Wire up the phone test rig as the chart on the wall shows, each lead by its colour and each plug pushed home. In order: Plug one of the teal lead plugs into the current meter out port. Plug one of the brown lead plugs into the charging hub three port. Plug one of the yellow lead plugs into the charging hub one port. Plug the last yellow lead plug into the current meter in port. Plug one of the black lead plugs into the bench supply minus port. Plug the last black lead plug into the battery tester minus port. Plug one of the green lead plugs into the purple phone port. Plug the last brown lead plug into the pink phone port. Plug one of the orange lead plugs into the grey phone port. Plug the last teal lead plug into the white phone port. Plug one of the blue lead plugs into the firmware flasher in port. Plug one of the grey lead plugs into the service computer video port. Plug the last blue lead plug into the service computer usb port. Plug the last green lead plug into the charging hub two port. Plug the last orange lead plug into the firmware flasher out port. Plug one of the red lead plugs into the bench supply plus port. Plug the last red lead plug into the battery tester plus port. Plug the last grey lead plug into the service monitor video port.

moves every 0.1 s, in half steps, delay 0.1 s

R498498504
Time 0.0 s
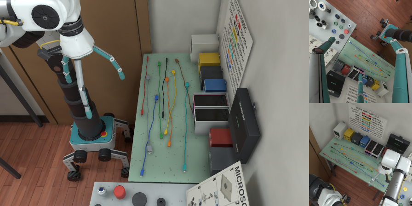C549 R446624374500600500496500600175t500404700i583548700m417548700e357552363

R502498506t500505500i496498500m504498500
R508498512
R509498513t500505500i496498500m504498500
Rt500505500i496498500m504498500
Ri496498500m504498500
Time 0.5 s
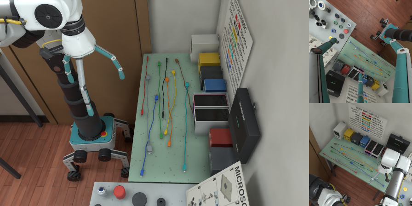C549 R447624375500600500496500600169t500409700i579546700m421546700e358552363

Rt500504500i497498500m503498500
R498496501t500504500i497498500m503498500
Rt500504500i497498500m503498500
Rt500504500i497498500m503498500
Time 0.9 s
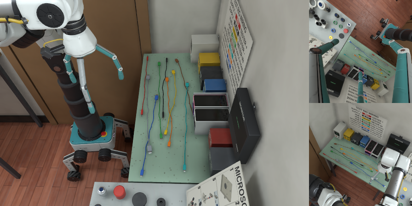C549 R447624376500600500496500600155t500417700i573542700m427542700e358551363

Rt500504500i497498500m503498500
Rt500504500i497498500m503498500
Rt500504500i497498500m503498500 B506499497
Rt500504500i497498500m503498500 B519496492
Rt500504500i497498500m503498500 B534492485
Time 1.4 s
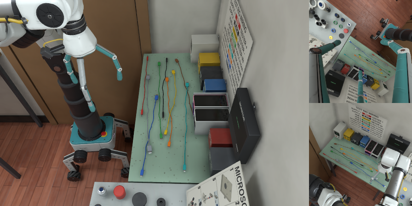C549 R447624376500600500496500600144t500423700i568539700m432539700e359551363

Rt500504500i497498500m503498500 B545488480
Rt500504500i497498500m503498500 B550487478
Rt500504500i497498500m503498500 B548488479
Rt500504500i497498500m503498500 B539490483
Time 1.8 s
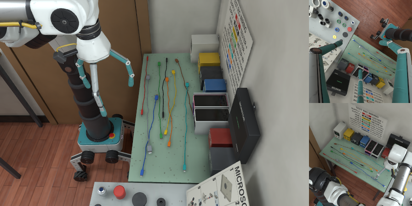C549 R459624368500600500501500600134t500428700i564537700m436537700e369552360

Rt500504500i496498500m504498500 B525494489
R492494510t500504500i496498500
Rt500504500i496498500m504498500
Rt500504500i496498500m504498500
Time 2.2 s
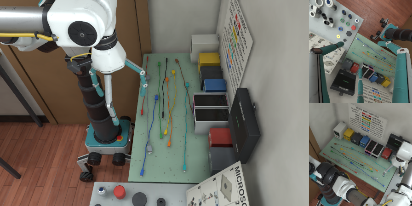C549 R467625361500600501505499600124t500434700i560534700m440535700e376551358

Rt500504500i496498500m504498500
Rt500504500i496498500m504498500
Rt500504500i496498500m504498500
Rt500504500i496498500m504498500
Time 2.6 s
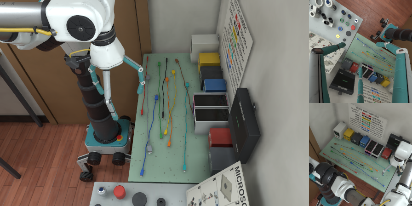C549 R466624363500600500505500600113t500439700i555532700m445532700e376551358

Rt500505500i496498500m504498500
Rt500505500i496498500m504498500
Rt500505500i496498500m504498500
Rt500505500i496497500m504498500
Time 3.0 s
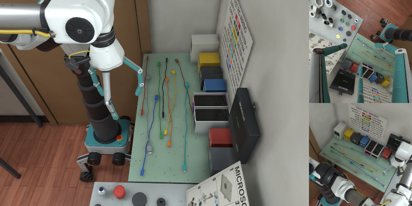C549 R466624362500600500505500600101t500445700i550529700m450529700e376551358

Rt500505500i496497500m504497500
Rt500505500i496497500m504497500
Rt500505500i496498500m504497500
Rt500505500i496498500m504498500
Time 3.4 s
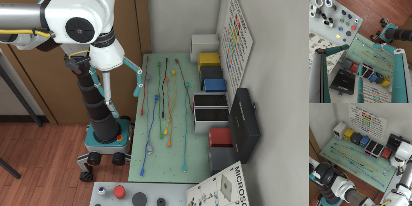C549 R466624362500600500505500600089t500452700i545526700m455526700e376551358

Rt500505500i496498500m504498500
R499498503t500505500i496498500m504498500
R502502506503498498500t500505500i496498500m504497500
R508510512507496495500t500505500i496497500m504497500
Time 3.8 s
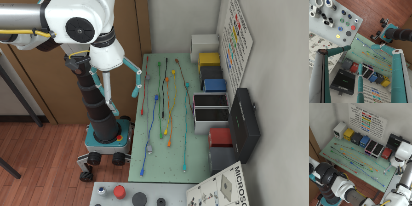C549 R466624362500600500505500600077t500459700i540523700m460523700e376551358

R515520519513494494500t500505500i496497500m504498500e500524483
R525528526518492490500t500505500i495497500m505498500e504528478
R533534533523490487500t500506500i495498500m505498500e506536474
R541540542526488482500t500506500i495498500m505497500e506548467
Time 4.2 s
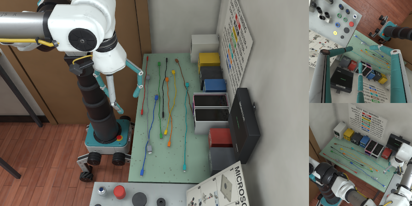C549 R468627365503600507502493600064t500465700i535520700m465520700e377554356

R548544549531486478500t500506500i495497500m505497500e508558463
R556546561536486475500t500506500i495497500m505497500e510566459
R565548569541486472500t500506500i495497500m505497500e514574457
R572548579544486469500t500506500i495497500m505497500e518582456
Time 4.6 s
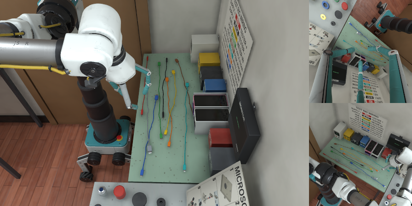C549 R477635374513596525492476597049t500474700i528516700m471517700e379562350

R579544584547488465500t500506500i495497500m505497500e524590457
R585540592548490464500t500506500i495497500m505497500e528600456
R591536597549494462500t500506500i495497500m505497500e536602461
R595534602549498462500t500506500i495497500m505497500
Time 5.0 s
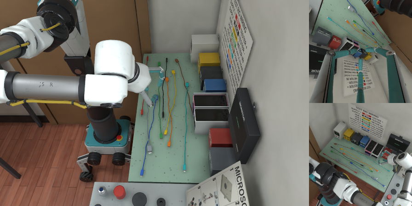C549 R492642390527582551478453586033t500482700i522513700m478513700e383577343

R599534604547502463500t500506500i495497500m505497500
R600534606547508465500t500506500i495497500m505497500
R599538609544512469500t500506500i495497500m505497500
R599546612541516474500t500506500i495497500m505497500
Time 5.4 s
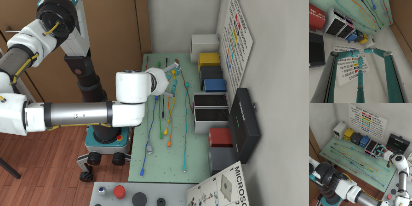C549 R510647409542556572466437569018t500490700i515509700m484509700e393596337

R595556617535518481500t500505500i495497500m505497500
R588570624528520488500i495497500m505497500e592610510
R576584632522520497500i495497500m505497500e598602520
R562600642512518504500i495497500m505497500e605594529
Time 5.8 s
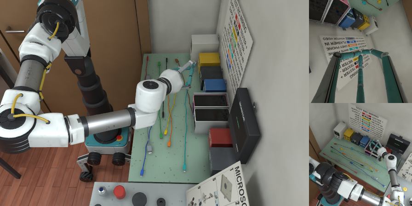C549 R528655428554533577463427557003t500497700i509505700m491505700e407617336

R541618654502514511500i494497499m505497499e610592540
R524632661493510515500t500504499i495497498m505497498e613588551
R511638657485508520500t500506498i493496497m507496497e614578560
R513634642477510526500e618562569
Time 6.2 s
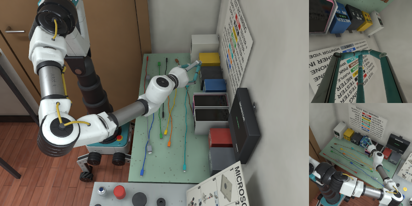C549 R537674454559532574471423556000t500496700i506504700m494504700e427633343

R529622616469514529500e624544577
R550606587463520531500e628524584
R560592566459524533500e628506591
R555578555455524533500e626490598
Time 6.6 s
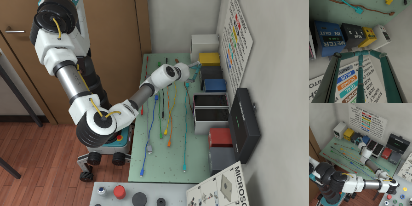C549 R542698474557551564487429569000t500497700i506504700m494504700e449643356

R537568547449520532500e620478604
R518558541446516530500i494497497m506497497
R503546532443512530500
R486542522438508530500t500510495i485488492m516489492
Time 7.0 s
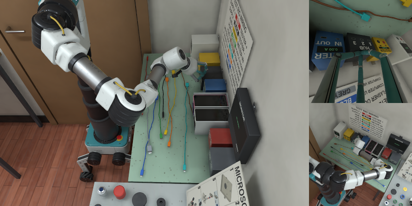C549 R550712482552576540508449586000t500499699i505506700m494506700e470641374

R471546518436504530500t500521490i470476483m533478482
R454548510433498529500t500529484i460468472m545471470e573458620
R433550502430492529500t500526487i465467476m543472472e561462616
R414554491428484530500t500521490i474471481m539478478e549466614
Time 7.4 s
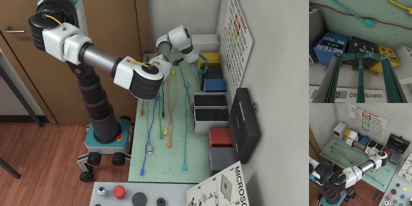C549 R548713483542590509515484597005t500506695i496512697m492505699e486631393

R425522483431478523500t500492504i516492508m498509506e539464606
R425496476433474522500t500477512i536504520m480523517e532456599
R429486471436474520500i533503517e524458588
R438480467439476518500m491519508e519462584
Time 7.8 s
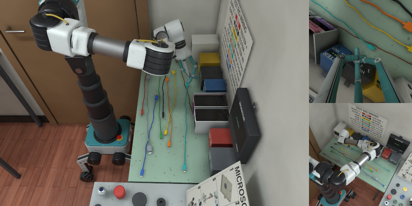C549 R533720478528592474503526596024t500513693i476499688m507483692e493624412

R448474467443478515500e513466576
R458468471447482512500e509472569
R467466474454484510500e506474561
R474468477460486508500e504478551
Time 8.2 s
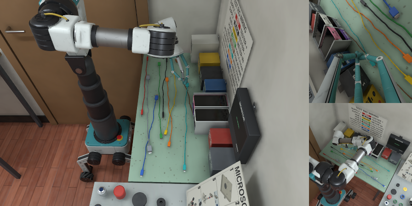C549 R524716470526581447486557581009t500505697i485502694m498488697e496618426

R479472480467490508500e502482542
R483476485475492505500e501486533
R489482491481494504500
R494486495
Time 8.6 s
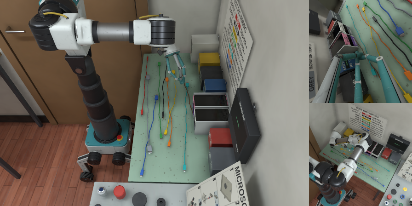C549 R520710465527570433478572566009t500505697i485502694m498488697e497615433

hold
hold
R497498502498500501500
hold
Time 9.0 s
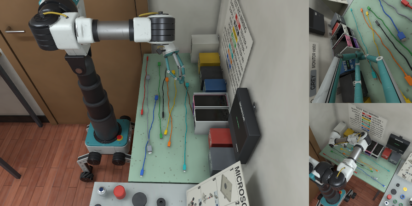C549 R520708464527567431476575562009t500505697i485502694m498488697e497614435

hold
hold
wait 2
R508510504e500492517
R517522508e499488527
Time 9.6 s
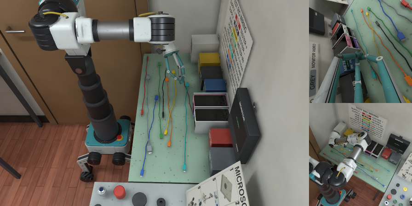C549 R520708464527566430476575562009t500505697i485502694m498488697e497614436

R532536512e498500536
R539544514
R539550507
R530552498
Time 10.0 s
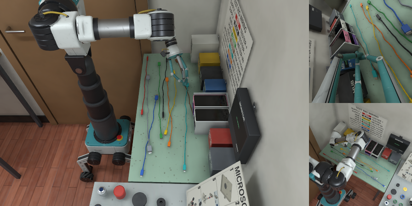C549 R525715466527566430476575562009t500505697i485502694m498488697e496614441

R520544491
R512534489e497534492
R504518492501500497500e498526487
Re499516491
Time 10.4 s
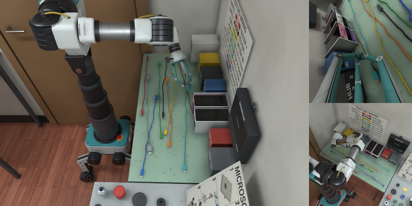C549 R529723464527566430476575562009t500505697i485502694m498488697e496620442

hold
R498498501500500500500
hold
hold
hold
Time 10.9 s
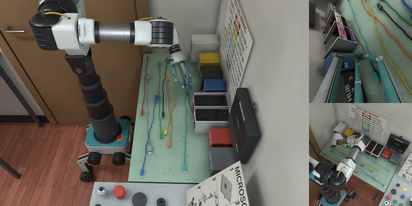C549 R529723464527566430476575562009t500505697i485502694m498488697e495622441

hold
R498496504
R496494505
hold
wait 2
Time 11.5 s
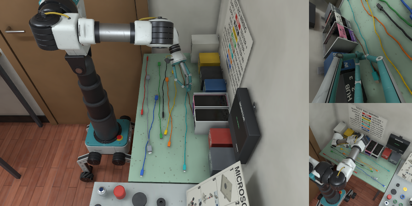C549 R529723464527566430476575562009t500505697i485502694m498488697e495622441

R498498501
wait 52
R504502492500504500500
R512506482500506500500
R521512471500510500500
R525514466500512500500
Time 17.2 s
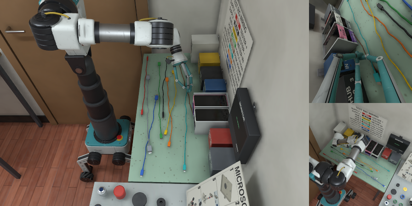C549 R530724462525566430478575562009t500505697i485502694m498488697e495622440

R527520465500512500500
R524524469500510500500
R516526477499506498500
R508526487499504498500
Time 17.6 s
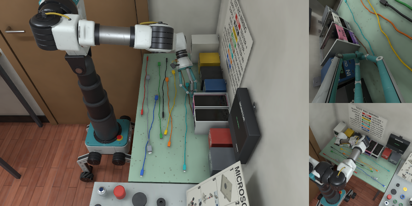C549 R535728456520566428482575564009t500505697i485502694m498488697e495625438

R501524494
R499518498
hold
hold
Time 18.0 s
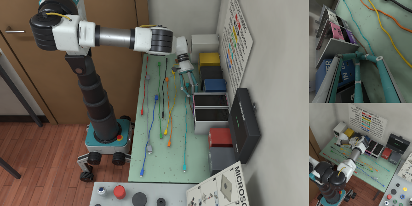C549 R535732454519566427483575564009t500505697i485502694m498488697e494628438

Rt500500501i512496503m505510500
hold
hold
Ri512495504m505510501
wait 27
R494500502500498500500
R488500501
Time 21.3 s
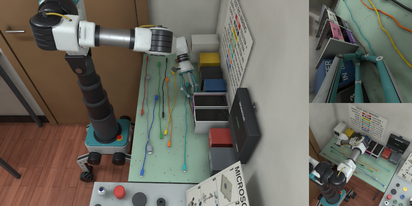C549 R535732454520566427483575564010t500506698i485503694m499488697e494629438

R481500501500496500500
R476500500500496500500
R469500497500494500500
R464500498500494500500e502490489
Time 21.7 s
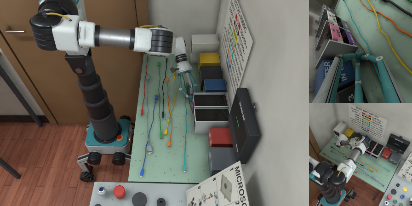C549 R533732454521566428482575563010t500506698i485503694m499488697e495628437

R462500494500492500500t500502499i508493502m509507499
R463500492500490500500
R465500485499486503500
R468500478498484501500i508493502
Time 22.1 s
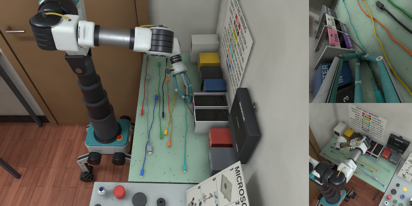C549 R528732453525566429479575563010t500506697i484503694m499488697e495626435

R472500473498482501500
R475500471500480500500
R481500472500480500500
R483500475500482500500
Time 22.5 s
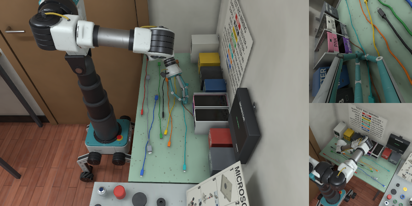C549 R524732450532566432472575560010t500507697i484503694m499488697e495624429

R485500479500486500500
R489500484500490500500
R492500488
R497500495498498501500
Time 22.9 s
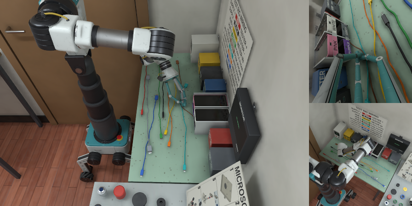C549 R522732446539566436467575557010t500507697i484503694m499488697e496622425

R497500499
hold
hold
hold
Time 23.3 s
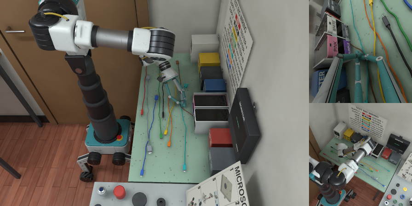C549 R522732445539566436466575556010t500507697i484503694m499488697e495622424

hold
hold
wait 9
R495500496500496500500
R492500491500492500500e497506478
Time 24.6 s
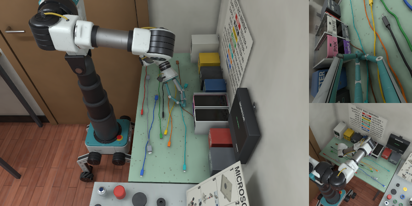C549 R522732445539566436466575556010t500507697i484503694m499488697e495622424

R487500485500488500500e495510465
R484500480500484500500e493512458
R479500476500480500500e493506454
R476500473500476500500e490508446
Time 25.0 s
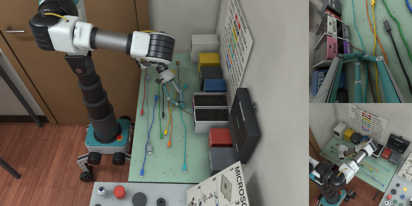C549 R520732443544566439462575554010t500507697i484503694m499488697e495623420

R477500470500476500500e486514437
R477500467500474500500e480522429
R480500468500474500500e475524425
R482500466499474498500e472524424
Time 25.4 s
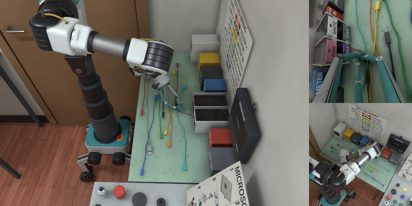C549 R518732439552566446454575548010t500507697i484503694m499488697e493625410

R483500465499474498500e470518421
R485500464497474499500e466518419
R487500467498476501500e467512428
R488500472500478500500e469508437
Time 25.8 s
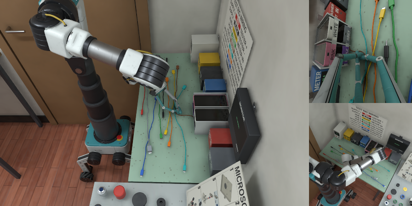C549 R515732433560566455447575540010t500507697i484503694m499488697e488628397

R490500478500482500500e473506450
R490500482499486498500e477506460
Re485506474
hold
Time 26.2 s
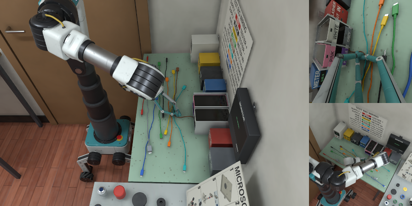C549 R514732430564566461444575535010t500507697i484503694m499488697e483629388

hold
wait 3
R500496500i505497501m506503498e495500489
R502490499t500499500i508499502m503504499e488504479
R504484499t500491501i515503504m496509501e486504476
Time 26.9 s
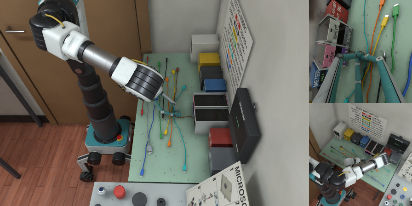C549 R514732430565566462444575534010t500507697i484503694m499488697e482630386

R508478502500498500500t500483503i522507506m489512503e485500474
R509476503500494500500t500481503i524507506m488513503e485496474
R512474506500488500500e483492473
R512476506500486500500i509498502m501510501e481492469
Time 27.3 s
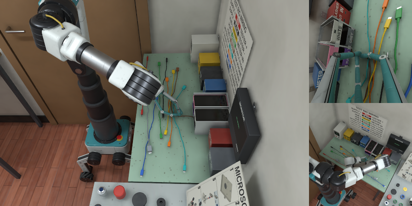C549 R516729429565566462443575534006t500493699i501508698m488496699e480631383

R511478505500488500500e482492471
R509482506500490500500i502497500e482498474
R505486504499492498500e482504478
R502492503e486506483
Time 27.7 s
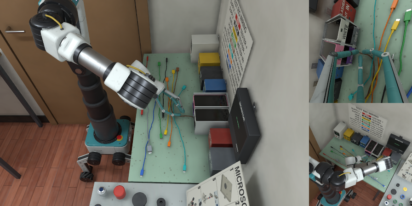C549 R518726430567567467440575529012t500487700i510506700m489506700e477629378

hold
hold
hold
R503498501500494500500e489498484
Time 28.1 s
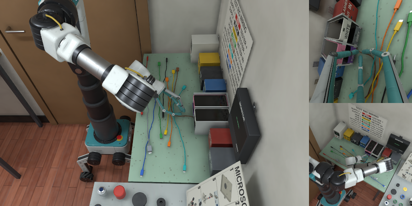C549 R519725431568566468440575528012t500487700i511506699m489506700e476630377

R507500500500486500500e479500473
R512502496500480500500e466502458
R514504495500474500500e454502444
R517504493500470500500e446502440
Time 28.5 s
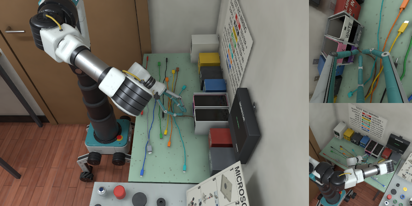C549 R520725431570566474438575523012t500487700i511506699m489506700e473631373

R519504492500468500500e441500439
R519504492500468500500e439498440
R520504494502468499500e438500445
R517510496502474499500e448504456
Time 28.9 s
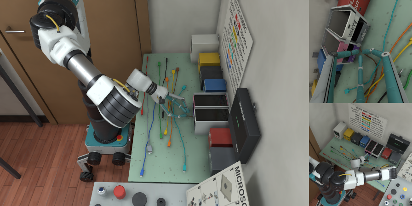C549 R524726430574566487434575511012t500487700i511506699m489506700e465631364

R512516496502480499500e458508468
R506518501500488500500e469516480
R503518501e478518489
R499514503e483518492
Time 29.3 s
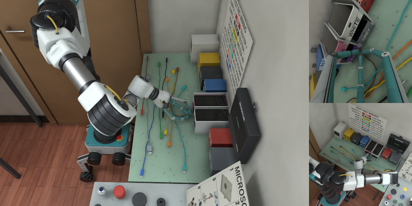C549 R526730430575566496434575504012t500487700i511506699m489506700e458633358

R498510501e485518496
R498506501
hold
hold
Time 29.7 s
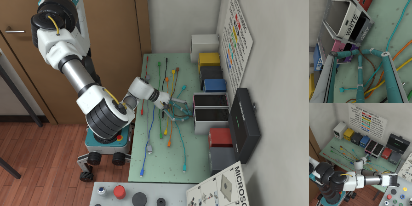C549 R526731430575566496434575504011t500487700i510505699m489504699e456636358

Ri500502501
Rm500503500
Rt500503500i498501501m503501500
Rt500505500i496499500m505499500
R497502502t500505500i495499500e485510493
R495502503t500505500i495499500m504499500e483514492
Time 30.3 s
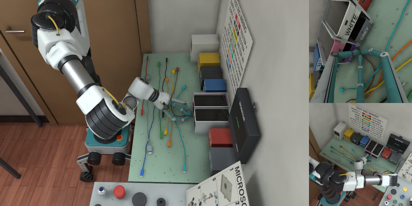C549 R526732430575566496434575504003t500491700i507503699m493503699e455636358

R495502503t500505500i496499500m504499500e479516490
R497502502t500506500i495499500m504499500
R497502502t500507499i494498500m505499500
R494502502t500508499m506498500
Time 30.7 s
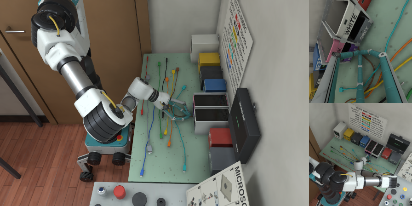C549 R526732430575566496434575504000t500494701i506501700m494502700e453639357

R492502503i493498499m507498499e483508490
R487502502t500507497i494499498m506499498e478514489
R482502502t500513495i487495495m512495495e475516488
R478502503t500518493i481491492m518492492
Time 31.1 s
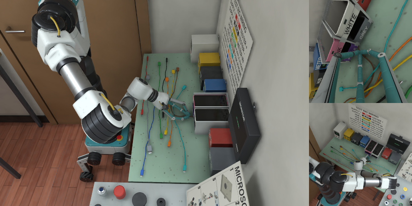C549 R525732430575566496434575504000t500494702i505501701m495501701e451640357

R478502503t500521491i477489489m521490490
R479502505m521490490
R478500508
R481500508501498502500
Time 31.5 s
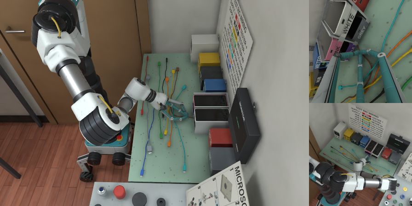C549 R523732429575566496434575504000t500494701i505500701m497501700e449642356

hold
R489502505
hold
hold
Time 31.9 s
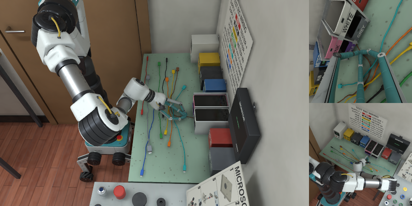C549 R522732430575566497434575503000t500494701i505500701m497501700e449642356

hold
hold
hold
hold
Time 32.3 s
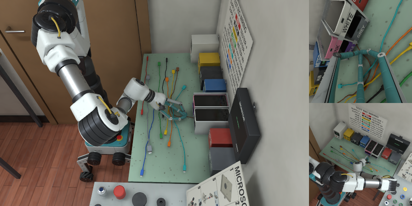C549 R522732430575566497434575503000t500494701i505499701m497501700e448642355

hold
hold
hold
hold
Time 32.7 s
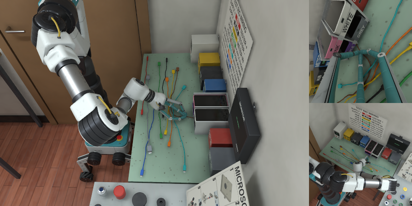C549 R522732430575566497434575503000t500494701i505499701m498501700e448642355

hold
hold
hold
hold
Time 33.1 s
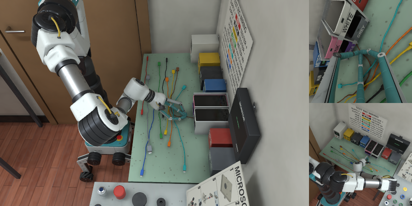C549 R522732430575566496434575503000t500494701i505499701m498501700e448642355

hold
hold
hold
hold
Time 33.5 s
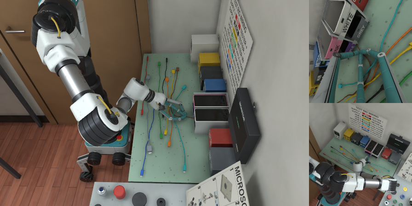C549 R522732430575566497434575503000t500494701i505499701m498501700e448642355

hold
hold
hold
hold
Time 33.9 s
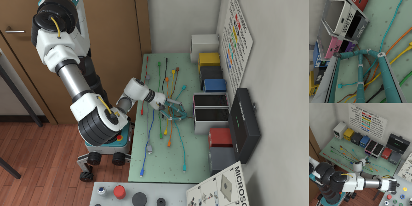C549 R522732430575566497434575503000t500494701i505499701m498502700e448642355

hold
hold
hold
hold
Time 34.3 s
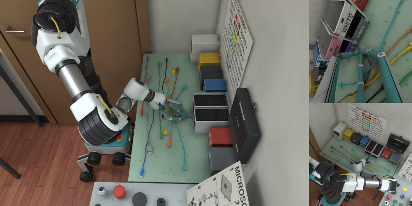C549 R522732430575566497434575503000t500494701i505499701m498502700e448642355

hold
hold
hold
hold
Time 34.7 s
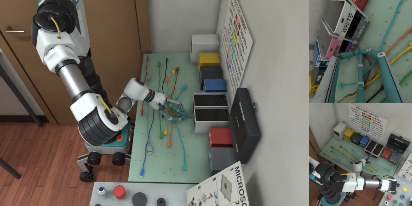C549 R522732430575566497434575503000t500494701i505499701m498502700e448642355

hold
hold
hold
hold
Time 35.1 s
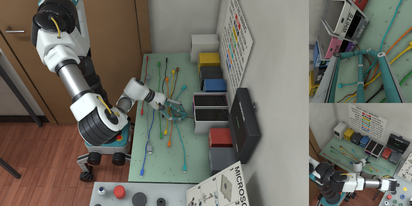C549 R522732430575566497434575503000t500494701i506499701m498502700e448642355

hold
hold
hold
hold
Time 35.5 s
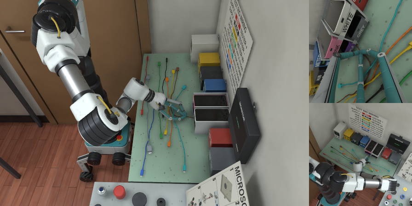C549 R522732430575566497434575503000t500494701i506499701m498502700e448642355

hold
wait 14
R497500502500500510500
R499498503500500522500
R504496502503500532500
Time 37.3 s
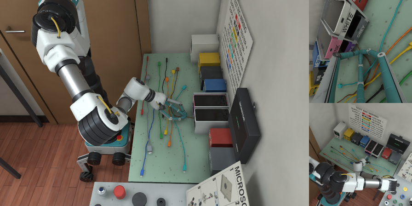C549 R522732430573568496432574503000t500494701i506499701m498502700e449642355

R507496503503500539500
R508496502502500542500
R511498502502500545500
R509498503501500540500
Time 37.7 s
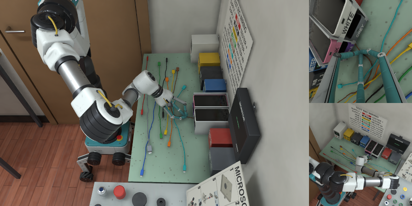C549 R522732430557582497418557504000t500494701i505499700m498502700e452635355

R508500502502500535500
R504506502501500523500t500520492
R501510502i477491490
hold
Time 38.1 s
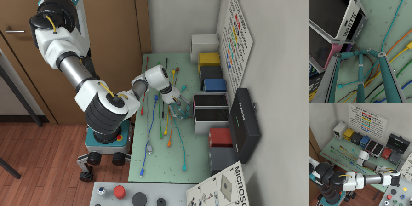C549 R523731430542591498409542505000t500494701i506499700m499502699e457628356

R497512502
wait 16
R494512502
R488512501
R486512500
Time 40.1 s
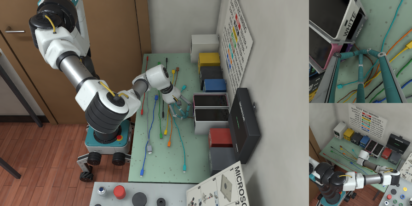C549 R523732430541591498409541505000t500494701i506499700m499502699e458627357

R483512500
R480510499
R477510499
R477510499
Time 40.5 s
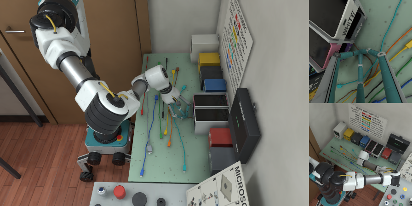C549 R522732430542591499409542505000t500493701i506496700m499500699e457628356

R477510499
R476510500
R476510500
R476510500
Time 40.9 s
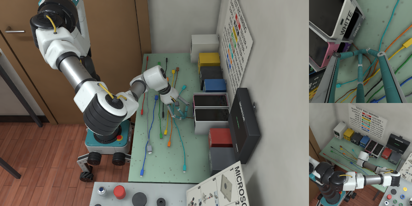C549 R521732429542591499409542505000t500492702i506496700m499500699e456628355

hold
hold
hold
R487510499
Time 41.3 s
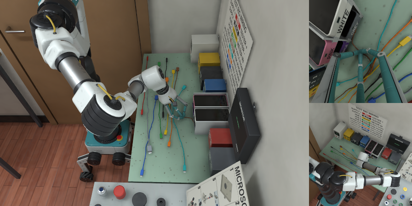C549 R519732429542591499409542505000t500493702i506496700m499500699e455628355

R483510500e498494497
R477508499e494496495
R474508498
R471508496
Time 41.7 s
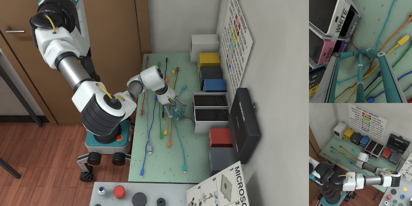C549 R517732429542591499409542505000t500493702i506496700m499500699e455627355

R471508496
R471508496
R472506498
R474506498
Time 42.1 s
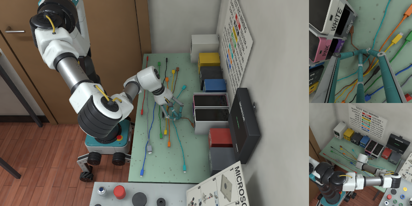C549 R514732428541591499409541505000t500493702i506496700m499500699e453628353

R477506499
hold
hold
hold
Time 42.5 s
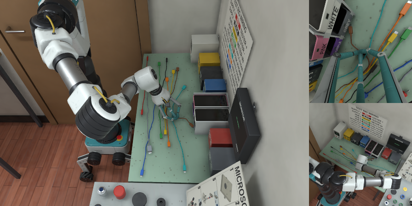C549 R511732428541591499409541505000t500493701i506497700m499500699e451628352

hold
R493506500498508501500
R494506502498518501500
R497506502499528503500
R499506503499536503500
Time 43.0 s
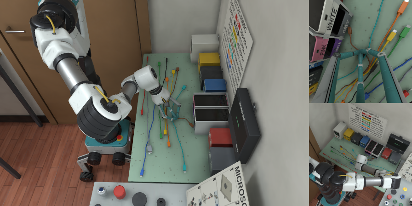C549 R511732428541591496410541510000t500493701i506497700m499500699e452629353

R501506504499542503500
R502506503500544500500
R504506502500546500500
R504506502500548500500
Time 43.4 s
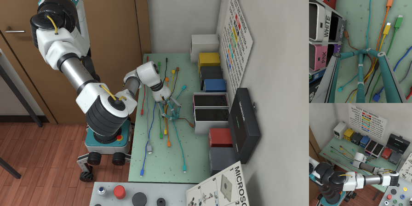C549 R512732428539591487414541531000t500494701i506497700m500501699e457632357

R505506504499546503500
R507508503499542503500
R504506502498528501500
hold
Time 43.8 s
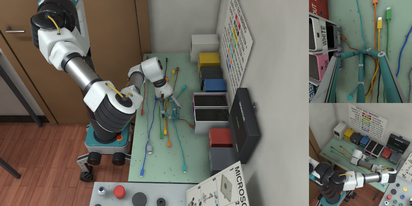C549 R512732428534592478425540552000t500494701i507498700m500502699e461635362

hold
hold
R498508504500504500500
R497506509500506500500e507500507
R496506515500508500500
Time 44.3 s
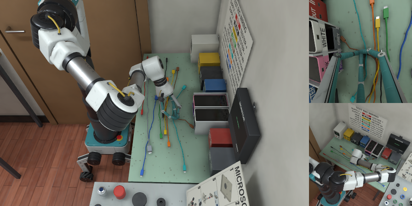C549 R512732428533591476427541555000t500495701i507498700m500502699e463636364

R493506522501508502500
R491506526501510502500
R489506527501510502500
R488506525500510500500
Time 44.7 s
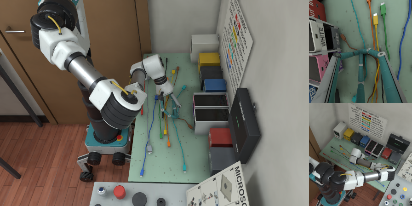C549 R512732430532591474430541559000t500494701i507497700m501502699e465636367

R490504521500508500500
R491504516
hold
hold
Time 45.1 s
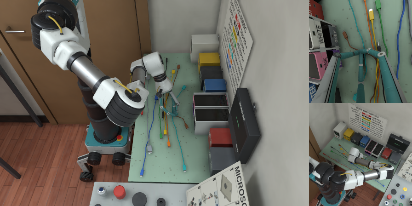C549 R511732433531591472433541562000t500494701i507497700m501502699e468638370

hold
hold
R495500503t500518492i479494491m513491493
R495494503t500506496i491501496m501497498
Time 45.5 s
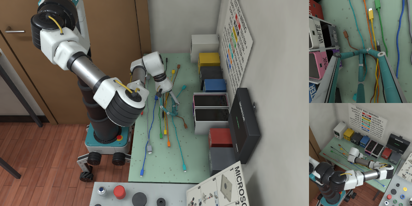C549 R511732434531591472433541562000t500494701i507497700m501502699e468638370

R495488503t500493498i504508499m489504500
R498482504t500488499i509510500m485506501
R499476503i509510500
R501472502496502498500i505504500
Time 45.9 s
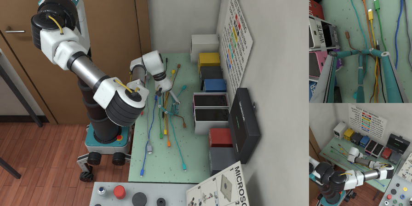C549 R510730434530591473433541562016t500485699i513506699m488507699e468638369

R507476500492504491500
R516482499484506484500
R522488497479506480500
R524492496477508477500
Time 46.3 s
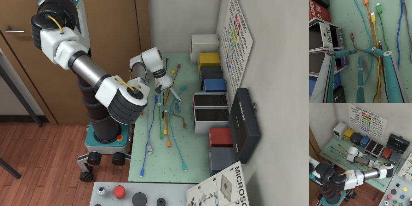C549 R513726433535588467437548561023t500482699i516509699m485509700e469637371

R524492496476508475500
R524494496476508475500
R523494499477508477500
R520496498479508480500
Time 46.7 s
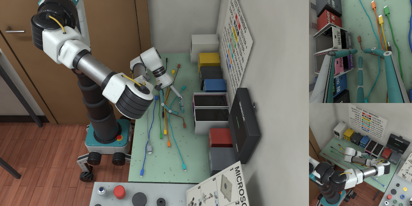C549 R518725431544577453448564556023t500482699i516509699m485509700e474641378

R516496499483506485500
R512496499486504487500
R507496500
hold
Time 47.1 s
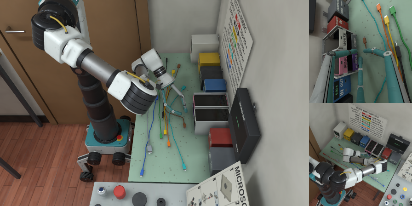C549 R521724430549567445456574551023t500482699i516509699m485509700e477644385

hold
hold
R499500496500508500500
R500500490498516501500
R500502483498524501500e502504506
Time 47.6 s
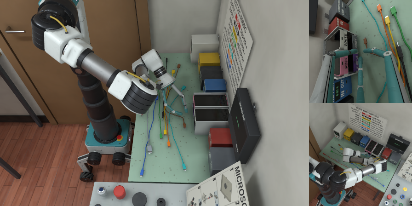C549 R522723429548567443458575551023t500482699i516509699m485509700e477644386

R501502480498530501500e504504509
R502502474499534498500e509496513
R502504474499536498500e515486514
R502502472499538498500e519478516
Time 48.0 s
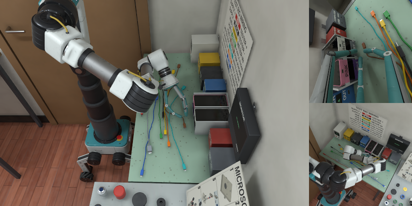C549 R521724424537566435467575558023t500482699i516509699m485509700e478645388

R503504473498538501500e520474515
R503508473498534501500e520472515
R503514476501530502500e517474515
R500520483500520500500e514480513
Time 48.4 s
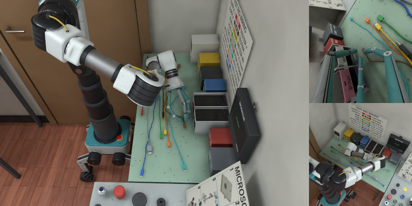C549 R521726419522566428480575563023t500482699i516509699m485509700e481641391

R500524490e510488510
R499524496e509492513
R499518498e507490507
Re505490504
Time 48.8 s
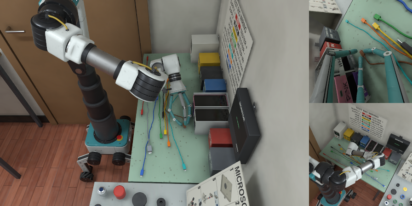C549 R521730417517566427485575564023t500482699i516509699m485509700e484639394

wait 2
R498500501i500502501m499502501
Rm499503501
Rt500503500i498501501m502501501
R498502501t500505500i496499500m505499500
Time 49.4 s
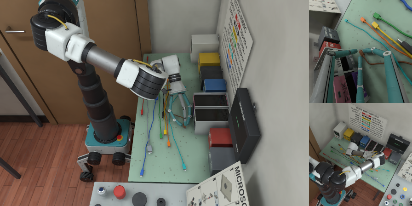C549 R521731417517566427485575564021t500482699i515507699m485507699e484637394

R498504501t500505500i495499500
R498504501t500505500i495499500m505499500
R498504501t500501500i498501500m503500500
Rt500506497i490497496m510497496
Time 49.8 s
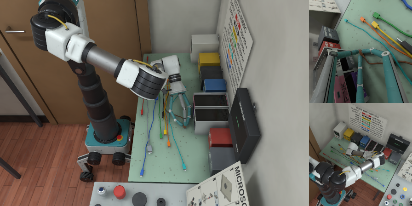C549 R521731417517566427485575564011t500488699i512504699m489504699e484638395

Rt500512494i482493492m518492492
Rt500516493i476490489m524489489
Ri476491490
Rt500508497i476491490m524491489
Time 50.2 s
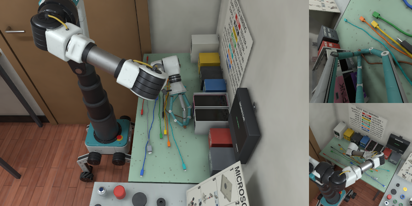C549 R521732417517566427485575564002t500497695i510501698m490501698e484638395

Rm525491489
hold
Ri476492490m525492489
R498494501
R498488501i475492490
R498480497
R495474493500498500500
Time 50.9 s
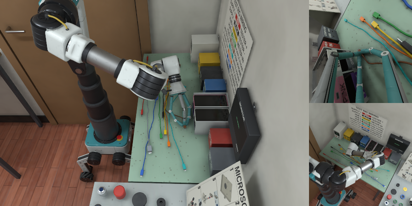C549 R521732417517566427485575564002t500497695i510501698m491501698e484638395

R494476480500496500500t500507498m526492489
R491480470500492500500
R489486459500492500500i475493489
R488490455500490500500
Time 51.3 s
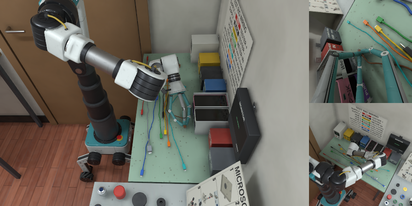C549 R521728414519566427483575564002t500498695i510501698m491501698e483635390

R487492453500490500500i474493489
R486492451498490501500m526493488
R487496456500490500500
R490500461500490500500
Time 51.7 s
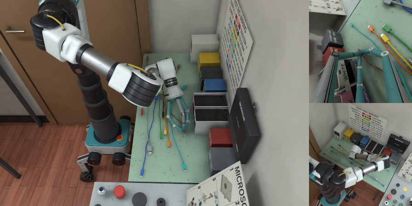C549 R519727405523566429479575563002t500498695i510502698m491501698e479632382

R492508474
R495514486t500506498
R498516497m527493489
R498512501
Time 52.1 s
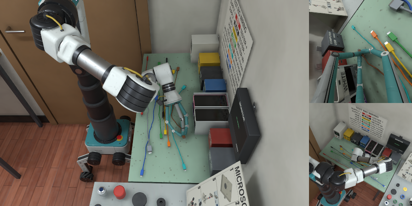C549 R518728400526566430476575562002t500498695i510502698m491502698e476631377

R498506504m527493488
Ri473493489
hold
hold
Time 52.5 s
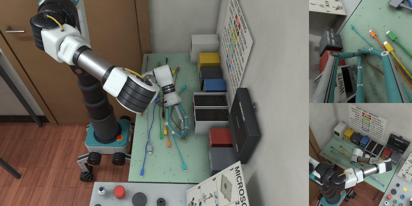C549 R518730400526566430476575562002t500498695i510502698m491502698e476632378

Rt500504499i480494492m520494492
Rt500501500i493498498m507498498
Rt500499500i501500500m500501500
Ri501501500m499501500
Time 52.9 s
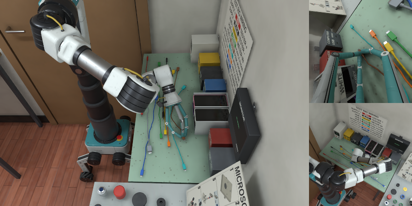C549 R518730400526566430476575562003t500497696i511502698m490502699e476632378

Rt500498500i501501500m499501500
Rt500497500i501501500m499501500
Rt500494501i503502500m497503500
Rt500491502i503504500m497504500
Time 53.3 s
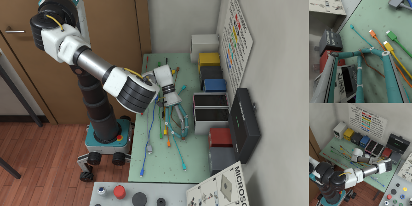C549 R518730400526566430476575562008t500495696i513504699m488503699e476632378

Rt500491502i502504500m498504500
Rt500494502
Rt500496502i500501501
R498494501m499501500
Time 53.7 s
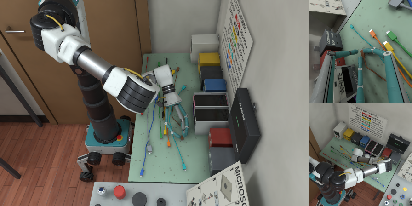C549 R518730400526566430476575562020t500485698i516508699m485508699e476632378

R498490501i500501500e502490499
R498484501
R498478504
R495470511
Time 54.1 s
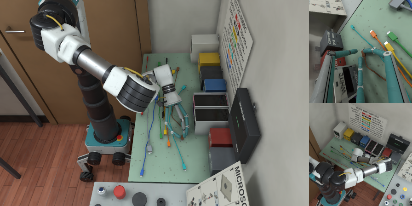C549 R518729400526566430476575562023t500482700i516509699m484509699e476631377

R493464515
R495470513
hold
hold
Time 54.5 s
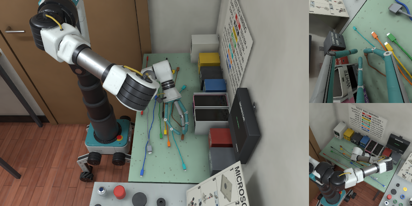C549 R518724401526566430476575562023t500482700i516509699m484509699e477629377

hold
R496494505499494498500t500497500i502502500m498502500
R495492506499486498500t500496500i503502500m497502500
R493488515500478500500
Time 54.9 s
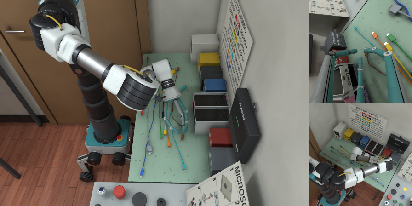C549 R517723402528566430475575561026t500480700i517510699m483510699e477629377

R493486525500472500500
R493488546500464500500
R492490566500458500500
R492494581500456500500e519494524
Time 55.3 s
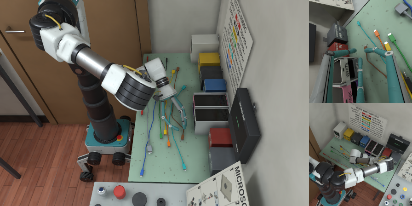C549 R517722407540566436465575556030t500478700i519511699m481511699e476627376

R492496583499454498500e519496524
R493500578499454498500e510508518
R492500569500454500500e493518497
R493502561500454500500e483526485
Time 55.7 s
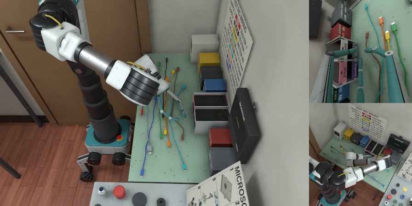C549 R518721422556566449451575544030t500478700i519511699m481511699e479627380

R494500555500454500500e476524475
R497500553500454500500e472522470
R497498553500454500500e470518467
R498498550502452499500e467512462
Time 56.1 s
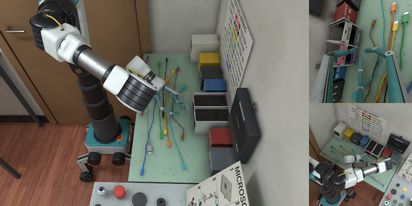C549 R518722432567566466441575529030t500478700i519511699m481511699e476632378

R497498548502452499500e464512462
R497496548502452499500e462508458
R497496548500454500500e462508458
R497494548500454500500e459506458
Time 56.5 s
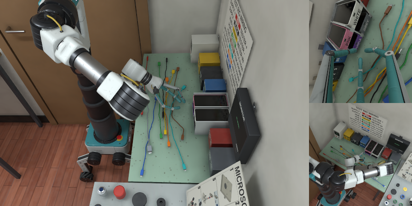C549 R518722442574566486435575512030t500478700i519511699m481511699e471634372

R497494548500454500500e458504456
R495492549502452499500e456500457
R495492552501452497500e460498460
R495490552501452497500e461498464
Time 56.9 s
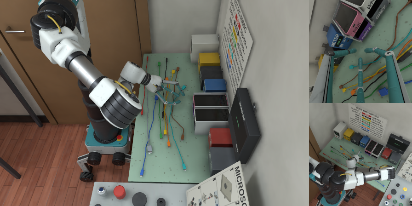C549 R518721452574566507434575493030t500478700i519511699m481511699e465635366

R494488555502454499500e463500467
R494488558502454499500e465500471
R494490558500454500500e469500473
R496494554500454500500e472500478
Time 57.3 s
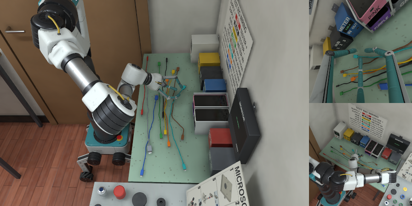C549 R517719462570566527439575476030t500478700i519511699m481511699e460636361

R498502547500456500500e475502481
R502510538502462499500e483500485
R503514529502468499500e492496491
R506516520500476500500e497496495
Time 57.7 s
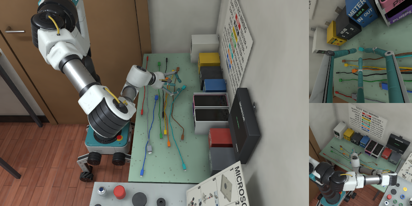C549 R516720471561566544447575461030t500478700i519511699m481511699e457636359

R506514513501482502500e498494497
R503508508501488502500
hold
hold
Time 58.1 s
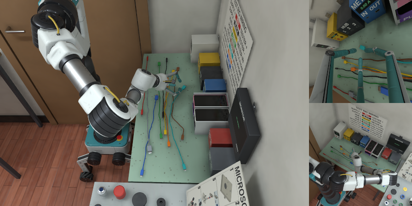C549 R517723474556566550451575456030t500478700i519511699m481511699e457636359

hold
R507502507500504500500
R516504513500508500500
R528508520500512500500
R534508521497514499500
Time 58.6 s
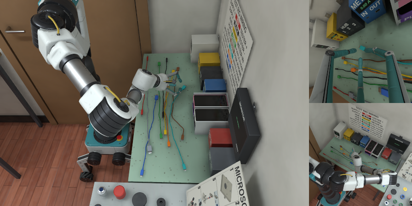C549 R518723474556566550450575457030t500478700i519511699m481511699e458636360

R531514520497514499500
R524520517500512500500
R516526513500508500500
R508526509
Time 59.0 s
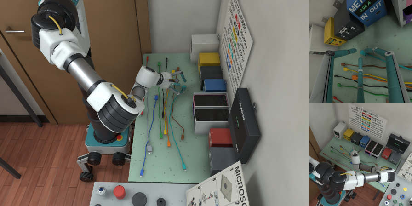C549 R524726477560566545447575460030t500478700i519511699m481511699e463639366

R503522505
R499516503
R498508501
Rm500501501
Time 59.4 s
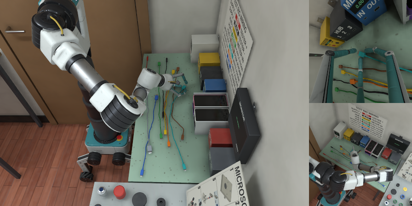C549 R525730478561566544446575461030t500478700i519510699m481510699e463643368

hold
Ri501503501m499503501
hold
Rt500503500i499502501m502501501
R499502503t500509500i494498501m507498501
R499504503t500503500i498501501m502501500
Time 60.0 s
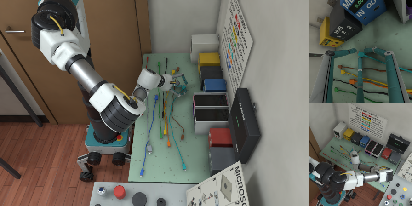C549 R525731478561566544446575462028t500479700i518509699m482509699e463643368

R499506503t500506498i492497498m508497497
R498506501t500511496i484493494m516493494
Rt500518493i477489490m524489490
Ri477491491m523490491
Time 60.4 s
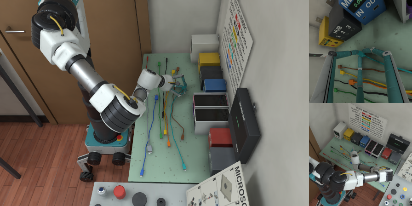C549 R525732478561566544446575461012t500490697i513504698m487504698e463643368

R498498504t500507497m523492491
Rt500504499i477493491
Rm524493491
hold
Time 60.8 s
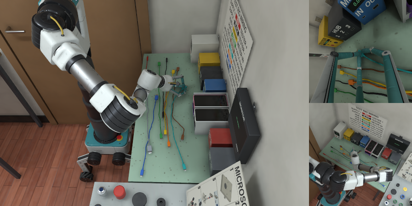C549 R525732478561566544446575461006t500497694i513502697m488501698e463644368

hold
R498486501500504500500m524494490
R498474501500508500500
R501460494500514500500
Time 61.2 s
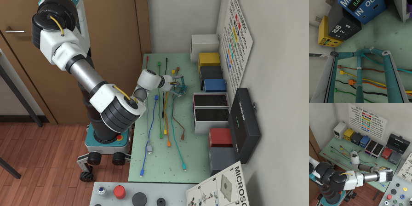C549 R525732478561566543446575462006t500497695i513502697m488501698e463644368

R504456485500520500500
R512468468499530498500i476494491
R518486456498536501500m525495490
R519496453498542501500
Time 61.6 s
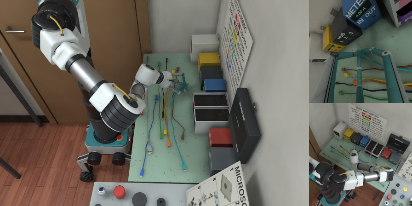C549 R527725475565566537442575468006t500497695i513502698m488501698e463642367

R518496459500544500500
R514492468499546498500
R511490470499546498500
R509488474498548501500e517522532
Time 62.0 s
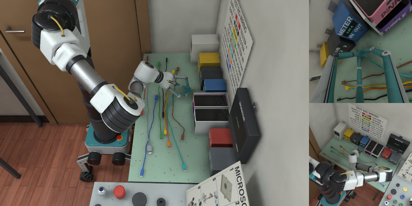C549 R530725466572567519435575484006t500497695i512503698m488501698e463645369

R505492475498548501500m526496490e518522534
R507494478498546501500
R511500480497542499500t500503499
R524502486499536498500m526496489
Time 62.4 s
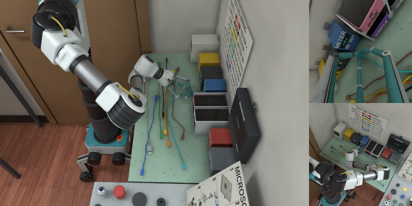C549 R532724459574567498433574502006t500497695i513503698m488502698e467650375

R532506490500530500500
R537504497500522500500
R532504497500516500500i475494490
R520502501
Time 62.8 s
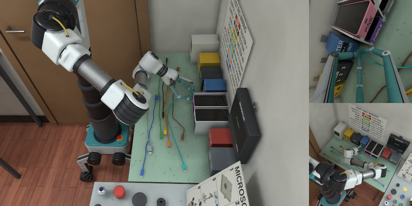C549 R537725456572567484434574515006t500497695i513503698m488502698e469653382

Rm527497489
hold
hold
R504498502
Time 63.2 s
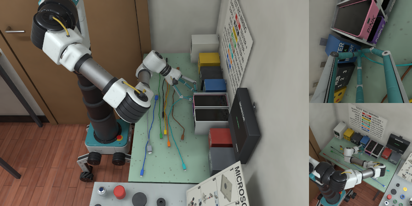C549 R540725456572567481435574517006t500497695i513503698m488502698e470654384

R509498503497500499500
R514498503
R514498503t500502500
R514498500
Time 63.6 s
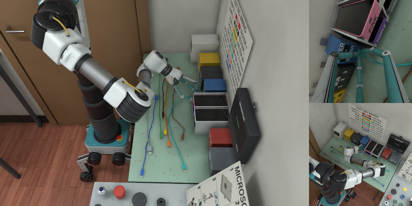C549 R541725456572567481435574517006t500497695i513503698m488502698e471654385

R515496497
R518496498m527497489
R518496498
R516496499i474494490
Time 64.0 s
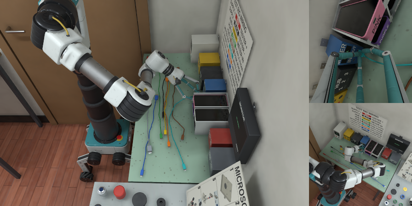C549 R543725456572567481435574516005t500498695i513504698m489504698e471653385

R511498498t500499500i474494490m525493489
R503498498i474494490m524491490
R497500499i473495490
R496500501
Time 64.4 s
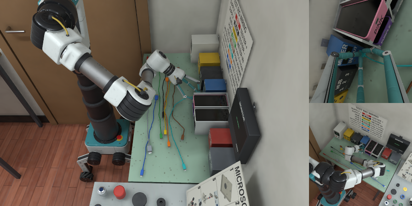C549 R544725456572567481435574516006t500498695i514504698m490506697e472653385

R497500499t500501500i472495489
hold
Ri472496490
hold
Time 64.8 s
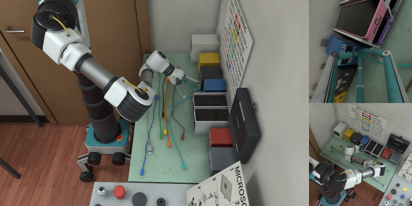C549 R544725456572567481435574516006t500497695i513503698m489505697e471653385

Rt500501500i481495493m519494493
Ri493499498m507498498
Rt500499500i500501500m500501500
Ri501501500m499501500
R498498501t500497500i501501500m499501500
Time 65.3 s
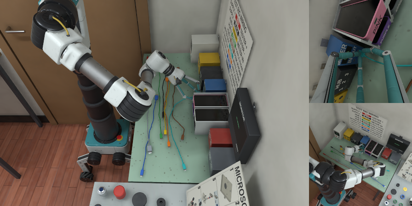C549 R544725455572567481435574516008t500497695i515503698m488505698e471653385

Ri501501500m499501500
Rt500498500
hold
Ri501501500
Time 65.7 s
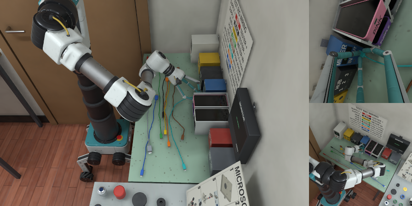C549 R544725455572567480435574516012t500494695i515504698m486507698e471653385

R494500502501500497500
R488500504498500494500i502501500
R482502502499500491500
R478500503498500489500i501500500
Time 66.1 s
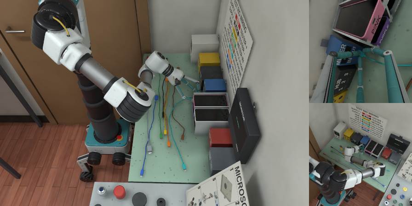C549 R543726455573565480437576516013t500494695i517505698m486507698e471654385

R478502500498496489500t500495501i499501500
R480502502497494492500t500492503i498502501m500501501
R487500502498494494500t500492503m499501501
Rt500494502i499502501m499502501
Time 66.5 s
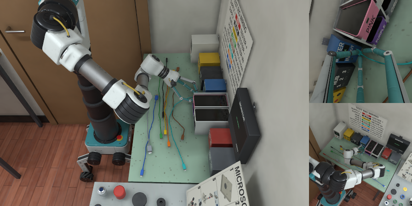C549 R540726455577561481441579514018t500487698i516507699m486507699e469656384

hold
Rt500498501m499501501
hold
R498498501500498500500t500501500i498499500m502499500
R500500500500492500500t500505500i496498500m505497500e500486486
R501500497500486500500i496498500
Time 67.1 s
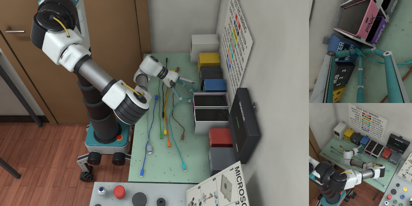C549 R540726456578560482441580513022t500483699i515508699m485509700e469656384

R499500496500482500500t500504500i496498500m504497500
R498500497500482500500t500504500i496498500m505497500
R499500498t500504500i496498500m501500500
R500498500500494500500t500504500i496498500
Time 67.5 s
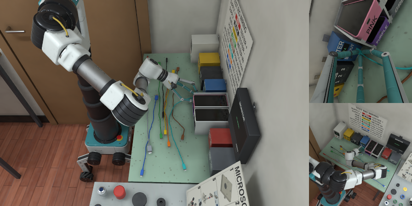C549 R540726455579560489440580508009t500489699i510506699m490505700e468653380

R503496501t500505500i496497500
R504496502t500499500i495497500
R506496501t500504498i493495497m508495497
Rt500507497i490493495m512492496
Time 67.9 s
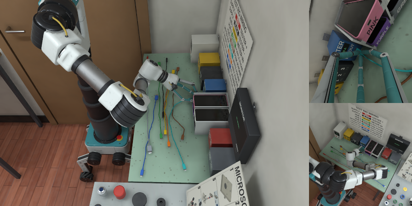C549 R540726455579561491440580506007t500493700i508506701m490507700e467652378

hold
hold
hold
hold
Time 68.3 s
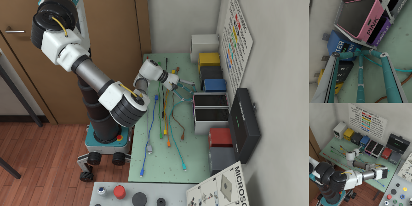C549 R540727455579561491439579506004t500496698i508506700m491507700e467652378

R506488501
R507482500
R510482500
R514486500
R518490498
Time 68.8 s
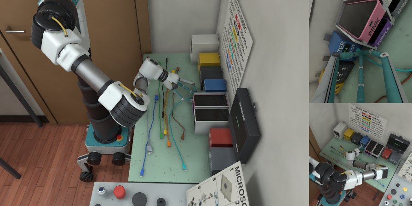C549 R540725455579561492439579506003t500498697i508506700m492507700e468651378

R520490498
R522490497
R523492499499500496500
hold
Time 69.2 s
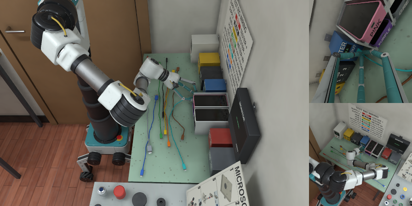C549 R541725455578562492439579506004t500499697i509508700m493509700e468651378

hold
R512494499
R507496500
R503500501
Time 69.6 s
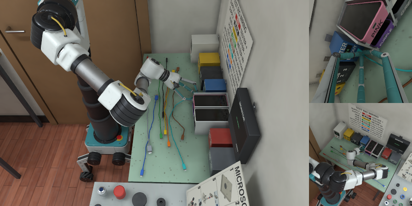C549 R542724455579561492439579506003t500499697i509507700m492509700e468650378

R498500501
Ri489492496
R501498502
hold
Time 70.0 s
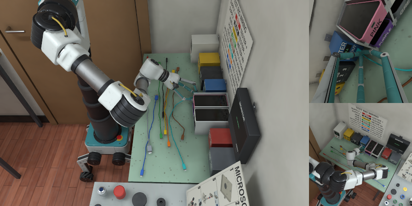C549 R541725455579561492440580506001t500499697i508505700m492506700e468651378

hold
R498498501500500500500
hold
hold
hold
R498498501
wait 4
R501496502t500501500i492496497m507496497
R503496501t500493501i499501498m500500498
R506494501t500485502i507505500m492504500
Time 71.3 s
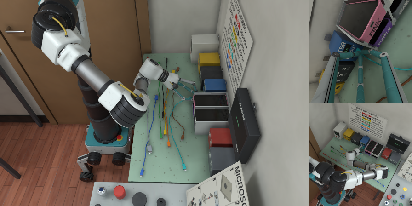C549 R541725455579561492440579506000t500497697i507503700m492504700e467651378

Rt500484502i510507500m490505500
Ri510506501m490505501
Ri510504501m496503500
R497500499499500498500i508502501m499501500
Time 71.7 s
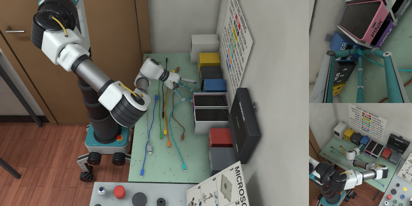C549 R542724455579561492440580506025t500480700i513510699m483510699e468651378

Ri508502501
Ri508501501
R497496499i508500501
R494492499i508500501
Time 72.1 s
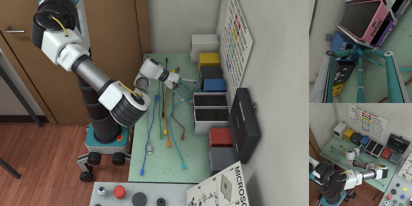C549 R541725455579560492440580506028t500480700i516512699m482511699e468651378

R492488498
R486484500i507499501
R481482501i507498501
R472478502i506497501
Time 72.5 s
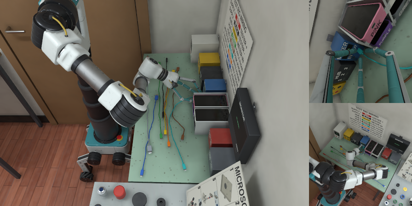C549 R540723455579560491440580506030t500480700i520512700m482511699e467651377

R466474504i503498501
R462472512500496500500i501499500
R460474527500486500500i496500499
R462482548499474503500i494500499
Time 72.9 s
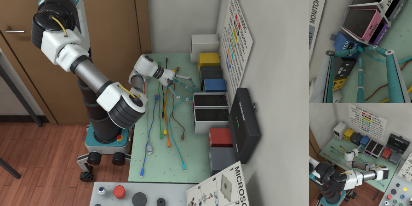C549 R535719456580560493440580505032t500480700i524510700m482511699e466651376

R467492572499466503500
R470502584499460503500e512488506
R471508588499456503500i499500500e513486505
R472508580499452503500e509480496
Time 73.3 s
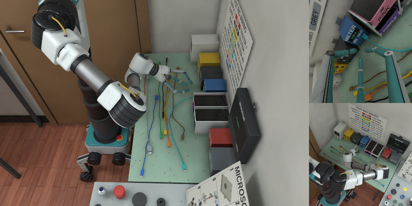C549 R529718469579561509439579493029t500480700i518510699m482511699e467650376

R473508570499452503500e503478486
R473504560499452503500e499474481
R476502553501452502500e500466478
R478500549499450503500e501462477
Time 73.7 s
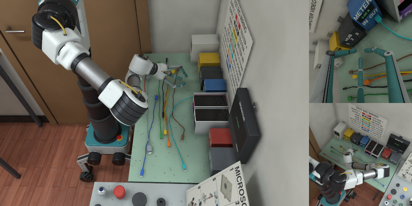C549 R524720482572563530443578475029t500480700i518510699m482511699e469646376

R480498545499450503500e504458481
R482496544499452503500
R484496540499452503500
R486494539498452501500
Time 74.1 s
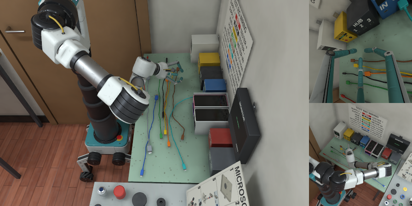C549 R520720491560563549451577460029t500480700i518510699m482511699e470640374

R487492538498452501500
R490492538498452501500
R492494537498452504500
R493498536497452502500
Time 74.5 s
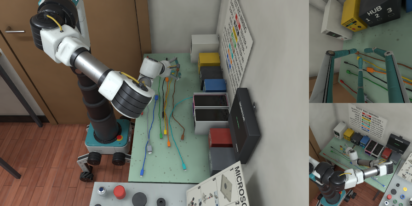C549 R517719499543564563464577446029t500480700i518510699m482511699e473633373

R495502535497454502500
R498508533498458501500
R499512527498464501500
R499516523498470501500
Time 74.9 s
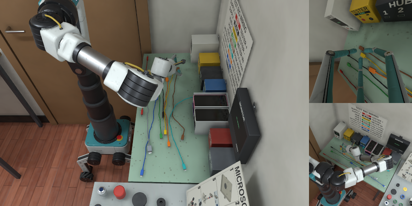C549 R515720505525566571479575438029t500480700i518510699m482511699e478626378

R501516519498478501500
R500514514500484500500
R500508507500492500500
hold
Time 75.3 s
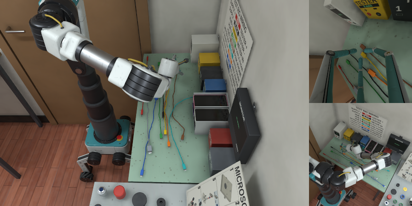C549 R515723508515566574487575435029t500480700i518510699m482511699e481626382

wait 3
R499498503
hold
R499500503
hold
hold
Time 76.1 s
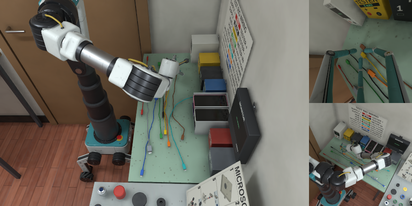C549 R515723508514566574488575435029t500480700i518510699m482511699e481626383

hold
R500498507500506500500t500501500i499500500m502499500
R502500513500514500500t500504499i495497499m505497499
R504502519500522500500t500501500i499500500m501499500
R506504523500526500500
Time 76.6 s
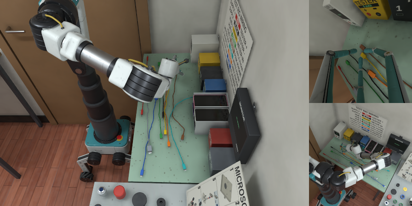C549 R516724509517566573486575436025t500481699i516509699m484509699e481627383

R507504527500528500500
R509504528499530498500
R507506527498530501500
R507506524500528500500
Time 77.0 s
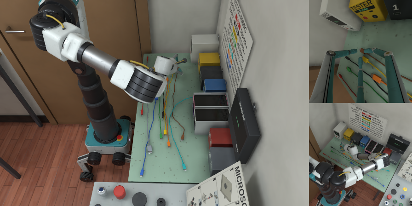C549 R518725512528566570475575439025t500481700i517510699m483509699e482631386

R506512520500520500500
R503518515499512498500
R502518511499506498500
R498514508
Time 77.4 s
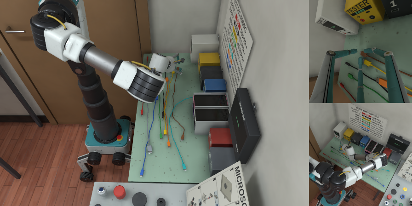C549 R520727515537566565467575442025t500481700i517510699m483509699e483636390

R492508506
R486502505
R486502505
R492506503
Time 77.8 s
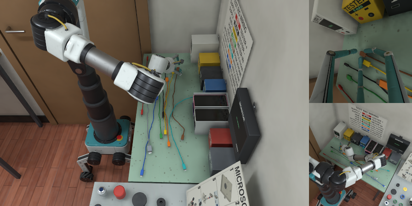C549 R519729516538566565467575443025t500481700i517510699m483509699e482638391

R497510502
R499510503
R498508501
R498504501m500503500
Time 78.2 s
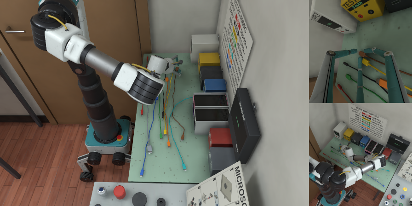C549 R519730516538566565467575443025t500481700i517509699m483507699e482639391

Rm500503501
Rm500504501
Rm500505501
Rt500503500i498501501m503503501
Rt500505500i496499501m505500501
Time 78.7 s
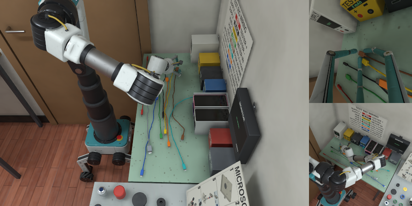C549 R519731516538566565467575443024t500481700i517508699m483507699e482640391

R498504501t500505500i496499500m505500500
R499506503t500505500i495499500m505498500
R499506503t500502499i496500499m504500499
Rt500506497i489496496m511496496
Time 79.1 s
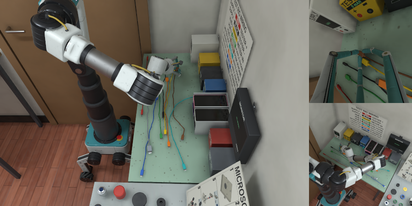C549 R519731516538566565467575443013t500488699i513505699m488504700e482640391

Rt500512495i481492493m519492492
Rt500515494i476490490m524490489
hold
Rt500507497i476492490m525491489
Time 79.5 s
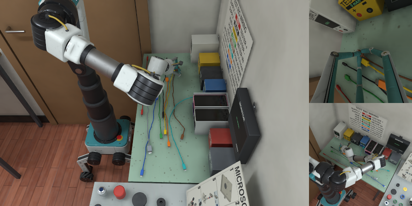C549 R519732517538566565467575443005t500497695i512502698m488501698e482641391

hold
Ri475492490m526492489
R498498501m527493489
R498488501500504500500t500506498m526494490
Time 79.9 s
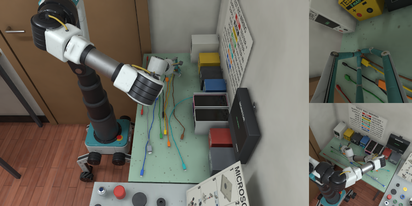C549 R519732517538566565467575443005t500497695i512502698m488501698e482641391

R497476499500508500500
R500464493500514500500m527494489
R500458483500520500500i474493489
R508468463500528500500
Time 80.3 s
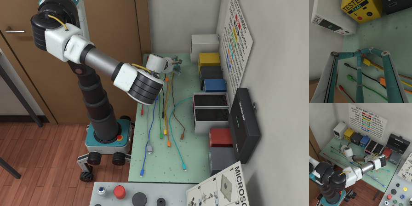C549 R519728515541566563464575445005t500497695i512502698m488501698e482639391

R513482448500534500500m527494489
R516496443498540501500
R516500445499542498500m527495489
R514498454499544498500i474493489
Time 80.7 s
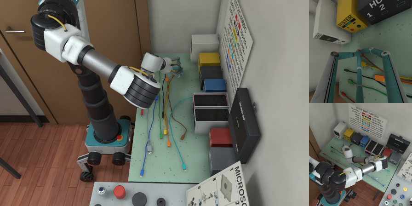C549 R522725506552567553453575453005t500497695i512502698m488501698e480639386

R513496459499544498500
R512494465500546500500i473494489m527495489
R512494468498546501500t500505499
R512494468500546500500i474494489m528496489
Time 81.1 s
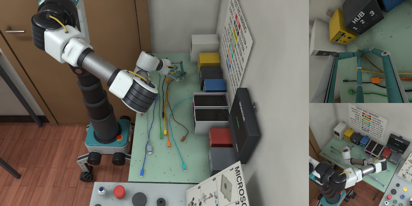C549 R526725497565567537442575467005t500498695i512502698m488502698e478644386

R509494467499544498500
R507492468499544498500t500504498
R506492467497544499500
R508492465498546501500t500503499i474495490m527496490
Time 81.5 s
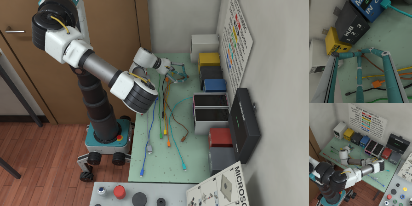C549 R528724490572567519435574484005t500498695i512503698m488502699e477649390

R507496464500546500500i473494489m528496489
R512498465500544500500
R517500469499540498500
R527502476497534499500m529496489
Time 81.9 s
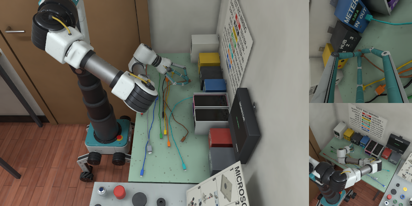C549 R530724482574567499433574501005t500498695i512503698m488502699e477654394

R535506483497528499500i473494489
R535508491500522500500t500503499
R531504496500516500500t500502499i473495489
R519502499
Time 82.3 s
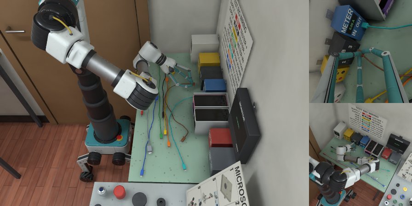C549 R536725478573567487434574512005t500498695i512503698m488503699e477657400

Rm529497489
Rm529497488
hold
Rt500502500
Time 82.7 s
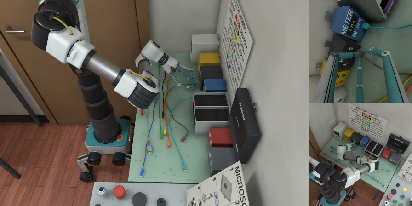C549 R538725478572567485434574514005t500498695i512503698m488503699e478657401

R499498503i472495489
R501498502499496498500
R506498501499492498500t500501499
R507498500501488497500i473495490m529497489
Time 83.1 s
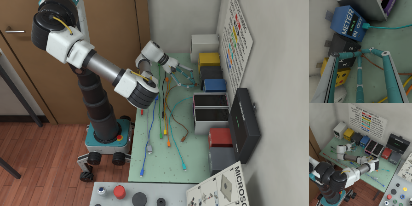C549 R538725478573567485434574513005t500498696i512503698m488503699e478657401

R509496499502488499500t500499500i474496490m528497489
R509498499t500501500i473495489m529496488
R510498500500496500500i472495489m530496488
R513498501
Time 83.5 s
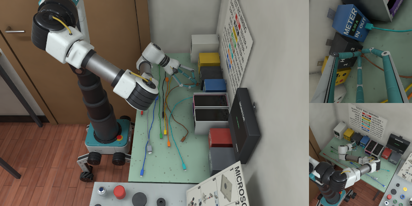C549 R540725478574567490434575509005t500497695i512503698m488503699e478655398

R517496500
R519496499
R519496499m530496488
R516498499t500500501
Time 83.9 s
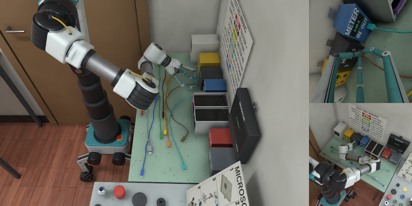C549 R542725478574567491434574509005t500498695i512505699m489504699e478654398

Ri471493488
R504498499
R500498500t500499500m528494489
R497498499t500498500i472493489m527494489
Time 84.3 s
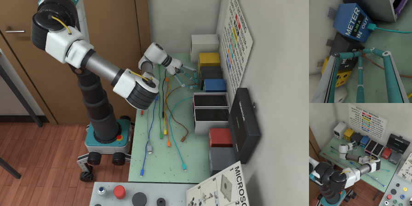C549 R543725478574567491434574509006t500498696i513506699m489506699e478654398

Ri473494489m526495489
Rt500506497i477489491m521489491
Rt500508496i476488490m523488490
Rm524489490
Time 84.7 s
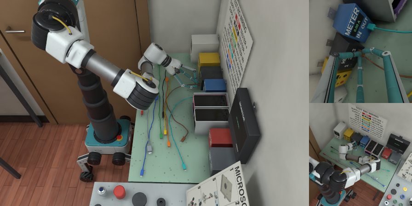C549 R542725478574567491434575509005t500499695i513504698m488503699e478655398

Rt500505498i475491490m525491489
Rt500503499i481493493m519493493
Rt500501500i493498498m507498498
Rt500499500i501500500m499500500
Rt500499500i501500500m499501500
Rt500498500i501501500m499501500
Rt500497501i501501500m499501500
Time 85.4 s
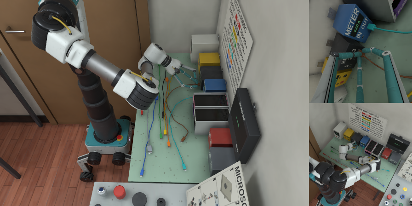C549 R542725478574567490434575509008t500498694i515504699m486504699e478655398

Rt500497500i502502499m498501499
Ri502501500
Rt500497500i500501500m499501500
Rt500492503i499502501m500502501
R497498502t500491504i499502501m500503501
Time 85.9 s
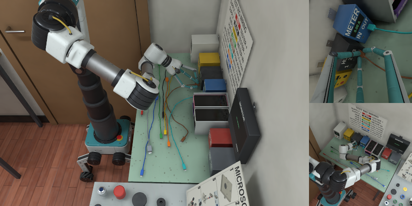C549 R543725478574566490434575509014t500494695i517506699m484505698e478655398

R492500503499500498500t500492503i500502501
R488500504498500494500m500502500e500500500
R483502504499500491500t500497501i500501500
R481502504499498488500
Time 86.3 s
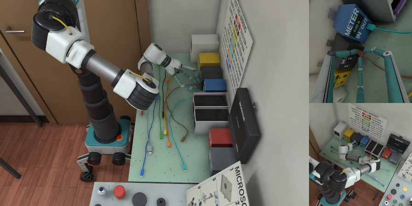C549 R542725478575566490435575509022t500484699i516508700m484508699e478655398

R480504502499490491500
R480504499499484491500
R487500499498486494500
hold
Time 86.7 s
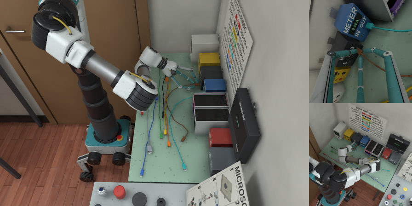C549 R539726478579561493439579505023t500482699i516509700m484509699e477656397

R497498502
hold
hold
R498498501t500503500i497499500m502499500
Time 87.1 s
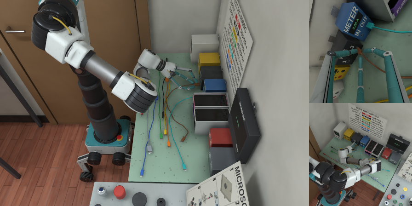C549 R538726478580560496440580503023t500482699i516509700m484509699e476655395

Rt500505500i495498500m504498500
Rt500505500
R500498500t500505500i496497500m504498500
Rt500505500i496497500m503498500
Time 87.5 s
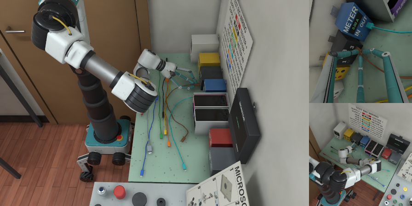C549 R538726478580560496440580503013t500488699i511507700m488507699e476655395

Rt500505500i496497500m503498500
Rt500505500i495498500m504498500
Rt500505500i495497500
Rt500499500i499499499m504497500
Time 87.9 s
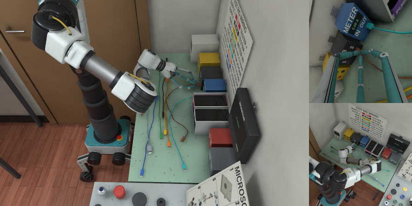C549 R539726478580560496440580503004t500494700i508505700m491505700e476655395

Rt500506498i492494497m507496498
R499498503t500509497i488492495m510494496
hold
R501500502
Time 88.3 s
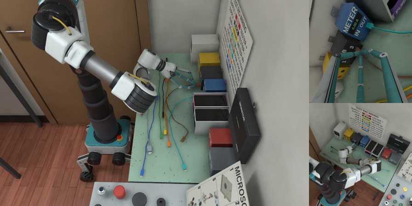C549 R538726478580560496440580503001t500497699i507505700m492505700e476655395

hold
R503500501
R506498501
R507496500
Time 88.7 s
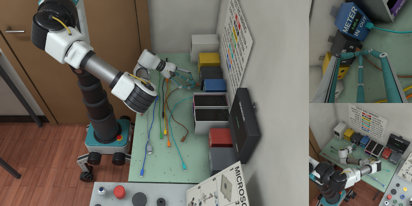C549 R538726478580560496440580503000t500498699i506505700m493505700e476655395

hold
R508494502
hold
hold
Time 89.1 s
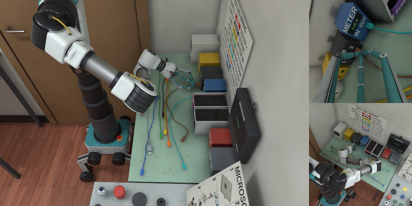C549 R539726478579561496440580503000t500499698i506506700m493506700e476655395

R507488500
R509484499
R513482498
R516486499
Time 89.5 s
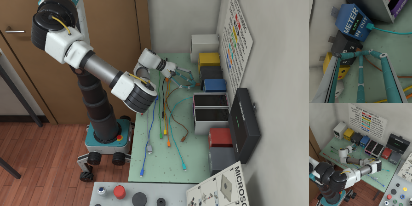C549 R539725478579561496439579503000t500499698i506506700m493506700e476655395

R519490499
R520492498
R520494498
R520494498
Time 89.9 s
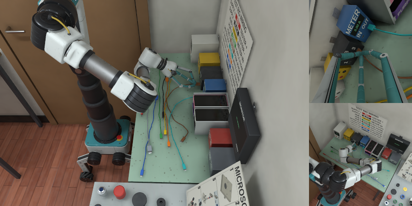C549 R540724477579561496439579503000t500499698i506506700m494507699e477654394

R517496500
Rm508491497
R511496502
R507498503
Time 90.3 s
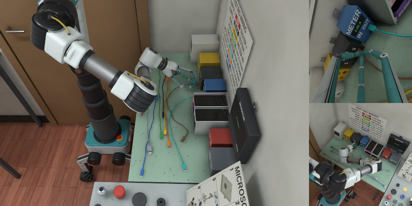C549 R540724477579561496439579503000t500500698i507507700m494508699e477654394

R502500503
R498502504501500497500
hold
R499500503
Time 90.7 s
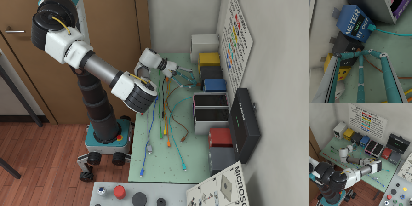C549 R540725477579561496440580503000t500498699i507505700m494506699e476654395

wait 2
Rt500503498i491494496m506494497
Rt500494500i499499498m499499499
R499496503t500485501i508504499m491503500
Rt500483501i511506500m488505501
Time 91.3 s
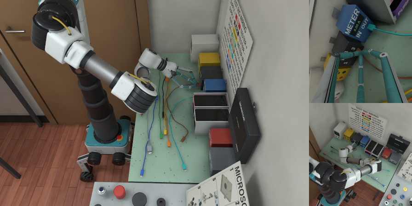C549 R540725478580560496440580503002t500494698i507504699m493505698e476655395

R499496503i511506501m488506502
Rt500496500i505503500m495503500
hold
Rm501499500
hold
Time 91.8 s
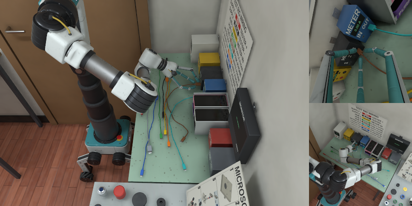C549 R540724478580560496440580503029t500479699i518511699m482510700e476654395

R497496502
R494492502
R489488502
R484484501
R478482503
R472478502
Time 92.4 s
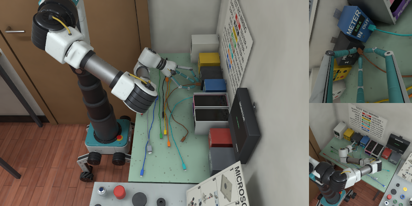C549 R539723478580560496440580503029t500479699i518511699m482510700e476654394

R468474503
R466474504500496500500
R470478502500486500500
R474482501500476500500
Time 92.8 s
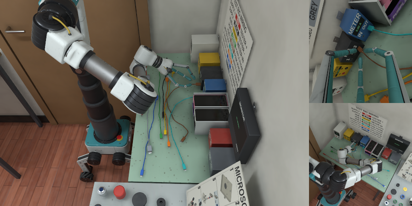C549 R534719478580560497440580503029t500479699i518511699m482510700e476654393

R477486501498466501500e490458444
R477488506498460501500e489452437
R477492509499456503500
R478496510499454503500
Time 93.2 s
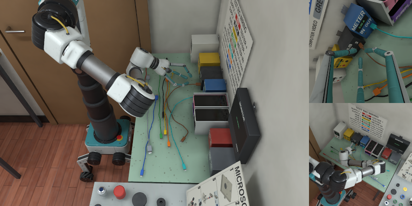C549 R530717479579560510440580492029t500479699i518511699m482510700e474648385

R482500512499452503500
R485502513499452503500
R487506514499452503500
R489504512499452503500
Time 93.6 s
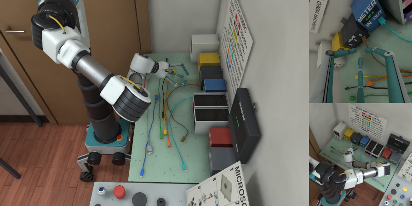C549 R526717482572562531443579475029t500479699i518511699m482510700e471641375

R489506512499452503500
R492504513500450500500
R491506511498452501500
R491504511498452501500
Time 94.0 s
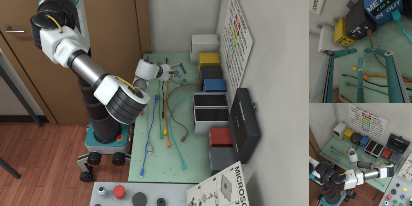C549 R524718485560563550452578460029t500479699i518511699m482510700e468635369

R490502514499452503500
R490502514499452503500
R490500514498452501500
R489500515498452501500
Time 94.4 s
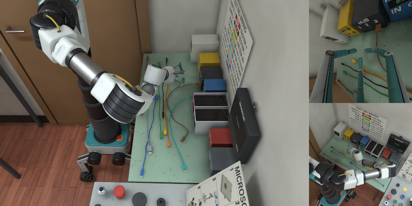C549 R521719488543563564465577447029t500479699i518511699m482510700e468629367

R485496517498452501500
R482494520497452502500
R480492521497452502500
R480494521497452502500
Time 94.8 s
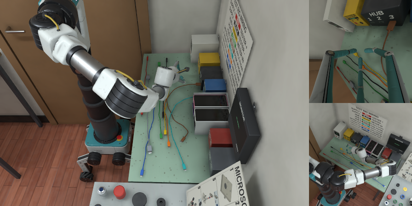C549 R518719491523564573481577439029t500479699i518511699m482510700e471625369

R481500522498454501500
R484506523498458501500
R489514522497464499500
R492518520497472499500
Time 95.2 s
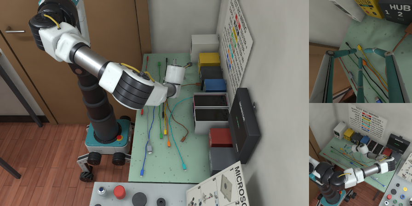C549 R513720495502565576498576435029t500479699i518511699m482510700e476623374

R494518516500478500500
R496514512500486500500
hold
hold
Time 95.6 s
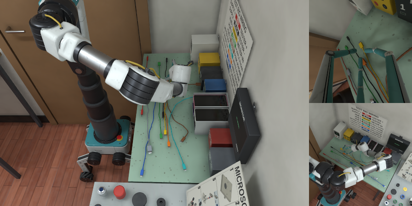C549 R512723498490566575508575435029t500479699i518511699m482510700e479626380

hold
hold
R497500509500508500500
R496502519500516500500
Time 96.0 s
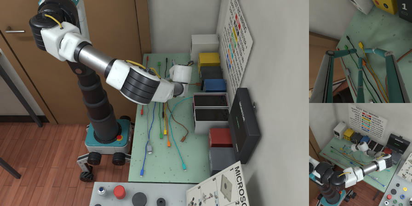C549 R512723498490566575509575435029t500479699i518511699m482510700e480626380

R493504529500526500500
R495504535499532498500
R494506541499536498500
R493506543500538500500
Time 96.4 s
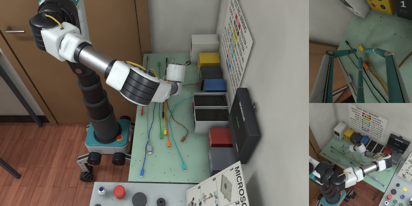C549 R512724503502566575499575434029t500479699i518511699m482510700e479627380

R494510541500536500500
R495514535500532500500
R495520525499520498500
R497526517
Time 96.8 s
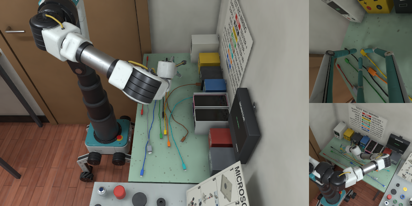C549 R513727509517566573485575436029t500479699i518511699m482510700e481629383

R498526508500504500500
R499520506500502500500
hold
Rm500501500
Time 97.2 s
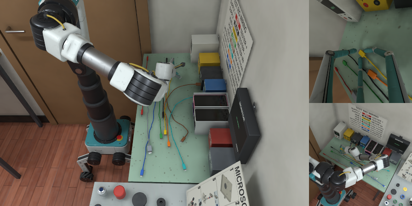C549 R513731510519566573483575436027t500479699i518509699m482509699e481633385

Ri500502501
Rm499503500
hold
Rt500502500i498501501m502501501
R498504501t500508500i493498501m507498501
R498506501t500510500i496499500m509497500
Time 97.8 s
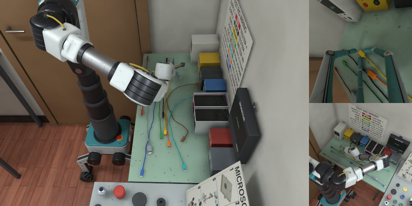C549 R513731510519566573483575436024t500481699i516508699m483508699e481633385

R499506503t500505500i495499500m505499500
R499506503t500500499
Rt500503498i490498497m509498497
Rt500511496i483494493m517494493
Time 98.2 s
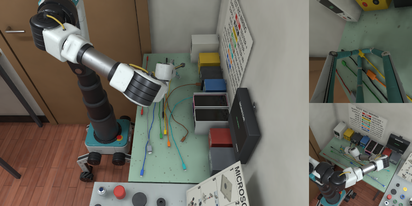C549 R513731510519566573483575436014t500488699i513504699m486504700e480634385

Rt500517494i475490489m526490489
R497500502t500512495
Ri475491490
Rt500508497
Ri474491489m526491489
R497498502
R497490502500504500500i474492489m526492489
R498478501500508500500
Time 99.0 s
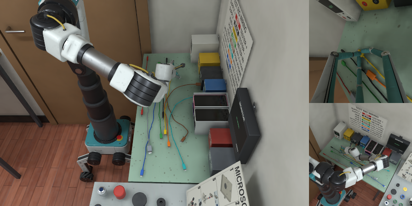C549 R513732510519566573483575436005t500497695i512501698m488501698e480635385

R504460499500514500500
R513450494500520500500t500506498
R524458489500526500500
R532472483498532501500i473492489
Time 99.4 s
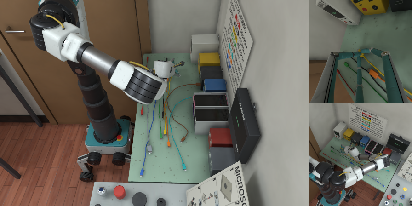C549 R514727510524566571479575437005t500497695i512502698m488501698e481630384

R530486484497538499500m527493489e497502495
R525492487499542498500e497512499
R518498490499544498500i473493489e496526505
R513498491502544499500e495534506
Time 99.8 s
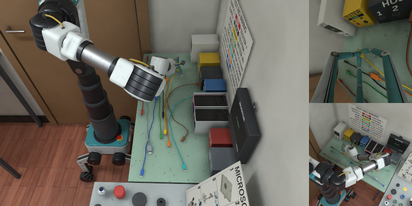C549 R520723506538567564466575443005t500497695i512502698m488502698e482628384

R510498493500544500500e490548507
R508500494500544500500
R508498497499546498500
R508498497499546498500
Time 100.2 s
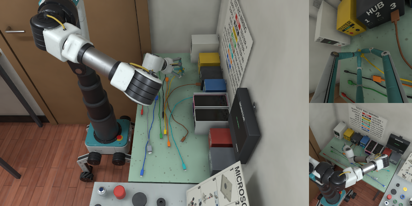C549 R524723504553566552452575454005t500497695i512502698m488502698e481635386

R505498497499544498500i473493489m528494489
R507498495499544498500
R507498495499544498500i473494489m527494489
R508498497500546500500t500505498
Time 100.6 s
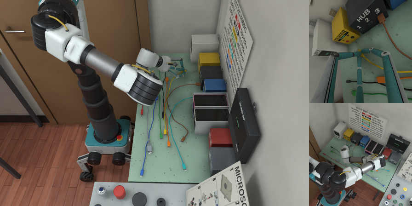C549 R526723502566566536442575468005t500497695i512502698m488502698e482642392

R507498495500544500500
R508498494500544500500
R512500489499542498500
R521500488499540498500
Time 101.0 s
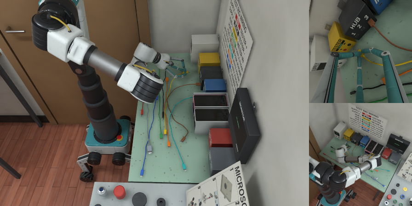C549 R528724499572567518435575485005t500497695i512502698m488502698e482648401

R534506489499534498500t500505499i472494489m528494489
R543506492499528498500
R542508498500522500500i472495489m528495489
R533506499500516500500t500504498
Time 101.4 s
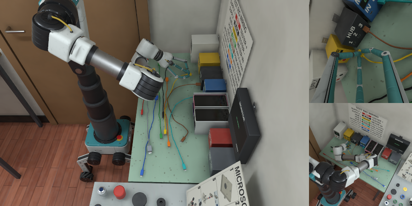C549 R534724496575566502434575499005t500498696i512503698m488502699e483653408

R520502501t500503499i473495490m527495490
R508500502t500502499i474495490m526495490
hold
hold
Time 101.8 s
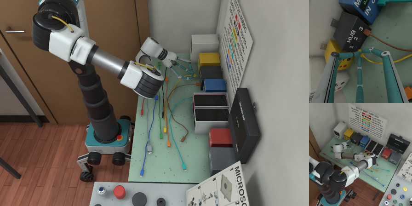C549 R538725495575566497434575503005t500497696i512503699m488503699e483654411

hold
R507496503499502498500t500503499i472495489m527495489
R514496503m528495489e506490505
R518496502
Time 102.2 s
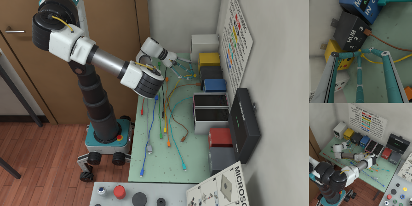C549 R539725495575566496434575503005t500497696i512503699m488503699e483654411

R517496500
R516498499
R516496499
R518496498t500502500
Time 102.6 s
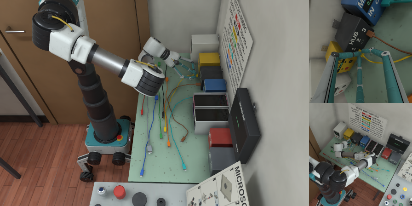C549 R542725495575566496434575504005t500498696i512503699m488503699e484652412

R519498499
R518498498
R513498498t500499500i473494489m527494489
R504498499t500498501i474494490m526494490
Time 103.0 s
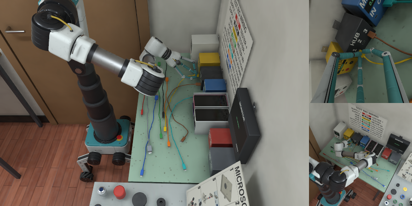C549 R543725495575566496434575503005t500499695i512505699m488505699e484652412

R498500501t500498501m525494490
Rt501500500i473493489m527493489
R498500501i473493489
hold
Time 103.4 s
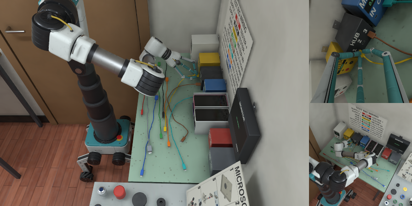C549 R543725495575566496434575504006t500497696i512505699m488505699e484652412

hold
Ri486497496m514497496
Ri500500501m500500501
Rt500499500i501501500m499501500
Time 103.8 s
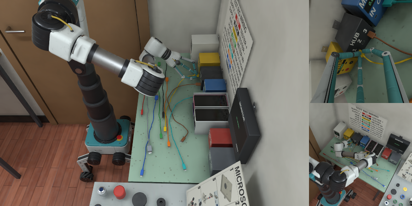C549 R543725495575566496434575504007t500497696i513505699m488505699e484652412

Rt500498500i501501499m499501499
Rt500497500i501501499m499501499
Rt500497500i501501500m498501500
Rt500496500i502502500m497502500
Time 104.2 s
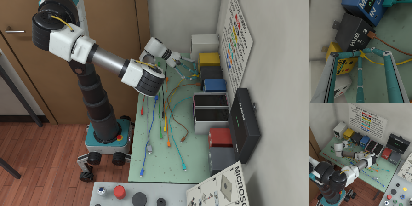C549 R544725495575566496434575504012t500495696i515506699m485506699e484652412

Rm499501500
Rt500494501i501501500
Rt500493503i499501501m501501501
R495498503t500493503
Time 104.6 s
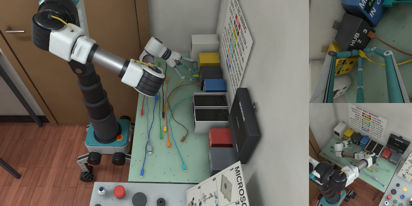C549 R543725495575566496434575504019t500489697i517508699m484508699e484652412

R491500504501500497500
R485500503498500494500t500497501
R481502504499500491500
R478502503499500491500t500499500
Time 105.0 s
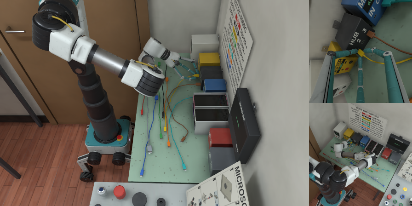C549 R542725495577564496436577503023t500483700i516509700m484508700e484653412

R481504504499500491500
R485502503
R491500501499500496500m500501500
hold
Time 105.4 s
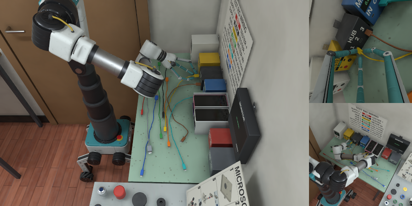C549 R539726496579561495439579503023t500482699i516509700m484509700e483655413

hold
hold
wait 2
R498498501t500502500i497498500m503498500
R499500498t500505500i495497500m505497500
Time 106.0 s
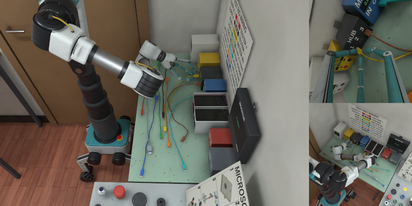C549 R539726495580560495440580503023t500482699i515509700m485509700e482655413

Ri495497500
R499500498t500505500i495497500m505497500
R499498498t500505500i495497500m505497500
R500498500t500505500i495497500m505497500
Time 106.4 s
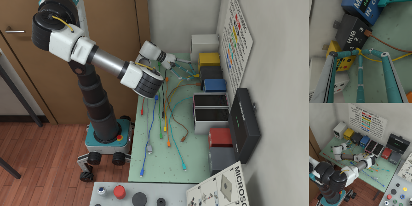C549 R539726495580560495440580503008t500489699i509505700m491506700e482655412

R503498501t500505500i495497499m501499499
R506496501t500505500i494497499
R507496500t500502499i494497498m505497498
Rt500506497i488492495m512492496
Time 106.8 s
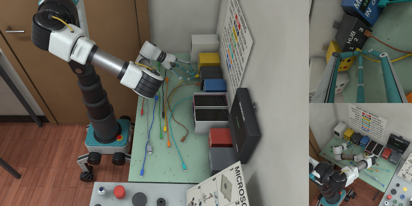C549 R540726495580560495440580503004t500494700i507505701m491506700e482655412

R506496501
hold
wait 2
R508490502
R509486503
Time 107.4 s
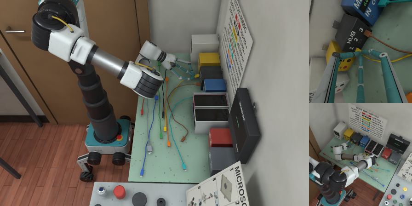C549 R539726495579561496439579503002t500497698i508505701m492506700e482655412

R511484502
R516486501
R519490499
R520492498
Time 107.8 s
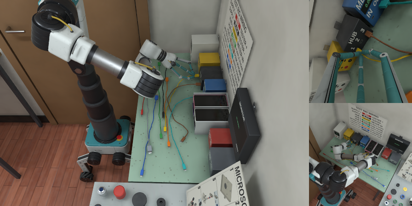C549 R540725495579561496439579503002t500498697i508506701m492507700e483654412

R523492499
R523494499
R522494500
hold
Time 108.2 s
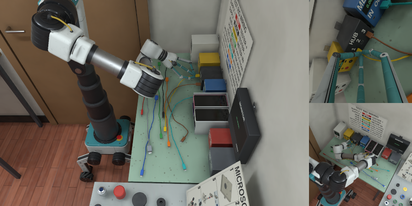C549 R541724495579561496439579503002t500499697i508507701m492508700e483654411

R517494500
hold
Rm512490495
R501500502500500500500
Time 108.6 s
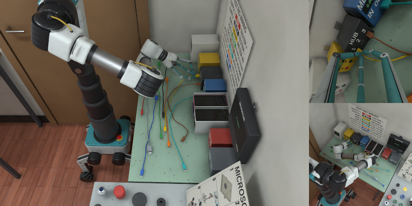C549 R541725495579561496439579503002t500499697i508507701m492508700e483654412

hold
R501498502
hold
hold
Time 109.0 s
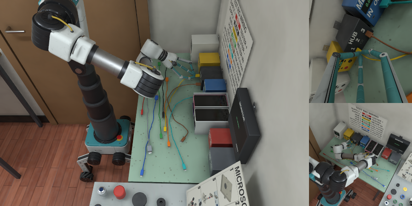C549 R540725495578562496438578503001t500498697i508504701m492505700e483654411

R498498501500500500500
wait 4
R498498501
hold
hold
hold
Rt500502499i489495495m511495496
R503496501t500496500i496498497m504498497
R506494501499500498500t500488502i505504499m495504499
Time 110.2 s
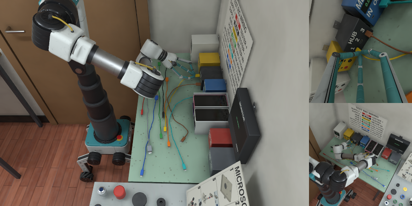C549 R540725495578562496438578503000t500497698i507503700m492504700e483654411

Rt500484502i511507500m490507500
Ri511507500m490506500
Rm494503500
hold
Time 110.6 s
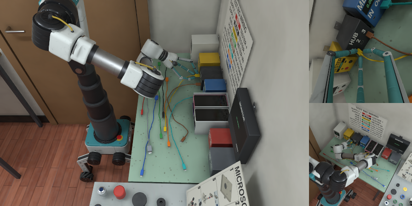C549 R541725495579562496438579503025t500481699i516509700m483510699e483654411

Rt500499500
hold
R497496502m501500500
R494492502
R489488502
R487486502
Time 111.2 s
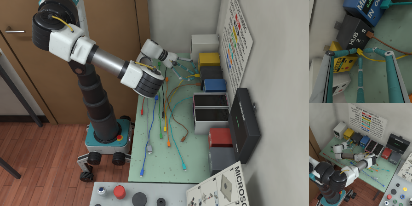C549 R541724495579562496438579503029t500479699i518511699m482510699e483654411

R482482502
R476480504
R469474504
R465474502500504500500
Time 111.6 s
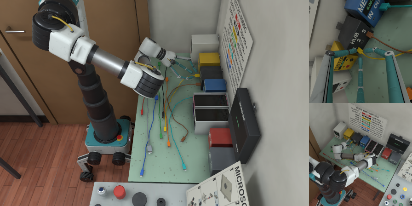C549 R538722495579562496438579503029t500479699i518511699m482510699e483653411

R466474497499510503500
R469478490501520504500
R476482483501528509500
R479488476501534512500
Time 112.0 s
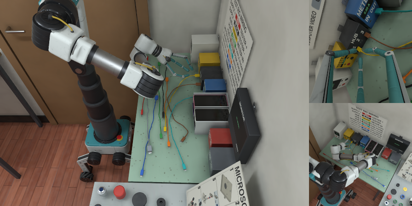C549 R533718494577563492438578506029t500479699i518511699m482510699e483654411

R483492468502538513500
R485494464502542513500
R487496460505542514500
R487498456505542514500
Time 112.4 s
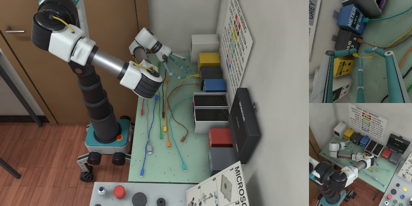C549 R529717488569569477435573521029t500479699i518511699m483510699e481658414

R485500450506542513500
R481502445506542513500e488512486
R480502439507542510500e503486476
R474504430507544510500e517460464
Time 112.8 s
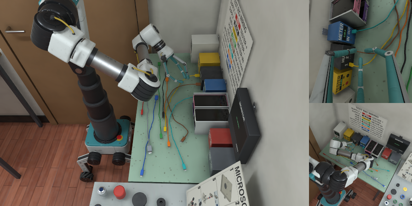C549 R526717478556575464437566540029t500479699i518511699m483510699e479661414

R469504419506544508500e521444454
R463506411505544507500e517440444
R459506405501544502500e515440444
R456506404497544499500e513440448
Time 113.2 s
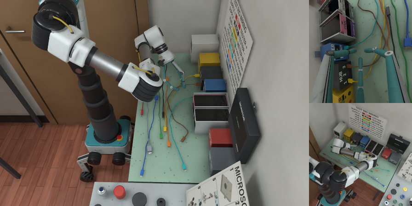C549 R520719464542579455447562558029t500479699i518511699m483510699e482654406

R456504409493544497500e513438459
R459500416491544497500e515438473
R465496425488544496500e519440485
R469496434488542496500e518446495
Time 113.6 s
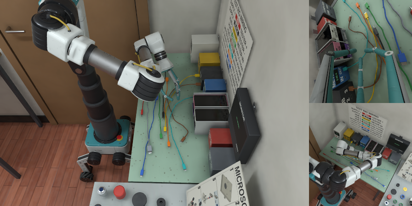C549 R512720447530577444464564568029t500479699i518511699m483510699e484643399

R475494439485542496500e517452500
R479496444486542497500e513460501
R482500449486542497500e509472503
R485506454487538499500e506480501
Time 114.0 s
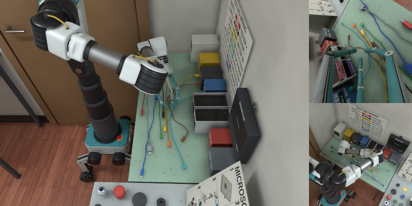C549 R507719434516571432484570569029t500479699i518511699m483510699e487635399

R487512460490534500500e507482507
R490516468493528500500e508480509
R493520476496522501500e507482507
R498518482497516499500e505488504
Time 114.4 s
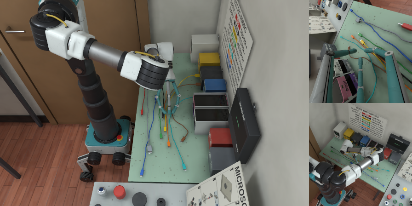C549 R503721426501567425499575567029t500479699i518511699m483510699e488631400

Re502496503
hold
hold
hold
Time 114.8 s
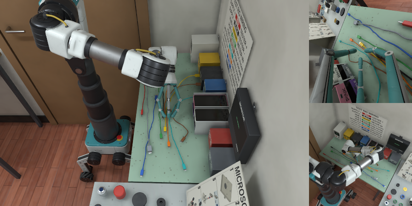C549 R503723424496566425504575565029t500479699i518511699m483510699e489630401

R494500492t500501500e499492491
R492502481t500505500i496498500m503498500e500482490
R488504469e499472481
R487506463t500505500m503498500e496476476
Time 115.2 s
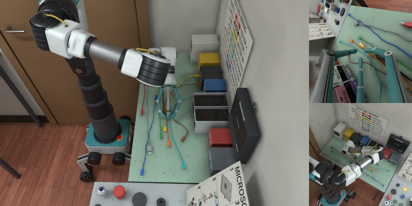C549 R502724422496566425504575566024t500483699i516510699m484509699e489628400

R482508456501500502500t500505500i497498500m503498500e490486468
R483508454t500505500i497498500m503498500
R484508453t500505500i497498500m503498500
R484508455t500505500i497498500m503498500
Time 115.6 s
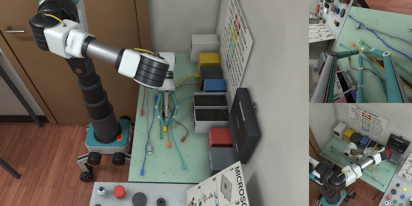C549 R500725414496566425503575566013t500489699i512507699m488507699e488625395

R484514460t500505500i497498500m503498500
R487520467t500505500i497498500m503498500
R490524478t500504500i497498500m503498500
R495524489502498499500i497498500m503498500
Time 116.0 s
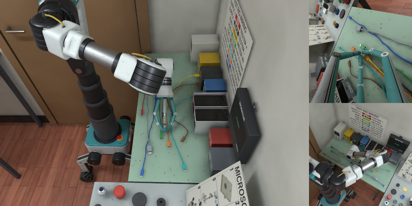C549 R498729407496566425503575566003t500496699i508505699m492505699e485626389

R498520497i496498500m504498500
R499514498i496498500m504498500
R497510499t500506500i495497500m504499501
Rt500507499i495497499m504500500
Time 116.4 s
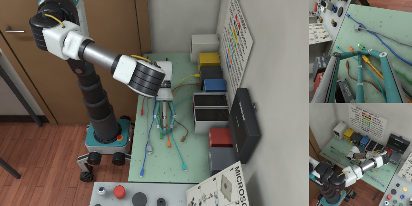C549 R498731406497567426503574567000t500494700i506503700m494501699e484627389

Ri494498499m505500500
Ri493498499m506500500
Ri493498499
R497506495i493498499m507500500
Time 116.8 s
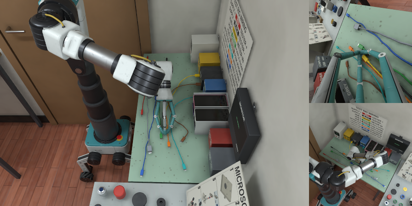C549 R498732406497567426503574567000t500494702i506501701m494500700e484628389

Rt500508497i494498498m505501499
R497506495498502501500t500513495i489495495m511498496
Rt500517493i484492492m515495493
R496504498t500512494i488494494m512497495
R496500498t500501497i498500497m502502498
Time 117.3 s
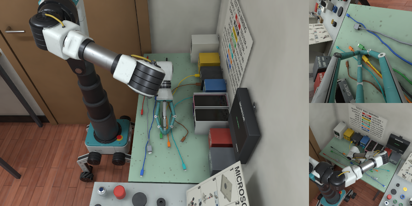C549 R498732406497566425503575566000t500495701i504501700m495500699e484628389

R497498499t500491498i508506499m493507500
R496494501t500490499i510507500m491509501
R498492511m490510502
R498492526i507505501m490510502
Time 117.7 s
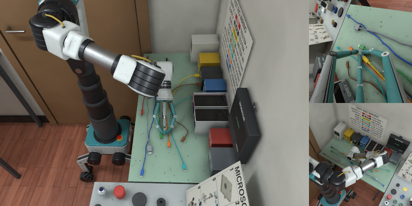C549 R498731406496566425503575566012t500485699i511505699m490503698e484628389

R499492534i505504501m492509502
R500492539m495509502
R500494532m497508502
R499500520i499499500
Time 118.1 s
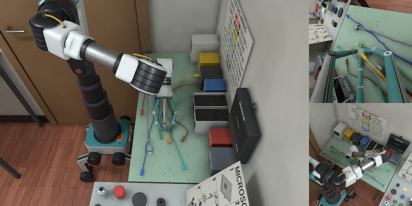C549 R498730411496566425503575566023t500484699i517510700m483508699e486628392

R500506510i498499500m499506502
R499508506i498499500m500506501
R499508506m500507502
Rm500509502
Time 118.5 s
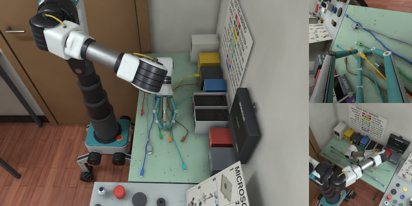C549 R498731412496566425504575566021t500484699i515508699m483506699e486629394

R497504502m501510502
Ri499502500m501512502
Ri499503500
Rm501513501
R499498506501498502500m502514501e503494505
R499490513501494502500m502515501
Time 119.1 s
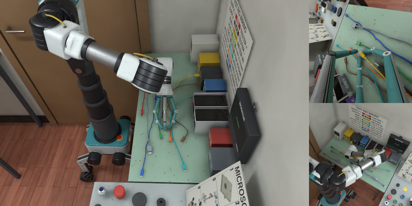C549 R498731412497566425504575566020t500484699i514507699m484505699e486629394

R495488513i500503501
R486492512i501500500m501513501
R485500506
R491506504m500508501
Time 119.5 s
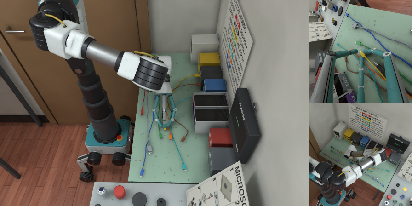C549 R498729414498566425502575566022t500484699i514509699m486512700e487628395

R497510502i500499500m501506501
R497512502
R496512501m501507500
Rm501508501
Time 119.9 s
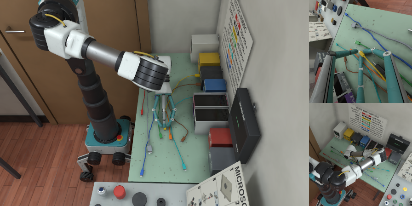C549 R497730415499567425502575567020t500484699i514508699m486509699e487628395

hold
Rm500510502
hold
Rt500498500i501501500m499511502
R495504496t500493500i506504500m493515502
R496502498t500488500i511507500m486519501
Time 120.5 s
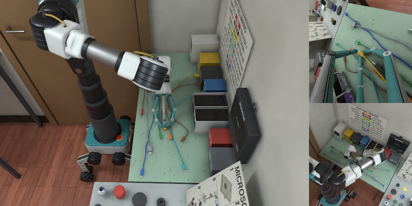C549 R497731415499567425502575567021t500482699i515508699m486507699e487629395

R496500498t500489500i514508500m483521501
R498500501i513508501m482522502
R501500502i510508501m481521503
R502500503499502503500t500499500i507508502m482521503
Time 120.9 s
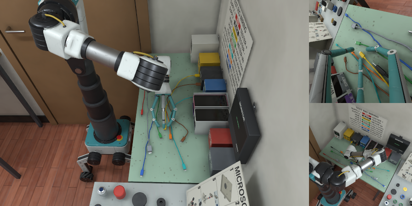C549 R497730414498566425502575566043t500470699i526513698m479512697e487628395

Ri506507502m482520503
R502502503i505507502m483520503
R501502504500502500500i503506501m483519503
Rm484519503
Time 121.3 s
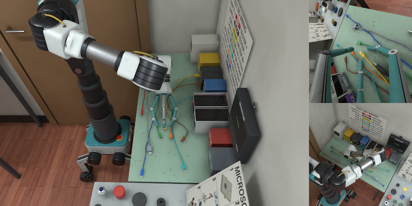C549 R497729414497566425502575566050t500469699i530515699m475515698e487628395

R501502504i501506501m484519503
hold
R502504503i500505501
Ri499504500
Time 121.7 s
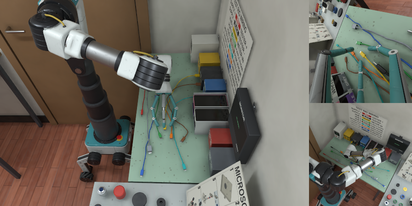C549 R497729414497566425503575566053t500469699i530517700m472517700e487628395

Rm487517502
Ri498504500
Ri497504500m488517502
Rt500501500i499503500m490513502
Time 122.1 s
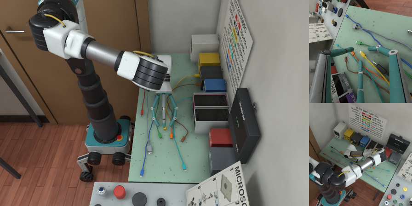C549 R497729414497566425503575566052t500469699i530517700m472517700e487628395

R501500502t500506500i494498500m503500501
R501494502t500512500i490494500m509495500
R499490503t500512500i490494500m511494500
R498490501t500505500i491494500m510494499
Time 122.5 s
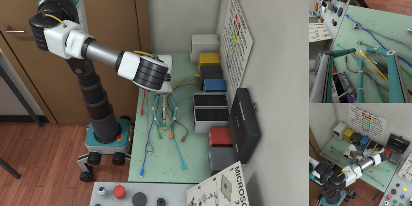C549 R498729415497567425503575566035t500479699i521513699m478513700e487628395

R497492502t500503500i496497500m505497500
Rm502499499
R498498501t500507499i494496498m507496498
Rt500499500i499500500m501500500
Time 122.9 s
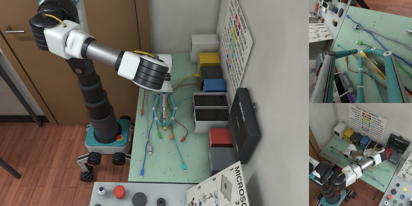C549 R498728415497566425503575566021t500484699i515509699m485509699e487627395

Rt500498500
Ri502501501
hold
Rm499500500
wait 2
R499504506
R499508506500502500500
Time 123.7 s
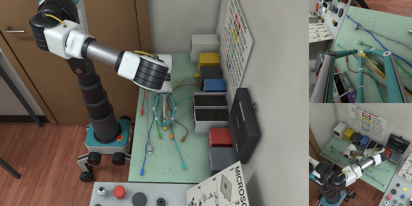C549 R498728414497566425503575566020t500483699i514508699m485508699e487627395

R492508506
R486504505
R488504504
R494506502
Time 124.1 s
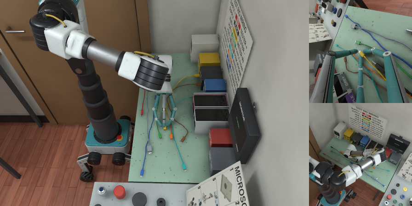C549 R497729415496566425503575566020t500483699i514508699m485508699e487628395

R499508503
R501508502
R499506503
Rm500501501
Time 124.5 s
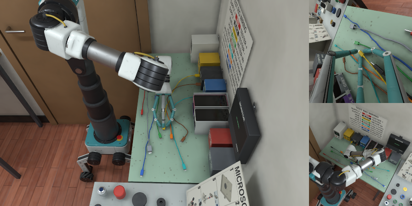C549 R496731415496566425503575566020t500483699i515507699m486507699e487629396

Ri500503500
Ri500504501m499503502
Rm499504501
Ri500505501m499505501
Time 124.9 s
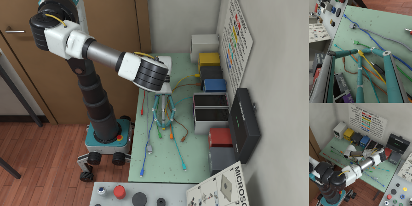C549 R497731415496566425503575566018t500483699i515505699m487505699e487630396

Rt500502501i497503501m502502501
Rt500504501i495501501m504500501
Rt500505500i495500500m505500500
Rt500502499i498501500m502501500
Rt500505497i493498497m508498497
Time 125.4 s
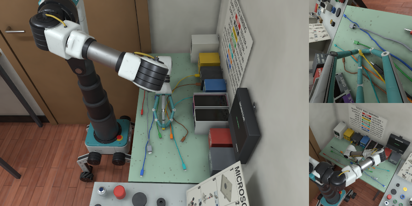C549 R497731415496566425503575566012t500487700i512504699m489504700e487630396

Rt500511495i484493493m516493493
Rt500517493i476489489m524489489
Ri476490489m524489489
Rt500509497i476490489m525490489
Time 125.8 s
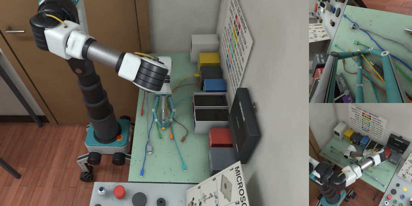C549 R496732415496566425503575566003t500497695i510502698m490501698e487630396

R498498501
R498500501m525491489
Ri475491489
hold
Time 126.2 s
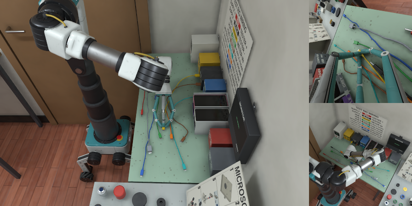C549 R496732415496566425503575566002t500498695i510502698m490501698e487630396

Rt500507497
hold
hold
R497488502500496500500
R496478505500492500500
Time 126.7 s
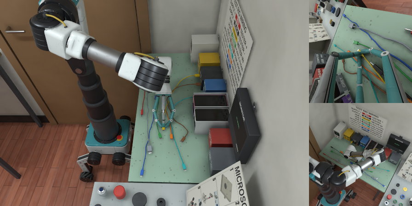C549 R496732415496566425503575566002t500498695i510502698m490501698e487630396

R491470508499486503500i475492489m526492489
R489466512499480506500
R483470521500474510500
R480476528499470513500i474492489
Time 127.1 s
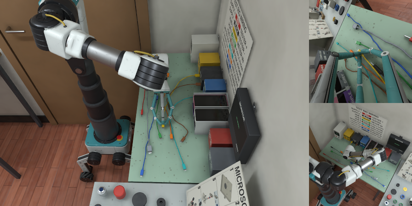C549 R496727416502566425495575566002t500498695i510502698m490501698e487628395

R475482534496466515500t500507498m526492489e514488527
R474486540495462518500
R471488546494460519500m526493489
R471490549494460519500
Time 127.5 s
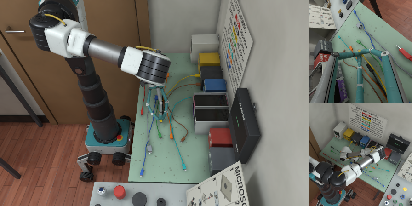C549 R492724422511566426475574562002t500498695i510502698m490502698e489626399

R473486555492460517500m527493488e523484565
R474478561493458515500e526468580
R482468569494458512500e527450593
R491460574495458511500e523438601
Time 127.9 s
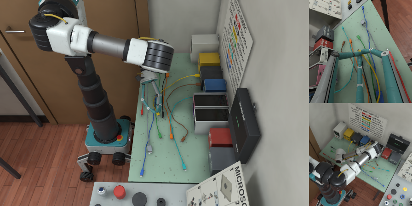C549 R489722432523565427453573550002t500498695i510502698m490502698e493624411

R507456578496458505500i473492489e518436590
R526456577498456501500
R544468571505458497500
R559480561508458494500i473492488
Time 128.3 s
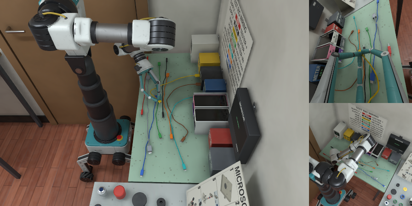C549 R492715445540564434440572534002t500498695i510502698m491502698e497614427

R570494552512458492500
R577504544513458491500i473493488e499484481
R582514538515458490500t500506498e498488470
R586522533516458491500m527493488e496508445
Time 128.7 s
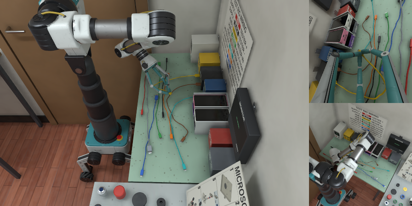C549 R506714455557566451436573524001t500498695i510503698m490502698e497608429

R590526528516458491500e491528416
R590530525517458493500m527494488e483550390
R588532519515458494500e475556383
R586530516514460495500m527494489e470552389
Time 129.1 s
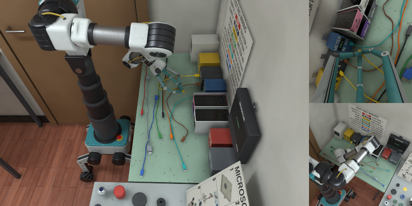C549 R522719462569567473434574515001t500499695i510503698m491502698e496612417

R578526512512466496500e469544405
R568522507509470496500t500505498e470536421
R553516503506478498500i473494489e474528438
R540510502503484498500e480520453
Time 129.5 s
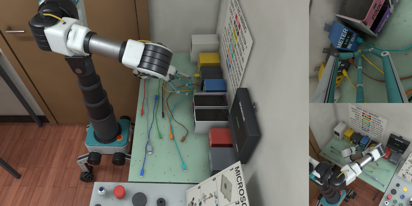C549 R536724465574567491433574506001t500499695i510503698m491503698e491620401

R523504501
R510500500502494499500
R501498502
Rt500504499
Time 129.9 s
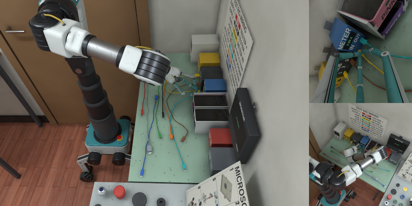C549 R541725465575567496434575503001t500499695i510503698m490503698e489623396

hold
R499498503m527494489
R506498501500496500500i474494489e493504486
R514496500502492499500t500503498i474495489m526495489e487506475
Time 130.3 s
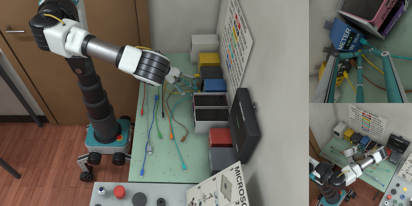C549 R541725465575567496434575503002t500499696i510503698m490503698e488623395

R516496499502492499500t500503499i475495490e485510471
R516496501t500502500m525495490e487514477
R516496501t500504499i472494488m528493488e488518482
R517496500m527494488e489518484
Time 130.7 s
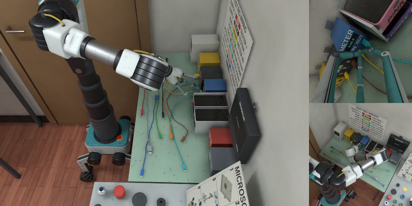C549 R543725465575566500434575501002t500498696i510503698m490503698e487624392

R520496498t500503499i474494489m527495489e489516484
R520498498e490516485
R519496499t500501500e493510490
Rm526492489e495506493
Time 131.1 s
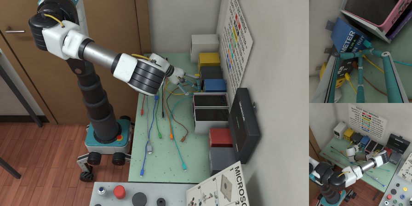C549 R545725465574567500433574501003t500501695i510506698m491506699e485627390

R507498500t500499500e494512495
R501498502e490516490
R498500501e492516491
R501498502t500501500i472492488m528491488
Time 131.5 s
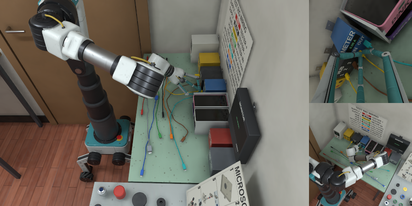C549 R545725465575567500433574501002t500500695i510505698m491505698e484629388

Ri471492488m529491487
Ri472493488
Rm528492488
R498498501500500500500
hold
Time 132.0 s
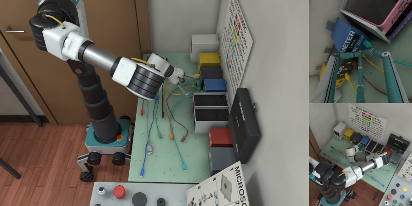C549 R545725465575566500434575501002t500500695i510505698m491505698e483630388

hold
R499498503
R498498501i471493488
hold
Rt500501500
hold
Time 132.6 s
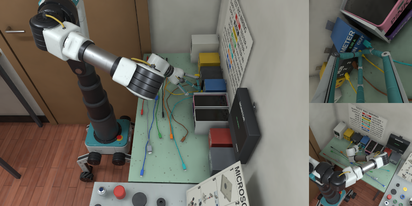C549 R545725465575567500433575501002t500500695i510505698m491504698e483630388

Ri474491489m526491489
R499498503i487497495m513496495
R504498502499500498500t500500499i500501500m500501500e493512493
Rt500499500i501501500m499501500e493514493
Rt500498500i501501500m499501500
Rt500497501i501501500m499501500
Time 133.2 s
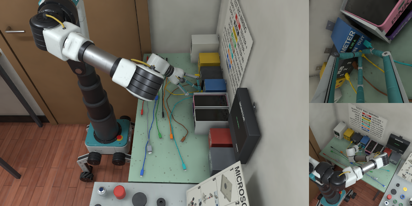C549 R545725465575566500434575501005t500499695i512505699m489505699e483631387

hold
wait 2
R495498503501500497500
R491500504499500496500e489520491
R485502503500500493500e482534488
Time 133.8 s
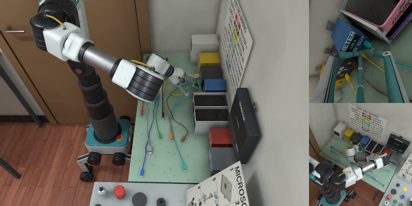C549 R545725465575566500434575501008t500496696i513506699m488506699e483632387

R480502502500500493500e479540488
R480504502500504490500e480542492
R481504504500508490500t500497500i500501499e484544501
R486502505500510493500t500493502i500501500e489536505
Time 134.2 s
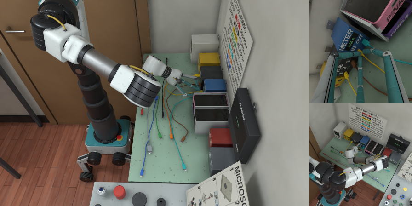C549 R543726465578563500437578501008t500496696i513506699m488506699e480638386

Rt500492503i500501501m499501501e493522505
Rt500493502
Rt500496501
hold
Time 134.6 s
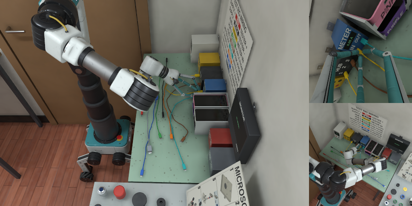C549 R541726465580560496440580504015t500487699i513507699m487507700e479642387

Rt500498501m501500500
Rt500503501i496498501m505498500
R498500501
R498502501t500505500i496498500m505497500
Rt500506500i494497500m505497500
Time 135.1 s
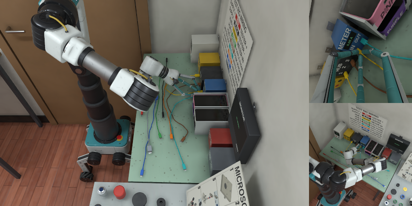C549 R541726465580560496440580504009t500488700i509505700m491505700e478643387

R500500500t500506500m505497500
Rt500506500i495497500m501499500
R503498501t500501500i493496499
R506496501i493495499m501499499
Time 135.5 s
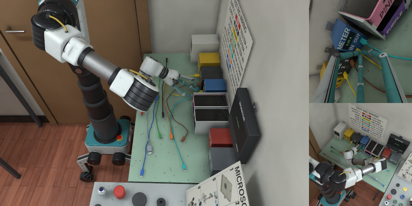C549 R541726465580560496440580504002t500494700i506505701m493504701e478643387

R506494501t500503499i496496498m504497498
R508492502t500509497i490492494m512493495
Rt500509497i489491494
hold
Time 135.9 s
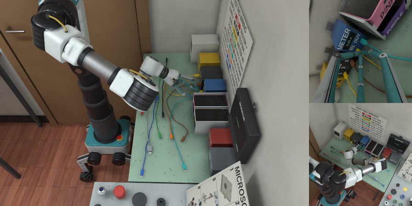C549 R541726465579561496439579503000t500497699i506506701m493505700e478642387

R506494501
hold
hold
R506486501
R507480500
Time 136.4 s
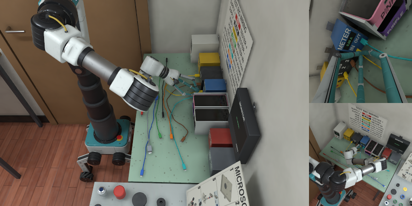C549 R541726465579561496439579503000t500498699i506506701m493506700e478642387

R510480500
R514484500
R516488499m511492495
R519490499
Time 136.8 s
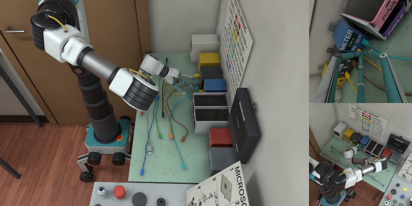C549 R541724465579561496439579503000t500499699i506507701m493506700e479641386

R520490498
R520492498
R520492498
hold
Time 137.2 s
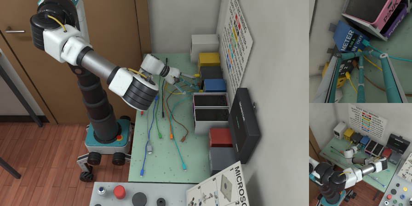C549 R542724465579562497438579503001t500500698i506508701m493508700e479641386

R510496500
R506498501
R501500502
R497500502
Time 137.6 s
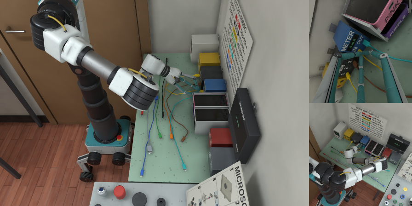C549 R543724465579561496439579503000t500500698i506508701m493507700e479641386

hold
hold
hold
Rt500503498i490492495m510494496
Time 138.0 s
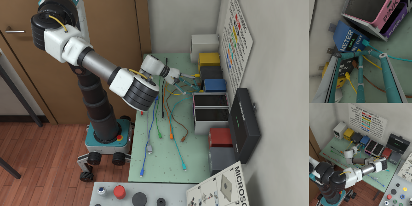C549 R542724465579561496439579504000t500499699i505506701m493505700e478641386

Rt500495500i498497497m503498498
Rt500487501i507502499m495502500
Rt500486501i510504499m492504500
Ri509505500m491504500
Ri504502500m496502500
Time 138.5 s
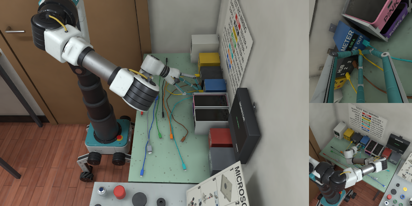C549 R543724464580560496440580504014t500486699i511507699m489507700e478641386

Rt500499500
hold
R497496502
R495494503
R492492503
R489488502
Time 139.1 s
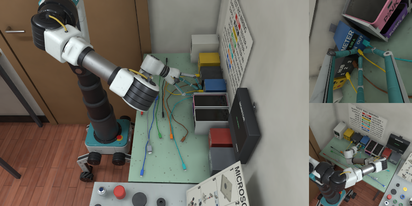C549 R542724465580560496440580504023t500482699i515509699m484509700e478641386

R485484503
R480480502
R473478504
R468474503
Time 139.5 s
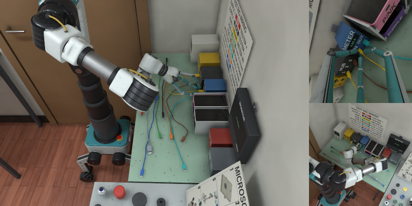C549 R540722465580560496440580504023t500482699i515509699m484509700e478641385

R468474503499496498500
R472478505500488500500
R476484507498476501500e476492458
R479488512499468503500e468490447
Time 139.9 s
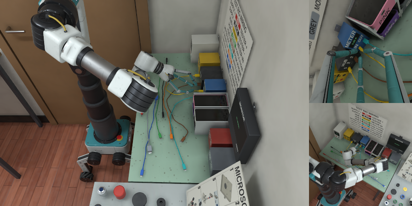C549 R535718465580560498440580502023t500482699i515509699m484509700e477640383

R476492521499462503500e464494447
R476494531501458502500e463494450
R475498541500456500500e468498461
R476502550500454500500e480492470
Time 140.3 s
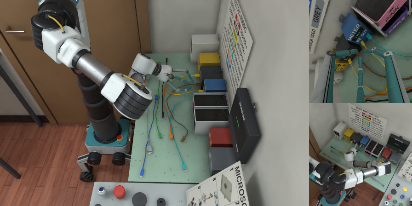C549 R531716469577562514439579489023t500482699i515509699m484509700e472639375

R473504560498454501500
R472506568499454503500
R465508575499456503500e496508501
R460510583499456503500e499514506
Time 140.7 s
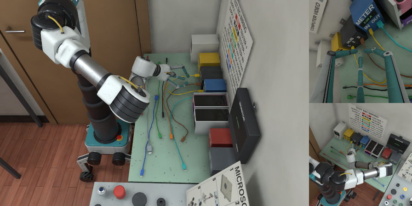C549 R527717480571562534444578473023t500482699i515509699m484509700e471637373

R454510588499454503500
R453508591498454501500
R450504590498454501500
R449502588498456501500
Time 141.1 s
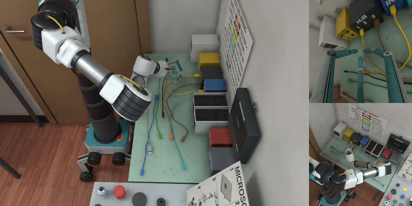C549 R519720496558563551452577458023t500482699i515509699m484509700e473639376

R450498583499456503500
R453494576499456503500
R457492568498454501500
R459494564498454501500
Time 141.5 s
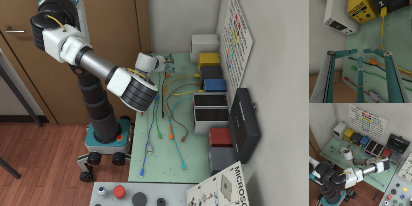C549 R509720511542564564464577447023t500482699i515509699m484509700e479636383

R468500556497456502500
R474506550497458502500
R482512541498462501500
R488516532498466501500
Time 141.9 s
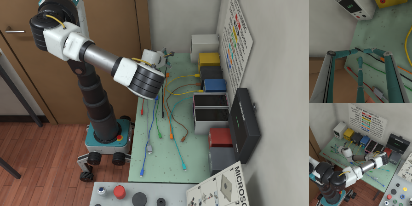C549 R502720522524565572480576438023t500482699i515509699m484509700e485630390

R494516523498472501500
R497514517498478501500
R498512511500486500500
hold
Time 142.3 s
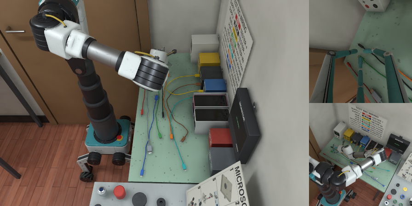C549 R500723526510566574491575435023t500482699i515509699m484509700e487628396

hold
hold
R505500514499494498500m501500500
R513504525497488499500t500504499i495497499m506497498
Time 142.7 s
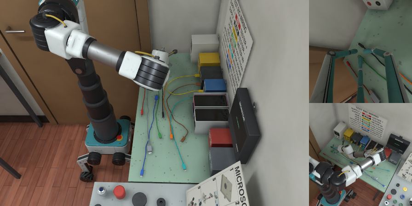C549 R500724527508566575493575435023t500482699i515509699m484509700e488629396

R519506538498482501500t500501500i499499500m501500500
R523508545498478501500
R522510546500478500500
R520516542499480498500
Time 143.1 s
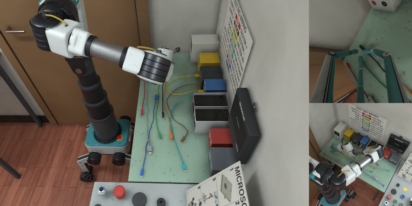C549 R502725532501566575499575434019t500484699i514508699m487508699e490628403

R512522531499486498500
R505526518
R500524507
R498520504
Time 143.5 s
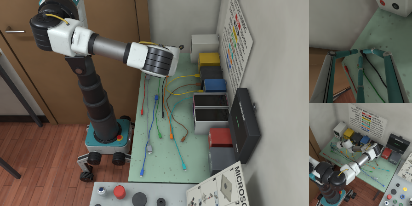C549 R505729538494567574506574433020t500484699i514508699m486508700e492629411

hold
R499504503500500500500
Ri501502501
hold
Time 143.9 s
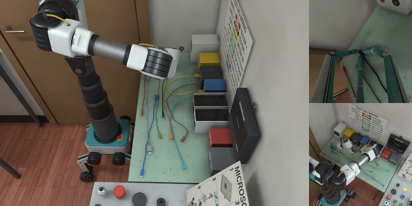C549 R505731538494567574506575434019t500484699i514507699m486506699e492632412

Rm499503501
Rt500502500i499501501m502501501
R497504502t500505500i497499500m504499500
Ri496499500m505499500
Rt500505500i496499500m505499500
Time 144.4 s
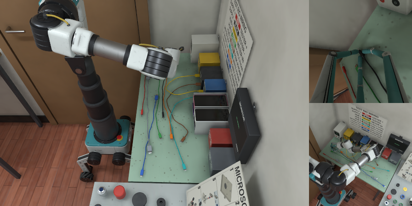C549 R505731538494567574506575434012t500487699i512505699m489505699e492632412

Rt500505500i496500500m504499500
Rt500505500i501502500m500502500
Rt500505500
Rt500501500i498501500m503500500
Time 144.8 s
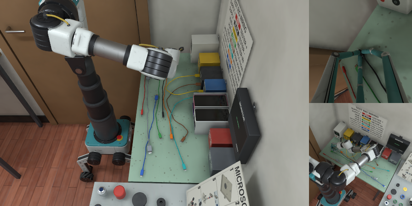C549 R505731538494566574506575434007t500493700i511505699m490504699e492632412

Rt500507497i487495496m513494496
Rt500514493i478489491m522489491
Rt500519491i473486488m526486487
R498502501i474487488m526488487
Rt500515494m526488487
R498504501i474488487m527489487
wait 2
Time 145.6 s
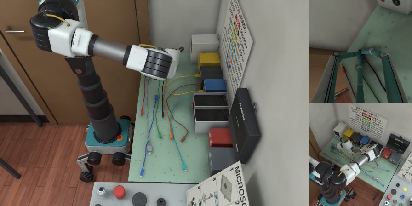C549 R505731538494566575506575434001t500497697i509503699m492502699e492633412

R498492501500504500500
R500480500500508500500
R507466500500516500500
R514456500500522500500t500512495i472488487m528489486
R523460501500530500500
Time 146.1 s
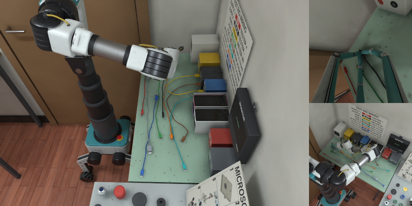C549 R505729538497566575503575434000t500498697i509503699m492502699e492631410

R531470503502536499500
R533484502502540499500i473489487m528490486
R531492503502544499500
R524496503502548499500e488538494
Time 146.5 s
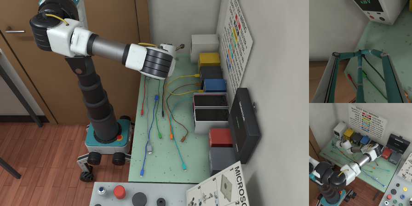C549 R511724538512566574490575435000t500498697i509504699m492502699e491629408

R516498506502548499500
R511498505502548499500t500511496m529491486
R506500505502548499500
R503500508502550499500
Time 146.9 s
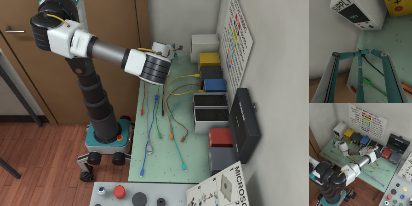C549 R517723538532565569472576441000t500498697i509504699m492503699e490635408

R503500508501550497500
R501498509501548497500i472490487m529491486
R498498508501548497500
R498498508501548497500
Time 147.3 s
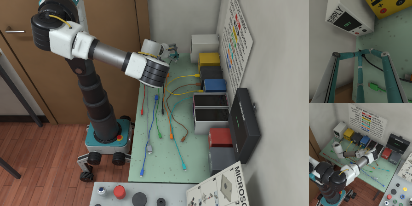C549 R519723538551564557457577452000t500499697i509504699m493503699e488643413

R498498508501548497500
R497500509501548497500
R495500511501550497500t500509497i471491487m529492486
R495500511501550497500
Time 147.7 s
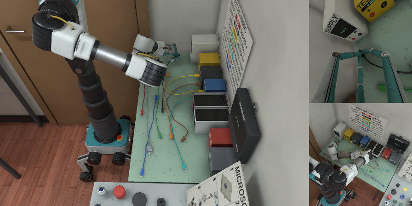C549 R520723538566563541446577467000t500499697i509504699m493504699e486652423

R498498511499548496500
R505500511499546496500
R514502510501544497500i470491486
R526506506501538497500
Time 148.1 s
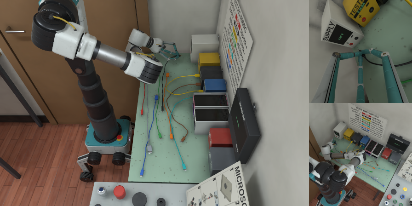C549 R521723538576562521440578484000t500499697i509504699m493504699e482660436

R536506507499530498500t500508497
R539508504499522498500
R536506502500516500500
R523504501
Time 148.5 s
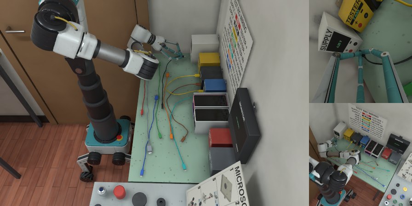C549 R527725538579561505439579496000t500499697i509504699m493504699e479663446

R510500500t500507498i469492486m530491486
R501500502499502498500
hold
R497498502
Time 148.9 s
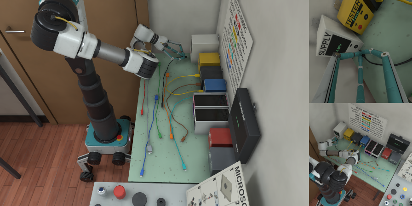C549 R530725538579561502439579498000t500499697i509504699m493504699e478663447

Ri469492486
Rt500506498
R498498501
R506496501502506499500m530491485
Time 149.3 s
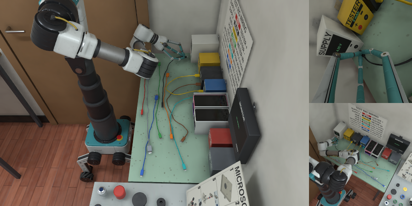C549 R530725538579561502439579498001t500499697i509504699m493504699e478664448

R511494502502510499500
R514494503i468493485
R514496503
R514498500
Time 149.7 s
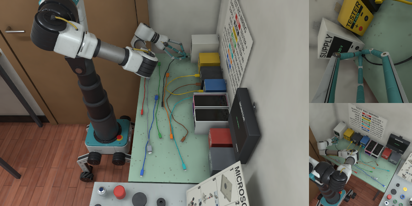C549 R532725538580561499439580502001t500499697i509505699m492504699e478664450

R516498499
R518498498m531491485
R518498498
hold
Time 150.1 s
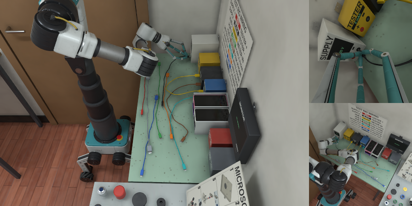C549 R534725538579561499439579502001t500500697i509505699m492505699e478663450

R511498498499502498500
R502498499t500504499
R496498501
hold
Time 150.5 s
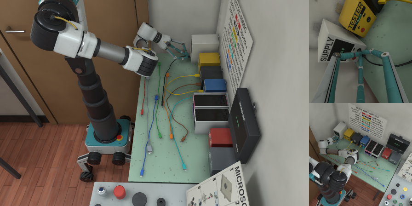C549 R535725538580561498439580502001t500500697i509506699m492505699e478663450

hold
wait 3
R497498499
hold
Rm532491485
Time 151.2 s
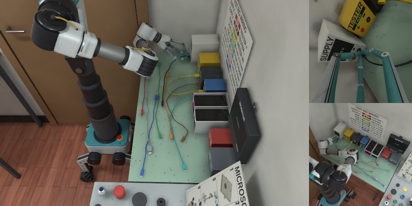C549 R535725538580560498440580502001t500499698i509505699m492505699e478663450

hold
hold
Rt500502499i483496493m517495493
R496498501t500499500i499500500m500500501
Ri501501500m499500500
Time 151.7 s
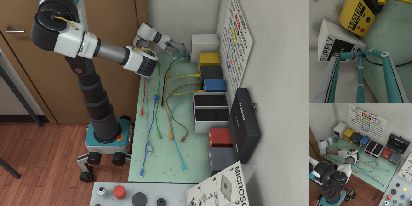C549 R535725537580560498440580502002t500499698i510505699m492505699e478663450

Rt500499500i501501500m499501500
Rt500498500i501501499m499501499
Rt500497500i501501499m499501499
Rt500496500i503502500m497502500
Ri502502500m498502500
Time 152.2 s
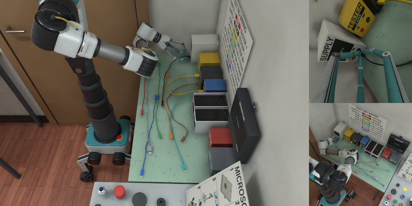C549 R534725537580560498440580502007t500496698i512506699m489507699e478663450

Rt500494501i501501501m499500500
Rt500494501i499499500m501499500
R496500501t500495501i498499500
R491500501t500497501
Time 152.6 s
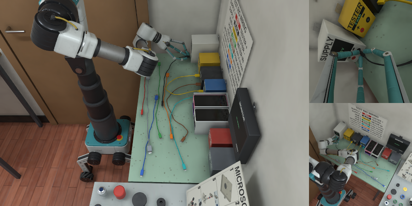C549 R534725537580560498440580502015t500489698i514508699m488507699e478663450

R486502500
R481502501m499500500
R480504502
R481504504500504500500
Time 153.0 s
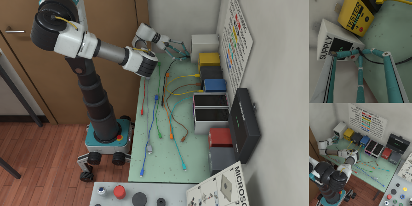C549 R532725537580560498440580502015t500486699i512507699m488507699e477664450

R485502503
hold
hold
hold
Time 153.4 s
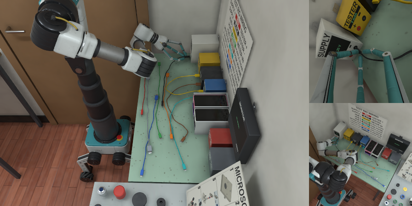C549 R530726538580560497440580503015t500486699i512507699m487507699e476665451

Rt500503500i499499500m502499500
Rt500505500i497498500m504498500
R498500501t500505500
Rt500505500i497498500m504498500
Rt500505500i497498500m504498500
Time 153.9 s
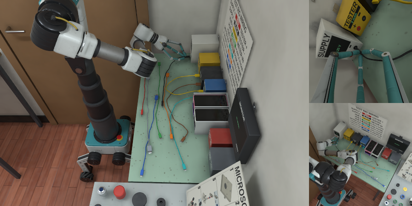C549 R530726537580560497440580503008t500491699i510506699m491505699e476665451

Rt500499500i497498501
Rt500499499i497498500m504497500
Ri496497500m504497500
Ri495497500m505497500
Rt500499500m506497499
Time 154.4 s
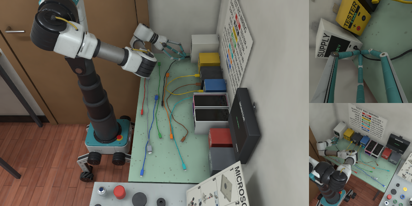C549 R530726538580560497440580503003t500491699i507503700m494503700e476665451

Ri493497499m507496499
Ri492496499
R504498502t500503499i493497497m507496497
R507498500t500509497i486493493m514492493
R509496499t500513495i480489490m520489490
R509494499t500506498i487493494m513493494
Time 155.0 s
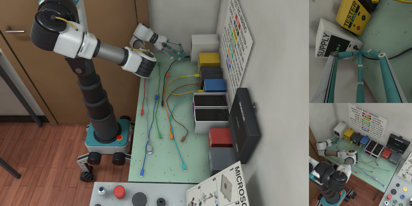C549 R530726538579561497439580503000t500493698i505502700m496502701e476665451

R511492498t500504499i488494495m512493495
R515494497
R519494496
R521494495
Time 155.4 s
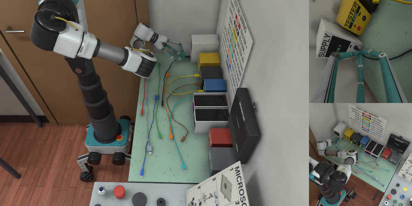C549 R530725538579561497439579503000t500495698i505503700m496504701e476665451

R524494496
R525496495
R525498495
hold
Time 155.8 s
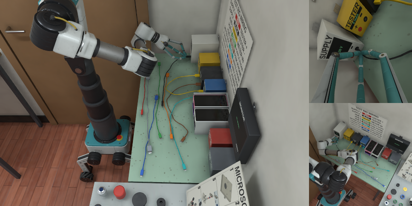C549 R532725537579561497439579503000t500496698i505505701m495505701e477664450

R521498495
R517500496
R511502498
R506502498
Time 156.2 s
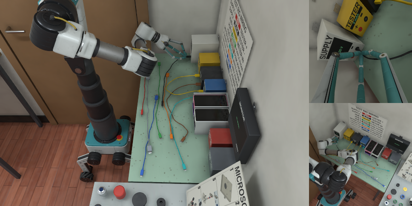C549 R532725538579561497439579503000t500496697i505506701m495506701e477664450

R502504499
R502502499
R503502501
hold
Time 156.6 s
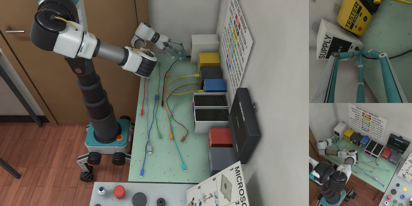C549 R531725538579561497439579503000t500495698i505504700m495504701e477664451

hold
R498498501500500500500
hold
hold
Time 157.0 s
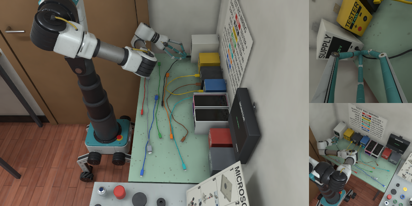C549 R531725538579561497439579503000t500495698i505503700m496503701e477665451

hold
R498498501
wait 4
R500498500t500502499i490495495m510495495
R504498499t500496500i499499497m501499497
R504498499499502498500t500491501i507504499m493504499
Rt500490502i509505500m491506500
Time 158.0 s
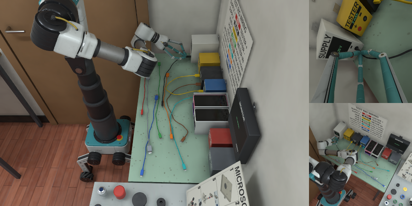C549 R531725538579561497439579503000t500493698i505503700m495503700e477665451

Ri509505500m491505500
Ri504502500m495503500
Ri501501500m499501500
Rm501500500
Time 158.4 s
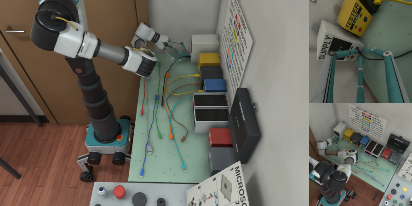C549 R532725537580560496440580503022t500483700i515508699m485509699e476665451

hold
R497496502
R494492502
R489488502
R484484501
R478482500
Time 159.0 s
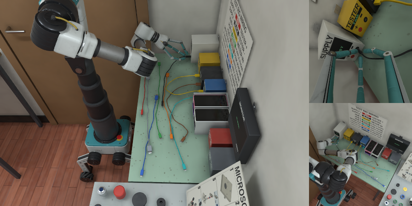C549 R531724538580560496440580503021t500483700i515509699m486509699e477664451

R472478502
R468474503
R466474499501504502500
R468474493501512504500
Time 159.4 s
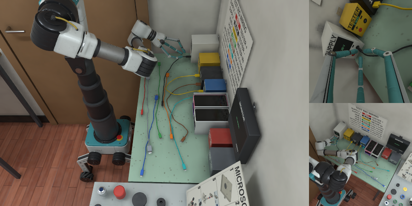C549 R526721538580560496440580503021t500483700i515509699m486509699e477665451

R474480484500522507500
R479486476501532512500
R483492465502536513500
R486496459503540515500
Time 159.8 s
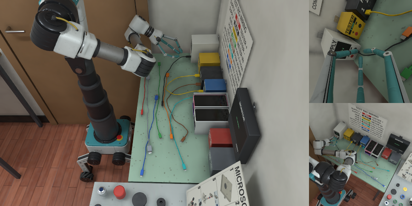C549 R522718534575565486437576512021t500483700i515509699m486509699e475666453

R489496452503540515500
R489498449506542515500
R487500443507540514500e521478488
R486504434507542514500e556434476
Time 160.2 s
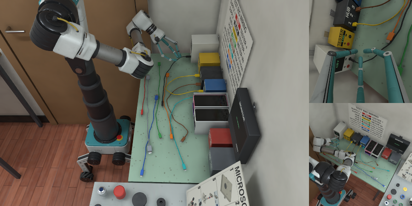C549 R519718524564572472435570530021t500483700i515509699m486509699e472669454

R484504424506542513500e574406463
R479504413506544513500e566412455
R470504407506544508500e554424448
R465504400505544507500e545434445
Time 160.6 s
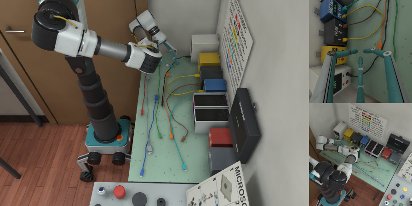C549 R516720510550577461440564549021t500483700i515509699m486509699e482657449

R465504400499544503500e538438452
R466502405496544501500e530440462
R468500415493544497500e525444476
R472496424491544497500e521448485
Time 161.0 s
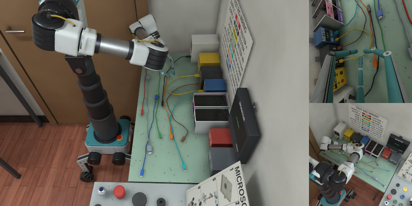C549 R509720492538578450454563563021t500483700i515509699m486509699e489646440

R476496434491544497500e517454493
R481494440488544496500e514458500
R483494446488544496500e511464502
R483496451489544498500e509468503
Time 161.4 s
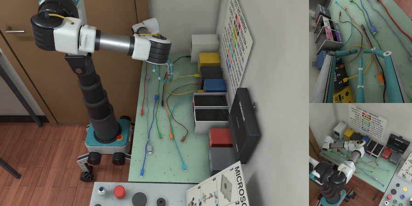C549 R504720479525573437474568568021t500483700i515509699m486509699e492638438

R487500453489542498500e508470504
R489504456489540498500e507470503
R492508460490536500500e506472505
R493512466493532500500e506472505
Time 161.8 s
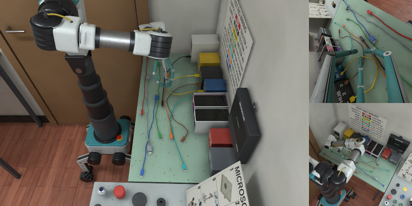C549 R501720470509568428492573568021t500483700i515509699m486509699e494632439

R498516472496526501500e505478507
R497520478497520499500e503488508
R498516487498514501500e502490506
Re501496502
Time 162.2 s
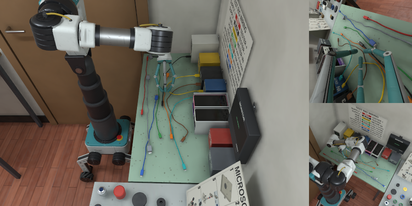C549 R500723465498566425502575566021t500483700i515509699m486509699e494628440

R499502498500502500500
hold
R498498501
hold
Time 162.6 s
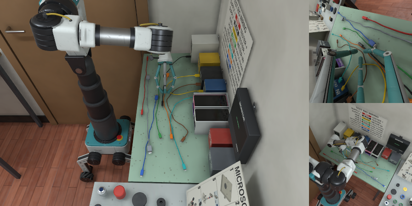C549 R500724464497566425503575566021t500483700i515509699m486509699e495628440

hold
hold
R498498504
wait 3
R494498495500492500500t500502500i498499500m501499500e502490499
R490500485500484500500t500505499i495497499m505497499e504478495
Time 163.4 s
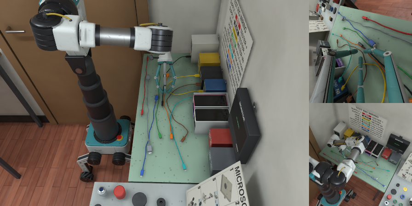C549 R500724464497566425503575566021t500483700i515509699m486509699e495628441

R485502474500476500500t500501500i499499500m501499500e507464495
R482504466500472500500e506468488
R478506461500468500500e505474479
R479506459500466500500
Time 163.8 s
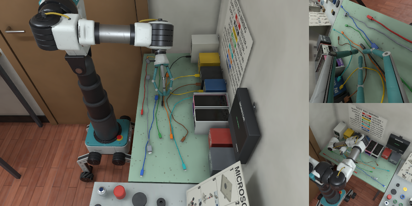C549 R498725460508566426493575566017t500485700i513507699m487507699e495623440

R480512460500468500500
R482516466500474500500
R490522478500484500500
R495526489
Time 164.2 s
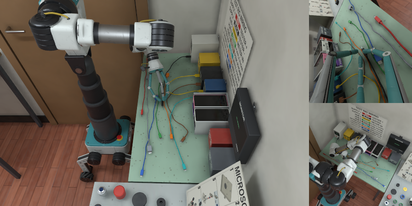C549 R496727453521566428482575564017t500485700i513507699m487507699e496621436

R498524497
R499518498
hold
hold
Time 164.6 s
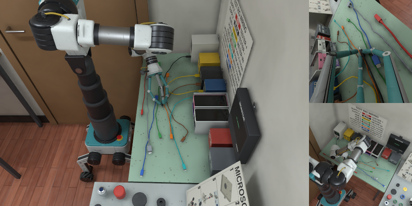C549 R496731452522566429481575564016t500485700i513506699m487506699e496624435

Ri500502501
Ri500503501m499503501
hold
Rt500503500i498502501m501502501
Rt500506500i496500501m503500501
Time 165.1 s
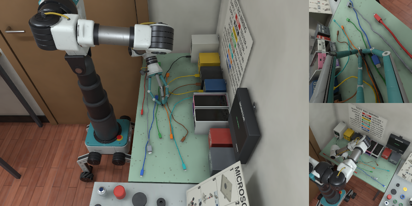C549 R496731452522567429480575564016t500485700i513505699m488506699e496624435

Rm504500501
Rt500506500i499502500m504499500
Rt500506500m505499500
Rt500506500m506499500
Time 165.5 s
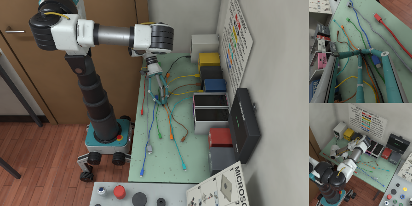C549 R496731452522567429480575564008t500493700i511504699m489504700e496624435

Rt500500499
R498502501m507498499
Rm508497499
Rm504500499
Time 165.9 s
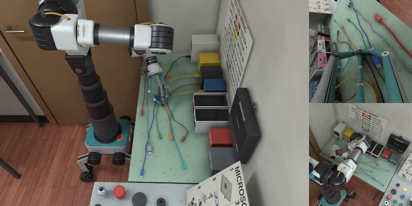C549 R496731452522566429481575564007t500493699i512504699m491503701e496624435

Rt500508498i490497497m512495495
Rt500515494i480492492m521490489
Rt500520491i473487488m529486485
R503500501
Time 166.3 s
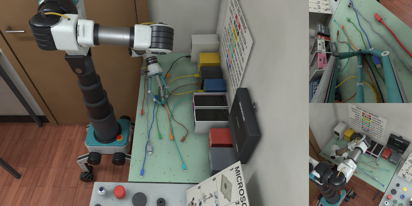C549 R496731452522566429481575563002t500496698i511504699m494501699e495624435

R508500502
R516502501500500500500t500515494i476489490m524492489
R520502501t500514495i480491491m524494490
R522502500t500515494i478490490m525493489
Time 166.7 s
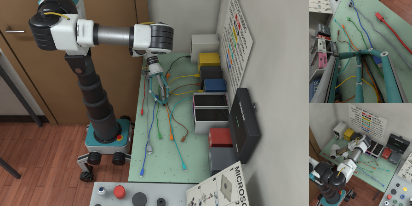C549 R498731452522566428481575563000t500498697i508502698m494496698e496624435

R522502500i479490490
R522502500
R519502499
hold
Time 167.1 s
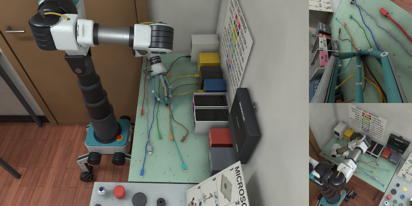C549 R501731452522566428480575563000t500498697i507503698m493496699e496623435

Ri480490491
hold
hold
R499496503
R497492502
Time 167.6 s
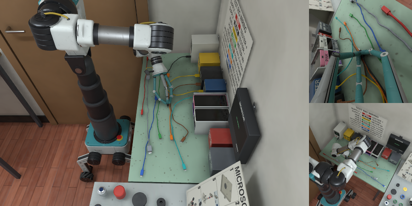C549 R502731451522566428480575563000t500498697i507503698m493496699e496623435

R482492502i480489490
R468494503t500514494i480490490m528492487
R470496502t500508497i487494494m521496491
R482498502t500504499i490496496m517498494
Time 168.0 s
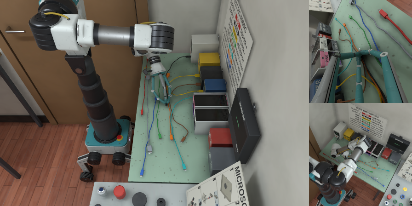C549 R499730452522566429480575563000t500500696i506502697m493497699e496623434

Rt500497503i503503502m503506500
Rt500499501i494498499m511501497
Rt500505497i486493494m519496493
Rt500502499i490495497m514498496
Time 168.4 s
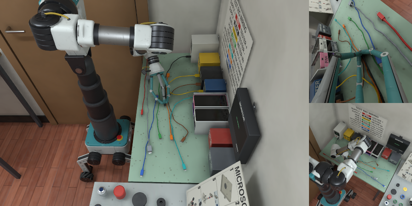C549 R498730452522566429481575563000t500500697i508504699m492498699e496623434

Rt500503499i489495496m515498495
Ri489495496m516497495
Rt500498500i493497497m510500496
Rt500489502i501502500m500506499
Rt500484503i506505501m494510500
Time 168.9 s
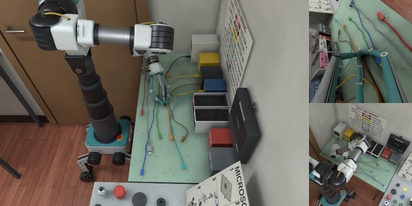C549 R498730452522566429480575563000t500500697i508503699m492498700e496623434

Rt500485503i507505501m493510501
Ri505503500m494509501
Rt500498500m497505501
hold
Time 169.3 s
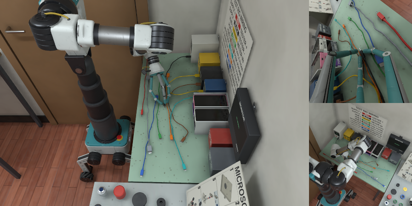C549 R498730452522566429481575563019t500484700i514508700m486506699e496623434

hold
R498494501m498504500
R498488501
R498480504m499504501
R498474511m500501501
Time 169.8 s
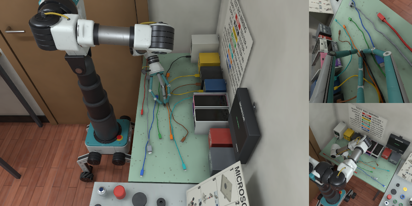C549 R498729452522566429480575563022t500483700i515508699m484510699e496623434

R498472526m501498500
R498476540e500490529
R498482550e498496540
R498486550e498496540
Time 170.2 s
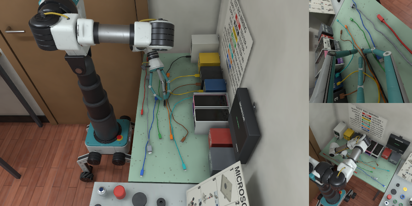C549 R498725456522566429480575564022t500483700i515508699m485509700e496620436

R497490546e497504534
R498492536e497504524
R498494521e499500516
Re499502506
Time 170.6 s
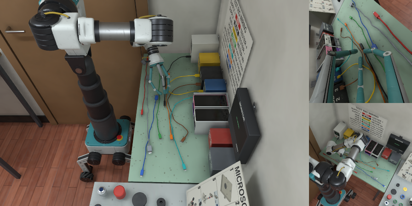C549 R498724463522566428480575563021t500483700i515508699m485509700e496620442

hold
hold
hold
R500502493t500502500i498499500m502499500
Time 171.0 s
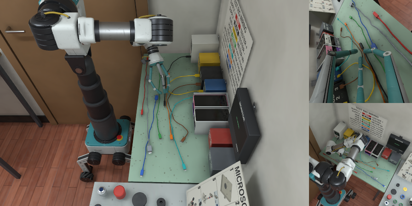C549 R498723464522566428480575563021t500483700i515508699m485509700e495621443

R501504480500504500500t500505499i496498499m505497499
R502506467500506500500t500501500i499499500m502499500
R502508460500508500500
R503510459500508500500t500499500
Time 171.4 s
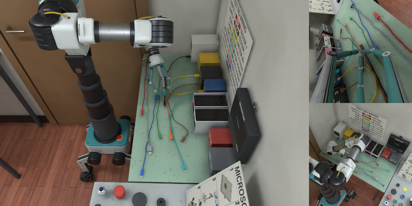C549 R498724460520566428482575564015t500486699i512507699m488507699e496621441

R503512462500508500500
R501516470
R501518480
R500516490
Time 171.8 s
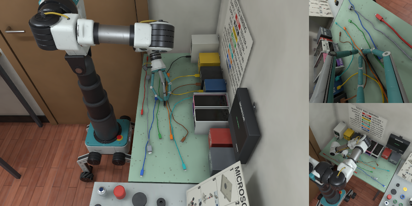C549 R499727453517567427484575565016t500485699i513507699m488507699e496621435

R499514496
R493508500
R487504502
R482498502
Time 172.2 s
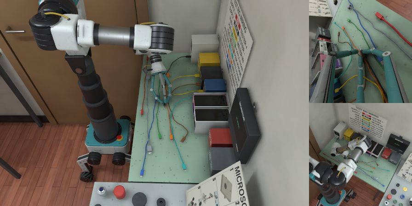C549 R499730452517566427484575565016t500485699i513507699m488507699e496623434

R484498501
R489502502
R494506502
R498508501
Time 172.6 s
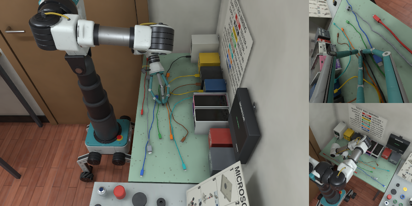C549 R496730452517566427484575565016t500485699i513507699m487507699e496624434

R499508503
R498508501
Ri500503501m499503501
Ri500505501m499505501
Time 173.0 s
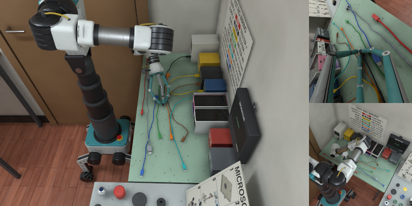C549 R496731453518566427485575565015t500485699i513504698m488504699e495625435

hold
Ri500507502m499507502
Rt500497500i503509502m496509502
R499500498t500491500i509513502m490513502
R499498498t500486500i516517501m483517501
R500498500t500488500i520520501m479520501
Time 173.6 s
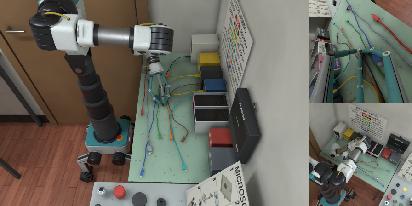C549 R496731452518566427485575564022t500478699i514506698m486506698e495625435

R498498501t500493500i520519502m479519502
Ri517518502m482518502
R498502504i515517502m485516502
R498502504m487515502
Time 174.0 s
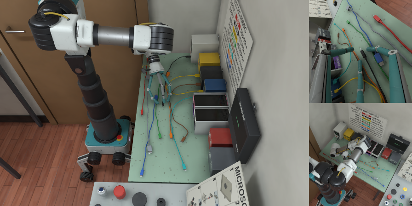C549 R497729452518566427485575565049t500469699i527514698m472514698e496624434

Ri512515502m489515502
R495502503i510514503m490514503
Rm492513503e501498504
Ri508512503
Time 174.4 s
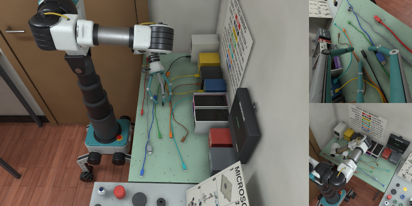C549 R497729452518566427485575565056t500469699i531517699m468518699e496623434

R497504502i506511502m495511502
hold
Ri505510502m496510501
Ri504510502m497509501
Ri503509501m498509501
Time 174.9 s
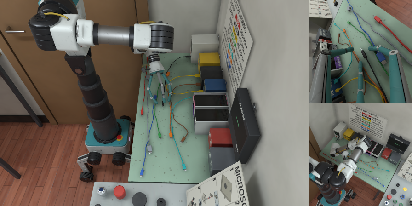C549 R497728452518566427485575565056t500469699i531518701m468518700e496622434

Rm499508501
R497504502t500503500i499503500m501503500
R497498502t500508500i492496499m508497499
R497492502t500512500i488493499m512494499
R498488501t500512500i488493499m512494499
Rt500505500i490493500m510493500
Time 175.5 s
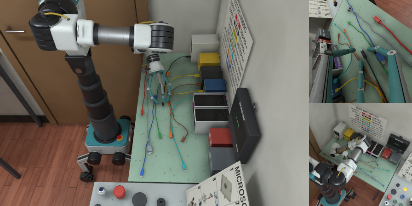C549 R496728452517567427484575565040t500477699i523514700m476515700e496622434

R498496501t500504500i496497500m504497500
R498502501t500502500i496498500m504497500
Rt500503499i496498499m504498499
Rt500508497i490494496m510494496
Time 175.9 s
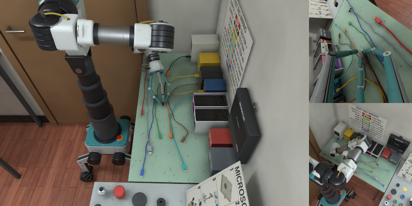C549 R497727452517567427484575565020t500485699i515508700m485509700e496622434

R498500504t500501500i499499500m501499500
Rt500497502i503502502
Rt500495502i505503502
R498498501
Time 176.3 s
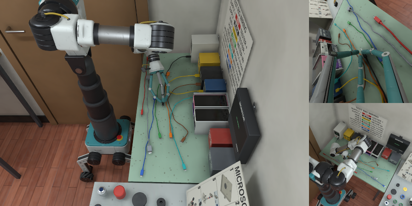C549 R496728452517566427484575565013t500487699i511506699m489507699e496622434

hold
hold
hold
R499504503499504498500
R501510504499508498500
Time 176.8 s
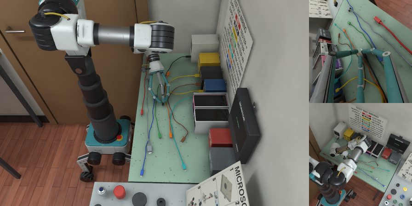C549 R497728452517566427484575565017t500485700i513507699m488507699e496622434

R491510504
R483506504500504500500
R482504502
R491506501
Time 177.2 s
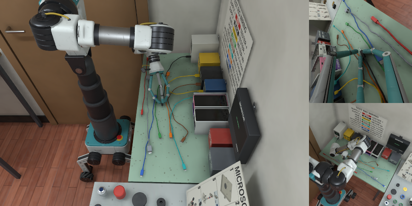C549 R495730452515566427487575565017t500485700i513507699m487507699e496624435

R498508501
R501510502
hold
hold
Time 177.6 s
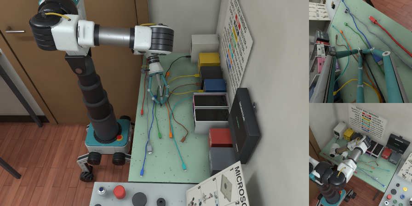C549 R495731452515566427487575565016t500485700i513506699m488506699e495625435

Rm499502501
Ri500503501m499503501
Ri499504501m499504501
Rt500503500i498502501m502502501
Rt500505500i496500501m504500501
Rt500505500i495500501
Rt500505500i499502500m500502500
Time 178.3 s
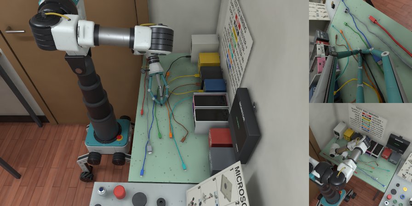C549 R495731453515566427487575565010t500489700i511504700m489504699e495625436

Rt500505500m500502500
Rt500505500
Rt500503499i494499499m505499499
Rt500510495i484493494m515493494
Rt500517492i475488489m524488489
Rt500519491i473487487m526487487
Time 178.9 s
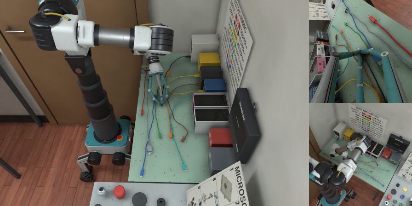C549 R495731452515566426487575565003t500495698i509503699m491503699e495625435

Rt500517493
hold
R497502502t500515494m526489488
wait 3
R498492504500496500500
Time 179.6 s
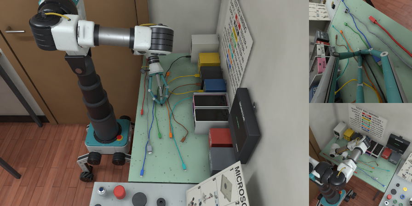C549 R495731452515566426487575565002t500497697i509503699m491503699e495625436

R499480506500492500500
R505468514500484500500
R511462526500478500500t500513495i472488487m527488487
R522468546497472499500
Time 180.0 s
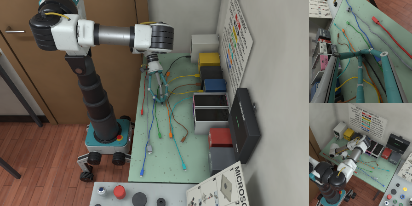C549 R496728454519566427483575564001t500498697i509503699m492504699e496624436

R531478563497466499500
R538488573497460499500e496484558
R539492575499456498500t500512495i471489486e495482557
R538492569499452498500
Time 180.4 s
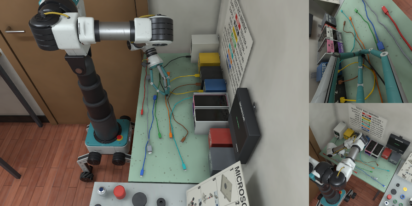C549 R502725464534565432470576558001t500498697i509503699m492504699e496620443

R536490563498452497500
R534488557498452497500
R532486553499452498500i471490487m527488487e500486510
R530484550499452498500e501498494
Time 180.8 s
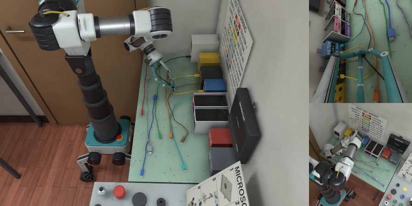C549 R510723476553564444456577547001t500498697i509503699m492504699e495617451

R530484550499454498500t500511496i470491486e502498489
R528484548499454498500e504502481
R530486550499452498500e504500478
R531488552499452496500e505512468
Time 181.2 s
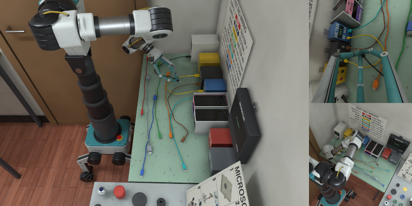C549 R516721485566563460446577532001t500498697i509503699m492504699e495616450

R533490555499452496500e504508471
R533498562501452497500e502522467
R538504569501454497500i469492486e501530463
R543514573501456497500e499544460
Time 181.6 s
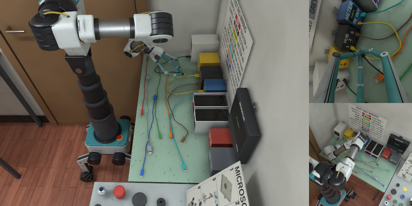C549 R523720496576562481440578515001t500498697i509503699m492504699e496618445

R550522570501458497500e496554459
R553524556501462497500e495550455
R555522537501468497500e494542453
R547516519501476497500e495530455
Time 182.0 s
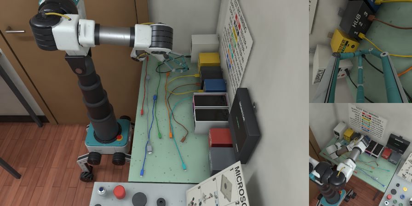C549 R532723509579561499439579501001t500499697i509503699m492504699e495626439

R536512507502482499500t500510497i470493486m528489487e496520459
R521504502e498510472
R508500502
hold
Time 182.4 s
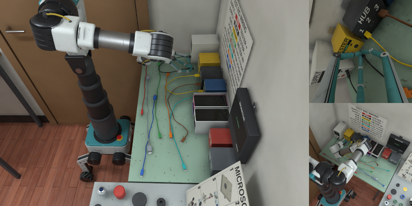C549 R538725510579561507440579495001t500499698i509504699m492505699e494630432

hold
R504496502499504498500e498508501
R507496503500508500500e496520501
R511494505500512500500e493528500
R511494502500512500500t500508497i469493486m528489486e492530498
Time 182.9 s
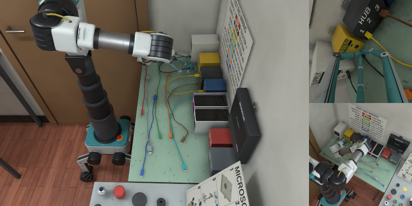C549 R539725511579560506440580496001t500499698i509504699m492505699e494631432

R511496502e492526496
R513496501e493524490
R514498500500502500500e494522487
R517498500e494520487
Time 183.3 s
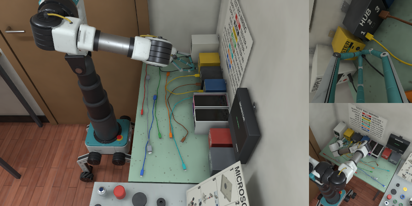C549 R541725510580561501439580499001t500499698i508504699m491505699e493636431

R516498499e496512491
R516498499499500498500e498506494
R513498498
hold
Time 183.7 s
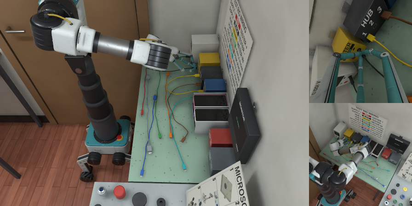C549 R544725510579561501439579500001t500499697i508505699m491506699e492638429

R503498501t500506498i469492485m529488486
R498498501
R497500502
Ri468493485
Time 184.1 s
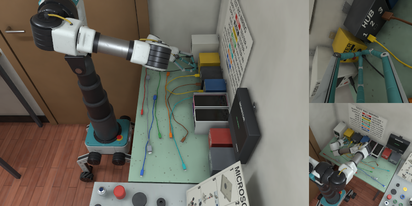C549 R544725510580561501439580499001t500499697i508505699m491506698e492639429

hold
hold
Rt500503499i483496494m515494494
Rt500501500i500500501m501500500
R498498501t500499500i501500500m499500500
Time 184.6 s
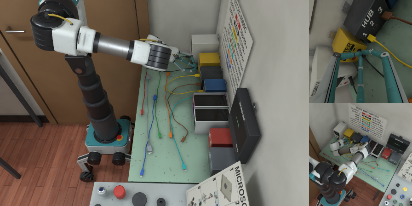C549 R544725510580560501440580499001t500499698i508505699m491506699e492639429

Rt500498500i501501499m499500500
Rt500497500m499501500
Rt500497500i501501500m498501500
Rt500497500i502502500m497502500
Rm498501500
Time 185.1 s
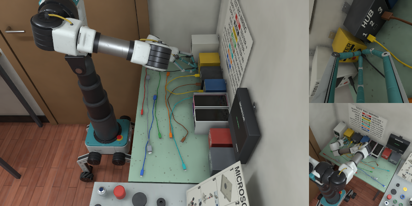C549 R544725510580560501440580499008t500496698i511506699m488507699e492639429

Rt500494501i501500500
Rt500493501i500499500m501499500
R494498502
R489500502t500497501
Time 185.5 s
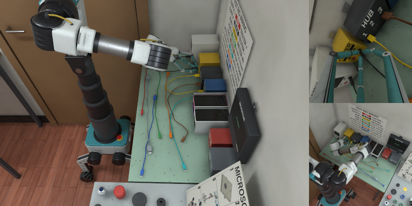C549 R544725510580560501440580499015t500488699i513507699m487508699e492639429

R482502502
R478504503
R476504504499504498500
R479502505499510498500
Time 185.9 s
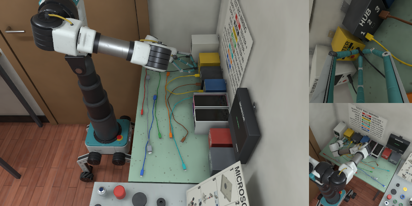C549 R541725510580560501440580499016t500486699i512507699m487507699e492639429

R483502507500512500500
R489500505500510500500
hold
hold
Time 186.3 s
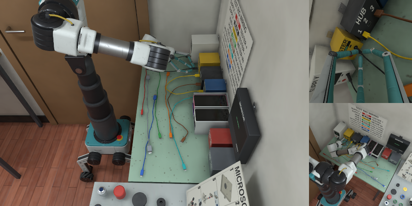C549 R539726511580560496440580503016t500486700i512507699m487507699e491642432

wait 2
Rt500505500i496498500m504498500
hold
Rt500505500i496498500m504498500
Rt500505500i496498500m504498500
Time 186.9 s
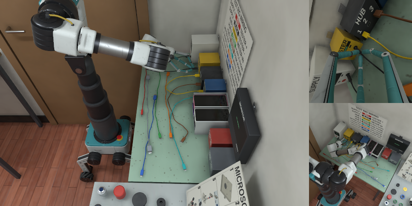C549 R539726510580560496440580503008t500490700i509505699m490506699e491642433

Rt500505500i496498500
Rt500500499i496498500m504498500
Rt500499499i495497500m504497500
Rm505497500
R501498502i494496499m506496499
Ri493496499m507496499
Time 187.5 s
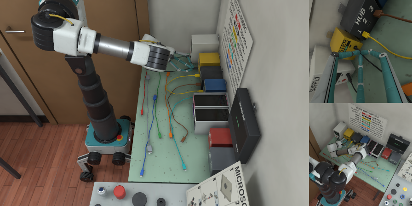C549 R538726510580560496440580503002t500491699i506503701m494504701e491642433

R506498501i497498499m507496499
R507498500t500505499i491495496m509495496
R510496500t500508498i487493494m512493494
R511494498
R513492498t500506498
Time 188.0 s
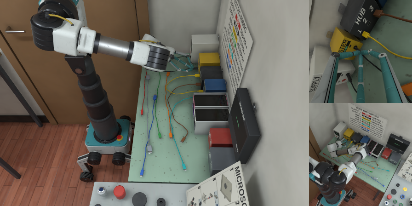C549 R539726511580560496440580503000t500494699i505504701m495504701e491642433

R518492498
R520492498
R524490496
R525492497
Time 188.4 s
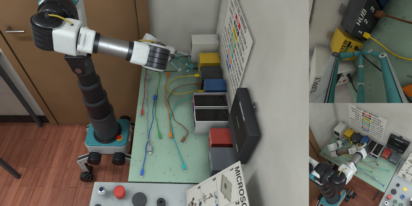C549 R539725510579561496439579503000t500496698i505505701m495505701e491642432

R527492496
R525496497
R522496497
R520498498
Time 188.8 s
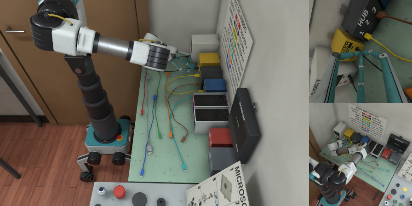C549 R541725510579561496439579503000t500497698i505506701m495507701e491641432

R514500500
R510500500
R504502502
R501502502
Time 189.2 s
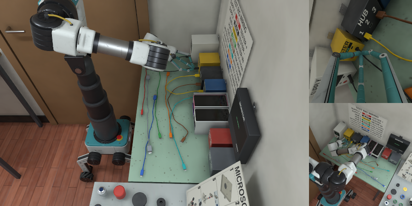C549 R541725510579561496439579503000t500497698i505506701m495506701e491641432

hold
R504500502501500497500
hold
R506498501
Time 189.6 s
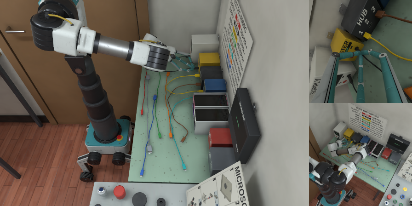C549 R540725510580560496440580503000t500495698i505504700m495504700e491642432

hold
R499498503500500500500
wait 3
R498498501
hold
hold
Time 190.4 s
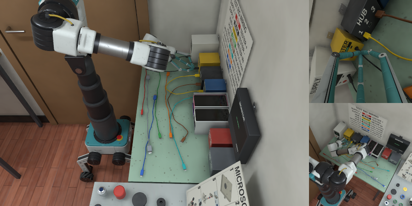C549 R540725510580560496440580503000t500495699i505503700m495503700e491642432

hold
Rt500504498
R504498502t500500499i494496496m506496496
R506498501499500498500t500493500i503502498m497502498
Rt500490501i509505499m491505499
R504498502t500491501i509505500m491505500
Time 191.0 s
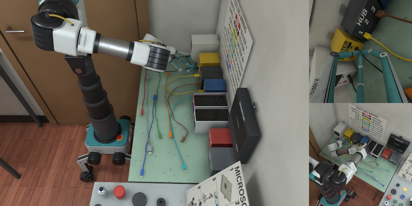C549 R541725510580560496440580503005t500490698i507504699m493504699e491642432

Rt500496501i507504501m493504501
Ri502501500m498501500
R497496502
R494492502
R491488501
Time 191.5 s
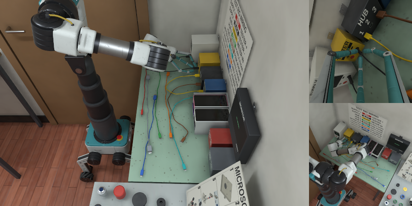C549 R541725510580560496440580503021t500483700i514508699m485508699e491642432

R487486502
R482484502
R475480503
R469476504
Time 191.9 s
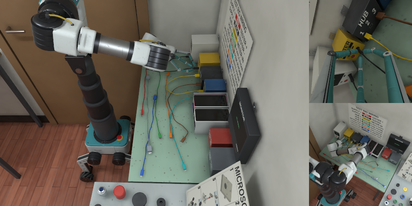C549 R539723510580560496440580503021t500483700i514508699m485508699e491641432

R464472501500502500500
R463472482499506503500
R464474459501512504500
R470482428500516507500
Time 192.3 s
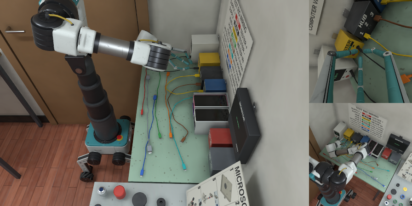C549 R534719510580560495440580504021t500483700i514508699m485508699e491640431

R475490403501518509500
R479498385501520509500e493490412
R481502377501522509500
R480504375501526512500
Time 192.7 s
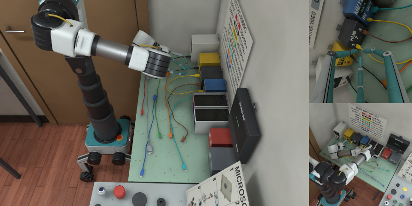C549 R529717494576564488437577510021t500483700i514508699m485508699e491640419

R480506375502528513500
R478506377502530513500
R475504376504532512500
R471502377505532514500e463488404
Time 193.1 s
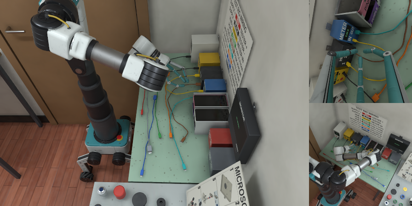C549 R525719471568570478434572522021t500483700i514508699m485508699e487639402

R468500379506532513500e459482402
R467496377506530513500
R465494378506530513500
R466492383505528511500
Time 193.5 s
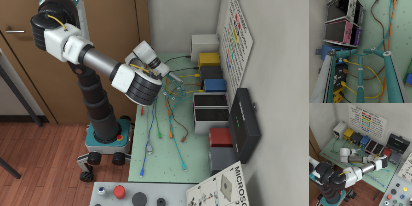C549 R520720449558576469434565537021t500483700i514508699m485508699e480636385

R468492391505526511500
R475500403504522509500
R484508421505520507500
R494520446503516505500
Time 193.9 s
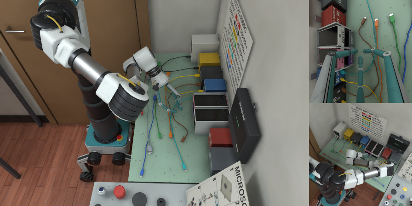C549 R514720428547580464436559549021t500483700i514508699m485508699e469633369

R501522466503514505500
R503516486e493496493
hold
R498500501
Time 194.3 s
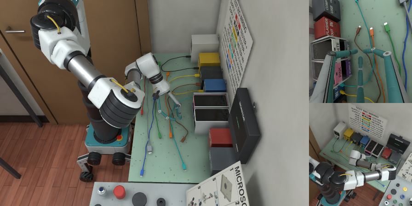C549 R513723420541583462439556556021t500483700i514508699m485508699e465632365

hold
hold
R507502495501502502500t500504500i498499500m502499500
R514506488502502503500i497498500m504498500
R524510481506504505500t500501500i501500500m500500501
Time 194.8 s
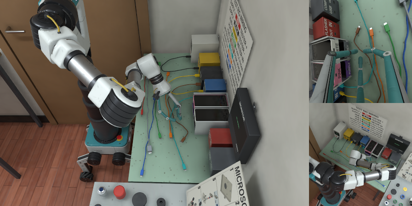C549 R513724420541583462439556557019t500485700i514508699m486508699e465632365

R526512477507504507500t500505498i495497498m505497498
R527516476507504507500t500501500i499500500m502499500
R527518479506502505500t500503499i497499499m504498499
R519522485505502504500t500506498i492496497m508495497
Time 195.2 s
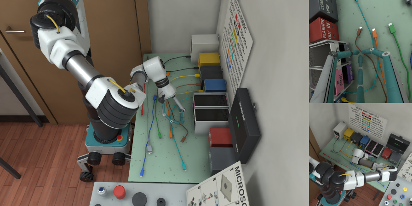C549 R517727416536586464438551560010t500489699i510506698m490506698e464630363

R510522493t500499501i500500501m499501501
R502520499t500496502
R499514503
hold
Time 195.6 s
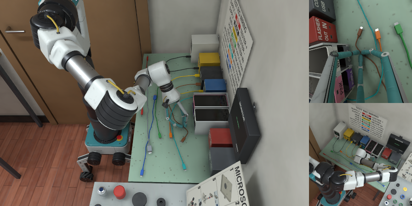C549 R520731414534587466438549562009t500489699i509505699m491505699e463631362

Rm498501501
Ri501502501m497502501
Ri501503501
hold
Ri502504502m496503502
Rm496504502
R497504499t500503500i499502502m499501502
Rt500506500i497499501m503499501
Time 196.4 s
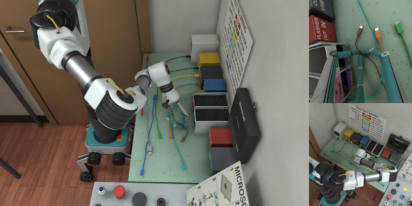C549 R520731414535587466438549562009t500488700i510505699m491505699e463632362

R497508502i496499501
Rt500506500i495499500m505499500
Ri495499500m504499500
Rt500507499i495500500m504499500
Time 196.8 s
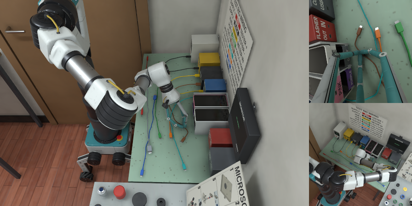C549 R520732415535587466438549562000t500493701i506501700m494502699e463632363

Rt500508499i494499500m505499500
R492506503
R490506507i493499500m506499500
R485506510m507498499
R480506516t500510496i493499497m506499498
R476506519t500516494i486496494m513495495
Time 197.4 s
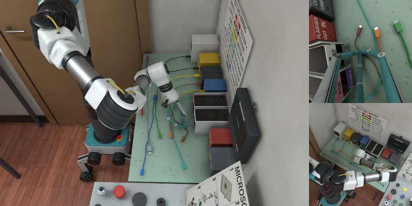C549 R519731415535587465439549561000t500493702i505499701m495500701e463632363

R476506521t500521491i480492491m519492491
R478506520t500523490i478491490m520491490
R478504520t500522491
R479504519
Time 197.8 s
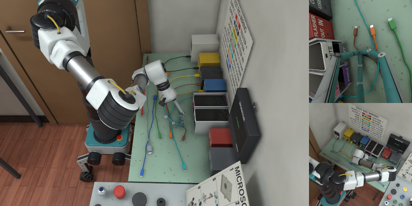C549 R516732418535587465439549562000t500494702i505500700m497500700e464633364

R483504517
R486504512m519490491
hold
hold
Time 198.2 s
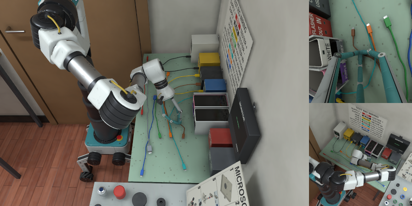C549 R514732420535587465438549561000t500494702i505500700m496501699e464634365

hold
R490504507
R485504510
R483504514e504498502
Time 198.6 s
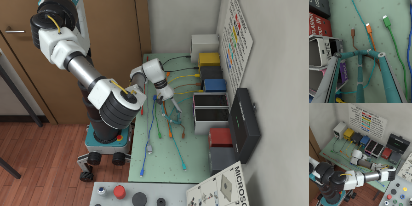C549 R514732421535587465439549561000t500494702i505500700m496501700e465635365

R483504514e504500502
R485504510
R490504507
R492498503
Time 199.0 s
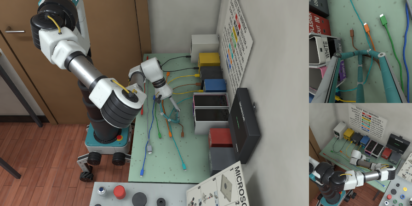C549 R512732422535587465438549561000t500494702i504500700m497501699e466635366

R494492502
R495484503
R497474502
R498466504
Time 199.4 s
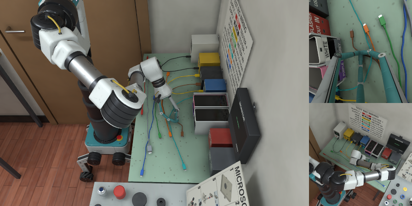C549 R511731422535587466438549562000t500496701i504502700m496502700e465634366

R498464501
R498472501
Rt500502498i497499499m502498499
hold
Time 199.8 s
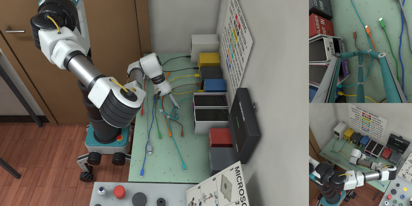C549 R511726423535587466438549562000t500496701i504502700m496503700e465632364

Rt500506497i492496497m508495497
Rt500513495i485492493m515491494
Rt500507497i492496496m508495497
Ri492496497
hold
R497496502500502500500m507496497
R492488503498506497500t500500498i498500498m501499498
R485482503494514495500t500492499i506504499m493504499
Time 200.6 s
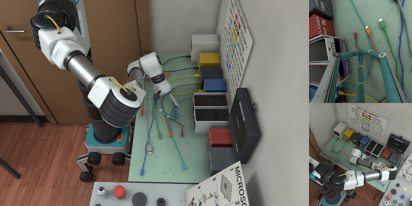C549 R511725422535587466438549562000t500495700i505503700m496503700e465632364

R471480503490520492500t500488500i510507500m489506500
R464486501489526491500
R467494498485534489500i505503500
R477500499482538488500
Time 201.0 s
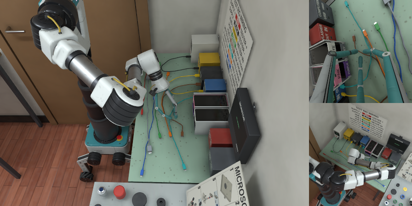C549 R508722422534584458447554565021t500483700i514509700m486508700e467634367

R486502500480542489500e540522558
R481498501479542490500e546502560
R466490499480540492500e548486559
R452486497480538492500e547472555
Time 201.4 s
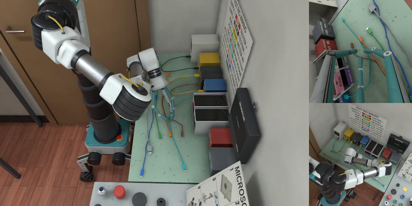C549 R504722420527577442467564570023t500482700i516509700m484509700e473638376

R447494493482532495500e542468547
R454504490485528496500e534470539
R469516487489522498500e525478533
R484522487492516498500e519484528
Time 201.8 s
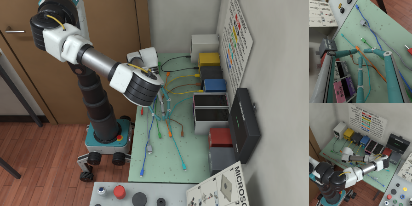C549 R495721418518569430484572567023t500482700i516509700m484509700e481633386

hold
R498506497498504501500
hold
R498498501
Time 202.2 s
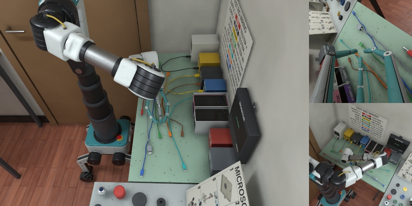C549 R493724416513566426489575565023t500482700i516509700m484509700e484632390

hold
R497498499
R496500488500498500500e503480498
R492504474e503466491
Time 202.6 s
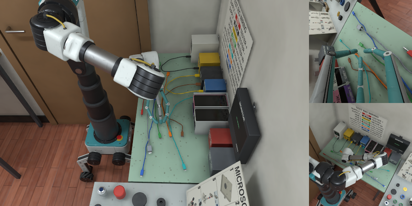C549 R493724416512566426489575565023t500482700i516509700m484509700e484631389

R490506461500496500500e498464480
R488508455500494500500e486480466
R489512452500494500500
R492518460
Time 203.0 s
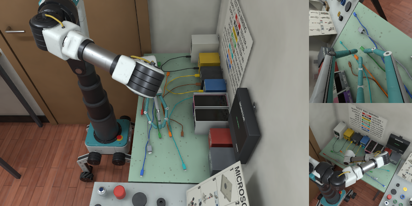C549 R492725409515566427487575565023t500482700i516509700m484509700e484627387

R495524472e480516475
R498526487e484524484
R498522494
R499516498
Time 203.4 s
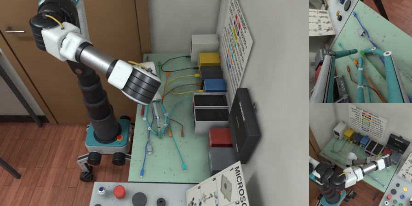C549 R491730404515566427486575565023t500482700i516509700m484509700e480629382

hold
R497504502500498500500
Ri500502501
Ri500503501m500503501
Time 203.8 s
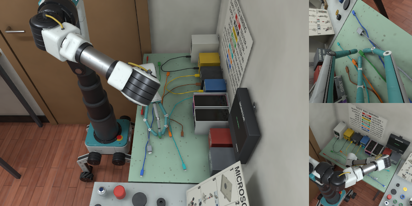C549 R491731404516566427486575565021t500482700i515507699m485506699e480630382

Rm500504501
Rt500505500i497501501m504501501
Rt500506500i496500501m505500501
Rt500506500i495500500m505500500
R498502501t500504500i495499500m504500500
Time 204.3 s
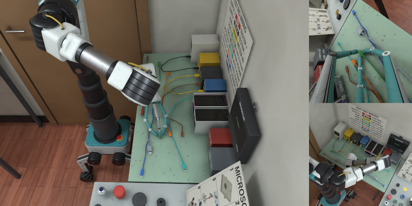C549 R491731404516566427486575565014t500487700i513505699m488505700e480630382

Rt500504498i494499498m506498498
Rt500508496i487495495m514494495
Rt500512495i481492492m519492492
R498500501t500510496i480492492m521491491
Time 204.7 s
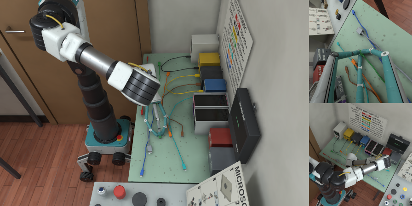C549 R491732404516566427486575565006t500494697i511503699m490503699e480630382

Ri479492491m521492491
R497500502t500505498i480493492
Ri481494492m520493491
Rm520494492
hold
Rt500506498i480494492m521494491
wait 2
R498494504t500504499i487496495m514496495
R497488507t500501500i497499499m503499499
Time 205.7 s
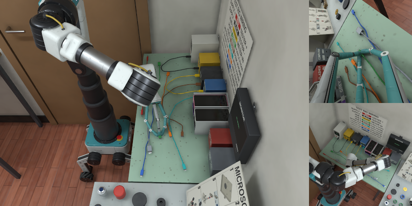C549 R491732404516566427486575565002t500497696i510502698m490501699e480631382

Rt500499500i501500500m499500500
R499494506t500498500i501501500m499501500
R498500504t500498500i501501500m499501500
R499504503t500497500i501501500m498501500
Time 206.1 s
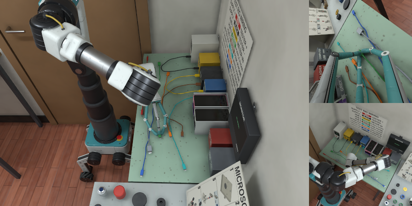C549 R491731404516566427486575565006t500496696i512502699m488502699e480630382

R498502501i501501500
R498500501t500497501m499501500
Rt500496501i500502500m500502500
Rm500502500
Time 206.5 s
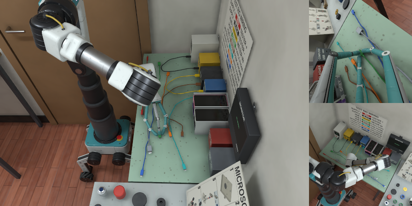C549 R491732404516566427486575565010t500493697i513504699m486503699e480631383

Rm500502500
Rt500498502i498502501m503502500
R498500501t500499502i496501501m505501501
R498502501t500501502i496501501
R498504501t500501500i497502500m502502500
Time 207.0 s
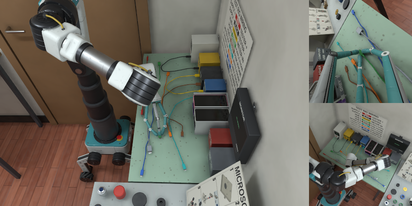C549 R491731404516566427486575565011t500488699i512504700m489503700e480631383

R498506501t500506497i490498496m509498496
R498506501t500511495i482494493m517494493
Rt500513494i478492490m522492490
Rt500512495i476491489m524491489
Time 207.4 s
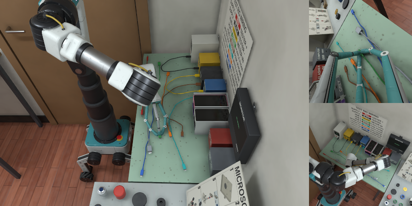C549 R491732404516566427486575565004t500495697i510501698m490501698e480631383

hold
Rt500510496i476492490m524492490
Rm524493490
hold
R498498501
R498490501500498500500
R499478503502494499500
R502466506503486501500t500509497i475493489m525493489
R504460509506480501500t500508497
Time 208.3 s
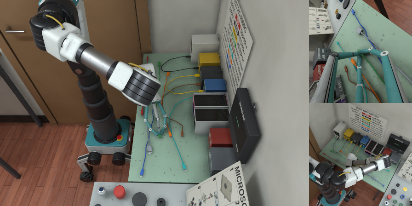C549 R491731404517566427485575565003t500497695i510500698m490501698e480631382

R509462513507474503500
R516468516511470505500i474492489
R522476521513464505500
R525482526516462509500i474493489m526493489e477468460
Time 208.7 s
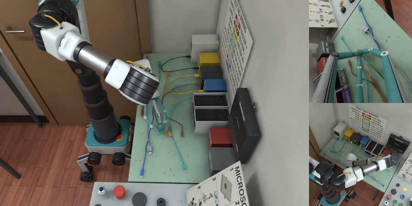C549 R493725406526570433475572565002t500497695i510501698m490501698e479625379

R533488533516460509500e471484457
R536492538516460509500e465498456
R543494548513458508500e464514459
R546494556510456508500t500507498e467524467
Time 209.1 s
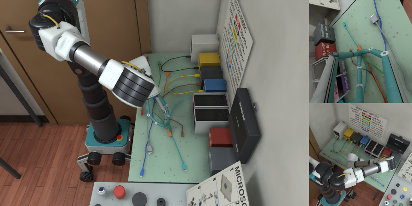C549 R500724412536577447456564563002t500497695i510501698m490501698e475621373

R544496560504456502500e474540479
R540496558499456496500i473494489e478546489
R528498551494458492500e480550492
R521498544492458488500m526494489e479544490
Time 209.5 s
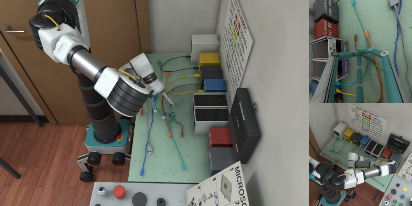C549 R508724423545580461439560552002t500497696i510501698m490501698e471627369

R513500537493458486500e473540485
R512500531493458483500e467534477
R510502525493458483500e461530471
R513502523494458485500e455526466
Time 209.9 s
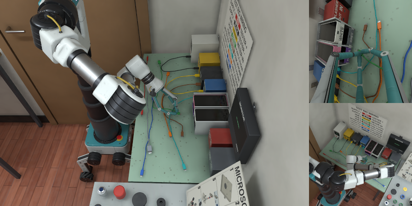C549 R513723430560575471433566533002t500497696i510502698m490501698e468634368

R518502519497460485500m526494489e449520462
R522504514497462485500e448514460
R527504511498466487500t500506498i473494489e449510462
R530506508499470491500e453510467
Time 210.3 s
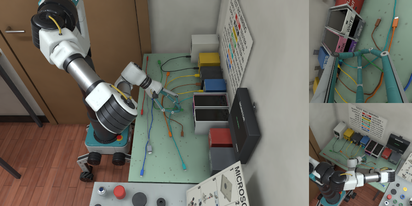C549 R516724434571568484433573514002t500497696i510502698m490502698e460639363

R531506503499478496500i473494488e461506471
R527504501501484497500e470502477
R520500501m526494489e481500486
Ri473494488e489498491
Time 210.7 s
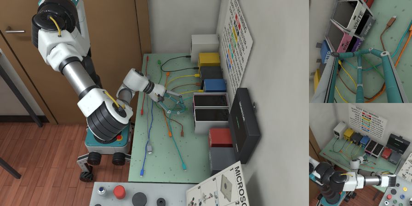C549 R522725435575566495435575504002t500497696i510502698m490502698e454640359

Rt500505498m527495489
hold
Ri472495488
hold
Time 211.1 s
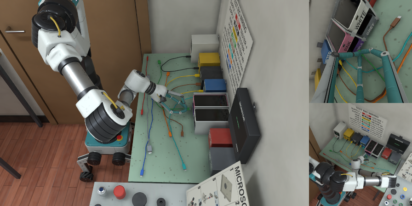C549 R524725436576565496435576503002t500497696i510502698m490502698e454640358

R503498501499496498500
R510498500499494498500
R513498498
R514498500
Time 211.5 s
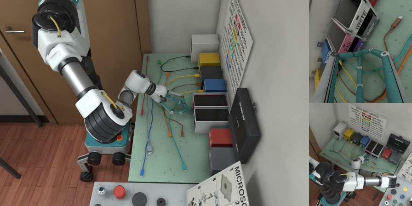C549 R524725435576565497435576502002t500498696i510502698m490502698e453640358

R516496501t500504499
R517496500
R518496502
R520496501t500503499
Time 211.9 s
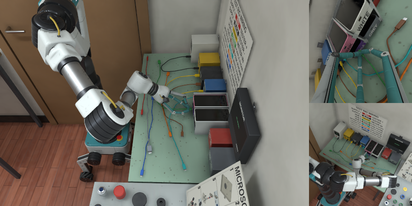C549 R527725435576565498435576501002t500498696i510503698m490503698e454639358

R517496500t500502499
Rt500501500i473492488m527493489
R506498501
R500498500i472491488m528493488
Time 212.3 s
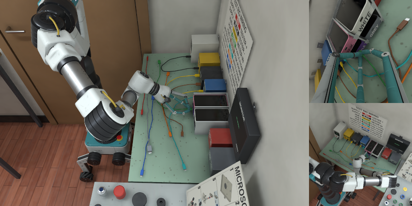C549 R528725435576565498435576501001t500500695i509505698m490504698e454639358

R498498501
Ri472492488
Rt500501500
Rt500499500i473493488
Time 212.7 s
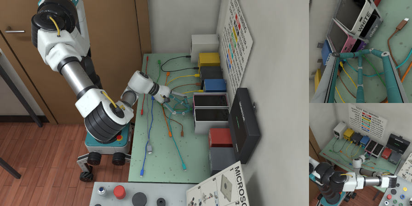C549 R527725435576565498435576501002t500499696i510504698m490504698e454639358

Rm527494489
Ri473493489
R501498502t500501500i472493488m528494488
Rm528493488
R504498502m529493488
R510496500
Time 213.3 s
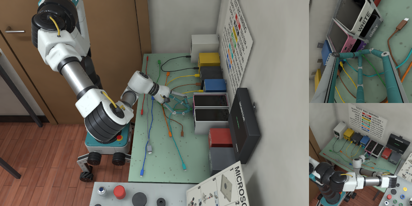C549 R527725435576565498435576501002t500498696i510504698m490504698e454639358

R513496501
R517496500i471492487
hold
R514496500
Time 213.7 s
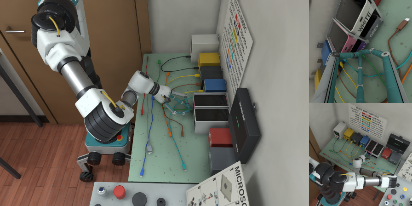C549 R528725435576565498435576501002t500499696i509505698m490504698e454639358

R503498501m529493487
R497498502
hold
hold
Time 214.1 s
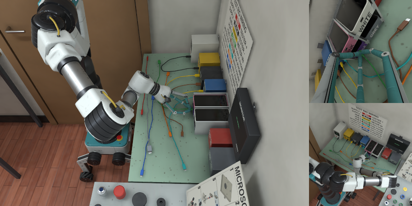C549 R528725435576565498435576501002t500498696i510504698m490504698e454639358

hold
Rt500501500i485496495m515497495
R498498501t500501500i499500500m500500501
Rt500499500i501501500m499501500
Rt500498500i501501500
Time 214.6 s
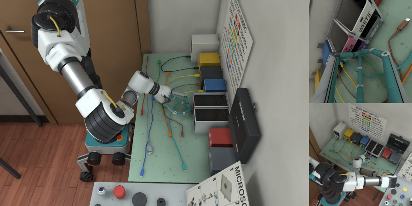C549 R528725435576565498435576501004t500498696i511504698m489504699e454639358

Rt500497500i501501500m499501499
Rt500497500i502501500m499501500
Rt500491501i504503500m496504500
Rt500490503i503503501m496504501
Rt500492503m498503501
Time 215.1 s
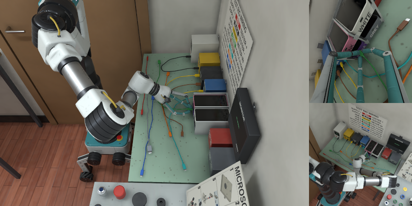C549 R528725435576565498435576501016t500489697i515507699m485507698e454639358

Rt500496502m500501501
R498496504t500497500i500501500
R497494502t500498500
R494490502
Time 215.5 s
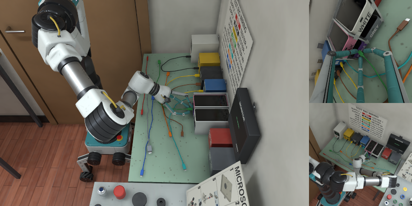C549 R528725435576565498435576501023t500483699i516509699m484509700e454639358

R491488501
R485484503
R478480503
R472476502
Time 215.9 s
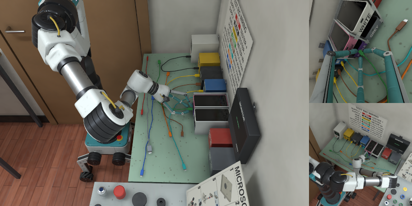C549 R527723435576565498435576501023t500482699i516509699m484509700e453639357

R468474503e488486486
R466474504501506502500
R471474503501514504500
R478480503500524507500
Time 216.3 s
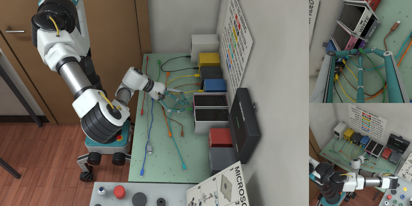C549 R521719435576565497435576503023t500482699i516509699m484509700e452638356

R487484502500532510500
R493490500501538512500
R497492499502542513500
R501494497504544512500
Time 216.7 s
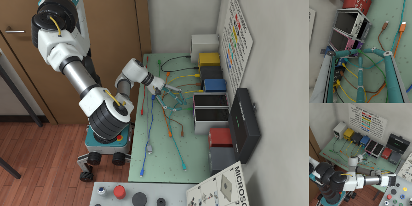C549 R519717434570570484432572516023t500482699i516509699m484509700e456640360

R503496498505544514500
R504498495505544514500
R504500492505544514500
R501504487506544513500
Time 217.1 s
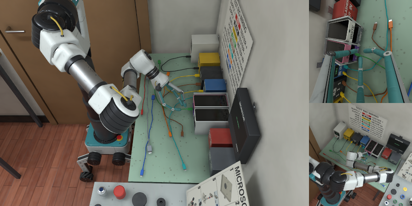C549 R519717432558576469434566536023t500482699i516509699m484509700e462643367

R498506482508544512500
R492508478506544508500
R487510475501546502500e507514517
R484508477495546496500
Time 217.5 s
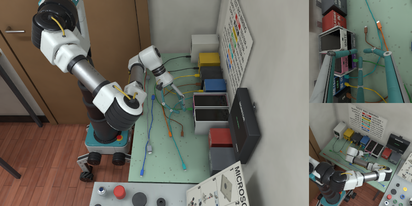C549 R518719428543580459442560555023t500482699i516509699m484509700e465645371

R486504483491544494500
R491500487487544492500e531504537
R494498492487544492500e547478543
R497496492485544493500e563450549
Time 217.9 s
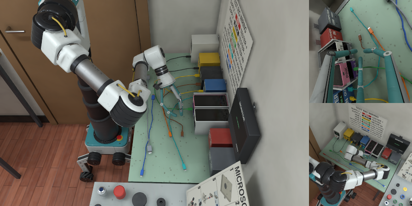C549 R515720423533576445461565566023t500482699i516509699m484509700e468649376

R500494493487544495500e565438552
R499498491487544495500e560440551
R500500490488542496500e547452548
R499506488489538498500e536464541
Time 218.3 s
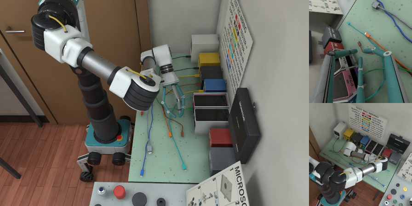C549 R514720421520570431481571568023t500482699i516509699m484509700e479640386

R501512487493534500500e527474535
R501518487496528501500e519480528
R502520489497522499500e514486520
R499516491497514499500e508492512
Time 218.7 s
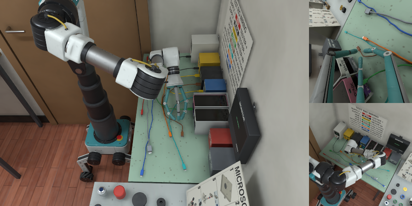C549 R514722418506567426495575566023t500482699i516509699m484509700e484635393

hold
hold
R498498501
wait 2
R503500491e499490491
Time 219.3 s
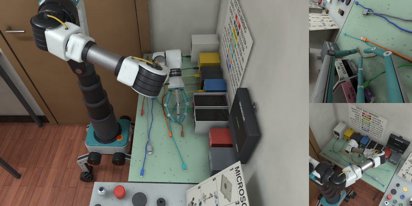C549 R514724417503566425498575566023t500482699i516509699m484509700e485634394

R508502480e500482490
R513504467e502472489
R516506460e499476484
R518510459e495486482
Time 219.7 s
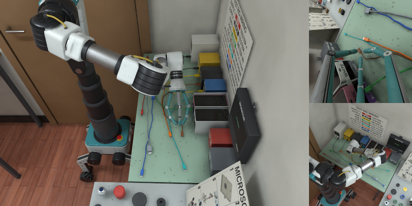C549 R515725413502566425498575566023t500482699i516509699m484509700e486631393

R514516461503502501500e492498481
R508522473
R504526485
R499522496
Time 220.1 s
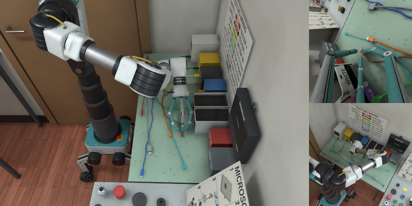C549 R518728406501567426498574567023t500482699i516509699m484509700e485630390

R499516498
R498508501
hold
hold
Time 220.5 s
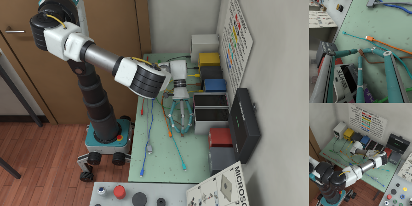C549 R518731406502567426498575567022t500482699i516507699m485507699e484631391

Rm499503501
Ri500503501
Rt500503500i498502501m502501501
R497502499t500505500i496500501m504500501
R497504499t500505500i496500500m505499500
R497504499t500505500i495499500m505499500
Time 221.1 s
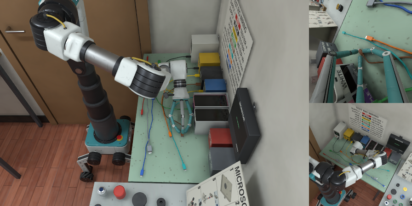C549 R518731406502567426498574567014t500486699i513505699m488505699e484632391

R498504501t500501500i499501500m502501500
Rt500504498i493498498m508498497
Rt500510496i484494494m516494494
Rt500516493i476490489m523489489
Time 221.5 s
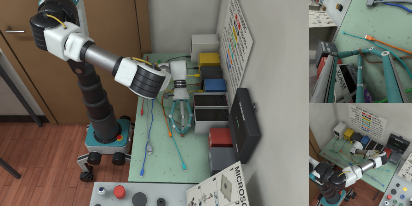C549 R518732406502567426498574567008t500491698i512503699m490502699e484632391

R497500502t500513494i476491489m524490489
Rt500510496i475491490m524491489
Rt500508497m525491489
hold
R497496502
R497488502500496500500i475492489m525492489
R493476505500492500500
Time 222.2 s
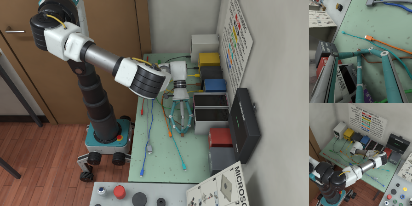C549 R518732406502567426498574567002t500497695i510501698m491501698e484632391

R488458511499484498500
R481448522499478498500i475493489m526492488
R474454537499472498500
R471468546498466501500
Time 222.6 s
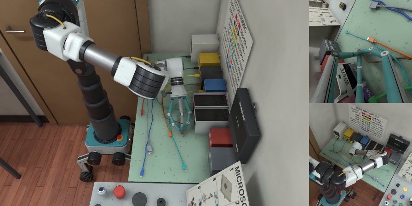C549 R517727407508567426493574566002t500497695i510501698m491501698e484629389

R480478548498460501500
R488482542498458501500i474493489e506484505
R497484534500456500500e504476499
R500484529500456500500t500507498
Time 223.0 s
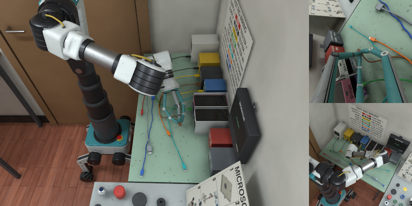C549 R515722415524566429478575563002t500497695i510501698m491501698e485626389

R503484525500454500500m527493488
R503484522500454500500
R503482522500454500500
R502482520500454500500i474494489m526493489e486484473
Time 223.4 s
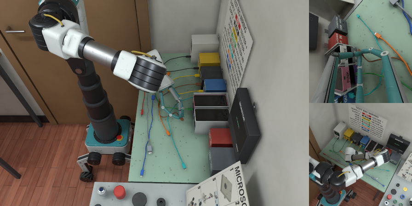C549 R517720420542566439462575555002t500498696i510501698m491502698e485622388

R502482520500454500500i475495489e477494460
R501482519499454498500t500505498m525494489e468504447
R501482519499454498500i475495490e462508441
R499482520499454498500i474494489e457508437
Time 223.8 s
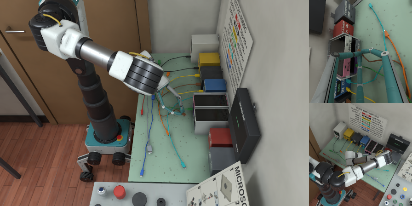C549 R518717424558567452448575542002t500498696i510502698m491502698e482620382

R496480522500454500500m526493489e452504434
R493478522502454499500e446502433
R490478524502454499500i473494488e442504433
R489480522499454498500i473494489m526494489e439502433
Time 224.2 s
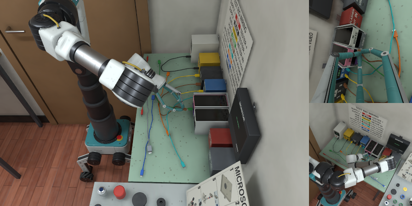C549 R519714429568567470439575526002t500498696i510502698m491502698e475621372

R493482522499456498500i473495489e436502435
R501486519499458498500e432504437
R513492515502464499500i474495489e435504445
R522498511502470499500e441508453
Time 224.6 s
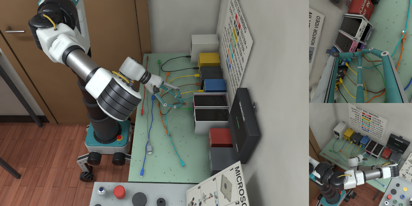C549 R518711433574566489434575509002t500498696i510502698m491502698e465622362

R528500505502478499500i473495489e453504464
R526502502500484500500t500504499m527494489e465502473
R517500500500490500500e476500483
hold
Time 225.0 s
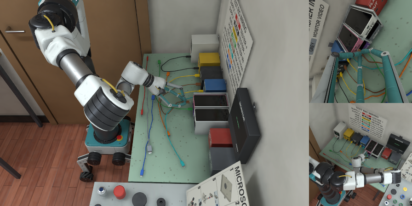C549 R523711435575566500434575500002t500498696i510502698m491502698e458623356

Rt500503499i474495489
Rt500502499i474496490m526495489
Ri475496490m525495489
R499498503t500501500
R502498503t500502500m526495489
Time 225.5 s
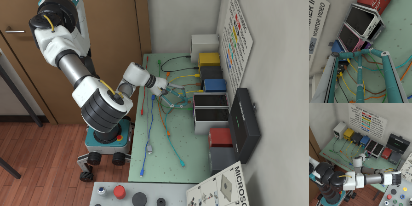C549 R524712435575566502434575498002t500497696i510502698m491502698e456623355

R506496505502500499500t500503499i472495488m527494488e489508495
R511496505i474496489e485514493
R512496504t500502499m526495489e483518492
R513498501499500498500t500501500i475496490e485516493
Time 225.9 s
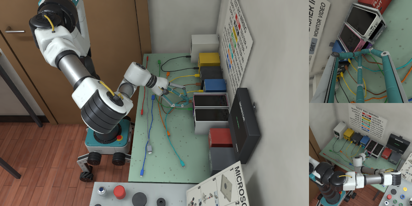C549 R525711436575566502434575499002t500498696i510502698m491502698e456624355

R516496499e487512495
R519496499t500501500i473495489e488510494
R522496500i473495489e489510495
R517498500t500507496i477489490m521488490
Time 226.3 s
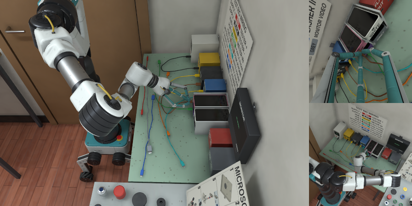C549 R527711435575566502434575498002t500499696i511504698m492504698e454627354

hold
R505498504i474489489m521488491
R492500506t500506498i476493490m522489491e485512493
Rm520488491e483514492
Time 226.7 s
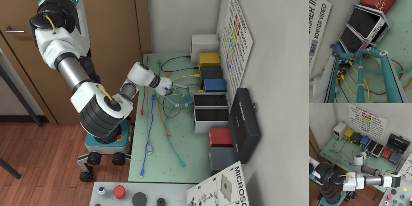C549 R529711435576566502434576498000t500502694i508496696m495503697e454628354

Rt500488506i501509503m496502502
Rt500491504i496507501m502499500
Rt500490505i500509502m499502501
R498496501t500490503i503507501m497504501
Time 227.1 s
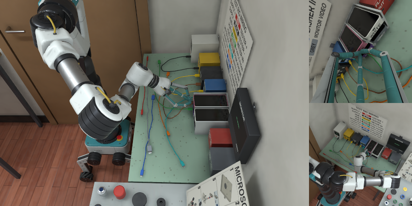C549 R528711435576565502435576498002t500494698i508502699m493503699e452630354

R497490502t500490501i508505501m491505501
R497484502t500492500m493504500e484504491
R492480503e480506489
R487482502i501501500e477508487
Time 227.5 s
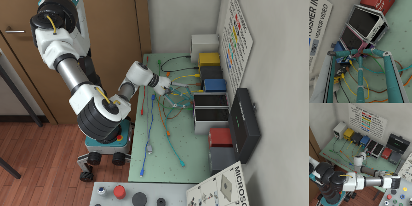C549 R528710436576565502435576498021t500483699i515508700m485509699e452630353

R481484504e479504488
R478488503
R479492505
R485494503
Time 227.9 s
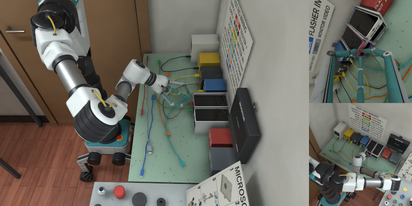C549 R525708436576565502435576498023t500482699i515509700m485509699e449631352

hold
R495498503
hold
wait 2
R497502499501498494500i499499500
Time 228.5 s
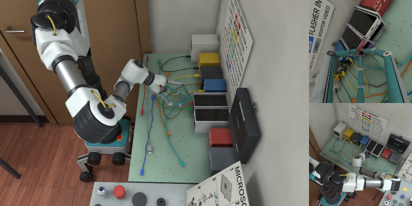C549 R523708436576565502435576498023t500482699i515509700m485509699e449631352

R496506498501494487500t500505498i493496497m506496498
R495512493501492480500t500502500i498499500m501499500
R494514492500490476500t500504499i495497498m505497498
R496518491501488470500t500509497i488493496m512494496
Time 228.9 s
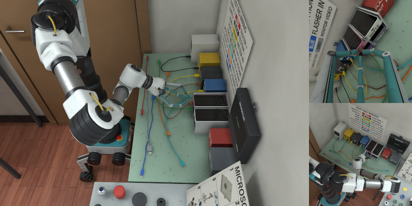C549 R523709435580559505441580497016t500485699i511507699m488507699e446633351

R495520489502486467500t500499501i502501501m499501501
R495524489503486466500i507504503
R494526492504486471500e457530491
R498528497505488475500
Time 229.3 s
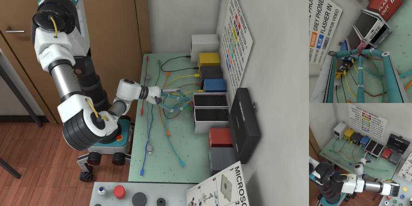C549 R523711433589543512457590494015t500485699i512507699m488507699e440637349

R501528497504490481500
R502524499503492486500
R501518502500494490500
hold
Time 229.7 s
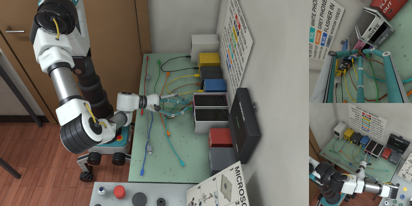C549 R524716433593533518468594494017t500485700i513507700m487507699e437642349

R499502503
hold
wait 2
Rt500505500i496498500m504498500
hold
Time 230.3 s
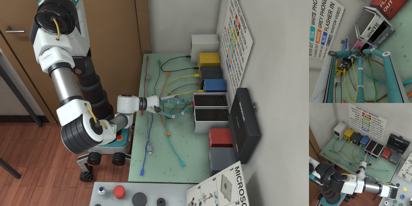C549 R524717433593531519470595493017t500485700i513507700m487507699e437643350

R499496503t500501500i499500500m500499500
Rt500505498i494496498m505497498
Rt500501500i499499500m501499500
Rt500503499i496498499m503498499
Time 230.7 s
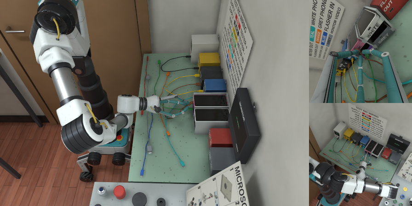C549 R524717433593531519469595493008t500490699i509505699m491505699e437643350

Rt500506498i492496497m508496497
R499496503t500499501i501501501m500501501
R502494503m498501502
Rt500496502i503502501
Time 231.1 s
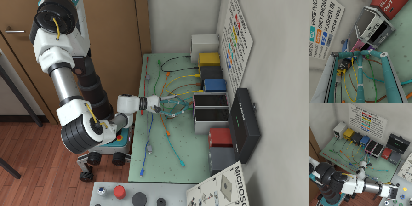C549 R524716433593531519469595493002t500493698i507504699m493504698e437643350

R504494502t500499500i501500500
R502494503
R502494503
R502496503m501499499
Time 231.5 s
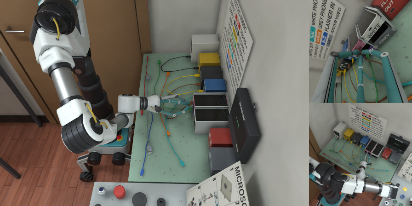C549 R525716433593531519469595493008t500490700i509505700m491506700e437642350

Rm501498499
hold
hold
Rm500496500
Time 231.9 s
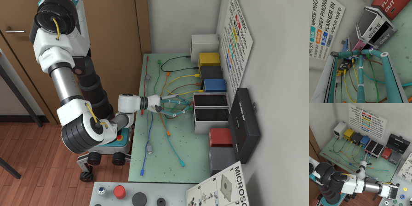C549 R525716433593531519469595493008t500490700i509505700m492507700e437642350

hold
Rm500496499
hold
Rm501496499
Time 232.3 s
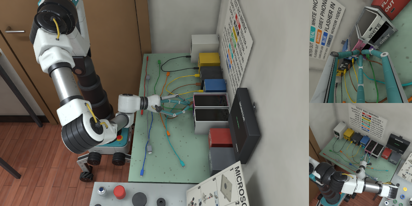C549 R525716433593531519469595493008t500490700i509505700m491506699e437642350

hold
R499496503501502502500m501496500
R498494504501504504500
R499490506498508508500m501495500
R498486508498510511500
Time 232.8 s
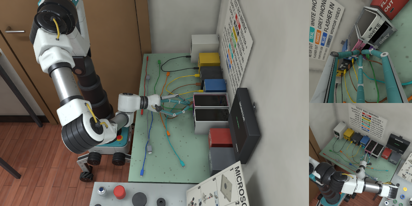C549 R525716433593533517468594494008t500490700i509505700m491505700e437642350

R500486510497512514500
R500486510497514517500
R500486510498514518500m500497499
R500486510496514519500
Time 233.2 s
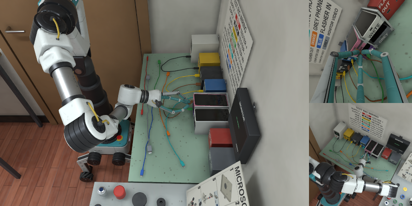C549 R525714434591541510459591495007t500490700i509505700m492503700e439642351

R498488511499514520500m500501500
R498488511499514520500m500503501
R500488510498514518500
R501488509500514517500
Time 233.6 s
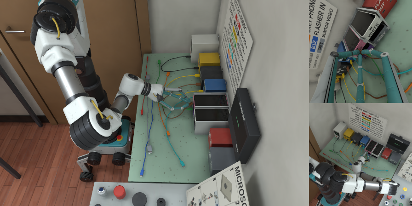C549 R525713435586552503448586499007t500490700i509505700m492504700e443642352

R500488507499512516500
R499490506499510513500
R499492506500506510500
R503494505
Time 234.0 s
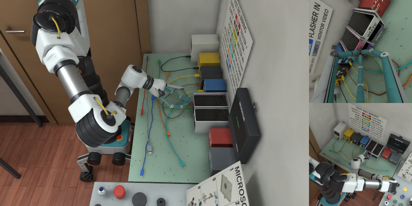C549 R525712435581559497441581502007t500490700i509505700m492504700e447642355

R504494502
hold
hold
hold
hold
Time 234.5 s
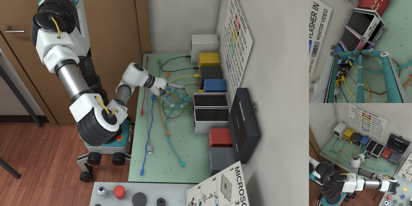C549 R526712436580560497440580503007t500490700i509505700m492504700e448641355

hold
R496500501499496491500t500495500i504503500m495503500
R493502497499492481500t500492500i507504500m493505500
R488506494500486471500e463506482
R484506491501482463500e456506479
R484506491502480460500
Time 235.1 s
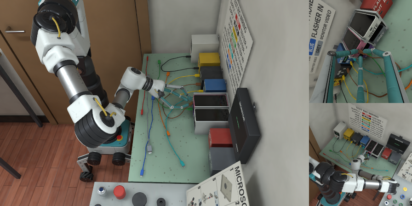C549 R525712435585553499447585500021t500483700i515509700m486509700e445643354

R484508491502480460500
R485508493504482463500
R488508494503484469500
R492504498504488481500
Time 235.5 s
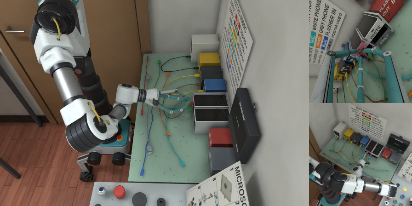C549 R524712434594532510468595497023t500482700i516509700m485509700e439644351

R496500501
R498498501501498497500
hold
hold
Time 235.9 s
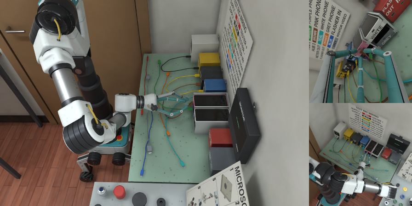C549 R523712433596524515476597497023t500482700i516509700m485509700e437645351

R505502507495504496500
R510508508493510493500
R516514513489516488500
R518516512488518486500
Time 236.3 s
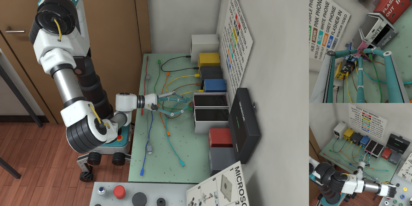C549 R524713434597522511479598495023t500482700i516509700m485509700e439647352

R518516512488518486500
R516514509488516489500
R510508508
hold
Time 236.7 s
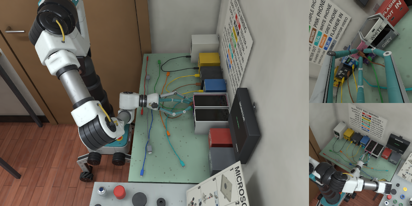C549 R528716435599515500485598489023t500482700i516509700m485509700e443656360

hold
R498498501500502500500
hold
hold
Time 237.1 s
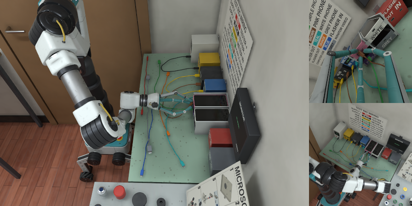C549 R528716435599514499486598489023t500482700i516509700m485509700e444658362

hold
Rt500505500i495497500m504497500
hold
Rt500502499i496498499m504498499
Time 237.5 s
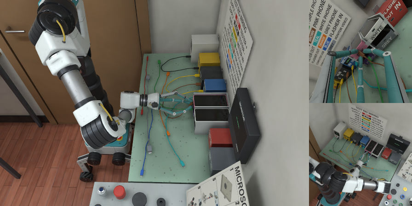C549 R528716435599514498486598489017t500485700i513507700m487508700e444658362

Rt500508497i490494496m511494496
Rt500501500i499500499m502499499
Ri499501500
hold
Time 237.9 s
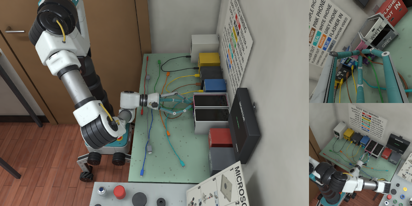C549 R528716435599514498486598489011t500489698i512505699m489506699e444658362

Rm501500500
Ri498500500
Rm502500500
hold
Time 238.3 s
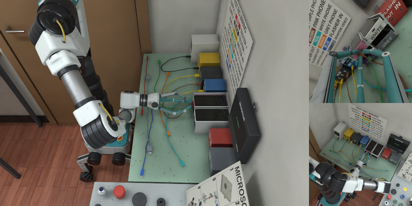C549 R528716435599514498486598489013t500488699i511506700m488506700e444658362

Rm503500500
Ri498500500
Rt500501500i497498499m504498499
Rt500506498i491495496m509495496
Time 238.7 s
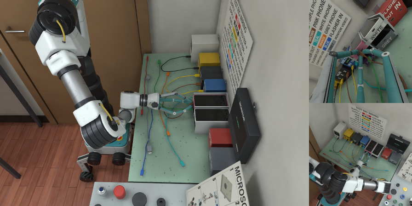C549 R528716435599514498486598489013t500488699i512506700m488507700e444658362

Rt500511496i485492493m515491493
R497496502t500508497i486493495m514493494
Rt500508497i486493495m515493494
R494494502501500502500t500509496i485493494m517493493
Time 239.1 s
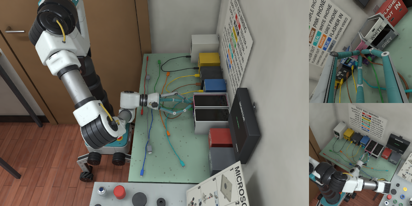C549 R528716435599514498486598489008t500491698i510504698m489504699e444658362

R494490502503500505500m517493494
R494488502505500511500t500509497e500478486
R495486503504502517500t500510497i483492494m518492493
R496484505504502524500t500511496i482492493m520492492
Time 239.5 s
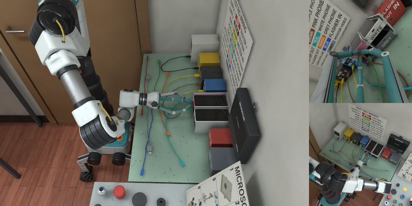C549 R527715435598518499482598491007t500491698i510504698m489504699e444657361

R499482506505504528500i483492494m519492493
R502480503507506534500t500510496i484493494m518493493
R503480505507506539500t500509497i485494495m517494494
R503478505508508543500t500508497i486494495m516494494
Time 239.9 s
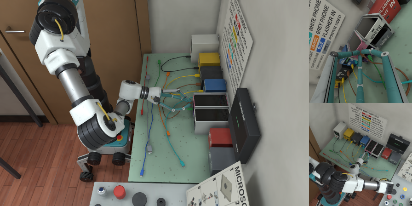C549 R527714435593536497464593495007t500492698i510504699m489504699e444652358

R503480505508506543500
R503480505507506539500i487494495m515495495
R502486503506504530500t500507498
R502488503505504521500
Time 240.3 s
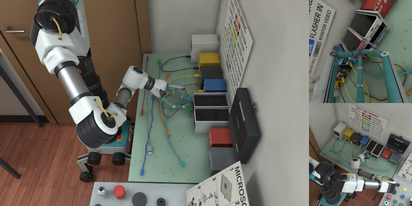C549 R528712435582557496443582501007t500492698i510504699m489504699e446645356

hold
R498494504502502506500t500506497i488495495m514496495
Rt500506498i488496496m513496496
Rt500505498i489496496m512497496
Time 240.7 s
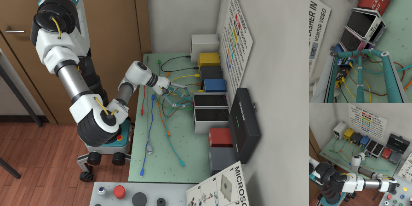C549 R527712435577563496437577503007t500492698i510504699m490505699e447643355

Rt500506498i487495495m514495495
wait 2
Rm514496495
hold
Rt500511496i481492492m520492492
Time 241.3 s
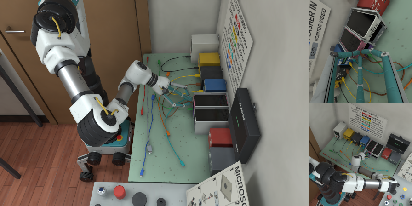C549 R527712435577563496437577504007t500492698i510504699m490505699e448643355

R494498502t500515494i476489489m525489489
R491498501m526489489
R489498502
R489498502
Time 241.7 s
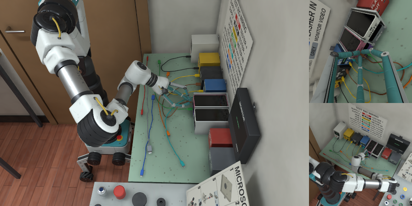C549 R527712435577563496437577504006t500493698i510504698m490504699e447643355

hold
hold
hold
R501496502502500506500
R504494502505502514500
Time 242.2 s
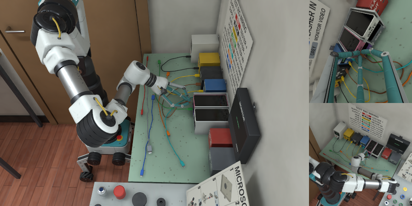C549 R526712435577563496437577504006t500493698i510504698m490504699e447643355

R506492501508502522500
R507492503509504528500e509460489
R507492500511504526500e508460490
R506492501509502523500
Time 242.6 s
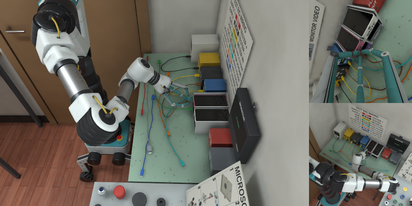C549 R526712435570571497429570507006t500493698i509504698m490504699e448639354

R501496502506500515500
R499494503503500508500
hold
hold
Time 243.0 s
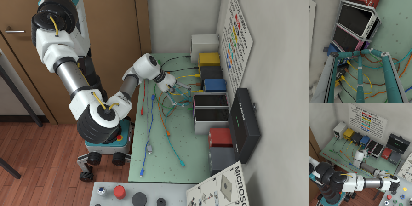C549 R527712435562579500422562511006t500493698i509503698m490504699e449635354

Ri476490490m526490489
hold
R501498502
R506498501
R508498502
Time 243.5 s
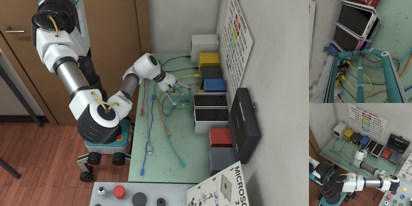C549 R527712435562579500422561511006t500493698i509504698m490504699e450635354

R508498502
R506498501
hold
R503498501t500507497i473490488m527490488
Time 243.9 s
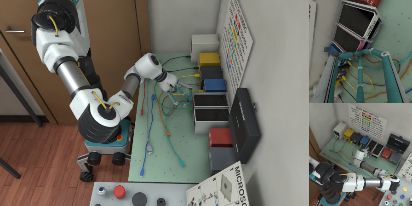C549 R528711435562579500422561511002t500499695i510504699m490504699e450635354

Rt500505498i472490487
Ri471490487m528490488
Rt500504499
Ri472491488m528491488
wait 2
R503498501t500503499i472492487m527493488
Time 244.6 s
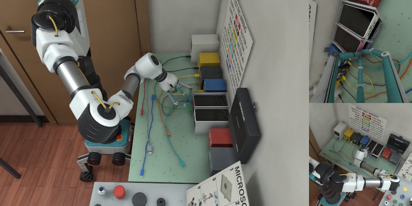C549 R528711435562579500422561511002t500500695i510504699m491505699e450635354

R503496501
Rt500502500i471493488m528493488
R506496501
Ri471493487
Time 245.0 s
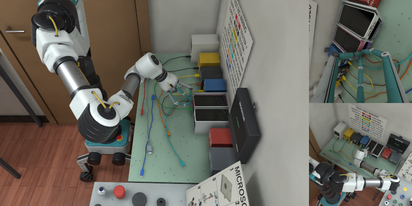C549 R529711435562579500422561511002t500500695i510505699m491505699e450634354

R507498500t500500501i472493488m527493489
R507498500t500499501i472494488m526494489
Rt500498501i473494488
Rt500497501i474494489m525495490
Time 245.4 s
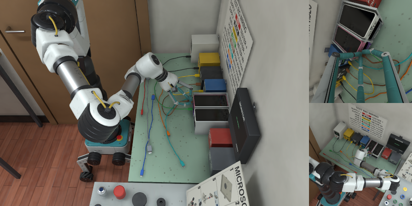C549 R529711435561579500422561511003t500500695i510506699m491506699e450634354

Rt500496502i475495490
Rt500498501i474494489
Rt500508496i478487490m521486490
hold
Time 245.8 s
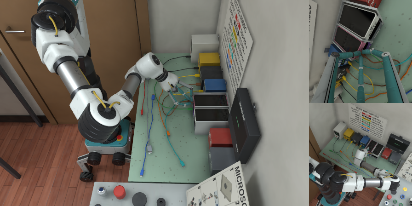C549 R529711435561579500421561511005t500497697i510506699m491507699e451634354

Rt500506497
Rt500506498i475489489m523488490
Rm524489489
R506498501i474489488m525489489
R508500502
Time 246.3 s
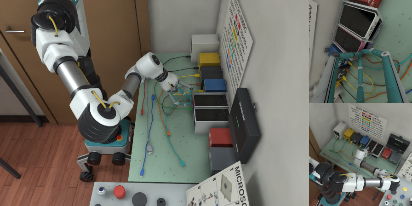C549 R529711435561579500422561511002t500500695i510504699m491505698e451634354

R512500499
R514500500m525489489
R514500500i473489488
R516500501m525489489
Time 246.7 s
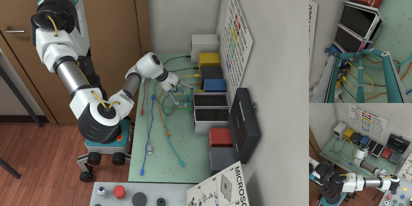C549 R530711435561579500421561511002t500501694i510504699m491506698e451634354

R514500500t500503499
R513500501i473490488
R506500501
R499500503t500502499i472492488m524489489
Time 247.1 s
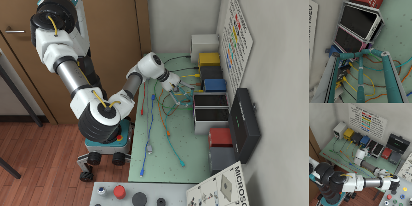C549 R531711435561579500421561511003t500502694i511504699m491506698e451634354

R494502502t500502500
R492502503i471492488m526490489
R492502503t500503499
Ri472494489
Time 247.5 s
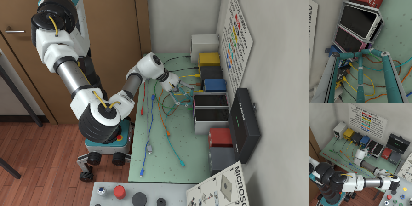C549 R530711435562579500422561511001t500500695i510503699m491505698e451634354

Rt500503499m525492490
Rt500503499i473495489
Rm525491489
Rt500502499i480494492m519494492
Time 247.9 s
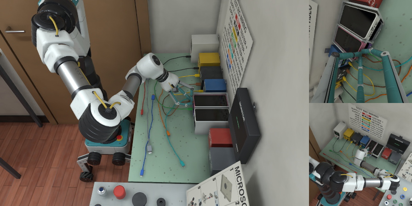C549 R530711435562579500422562511002t500499695i510502699m491505698e451635354

R497498502t500501500i493499498m507498498
Rt500499500i500501500m500501500
Ri501501500m499501500
Rt500498500i501502500m499502500
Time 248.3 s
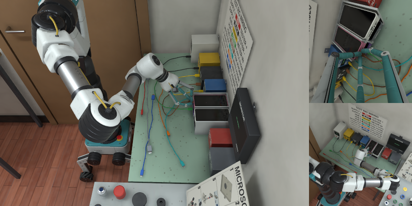C549 R530711435562579500422561511004t500498695i512502699m489505699e451635354

Rt500498500i501502500m499502500
Rt500493501i503504500m496503500
Rt500490503i503504500
Rt500490503i501503500
Rt500494502i500502500
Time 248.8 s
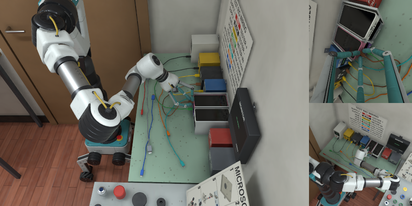C549 R530711435562579500422561511016t500490697i515506699m486508699e451635354

Rt500496501
R497496502t500498501
R494494502
R491490504
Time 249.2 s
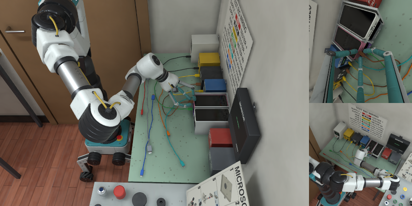C549 R530711435562579500422561511022t500483699i515508699m485508699e450635354

R488486504
R482482502
R476480504t500499500
R469474504
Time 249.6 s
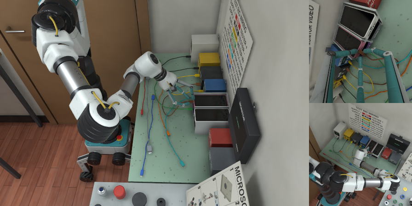C549 R527709435562579500422561511022t500483699i515508699m485508699e450634353

R466472504500502500500
R466474504498510501500
R470480499499520503500
R475492488498530504500
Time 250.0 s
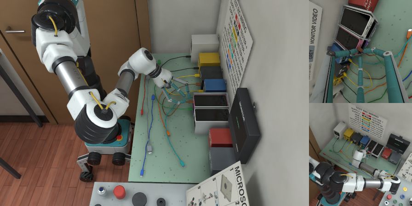C549 R522705435561579498422561513022t500482699i515508699m485508699e448633352

R477502474498538504500
R478514461499542506500
R480522453499546506500
R479528449499546506500e502510506
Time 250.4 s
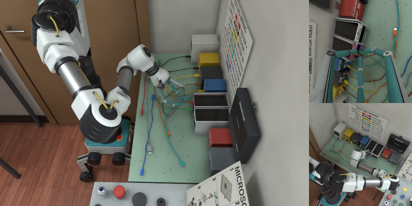C549 R518706429557580485425559530022t500482699i515508699m485508699e451636355

R478530450497548507500
R475530449500548507500
R472530452500548507500
R470528450500546507500
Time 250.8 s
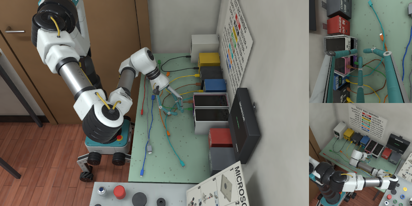C549 R514712419547583470435556551022t500482699i515508699m485508699e452638356

R469526451500546507500
R470520450502546506500
R471518447502548506500
R474516448503546505500
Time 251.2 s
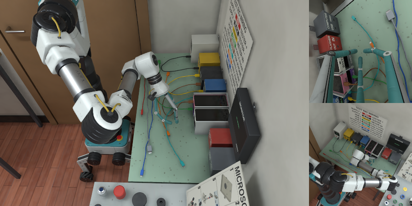C549 R508717409534585459449553567022t500482699i515508699m485508699e450641356

R476516448503544505500
R483520454502538503500
R491524462502532503500
R498526472499524503500
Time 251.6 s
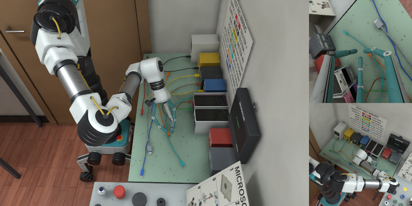C549 R503720400521586454466551579022t500482699i515508699m485508699e447641355

R501524480501518502500
R500516490
hold
R498500501500502500500
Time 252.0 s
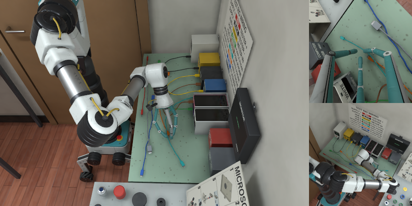C549 R503725396515587452474550583022t500482699i515508699m485508699e447642355

hold
hold
R498502494500498500500t500502500i498499500m501500500
R499508484500496500500t500504500i496498500m503498500
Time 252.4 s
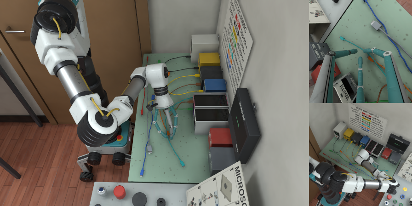C549 R503725396514587452475550583022t500482699i515508699m485508699e447642355

R497518475500494500500t500504500
R498524472497494499500t500504500i496498500m503498500
R499526481t500504500i496498500m503499500
R499526491t500504500i496498500m503499500e494498495
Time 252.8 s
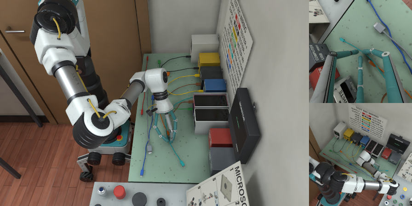C549 R503728392516586452472550582012t500487699i510506699m488506699e444642353

R499522498500498500500t500504500i496498500m503498500
R498514501t500504500i496498500m503498500
R498508501t500504500i496498500m503498500
R497504502t500505500i497499501m503500501
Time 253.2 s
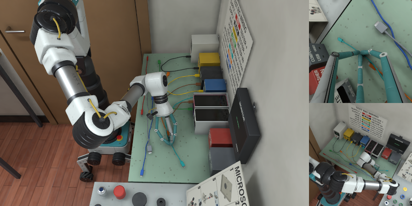C549 R504732391516586452471551581001t500493699i505502699m493503698e444642353

R491504504t500505500i496499501m503500501
R485504506500502500500t500506500m504500501
R475504510501504502500t500508499i494498500m505499500
R469504514501504502500m506499499
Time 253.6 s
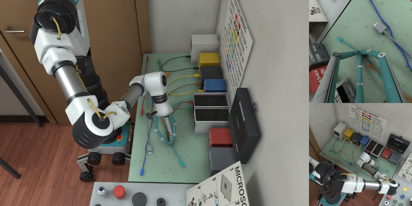C549 R503732392517586452472551581000t500493702i504501700m493501700e444642353

R464504518501504502500m507499499
R462506519501504502500
R461506517501506502500m508499499
R459506518t500511496i492498497m508499497
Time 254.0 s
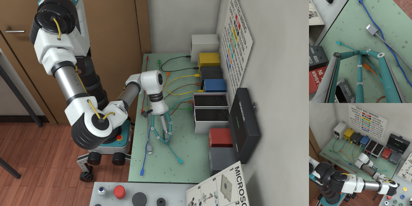C549 R498731394516586452474550582000t500493702i504500701m494500701e443643353

R461506517501506502500t500516494i485494494m514495494
R464506518t500521491i479490490m520492490
R468504517500504500500t500522491i479490490m521491491
R473504514
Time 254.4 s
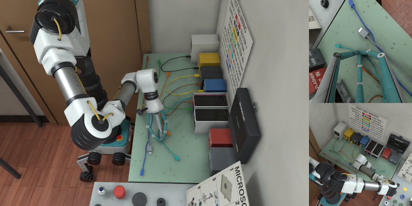C549 R492732397514587452476550583000t500493702i503500700m494500700e442645353

R480504509499502503500
R487502506
R492498503i479490490
R495490503
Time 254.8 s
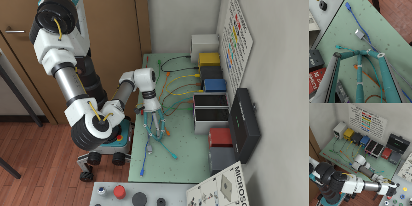C549 R489732398513586451477550583000t500494702i503500700m494500700e442646354

R496478505
R498468508
R506462515
R512462521t500519492m521489490
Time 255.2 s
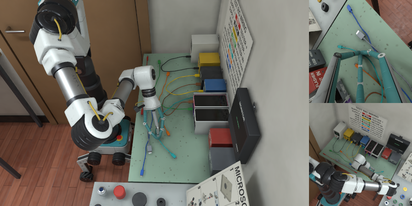C549 R489728398513587452477550583000t500495701i504502701m495502700e442645353

R514472517
R507484510
hold
hold
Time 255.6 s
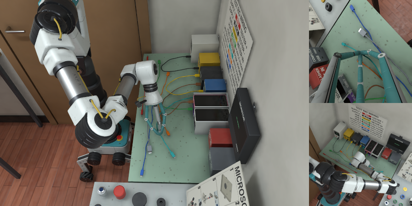C549 R491724401513587452477550583000t500496701i504502701m495502700e445645355

hold
hold
hold
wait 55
R497506502t500518492m520490490
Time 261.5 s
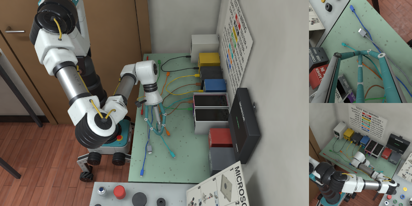C549 R491724401513587452477550583000t500496701i504502701m495502700e445645355

R492516503t500510494i487493493m512494493
R492522503t500496497i502501497m499502497
R494518502t500487499i511506499m491506499
R497510502i512507500m489507501
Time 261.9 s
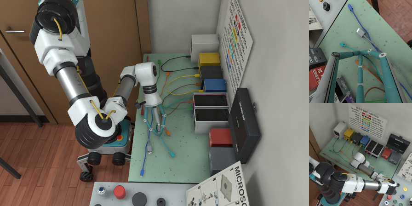C549 R490727401513587451477550583001t500493698i505503699m494503698e445646355

R498500504i509505501
R498486504m497502500
R498472504
R501460509496500498500m501500500
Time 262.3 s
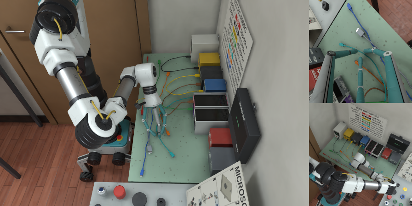C549 R490727401513587452477550583023t500483699i516509699m484509699e444646355

R502456518492498496500
R507468539484494494500e546508531
R510484556478490493500e586494558
R513496569473490492500e629462581
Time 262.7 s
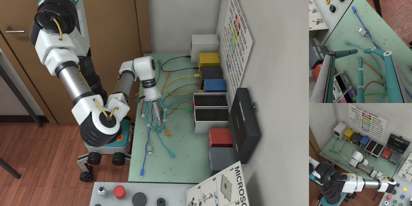C549 R491721404516584447476555580023t500483699i516509699m485509699e448646357

R516500569472490490500e646432599
R515498560472490490500e633430605
R512498550474492491500e605444603
R507498539481494494500e574458583
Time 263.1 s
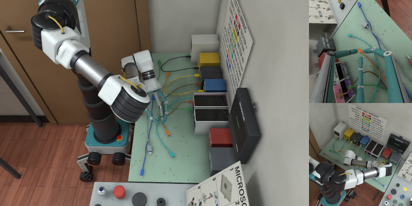C549 R495720415524572435475569568023t500483699i516509699m485509699e471638374

R506498530487496495500e550468562
R502498518e528480537
hold
hold
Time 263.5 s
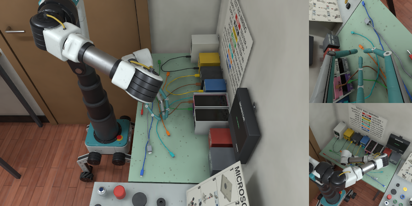C549 R496720419528566431476575562023t500483699i516509699m485509699e482633387

hold
R503502493
R506506484500498500500
R510512472
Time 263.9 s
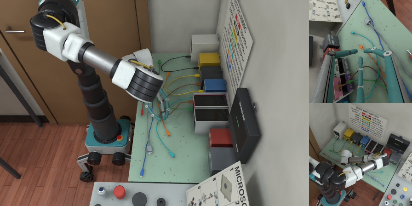C549 R497720418528566431476575562023t500483699i516509699m485509699e482632387

R509514464
R512516460500498500500
R513518459
R513522462
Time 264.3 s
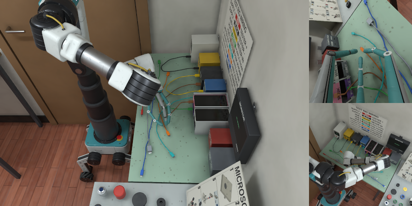C549 R499723412529566431475575561023t500483699i516509699m485509699e480631383

R510526469500498500500
R504528481
R500526490
R501522497
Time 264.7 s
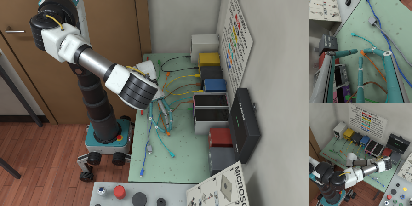C549 R501728407529566431474575561023t500483699i516509699m485509699e478631379

R500516500
hold
Ri499501500
Rm499501501
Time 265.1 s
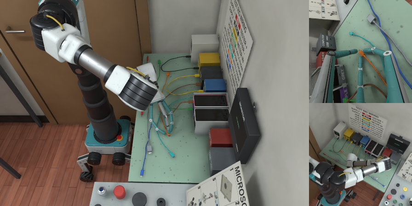C549 R501731406530566431474575561021t500483699i516507699m485508699e478633380

Ri499502501m499502501
hold
Rt500502500i498501501m502501501
R498502501t500504500i495499500m504499500
R498504501t500504500i495499500m504499500
R498504501t500504500i495499500m504499500
R498504501t500504500i500502500m500502500
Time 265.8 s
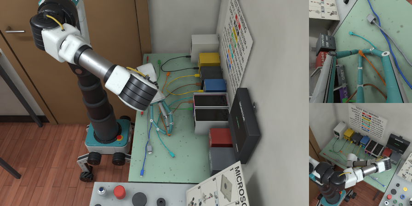C549 R501731406529566431474575561013t500486699i512505699m488505699e478633380

Rt500502499i496500499m504500499
Rt500507497i487496496m512496496
Rt500513495i479491492m520491493
Rt500516494i474489489m526489489
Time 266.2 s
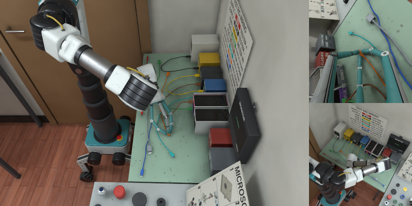C549 R501732406530566431474575561007t500492698i510502699m489503698e478634380

hold
hold
R497488502500498500500t500510496i476491490m524491490
R498476501500492500500t500509496i477491490m523492490
R502460503500486500500t500508497m523492491e499466484
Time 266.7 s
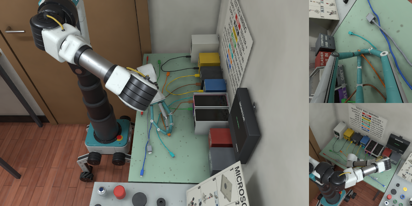C549 R501732406530567431474575561002t500497696i510501699m490501698e477633380

R508454504498480501500i477492491m522492491
R515458507500472500500
R518470509498466501500
R521482510499462498500e483484473
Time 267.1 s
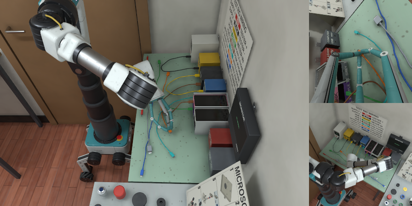C549 R503725407537567435467575558002t500498696i510501699m490501698e477628377

R518492509499458498500t500507498i478492491m521493492e473496465
R513498508499456498500i479492491e460508452
R507498507500456500500t500506498e453506445
R505498507500454500500i480493492m519493493e444506439
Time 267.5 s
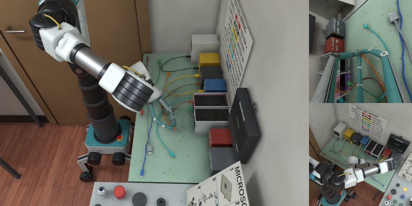C549 R507723409551566446454575548002t500498696i510501699m490501699e474626372

R505496507500454500500t500505498i481494493m518494493e439502440
R503496505499454498500t500504498i482494493e434498436
R505496507501456497500t500504499i483494494m517495494e430498437
R505498507501454497500t500503499e423492434
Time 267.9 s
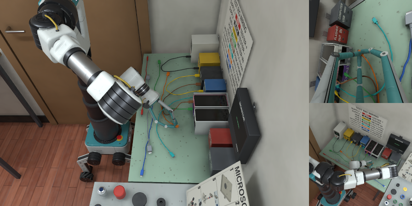C549 R509723411564567461443575534002t500497696i510501699m490501699e465627363

R507498507502454499500t500504499e420492441
R517498510500456500500i484495494m516496494e424490446
R530500511500460500500t500503499i485495494e432492454
R545502508499466498500t500502499m515496495e441498463
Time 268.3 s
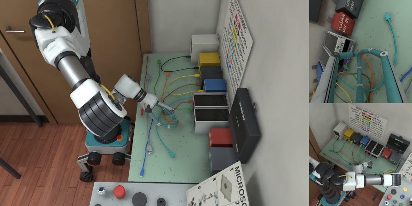C549 R511723413572566480436575518003t500497696i510501699m489501699e453626353

R549506505501470497500i486496495m514497495e452498472
R546506500502478499500e462500480
R535506498500484500500e471498483
R519502499t500503499i484495494m515496495
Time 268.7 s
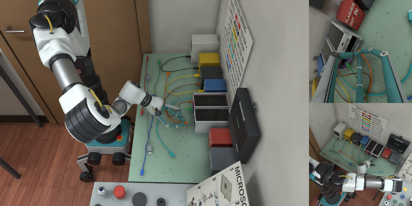C549 R520724415575566493434575505003t500497696i510502699m489501699e445626349

R508498502500496500500m516496495
hold
hold
R498498501i485495495m515496495
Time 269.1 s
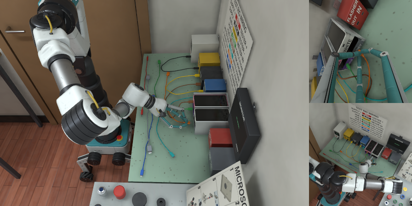C549 R522725414575566496434575503003t500497696i510502699m489501699e444626348

Rt500502500i486496495
Rm514497495
hold
Rt500501500i487497496m512498496
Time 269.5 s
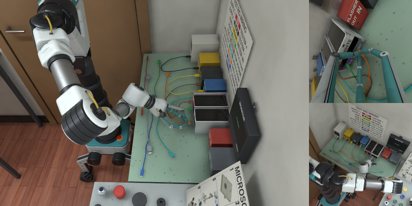C549 R522725414575566496434575503003t500497697i510502699m489501699e444626348

Rt500500499i489497496m511499496
Rt500499500i490498497m510499497
R497496502i491498497m509499497
R491498504t500502500i487496496m513498496
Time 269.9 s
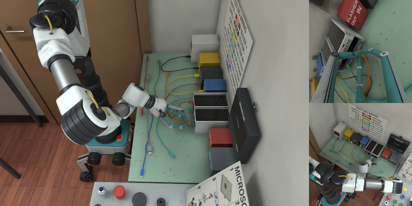C549 R522725414575566496434575503004t500496697i510502699m489501699e444626348

R485498503t500503499i486496495m514497495e481510494
R480498502500508500500e482518495
R478498500500516500500i487496496m513497496e488526501
R480498499502528499500t500501500i488496496m512498496e502536511
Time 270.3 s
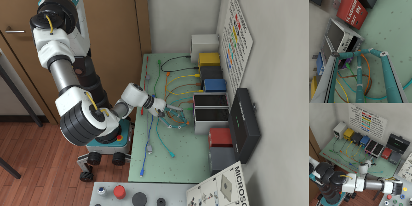C549 R521725414575566495434575504003t500497697i510502700m489501699e442628347

R483500500502536499500e510546518
R486500497500542500500i489497496m511498497e514556524
R486500497500542500500t500501500e516558530
R485502496498542501500t500499500i490498496m510499497
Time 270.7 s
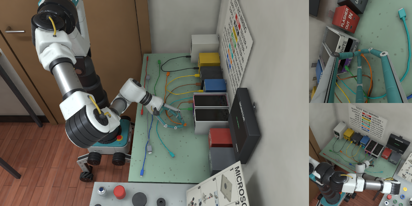C549 R518725413573566482436575517004t500496697i510502700m489501699e444635350

R485502496499542498500i491498497m509499497
R486500497499544498500i492499497m508500497
R486502497499542498500t500501500i490498497m509499497
R489504498500540500500t500502499i488497496m511498496
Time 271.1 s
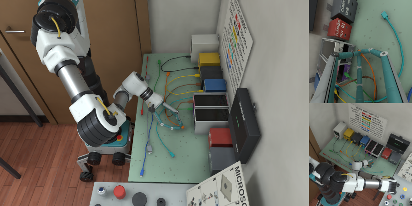C549 R515726410566566464442575532004t500495697i510502699m489502699e448643356

R492510498498534501500t500504499i486495495m513496495
R496516501498528501500t500503499i486496495m514496495
R497518502500520500500
R498516501500512500500
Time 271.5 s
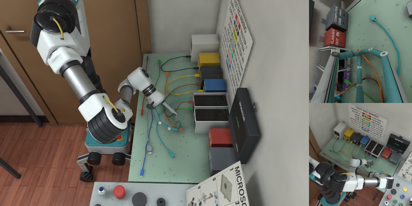C549 R513728409556566451450575544003t500497697i510502699m489502699e453649362

R498512501500506500500t500502500m513497496
hold
Ri487497496
Rt500501499i488497496m512497496
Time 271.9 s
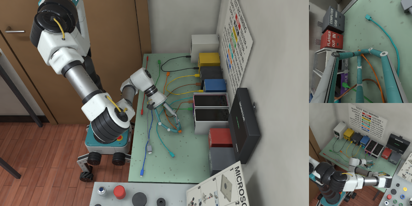C549 R513731409554566448453575547003t500497697i510502699m489502699e454652365

Rt500499500i489498497m511498497
Rt500499501i491498498m509499498
Rt500499501i491499498
Rt500496501i494501498m506501498
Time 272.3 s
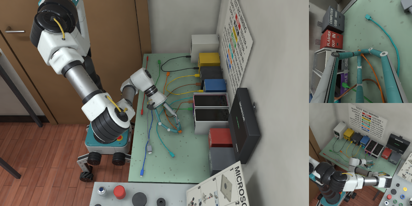C549 R513731409554566448453575547004t500496697i510502700m489502700e454652365

R498500501t500492501i500504499m501504499
R498500504t500490501i503505499m498506499
R498502504i503504500m498505500
Ri502503500m498503500
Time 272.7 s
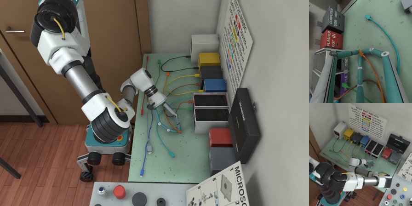C549 R513731409554566448453575547013t500487699i512506700m488506699e454652365

R497502502i502503500
Ri502504500m497503501
Rm497504501
Ri502505501
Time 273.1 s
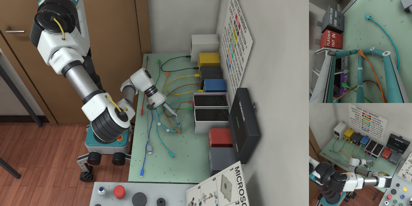C549 R513731409554566448453575547016t500484699i513506698m488506699e454652365

Rm497505502
Ri502505502
R497500502500502500500
R498498501500504500500i502506502m497505502
R501494502500506500500m497506502
R503496501500508500500i503506502
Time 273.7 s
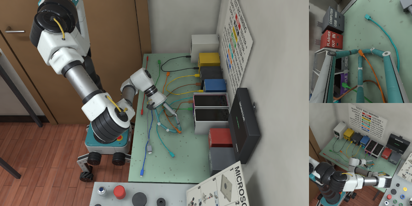C549 R513731409553566447454575547017t500484699i513507699m487507699e454652365

R504498499500508500500m497505501
R502504499m496503501
R499506498i502503501
R499506498
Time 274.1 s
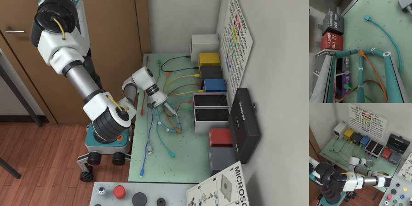C549 R513730409551566445456575549019t500484699i514509700m487509700e455653366

Rm497503501
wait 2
Rt500502501i498501501m501500501
Rt500504500i496498500m504498500
Rt500505500i496498500
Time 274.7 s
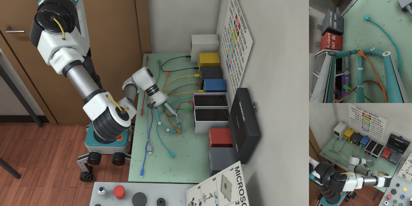C549 R513731409551566445456575549018t500485699i513507699m486507699e455653366

Rt500501500i499501500m501501500
R498498501t500505498i492497497m508497497
Rt500512495i483492493m517492493
Rt500518493i475487489m525487489
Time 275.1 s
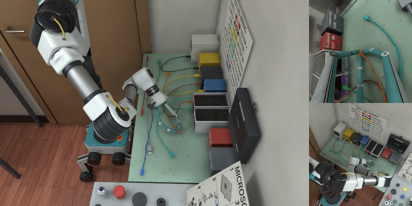C549 R513731408551566445456575549010t500490699i511505699m488505699e455653366

Rt500513495i475489489m525489489
Rt500511496m525490489
R498500501t500510496
Ri476490490m524491490
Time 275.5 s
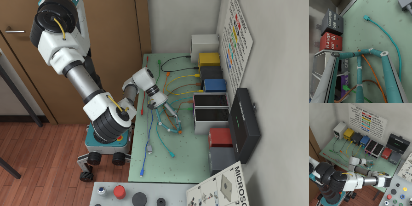C549 R513731408551566445456575549001t500499696i510502698m490501698e455653366

Rt500508497i477491491m523491491
Rt500507497i478491491m522492491
hold
R499498503t500506498i479492492m521493492
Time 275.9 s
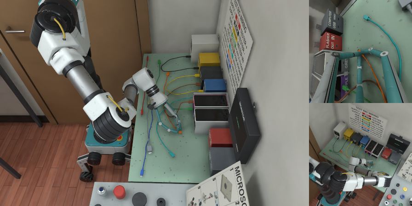C549 R513732408551566445456575549001t500499695i510502699m490501698e455653366

Ri480492492m520493492
Rt500505498i481493492m519493493
Rt500505498m519494493
Ri482494493m518494494
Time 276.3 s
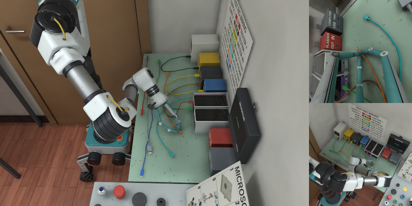C549 R513732408551566445456575549002t500498696i510502699m490501699e455653366

R498492501t500499500i488497495m512497495
R498490501t500492503i497502499m503503499
Rt500487503i503506500m498506500
R498498501t500488503i504506501m497506501
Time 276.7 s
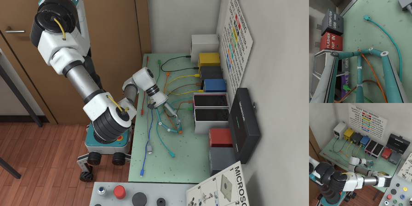C549 R513731408551566445456575549008t500493698i511503699m489504699e455653366

Rt500494501i503505501m497504501
R498502504t500499500i501502500
hold
hold
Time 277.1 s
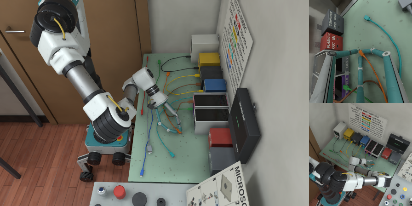C549 R513731408551566445456575549017t500484699i513507699m487507699e455653366

R498502501i502503501
Rm498503501
Ri502504501m498504501
Rt500502500i499501501m502501501
R498504501t500504501i497500501m504499501
R498506501t500504500
R498506501t500501500i499501500m501501500
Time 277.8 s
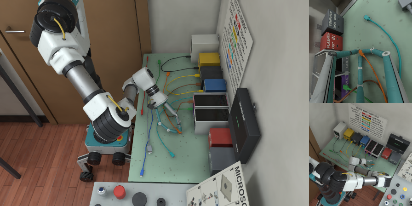C549 R513731408551566445456575549013t500487699i512505699m489505700e455653366

R498506501t500506498i491498498m509497497
R498506501t500512496i483494494m517493493
Rt500518493i475489490m525489489
Rt500510496i479493492m522492491
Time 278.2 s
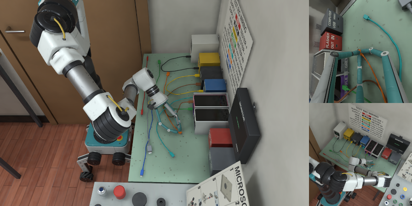C549 R513732408551566445456575549005t500494698i511501699m490501699e455654366

Rt500508497i481494493m520493492
hold
Rt500507497i482495493m519494493
hold
Rt500509496i479493491m522492491
Rt500512495i475491489m526490489
Rt500513495i474490489
Rm527490488
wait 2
R498498501
R498494501
R498488501
R498482501
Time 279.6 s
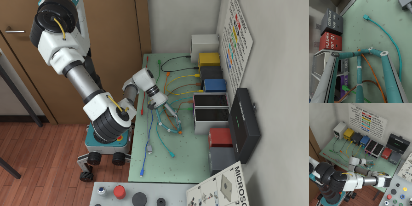C549 R513732408551566445456575549002t500497696i510501698m491501699e455653366

R498478501
R498480501
hold
hold
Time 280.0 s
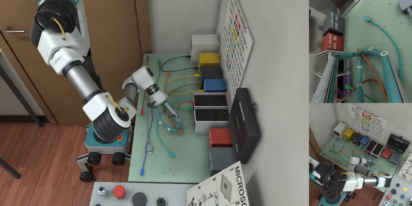C549 R513729408551566445456575549000t500500695i508499698m491500699e455652366

Rt500509496m526489488
hold
hold
R498502504e504494499
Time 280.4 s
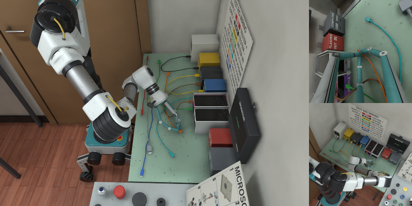C549 R513729408551566445456575549000t500501695i508497697m492501699e455652365

R498508504
R499510503t500506498i479495492m522491490
R498510501t500503499i483498494m519493492
Rm519493493
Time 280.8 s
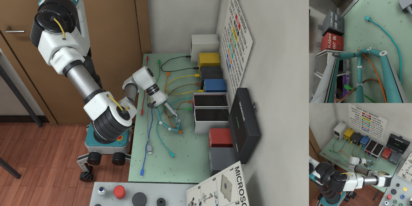C549 R513730408551566445456575549000t500500695i508497698m492501699e456652366

R497502502t500499501i489501497m513496496
hold
Rt500501500i487500496m514496495
Rt500504499i484499495m517495494
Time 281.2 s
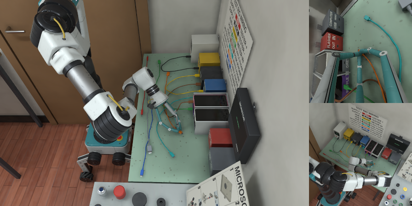C549 R513731408551566445456575549000t500499696i509497698m492500699e455652366

Rt500489504i502507502m498506501
Rt500483504i507510502m493508501
R498498501t500484503i507510501m493508500
R498494501i505509501m495505500
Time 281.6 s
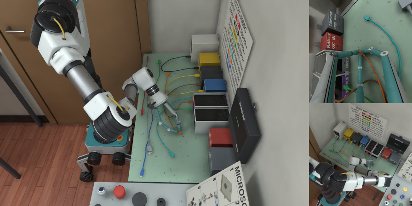C549 R513731408551566445456575549015t500486700i513504699m487506700e455652366

R498488501i502503500m497503500
R496486505i500502500
R495486506m499500500
R495488506m501500500
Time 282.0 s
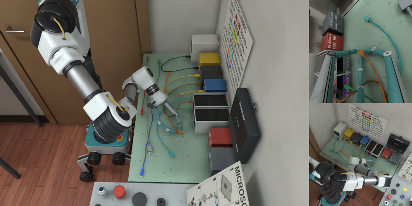C549 R513729408551566445456575549023t500483700i515509700m484509699e455652366

R496492505
hold
hold
R503502498498508501500
R510508493499514503500
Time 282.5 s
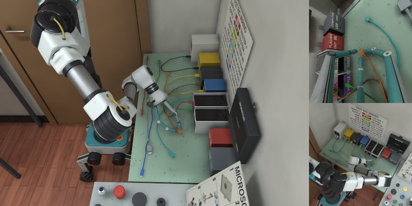C549 R513728409551566445456575549022t500483700i515509700m485509699e456652366

R510512493499514503500
R506510498
hold
hold
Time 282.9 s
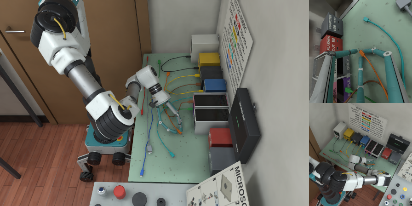C549 R514730408546567441458575552022t500483700i515509699m485509699e457653368

Rm499501500
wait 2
R498500501t500505500i496498501m503499501
R498502501
R498504501t500505500i496498500m504499500
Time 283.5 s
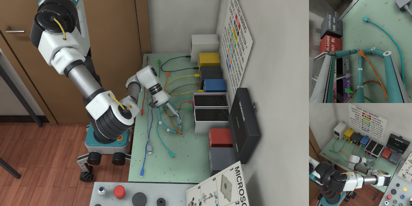C549 R514731408546567441458575552019t500484700i514507699m485508699e457653368

R498506501t500504500i496498500m505498500
Rt500505498i492497497m507498498
R498504501t500511496i483493494m516493495
Rt500516493i476489489m524490490
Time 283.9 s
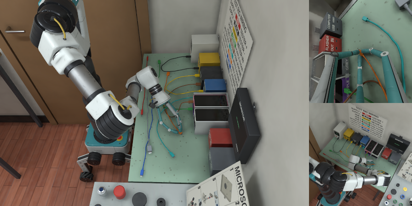C549 R514732408546567441458575552008t500491699i511503700m489503699e457654368

Rt500512495i477491490m523491490
Rt500506498i483495494m516496494
Rm517495494
Ri482494493
hold
Rt500502499i487497495m513498495
Rt500496502i495502499m505502499
Rt500491503i501505501m500505501
Rt500491503i501506501m500506501
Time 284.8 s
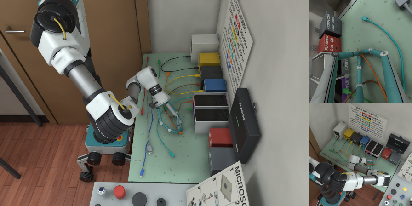C549 R514732408546567441458575552006t500494698i510502699m489501699e457654368

R498498501m500506501
Rt500499500i501506501m500507501
R498500501i501507501
Rm501507501
R498502501i500507501m501508501
R498504501i500508501
Rm500508501
Ri500508501m500509501
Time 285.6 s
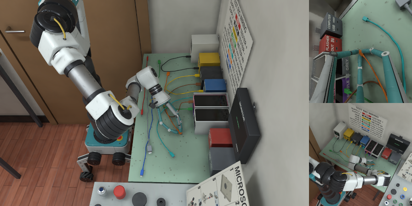C549 R514731408546566441459575552012t500487699i512504699m489504699e457654368

hold
Ri500509501
Rm501510501
Rt500503500i500506501m500506501
Rt500503499i496501499m504501499
Rt500509497i488496496m512496496
R497504502t500515494i480491492m521491492
Rt500516493i475489489m525489489
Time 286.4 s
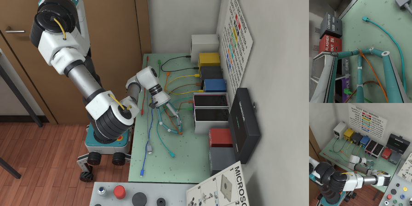C549 R514732408546566441458575552007t500492698i511503698m489503698e457654368

hold
hold
Ri476491490
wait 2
R498490501500496500500
R497478502500492500500
R494464502499486498500
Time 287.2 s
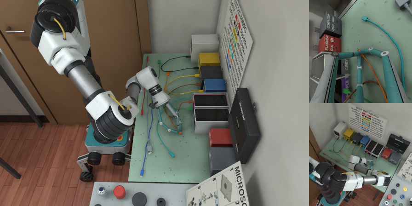C549 R514732408547567442458575551002t500498695i510501698m490501698e457654368

R492458503499480498500
R488460504499472498500
R489468505499466498500
R487478506499460498500
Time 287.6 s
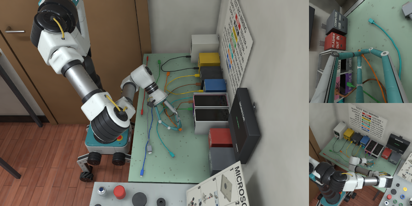C549 R513725408554566448452575545002t500498695i510501698m490501698e454650364

R491488508499458498500
R496494508499456498500
R503496508499456498500e458458456
R508496509500456500500e458454456
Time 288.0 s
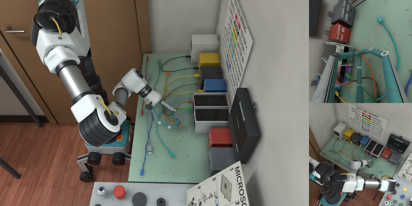C549 R513723410566565463443576531002t500498695i510501698m490501698e448644356

R510496510500456500500e456452457
R509498513500456500500e452462462
R507498514501460497500e447472466
R517502510501464497500e452482472
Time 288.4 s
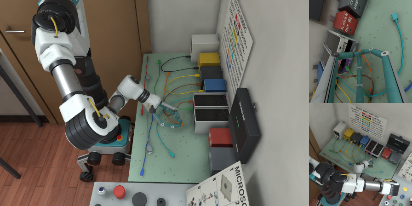C549 R515723413573565481437576515002t500498695i510501698m490501698e442637350

R531506506502470499500e465484481
R537508501500478500500
R533506499500484500500
R520502501
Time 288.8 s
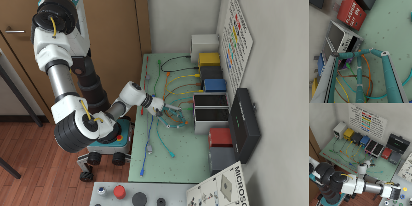C549 R521725414576565494435576505002t500498695i510502698m490501698e436635346

hold
hold
hold
R503496501500496500500
R506498498502490499500
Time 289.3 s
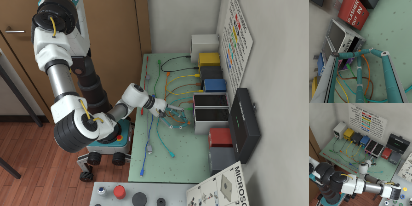C549 R523725414576565496435576503002t500498695i510502698m490501698e436634346

R508498497502488499500
R508498497502486499500
R512496499
R513496501
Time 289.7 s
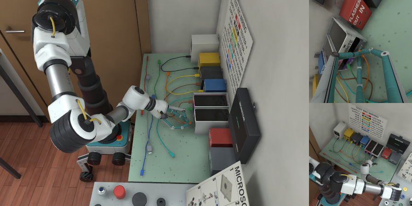C549 R524725414577564501436577500001t500498695i510502698m490501698e434632345

R516496501
R517496500
R520496501t500509497i476489489m526491489
R522496500i479490491m524493490
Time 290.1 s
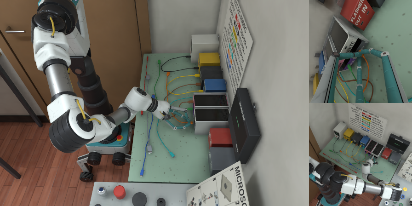C549 R526725414576564503436576499000t500502694i507502697m491499698e434632345

R519496499t500504498i480490491m522495491
R517496500t500502500i482491493m520497493
R507498503t500501500i484493494m517499494
R497496502t500488506i501502502m499509503
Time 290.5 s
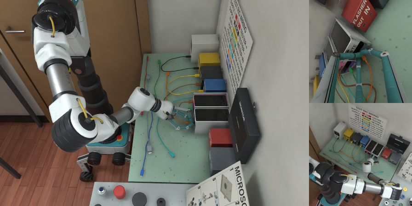C549 R530725414576564503436577498000t500503694i507502697m493496697e435632345

Rt500492504i497500500m505505501
Rt500498501i489496496m512501497
Rt500503499i482491492m519498493
R499500503
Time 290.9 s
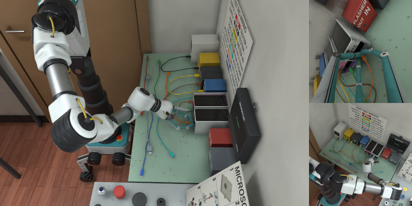C549 R529724414577564503436577498000t500502695i508503699m492496698e435632345

Rt500488505i500502501m499507502
Rm498507502
R497494502t500483505i505505501m493510502
R493486505t500481504i506506500m492511501
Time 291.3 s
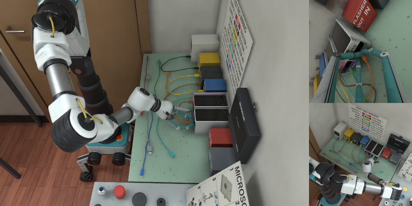C549 R529724414577564503436577499001t500501696i509503700m491496698e435632345

R486480505m493511501
R478476503t500494500m497507500
R469480504499506498500t500495500m500503500
R458486507500516500500t500495500m501501500
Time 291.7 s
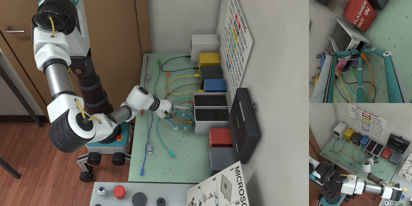C549 R528722414576564503436576499021t500485699i515509700m484508699e434631344

R461496507500516500500t500499500
R470498506t500501500
hold
R489498502
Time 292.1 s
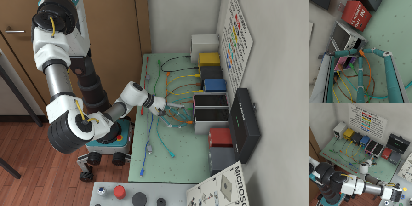C549 R522721414577564497436577503024t500481699i515509700m484509699e433632344

hold
hold
hold
R505500504t500502500i499499500m502499500
R515502507t500504499i494496498m506497498
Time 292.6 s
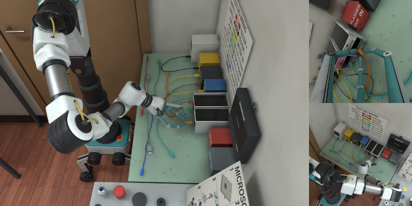C549 R521721414577564497436577503023t500482699i515509700m484509699e433632344

R523506509497502499500t500501500i499499500m501499500
R526510509t500503499i495497498m504497499
R522514507t500499501i502501501m498501501
R515516504
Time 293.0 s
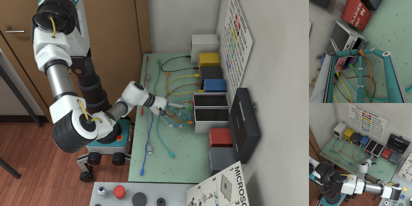C549 R524722415577564496436577503016t500485699i512507699m488507699e436634346

R507516503
R502512503
R501506502
hold
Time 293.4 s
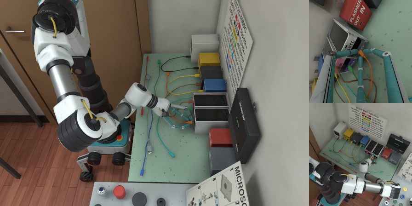C549 R526725415577564495436577503019t500484700i513508700m486508699e438636347

hold
hold
Rt500505500i496497500m504498500
hold
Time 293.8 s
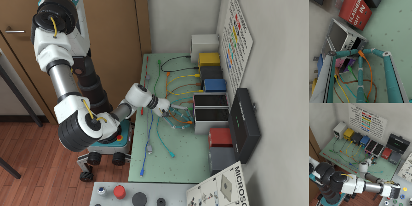C549 R526726415577564496436577503019t500484700i513508700m486508699e438636348

Rt500505500i495498500m504498500
Rt500502499i495498498m504498499
Rt500507496i488494494m511494495
Rt500513494i480489491m520489491
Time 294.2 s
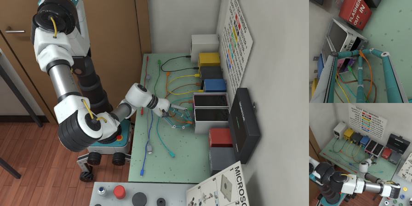C549 R526726415577564496436577503010t500490699i510505700m488506700e438636348

Rt500514494i477488489m524488489
Ri476489489m524489489
hold
R498498501t500508497i475489489m524491489
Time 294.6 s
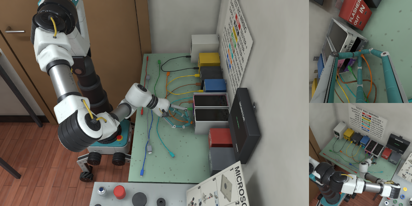C549 R526726415577564496436577503003t500497695i509503698m489503698e438636348

R497498499
R498498497
R498496497i475490488
hold
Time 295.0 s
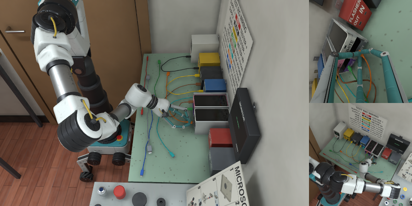C549 R526726415577564496436577503003t500497695i509502698m489503698e437636347

R497496499i475491489m525492490
hold
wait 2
R497498499500494500500i474492488m526493489
R498498497501490502500
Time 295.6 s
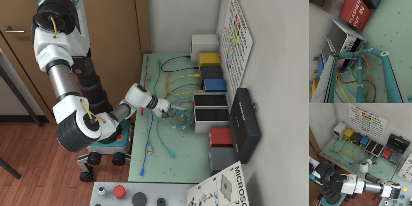C549 R526725415577564496436577503003t500497695i509502698m489503698e437635347

R497496495501486502500t500507498
R498496497501486502500
R501496497498488501500
Ri473492488
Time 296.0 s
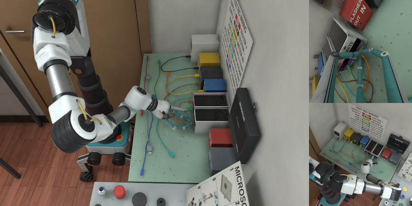C549 R526725414576565501435576499003t500497695i509502698m489503698e434633345

R503496501500498500500
R506498501
hold
hold
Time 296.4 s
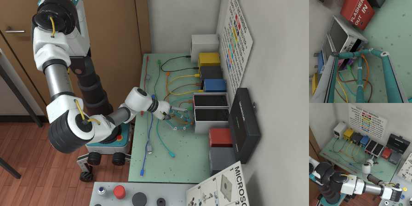C549 R526725414576565503435576497002t500498695i509503698m489504698e433632345

Ri473492488m527493488
hold
hold
hold
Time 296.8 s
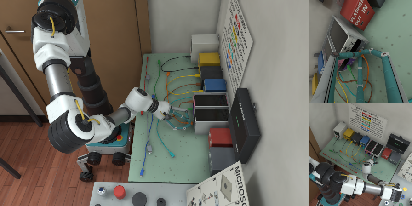C549 R526725414576565503435576497002t500498695i509503698m489504698e433632345

R504498502t500505499i473493488m527493489
R506498501
hold
R506498501
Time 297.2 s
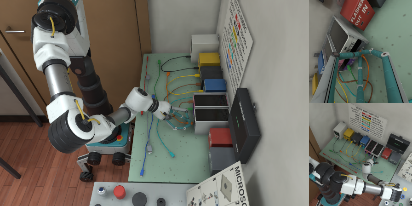C549 R527725414576565503435576497002t500499695i509505698m489505699e433632345

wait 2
R504496502t500503499m527493489
R504494502
hold
Rt500502499
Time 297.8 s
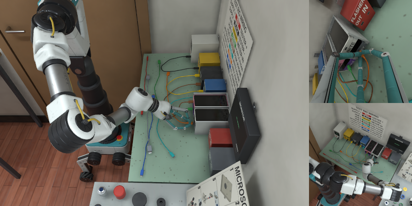C549 R527725414576565503435576497002t500499695i509505698m489505699e433632345

Ri472492487
R506496501
R507496500t500502500
Rm528493488
hold
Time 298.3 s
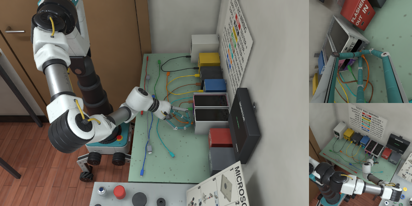C549 R527725414576565503435576497002t500499695i509505698m489506699e434632345

R507496500
Rm528493488e502494499
Rt500501500
Ri472492487
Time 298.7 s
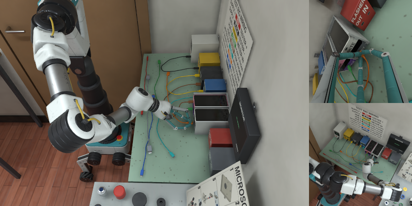C549 R527725414576565503435576497003t500499695i509505698m489506699e434632345

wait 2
R508496502
R511496502t501500500i471493487
hold
R513496501
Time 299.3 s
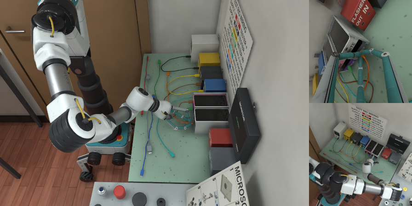C549 R527725414575566503435576497003t500499695i508505698m489507699e434631345

hold
Rm529492488
hold
hold
R511496502t500499501
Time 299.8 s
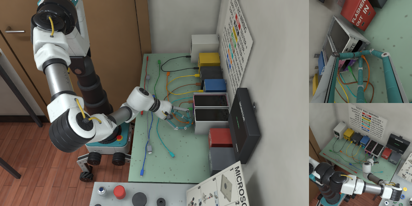C549 R528725414575566503434575497003t500499695i508506698m488507699e435631345

R516496501
hold
R517494500i473491488
Rt500501499i474489488m531494487
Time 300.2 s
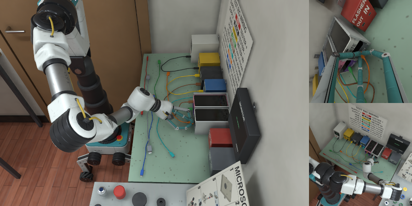C549 R529725414575566503434575497004t500498696i507508697m488506699e435631345

hold
R506496501i475488488m531495487
R501498502m532495487
R497498502500500500500
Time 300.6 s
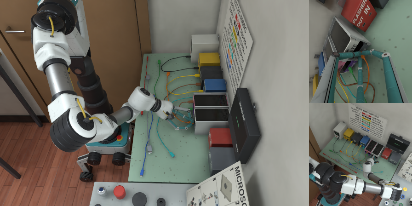C549 R529725414575566503434575497004t500498696i507507697m488506698e435631345

R494500502t500501500
R494498502
hold
Ri473491488
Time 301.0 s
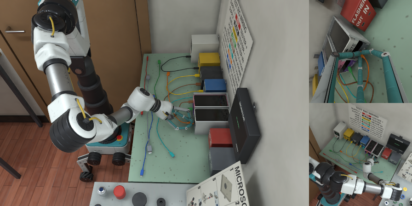C549 R528725414575566504434575497004t500497696i508505697m489505698e435631345

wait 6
Rt500501500i486495495m515497495
Rt500499500i500500501m500500501
Ri501501500m499501500
Rt500498500i501501500
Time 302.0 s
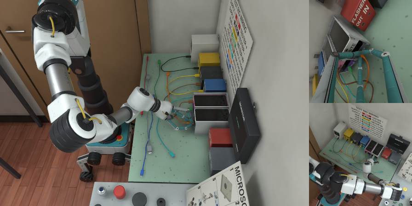C549 R528725414575566504434575497005t500496697i509505698m488505699e434631345

Rt500498500i501501499m499501499
Rt500497500i502501499m499502499
Rt500497500i503502500m498503500
Ri501501500
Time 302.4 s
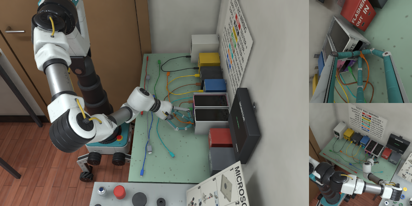C549 R528725414575566504434575497011t500493697i511506697m485507698e434631345

Rm499501500
hold
Rt500496501i500500501
R497494502t500494502i502501502m501500501
R492490503t500494502
R488486501t500496501i502501500
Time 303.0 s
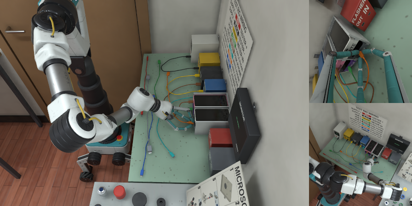C549 R528725414575566504434575497018t500487698i513507699m484508699e434631345

R484484501t500497501i501501500
R478480500
R472478502
R467474501
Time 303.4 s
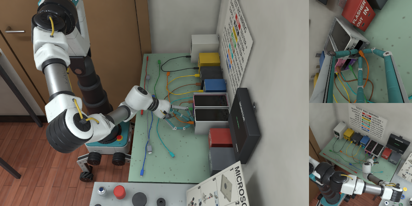C549 R526723414575566503434575497022t500483699i515509699m484508700e432630344

R464472501499506503500
R464474498501514504500
R469478497500522507500
R475484495501530512500i501500500
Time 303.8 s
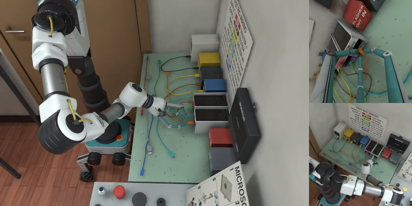C549 R520718413575567501433575500022t500483700i515509699m485508700e429629342

R478488493501536516500
R480492489501538519500e535500512
R480496485502540520500e535496512
R481500479504540519500
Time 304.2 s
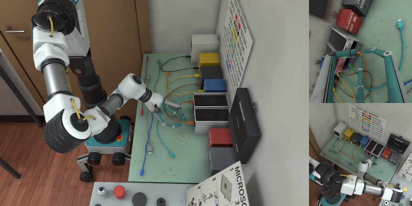C549 R516717410568573488429569514022t500483700i516509699m485508700e433629344

R475506471505542518500
R466512458504542512500
R460512452501542504500
R457510455494542495500
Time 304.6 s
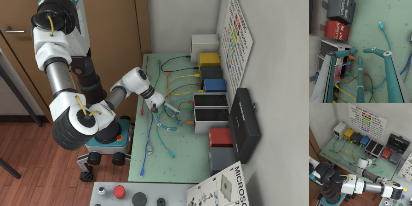C549 R511719404555580475428560533022t500483700i516509699m485508700e437629345

R461504464489540488500
R464498476487540485500
R470496482487540485500
R475498485487538485500
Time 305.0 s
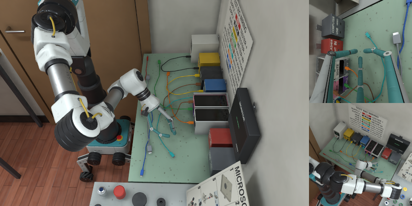C549 R504720396551576459441565547022t500483700i516509699m485508700e437633347

R483504485488536489500e538530530
R488512486489532491500e533528526
R496518488491526494500
R500522490493520497500
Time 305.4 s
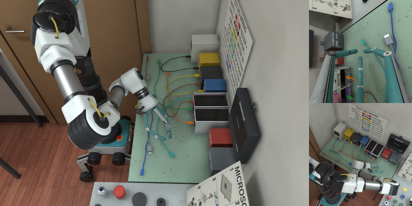C549 R500720392546569444457573553022t500483700i516509699m485508700e444639352

R502518492497514499500
hold
hold
hold
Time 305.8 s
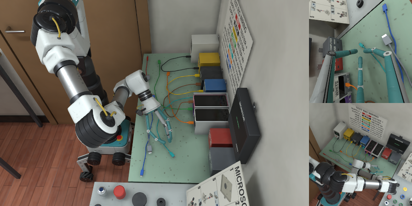C549 R500724390541567438463575556022t500483700i516509699m485508700e446643354

hold
hold
R499498503
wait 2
R503500491
R506504477499498498500
R508506463499496498500
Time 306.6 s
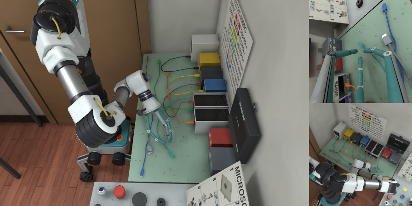C549 R501724390541567438463574556022t500483700i516509699m485508700e446643354

R509508457499494498500
R510510454
R510516459499496498500
R507522471
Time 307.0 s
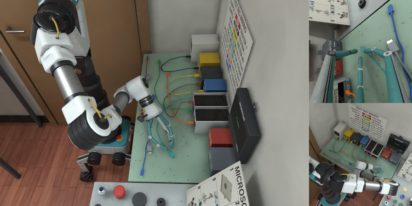C549 R503726382543566438462575554022t500483700i516509699m485508700e442640351

R504526485500498500500
R501522494
R500516500
R498508501
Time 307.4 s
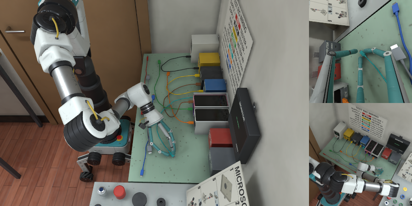C549 R504730378543566439462575554022t500483700i516509699m485508700e440640350

Rm500501500
R498502501
Ri500503501m500503500
Rm499504501
Rt500503500i498502501m502502501
Rt500501499i499502500m501502500
R498502501t500507498i492498498m508497498
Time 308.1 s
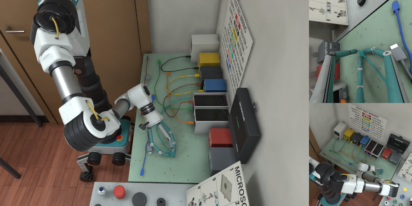C549 R504731378544566439462575554020t500483700i515506699m485506699e440640350

R498502501t500513496i483493494m516493494
Rt500518493i477488490m523488490
Rt500512495i479490491m521490491
Rt500490504i501505502m499505502
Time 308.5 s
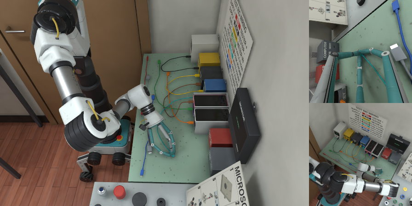C549 R504732378544566439462575554003t500497695i510502697m490502697e440640350

R498498501t500492504i498503501m502504501
R498500501t500498501i493500498m508500498
R497504502t500497501i500504501m500504501
hold
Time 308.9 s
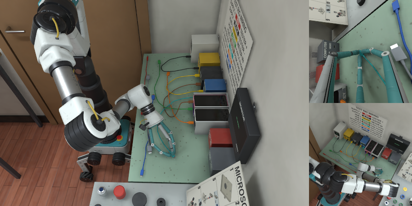C549 R504732378544566439462575554009t500491698i511503698m489503699e440640350

Ri500505502m499506502
Ri500506502
Ri500507502m500507502
R498504501
Ri501508502m500508502
Rt500502500i500505501m501505501
Rt500501500i496502500m504502500
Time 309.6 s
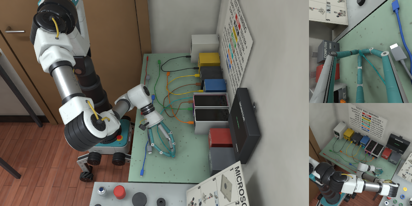C549 R504732378544566439462575554011t500487699i511503699m489503699e440641350

Rt500507497i489497496m511497496
Rt500513495i480492492m520492492
Rt500516493i474490488m526489488
R498500501i475491489
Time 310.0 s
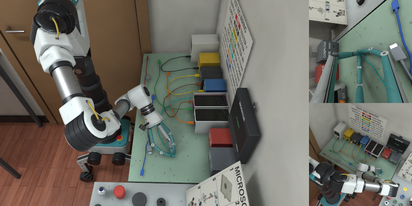C549 R504732378544566439462575554003t500496695i510500698m490500698e440641350

Rt500510496i475491489m525491489
Rt500509497
Rm526492489
Ri474492489
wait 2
R498490501500496500500
R498476504500490500500
R500460510500484500500
R502452520499478498500t500508497
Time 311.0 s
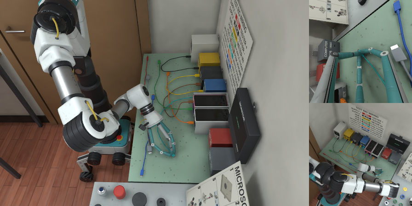C549 R504730378546566440460575553002t500497695i510501698m490500698e439640350

R513454544499470498500m527492488e492476488
R524462566499464498500e506484498
R534462581500460500500e514486503
R537460586500456500500i473492488e510486500
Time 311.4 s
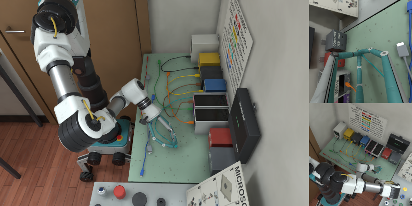C549 R508723387556566449452576544002t500497695i510500698m490501698e438636348

R534456581499454498500t500507497e503478493
R528456576499452498500e492476488
R519456570499452498500i473493488m527493488
R509460566499452498500i473493489
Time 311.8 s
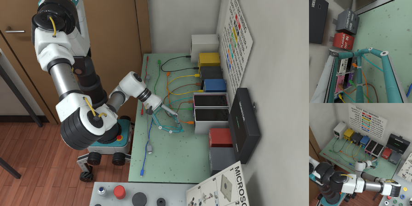C549 R514716401568565466442576529002t500497695i510501698m490501698e440634348

R505468557502454499500t500507498
R506478547502458499500
R517486532502464499500i472493488
R526494521499470498500
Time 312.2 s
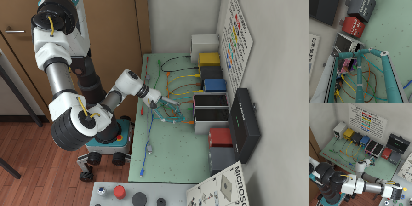C549 R516711412574565485436576513002t500497696i510501698m490501698e436630345

R534500511500476500500i473493489
R531502506500484500500
R520502501502490499500t500506498i473494489m527494489
hold
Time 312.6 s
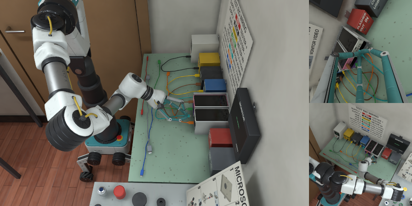C549 R522712414576565495435576504002t500497696i510501698m490501698e434627344

hold
Rt500505498
Ri474494489m526494489
R499496503t500504498
R507496503498498501500i474495489
R512494504
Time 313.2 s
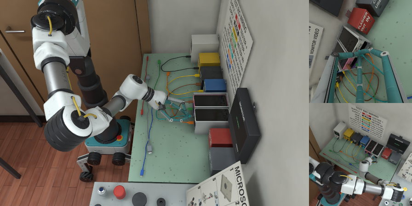C549 R523712414576565497435576504002t500497696i510501698m490501698e433627343

R516496501499498503500t500505499i471493488m528493488
R514496503t500506498m529493487
R513496501i472494488m528494488
R509496503t500505498
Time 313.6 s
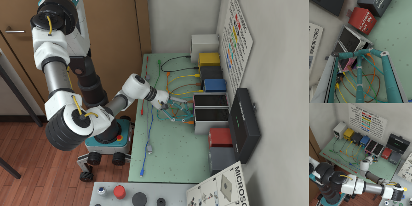C549 R525712414575566497434575503002t500497696i510501698m490501698e434626344

R510496500t500504499i473494489
R510496500i473494489m527494488
hold
R508498502t500502499m527493489
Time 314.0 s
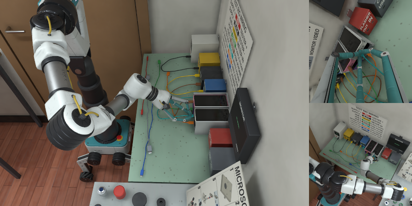C549 R526711414575566497434575503002t500498695i510503698m490503699e435626344

Ri474493489m526493489
R506500501499500498500t500501500i474494489
Ri473493489m527493489
Rt500502499i472492488m528493488
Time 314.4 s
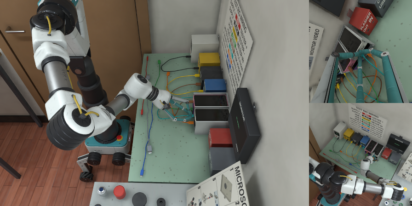C549 R527711414575566497434575503002t500499695i510503698m490503698e435626344

R506498501t500502499i473493488
Rt500501500i473493489m527493489
R507498500t500502500i472493488m528493488
R512500499i472492488m529493488
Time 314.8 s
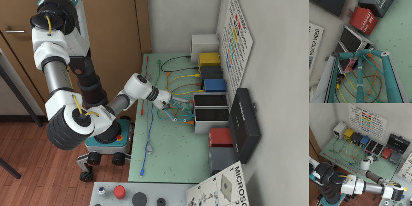C549 R527711414575566497434575502002t500499695i510503698m490503698e435626344

R514500500i472493488m528493488
R517498500t500501500i473493489
R519498499t500499500m527493489
R517498500i474493489m526493489
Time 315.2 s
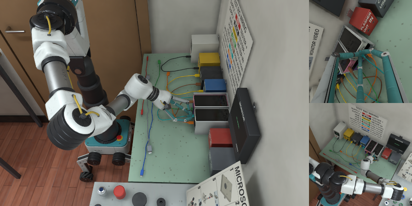C549 R528711414575566497434575502002t500499695i510504698m490504698e435626344

R514498500t500498501
Rt500500501i473492488m528492488
R507498500t500502500i472491488m529492488e500494500
R498500501i471492488
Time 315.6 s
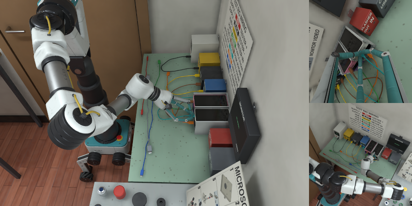C549 R529711414575566497434575502002t500498696i510504698m490503698e436626344

R494500502
R491500501i472493489m528493488
Rt500502499
Ri473494489m527494489
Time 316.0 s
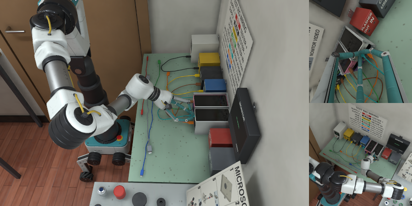C549 R528711414576565497435576502002t500497697i510503698m490503698e436626344

Rt500502499
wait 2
Ri480494492m520494492
R498498501t500501500i493498498m507499498
R498496501t500499500i500501500m500501500
R497494502t500499500i501501500m499501500
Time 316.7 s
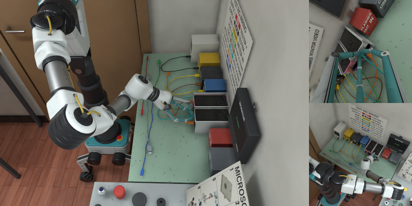C549 R528712414576565497435576502004t500496697i510502698m489502698e436626344

R491490501t500498500i501502500m499501500
R485484503t500497500i501502500m499502500
R478480503t500492501i504504500m496504500
R476478504t500487501i507506500m493507500
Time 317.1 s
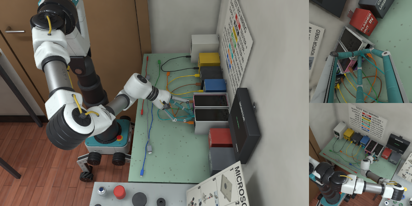C549 R526710414576565497435576502010t500493697i512505698m487504699e435625344

R471476503t500488502i506505501
R466472504m497503501
R462476504499508496500t500497502i501502501
R462482504498516489500m500501500
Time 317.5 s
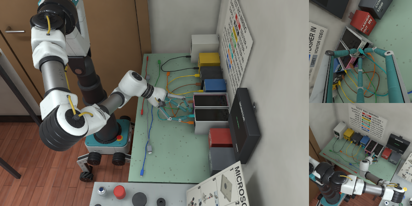C549 R521706414576565497435576502030t500479699i519510699m480510699e431624342

R466492504498522482500t500499500
R469496504497526478500e518552519
R469502504495530475500e529568528
R468504503492534471500
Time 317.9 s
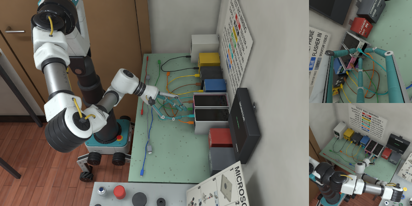C549 R516705414581557486443582509031t500478699i519511700m481511699e433629344

R471508503491534470500
R473508504491534470500e536588553
R472512502490534471500e523596555
R472512502487532470500e508600558
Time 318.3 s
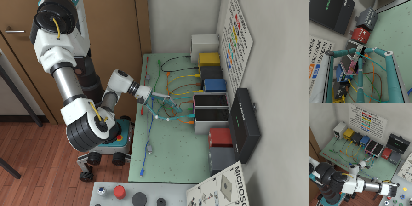C549 R512705412585542467461591515031t500478699i519511700m480511699e440643351

R472514502486530473500e495596557
R475512503485528474500e464604554
R474514501486530476500e421620554
R469518494483532475500e388628560
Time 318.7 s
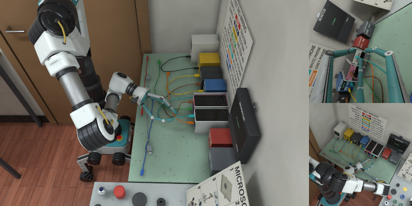C549 R507706411583525450479597513031t500478699i519511700m480511699e440661362

R460522488484534480500e377620568
R451526482488536486500e377602572
R450524481498538497500e390582569
R454520483508536509500e404564566
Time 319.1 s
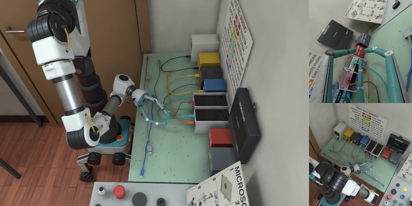C549 R500710408572512432491599509031t500478699i519511700m480511699e421682374

R462512487517534515500e422552563
R470508492522532519500e433544565
R475504493524532517500e441542572
R478502493526530516500e446540581
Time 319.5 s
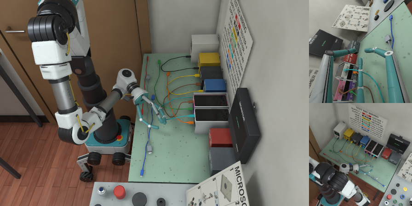C549 R493713405555526420485597521031t500478699i519511700m480511699e406693386

R478502493527532515500e454538588
R479502495527532515500e461536595
R481504494528532512500e470532601
R483504492527532511500e477526604
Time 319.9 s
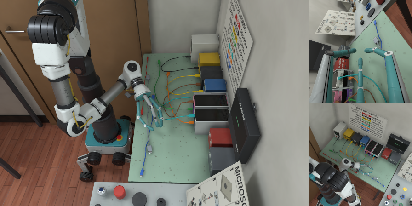C549 R488715403536544418482590540031t500478699i519511700m480511699e398700401

R483506490527532508500e484520601
R485510489526532506500e494516597
R485514489523528506500e498512589
R489518488519526504500e500508580
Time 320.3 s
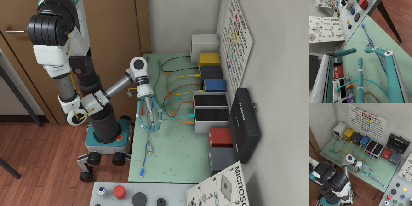C549 R484718401518559421487581558031t500478699i519511700m480511699e395704419

R491520487514520503500e499502566
R494522487508516502500e499500552
R496518491506510501500e497500531
hold
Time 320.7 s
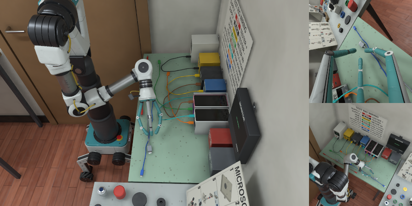C549 R482722399507566425493575566031t500478699i519511700m480511699e396705432

hold
hold
R497498499i499499500
R496498491t500501500i498498499m501499500e493500500
R494500480t500507498i491495497m508495498e486500505
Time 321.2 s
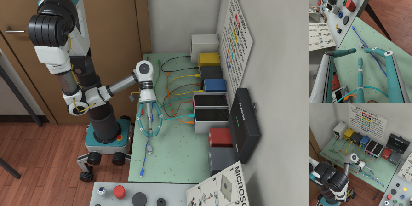C549 R482724398506567426494574566031t500478699i518511700m480511699e395705434

R490504468499500498500t500501500i499499500m501500500e477498513
R488506462t500505499i494497499m506497499e472498519
R488508457499498498500t500498501i504502501m497502501e470496523
R489508459t500498501i504502501e474496525
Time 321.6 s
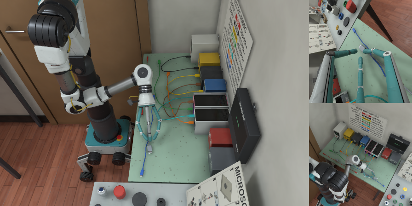C549 R481725392506567426494575566019t500483698i512507698m486508698e392705436

R489512466e477496523
R492516478e482496520
R495518489e488498511
R499514496e493498505
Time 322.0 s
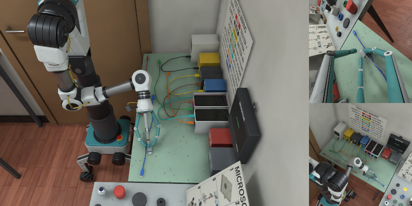C549 R480727387507567426494575566027t500480700i517510699m482510699e389704440

R506508498
R514502503
R518498505
R518498505
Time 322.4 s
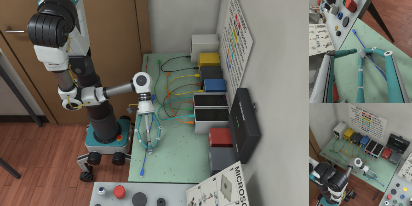C549 R481729386507566426494575566027t500480700i517510699m482510699e389704441

R509502503
R503506501
R498508501
R498508501
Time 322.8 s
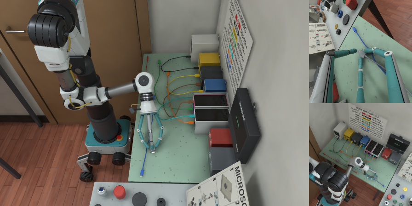C549 R483730386507566426494575566027t500480700i517510699m482510699e391704441

hold
Ri500501500
Rm500501501
hold
Ri500502501m500502501
Rt500503500i498501501m502501501
R498502501t500505500i496499500m504499500
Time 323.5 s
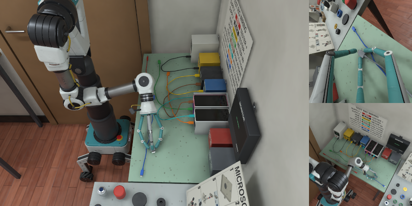C549 R483731386507566425494575566026t500480700i518509699m483509699e391704441

R498506501t500505500i495499500m505498500
R498506501t500505500i499501500m501501500
R498506501t500501500i497501500m503501500
Rt500506498i490497497m510497497
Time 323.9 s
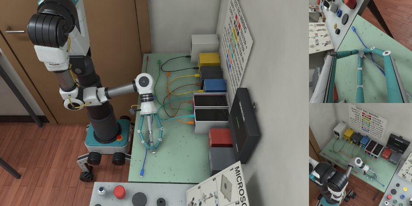C549 R483731386507566425494575566018t500487700i516506699m485506699e391704441

Rt500513495i480492493m520492493
Rt500520492i471488488m529487488
Rt500516493i471488487m529488487
hold
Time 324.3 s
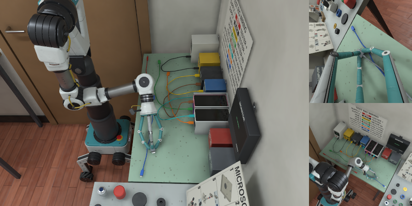C549 R483732386507566425494575566009t500495696i514503698m487503699e391704441

Ri471489488
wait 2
R498496501
R497490502
R496482501
R491476501500502500500
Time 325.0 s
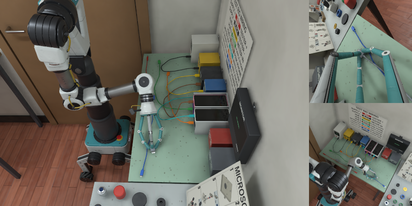C549 R483731386507566426494575566008t500497695i514503699m487503699e391704441

R481476504500506500500
R470480506500510500500
R460486506497514499500
R456490506497516499500
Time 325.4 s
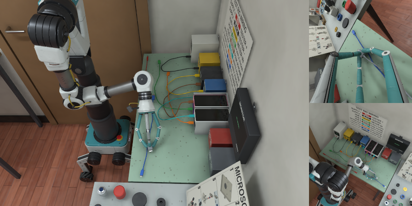C549 R479728387504567426496575566008t500497695i514503699m487503699e390704442

R455490505498516501500
R456492506500516500500
R457496505500514500500
R462502504500514500500
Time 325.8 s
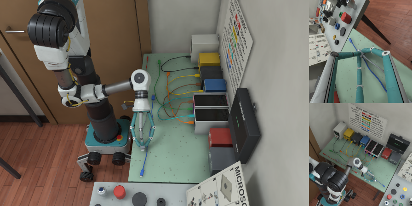C549 R471726387497566425502575566008t500497695i514503699m487503699e388703445

R473508504
R487514502t500511496i471488487m530489487
R494514502
R497512502
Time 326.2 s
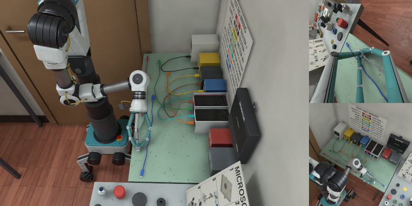C549 R467728388494566425506575566008t500497695i514503699m487503699e385703447

hold
R499502503
hold
hold
hold
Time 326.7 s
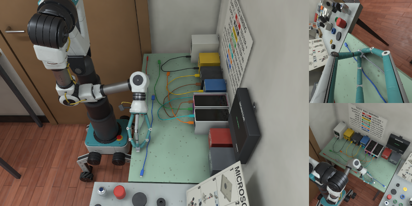C549 R467730388494566425505575566008t500497695i514503699m487503699e385703447

Rt500506498i485494494m516494494
Rt500501500i500500501m500500501
Rt500499500i501500500m499500500
Rt500498500i501500500m499501500
Rt500498500i501501499m499501499
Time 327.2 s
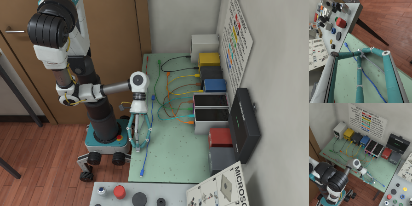C549 R467730388494566425506575566011t500496696i516504700m485504700e385703447

R498498501t500497500i502501499m499501499
Rt500489502i505505500m496505500
Rt500487503i503505501
Rt500490503i501505501m498504501
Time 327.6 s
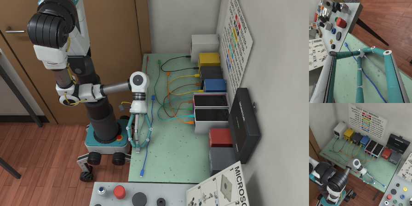C549 R467730388494566425506575566019t500490696i518506699m483506699e385703446

Rt500495501m500502500
R498496501t500497501m500502500
R498494501
R499488503
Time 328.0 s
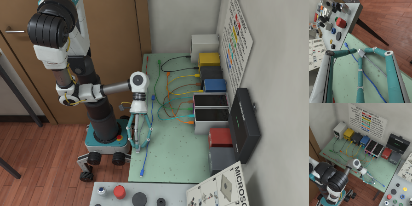C549 R467730387494566425505575566031t500479699i519511700m481511699e385703446

R499480503
R500472507
R499466513
R499468516
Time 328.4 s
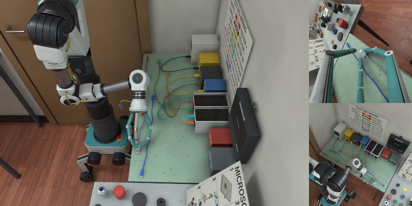C549 R467726388494566425505575566031t500478700i519511700m481511699e385703447

R499478513
hold
R499496503
hold
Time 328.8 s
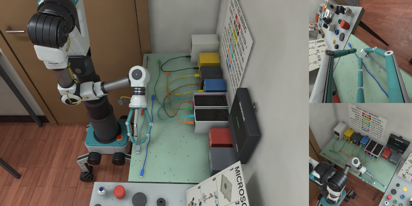C549 R467723390494566425505575566031t500478700i519511700m481511699e387703448

hold
R504488492500502500500i499500500e513500515
R510482483500504500500t500506499i492496498m508496498e528500527
R519486465500508500500t500502500i498499500m502499500e543502517
R525496449500510500500t500504499i496498499m504498499e551506494
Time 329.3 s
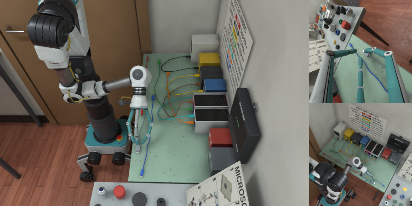C549 R468722388492566426506575566023t500482699i515509699m485509698e389703450

R536494432499510498500t500511497i487493496m512493496
R544488426499510498500t500502499i497498499m503498499
R544490433499510498500t500496502i505503502m496502502
R536500446500508500500
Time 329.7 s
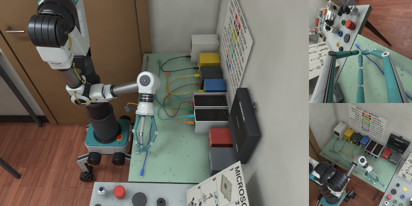C549 R474721376488566426511575565010t500486698i509505697m491506697e399704447

R520514462
R507518475
R500516490
hold
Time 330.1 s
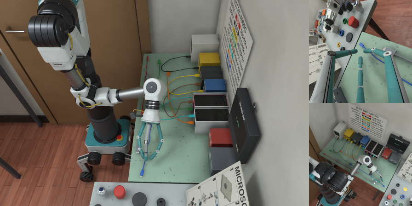C549 R478723369486566427512575565022t500482700i515509699m485508699e406704443

hold
hold
R492498491
R486500480
R477502467
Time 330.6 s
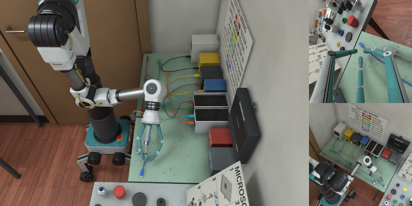C549 R478724369486566426512575565022t500482700i515509699m485508699e406704442

R474506462499498498500
R474512462
R476516465500496500500
R483522473
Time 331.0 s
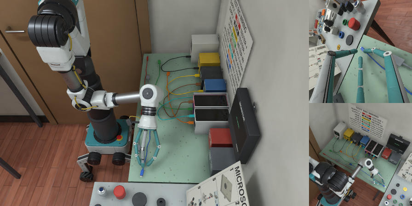C549 R474725362487566426512575565022t500482700i515509699m485508699e402705439

R490526485
R497524495
R497518499
hold
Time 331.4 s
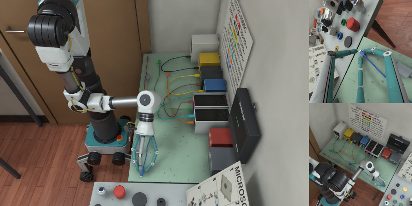C549 R472730359487566426511575565022t500482700i515509699m485508699e398705437

hold
hold
Rt500504500i498500501m502500501
Rt500503499i498500500m503500500
R498500501t500510496i489495496m512495496
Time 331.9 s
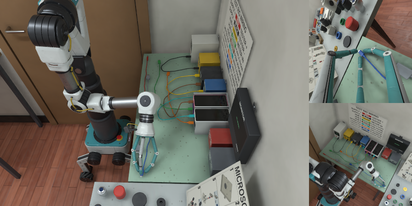C549 R472731359487566426511575565020t500483700i514507699m486507699e398705437

R498500501t500517494i479489492m521489492
Rt500517494i477488490m522488490
Rt500509497i479492492m520492492
Rt500488505i501506502m498506502
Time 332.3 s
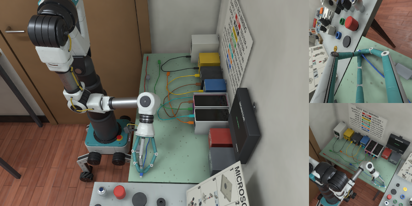C549 R472731358487566426511575565002t500497695i510501697m490502698e398705437

R499500503t500485506i502507503m498507503
Rt500486505i501507502m498507502
R499504503t500499500m500505501
Rt500503499i500505501
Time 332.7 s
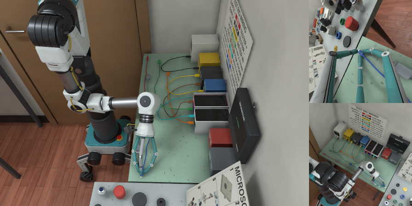C549 R472731358487566426511575565015t500483701i512505699m488505700e398705437

Rt500504499
Ri500506501m500506501
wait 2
Rt500501500i498502500m502502500
Rt500506498i492497498m508497498
R498506501t500513495i483493493m517492493
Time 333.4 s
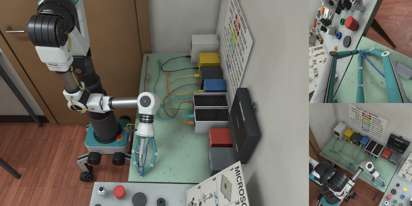C549 R472731358487566426511575565012t500487700i512505699m489505699e398705437

Rt500518493i475489489m524488489
Ri476490489m524490489
Rt500510496
Rt500509496i477492490m524492490
Rm523492490
hold
Ri476492490m525492490
hold
Rt500510496i475492489m525492489
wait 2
R499488503500498500500
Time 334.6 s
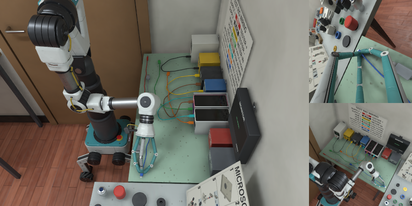C549 R472732358487566426511575565002t500497696i510501698m490501698e398705437

R502476503500492500500
R512462506500486500500
R525456512499480498500t500508497i474492489m526492489
R547460519499472498500
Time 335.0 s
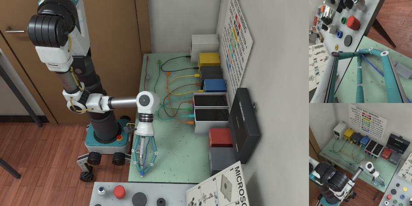C549 R473729359490566426509575566002t500498696i510501698m490501698e397705437

R565470523500466500500
R573480525500460500500i474493489
R573490528500456500500
R564494526499454498500m526493489
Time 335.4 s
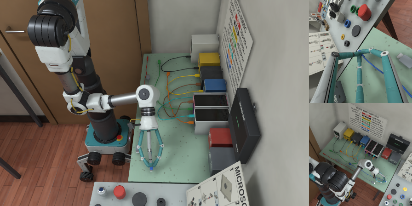C549 R484724362504566425496575566002t500498696i510501698m490501698e398705434

R555496523499454498500t500507497
R546496521499454498500
R541498520500454500500i474493489
R537498518500454500500
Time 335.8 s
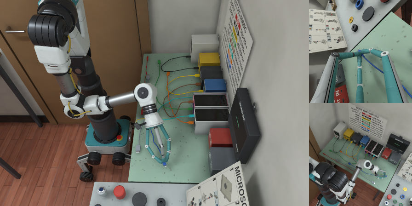C549 R496723366524566429479575562002t500498695i510502698m490502698e394705428

R534496518500454500500i473493488m527493488
R531496517499454498500
R529496517501454497500e457486445
R527496515501454497500i473494489e459484441
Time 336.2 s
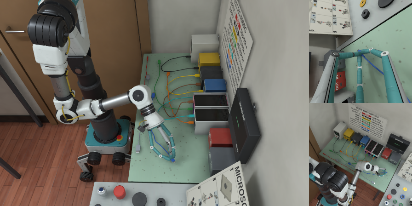C549 R504723369542566438462575554002t500498695i510502698m491502698e388703420

R526498516502454499500t500507498
R527496515500454500500m527494489
R529498517500454500500
R531496517499454498500t500506498i474494489m526494489
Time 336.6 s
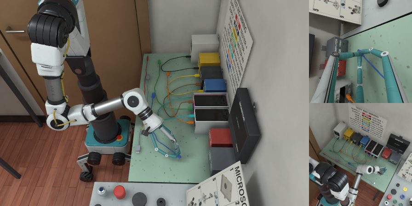C549 R510724373558566452449575542002t500498696i510502698m491502698e381700409

R532498519500454500500t500504498i475495490m525494489e482466418
R538496523500454500500t500504499i476495491m524495490
R547496526502454499500t500503499i477496491
R559498530502456499500
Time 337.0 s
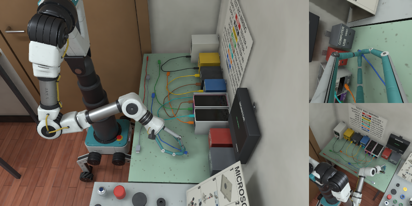C549 R517723377569566469440575526002t500498696i510502698m490502699e379695395

R571502529502460499500t500502499m523496491e546468422
R574504522500464500500i478496491e554472434
R566506515500470500500
R551504506500478500500
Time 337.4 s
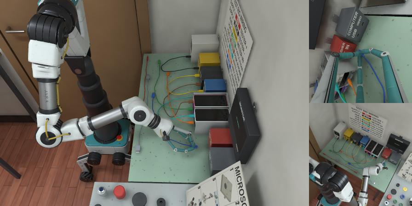C549 R529724383575565487436576511002t500498696i510503698m490502699e386690382

R533504502500484500500i476495491
R517500500m524496490
hold
hold
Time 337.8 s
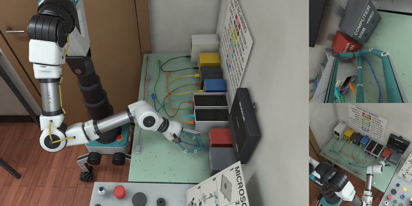C549 R536725384575566495435576504002t500498696i510503698m490502699e392686376

hold
R506498501500494500500t500502500i476496491
R513498501500492500500e513474467
R517496500500492500500e519470460
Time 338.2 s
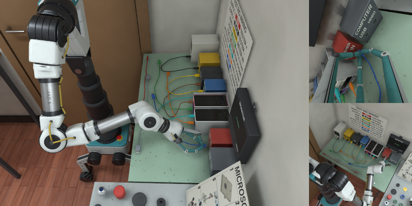C549 R537725384575566497435576503002t500498696i510503699m490502699e392686375

R516496501t500501500i477496491m523497491e516476467
R511496502t499500500i478496491m522497491e514486481
R510496500t500499500i479497492m522497492e512492489
R511496502m521497492
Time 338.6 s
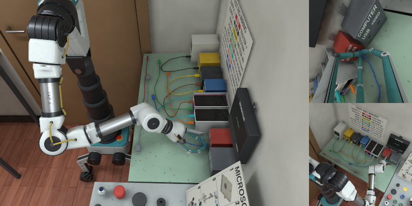C549 R540725384575566499434575501003t500498696i510503698m490503699e395682370

R511498502i479496492
Rt500507497i480490492m520490492
R508498502t500509496i478488490m522488490
Ri477488489m524488489
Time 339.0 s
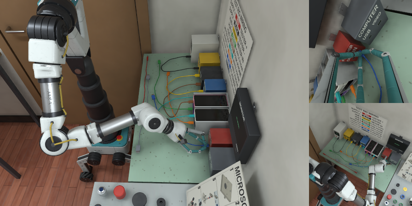C549 R540725384575566499434575501002t500500695i510504698m490504699e396682370

hold
Ri476488490m525489489
Rm526489489
hold
Ri475489489
R508496502m526490489
R511496502
R513496501
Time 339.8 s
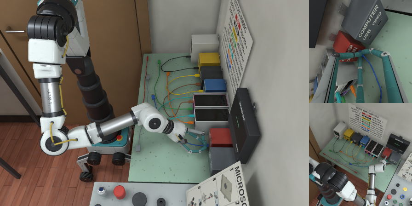C549 R541725384575566499434575501001t500500695i510504698m490504698e397682370

Ri474490489
hold
R511498502m527490488
Ri475490489
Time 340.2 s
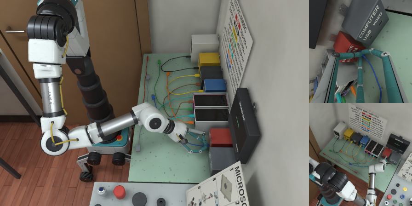C549 R541725384575566499434575501002t500501694i509504698m490504698e397682369

Rt500504499m526490489
R508498502
Ri474490489m527491489
hold
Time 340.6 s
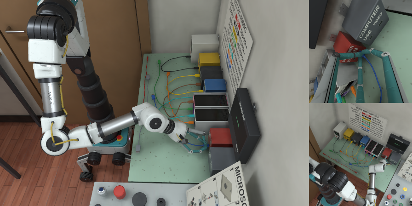C549 R541725384575566499434575501002t500501694i510504698m490504698e397682369

Rt500503499i474491489
R511496502
R514496503
R517496500t500502499m526492489
R517496500
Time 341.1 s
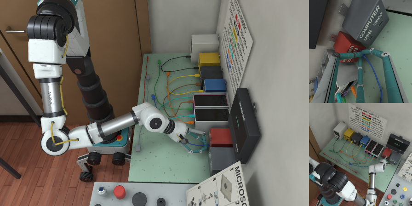C549 R541725384575566499434575501003t500502694i510505698m490505698e398682369

R516498501i474491489m527492489
Rt500505498i477488490m524487490
R501500502m523488490
R498500501
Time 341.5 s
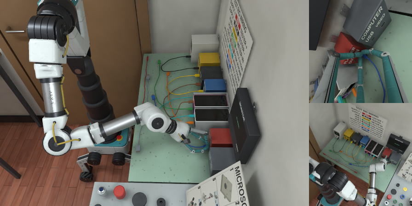C549 R543725383575566499434575501001t500502694i509503698m491503698e399682369

Rm522490490
R499498503t500504498i479491491m521491491
Rm521492491
R498498501
hold
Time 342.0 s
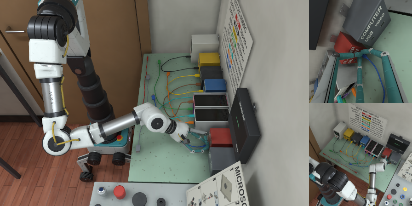C549 R543725383575566499434575501000t500501694i509501698m491501698e399682369

hold
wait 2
R499496503t500504499i481493492m520493492
R501494502t500497501i489497496m512497495
Rt500488504i500504500m501504500
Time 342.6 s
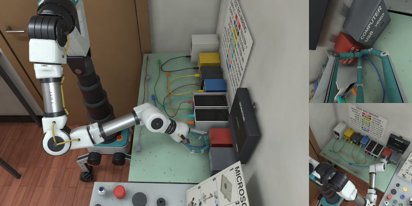C549 R543725383575566499434575501000t500500695i509501698m491501698e398682369

R501494502t500483505i506508502m495507502
R497498502t500486504m494508502
R492500503499502496500t500488503i506504502m493506502
R492502503498504494500t500489503i501500500m498502500
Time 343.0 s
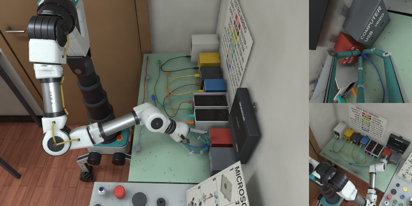C549 R542725383575566499434575501015t500491697i514509699m486508700e398682369

R491504504500506493500t500489504m500499500
R491502504500504493500t500490503
R491502504498504494500t500491502
Rt500492502
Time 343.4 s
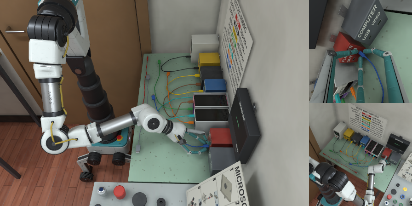C549 R541726383578563497437578503020t500484700i514508699m485508700e395684372

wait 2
Rt500496501
Rt500497500
hold
R499498503
R498502504t500498501
hold
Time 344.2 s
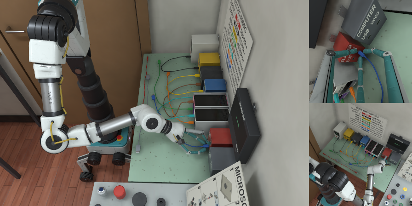C549 R540726383578562496438578503022t500481700i514508699m485508700e394685374

Rt500499501
Rt500500501
hold
Rt500501500
Rt500505499i498499500m503498499
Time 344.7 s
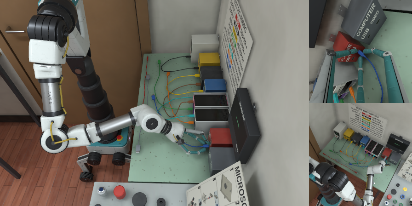C549 R540727384578562496438579503022t500482701i514508699m485508700e394685374

Rt500508499i496498500m505497500
R498498501t500507499i496498500
Rt500504500i496498500m504498500
Rt500502499i496498499m505498498
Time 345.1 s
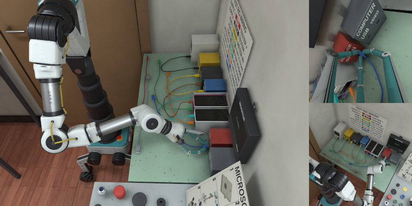C549 R540727384578562496438578503012t500490699i512507700m488506700e394685374

Rt500507497i490494496m512494495
Rt500512495i483490492m518490492
Rt500512495i480489491m520489491
R498496501i479490491m522490490
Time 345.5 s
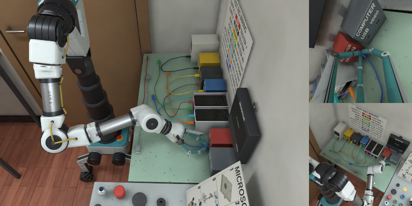C549 R540727384578562496438578503005t500496697i510504699m490504699e394685374

R498494501i478491491m523490490
R499492503499500503500t500509497i477491490m524490489
R501492502502500506500i476491490m525490489
R501492502500500507500
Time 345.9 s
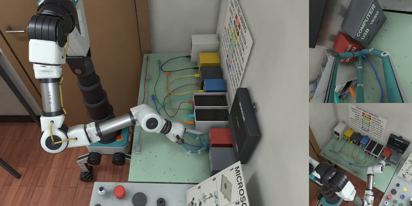C549 R540726384578563496437578503003t500498696i510503699m490503699e394685374

hold
R499494503499500503500t500507498i477492490m523492490
Rt500506498i478493491
hold
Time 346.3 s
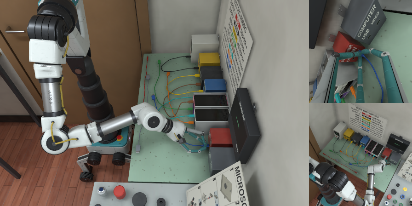C549 R540726384576565496435576503002t500498696i510504699m490504699e395684372

Rt500505498i479494491m522493491
Rt500504499i480495492m521494492
R501496502
R506494501t500503499i479495492m521495491
R508494502i480496492
R511494502t500501500i481496493m520495492
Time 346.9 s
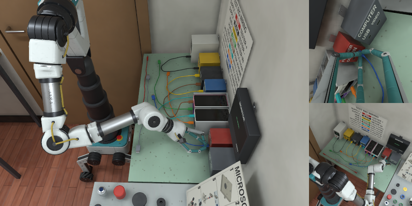C549 R541725384576565496435576503003t500499696i510505699m490505699e396684372

R513494501t500501500i480495492m521494492
R514494503t500501500i476492490m524491490
R513494501i478492491m522491491
R511494502m522492491
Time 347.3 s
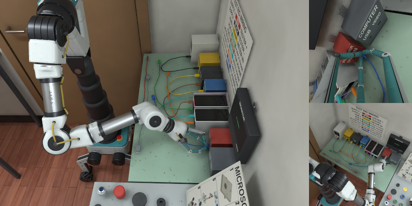C549 R541725384575566496435576503003t500500696i510507699m490507699e397684372

Rt500499500i479492492
hold
Ri479493492
Rt500501500i475491489m526490489
Rt500503499i473490488m528489487
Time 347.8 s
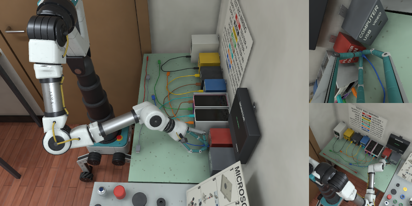C549 R542725384575566496434575503004t500499695i510507699m490507699e398684371

Rm527490488
Ri475491489
R508496502t500501500m527491489
R506496501
R503496501i474491489m527491488e496504505
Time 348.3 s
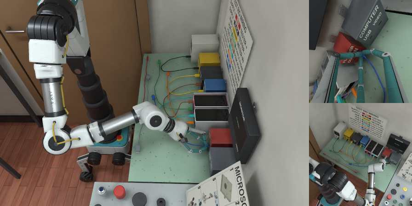C549 R542725384575566496434575503003t500500695i510507698m491507699e398684371

R498498501e493504505
R497498502t500501500
Rt500501500i474492490m527492489
Rt500501500i475493490m526493489
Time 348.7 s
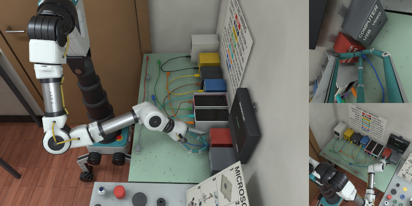C549 R541725384576565496435576503003t500499696i510506698m491506698e397684372

Rt500501500
Rt500499500i476494490
Ri476494491m525494490
Ri482495493m519495493
Ri494499498m506498498
Ri500501500m499500500
Rt500499500i501501500m499501500
Rt500498500i501501500m499501500
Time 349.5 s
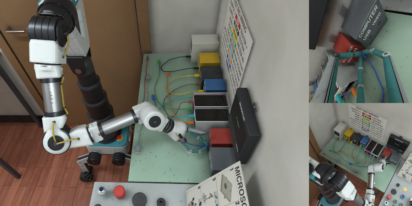C549 R541725384576565496435576503006t500498696i511507699m489506699e397684372

Rt500497501i502501500m499501500
R497498502
Rt500499500
Ri499499500
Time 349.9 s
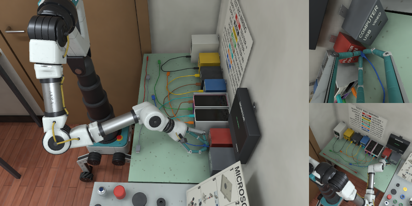C549 R541725384576565496435576503011t500495697i513508699m487508699e397684372

R494498502499500498500i497498500
R489500502499500496500
R482500502500500493500
R478502503500500493500
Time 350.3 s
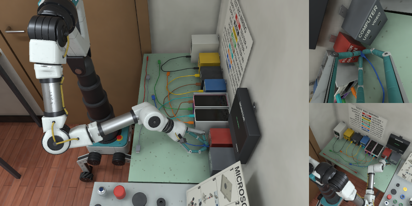C549 R541725384576564496436577503010t500495697i512507699m487508699e396684373

R480500502500500493500
R482502502500500493500
Rt500495501i501501500
Rt500492502
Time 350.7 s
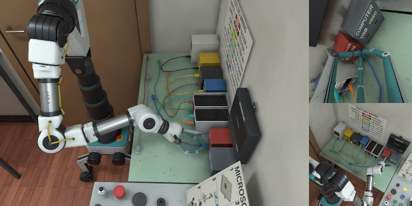C549 R538726384579561496439579503009t500495697i511506699m487508699e391685374

Rt500493502i502501500
Rt500496501
Rt500498501i501500501
Rt500501501i499499501m501499501
Rt500504500i496498500m503498500
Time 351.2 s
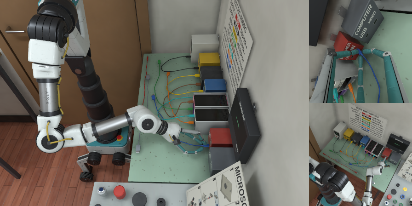C549 R537726384580560496440580503017t500486699i513508699m487508699e389685375

Rt500505500i495497500m504498500
Rt500505500i495497500m504497500
Rt500504500i496497500m504498500
Rt500505500i495497500m504497500
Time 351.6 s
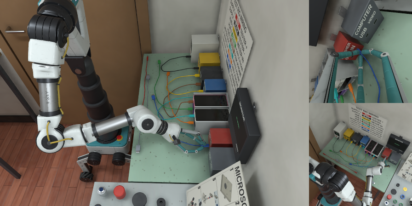C549 R537726384580560496440580503006t500491699i508505700m491505699e389685375

R499498503t500505500i499500500m505497500
Rt500505500m505497500
Rt500501500i497498499m502499499
R501498502t500506498i490494496m509494496
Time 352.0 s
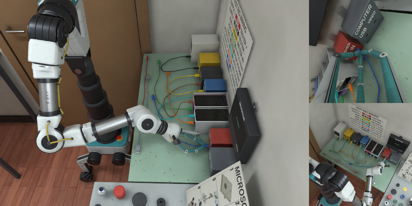C549 R537726384580560496440580503001t500497700i507505700m493505701e389685375

R503498501t500507497i487492495m511492495
R504496502
R506494501m511493495
R507492503
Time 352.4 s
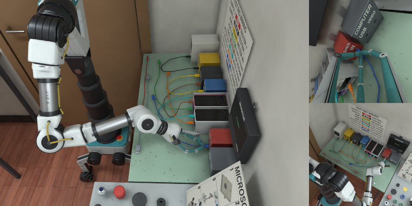C549 R537726384580560496440580503000t500499699i506504700m493505700e390685375

R508492502
hold
hold
hold
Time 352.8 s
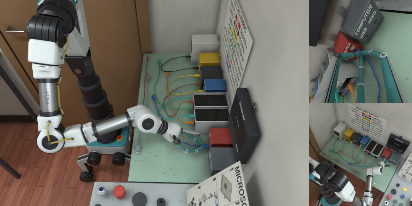C549 R538726384579561496439579503000t500499699i506506700m493506700e390685374

R507488503
R508484502
R509484503
R513488501
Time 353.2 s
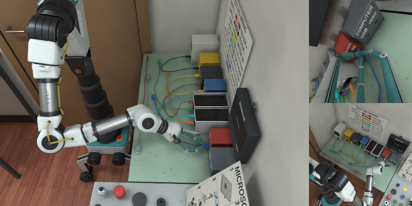C549 R538725384579561496439579503000t500499699i506506700m493506700e390685374

hold
R516492501
R516492501
R517492500
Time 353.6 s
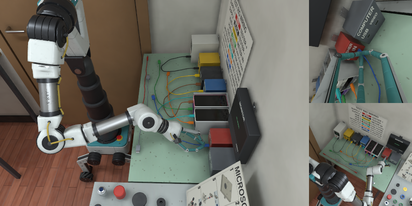C549 R538724384579561496439579503000t500500698i506507700m493507700e391685373

hold
hold
R508496502
R504498502
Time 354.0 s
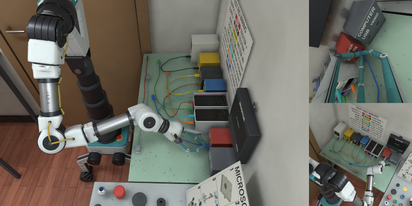C549 R539724384579561496439579503000t500500698i506507700m493507700e392685373

R498500501i488490495
R496502501
hold
hold
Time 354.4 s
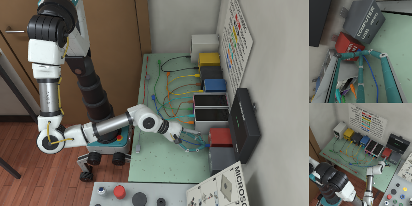C549 R538724384580560496440580503000t500499699i506505700m493505700e391685373

hold
Ri489492495
Rt500499499i495496497m505496497
Rt500488501i505502499m495502499
R499496503t500481501i512506500m488506500
Rt500484500i514508500m487508500e498502504
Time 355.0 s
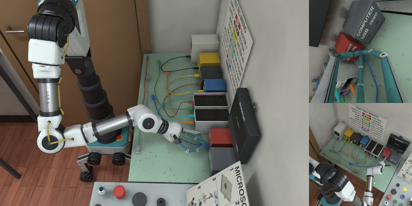C549 R538725384580560496440580503002t500494699i507504699m493504699e391685374

Rt500492500i508505500m492505500
R497498502i503501500
hold
hold
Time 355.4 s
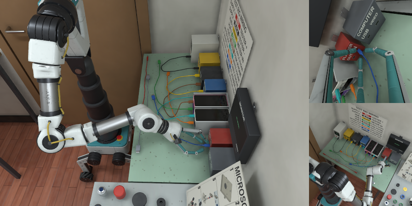C549 R538724384580560496440580503032t500478700i520511700m480512699e390685374

R497496502
R495492503
R492488503
R488486504
R482482502
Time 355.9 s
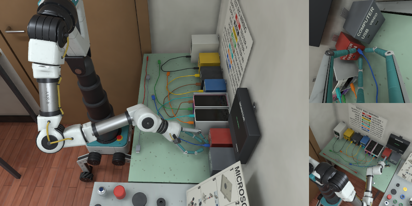C549 R537724384580560496440580503033t500478700i520511700m480512699e390685374

R477478501
R470474502
R466472504
R466476507500508500500
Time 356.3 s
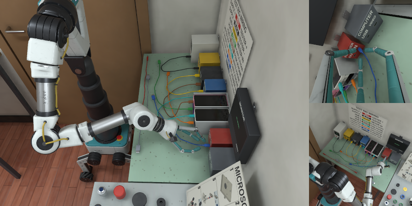C549 R533720384580560496440580503033t500478700i520511700m480512699e387683372

R466480511498518501500e477526540
R460484516499530503500
R452488521499538503500
R440494526499542503500
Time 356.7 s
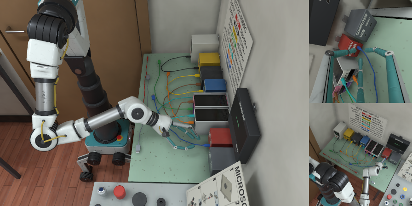C549 R527717385578561487440579510033t500478700i520511700m480512699e383686378

R432498532500544500500e470554618
R427502535500546500500e469550628
R426508537501548502500e473542630
R427508538499548503500e479532624
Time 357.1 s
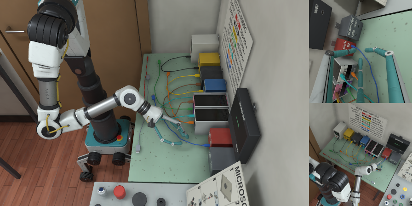C549 R515718389572562468444579526033t500478700i520511700m480512699e378696397

R430508539499546503500e482524619
R433508537499546503500
R435504533501546502500
R438502530501546502500
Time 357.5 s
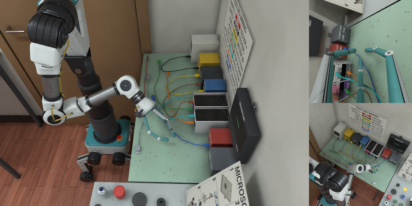C549 R502719394559563450452578541033t500478700i520511700m480512699e374700418

R440500526501546502500
R442498525501546502500
R443494522501546502500
R444492521501546502500
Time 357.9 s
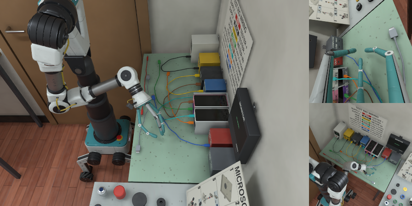C549 R491720397543564436465577553033t500478700i520511700m480512699e375702435

R448492519501546502500
R451494517501548502500e532500553
R451498514501548502500e536504528
R456502511503546501500e538506510
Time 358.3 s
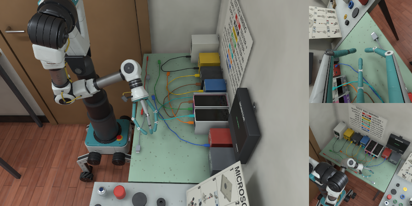C549 R480719399523565427480576562033t500478700i520511700m480512699e378701448

R463506506503542501500e538506510
R471510500503536501500e537506504
R481514496501532502500e532504505
R487516495501524502500e528504505
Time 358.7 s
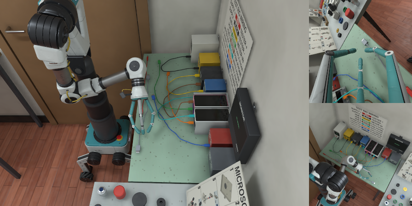C549 R473720400505566425496575566033t500478700i520511700m480512699e384702450

R493516493501518502500e522502507
R497512495500510500500
R497504499500506500500
hold
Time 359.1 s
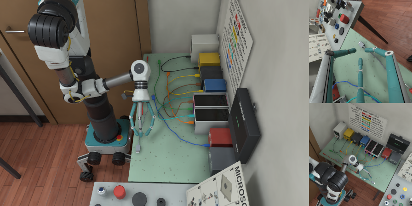C549 R471723399497566425502575566033t500478700i520511700m480512699e388703450

hold
hold
R495500489
R490504478
R483506465500498500500
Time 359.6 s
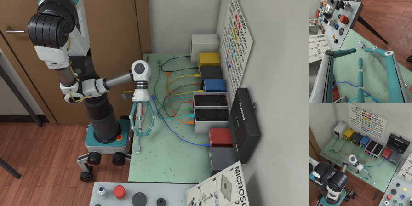C549 R471723398496566425503575566033t500478700i520511700m480512699e388703451

R482508459e473496492
R480512458e471494508
R481518462501498497500e472494509
R487524475
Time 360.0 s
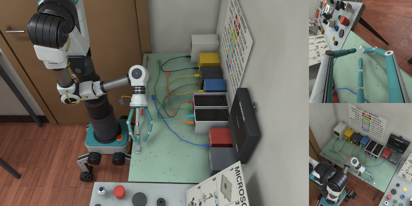C549 R468725391497566425502575566033t500478700i520511700m480512699e385702449

R493526486
R498524494
R499518498
R498510501
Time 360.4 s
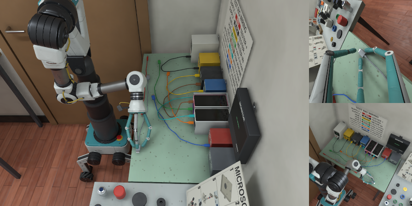C549 R467730388498567425502575567033t500478700i520511700m480512699e381702449

Rm500501501
Ri500503500
Ri500504501
Ri500505501m500504501
Rt500503500i498503501m502502501
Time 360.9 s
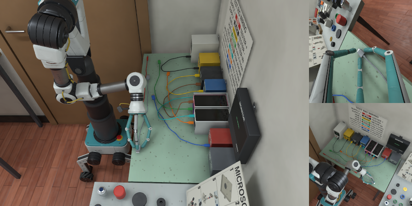C549 R467731388499566425502575566030t500478700i519508699m481508699e381702449

Rt500509500i493499501m507499501
R500504500t500502499i498502500m502502500
R500506500t500507497i490497497m510497497
Rt500513495i482492493m518492493
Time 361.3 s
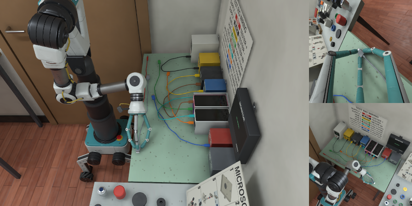C549 R467731387498566425502575566021t500483699i515506699m484507699e381702449

R498504501t500520493i473487489m527487489
Rt500515495m527489489
Rt500509497i473490489
Ri473491489m527491489
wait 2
R501488502498496501500
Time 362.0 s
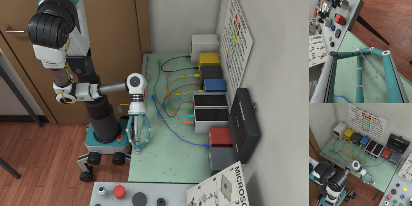C549 R467732387498566425502575566009t500495695i513502698m486502698e381702449

R503476501498492501500
R511464498496486501500m528491489
R522460492494480499500
R539466486490474500500
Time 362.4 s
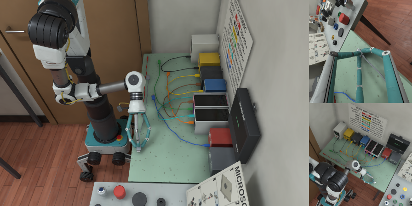C549 R468728387502566424498576565008t500496695i513502698m486503698e380702448

R553472478487468499500i472492488m528492488
R568482472485462496500
R577490467485458496500
R582498460484456494500m529492488
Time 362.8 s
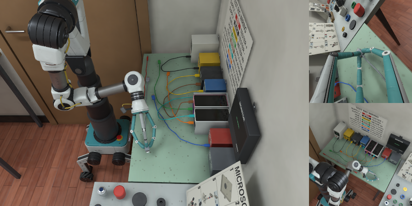C549 R479723383518560422487580558008t500496695i513503698m486503698e380703440

R583500458487454495500
R579500456488454494500
R573498455492454496500t500507498
R566498455496452498500
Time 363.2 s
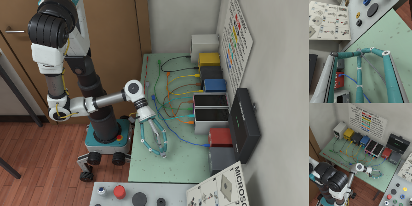C549 R495723375540553425475585546008t500496695i513503698m486503698e379702424

R559496455500452500500i471493489
R553498456503452501500t500507497i471493488m529492488
R548496460504452502500
R542496462506452505500
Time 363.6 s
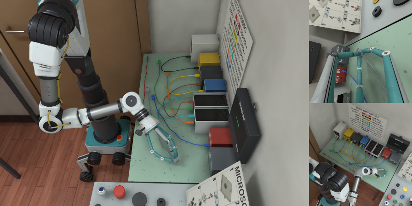C549 R507723368559552439463585537008t500496695i513503698m486503698e376698406

R538494464507454507500t500506498m530493488
R537494465506454508500
R536494468506454508500i470492488
R536494471505454511500
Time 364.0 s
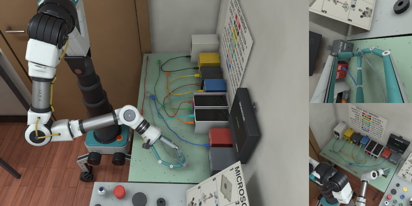C549 R515724362571557459450582528008t500496695i513503698m487503698e374688384

R538496471505454511500i470493488
R541498474505456511500
R543500478504458509500m530494488e543400400
R544500482503464508500e550414422
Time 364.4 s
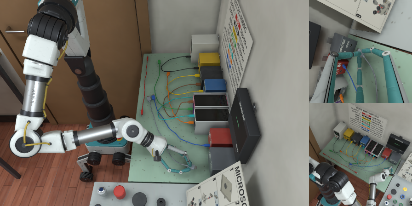C549 R522724359576563481439578515008t500497695i513504698m486503698e377671363

R544502487501470504500t500505498e552428438
R539502490499478503500e549444454
R531504496499484503500i470493488m530494488
R518500498
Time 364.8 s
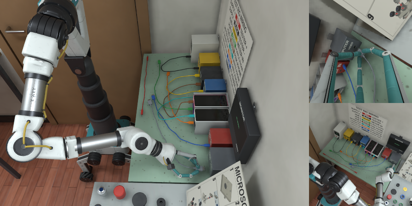C549 R530725357576565494435576505008t500497695i513504698m487504698e386659351

R506498501500496500500
hold
Rt500504499
hold
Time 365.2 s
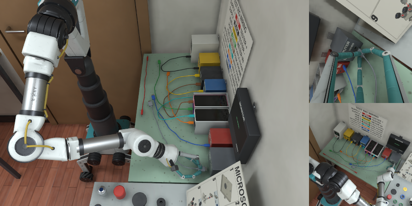C549 R531725357576565496435576503008t500497695i513504698m487504698e388656349

R501498502
R508496502
R514496503501498497500m531495488
R517496503
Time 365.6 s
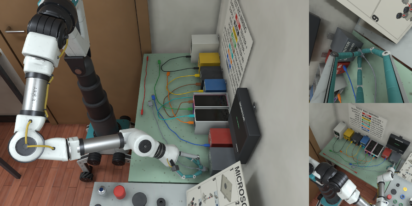C549 R532725357576565496435576503008t500496695i513504698m487504698e389656349

R516498501i470494488
R517496503
R517496503t500503499
R518494502
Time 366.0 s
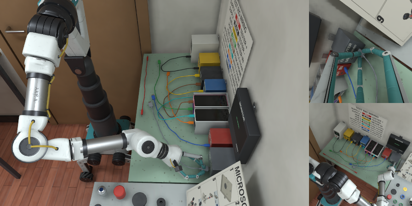C549 R535725357577564497436577503008t500497695i513505698m487505698e391657349

R520494501
R518494502m531493487
R514494503i469492487
R506494501
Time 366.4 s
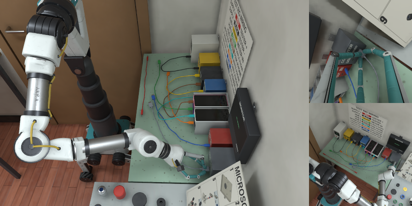C549 R537725357576565497435576503008t500499694i513507698m487508698e393657349

R498496501t500499500
R498496501t500499501
R498498501
R501496502500500500500
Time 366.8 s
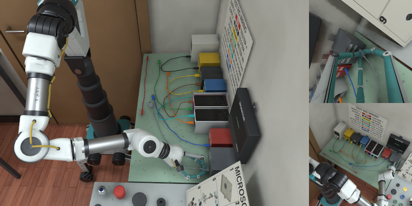C549 R536725357576564497436576503008t500498695i513507698m487507698e393657349

hold
hold
R498498501
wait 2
Ri468492487
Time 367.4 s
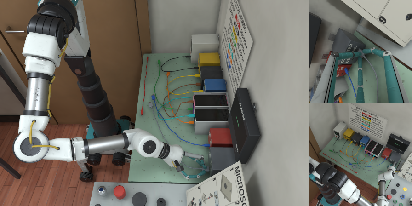C549 R536725357576565497436576503008t500498695i513506698m487506698e393656349

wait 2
Ri469492487
hold
Rt500499500i472490488m529490487
R499496503t500499500i485497495m515497495
Rt500501500i500501500m500501500
R502496503t500500501i500502500m499501500
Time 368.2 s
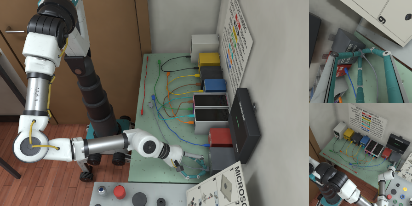C549 R536725357576565497435576503009t500497695i514505698m486506698e393656349

Rt500498500i501501500m499501500
Rt500497500i501501500m499501500
Rt500496500i502501500m498502500
hold
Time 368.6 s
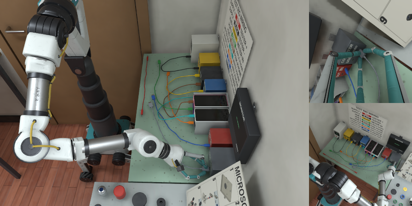C549 R536725357576565497436576503016t500494695i516508699m483508699e393657349

Rt500494501i501501500
Rt500492502m500500501
Rt500491503i500501501m501501501
R495498503499500498500t500494503i500501501
R489498502t500496501
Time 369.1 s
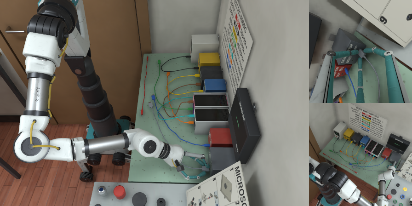C549 R536725357576565497436576503024t500485698i517509699m482509699e393657349

R485500503499500496500i500501500
R480500502500500493500t500499500
R478502503500500493500
R481502504500502493500
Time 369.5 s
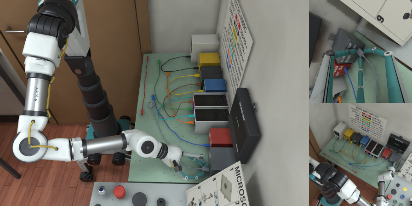C549 R535726357578563497437578503026t500481699i517510699m483510700e390658350

R485500503
hold
hold
R499498503499500498500
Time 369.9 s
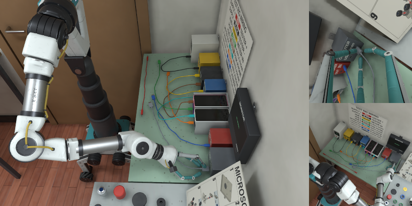C549 R532726357579561497439580503027t500480699i517510699m483510700e386660352

hold
hold
hold
Rt500504500i496498500m504497500
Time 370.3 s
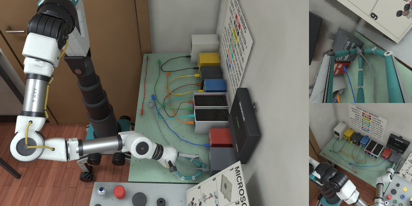C549 R532726357580560496440580503027t500480699i517510699m483510700e386661352

hold
Rt500504500i496498500m504497500
Rt500504500i496497500m505498500
Rt500504500i496497500m505498500
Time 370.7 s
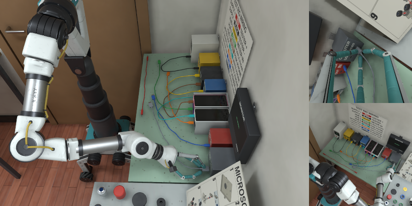C549 R532726357580560496440580503016t500485699i513508699m488507700e386661352

Rt500504500i496498500m505498500
Rt500504500i496498500m504497500
Rt500504500i496498500m500499500
Rt500504500i499500500m500500499
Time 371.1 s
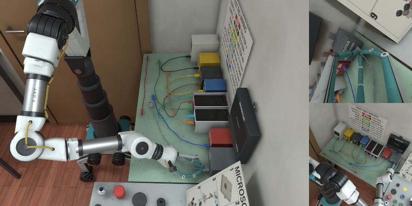C549 R532726357580560496440580503007t500491699i509505700m491505700e386661352

Rt500501500i498499499m503498499
Rt500505498i492495497m510494497
Rt500506497i490493496m511493496
Ri490494496
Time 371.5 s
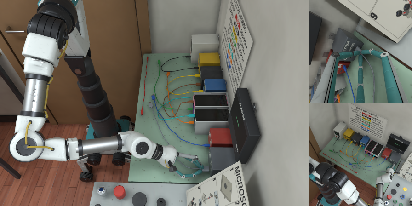C549 R532726357580560496440580503005t500494699i509505700m491505700e386661352

R501498502
hold
R504500502
R506498501
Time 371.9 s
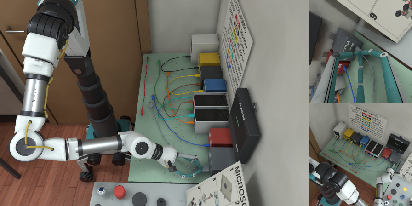C549 R532726357580560496440580503000t500496697i506504699m494504699e386661352

R507498503
R508496502
hold
R508496502
R508496502
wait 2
R510490500
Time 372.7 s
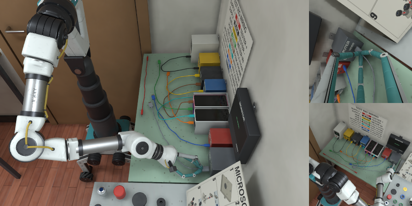C549 R532726357580560496440580503000t500497697i506505699m494505699e386661352

R510486500
R513484501
R516486501t500502500i491493496m510492496
R518488502t500503499i490492495m511491495
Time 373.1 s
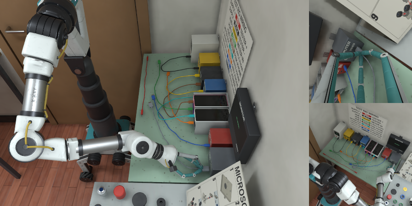C549 R532725357579561496439579503000t500497697i506506699m494506699e387660352

R520488501t500504499i488490495m513490495
R520490501t500505498i487489494m514489494
R517494500t500506498i486489494m515489494
Rt500507498i485488493m516487493
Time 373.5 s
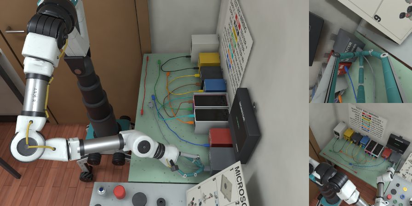C549 R533725357579561496439579503000t500499697i505506699m495506699e388660351

hold
R510496500i484487493
R504500499t500506497
R500502500m516486492
R497502499t500503499i489490495m511490495
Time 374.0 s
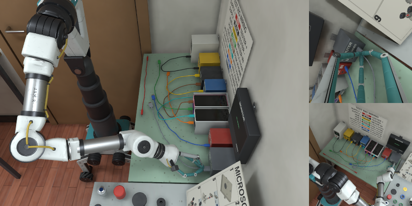C549 R533725357579561496439579503000t500499697i505506699m496506699e388660351

R497500499t500501500i493493497m507493497
Ri493494497
Rt500495502i502500500m500499500
Rm503497500
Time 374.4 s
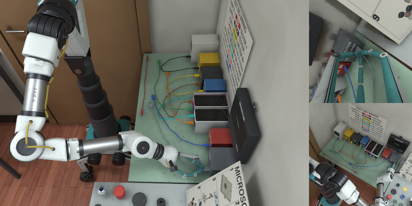C549 R533725357580560497440580503000t500496697i506504699m495504699e387660352

R501498502i501500500
Rt500496501i502502501m496502500
Rt500491500i508506500m489506499
Rt500487500i514509500m483510499
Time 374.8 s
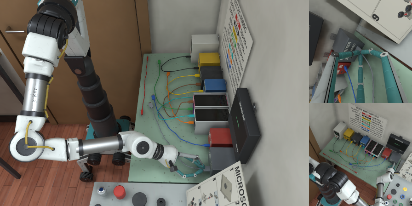C549 R533725357580560496440580503004t500491699i508504699m494504700e387660352

Rt500490500i510506500m487507500
Ri504502500m496502500
Rm501499501
Ri499499500
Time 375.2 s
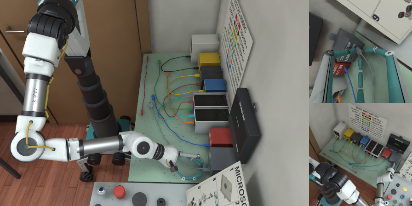C549 R533725357580560496440580503034t500478700i520512699m478512699e387660352

R497494502m501499500
R494492502
R491488501m501500500
R488486504
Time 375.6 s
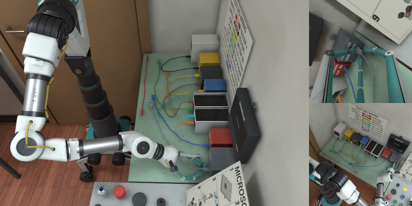C549 R533725357580560496440580503032t500478700i519511699m480511699e387660352

R482482505
R476480504
R471474503e472482495
R465472505
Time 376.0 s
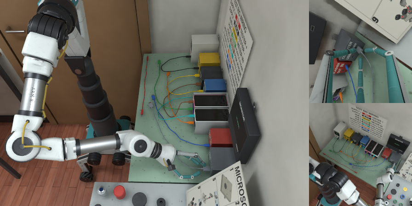C549 R530723357580560496440580503032t500478700i519511699m481511700e384658351

R459474511503492498500
R458478520507484495500
R457484532513474494500
R457488544516468491500
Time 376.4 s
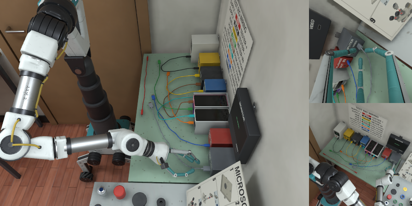C549 R524719359580559500441580502032t500478700i519511699m481511700e378652349

R457492554520462491500
R456496559523460491500
R457498564524460493500
R457500568524460493500
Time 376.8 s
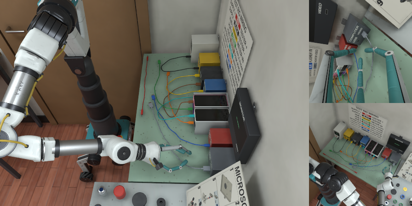C549 R517717368581554523445583499032t500478700i519511699m481511700e376639344

R457500578524458496500
R456500584522456497500e567440473
R455500594519456499500e578442476
R453500601516456501500e581450480
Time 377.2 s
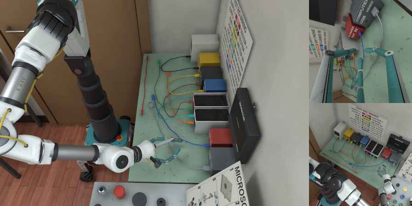C549 R509717383573546550448585498032t500478700i519511699m481511700e383629339

R451498609509454503500e565474489
R451496612504452502500e539504497
R452494613497452502500
R452496613490454500500
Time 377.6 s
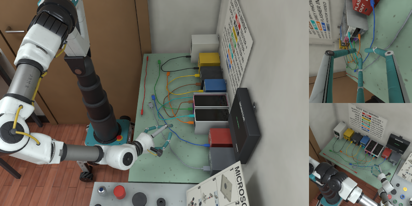C549 R500717402557543570449585490032t500478700i519511699m481511700e393624337

R455496611486454497500
R459496606482456495500
R464494595478458493500
R466494589476458490500
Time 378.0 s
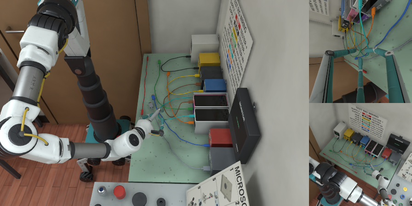C549 R491717422537548580455584471032t500478700i519511699m481511700e397628338

R469496585477460487500
R469498582477460487500
R472504575477462487500
R474508571478464486500
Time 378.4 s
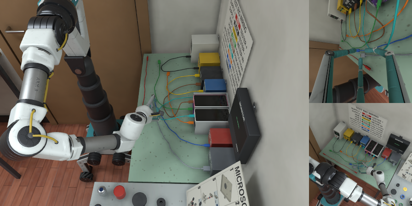C549 R485717437522557579470581450032t500478700i519511699m481511700e402633339

R479514561482468488500
R485518552486472490500
R491522540490476492500
R494522531494482495500
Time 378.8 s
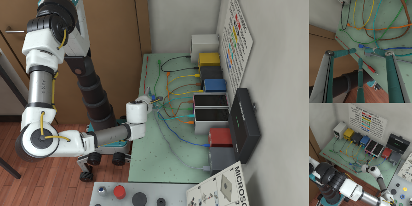C549 R480720447511564576487576437032t500478700i519511699m481511700e408640341

R498514518
R497506509
R498500504
hold
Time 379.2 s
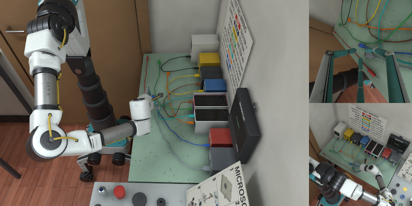C549 R479723451507566575494575434032t500478700i519511699m481511700e410645343

hold
R504500512500498500500t500502500i499499500m502499500
R508502522t500506498i493496498m507496498
R514504534500496500500t500502500i498499500m502499500
R517506539t500503499i497499499m503498499
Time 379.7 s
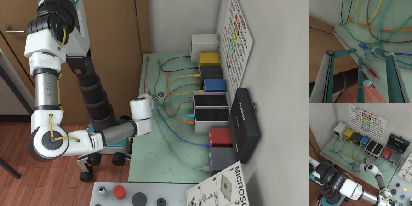C549 R480724452506566575495575434026t500481699i517509699m484510699e412646344

R518508544500496500500t500499501i502501501m498501501
R517510539497496499500
R512514531
R508516522
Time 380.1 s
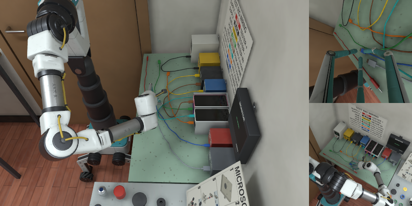C549 R483726459504566575496575434025t500481699i516509699m484509699e416653348

R502516513
R500514507500500500500
R493508505
R487502502
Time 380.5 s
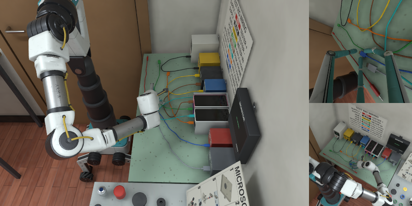C549 R484729461504567574496575433025t500481700i517509699m484510700e418656350

R483498500
R484498499
R490502500
R497506502
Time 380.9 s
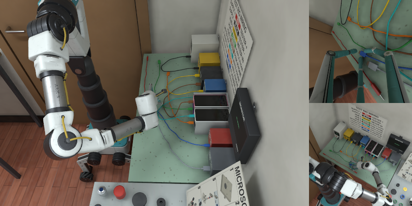C549 R482729461504567575496575434025t500481700i517509699m484510700e417655349

R499508503
R499508503
R498506501
hold
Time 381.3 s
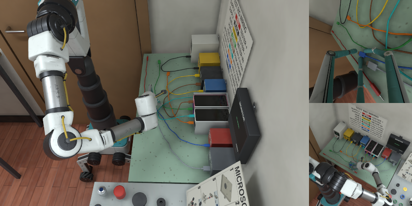C549 R482731461504566575496575434025t500481700i517509699m483509699e417656350

Ri500502501
Ri500503501m500503501
Rm500504501
Rt500503500i497502501m503502501
Rt500505500i495500500m505500500
R498504504t500505500i495499500m505499500
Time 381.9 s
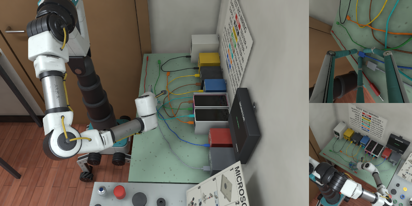C549 R482731461504566575496575434021t500483700i515507699m485507700e417656350

R498504504t500505500i499502500m501502500
R498506504t500502499i497500499m504500499
Rt500506497i489497496m511497496
Rt500512495i481492493m520492493
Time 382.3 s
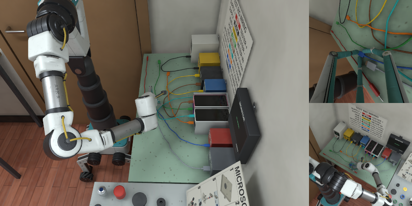C549 R482731461504566575496575434015t500488699i514505699m486504699e417656350

Rt500515494i475490490m525490490
Rt500511496i476491491m525491490
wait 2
R497488502500504500500
R496478498501508497500
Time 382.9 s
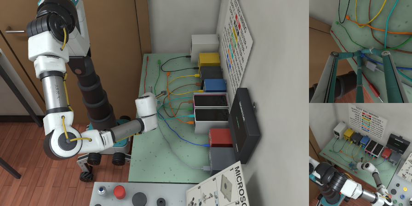C549 R482732461504566575496575434006t500497695i512502698m488502698e417656350

R494468492499514496500t500507497i476491490
R490468482498520494500
R486470473499526491500
R484476460498532487500
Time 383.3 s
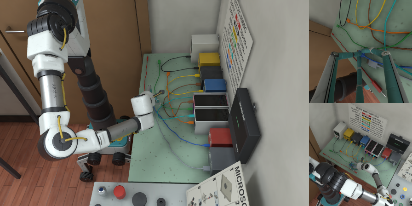C549 R482728459510567574493575434005t500498695i513502698m488502698e414652347

R481482448497536485500
R481488440495538482500i475491490
R482492439494536485500
R482496442493532486500
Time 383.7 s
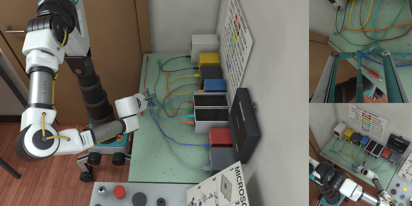C549 R480725450530566568486574435005t500498695i512502698m488502698e405639341

R485496450494528487500
R485494464496522491500
R490494475497516492500m525492490
R490494482497514495500e486478497
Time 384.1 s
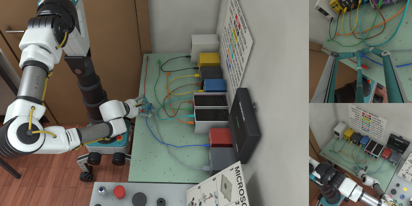C549 R479724439547565560480574435005t500498695i512502698m488502698e401626337

R491496484495512496500e481482496
R495496479493514497500t500506498e480484499
R497498471493516497500e482478498
R497494471495514496500
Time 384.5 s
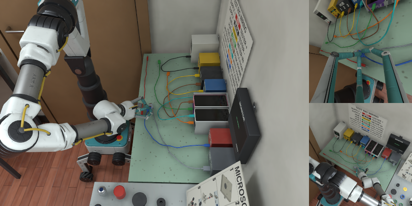C549 R478724435552565556478573436005t500498695i512502698m488502698e398624337

R499494474498512497500
R502492474498512497500
R502494474497512499500
R501494473496512498500
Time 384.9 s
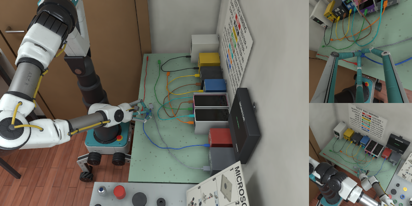C549 R478723429558564550474573437005t500498695i512502698m488502698e395620337

R500496471496512498500e440512508
R500496471496512498500e427520511
R500496471498514497500i475492490e425524515
R503494466499516498500e417530521
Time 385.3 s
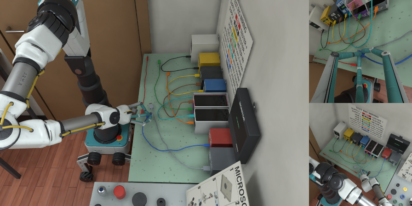C549 R478723424561565545470572437005t500498695i512502698m488502698e386621338

R511492442499524498500m526493490e391542536
R521486415502534499500e380550548
R536484400504542499500i475491490e389562557
R548488401507544503500e407586566
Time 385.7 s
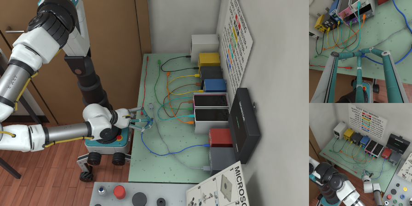C549 R480721413567565536462572441005t500498695i512502698m488502698e369629343

R560492410508544504500e440604568
R568496419511544505500e475606559
R574498427511544505500e509598545
R580502430513544505500m526493489e531594537
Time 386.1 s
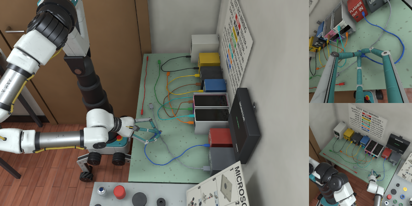C549 R490720395573565521447573457005t500498695i512502698m488502698e356646355

R584504435515542504500e547594536
R588506437514542503500e558594535
R591508442514542503500e571592536
R595510447514544503500e580588539
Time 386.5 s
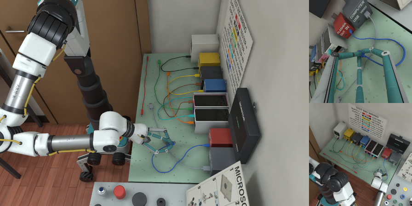C549 R505721382575566508437574478005t500498695i512502698m488502698e363663361

R594510453513542501500e587582542
R589510460512538499500
R579510470509532499500
R568510480506528498500
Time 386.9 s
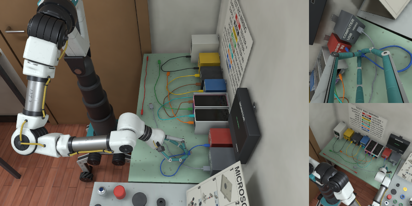C549 R521723372575566495434575501005t500498695i512502698m488502698e378677368

R553508488503522501500
R538504496500514500500
R520500498500508500500
hold
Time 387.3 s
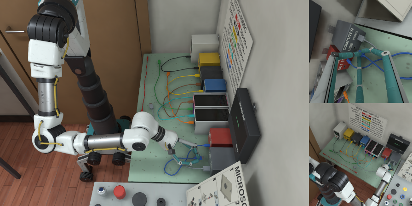C549 R532725369573566486435575512005t500498695i512502698m488502698e389685375

hold
Rm527493489
hold
R499498503
R507496503500504500500
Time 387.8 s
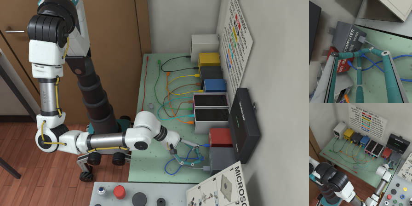C549 R533726368573566485435575513005t500498695i512502698m488502698e390686376

R516496501500508500500t500505498
R518496502499508498500
R517496503
R516496501
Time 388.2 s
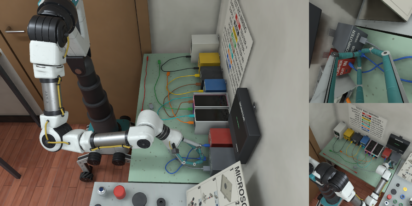C549 R535725368573566483436575516005t500498695i512502698m488502698e393688378

R516494501
R517494500
R517494500t500504499i474492489m526492489
R514496500
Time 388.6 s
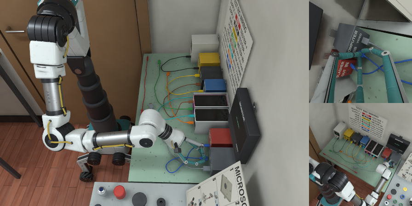C549 R537725368573566482436575516004t500500694i512502698m488504698e395688378

R509498499t500502500m525490489
R502500499
R494500499i473492489m525489489
hold
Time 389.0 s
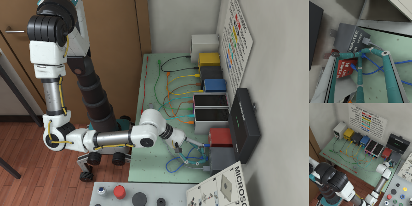C549 R538725368573566482436575516004t500500694i512502698m488504698e396688378

Ri473493489
Ri474494489m526490488
hold
Rm526490489
Rt500502499i482495493m518493493
Rt500501500i494499498m505498498
Rt500499500i501500500m499500500
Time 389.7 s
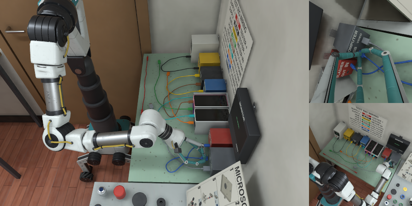C549 R537725368573566482436575516004t500499695i512502698m488503698e395688378

Rt500498500i501501500m499501500
R498498501t500497500i501501500m499501500
Ri502501500m499501500
Rt500497501i503501500m498501500
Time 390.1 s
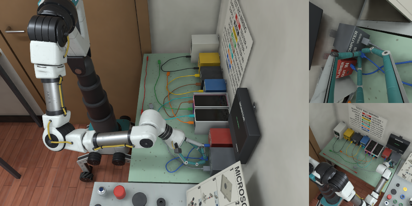C549 R538725368573566482436575516010t500496695i514503698m485505699e395688378

Ri501501500
hold
Rt500494501i500502500m501501500
Rt500491503i500503501m501502501
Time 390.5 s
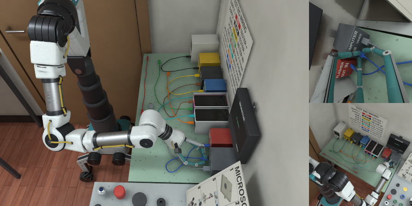C549 R538725368573566482436575516014t500494696i516504698m483506699e395688378

R492498503499500498500t500491503i500504501
R487500502499500496500m501502500
R481500504497500492500
R478500503499498491500
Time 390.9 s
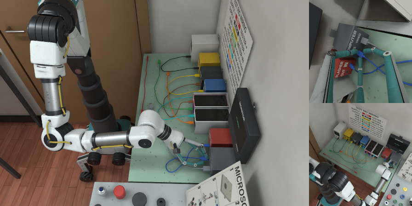C549 R536726368574565482437576515022t500484699i515508699m484508700e394688378

R480502502497488492500
R484500499498478494500
R488500496499470496500t500499500
R491498497499470496500
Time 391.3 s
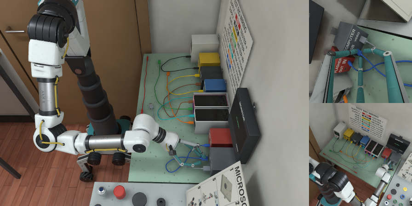C549 R534726368578561487439579509022t500483699i515508699m485509699e388686376

R493498497501480497500i500501500
hold
hold
hold
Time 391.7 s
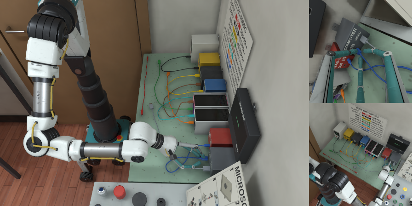C549 R533726368580560496440580503022t500482699i515509699m485509699e386678367

hold
Rt500502500i498498500m503499500
R499498506t500504500i496497500m504498500
Rm504498500
Rt500504500i496498500m504498500
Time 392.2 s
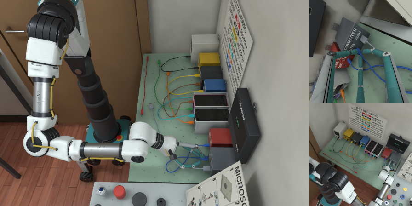C549 R533726368580560496440580503016t500486699i512507699m488507699e386678367

R501498504t500503500i496498500m504498500
Rt500504500i496498500m504498500
R502496503t500503500i496498500m504497500
R504494502t500503500i496498500m504497500
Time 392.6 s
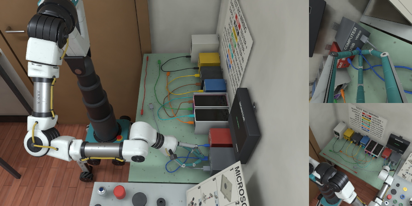C549 R533726369580560496440580503006t500490699i508505700m492505699e386678367

R506494501t500504501i499500500m500499500
hold
Rt500501499i496496498m505496498
R504496502t500506497i488491495m513491495
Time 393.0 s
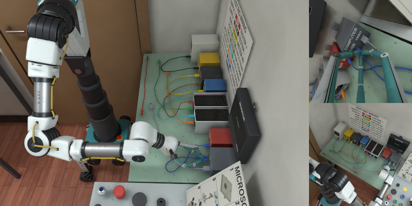C549 R534726369580560496440580503006t500494700i508507700m491507700e386678367

Rt500511495i482487492m519488492
Rt500513495i480486491m521487491
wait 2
R504490499
R506488498
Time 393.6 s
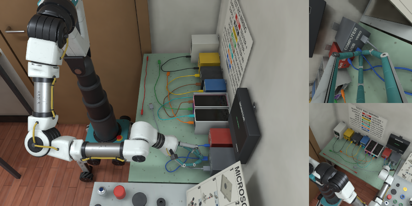C549 R534726369579561496439579503004t500496698i508507700m492506701e387679367

R509486499
R512486499
R514486500
R517488500
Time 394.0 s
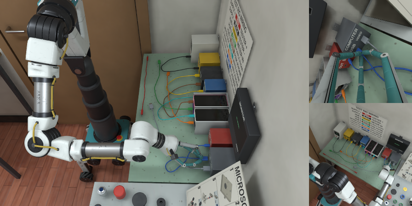C549 R534725368579561496439579503003t500498697i508508701m492508701e387678367

R519490499
R520492501
R517494500
R514492500
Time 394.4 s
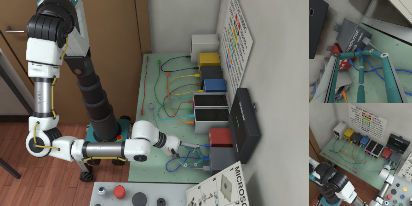C549 R535725368579561496439579503003t500500696i508508701m492509701e389678366

R510494500
R504496499
R500498500
R497500499
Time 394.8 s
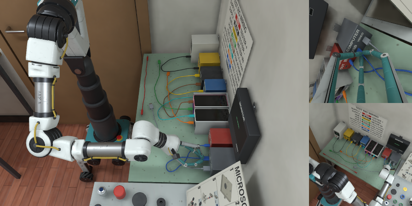C549 R535725368579561496439579503003t500500696i508508701m492508701e388678366

R497500499
hold
hold
Rt500508497m520486490
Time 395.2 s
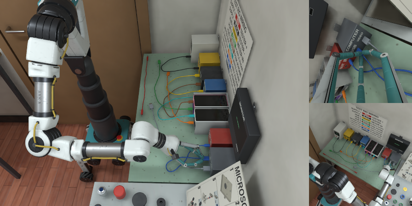C549 R535725368580560496440580503002t500498697i508507701m492507701e388678367

Rt500502499i487490493m513490493
R498496501t500490502i500498497m500497497
Rt500483503i509503499m491503499
Rt500482503i511505500m490505499
Rm491505500
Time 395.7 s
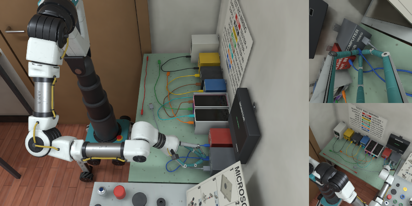C549 R535725368580560496440580503018t500484699i513507699m487508699e387678367

Rt500498500i503502500m497502500
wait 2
R497496502
R497494502
R492490503
R488486504
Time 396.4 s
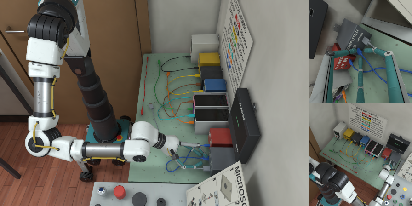C549 R535725368580560496440580503029t500479699i518510699m482511699e387678367

R481482504
R476478504
R471472503
R466470507500498500500
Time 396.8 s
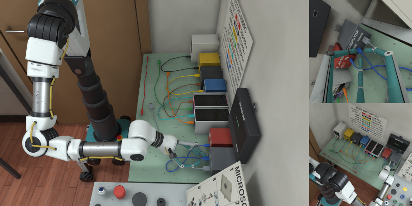C549 R532722368580560496440580503029t500479699i518510699m482511699e385677366

R463458516496492498500e461464476
R457450529495484496500
R454436546491478494500
R451426566487474492500
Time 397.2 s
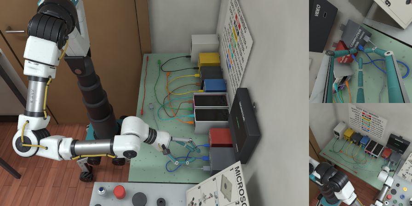C549 R526716370580560498440580499029t500479699i518510699m482511699e378672363

R451418580485472489500
R450418590484470487500
R449420596485468486500
R450424600485466486500e460444477
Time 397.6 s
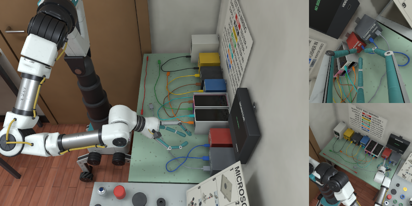C549 R518703383583555507447583483029t500479699i518510699m482511699e370665360

R452430606487464485500e467440474
R454440609487462485500e477436470
R457450614490460485500e491432465
R460462618491458487500
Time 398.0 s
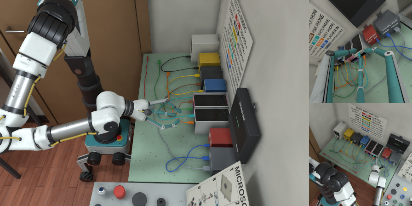C549 R509691401585549520459585466029t500479699i518511699m482511699e364657357

R463478623494456487500
R466492623495454489500
R471508627497452492500e583418433
R475518626497452495500e612418430
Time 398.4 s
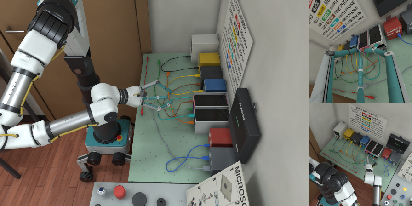C549 R502686423581544539476585454029t500479699i518511699m482511699e367648351

R480526618498456497500e622438445
R483532609499460498500e610470466
R483538606499462503500e591514491
R486544610499462506500
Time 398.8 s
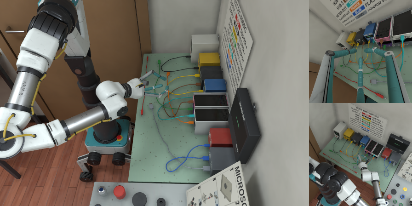C549 R498689444570542558492585448029t500479699i518511699m482511699e384642343

R487548618497462507500
R490550626498462508500
R490548631498462511500
R490548631496464515500
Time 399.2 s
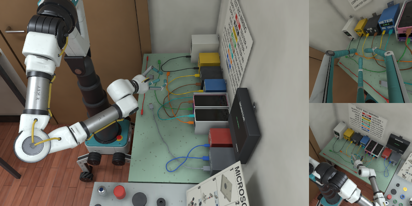C549 R495698464554545571500584446029t500479699i518511699m482511699e396656348

R492546629494466516500
R494544628492470520500
R495542630490472521500
R495538630487474523500
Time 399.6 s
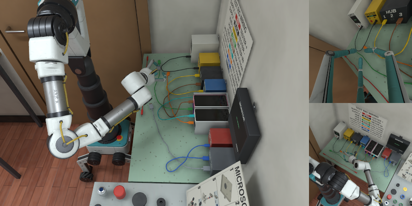C549 R493708487534551579503583445029t500479699i518511699m482511699e410675363

R496536629485476525500
R497534623485478525500
R498534610486478522500
R499534593488480518500
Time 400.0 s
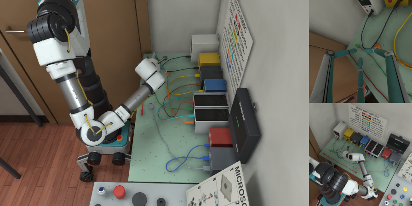C549 R491715509514560579500579439029t500479699i518511699m482511699e429686381

R497532570491482511500
R498530550493484507500
R496522529
R499512516498494501500
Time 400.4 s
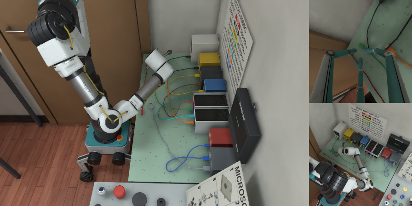C549 R490722522500565576501576435029t500479699i518511699m482511699e440688395

hold
hold
R498498501
hold
Re513488486
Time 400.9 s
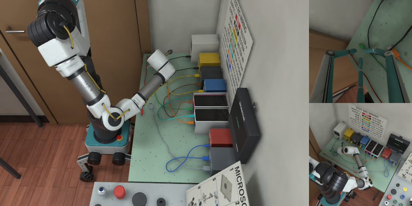C549 R490723524497566575502575434029t500479699i518511699m482511699e442688397

Re539464468
Re561442455
Re570428454
Re571422458
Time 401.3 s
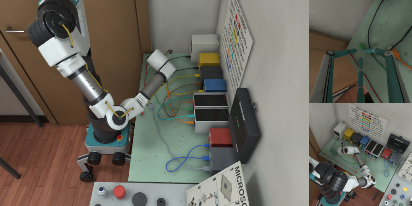C549 R490723524498566575502575434029t500479699i518511699m482511699e447684393

Re570420464
Re568418472
Re566418479
Re564418487
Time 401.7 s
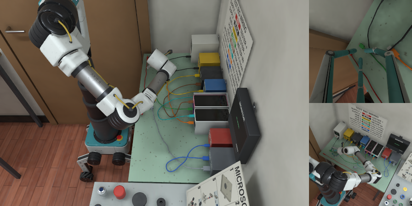C549 R490723524498566575502575434029t500479699i518511699m482511699e459670387

Re560416492
Re559416498
Re557416505
Re553418510
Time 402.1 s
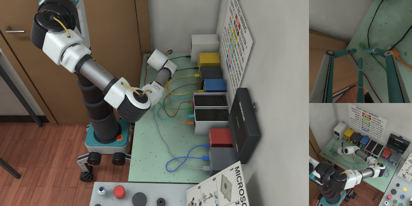C549 R490723524498566575502575434029t500479699i518511699m482511699e471655386

Re547422516
Re542426519
Re536434521
hold
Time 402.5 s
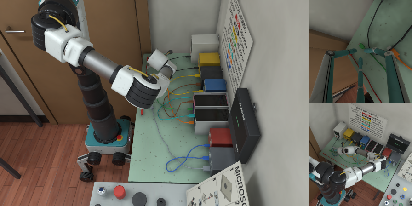C549 R490723524498566575502575434029t500479699i518511699m482511699e480641389

hold
hold
hold
R501500509500494500500t500502500i499499500m502499500
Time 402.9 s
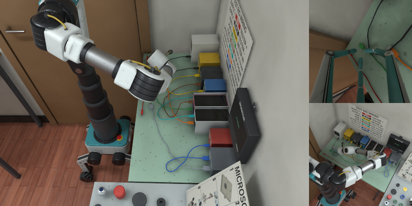C549 R490723524498566575502575434029t500479699i518511699m482511699e483635391

R504502517500486500500t500504499i495497499m505497499
R507504524498478501500t500501500i499499500m501499500
R510504529500474500500
R512504535500472500500
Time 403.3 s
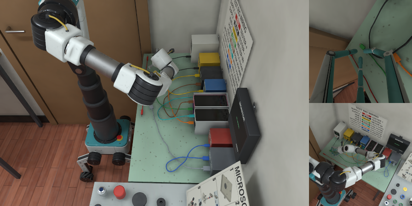C549 R491724526491566574508575434023t500482699i516509699m484509699e482640391

R514506534499470498500
R512506535499470498500
R513506533500472500500
R507512527500480500500
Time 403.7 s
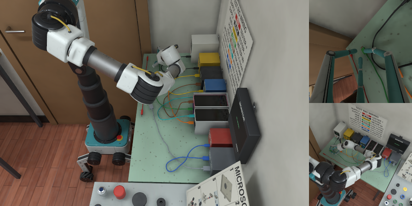C549 R493725532478567571520575436025t500481699i517509699m484509699e482647399

R502516518500488500500
R498518511
R496516505
R495508503
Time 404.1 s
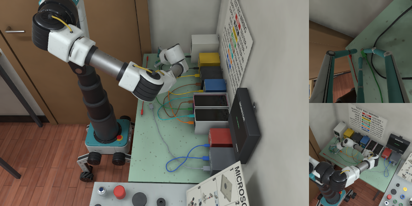C549 R493728534472566570524575438025t500481699i517509699m484509699e483651405

R494504502
R494504502
R496508501
R498508501
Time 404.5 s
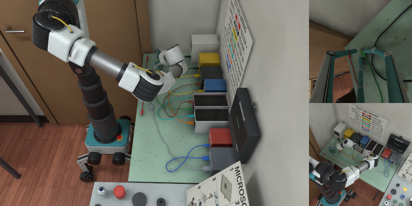C549 R492730535472566570524575438025t500481699i517509699m484509699e482652405

R499508503
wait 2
R497502502
Ri501502501m500502501
hold
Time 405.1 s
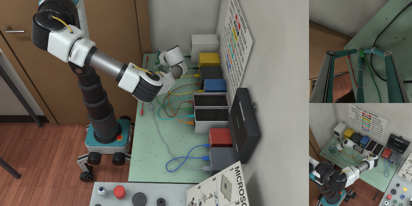C549 R493731534473566570524575438024t500481699i516508699m483508699e482653406

Rt500502500i498501501m502501501
R497504502t500504500i496499500m505499500
R497506502t500504500i495499500m505499500
R497508502t500504500i499501500m501501500
R497508502t500504500
Rt500501500i497501500m503501500
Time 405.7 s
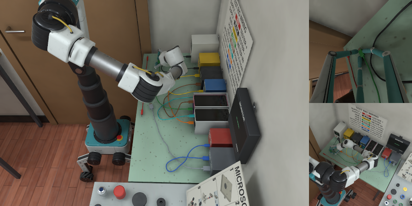C549 R493731534473566570524575438017t500486699i514505699m486505699e482653406

Rt500504498i491498498m510498498
Rt500511495i482494494m518494494
Rt500517493i474490489m526490489
hold
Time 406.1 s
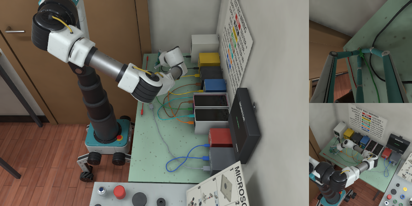C549 R493732534473566570524575438009t500493697i513502699m487502699e481654406

Ri475491490m525491490
Rt500509497
R497500502
R498490501500502500500
R499480498502506499500e503486483
R501470494506514501500
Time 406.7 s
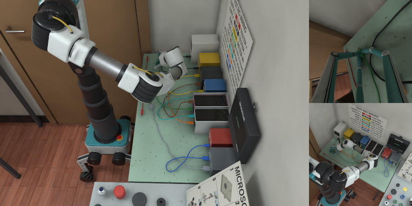C549 R492731534473566570524575438006t500497695i513501698m488501698e481654406

R504468488508520502500t500509497i474491490m525491490
R510472479512526504500
R513478474518530505500
R517486469521534505500t500508497
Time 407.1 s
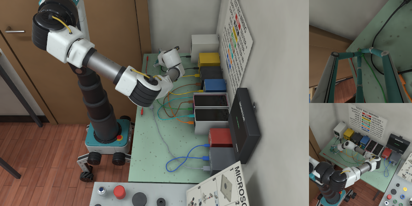C549 R494726532481562576515578440005t500498695i513501699m488502698e480652399

R519492465524538503500i475491490
R524492464523540501500
R524494464522542500500t500507497i476492490m524491490
R526490463520544498500
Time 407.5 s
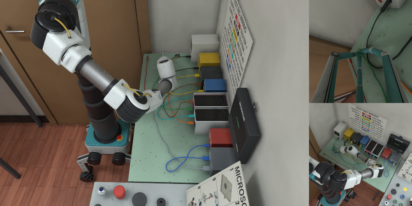C549 R499724527498551586501586449005t500498695i513501699m488502698e469659387

R526490463518544498500t500506498m523491491
R527484465517544496500
R528480466515544497500
R527476469512546496500
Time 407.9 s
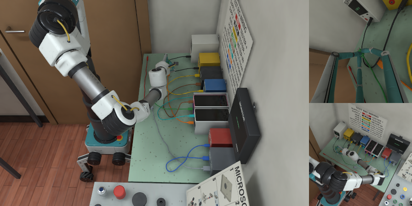C549 R506721520522542588490591460005t500498695i513501699m488502699e457665379

R527474469509548496500
R528470471507548495500i477493491e505478482
R528470471503548498500m522492491e509480489
R528470471502548499500e511486498
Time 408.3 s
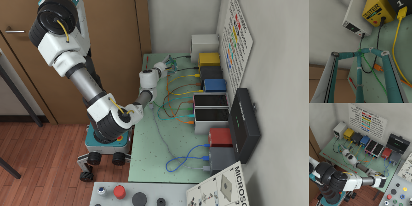C549 R513717514547536581482593469005t500498695i513501699m488502699e454664374

R528472471500548500500
R530474470497548502500
R529478468495546503500
R528484466493546507500
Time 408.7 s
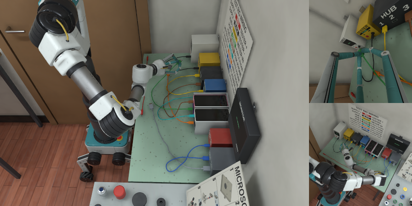C549 R520712507567537565473593475005t500498695i513501699m488502699e456663375

R528490466492546510500
R526498467490546514500
R525506466490544517500t500505498i477494491
R521520464488540521500
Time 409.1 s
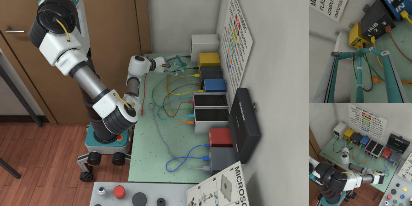C549 R526712499579544543461590480005t500498695i513501699m488502699e458665380

R520530462488538525500
R522538465489536527500t500506498m522491491
R529542468491534526500
R535540476493528522500
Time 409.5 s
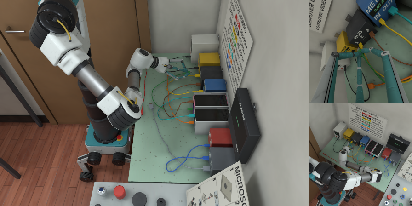C549 R530718491578558522444582485005t500498695i513502699m488502699e461668386

R539534483495524518500
R536524489498520511500
R533516495499516506500t500505498
R520508498m521492492
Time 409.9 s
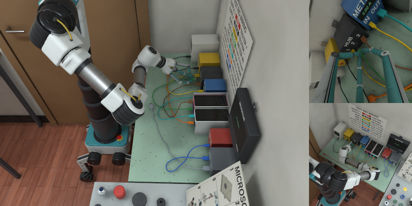C549 R536725487575566510435575492005t500498695i513502699m488502699e464669392

hold
hold
hold
R507496503500496500500
R514494503498494501500
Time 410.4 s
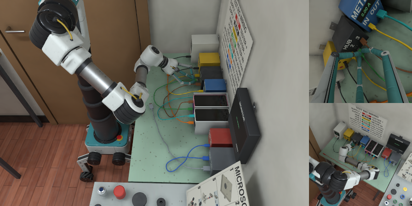C549 R538726487575566508434575493005t500498695i513502699m488502699e464669394

R517494500
R516496501
R514498500
R517496500
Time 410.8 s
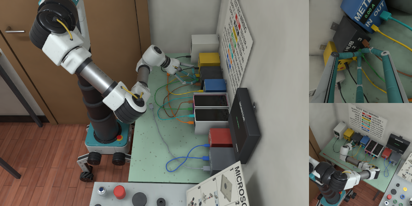C549 R541725487574567509434574491005t500498695i513502699m488502699e466668393

R519496499i477493491m522491491
R520496498m523491491
Ri477490490m523491490
Ri478488490m524491490
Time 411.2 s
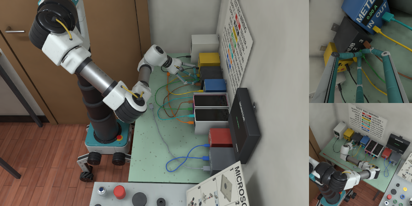C549 R543725487574567510434574491004t500500694i512505699m488502699e466667393

R502502503t500504500i482491493m520495493
R486500505t500503500i486493495m518498494
R483500504t500489505i503503502m500508502
Rm499506502
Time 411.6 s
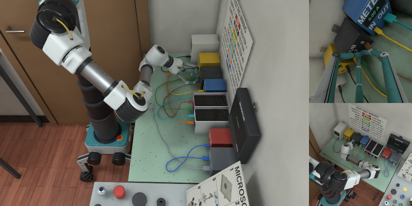C549 R544725486574567509434574491000t500501695i506502698m492497698e466667393

Ri501503501m500506501
Rt500495501i501502500m500504500
Rt500495500i504503500m497504500
Ri504502500
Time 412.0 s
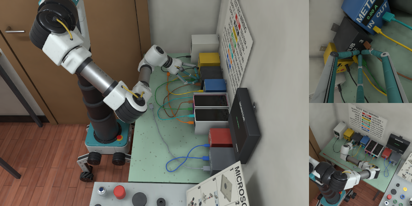C549 R543725487574567509434574491007t500490699i509505699m491504699e466667393

hold
Ri502501501
R498496501i502501501m499500500
R496494501
R493490500i502501501
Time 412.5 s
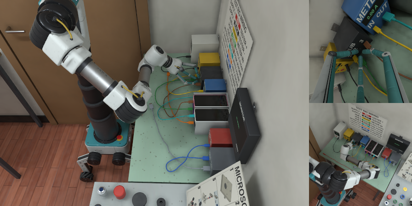C549 R543725487574567509434574491015t500486699i511507699m488507699e466667393

R488488501
R483484500i501500500
R478480500i500500499
R473476499
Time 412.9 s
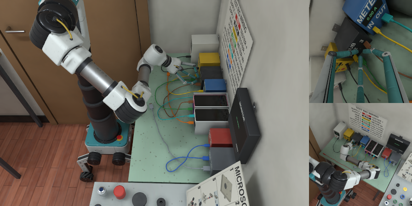C549 R542724486574567509434574491016t500486699i513507700m487507699e466667393

R467474498
R456474496501494497500
R447476493501488494500
R437486490503480486500
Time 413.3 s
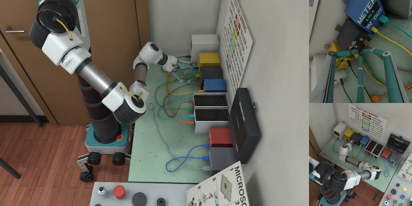C549 R536720486574566510434575491016t500486699i513507699m487507699e465667390

R432494489505476479500
R424506489506472474500
R420514487508470473500
R415516486504468485500
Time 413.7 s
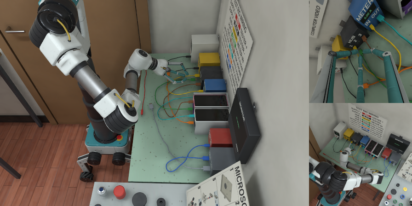C549 R526718484578558522444581485016t500486699i513507699m487507699e457667380

R413514482498468501500
R415502486492472517500
R418494491486480529500e503452462
R423486497483488536500e522458482
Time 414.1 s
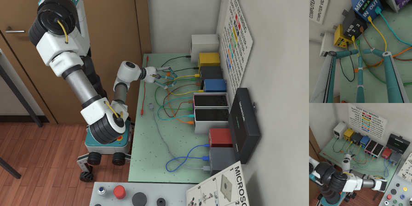C549 R511720482575556536450583475016t500486699i513507699m487507699e448664369

R425486501480492538500e533466499
R432492500481494535500e532474505
R442500501483494529500
R460508501486492522500
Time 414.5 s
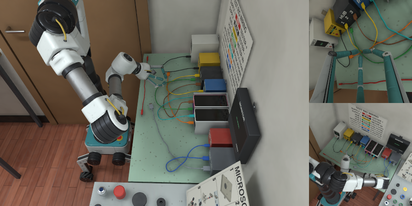C549 R497719481559573534436568464016t500486699i513507699m487507699e452658368

R474516501489492515500
R487514502494494509500
hold
hold
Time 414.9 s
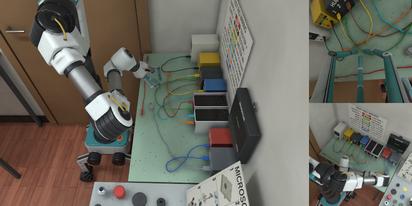C549 R491722481549581531431558457016t500486699i513507699m487507699e455656369

hold
R505504507501500497500
R511510512503500493500
R517516517506500488500
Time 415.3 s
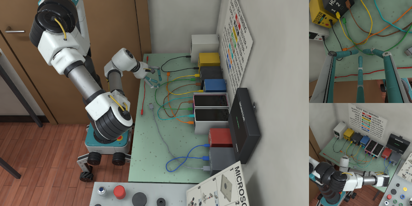C549 R491723481549581531431558457016t500486699i513507699m487507699e455656369

R521520520510500486500
R521524520510500486500
R519526516510500486500
R512526514506500488500
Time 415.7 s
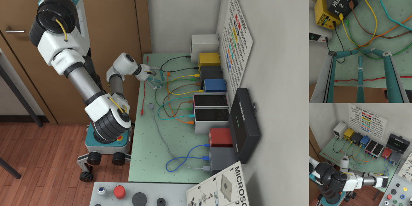C549 R495727484555576535436565460016t500486699i513507699m487507699e454660370

R506524508506500491500
R501520504504500495500
R501514502502500496500
R499508503
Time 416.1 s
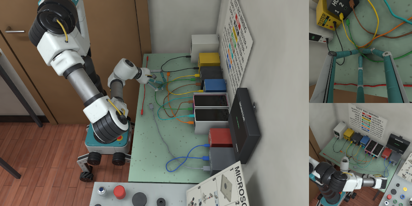C549 R497731486559572537439570462016t500486699i513507699m487507699e451663371

hold
Ri500501501
hold
Rm500502501
Rt500502501i498501501m502501501
R498502501t500504500i496499500m504499500
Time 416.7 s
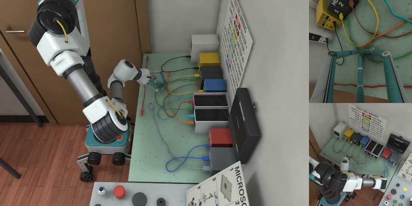C549 R497731486560571537440570462015t500486699i512506699m488506699e450664371

R498504501t500505500i495499500m505499500
R497504499t500506500i495499500m505499500
R497504499t500505500i496499500m504499500
Rt500506499i496499500m504499500
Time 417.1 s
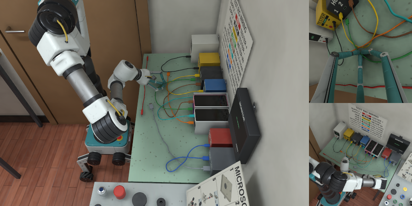C549 R497732486560571537440570462004t500491700i508503699m493503699e450664371

Rt500507499i495499500m505499500
hold
Rt500502499i494499500m506499500
R499504503m506498500
Rt500505498i496500498m504500498
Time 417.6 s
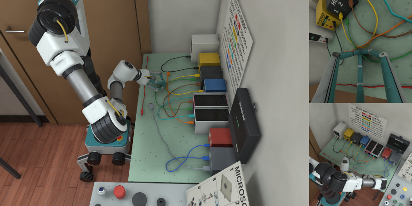C549 R497732486560571538440571462002t500492701i507502700m493502700e450664371

Rt500511496i490497495m510497495
R499502503t500516494i483493492m517493492
R498496501t500518493i480491491m520491491
R498492501
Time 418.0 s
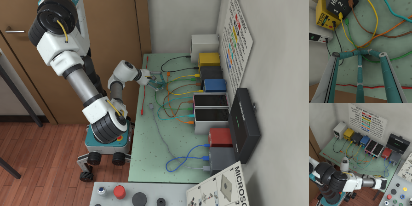C549 R497732486560571538440571462000t500493700i506501699m494501699e450664371

R500482500
R501476497
R506472488498500501500
R510474479
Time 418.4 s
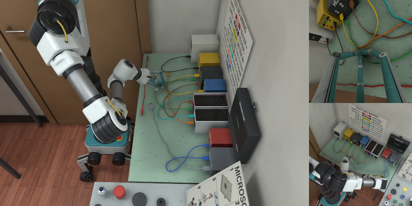C549 R497730485560571538440570462000t500495700i505502699m494502699e450663370

R514476471498500504500
R515478465498500504500
R515482465496500505500
R514484471
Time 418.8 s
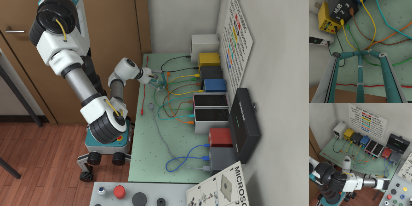C549 R499726480558573537438569462000t500495700i505502699m494502699e450658366

R511488478497500502500
R508490483
R503492491498500501500
hold
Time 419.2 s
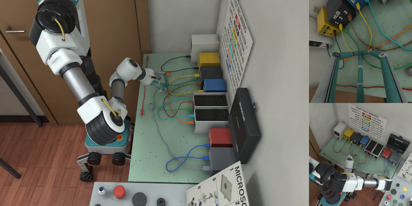C549 R502724475557574535437567460000t500495700i505502699m494502699e449654362

hold
hold
hold
R494500499
R488500496
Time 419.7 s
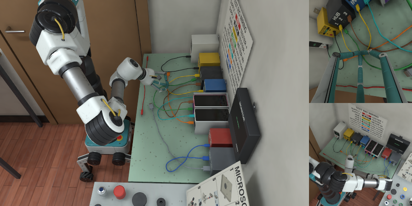C549 R502724475557574535437567460000t500495700i505502699m494502699e449653362

R480500492500498500500
R475500488
R469502483500498500500
R462502480500496500500
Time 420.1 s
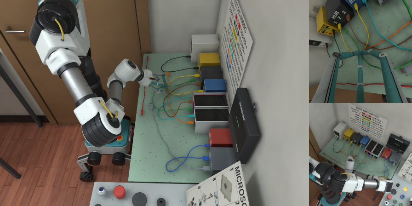C549 R499724473556575536437567460000t500495700i505502699m494502699e447653360

R455504477
R452504477500496500500
R455504477500496500500
R458502478
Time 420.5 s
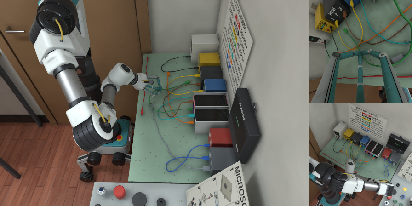C549 R491725469556574537438567459000t500495700i505502699m494502699e441652356

R462502480500496500500
R467502484
R473500489
R480500492
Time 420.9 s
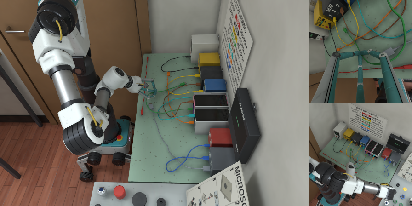C549 R485726465555574538439567457000t500495700i505502699m494502699e435650352

hold
hold
hold
R495500506
R488500511502504499500
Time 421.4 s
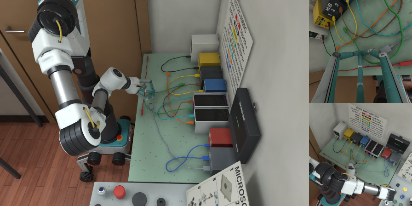C549 R483726464555574538439567457000t500495700i505502699m494502699e433649351

R483504517501506497500
R477506523501510497500
R475506527502512496500
R472508529502512496500
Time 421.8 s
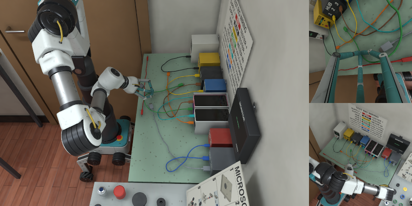C549 R481727466557574537438568460000t500495700i505502699m494502699e433653353

R478512525501510497500e503534522
R485516520501508497500e505526518
R494518512
R497516507500502500500
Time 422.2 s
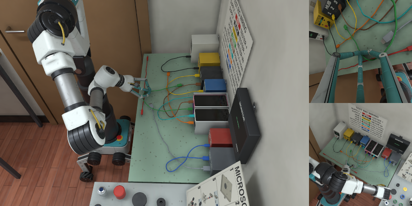C549 R478729470560572534437569464000t500495700i505502699m494502699e434660358

hold
hold
hold
hold
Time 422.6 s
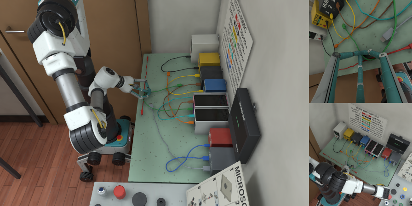C549 R478731471560572534437569465000t500495700i505502699m494502699e434662359

Rt500513495i485491493m517491493
R498496501t500502497i495498496m506498496
R498494501t500490499i508505499m494505499
R498492501t500486500i511507500m489507500
R499490503t500488502i512508502m489507501
R499486503i506504501m494504501
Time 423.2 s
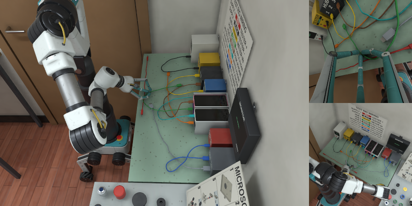C549 R478730471560572534437569465015t500485699i512506698m489507699e434661359

R498480504i501501500m499501500
R497474502
R501466504500502500500
R507460507500504500500
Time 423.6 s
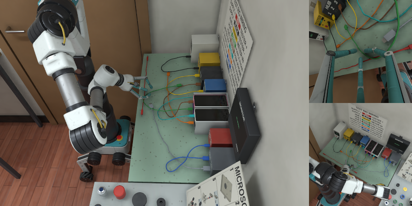C549 R478727471560572534437569465027t500480700i517510699m483510699e435661359

R522462519501512497500
R539472532502520496500
R551482543501528494500
R559490547501532494500
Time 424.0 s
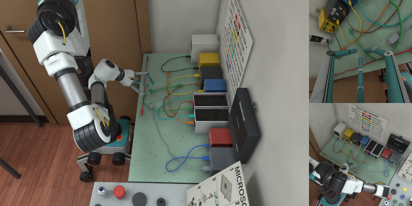C549 R481722473563571531436570469027t500480700i517510699m483510699e438663362

R563496549501534494500
R563496549503536493500
R562498547502534492500
R559500544500530493500
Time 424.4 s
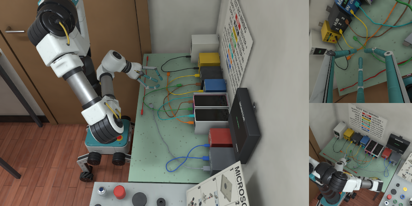C549 R493720480570569518433572483027t500480700i517510699m483510699e446674378

R554508533499522496500
R548512520501514497500
R537516508
R526514502
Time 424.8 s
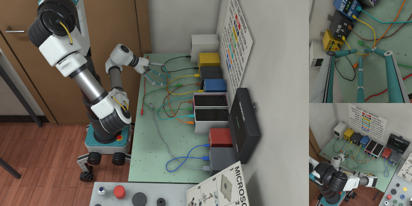C549 R503722485574567508433574493027t500480700i517510699m483510699e451679391

R514510500500502500500
R506504501
hold
hold
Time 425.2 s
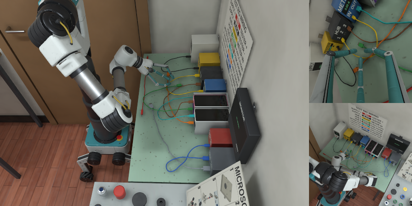C549 R507724485574567507433574494027t500480700i517510699m483510699e451679391

hold
R509500499500498500500t500501499i499499500m501499500
R519502496
R533504492499496498500t500501500
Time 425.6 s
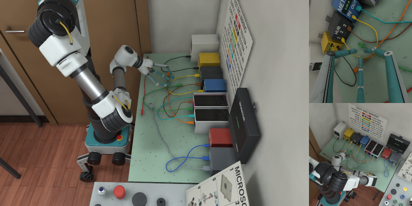C549 R508724485574567507433574494025t500481699i516510699m484510699e451679391

R539506490e512478479
R541506489501496497500e514476478
R539508490
R530514491500498500500
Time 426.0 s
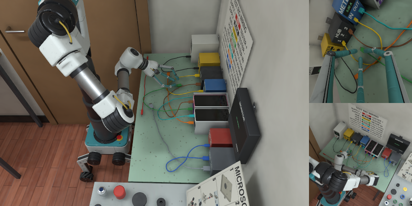C549 R514725483575566508434575493024t500482700i516509699m484509699e453676389

R521518495500498500500
R510518500
R504514502
R500508510
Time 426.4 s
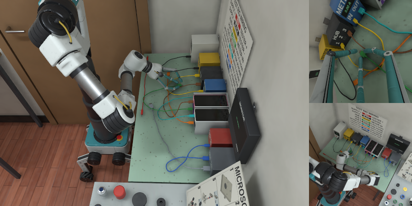C549 R518728482575566509434575492024t500482700i516509699m484509699e454675387

R496502515
R495504513
R496506508
R498510501
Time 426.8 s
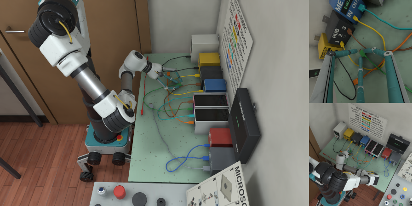C549 R518730484575566509434575492024t500482700i516509699m484509699e454676388

R498510501
hold
Ri500501501
Rm499502501
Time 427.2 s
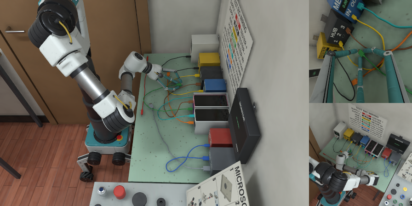C549 R518731484575566509435575492023t500482700i516507699m484507699e454676389

Ri500503501m499503501
hold
Rt500503500i498501501m502501501
R500502500t500505500i496500501m504500501
R500504500t500505500i495499500m504499500
R500506500t500505500i499501500m501501500
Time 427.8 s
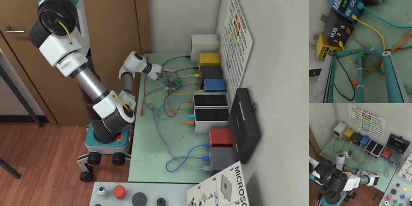C549 R518731484575566509435575492017t500486700i514506700m486506700e454676389

Rt500504499i492498498m508498498
Rt500510496i484494494m516494494
Rt500516493i475489490m525489490
R499502503t500514494i474489489m526489489
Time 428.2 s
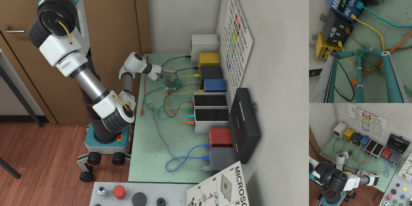C549 R518732484575566509434575492008t500494697i512503699m487503699e454676389

hold
hold
R498490501
R499478503500502500500
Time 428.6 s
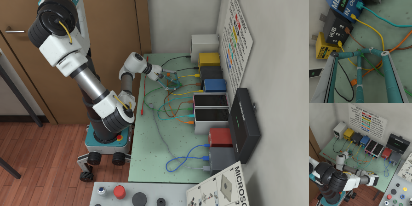C549 R518732484575566509435575492007t500495696i512502699m488502699e454676389

R499460503500506500500
R502448506500510500500
R521446512500516500500
R545452520500520500500
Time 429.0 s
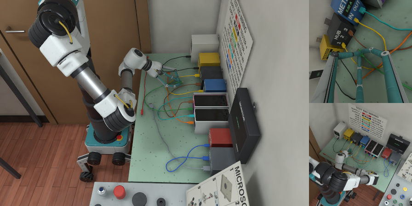C549 R518726484575566506434575495006t500496696i512502699m488502699e455676390

R565476523499524498500
R574500522499526498500
R569516516499522498500
R560520510500516500500
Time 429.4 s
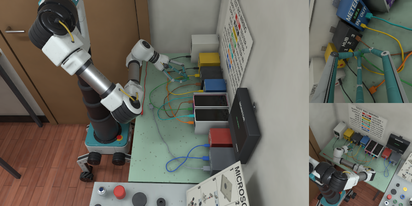C549 R530723487575566496434575504006t500496696i512502699m488502699e460677400

R546514503500510500500
R532510500500506500500
R517504500
hold
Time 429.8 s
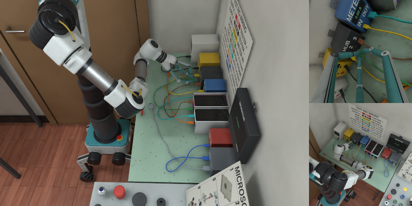C549 R538725487575566491434575508006t500496696i512502699m488502699e463677406

R501498502
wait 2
R503498501500496500500
R507498500500492500500
R509498499500490500500
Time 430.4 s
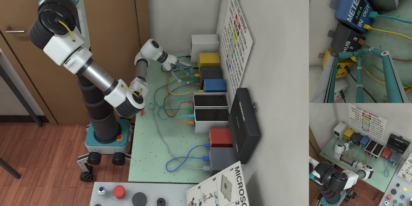C549 R538725487575566491435575508006t500496696i512502699m488502699e463677406

R509498499500490500500
R510496500500492500500
R513496501
R513498501
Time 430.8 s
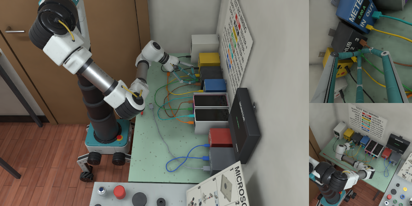C549 R540725487575566495434575504006t500496696i512502699m488502699e463675403

R510498500
R510498500
R512498499
hold
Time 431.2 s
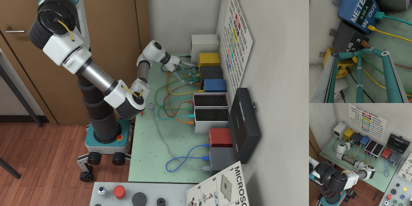C549 R542725487575566496434575503006t500497695i512503699m488503699e464675403

hold
hold
R510498500
hold
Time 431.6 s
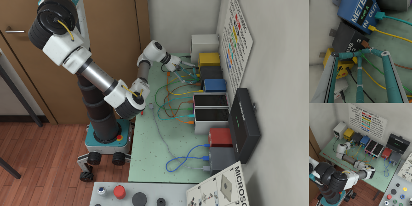C549 R542725487575566496434575503005t500498695i512503699m488503699e464675403

R510498500t500507498
hold
R507500500
R504500499
hold
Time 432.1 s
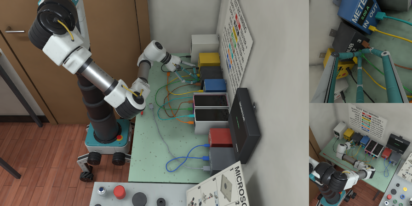C549 R543725487575566496434575503005t500498695i512503699m488503699e464674403

R503500501
hold
hold
R499498503500500500500
hold
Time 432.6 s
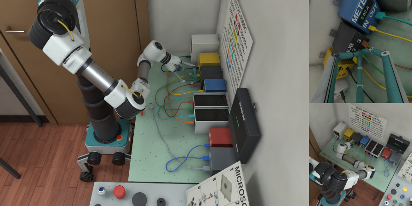C549 R542725487575566496434575503005t500498696i512503699m488503699e464675403

hold
hold
R498498501
Ri475491490m525490490
hold
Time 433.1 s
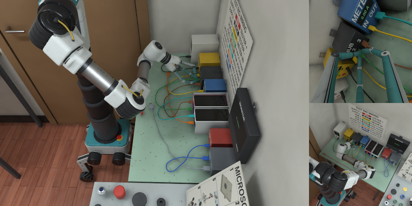C549 R542725487575566496434575503005t500497696i512503699m488503699e464675403

hold
Rt500505498i482493493m518493493
R501500502t500501499i495498498m505498498
R503500501t500499500i501500500m499500500
Rt500499500i501501500m499501500
R503500501t500498500i501501500m499501500
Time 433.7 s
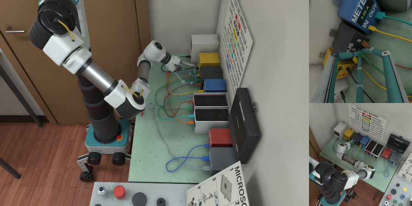C549 R543725486575566496434575503009t500496696i514503699m486504699e464675403

Rt500497501i501501500m499501500
Rt500493501i503503500m497503500
Rt500491502i503504500m497504500
Rt500492502i502505500m498505500
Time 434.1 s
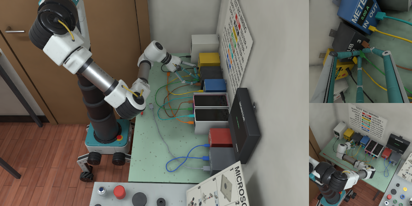C549 R543725486575566496434575503016t500490697i515505699m484506699e464675403

Rt500494502i502505501m500505500
R497498502i502505501
R492500503501500497500t500498501m501503501
R488500504500500493500
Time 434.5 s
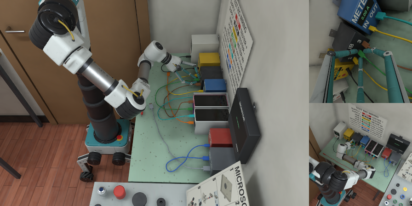C549 R543725486575566496434575503023t500483699i515509699m484510699e464674403

R481502504499500491500i502503501m500501501
R478502503499500491500
R478504503499500491500
R482502502499500491500m500499500
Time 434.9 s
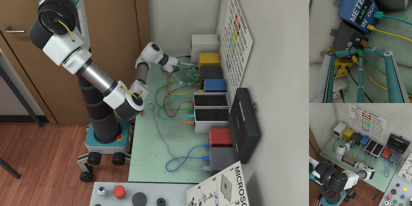C549 R540726487578563496437578503025t500482699i516511700m484511700e463676402

Ri501501501
hold
Ri500499500m500499499
hold
hold
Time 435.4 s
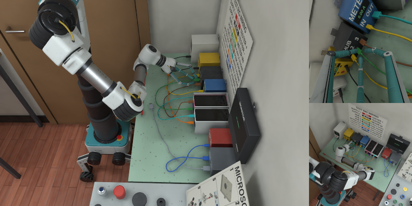C549 R539726487580560496440580503024t500482699i517510700m484509699e461677402

R498500501t500503500i496497499m502499500
R499502503t500505500i495496499m503498500
R499504503t500505500i495497500m503498501
R499504503t500505500i496498500m503498500
Rt500505500i496498500m504498500
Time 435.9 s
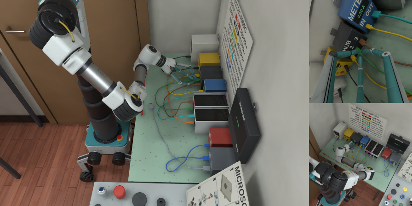C549 R539727487580560496440580503014t500487699i511507700m487507700e461677402

R501500502t500505500i496497500m505498500
R503498501t500505500i496498500m504498500
R506498501t500505500i500499500m504497500
R506496501t500504499i495496498m505497498
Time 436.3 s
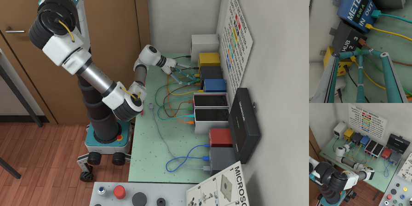C549 R539727487580560496440580503006t500493700i509506700m491506700e461677402

R506496501t500508497i489492496m510493496
hold
hold
R506490501
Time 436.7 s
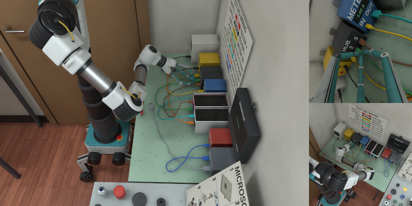C549 R539727487579561496439580503003t500497699i509507701m492507700e461677402

R507484500m510492496
R512482499
R513484498
R518488498501500497500i488491495
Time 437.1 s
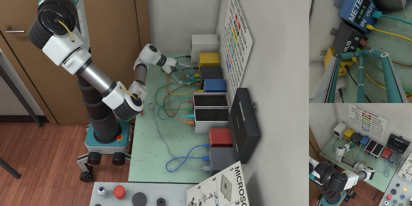C549 R539726487579561496439579503003t500499698i509508701m492507700e462677402

R520490498
R522490497
R523490499
hold
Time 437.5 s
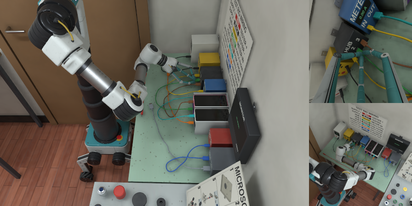C549 R541725486579561496439579503003t500501697i508508700m491508700e462676402

hold
R513496498
R508498502
R504500502
R501502502
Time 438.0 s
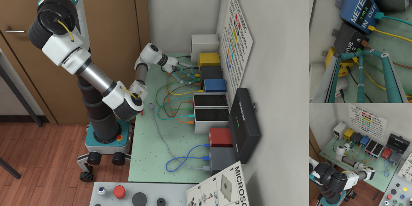C549 R541725487579561496439579503003t500501697i508508700m491508700e462676402

R501500502
hold
hold
R499498503500500500500
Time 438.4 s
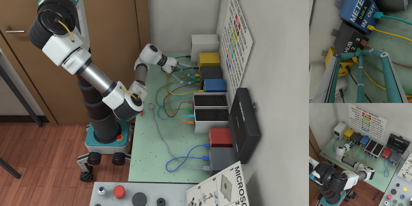C549 R540725487580560496440580503001t500499698i508506700m492505700e462677402

hold
hold
R501498502
R498498501
hold
hold
hold
R498498501
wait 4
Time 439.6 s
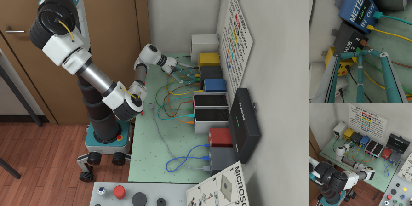C549 R540725487579561496440580503000t500498698i507504700m492504700e462677402

R501498502t500502499i491495496m508495496
R504498502t500494500i499499498m501500498
R507496503499500498500t500484501i508504499m492505499
Rt500481502i512507500m489507500
Rt500488501i511506501m490506501
hold
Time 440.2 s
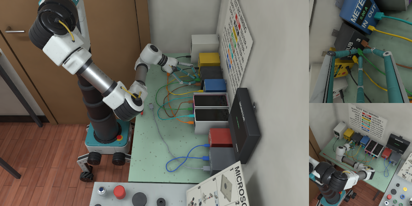C549 R541725487580560496440580503025t500480699i516509699m483510699e462676402

hold
Ri502502500
hold
R496496501
R493492500i502502501
R489490502
R487486502i502501501
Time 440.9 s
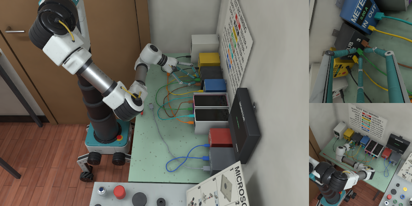C549 R541725487580560496440580503031t500478699i519511699m481511699e462676402

R480482502
R475478503i500499500
R466474504i499499499
R465474502500496500500
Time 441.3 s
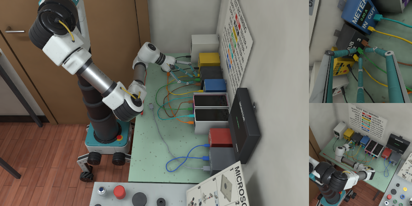C549 R538722487580560496440580503032t500478699i520512700m481511699e462677401

R465476502501488497500
R471480500501478497500
R474486498499468496500
R479490498501462494500
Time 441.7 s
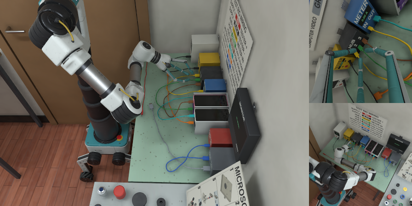C549 R532718487580559501441580499031t500478699i519511699m481511699e460676397

R481494496500458493500
R482496498502456492500
R484498499502454492500
R484500499503454493500
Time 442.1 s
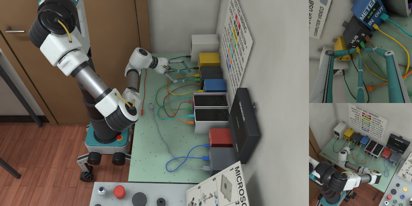C549 R529717488580556520446583486031t500478699i519511699m481511699e458670385

R486500497504454492500
R487502499505454494500
R487504499505452494500
R487504499505452494500
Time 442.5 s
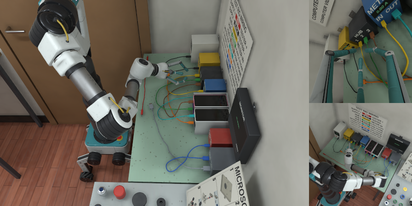C549 R526717489574552542455585474031t500478699i519511699m481511699e453662372

R486508500504454495500
R482508502503454498500
R479506505500454500500
R477502506495452503500
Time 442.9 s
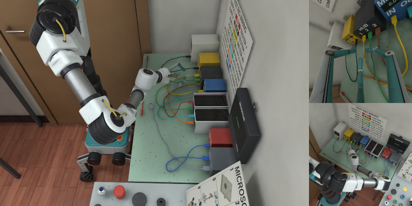C549 R523718490561549562466587465031t500478699i519511699m481511699e450656364

R473500507492454506500
R473494507490454507500
R473494507490456507500
R476492504489454505500
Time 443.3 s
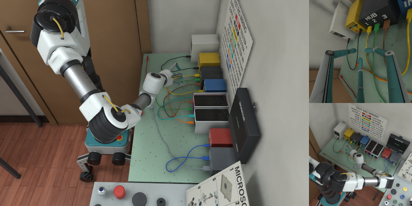C549 R518719491541552575475585454031t500478699i519511699m481511699e454646362

R476492504489454505500
R477494506488454504500
R476496507488456504500
R477498509487456502500
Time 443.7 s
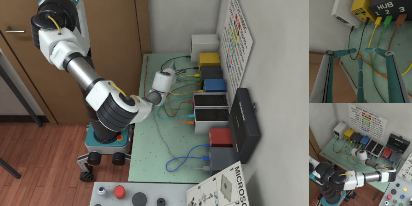C549 R512718492518558580487582444031t500478699i519511699m481511699e464634364

R478502510487458502500
R480506514488460501500
R483512514491464501500
R486514515493470500500
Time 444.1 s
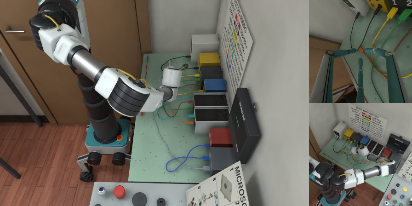C549 R507719494498563577502577437031t500478699i519511699m481511699e473626371

R490518514494478499500
R492516513497486499500
hold
hold
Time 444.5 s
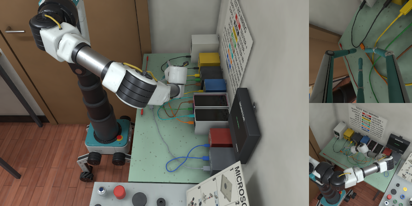C549 R505723496487566574512575435031t500478699i519511699m481511699e477625377

hold
R499502513
R501504526499502498500
R502506538499504498500
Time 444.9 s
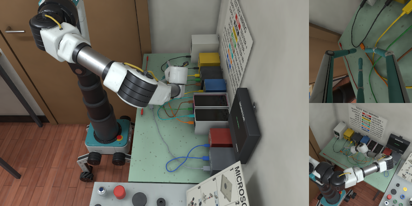C549 R505724497486566574512575435031t500478699i519511699m481511699e478626377

R502508545499506498500
R501514543
R500520539500504500500
R499526527
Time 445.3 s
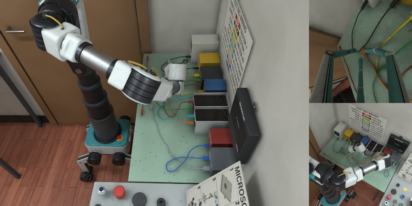C549 R505726504488566574511575435031t500478699i519511699m481511699e480628382

R498526518
R498522508
R499516506499502498500
hold
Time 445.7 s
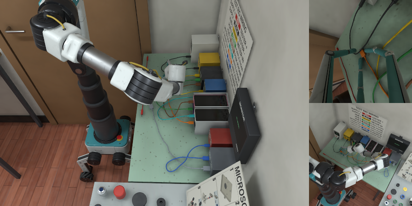C549 R505730506489566574510575435031t500478699i519511699m481511699e481632385

Ri500501501
hold
Rm500503501
Ri501503501m500504501
Rt500503500i498501501m502502501
R497504502t500508500i493498501m507499501
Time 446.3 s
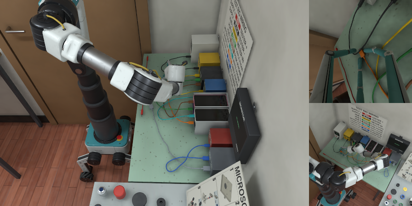C549 R506731506490566574510575434029t500478699i518509699m481509699e481633385

R497506502t500503500i499501500m502501500
R497506502t500506498i492497497m508498498
R497506502t500511496i484493494m515494495
Rt500517494i476489491m523490491
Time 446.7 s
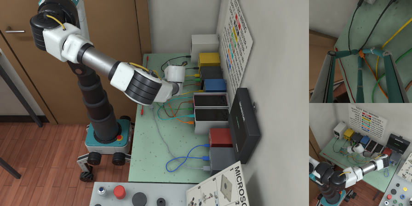C549 R505731507489566574510575434015t500487698i513505698m486505698e481633386

Rt500513495i477490491m523491491
Rt500508497i477492491m523492491
hold
hold
R499496498
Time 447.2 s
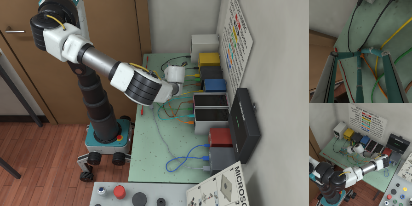C549 R505732507489566574510575434006t500497695i512501698m487502698e481634386

R497494492
R494492485
R491490480m523492491
R481488476500506500500
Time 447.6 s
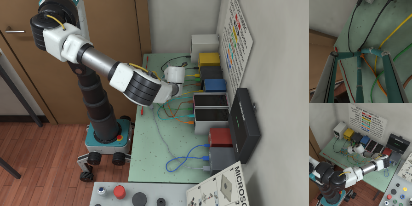C549 R505731505490567574510575434006t500497695i512501698m487502698e481633384

R470484477500514500500
R454478476500524500500
R442474472500530500500
R431478467500536500500
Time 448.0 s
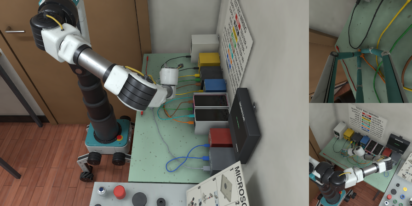C549 R500729500496567575504575434006t500497695i512501698m487502698e477631378

R425482462501542502500
R421488460501544502500e442502438
R423490458500546500500i476493491e439512440
R423492458500546500500e430528441
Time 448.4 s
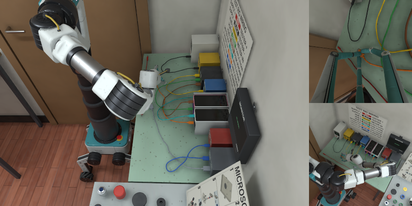C549 R489726493515566574487575435006t500497695i512501698m487502698e469628368

R424494457500546500500e412550439
R432492450500546500500i476493490e389562433
R436492439500546500500e366568432
R449490423500546500500e343556431
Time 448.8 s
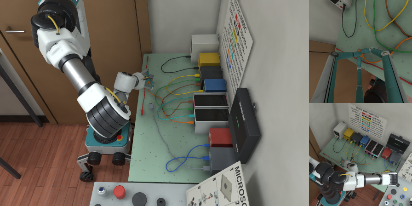C549 R478725484534566567469575441005t500497694i512501698m487502698e456635358

R458490407499546498500e343530434
R470490392499548498500
R475490383499546498500
R482490379500546500500
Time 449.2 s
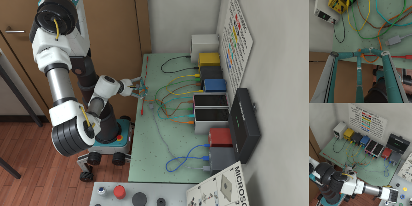C549 R472724467551567554454574451005t500497694i512501698m487502698e431641347

R487488378500544500500
R494486378500542500500
R502486380499540498500
R514484379499536498500
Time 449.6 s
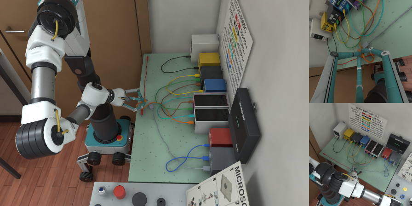C549 R471722444563567539443574465005t500497694i512501698m487502698e413632340

R524484379500532500500
R534484380500528500500
R543484383500526500500
R556486391499524498500t500505498
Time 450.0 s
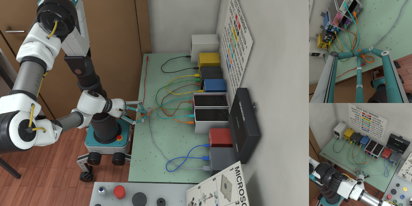C549 R476719422569567527437574477005t500497694i512501698m487502698e400619336

R569488396499522498500
R587492411499518498500
R602498425498516501500
R615504448498512501500
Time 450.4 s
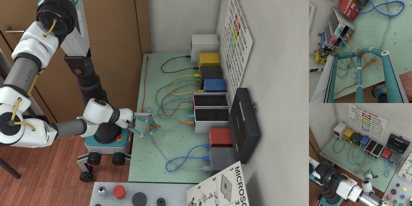C549 R489718403573566518436575484006t500497694i512501698m487502698e395612336

R623508464498510501500
R628510475500508500500
R627512480500506500500i475493489e573542508
R621514485498506501500e577536510
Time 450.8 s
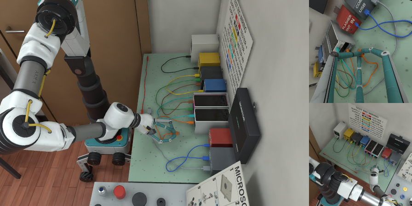C549 R510720396573567514434574488005t500497694i512501698m487502698e403618336

R611516489
R596518495
R578518497
R558514499
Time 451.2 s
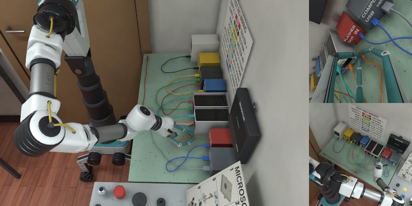C549 R529724393573568512433574489005t500497694i512501698m487502698e416624338

R540508499m523493491
R523502501
hold
R501498502
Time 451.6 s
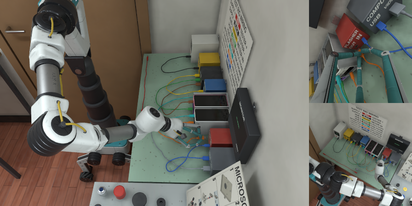C549 R537726393573568512433574489005t500497694i512501698m487502698e422627340

hold
Ri475494489
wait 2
R506494501501500497500
R513494501
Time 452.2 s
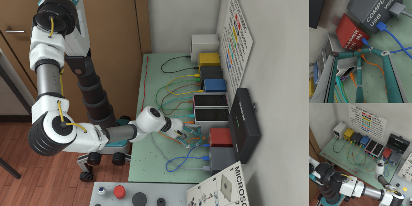C549 R537726393573568512433574489005t500497694i512501698m487502698e423627340

R517494500
R516496501502500499500
R516496501
R516496501
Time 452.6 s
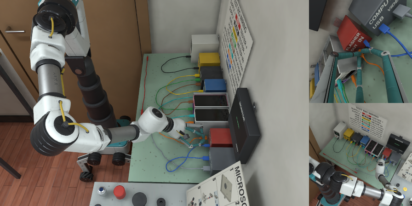C549 R540725393574567512434575489005t500497694i512501698m487502698e424628341

R517494503t500504499m523492491
R521494505i474493489m523491491
R518494505t500502500
R515496504i475492490
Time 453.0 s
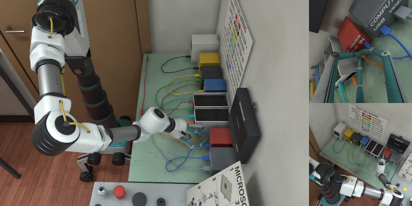C549 R541725392573567512434574490004t500500693i511503698m487503698e425628341

R506498505t500500501
R499498506
Ri475491489m524491490
R502498506t500501500i475491489m524492491
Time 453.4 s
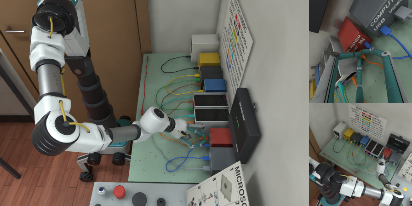C549 R541725392573567512434574490004t500499694i511503698m487502698e425628341

Ri474490489m524493491
Rm524494491
Ri475491489
R502498506m525494491
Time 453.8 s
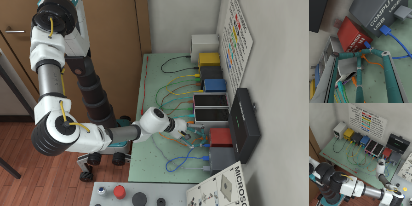C549 R541725392573567512434574490004t500499694i511503698m487502698e425628341

R496498505
R489496505
R482496505i474491489m525495491
R478496503
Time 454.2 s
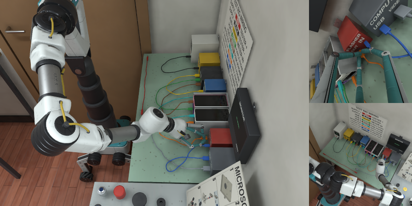C549 R540725393574567512434575490003t500499695i511501698m489501698e424628341

R481498501t500507497i477493491m524492490
hold
Rt500503500i482500495m517490493
Rt500500501i486502497m512492495
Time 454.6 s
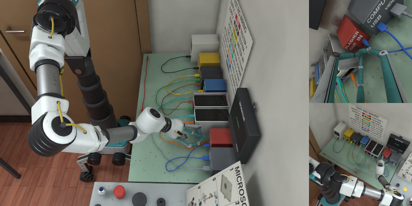C549 R537725393574567512434575490000t500501693i508494696m494505697e422628340

Ri485501496m513491495
Rt500489505i503507503m497500502
hold
hold
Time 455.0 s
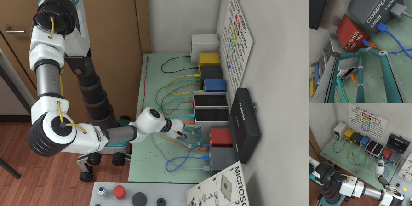C549 R537725393574567512434575490002t500497696i510496698m492504700e422628340

Ri498506501
R494494502t500496500i501506500m497502499
R485488503t500493500i504506500m495504500
R471480500500502500500
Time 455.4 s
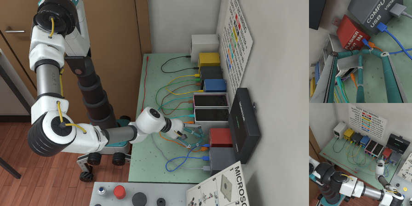C549 R537725393574567512434575490011t500488699i510506700m490506699e422628340

R455478495500506500500
R442480486500510500500
R433486480498514501500m499500500
R433492480498516501500
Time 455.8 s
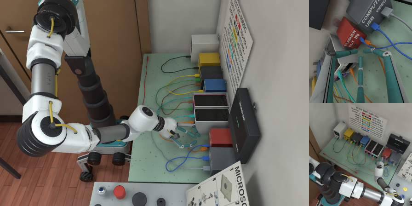C549 R529722391574567510434575492019t500483699i514508700m486508700e417625339

R439498482498514501500
R452500487500510500500
R470500492500506500500
hold
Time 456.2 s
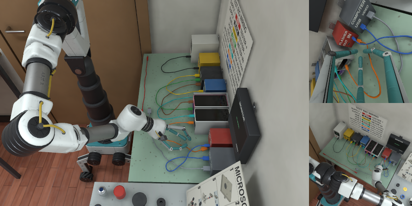C549 R520722387574567503433574497020t500483699i514508700m486508700e410622337

hold
hold
R508494497499508498500
R515492490499516498500
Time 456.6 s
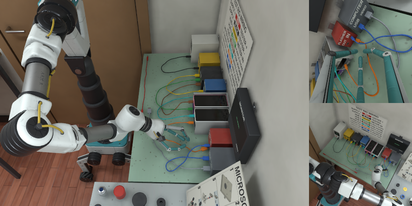C549 R519722387574567503433574498020t500483699i514508700m486508700e409622337

R516498484498522501500
R510508483499522503500
R502518489501518504500
R497524495501512504500
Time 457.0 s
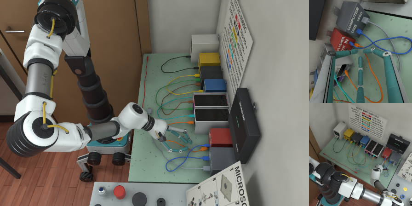C549 R521723383573568494433574505020t500483699i514508700m486508700e412624338

R496518501501506504500
hold
hold
hold
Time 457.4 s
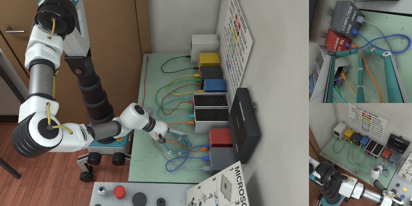C549 R521727382572569491431572508020t500483699i514508700m486508700e414625338

R495502503t500502500i497498500m503498500
R492508503t500504500i495497500m505497500
Rt500504500m505497500
Rt500504500i495497500m505497500
Rt500504500i495497500m505497500
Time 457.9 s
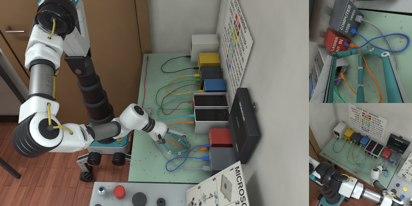C549 R520728382572569491431572508011t500487699i510506700m490506700e414626338

Rt500504500i495497500m505497500
Rt500504500i495497499m505497499
Rt500504500i494497499m506497499
Rt500504500i493497499m507497499
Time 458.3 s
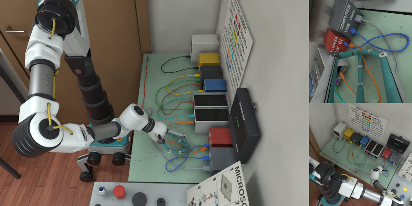C549 R520728382572569491431572508002t500492699i507502700m493503700e414626338

Rt500505500m507497499
Rt500506500i492497499m508497499
Rt500507499
Rt500505498i492496496m509496496
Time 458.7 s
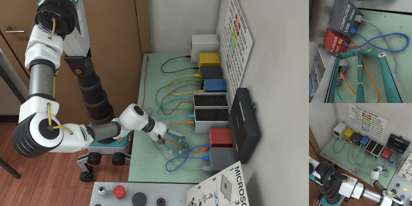C549 R520728383572569491431572508000t500494701i506503702m494503702e414626338

Rt500510496i485492493m516492493
Rt500515494i479488490m522488490
Rt500518493i476487488m524486488
Rt500517493i476487488
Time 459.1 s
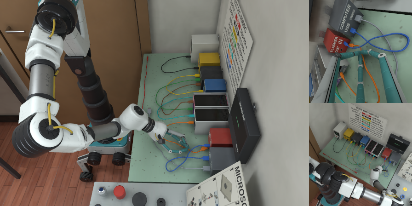C549 R520728382572569491431572508000t500497700i505502702m495503702e414626338

hold
Ri477487489m523487489
R499498503t500509496i484491492m515491492
Rt500498498i497499496m502499496
Rt500491500i505503498m494503498
Rt500492500i506504498m494504498
R497502502i506504500m494504500
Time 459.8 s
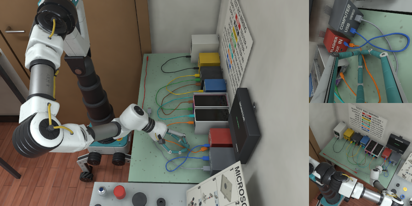C549 R520728383572569491431572508006t500490699i508504699m492504699e414626338

R497504502i502502500m498502500
hold
R499500503m501500500
hold
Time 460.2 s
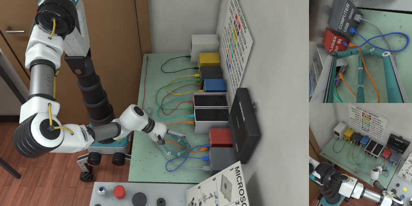C549 R520729383572569491431572508014t500487699i512507699m488507699e414626338

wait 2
Rt500505500i497498500m504498500
hold
Rt500505500i497498500m504497500
Rt500505500i497498500m504497500
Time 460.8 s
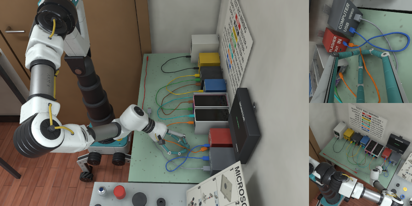C549 R520729383572569491431572508006t500492699i509505699m492505699e415627338

Rt500505500i497498500
Rt500505500i496498500m504497500
Rt500506500i496497500m505497500
Rt500507499i495497499m506496499
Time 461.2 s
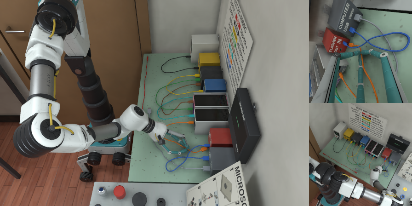C549 R520729383572569491431572508002t500494701i507505700m494504701e415627338

Ri494496499m507495498
Rt500505498i493496499m503497498
Rt500507498i496497498m505496498
Rt500512495i489493495m512492494
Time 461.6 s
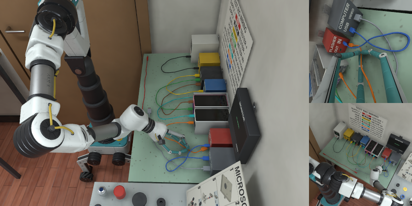C549 R520729383572569491431572508001t500495702i507504701m493504701e415627338

Rt500517493i483490492m519489491
Rt500519492i480488490m522486489
hold
hold
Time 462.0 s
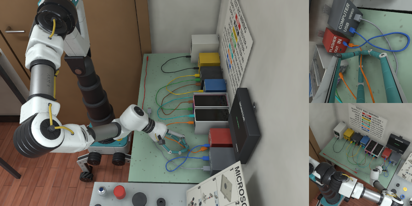C549 R520729383572569491431572508000t500496701i505504700m494505701e415627338

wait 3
R490498507
R481498511498502501500
R468498517
R460498523500504500500
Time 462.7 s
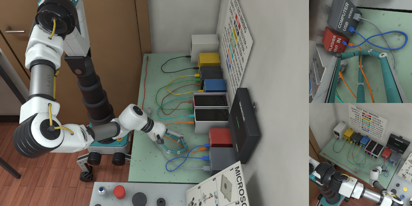C549 R518729383571570491431572509000t500496701i505504700m494505701e414627338

R450498527500504500500
R444498531500504500500
R442498535
R440498536500502500500
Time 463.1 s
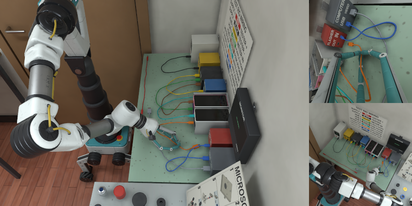C549 R510729388571570489431572510000t500496701i505504700m494505701e413627338

R440498539
R441498538
R446498535
R452498533
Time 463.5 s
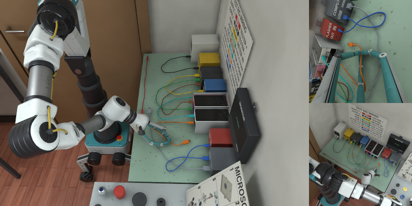C549 R500729394571570489431572510000t500496701i505504700m494505701e411628338

R462496526
R470498520
R482498512
R491498508
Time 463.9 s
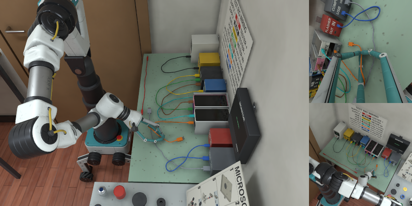C549 R493729398571570489431572510000t500496701i505504700m494505701e410629338

hold
hold
hold
Rt500515493i484490492m518488491
Rt500503496i495496496m506495495
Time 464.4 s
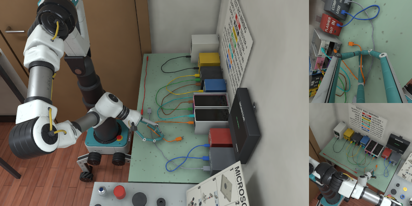C549 R493729398571570489431572510000t500496701i505504700m494505701e410630339

Rt500488498i508504499m493503498
Rt500484499i512507500m488506499
Rt500485501i513508501m487507501
Rt500494501i506504501m493504501
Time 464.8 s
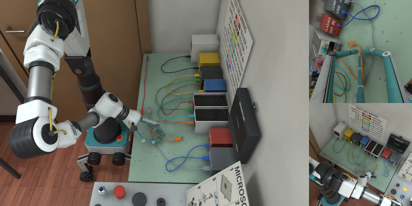C549 R493729398571570489431572510022t500482699i515508699m485509699e410630339

Rm499501500
Ri499500500
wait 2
Re488502501
Re481506501
Re474510501
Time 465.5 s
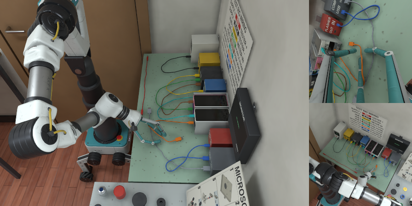C549 R493729398571570489431572510030t500479700i518511700m482511699e410630339

hold
Re477508501
hold
Re475510503
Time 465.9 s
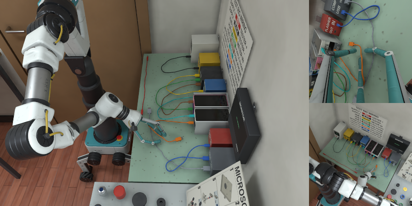C549 R493729398571570489431572510030t500479700i518511700m482511699e407632339

Re474508501
Re472510502
Re475510503
Re475510503
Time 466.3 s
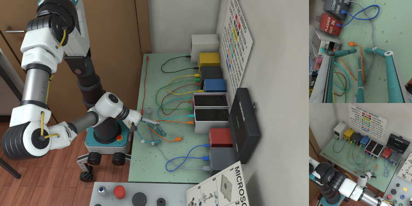C549 R493729398571570489431572511030t500479700i518511700m482511699e403634339

Re476510504
Re473510504
Re472512505
Re470514506
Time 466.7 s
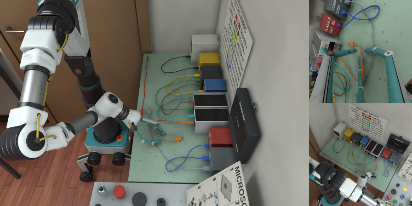C549 R493729398571570489431572510029t500479700i518511700m482511699e398637340

Re468514507
Re465518509
Re463522513
Re457526515
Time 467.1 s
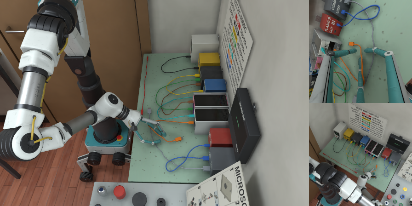C549 R493729398571570489431572510029t500479700i518511700m482511699e393641342

Re455528519
Re453528520
hold
R500496500
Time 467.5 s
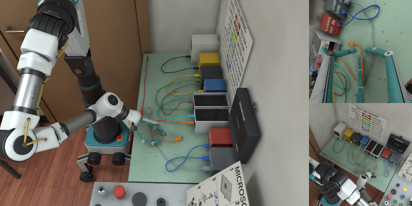C549 R493729398571570489431572511029t500479700i518511700m482511699e385647345

R502490499499498498500
R503482498499494498500
R505472497499488498500
R507468495499482498500
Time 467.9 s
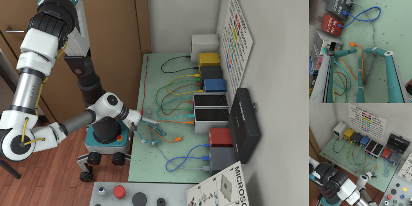C549 R493727398571569490431572509029t500479700i518511700m482511699e384646345

R513466491501474497500
R516470489501466497500
R521480488501458497500
R522492490501456497500
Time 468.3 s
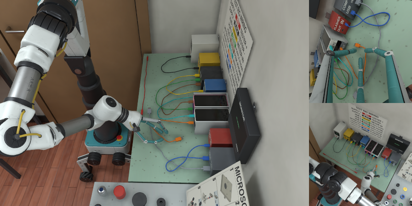C549 R495722396573568502432573498029t500479700i518511700m482511699e390629338

R523500491501454497500
R522502490501456497500
R516502489502460499500
R513502491502466499500
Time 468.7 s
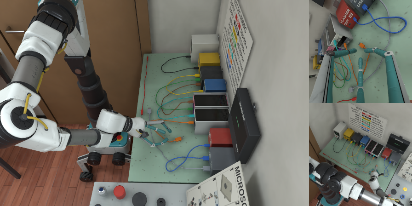C549 R499721396572566522437575480029t500479700i518511700m482511699e404609336

R509502496503472501500e502494499
R508504494500478500500e506494498
R507504493498488501500e510494500
Re506494501
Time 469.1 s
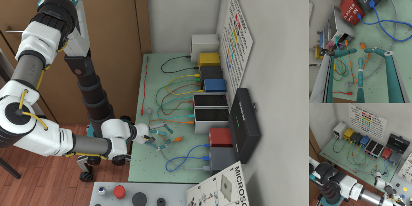C549 R501722394568565534441576471029t500479700i518511700m482511699e405607336

hold
hold
hold
hold
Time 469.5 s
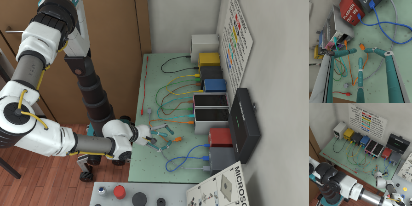C549 R502723393567566534441575470029t500479700i518511700m482511699e405607336

hold
R505498511498498501500
R515500511
R522504511
R522504507
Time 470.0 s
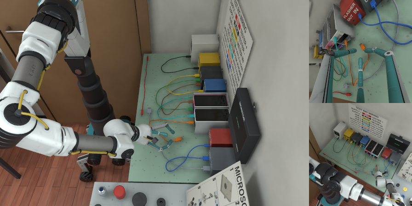C549 R503723394567566535441575469029t500479700i518511700m482511699e405609336

R522504507
R521504512500498500500
R520510515e572482506
R522516514e601466516
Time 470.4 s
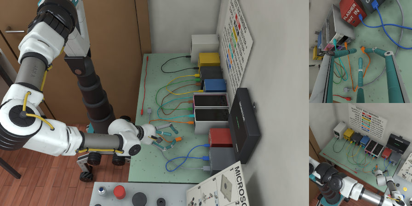C549 R507724395566566535441575469029t500479700i518511700m482511699e408610336

R521522510500500500500e630450527
R515524507e657442545
R508518502499502498500e637448547
R503508498e586464533
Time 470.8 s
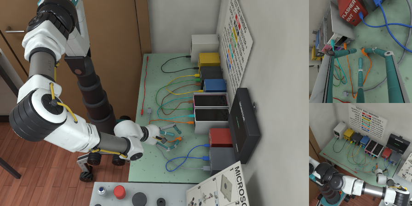C549 R510728397565567536441575469029t500479700i518511700m482511699e428603340

hold
hold
hold
hold
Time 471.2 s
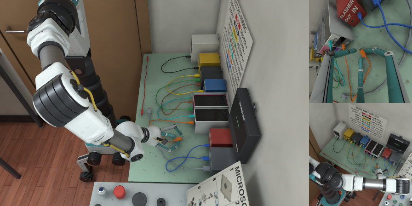C549 R511729396566566535441575469029t500479700i518511700m482511699e438599344

hold
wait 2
R496498505
hold
hold
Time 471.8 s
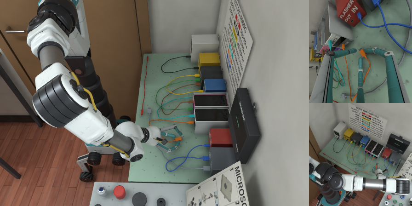C549 R511729396566566535441575469029t500479700i518511700m482511699e438599344

hold
R493484500
R485470496
R478456493
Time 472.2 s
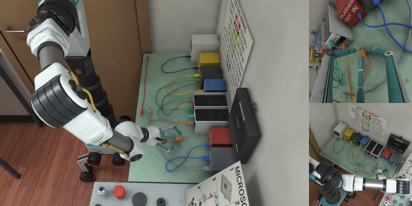C549 R511728396566566535441575469029t500479700i518511700m482511699e437599344

R473450492e471456496
R475452493e478452500
R478458493e485454503
R486472497
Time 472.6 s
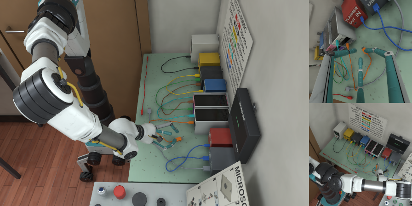C549 R507720394566566535441575469029t500479700i518511700m482511699e431592342

R492484498
R497494502
hold
hold
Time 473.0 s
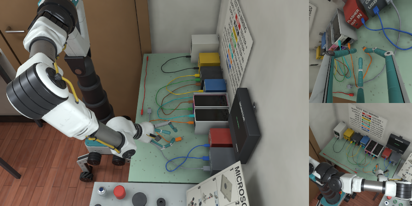C549 R506718393566566535441575469029t500479700i518511700m482511699e430588342

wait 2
R501496504499502498500
R505494507498502497500
R510492508497504495500
R513492508497506495500
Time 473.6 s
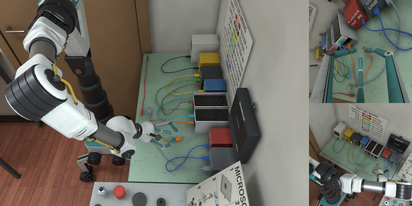C549 R506718393567566534442575469029t500479700i518511700m482511699e429589342

R515492507495508493500e471528486
R516492506495510493500e465538485
R517490503495512493500e453542481
R517490500494512495500e449546482
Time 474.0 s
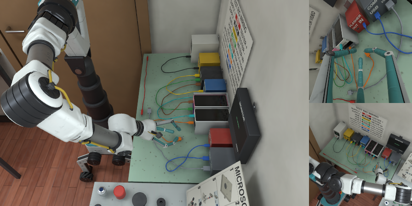C549 R510717394571564529443576470029t500479700i518511700m482511699e425593340

R516492499494512495500e438554480
R514494495493512497500e431562482
R508496494494510499500e423566483
R504498492495508503500e420568487
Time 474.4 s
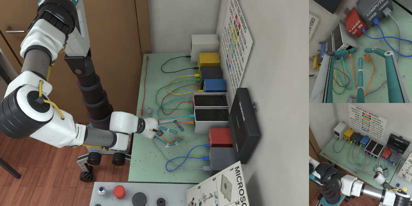C549 R513716392574564521442576471029t500479700i518511700m482511699e417600338

R499502491498506504500e418572491
R495504493499504506500e419572495
R489508495501502504500e418574498
R487508499501500504500e423570504
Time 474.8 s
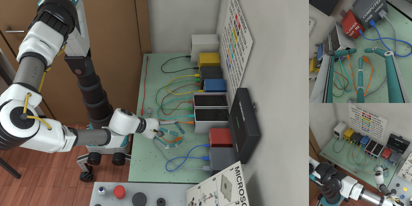C549 R513717390572567518439574472029t500479700i518511700m482511699e405610336

R483510500503498505500e425564508
R483508504505496504500e430562512
R481508508505496504500e434558514
R484506511506494501500e440552515
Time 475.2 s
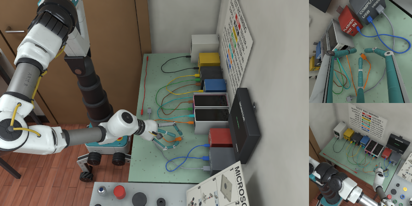C549 R510719390570569521437573473029t500479700i518511700m482511699e393621337

R483504514504494499500e448546516
R483504514506494498500e455540516
R485504513506494498500e461532514
R488502511e467526513
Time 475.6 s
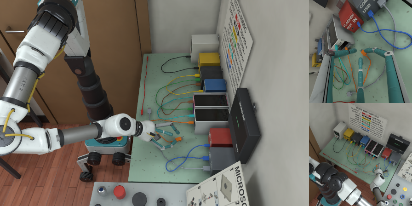C549 R507720392569568526438574474029t500479700i518511700m482511699e384629339

R492500510503496498500e474516508
R494498509e485510506
Re492504503
hold
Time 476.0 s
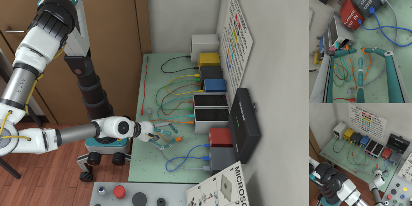C549 R506720394569566529439575474029t500479700i518511700m482511699e380633341

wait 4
R501500502
hold
hold
hold
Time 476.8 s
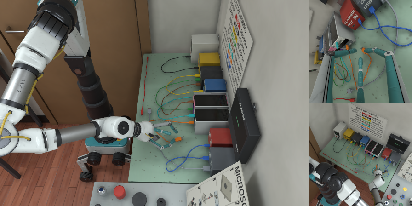C549 R506720394569566529439575474029t500479700i518511700m482511699e380634341

R506504505500498500500
R515510507500496500500
R521518510500494500500
R526524509500494500500
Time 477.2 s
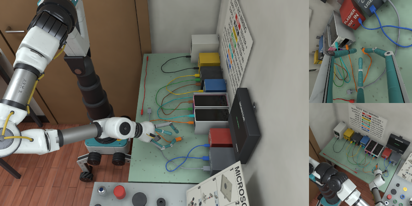C549 R507722394569566530439575473029t500479700i518511700m482511699e381634341

R522528511500494500500
R518530509
R510528508500496500500
R506526505
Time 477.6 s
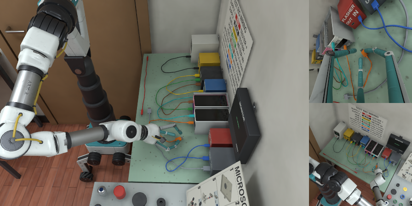C549 R511727396568566532440575472029t500479700i518511700m482511699e387637341

R502520503
R501514504
R499506503
hold
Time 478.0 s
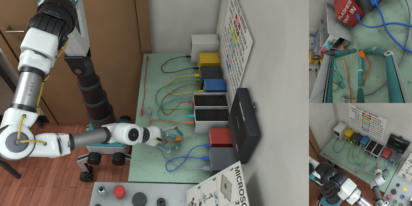C549 R512730396567566533440575471028t500479700i518510699m482510699e388641342

Rm499501501
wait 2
R499502503t500506500i495499501m504499501
R499504503t500511500i491496501m509496501
R499506503t500505498i494498498m506498498
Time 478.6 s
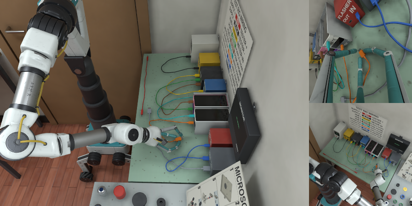C549 R512731396567566533440575471021t500483700i515507700m485507699e388641342

R498506501t500510496i486494495m514494495
Rt500514494i478491490m522490490
Rt500514494i477490490m523490490
Rt500510496i475491490m525491490
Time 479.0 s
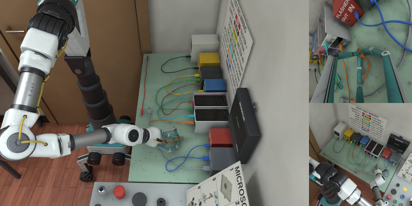C549 R512732396567566533440575471006t500496695i512502698m488502698e388642342

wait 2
R501492502500502500500
R502486503500504500500
R505476504500506500500
R509470503500510500500
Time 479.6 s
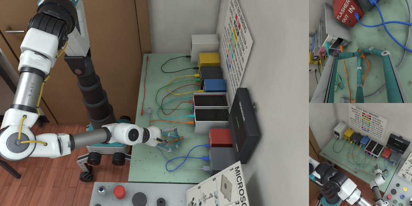C549 R512731396568566532440575472005t500498694i512502698m488502698e388642342

R520470501500514500500e491518508
R530474501500520500500e494538516
R540480499500524500500
R548484499500528500500
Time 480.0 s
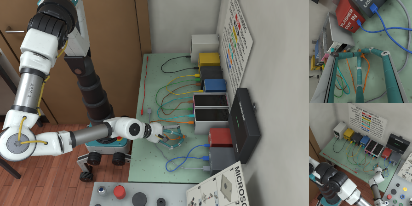C549 R516726395570566526438575478005t500498694i512502698m488502698e387645344

R551488496498530501500
R554490497498530501500
R552494498498524501500t500507498
R553496500500518500500e534556532
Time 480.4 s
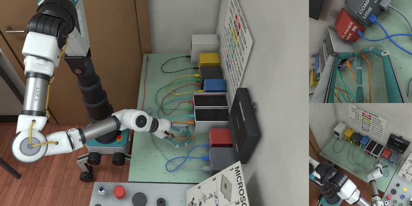C549 R526725394573567513434574489005t500498694i512502698m488502698e390656349

R549498500500512500500
R542500500500508500500
R532500500499506498500
R523498501
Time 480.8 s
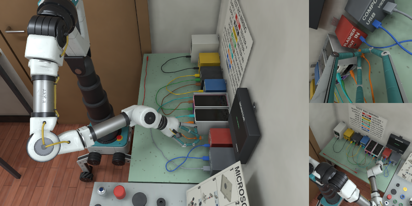C549 R534725393574567508433574494005t500498695i512502698m488502698e396665354

hold
R504496502
R499498503
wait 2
R507498500
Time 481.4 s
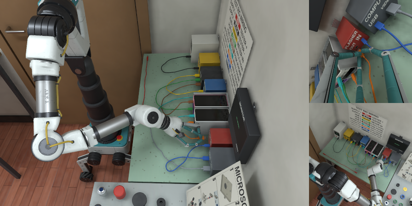C549 R537725393574567507434575494005t500498695i512502698m488502698e398667356

R514498500
R517498500
R516498501
R511498502
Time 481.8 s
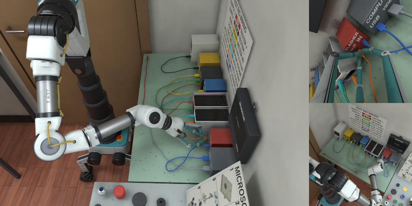C549 R539725393574567507434575494005t500498695i512502698m488502698e400668356

R509496503
R509496503
R509496503
hold
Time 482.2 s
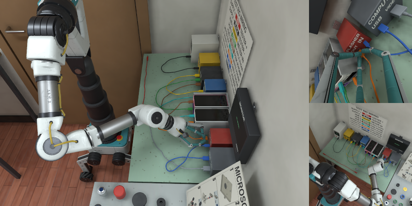C549 R540725393574567507434575494004t500499694i512502699m488503698e402668356

R507498503500500500500i475490489m524489490
hold
hold
hold
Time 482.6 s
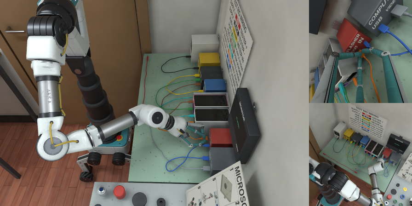C549 R541725393574567507433574494004t500500694i512503699m488503698e403668356

R507498503
R509498503
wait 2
R505498504
hold
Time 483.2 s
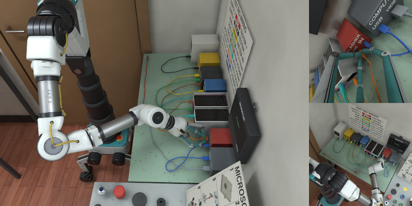C549 R541725393574567507433574494004t500500694i512503699m488503698e403668356

hold
R499498503500500500500
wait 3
R499498503
Rt500505498i474491489m524488489
hold
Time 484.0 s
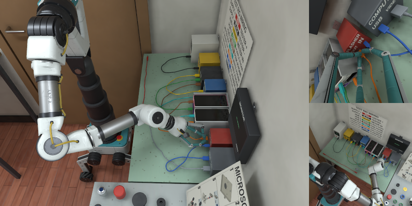C549 R541725393574567507433574494004t500499694i512502699m488503698e403668356

hold
Ri475492490m523490490
R502496503t500503499i488496496m511495496
R505496504t500499500i500500501m500500501
Ri501500500m499500500
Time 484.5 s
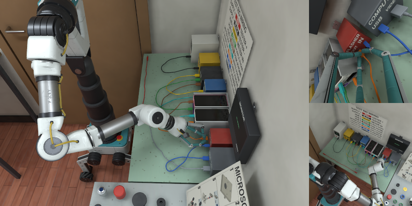C549 R541725393574567507433574494005t500499694i513503699m488503699e403668356

R505496504t500498500i501500499m499500499
R503498505t500497500i501501499m498500499
Rt500496500i501501499m496501500
Rm495501500
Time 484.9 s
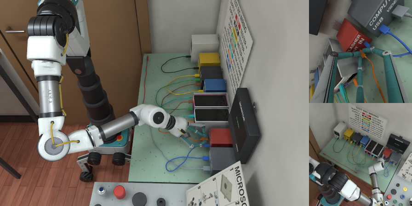C549 R541725393574567507433574494009t500496694i516504699m488505698e403668356

Ri501501500m494500501
R496498505501502497500i502501500m493500501
R489500505501502494500m493500501
R483502507502502492500m492500501
R477502509500500490500i502501501
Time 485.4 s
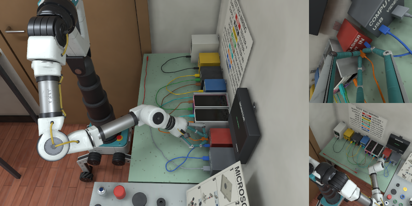C549 R541725392574566507434575494012t500494694i516505698m487504698e402668356

R476504507500498490500i501501501m492501501
R476504507500494490500m492501501
R483502504502494492500i499501500
R489500502i498501500
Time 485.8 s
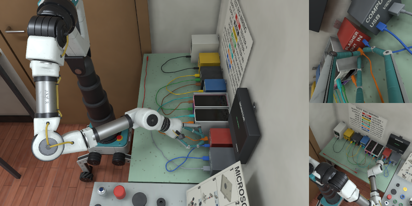C549 R538726393578562508438578494017t500494694i518505699m481505699e397669357

Rm499500501
Ri498500500m502500500
Rm505499500
Rt500495503i498503500m503505500
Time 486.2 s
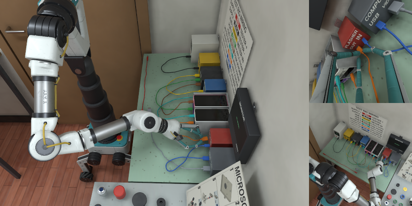C549 R537726393579560510440580493018t500494694i517505699m479505699e395669357

R499498503499504498500t500494505i495501500m506502500
R499500506499510498500m505501500
R499504506500516500500t500501501i496499500
R499504506500520500500t500504500i501501500m504498500
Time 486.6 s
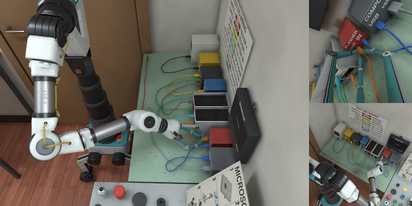C549 R537726393580560508440580494016t500488699i513507699m486508699e394671359

R501502504500516500500t500504500m504498500
Rt500504500m504498500
R501496502t500504500m504498500
R503496501t500504500m504498500
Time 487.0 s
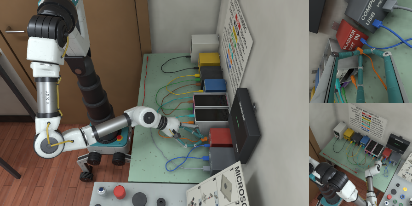C549 R537727393580560501440580500010t500493699i514509699m491505699e394676364

R504496502t500504500m504498500
R504496502t500504500m499500500
Rt500501500i498498499m502499499
Rt500505498i491494497m509494496
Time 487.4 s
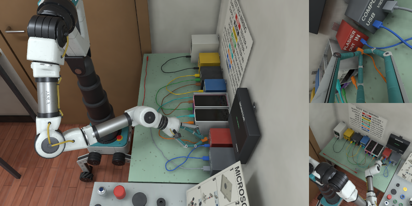C549 R538727393580560501440580500007t500497699i515510700m493505700e394677364

Rt500506497i490493497m511493496
hold
hold
hold
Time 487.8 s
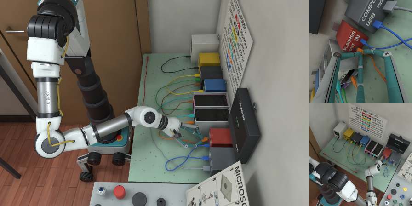C549 R538727393580560501440580500004t500499698i514509699m493504700e394677364

R502488506
R503482508
R507482507
R512484506t500504499i490492496m510495496e509502503
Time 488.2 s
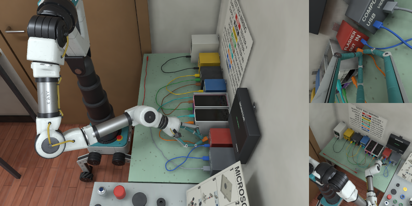C549 R538726393580561500439580500003t500501698i513510700m494503699e395676364

R515488507t500505498i489490495m512494495e512504504
R515490507499500498500t500506498i487489495m514493494
Rm515492494
Rt500505498
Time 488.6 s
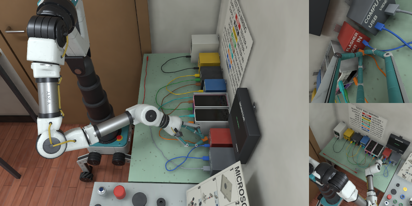C549 R539725393579561500439579500007t500502697i514513700m493504700e396677364

Rt500506498i485485494m516491493
R499498503500500500500t500507497i483484493m517490492
Rt500508496i482484492m519489491
Ri482484492
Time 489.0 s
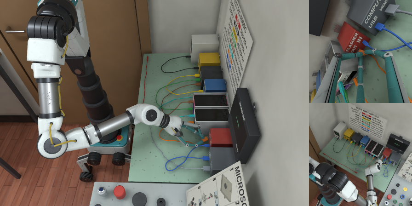C549 R539725393579561499439579500007t500503697i514513700m493504700e396677364

Rt500507497
hold
hold
Rt500503499i485488494m518493493
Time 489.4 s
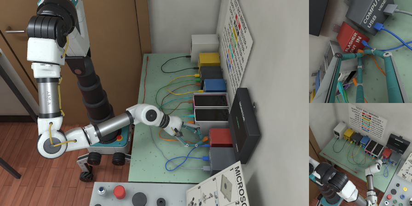C549 R539726393579562499438579500008t500505696i513511699m492501699e396677364

R505492507t500498501i492492497m511497496
R505486507
R506480505
R509480506
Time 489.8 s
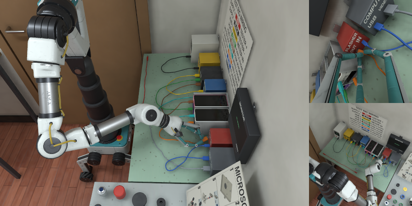C549 R539725393579562499438579500007t500505696i513511699m491501700e396677364

R513484508
R516490509
R516492509
R513494508
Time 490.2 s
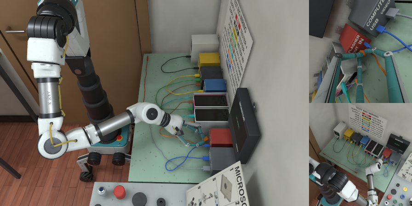C549 R540723392579562499438579500009t500504696i517511700m491501700e398676363

R511494509i486492496
R510494510
R508496512
R505498511
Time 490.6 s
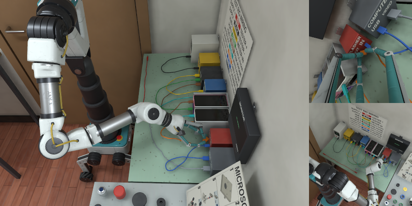C549 R541723392579562498438579500011t500504696i519511700m491501700e399676363

hold
hold
R499498503500500500500
hold
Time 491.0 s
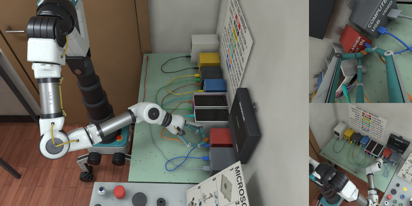C549 R541723392579562498438579500011t500504696i520510700m491501700e399676363

hold
hold
hold
hold
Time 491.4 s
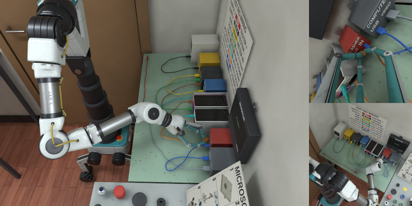C549 R541723391578562498438578500008t500504696i517509700m491501700e399676363

hold
hold
hold
hold
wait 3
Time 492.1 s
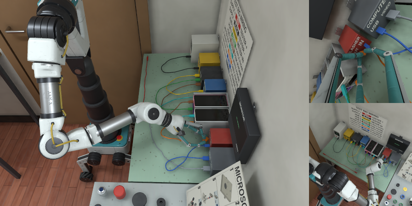C549 R541723391578562498438578500008t500504696i516509700m491501700e399676363

R504496509
R506498508
R508496509
R511494509
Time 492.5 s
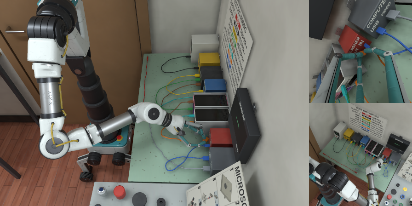C549 R541723391578562497438578500008t500504696i517509699m491501700e399676363

R514494510
R517494510
R517496510
R517496510
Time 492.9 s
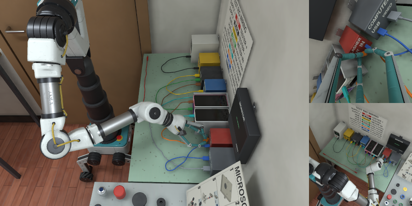C549 R542723391578562497438578500010t500504696i517512700m491501700e400676363

hold
Rm512497496
Rt500500501i493497498m513495495
R499496503t500501500i492496498m515494495
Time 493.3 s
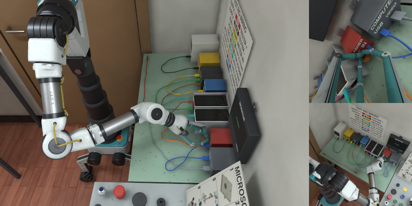C549 R544722391578562499438578500003t500505696i509505698m492502700e402676363

Rt500502499i490495497m516493494
Rt500504499i489494496m518492493
R499496503t500505498i487494495m520492492
Rt500505498i486493494m521491491
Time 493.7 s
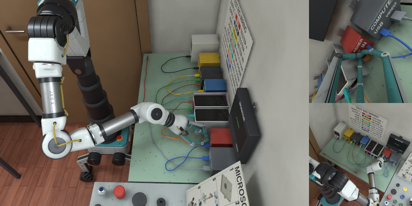C549 R544722391579562499438579500003t500506696i509504698m492502700e401675363

Rt500499500i493497498m514495495
Rt500495502i499500500m509498498
R497496502t500495502
R489496502t500493502m507499498
R480496502498500501500t500489502i498501500m503502498
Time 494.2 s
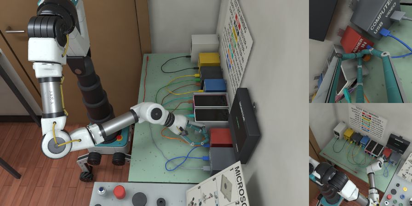C549 R544722391579562499438579500003t500504697i510504699m491501701e401675363

R458496500499502503500t500488503i498501501m501504499
R438494499499504506500t500489503
R421494498500504507500m502503500e440472480
R414494499501504509500t500499500e435468479
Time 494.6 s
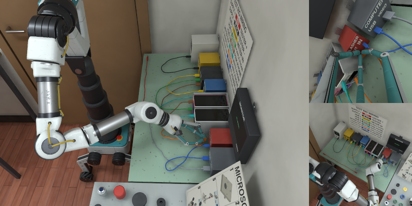C549 R536722391577563497437577500005t500492699i508505700m492504700e397673361

R416496497503504508500i499499500e436468481
R430494497502504506500e447470483
R457496501e468480488
R480496502e485486493
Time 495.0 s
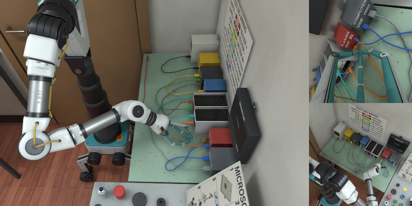C549 R522722390575567497433575503004t500491699i507504700m492504700e386668358

hold
hold
hold
R501486494500506500500t500496500i504502500m497502500
R503478486500514500500t500495500i505503500m496503500
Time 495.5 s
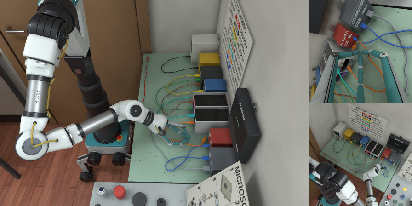C549 R521722390574567496433574503004t500491699i507504700m492504700e384667357

R502478479500520500500m496502500
R499492474500520500500
R496510481500516500500
R495522489500512500500
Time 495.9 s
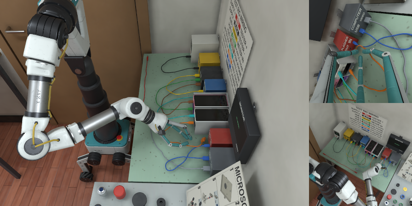C549 R522719386573567490434574509015t500486699i512507700m488507700e385669359

R496526498
R498522501
hold
hold
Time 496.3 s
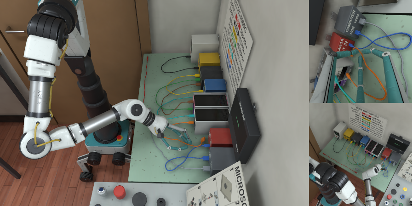C549 R521723384573567486434574513015t500486699i512507700m488507700e384672361

hold
hold
Rt500503500i497499500m503498500
Rt500505500i495498500m505497500
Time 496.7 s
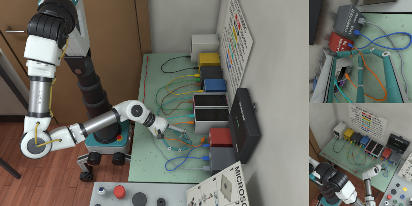C549 R521724384573567486434574513015t500486699i512507700m488507700e384673362

Rt500505500i495497500m505497500
Rt500505500i496497500m505497500
Rt500505500i496497500m505497500
Rt500505500i495497499m506497499
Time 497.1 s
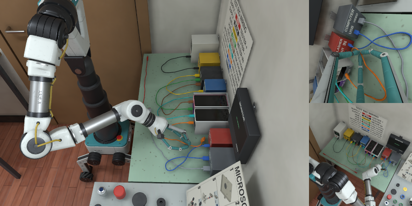C549 R521724384573567486434574513003t500493699i508504700m493503700e384673362

Rt500506500i494497499m507497499
Rt500507499i493497499m508496498
Rt500507499i493496499m508496498
Rt500505498i495497497m506496497
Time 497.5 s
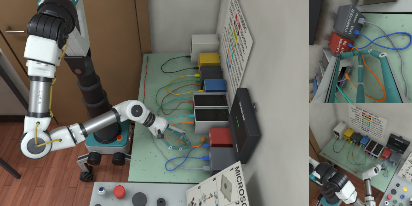C549 R521724384573567486434574513001t500495701i507504701m494504702e384673362

Rt500511496i488492494m514492494
Rt500516493i481489491m520488490
Rt500519492i478487490m524486489
hold
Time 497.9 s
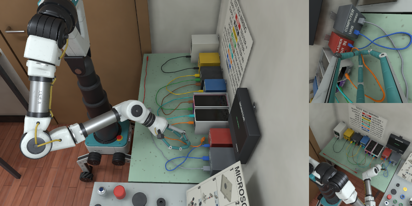C549 R521724384573567486434574513000t500496701i505504701m494504701e384673362

Rm523486489
hold
R499494503
hold
hold
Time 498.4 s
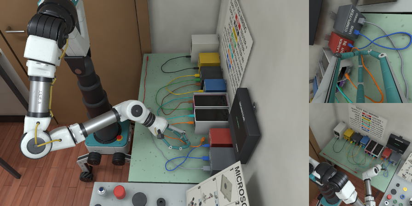C549 R521724384573567486434574513000t500496701i504504700m494504701e384673362

hold
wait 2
R491498508
R485498513500504500500e485510513
R474498523500506500500
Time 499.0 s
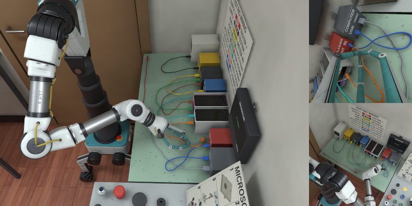C549 R521724385573567486434574513000t500496701i504504700m494504701e384672362

R469498529500508500500
R463500535500510500500
R458504538500512500500
R453508542498512501500
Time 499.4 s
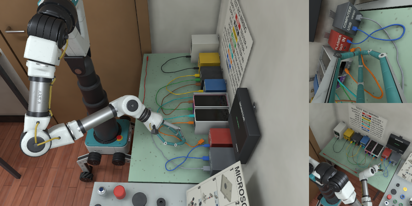C549 R515724389572567482435574517000t500496701i504504700m494504701e381676366

R452512543498512501500
R452512540498512501500e466528545
R452514540501512502500e464524547
R451512538501512502500e463520542
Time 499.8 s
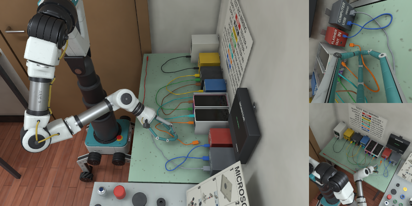C549 R507726395570568477436574521000t500496701i505504700m494504701e376681373

R451510538501510502500e463512535
R452510533e465504527
R459506528499504503500e468500520
R467506523e475498513
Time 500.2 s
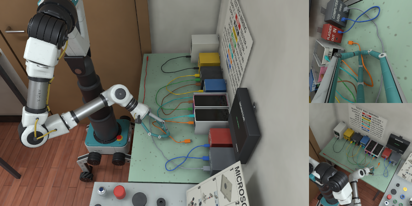C549 R499728401568568474436573525000t500496701i505504700m494504701e370684381

R475502517501502502500e481498508
R485502510e488498504
Re493496500
hold
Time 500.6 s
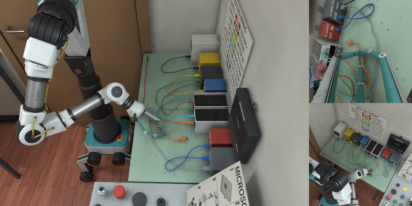C549 R495729404567569473436572526000t500496701i505504700m494504701e366685383

R499498503
hold
hold
hold
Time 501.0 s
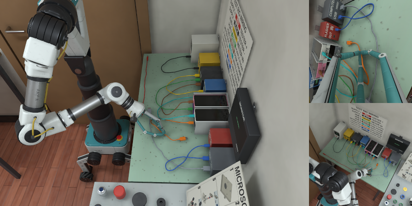C549 R495729404567569473436572526000t500496701i505504700m494504701e366684383

hold
Rt500518492
Rt500510494i488492493m515491492
Rt500495497i502501497m500500496
Rt500485499i512507499m489506498
Rt500484501i513508501m487508500
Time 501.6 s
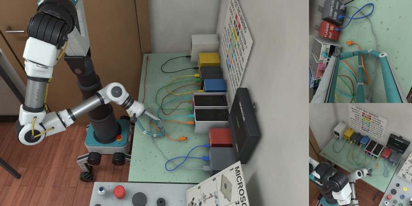C549 R495729404567569473436572526000t500494699i506503699m494503700e366684383

Ri511506501m489507501
Rt500497500i504502500m496502500
Rm500500501
Ri499500500m501499500
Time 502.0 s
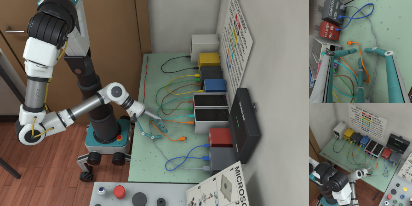C549 R495729404567569473436572526030t500479699i519511699m481511700e366684383

hold
R501496502
R502488499500496500500
R505480497500490500500
R507470493500484500500
R510466490499478498500
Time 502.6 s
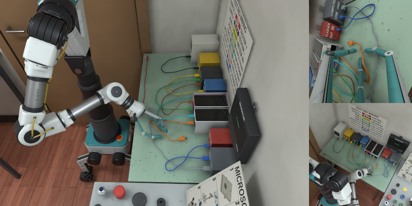C549 R495728404567569475435572524029t500479699i518511699m482510699e366683381

R513470486499472498500
R516478484499464498500
R518488480499460498500
R520494479501458497500e508402412
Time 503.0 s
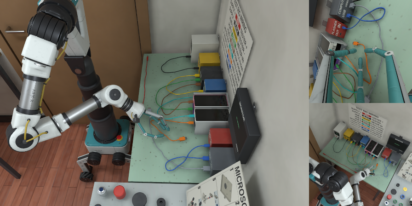C549 R497723402571569485433573514029t500479699i518511699m482510699e367674369

R520498479501458497500
R521498481501458497500
R520498484501462497500
R519498485501468497500
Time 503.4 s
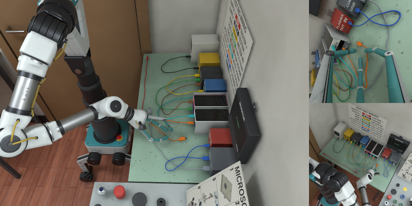C549 R501723399574568504432574496029t500479699i518511699m482510699e370657354

R515500490501474497500
R510498493501480497500
R505500497500488500500
hold
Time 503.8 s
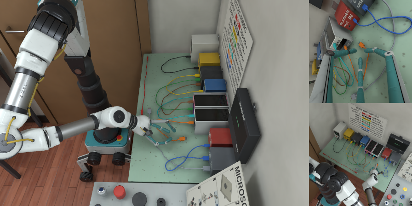C549 R504723397573567517435575485029t500479699i518511699m482510699e375646347

hold
hold
R510502500499496498500
R523504499499494498500
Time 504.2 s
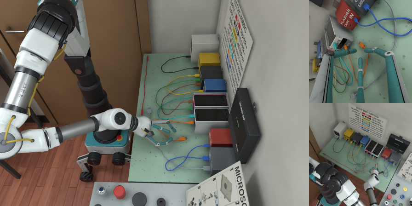C549 R504723397572567518435575484029t500479699i518511699m482510699e376644346

R539508497500490500500
R547510497500490500500
R547514494500490500500
R541520496500490500500
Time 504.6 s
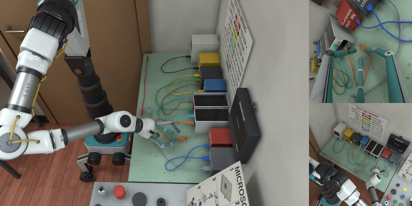C549 R510724397572566522437575481029t500479699i518511699m482510699e382643344

R528524498
R516526501
R505522504
R502516503
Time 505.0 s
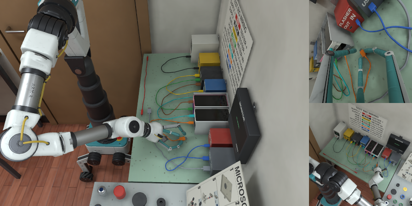C549 R516729396571566525437575478029t500479699i518511699m482510699e388645343

R501508504
R499504503
Rm500502501
Ri500502501
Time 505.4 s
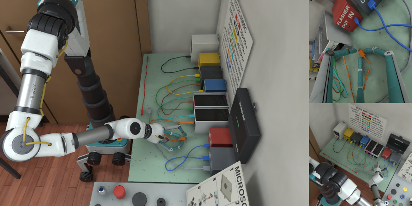C549 R516731396571566525438575478028t500479699i518509699m483509699e389647344

Rm499503501
Rt500502500i499501501m502501501
R499504503t500508500i494498500m504499500
R498506501t500511500i496499500m505499500
R498506501t500504500i496499500m505499500
R498506501i499501500m501501500
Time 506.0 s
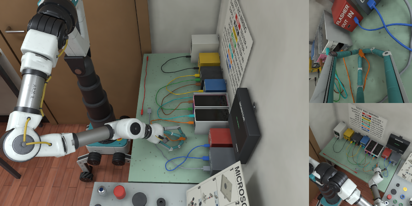C549 R516731396571566525438575478015t500488699i514506699m486506699e389647344

Rt500504498i492498498m508498498
Rt500512496i484494495m516494495
Rt500517493i476490490m524490490
Rt500513495i475490490m525490490
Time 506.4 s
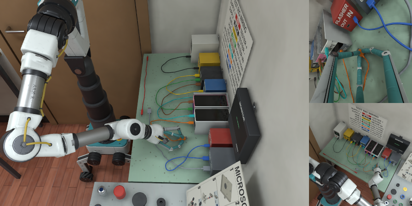C549 R516732396571566525437575478007t500495696i513502698m488502698e389648345

Rt500511496
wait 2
R501494502
R501488502500502500500e494500502
R506480501499504498500e496500501
R509472503499506498500e497498499
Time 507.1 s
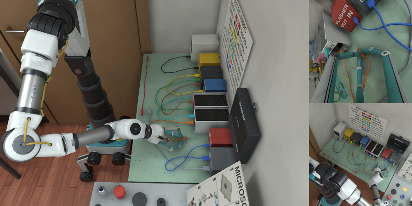C549 R516731396571566525437575478005t500498695i512502698m488502698e389648345

R520470501500512500500e506506501
R534470496500518500500
R546478493500522500500
R553482493499524498500
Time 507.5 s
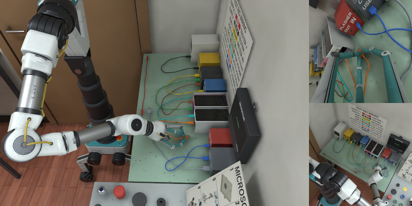C549 R520727396572566520436575482005t500498695i512502698m488502698e389649345

R555488496499522498500
R554492497499520498500
R548496499500514500500
R540498499500510500500
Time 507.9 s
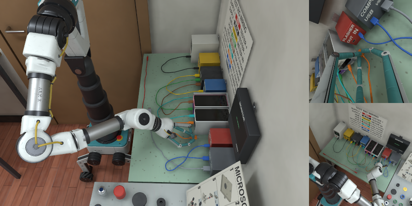C549 R529725393575566510435575490005t500498695i512502698m488502698e394658350

R532500500
R523502501e514518513
Re506510508
hold
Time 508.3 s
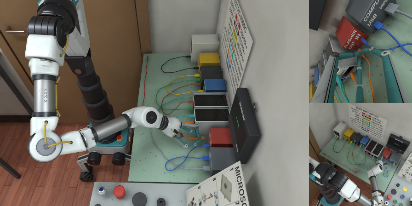C549 R536726393575566507434575493005t500498695i512502698m488502698e399663352

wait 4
R498496501
hold
hold
R506494501502502499500
R512494499
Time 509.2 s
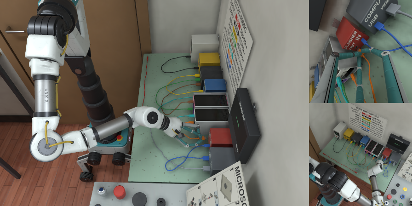C549 R536725393575566507435575493005t500498695i512502698m488502698e399664353

R516494501
R514496503
R511496502
R508496502
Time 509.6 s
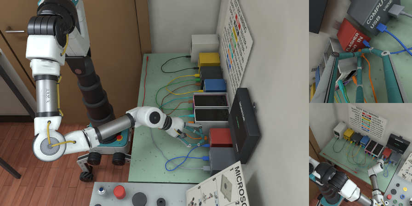C549 R539725393575565507435576494005t500498695i512502698m488502698e401665354

R508496502
R509496503t500507497m524490490
R509498503
R508498502
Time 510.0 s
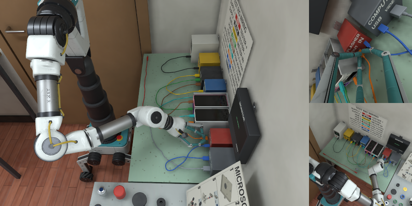C549 R540725393575566507435575495004t500499695i512503698m488503699e402665354

hold
Ri475489489m525489489
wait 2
R504498502
R501498502
R499498503
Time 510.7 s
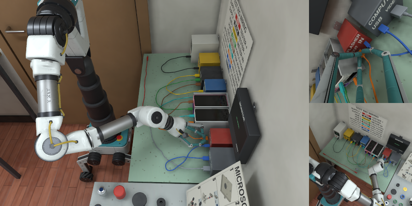C549 R540725393575566507435575494004t500500694i512503698m488503698e403665354

R497498502
hold
hold
hold
Rt500504499i487495495m513495495
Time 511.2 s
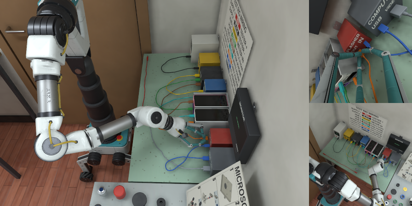C549 R540725393575565507435576494004t500499695i512502698m488502698e402665354

Rt500499500i500500501m500500501
Ri501500500m499500500
Rt500498500i501500500m499500500
Rt500498500i501501499m498501499
Rt500497500i501501499
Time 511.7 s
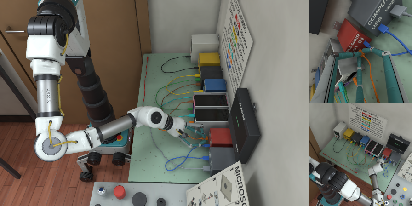C549 R540725393575565507435576494008t500497695i515503699m487503699e402665354

Rt500497500i502502499m496502500
Rm495502500
hold
Ri499499500m494502501
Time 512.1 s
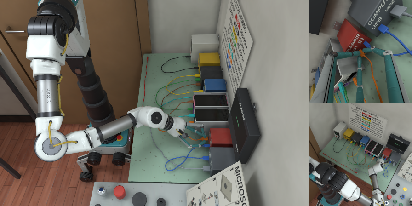C549 R540725392575565507435576494013t500494695i517505698m487504698e402665354

R495498503m494502501
R491500504501500497500m493502501
R487500506500500493500
R483502507500502490500m494501501
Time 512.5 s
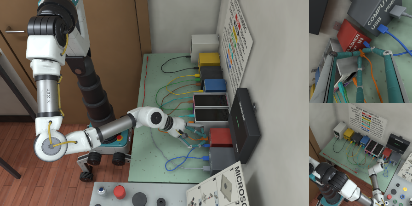C549 R540725392575565507435576494013t500493695i516504698m485505698e402665354

R482502505500500490500m495500501
R483502504500496493500m496500501
R487500502501494494500m498500501
R491498501501494497500m502499500
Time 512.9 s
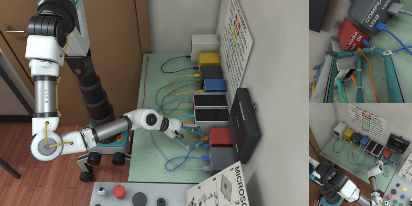C549 R537726393579561508439579494017t500493695i516504698m480506699e397667355

Rt500497501i500501501m504499500
Rt500493503i500503501m504501500
Rt500492503i500503501m503503500
Rt500494502i500503500
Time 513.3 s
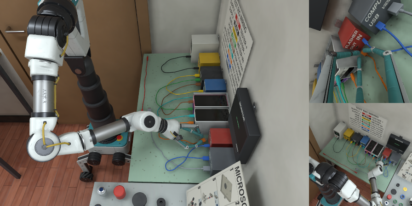C549 R537726393579560510440580493018t500490697i516506699m483506699e396665354

Rt500496501i500502500m501502500
Rt500497501
Rt500499501
R487494502500502500500t500499500i499500500
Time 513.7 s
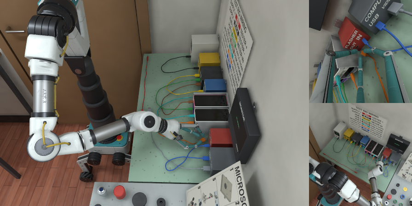C549 R537726393579560510440580493023t500483699i516509699m484509699e396665354

R472492502498504501500t500504498i494497498m506497498
R450492501497510507500t500503500i498499500m502499500
R428496498498516511500t500501500i498499500m502499500e455486495
R426502498499518513500t500497501i502501501m498501501e453490498
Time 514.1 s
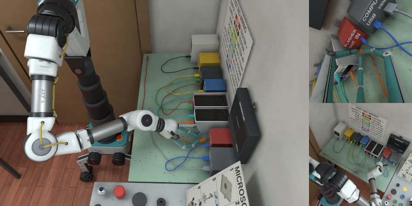C549 R533725393579561508439579494016t500485698i512507698m488507698e393664354

R437510500500516510500t500499500i500500501m500500501e457500505
R458514502t500506499i494497498m506496498e471504508
R477518501499506503500t500511497i487492495m513492495e481506508
R489512502t500500501i501500501m499500501e489504505
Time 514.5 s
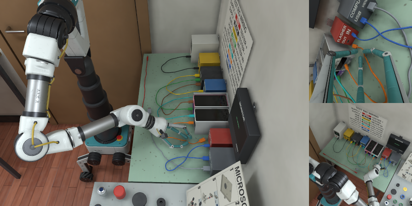C549 R521727392575566501434575500014t500486699i511507699m489506699e386664355

R495506503t500496502m494504503e495502503
Ri507505503m493505503e497500499
Ri502502501m498502501
hold
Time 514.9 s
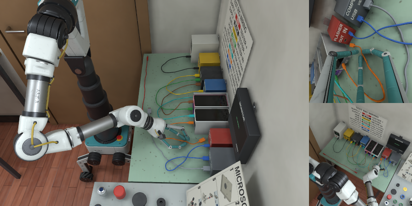C549 R520729392575567500433575500015t500487699i512507700m488507700e385665356

hold
R498500501t500501500i498499499m502499499
R498502501t500505500i494497499m505497499
Ri495497500m505497500
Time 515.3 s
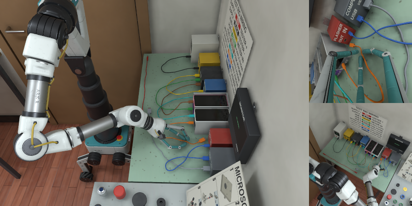C549 R520729392575567500433575500015t500487699i512507700m488507700e385665356

Rt500505500i496498500m504498500
R499498503t500505500i496498500m504498500
Rt500505500i496497500m504497500
Rt500505500i495497500m505497500
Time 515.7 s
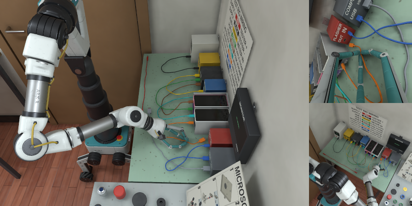C549 R520730392575567500433575500002t500493700i507504700m493504700e385666356

Rt500506499i494497499m506497499
Rt500508499i493496499m507496499
Rt500504498i496497498m504497498
Rt500510496i488493495m512493495
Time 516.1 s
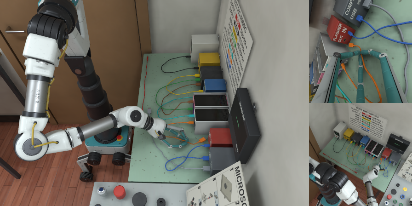C549 R520730392575567500433575500001t500494701i507504701m493504701e385666356

Rt500516493i481489491m519489491
Rt500519492i477487489m523487489
hold
hold
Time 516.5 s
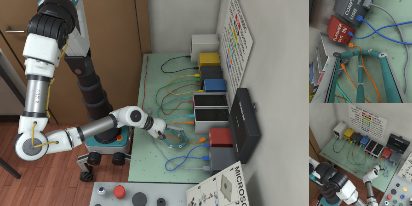C549 R520730392575567500433575500000t500495701i506504701m494504701e385666356

R490498507498504501500
R481498511498510501500
R468498520499518503500
R458496524501524502500e465540544
R449498528501530502500e459550557
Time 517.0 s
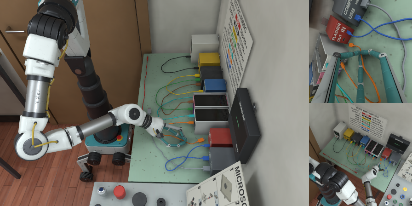C549 R518730393574567496433574503000t500495701i506504701m494504701e383668358

R442498532499534503500e457556568
R437498536499534503500e459556572
R438496538499532503500i479488490e462552572
R445496533499528503500
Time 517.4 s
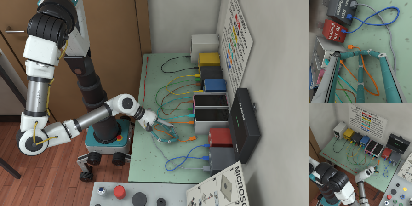C549 R508730397571568483434573516000t500495700i505503700m494504701e376678369

R453498530499524503500
R462498526501520502500
R470500520501514502500
R482498512500508500500
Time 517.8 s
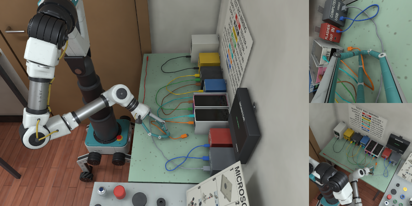C549 R499730402567569472436572526000t500495700i505503700m494504701e372685380

R492498506500504500500
hold
hold
hold
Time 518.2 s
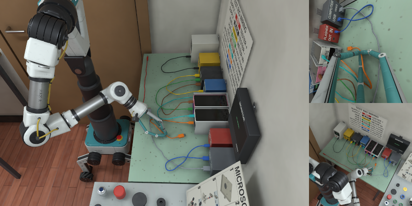C549 R497730403565570470437572529000t500495700i505503700m494504701e370686382

hold
R501500502
hold
hold
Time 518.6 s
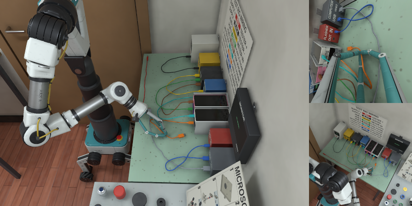C549 R497730403565570470437572529000t500495700i505503700m494504701e370686382

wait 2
Rt500518493i480488490m521487490
Rt500510495i487493493m514491493
Rt500495498i502501497m499500497
Rt500485499i512507499m489506499
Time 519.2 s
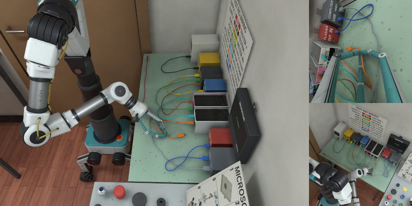C549 R497730403565570470437572529000t500495700i505503700m494504700e371686382

Rt500484500i514509500m487507500
Rm489506501
Rt500498500i504503500m496502500
Rm500501500
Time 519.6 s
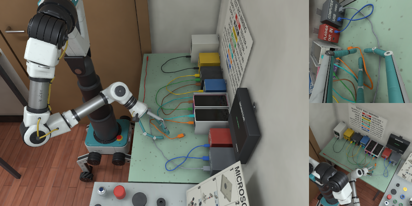C549 R497730403565570470437572529030t500478699i519510699m482511699e371686383

Ri499500500m501500500
hold
R501496502
R500488500500496500500
R502480499500490500500
R502470496499482498500
R503466493499474498500
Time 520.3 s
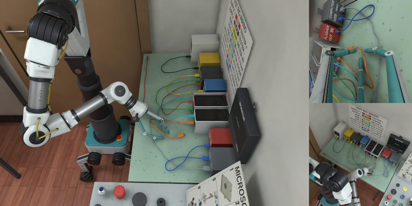C549 R497729403566570472436572528030t500479699i518511699m481511699e371685381

R504470492499468498500
R506476491499464498500e491418416
R508486490499460498500e494410417
R509492489499458498500
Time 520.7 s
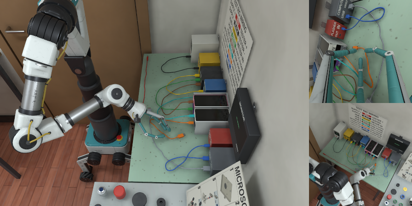C549 R498724402571569483433572516030t500479699i518511699m481511699e370674369

R509496489501458497500
R509498489501460497500
R509498489501460497500
R509498489501460497500
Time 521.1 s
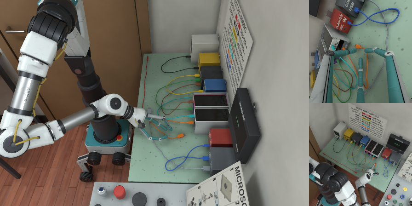C549 R500723401573568501432573499030t500479699i518511699m481511699e370658355

R509496492501462497500
R510498493501468497500
R507498495501474497500
R505498497500480500500
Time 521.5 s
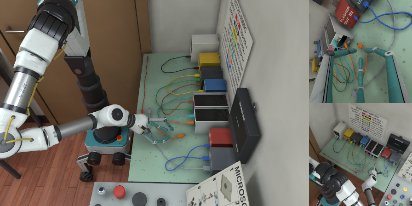C549 R502723400572567518435575484030t500479699i518511699m482511699e375644346

R502496499500488500500
R501498502
hold
R499498503
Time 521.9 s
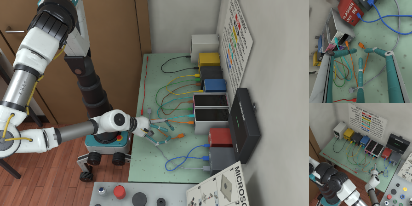C549 R502723399571566524437575478030t500479699i518511699m482511699e378638343

hold
R503498501500498500500
R513502501500492500500
R526506502500486500500
R541508503500478500500
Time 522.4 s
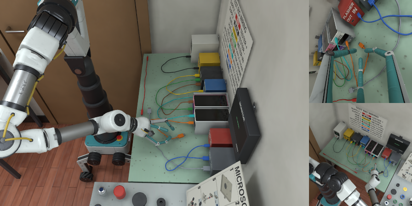C549 R503723399570566525438575478030t500479699i518511699m482511699e379637343

R550510502500472500500
R550512499500472500500
R545516498500476500500e564484490
R530520498500484500500e544498497
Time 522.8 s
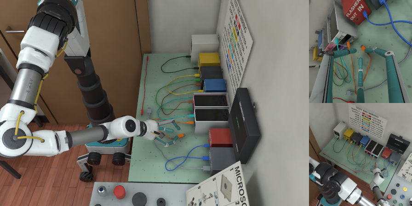C549 R510725400566566535442575469030t500479699i518511699m482511699e392633339

R518524502499490498500
R507524503
R503520505
R499512503
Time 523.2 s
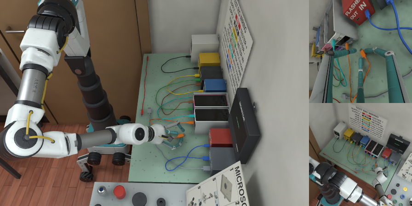C549 R515729400563566540445575464030t500479699i518511699m482511699e398634339

hold
hold
hold
R498504504t500503501i498500501m503500501
R498506504t500509501i493497501m508497501
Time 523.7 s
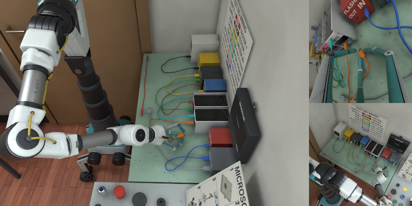C549 R515731400563566540445575464028t500479699i518509699m482509699e398636340

R499508503t500502500i498500500m502501500
R498506501t500508497i489496497m510496497
Rt500513494i482492493m518492493
Rt500518493i476490490m524490490
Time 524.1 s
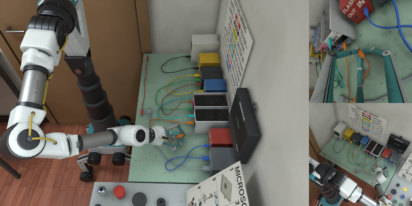C549 R515732400563566540445575464013t500489698i513504698m487503698e398636340

R499500503t500511496
Rt500509497i476492490m524492490
hold
hold
R498494501500502500500
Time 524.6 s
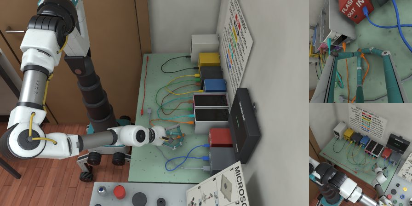C549 R515732400563566540445575464006t500497695i513502698m488502698e398637340

R499488498500506500500
R502480496500510500500
R504474495500516500500
R512472492500520500500
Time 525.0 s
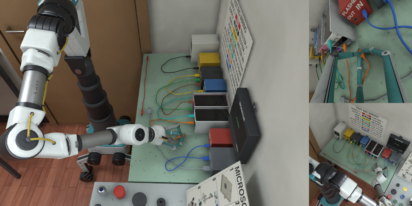C549 R515730399565566538443575466006t500497695i513502698m488502698e397637340

R519474489500526500500
R528478488500528500500
R537482487500530500500
R544486487500532500500
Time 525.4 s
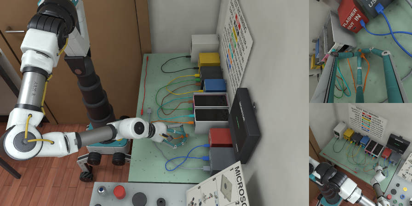C549 R520726396570566528439575475005t500497695i513502698m488502698e394640341

R547488487500530500500
R550492492500524500500e515558526
R551496494497518499500
R548498499
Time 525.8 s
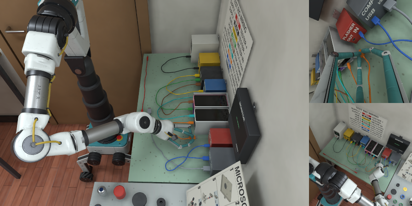C549 R528725393573566516435575486005t500497695i513502698m488502698e396650345

R540500499499506498500
R530500501500504500500
R522500500
R511498502m524491491
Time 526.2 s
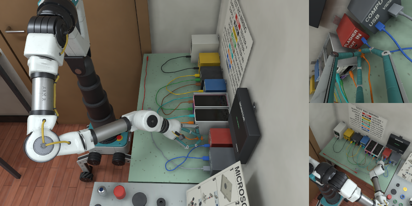C549 R535726392574566513435575488005t500497695i513502698m488502698e400656348

hold
Ri475491490m524491490
hold
hold
hold
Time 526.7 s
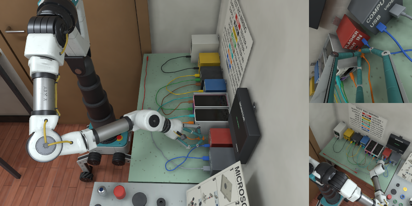C549 R537726393574566513435575488005t500497695i513502698m488502698e402657349

hold
hold
R497496502
Rt500507498
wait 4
R508498502
R517498503
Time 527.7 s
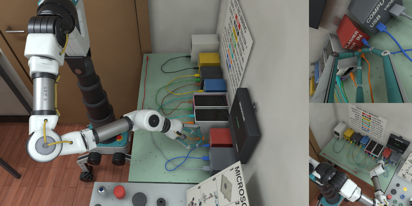C549 R536725393574566513435575488005t500497695i513502698m488502698e402657349

R519498504
R516498501500502500500
R511496502
R509496503
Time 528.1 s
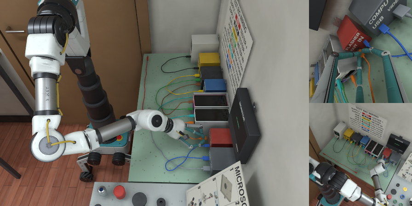C549 R539726393574566513435575489005t500497695i513502698m488502698e404658349

R509496503
R509496503
R509496503
hold
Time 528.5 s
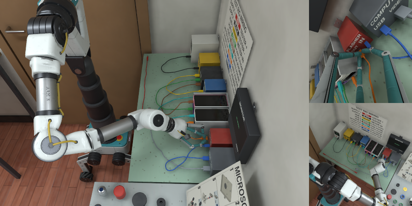C549 R541725393574566512434575489005t500498695i513503698m488503698e405659350

R507498503
Rt500505498m525490489
hold
hold
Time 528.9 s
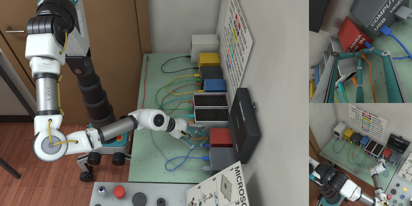C549 R541725393574567512434575489004t500499694i512503698m488502698e406659350

hold
R501498502t500502499i488495495m513495495
R497498502t500500501i500500501m500500501
Rt500499500i501500500m499500500
R497496502t500498500i501500500m499501500
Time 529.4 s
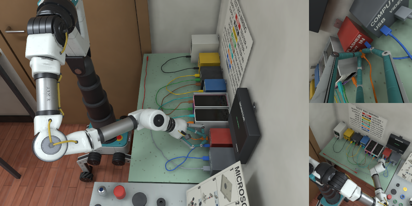C549 R541725393574567512434575489007t500499695i514504699m487503699e405658350

Rt500497500i501501499m499501499
hold
Rt500497501
Rt500493503i499502501m500502501
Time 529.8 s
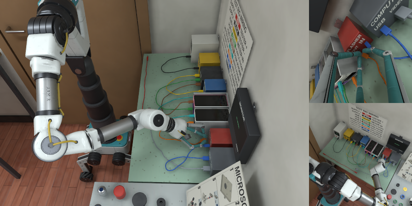C549 R541725393574566512435575489011t500496695i515505698m486504698e405658350

Rt500491504i499502501m500503501
Rt500492503i499502501m500503501
Ri500501500
R495498503t500500501i498500500m502500500
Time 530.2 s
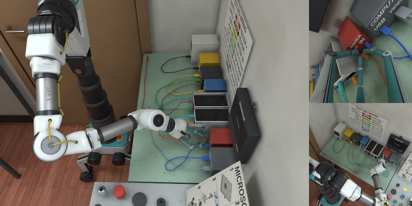C549 R541725393574566512435575489018t500485699i514508699m486507699e405658350

R481494504500502500500t500503499i495498498m505498498
R463492503500504500500t500501500i498499500m502500500
R445492501500510500500t500503499i496498499m504498499e453496496
R434498499500514500500t500507498i492495497m508495497e442500501
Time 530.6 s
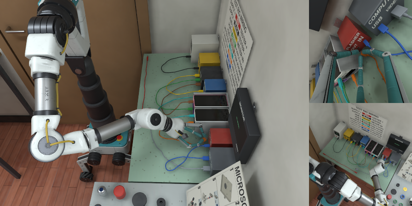C549 R537725393574566511434575490013t500487699i511506699m489507699e403658349

R432502493500516500500t500499501i501501501m498501501e437504504
R436506488500516500500e441502506
R447512490500516500500m495503502e449510511
R459518497500514500500
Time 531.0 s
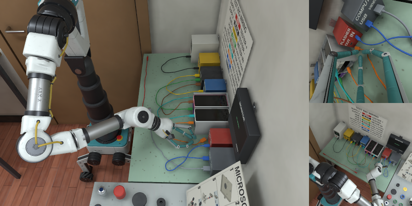C549 R526725391574567504433575496013t500487700i511507699m488507699e393658350

R473518504
R485516503
R492512503
hold
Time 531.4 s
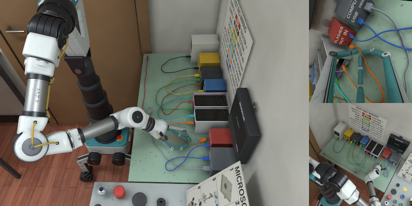C549 R522729390575567501433575500014t500487700i511507700m488507699e388661352

R498500501
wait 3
Rt500503500i498498500m502499500
Rt500505500i496497500m504498500
Rt500506500i496497500m504498500
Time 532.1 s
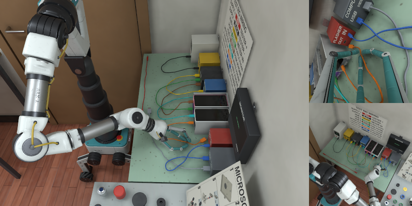C549 R521729390575567501433575500011t500488700i510506700m489506699e387661352

Rt500506500i495498500m504498500
Rt500506500i495498500m504497500
Rt500506500i495497500m504497500
Rt500507499i494497499m505497499
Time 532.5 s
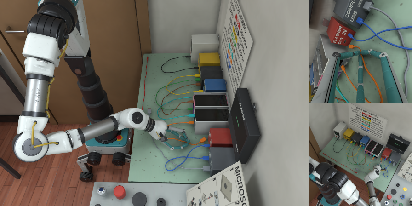C549 R521729390575567501433575500002t500494701i507504700m493504700e387661352

Ri493496499m506496499
Rt500504499i492495499m507496499
Rt500507497i493496497m506496497
Rt500514495i486492493m513492494
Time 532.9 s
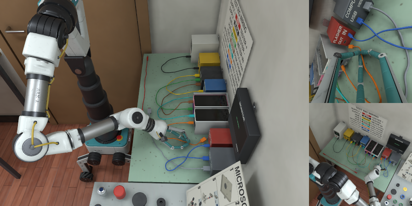C549 R521729390575567501433575500001t500494702i506503702m493504702e387661352

Rt500519492i480488489m520488490
Rt500520492i478487489m522487490
hold
hold
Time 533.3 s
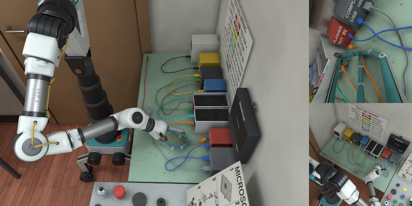C549 R521729390575567501433575500000t500496701i504504701m493505701e387661352

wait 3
R489498502498506501500
R478498503498512501500
R465498505498518501500
R455498505500524500500
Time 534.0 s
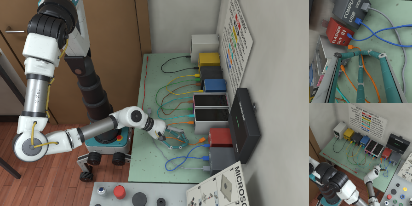C549 R519730390574567497433574502000t500496701i504504701m493505701e386662353

R446496506499530503500
R438496509499536503500e452544550
R434496517499540503500e454556563
R434496524499544503500e458568577
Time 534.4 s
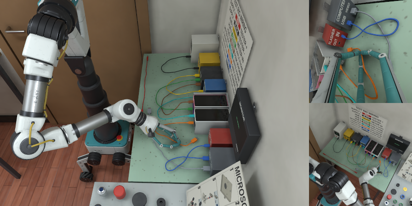C549 R510729390572568484433573514000t500496701i504504701m493505701e380668359

R441494538499546503500
R452496547499548503500
R469496553501542502500
R481500554500536500500
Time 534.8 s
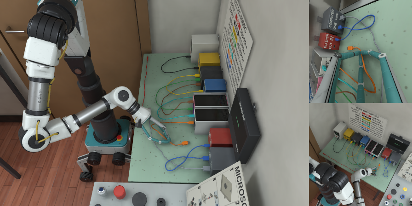C549 R500729395564569466439572532000t500496701i504504701m494505701e375681374

R491500547500528500500
R497500538498522501500
R500498524
R499498513
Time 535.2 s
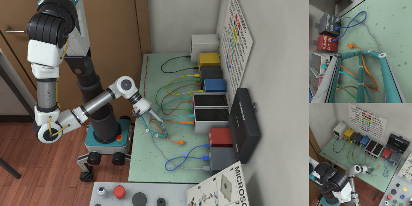C549 R498729402557569456445572542000t500496701i504504701m494505701e378692389

hold
hold
hold
R498498501
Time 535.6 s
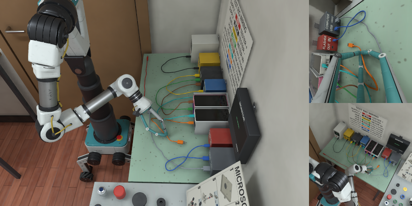C549 R498729402556569455445572542000t500496701i504504701m494505701e380694392

hold
hold
Rt500516493i482489491m518488491
Rt500502496i495496495m506495495
Rt500488498i509504498m492503498
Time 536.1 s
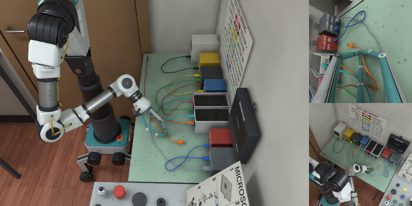C549 R497729402557569455445572542000t500496701i505504700m493505700e379694392

Rt500483500i514508500m488506500
Rt500484501i515509501m487508501
Rt500493501i507504501m494504501
Rt500499500
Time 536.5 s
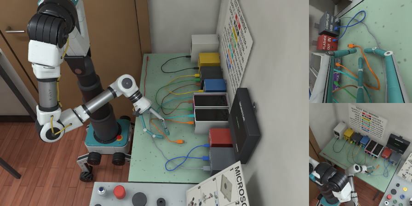C549 R497729402556569455445572542032t500478700i519511699m481511700e379694392

Rm500499500
hold
hold
R500492500500498500500
R501484497500492500500
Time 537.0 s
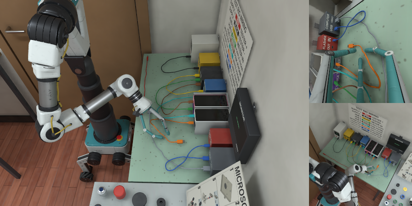C549 R497729402556569455445572542032t500478700i519511700m480511700e379694392

R501474494499486498500
R500468493499478498500
R499468488499472498500
R501472484501466497500
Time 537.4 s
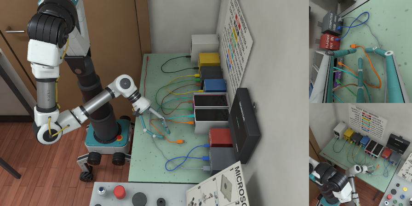C549 R498726401560569459442572538032t500478700i519511700m480511700e378691387

R503482483501462497500e468422408
R503490483501460497500e468412408
R503496483499458498500e473404407
R504498481499458498500e479398410
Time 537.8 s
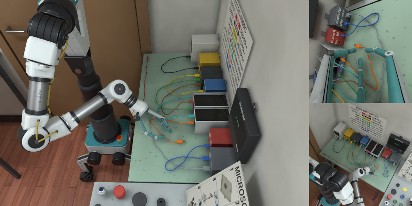C549 R499723399568568473436573525032t500478700i519511700m480511700e374679372

R505500482501458497500
R506500481501458497500
R506498484501460497500
R504498485501464497500
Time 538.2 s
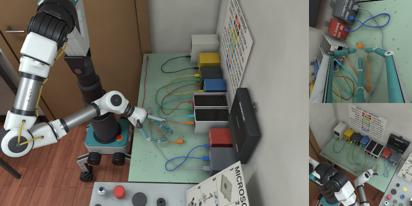C549 R500723397573567491433574508032t500478700i519511700m480511700e371662357

R504498488502472499500
R503498491502478499500
R504498495500484500500
hold
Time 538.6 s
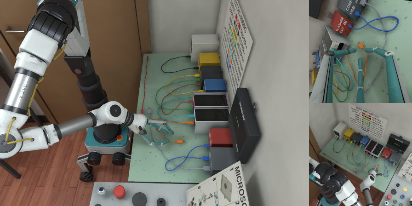C549 R501723395574567505434575496032t500478700i519511700m480511700e372648349

hold
hold
hold
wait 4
R513502501499492498500
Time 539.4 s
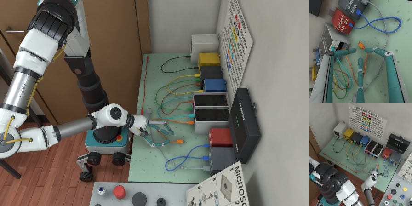C549 R501723395574567508434575493032t500478700i519511700m480511700e373646347

R527504496499484498500
R542508493499476498500
R548510489500472500500
R549514490500472500500
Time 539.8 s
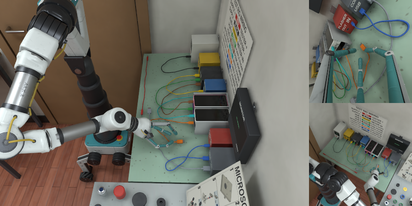C549 R506724394574566515435575487032t500478700i519511700m480511700e378643345

R544518489500476500500
R530524494500484500500
R516526499
R507522503500496500500
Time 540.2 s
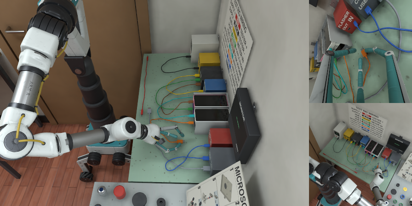C549 R513728393571566524438575478032t500478700i519511700m480511700e388639341

R502518503
hold
hold
Ri500502500m500502500
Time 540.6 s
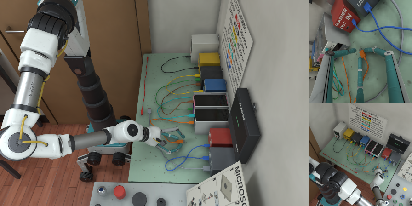C549 R514731393571566525438575478030t500478700i519509699m481509699e389641342

Rm500503501
Ri500503501
Rt500503500i497502501m502502501
R499504503t500509500i492498501m507498501
R499506503t500502500i498501500m503501500
R499506503t500507498i491497497m510496497
R498506501t500512496i484493494m517493494
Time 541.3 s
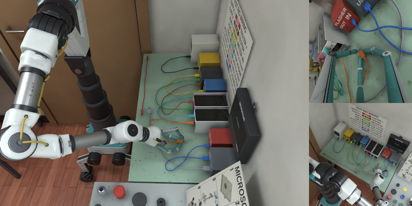C549 R514731393571566525438575478019t500484700i515506700m485506700e389642342

Rt500519493i476489490m524489490
hold
Rt500507497i476492490m523492490
Rt500505498
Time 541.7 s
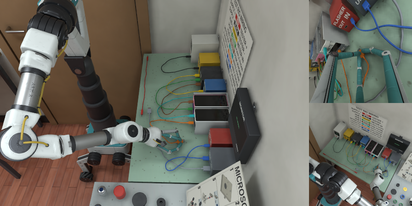C549 R514732393571566525438575478006t500496695i513502698m488502698e389643343

Rm524492490
Ri475492490
Ri475493490m524493490
hold
R499494503t500504499
R502488503500502500500
R505480504500504500500
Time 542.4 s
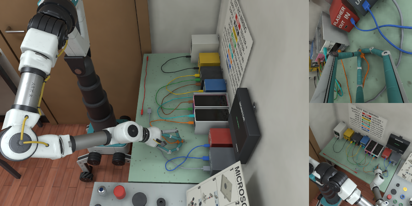C549 R514732393571566525438575478006t500496695i513502698m488502698e389643343

R509474503500506500500m525494490
R518472502500508500500i475494490
R528472505500512500500i474494490e511510502
R539478504500514500500
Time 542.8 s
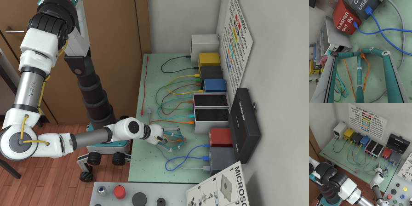C549 R516728393571566523437575480006t500496695i513502698m488502698e390641342

R548482506498516501500
R553486507498514501500
R553490507498514501500
R552494505500510500500
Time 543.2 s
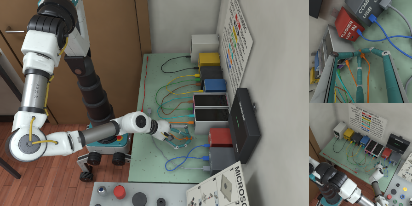C549 R525725393573567516435575486006t500496695i513502698m488502698e394646343

R548496503500508500500i473495489
R543498502t500503499
R537500501500504500500m526494490
R527500501
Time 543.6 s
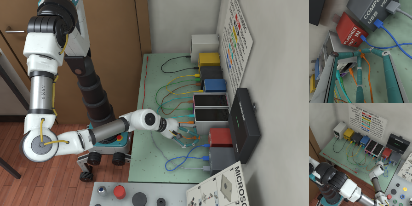C549 R533725394573567513434575489006t500496695i513502698m488502698e401652346

R520500501
hold
R504496502m526495489
Ri472495489
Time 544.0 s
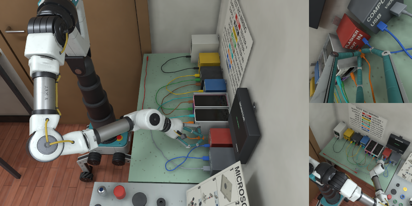C549 R537726393574567512434575489006t500496695i513502698m488503698e404655347

hold
Ri473496489
hold
Rt500502500i472496489
hold
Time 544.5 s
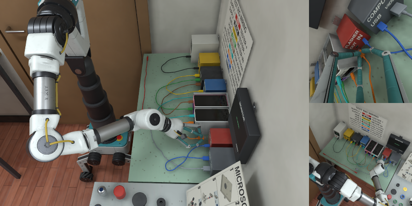C549 R537726393574567512434575489006t500496695i513503698m489503698e404655347

R497496502
Ri473496489
hold
Ri472496489
R498498501
hold
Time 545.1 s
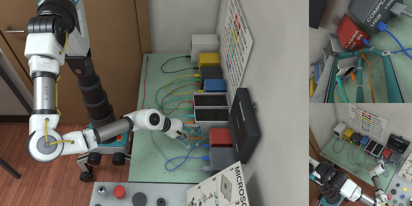C549 R537725393574567512434575489006t500496696i512503698m488503698e404654347

R503498501t500501500
R513496501498502501500
R517496500m526495490
R517498500
R514498500
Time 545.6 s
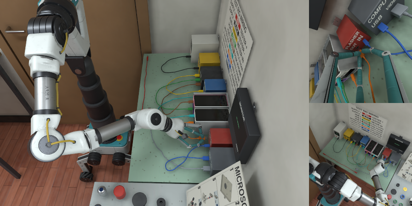C549 R538725393573567512434574489006t500496696i512503698m488503698e405655348

R511496502
R508496504m527495489
hold
R502498503m527496490
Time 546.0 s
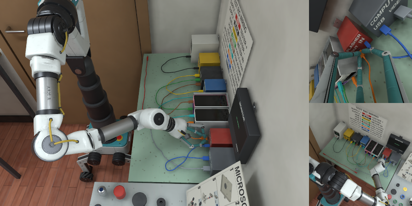C549 R541725393573567511434574489006t500496696i512503698m488503698e407656348

Rt501500500
hold
Ri472496489m527495489
hold
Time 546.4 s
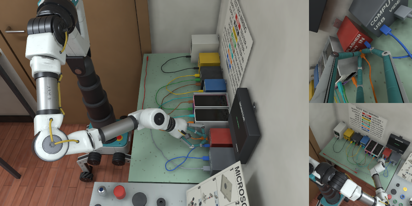C549 R541726393573567511434574489006t500497695i512503698m488504698e407656348

hold
R502496503t500503499i467493485m533492485
R504496502i466492484m534491484
R507496503i467493485m533491485
R509496503m532493486
R509496503
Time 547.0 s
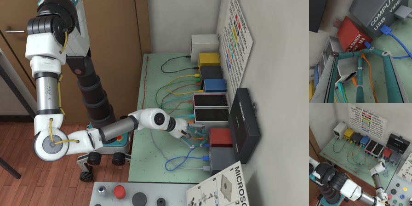C549 R541726393573567511434574489006t500497695i512503698m489504698e407656348

R511496502e503506505
R511496502t500501500e503506505
R511496502e502506503
R511496502i467492485
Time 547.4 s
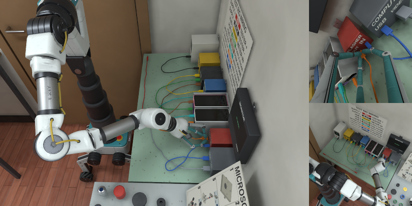C549 R542725393573567511433574489005t500498695i512505698m488505698e408657349

hold
Rt500500501
hold
Rm533492485
hold
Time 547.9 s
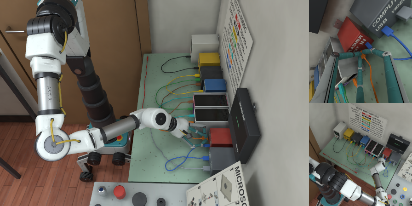C549 R542725393573567511433574489005t500498695i511506698m488505698e408657349

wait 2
R508496502t500499500m534493485
hold
R509496503
R509496503i468490486
hold
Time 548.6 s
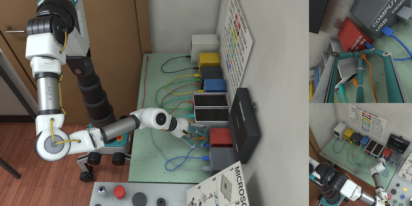C549 R542725393573568511433574489006t500498695i511506697m488505698e408657349

R506496501
R501498502
R497498502
R495498503
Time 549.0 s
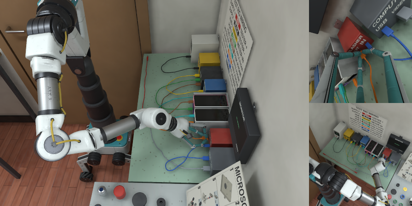C549 R542725393573567511433574489006t500497695i512506697m488505698e408657349

hold
hold
hold
R497498502i483495494m517496494
Rt500500499i500500501m500500501
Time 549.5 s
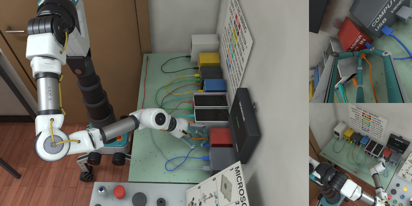C549 R542725393573567511434574489006t500496696i512504698m488504698e408657349

Rt500499500i501501500m499501500
Rt500498500
Ri500501499m500501499
hold
hold
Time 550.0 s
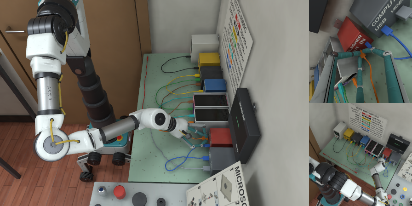C549 R542725393573567511434574489011t500494696i514505698m486505698e407657349

hold
Rt500498500i501502500m499502500
hold
R494498502501500497500
R489500502501500494500i502501500m499501500
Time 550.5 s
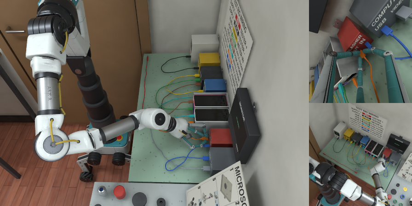C549 R542725393573567511434574489013t500492696i515506697m486507698e407657349

R482500502502500492500
R478500503500500490500i500500501m499500500
R476502504500502490500t500496501i499501501
R479502505500506490500t500493503i499502502m500500501
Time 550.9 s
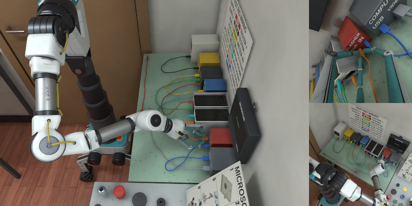C549 R539726393576564512437577490015t500492696i516506698m485507698e404658349

R483502504502506492500i499502501
hold
Rt500499500i500501500m500501500
Rt500498500
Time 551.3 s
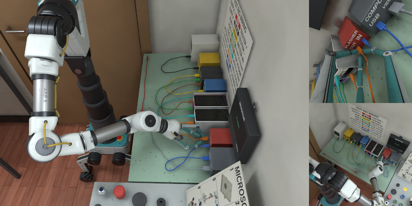C549 R537726393579560510440580492020t500485698i515508699m485507699e398662352

R498498501500502500500t500497501i501501500m500501500
hold
hold
hold
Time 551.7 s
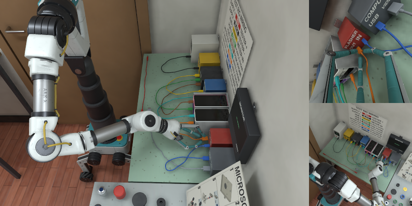C549 R537726393579560509440580493022t500482699i515509699m485508699e398662352

R498496504500504500500t500505500i496498500m503499500
R498498504500508500500
R498498504500512500500t500505500i496498500m503499500
R498498504500514500500t500505500i496498500m503498500
R498498504500514500500t500505500i496498500
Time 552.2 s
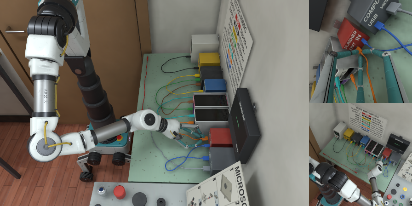C549 R537726393579560506440580495014t500488699i512507699m488507699e398664353

R498498504499512498500t500505500i496498500m503498500
R499498503499508498500t500505500i496498500m503498500
R501498502t500499500i496497500m503498501
R503496501500502500500t500498500i500499500m503498501
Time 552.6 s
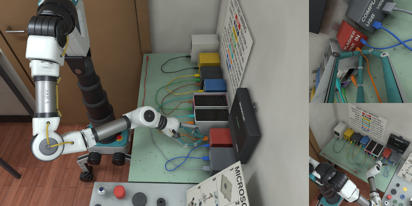C549 R537726393580560501440580499004t500494700i508505700m491505699e397668356

R504494502t500503499i497498498m502499499
R507494503t500510497i490494496m509495496
Ri490494496
hold
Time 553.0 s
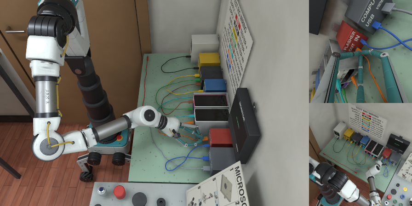C549 R537726393580561500439580500002t500497698i507505700m491506700e398669357

hold
R505488504
R507482503
R509482503
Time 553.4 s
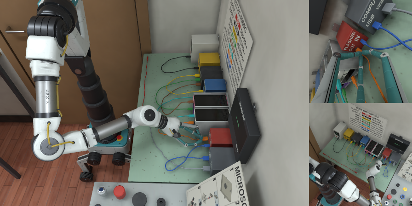C549 R537726393579561500439579500001t500499698i508506700m491506700e398668357

R514486503
R516488501
R518488502m509493496
R518490502
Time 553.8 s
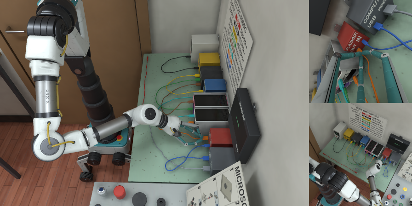C549 R538725393579561500439579500002t500500697i507508700m491508700e399668356

R518492502
R517494500
hold
R508496502
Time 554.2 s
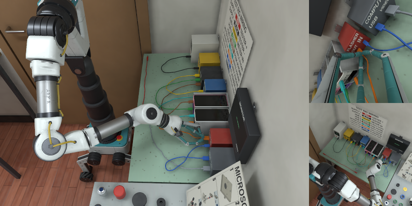C549 R539724393579561500439579500003t500501697i508508700m491507700e400668356

R503498501
R498500501e489506505
R496500501
hold
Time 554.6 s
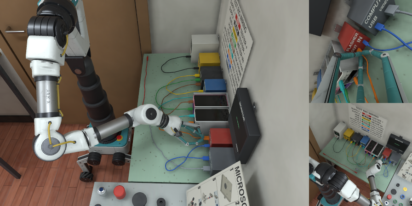C549 R538725393579561500439579500001t500500697i507506700m491506700e399668356

R498498501
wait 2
Rt500501500i493494497m507496497
Rt500492501i500499499m501500499
Rt500484502i508503500m493504500
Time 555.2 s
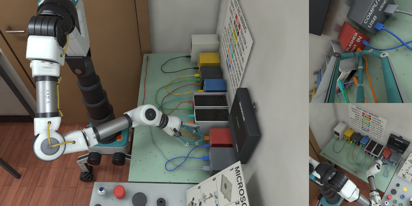C549 R538725393580560500440580500001t500498698i507505699m491504699e398668357

Rt500483501i511505500m491506500
Ri509505501m492505501
Rt500496500
Ri501501500
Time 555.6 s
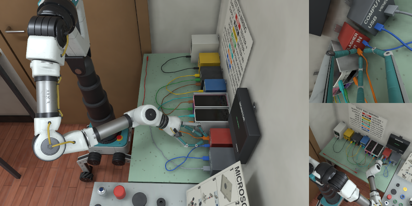C549 R538725393580560500440580500027t500480699i517510700m484510699e398669357

Rm497501500
R498496504
R495494503
R492490503
R489488502m497500501
R487484502
R480480502m500499500
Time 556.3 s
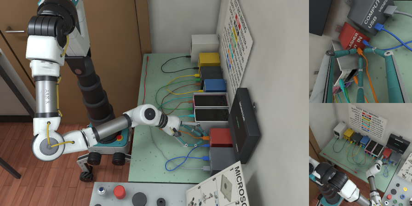C549 R537724393580560500440580500029t500480699i518510700m481511700e398668356

R472476502m502499500
R468474503
R465466509499498498500m501500500
R466452521499494496500
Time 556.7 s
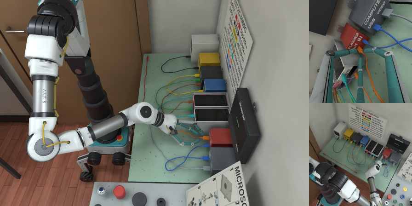C549 R533721393580560500440580500028t500480699i518510700m482510700e395664354

R467438540500488490500
R468424559501482484500e466474489
R470418576502478482500
R471414588502474479500
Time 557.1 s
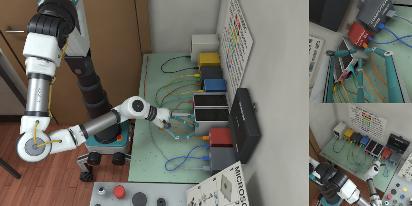C549 R528711398582556505444583497028t500480699i518510700m482510700e390659351

R472416597502470479500
R471422603504466478500
R468432609505462479500
R465446614506460481500e486498500
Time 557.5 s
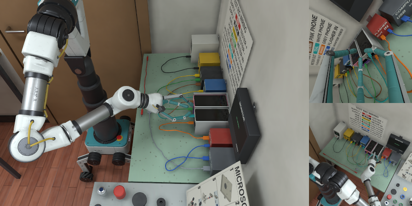C549 R523696415587546520455589489028t500480699i518510700m482510700e387657350

R462462618508456483500
R459476620507456485500
R457492622506454488500
R455508621504454492500
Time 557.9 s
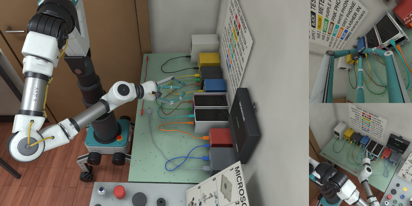C549 R517688436583536543468593483028t500480699i518510700m482510700e387657350

R454522619504452495500
R452530618502454499500
R451538616499454503500
R452544613496454505500
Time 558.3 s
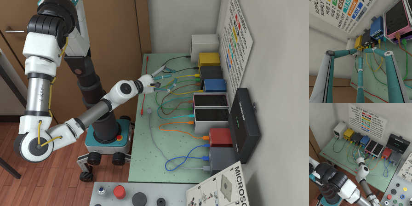C549 R508690459570531564477595478028t500480699i518510700m482510700e394658350

R452548611495456506500
R452550611492456506500
R451550612490458507500e621488514
R451548612486458507500e634482522
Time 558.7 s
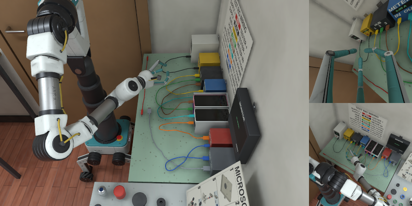C549 R499699479550535579482594471028t500480699i518510700m482510700e411658350

R449548613481458508500e646478533
R448544616478458508500e658472546
R447542617476458507500e665466564
R448538618473458507500e669460583
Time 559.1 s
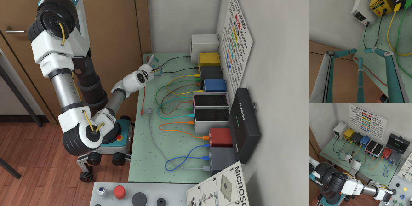C549 R489708499529543586487590459028t500480699i518510700m482510700e435657356

R448536616472460505500
R451534612471462503500
R455534601472464502500
R464534588477470501500
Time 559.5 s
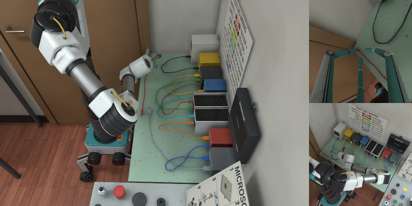C549 R479715519507556582496583444028t500480699i518510700m482510700e463652373

R474532569483476500500
R482530549488482501500
R490522531494488499500
R494512516497492499500
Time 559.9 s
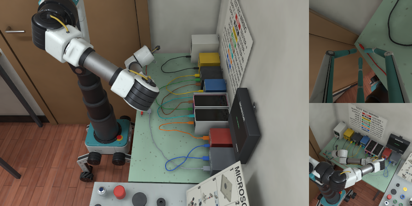C549 R473722532494565575505576435028t500480699i518510700m482510700e479645391

hold
hold
hold
R501500512t500503500i498499500m503498500
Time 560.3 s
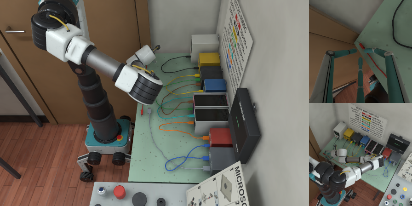C549 R472724534492566574508575434028t500480699i518510700m482510700e482644395

R503502525i496498499m505498499
R506506537t500507498i490494497m510494497
R508508543t500501500i499499500m502499500
R508514543m497501501
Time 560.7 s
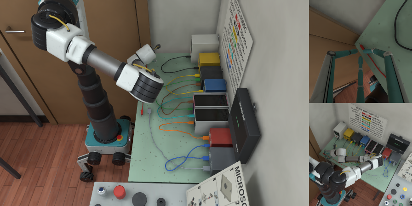C549 R473724537491566575508575434017t500484699i513507698m488507698e483644398

R507520539
R504526527
R501526516e494524512
R497524507e492522503
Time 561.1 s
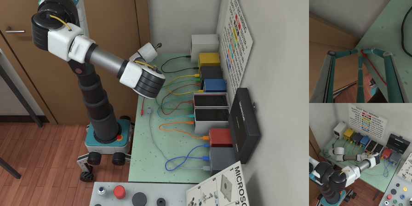C549 R475728543491566574508575434020t500483699i514508699m486508699e484647404

R498516504e493516500
R498510504500500500500e497506499
Re499502498
hold
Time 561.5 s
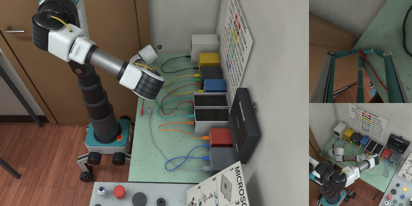C549 R475731544491566575508575434020t500483699i514508699m485507699e483650405

R498502501i500502501m500502501
Rm500503501
Rt500502500i498501501m502501501
Rt500505500i496499500m505499500
R498504501i495499500m505499500
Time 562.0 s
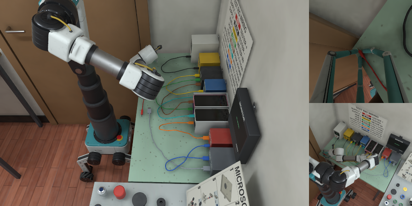C549 R475731544491566575508575435017t500485699i513506699m487506700e483650405

Rt500505500i495499500m505499500
R497504502t500505500i500501500m500501500
Rt500505500
Rt500505500m500502500
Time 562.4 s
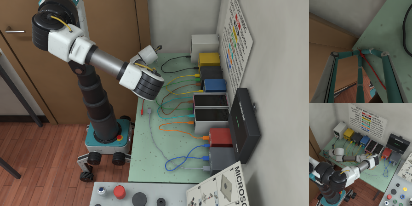C549 R475732544491566575508575434007t500492699i511504699m490504699e483650405

Rt500502499i496500499m504500499
Rt500509496i486494495m514494495
Rt500516492i476489490m523488490
Rt500519492i474488488m525487488
Rt500517493
R498500501t500515494m525489488
R500492500498504501500i474488488
R503480501498508501500
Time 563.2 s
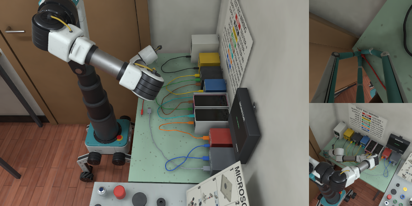C549 R474732544491566575508575435002t500496697i509503698m492502698e483651405

R511468502500514500500
R522460504502520499500
R541464503502528499500
R557472505502534499500t500512495i473488487m526489487
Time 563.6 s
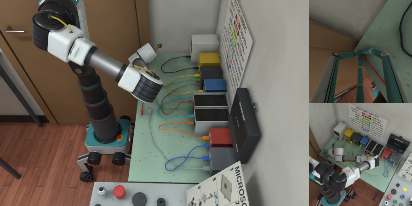C549 R477727544496566575503575434001t500498697i509503698m492502698e481652403

R563480507502538499500
R563486507502542499500e457562498
R556488507502544499500m527490487e450570505
R546488507502546499500e449572514
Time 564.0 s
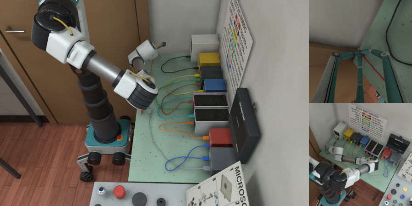C549 R488723545513565575489576436001t500498697i509503698m492502698e476660402

R537486508502546499500e452570521
R531486510502546499500e454566529
R527484511502544499500e457562537
R524484510502544496500e459556543
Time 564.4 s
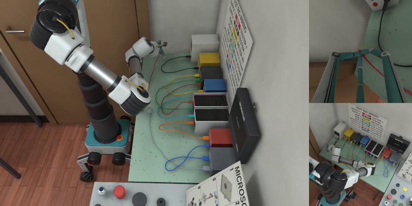C549 R497721545532565569472576442001t500498697i509503698m492503698e468672405

R521484510502546496500t500511496i472489487m527491487
R521486510501546497500
R520486511502546499500
R520488511501544497500
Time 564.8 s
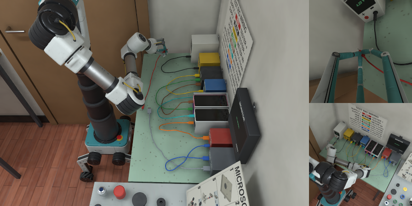C549 R503719546550564559459577452001t500498697i509503698m493503698e462681414

R520490511501544497500
R521492512501546497500
R522496514501546497500i472490487m528491487
R526500513501546497500
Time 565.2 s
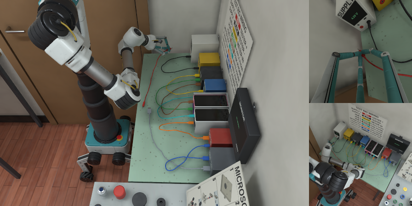C549 R508717547564563544448578465001t500498697i509503698m493503698e457686426

R532506514501544497500
R540514516501544497500t500509497i471491487
R549524515501542497500
R560530512501540497500
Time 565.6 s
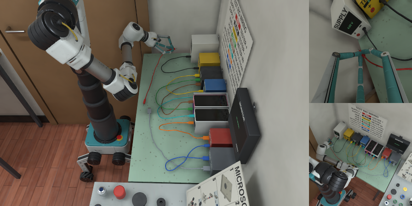C549 R514718547574562526441579480000t500498697i510503698m493504698e453689441

R562532509499534498500
R561528507499528498500
R549520505500520500500
R538512503502514499500i470492487m528491487
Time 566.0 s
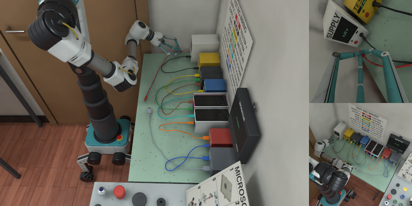C549 R525724548579561509439579493001t500498697i509503698m493504698e452688453

R521504502500508500500
R508500502
hold
Rt500508497i470492486
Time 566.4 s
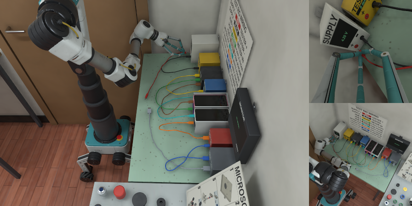C549 R530725548579561504439579497001t500499697i509504699m493504698e452686458

hold
R500498500
R506496498502504499500
R512494496501506497500t500507498
R515494497499506498500
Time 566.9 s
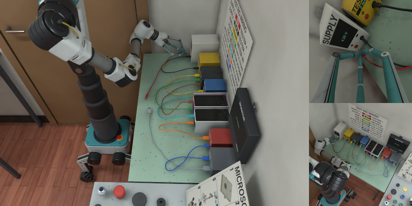C549 R530725548579561503439579498001t500498697i509504699m493504698e452686458

R514496500i469493486
R514498503500502500500
R516500501
R516498501t501506498
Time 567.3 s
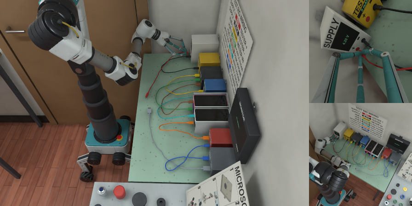C549 R533725547580561501439580499001t500498697i509504699m493504698e453685459

R516500499m529491486
R513500498
hold
R500500500
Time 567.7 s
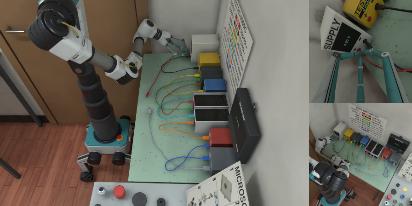C549 R535725547580561501439580499001t500499697i509505699m492505698e454684460

R496500501
hold
Ri469492485
hold
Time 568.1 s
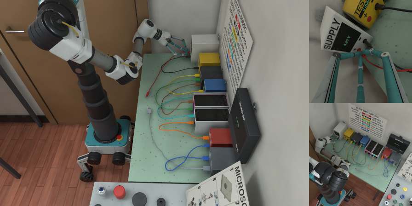C549 R535725548580561501439580500001t500499697i509505699m492505698e453684460

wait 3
Rm530491486
R497500499
hold
hold
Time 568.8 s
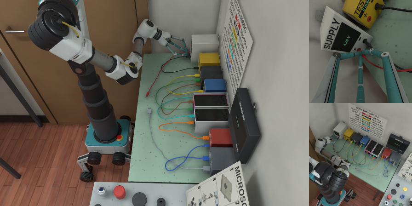C549 R535725547580560501440580499001t500499697i509505699m492505698e453684460

hold
Rt500503499i484496494m516496494
Rt500501500i500500501m500500501
Rt500499500i501501500m499500500
Rt500498500m499501500
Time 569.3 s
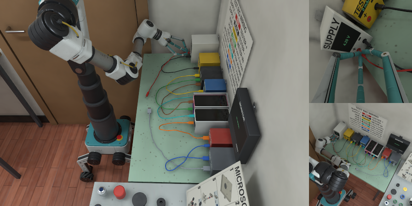C549 R535725547580560501440580499004t500498698i511505700m491505700e453684460

Rt500498500i501501499m499501499
Rt500497500i502502500m499502500
Rt500497500i503503500m498502500
hold
Rt500497500
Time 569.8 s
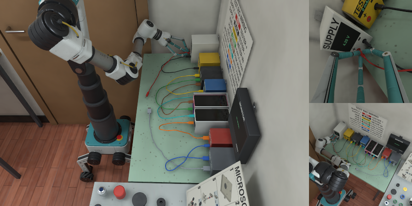C549 R535725547580561501439580499010t500494698i512507699m488507699e453684460

Rt500495501i500501501m500499500
R496498501t500495501
R491500501t500496501
R484502501
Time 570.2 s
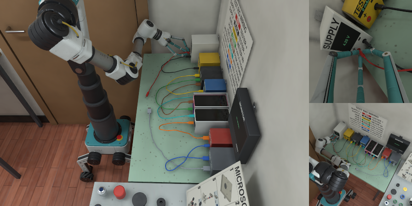C549 R535725547580560501440580499014t500488699i512507699m488507699e453684460

R480502502t500498501
R478502500499498498500
R481502501501496497500
R486502500502494499500
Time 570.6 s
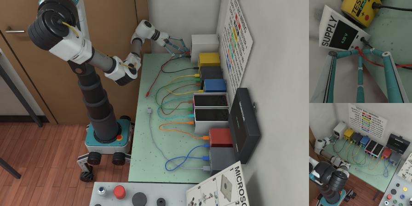C549 R532726548580560501440580499015t500486700i512507699m488507699e452685459

R491500501500496500500
Rm500501500
hold
hold
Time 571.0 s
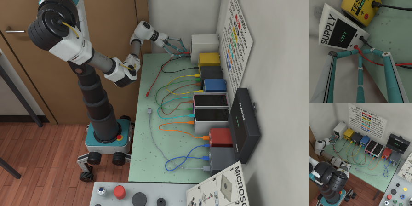C549 R531726548580560503440580498016t500486700i512507699m488507699e452686458

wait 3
R500496500i500499500
Ri500499500
Ri500500501
Ri500501500
hold
hold
R498498501500504500500t500505500i496497500m503498500
R497498502500506500500
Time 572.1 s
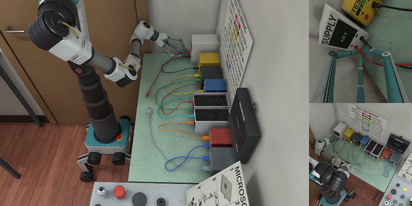C549 R531726548580560503440580498016t500486700i512507699m488507699e452686458

R498498504500510500500t500506500i496497500m503498500
R498500504500510500500t500505500i496498500m503498500
R499500503t500501500i496498500m503498501
R501500502i495497500m503498501
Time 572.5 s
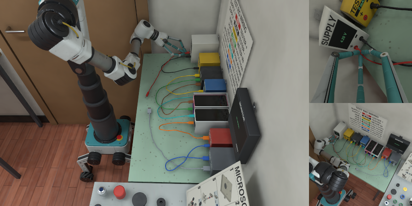C549 R531726548580560499440580501005t500492700i508505700m492505699e451685461

R503498501i500500499m505497500
R504498499i500500499m506497499
R507496500t500504499i494496498m505497498
R508494497t500509497i487493496m510494495
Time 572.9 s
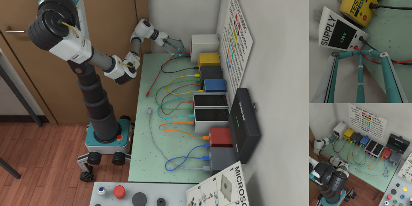C549 R531726548580560498440580501004t500491700i508505700m494504700e451685462

R511494498t500508497
R515494497
R519494496
R521494495
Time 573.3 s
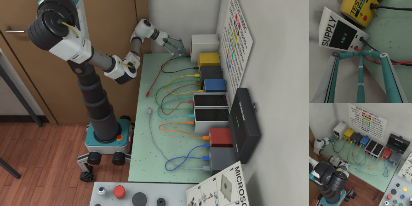C549 R531726548579561498439580501002t500496698i506506700m494506700e451685462

R524494496
R524496496
R524498496
R519500496
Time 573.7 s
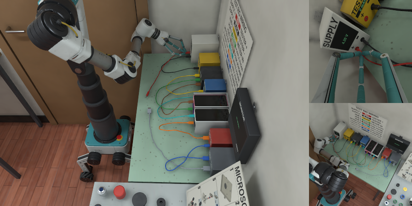C549 R533725547579561498439579501002t500498698i505508700m493508700e452684462

R511500498
R506502498
R503502501
R498502501
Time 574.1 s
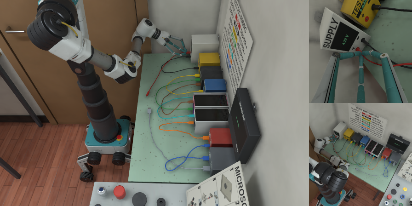C549 R533725547579561498439579501002t500497698i505508700m493507700e452684462

R498502501
hold
Rt500505498i488491495m512492495
Rt500507498i487490494m514491494
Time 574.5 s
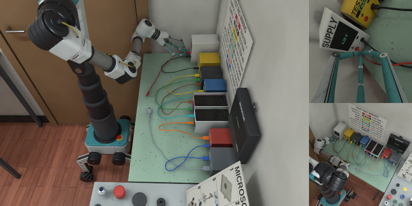C549 R533726547580560498440580501001t500495698i506505700m493505700e452685462

Rt500508497i485489493m515490493
R498498501t500509497i484489493m517490493
Rt500510496i483488492m518489492
Rt500511496i481487491m519488491
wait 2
Rt500507497i486490493m515491493
R501498502t500497500i497497497m504497497
Rt500490501i507502499m494503499
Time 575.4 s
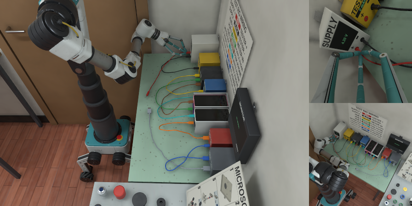C549 R533726547580560498440580501001t500495698i506505700m493504700e452685462

Rt500489502i509504500m492504500
Rt500491502i509504501m491505501
Rt500497500i504502500m496502500
Rm499500500
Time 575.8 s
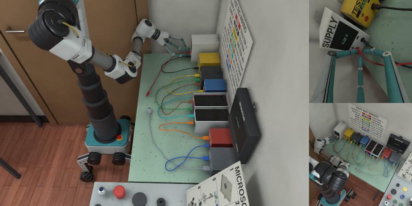C549 R533726548580560498440580501021t500483700i514508700m485509700e452685462

Rm501499500
R497498499
R496494501m501500500
R493492500
R488488501
R483484500i499500500
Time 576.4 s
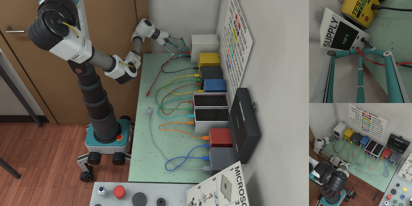C549 R532725548580560498440580501021t500483699i515509699m486508699e452685462

R478480500
R471476500
R467474501
R471480500
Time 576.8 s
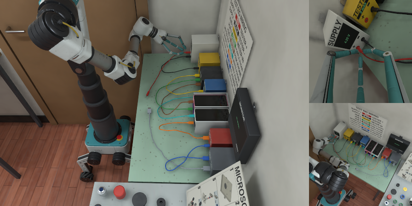C549 R529722548580560498440580501020t500483699i514508699m486508699e451685461

hold
hold
R498498501
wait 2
Re524486493
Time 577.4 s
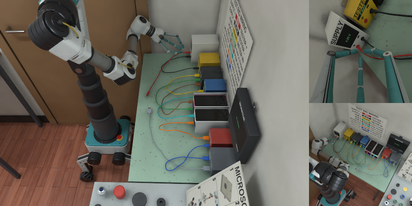C549 R526720548580560498440580501020t500483699i514508699m486508699e450686461

R498496501e553468488
R498496501e574452483
R500498500500500500500e579442487
Re578434490
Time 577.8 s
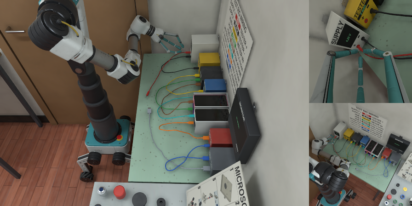C549 R526720548580560498440580501020t500483699i514508699m486508699e457682460

Re574428495
Re572422502
Re566418508
Re561414514
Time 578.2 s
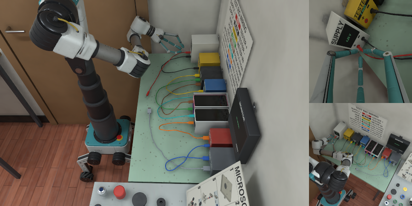C549 R526720548580559499441580502020t500483699i514508699m486508699e470670459

Re554410519
Re549406525
R497498499e536424521
Re521454512
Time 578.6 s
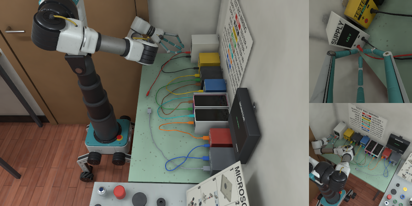C549 R526720548581559498441581502020t500483699i514508699m486508699e480655462

hold
hold
R498498501
hold
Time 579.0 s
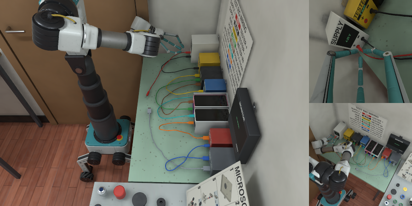C549 R526720548580560498440580502020t500483699i514508699m486508699e482649463

hold
R492492491499502503500
R485484479500506507500
R474484459500512514500
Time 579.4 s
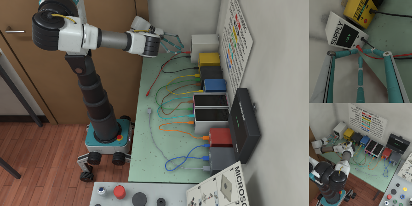C549 R525719547579561498439579502020t500483699i514508699m486508699e482649463

R465488446502518520500
R459494436503526522500
R452498431503534522500
R455502431504540519500
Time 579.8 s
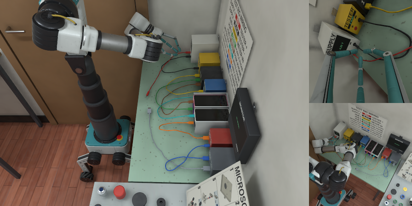C549 R519718537571570490431572510020t500483699i514508699m486508699e484650457

R456504436503544515500
R462504441502546511500
R462504448501546509500e487524499
R466504451500546507500e499498506
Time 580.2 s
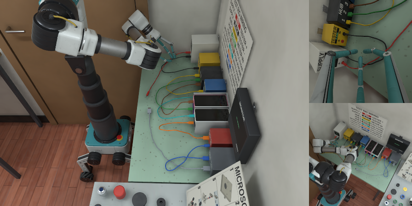C549 R511719525560576475430565530020t500483699i514508699m486508699e482656453

R468502454501548504500e517464510
R472502456501548502500e526444516
R472502459501548502500e529438517
R473500460498548501500e523444516
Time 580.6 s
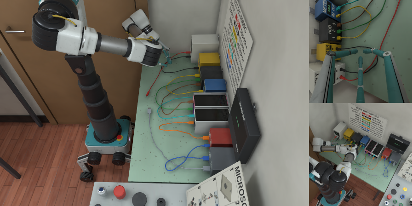C549 R505721515549578461440563549020t500483699i514508699m486508699e483653454

R473500460498548501500e517452515
R473498460497548499500e514458513
R473498460497546499500e511464509
R476498461494546499500e510466508
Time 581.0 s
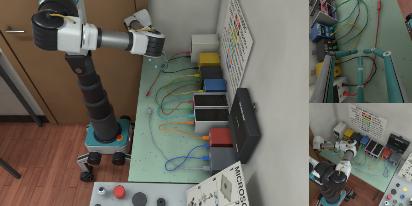C549 R500721507536577448457563564020t500483699i514508699m486508699e487644457

R476498461494546499500e511462509
R476496461493548497500e512454511
R476494461492548498500e512448511
R476494461490546500500e511448512
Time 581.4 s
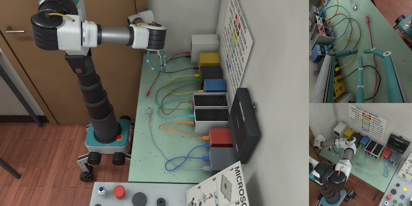C549 R495720499521575437477566571020t500483699i514508699m486508699e489637458

R476494461490546500500e510444515
R477496460490546500500e508452509
R479498459490546500500e507470500
R481502462490544500500e504498485
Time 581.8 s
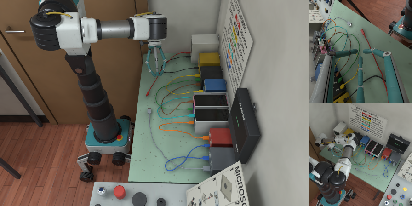C549 R490720492503571429497571571020t500483699i514508699m486508699e490628461

R482508464491544501500e504514478
R485512467492540503500
R488516472494534502500
R492518478496526501500
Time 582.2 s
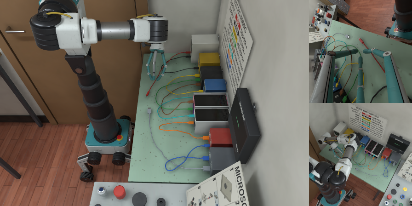C549 R486721485484567427514574566020t500483699i514508699m486508699e491628458

R494516485500520500500
R496512491500512500500
hold
hold
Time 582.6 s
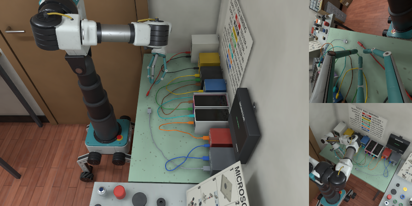C549 R484724483476566429521575563020t500483699i514508699m486508699e492631454

hold
R493500493
R486500483
R479502473e508484483
R476504468e510470486
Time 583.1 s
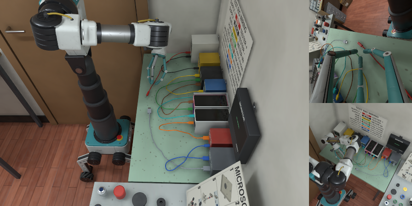C549 R484724481476566429521575563020t500483699i514508699m486508699e492631453

R472504463e510468483
R471506462e508484470
R475512464e506500469
R478520469e502510474
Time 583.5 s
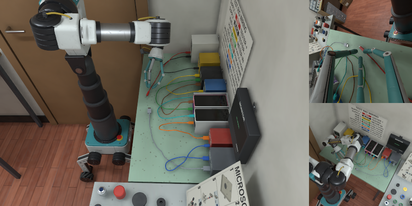C549 R479725475476566429521575563020t500483699i514508699m486508699e493627450

R486524480
R490524490
R496522498
R497516499
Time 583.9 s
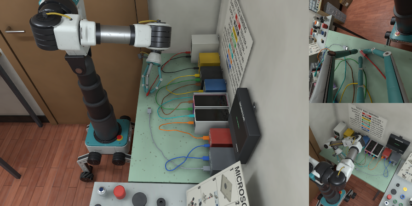C549 R477729471476566429521575563020t500483699i514508699m486508699e494629447

R498508501
hold
Ri501502501m499503501
Ri501503501
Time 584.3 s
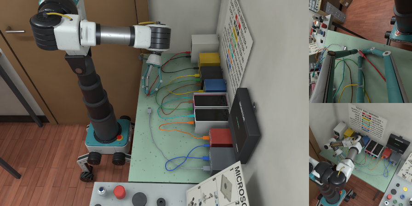C549 R477731471476566429521575563018t500483699i514506699m486506699e493630447

Rm499504501
Rt500502500i499502501m502502501
Rt500504500i497500501m504500501
Ri496500501
Rt500504500i496500500m505499500
Rt500504500i495499500m505499500
Rt500504500i500502500m501502500
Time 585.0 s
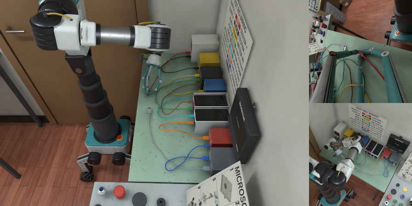C549 R477731470476566429521575563010t500488699i511504699m490504700e493630447

Rt500504501m500502500
Rt500504501
Rt500505500
Rt500505498i493498498m507498498
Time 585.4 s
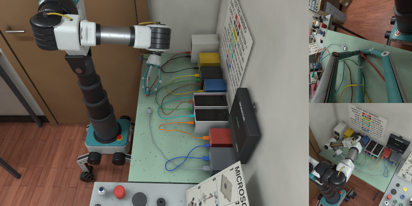C549 R477731470476566429521575563007t500493700i511504699m490504700e493630447

Rt500511495i484492494m517492493
Rt500518491i475487488m526486487
Rt500518491i474487488m527486487
Rm526488488
R498502504t500515494i474488488
Rm526488487
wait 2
R498492504502496499500
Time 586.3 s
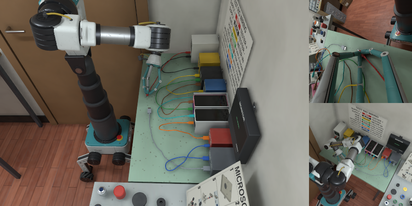C549 R477731470476566429521575562001t500497697i509503699m492502699e493630447

R499480506502490499500i473489487m527489487
R504468509504484499500
R511464516506478498500t500512495m528489487
R520468525509472499500
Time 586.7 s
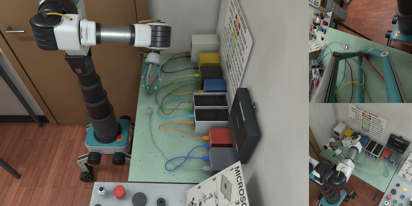C549 R478728471481567429517574565000t500498697i509504699m492503699e494628447

R528474534511466498500
R538480542513462498500
R545486544516458499500
R549490546514456500500e501470519
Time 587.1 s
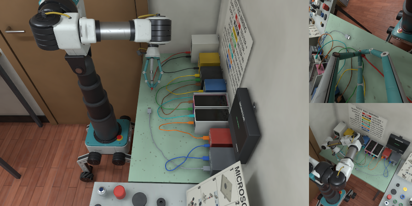C549 R484724477496572431504569572000t500498697i509503699m492503699e494623449

R549490546513454501500t500512496i472489487m529490486e500474517
R548486545510452500500e500472517
R547482540508452502500
R546480539506452501500i473490487
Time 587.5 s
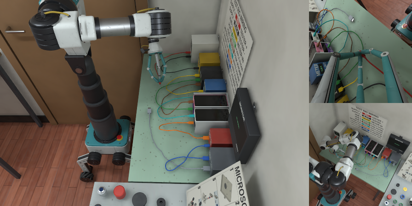C549 R494723485514577438483563575000t500498697i509504699m492503699e494619452

R546480539504452499500
R544480540503452501500
R543478538502452499500
R544478535502452499500t500510496i471490487m529490486
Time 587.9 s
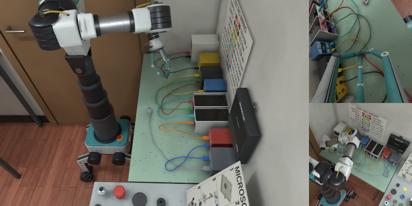C549 R504720492530579446461561569000t500499697i509504699m492503699e494614454

R542480537499452498500e501486497
R542482537498452497500e502502489
R541484538497452495500m529491487e502506489
R541488538495454493500e503518486
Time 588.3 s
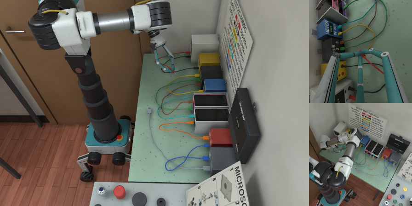C549 R512717499545578457444562555000t500499697i509504699m492503699e494611454

R541490538494454492500e502512489
R538496542495454489500e501514494
R538502544494454487500t500509497i471491487m530491486e500528490
R536514548494454485500e498554489
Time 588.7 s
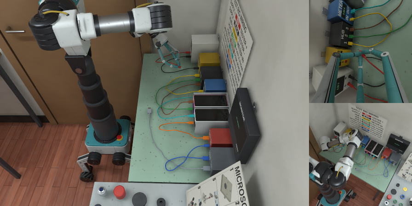C549 R521715507559575469434566535000t500499697i509504699m492504699e495613452

R536524548493456483500e494574485
R536534548495458479500e491580487
R538538544495462479500e488586482
R541538535498466482500e489576476
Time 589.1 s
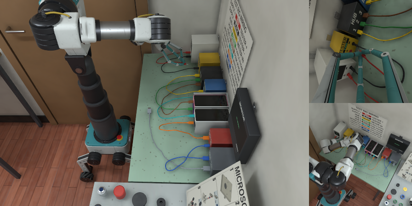C549 R528719516572567483435574515000t500499697i509505699m492504699e494624451

R546534524500472486500e490562471
R542524512500478490500e494540470
R535516505500484493500t500508497i470491486m530492486e496528473
R520508501e498514480
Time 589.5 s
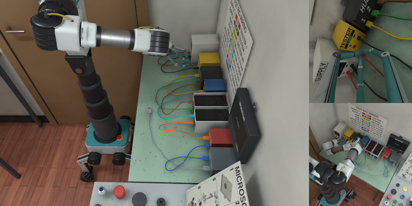C549 R536725520579561494439579505000t500499697i509505699m492504699e492635447

R510502500e499506488
Rt500507498
hold
hold
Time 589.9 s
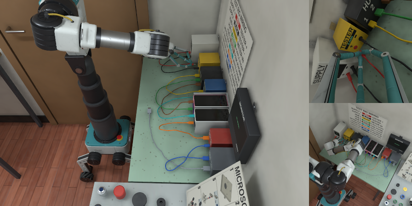C549 R539725520580560496440580503001t500498698i509505699m492504699e492637444

R507496503500498500500m531492485e500504493
R514492503e499508488
R518494502e497514485
R516496501e496516488
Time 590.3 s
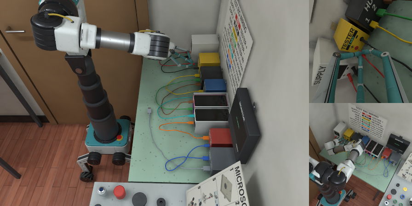C549 R540725520580560497440580502001t500499698i509505699m493504699e492638443

R516498501e498512489
R517496500500500500500
R518498498
R516498499
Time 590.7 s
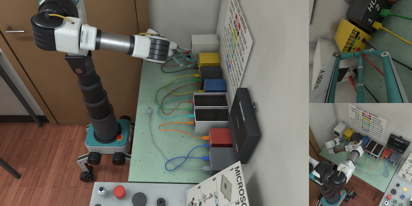C549 R543725521579561497439579502001t500499698i509505699m493505699e491640442

R513498498
Rt500505498i469491485m531491485
R501498502
R496498501
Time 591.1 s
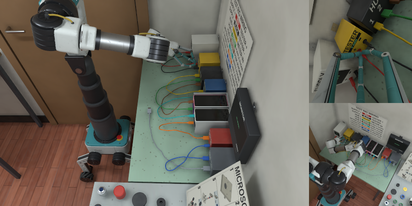C549 R544725520579561497439579502001t500500697i509506699m492506699e491639441

R494500502
hold
hold
R497498502
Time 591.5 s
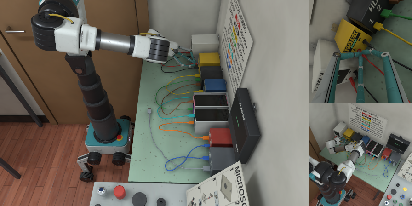C549 R544725520579561497439580502001t500499697i509505699m492505699e491640441

hold
Rt500504499i477492490m523492490
Rt500501500i492498497m508498497
Rt500499500i500501500m500501500
Ri501501500m499501500
Rt500498500i501501500m499501500
Rt500498500i501501500m499501500
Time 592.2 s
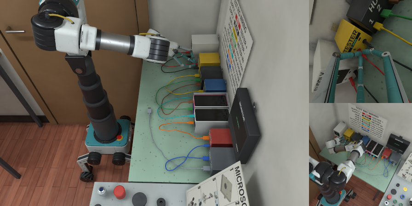C549 R544725520579561497439579502005t500498698i511506699m490506700e491640441

Rt500496500i503502500m497502500
hold
Rt500494501i501501500m499500500
Rt500494501i499500500
R497498502t500495501i498499500
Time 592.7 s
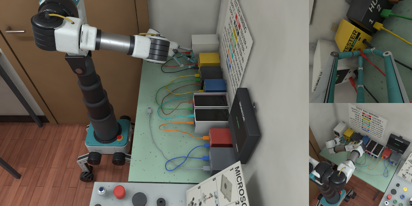C549 R544725520579561497439579502013t500492698i514508699m487508700e491640441

R492500503t500497501
R487502502
R482502502t500499500
R478504503t500499500
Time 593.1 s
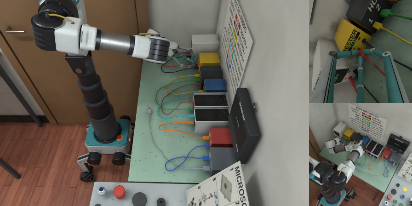C549 R543725520579561497439579502015t500487699i512507699m488507700e491640442

R478504503
R481504504500502500500
R487500502
hold
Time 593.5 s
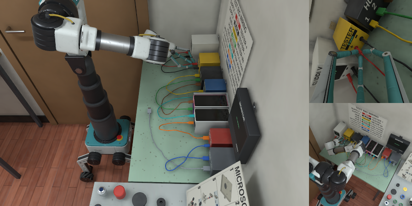C549 R540726521579561497439579503015t500486699i512507699m488507700e491641442

hold
hold
Rt500502500i498499500m502499500
Rt500505500i497498500m504497500
Ri497498500m504497500
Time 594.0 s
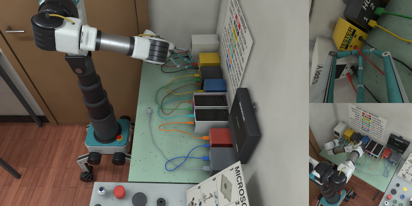C549 R539726521579561497439579503013t500487699i511506699m489506700e491642442

Rt500505500i497498500m504497500
Rt500505500i497498500m505498500
Rt500501500i496498500m505498500
R499500503t500499500i496498500m505497500
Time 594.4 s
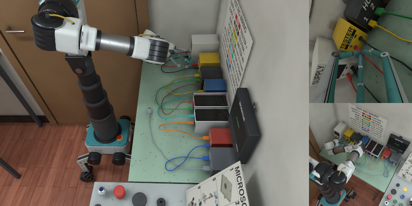C549 R539726521579561496439579503003t500492700i508505700m494504700e491642442

Ri495497500m506496500
Ri494497500m506496499
Ri493497499
R504498499i496498498m506497498
R507498500t500507498i491495496m511494496
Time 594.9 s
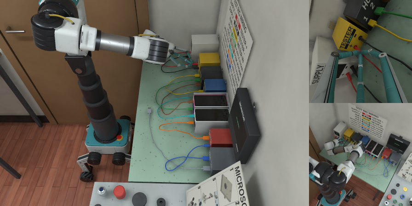C549 R539726521579561497439579503002t500491700i506503701m495502701e490642442

R509496499t500509497i488493495m513493494
R509494499
R511492498i488493495
R515492497
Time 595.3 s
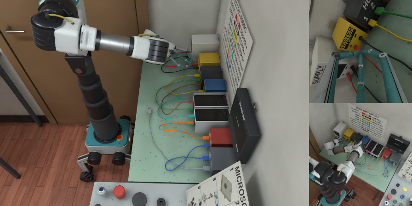C549 R539726521579561497439579503000t500494699i506504701m496503701e491641442

R519492496
R521492495
R524492496
R525494495
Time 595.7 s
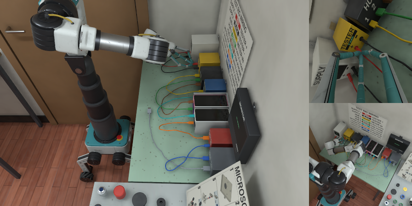C549 R540725521579562497439579503000t500496698i506506701m496505701e491641441

R527496496
R522498497m513489494
hold
R518498498
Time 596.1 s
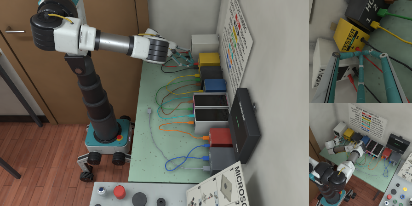C549 R541725520579562497438579503000t500497698i506506700m496506701e491640441

R512500499
R506502498
R503504501
R503504501
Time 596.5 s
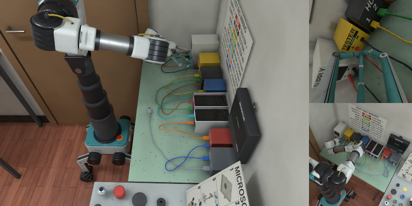C549 R541725521579562497439579503000t500496698i506505700m496505701e491640441

R503502501
hold
hold
R499498503500500500500
hold
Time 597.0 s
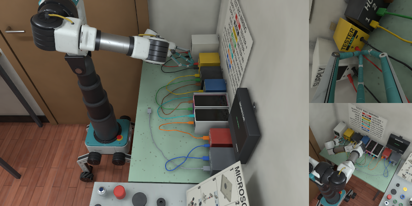C549 R541725521579561497439579503000t500495698i506504700m496504701e491641442

hold
hold
R498498501
hold
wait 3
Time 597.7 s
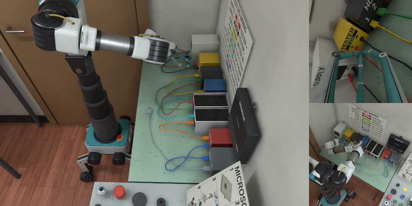C549 R540725521579561497439579503000t500495699i506503700m496503701e491641442

R501498502t500504499i490495496m511493495
R504498499499500498500t500499499i497498497m503498497
R507498500t500494501i504502499m495502499
Rt500492501i506504500m492504499
Ri506504500m492504500
Ri503502500m494503500
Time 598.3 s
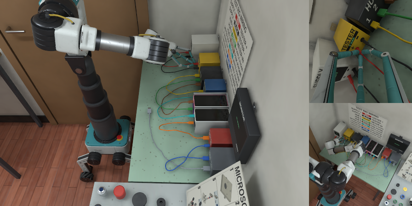C549 R542725520579561496439580503011t500487699i511506699m490506699e491641442

Rm499501500
Rm501499500
R497498502
R494496502
R492492503
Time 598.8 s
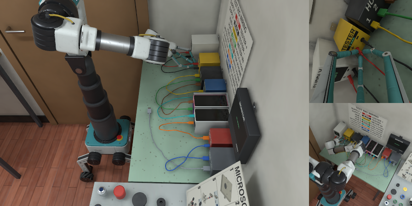C549 R542725520579561496439579503015t500486699i512507699m488507699e491641442

R489488502
R487486502
R480482502
R472478502
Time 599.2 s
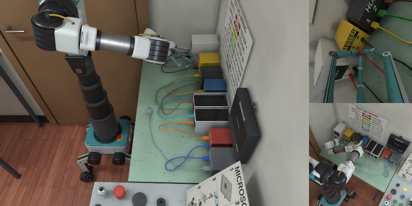C549 R540724520579561496439579503015t500486699i512507699m488507699e491641441

R466474504
R467470494
R472468478500498500500
R480466453
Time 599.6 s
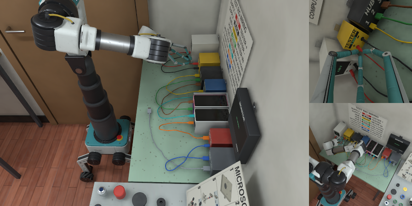C549 R535719520579561497439579503015t500486699i512507699m488507699e491639441

R490466429499496498500
R499464406499496498500
R504462390500496500500e506450389
R509458382500496500500
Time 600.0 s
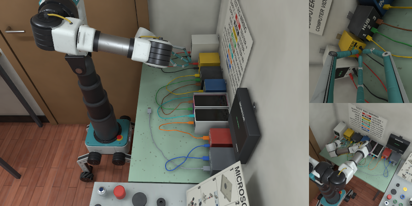C549 R533713507580560499440580501015t500486699i512507699m488507699e493635429

R512454380500496500500
R510450381498496501500e472468357
R512446383e459478356
R511444386500498500500e443490350
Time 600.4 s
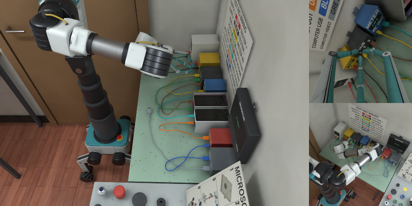C549 R535706486579561501439579500015t500486699i512507699m488507699e492626407

R513442384499496498500e435478356
R511442386e429468365
R510442384499496498500e414472365
R510444384e403474370
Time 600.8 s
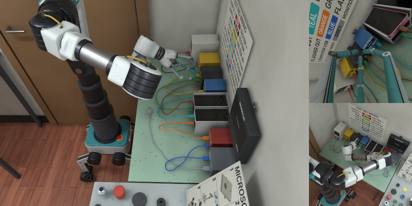C549 R538696466579561502439579498015t500486699i512507699m488507699e481623382

R508448381
R506454379500498500500
R504464378500496500500e373480393
R501478375e365492403
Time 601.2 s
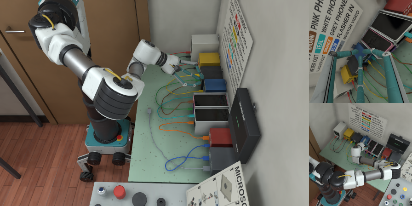C549 R539688444579561504439579498015t500486699i512507699m488507699e464617361

R498490373
R496508374499498498500
R494526378
R490544383
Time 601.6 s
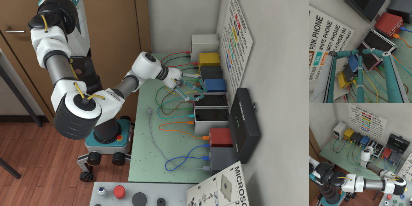C549 R539687422579561505439579497015t500486699i512507699m488507699e442616345

R486560388500498500500
R485570396
R484580402
R486584410
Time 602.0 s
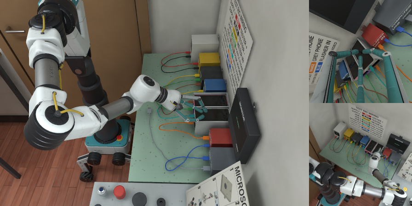C549 R538698403579561505439579496015t500486699i512507699m488507699e425617339

R487588417
R490584429
R493578444500498500500
R498564462
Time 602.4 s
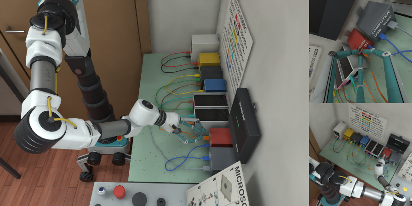C549 R536713388579561505440580496015t500486699i512507699m488507699e419620338

R503548476
R505536487
R507526495
R506522501
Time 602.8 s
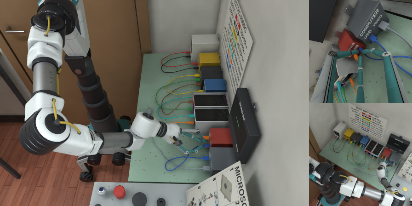C549 R536722383579561506440580496015t500486699i512507699m488507699e420623339

R504518502
R502514503
R501508502
hold
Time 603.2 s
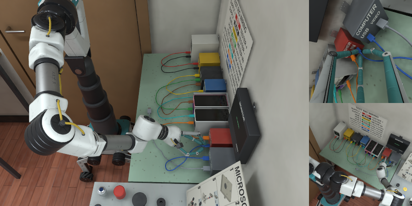C549 R537726383579561506440580495015t500486699i512507699m488507699e422625340

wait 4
R498494504
R499492506
hold
hold
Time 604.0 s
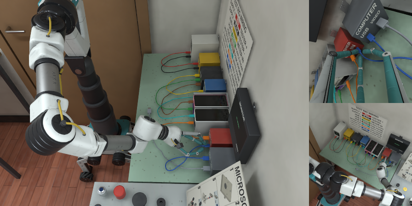C549 R537726383579561506440579496015t500486699i512507699m488507699e423625340

hold
R499498503t500503500i498499500m502499500
R501498502t500505500i496498500m504498500
Rt500505500i496498500m504498500
R501496502499502498500t500505500i496498500m504498500
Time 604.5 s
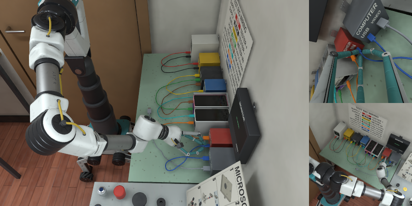C549 R538726384579561506440580496010t500489699i511506699m490506699e423625340

R501496502t500501500i496498500m504498500
R501496502t500499500i496497500m504498500
R503494501i496497500m505497500
R506492501i495497500m505497500
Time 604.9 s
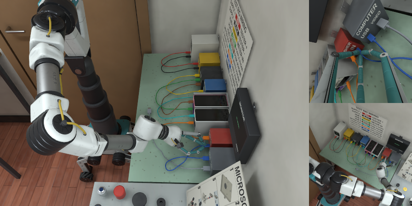C549 R538726383580560505440580496004t500491700i507505700m494504700e423625340

R508490502i494496499m506496499
Ri494495499m503498499
Rt500505498i493495496m508495496
R508492504t500510496i487491493m515491493
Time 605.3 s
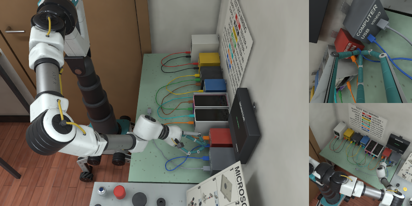C549 R538726383579561505440580496003t500491700i506505701m494504701e423625340

Rt500513495i481487490m521488490
R506492505t500512496m521487490
hold
Rt500509497
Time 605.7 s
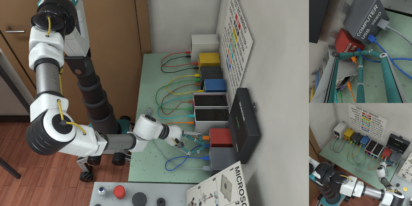C549 R538725383579561505440580496000t500497697i506506700m494504701e423625340

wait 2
R505492504
R508490504
R509490503
R512490504
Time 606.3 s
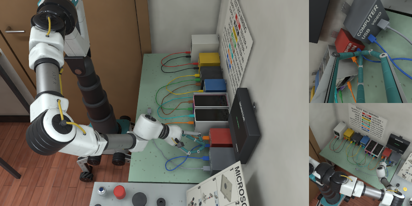C549 R538725383579561505439579496000t500497697i506506700m494504701e423625340

R514490503
R515490504
R517490503
R517490503
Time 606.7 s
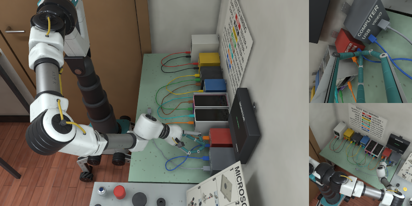C549 R538725383579561505439579496000t500498697i506507700m494505701e423625340

hold
hold
R511492502
R507494503
R499496503
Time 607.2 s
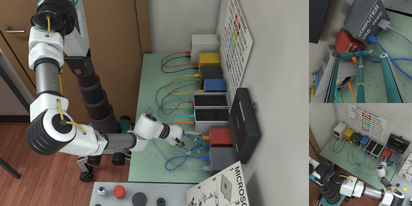C549 R539725383579561505439579496000t500498697i506507700m494505701e424625340

R497498502
R495498503
hold
hold
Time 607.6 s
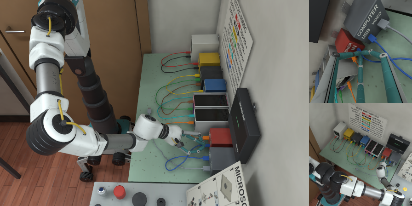C549 R538725383580560505440580496000t500496697i506505700m494504701e423625340

hold
Rt500507497i483488492m518489491
Rt500497500i495495496m506497495
R499494503t500486501i508503498m492505498
Rt500482502i513507499m487508499
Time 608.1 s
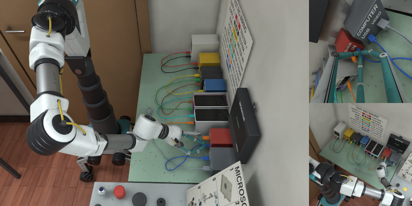C549 R538725383580560505440580496001t500494697i506504699m494502699e423625340

Ri514508501m486510501
R497496502t500495501i507504501m492505501
Rm498501500
hold
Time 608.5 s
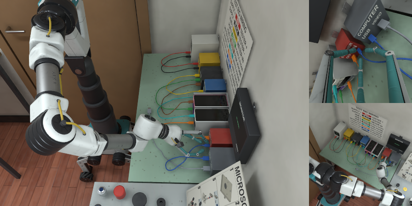C549 R538725383580560505440580496033t500477700i520512699m480512699e423625340

hold
R497494502
R494490502
R489486502
R485482503
R480480502
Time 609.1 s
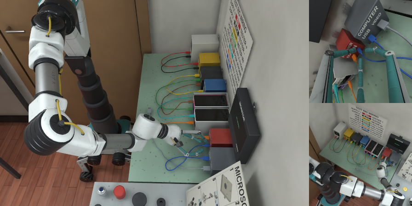C549 R537724383580560505440580496033t500477700i520512699m480512699e422624339

R474476501
R468472500
R463462503497494499500i499500500
R460448506496486501500
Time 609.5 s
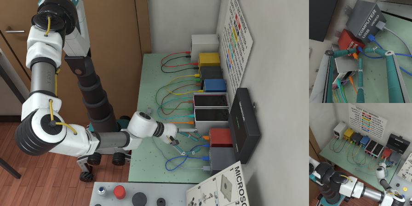C549 R533720383580560505440580496033t500477700i520512699m480512699e418622338

R457428512490478500500
R456410521486472497500
R456398531481466496500
R456392538479462495500
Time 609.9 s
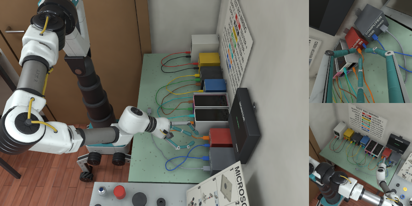C549 R525709385579561512442579483032t500477700i519511699m480512699e406617336

R455400543479460495500
R453416545478460493500
R451442548481458494500
R451468548484456494500
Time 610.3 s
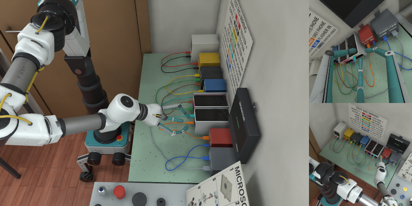C549 R517693393576561522451577460032t500477700i519511699m480512699e393611336

R449498550489454495500
R446522549493454497500
R445544550497454499500
R445556547499454503500
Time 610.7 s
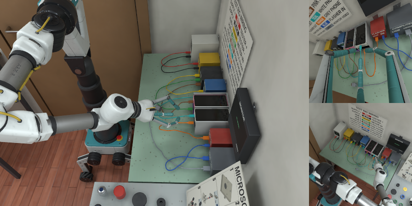C549 R508693403570561538466575444032t500477700i519511699m480512699e387607337

R444562546503454508500
R445562543505454511500
R443560541506454513500
R442554540506454515500
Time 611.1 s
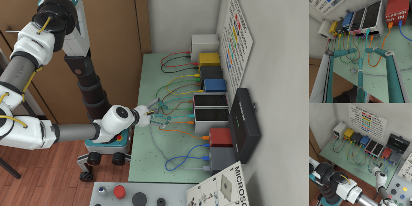C549 R497704411554562556479575437032t500477700i519511699m480512699e390609336

R441546538505456518500
R443540537505456521500
R445538536504458519500
R449536535502460520500
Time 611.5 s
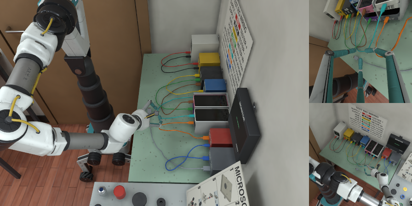C549 R486713419531564570488576436032t500477700i519511699m480512699e397612336

R455534533501462516500
R464534532500466514500
R475532527500472510500
R485530525498480508500
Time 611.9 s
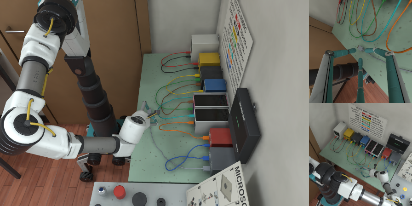C549 R477719424509566575496575435032t500477700i519511699m480512699e406618336

R491522518498486504500
hold
hold
hold
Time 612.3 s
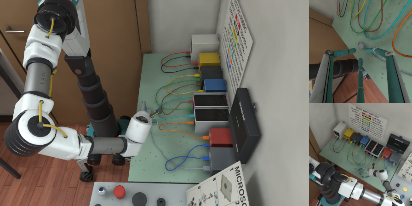C549 R475723427501566575499575434032t500477700i519511699m480512699e411622337

hold
hold
R499498503
R499500503
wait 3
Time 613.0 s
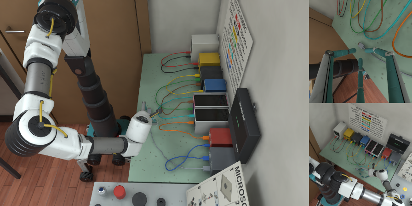C549 R476724427501566575499575434032t500477700i519511699m480512699e412622337

R501500512500498500500
R504502524e509514503
R511504536500496500500e519524506
R513506544500496500500
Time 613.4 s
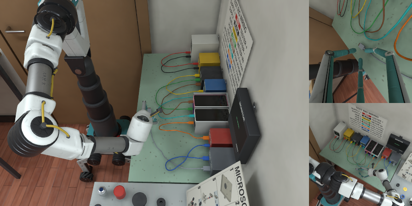C549 R476724429501566575499575434032t500477700i519511699m480512699e413623338

R513510544500496500500
R511518541
R506524530500498500500
R501526519
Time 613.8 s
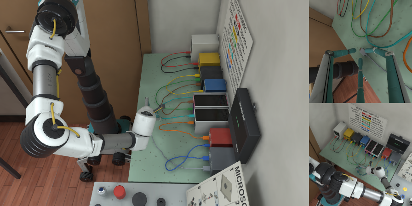C549 R478727436499566575501575434032t500477700i519511699m480512699e418628339

R498522508
R499516506
hold
hold
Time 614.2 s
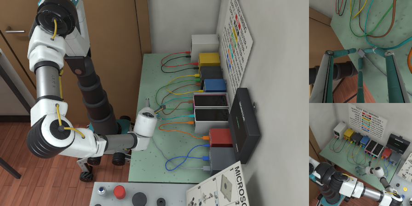C549 R479730438498566575501575434031t500477700i518510699m480510699e420631340

Ri501502501
Rm501502501
Ri502503501m501503501
Rt500503500i499501501m502502501
R498504501t500509500i494498501m506499501
Ri495499500m506499500
R497506502t500506498i492497498m509497498
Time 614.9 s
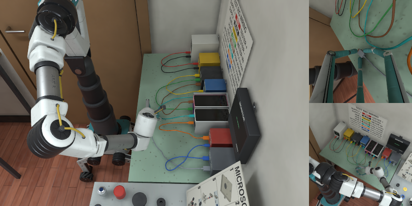C549 R479731438499566575501575434020t500484700i515507700m484507700e420631340

R498506504t500513495i481492493m519492493
Rt500519492i472487488m528487488
Rt500516494i471488488m529488488
R498500501m529489488
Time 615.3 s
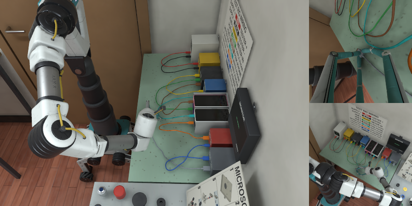C549 R479732438499566575501575434009t500495695i513502698m486502698e421632341

Ri472489488
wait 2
R498488501
R498476501
R498456497498504501500
R496444488499508503500
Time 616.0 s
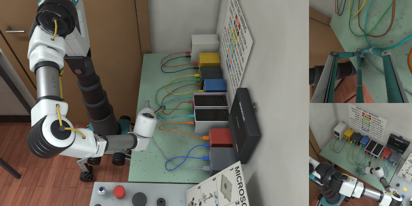C549 R479731438499566575501575434008t500496695i513502698m486502698e420631340

R496448469500518507500
R495460450501526512500
R493472437501536516500
R491476431504540519500
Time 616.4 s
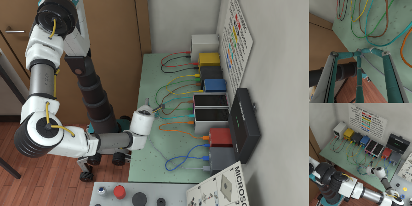C549 R479722433503566575492575434008t500496695i513502698m486502698e414625338

R491480426505542518500
R492480425505542518500
R492480425507544517500
R492480425507544517500
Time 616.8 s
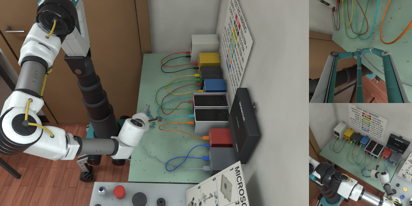C549 R478719420514565574469574441008t500496695i513502698m486502698e403617336

R491482424506546513500
R494484424506546508500
R496488423503546505500e439460503
R497490425502546503500
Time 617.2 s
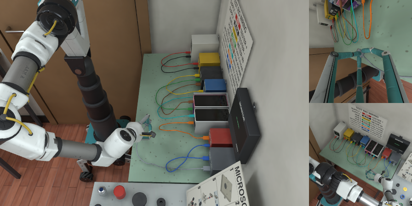C549 R478716406528564571448573455008t500496695i513502698m486502698e393608336

R499492425500548500500
R498494426500548500500
R498494426499548498500
R498494426500548500500
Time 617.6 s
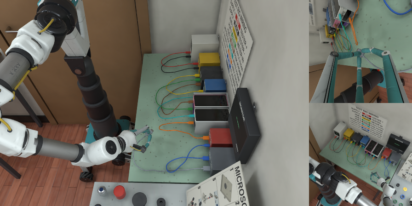C549 R479715392546564562437572473008t500496695i513502698m486502698e383603337

R503490427497548499500
R511488427497548499500
R533478431494546499500
R558466436492546498500
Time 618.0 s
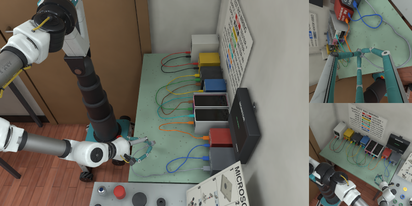C549 R481714377562564545432572491008t500496695i513502698m486502698e372602340

R583454445488540496500
R601446452486536497500
R609442461483530497500
R615440467483528497500
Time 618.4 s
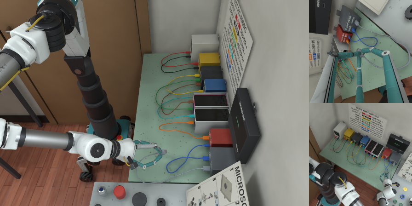C549 R494707365572565525432573504008t500496695i513502698m486502698e367608342

R618442474483524497500
R623444481483520497500
R624448490484516499500
R625450499483512497500
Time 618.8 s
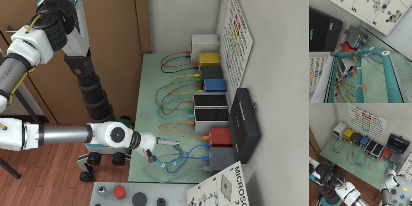C549 R514698359575566509434575507008t500496695i513502698m486502698e378613338

R620456505486508497500
R614462507488506496500
R598476505491504497500
R583490504
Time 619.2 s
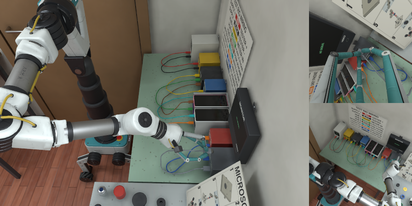C549 R536691358576565499435576505008t500496695i513502698m486502698e398613336

R560498502
R542502500
R523500501
R508498502
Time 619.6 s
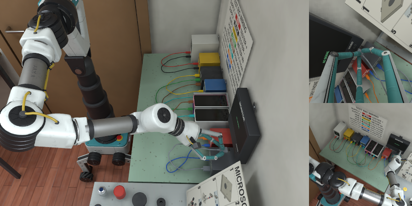C549 R549690358576564497436576503008t500496695i513502698m486502698e411612336

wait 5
R497498502
hold
hold
R497496502
hold
hold
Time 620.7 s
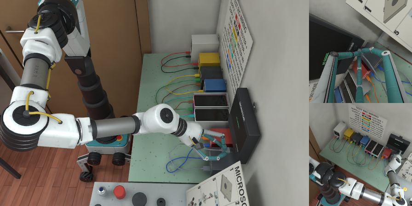C549 R550691358577564497436577503008t500496695i513502698m486502698e412613336

R508496502498500501500
R518494502
R521494502
R518494502
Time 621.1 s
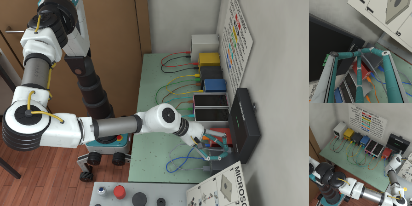C549 R552690357576565496435576503008t500496695i513502698m486502698e413612337

R514494503
R517494503
R517496503
R519496504
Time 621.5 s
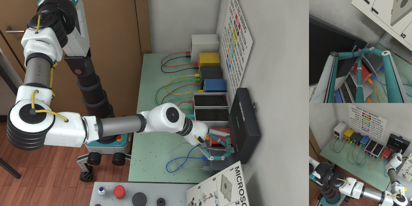C549 R554690357576565496435576503007t500498695i513503698m487503698e416612337

R517496503t500509497i471487487m529487487
hold
R504498502
R498498501
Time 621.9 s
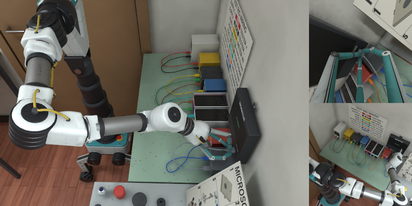C549 R555690357576565496435576503006t500499694i513504698m487504699e418612337

R497500502
hold
hold
R499498503
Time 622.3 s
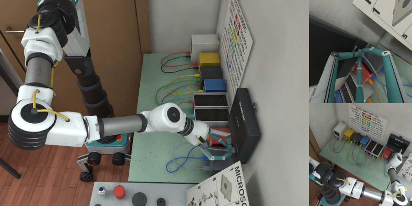C549 R555690357576565496435576503007t500498695i513503698m486503699e417612337

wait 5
Rt500507497i474490489m526489489
Rt500503499i489496496m511495496
Rt500499500i501500500m499500500
Rt500499500i501500500m499501500
Rt500498500i501500500m499501500
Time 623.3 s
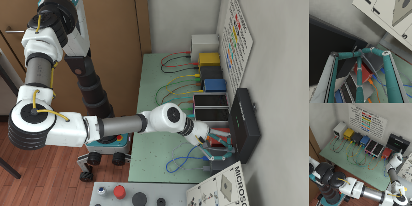C549 R555690357576565496435576503010t500497695i515504699m485504699e417612337

Rt500497500i501501500m499501500
Rt500494501i503503500m497502500
Rt500490503i503504500m497504500
Rt500490503i501504500m499504500
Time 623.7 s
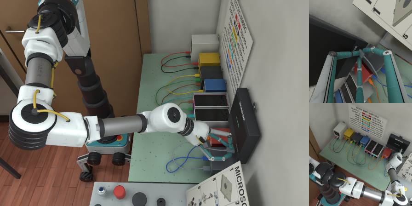C549 R555690357576565496435576503018t500492696i517506699m482506699e417612337

Rt500492502m501502500
Rt500495501m501501500
R492498503t500497501i500501500
R488498504501500497500
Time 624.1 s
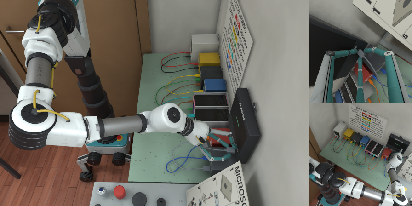C549 R555690357576565496435576503026t500481699i518509699m482509699e417612337

R482500502501500494500
R480500502500500493500
R478502503500500493500
R481500504498500494500
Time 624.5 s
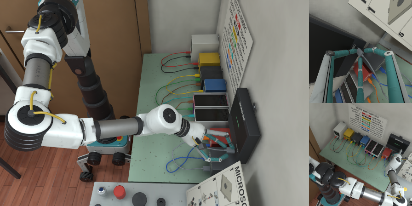C549 R553690357578562496438578503027t500480699i518510699m482510699e414613337

R485500503499500496500
hold
hold
hold
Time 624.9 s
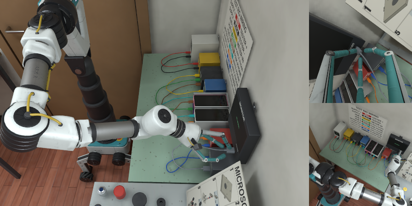C549 R551691358579561496439580503027t500480699i518510699m482510699e412613336

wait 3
R499496503
hold
hold
Rt500503500i497499500m503499500
Rt500504500m504499500
Rt500504500i497498500m504498500
Rt500504500i497498500m503498500
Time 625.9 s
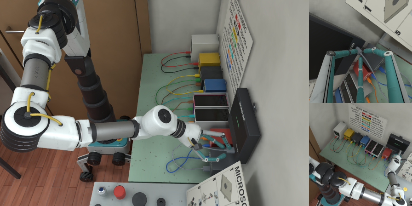C549 R551691358579561496440580503022t500483699i515509699m485509699e412613336

Rt500504501i497498501m503498501
R498498501t500504501i497498501m503498501
Rt500505500i496498500m504498500
Rt500506500i495497500m505497500
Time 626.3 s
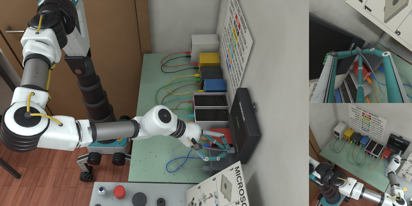C549 R551691358580561496440580503013t500488700i512507700m489506700e412613336

Rt500506500i495497500m505497500
Rt500501500i495498500m505497500
R499496503t500499499i499500499m506495499
Rm507495498
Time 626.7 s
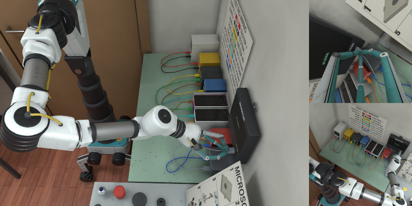C549 R551691358579561496439580503004t500493700i508504700m492506701e412613336

Rm507495498
Rm506495499
Ri499500500m506494499
Ri499500500m506494499
Rt500505498i493497497m508493495
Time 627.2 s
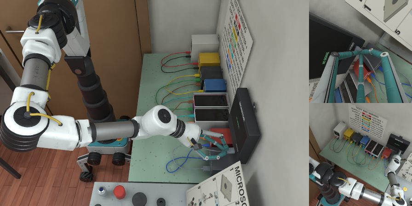C549 R550691358579561496439579503004t500492699i509504700m496505701e412613336

Rt500510496i486493494m515489492
Rt500511496i484492493m516488491
Ri485492494m516488492
Rt500504499i492496497m509492495
R503498501
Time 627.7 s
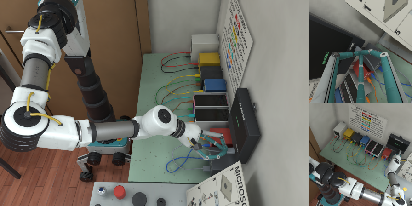C549 R551691358579561496439579503000t500496698i506503699m497504700e412613336

hold
R506496501
R508496502
R508494502
R508494502
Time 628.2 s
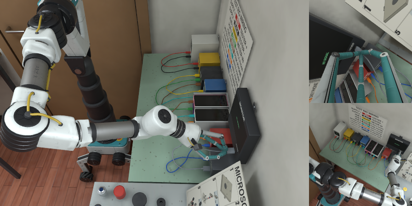C549 R551691358579561496439579503000t500496698i506504699m497505700e412613337

hold
hold
R507490503
R509486503
R512486504
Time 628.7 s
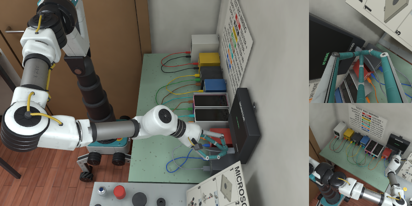C549 R551691358579561496439579503000t500497697i506504699m497506700e412613337

R514488503t500504499i490494496m511489495
R517490503t500505498i489492495m513488494
R518490502t500506498i488491495m514487493
R519490504i486490494m515486492
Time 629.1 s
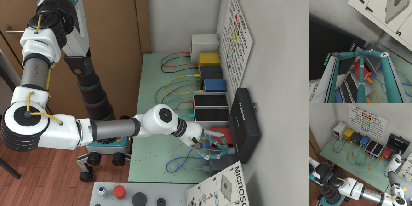C549 R551690358579561496439579503000t500498697i506506699m498507700e413613337

R518492502t500507498i485490494m516485492
R514492503t500508497i484489493m517484491
hold
R510494500m518484491
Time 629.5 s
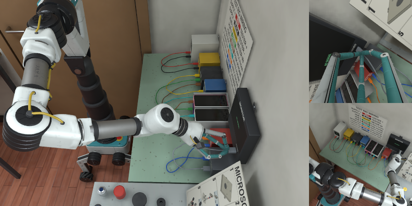C549 R552690358579561496439579503000t500499697i506506699m498507700e414613337

R506496501t500503499i490492496m512488494
R500498500t500501500i493493497m509489496
R496500501
Rt500503499i491493497m511489495
R497498499t500505498i489493496m512489494
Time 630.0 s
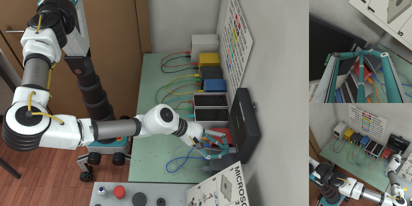C549 R552690358579561496439579503000t500497698i507504699m497506700e413613337

Rt500504498i490494496m511490494
Rt500505498i490494496m512490494
Rt500506498i488494495m513489493
Rm514489493
Rt500500499i495498497m506494495
Rt500487501i507505499m491502498
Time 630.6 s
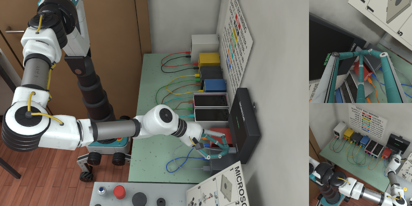C549 R552690358579561496439580503000t500496698i506503699m497504700e412613337

Rt500479502i516510501m481508500
Rt500482502i517511502m482510501
Ri510506502m489507501
Ri503502500m497502500
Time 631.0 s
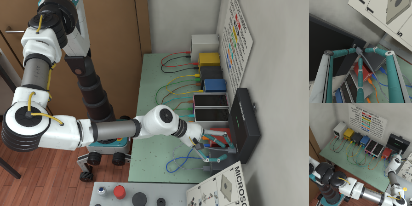C549 R552690357580561496440580503038t500475700i522513699m478513700e412613337

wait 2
R497494502
R495492503
R492488503
R488486504
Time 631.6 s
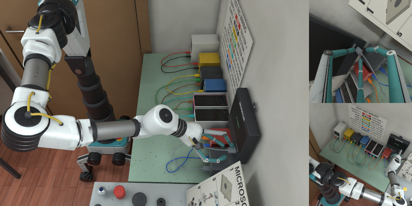C549 R552690357579561496440580503040t500474700i523514699m477513700e412613337

R481482504
R475478505
R469474504
R465470505
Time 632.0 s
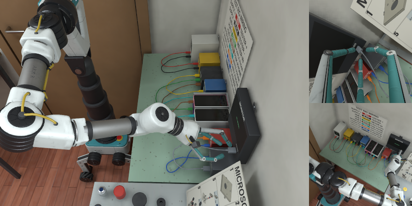C549 R548687358579561496440580503040t500474700i523514699m477513700e409613336

R452468504
R440468508
R418472508
R403478511
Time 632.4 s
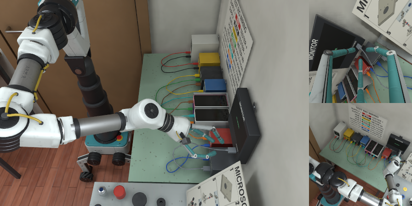C549 R540682358580560496440580503040t500474700i523514699m477513700e400612336

R389484511e384496515
R384484515e380498520
R385484516e381496524
R394482519e388492528
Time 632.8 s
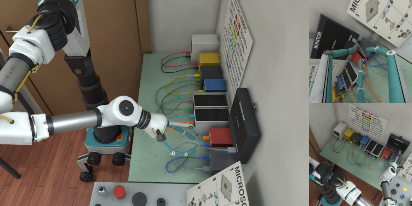C549 R521679360580560496440580503040t500474700i523514699m477513700e382612337

R408484517
R425486515
R442490511500500500500
R460492508
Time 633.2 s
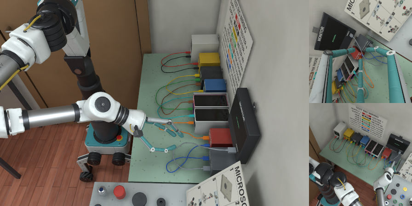C549 R506677362580560496440580503040t500474700i523514699m477513700e365610343

R477494506
hold
hold
hold
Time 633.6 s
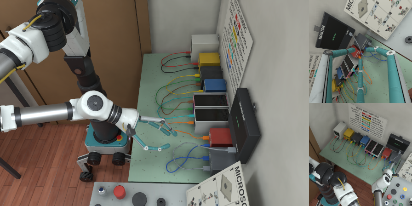C549 R502676363580560496440580503040t500474700i523514699m477513700e359608345

hold
hold
R499500503
R501502502
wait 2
R499498503
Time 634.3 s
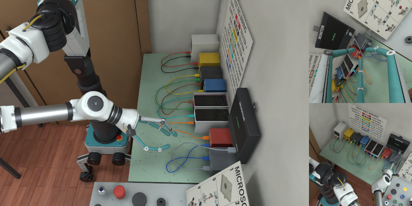C549 R502677363580560496440580503040t500474700i523514699m477513700e359608345

hold
hold
hold
hold
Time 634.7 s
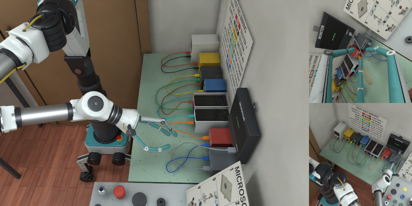C549 R502677363580560496440580503040t500474700i523514699m477513700e359608345

hold
hold
hold
hold
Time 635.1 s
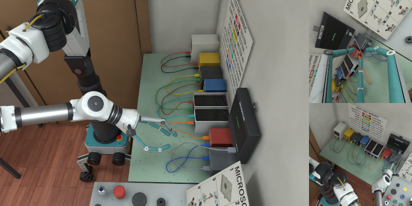C549 R502677363580560496440580503040t500474700i523514699m477513700e359608345

done
